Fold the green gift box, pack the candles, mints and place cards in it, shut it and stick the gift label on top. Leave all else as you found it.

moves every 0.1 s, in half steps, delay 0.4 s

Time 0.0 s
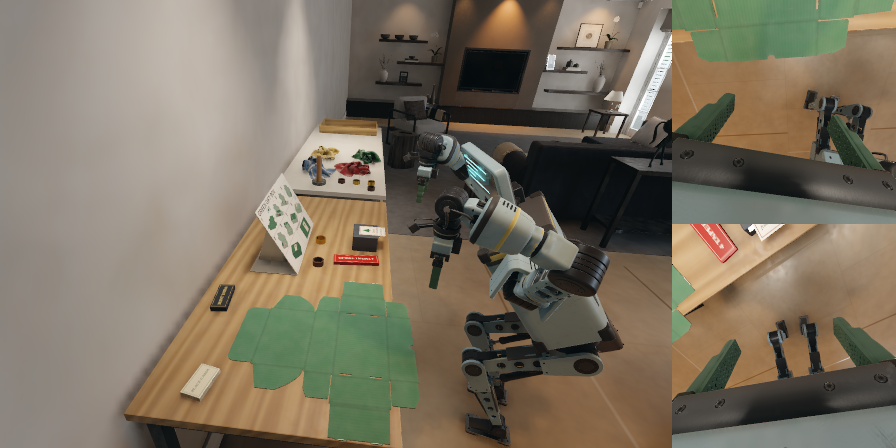C530 R593636556500600500537500593110e646618598 L578642434500600499538501593110e643610400

hold
R500496500 L500496500
R501488499e504488499 L501490499e496498493
R503478500e506476497 L503480500e493492487
R503470500e507468496 L503472500e493482487
R501464499e507464493 L501464499e493472490
R501456499e507458490 L500456500e496466493
R500450500501500501500e508454486 L500450500501500501500e496462496
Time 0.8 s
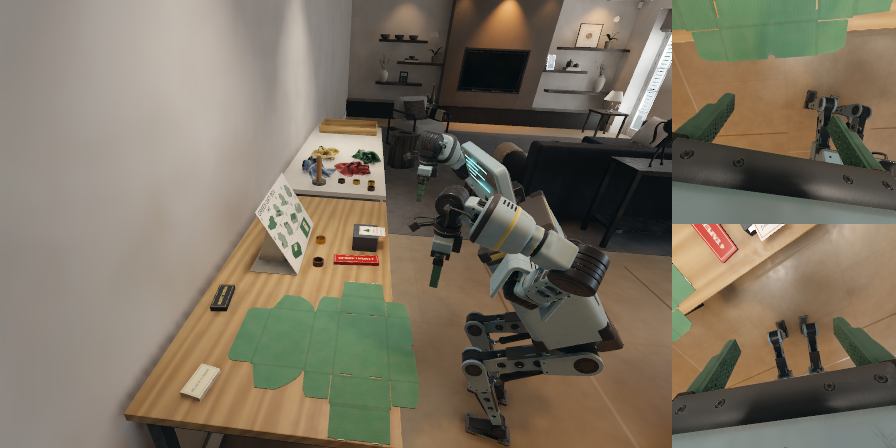C530 R593634556500600500538500593110e647617597 L578641434500600499538501593110e643610399

R500452500e507456487 L500452500e497462497
R499456499e506458489 L500454500e496460499
R499458501e506458491 L500458500e496460499
R499458501e507458493 L500460500e499460499
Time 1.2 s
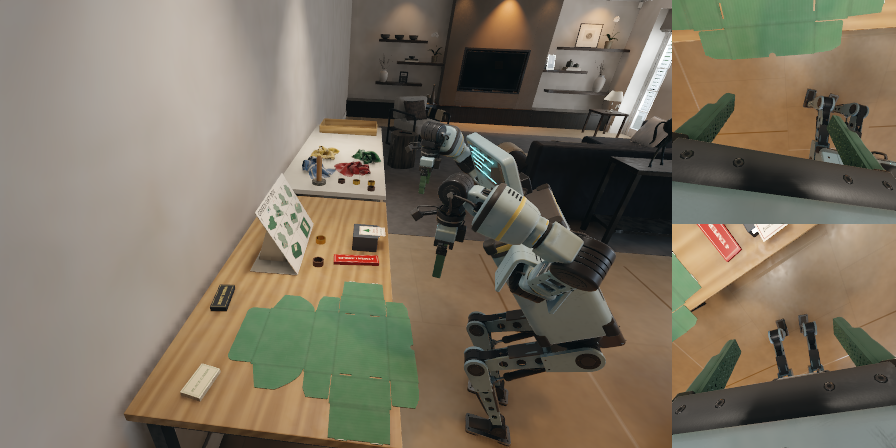C530 R594623556499600500538500593110e649606595 L579630434500600500538501593110e641602397

R500458500e506458491 L500460500e499460499
R500458500e506458491 L500458500e497460500
R500458500e507456490 L500456500e499460501
R500460500e506458491 L500458500e499462501
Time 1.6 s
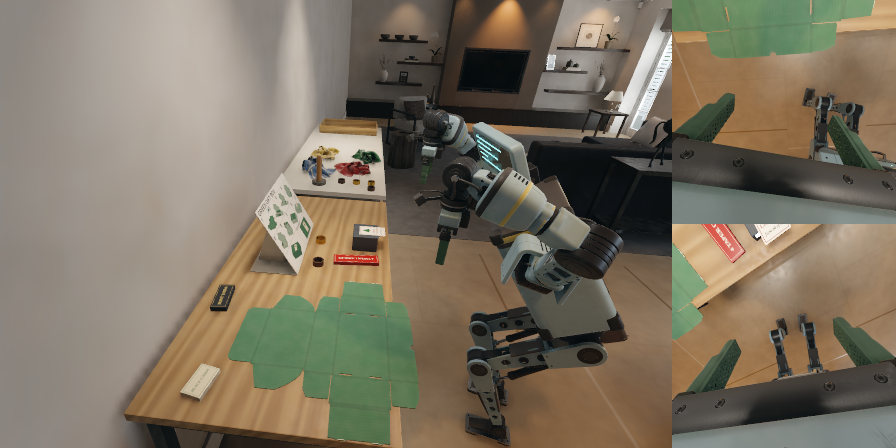C530 R594613556499600500538500593110e650597592 L579621434500600500538501593110e641593397

R499458499e504460490 L500458500e499462501
R499458499e506460491 L499460499e497462500
R500458500e506458491 L500458500e499460501
R500458500e506458491 L500458500e499460501
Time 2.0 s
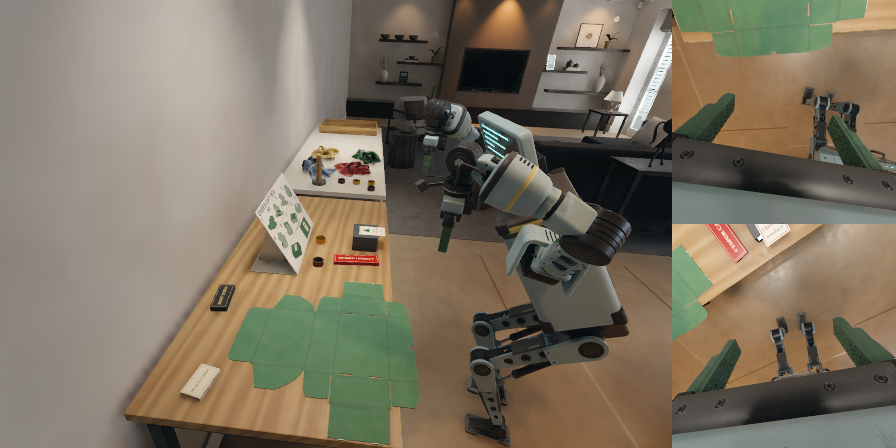C530 R594604556499600500537500593110e651587590 L579611434499600500538501593110e641584397

R500456500e507456490 L500456500e499458501
R500456500e507456490 L500456500e500458500
R500456500e506458491 L500458500e500458500
R500456500e506458491 L500456500e500458500
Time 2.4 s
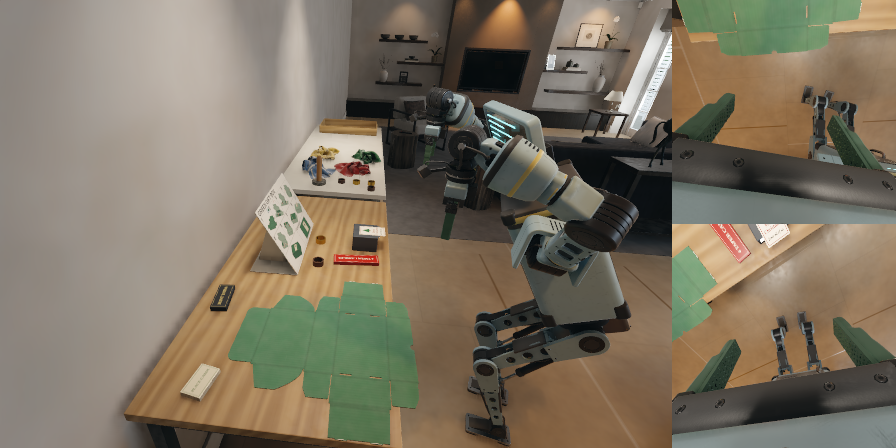C530 R594595556499600500537500593110e652578588 L579602434500600500538500593110e640576397

R500458500e507458493 L500458500e500458500
R500456500e506456491 L500456500e500456500
R500456500e506456491 L500456500e501454499
R500456500e507454490 L500456500e501454499
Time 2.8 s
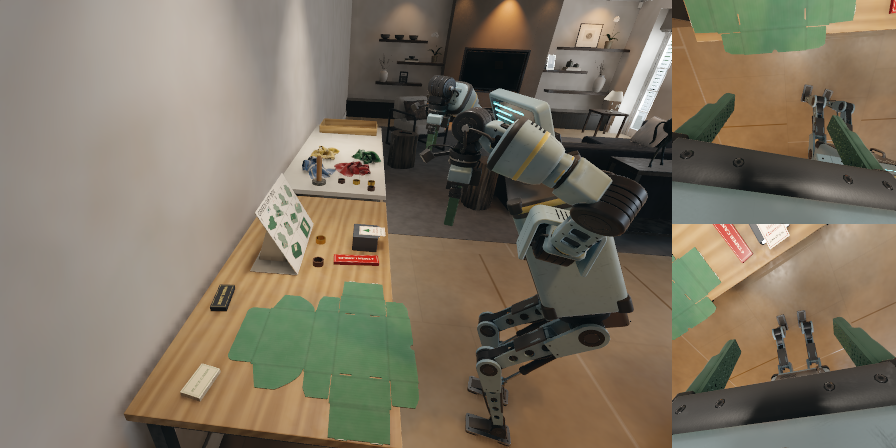C530 R594586556499600500537500593110e653571586 L579594434499600500538501593110e640569397

R499460501e507456490 L500460500e501454499
R497468500e506460494 L499468501e500456497
R497478500e506468497 L497478500e499464496
R496490501e501482499 L497488500499500499500e496480499
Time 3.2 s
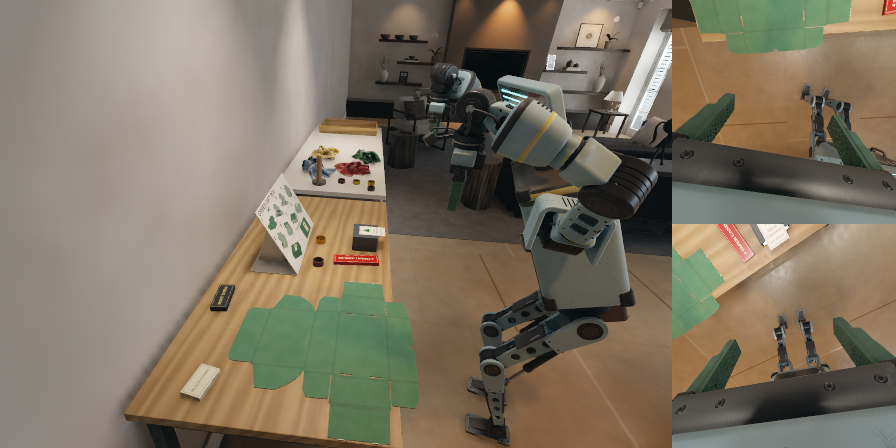C530 R594577556499600500537500593110e654562584 L579584434499600500538501593110e640559397

R497500503499500499500 L496498501
R499500501
hold
hold
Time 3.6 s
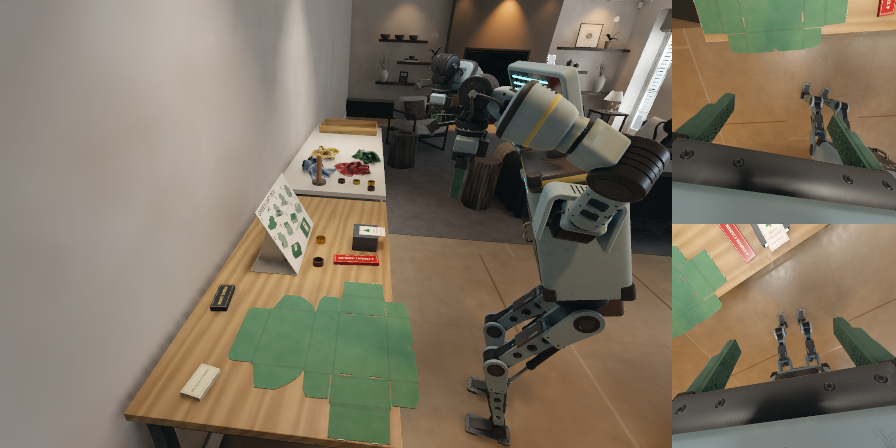C530 R593571556499600500537500593110e656552583 L578578434500600499538501593110e640549396

hold
hold
B501502501
B502505502
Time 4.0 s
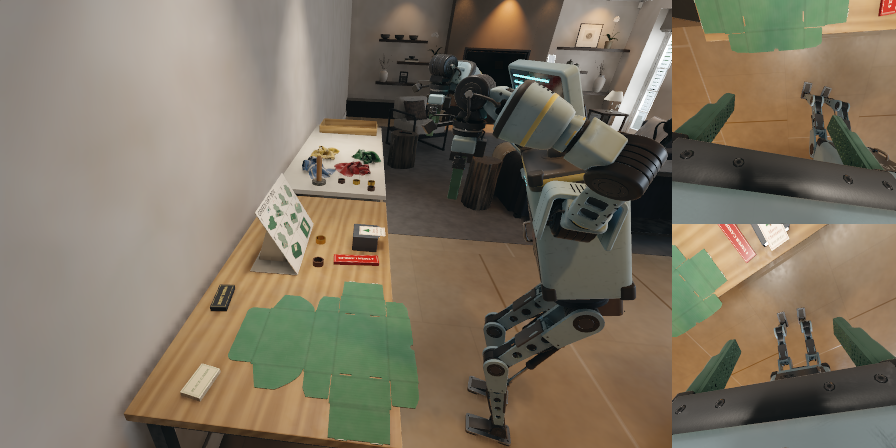C530 R593571556500600499537501593110e655553583 L578578434500600499538501593110e640549397

B503508504
B504512505
B505515507
B507519509
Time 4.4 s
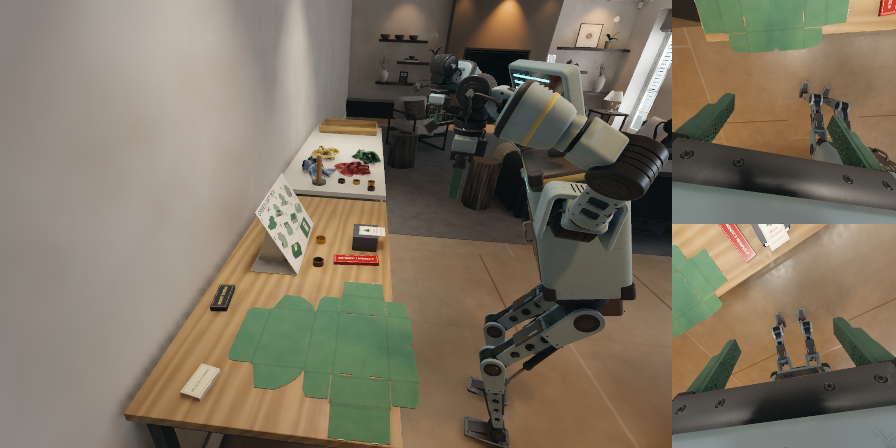C530 R592571555500600499537501593110e655553582 L578578433500600499538501593110e639549396

B508522510
B509524511
B510527513
B511530514
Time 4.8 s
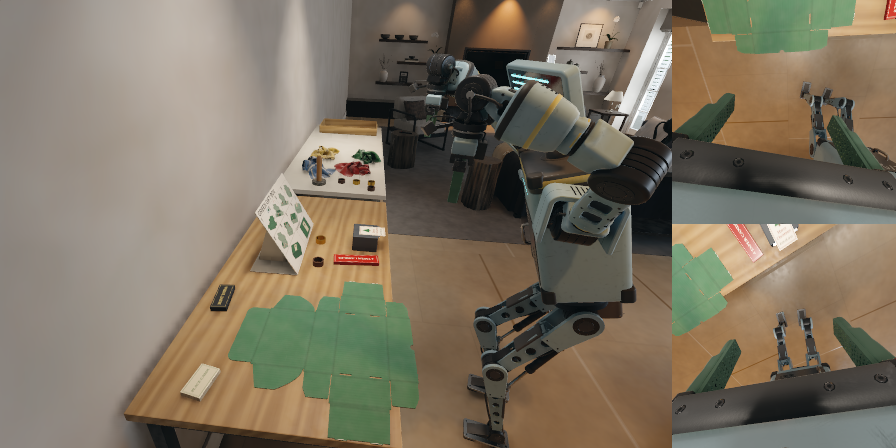C530 R588571549500600499536501593110e651553578 L575578427500600499536501593110e638549392

B512532514
B512534515
B513536517
B513537518
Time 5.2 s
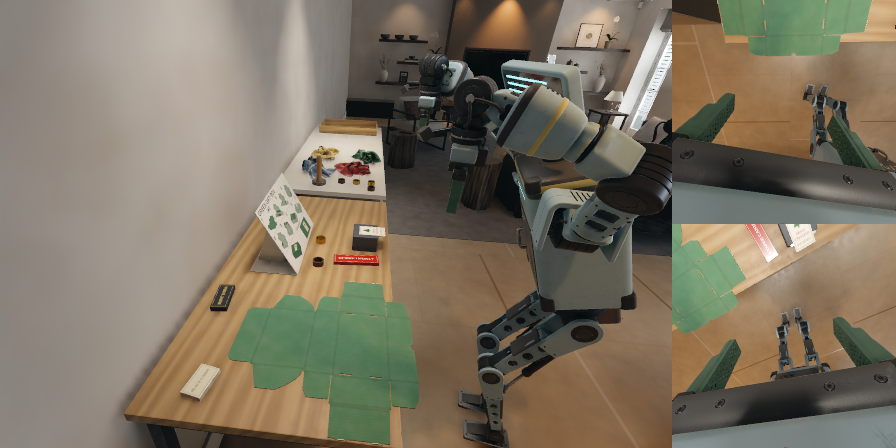C530 R578571536500600499532501595110e641553567 L570578414500600499533501595110e634549381

B514538518
B514539518
B514539518
B514539518
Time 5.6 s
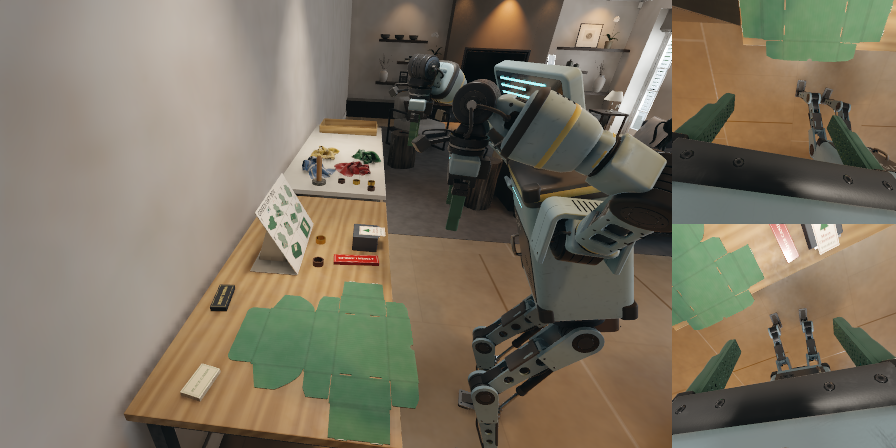C530 R566571518500600499528501596110e628553553 L564578395500600499528501596110e630549366

B514539517
B514539517
B513537517
B513536517
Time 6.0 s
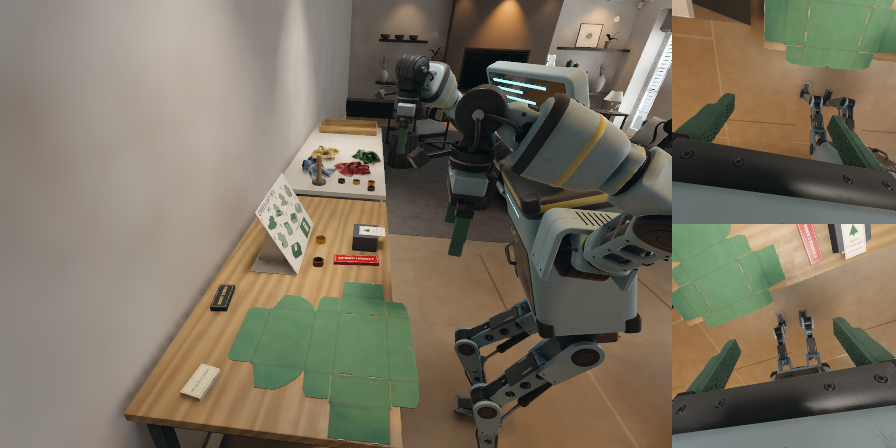C530 R552571494500600499522501598110e610553530 L558578371500600499522501598110e625549344

B512535516
B512533515
B511530514
B510528513
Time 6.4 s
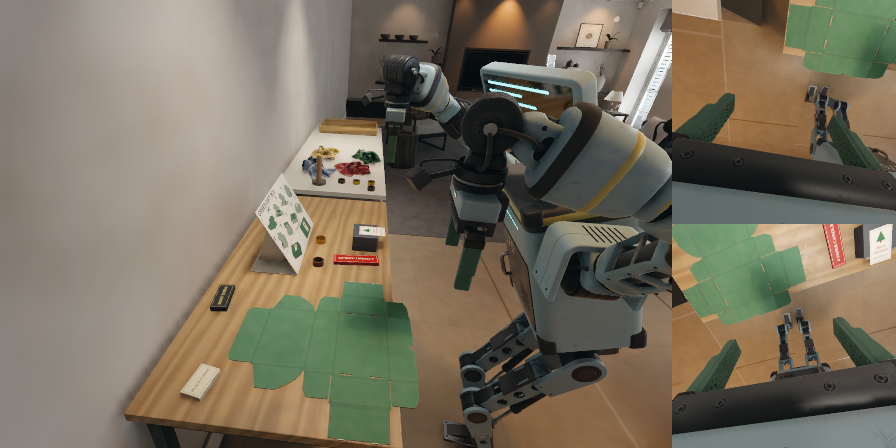C530 R543571475500600499517501599110e600553516 L554578353500600499518501598110e622549331

B509525512
B508522511
B507519509
B506516507
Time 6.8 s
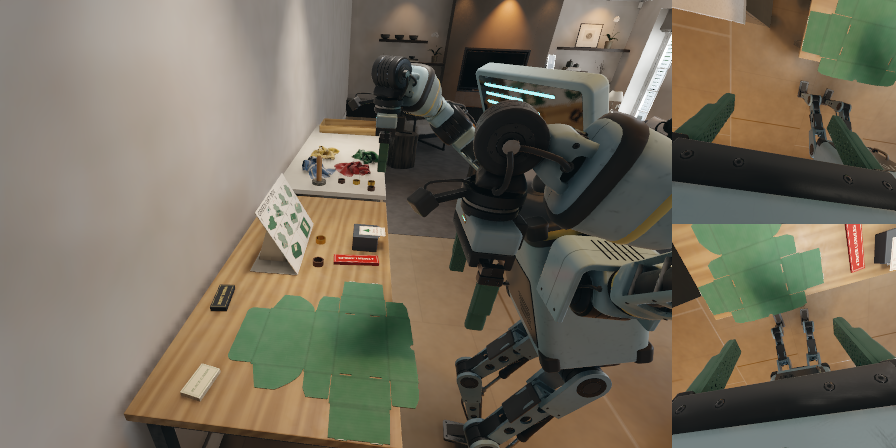C530 R534571455500600500512501599110e587553496 L550578333500600499513501599110e620549313

B505513506
B504510504
B502506503
hold
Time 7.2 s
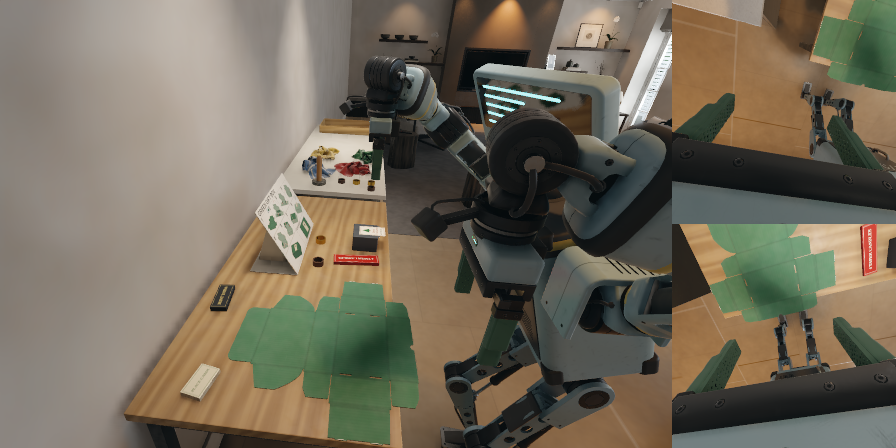C530 R529571444500600500510501600110e582553488 L549578323500600499510501599110e619549305

hold
hold
hold
hold
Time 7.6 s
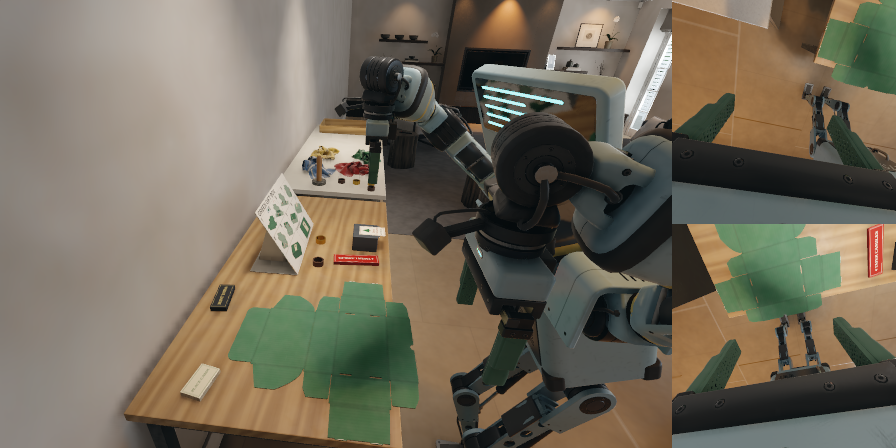C530 R527571439500600500508500600110e580553483 L549578318500600499509501600110e619549301

hold
hold
hold
hold
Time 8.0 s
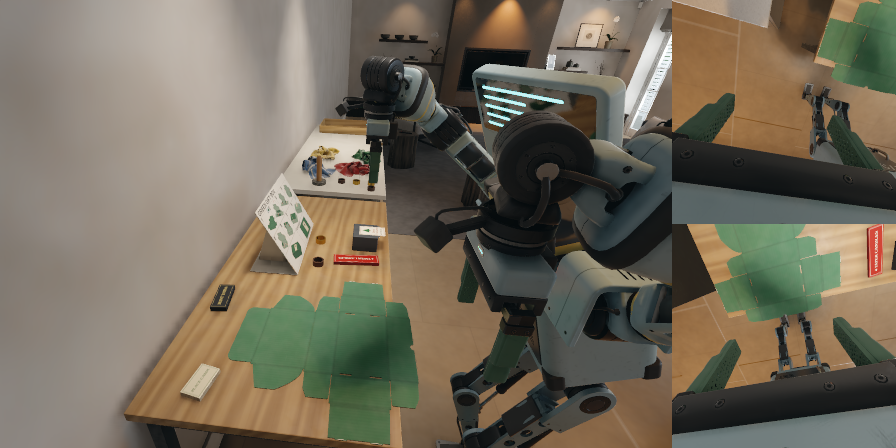C530 R528571440500600499509501600110e580553483 L549578318500600499509501600110e619549301

R499502496497500500500
R499506490496502499500
R498510484493502499500
R496514476489502500500
R497518469484504499500
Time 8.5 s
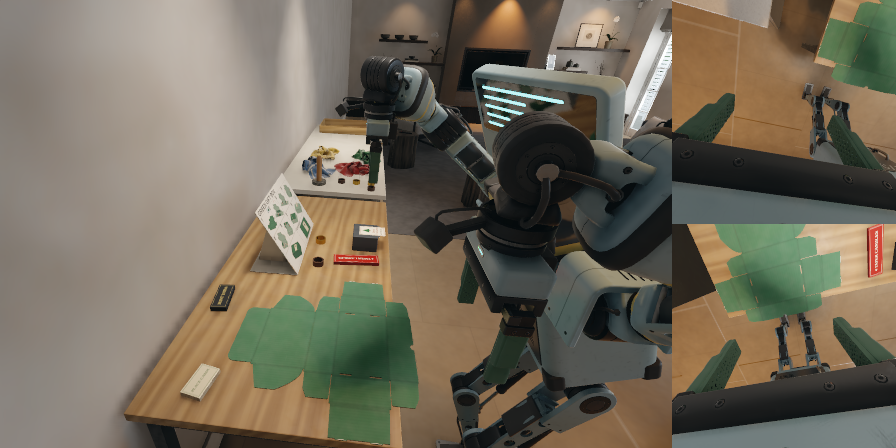C530 R528571439500600499509501600110e580553483 L549578318500600499509501600110e619549301

R498522462482506496500
R498522456479508493500
R500522449474510492500e489516509
R504522442470512490500e487516513
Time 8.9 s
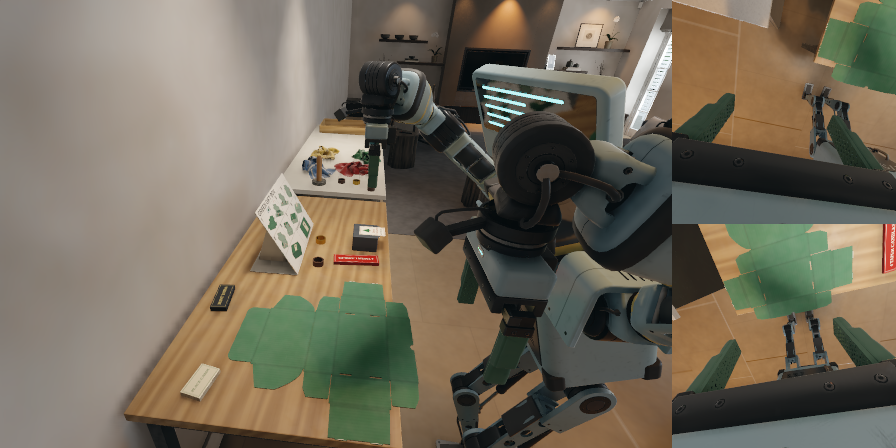C530 R527573435500600492510508599110e578554484 L549578318500600499509501600110e619549301

R507520436467514487500e486522514
R511518432465516482500e483526514
R515512428463518478500
R518506428462520473500
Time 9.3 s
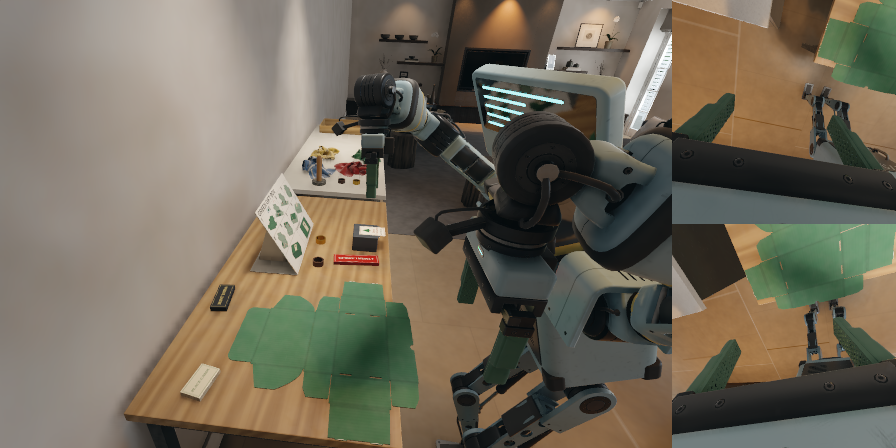C530 R527579423505596473519526595110e575558486 L549578318500600499509501600110e619549301

R521500428459522468500
R522488429456526462500
R524480431457526455500e485540521
R524472436456526448500e483542520
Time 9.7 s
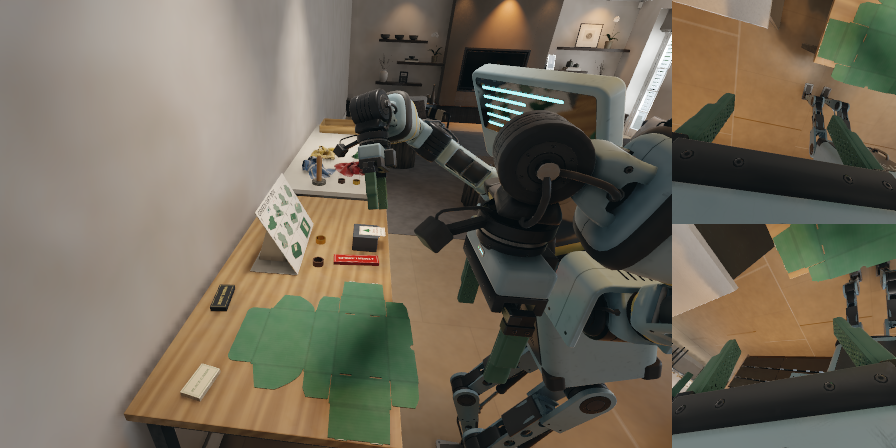C530 R530582410513586450534543584110e573563488 L549577318500600499509501600110e619549301

R519462443457528441500e483544523
R514456455459528434500e486550526
R510446465458526428500
R501448476460526421500
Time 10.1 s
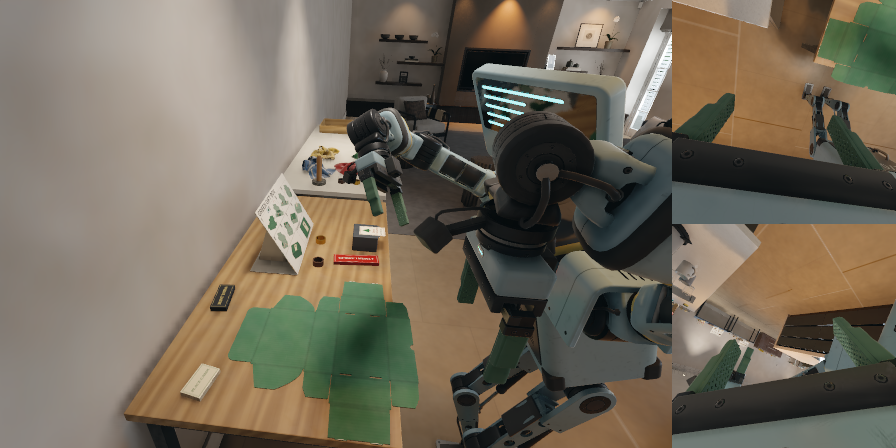C530 R535578393525555420567550555110e567573493 L549578318500600499509501600110e619549301

R491446486461524414500
R480448497463520410500
R469454509465518407500
R462464519467514403500
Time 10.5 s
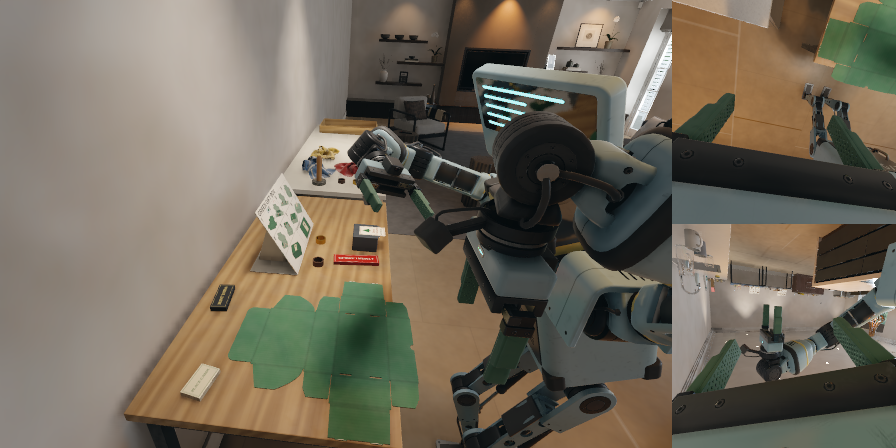C530 R537569385526520405592524530110e565581496 L549578318500600499509501600110e619549301

R454478527467512400500
R446492534468510396500
R444508540468508396500
R445526541470506397500
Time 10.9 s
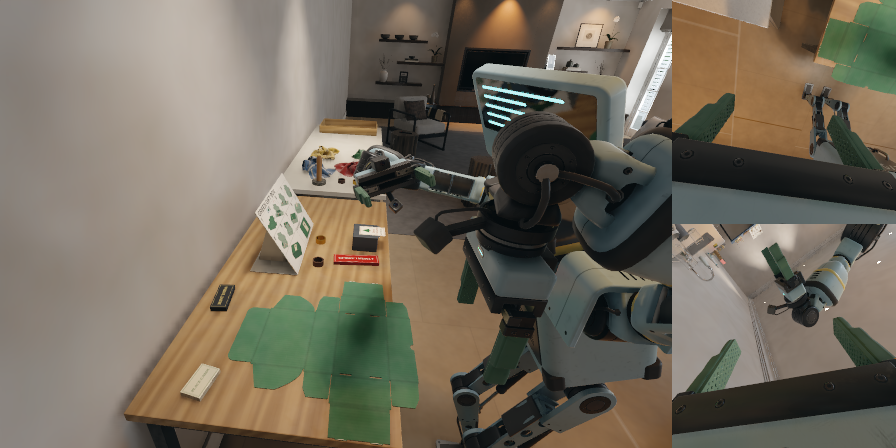C530 R531557386508476403588456518110e563596502 L549578318500600499509501600110e619549301

R447544543471504396500
R452558543471502396500
R462574541472504397500e513560518
R471588538477504401500e514552520
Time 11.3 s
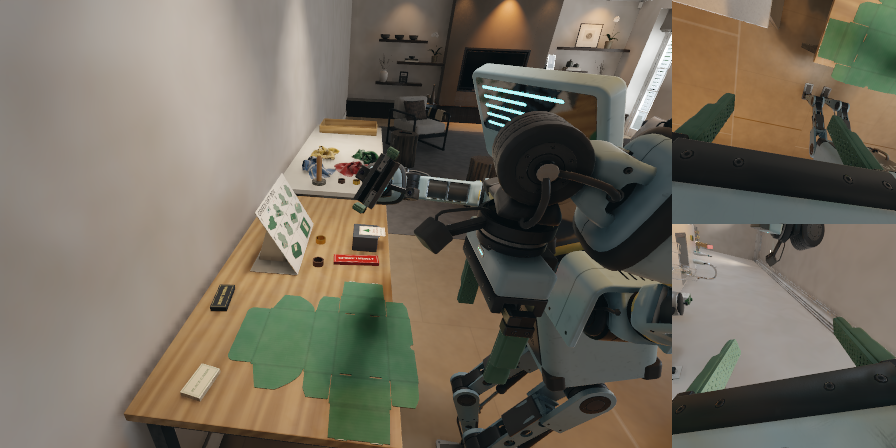C530 R521558393480461410542414528110e563605506 L549578318500600499509501600110e619549301

R482604527484506408500e514546517
R492628511499508418500e511536508
R503650494516510429500
R513664487532510442500
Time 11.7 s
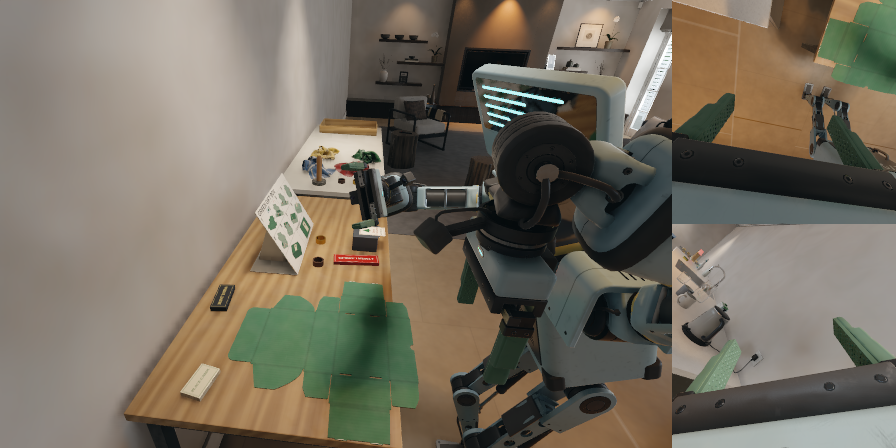C530 R512572402450472418472416546110e566619511 L549578318500600499509501600110e619549301

R525670489541508447500
R538666498544506450500e500508489
R551656508545502454500e500512489
R560646519545500457500
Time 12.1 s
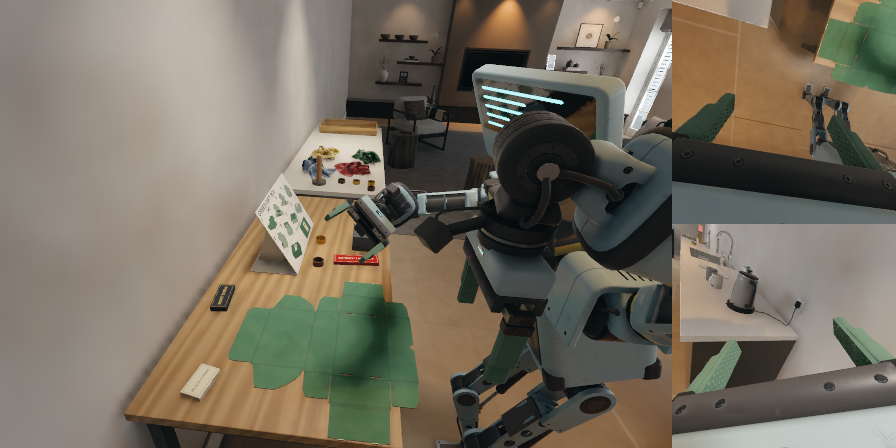C530 R511606403437514423431445546110e568628512 L549578318500600499509501600110e619549301

R564634529545502460500
R567618535544500464500
R570604541542498466500
R568590545541498470500
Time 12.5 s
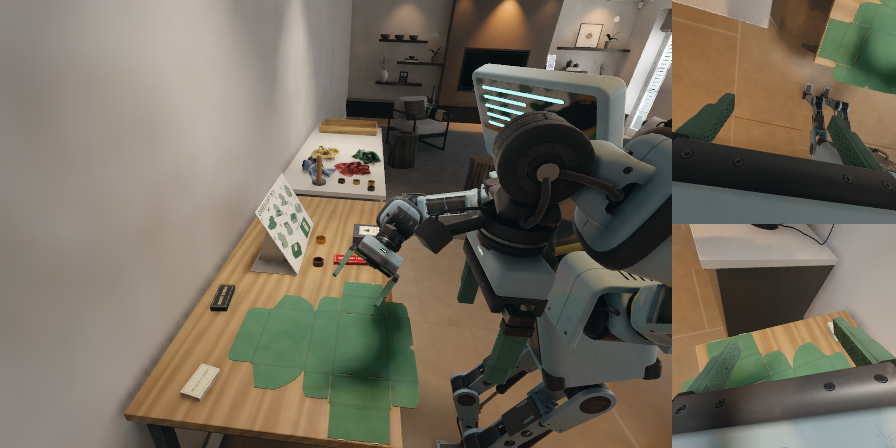C530 R521640405448558437415459533110e568630511 L549578318500600499509501600110e619549301

R567578546539496471500e501510490
R563566545537496474500
R557556545534496477500
R551544542530496481500
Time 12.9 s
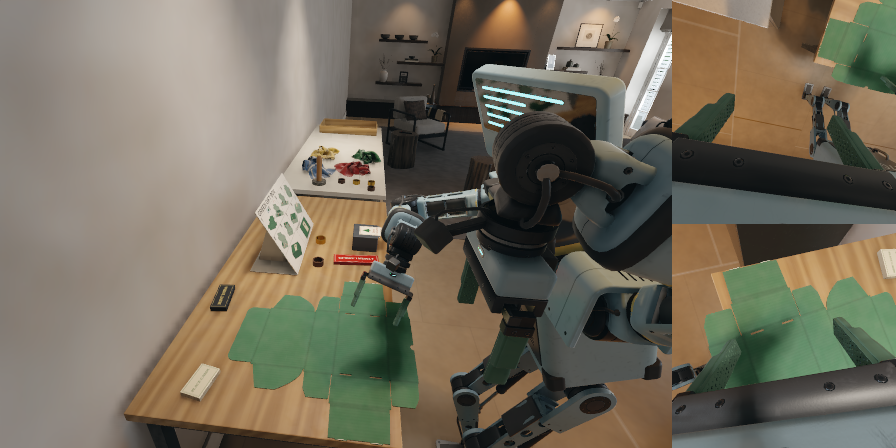C530 R536663413466585460406473522110e568631510 L549578318500600499509501600110e619549301

R546534539525496483500
R541528535524496484500
R534522531521496487500
R526516525515496490500
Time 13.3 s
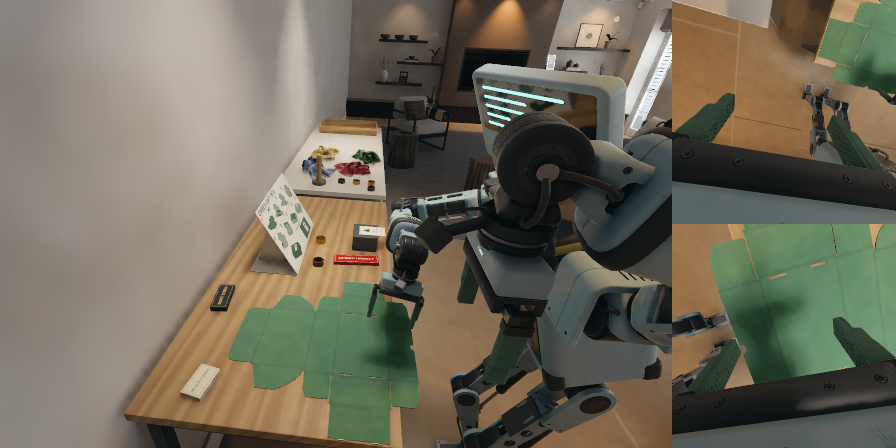C530 R547675422481596479402484514110e569632509 L549578318500600499509501600110e619549301

R520510520513498493500
R514508514508498494500
R507504507
R500502503501500499500
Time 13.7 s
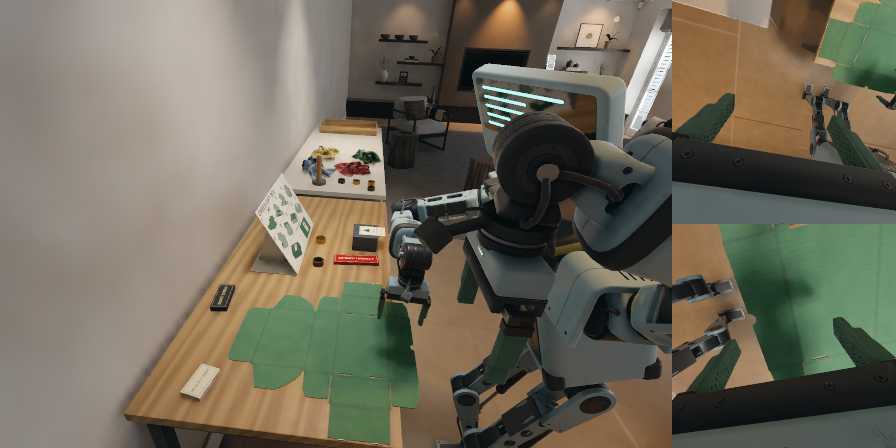C530 R556681429492600495401492509110e568633508 L549578318500600499509501600110e619549301

R500500500
hold
hold
hold
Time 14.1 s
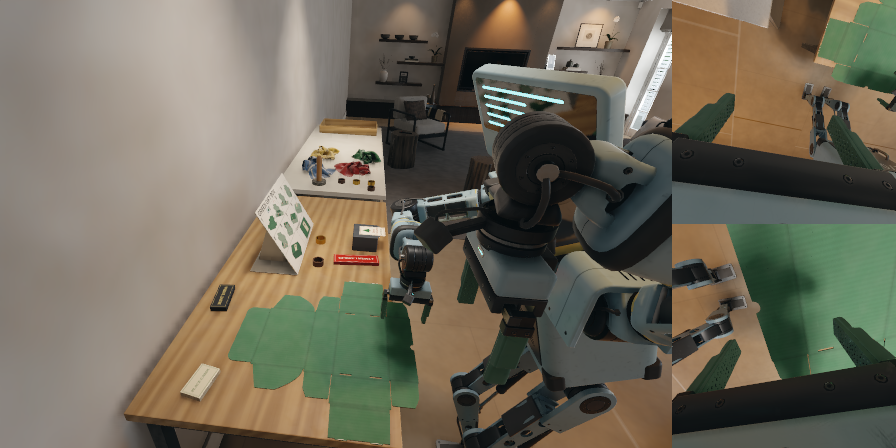C530 R558682432495600500400495508110e569633508 L549578318500600499509501600110e619549301

L500502497
L503508489500498500500
L506514480499496501500
L508522469499494501500
L511530460499494501500
L512538456497494503500
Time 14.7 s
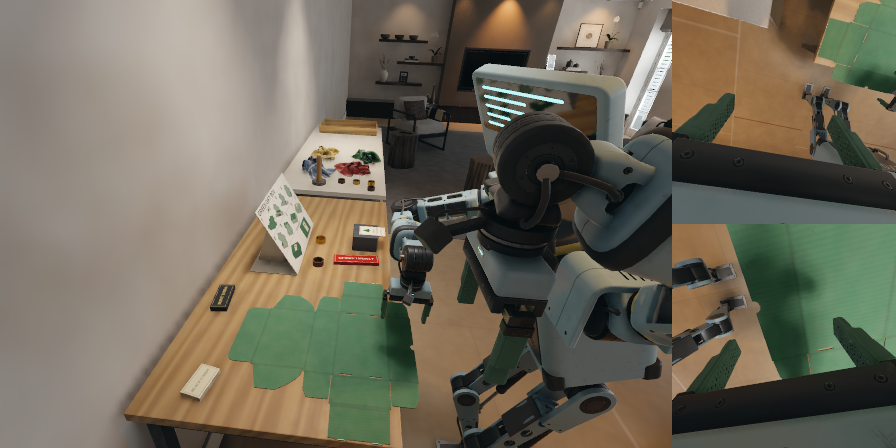C530 R558682432495600500400495508110e568633508 L549578318500600499509501600110e620550300

L512548453497494503500
L512558453497494503500
L511568455497494503500
L508576460497496503500
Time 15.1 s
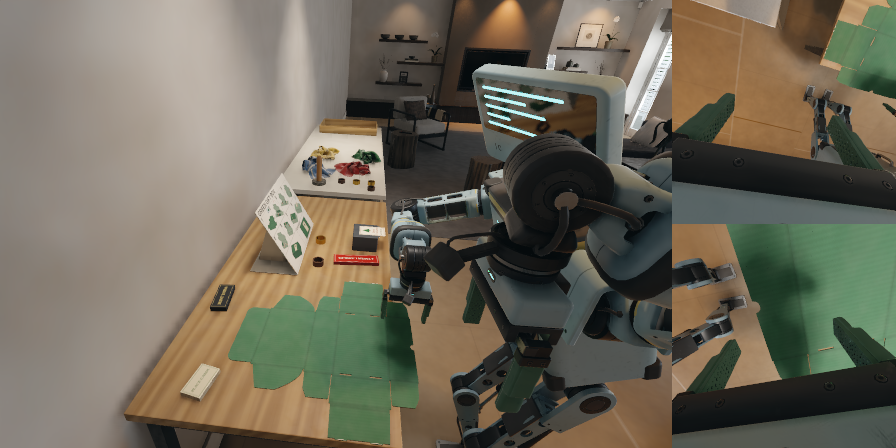C530 R558682432495600500400495508110e568633508 L551582312499600498505502600110e622553296

L504584470496500504500
L497588483497504506500
L487592499499508507500
L476594513500510508500e486584477
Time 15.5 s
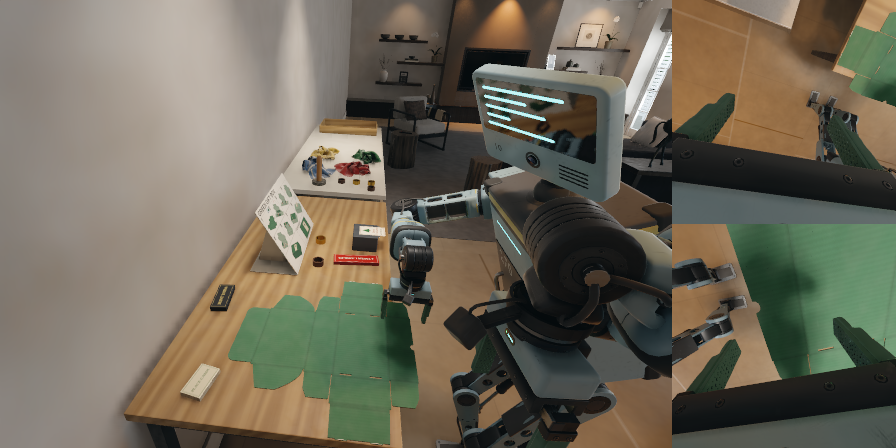C530 R558682432495600500400495508110e568633508 L553594302497600496501504600110e627564288

L465592527501510510500e473592482
L454592541507508510500e460596489
L444594551516504507500
L440598561521502504500e443590506
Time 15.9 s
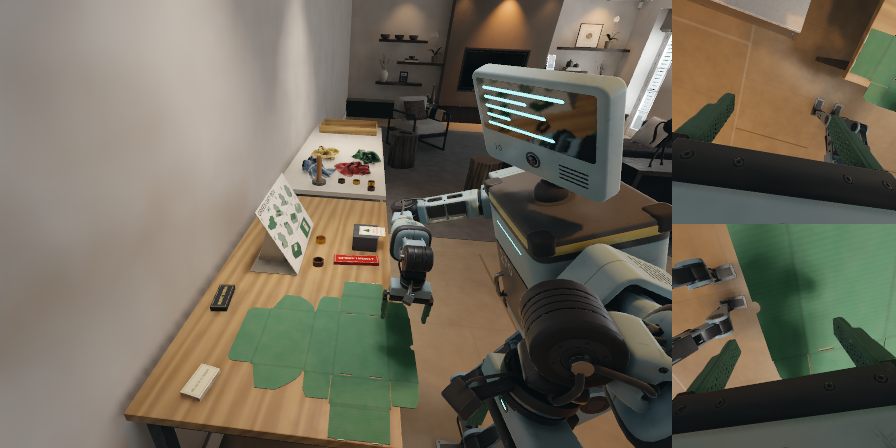C530 R558682432495600500400495508110e568633508 L553613298492600495503505600110e628581281

L437596573525500503500e444582515
L438592591531498500500e437582524
L444590608532498496500e435578532
L446580621531498494500e434568539
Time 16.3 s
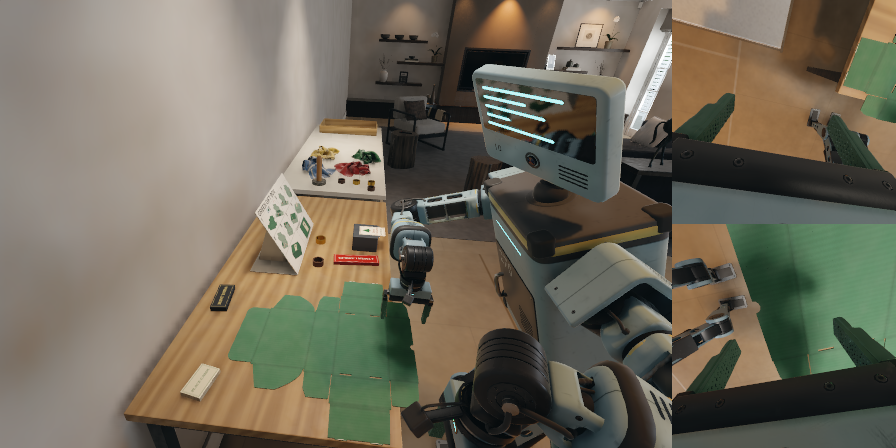C530 R558682432495600500400495508110e568633508 L543634306485599501509500600110e620602278

L451570629530498493500e431558544
L460560635528500491500e432550549
L468552635524502490500e434542553
L474542632520502491500e437534556
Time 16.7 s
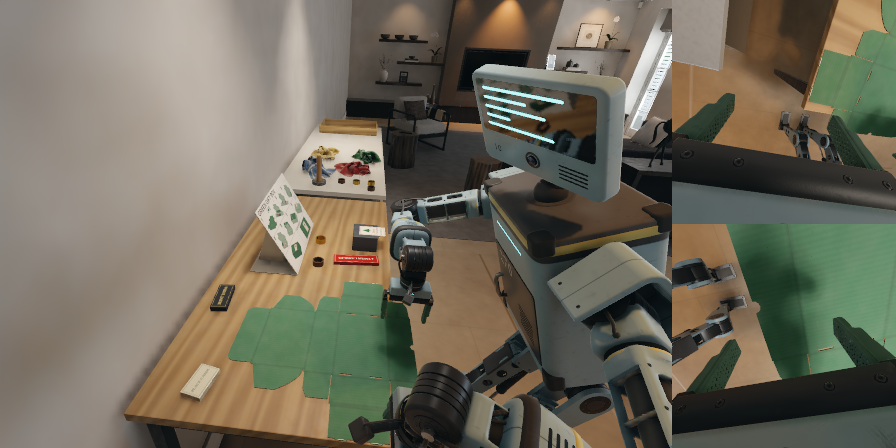C530 R558682432495600500400495508110e568633508 L530654325486596523508478597110e606620283

L480536629517502491500e441526557
L487530622513504493500e445520556
L491522612511504494500e451514553
R500500500 L496520600508504494500e456510550
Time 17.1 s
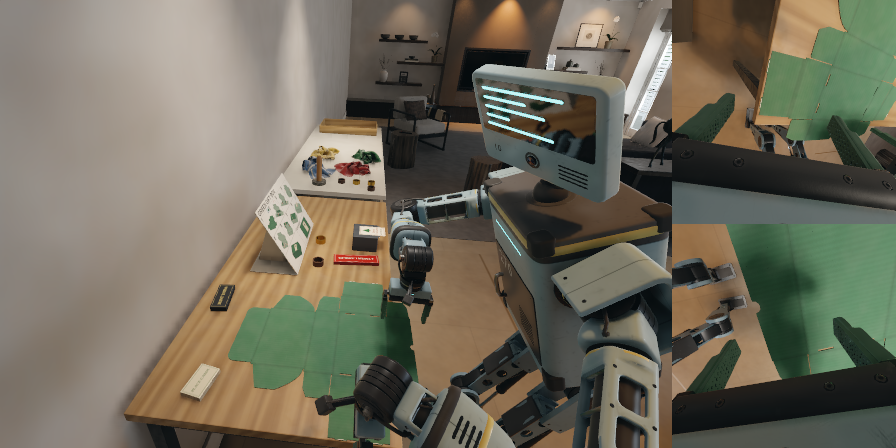C530 R558682432495600500400495508110e568633508 L520668354492591542506459591110e591632294

L499514589504504496500e462506547
L502512575503504497500e468504541
L503510562503504497500e476502533
L503508548503502497500e480500526
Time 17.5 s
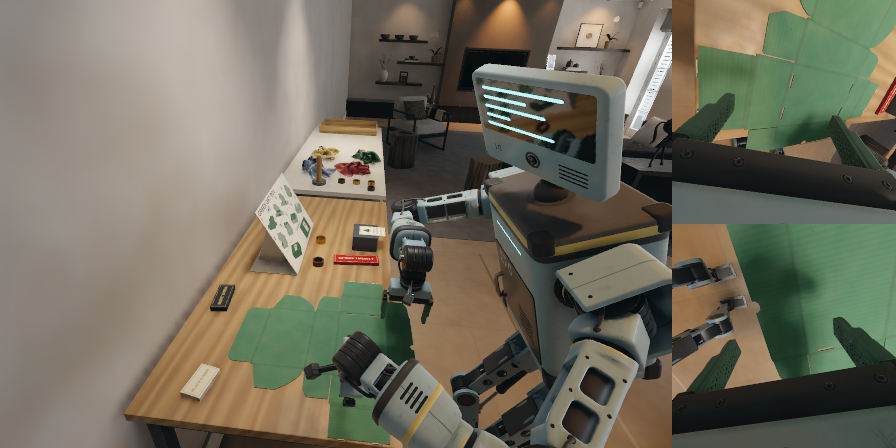C530 R558682432495600500400495508110e568633508 L517675383500586552505448585110e576637309

L502504535e487498518
L502502521
L500500508500502500500
hold
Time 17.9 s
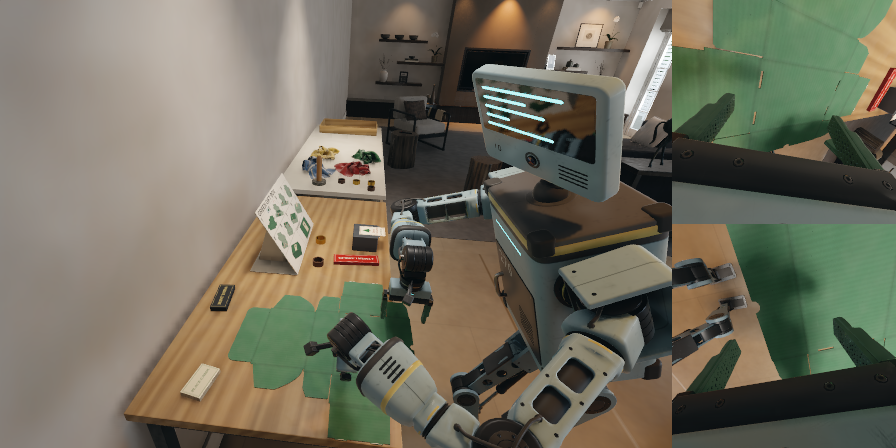C530 R558682432495600500400495508110e568633508 L517677397503584553506446584110e571637315

hold
R500502500500500503500 L500500500501500501490
R504518501500500508500 L501508507
R509540503502500516500 L503518514500500500477
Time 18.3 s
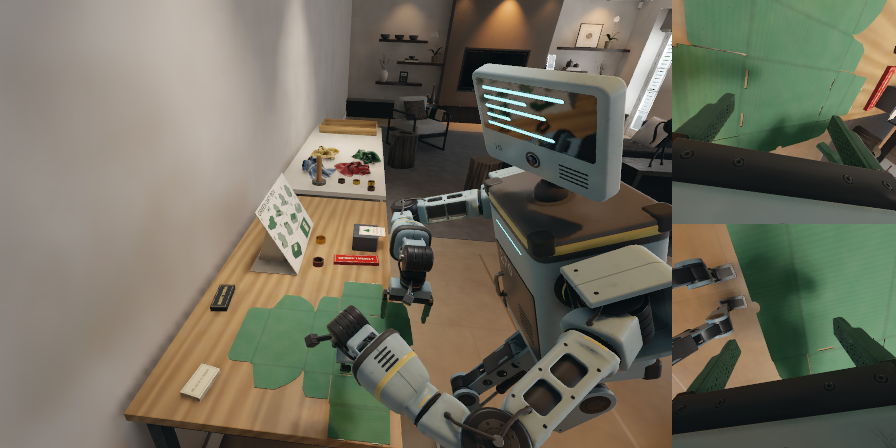C530 R558682432495600500400495508110e568633508 L517678403505584554507446584110e569637318

R511562506503502525500 L504528524
R511576508502502533500 L504536530500500500472
R504574507502500530500 L504542532
R496560504502500521500 L503542534500500500472
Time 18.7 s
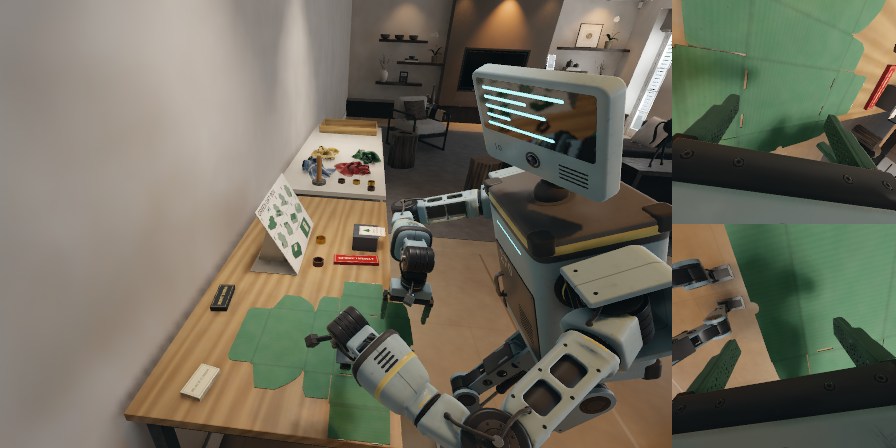C530 R559685432491600501401491508110e569635508 L518679404504584554507445583093e569638319

R490540501502500513500 L504540532
R490526501501500507500 L504542532500500500472
R494512500 L504542532
R497504500 L504540532501500501477
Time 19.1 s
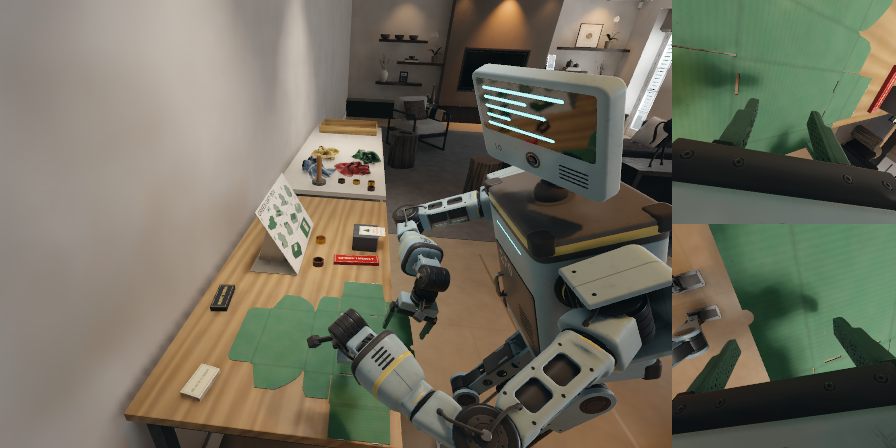C530 R560698434472596502404472508110e572641509 L518686409505584554507445583058e568642323

L506538528
L506538523
L504534513e499508513
L506530506
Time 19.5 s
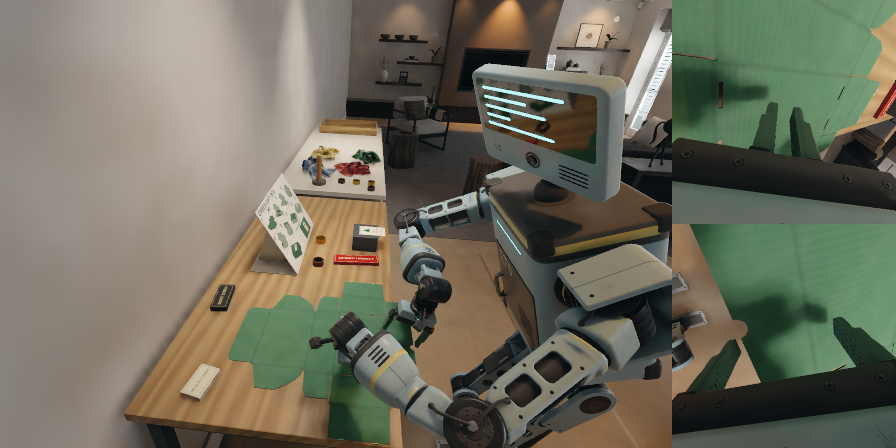C530 R558705434466594504406466508110e574644508 L519695416505584554507445583016e568646329

L506528500
L508530500
L508532500
hold
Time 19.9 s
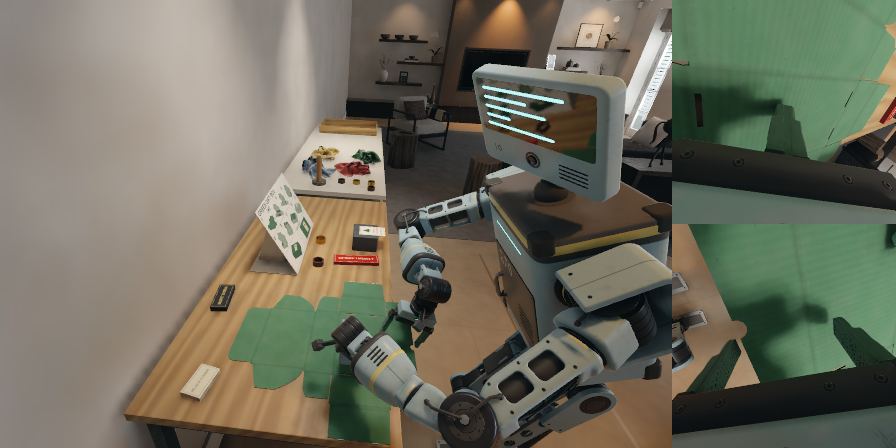C530 R558705434466594503406466508110e574644508 L520703421504583555507445583000e568650333

hold
hold
hold
hold
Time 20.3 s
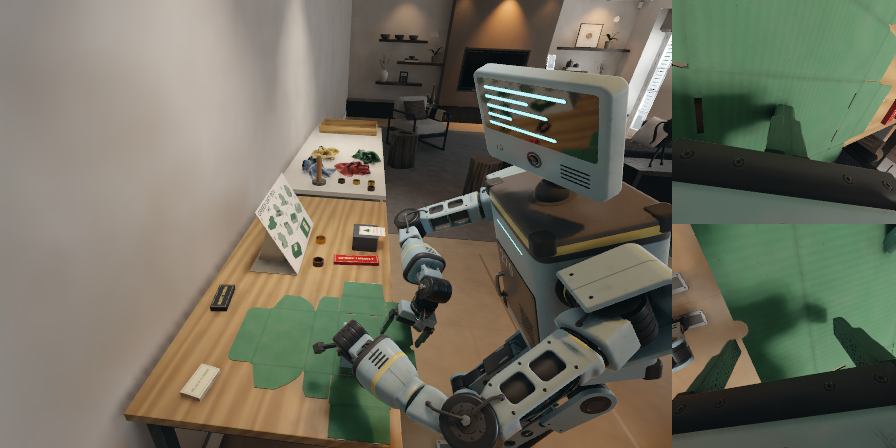C530 R558705434466594503406466508110e574644508 L520705421503583556508444582000e569650333

R496498501
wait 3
R482500502 L507532499
R469498503 L507536496
R475490503
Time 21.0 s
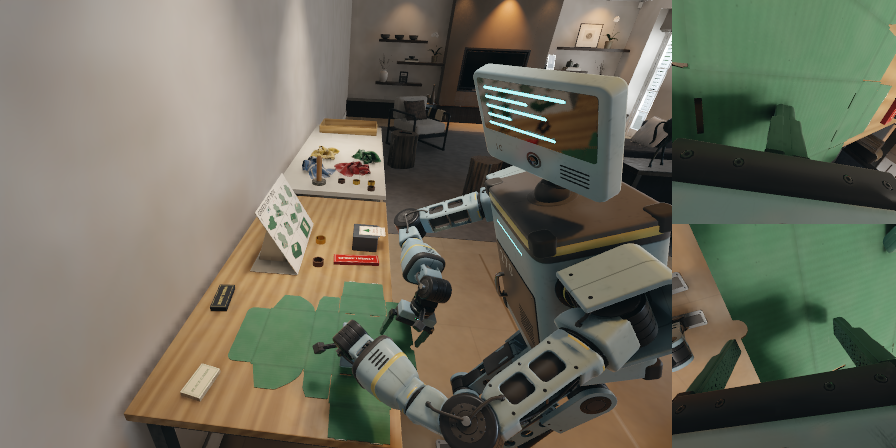C530 R558705434466594503406466508110e574644508 L520705421503583556508444582000e569650333

R484480502
R482472502499500501500
R480468503499500499480
R483468503500502497500
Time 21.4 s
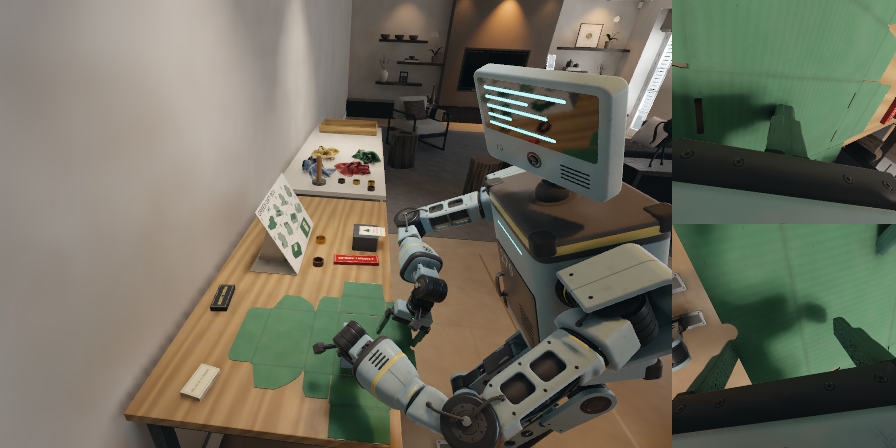C530 R556704434467594503406466508110e573643508 L520705421503582557508443582000e569651333

R486472503500502494461
R482476502499502493500 L510538499493502496500
R476482502499502493470
R476488502
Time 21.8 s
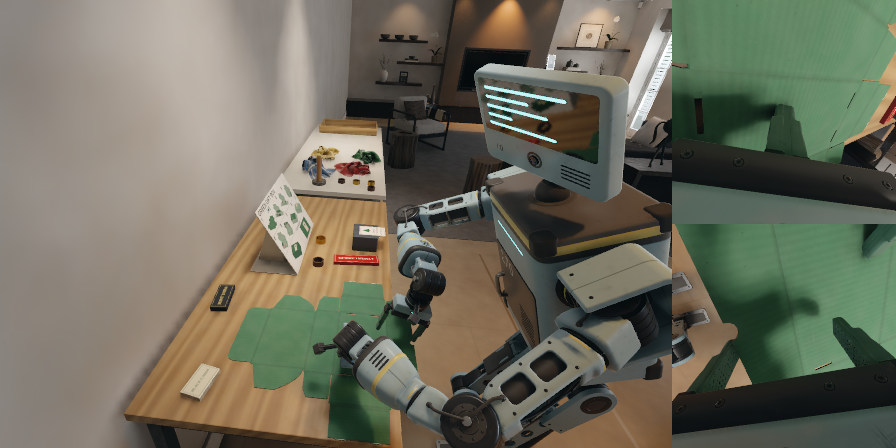C530 R555698434470595503405470508095e572640509 L520705421502582557508443582000e569651333

R477486503500502506481
R475488503
R470490504
R460490506501500499500
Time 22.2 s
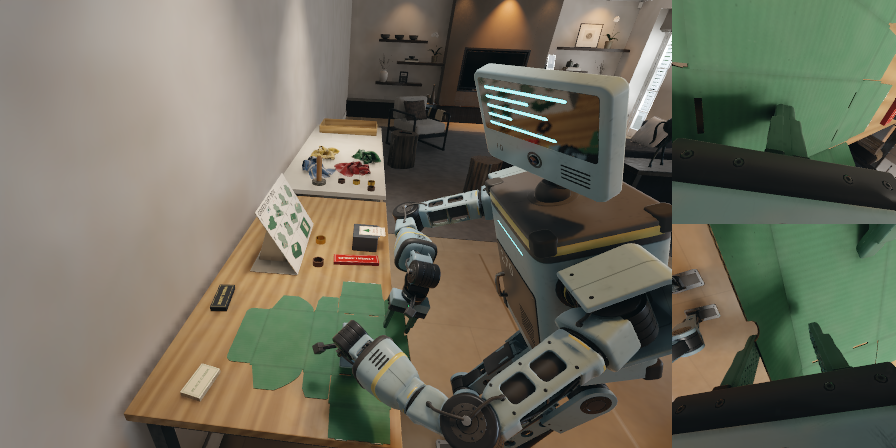C530 R554694434476597502403476508052e571638509 L520705421502583556508444582000e569650333

R452492506500500497500
R446496506499500496500
R442502507499500496500
R442510507500500497500e493488493
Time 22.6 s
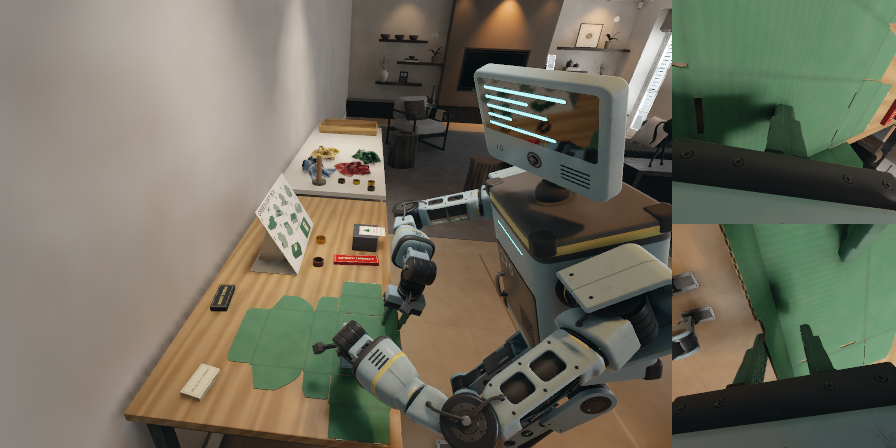C530 R550691434474597502404474508039e570636510 L520705421503583556508444582000e569650333

R443518506500502497500
R451528505500502497500
R459536505500500497500
R469538503500500497500
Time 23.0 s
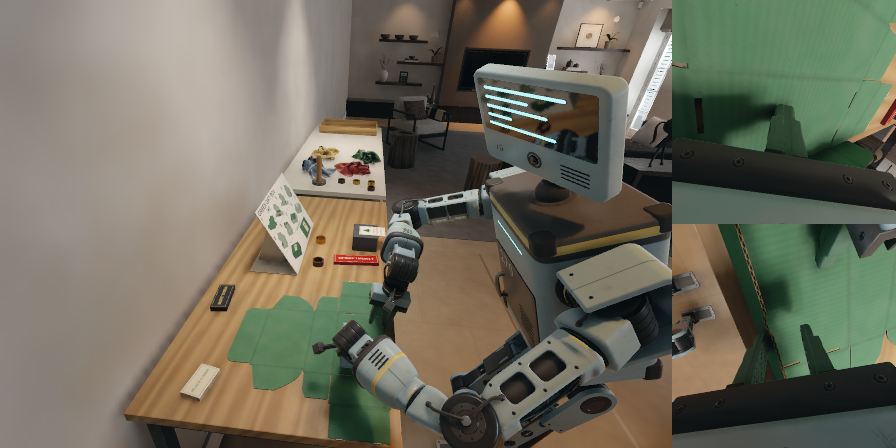C530 R539691435478598502403478508039e569634509 L520705421503583556508444582000e569650333

R472540503500500497500
R475542503
R477542503
R480540503
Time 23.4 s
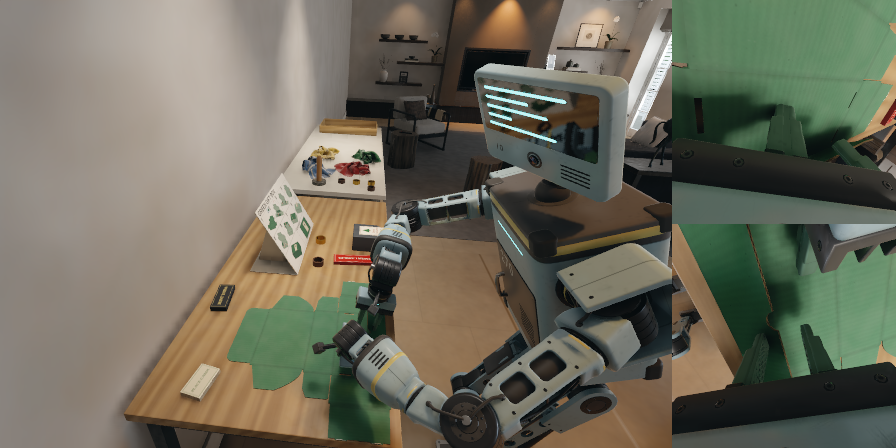C530 R532695436482598501402482508040e569634507 L520705421502583556508444582000e569650333

hold
hold
hold
hold
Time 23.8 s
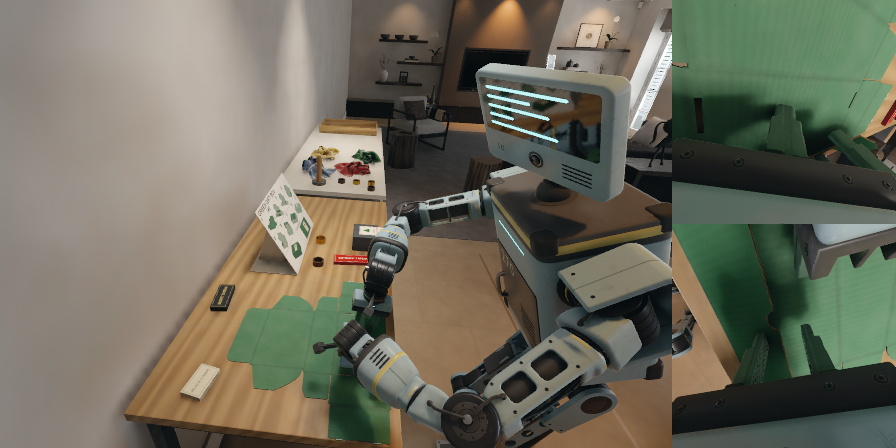C530 R530697436485599501401485508040e569635505 L520705421502583556508444582000e569650333

hold
hold
hold
hold
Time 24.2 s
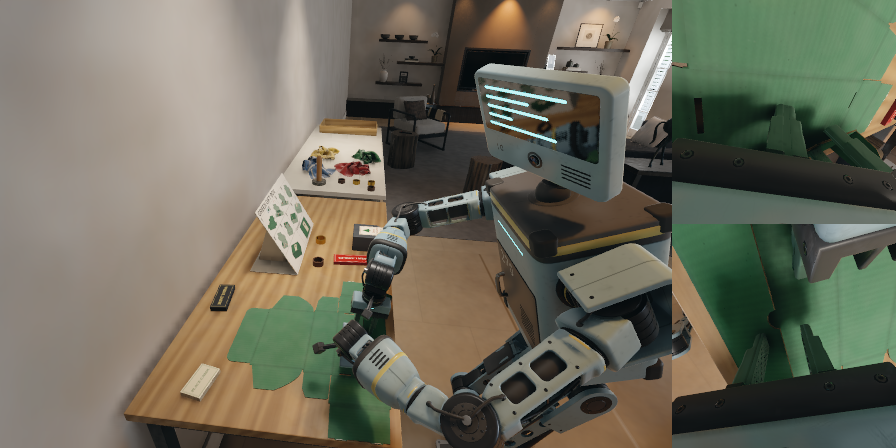C530 R529699436485599501402485508039e569636505 L520705421502583556508444582000e569650333

R503494506 L507538496
R517472511500502506496 L506540494
R538448521
R555432529501500504492
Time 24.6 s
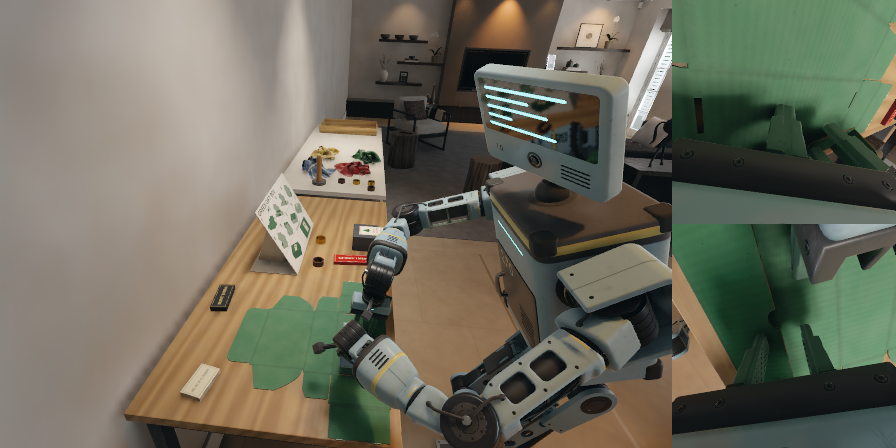C530 R529700436484599502402484508039e569636505 L520705421502583556508444582000e569650333

R567434541501500504500e510468558
R572446546501500504492
R580472553
R582496559501500501493
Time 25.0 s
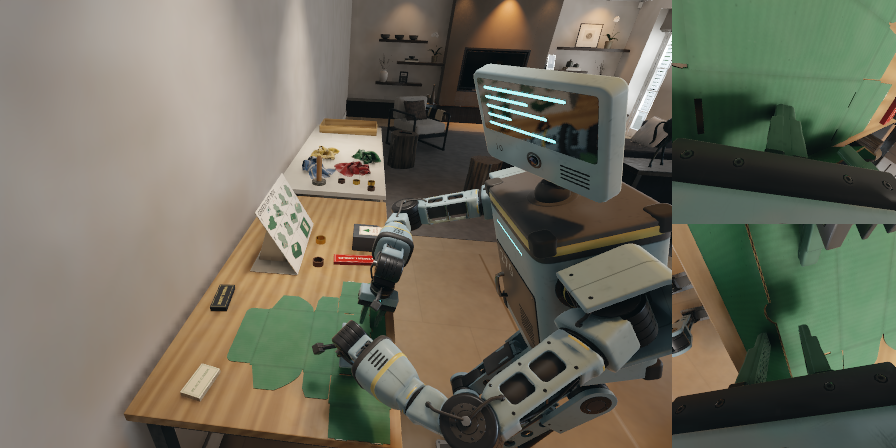C530 R536691439481598501402481509029e569634510 L520705421503582557508443582000e569651333

R582516562501500504500
R577528559500500506500
R553544546501500510500
R526560531502500516500
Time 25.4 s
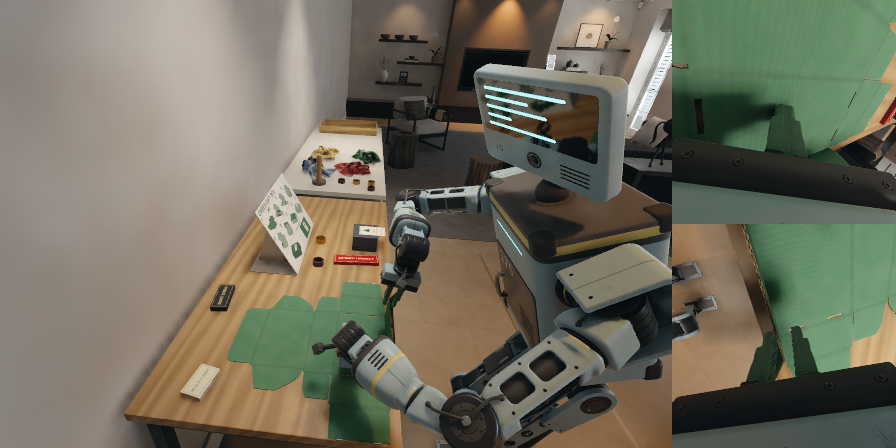C530 R552682449478597502403478508013e573629522 L520705421503582557508443582000e569651333

R503572517503500520500
R487574516502500521503e526532508
R472550531496500518500e534506531
R459518547490502513503
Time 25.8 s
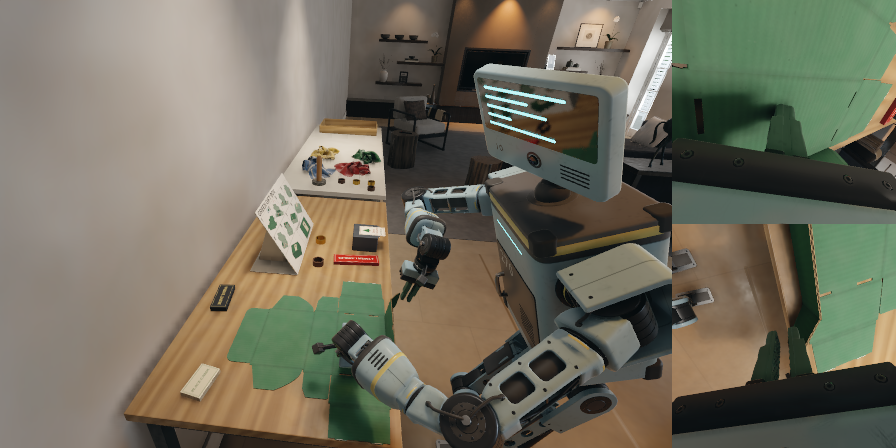C530 R567690461469595502405469508012e584635536 L520705421503582557508443582000e569651333

R449504546487502510500
R442504530486500509518
R446504509483498500500
R455500489482498490524
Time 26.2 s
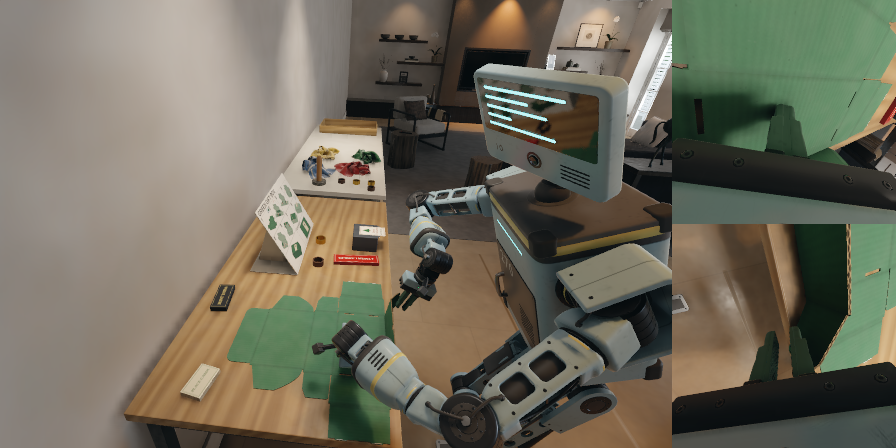C530 R563701466457590501410457509018e589639539 L520705421503582557508443582000e569650333

R466496472483498480500
R474494458484496473520
R486494449490494473500e455486466
R493494445500494477489
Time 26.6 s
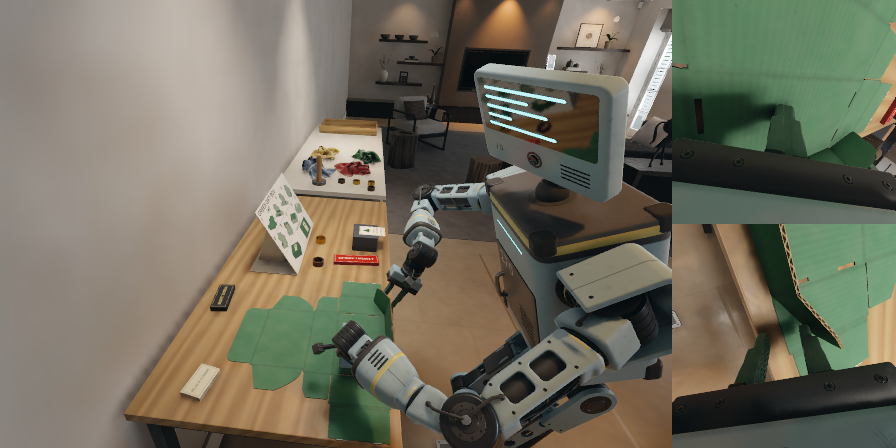C530 R552701471455589491411456514043e596635548 L520705421503582557508443582000e569650333

R497498443514496480500
R495500445524498481476
R494502452527498484500
R495504462524498487480
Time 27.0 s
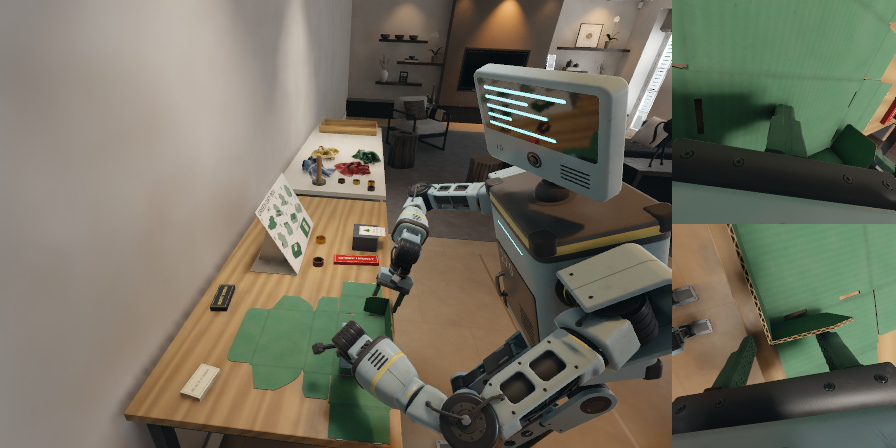C530 R548699462472594482404474514070e590632544 L520705421503582557508443582000e569650333

R503504475514500489500
R507504487504500490500
R504504496
hold
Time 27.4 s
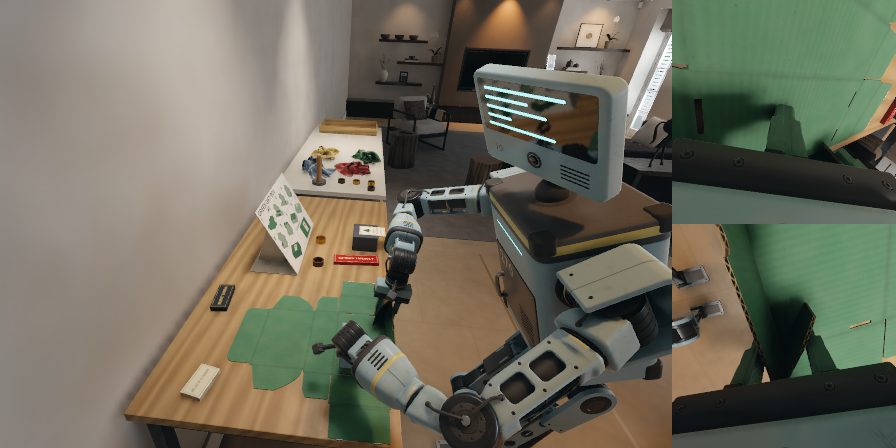C530 R548699451484599497402484509035e576631527 L520705421503582557508443582000e569651333

hold
R497502500500500500490
R497502500500500500490
R497502500500500500493
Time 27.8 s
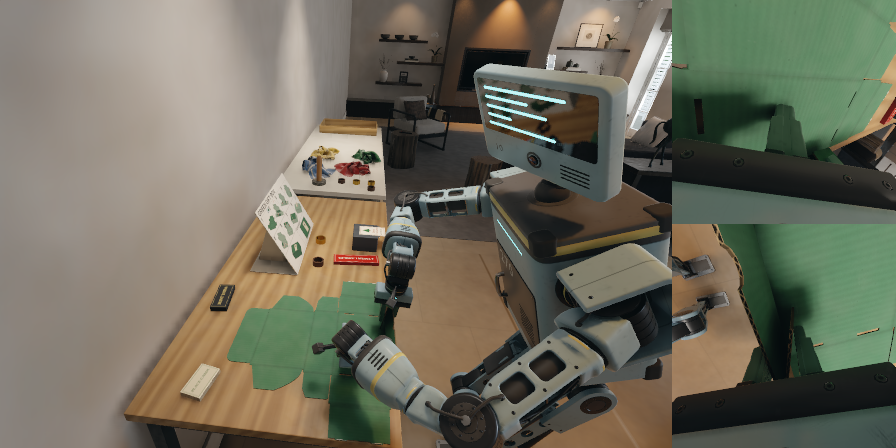C530 R550699448489599501401489508024e573632521 L520705421503582557508443582000e569651333

hold
hold
hold
hold
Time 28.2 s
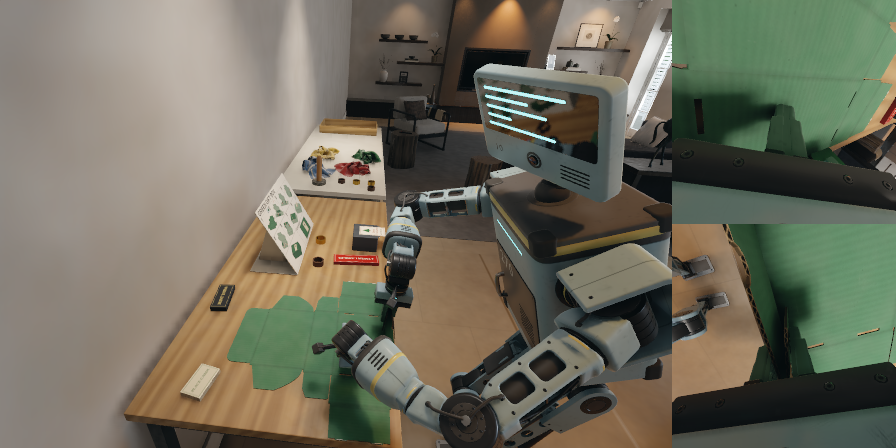C530 R550699448489599501401489508011e573632521 L520705421503582557508443582000e569651333

hold
R497506500
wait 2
R494506506500500497518
R490504513500500497540
R483504526
R478500531500500500539
R473494530
R473482521499500499515
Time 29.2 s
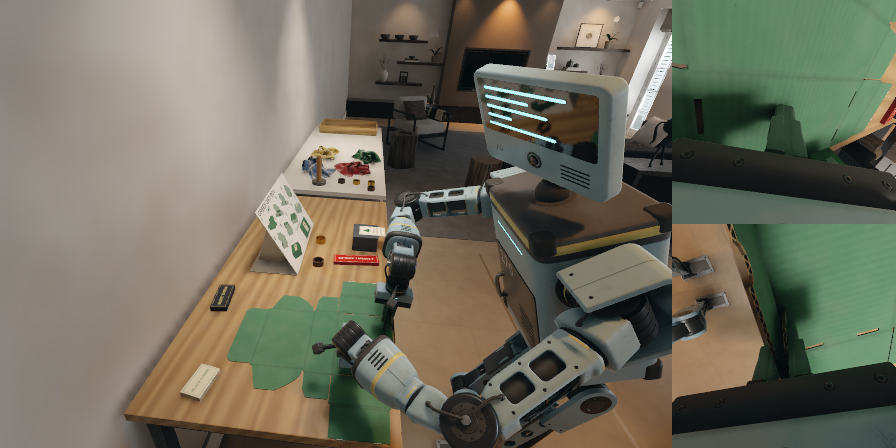C530 R549699448489599501401489508013e573632521 L520705421503582557508443582000e569651333

R482448516500502497500e497464514
R489420511500508494506e493452513
R477426511497524494500e494462509
R462456516496542493507e497480503
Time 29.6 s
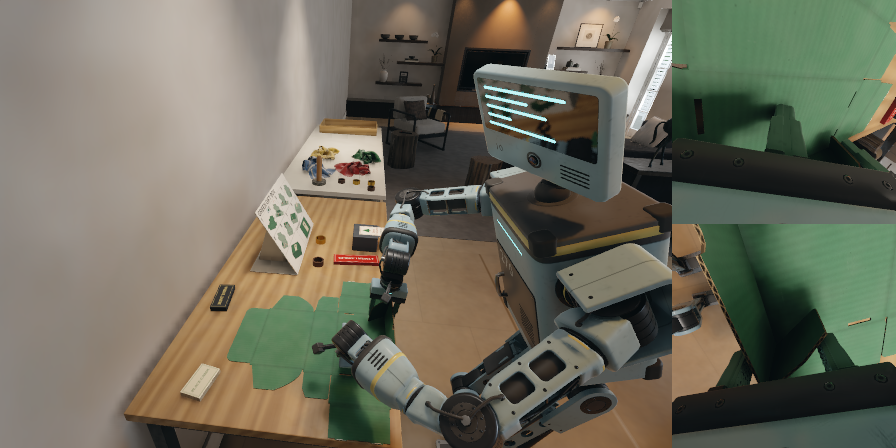C530 R546699454489599502401489508067e574630525 L520705421503582557508443582000e569651333

R442480522496562493500
R432498523496574496508
R429508523496580496500
R427508523496580496507
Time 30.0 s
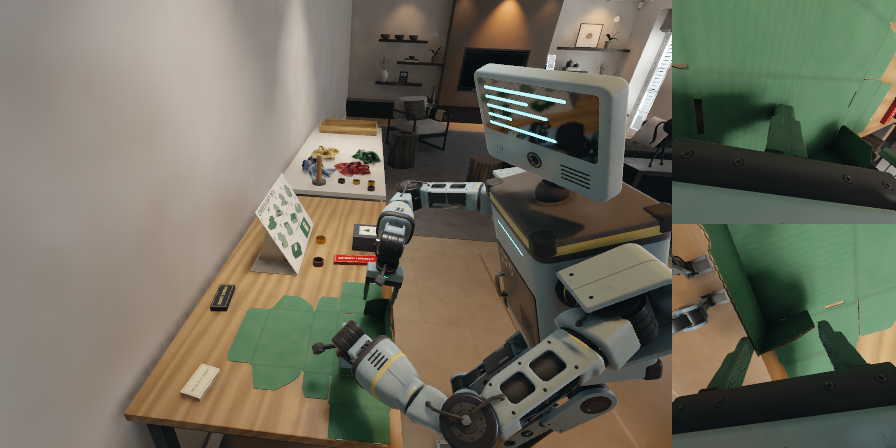C530 R542685457492600501402492517077e574623527 L520705421503582557508443582000e569651333

R427506523496578496500e489502480
R425506525496578496507e489500477
R425506525494580497500e487502473
R428506525494578497504e487502470
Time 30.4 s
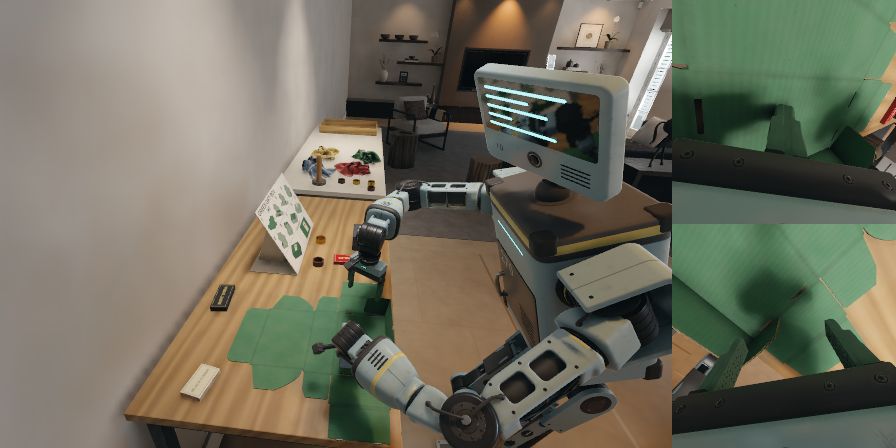C530 R529682462496600500423497564092e573623525 L520705421503582557508443582000e569650333

R442508519496562496500
R456506513497546497500
R476504507499524499500
R490502501
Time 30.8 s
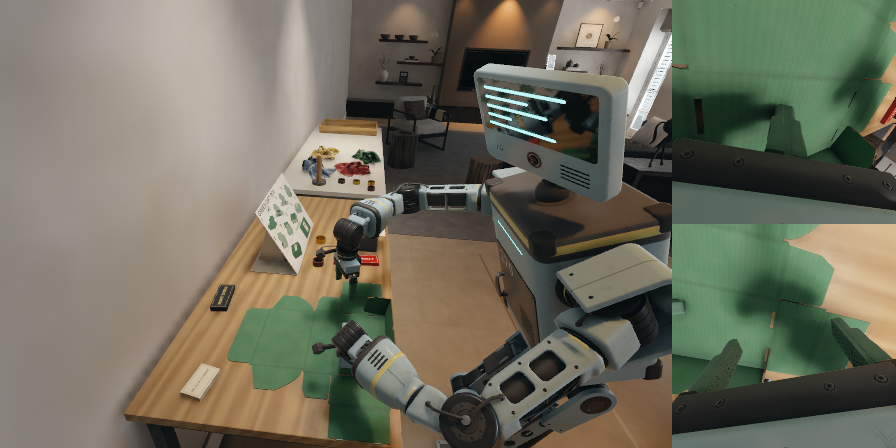C530 R514683467499600497473502596106e570623520 L520705421503582557508443582000e569650333

hold
R497504500501500501500
hold
hold
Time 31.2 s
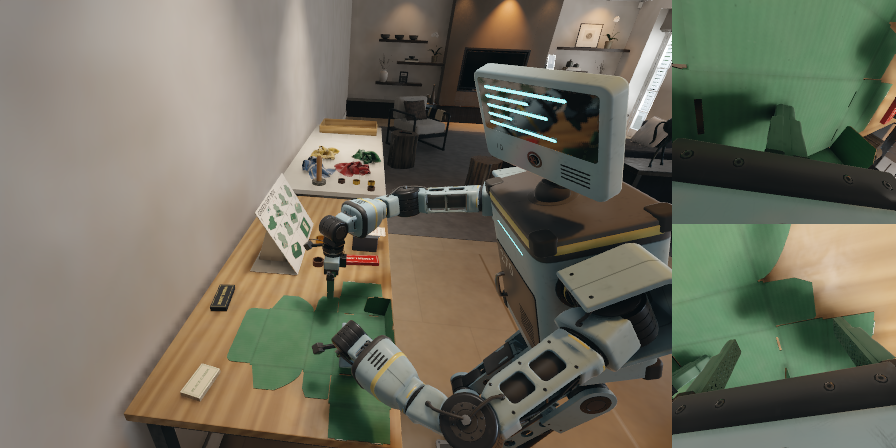C530 R505684470500600495508505600110e568624515 L520705421504582557508443582000e569650333

R496522501
R496544501
R497568500
R496580501
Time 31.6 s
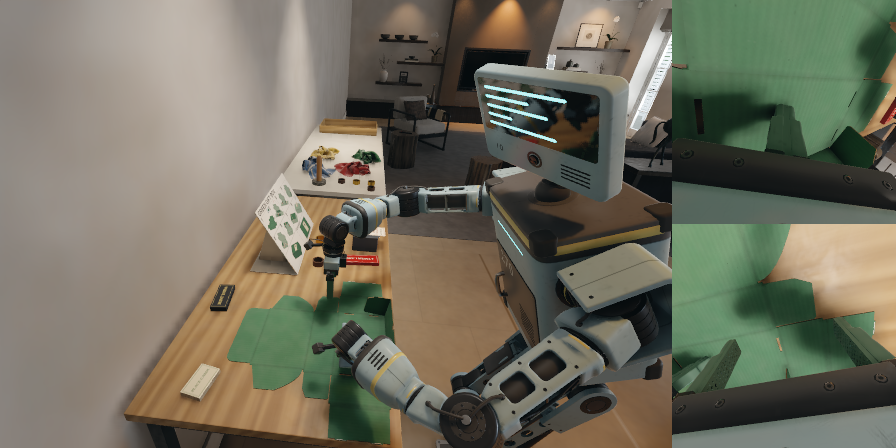C530 R505684470499600495509505600110e568624515 L520705421503582557508443582000e569650333

R497578500
R497562500
R497542500
R497526500
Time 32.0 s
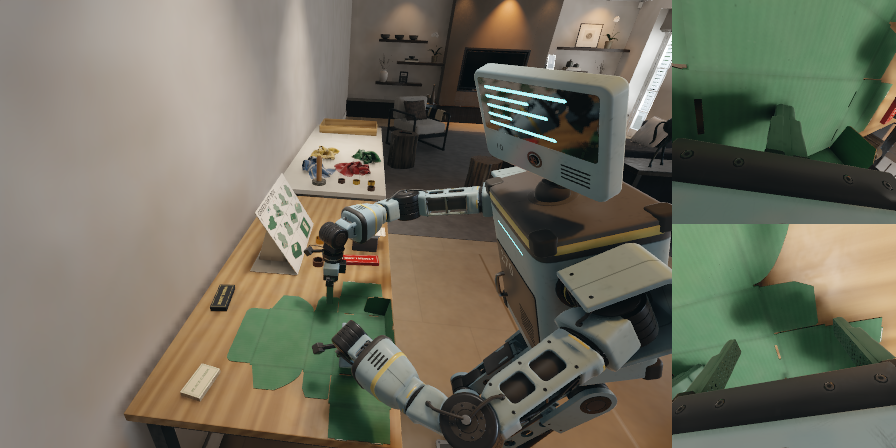C530 R505692470500600495509505600110e569628514 L520705421503582557508443582000e569650333

R496514501
hold
hold
R496504496
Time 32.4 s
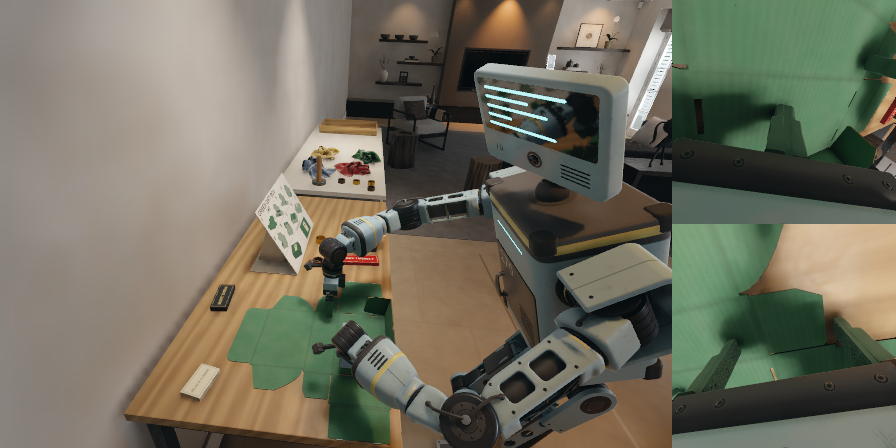C530 R505705470500600495508505600110e570634510 L520705421503582557508443582000e569650333

R496500490
R496500484e496494496
R496498484
R496492490
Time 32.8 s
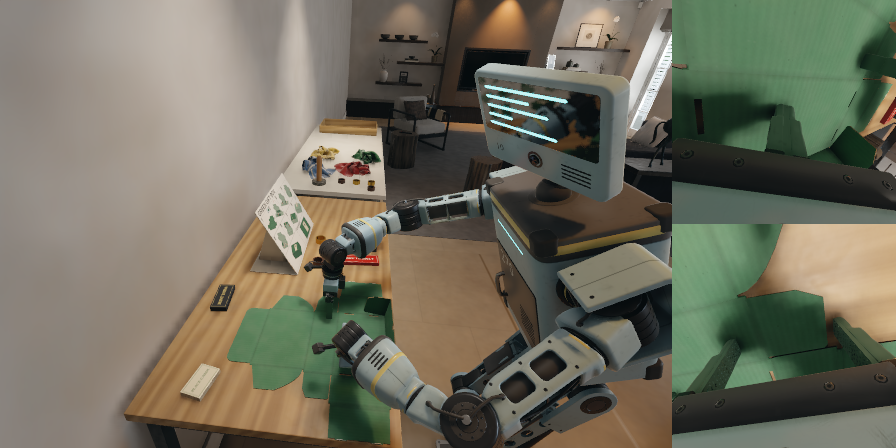C530 R505706470499600497509504600110e570634509 L520705421503582557508443582000e569650334

R497482492
R496476490
R497474489
R496474487
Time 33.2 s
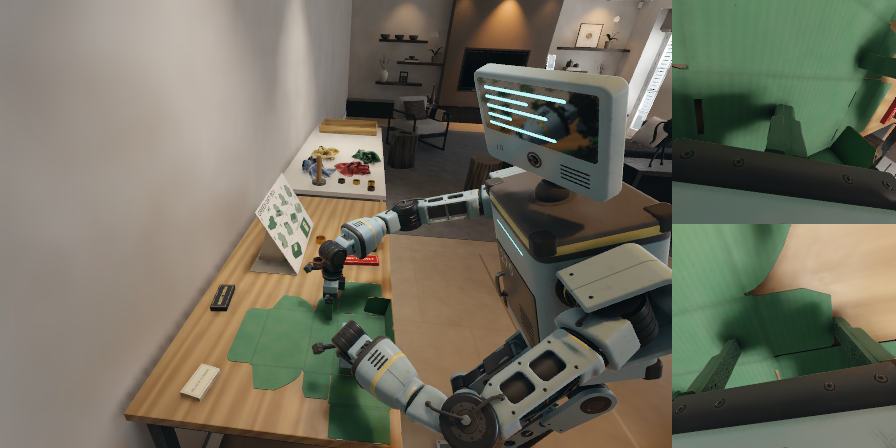C530 R505705468499600496509504600110e569633509 L520705421503582557508443582000e569650333

R496478487
R497492500
R497510514
R499536518
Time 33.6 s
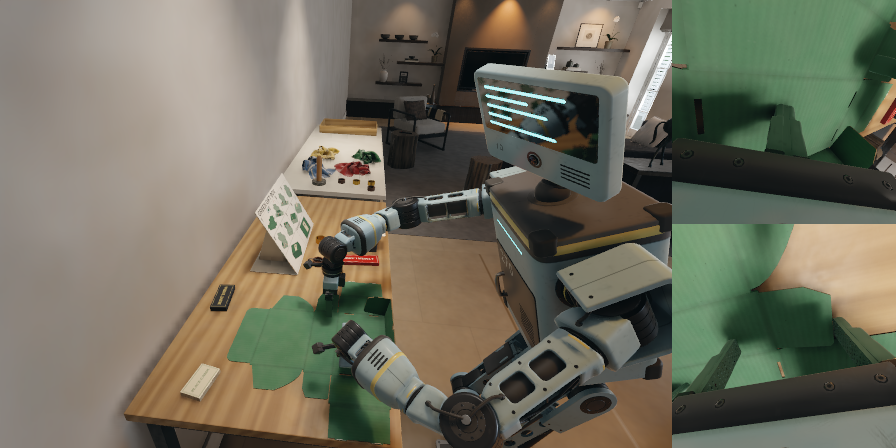C530 R505701468499600496509504600110e569632509 L520705421503582557508443582000e569650333

R499550513499500499500
R497540497
R494512486
R494488486
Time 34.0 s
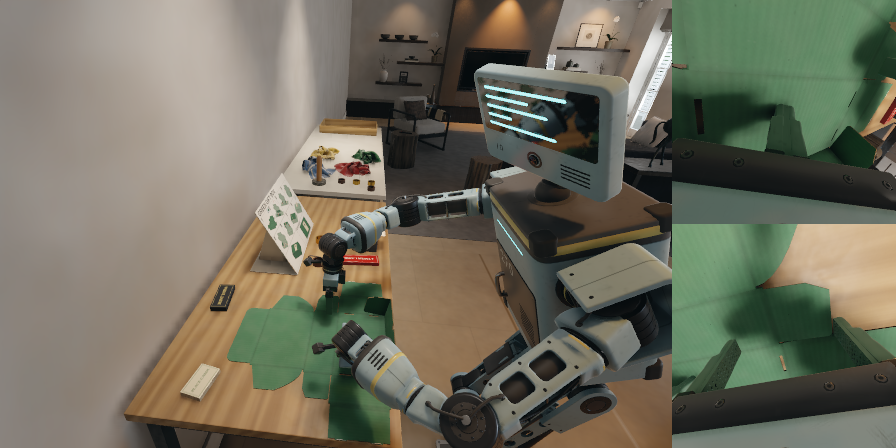C530 R505699469499600496508504600110e569632511 L520705421503582557508443582000e569650333

R496472490
R496464484e493478504
R496460479
R496464470
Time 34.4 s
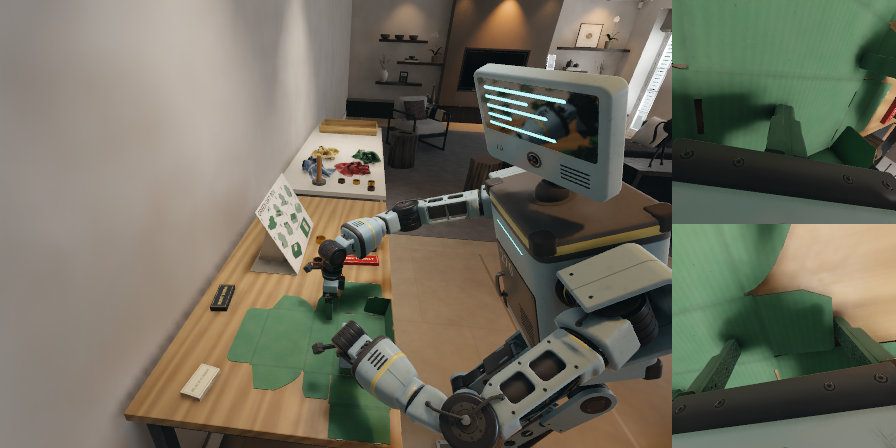C530 R505705468500600496509504600110e569634508 L520705421503582557508443582000e569650333

R494470463
R494482458
R494494452
R493504453
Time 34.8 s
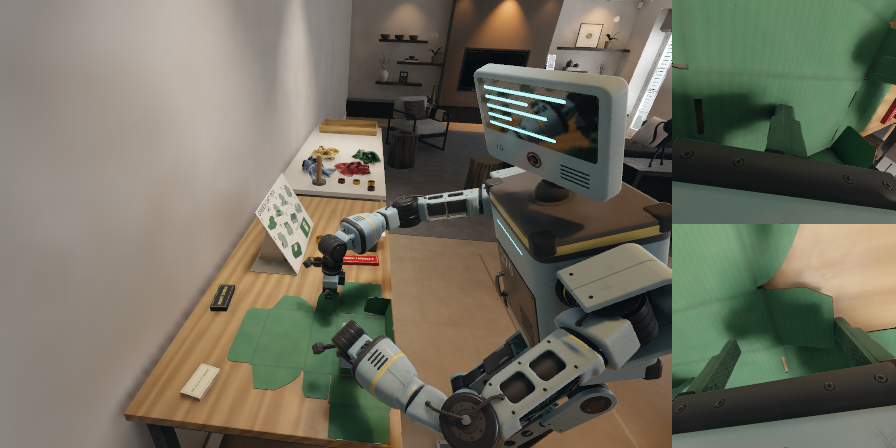C530 R504698466500600496509504600110e568630509 L520705421503582557508443582000e569650333

R493508456497500500480
R494508469493500501500
R494504480487500502464
R494508489486500500500
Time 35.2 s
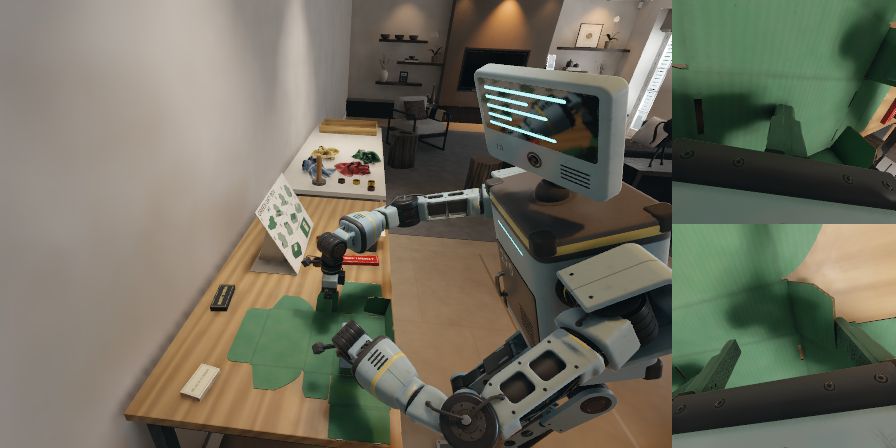C530 R504693457500600496508504600110e566628502 L520705421503582557508443582000e569650333

R496514487484500502483
R497524486486500500500
R496528482486500500500
R494532483
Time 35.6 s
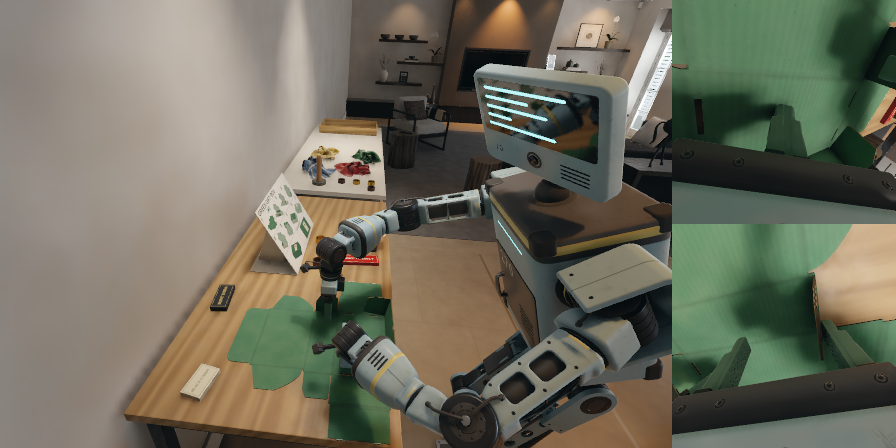C530 R503694451499600491508509599078e566630500 L520705421503582557508443582000e569651333

R496532487
R496528490
R497524494
R497516497
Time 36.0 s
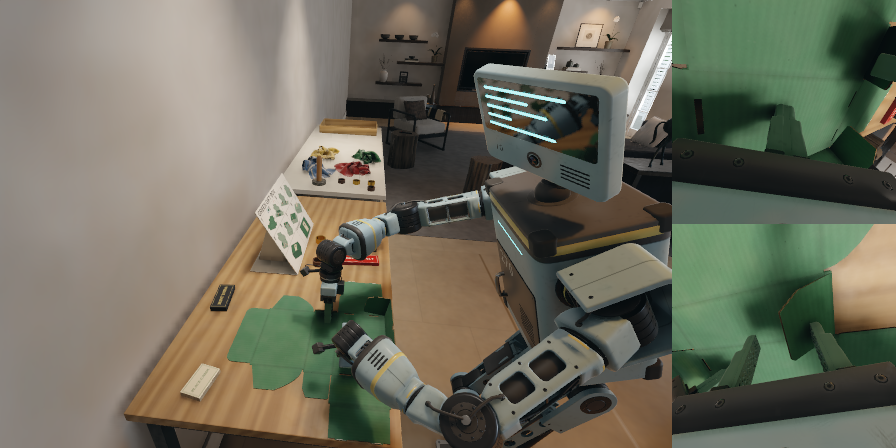C530 R503697448499598481508519598061e567633501 L520705421503582557508443582000e569650333

hold
R497508500
hold
R499504501
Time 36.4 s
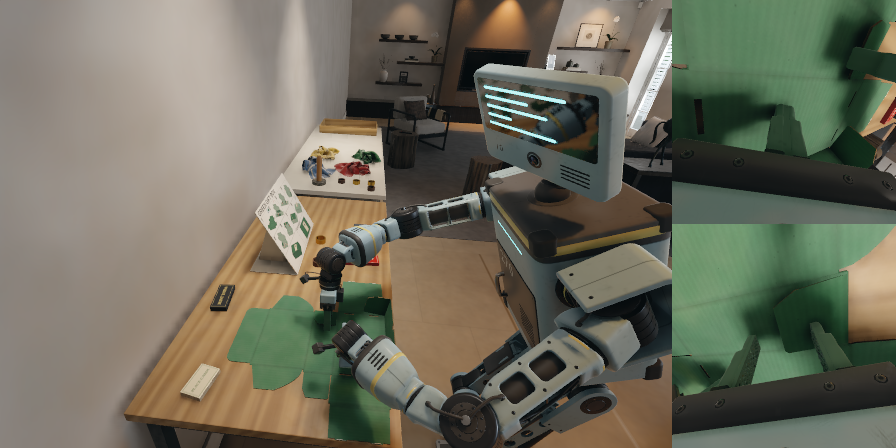C530 R503703446498598480508520598061e567636497 L520705421503582557508443582000e569650333

R500486508e499488521
R506466520500500500497e500480540
R521458535503500500500e508480564
R539464546504500499488
R548482542
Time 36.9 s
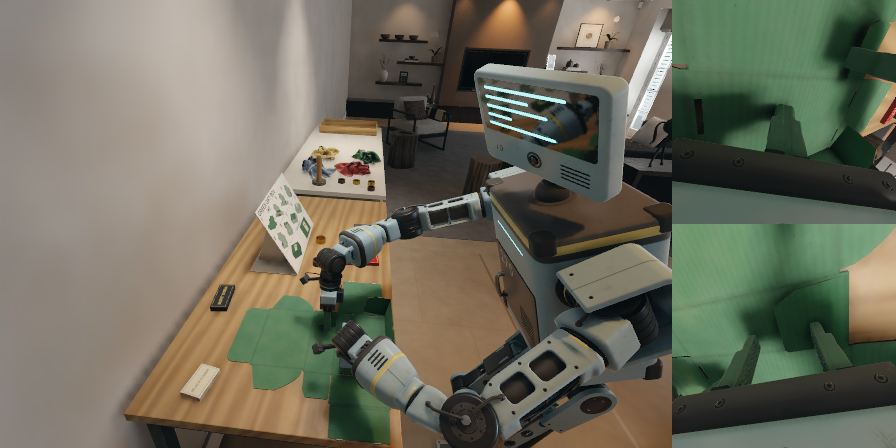C530 R503702447499598480508520598061e567635499 L520705421504582557508443582000e569651333

R550496527501500499480
R547512504
R541520481501500499480
R542526460
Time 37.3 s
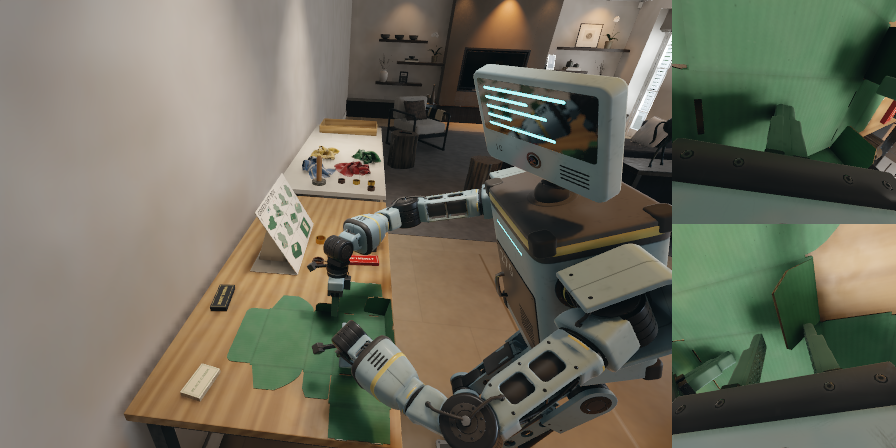C530 R511694455498598482508518598045e570632514 L520705421503582557508443582000e569651333

R548530446499500499488
R551532440
R545534443e498518476
R532534459
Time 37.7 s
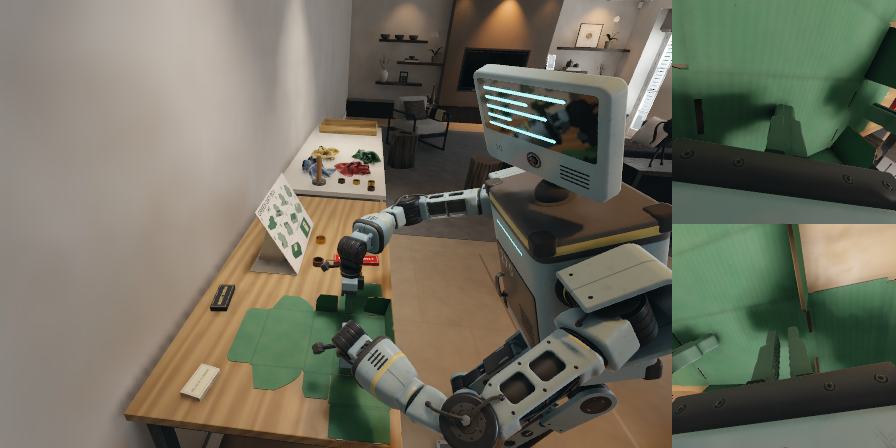C530 R521697452498599483508517598011e573635518 L520705421503582557508443582000e569651333

R518532476
R510532490
R506528497
hold
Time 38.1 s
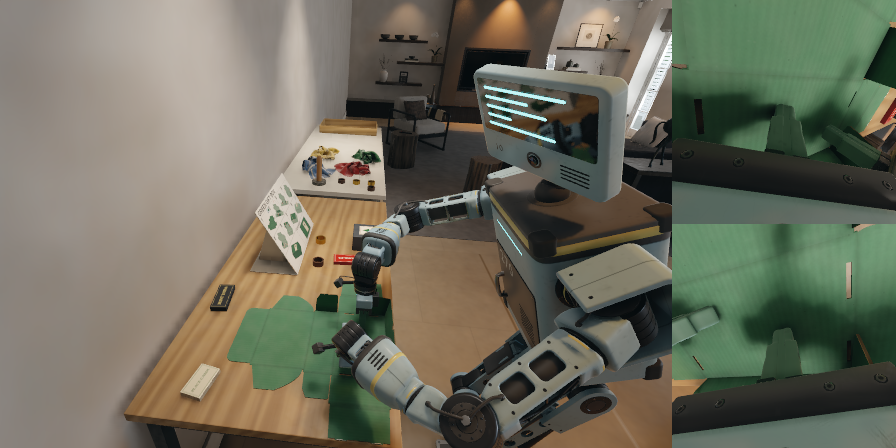C530 R531703441498598483508517598000e573639515 L520705421503582557508443582000e569651333

R504528499
hold
hold
R504530499 L508520486489512503500
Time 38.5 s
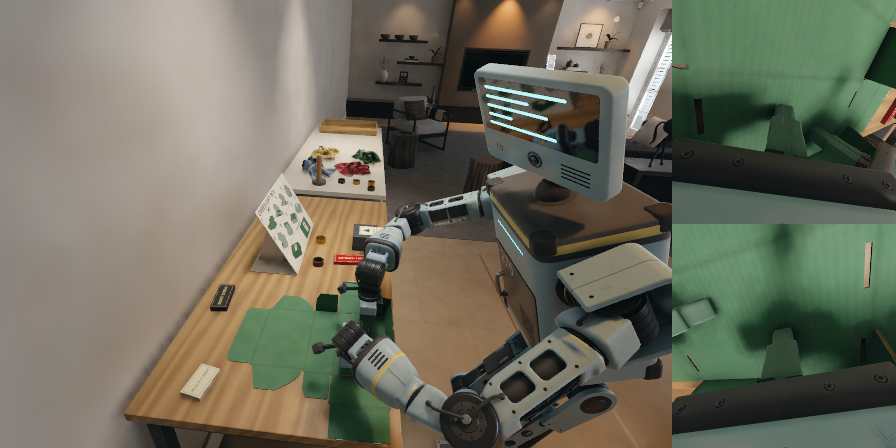C530 R532706440497598483508518598000e574641513 L520705421503582557508443582000e569650333

R504534501 L513496476485526510500
L517460463479542516500
R503534503 L515420456476554524500
L514400460476558527500
L517406460476560527500
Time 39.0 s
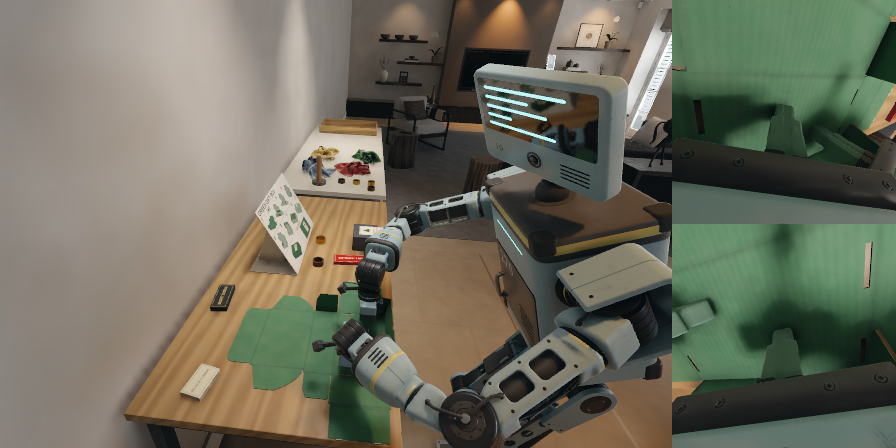C530 R532706439498598482508518598000e574641513 L520704421504584554515446583000e568650333

L532424459476560527500e487438473
L553448457476560527510
L575470458476560527507
L587488460475560526508
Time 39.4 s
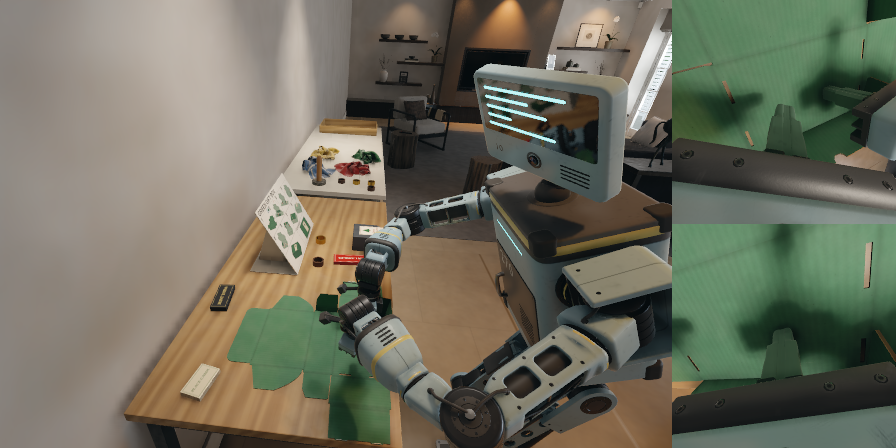C530 R532706439498598482508518598000e574641513 L525685411505594534559470575000e564637327

L593502460475560526500
L590512463476558527504
L585530468476556527500
L573546474479552527500e506512494
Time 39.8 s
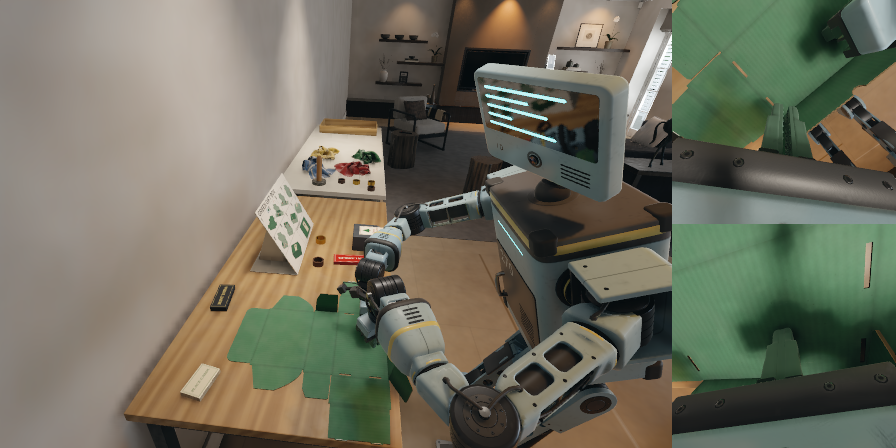C530 R532706439498598482508518598000e574641513 L541678402496599516590497544006e565629320

L547560481485538524500
L520568486490522524500
L501576490496510524500
L487574490502504524500
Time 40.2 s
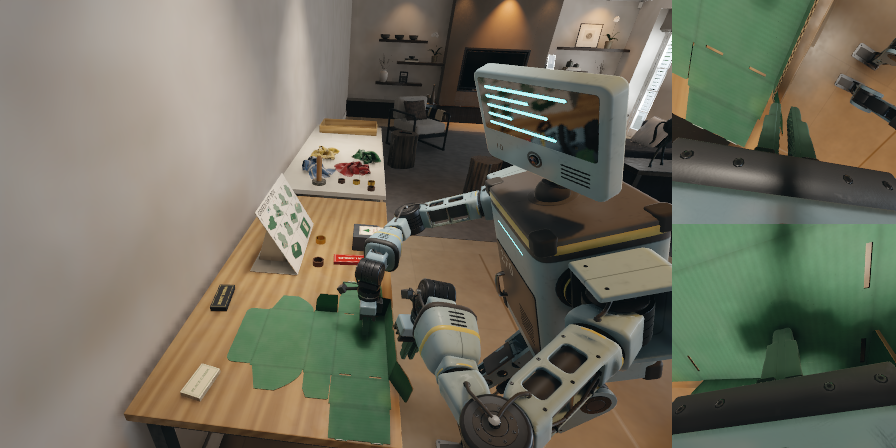C530 R532706439498598482508518598000e574641513 L558682396481598505598518508010e567629316

L467546473507500518500
L452518458514498511508
L442506462516498507500
L439504479514500506522
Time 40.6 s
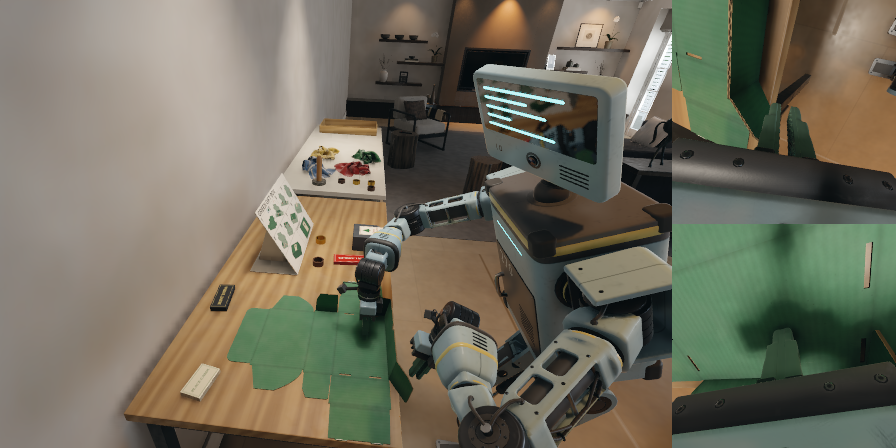C530 R532706439498598482508518598000e574641513 L562696393464593503593536492010e570636316

L443502500516500498500e507476482
L455500517517502489524
L469496534514504477500
L482494547513504470520
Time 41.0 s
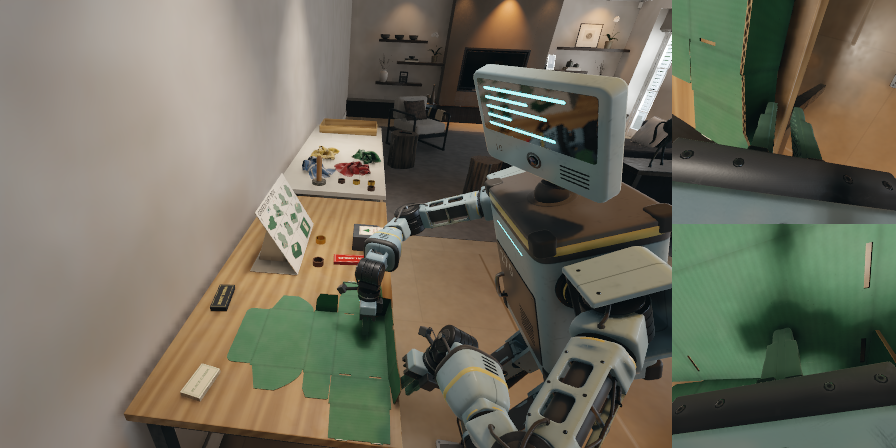C530 R532706439498598482508518598000e574641513 L553701386456589511589545496025e578636306

L495492554505504472500
L505492555496504476489
L507496558481504482500
L505502555473504487473
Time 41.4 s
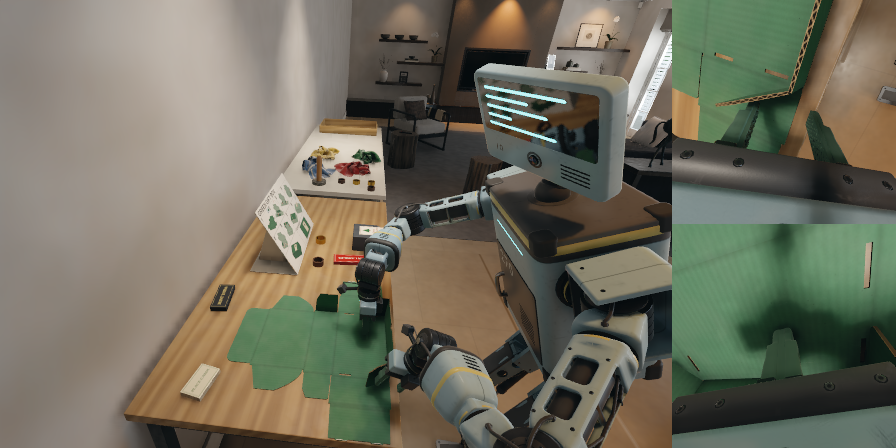C530 R532706439498598482508518598000e574641513 L544700392469592523595532499069e575631307

L506504548472502489500e448496595
L506504537474500492480
L507502524484500493500
L510504513494500492480
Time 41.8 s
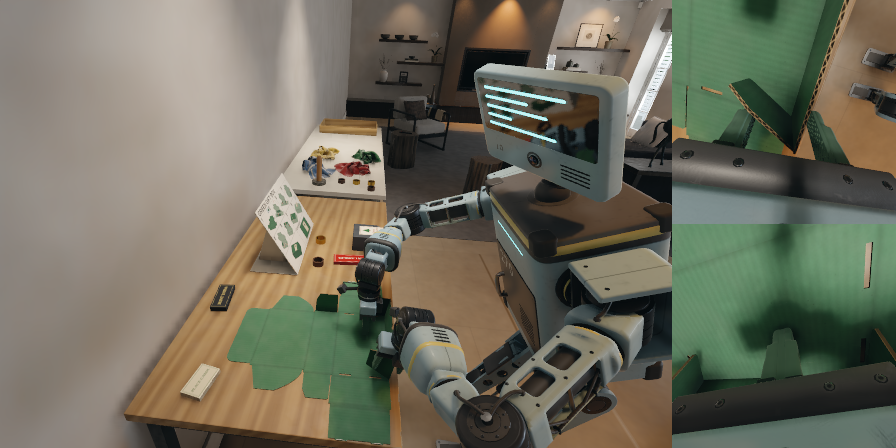C530 R532706439498598482508518598000e574641513 L545698403482597516598519494051e567631317

hold
hold
hold
L499502501501502499497
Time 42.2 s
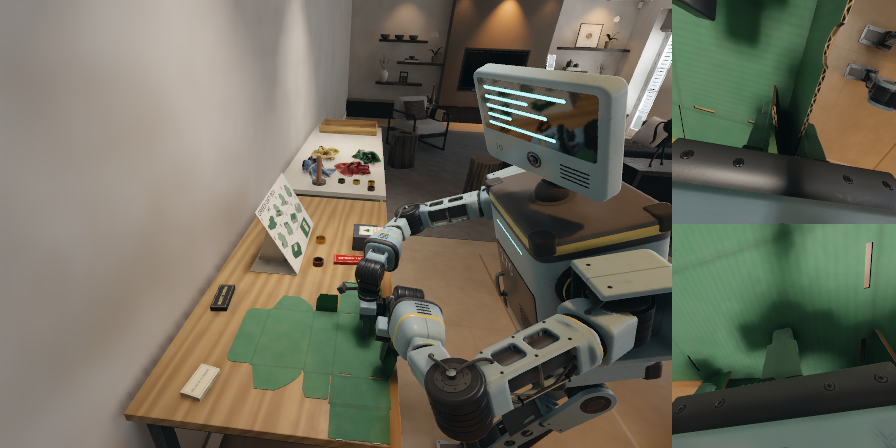C530 R532706439498598482508518598000e574641513 L548699410489599500599511492011e558630334

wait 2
L493502496501502499517
L489502489501502499539
L480500480
L474498475500500500534
L469494475
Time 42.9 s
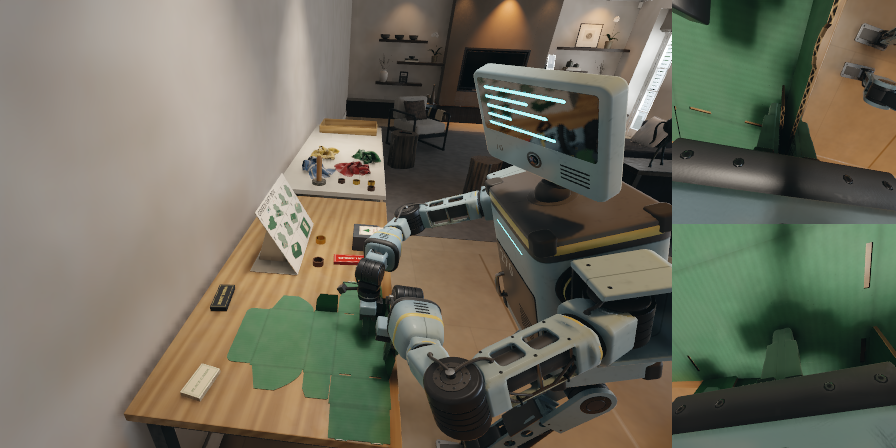C530 R532706439498598482508518598000e574641513 L548699410490599500599510492011e558630334

L469484480501500499510
L479450487501498496500
L489418492500492494506
L479424493501476493500
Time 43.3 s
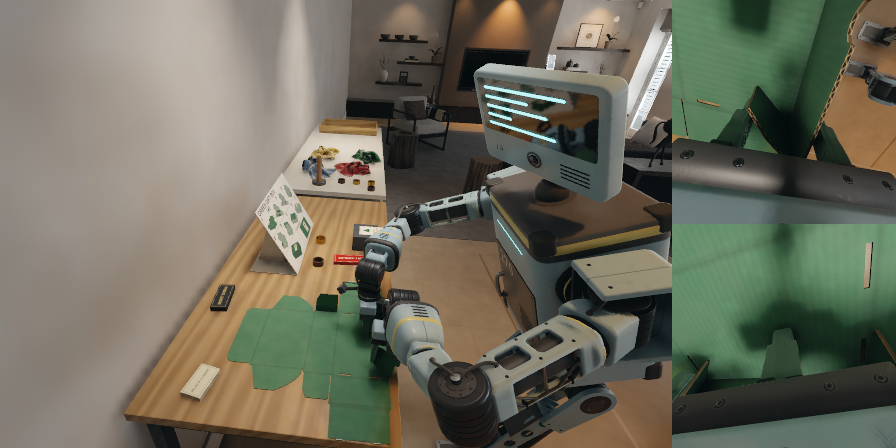C530 R532706439498598482508518598000e574641513 L544698406490599501599510491066e559629331

L460454489501456493507e494474497
L439482488504438493500e496488504
L428498488506426494508e496500510
L425506488503420494500
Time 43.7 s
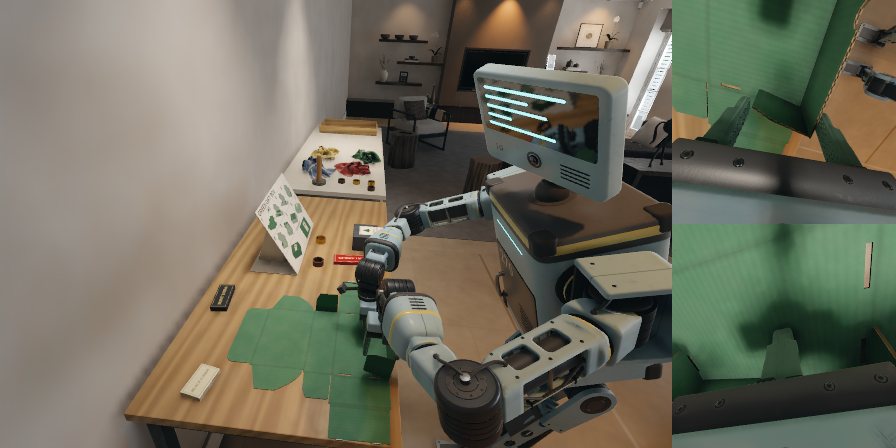C530 R532706439498598482508518598000e574641513 L540686403492600501600508496077e559624328

L425508488503420494507
L424506489504422496500
L424506489504420496507
L424506489504420496500
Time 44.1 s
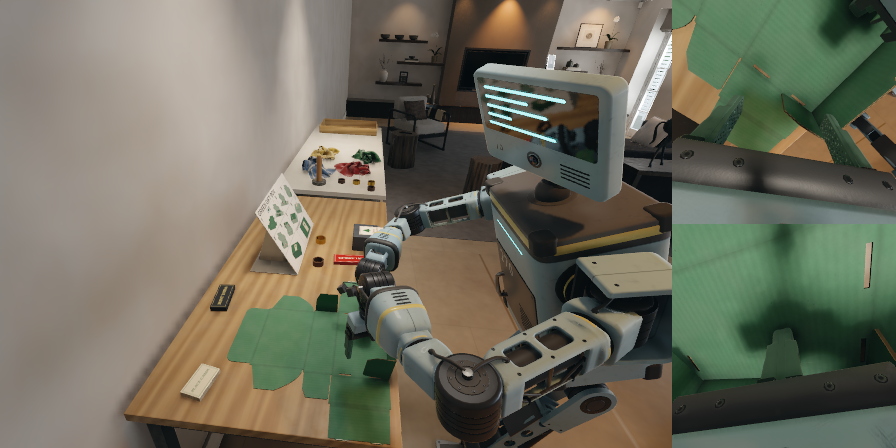C530 R532706439498598482508518598000e574641513 L528682400496600501590503543092e558621328

L426506489504424496504e490500530
L439506491504438496500e492496526
L456504493503454497500
L475504497501476499500
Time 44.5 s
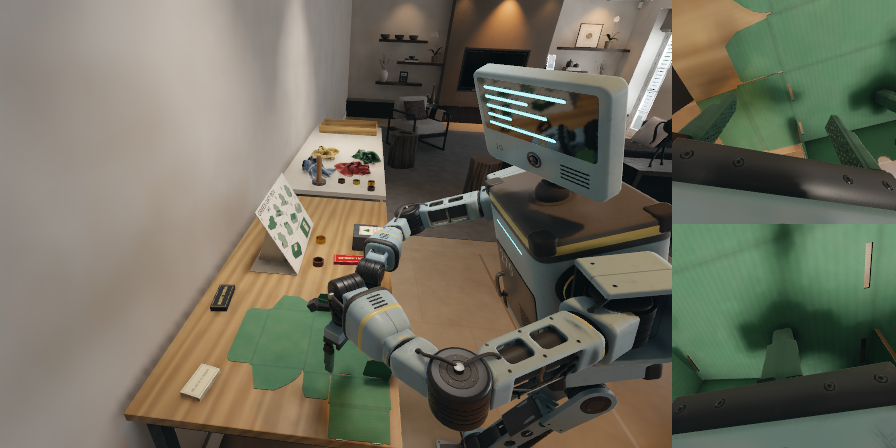C530 R532706439498598482508518598000e574641513 L512682398499600503549498587106e557623333

hold
hold
hold
hold
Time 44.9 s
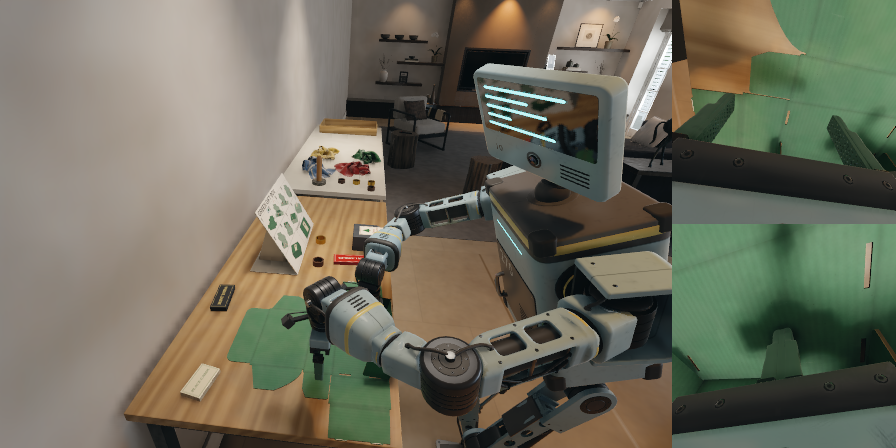C530 R532706439498598482508518598000e574641513 L500683396501600506509494599110e555623339

L496504499
L493506499
hold
L497504500500500500500
L497502500
hold
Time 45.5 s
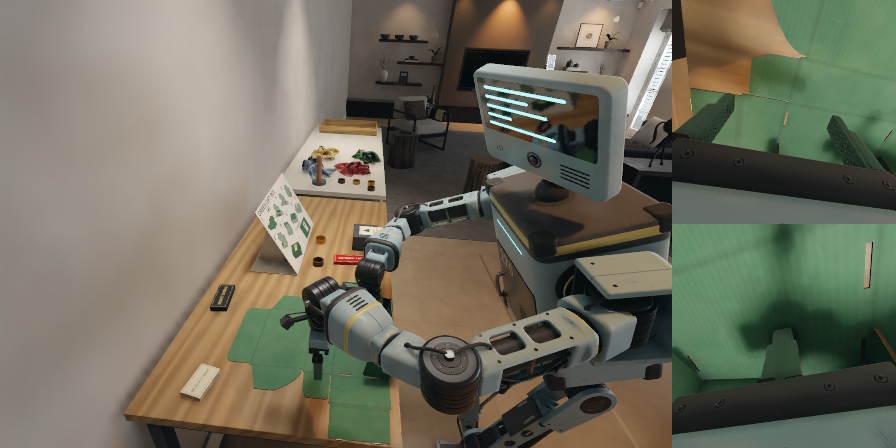C530 R532706439498598482508518598000e574641513 L500683396500600506509494599110e555623339

L497504500
L499520499
L497540497
L497564494
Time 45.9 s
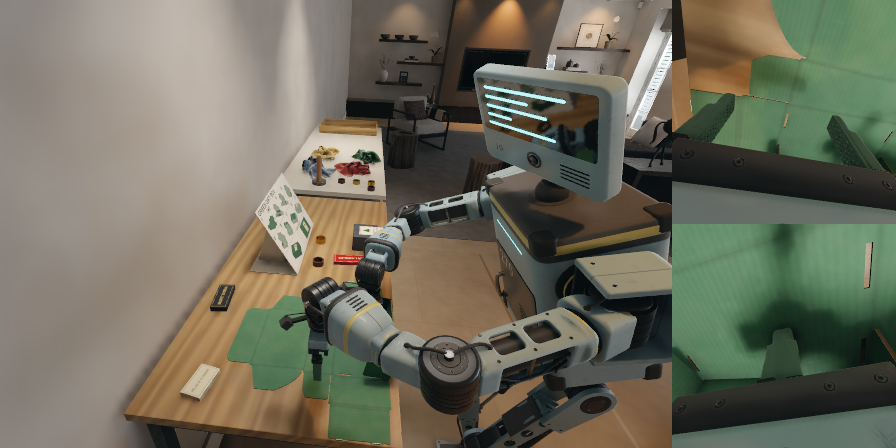C530 R532706439498598482508518598000e574641513 L500683396500600506509494599110e555623339

L499580493500498500500
L499578493
L499564496
L499544499
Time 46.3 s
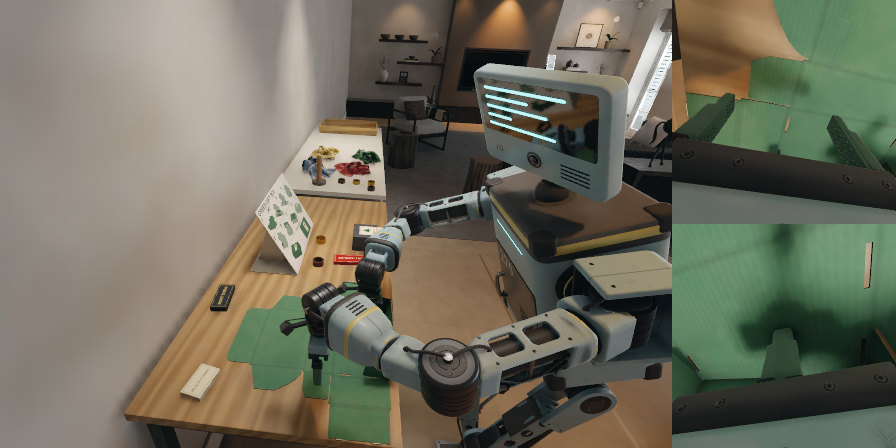C530 R532706439498598482508518598000e574641513 L500689396500600506509494599110e555625340

L497528500
L497514500
L497508500
hold
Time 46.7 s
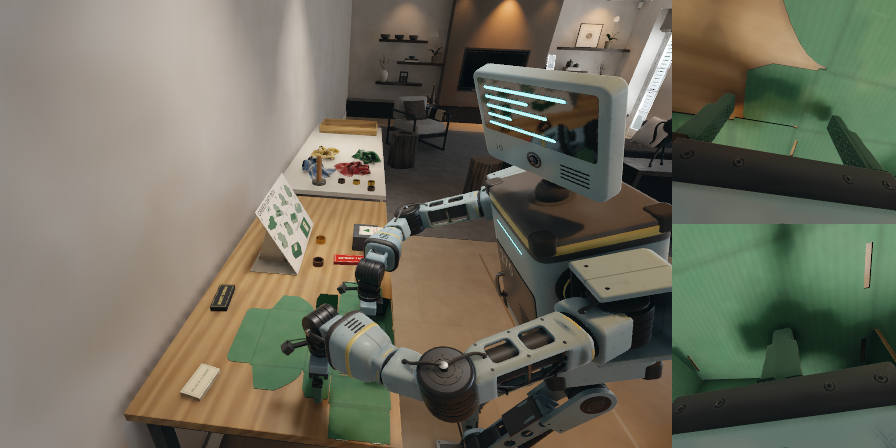C530 R532706439498598482508518598000e574641513 L500704394500600506508494600110e557634342

hold
L497504506
L499502510e497494503
L500500517
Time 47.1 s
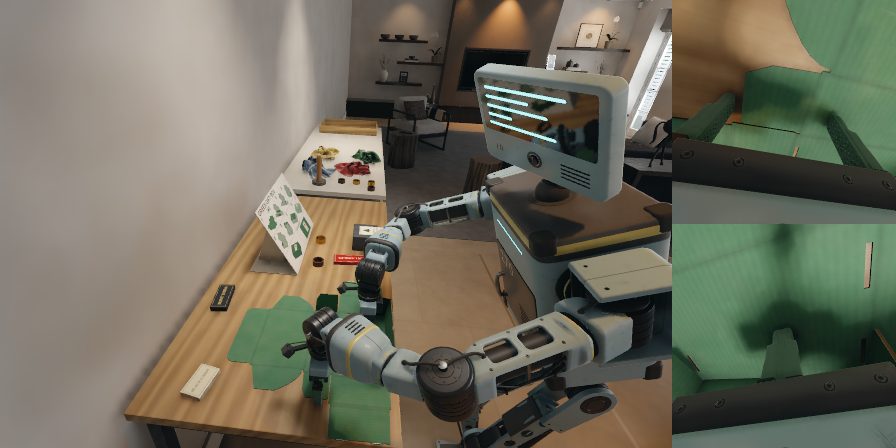C530 R532706439498598482508518598000e574641513 L500705394500600505508495600110e557634343

L500500517
L497492511
L497482509
L497476511
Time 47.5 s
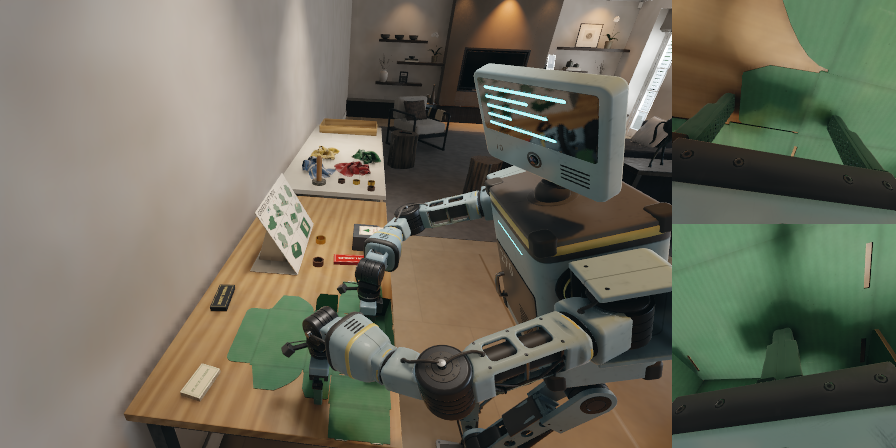C530 R532706439498598482508518598000e574641513 L500705396500600505508495600110e557634344

L499474513
L499474516
L497476514
L496492501
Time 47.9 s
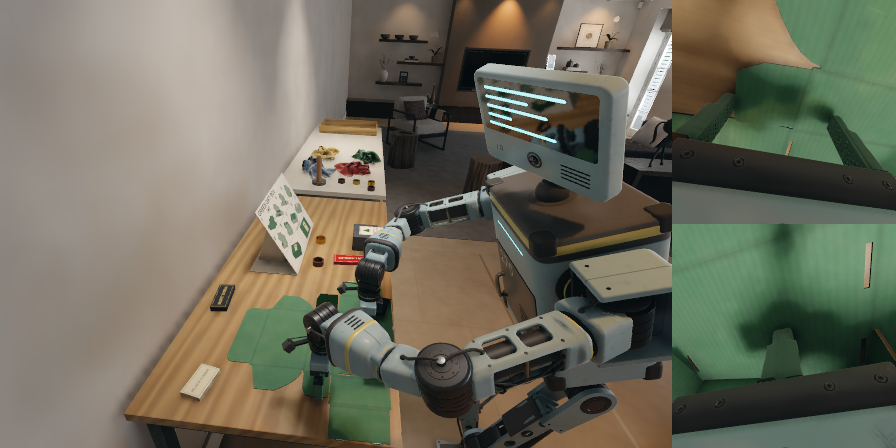C530 R532706439498598482508518598000e574641513 L501703397500600505508495600110e556632344

L496510487
L496536482
L496550487
L499540501
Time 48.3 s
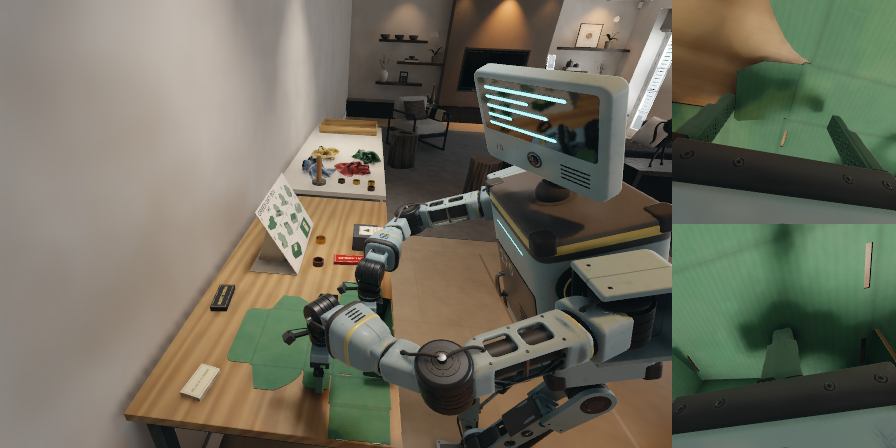C530 R532706439498598482508518598000e574641513 L501697398500600505508495600110e556630344

L497512514
L499488513
L497472511
L500462517e491478497
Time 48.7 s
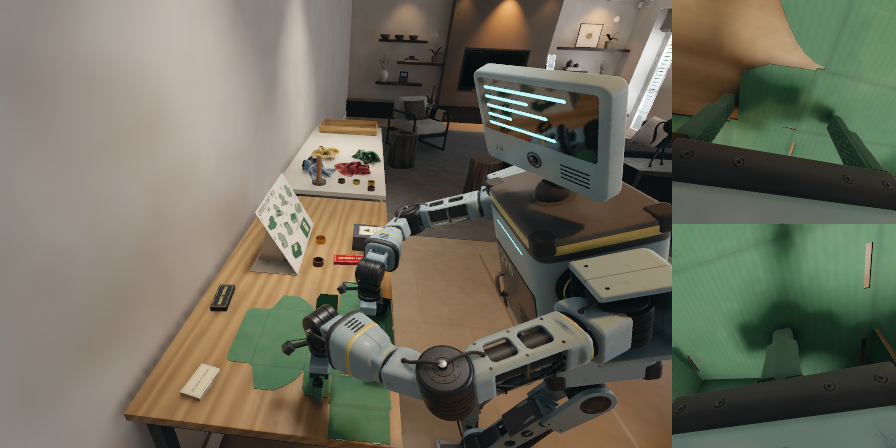C530 R532706439498598482508518598000e574641513 L500705395500600506508494600110e557633343

L500460523e490476501
L502464530
L500472537
L502484544
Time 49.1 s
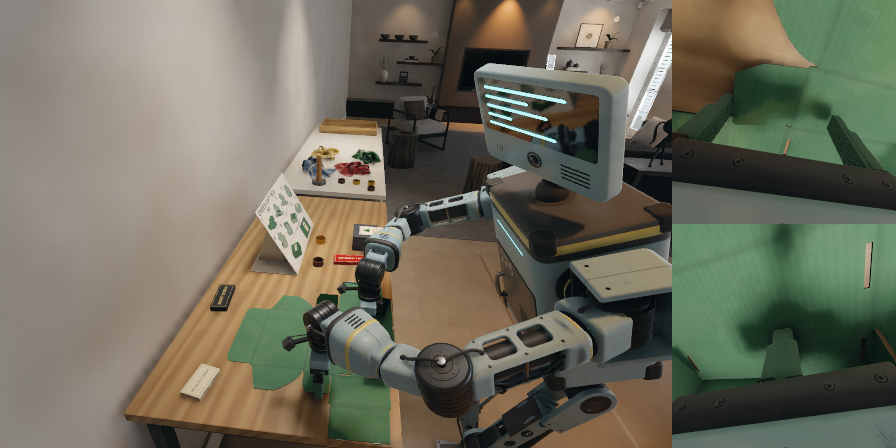C530 R532706439498598482508518598000e574641513 L500701397500600505508495600110e556633344

L503494548
L502502547
L500506542503500500480
L500506531507500499500
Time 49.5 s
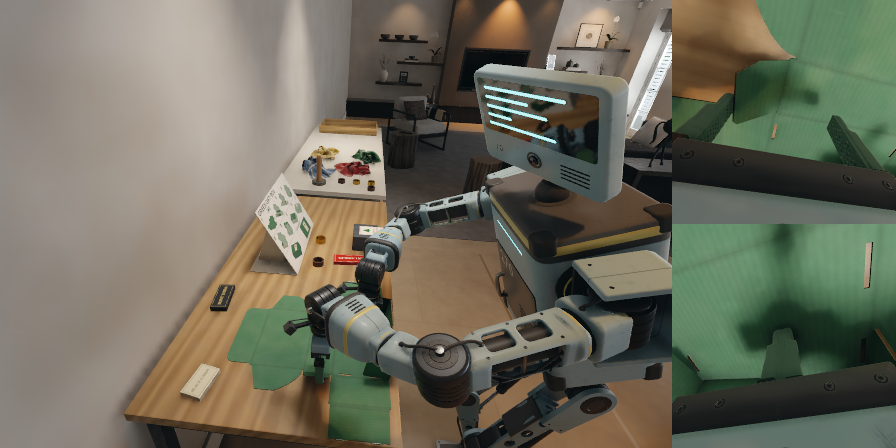C530 R532706439498598482508518598000e574641513 L501693404500600505508495600110e554628347

L499506518513500498465
L497508514514500500500
L497514511514500500483
L499522513514500497500
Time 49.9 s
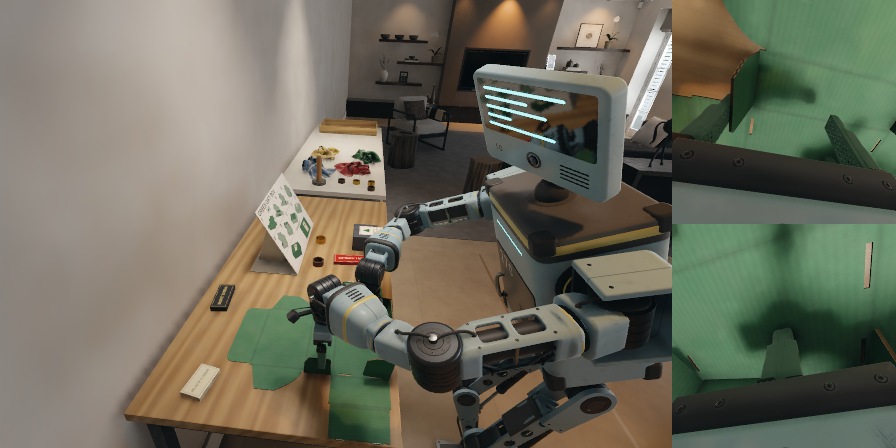C530 R532706439498598482508518598000e574641513 L502693413500600507508493599091e554629353

L499528516514500497500
L499532516
L499532513
L499528510
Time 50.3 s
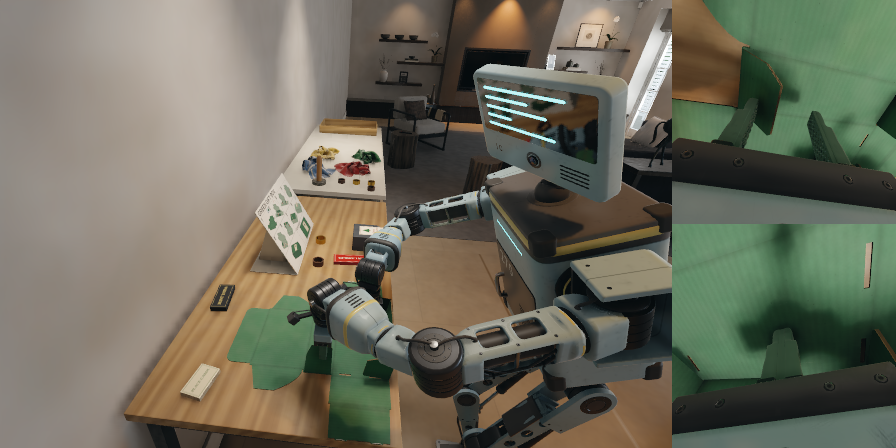C530 R532706439498598482508518598000e574641513 L502695415500599516508484598060e554631352

L497526506
hold
hold
L493490493500500500500
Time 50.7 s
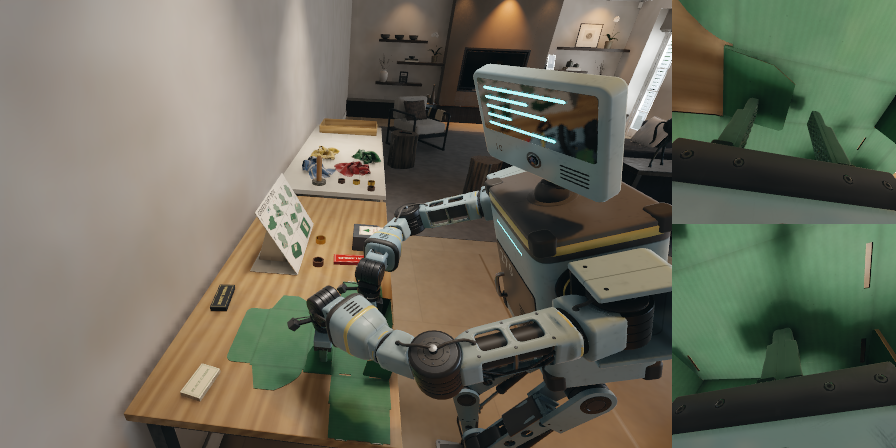C530 R532706439498598482508518598000e574641513 L502701419501598521508479597060e556635354

L490472482497500500487e493476484
L479464465490500501500
L470472454484500502478
L466488446480500500500
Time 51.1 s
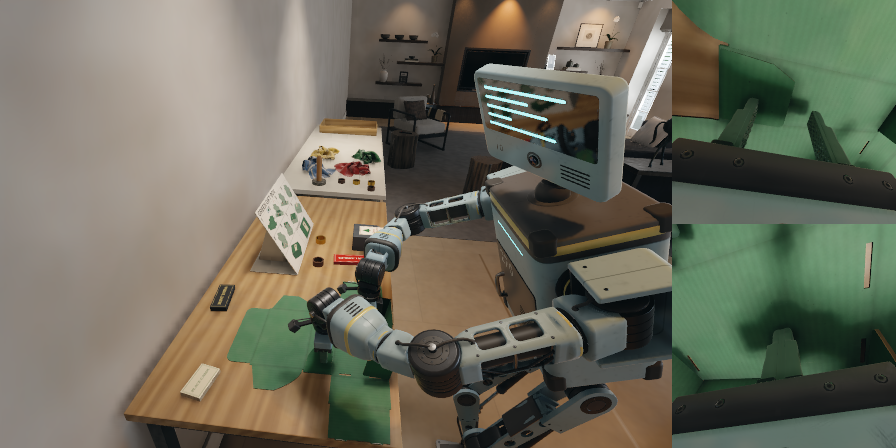C530 R532706439498598482508518598000e574641513 L502702419501598520508480598060e556636355

L464496448480500500482
L470504456484500502500
L477506466487500502500
L486506480
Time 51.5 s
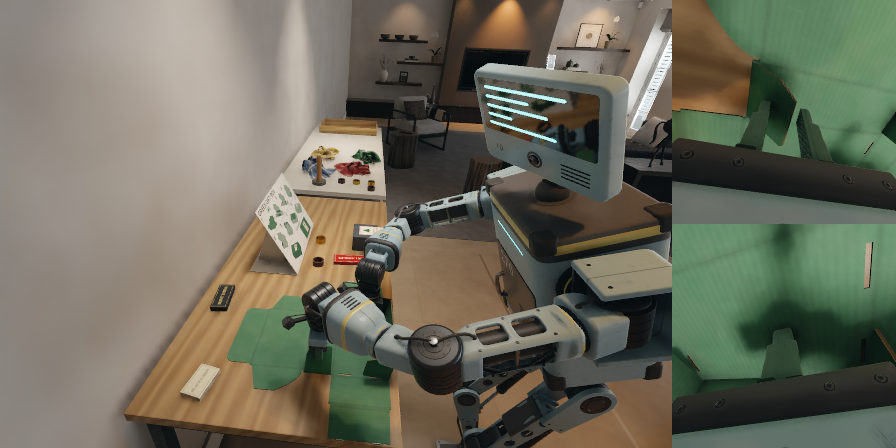C530 R532706439498598482508518598000e574641513 L498696410500599512508488599028e554630353

hold
hold
hold
hold
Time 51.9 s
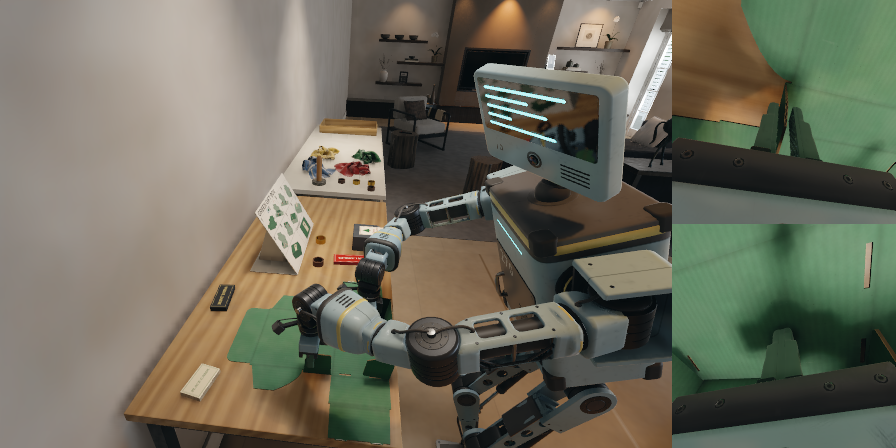C530 R532706439498598482508518598000e574641513 L493696402500600501508499600015e553628355

L497502500500500500496
hold
hold
L497504500499500499497
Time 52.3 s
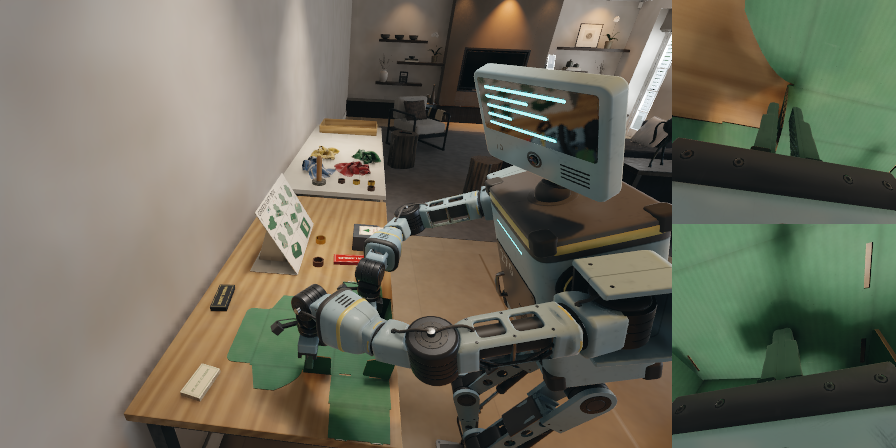C530 R532706439498598482508518598000e574641513 L493696402500600501508499600015e553628356

hold
L497502500500500500497
hold
hold
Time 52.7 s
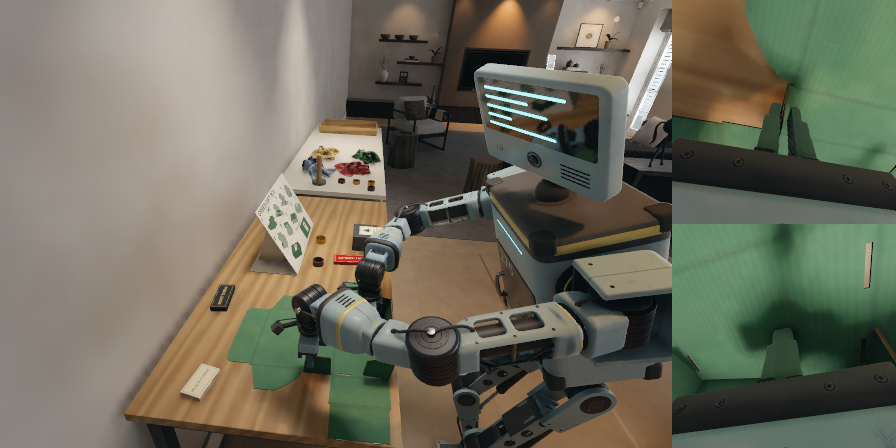C530 R532706439498598482508518598000e574641513 L493696402499600501508499600005e553628356

hold
L503498497500500503500
L511492497500500506506
L521484496500500508500
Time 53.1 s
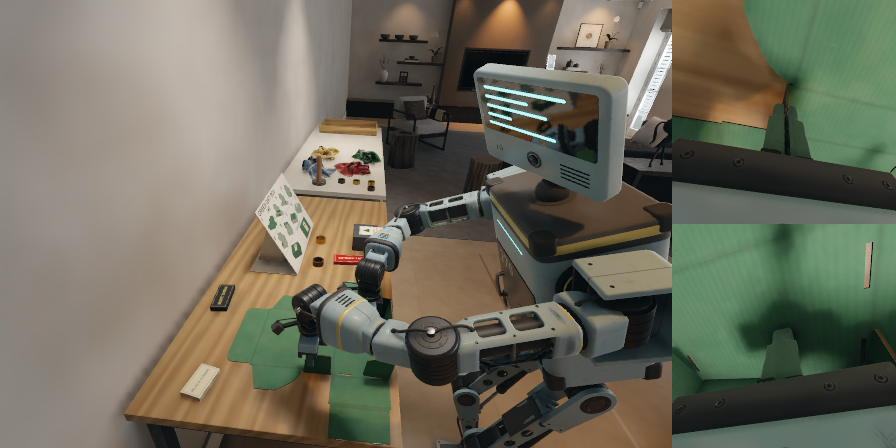C530 R532706439498598482508518598000e574641513 L493696402499600501508499600002e553628356

L532480496500500508500
L540480497500502511506e505488443
L541484498500502511500
L545492500501502510500
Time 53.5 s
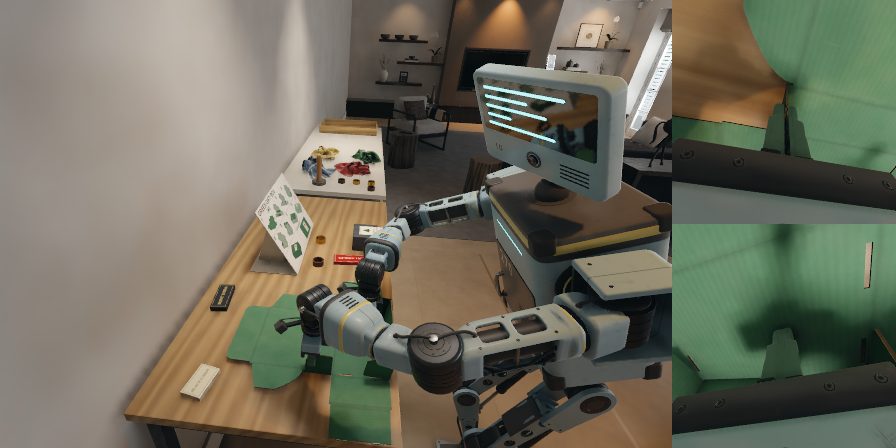C530 R532706439498598482507518598000e574641513 L495694401493600501508499600003e554628349

L548500500501502510500
L548508500501504510500
L549516498500504508500
L548526500500502508500
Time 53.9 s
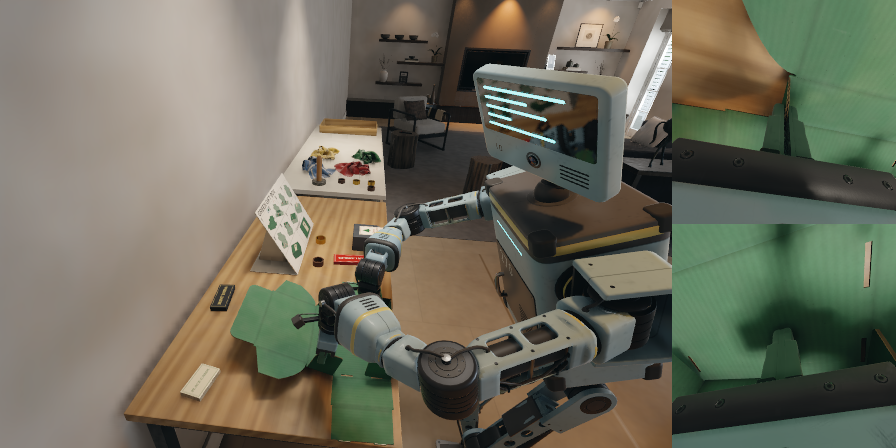C530 R533706439498598482507518598000e574641513 L501691400482598501507500600003e555626340

L547534498500502508500
L544544498499504507500
L540548500500502506500
L528546500500502503500
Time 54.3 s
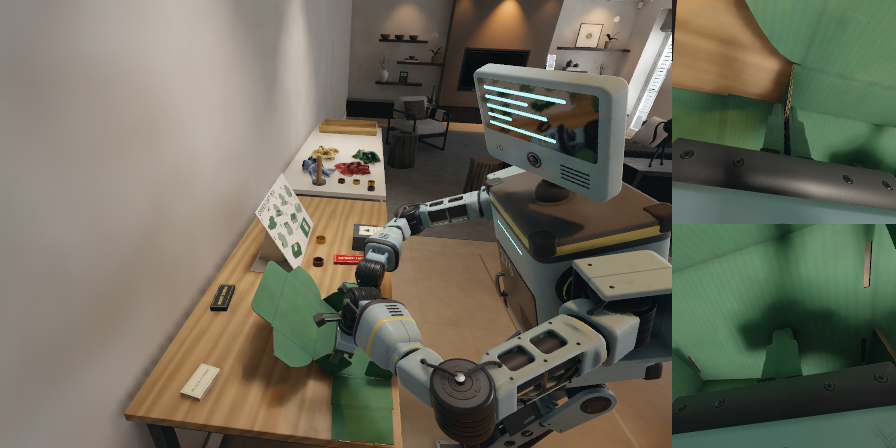C530 R533706439498598482507518598000e574641513 L509690400470595503507499600003e558627331

L520540500
L508532500e501506501
hold
hold
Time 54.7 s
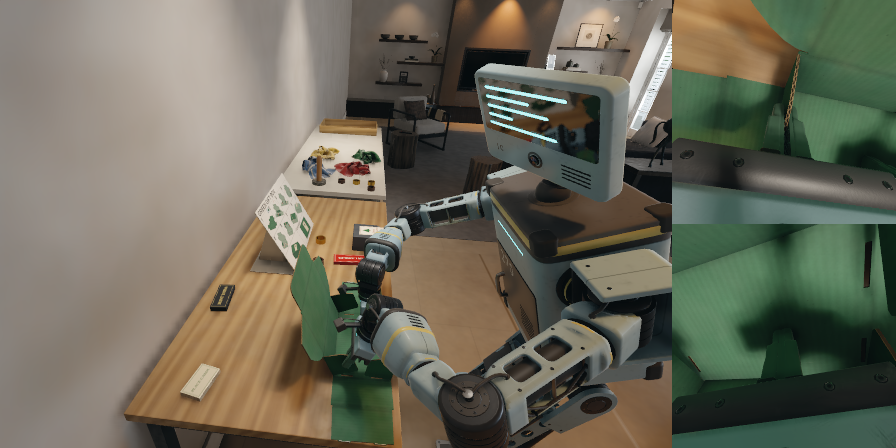C530 R533706439498598482507518598000e574641513 L518694399461592503507500600003e562631326

hold
L499518501500502497490
hold
L499524501500500503500
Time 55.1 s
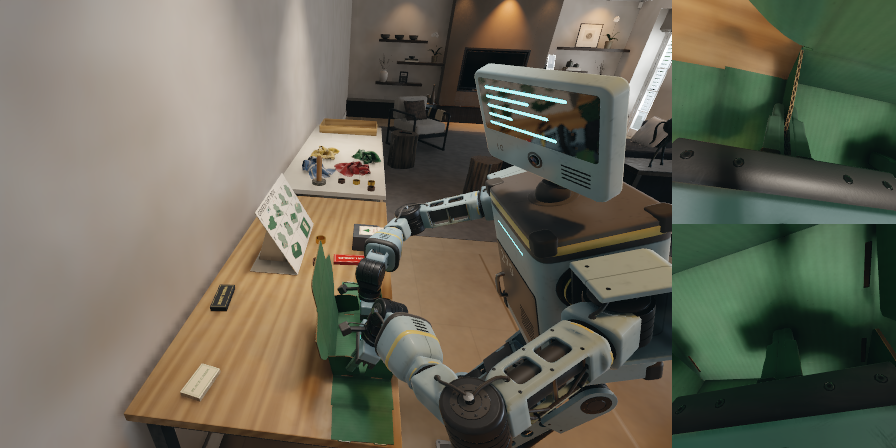C530 R533706439498598482507518598000e574641513 L519696399461592503508500600003e562631325

R500532506503502497500 L500530500500500511500
R501514507506502497500 L500536500500502514500
R501488510508502497500 L499538499500502511500
R500448514514502497500 L497536500500502503500
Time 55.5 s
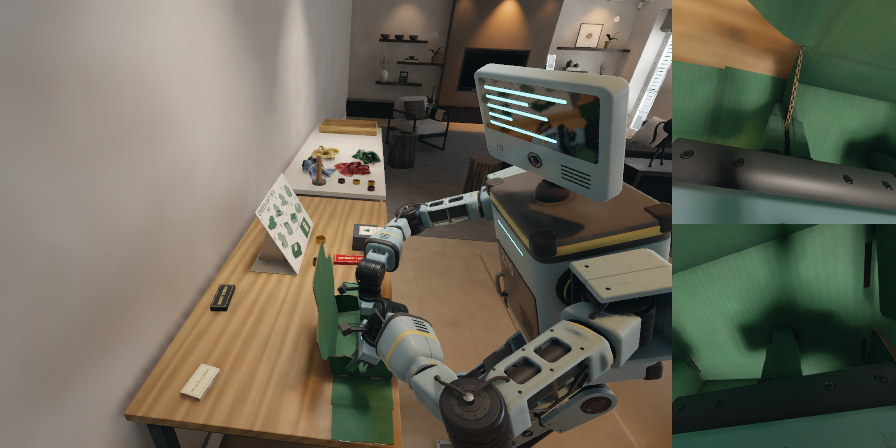C530 R533706439498598482507518598000e574641513 L520696399460592503508500600002e562632325

R496410516516500498500e477444500
R497400514516500498500e476436499
R496408521514500497515
R496432535511500497500
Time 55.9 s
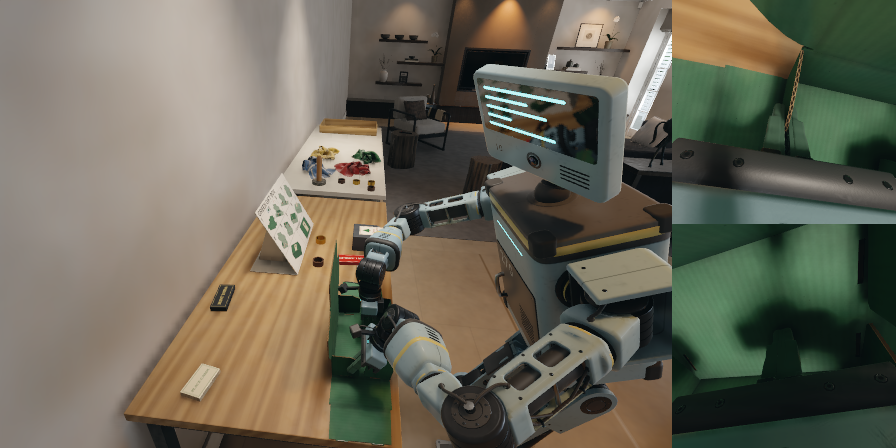C530 R533703440499599487508513599000e573640513 L520698400447585504508500600002e564635324

R498456554507500499536
R500480568501500499500
R501496579499500499530
R501506582496500499500
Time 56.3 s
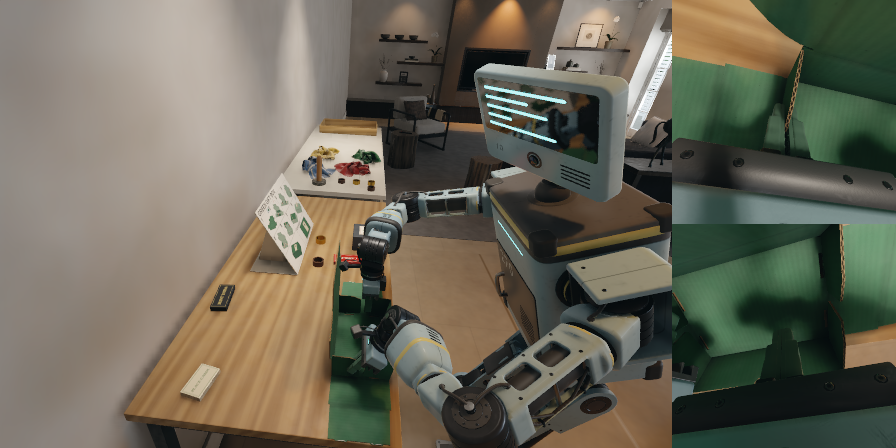C530 R533682444499600497508503600006e569628513 L520698400447585504508500600002e565635324

R499506583496500499529
R499510583496500499500e541492563
R499518583497500500528
R496532583
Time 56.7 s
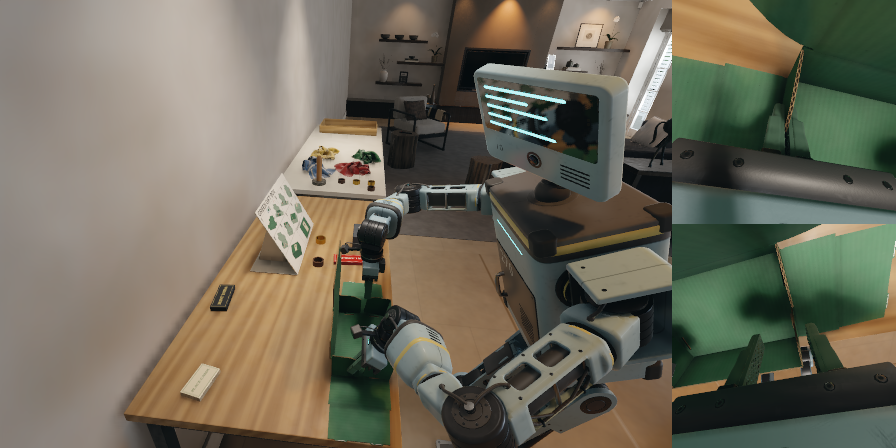C530 R534678459500600498508502600057e572625524 L520698400447585504508500600002e565635324

R495544579499500499517
R493542564
R495532545
R494518523
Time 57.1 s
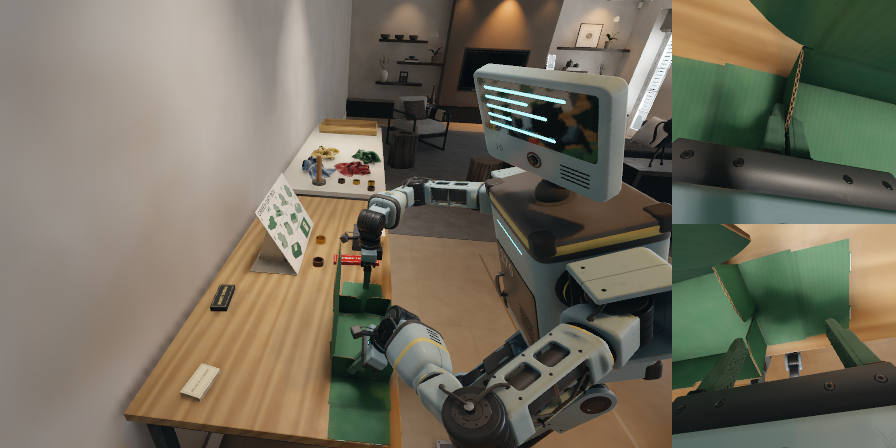C530 R534680478499600495508505600100e582624538 L520698400447585504508500600002e565635324

hold
hold
hold
R497518500 L503526497
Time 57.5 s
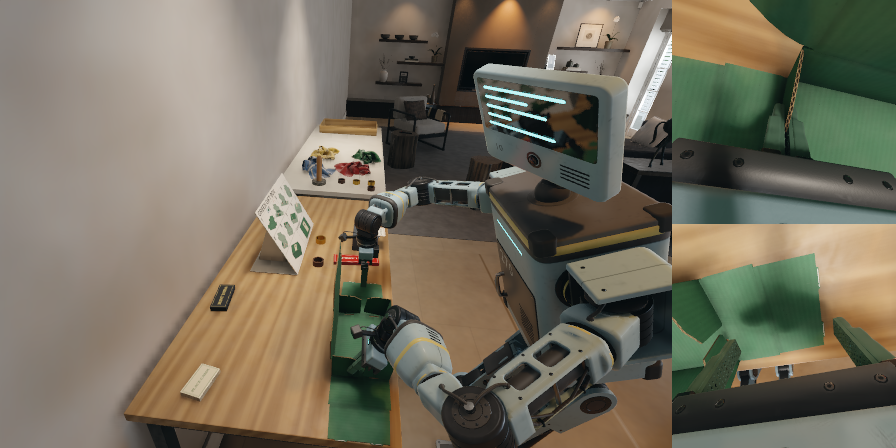C530 R534688490500600495508505600110e589626545 L520698400447585504508500600002e565635324

R497536503 L504526496
R499554504
R499564504
R500562503e501518493
R499550501
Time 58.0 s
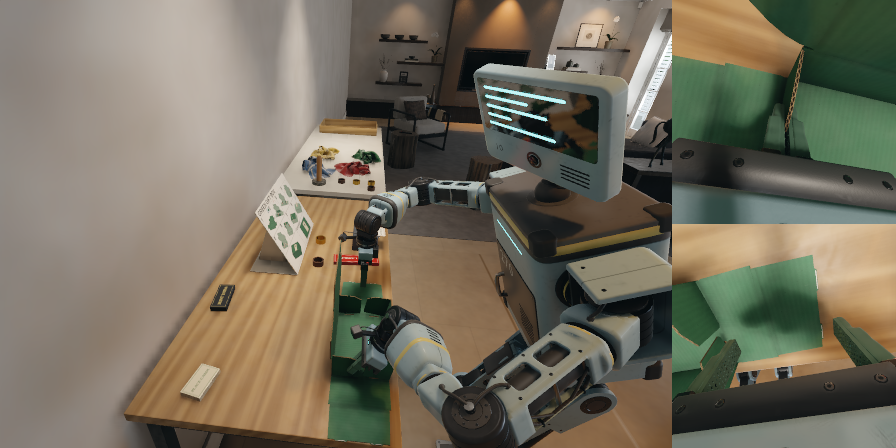C530 R533690491500600495508505600110e589628545 L520699400447585505508500600002e565635323

R497532500
R500522500
R497512500
hold
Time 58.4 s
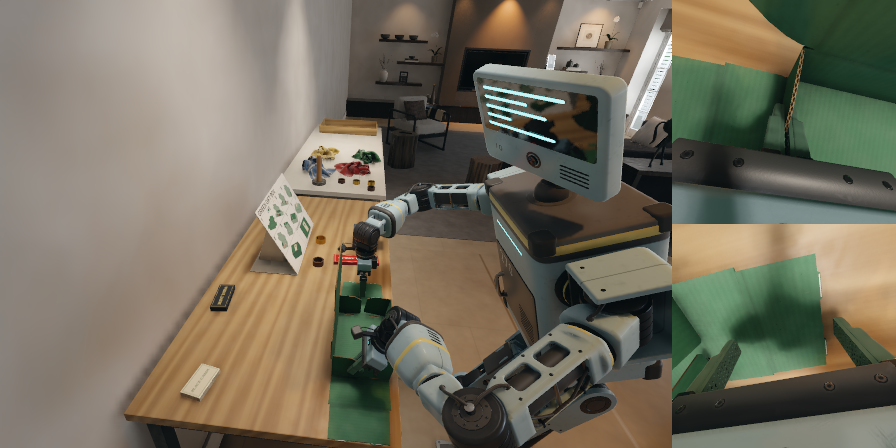C530 R533702491500600495508505600110e590632543 L520699399447585505508500600002e565635323

hold
R497504494
R497502492
R496500484497500500500
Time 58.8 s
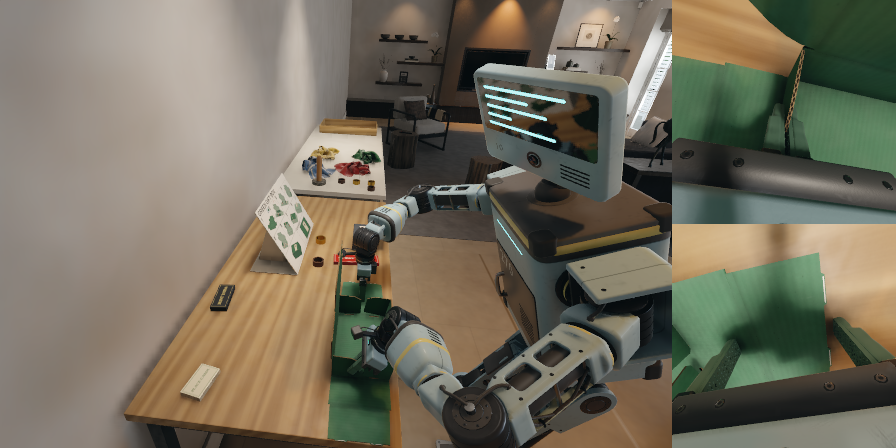C530 R533706491500600495508505600110e590633543 L520699399447585505508500600002e565635323

R496498482
R497492489
R497482492
R496470490494500500500
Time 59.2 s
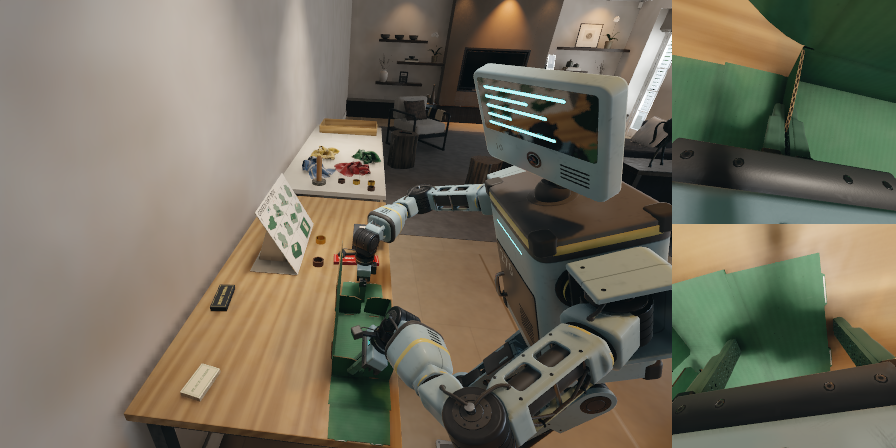C530 R533706491500600496509504600110e589633542 L520699399447585505508500600002e565635323

R496462487490500501500
R497458483487498502500
R496456479484498502500
R494456475482500502500
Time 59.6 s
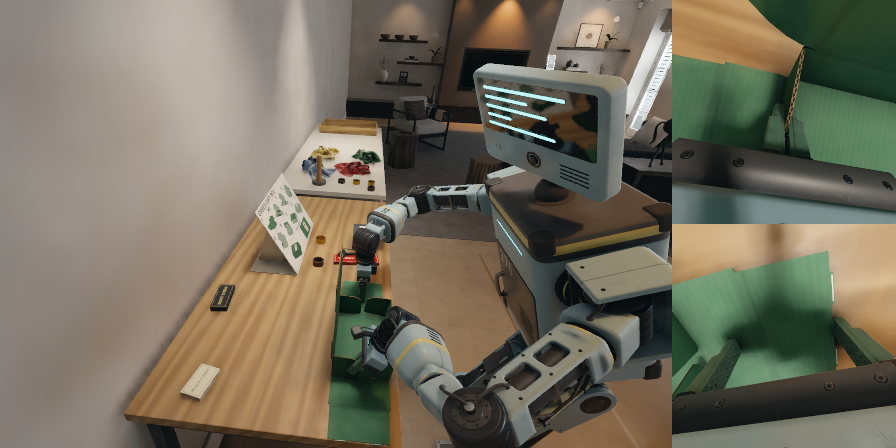C530 R533704489500600496509504600110e588633542 L520699399447585505508500600002e565635323

R494458475479500502500
R496472496479498502500
R500496523479498502490
R502542544479500502500e543510531
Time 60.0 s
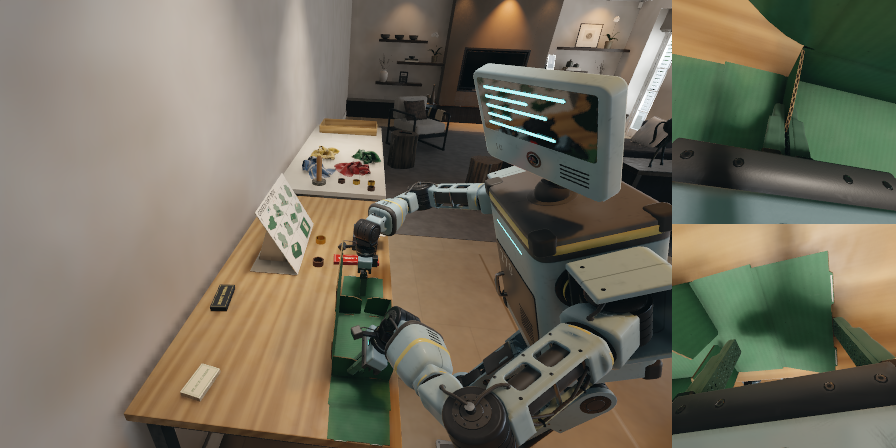C530 R533695487499599489509511599110e590630544 L520699399447585505508500600002e565635323

R502578547479500502484e540522522
R500564520484500502500
R497528489490500501490
R496496482494500500500
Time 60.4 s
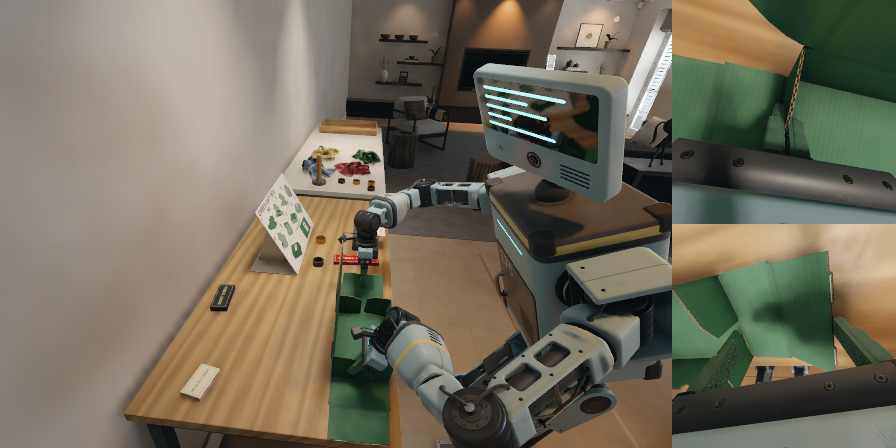C530 R533689487498597475508525596106e594629548 L520699399447585505508500600002e565635323

R497480483
R496470479
R496466473497500500489
R496464465
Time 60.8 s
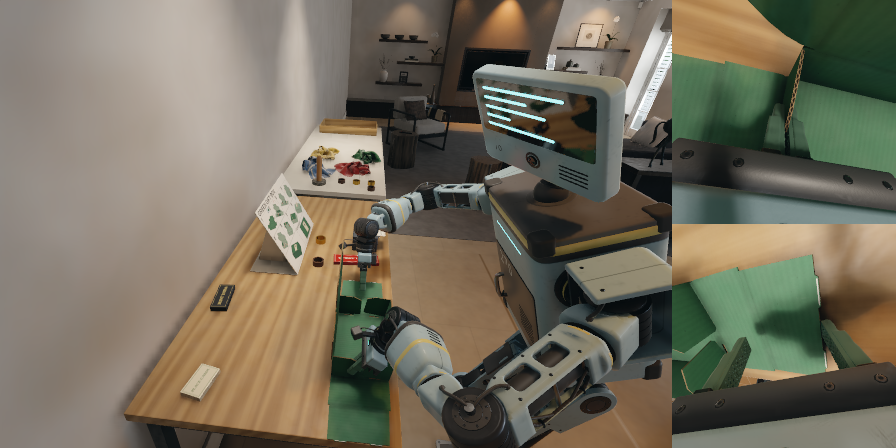C530 R533701493497594465508535593081e599633551 L520699399447585504508500600002e565636323

R494468460496498501479
R496480470493500501500
R497492483490500501475 L509520506500504492500
R500502494
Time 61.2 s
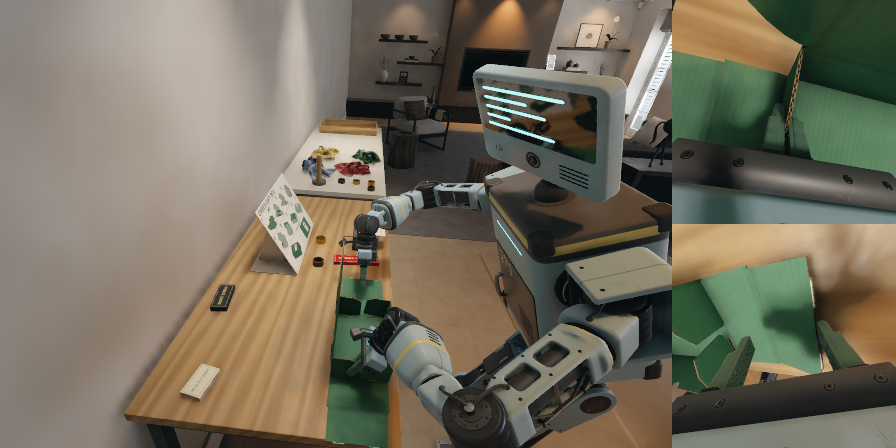C530 R533695491497593465509535593072e598631551 L520699398447585503506500600002e565636323

R499506499497500500477
R499508501503500500500
R500510506507500499482
R499512507507500499500
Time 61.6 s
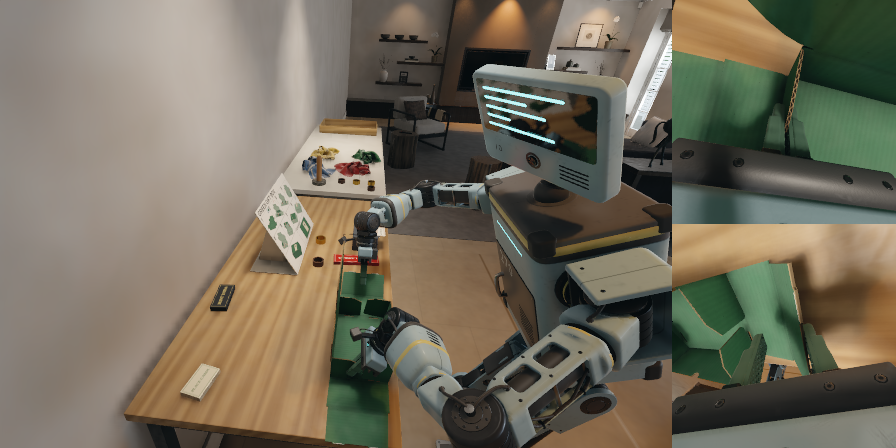C530 R533691485497592461508539592037e597631550 L520699398447585503506500600002e565636323

R499512510507500499500
R499500507510500499500
R499486501516500498500
R497470492524500498500
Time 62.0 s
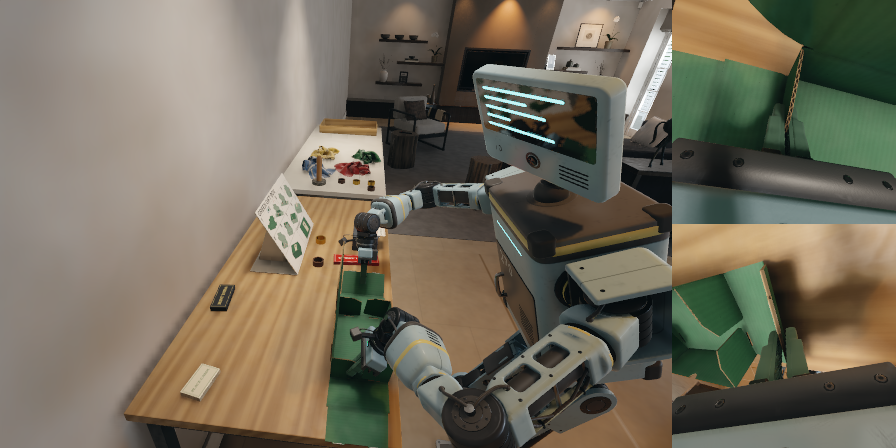C530 R533692486497592462508538592003e597631550 L520699399447585504507500600002e565636323

R497458483531500497500
R494450469537500497500
R493450459540500497500e430464442
R493454448540500497500e426464427
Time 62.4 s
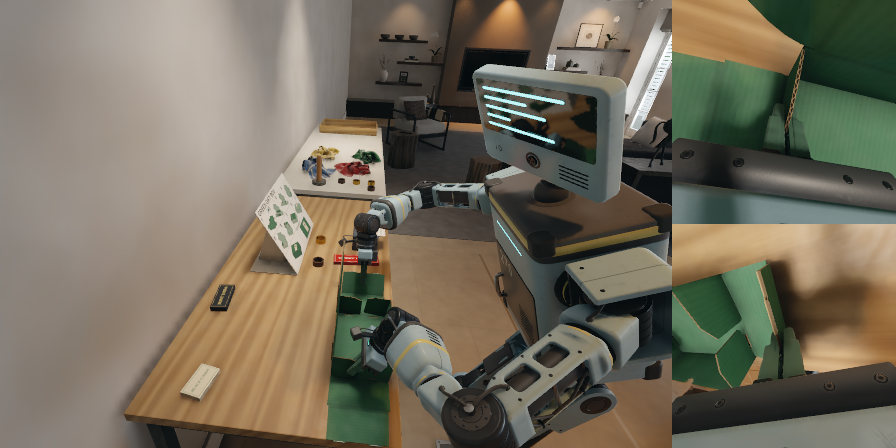C530 R533692485497594467508533594002e595631549 L520699399447585504508500600002e565636323

R491462441540500497500e427470414
R492472434540500497500e430476400
R492480431537500497500e437476393
R491488435533498498500e448466396
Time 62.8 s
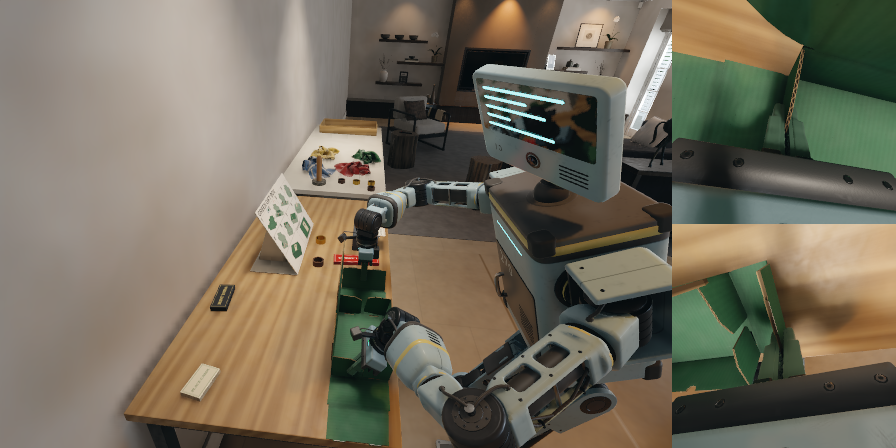C530 R532682479500600493509507599002e583625540 L520699399447585505508499600002e565636323

R493496445527498498500e461460408
R496500468516500498500e480472444
hold
hold
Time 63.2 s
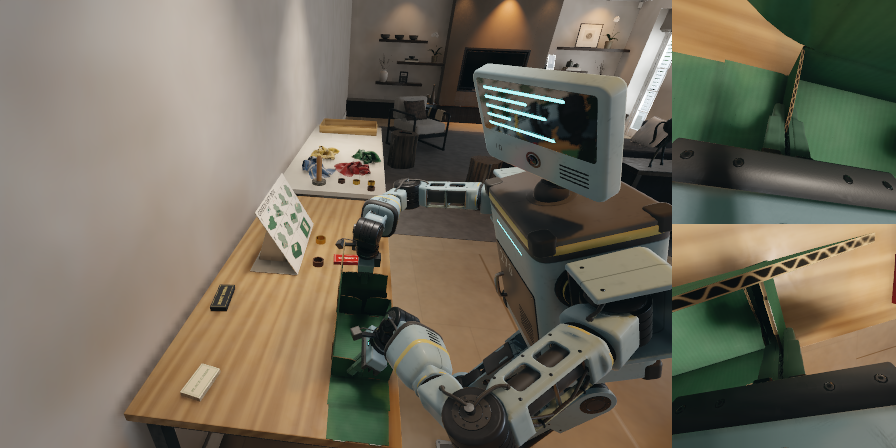C530 R531675464503597525509475596002e566617514 L520699399447585505508499600002e565636323

hold
R499488493493500501520
R497470494486500503500
R499456533470498507500e526472585
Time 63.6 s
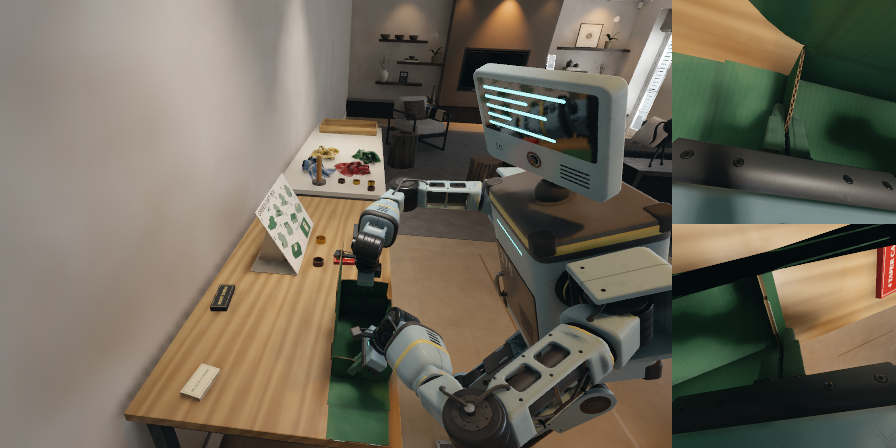C530 R530674458503594535508465593002e564613506 L520699399447585505508499600002e565635323

R502454578456498513500e559474645
R502464603446500517500
R504482607445500519500
R504506607446502517500
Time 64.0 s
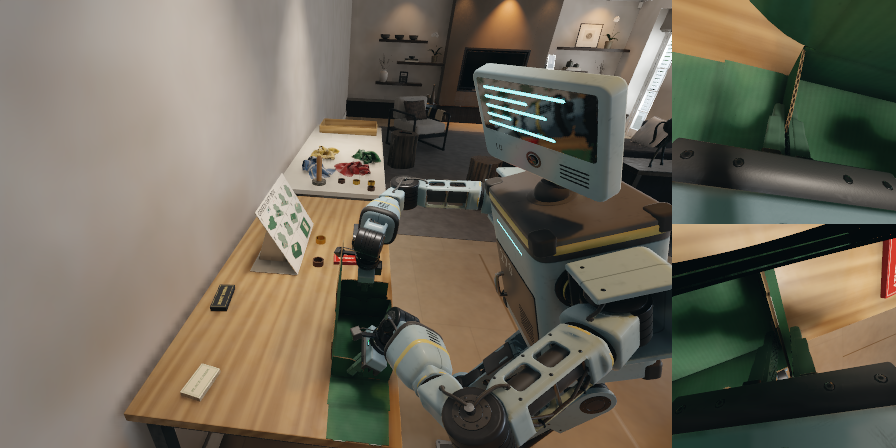C530 R530671457502595530509470595022e564612508 L520699399447585505508500600002e565635324

R502526609444504517500
R504548605442504519500
R502568595442506519503e626528563
R499584572445508519500
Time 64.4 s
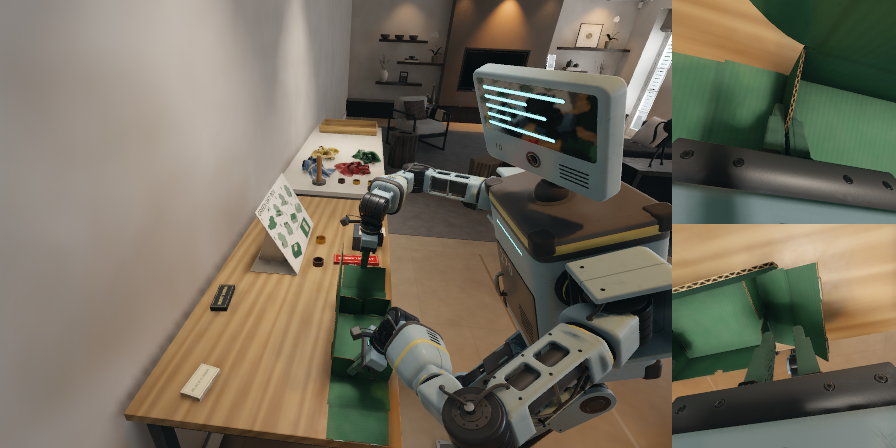C530 R531664479488599489509512599022e589613548 L520699399447585505508500600002e565635324

R493592544446512520500
R490588504455512517513
R488568455470508513500
R487542411483504509515
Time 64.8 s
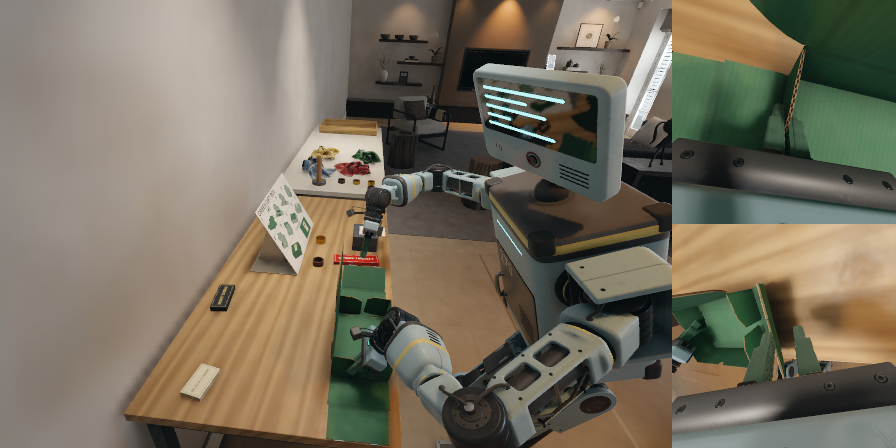C530 R532675501475583451508553585025e615620563 L520699399447585505508500600002e565635323

R487516394e459522479
R489498397497500500514e452504481
R491486404500500500500
R492478417
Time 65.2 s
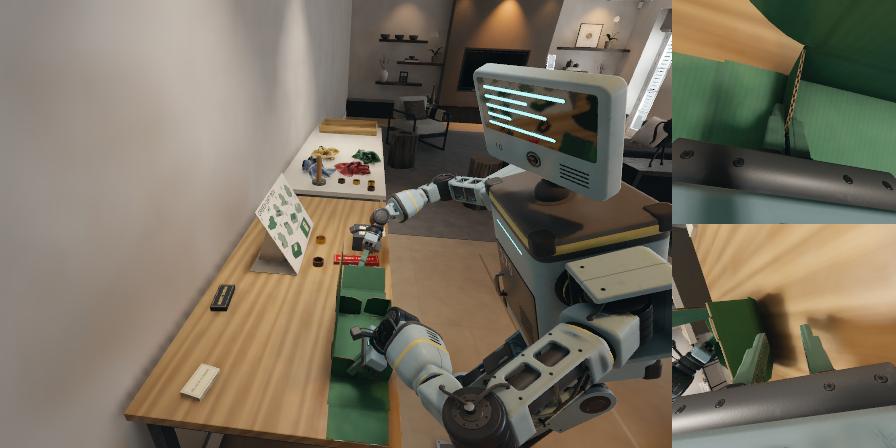C530 R530692498462563432506575566045e617631561 L520699399447585505508500600002e565635323

R492470431501500499500
R493466442504500499500
R493468445507500499500
R494476446513500498500
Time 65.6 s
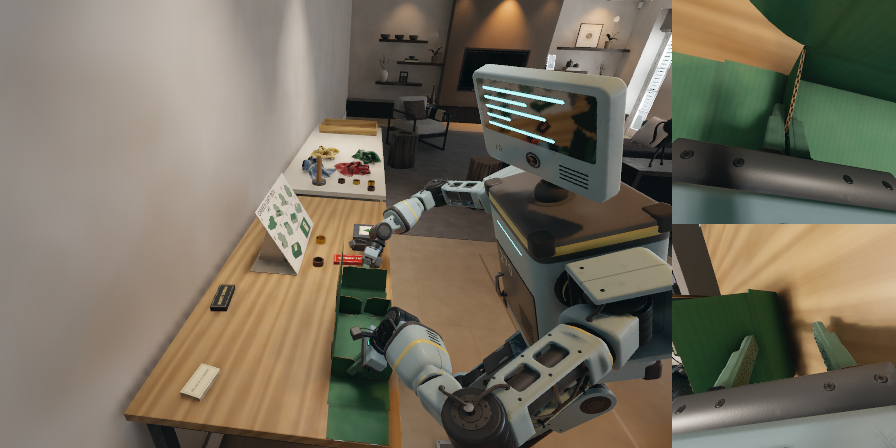C530 R528691477461561431505577564066e607631556 L520699399447585505508500600002e565636323

R495488445518500498500
R495502453532498496500
R497514469554498494500e426476447
R497520483571500494496e415468430
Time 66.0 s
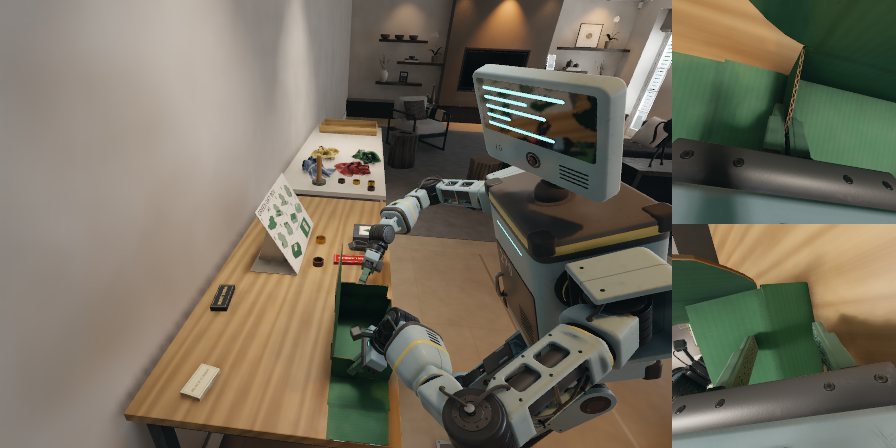C530 R527684464462564433506574567066e599628553 L520699399448585505508499600002e565636323

R497524492576502494500e412470413
R497528500572502492496e423476407
R497532506562500494500e437484413
R499536510544500495493
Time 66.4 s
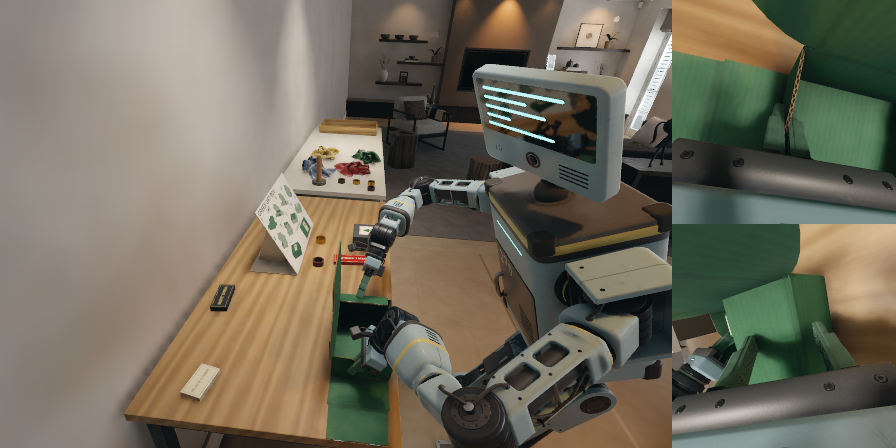C530 R527684456464582455507551586066e584623542 L520699399448585504508500600002e565636324

R500542511523500497500
R500542511507500499494
R502544513
R502540513500500497497
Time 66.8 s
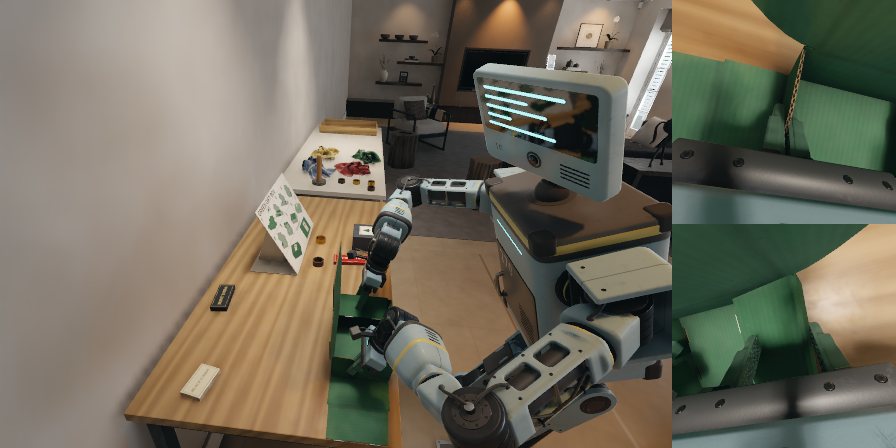C530 R526688455466594494509509599058e573620527 L520699399448585505508500600002e565635324

R501536510
R502534513
hold
R503522517506502497483
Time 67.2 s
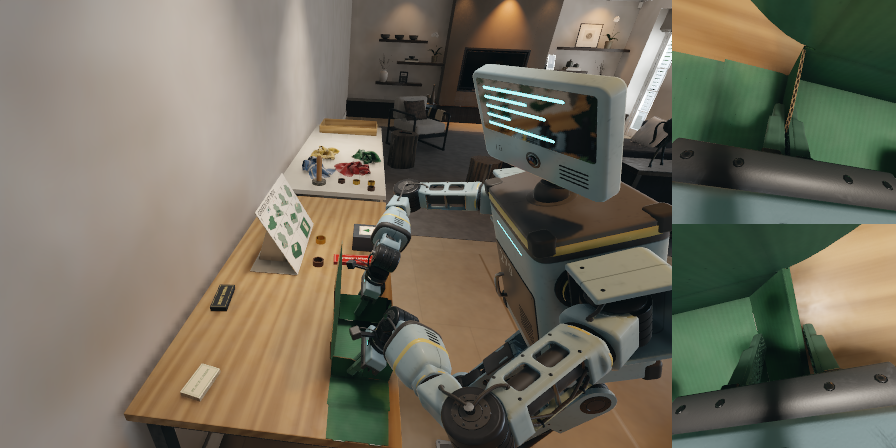C530 R526696457466594502509500600046e572623524 L520699399448585505508500600002e565635324

R503520523
R504518524504500496490
R504518527504500496490
R506516528504500496490
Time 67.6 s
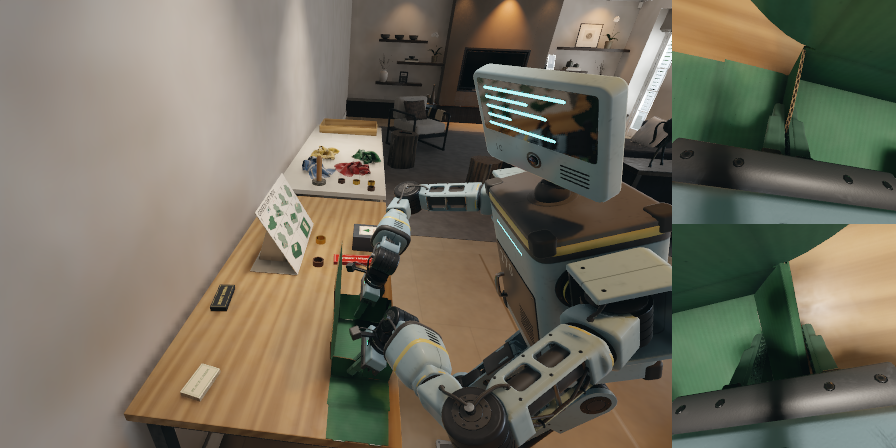C530 R526698457466594500508502600043e572625524 L520699399448585505508500600002e565635324

R504514524504500496490e503496506
R503512520504502496490
R503512517504502496490
R502510516504500496490
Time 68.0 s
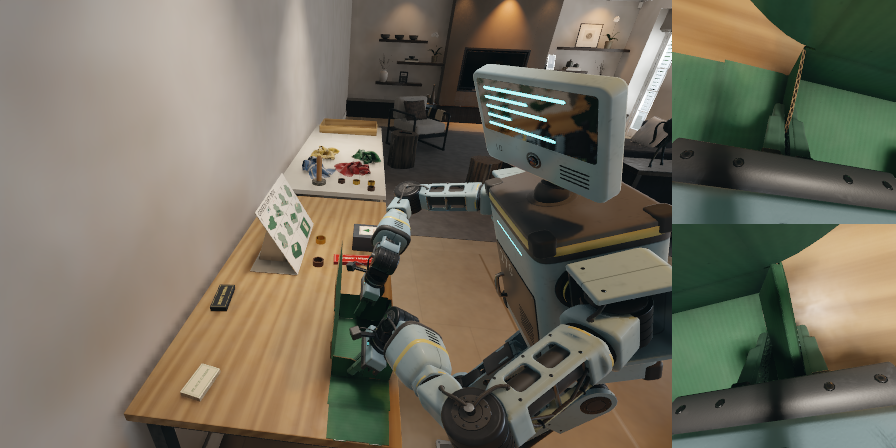C530 R526699458466594501508502600030e573625525 L520699399448586505509499600002e565635324

R503510514504500496490
R502510513504500496490
R502510513503500497490
R503510511503500497490
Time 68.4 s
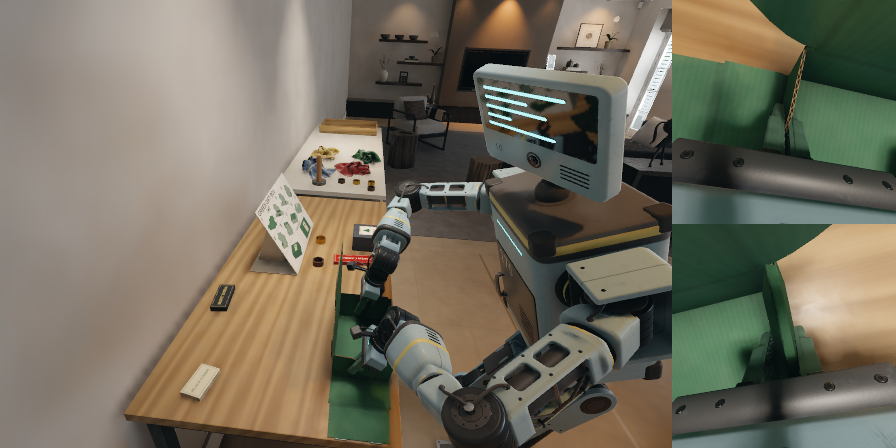C530 R527699460466594501509502600025e573624526 L521699400449586506510499600002e565635324

R501510510504502496490
hold
R501508510503500497500
hold
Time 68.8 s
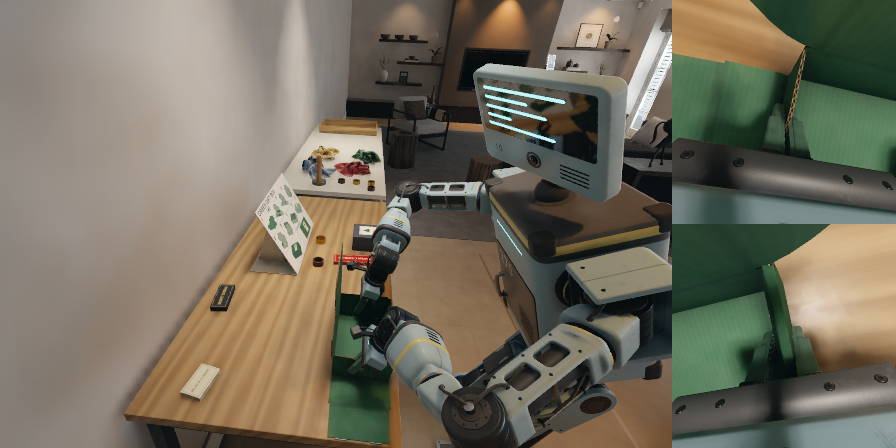C530 R527700460466594501508502600020e574624526 L521699400449586505510499600002e565635324

R501508507
R501508507
hold
R501508507503500497490
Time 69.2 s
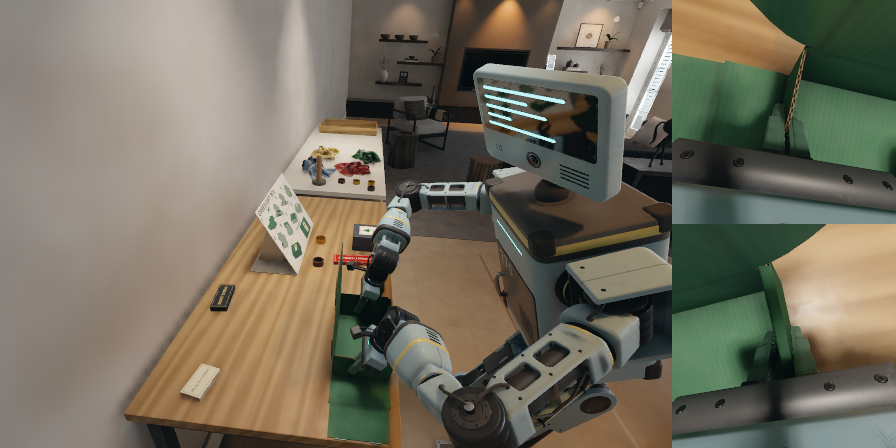C530 R527700461467594502509501600018e574624526 L521699400449586505509499600002e565635324

R501506504503500497494
R500506500500500497500
hold
hold
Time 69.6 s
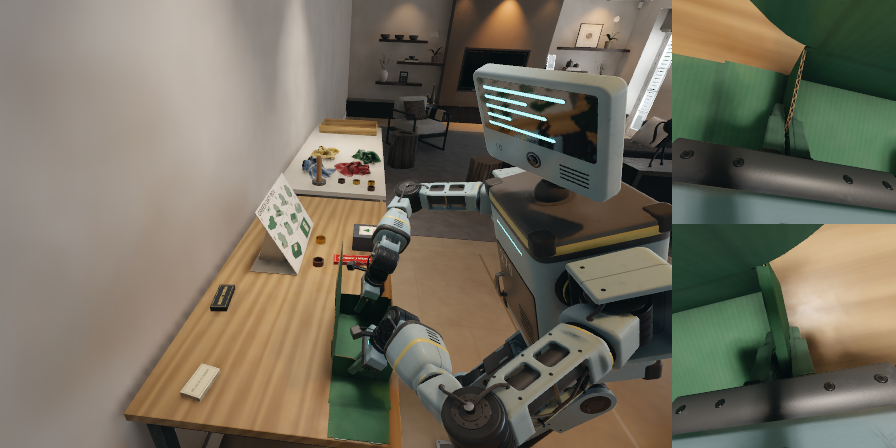C530 R527700461467594503509500600014e574624526 L521699400449586505509499600002e565635324

hold
hold
hold
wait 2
R500512503
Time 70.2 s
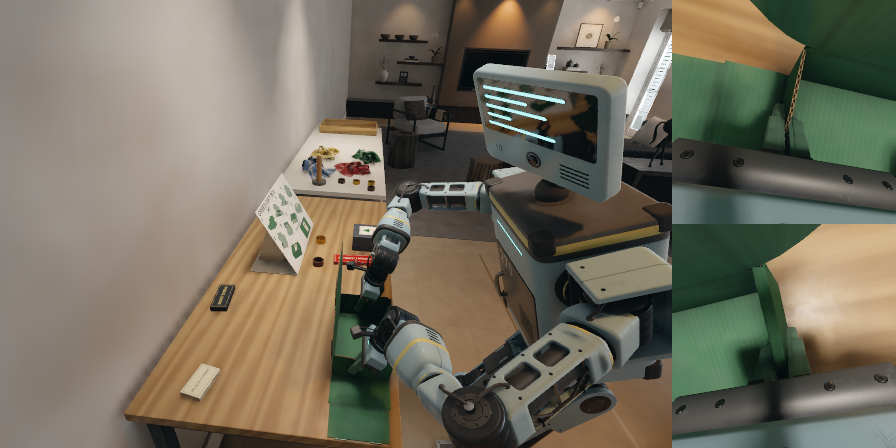C530 R527700462467594503509500600009e574624527 L521699400449586505509499600002e565635324

R501520507
R501526507
R501532510
R501540510
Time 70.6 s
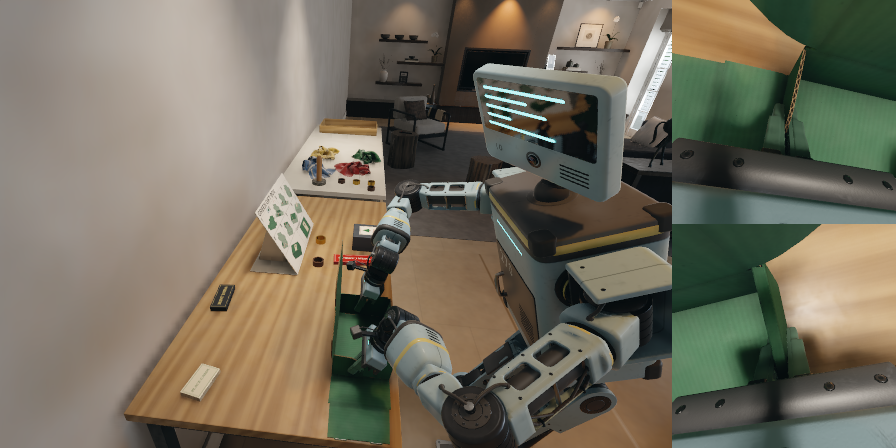C530 R527700462467594503509500600009e574624527 L521699400449586505509499600002e565635324

R503542511
R502542513500500497503
R503542514500502497497
R503540514500502497496
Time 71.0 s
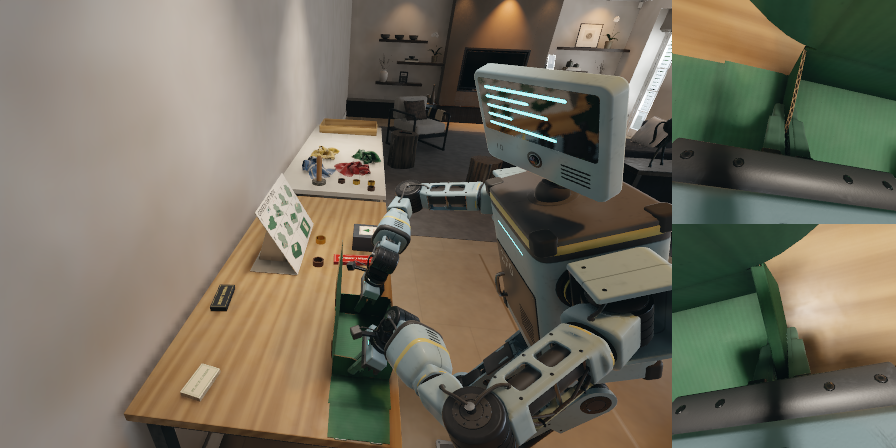C530 R527701462466594503508500600010e574625527 L521699400449586506510499600002e565635324

R500538514501500499500
R502540516
hold
hold
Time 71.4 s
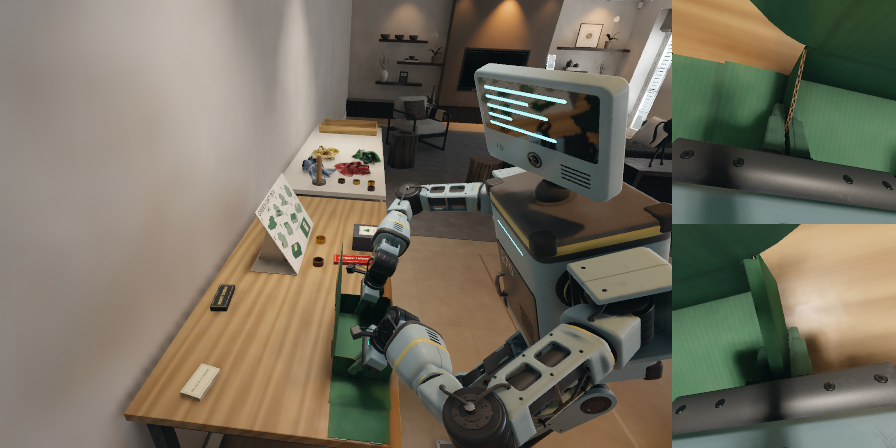C530 R527703462467594503509500600011e574626526 L521699400449586506510499600002e565635324

R502542516
R502546516
hold
hold
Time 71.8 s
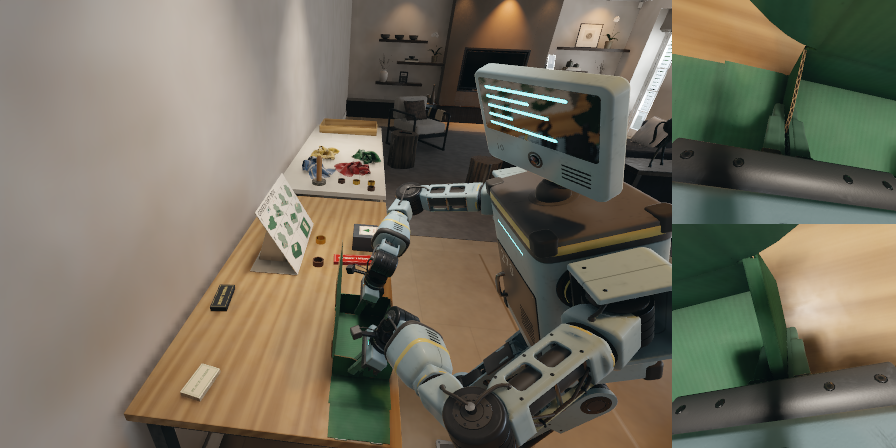C530 R527704462467594503509500600009e574626526 L521699400449586506510499600002e565635324

hold
hold
R502542516
R502528516e504504504
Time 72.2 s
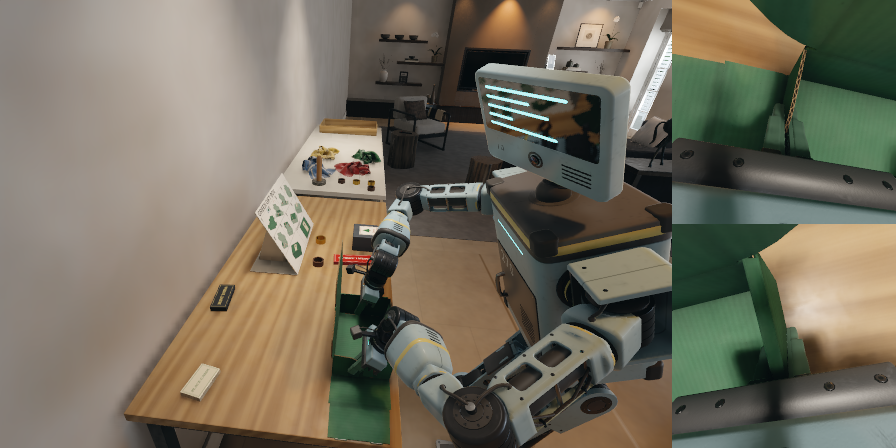C530 R527704462467595503509500600009e574627526 L521699400449586506510499600002e565635324

R502512516
R502506516
R500504514
hold
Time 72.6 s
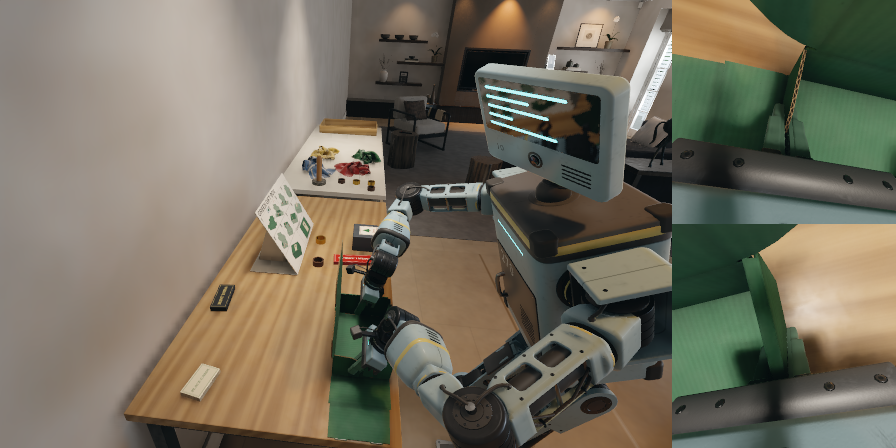C530 R527704462468595503509500600009e574627526 L521699400449586506510499600002e565635324

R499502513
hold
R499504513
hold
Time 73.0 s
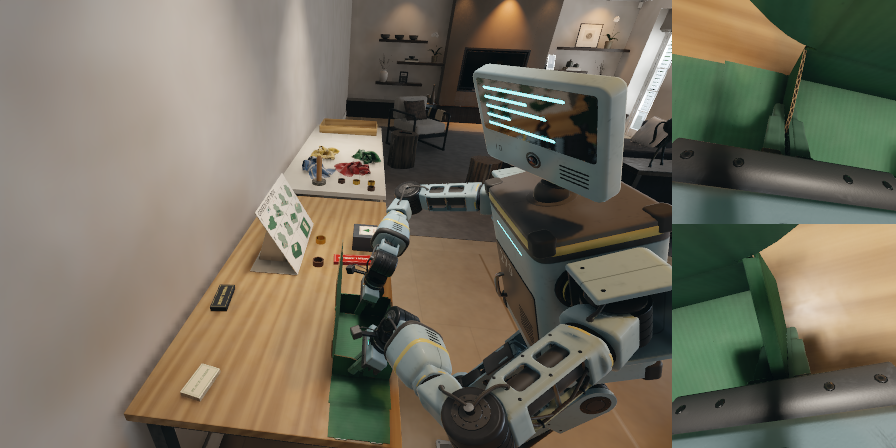C530 R527704462468595503508500600009e574626526 L521699400449586506510499599002e565635324

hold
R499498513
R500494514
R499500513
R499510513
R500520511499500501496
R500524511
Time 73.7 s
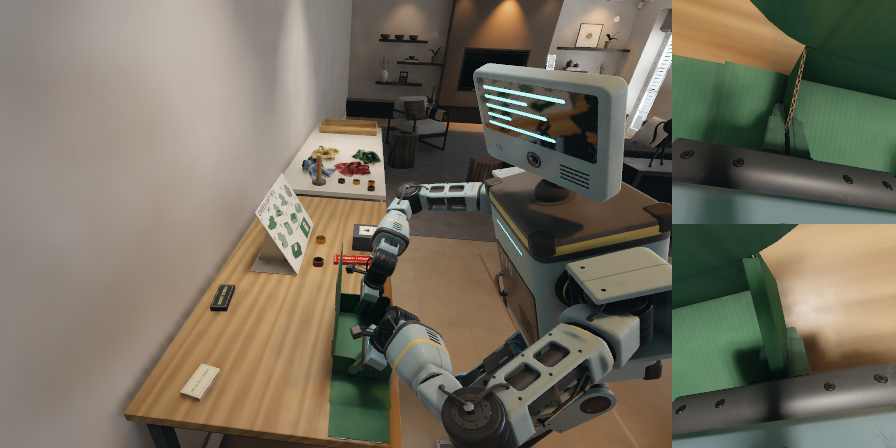C530 R527703463469595503508499600009e574625527 L521699400449586507511499599002e565635324

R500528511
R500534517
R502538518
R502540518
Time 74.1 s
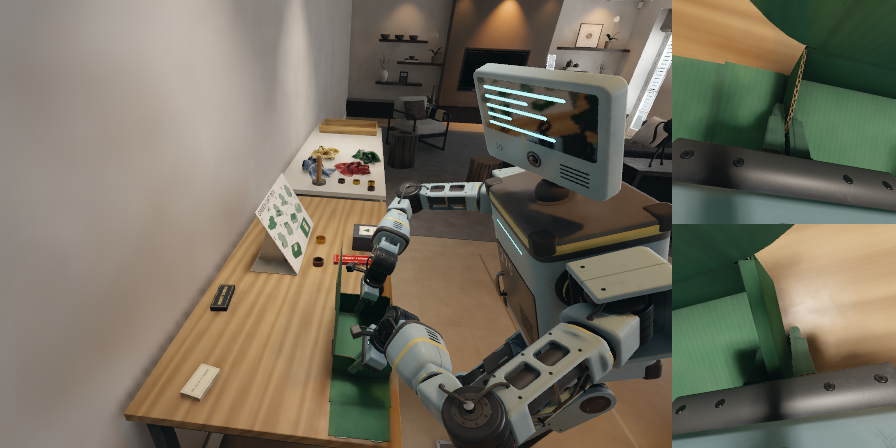C530 R527703463468595503508500600014e575626527 L521699401449586506511499599002e565635324

R502540518
hold
hold
R502542518
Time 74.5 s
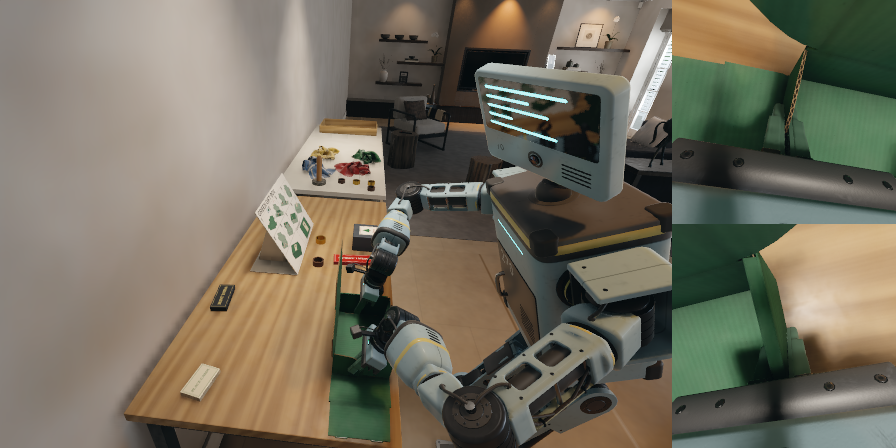C530 R527703463468595502508500600010e575626527 L521699400449586506511499599002e565635324

R502546518
hold
hold
hold
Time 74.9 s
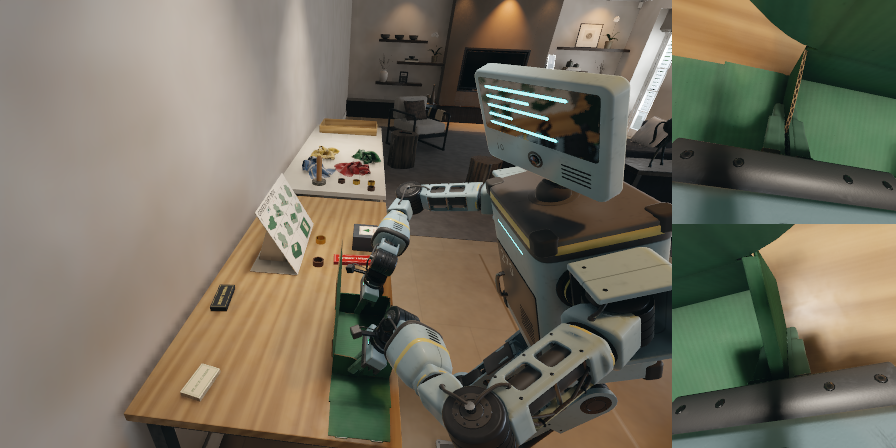C530 R527704463468595502508500600010e575626527 L521699400449586506511499599002e565635324

R500530520503502500496 L499512490497494497514
R500516520503502500508 L500502489497494497518
R502514518 L506480494500496497500
L513454501500498500509
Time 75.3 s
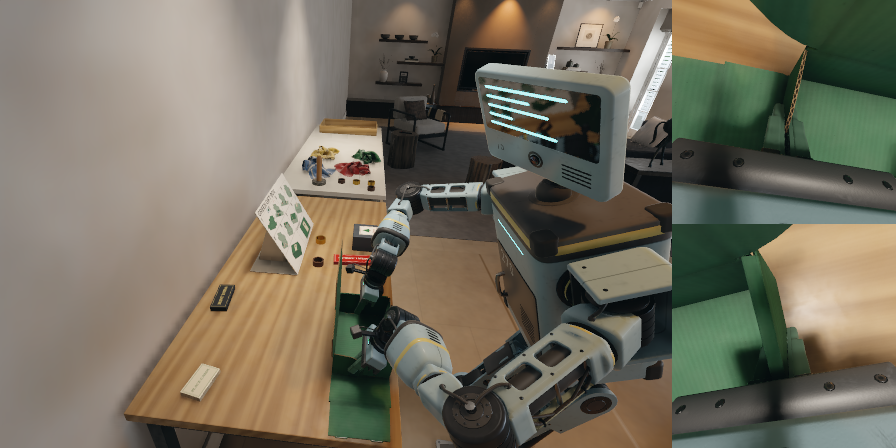C530 R527704463468595502508500600010e575626527 L521699400449586506511499599002e565635324

L520432503499502499500e491462489
Re501500501 L523426500497510497509e491454486
R500514508500500503500 L517440500493526493500
L511462503489540489510
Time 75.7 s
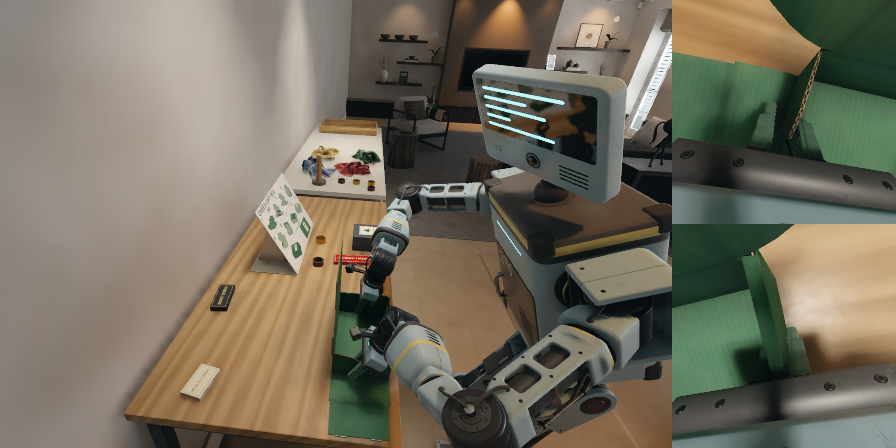C530 R527704464469595503509500600010e575626528 L522696399450586505509500600027e565633322

L504482504483552486500
R500514506 L501492507482560485509
L500498506483564483500
L499498504482564485510e490470507
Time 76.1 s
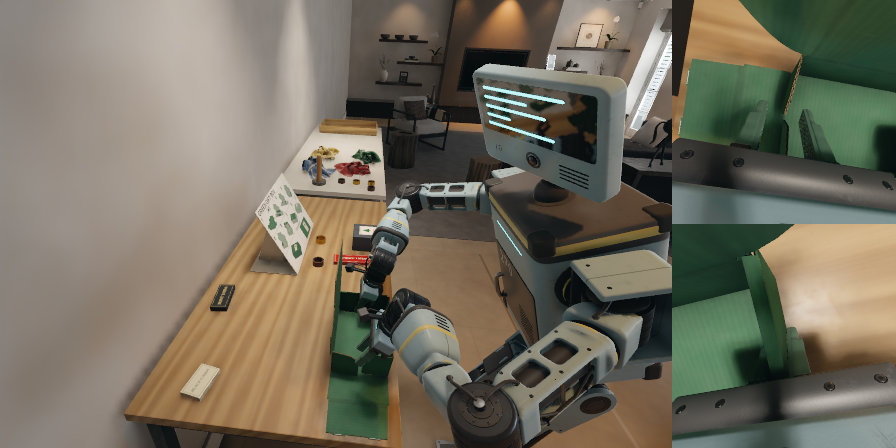C530 R527704464469595502509500600009e575625528 L526682399453588508522503597045e564624319

L500496503482564485500
L500494503480564483509
L500496503480564483500
L500496500482564485510
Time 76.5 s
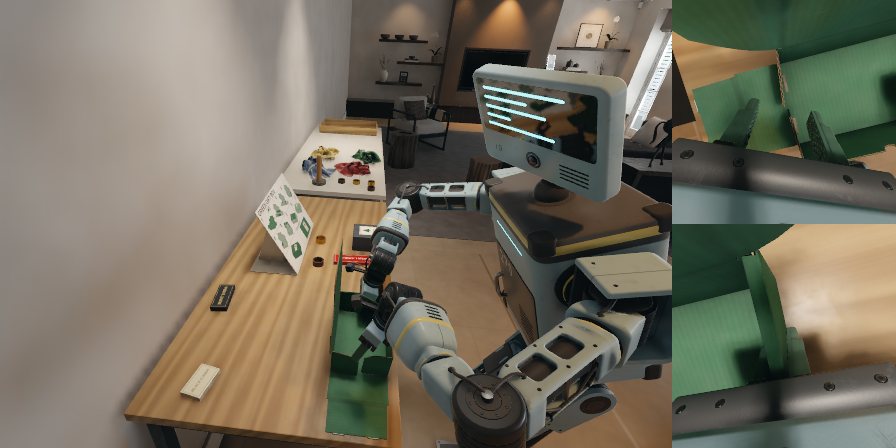C530 R527704464469595503509500600009e575625528 L526680400466593513558509581057e563620318

L500496500482566485500
L500496500482562485504e483482534
L500496500484550487500
L499498499490536490500
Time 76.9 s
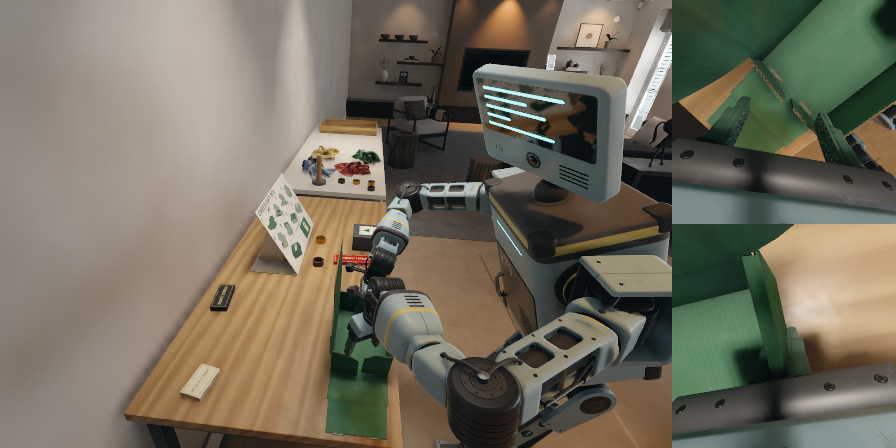C530 R527704464469595503509500600009e575625528 L527679400486598511592509538083e559614323

L499500499496520496500
hold
hold
hold
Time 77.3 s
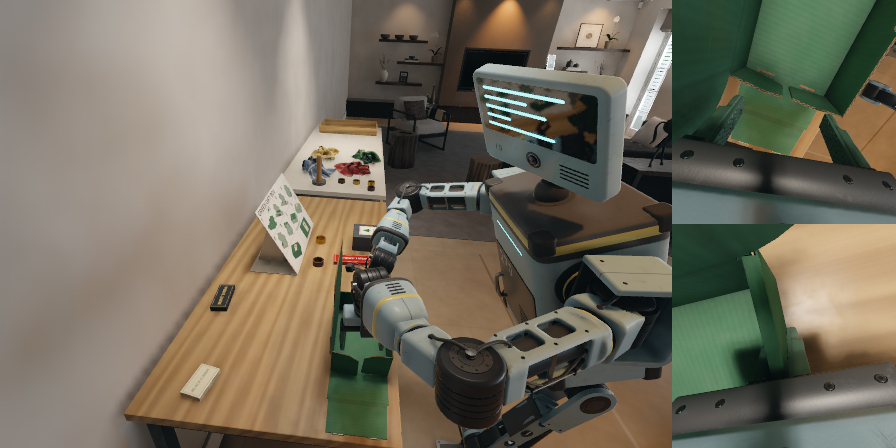C530 R527704464469595503509500600009e575625528 L527677400499600502600501497090e556611329

L499502501
hold
L500502503
hold
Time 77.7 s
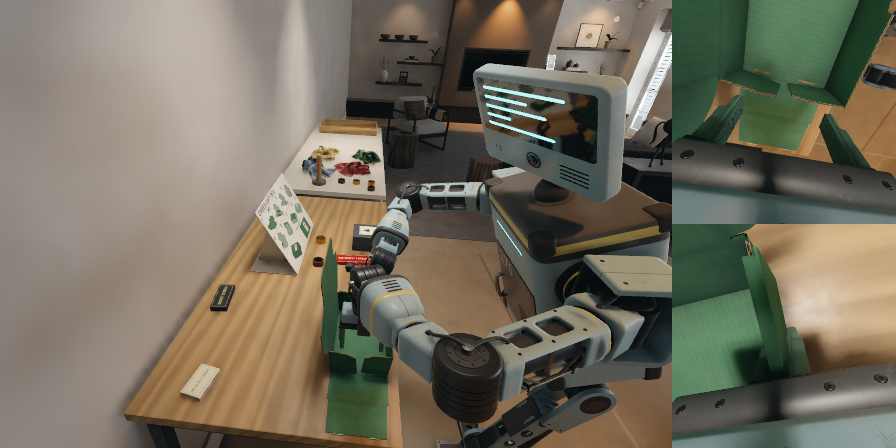C530 R527704464469595503509500600010e575625528 L527677400500600501600500491090e556611330

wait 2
L500518506499500499496
L500538508499500499492
L500546511500502500500
L501544510500502500483
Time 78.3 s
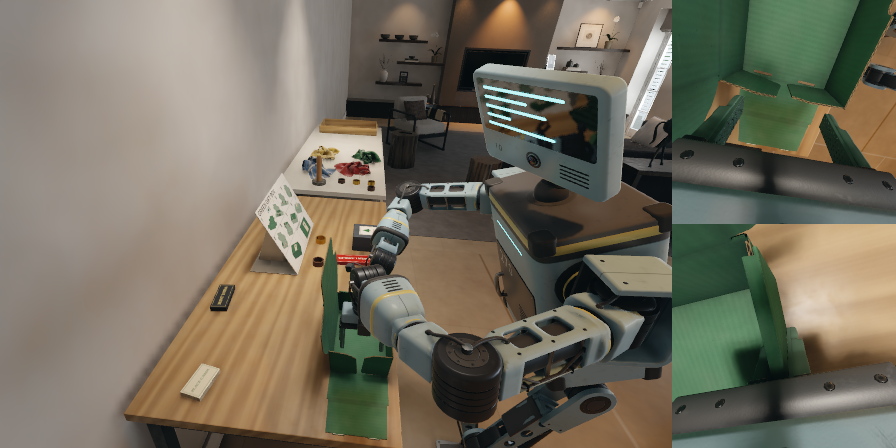C530 R527704464469595503509500600009e575625528 L527677400500600501600500491090e556611330

L500534506
L499526501500500500486
L500528500
L500524500
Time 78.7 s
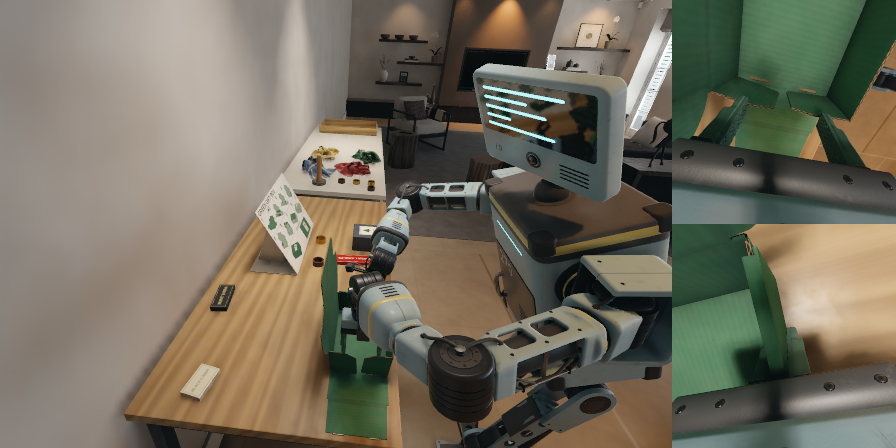C530 R527704464469595503509500600009e575625528 L527686402500600500600500490068e555616332

hold
R500514506
hold
L500524500
hold
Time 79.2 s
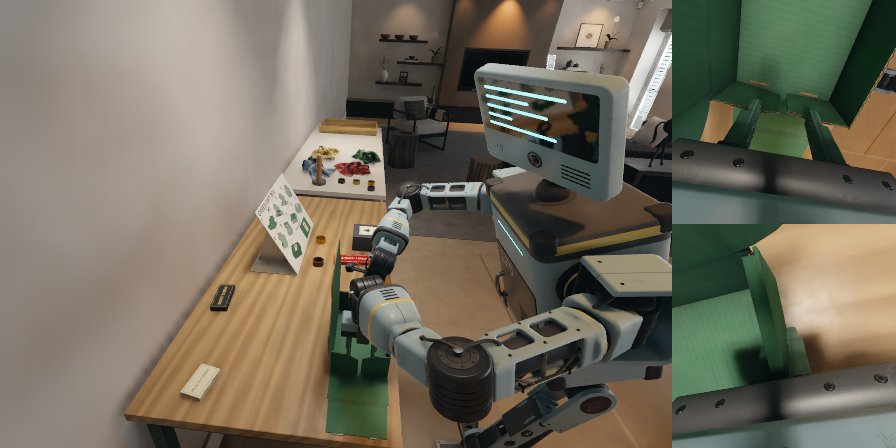C530 R527704464469595503509500600010e575625528 L527687402499600500600501491053e556616333

hold
R500514508
R499514510
R499520513
R499526513
R497532514
R499538516
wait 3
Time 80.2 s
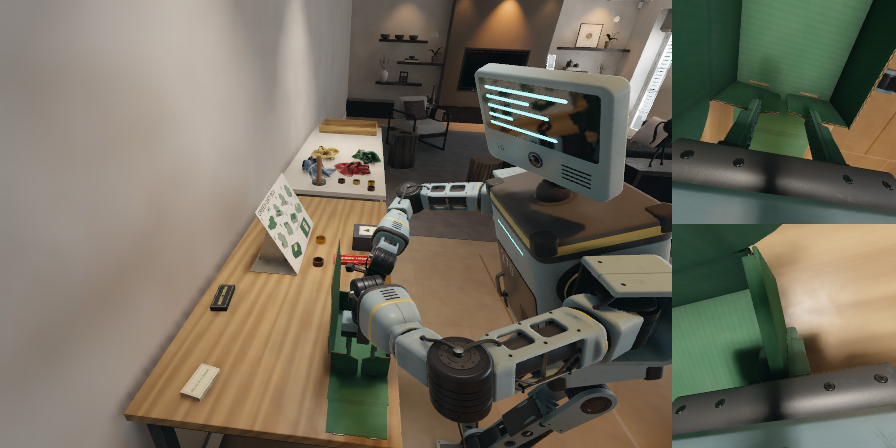C530 R527704464469595503509500600010e575626528 L527687402499600500600501491053e555616333

R499540516
R499542516501500501490 L500522500
L500506500e500494497
L504486499500500497517
R500534514 L520466494500492497500
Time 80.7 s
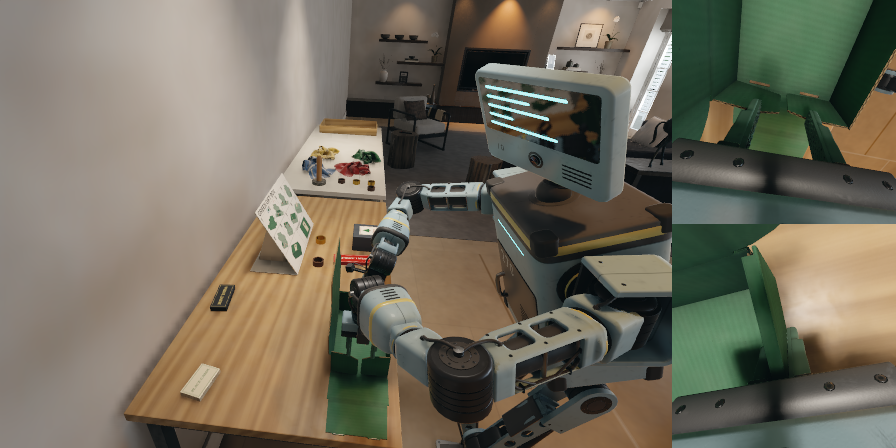C530 R527704464469595503509500600010e575626528 L527687402499600500600501491053e555617333

R500526514 L530456490501480499515
R500518511 L518472484501464499500
R500510511 L500490480501450499504
R500508514 L491500480500442497500
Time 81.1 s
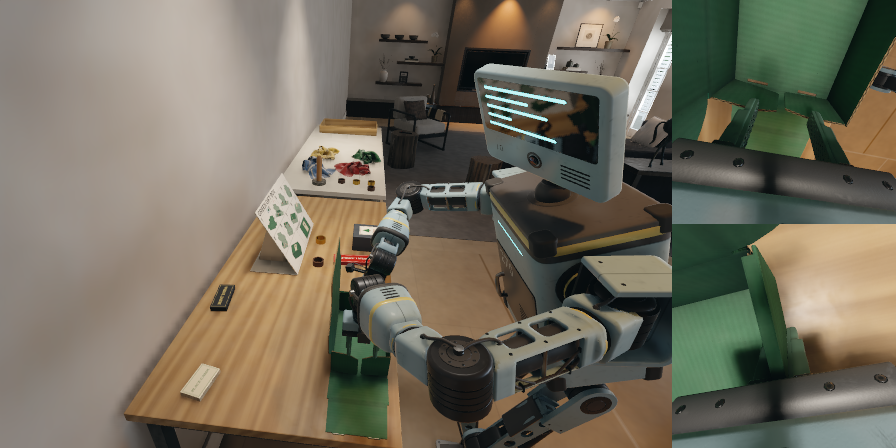C530 R527704464469595502509501600009e575626528 L528685402500600500600500491066e555615333

R500508517 L490502479500442497503e507496484
R503508525 L490502479501442499500
R503508534 L491502477501442499504
R503508537e516492524 L491504477503442497500
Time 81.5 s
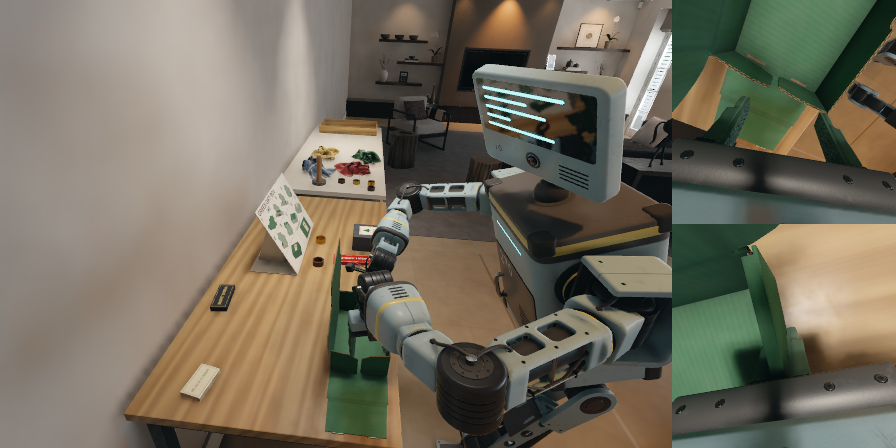C530 R527704465469595503510500600009e575626528 L531680398500600501598499521077e557613327

R503508537 L491502477503442497504
R504508530 L490502476501442499500
R503510520 L490504476500442497504
R502516513 L490502479500442497500e507498484
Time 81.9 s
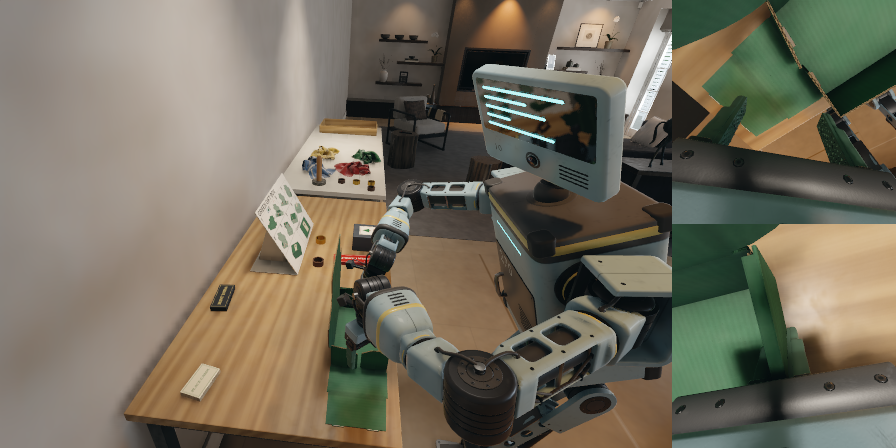C530 R527704470469595503510500600009e577626532 L529680393501600503579498561084e559613323

R500522508 L490504479501442499507e508496483
R500528508 L491514477501448499500
R500534508 L490526479501458499511
R500536508 L493540482500474497500
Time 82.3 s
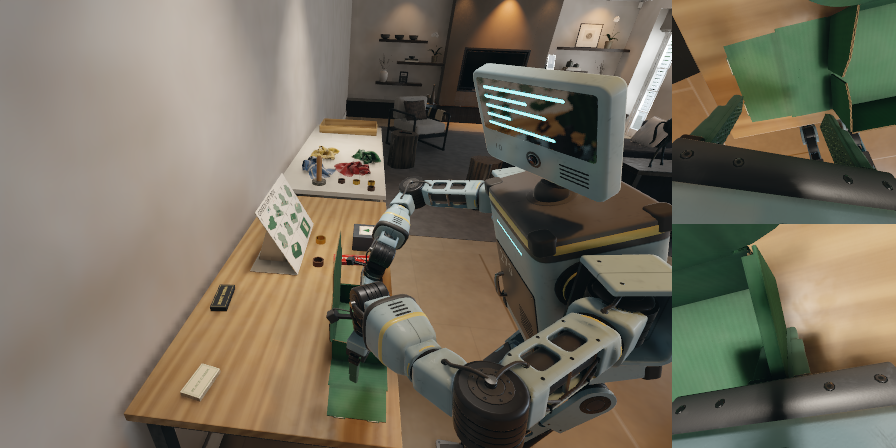C530 R528704474469595503510500600009e579624535 L527680388501600504546496589092e562614319

L494544486499490499500
L494528494500498500500
L496510499
hold
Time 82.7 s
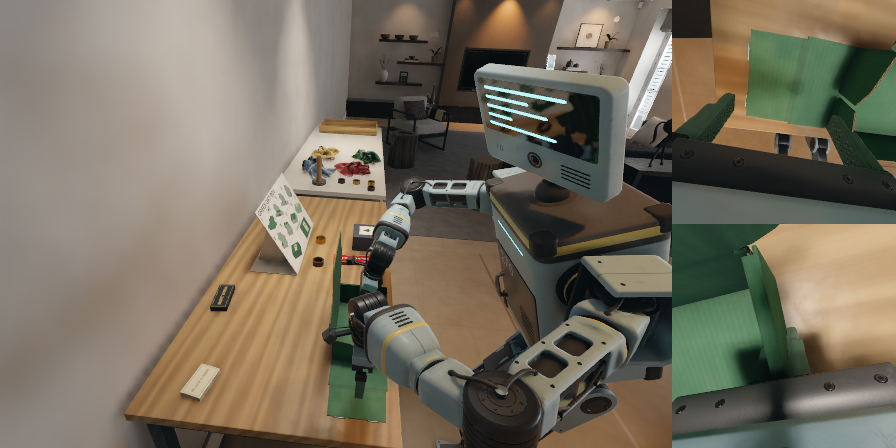C530 R528704474469595503509500600009e580624535 L526683383500600506512494599110e564614316

hold
hold
hold
L494500503
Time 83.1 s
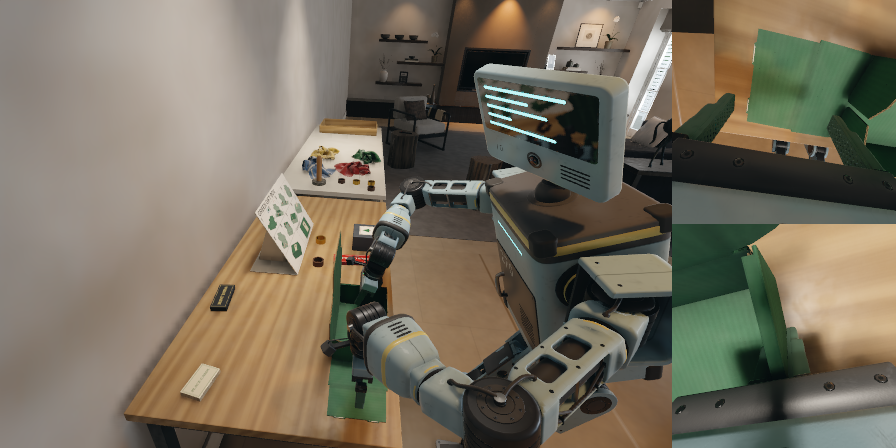C530 R528704474469595503509500600009e579624535 L525688382500600506509494599110e564617315

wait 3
R501534507 L496516501
R501532507 L494534500
L494554500
L496566499
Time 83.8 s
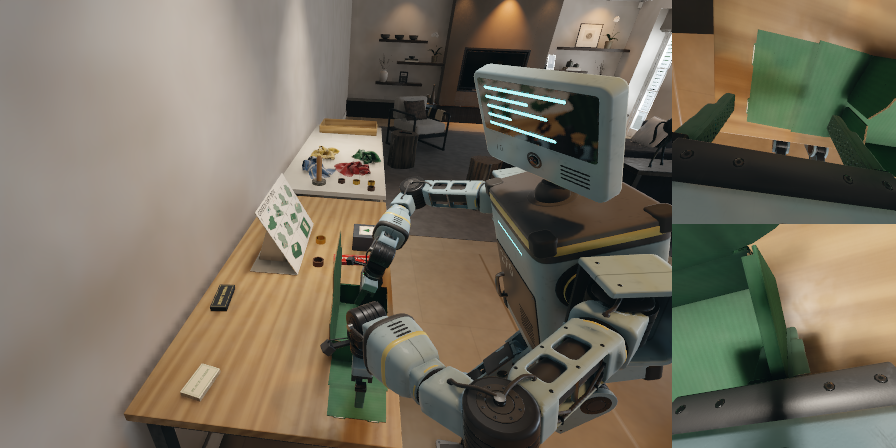C530 R528704474469595503509500600009e579624535 L525688382500600506509494599110e564617315

L497562500e499522510
L497548500
L497532500
L497522500
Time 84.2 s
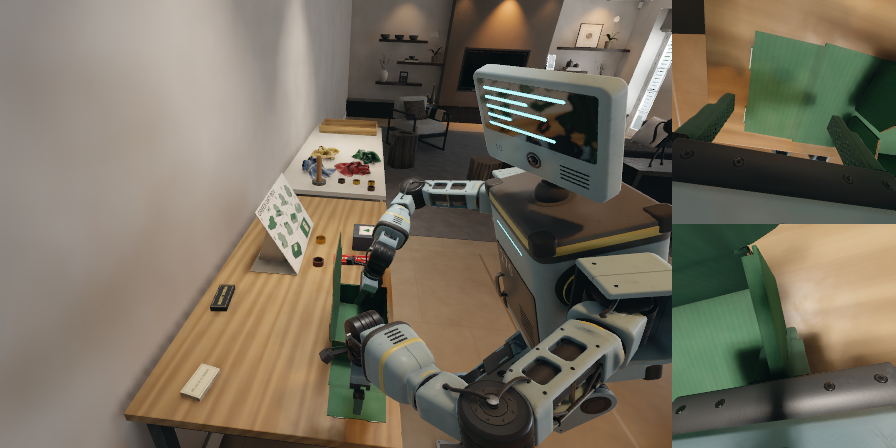C530 R528704474469595503509500600009e579624535 L525698382500600506509494599110e564622317

hold
L499504501
hold
hold
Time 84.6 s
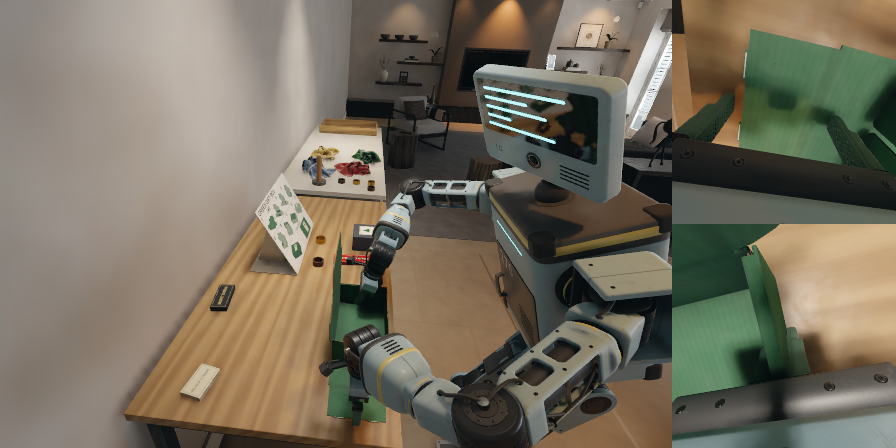C530 R528704474469595503509500600009e579624535 L524705382500600506509494599110e564625318

L499502507
L499500513
L499500516
L499498516500500500500
L499492510
L499482510
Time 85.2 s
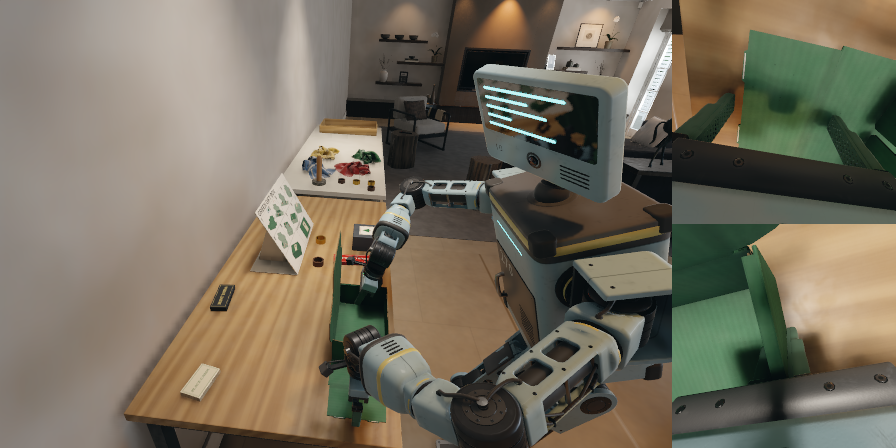C530 R528704474469595503509500600009e579624535 L524705382500600505510495599110e564625319

L499470513506500500500
L499462516510500499500
L500458520514500497500
L499456524516502498500
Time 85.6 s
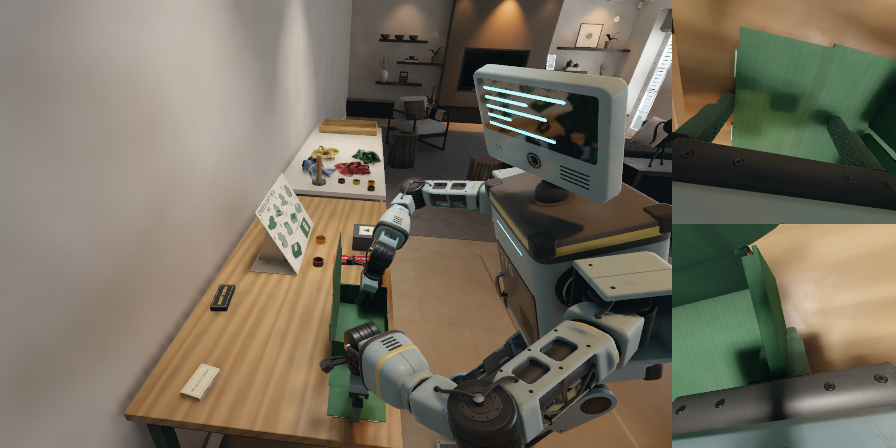C530 R528704474469595503509500600009e579624535 L525704384500600505509495599110e563625320

L500456528518502498500
L499460527521500498500e508486483
L496474504523500497500
L493496470521500498490
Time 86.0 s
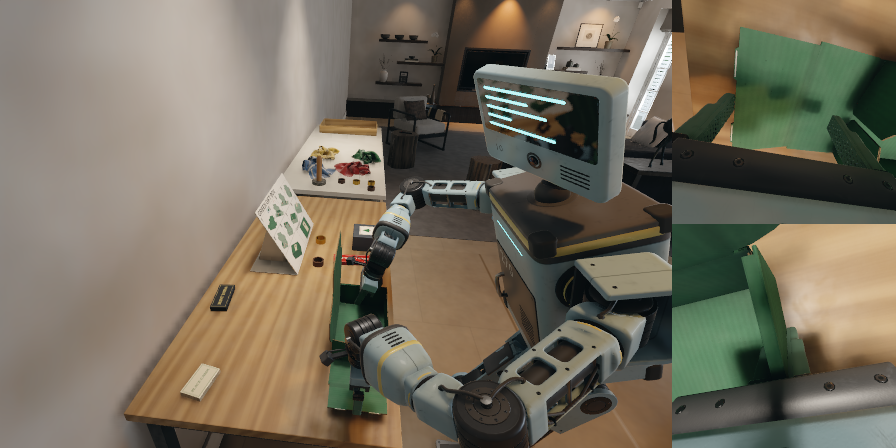C530 R528704474469595503509500600009e579624535 L525697385501600509509491599110e564623317

R503532508 L494542452520500497500
L493578453518500498480
L496566482514500497500
L499528513510500499490
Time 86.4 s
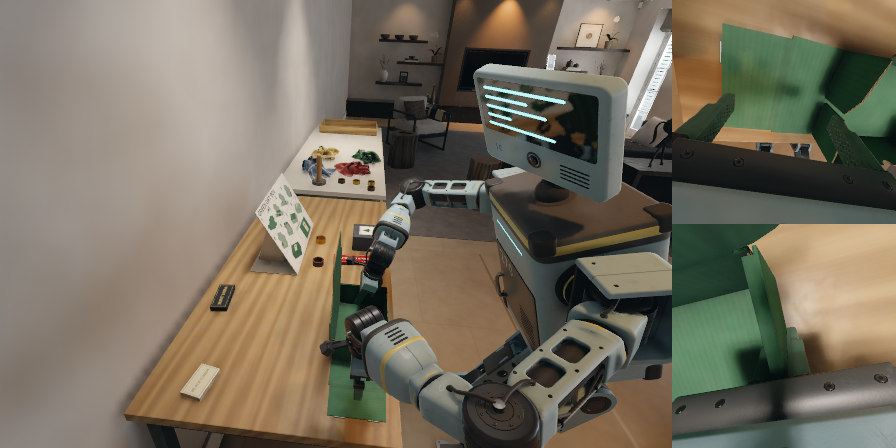C530 R528704475469595503509500600009e579624535 L525689388502597522510478597110e566620314

L497496520506500500500
L499482510
L499472510
L500468517500500500490
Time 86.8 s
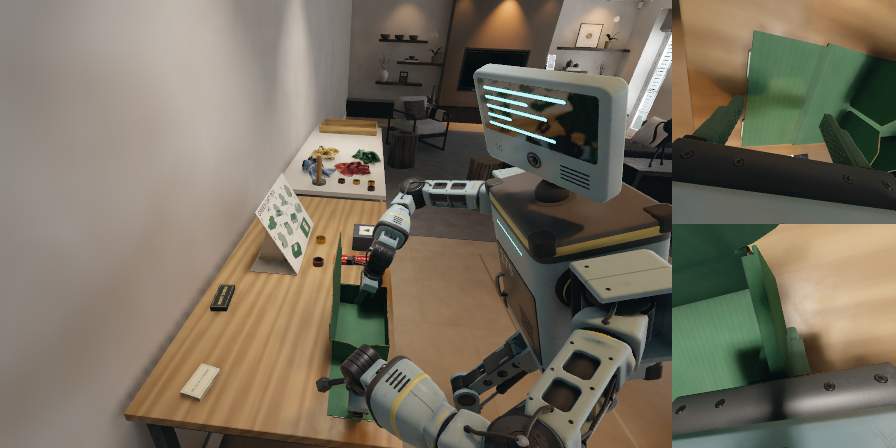C530 R528704475469595503509500600009e580624536 L524700380503594535509465593090e573627307

L499466524e489482506
L500468525500500500480
L500482520504500499500
L499494513507500499476
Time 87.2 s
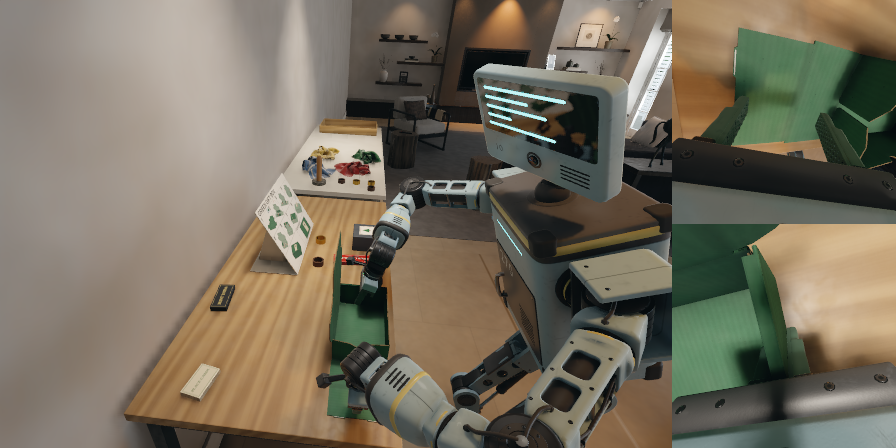C530 R528704475469595503509500600009e580624535 L525697383503593538509462592080e572626308

L497504506
L497506500501500499478
L497510497496500499500
L497512494493500501482
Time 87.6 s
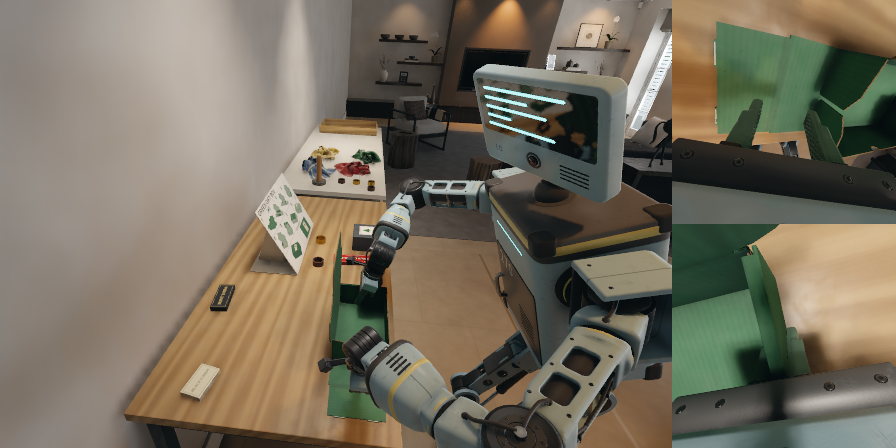C530 R528704475469595503509500600009e579624535 L525690388503592539509461592050e571623308

L497512494493500501500
L497510494494500500500
L497498500492500500500
L497486506487500502500
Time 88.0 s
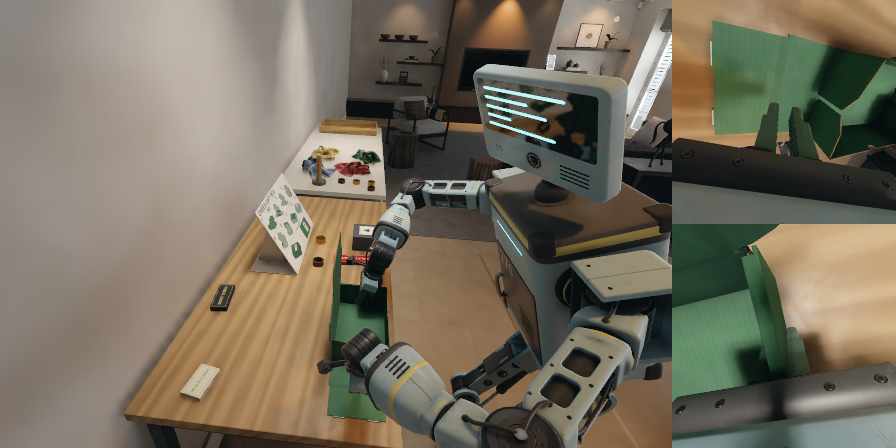C530 R528704475469595503509500600009e580624535 L525691388504592539509461592007e571624309

L499470516479500502500
L500458525472500503500
L502452538466500503500
L503452548462500502500e448456578
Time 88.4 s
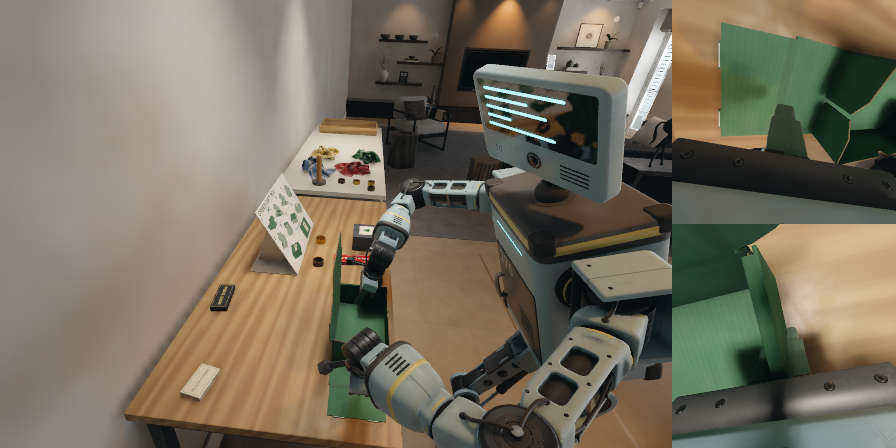C530 R528704475469595503509500600009e580624535 L525692387503594535509465593000e570624309

L503456557460500503500e447456597
L503462562460500503500e453462608
L505472566460500503500e460472620
L505480569462500505500e470478627
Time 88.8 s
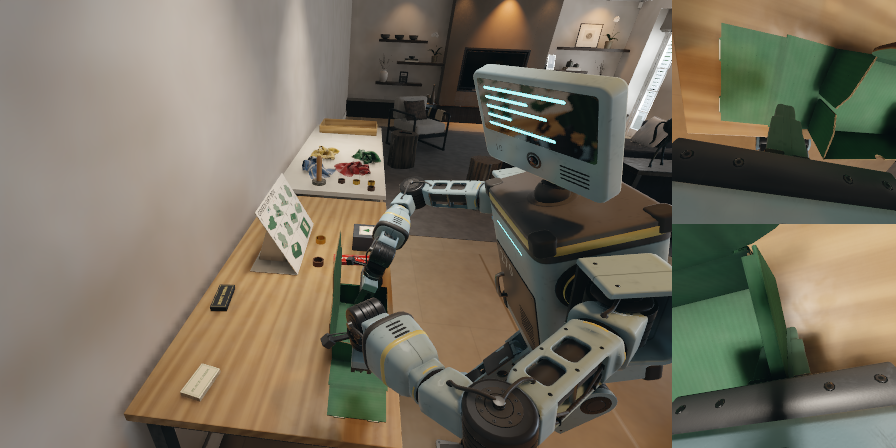C530 R528704475469595503509500600009e580624535 L526684392501599516510484598000e563618317

L506492565466500503500e482486620
L505498555472500503500
L502502533482500502500
hold
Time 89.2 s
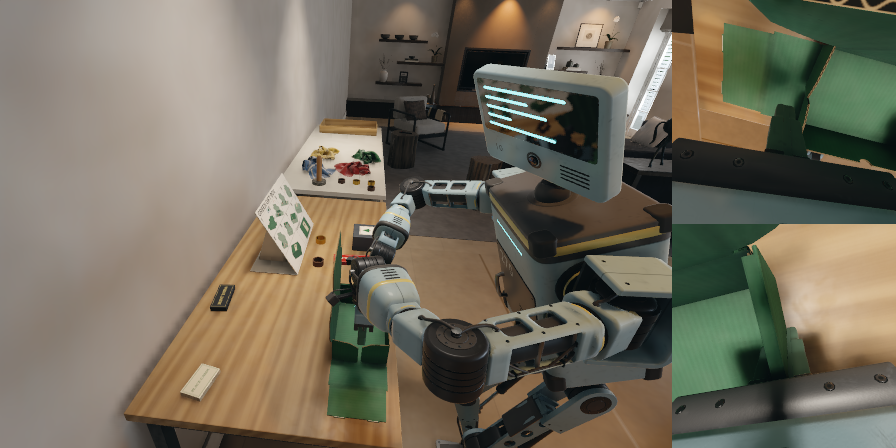C530 R528704475469595503509500600009e580624535 L527675404498599487510514599000e552610340

hold
hold
hold
hold
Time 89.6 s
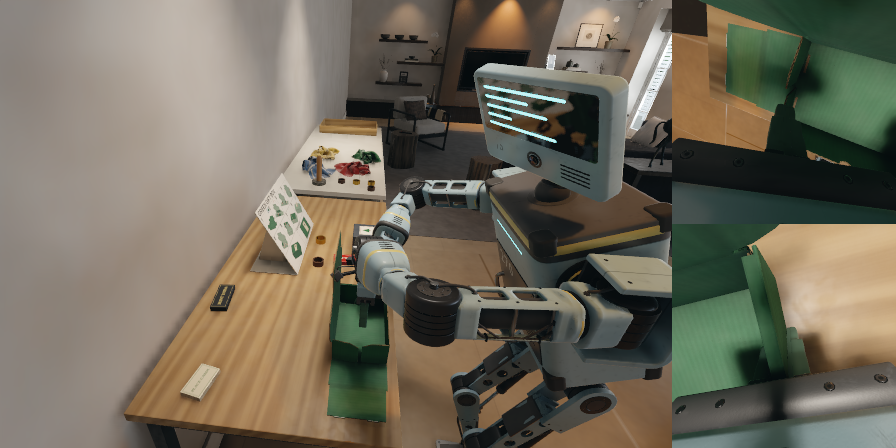C530 R528704475469595503509500600009e579624535 L528674416496594466509535593000e550608362

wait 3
L496504490504500499511
L494506477507500499534
L493506462510500499500
L491506455514500497540
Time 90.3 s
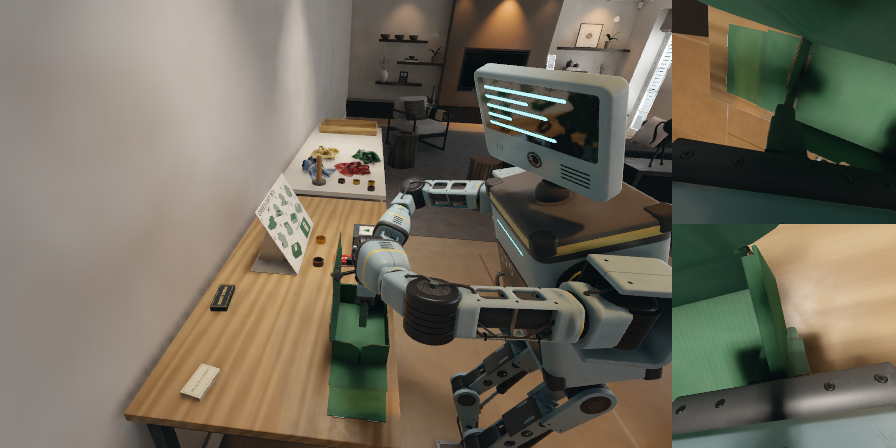C530 R528704475469595503509500600009e580624535 L528674415496594466509534594000e550608361

L490508451516500498529
L491510449516500498537
L491520443518500498500
L490532439523500497530e526514411
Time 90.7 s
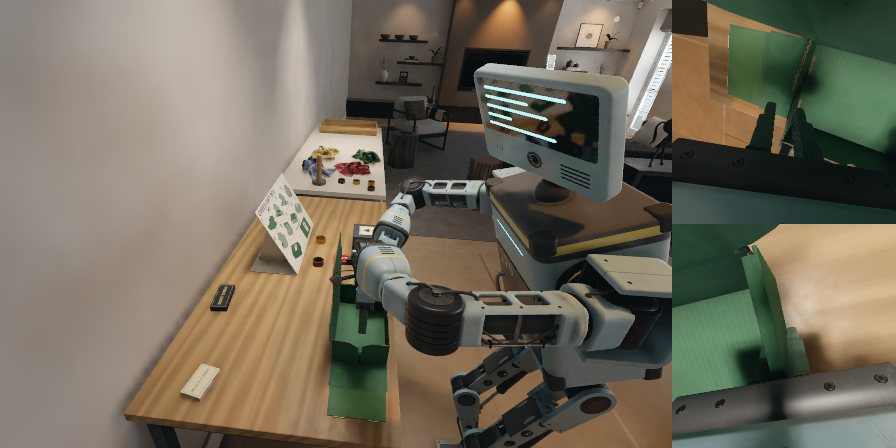C530 R528704475469595503509500600009e580624535 L527675411497595471509530595028e550608354

L488550432525500497500
L490566428527500496517
L491580441523500497500
L493586459516500498500
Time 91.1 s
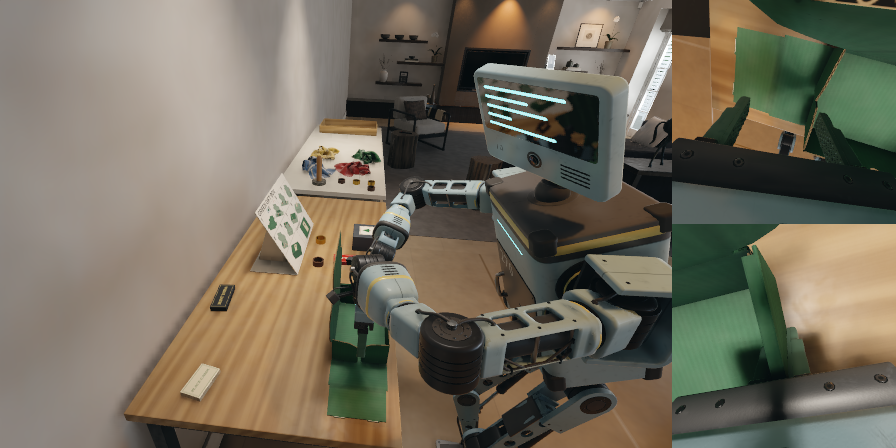C530 R528704475469595503509500600009e580624535 L526677399497599483510517598079e553610337

L496580482508500500500
L497568494503500500500e503526506
L499550501
L497532503
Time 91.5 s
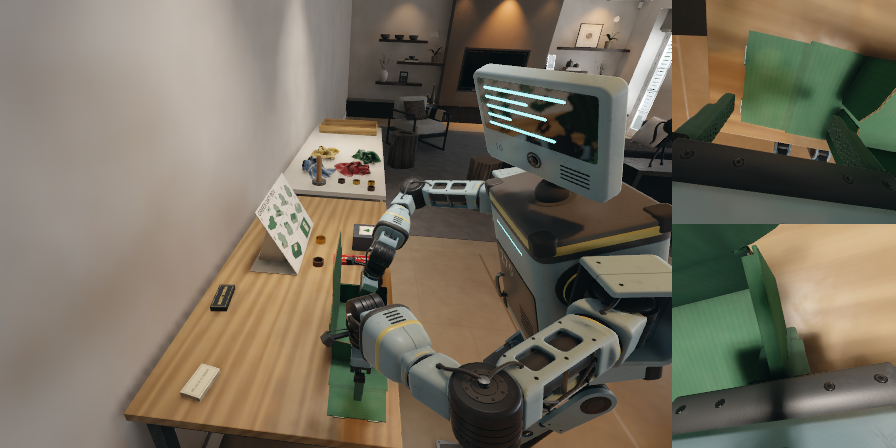C530 R528704475469595503509500600009e580624535 L524692384500600503510497599110e563620318

L499516501
hold
hold
R503534506 L497506506
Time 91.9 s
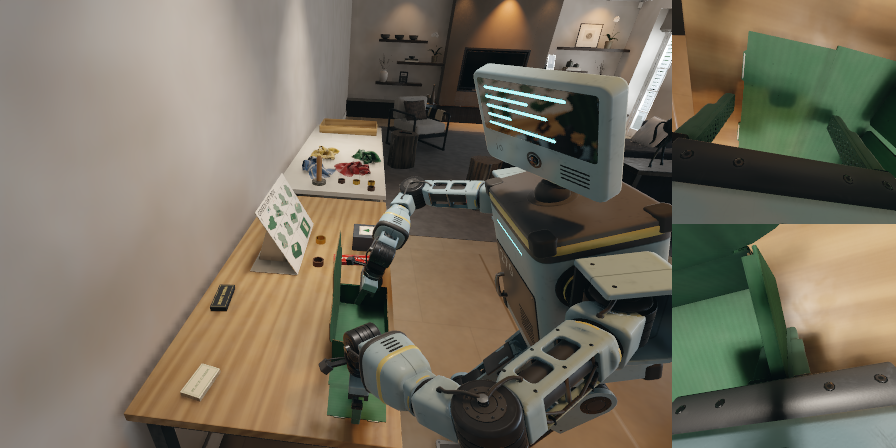C530 R528704475469595503509500600009e580624535 L524704382500600506510494599110e564624319

R503536506 L499504510
R503538506 L499502516
L499502518
L497502514
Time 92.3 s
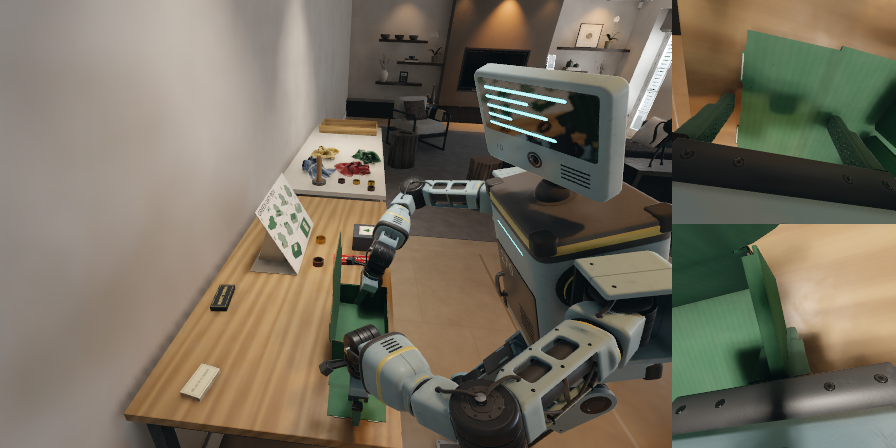C530 R528704475469595503509500600009e579624535 L524706382500600504510496599110e563625319

hold
hold
L497496509
L499486510
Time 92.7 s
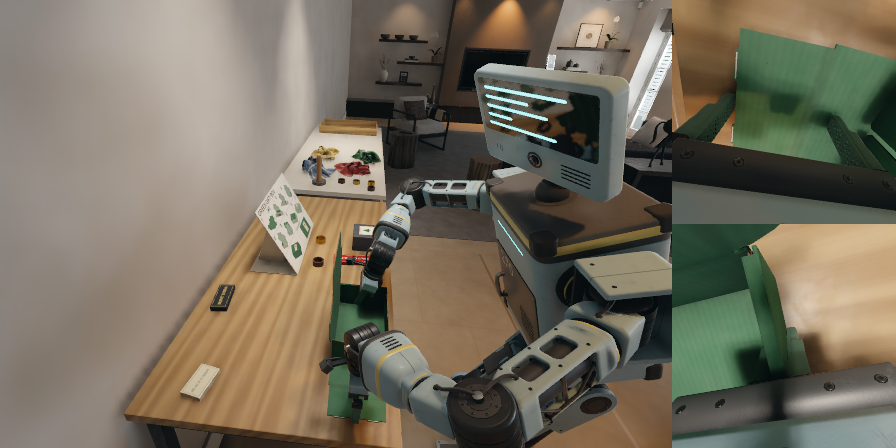C530 R528704475469595503509500600009e579624535 L524706384500600504510496599110e563625321

L499472513507502499500
L499462516510502499500
L499456518513500498500
L499454524517500497500
L500452531520500497500
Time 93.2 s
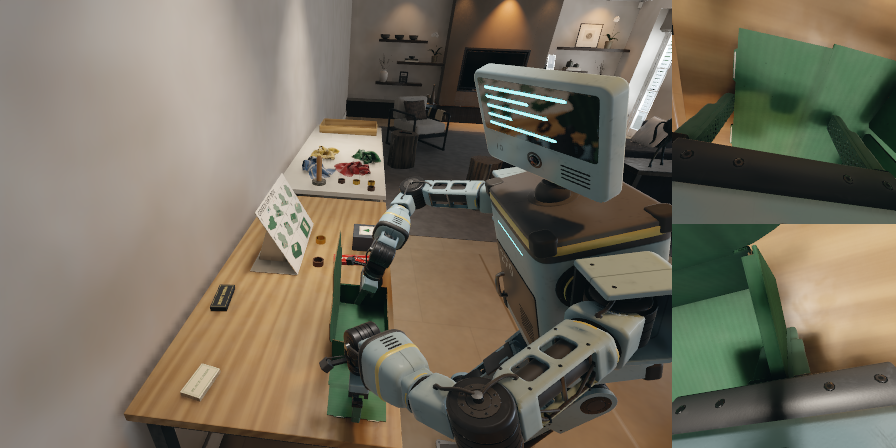C530 R528704475469595503509500600009e579624535 L524704384500600505510495599110e563624320

L500454534520502497500
L500472525514502500500e501488493
L499492516
hold
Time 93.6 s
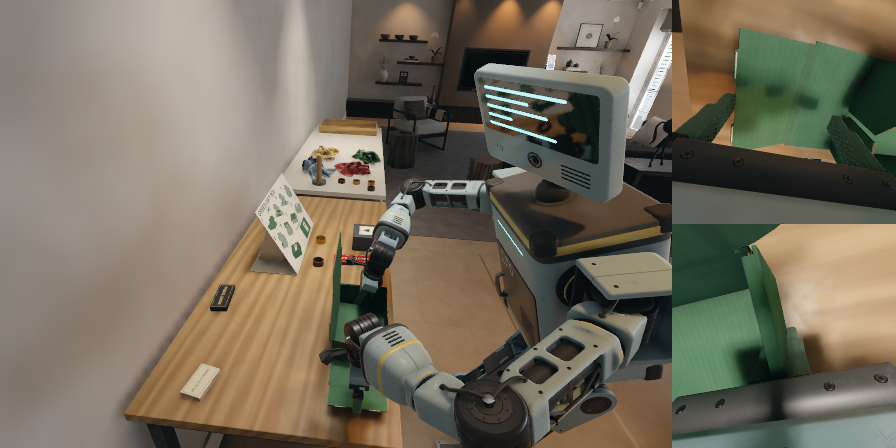C530 R528704475469595503509500600009e579624535 L525696386501599512510488599110e564622317

hold
L496496487510500499500
L494500469517500497490
L491542452521500496500
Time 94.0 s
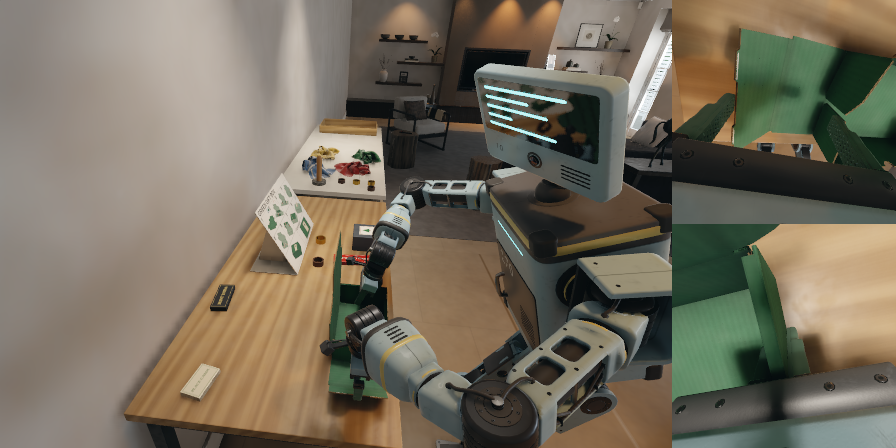C530 R528704475469595503509500600009e579624535 L525689389501598520510480597110e565619315

L493582451520500497481
L496570479516500498500
L499528513510500499490
L497496520506500500500
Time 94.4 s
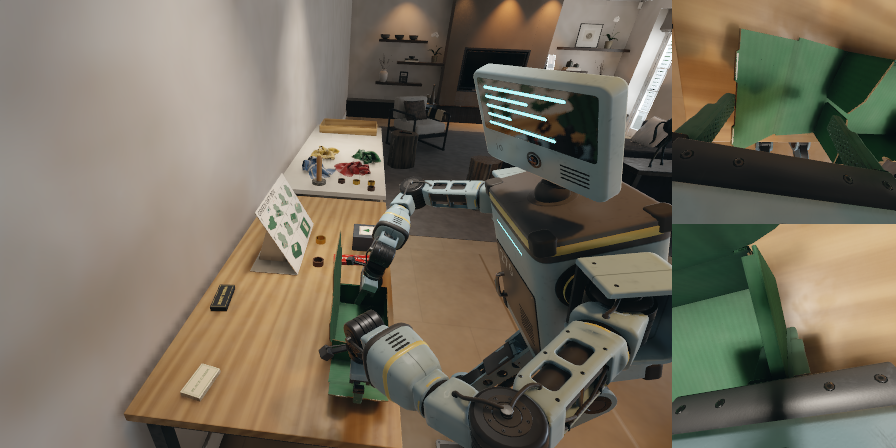C530 R528704475469595503509500600009e579624535 L525689386502597526510474596109e568620311

L499480516
L500470520
L500468525501502499489e490482504
L500466531
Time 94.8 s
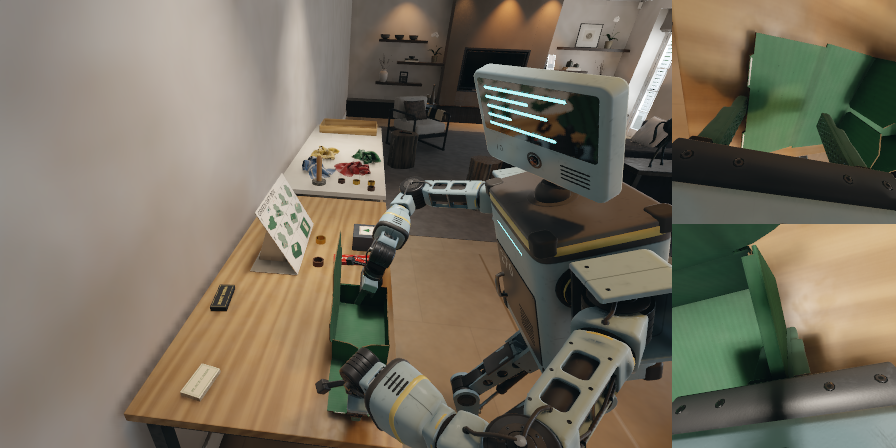C530 R528704475469595503509500600009e579624535 L524701381503593537509463593081e573627308

L500468534501500499480
L500480525504500499500
L499494516507500499476
L499502507
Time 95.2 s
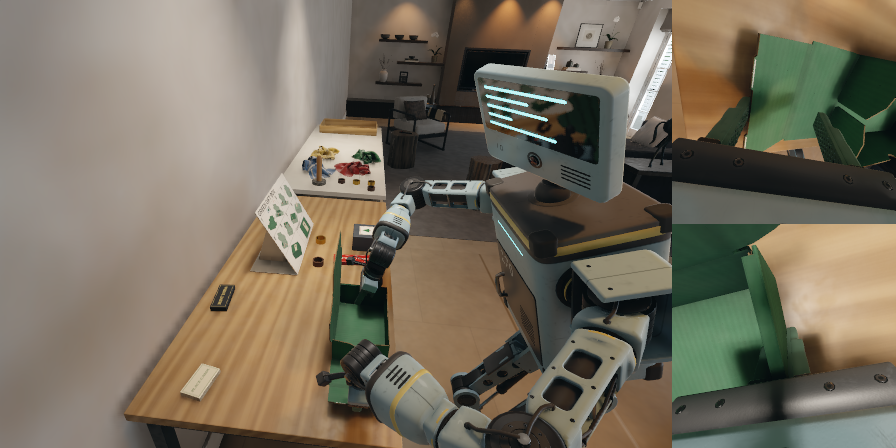C530 R528704475469595503509500600009e579624535 L524695383503593537510463592071e572624308

L499506504503500500477
L497510500497500500500
L497512494493500501482
L496512493493500501500
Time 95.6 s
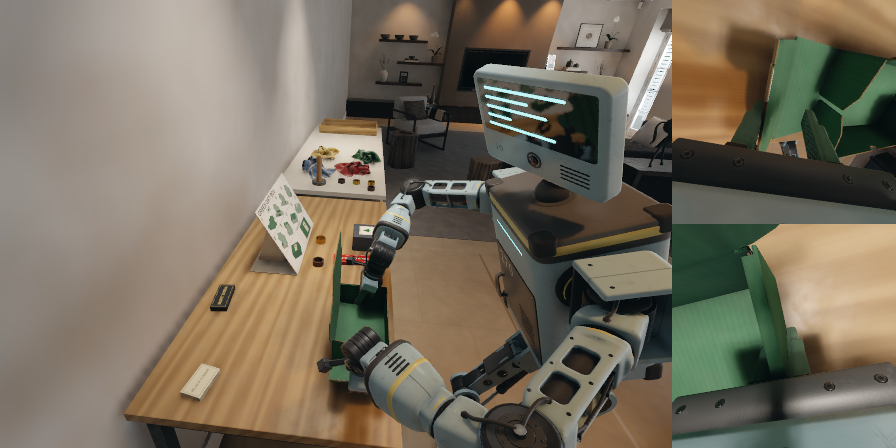C530 R528704475469595503509500600009e579624535 L525690388504592540509460591037e570623309

L496512493493500499500
L496500496490500499500
L497486500484500502500
L497470509476500502500
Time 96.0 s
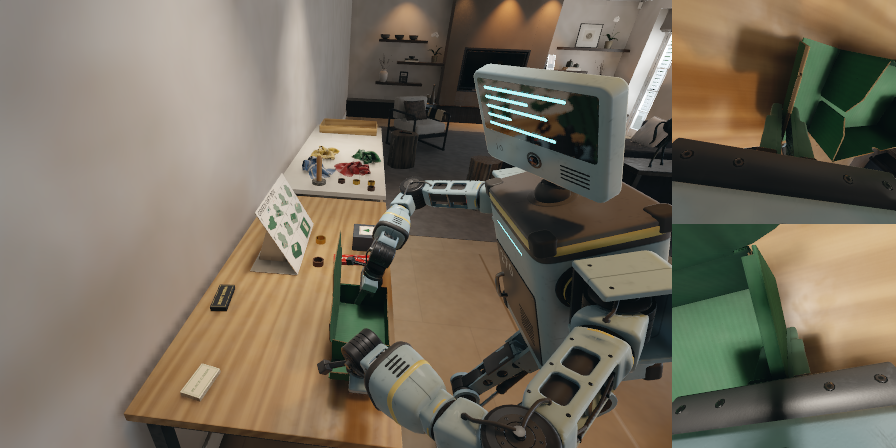C530 R528704474469595503509500600009e579624535 L525692387503592539510461592003e570623309

L499460518469502503500
L500452531463502503500
L500450542460500503500
L502454552460500503500e448454595
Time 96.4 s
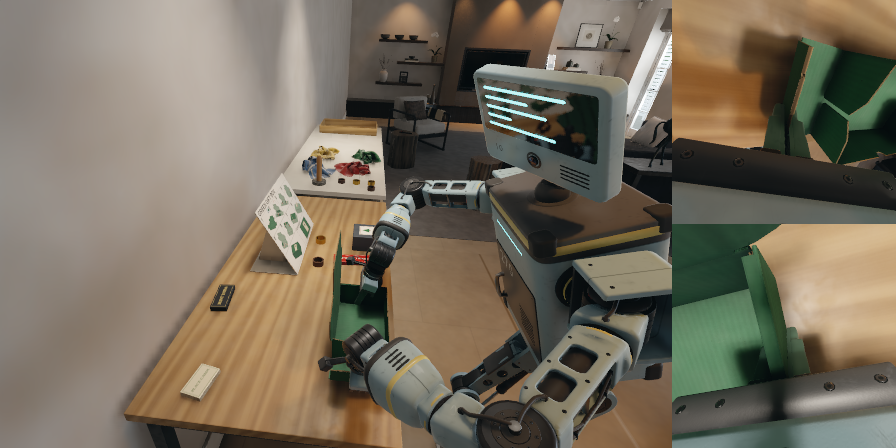C530 R528704474469595502509501600009e580625536 L525690388502595532510468594002e568621312

L503462559460502503500
L505470566460502503500
L506480568462502502500
L506488565466502503500
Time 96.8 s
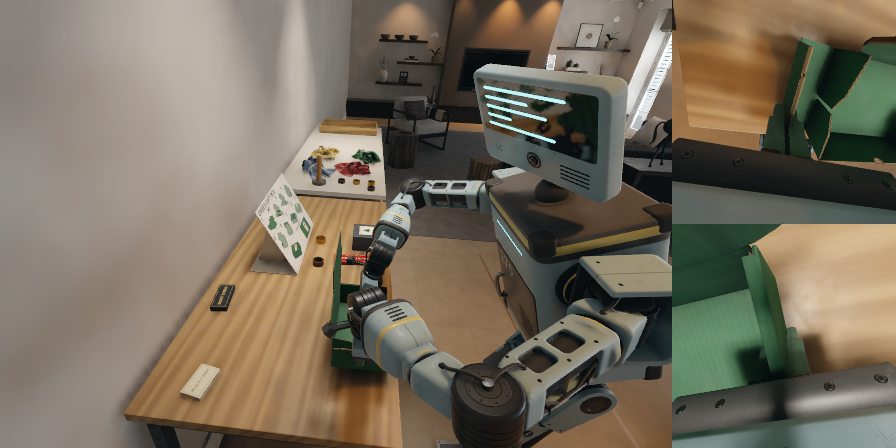C530 R528704474469595502509501600009e580625536 L526681394500600509510491599002e560615322

L505496555472500503500
L503500534484500502500
hold
hold
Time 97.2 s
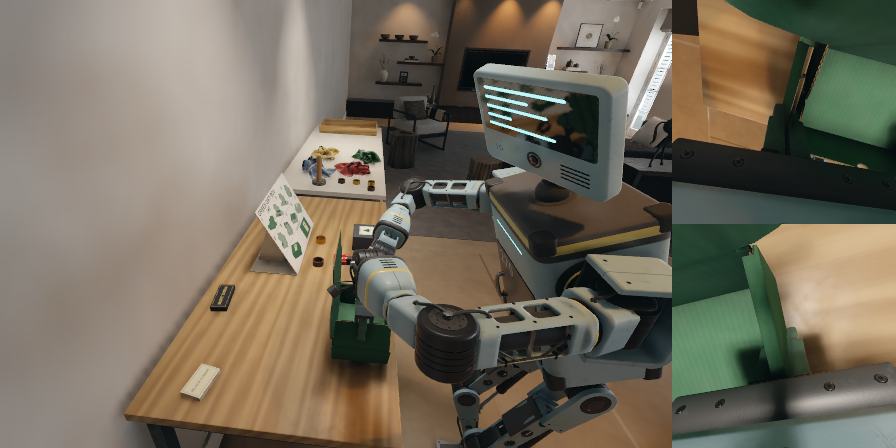C530 R528704474469595501509502600009e580624536 L527674409497597476510524597002e550608353

hold
L499488510507502499520
L497472509516502498500e500476477
L490456470531502503500e505462409
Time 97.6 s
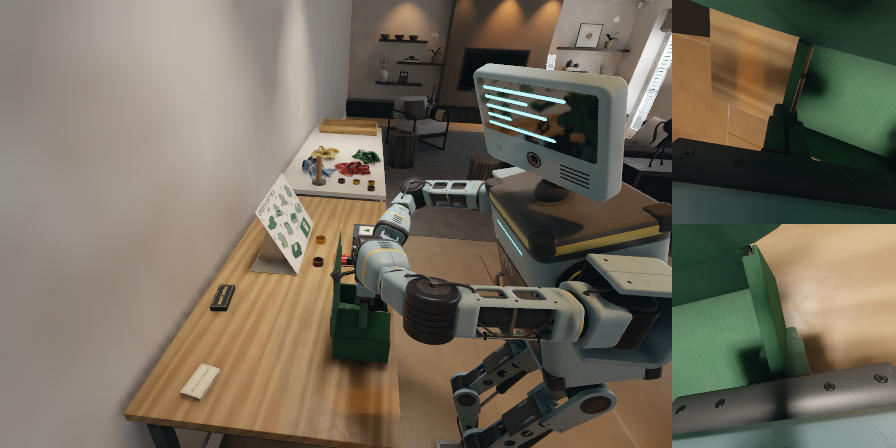C530 R528704474469595500509503600009e580624536 L528674415496594465509535593002e550608361

L483454427545502505500e520472340
L480466404555502507500e543498312
L480484398555500507500e567520316
L479504395555498507500e588536328
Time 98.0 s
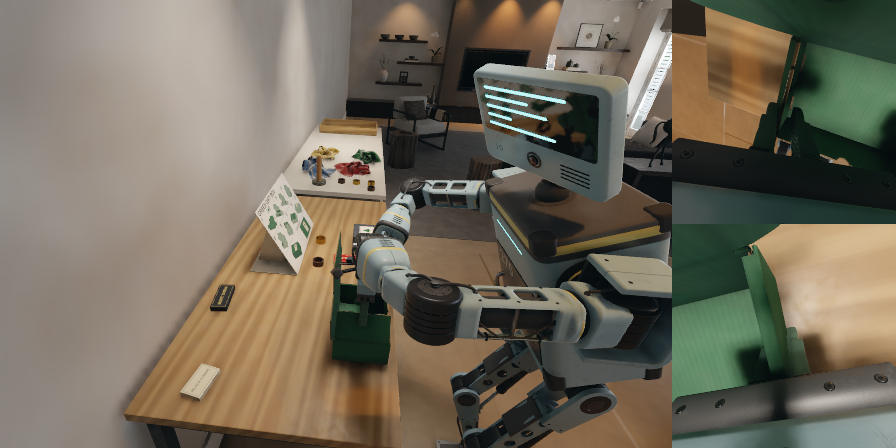C530 R528704474469595502509501600009e580624535 L528671416496596471510530595022e550606359

L478524391558498507500e609546341
L479548395559496505500e618554369
L480568404558494507500e611550402
L481584425557492508503
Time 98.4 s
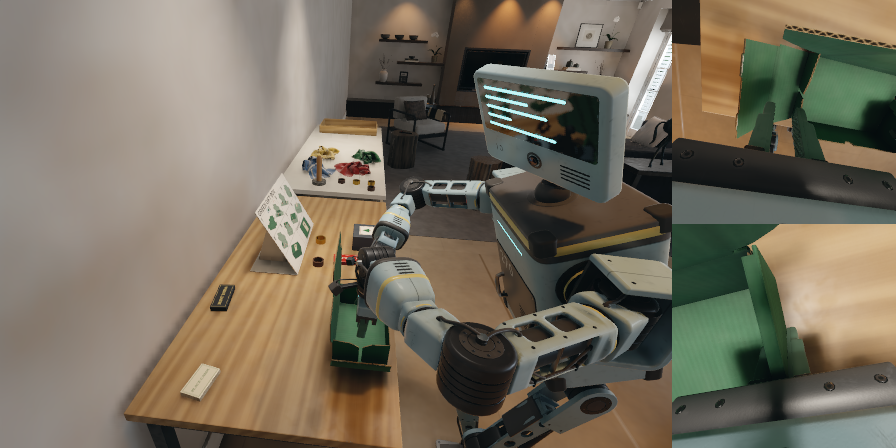C530 R528704474469595503509500600009e579624535 L524663395490599513510488599022e564606314

L484592453554490508500
L487588487547488510515
L495574537533490507500
L502548581521494504515
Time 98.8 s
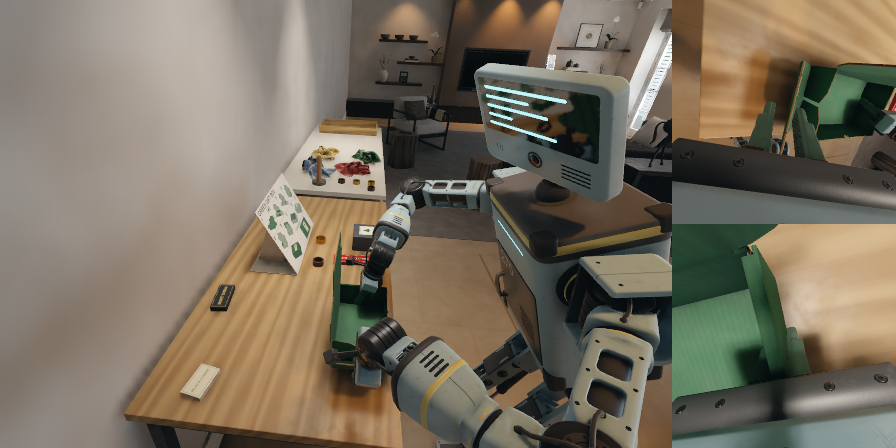C530 R528704474469595503509500600009e580624535 L522672376485586549509452587022e583614295

L505522606e461522534
L508504609503500500514e449500537
L508488600
L509482588
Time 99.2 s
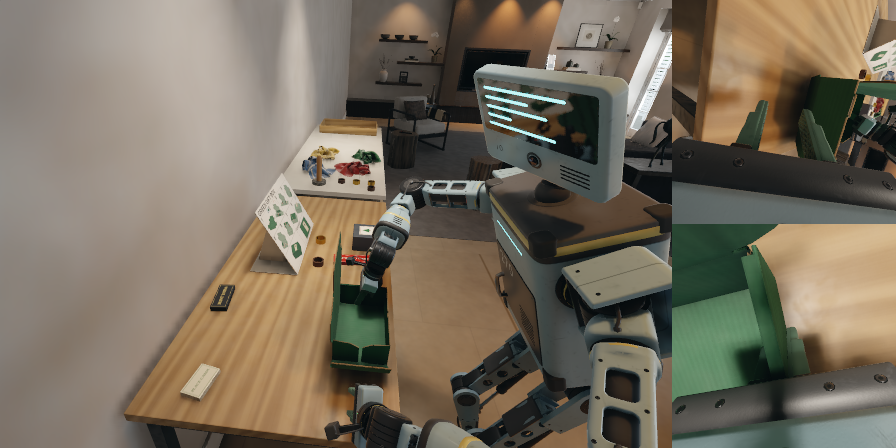C530 R528704474469595503509500600009e579624535 L520690372476564573507426567038e591627292

L506472573
L505466561497500500500
L502466555493500501500
L502476555489500500500
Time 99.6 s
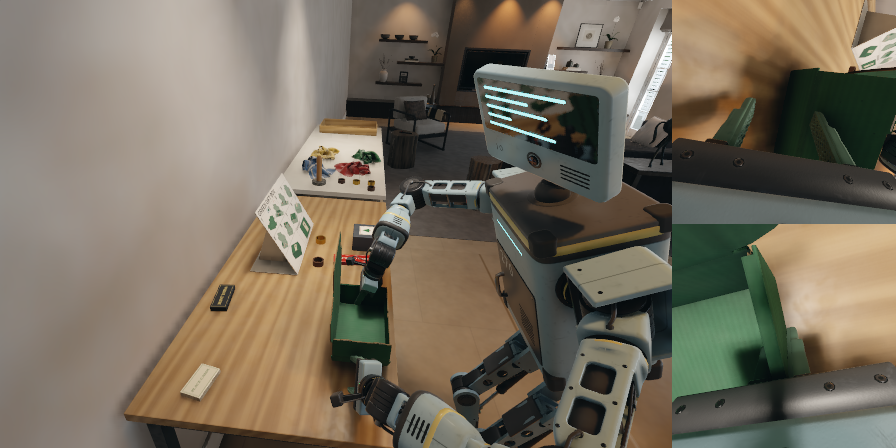C530 R528704474469595503509500600009e579624535 L522691394475560576507423563066e582629299

L503488557483500500500
L503500551470500502500
L503510537451500505500e447478571
L500518523432500506496e438462591
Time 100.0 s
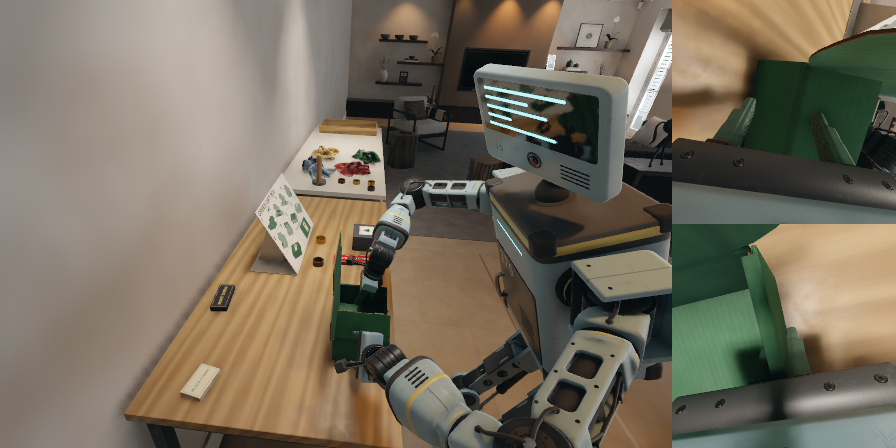C530 R528704474469595502509500600009e579624535 L523684408474562574507425565066e574624305

L497524511425500508500e439460608
L497526509428500508495e447466616
L497532503439500505500e463480606
L497538500455500503492e477496584
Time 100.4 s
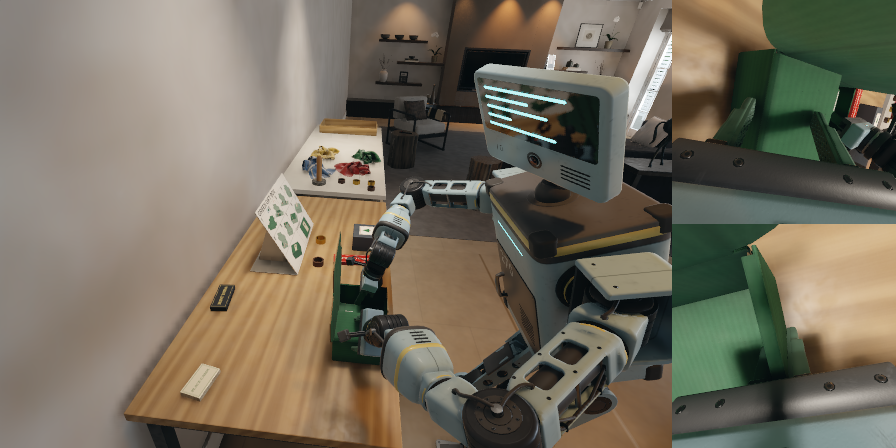C530 R528704474469595503509500600009e579624535 L524683418473576559509441580066e564621316

L497544494476500502500e490512544
L499550496496502499493e500524511
L497550494
L499548496501500496495
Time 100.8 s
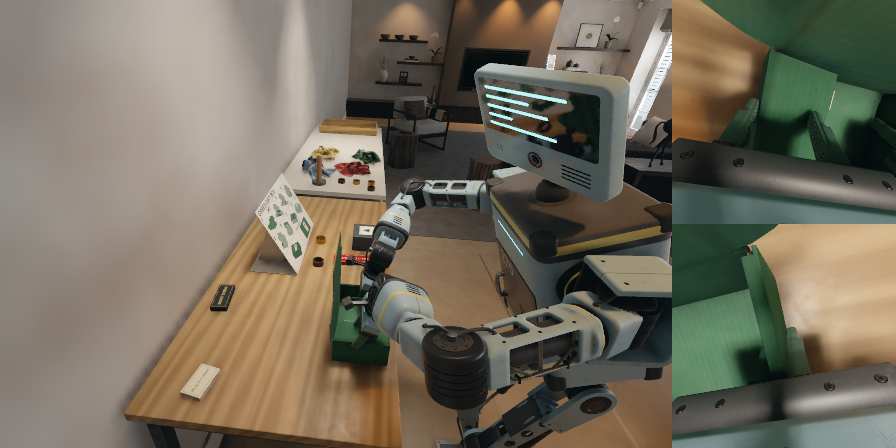C530 R528704474469595503509500600009e579624535 L524688418467594509510494599054e552613343

L499540496500500497497
L499530499
L499518499
L499510496499500499490
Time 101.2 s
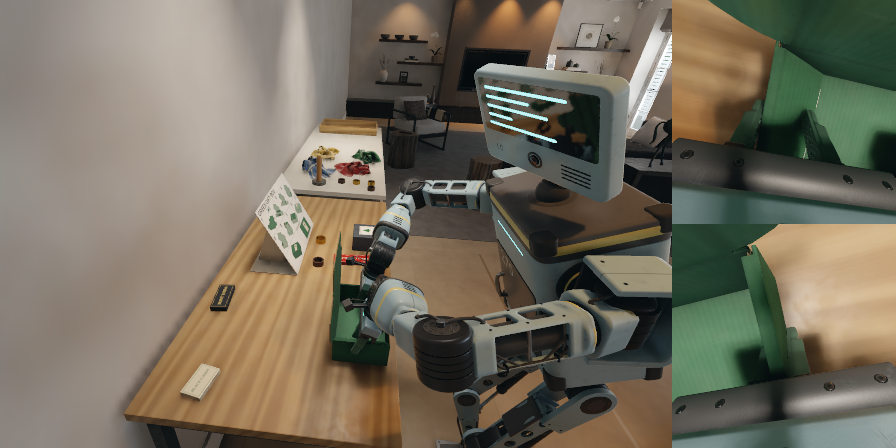C530 R528704474469595503509500600009e579624535 L524695417466594504511500599046e552616344

L497506489499500499483
L496504487500500497490
L499504490500500497490
L497502486499500499480
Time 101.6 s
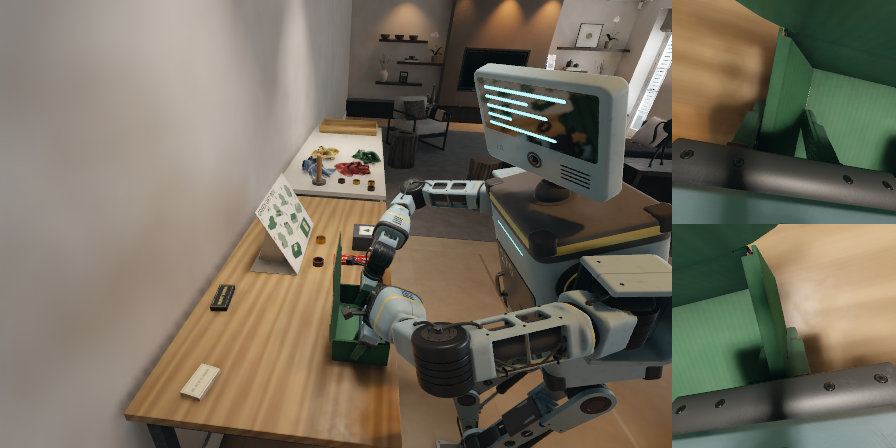C530 R528704474469595503509500600009e579624535 L524700416467594504511499599043e553619344

hold
hold
hold
hold
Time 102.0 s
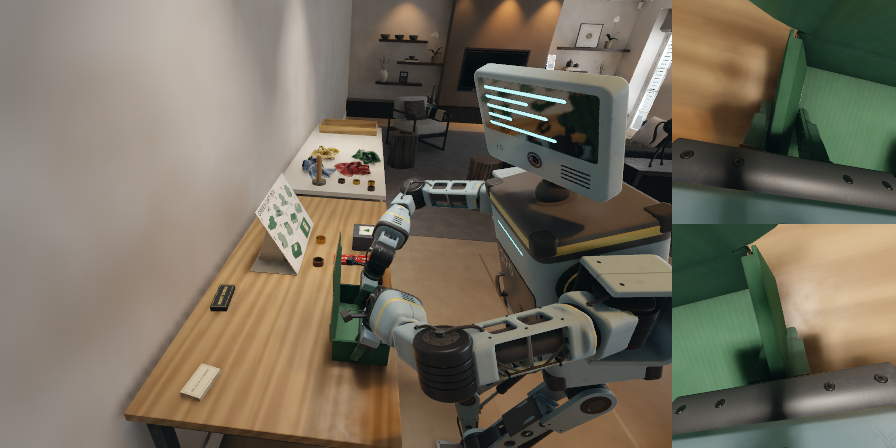C530 R528704474469595503509500600009e579624535 L524700415467594505510499599027e553619342

L497512497497502500497
L497520494497502500497
L497526492
L497534492
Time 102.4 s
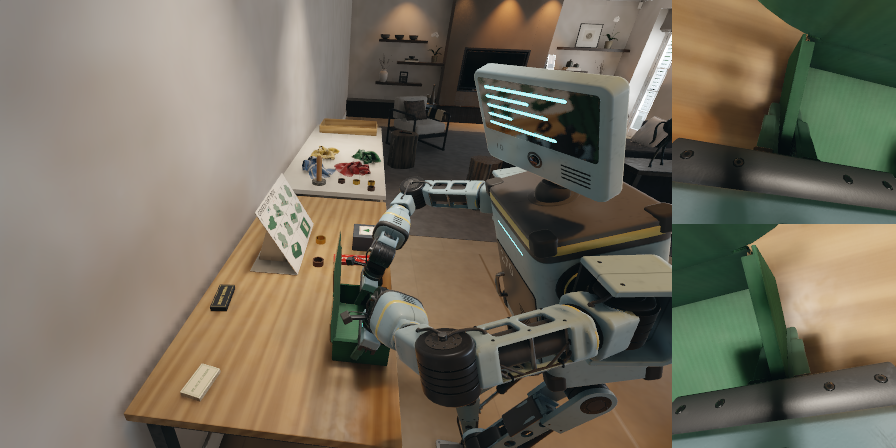C530 R528704474469595503509500600009e579624535 L524700413467594505510499599011e554618340

L497540492
L497542489497500497500
L497540489
L497538489
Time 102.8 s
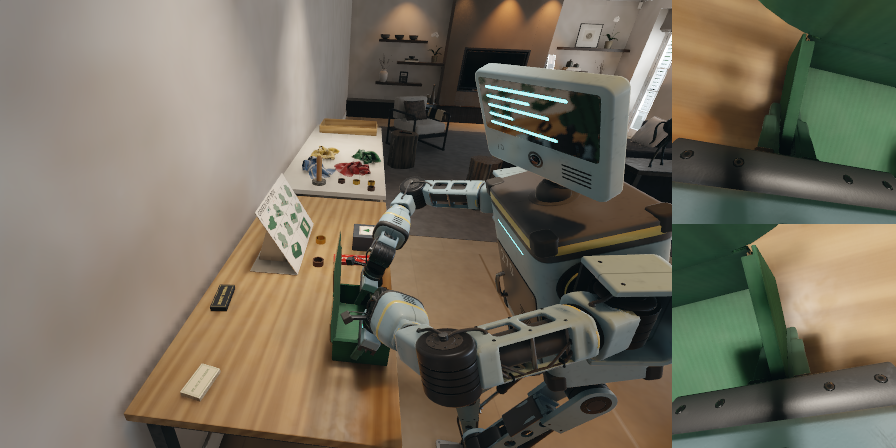C530 R528704474469595503509500600009e579624535 L523700412466594505511499599010e554619340

L496538487e501512499
L496538487
hold
hold
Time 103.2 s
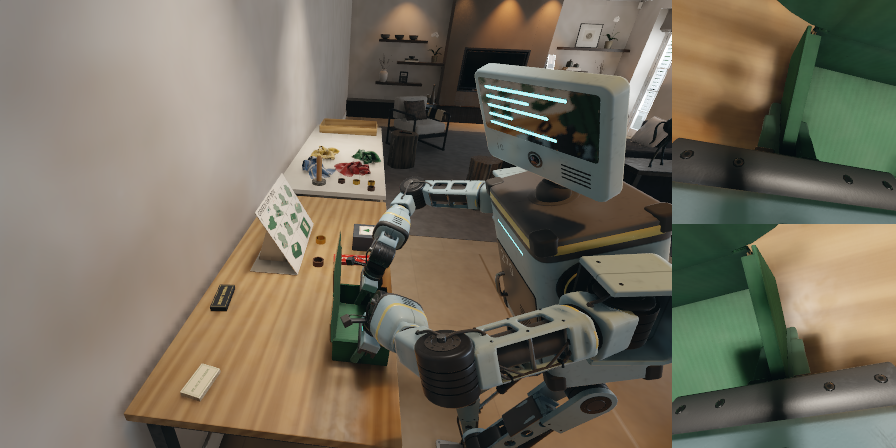C530 R528704474469595503509500600009e579624535 L524703412467594504510500600010e554621341

hold
L496540487
L496544487
L496546487
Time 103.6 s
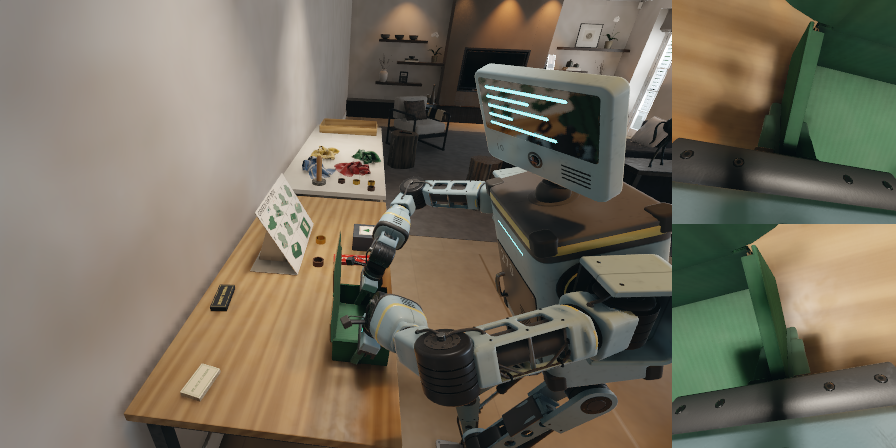C530 R528704474469595503509500600009e579625535 L524704412467594504510500600010e553620341

hold
hold
hold
hold
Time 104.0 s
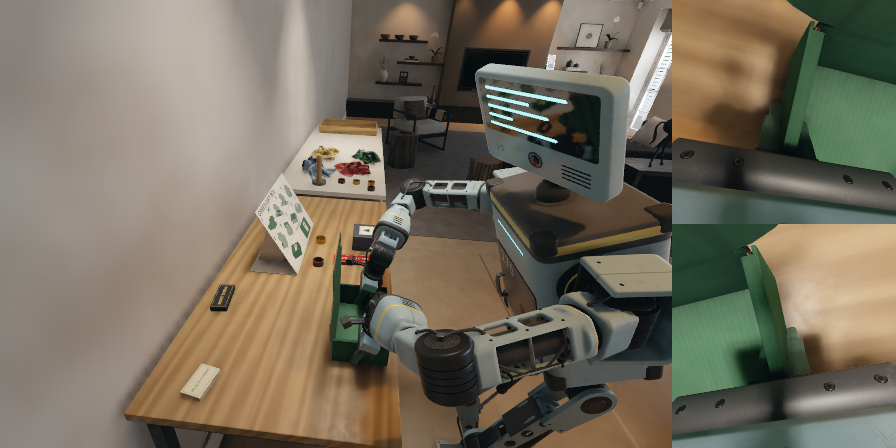C530 R528704474469595503509500600009e579625535 L524704412467594504510500600010e554621342

hold
R503518503501502501515 L496522496499502501515
R504500499501502501521 L496500501499502501521
R503484497501502504500e500488503 L496482504
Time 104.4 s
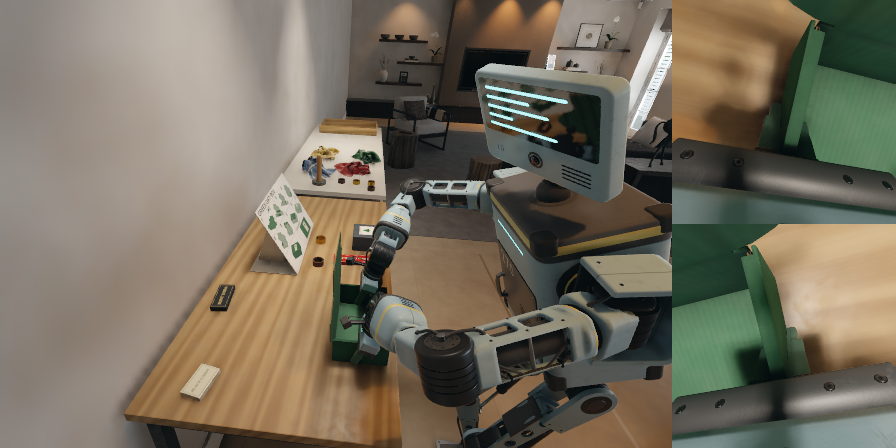C530 R528704474469595503509500600009e579625535 L524704412468595504510499600010e554621342

R501466499500502506512 L496466501501500504518
R500440500 L500440500e499460490
R501420501501500501506 L501420501500500500506e498448487
R500406506 L500402503e500440486
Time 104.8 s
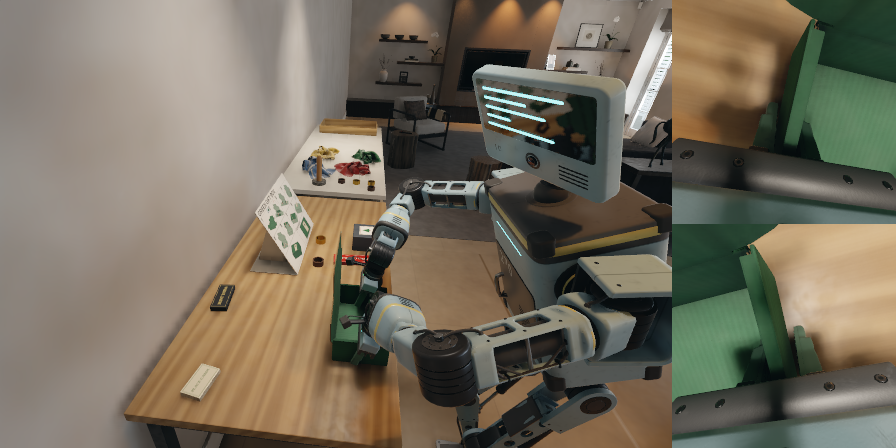C530 R528704474470595503510500600030e579625535 L524704412469595503510500599024e553621342

R502408513500498497506 L500400500e501442484
R502424533500498494500 L501412499e503450486
R502450555499498490506 L503440500e503466491
R502478583498496487500 L501472501
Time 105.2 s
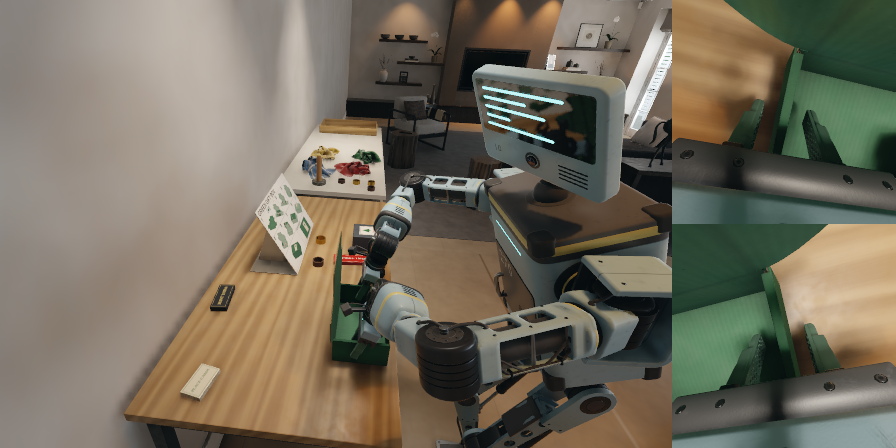C530 R528691474468595504511500599048e579618537 L523691413467594503510500599048e553613340

R501502605500494483506 L499494501501500499503
R502516615498494482500
R505518617498494482507e553498541
R505518617500494483500e544496532
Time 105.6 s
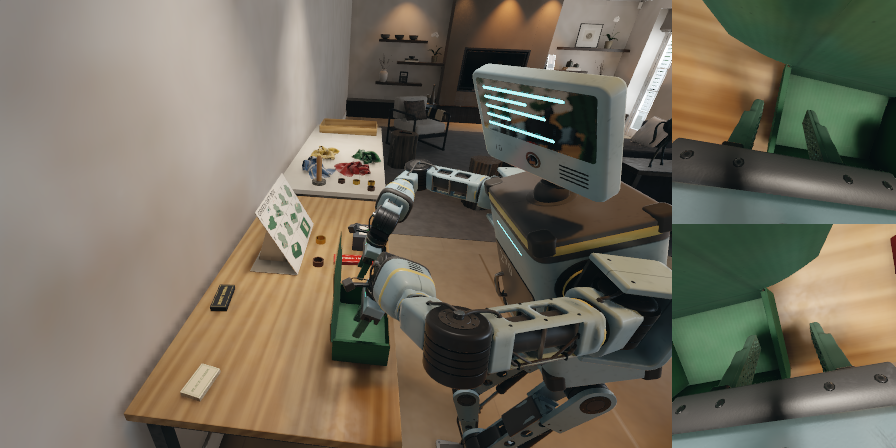C530 R529673483472596503509500600060e587607546 L523671413467594503510500599048e553601337

R504516619500494483506
R502518620500494480500
R502516615500496483503
R502514592500496486500
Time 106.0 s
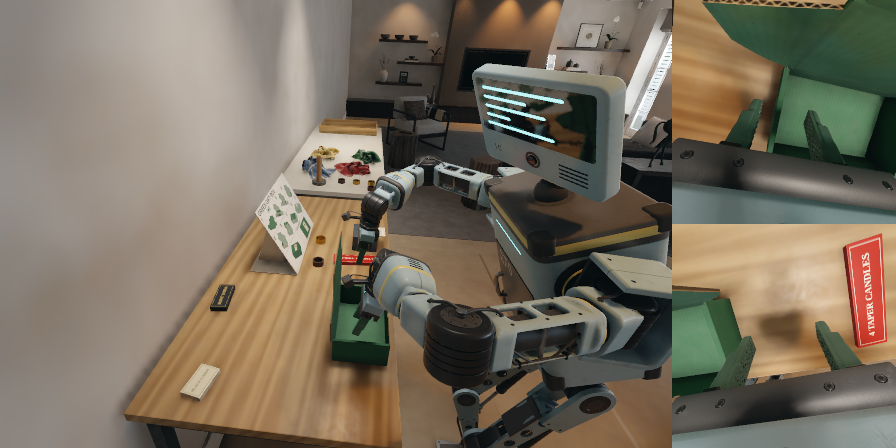C530 R529675508484599501504500600073e598607555 L523671413467594504510499599051e554602337

R503510565501496490500
R502506533
R501504510501500499500
R500502500
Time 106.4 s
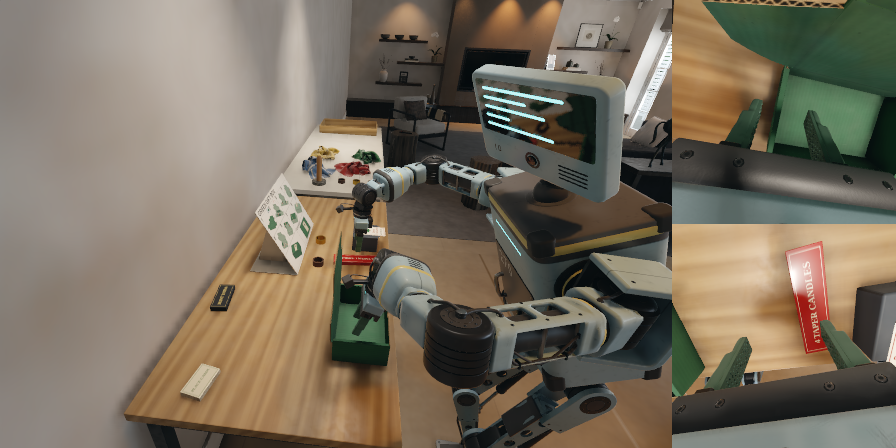C530 R529678530496600500501500600082e602608558 L523671413467594504510499599051e553602337

hold
hold
hold
R501502499 L503502500
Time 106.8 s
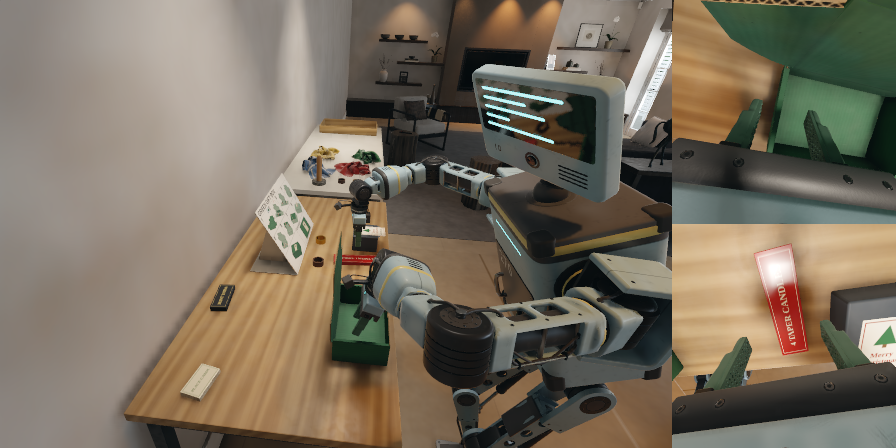C530 R530679539500600500499500600082e602609558 L523671413467594504510499599051e553602337

hold
L501500499
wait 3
R501518501e499498499
R501538501
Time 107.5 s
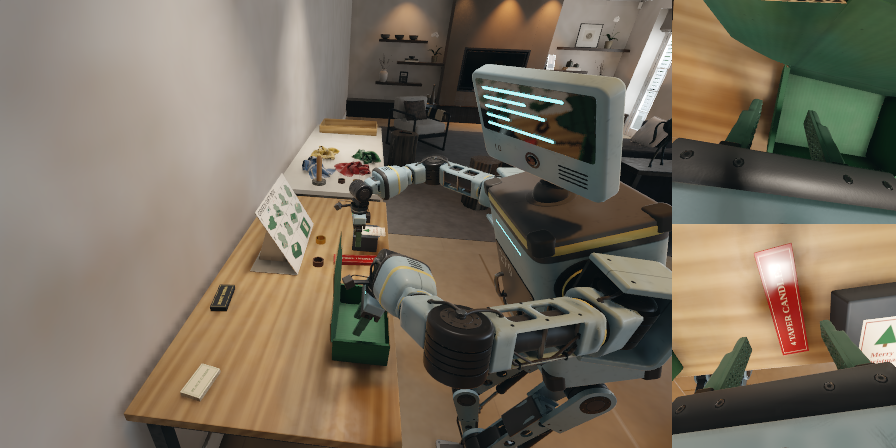C530 R530679539500600501499499600082e602609558 L524671413467594504510499599051e553602337

R500560503500502500500
R500578503500502500496
R500576503500502500500
R500564503500502500495
R500552500
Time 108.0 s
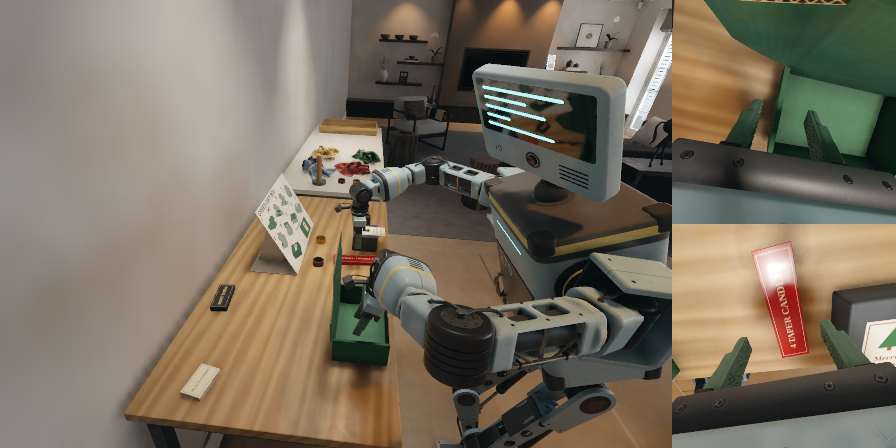C530 R530683539500600501499499600082e602609558 L524671413467594504510499599051e554602336

R500542500500500500497
R500530500
R500520500
R500510500
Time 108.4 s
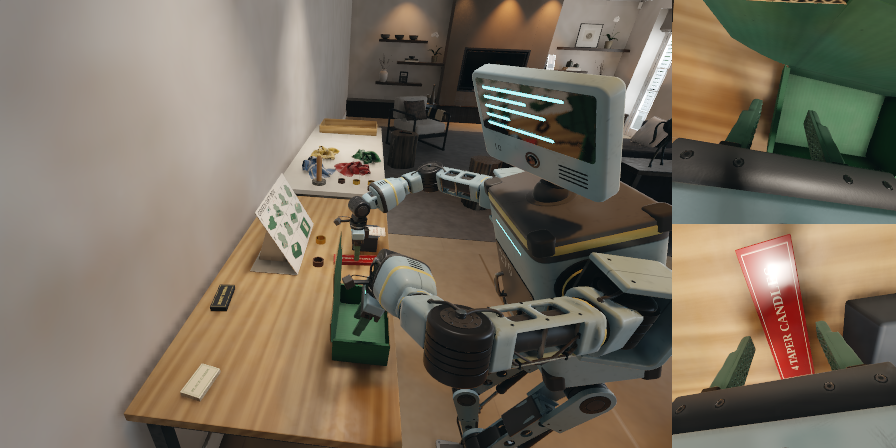C530 R530700540501600501501499600073e599617555 L524671413467594504510499599051e554602336

hold
hold
hold
hold
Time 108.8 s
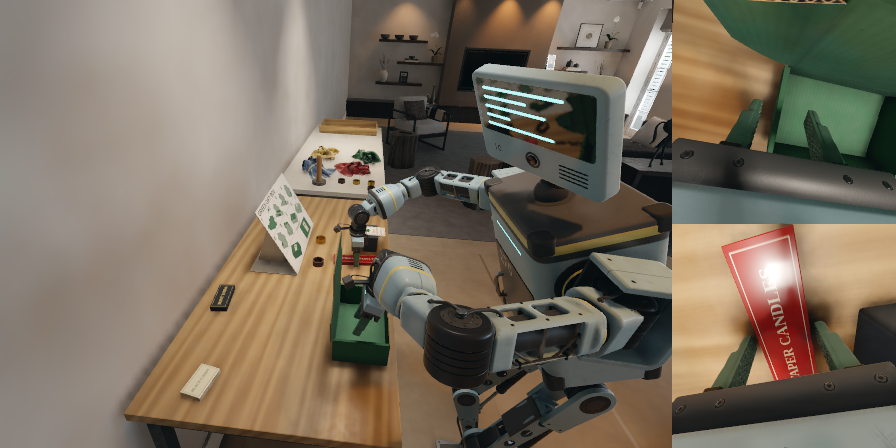C530 R530706540501600501501499600070e598620554 L524671413467594504510499599051e554602336

R501498501
hold
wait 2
R500500500500500500497
hold
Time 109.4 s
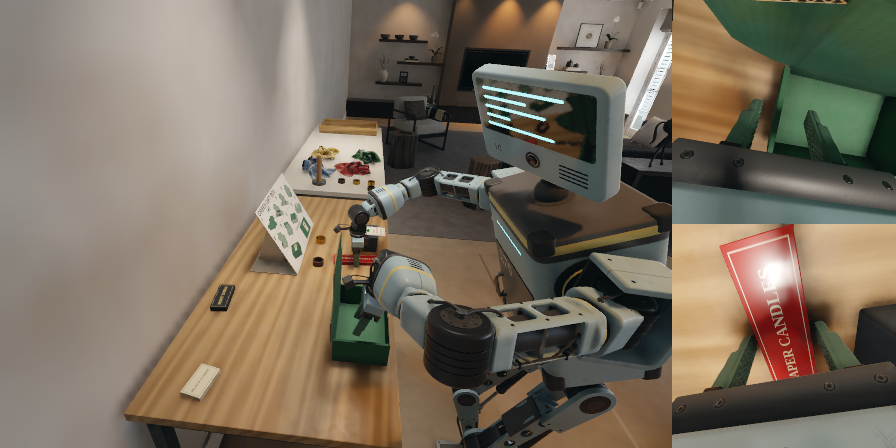C530 R530706540501600501501499600070e598619555 L524671413467594504510499599051e554602336

R500500500500500500497
hold
R500500500500500500497
hold
R500500500500500500497
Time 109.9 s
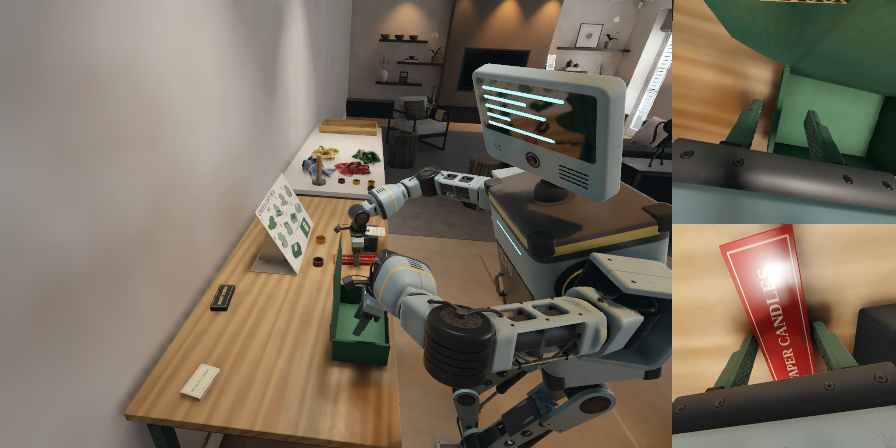C530 R530705540501600501501499600064e599619555 L524671413467594504510499599051e554602336

hold
R500500500500500500497
hold
R500500500500500500497
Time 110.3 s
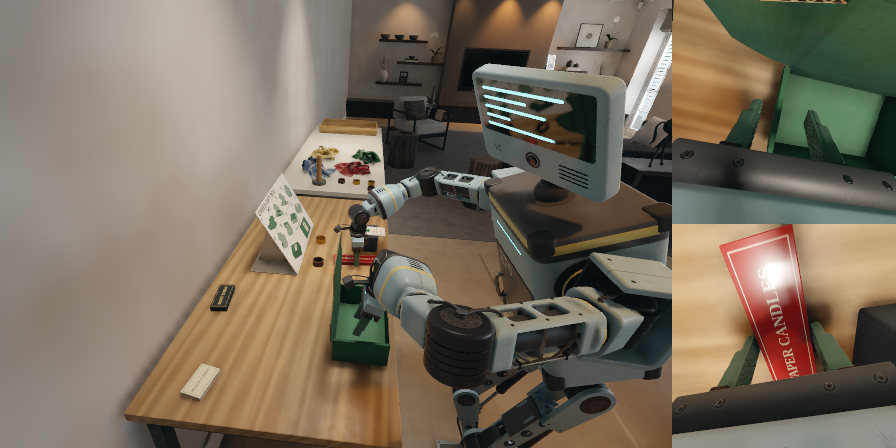C530 R530705540501600501501499600058e599619555 L524671413467594504510499599051e554602336

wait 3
R500488500e500488503 L508498483497510497500
R500470500e504480507 L518496462494524494500
R499440499e511472511 L528490435493538490500
R503420491500496500500e517466514 L536486415491548486500
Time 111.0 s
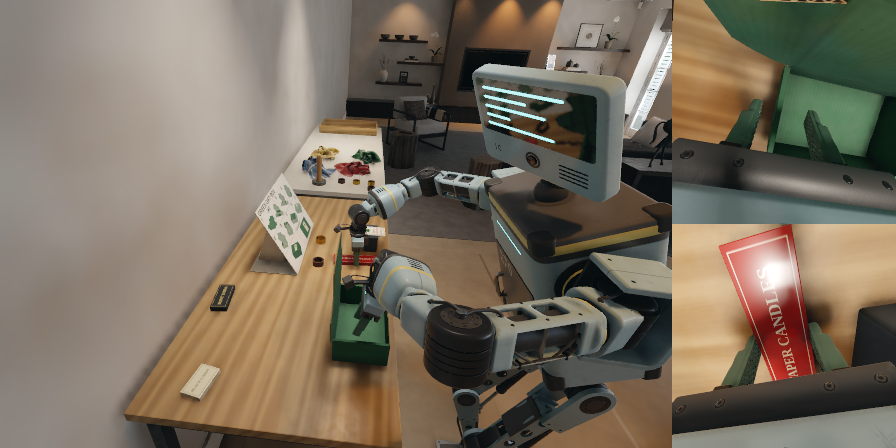C530 R530705540501600501501499600056e599619555 L524671413467594504510499599051e554602336

R511420472500486500500 L540486405490554485500
R524440445500476500500 L542488404489556483500
R533462418500464500500 L542486404487556485500
R542478398500456500500 L540486402487556485500e557488427
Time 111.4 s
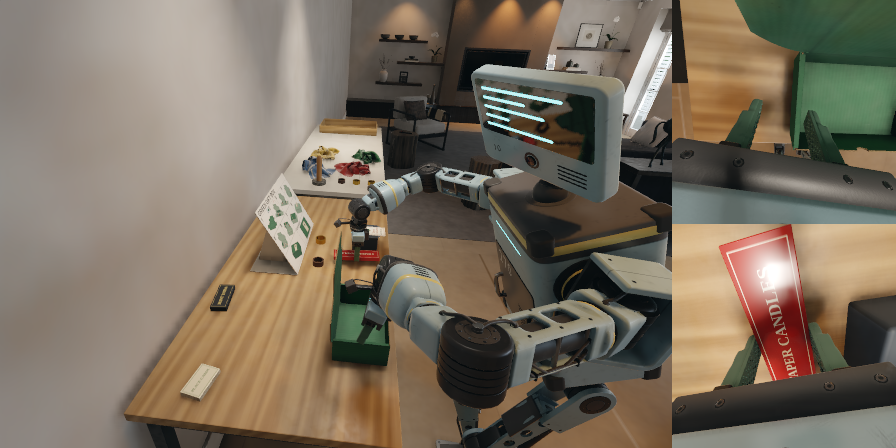C530 R530697540500600501501499600056e599616556 L528669402474596506531503595051e557600328

R545486389499452499500 L540486402489556483500e559490435
R543488388499452499500e477492486 L538486408490554485500e558496442
R543488388499452499500e467492479 L531490426491544489500e548500457
R537486391500452500500e459494473 L521494448493530493500
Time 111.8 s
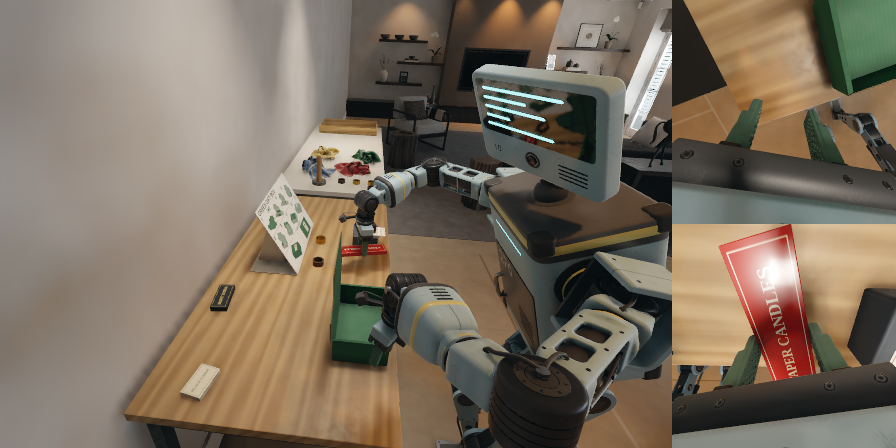C530 R536685526500600501479499598056e603611558 L538666382487599506567504574051e568598309

R523488391500452500500e446500461 L511498472494516494500
R506488391499452499500e435502447
R484486388499452499500e426496433
R470488391500452500500e423498421
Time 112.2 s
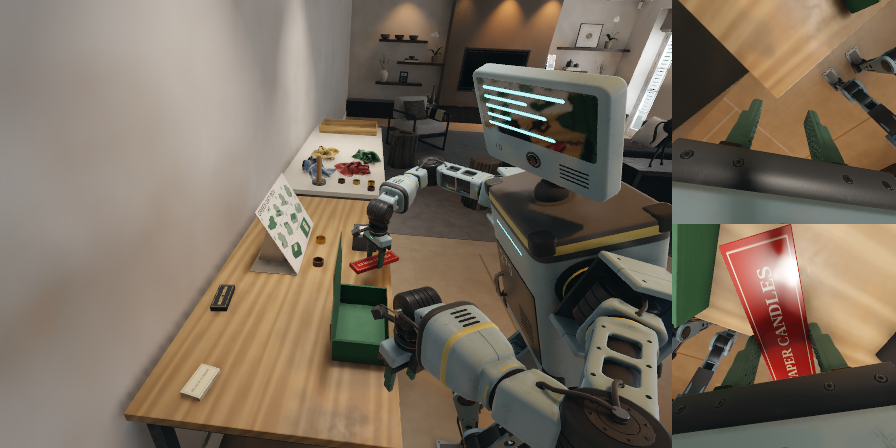C530 R546682501500600501446499584056e598609556 L545664364498600502589500546051e581597297

R457484390500452500500e426496413
R454488390499452499500e431498404
R454486390499452501500e440496401
R455486394499454501500e450498403
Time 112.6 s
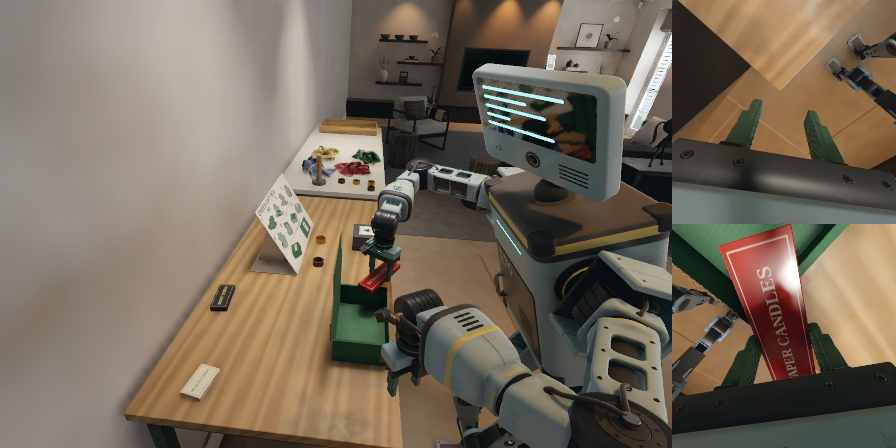C530 R545680478500600501419500559056e585609544 L546664362500600500591500542051e582597295

R464488414500464500500
R474492441500474500500
R488496472499486501500
R496498493
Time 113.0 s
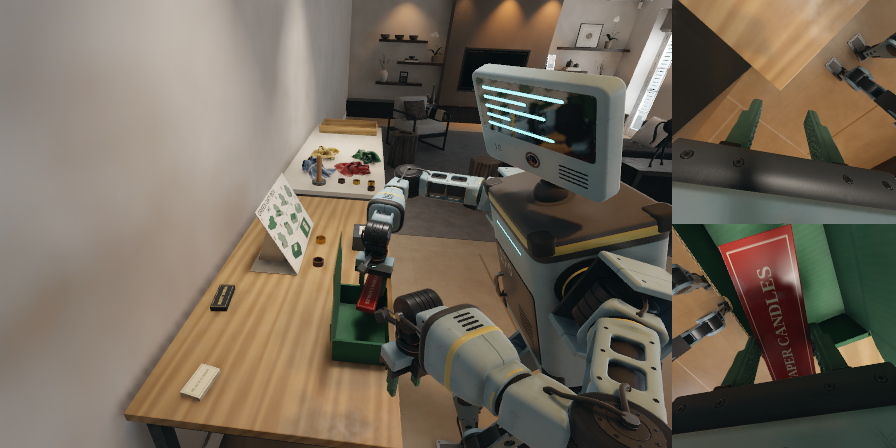C530 R536677453500600501404500526056e570608524 L546664362500600500591500542051e582597295

hold
hold
hold
hold
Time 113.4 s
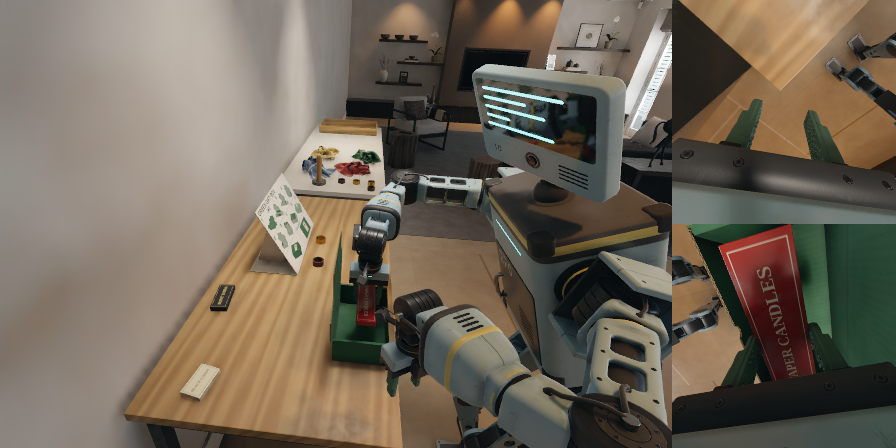C530 R531675443500600501401500510056e564608510 L546664362500600500591500542051e582597295

L500498500
hold
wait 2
R497518500
R494540500
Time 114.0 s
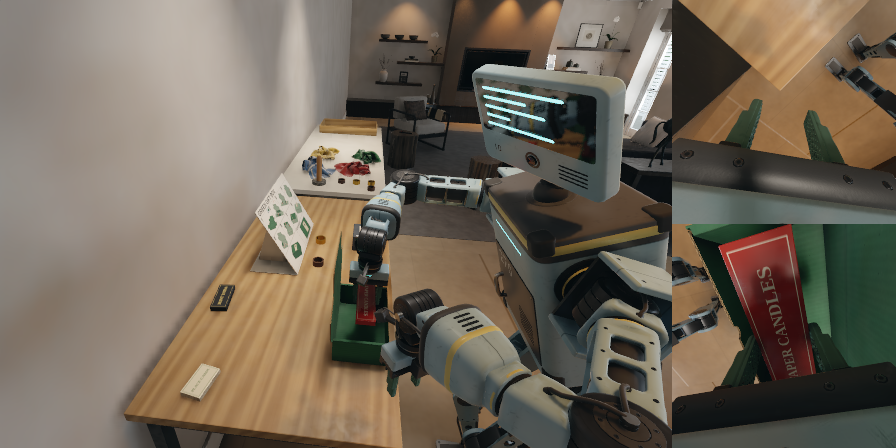C530 R531675443499600500401499510056e564608511 L546664362500600500591500542051e582597295

R496568499
R497586500e500542486
R500590500e501544484
R499580499e503542486
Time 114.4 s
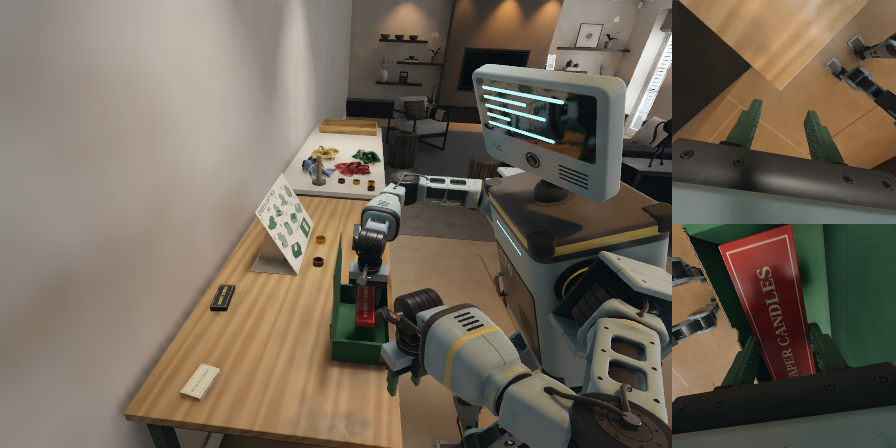C530 R531680443500600500401500510056e564611510 L546663362500600500591500542051e582597295

R500562500e503534489
R500544500
R500524500
R501516499
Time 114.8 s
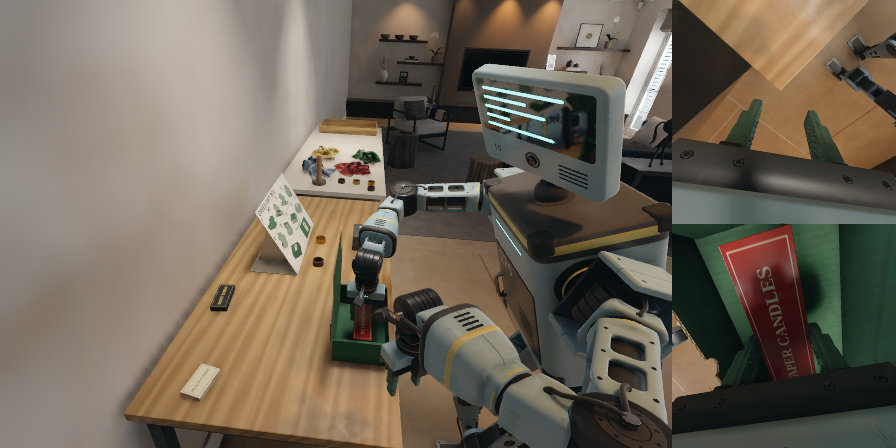C530 R530696443500600500401500510056e565618508 L546663362500600500591500542051e582597295

hold
R500502500
hold
hold
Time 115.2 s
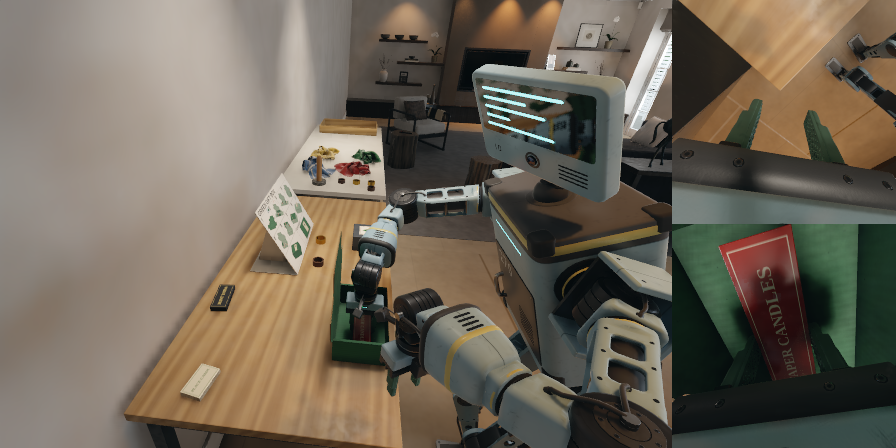C530 R530705443499600501401499510056e565624506 L546663362500600500591500542051e582597295

R500500500
hold
hold
hold
R500500500500500500516
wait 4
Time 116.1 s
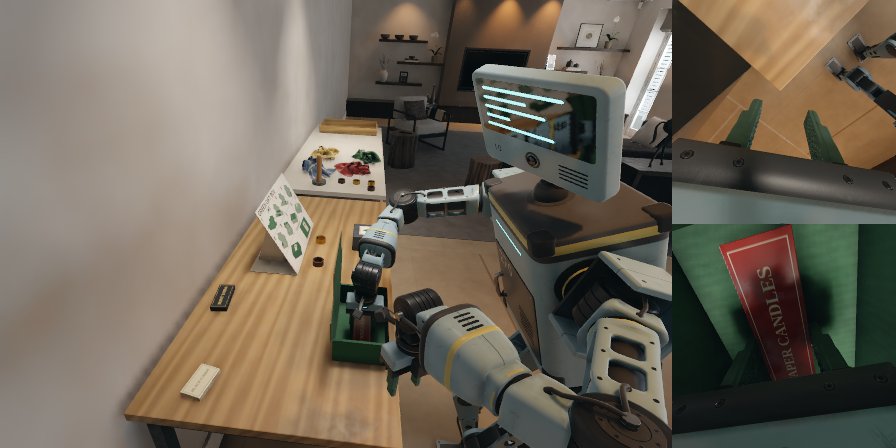C530 R530705443499600501401499510063e565624506 L546663362500600500591500542051e582597295

hold
R500474500
R500444500
R499408501
R504388504e497438523
R513388518501504499500e503434534
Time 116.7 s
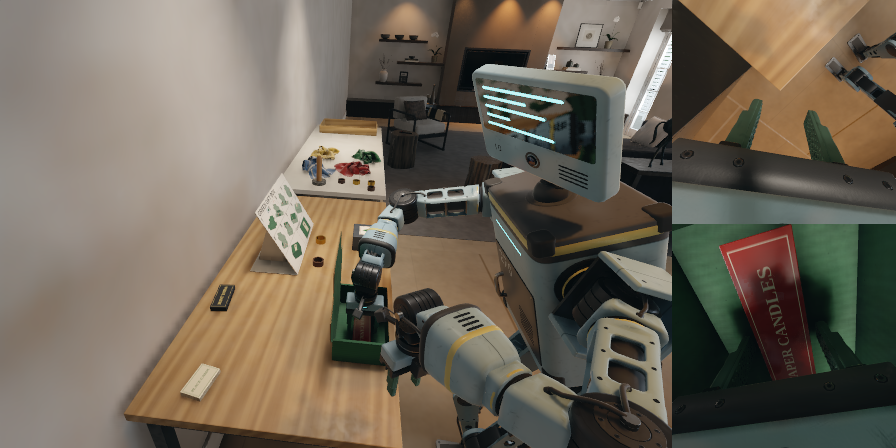C530 R530705443499600501401499510072e565624506 L546663362500600500591500542051e582597295

R526402537501508499503e512442548
R543424559499514499500e527456572 L500500500
R557440579500518500500e542464589
R567454591501522499500e553472597
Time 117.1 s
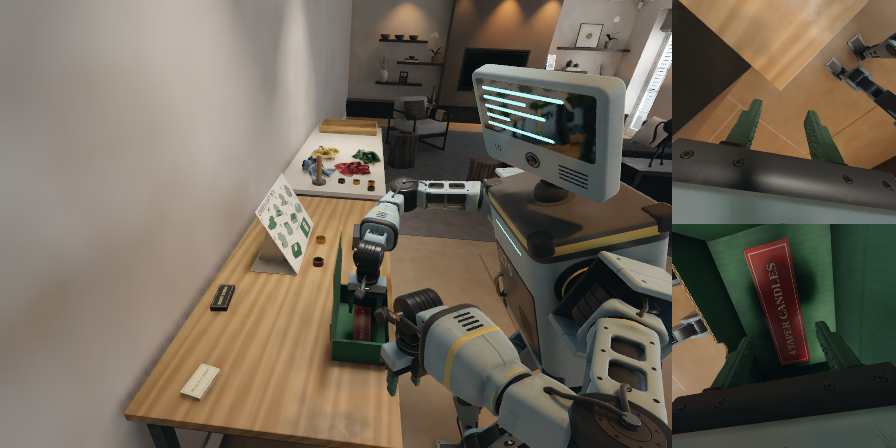C530 R531681444499600501401499511072e565611511 L546663362500600500591500542051e582597295

R573460597501524499500e564478600
R574462598500524497500e576480600
R574460601499524499504e588480596
R574462601501524499500
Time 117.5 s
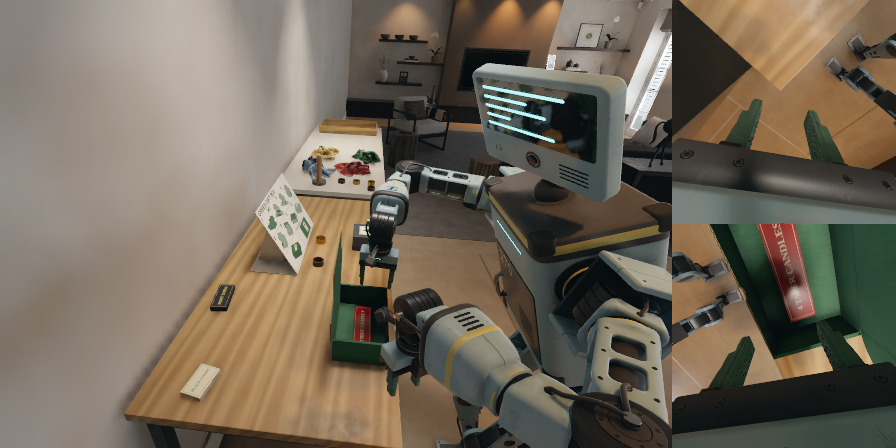C530 R541668457499600500402499522075e570604524 L546663362500600500591500542051e582597295

R576460600501524499505
R574462598501524499500
R571462596501522499500
R557470579501518499500
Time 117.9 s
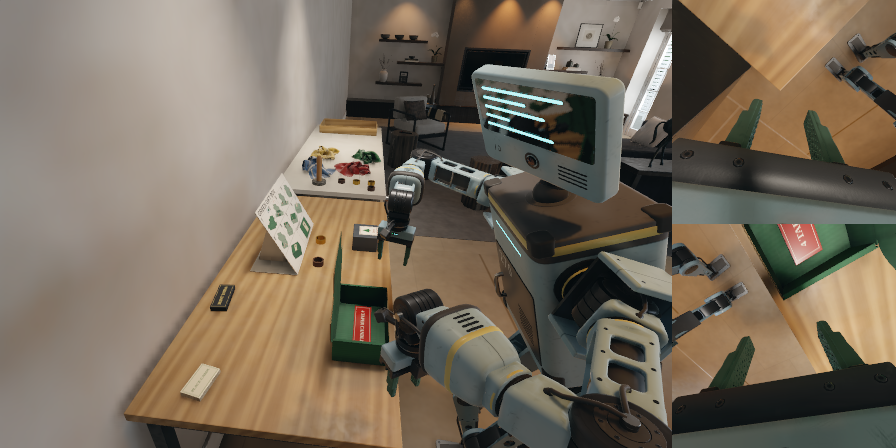C530 R557659479499600500408499539079e586600546 L546664362500600500591500542051e582597295

R540478556499514499500
R521490530
R506496511501502499500
hold
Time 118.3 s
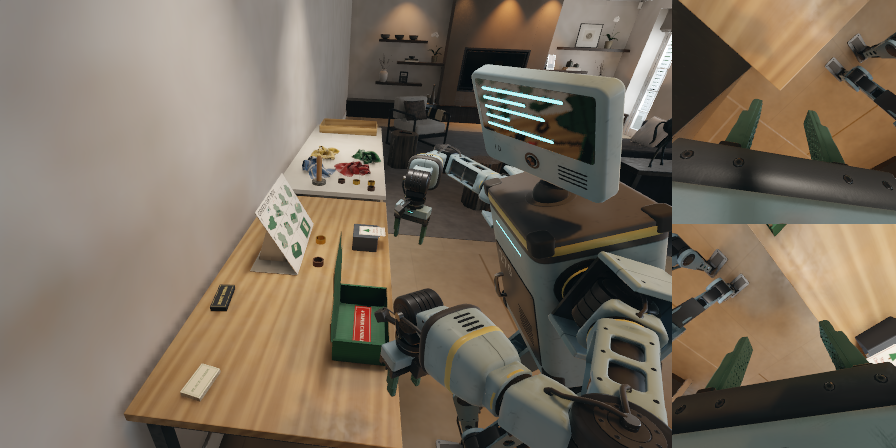C530 R573650501499600501416499555080e616599564 L546663362500600500591500542051e582597295

hold
hold
B506499502
B516497505
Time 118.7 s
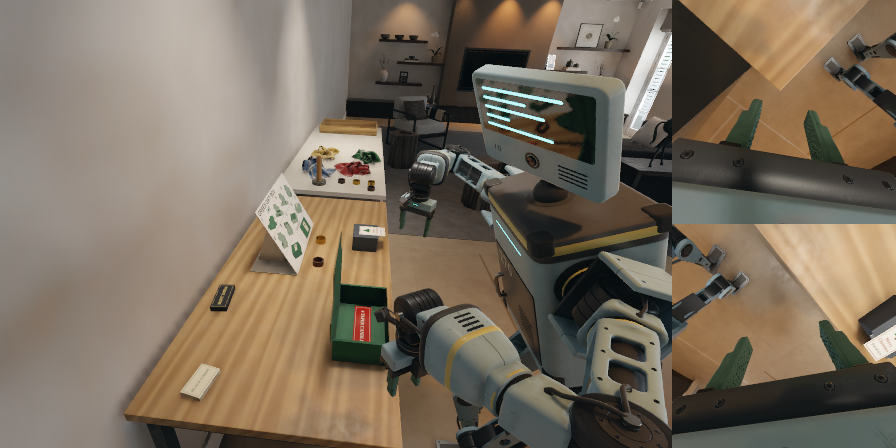C530 R576649505500600500418500557080e621600566 L546663362500600500591500542051e582597295

B527494508
B538492511
B548490514
R497502500 B555488516
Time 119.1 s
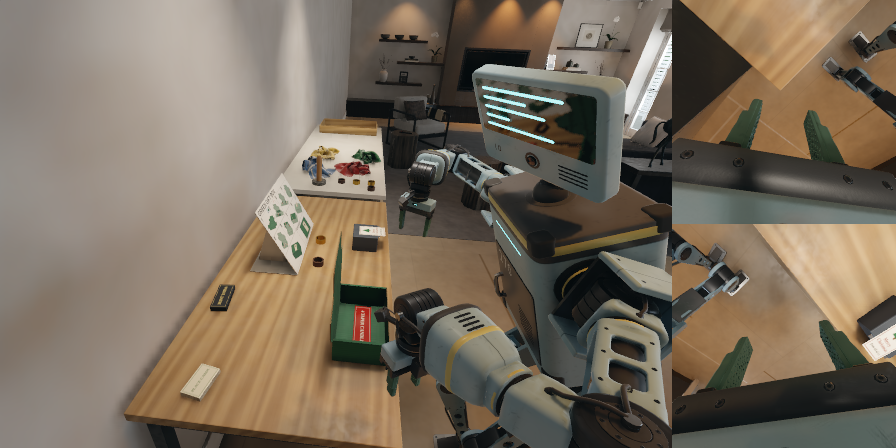C530 R575648505500600501418499557080e620600566 L545663362500600500591500542051e582597295

B560487517
B563487518
B565487519
B564487519
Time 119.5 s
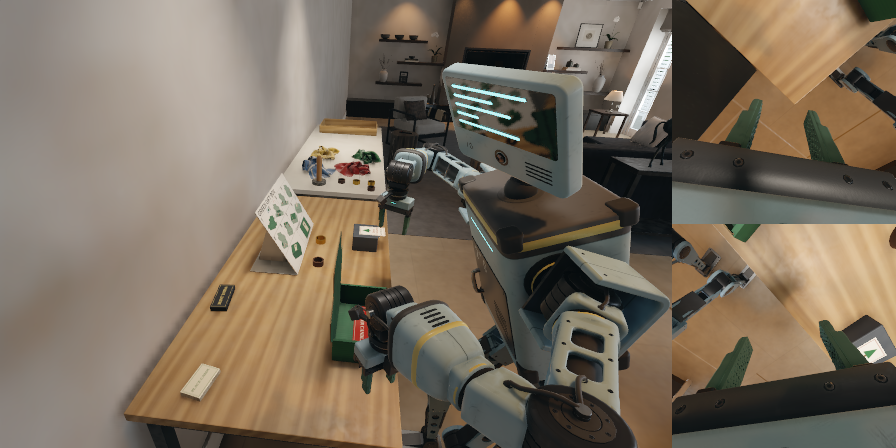C530 R551649508500600501416499554080e593600571 L527663363500600500589500546051e567597298

B561488519
B557489517
B550490515
B542491512
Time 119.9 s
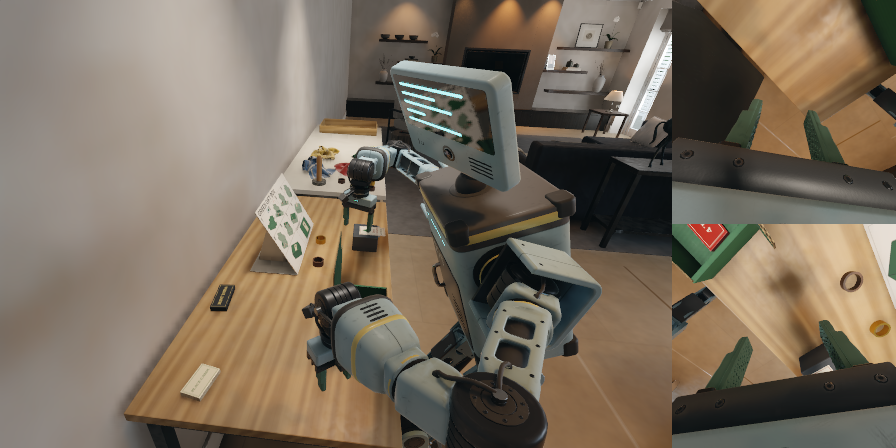C530 R522649510500600500413500549080e566600574 L506663364500600500586500550051e551597301

B532493510
B521495507
B510498503
hold
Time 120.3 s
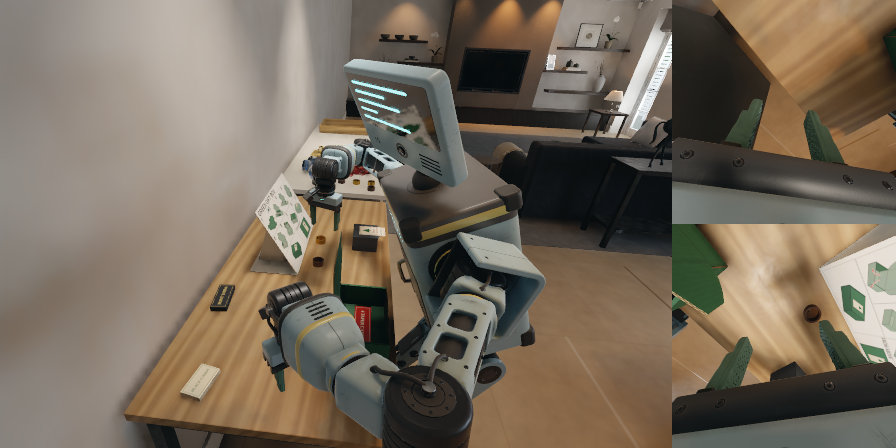C530 R492649510500600500411500545080e528600577 L483664364500600500584499555051e530597303

hold
hold
hold
hold
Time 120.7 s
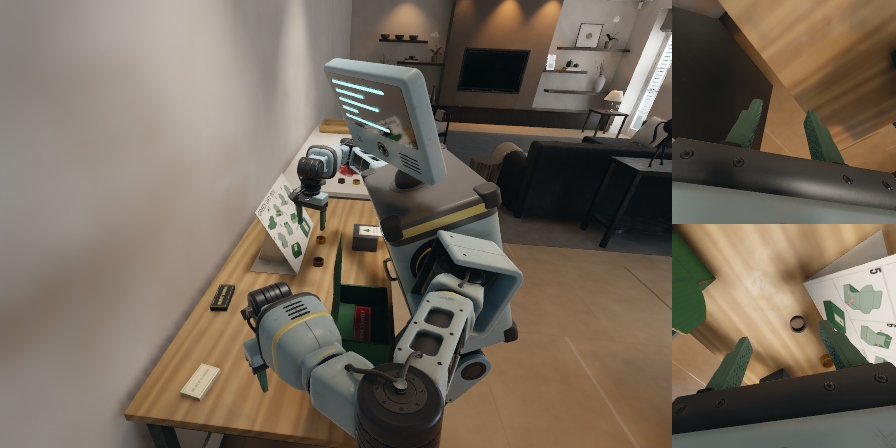C530 R485649509500600500410500544080e520600577 L478664363500600500583499556051e526597303

hold
hold
R482508490500496500500
R456518479500492500500
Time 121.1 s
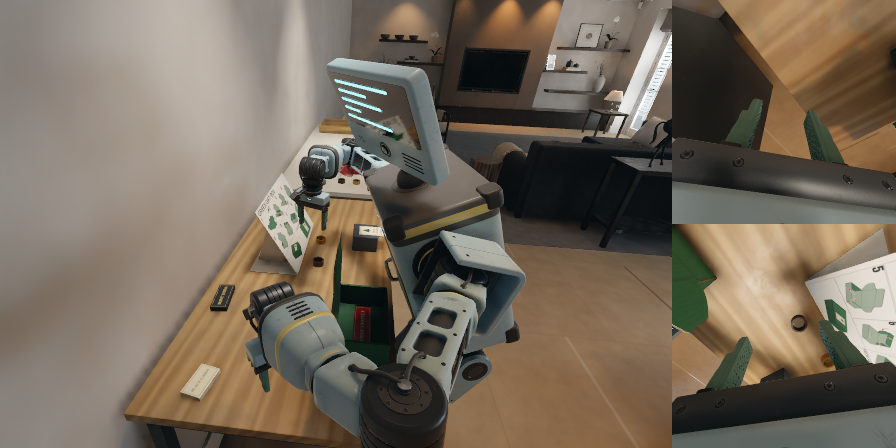C530 R486649509500600500410500544080e521600577 L479663363500600500583500556051e526597303

R426528467500488500500
R408536457500484500500
R399540451500482500500e418502441
R396542451500482500500
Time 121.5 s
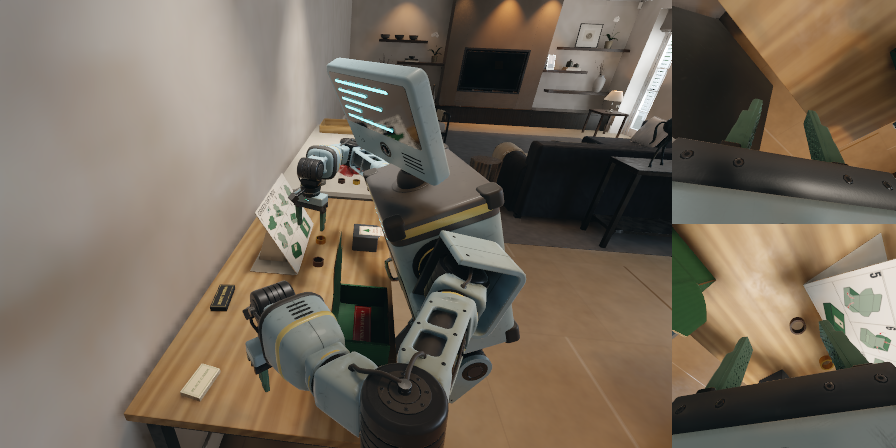C530 R483650508500600500409500542080e519600577 L479663363500600500583500556051e526597303

R396540451499482501500
R396542451499480501500
R398540453499480501500
R396542451499482501500e440516418
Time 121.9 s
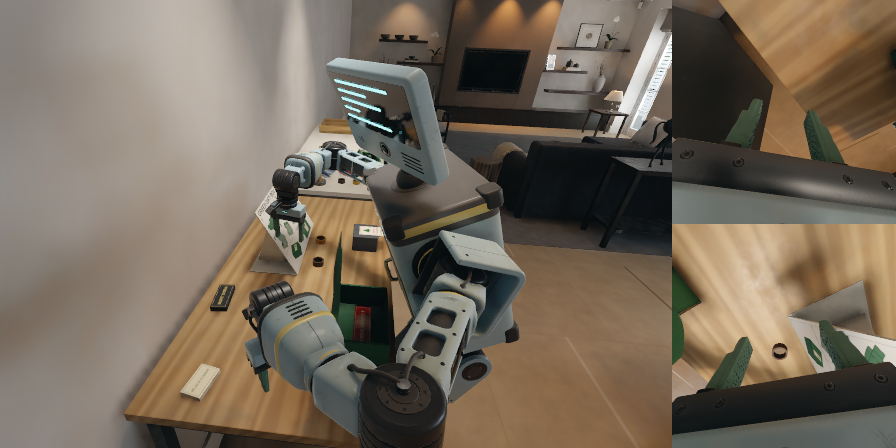C530 R464657499501600501405500531080e504601566 L479663363500600500583500556051e526597303

R396542451500482503500
R396540451500482503500
R402538454499482501500
R408534457499484501500
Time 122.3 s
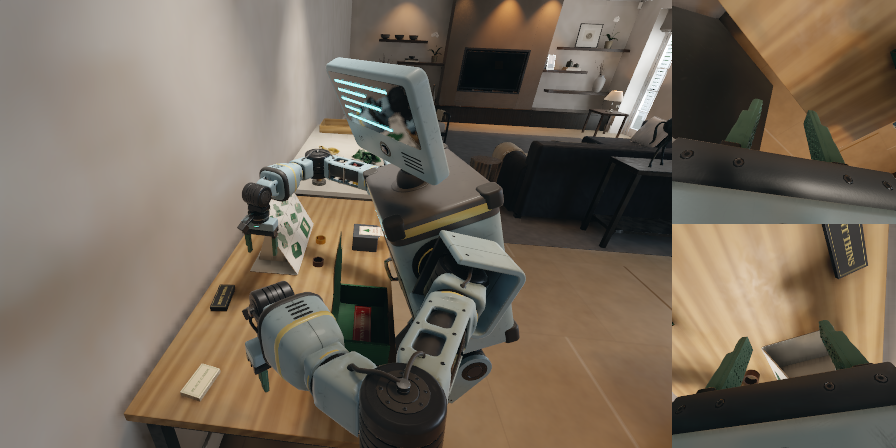C530 R441666488501600500401501517080e489604551 L479663363500600500583500556051e526597303

R422530465500486503500
R438524472500490503500
R463514483500494503500
R486504494
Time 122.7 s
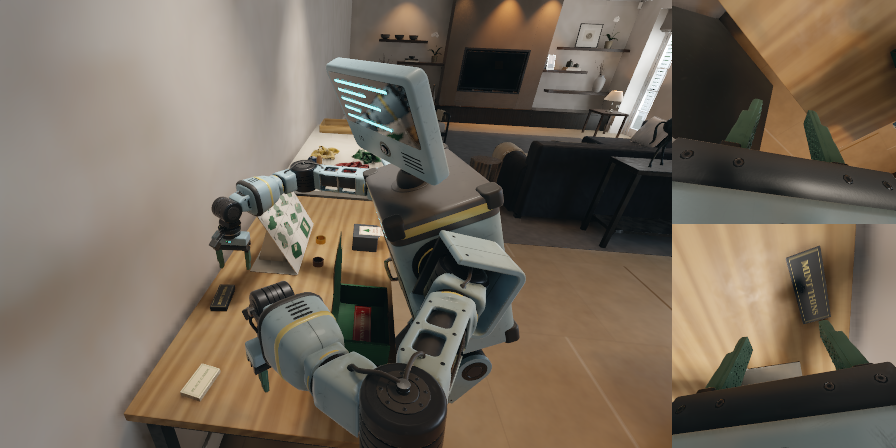C530 R418676477501600500400501503080e476611525 L479663363500600500583500556051e526597303

R497500500500500500500
hold
R500500500
hold
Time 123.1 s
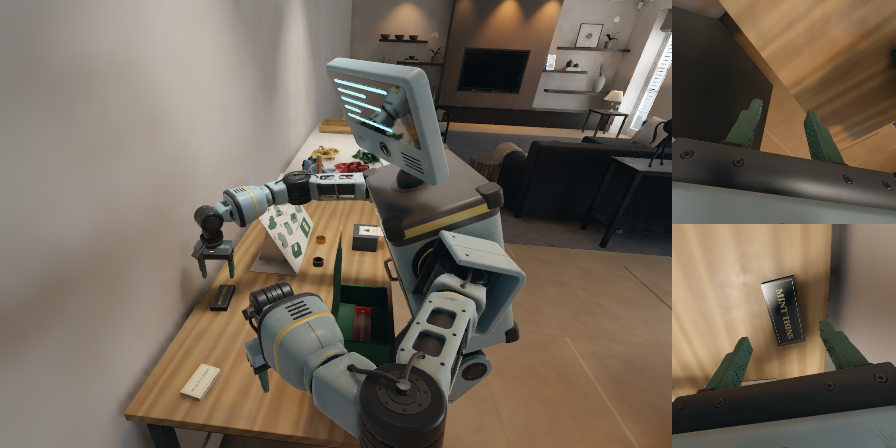C530 R409679473500600500400500497080e474614513 L479663363500600500583500556051e526597303

R500510503
R501528501
R504554504e501520499
R503572506500502500497
R504576507
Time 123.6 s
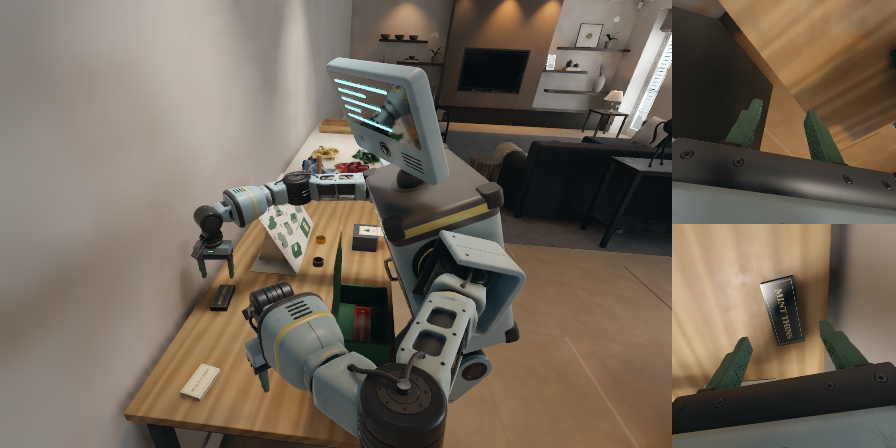C530 R409679473500600500400500498080e474614513 L479663363500600500583500556051e526597303

R503566503500500500495
R501556501
R500546500499500501497
R500532500
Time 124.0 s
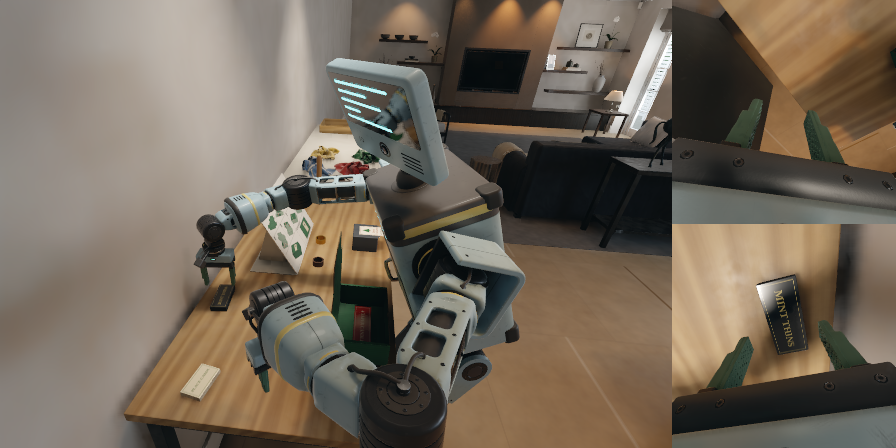C530 R410692474501600500400501498077e475621511 L479664363500600500583500556051e526597303

R500522500
R500512500
hold
hold
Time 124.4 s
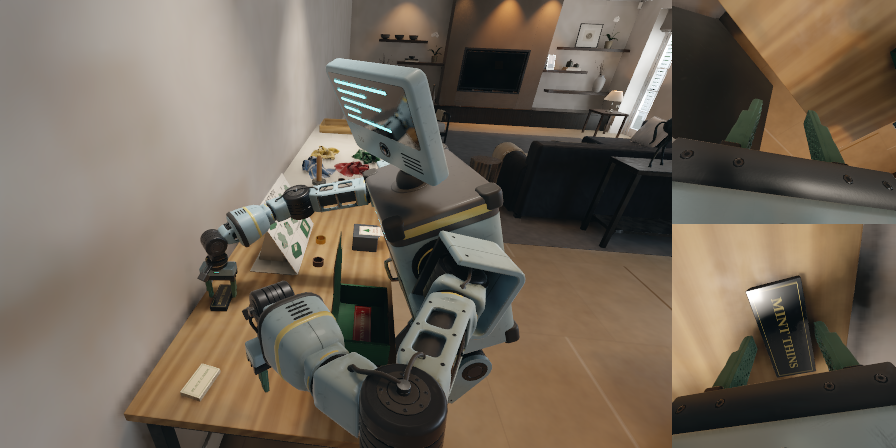C530 R410703474500600500400500498069e476627508 L479663363500600500583500556051e526597303

R499500501500500500497
hold
R500500500500500500497
hold
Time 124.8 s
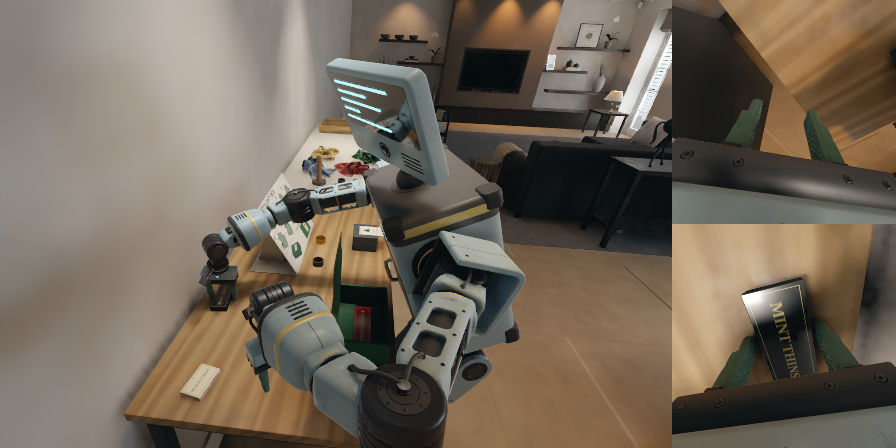C530 R410706474500600500400500498069e476628508 L479663363500600500583500556051e526597303

R500500500500500500497
hold
R500500500500500500497
hold
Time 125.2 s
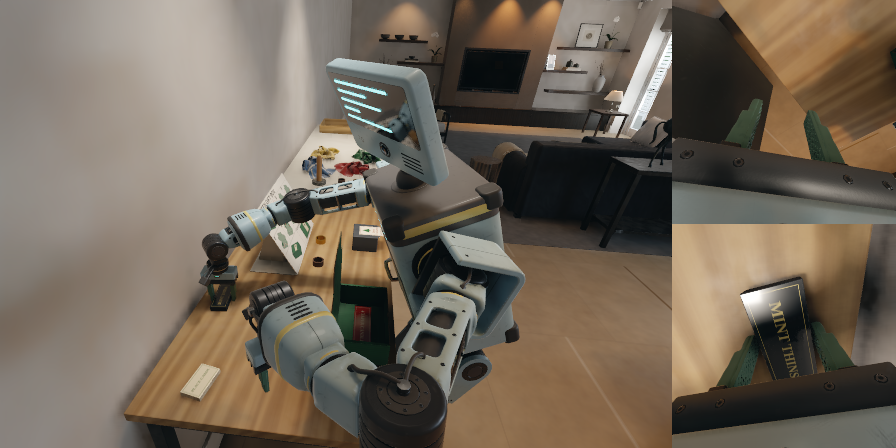C530 R410706475500600500400500498063e476628507 L479663363500600500583500556051e526597303

R500500500500500500497
hold
R500500500500500500497
hold
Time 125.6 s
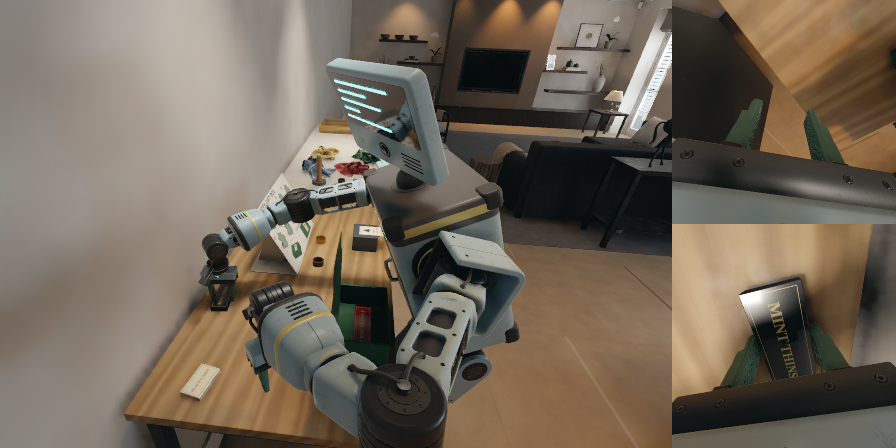C530 R410706475500600500400500498057e476628507 L479663363500600500583500556051e526597303

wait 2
R500488500 L477506511500510500503
R500470500 L451514522500520500510
R499444501 L421520534500532500500
R499424501e493452524 L400526545500542500506e417504564
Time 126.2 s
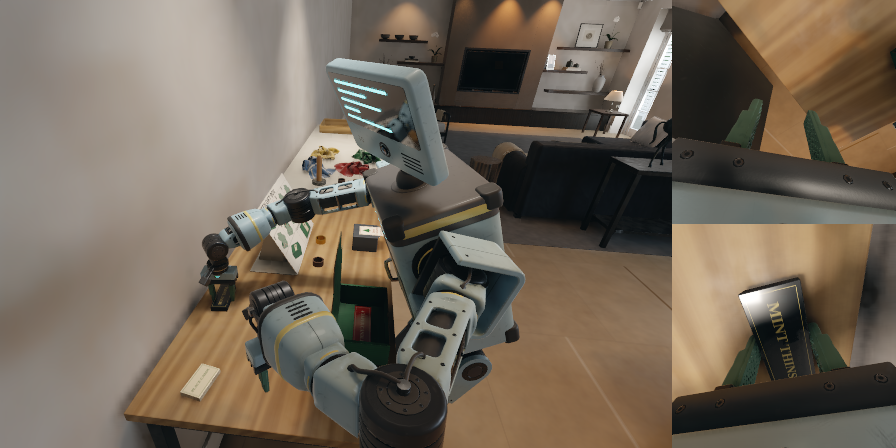C530 R410706475500600500400500498054e476628507 L479663363500600500583500556051e526597303

R500424500e494452520 L390528552499546501500e413506574
R500440500e497466514 L387530552500548503507e417514581
R503472500501500499500 L390530552501548501500e424524585
R500488500 L389528550501546501507e431526592
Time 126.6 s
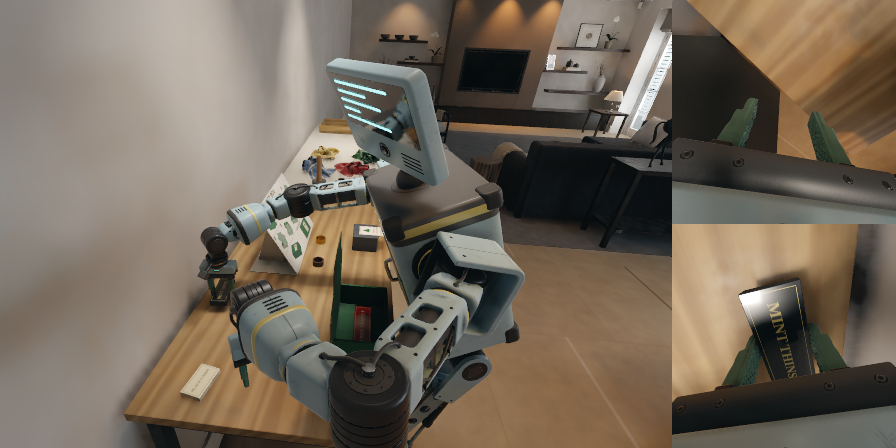C530 R410697475500600499400500498054e475625511 L466667369501600500592499540066e517598309

L393528549499544501500e438528599
L398524546500542503503e447530602
L417524539500536503500e460530592
L435516529500528503500e472522579
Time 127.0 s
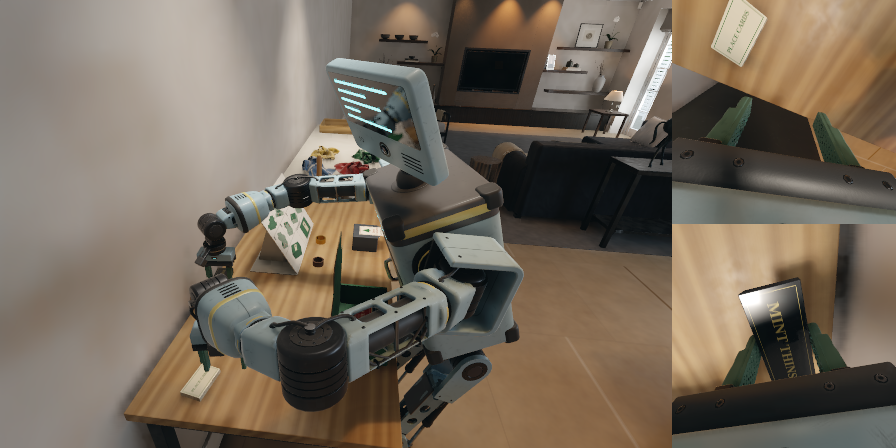C530 R410687475500600500400500498054e474617514 L442673380501600501600499506080e499601326

L462508516500516503500
L484504504
hold
hold
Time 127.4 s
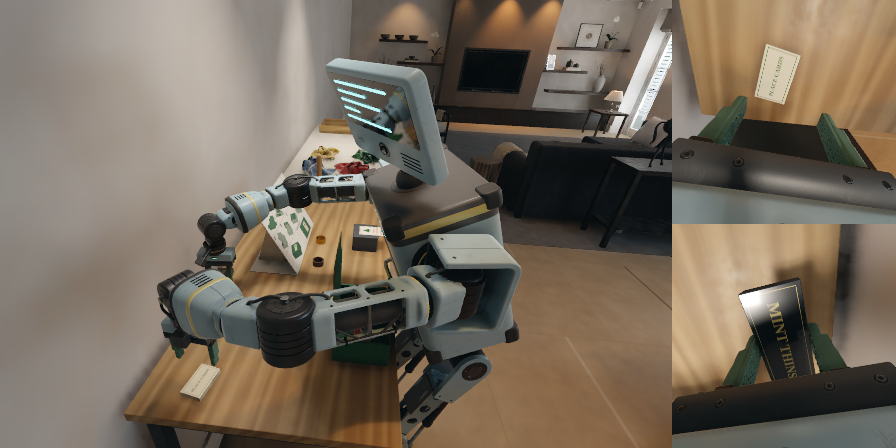C530 R410687475500600500400500498054e474617514 L422678389501600500597499477084e487607347

L501516501
L504536504
L506562508
L506574508500500500496
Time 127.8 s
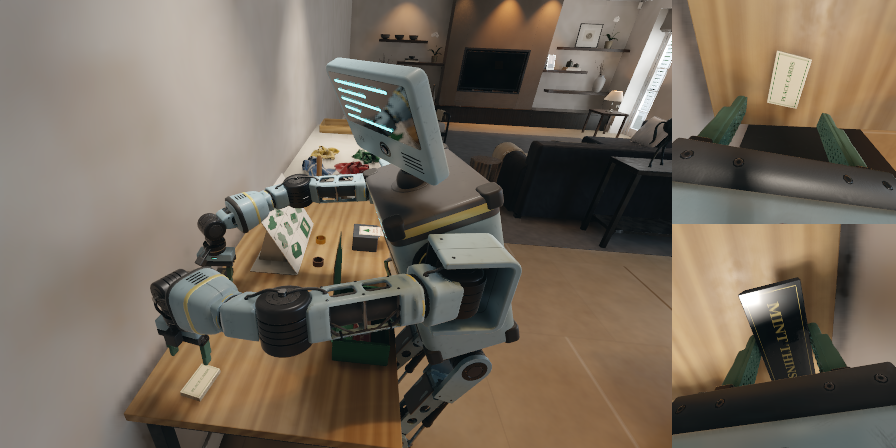C530 R410687475500600500400500498054e474617514 L419679390500600500596500473084e485609354

L504574507
L503562503499500501495
L503552503
L501542501
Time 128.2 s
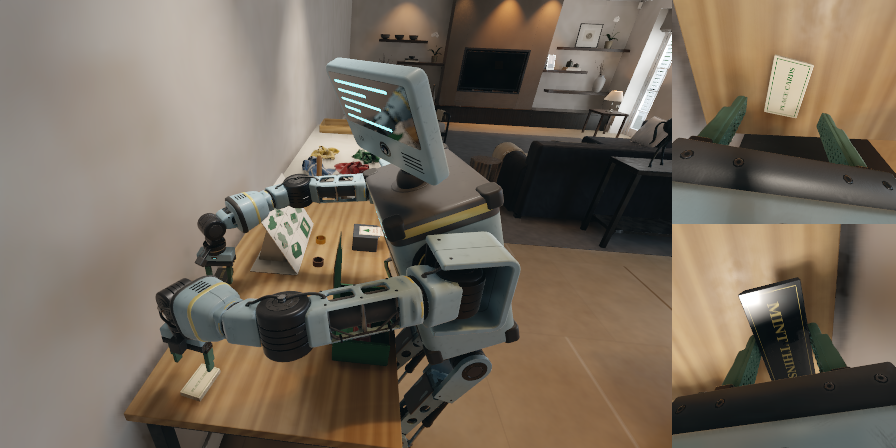C530 R410687475500600500400500498054e474617514 L420691391500600500596500473080e485616356

L500528500
L500520500e499506510
L500510500
L500502500500500500497
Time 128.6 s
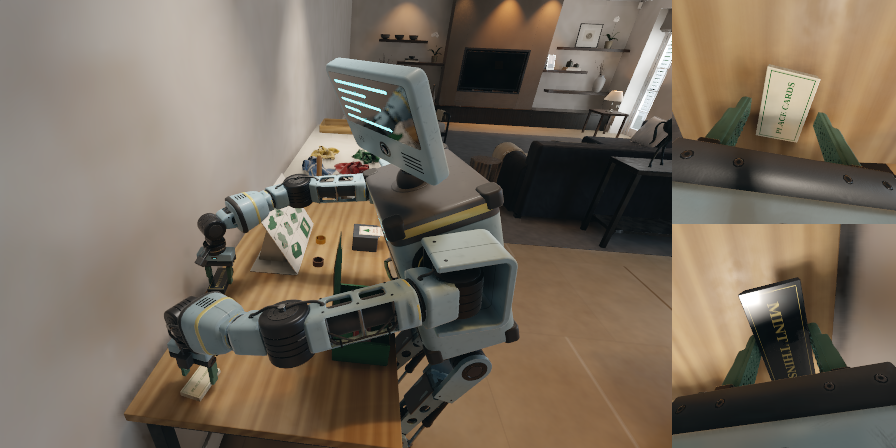C530 R410687475500600500400500498054e474617514 L420702392500600500596500473075e486622359

hold
hold
hold
hold
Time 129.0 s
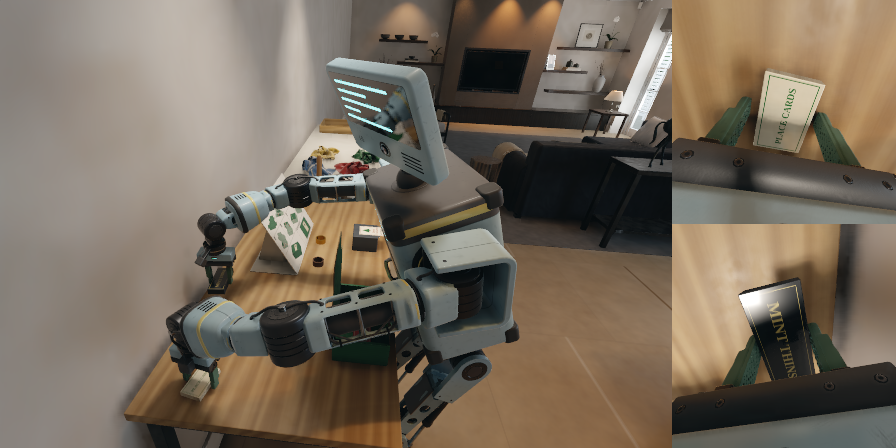C530 R410687475500600500400500498054e474617514 L420706392500600500596500473075e486624361

L500500500500500500497
hold
L500500500500500500497
hold
L500500500500500500497
hold
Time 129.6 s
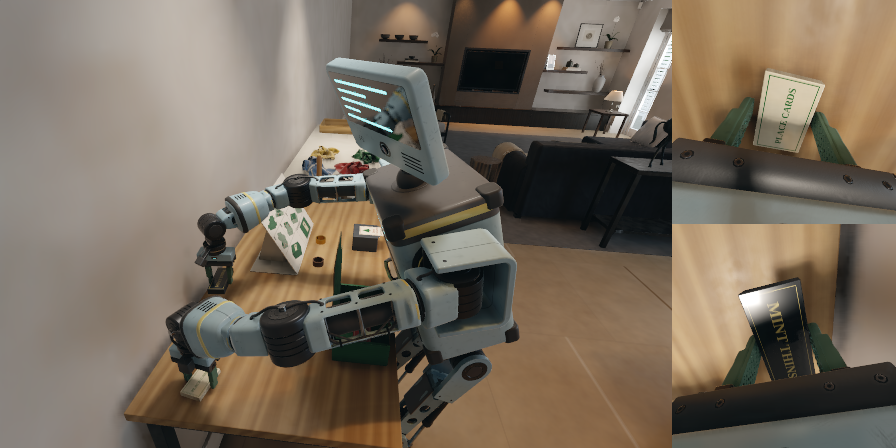C530 R410687475500600500400500498054e474617514 L420705392500600500596500473069e486624361

L500500500500500500497
hold
L500500500500500500497
hold
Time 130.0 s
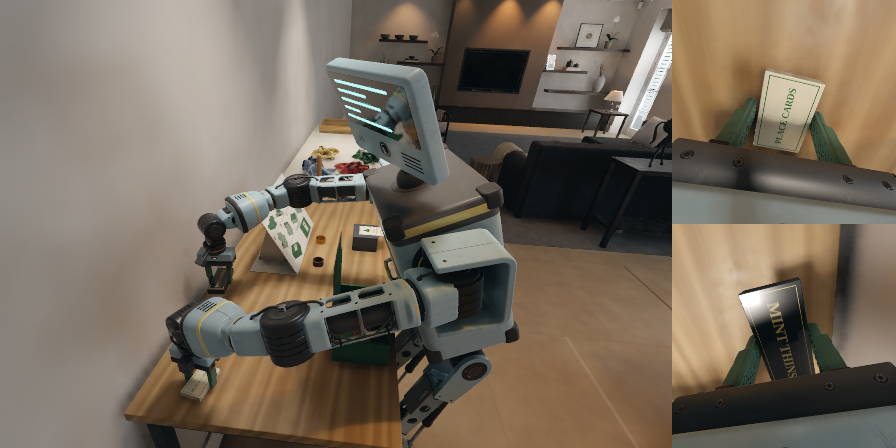C530 R410687475500600500400500498054e474617514 L420705392500600500596500473063e486624361

L500500500500500500497
hold
hold
hold
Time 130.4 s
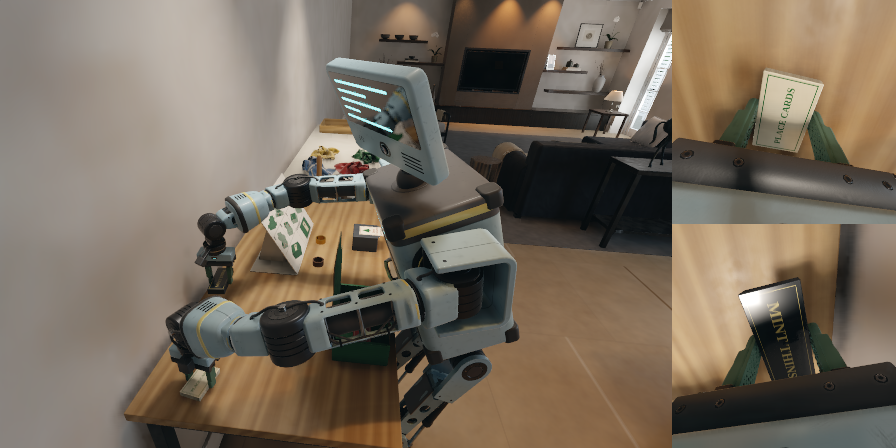C530 R410687475500600500400500498054e474617514 L420705392500600500596500473058e486624361

R516482507500504500500 L500486500
R535462515500508500500 L500468500
R557440528500510500500 L501440499
R572426532500512500500 L507422499
R581418535500516500500e533450592 L527418487500490500500e507442442
R584416535500516500500e537450585 L554428477500480500500e518440419
R584416535500516497500e540456576 L579446463501472499500e533450404
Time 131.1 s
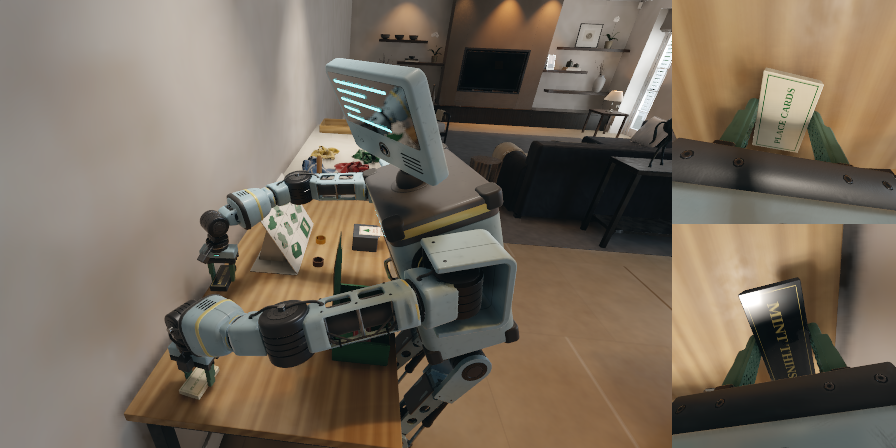C530 R415681477500600500400500502054e476613525 L420701392500600500596500473058e486620358

R581416535500514497500e541460566 L596460457501468499500
R582416536501514499500 L604466451501464499500
R584416538501516499500 L609468453500462497500
R582412536500516500500 L609464453500462497500
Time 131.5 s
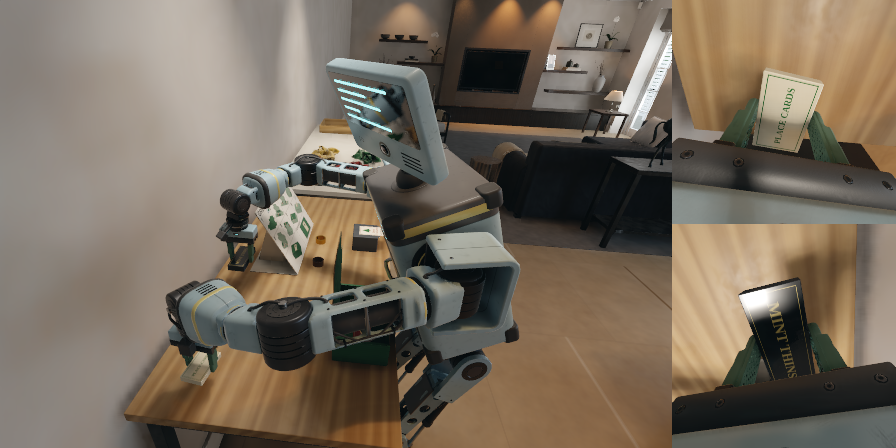C530 R430666483499600500401499512054e482605540 L426686390499600500598501480058e488611347

R584412538500516497500 L610466451500460497500e572474422
R585414536500516497500 L607466451500460500500e577476427
R584414535501516499500 L609466453500462500500e584486429
R582416536501516499500 L611470450500462497500e589490436
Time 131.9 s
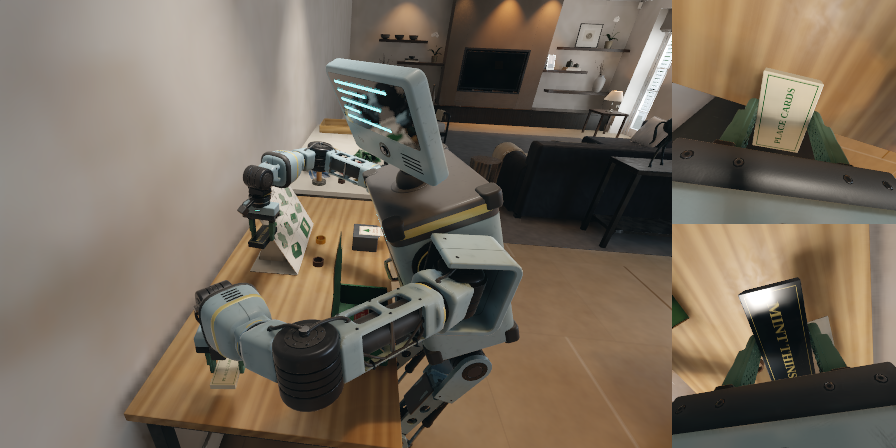C530 R448648491499600500403499523054e492597554 L448678380499600500600501505058e499603326

R581414535501516499500 L607468451500462497500e594496441
R568426531500512500500 L589470461500468497500
R551448522500510497500 L566480470500476497500
R527470513500506497500 L535490484
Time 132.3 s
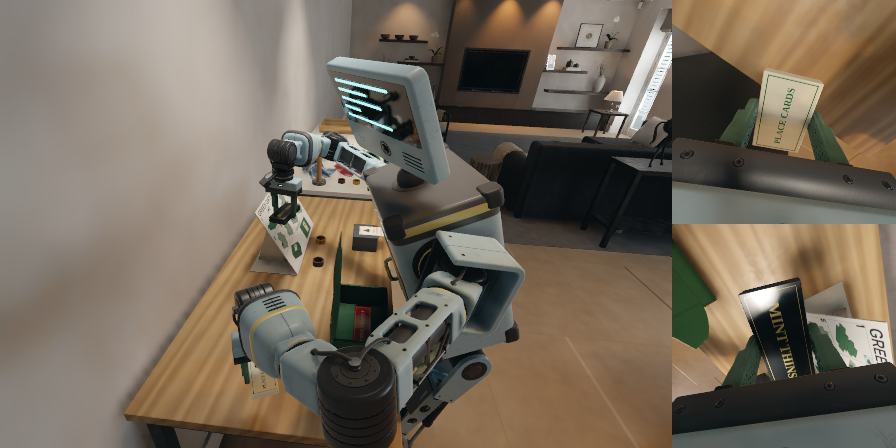C530 R466630499499600500406499534054e503590564 L471670370499600500594501534058e516599309

L511498494500496500500
hold
hold
hold
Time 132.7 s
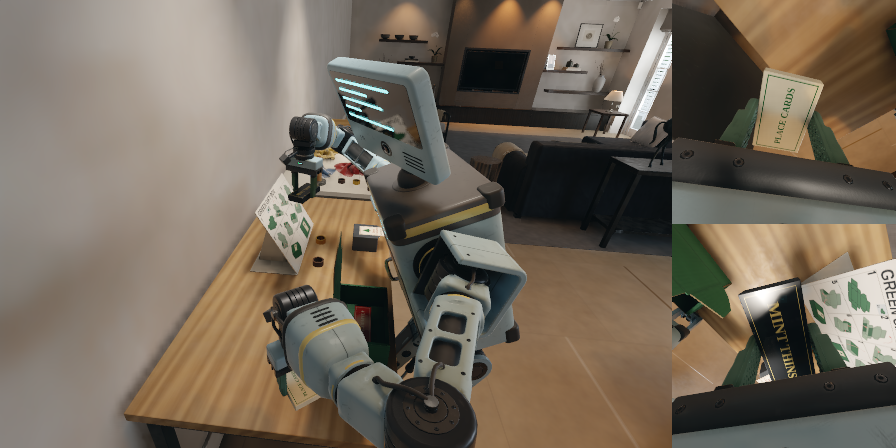C530 R481614505500600500410500544054e513586570 L492664361500600500583500556058e536599299

B495500499
B486500496
L503498500 B475499492
L507496501500500500500 B464498489
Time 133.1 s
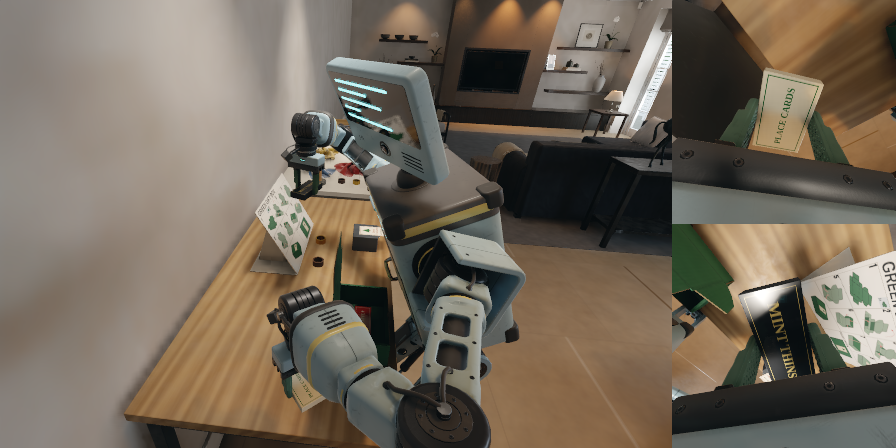C530 R482614506500600500410500544054e513586570 L492664361499600500583500556058e536599298

L507496501 B454498487
B446498484
B440499482
B436499481
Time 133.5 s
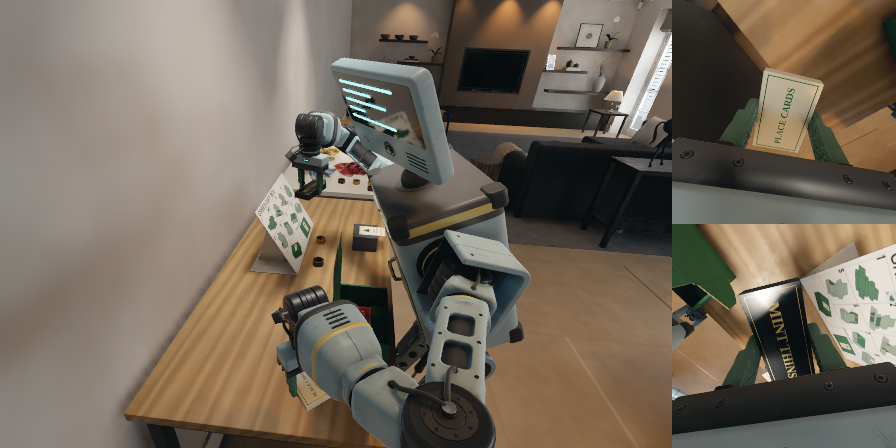C530 R487614507501600500411500545054e520586571 L496664362500600500584500555058e540599299

B434498481
B434498481
B437498481
B441498482
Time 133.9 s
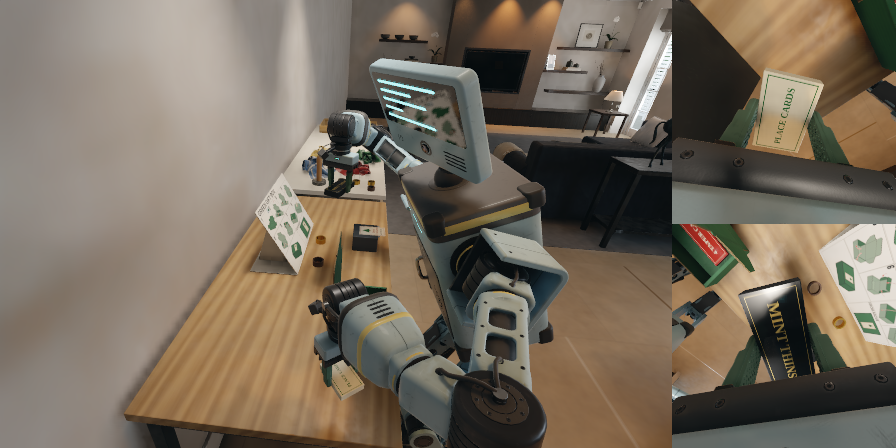C530 R517614514500600500413500549054e557586577 L518664369500600500586500550058e561599304

B447498484
B455499487
B465499490
B475499492
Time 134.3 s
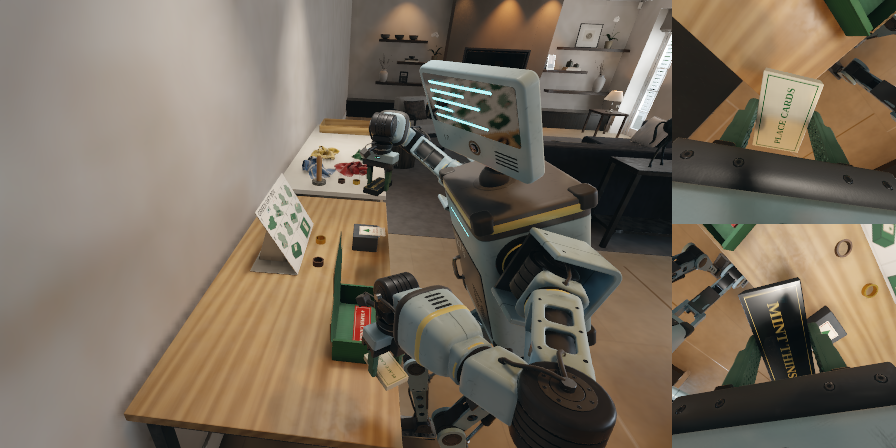C530 R547614519500600500416500554054e584586580 L540663375500600500589500546058e576599307

B486500495
hold
hold
hold
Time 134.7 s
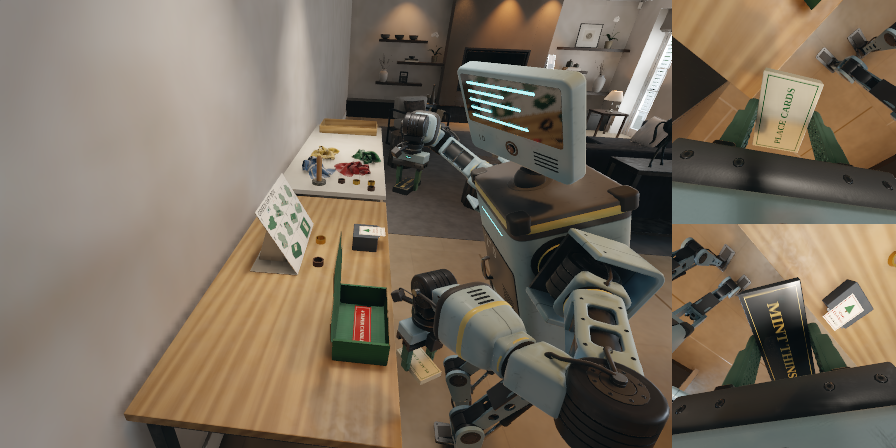C530 R572613522500600500418500557054e614586581 L559663378500600500591500542058e593599309

hold
hold
hold
R500500500
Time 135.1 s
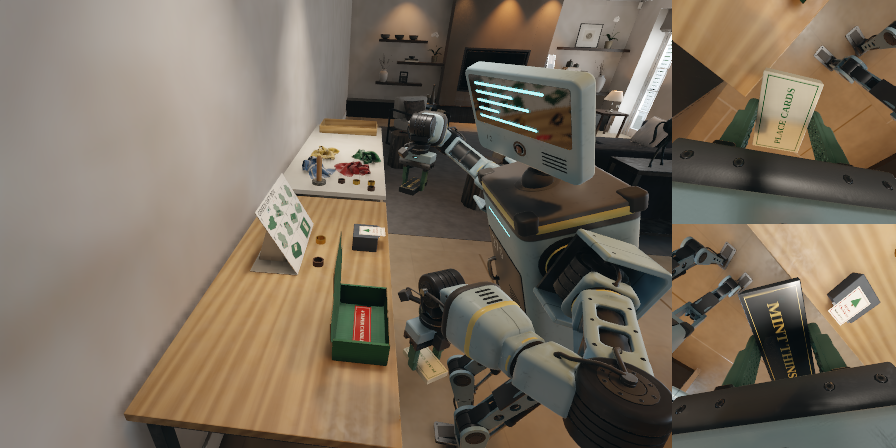C530 R573614523500600500418500558054e615586581 L560664378500600500591500541058e593599309

hold
hold
hold
R490514482500496500500
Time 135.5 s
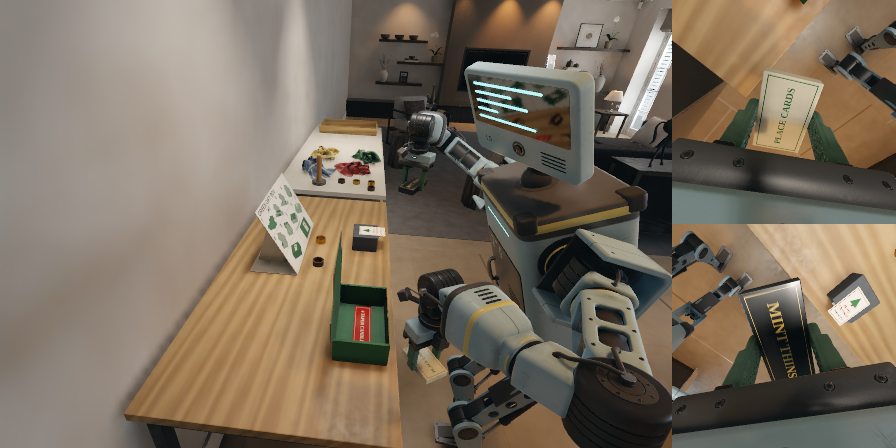C530 R574614523500600500418500558054e615586581 L560663378500600500591500541058e593599309

R477532458500492500500
R464550434500488500500
R453562417500484500500
R448570410500484500500e413508445
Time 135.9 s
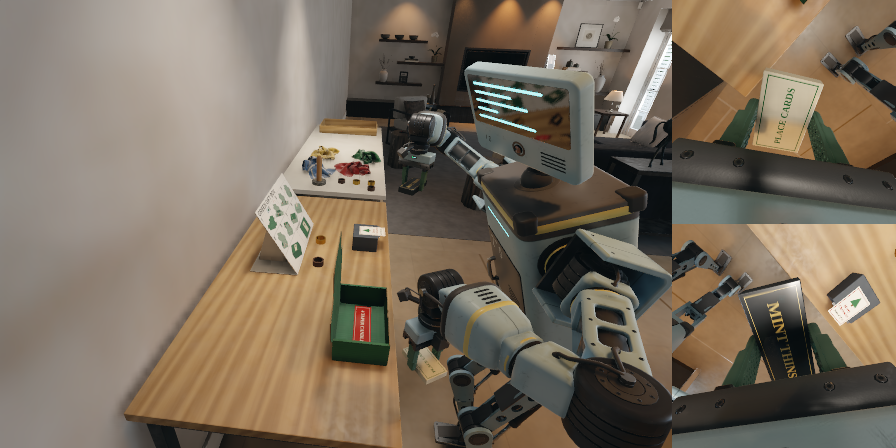C530 R574614522500600500418500558054e615586581 L560664378500600500591500541058e593599309

R448572407500484500500e413510437
R448570407499482501500e419516434
R448570407499482501500e423522430
R448570407499482501500e427526423
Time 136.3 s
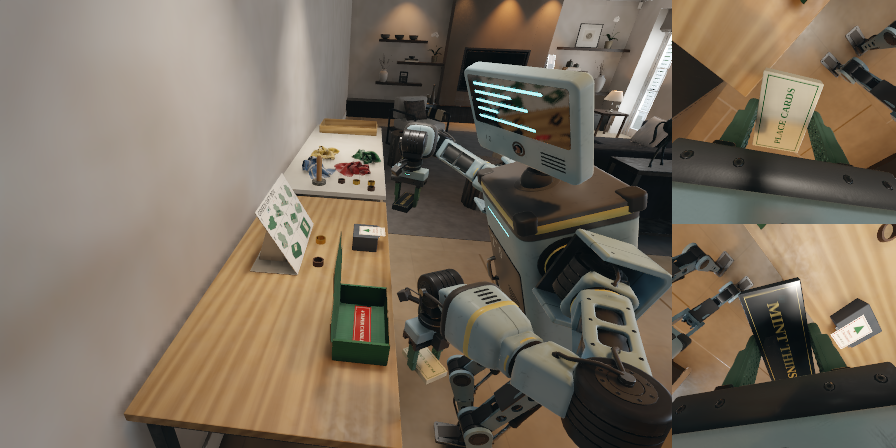C530 R565626507500600500413500549054e603586575 L560664378500600500591500541058e593599309

R448572407499482501500e433532420
R448570407499484501500e440534416
R448570407499484501500e446536410
R448570407499482501500e453538406
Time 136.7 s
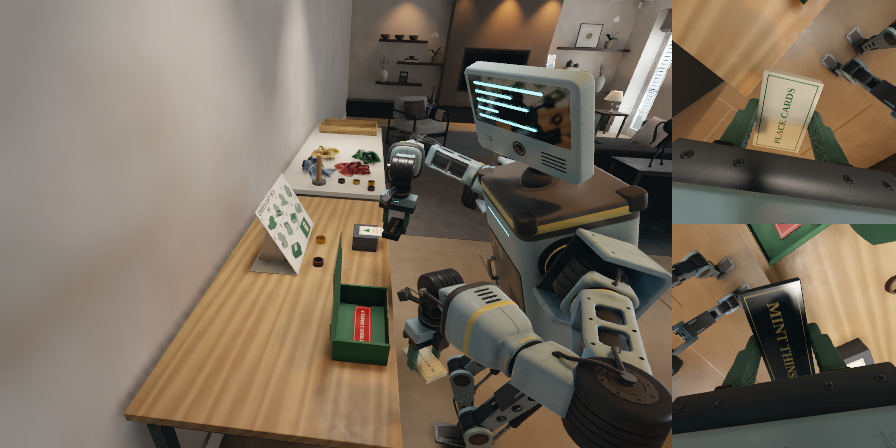C530 R554641487500600500407500538054e585590560 L560664378500600500591500541058e593599309

R447570408500482500500e460540401
R446570407499484501500e467542397
R448568410499484501500e477542398
R458554425499486501500e487534417
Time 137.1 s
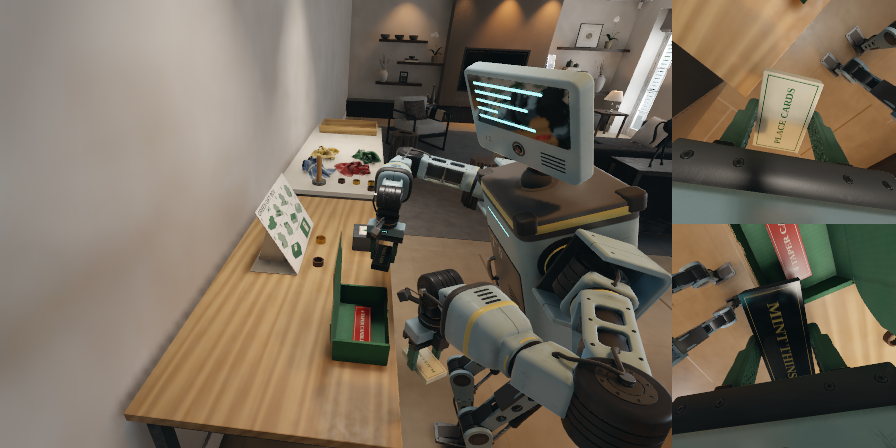C530 R544657467500600500403500526054e571597541 L560664378500600500591500541058e593599309

R471538449499490501500
R483520475
hold
hold
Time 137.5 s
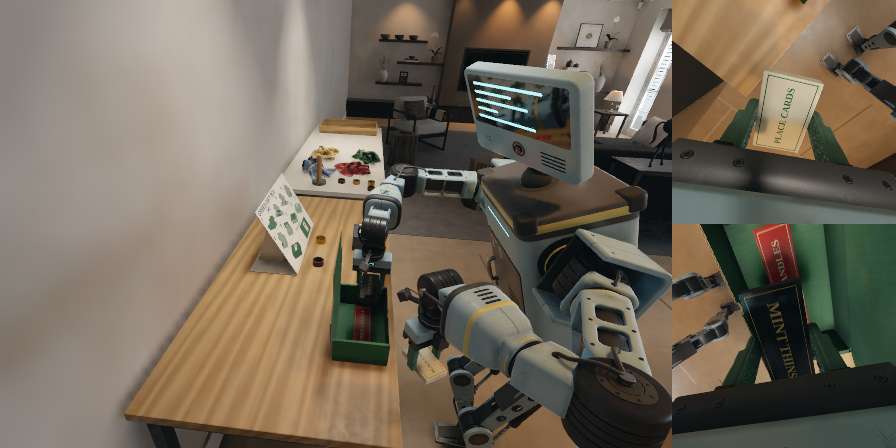C530 R532673446501600500401501512054e564608515 L560664378500600500591500541058e593599309

hold
R501516501
R501534501
R501560501
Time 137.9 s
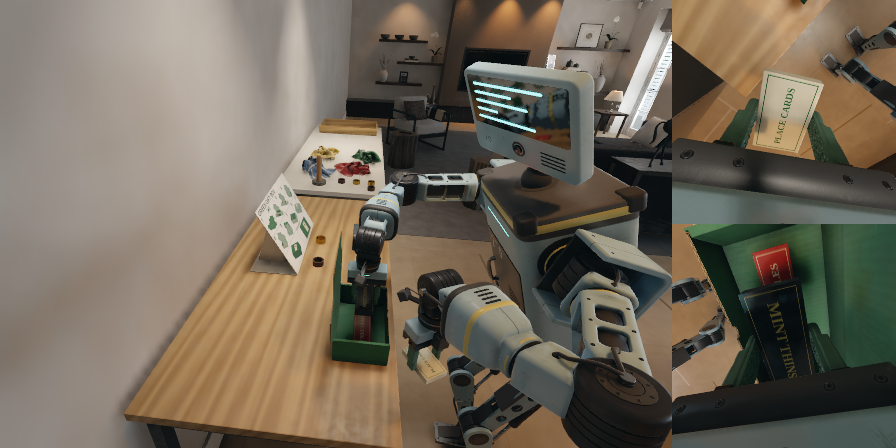C530 R530675443500600500401500510054e564610511 L560664378500600500591500541058e593599309

R500576500
R500580500e504540487
R501570499e504532487
R501550499
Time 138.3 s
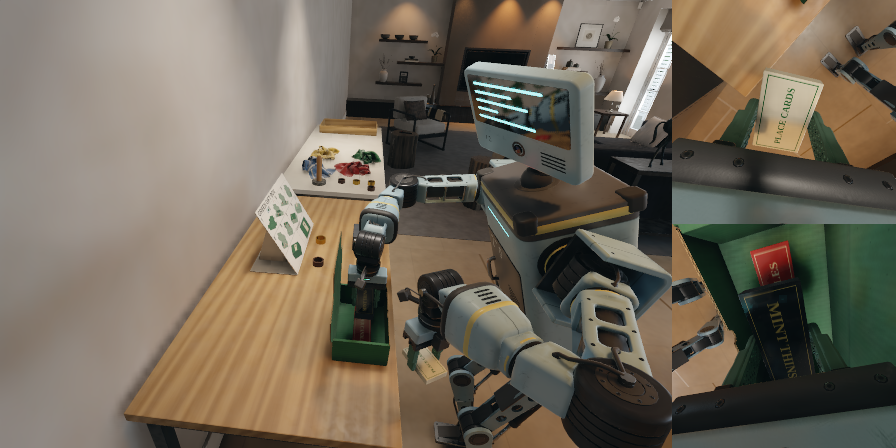C530 R530680443500600500401500510054e564612511 L560664378500600500591500541058e593599309

R500534500
R499520501
R500512500
R500506500
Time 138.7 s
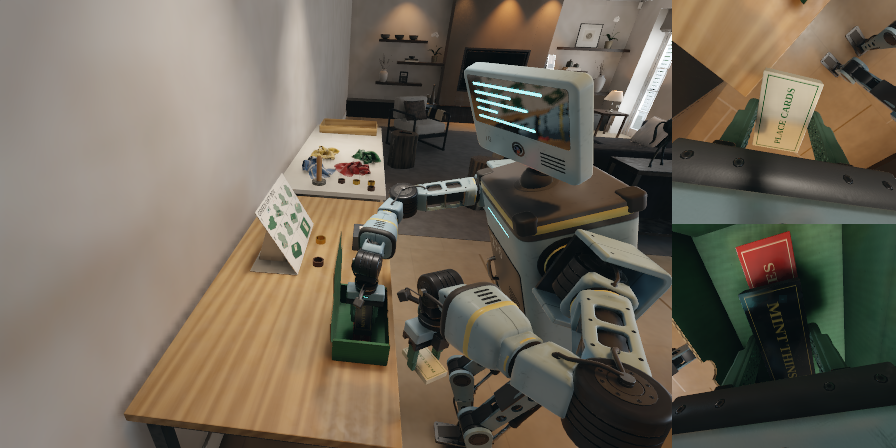C530 R530697443500600500401500510054e565620509 L560664378500600500591500541058e593599309

hold
hold
R500500500500500500517
hold
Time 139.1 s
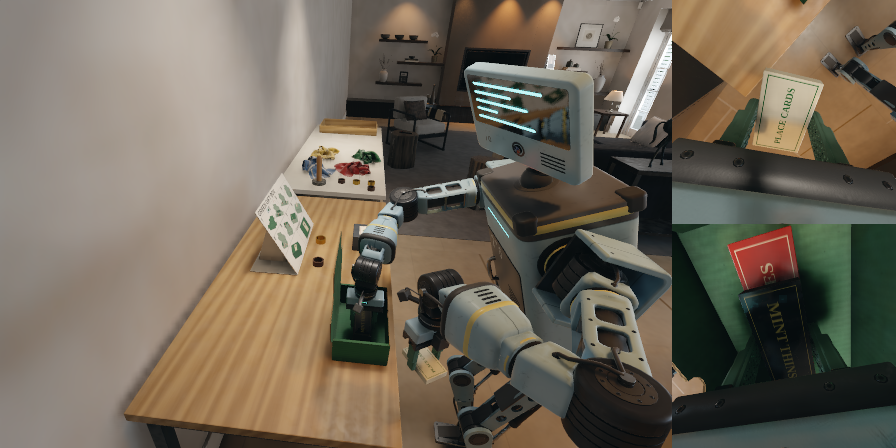C530 R530701443500600500401500510054e565624508 L560664378500600500591500541058e593599309

hold
hold
R500500500
hold
hold
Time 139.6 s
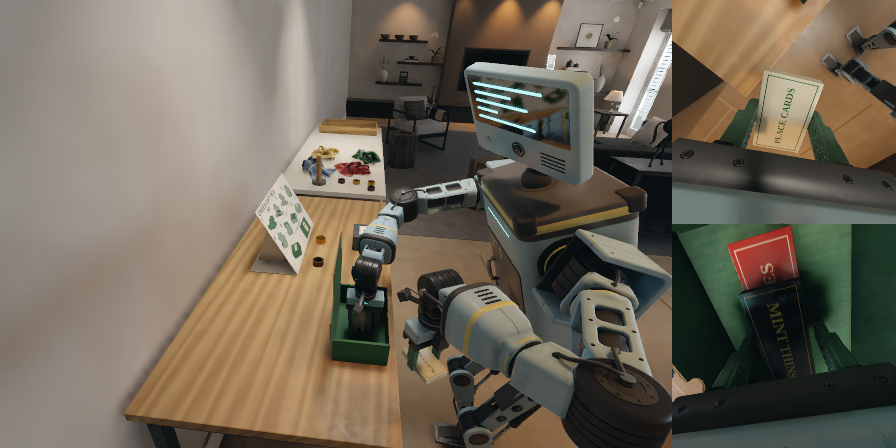C530 R530701443500600500401500510071e565624508 L560664378500600500591500541058e593599309

R500474500 L492504520500504500500
R500442500 L480508543500510500500
R500410506 L468512570500516500500
R504396513501502499500e493438524 L458516591500520500500
R513404532501506499500e499438544 L455516602500524500500
R523424556500510500500e505452566 L455518602500524500500
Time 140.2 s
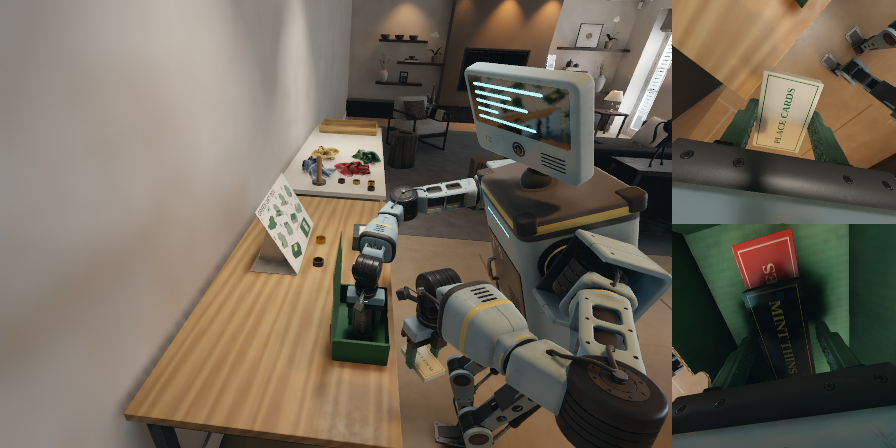C530 R530695443500600500401500510071e565621509 L558664383500600500592500538058e588599313

R532452585500516500500e515468593 L454518604501524501500
R540470604500520500500e526478610 L454518604501524501500
R546480616501522499500e539484617 L455516602500524500500
R546484618501522499500e549486616 L455516602500524500500
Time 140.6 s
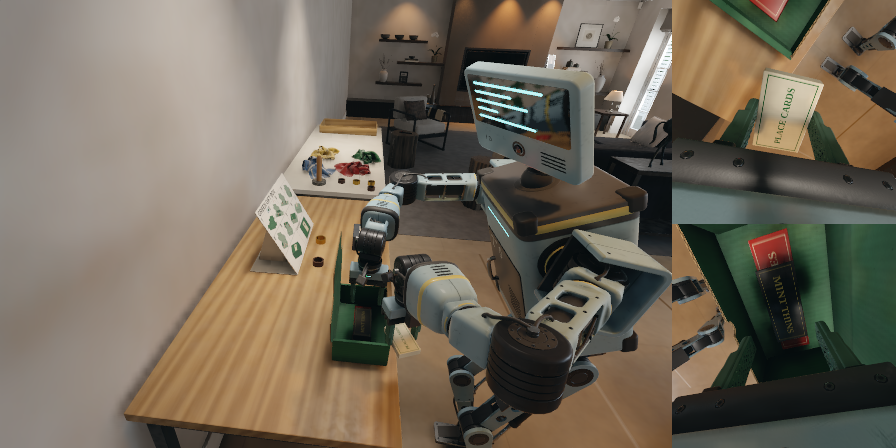C530 R533675450500600500401500515071e564609519 L549668403500600500597500523058e569598331

R547486620500522500500e559488614 L454518604501524501500
R549488621499522499500e570490611 L457518598501522501500
R549486621500522497500 L464512577500518503500
R547484620501522499500 L475508551500512503500
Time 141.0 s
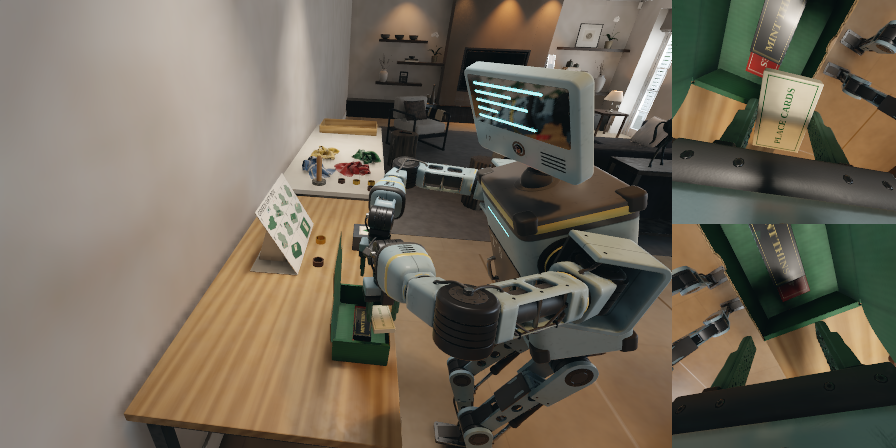C530 R542669473499600500405499530071e572604543 L539672425501600500600499504058e557600353

R547484617501522499500 L487504524501506501500
R545486614501522499500
R537488593501518499500e587494557
R527492566500512500500e565494536
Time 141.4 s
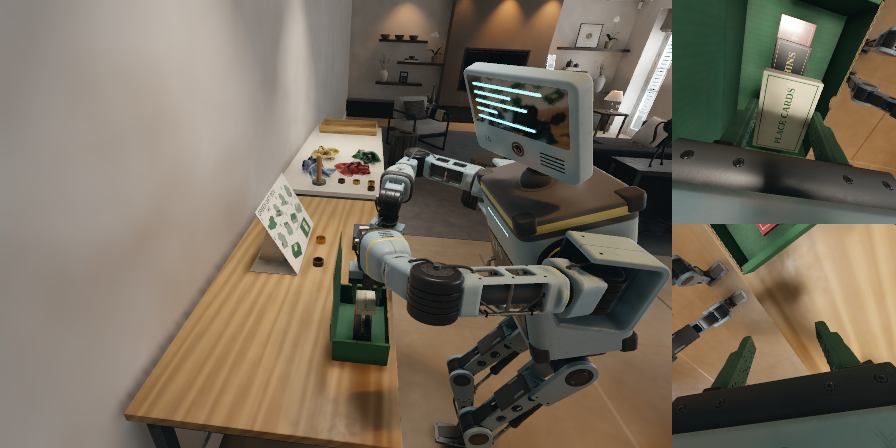C530 R551667497500600499410500543071e584603562 L531675441500600500600500492058e553603368

R512496534500506500500
R504502510
R500500500
hold
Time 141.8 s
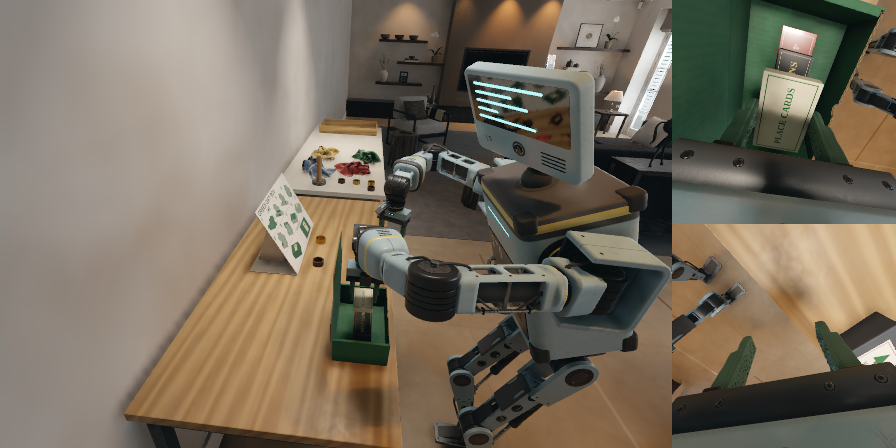C530 R560663520499600499418500557071e608602580 L530675443500600500600500490058e553604371

hold
hold
L500520497
L501544493
L503568491e499532504
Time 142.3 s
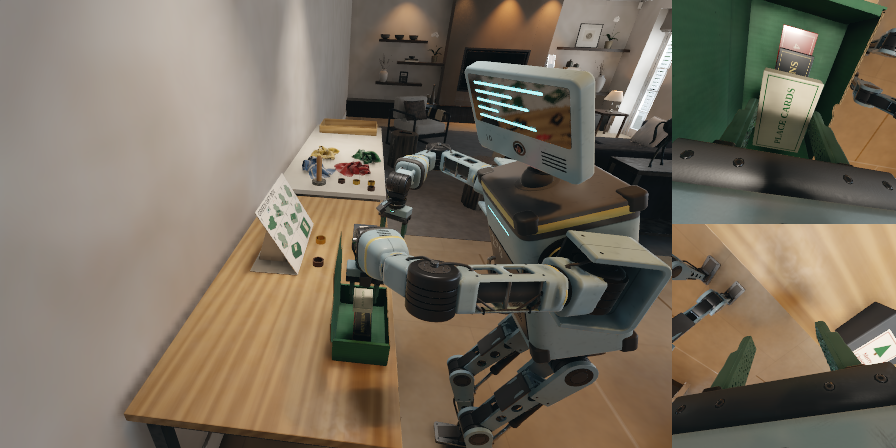C530 R561664521500600500418500557071e609602581 L530675443500600500600500490058e553604371

L501580496e500536508
L501570499
L500546500
L500528500
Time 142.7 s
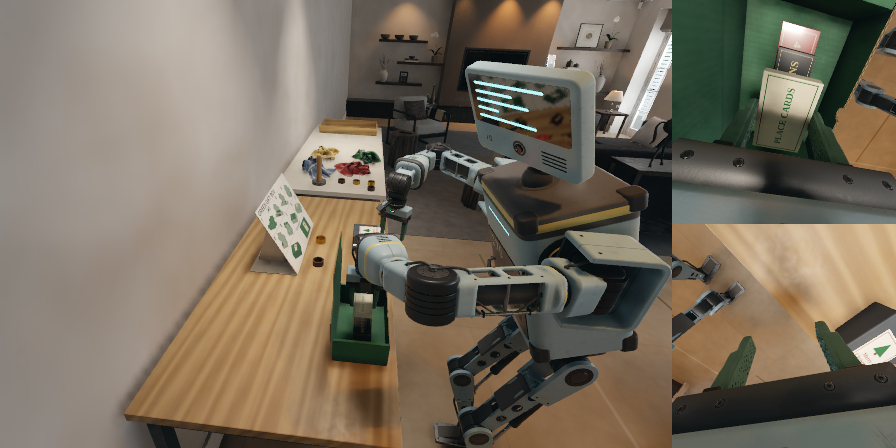C530 R561664521500600500418500557071e609602581 L531681442500600500600500490058e553606371

L500516500
hold
hold
L500502500500500500517
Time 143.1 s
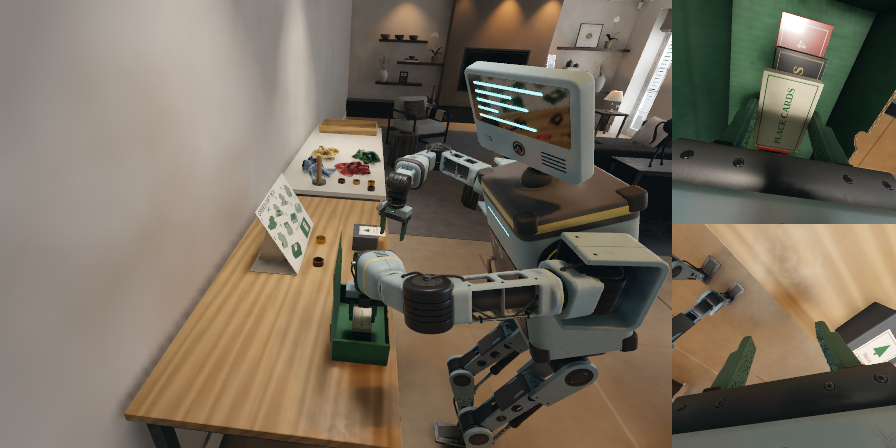C530 R561664521500600500418500557071e609602581 L531695442500600500600500490058e553614373

hold
L500502500
hold
hold
hold
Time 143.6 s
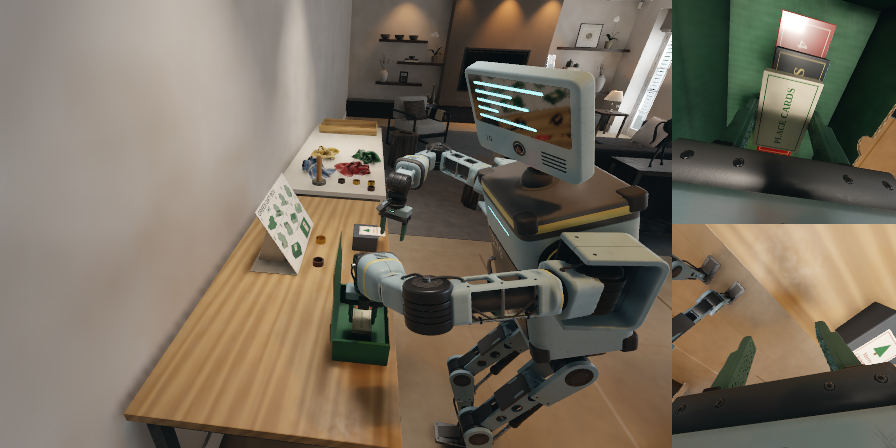C530 R561664521500600500418500557071e609602581 L531696442500600500600500490072e553615373

R489482494499496501500 L500472500
R476458485496492501495 L500440500
R462432473494488503500 L500404500e498444484
R452414466493484501493 L501382501504500499497e500434480
R447402462492480503500 L500368503508500497500e504434473
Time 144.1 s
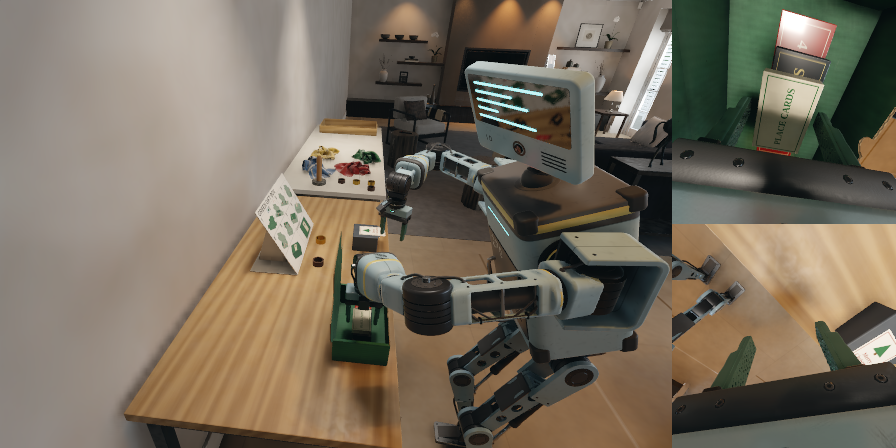C530 R561663521500600500418500557071e609602581 L531696442500600500600500490075e553615373

R446404461490480504497 L500368503513500498500e507442473
R445408462490480504500 L500368503516500498500e511446469
R443416461490480504497 L500368506520500497496e513450470
R440446458490480504500 L500372506520500497500e514454472
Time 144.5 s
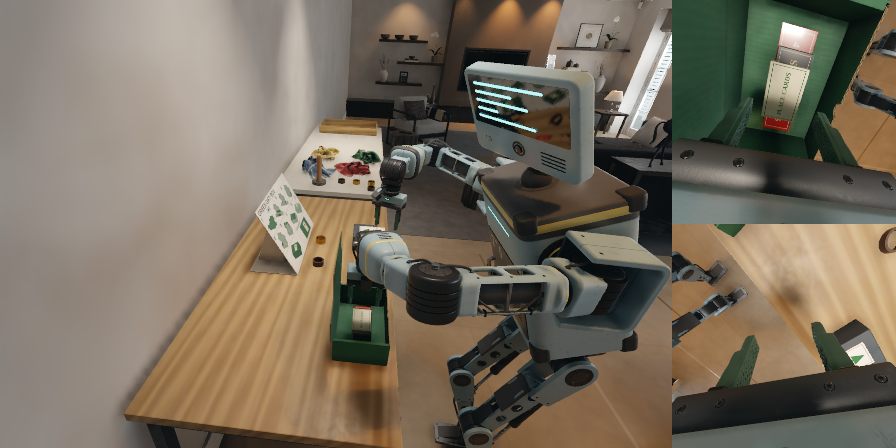C530 R552647515498600495412501548064e603597577 L531674442500600502600500490072e553604369

R436480457490482504497 L499374501520500497500e514458474
R433518454490482504500 L490388487520500497500e515470467
R430550451490480504497 L481412465520500497495e518484453
R429570450490480504500 L467444437520500497500e522502435
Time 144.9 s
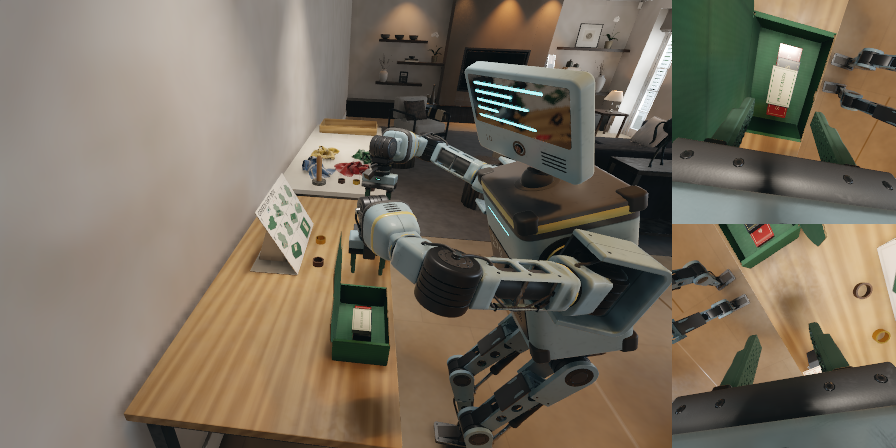C530 R538628505497599486405501532058e592589567 L531642443501599517600500490068e556590361

R430572451492482506500e456534451 L457470413520500497500e524518425
R443560461493486504500 L448488396520500497500e529528422
R460540472494490503500 L444494389521500498496e533532423
R482526487 L445502387518500498500e532530436
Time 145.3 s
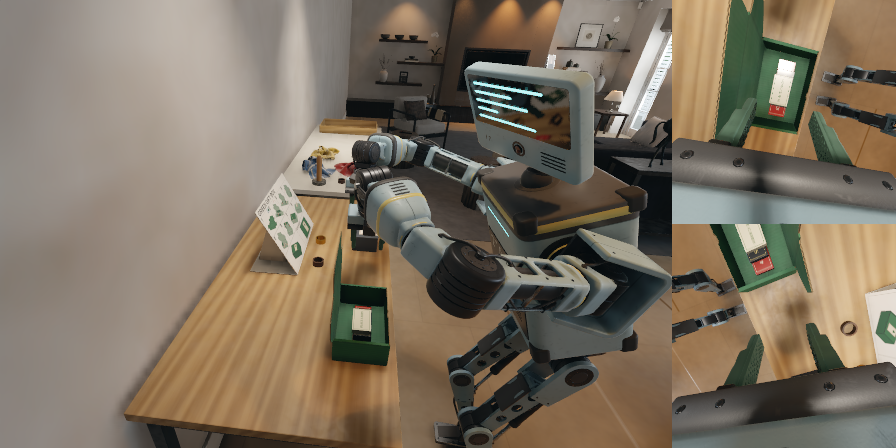C530 R525634496497598479402501520052e584592560 L528623438503596529600500490063e559585355

L447500389518500498497
R499496501500500503500 L450502394520500500500
R501504501 L454524404520500497500
L464546428518500498500
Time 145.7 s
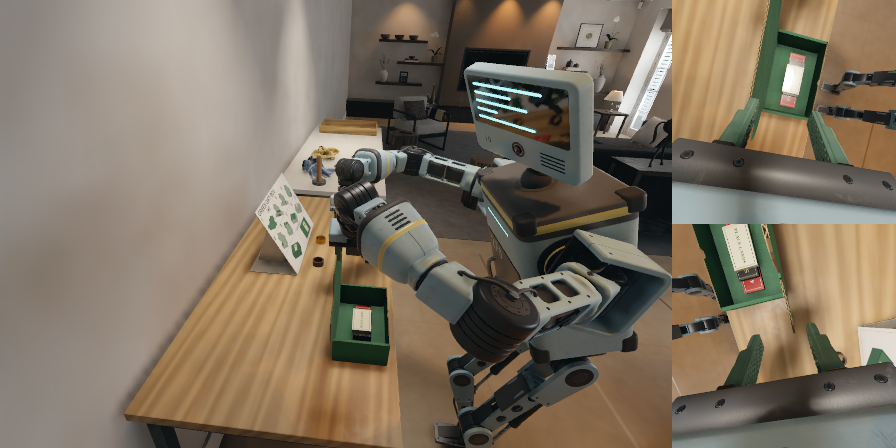C530 R515646489498597474400500510052e576598551 L517621415504590544600500490059e565590339

L476574453518500498496
L487600479518500498500e514552480
L496614496518500498500e514554483
L500602503516500498500e513552490
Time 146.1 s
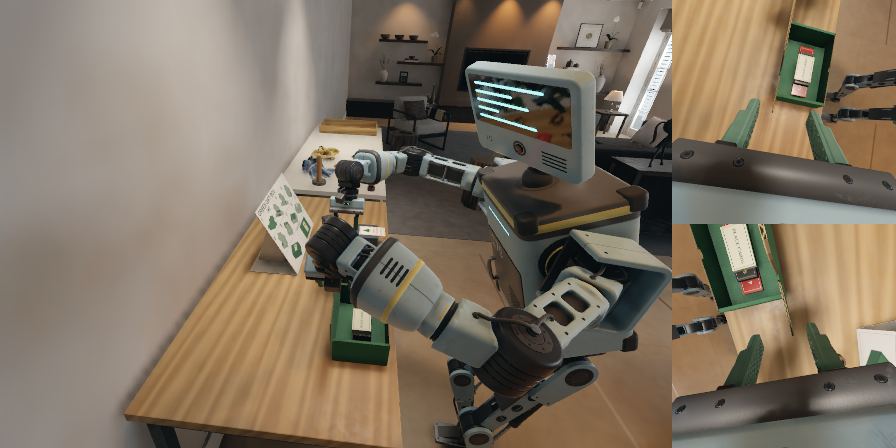C530 R514646489497597474400499510052e576598550 L506625392505581558599500490056e571599329

L500572503511498500500e508538494
L500536503506498500500
L501514501
hold
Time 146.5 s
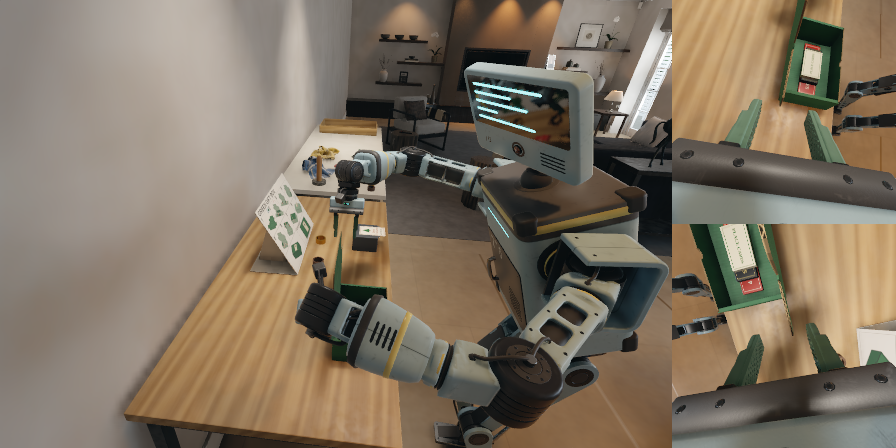C530 R515646489497597474400499510052e576599550 L505645389507574567599500490052e573608326

hold
R497512497500498500491 L506508506500500500491
R496524493500496500481 L509518514500498500481
R496540490 L507530524
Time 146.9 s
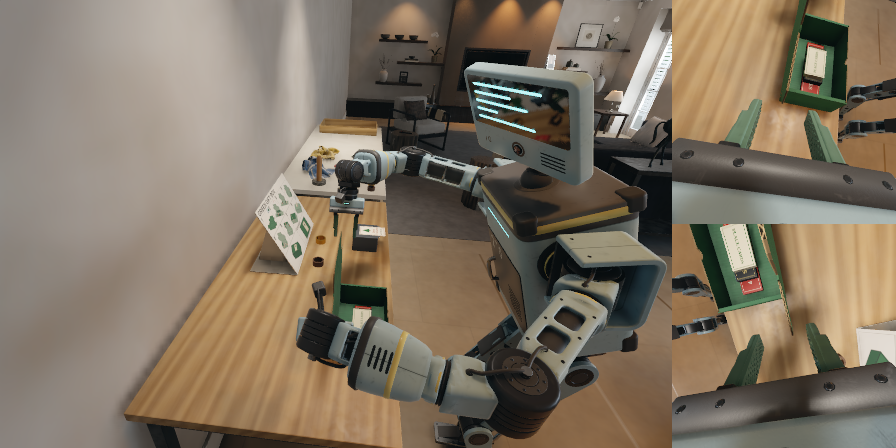C530 R515645489497597474400499510052e576599551 L505652389506571570600501491052e574614325

R496548487500498500491 L507536532500498500486
R497554486 L505540538
R498550487500500500497 L503536537500500500497
R499540490e497514494 L503528528
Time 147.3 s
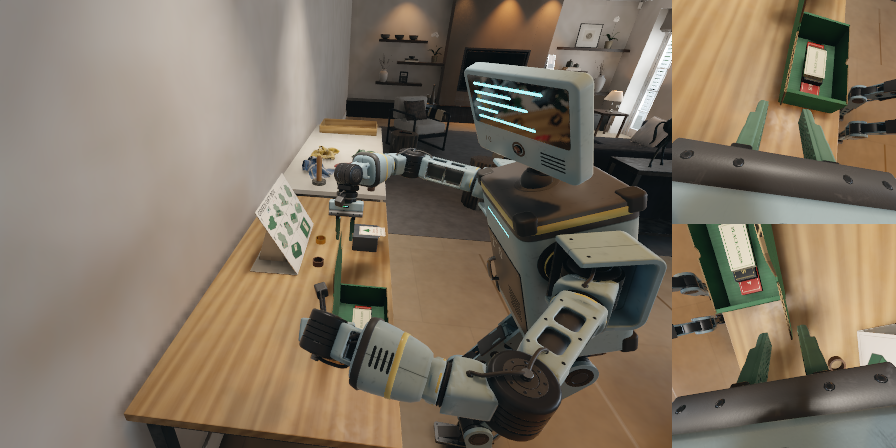C530 R514649488497597474400499508033e576600550 L506654392506571570600501491033e574614325

R499528493e499506496 L502520518
R499512496 L501510510
hold
hold
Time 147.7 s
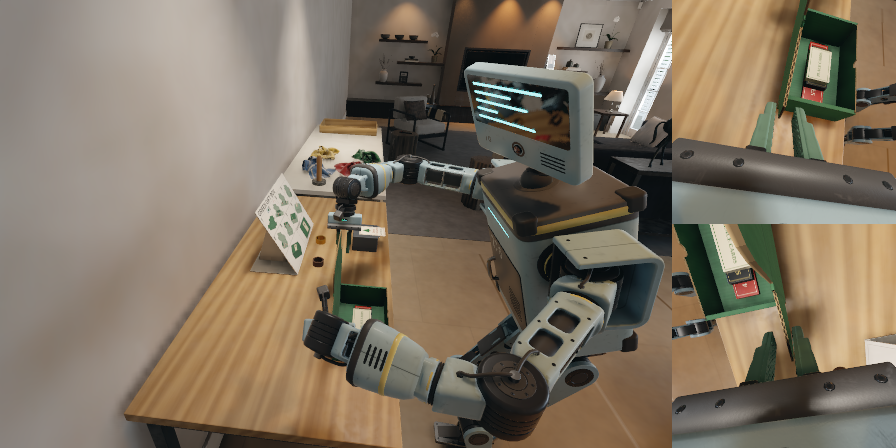C530 R513660485497597474400499508021e574606548 L507662399506571570600501492020e573618327

R500500500500500500480 L499500499500500500480
hold
hold
hold
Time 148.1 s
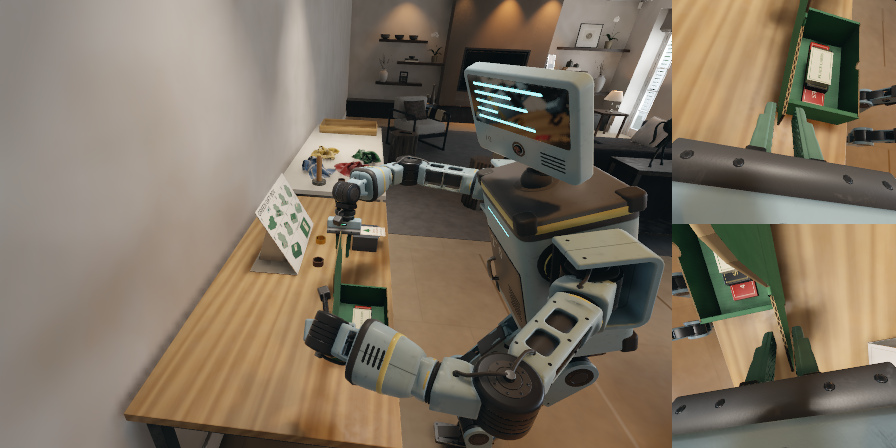C530 R513663484497597474400499508021e574607547 L507664401506571570600501492020e572619328

hold
hold
R507500499500510500500 L506500500501490501500
R511500497499522501500 L510500501501478501500
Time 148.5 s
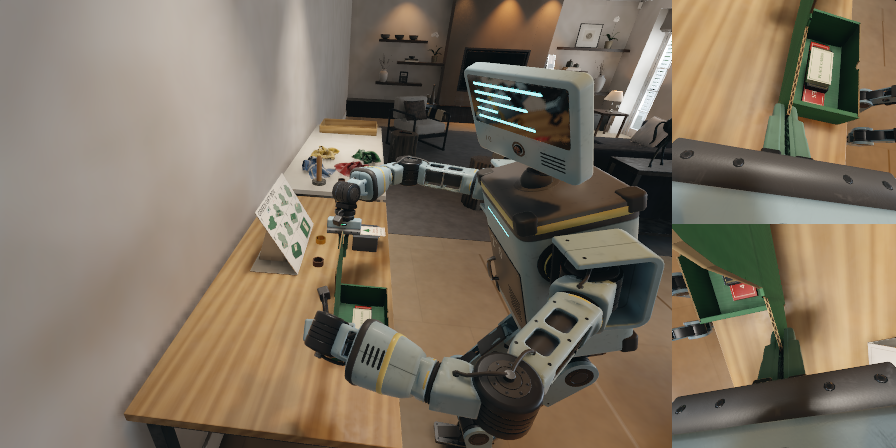C530 R513663484497597474400499508002e574607547 L507664401506571570600500492002e572619328

R516500496499534501500 L517500500500464503500e538486456
R520500494499542501500 L521502501501456501500
R521500493499546501500 L523502503500452500500
R520500491499548501500 L523502506500452500500
R517500489499548501500 L520502506500454500500
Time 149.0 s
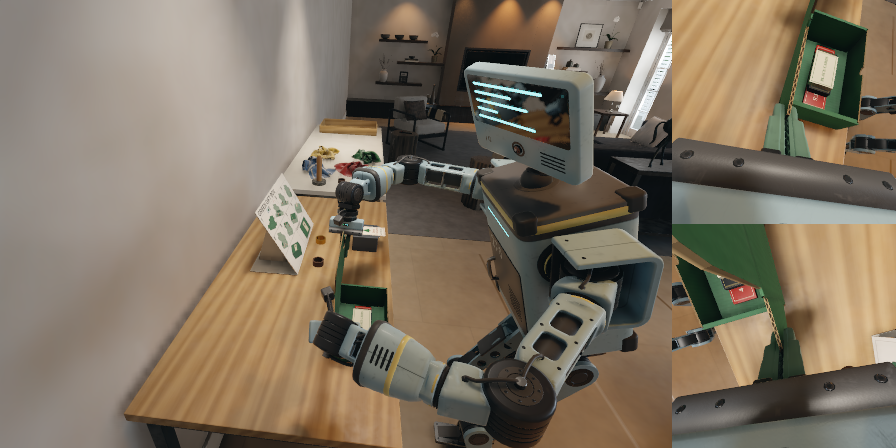C530 R515663484493597475402498519002e575606549 L508664401497571571600501503002e575619325

R515500490499546501500e503488503 L520502508500456500500
R514500489499542501500e500486500 L518502510500458500500
R511500489499540501500 L518504510500460500500e510514496
R513502487499542501500 L517504511501460499500e506536503
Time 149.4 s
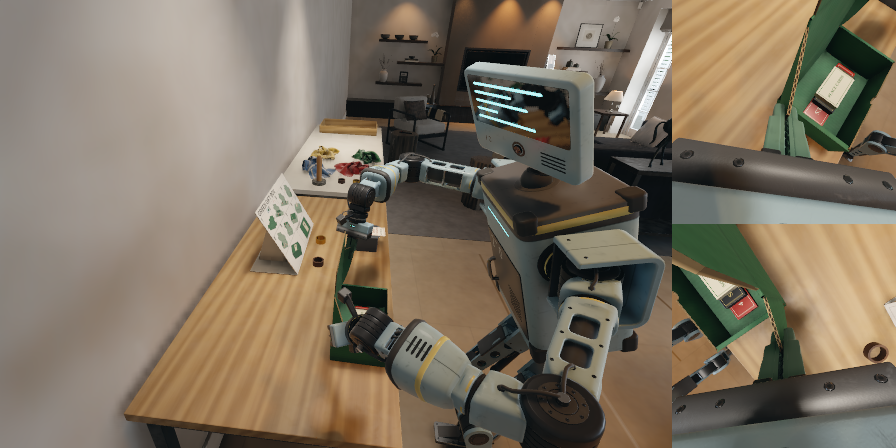C530 R519663482483596479416497555002e577605553 L514664402469569565591503541002e586615314

R513500484499546501500 L516504515501456499500e496538510
R511502483499548501500 L514504517501452499500
R510502482497548500500 L513504518501450499500
R508502480497548503500 L511504520503452500500
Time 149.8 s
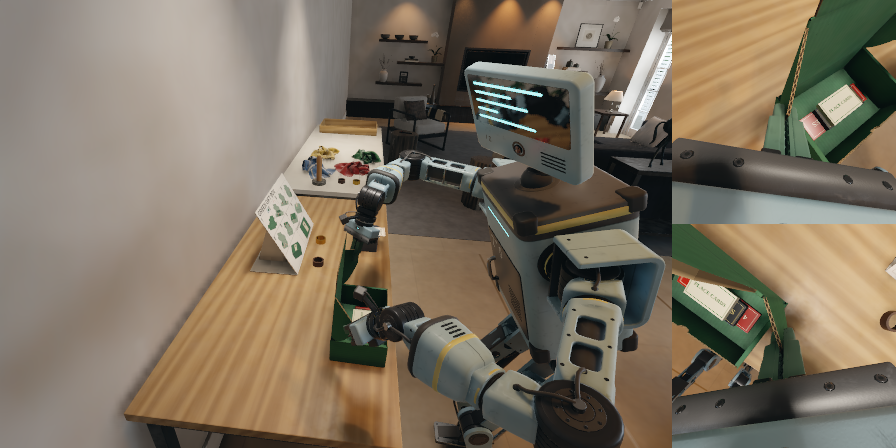C530 R522663480476596484437497578002e577603552 L518664405450568553574503567002e589617313

R507502482497548503500 L509504520501452501500
R506500480496550501500 L507504521503452500500
R503500480497550500500 L504504521503452500500e448536570
R503502480496546504500e483496466 L506506520503454503500e452534571
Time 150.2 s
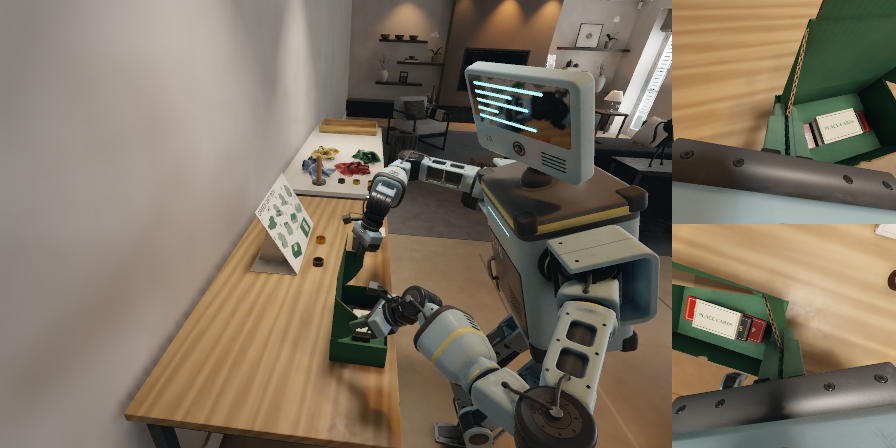C530 R524663476471595491465498594002e575602550 L521664408435567535549502587002e586623316

R508506483497538511500 L509510517503460508500e468536564
R515512487499528521500 L513516510503472520500e488540547
R524522493500514534500 L520526503503486534500e510544518
R530528496502504544500 L527532496502496544500e525546500
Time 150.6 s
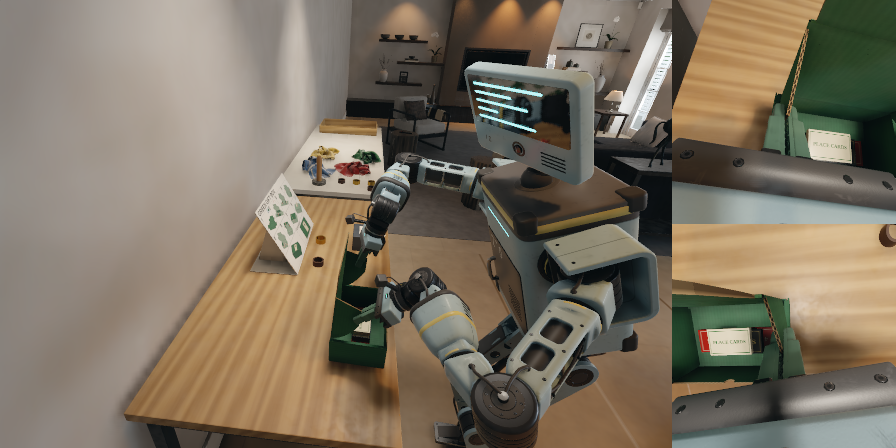C530 R525663472468595501501500600002e572603543 L522664413425565511515500599002e576632328

R530532498503498545500 L527534493500502545500e531542494
R528536503505494544500 L521536493497506545500e531538491
R525536505509486542500 L518538490493510544500e530528487
R521532507509484537500 L515534487490514538500
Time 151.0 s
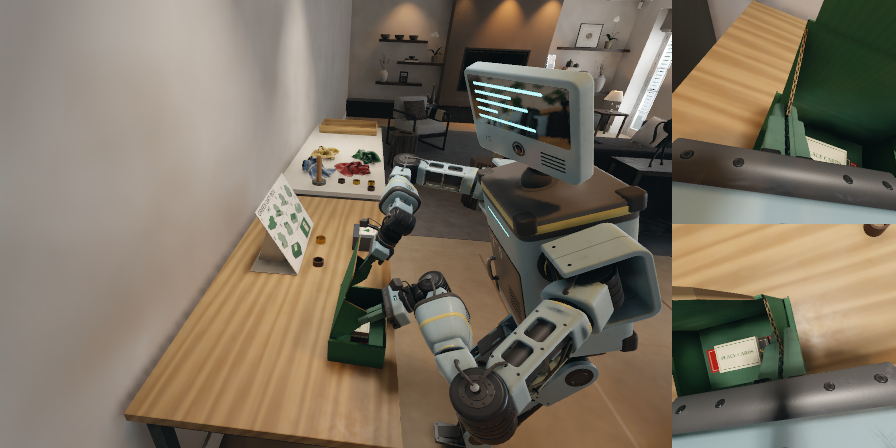C530 R529666470449586508517501598002e570603540 L526668415413549501499496600002e573640337

R517526506507486527500 L508526489489512528500
R513518504506488517500 L501516493490506518500
R509512503506490508500 L499508496494502509500
hold
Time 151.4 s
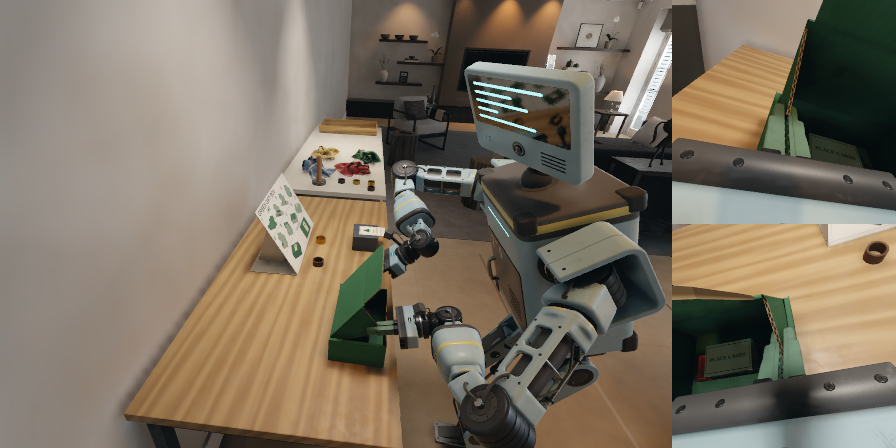C530 R535674471421561508509499600002e569611537 L532676413401513509509498600002e582649334

hold
hold
R500500500500500500500
hold
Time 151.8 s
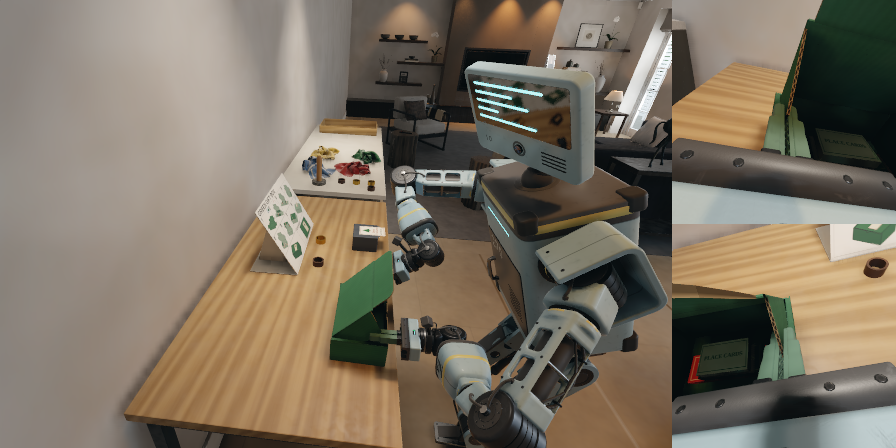C530 R536675471416554508507497600003e569614536 L533678412401505513513502599002e584650333

hold
hold
R500500500500500500500 L494498497
hold
hold
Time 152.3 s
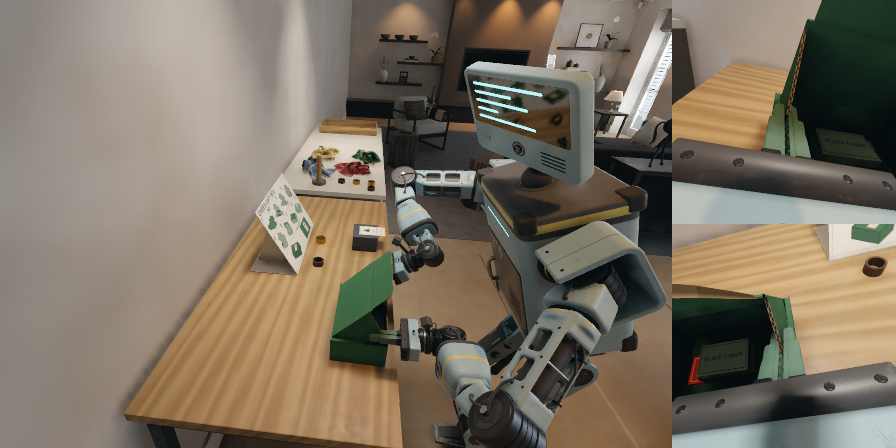C530 R536676471417555509509497600002e569615535 L533679412401505513513502599002e584650333

hold
R500500500500498500522
hold
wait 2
R503498500
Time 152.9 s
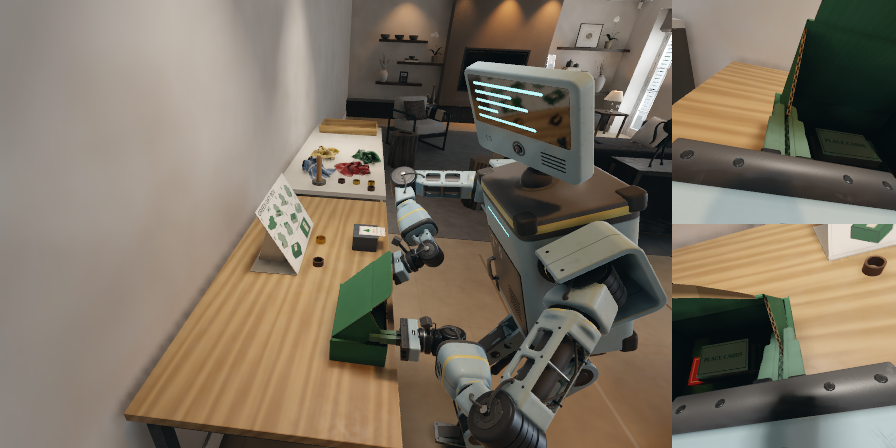C530 R536676471417555509509498600002e569615535 L533679412401506513513502599002e584649333

R520490500501492501500
R540482500501490501500
R552472501e499490499
R554468500e494488492
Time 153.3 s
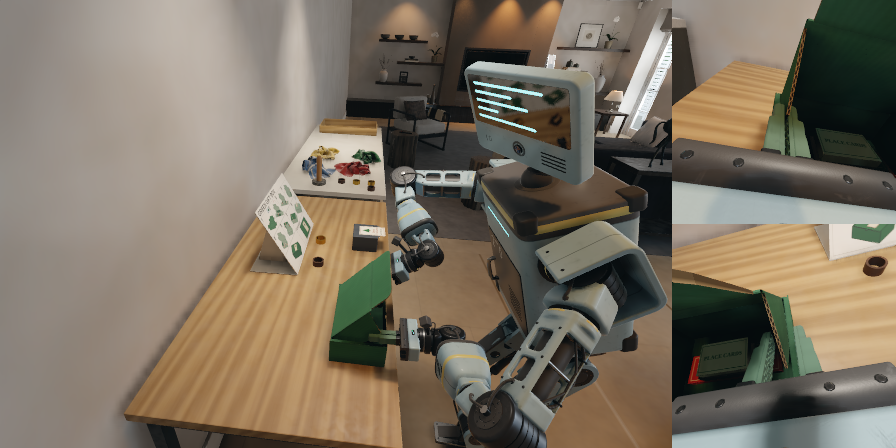C530 R536676471417555508508498600024e569615535 L532679412401506513513503599002e584649333

R541474507501500493500
R526482522500500486507
R505482555498500476500
R489476579500498469507e560440613
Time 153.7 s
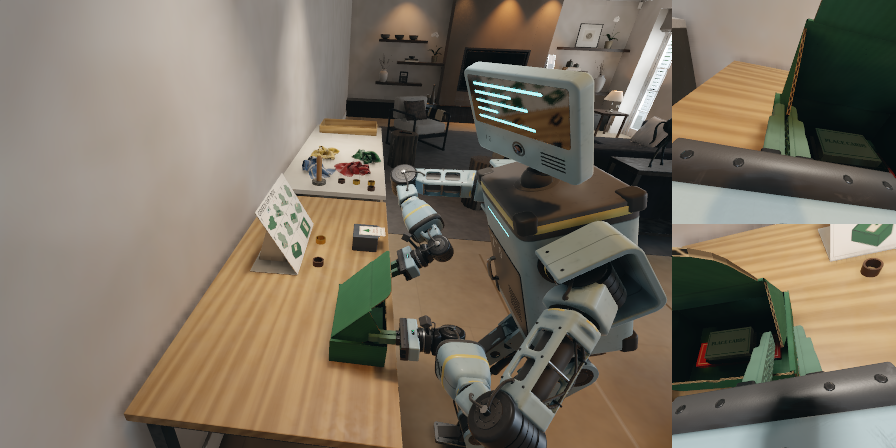C530 R545671471416554505504497600024e569613536 L532679412401506513513503599002e584649332

R479460575505486469500e573422608
R476446552510474470507e571416584
R473432527514462472500
R473422507520452474506
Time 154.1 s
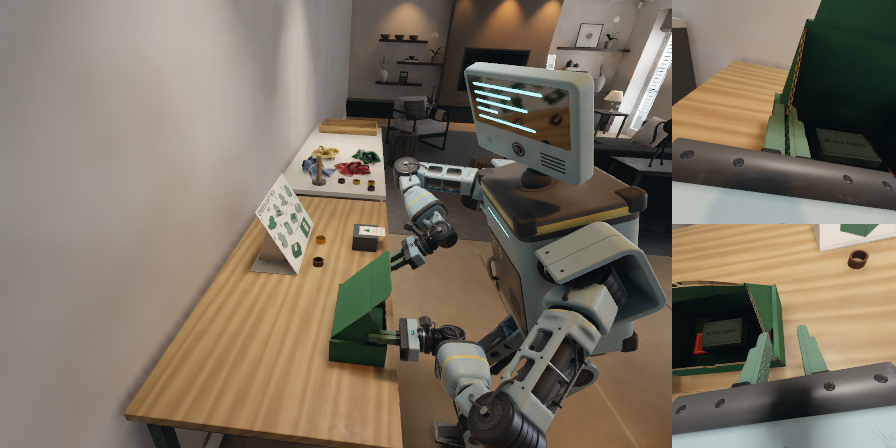C530 R548665481426567504503496600038e576605551 L532678412401506513513503599002e584649332

R476428485521448476500
R477436463518446476506
R480446441518446476500
R484452428521448476507
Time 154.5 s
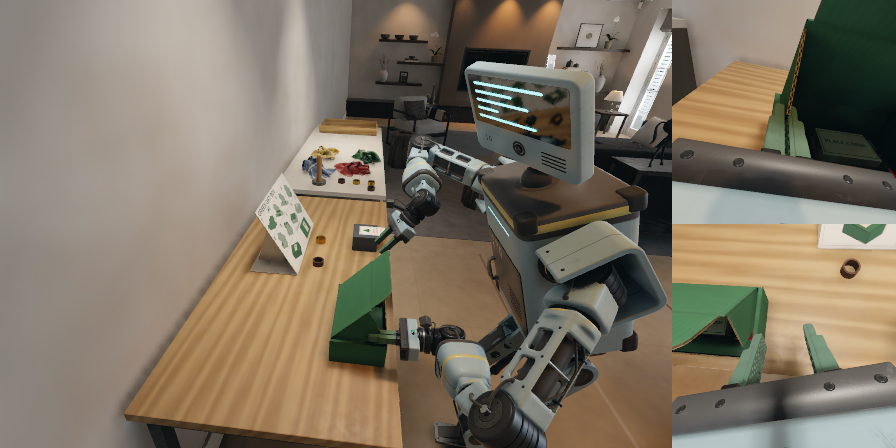C530 R543653488440580496479490597051e587591563 L532679412401506512513503599002e584649333

R487464419521446476500e453466420
R488474418518446476506e451478413
R490494417518446476500
R491512415520448477506
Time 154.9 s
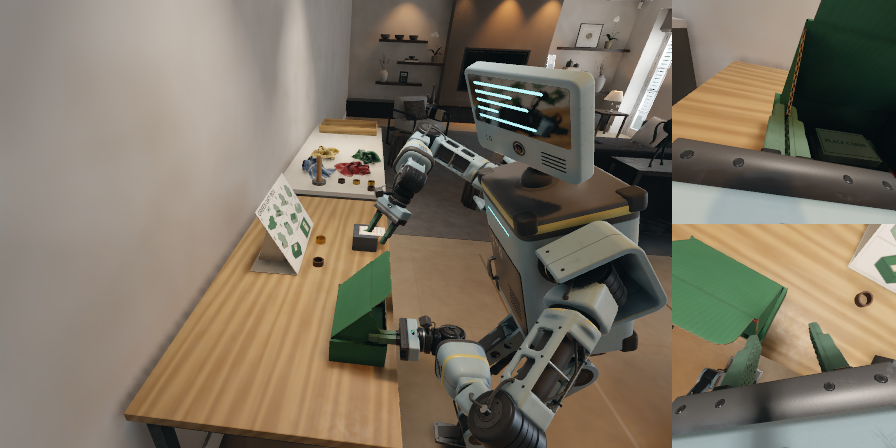C530 R538638477461591488437483576064e585577555 L532679412401506512513503599002e584649333

R491528415520448477500
R490528417518448479504
R491530429515456482500e470524397
R494534446511466486500
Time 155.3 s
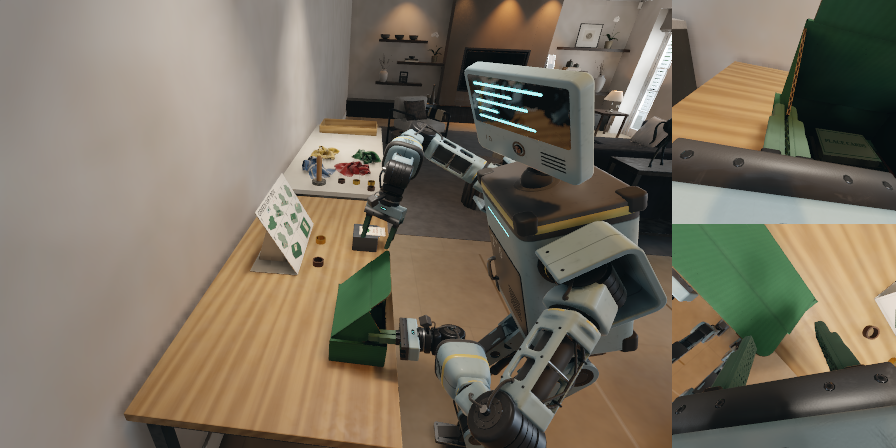C530 R536636459483598490411489543076e574576535 L532679412401506512513503599002e584649333

R500538469507480493500
R504544487
R508546497500500503500
R511548500
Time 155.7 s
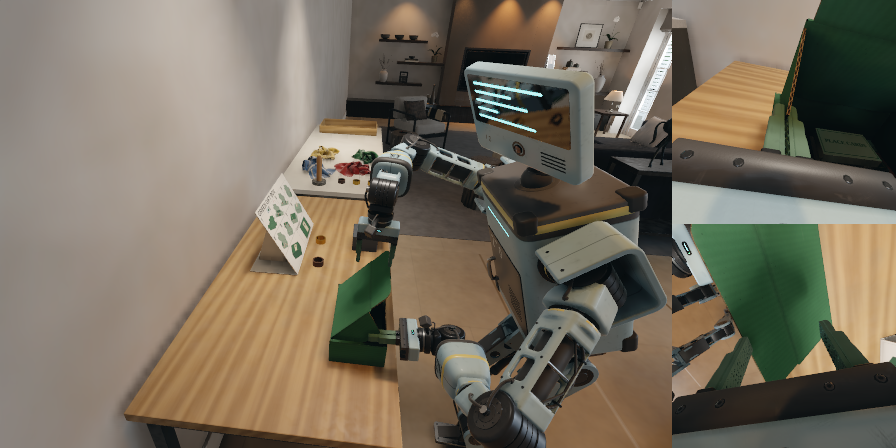C530 R534643443499600499401499511081e567582513 L532679412401506512512503599002e584649333

R508550500
R504550501
R500544503e497514503
R494538503500502508495e499508501
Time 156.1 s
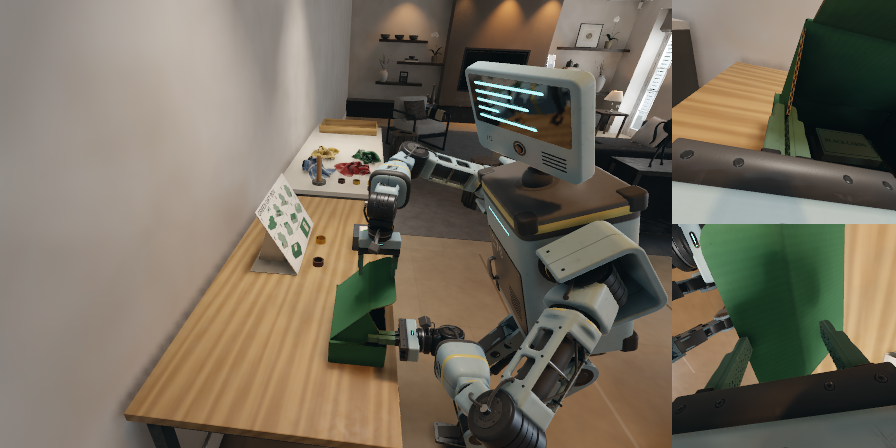C530 R537650441502600500400502506081e566585511 L532679411401506511511503599002e584649333

R489530503500502514500e500502503
R484528504500502523491
R483524506502502527500
R486528506503502528486
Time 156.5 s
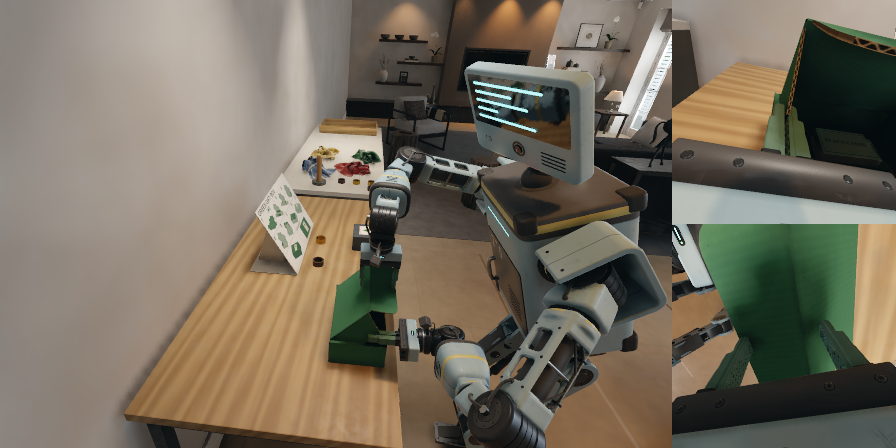C530 R538659441501600500400501507079e565589511 L532679411401505511511503599002e584650333

R483524506503502531500
R486526506502500530482
R483524506502500530500
R489524506503500525490e500496486
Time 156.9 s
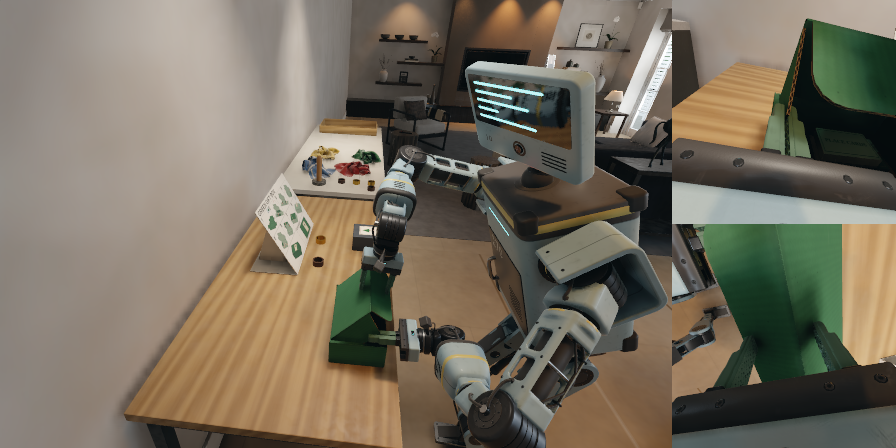C530 R535663441485599501401485507062e565589511 L532679411401505511511503599002e584650333

R487524507503500520490e500498486
R489522506502500516490e499504490
R492520506501500510490e499506493
R497520506500500503490
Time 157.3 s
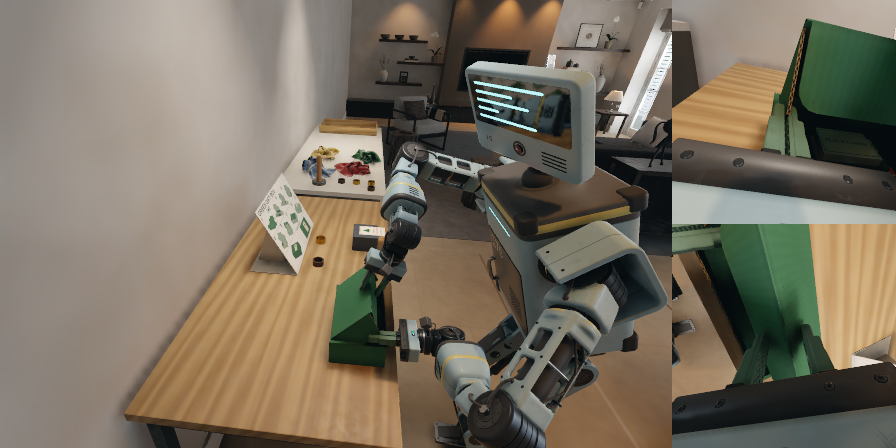C530 R531664441461592503408460507035e566586510 L532679411401505511511503599002e584650333

hold
hold
R509522506500500486517
R514522506500500477533
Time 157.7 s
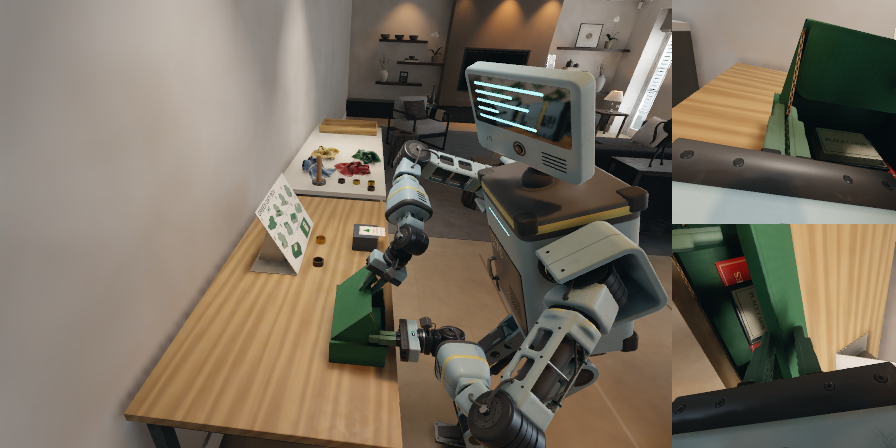C530 R529665442449586504415448506020e566584508 L532679411401505511511503599002e584650333

R517514503498502470500
R520504503496502465523 L500498503499502501516
R525496500495500462500
R525492500495500462507
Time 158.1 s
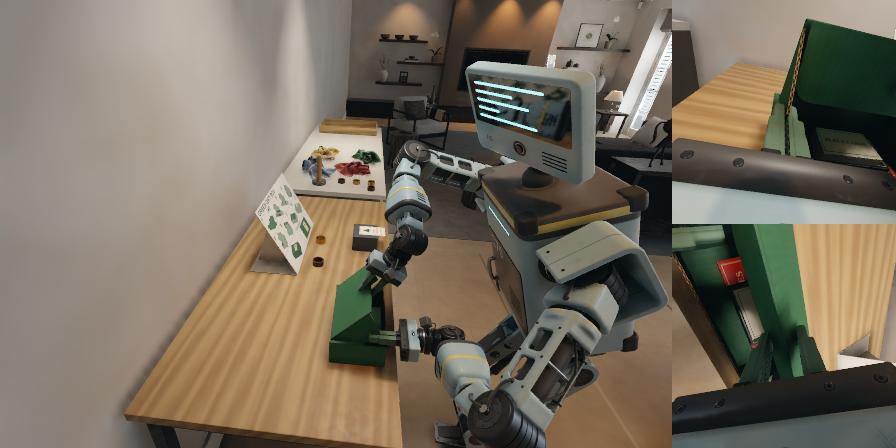C530 R530666442454589504411454506044e566585508 L532679412401506511511503599002e584650333

R524488498497500463500 L501502499500500500500
R518484498497500469500e499508504 L506502497
R513490498498500482500e500500500 L524500496
L547498493
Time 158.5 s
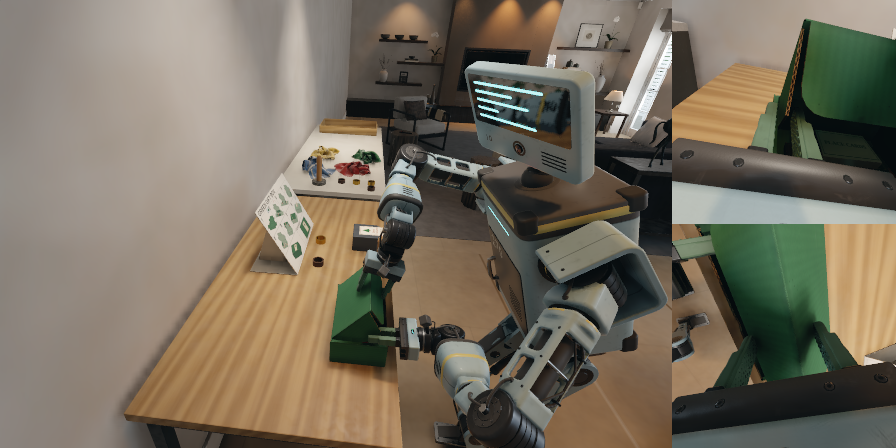C530 R534666442476597502403476507073e566587511 L532678412401505512512504599018e584650333

R501500499501500499497 L562496491
R500500500500500500490 L564498490e520512491
R500500500499500499505 L548496483e515502487
R499500501500500500509 L525494472500500497500
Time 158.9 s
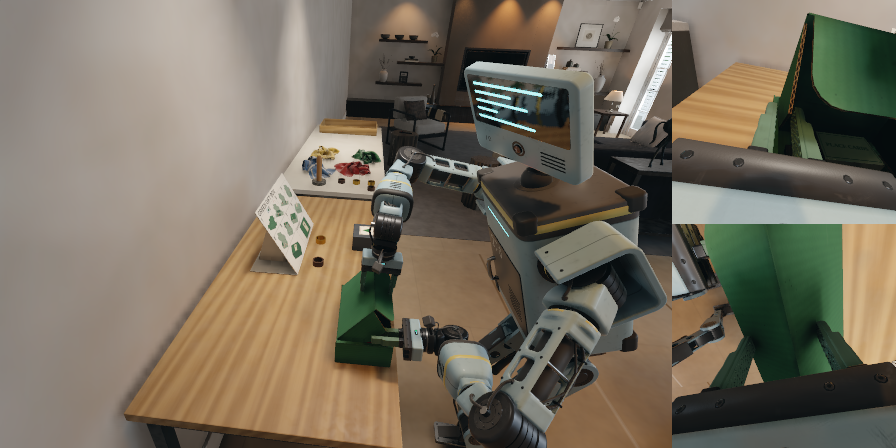C530 R538664442495600500400495508073e565590512 L535678412401505512512504599018e584650333

L500488446501504482500
R500502500500500500500 L474482427504508465497
L453476434504510456500
L437476455503512455500e522388438
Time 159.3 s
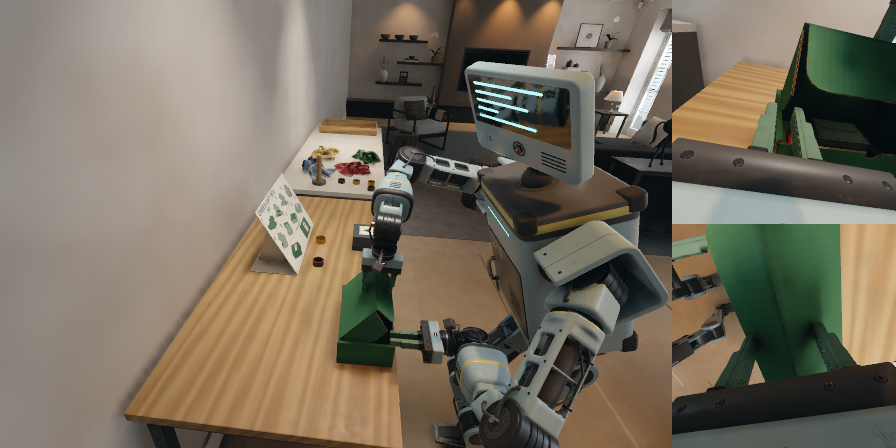C530 R538664442495600500400495508073e565590511 L547677408401506512512503599018e589652330

L426478478503512458500e504408465
L421480492504510459496
L419482499504508459500
L422482502504508462500
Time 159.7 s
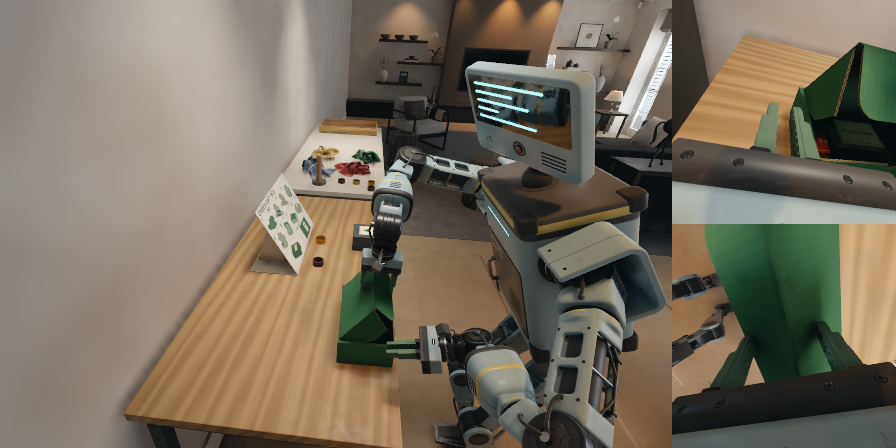C530 R538664442495600500400495508073e565590512 L541673395406530518518498598015e595635314

L427486512504510462500e456446522
L429496526504510459500e437442539
L431504539503510458496
R500502500 L435518554504510456500
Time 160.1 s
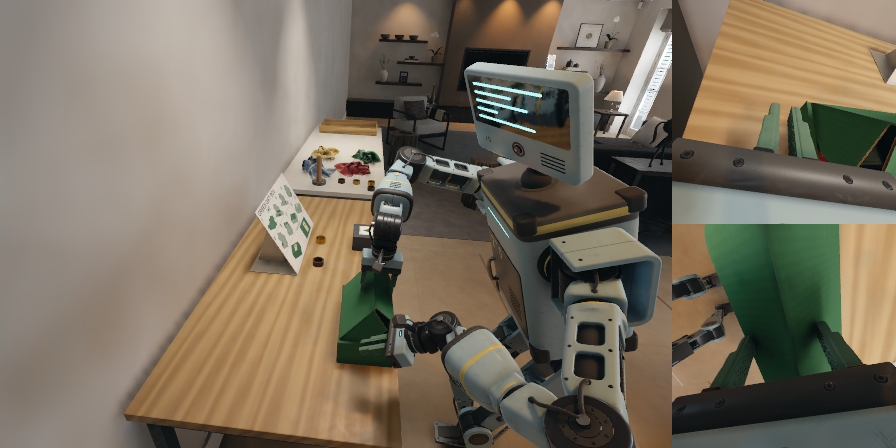C530 R538664442495600500400495508073e565590512 L524669393421555526524489597011e594619310

L438520565504510456495e420494581
L441524571504510456500e421510594
L450530577504510456500
L468534581504512456500
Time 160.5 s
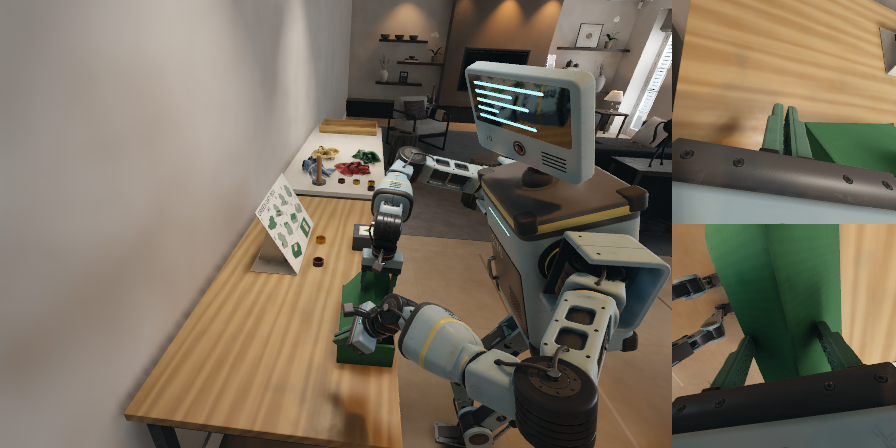C530 R538664442495600500400495508073e565590511 L506669401446577534526477594004e577607321

L492540585504512453500
L512546588504510453500
L525548586503510458500
L530544572503508466500
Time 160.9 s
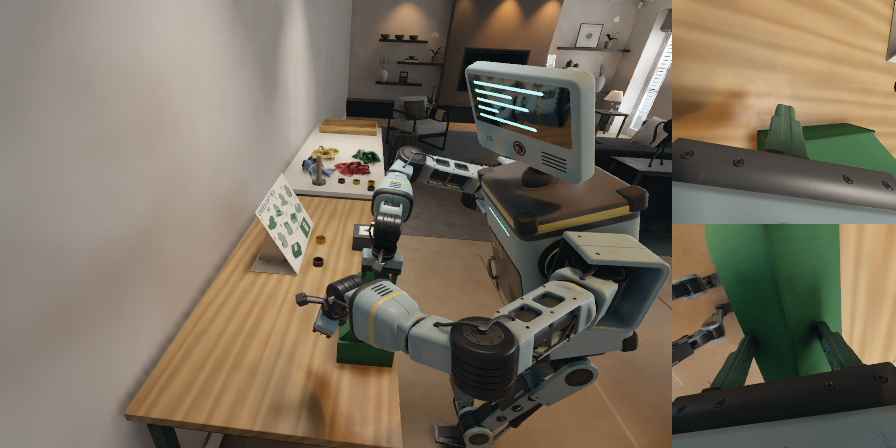C530 R538664442495600500400495508073e565589511 L495675418477589539525466591000e561610343

L529536554503506475500
L527524527501504484500
L527516510e500502494
L521508498
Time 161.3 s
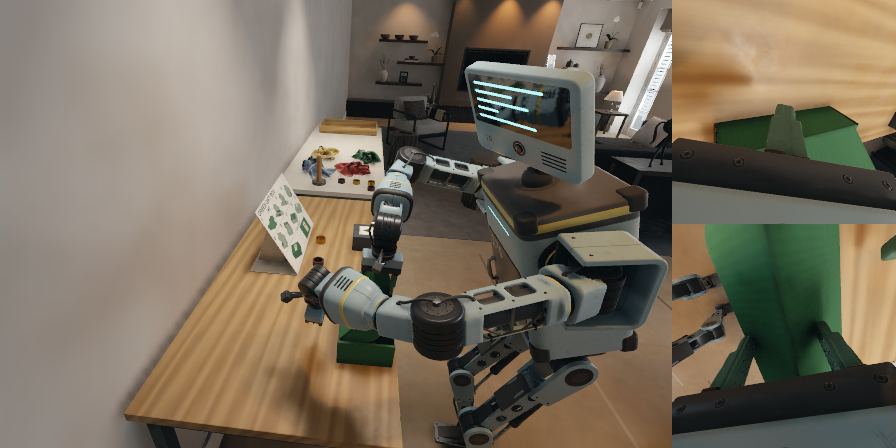C530 R538664442495600500400495508073e565589511 L500685436509590542520457588000e555620367

L514506497
L507500499
hold
hold
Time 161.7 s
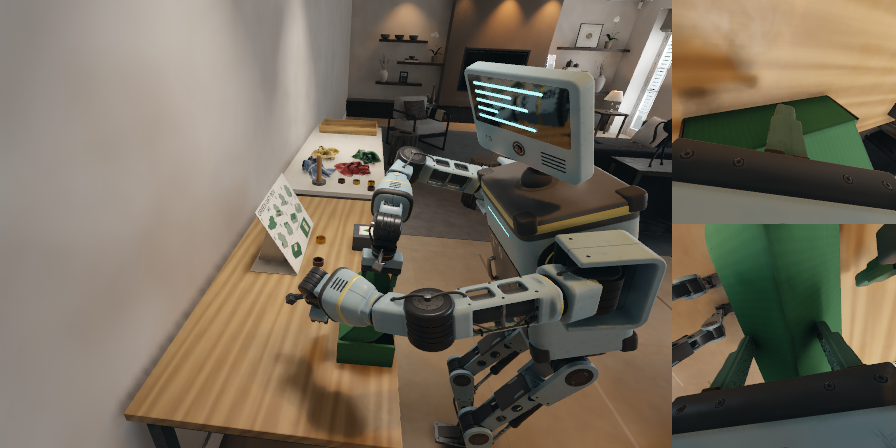C530 R538664442495600500400495508073e565590512 L505689439516589543518455587000e554622369

hold
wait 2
R500502500
hold
hold
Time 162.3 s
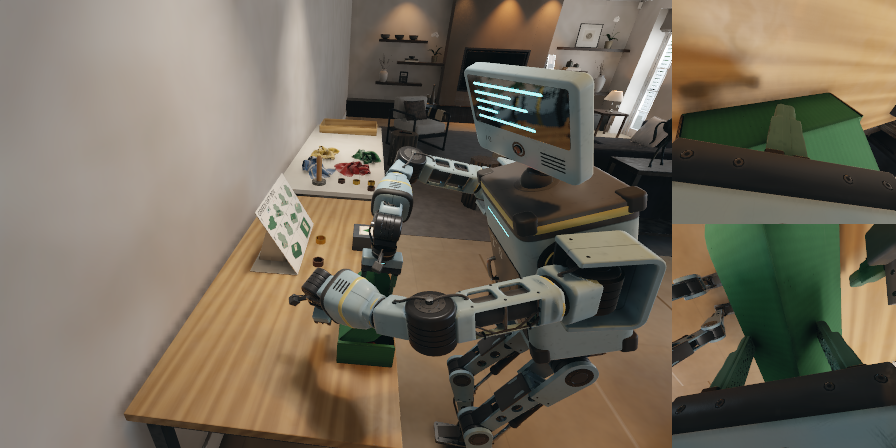C530 R538664442495600500400495508073e565590512 L506689439516589543518455587000e555622367

R503502500500500500495 L510502499
R507504499 L521502496500498500500
R510514499501500501503 L523500494
R511526497501498504500 L517498497
R508532500500498506500 L508500500
R503530500500500508497
R496530501501500510500
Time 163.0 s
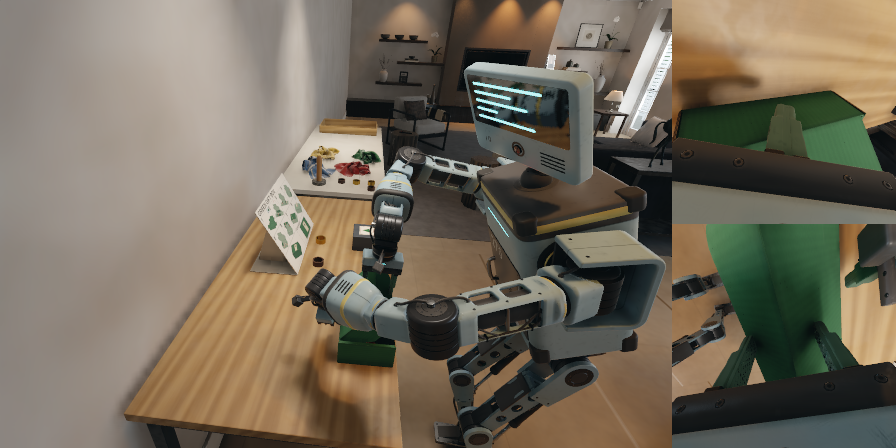C530 R539665441494600500400494508071e565590512 L510689439515589543518455588000e555621364

R493530501502500513492
R496528501502500513496
R499526501502500513500e500498492 L500500500
R499524501500500511500e500498492
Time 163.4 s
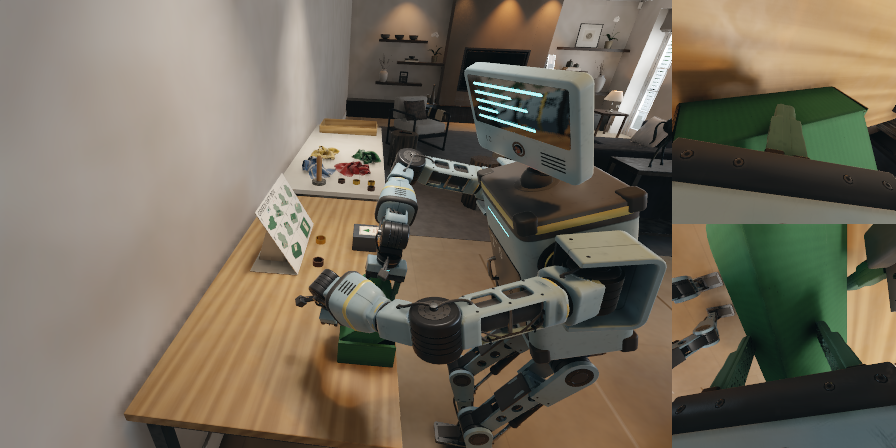C530 R539671441488599501401488507071e565592511 L511689439515589543518455588000e555621363

R501522501500500508500
R501520501501500504500
R501522501501500504505
R501522501
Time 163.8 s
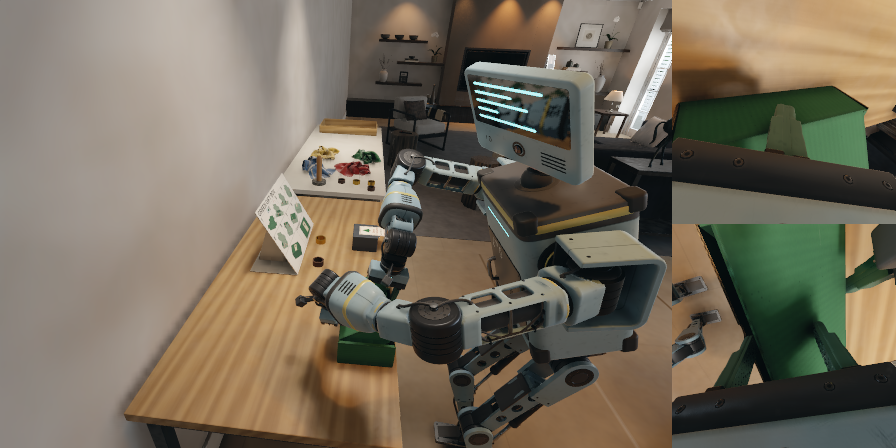C530 R539675441479598501403479507067e565592510 L511689439515589543518455587000e555621363

R503520500500500500503
R504520501
R507516501501500496506
R517506500501500490500
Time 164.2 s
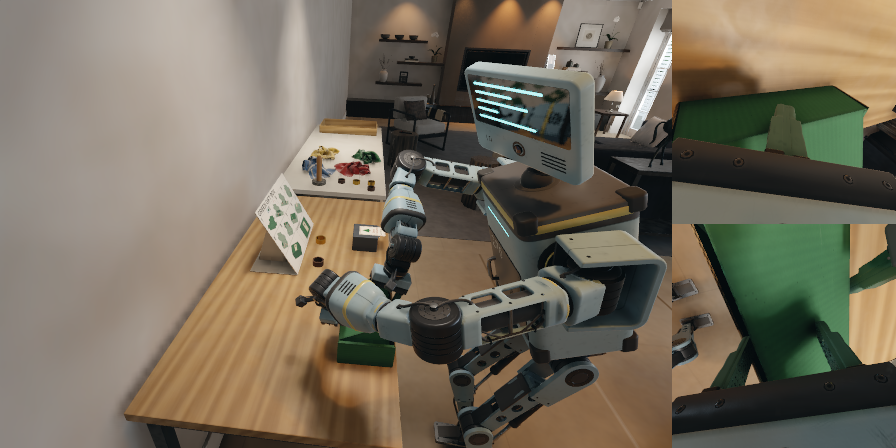C530 R540678441473596501404473507072e565592509 L511689439515589543518455587000e555621363

R527496498500500483522
R534498497497500477500
R530500498497500477514
R524508498498500479500
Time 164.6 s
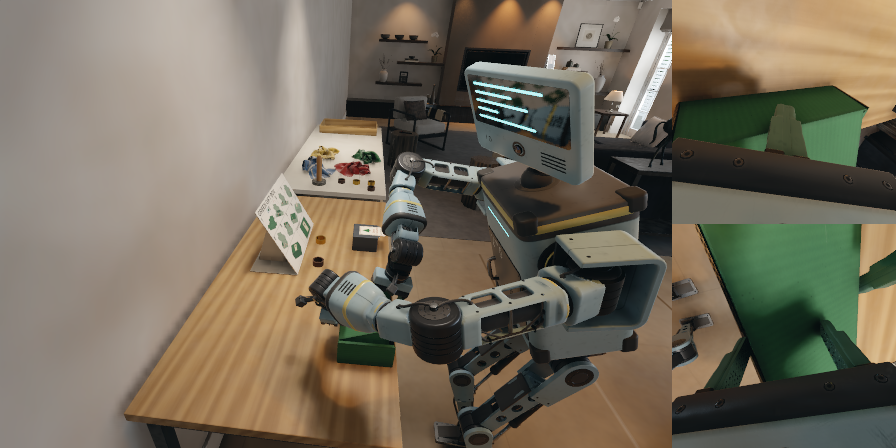C530 R542681441476597502403475507082e564594508 L511689439515589543518455587000e555621363

R518518498500500483500
R511522500e499512496
R508522500
R506522500500500497500
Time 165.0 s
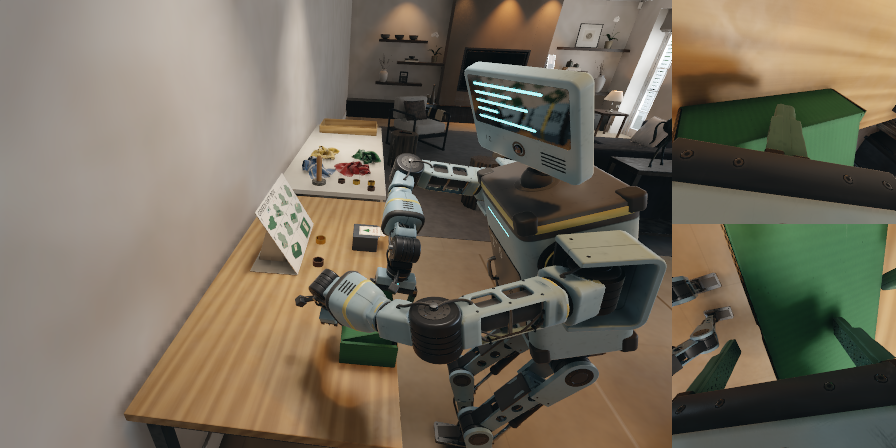C530 R547680441489599500401489507110e564595510 L511689439515589543518455587000e555621363

R506522500
R503520500
R503518500
R501518499
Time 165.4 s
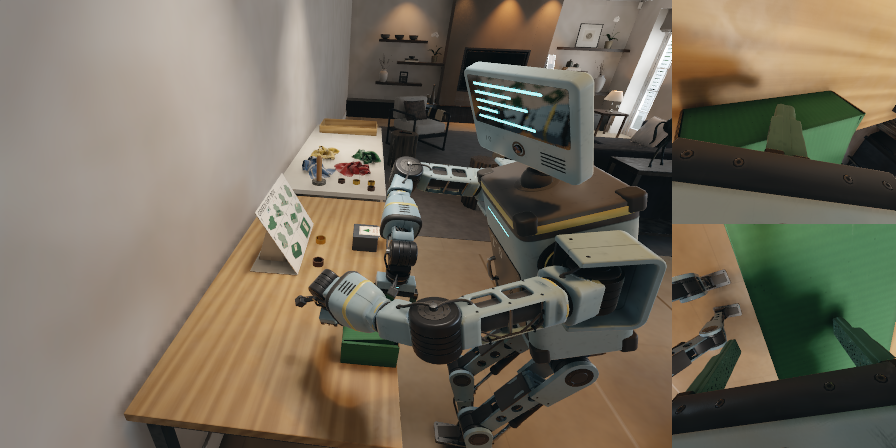C530 R549684441493600500400493507110e564598510 L511689439515589543518455587000e555621363

R500522500
hold
hold
hold
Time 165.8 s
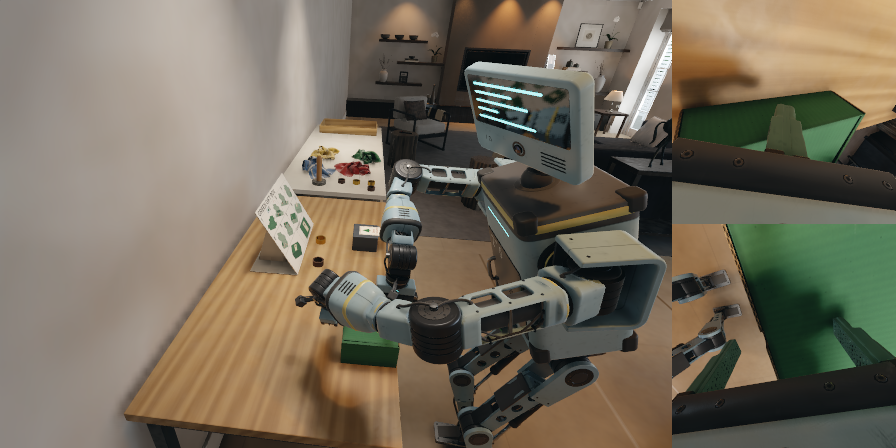C530 R549687441493600500401493507110e564600509 L511689439515589543518455587000e555621363

hold
hold
hold
L496500499
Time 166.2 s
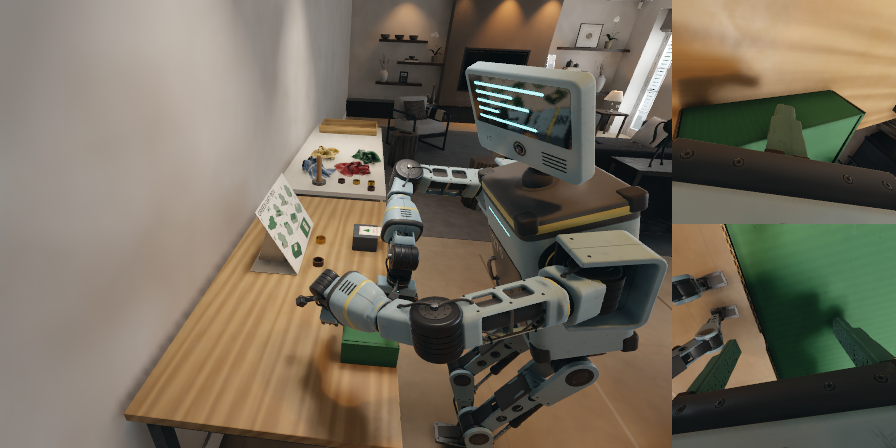C530 R549687441491600500401491508110e564600509 L511689439515589543518455587000e556621363

L493500499
hold
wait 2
R503492500 L492496500
R501462501 L486486500
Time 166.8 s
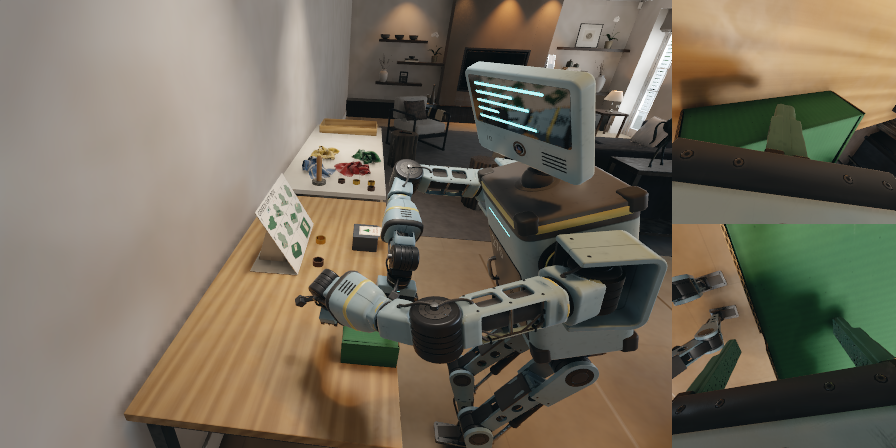C530 R549687441491600501401491508110e564600509 L511689439515589543518455587000e555621363

R496426510496506493500e506458525 L482462502
R496410524493512496494e512444545 L483438503
R490430544486526497500 L489416503
R483460565480538497489 L494410503
R475488585475548497500 L497442500
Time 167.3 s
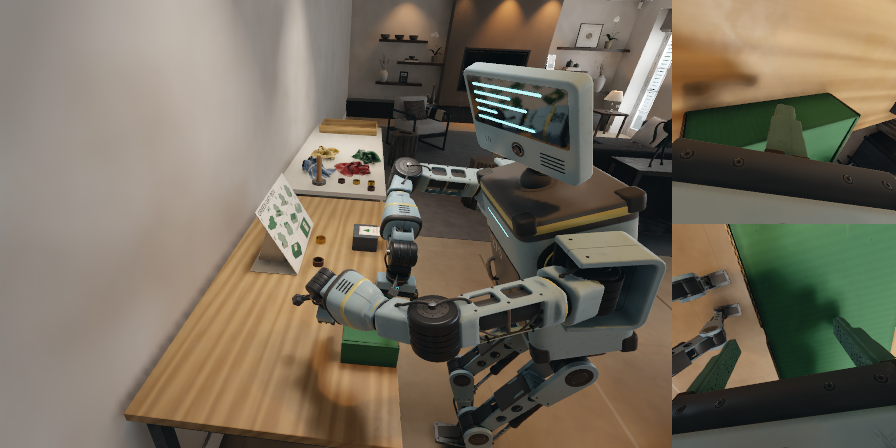C530 R549682441494600500401494508110e564599510 L508687438515589543518455587000e555621364

R470500596472556497493e542512626
R470508599470558496500e552520624 Le499494501
R470506599469558497494e563524618 L500500500
R470506599469558497500e570528608
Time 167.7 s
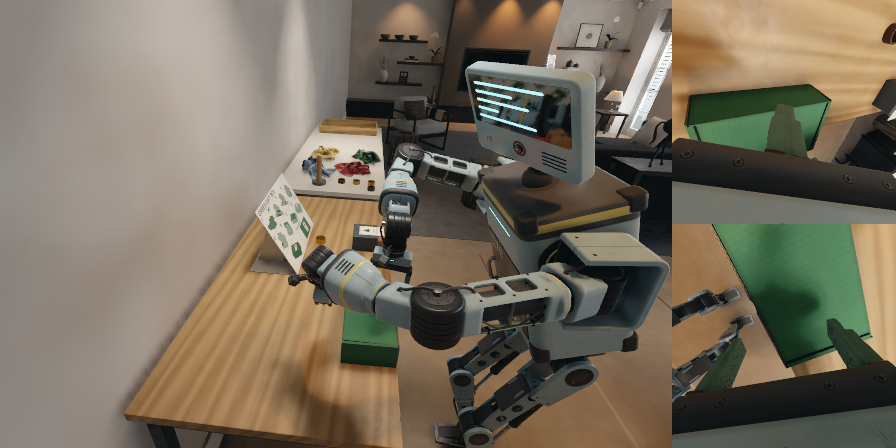C530 R545668455494599487406499535097e569591532 L506668439515589543518455588000e554612364

R467506599470558496493e574530596
R465504601470558496500e577528584
R465504601470558499493e578526574
R467506602470558499500e578526563
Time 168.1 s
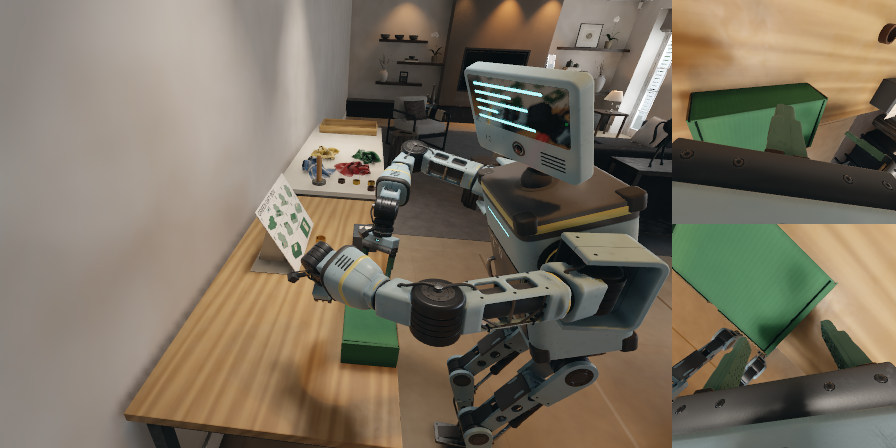C530 R538670476486594468430513570084e582596558 L506668439515589543518455588000e554611363

R467504602470556496493e577524553
R465504603469558497500e568520542
R465510603470558496493
R463504606472558497500
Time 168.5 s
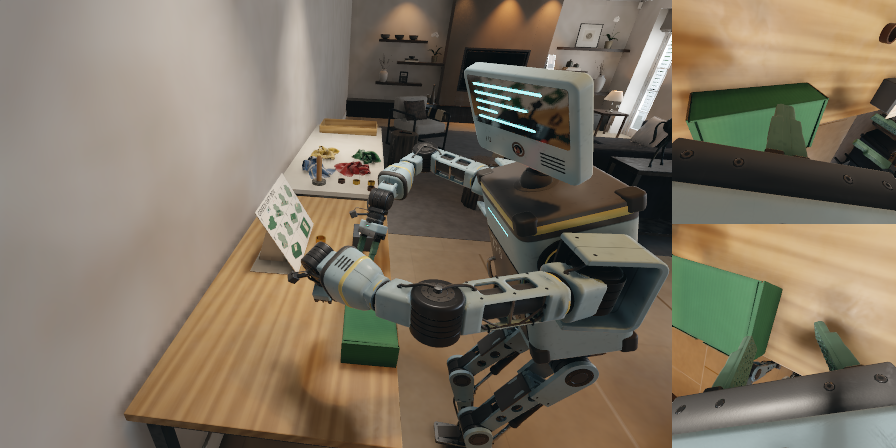C530 R532671496473587458462531587070e594601571 L506669439515589543518455588000e554611363

R463500606470558499494
R465504609470558499500
R465506609470558499493e531506511
R465506609470558496500
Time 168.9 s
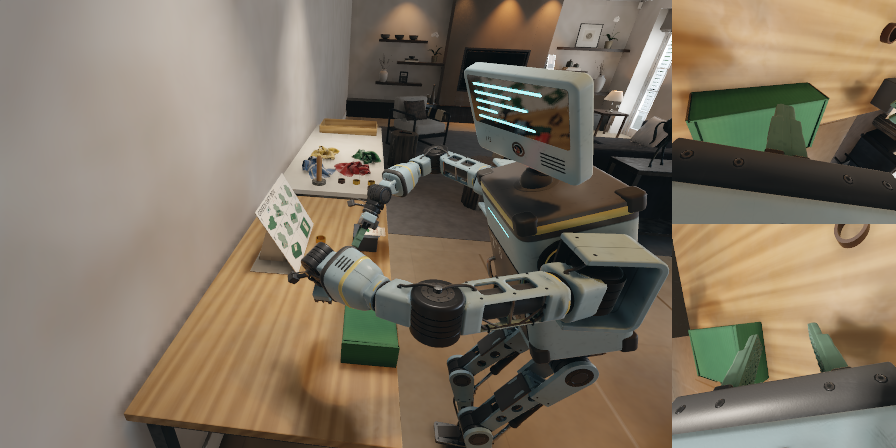C530 R523671522454576454506554584056e612606583 L506668439515589543518455588000e554611363

R464504611470560496493
R467506611470560496500
R467506608472556497497
R474506589476546499500
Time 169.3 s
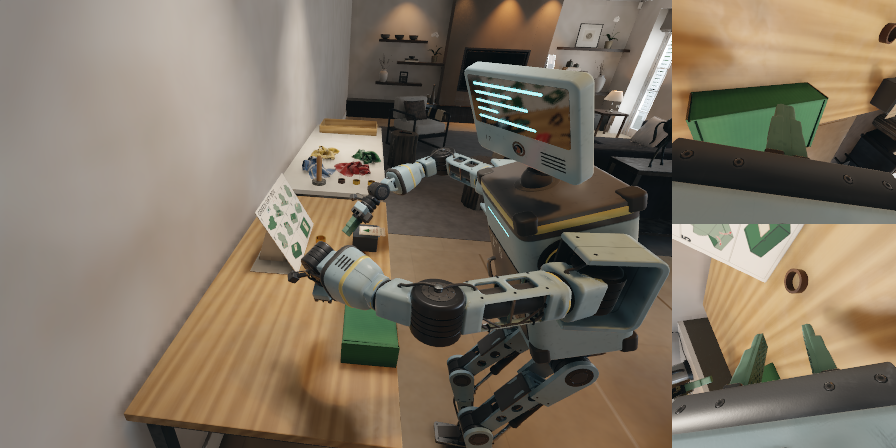C530 R516672546437567462539570559043e620608586 L506668439515589543518455587000e554611364

R482504564483534500500
R489500534492518500500
R497502511 L500500500
hold
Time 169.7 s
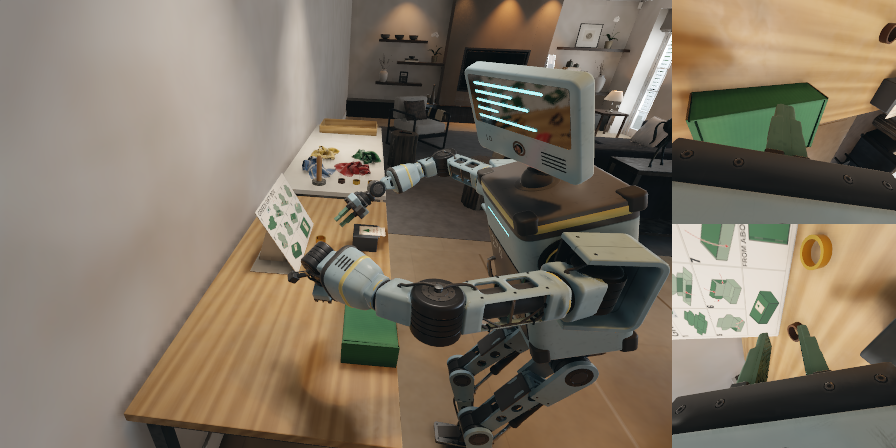C530 R510673566426563475557578527033e621610586 L506669439515589543518455588000e554611364

hold
hold
hold
R499498499 L501500501
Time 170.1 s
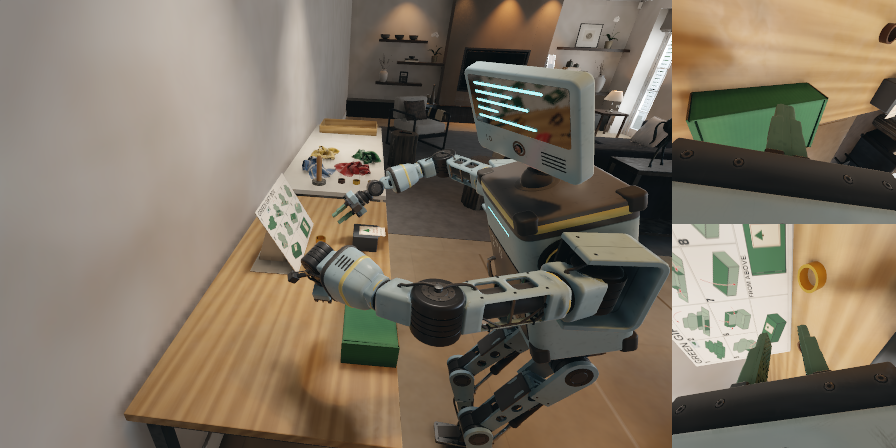C530 R508673572424562480560579515033e621611586 L506669439515589543518455588000e554611364

hold
L503500500
hold
R501500499 L500500500
hold
B499501498
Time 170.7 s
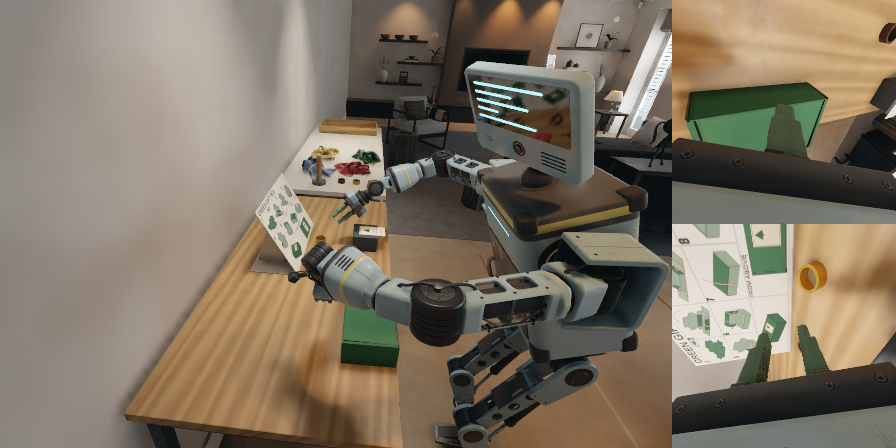C530 R508673572424562480560579515033e621610586 L506669439515589543518455588000e554611364

B495506492
B490513483
B485520475
B481526468
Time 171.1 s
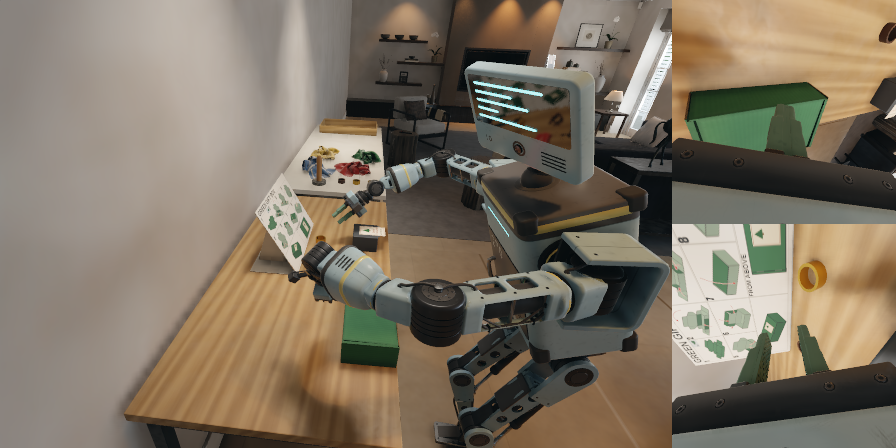C530 R508673572424562480560579516033e621610586 L506668439515589543518455588000e554611363

B478530462
B477533457
R500500500 B476535455
B475535455
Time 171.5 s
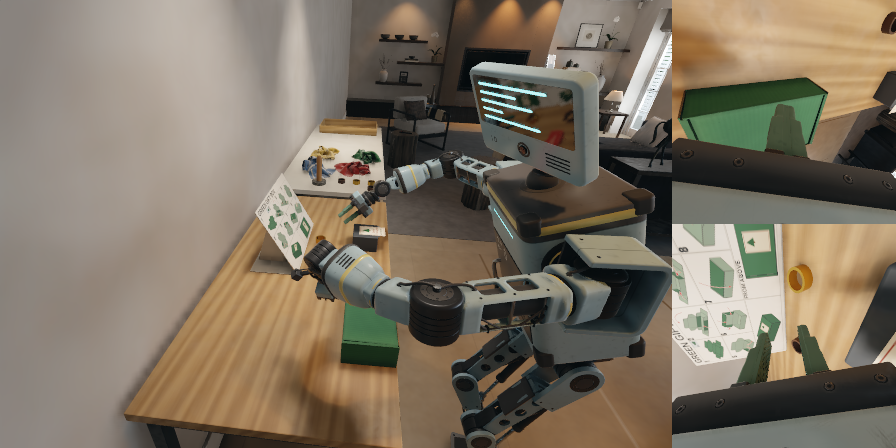C530 R517673573423562483560579513033e630610582 L510669441517589542522455587000e554611363

B475534457
B477532460
B480527465
B484522471
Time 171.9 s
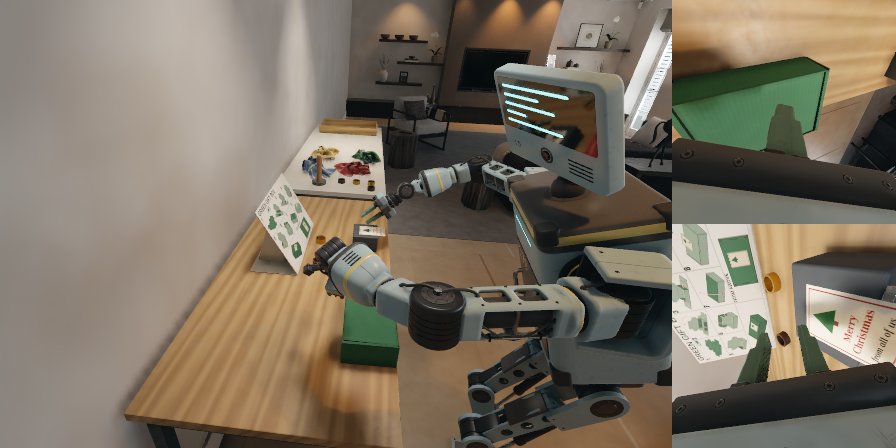C530 R543673574421562493561579505033e656610569 L519668443522589539532455583000e553611361

B489516479
B493510487
hold
hold
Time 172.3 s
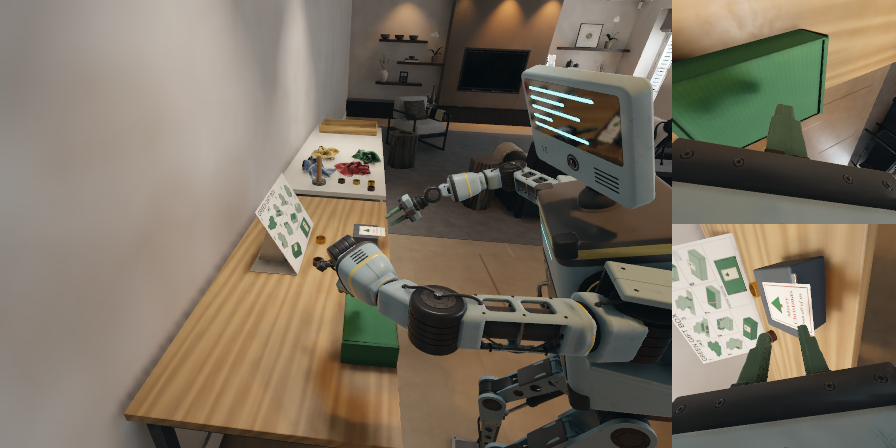C530 R568673571421561503561579498033e680610552 L529668444527589537542455579000e552611359

hold
hold
hold
R496506499501500510500
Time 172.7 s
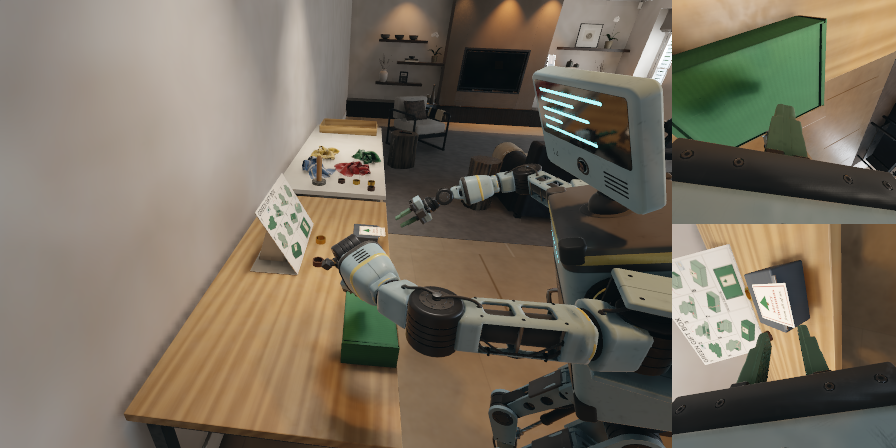C530 R577673570421562506561579495033e688610546 L532668445529589535546455577000e551611358

R490514501500500520500
R492520503500500523500
R490514501502500521500
R490512501503502520500
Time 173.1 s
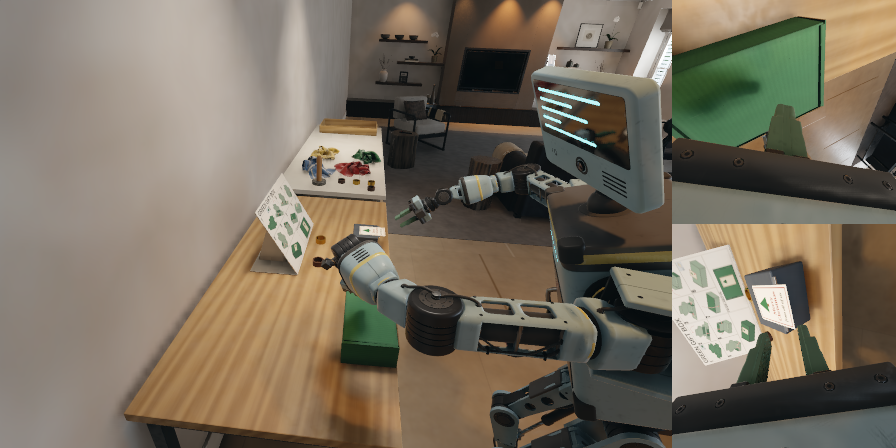C530 R576673570421561506561579495033e688611546 L531668445529589535546455577000e551611358

R490512501503500520500
R493512501502500518500
R494514503503502520500
R492512503503502523500
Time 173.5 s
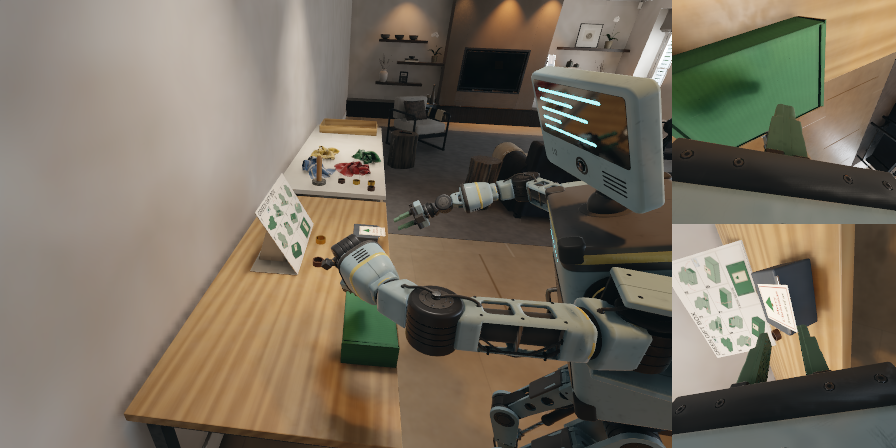C530 R575676571413549506549587496033e689619545 L531669445529589535546455577000e551611358

R493514504503500523500
R493512507503502523500
R490516507502502527500
R486520509503502534500
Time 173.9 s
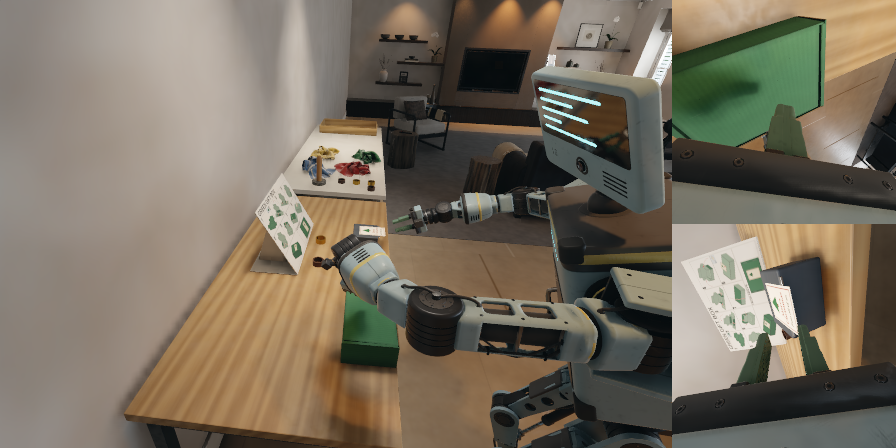C530 R573680571407535508535594497033e692638539 L531668445529589535546455577000e551611358

R483522509504502535497
R476516507504502527500
R466506506502502516500e435528464
R459500505e438512478
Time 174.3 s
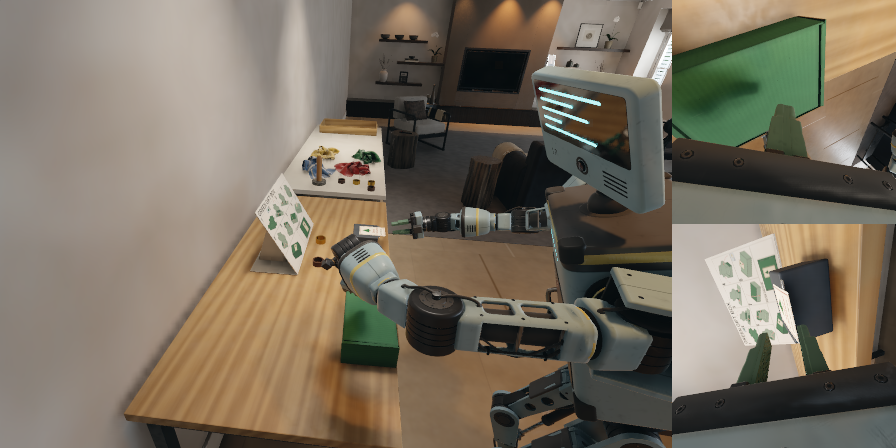C530 R571682572402520508520598498033e690652532 L531668445529589535546455577000e551611358

R460500503501500501497
R469498503
R480500503500500500474
hold
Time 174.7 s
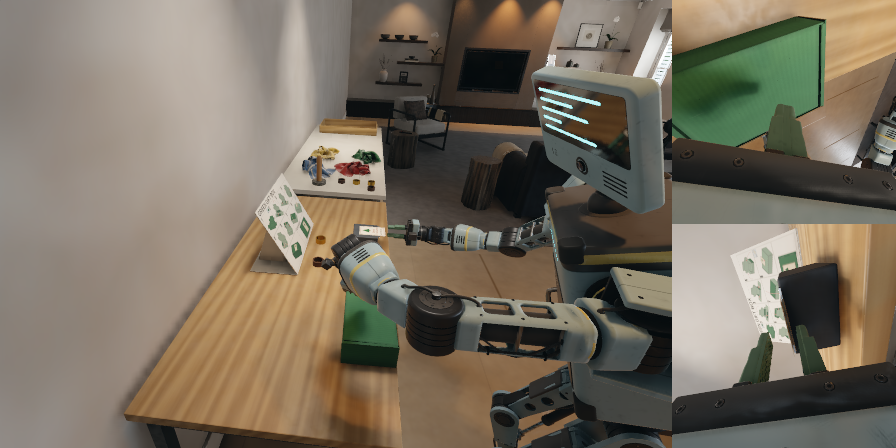C530 R565687573400500509500600500030e674666518 L531668445529589535546455577000e551611358

hold
hold
hold
hold
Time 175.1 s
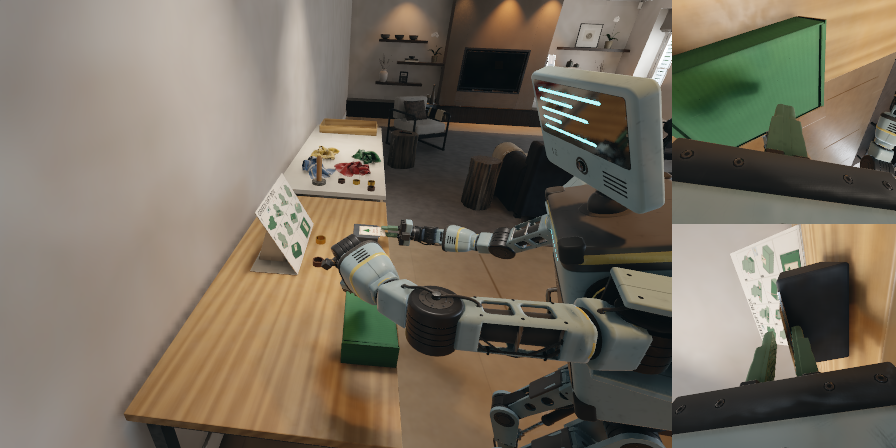C530 R559687574400500509500600500005e668665518 L531669445529589535546455577000e551611358

hold
hold
R501498501
R501500504
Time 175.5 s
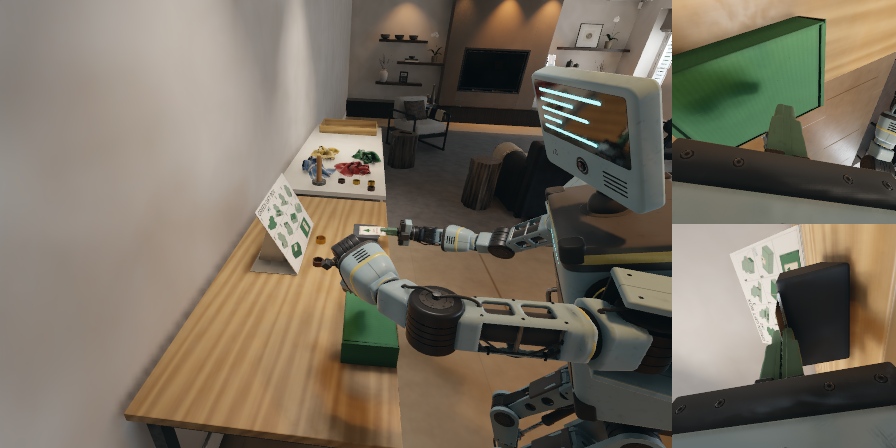C530 R559687574400500509500600500000e668665518 L531669445529589535546455577000e551611358

hold
R501500504500502500500
hold
hold
R503488503 L496492501494504506500
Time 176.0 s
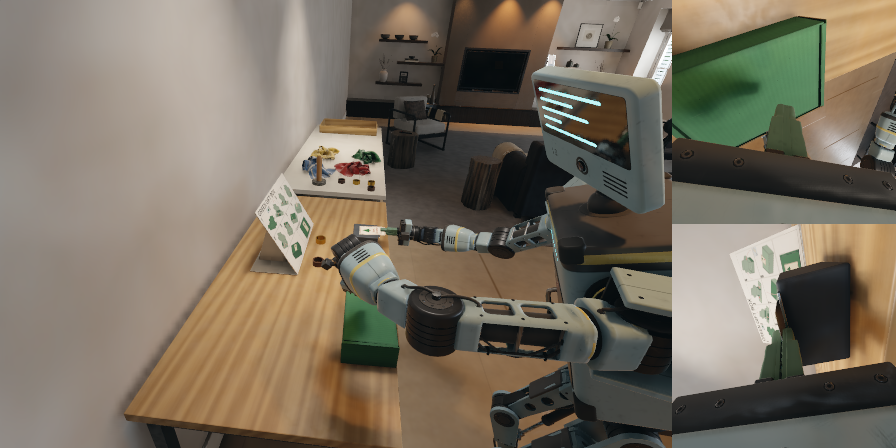C530 R559687574400500509500600500000e668665518 L531669445529589535546455577000e551611358

R506474503 L490482501487512513500
R510446501 L483470503480520523500
R508428491 L476462502475524528500
R504428462 L472454503471528533500
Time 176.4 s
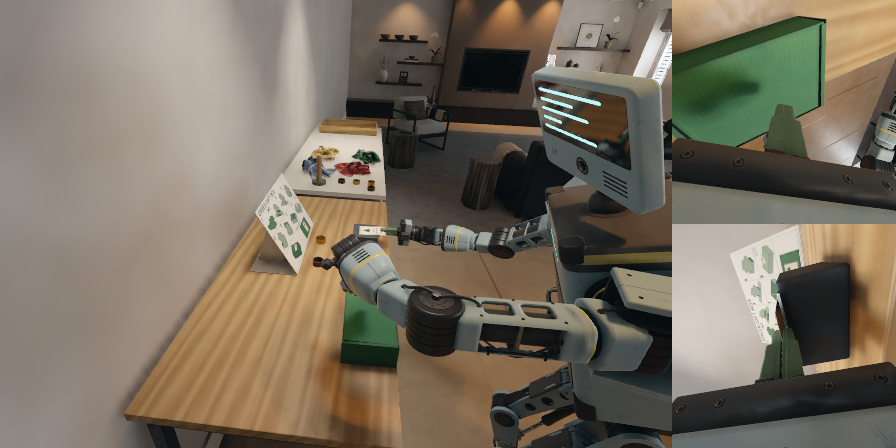C530 R559687574400500509500600500000e668665518 L531669445529589535546455577000e551611358

R498450425499500499500 L472456503471528533500
R491472395 L477466503478522526500
R486486377500498497500 L484476502486514517500
R484496369 L492490500493506510500
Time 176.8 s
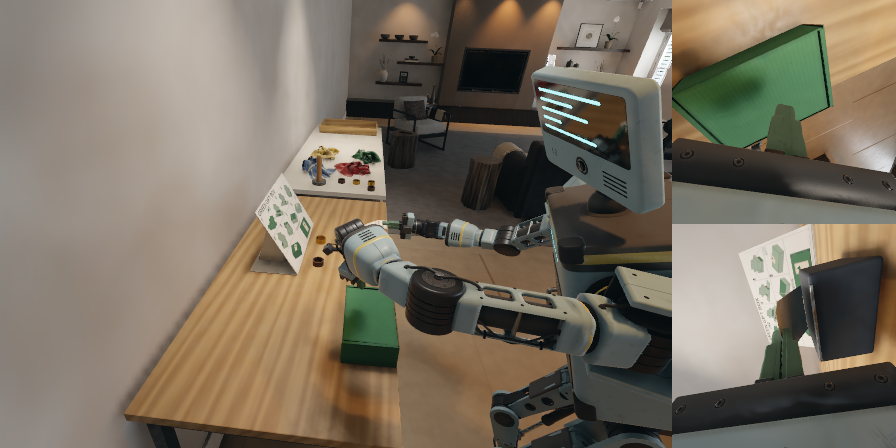C530 R561674573401500510500600500000e679663522 L527661446516597517564477574000e554601370

R485496370 L496496499497502503500
R485498370499498499500e499492507
R485496370
R485496370
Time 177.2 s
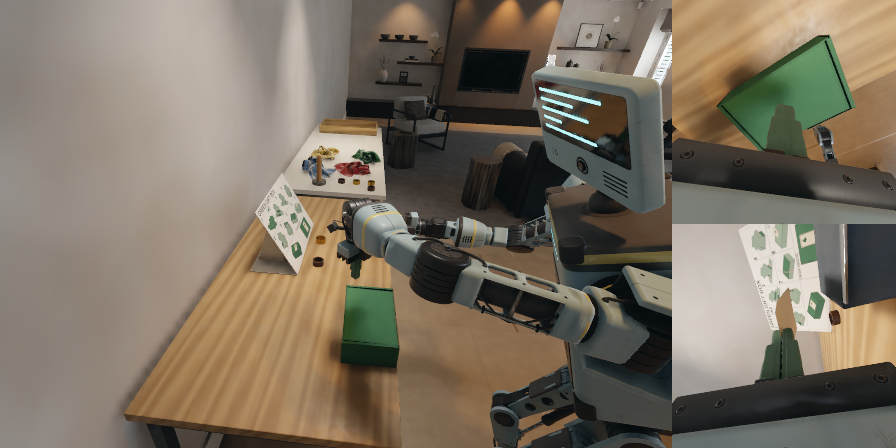C530 R559669553400502510502600500000e687662523 L523655446502600501575498566000e556596376

R485496370500498497500
R484496371
R485498370
R485498370500500497500
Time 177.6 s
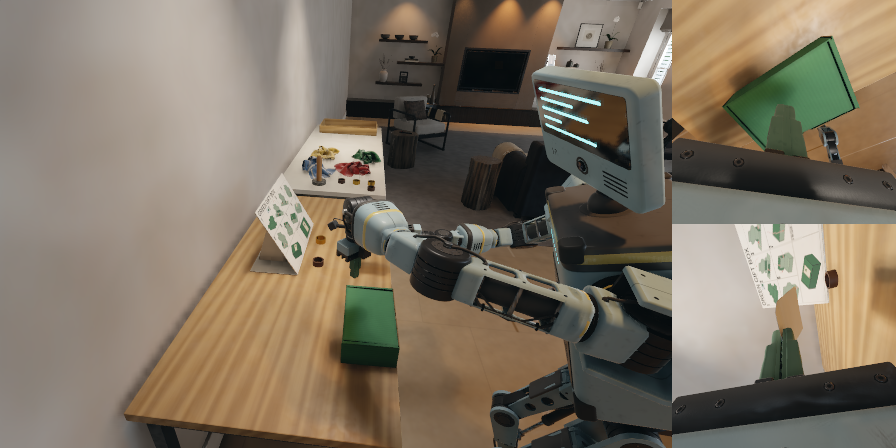C530 R556668525400503509503600500000e687661525 L522655446500600500576500565000e556596377

R484494371
R484496371
R484498371500498497500
R485496373
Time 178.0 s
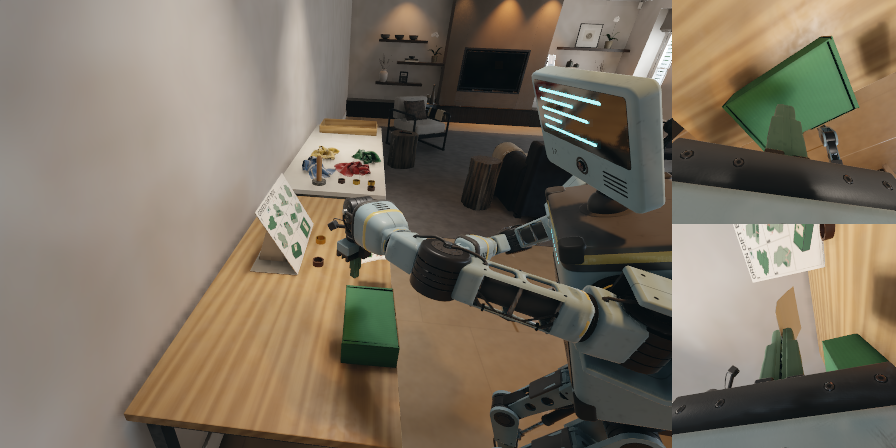C530 R553668496400504508504600500000e679665520 L522655446500600500576500565000e556596377

R486496374
R489498397
R492498425
R495500462
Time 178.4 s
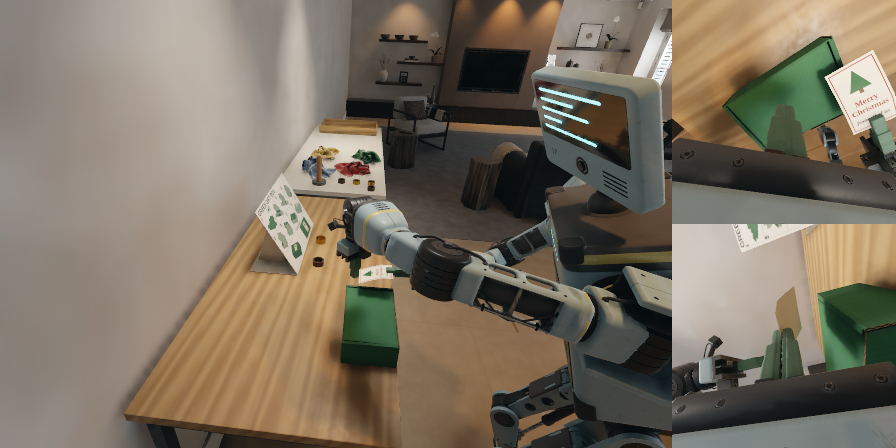C530 R549667465401506508506600500000e664675503 L522655446500600500576500565000e556596377

hold
hold
hold
R496514504 L503514500504500504500
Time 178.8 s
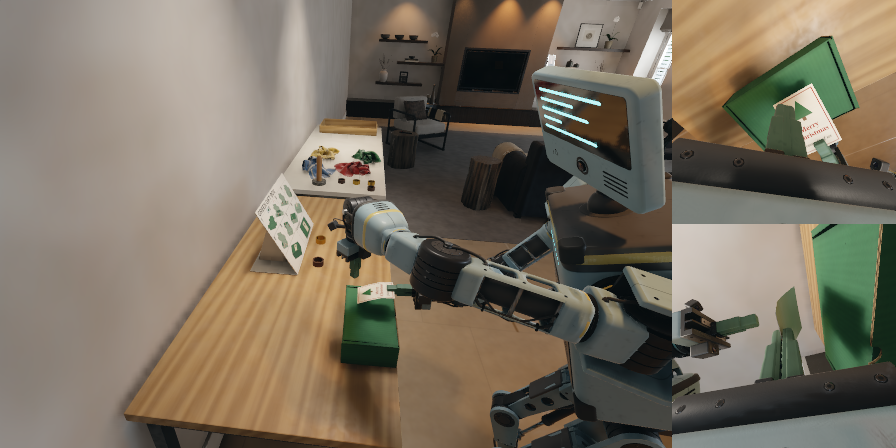C530 R547667446401506508506600500000e658678491 L522655446500600500576500565000e556596377

R492530509 L506532500509500508500e489504475
R492544511499502499500 L510554499513498513500e484512462
R493548510 L511568500518498515500e484520451
R494542506 L516580498523498517500e484528448
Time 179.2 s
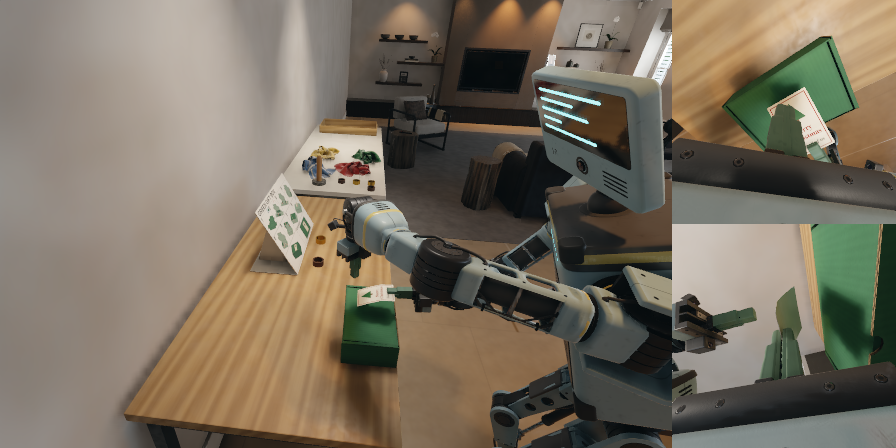C530 R547667444401506508506600500000e658679490 L523655446500600500576500565000e556596376

R497532503 L517576500520498517500
R499526501 L514560500516500513500
R500516500 L510540501511500508500
R500508500 L503532500
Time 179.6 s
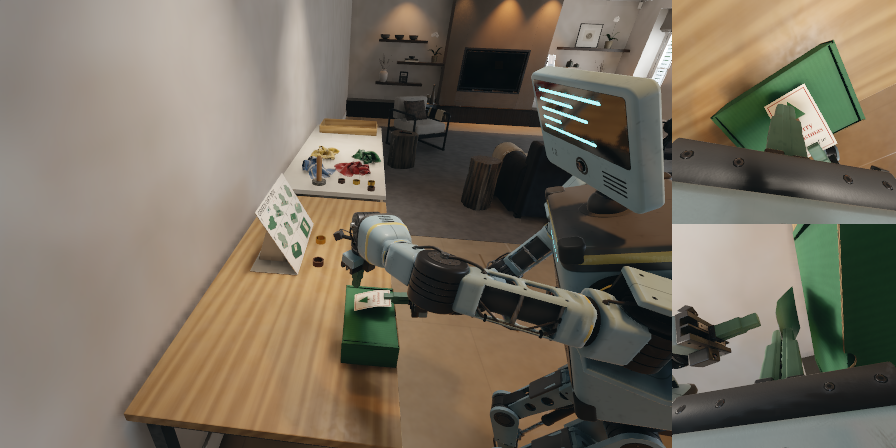C530 R545676446401507509507600499000e660680489 L524665446491599509575501566000e554599369

L501534499501500501500
L500528500
L500522500
L500516500
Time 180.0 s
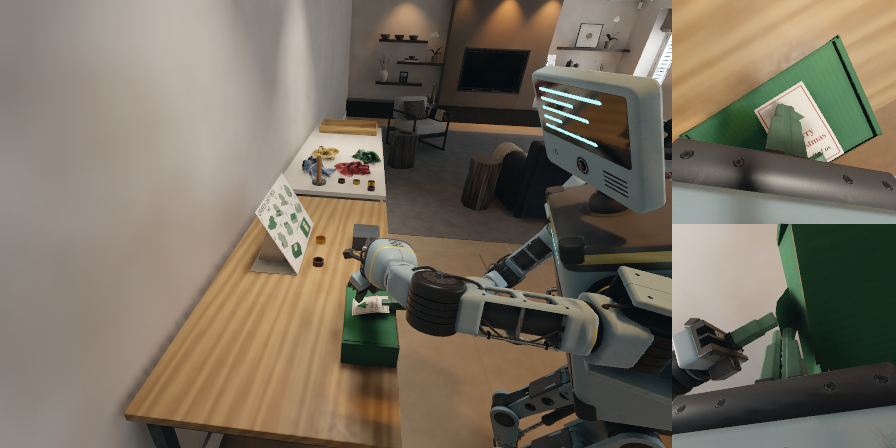C530 R545681447401507509507600499000e661680488 L527678446481596521575500566000e552604362

L500512500
R500496500
R500494500500500500514
hold
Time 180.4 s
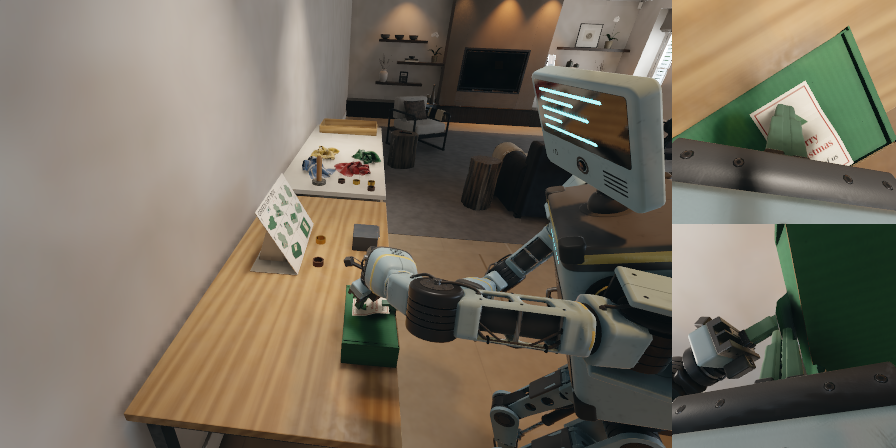C530 R545681447401507509507600499000e661680488 L528685446481596522575500566000e552608362

R501496499 L500510500
R500498500
R500500500
R504500501
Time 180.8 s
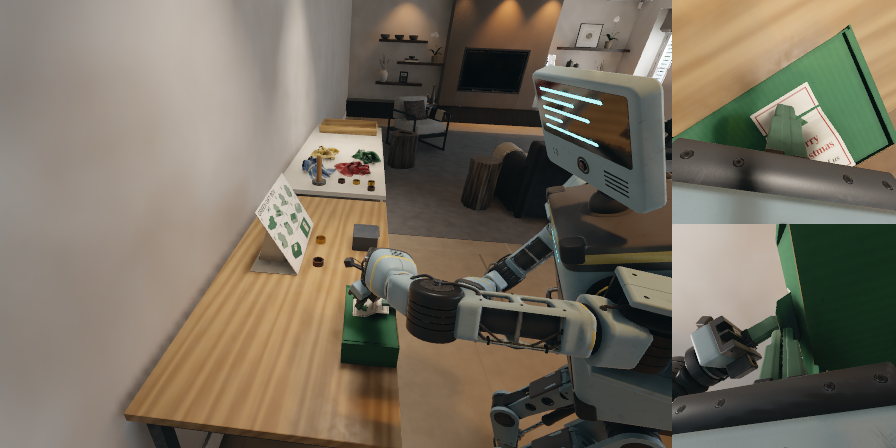C530 R545681447401507509507600500014e661680488 L528685446481596522575500567000e552608362

R514500500
R524498498
R533496498
R537496497
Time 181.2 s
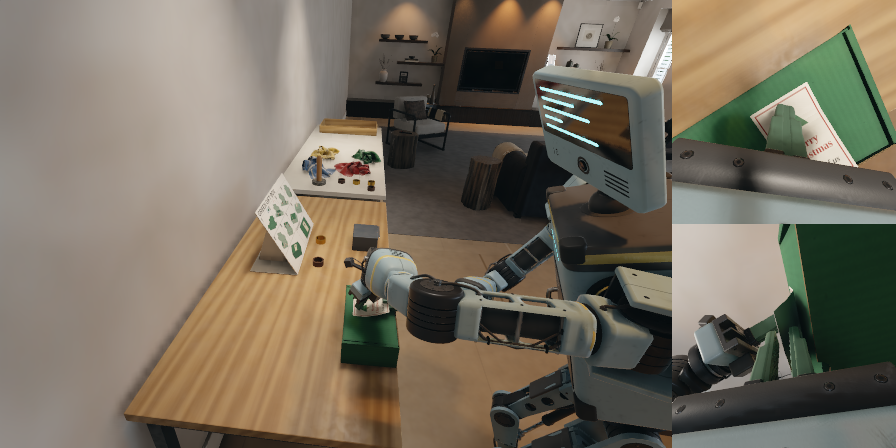C530 R545680447401507509507600499014e661680488 L528685446481596522575500567000e552608362

R537498497
R527498498
R518498498
hold
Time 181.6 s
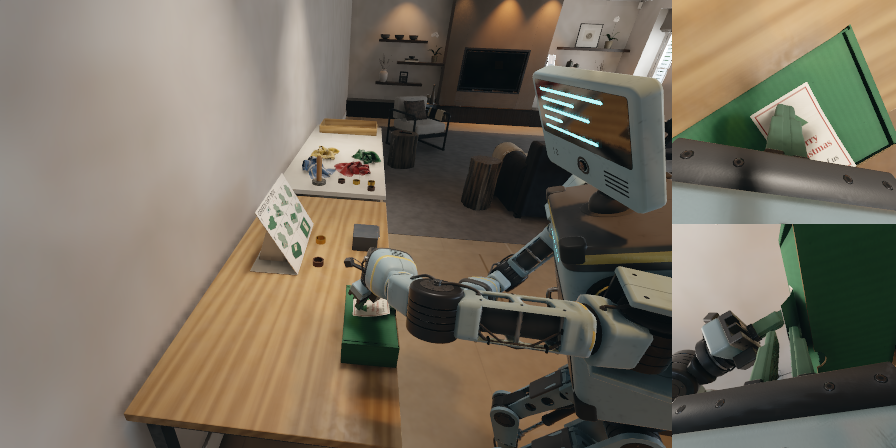C530 R551680446401507509507600499014e666681490 L528685446480596522575500567000e552608362

hold
hold
hold
hold
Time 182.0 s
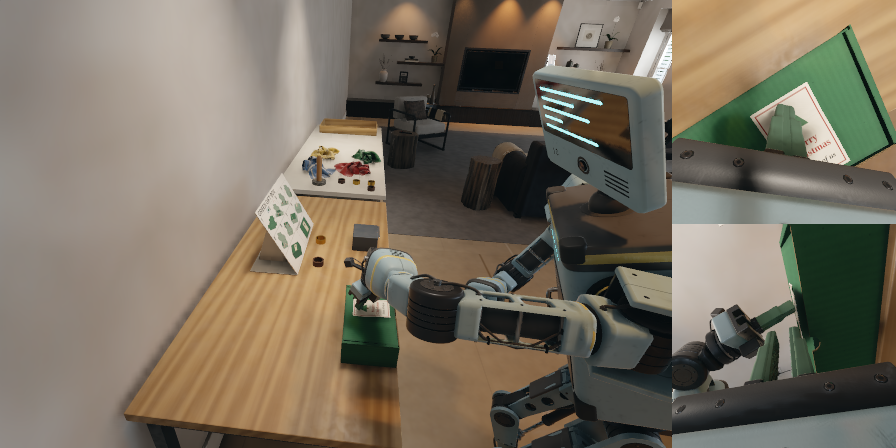C530 R557679446401507509507600500014e670682490 L528685446480596522575500567000e552608362

R497502500
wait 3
L500498500
L507484499
L530478498e497476492
L549484495e499476493
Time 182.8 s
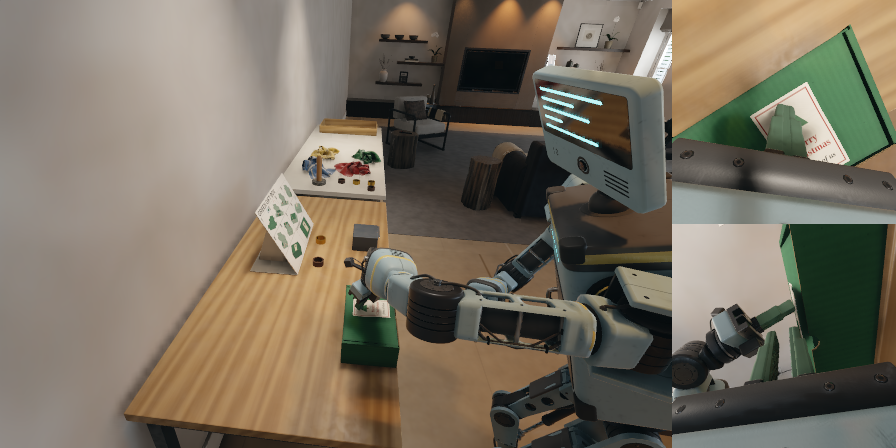C530 R557679446401507509507600500014e670682490 L528685446480596522575500567000e552608362

R500500500 L547504495
L524516498
L511528497
L503522500
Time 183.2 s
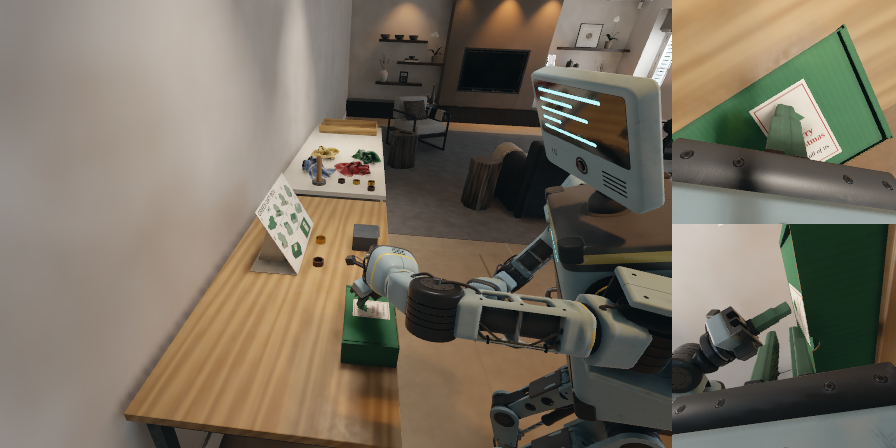C530 R556679446401507509507600500014e670682490 L530682446481596522575500566000e552606361

L501512501
L501508501
L501496501
L506484500
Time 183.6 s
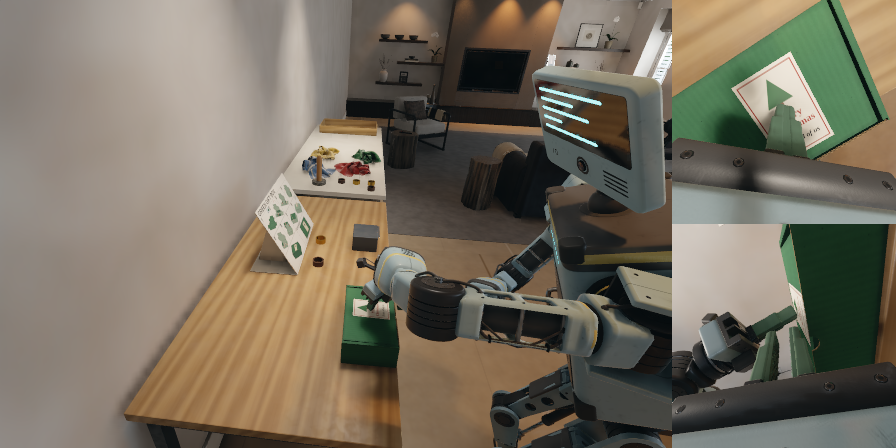C530 R556679446401507509507600500014e670682490 L537685445481596522575500567000e552606361

L527478498
L547484495
L544502495e500492500
L527518498e500500506
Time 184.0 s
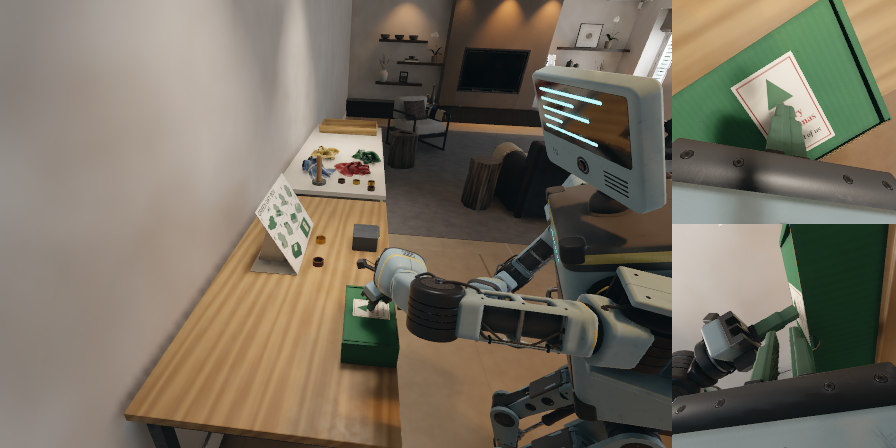C530 R556680446401507509507600500014e670682490 L537685445481596522575500566000e552606361

L511524500
L503522500
L500512500
hold
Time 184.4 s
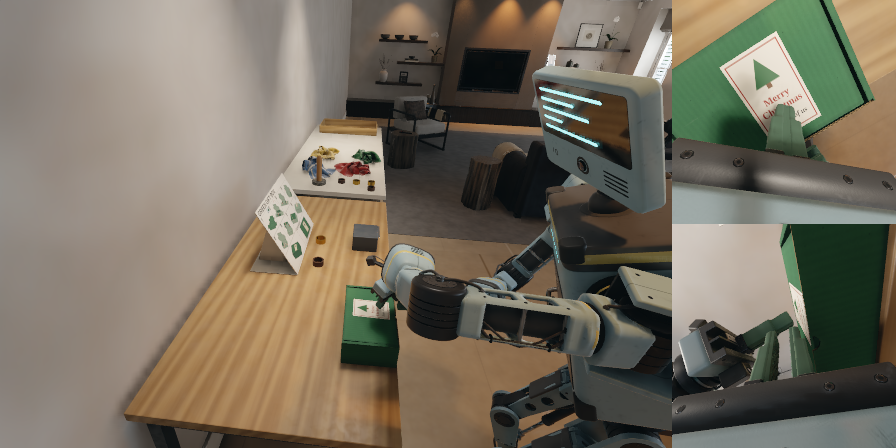C530 R557679446401507509507600500014e670682490 L544682444481596522575500566000e552604360

hold
hold
R504490507500500500511 L501488499
R510476513500500500533 L501466499500500500510
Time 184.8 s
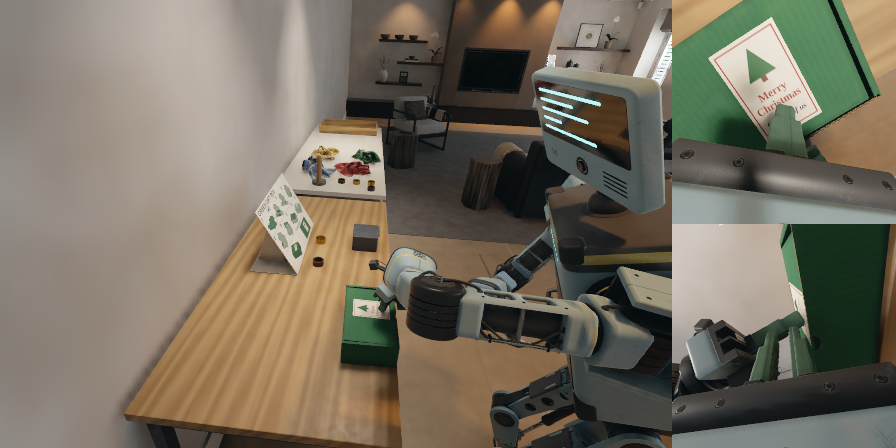C530 R557679446401507509507600500014e670682490 L546685445480596522575500567000e552605361

R516458521 L504440490
R520450525500500500540 L508428477500500500526e498456467
R521446530500500500526 L517434463e500454458
R520448528500500500523 L522446452499500499526e500462446
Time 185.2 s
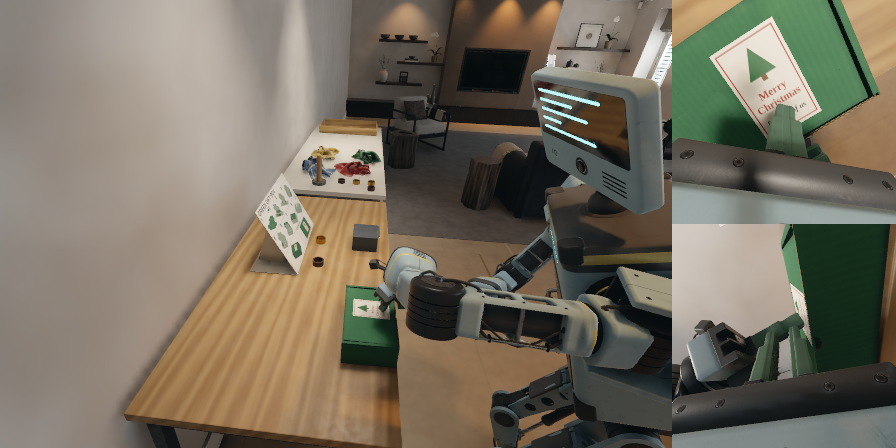C530 R557677447401507509507600500028e670682492 L546682444481596522575500566003e551604360

R517456523 L525450446e501468442
R513470515 L524450445500500500527e504468439
R506482508 L524448445e508466443
L524454448499500499516
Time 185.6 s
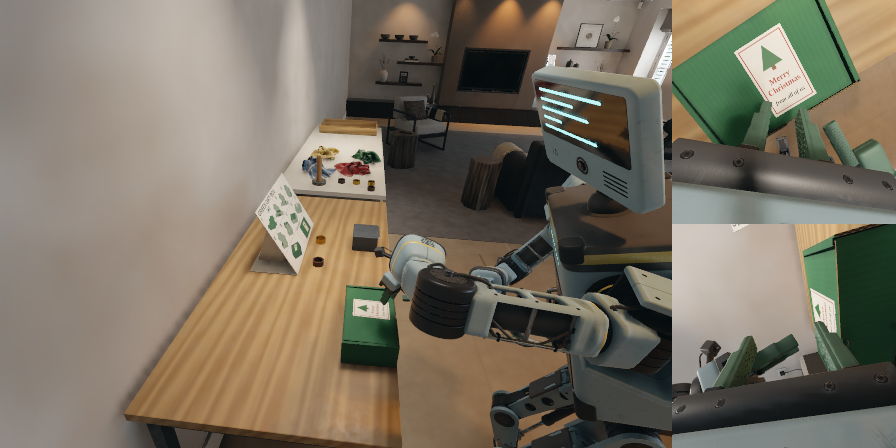C530 R562666453401507508507600499080e671679499 L550668437481596522575500566043e551595351

L518464459
L513476470
L507486484
hold
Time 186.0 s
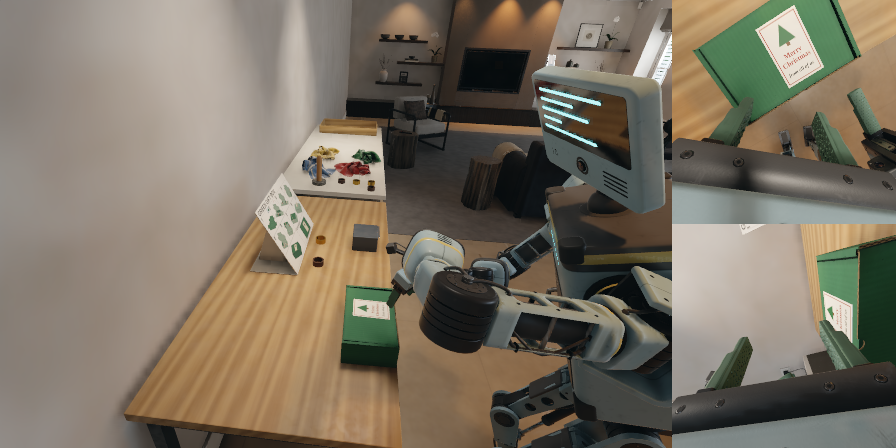C530 R564661455401507508507600500080e672677502 L555657425480595522575500566080e553588339

hold
hold
hold
hold
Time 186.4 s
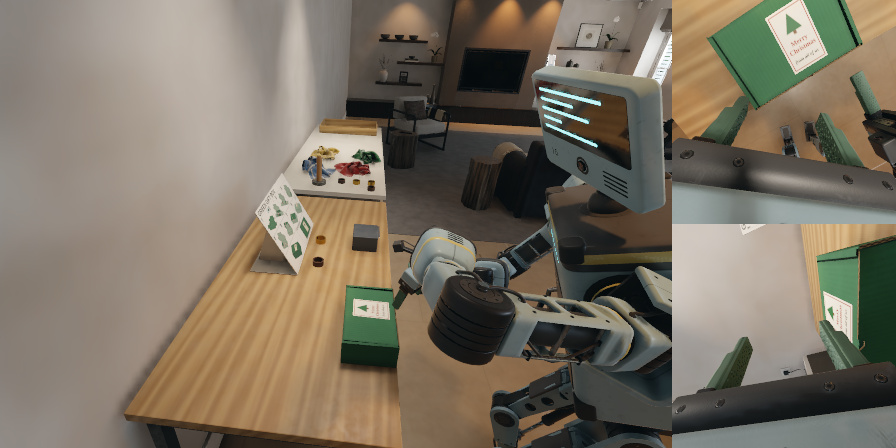C530 R563661455401507509507600499080e672678502 L557654421481596522575500566080e554586335

R503500500
hold
hold
hold
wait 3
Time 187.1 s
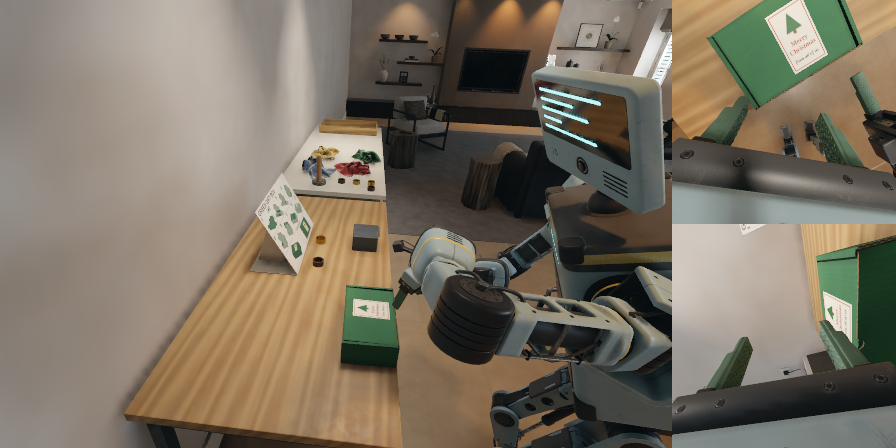C530 R564661455401507509507600499080e672678502 L557654421481596522575500566080e554586335

hold
hold
hold
hold
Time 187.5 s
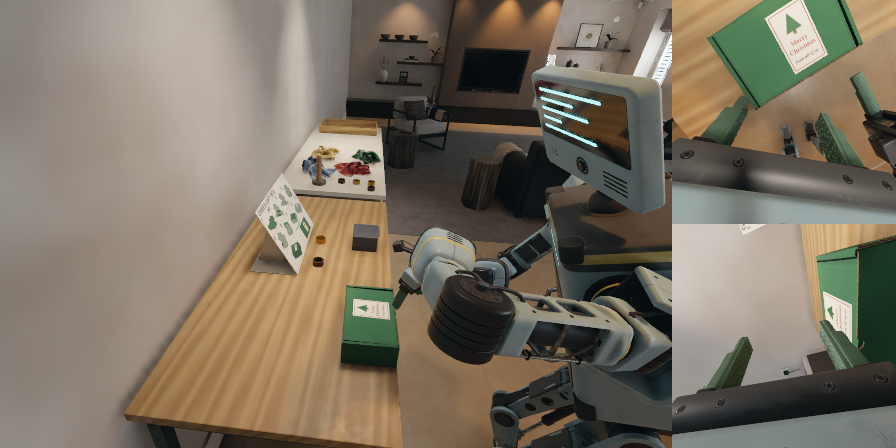C530 R564661455401507509507600499080e672678502 L557654421481596522575500566080e554586335

hold
hold
hold
hold
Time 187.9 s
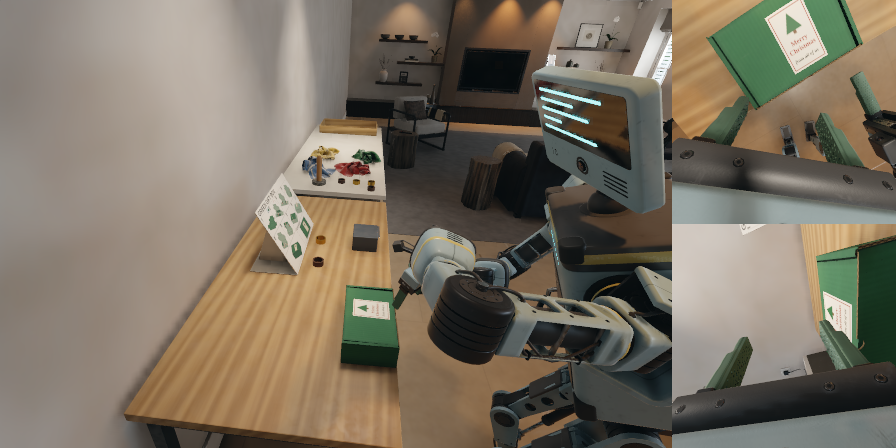C530 R564661455401507509507600499080e672678502 L557654421481596522575500566080e554586335

done
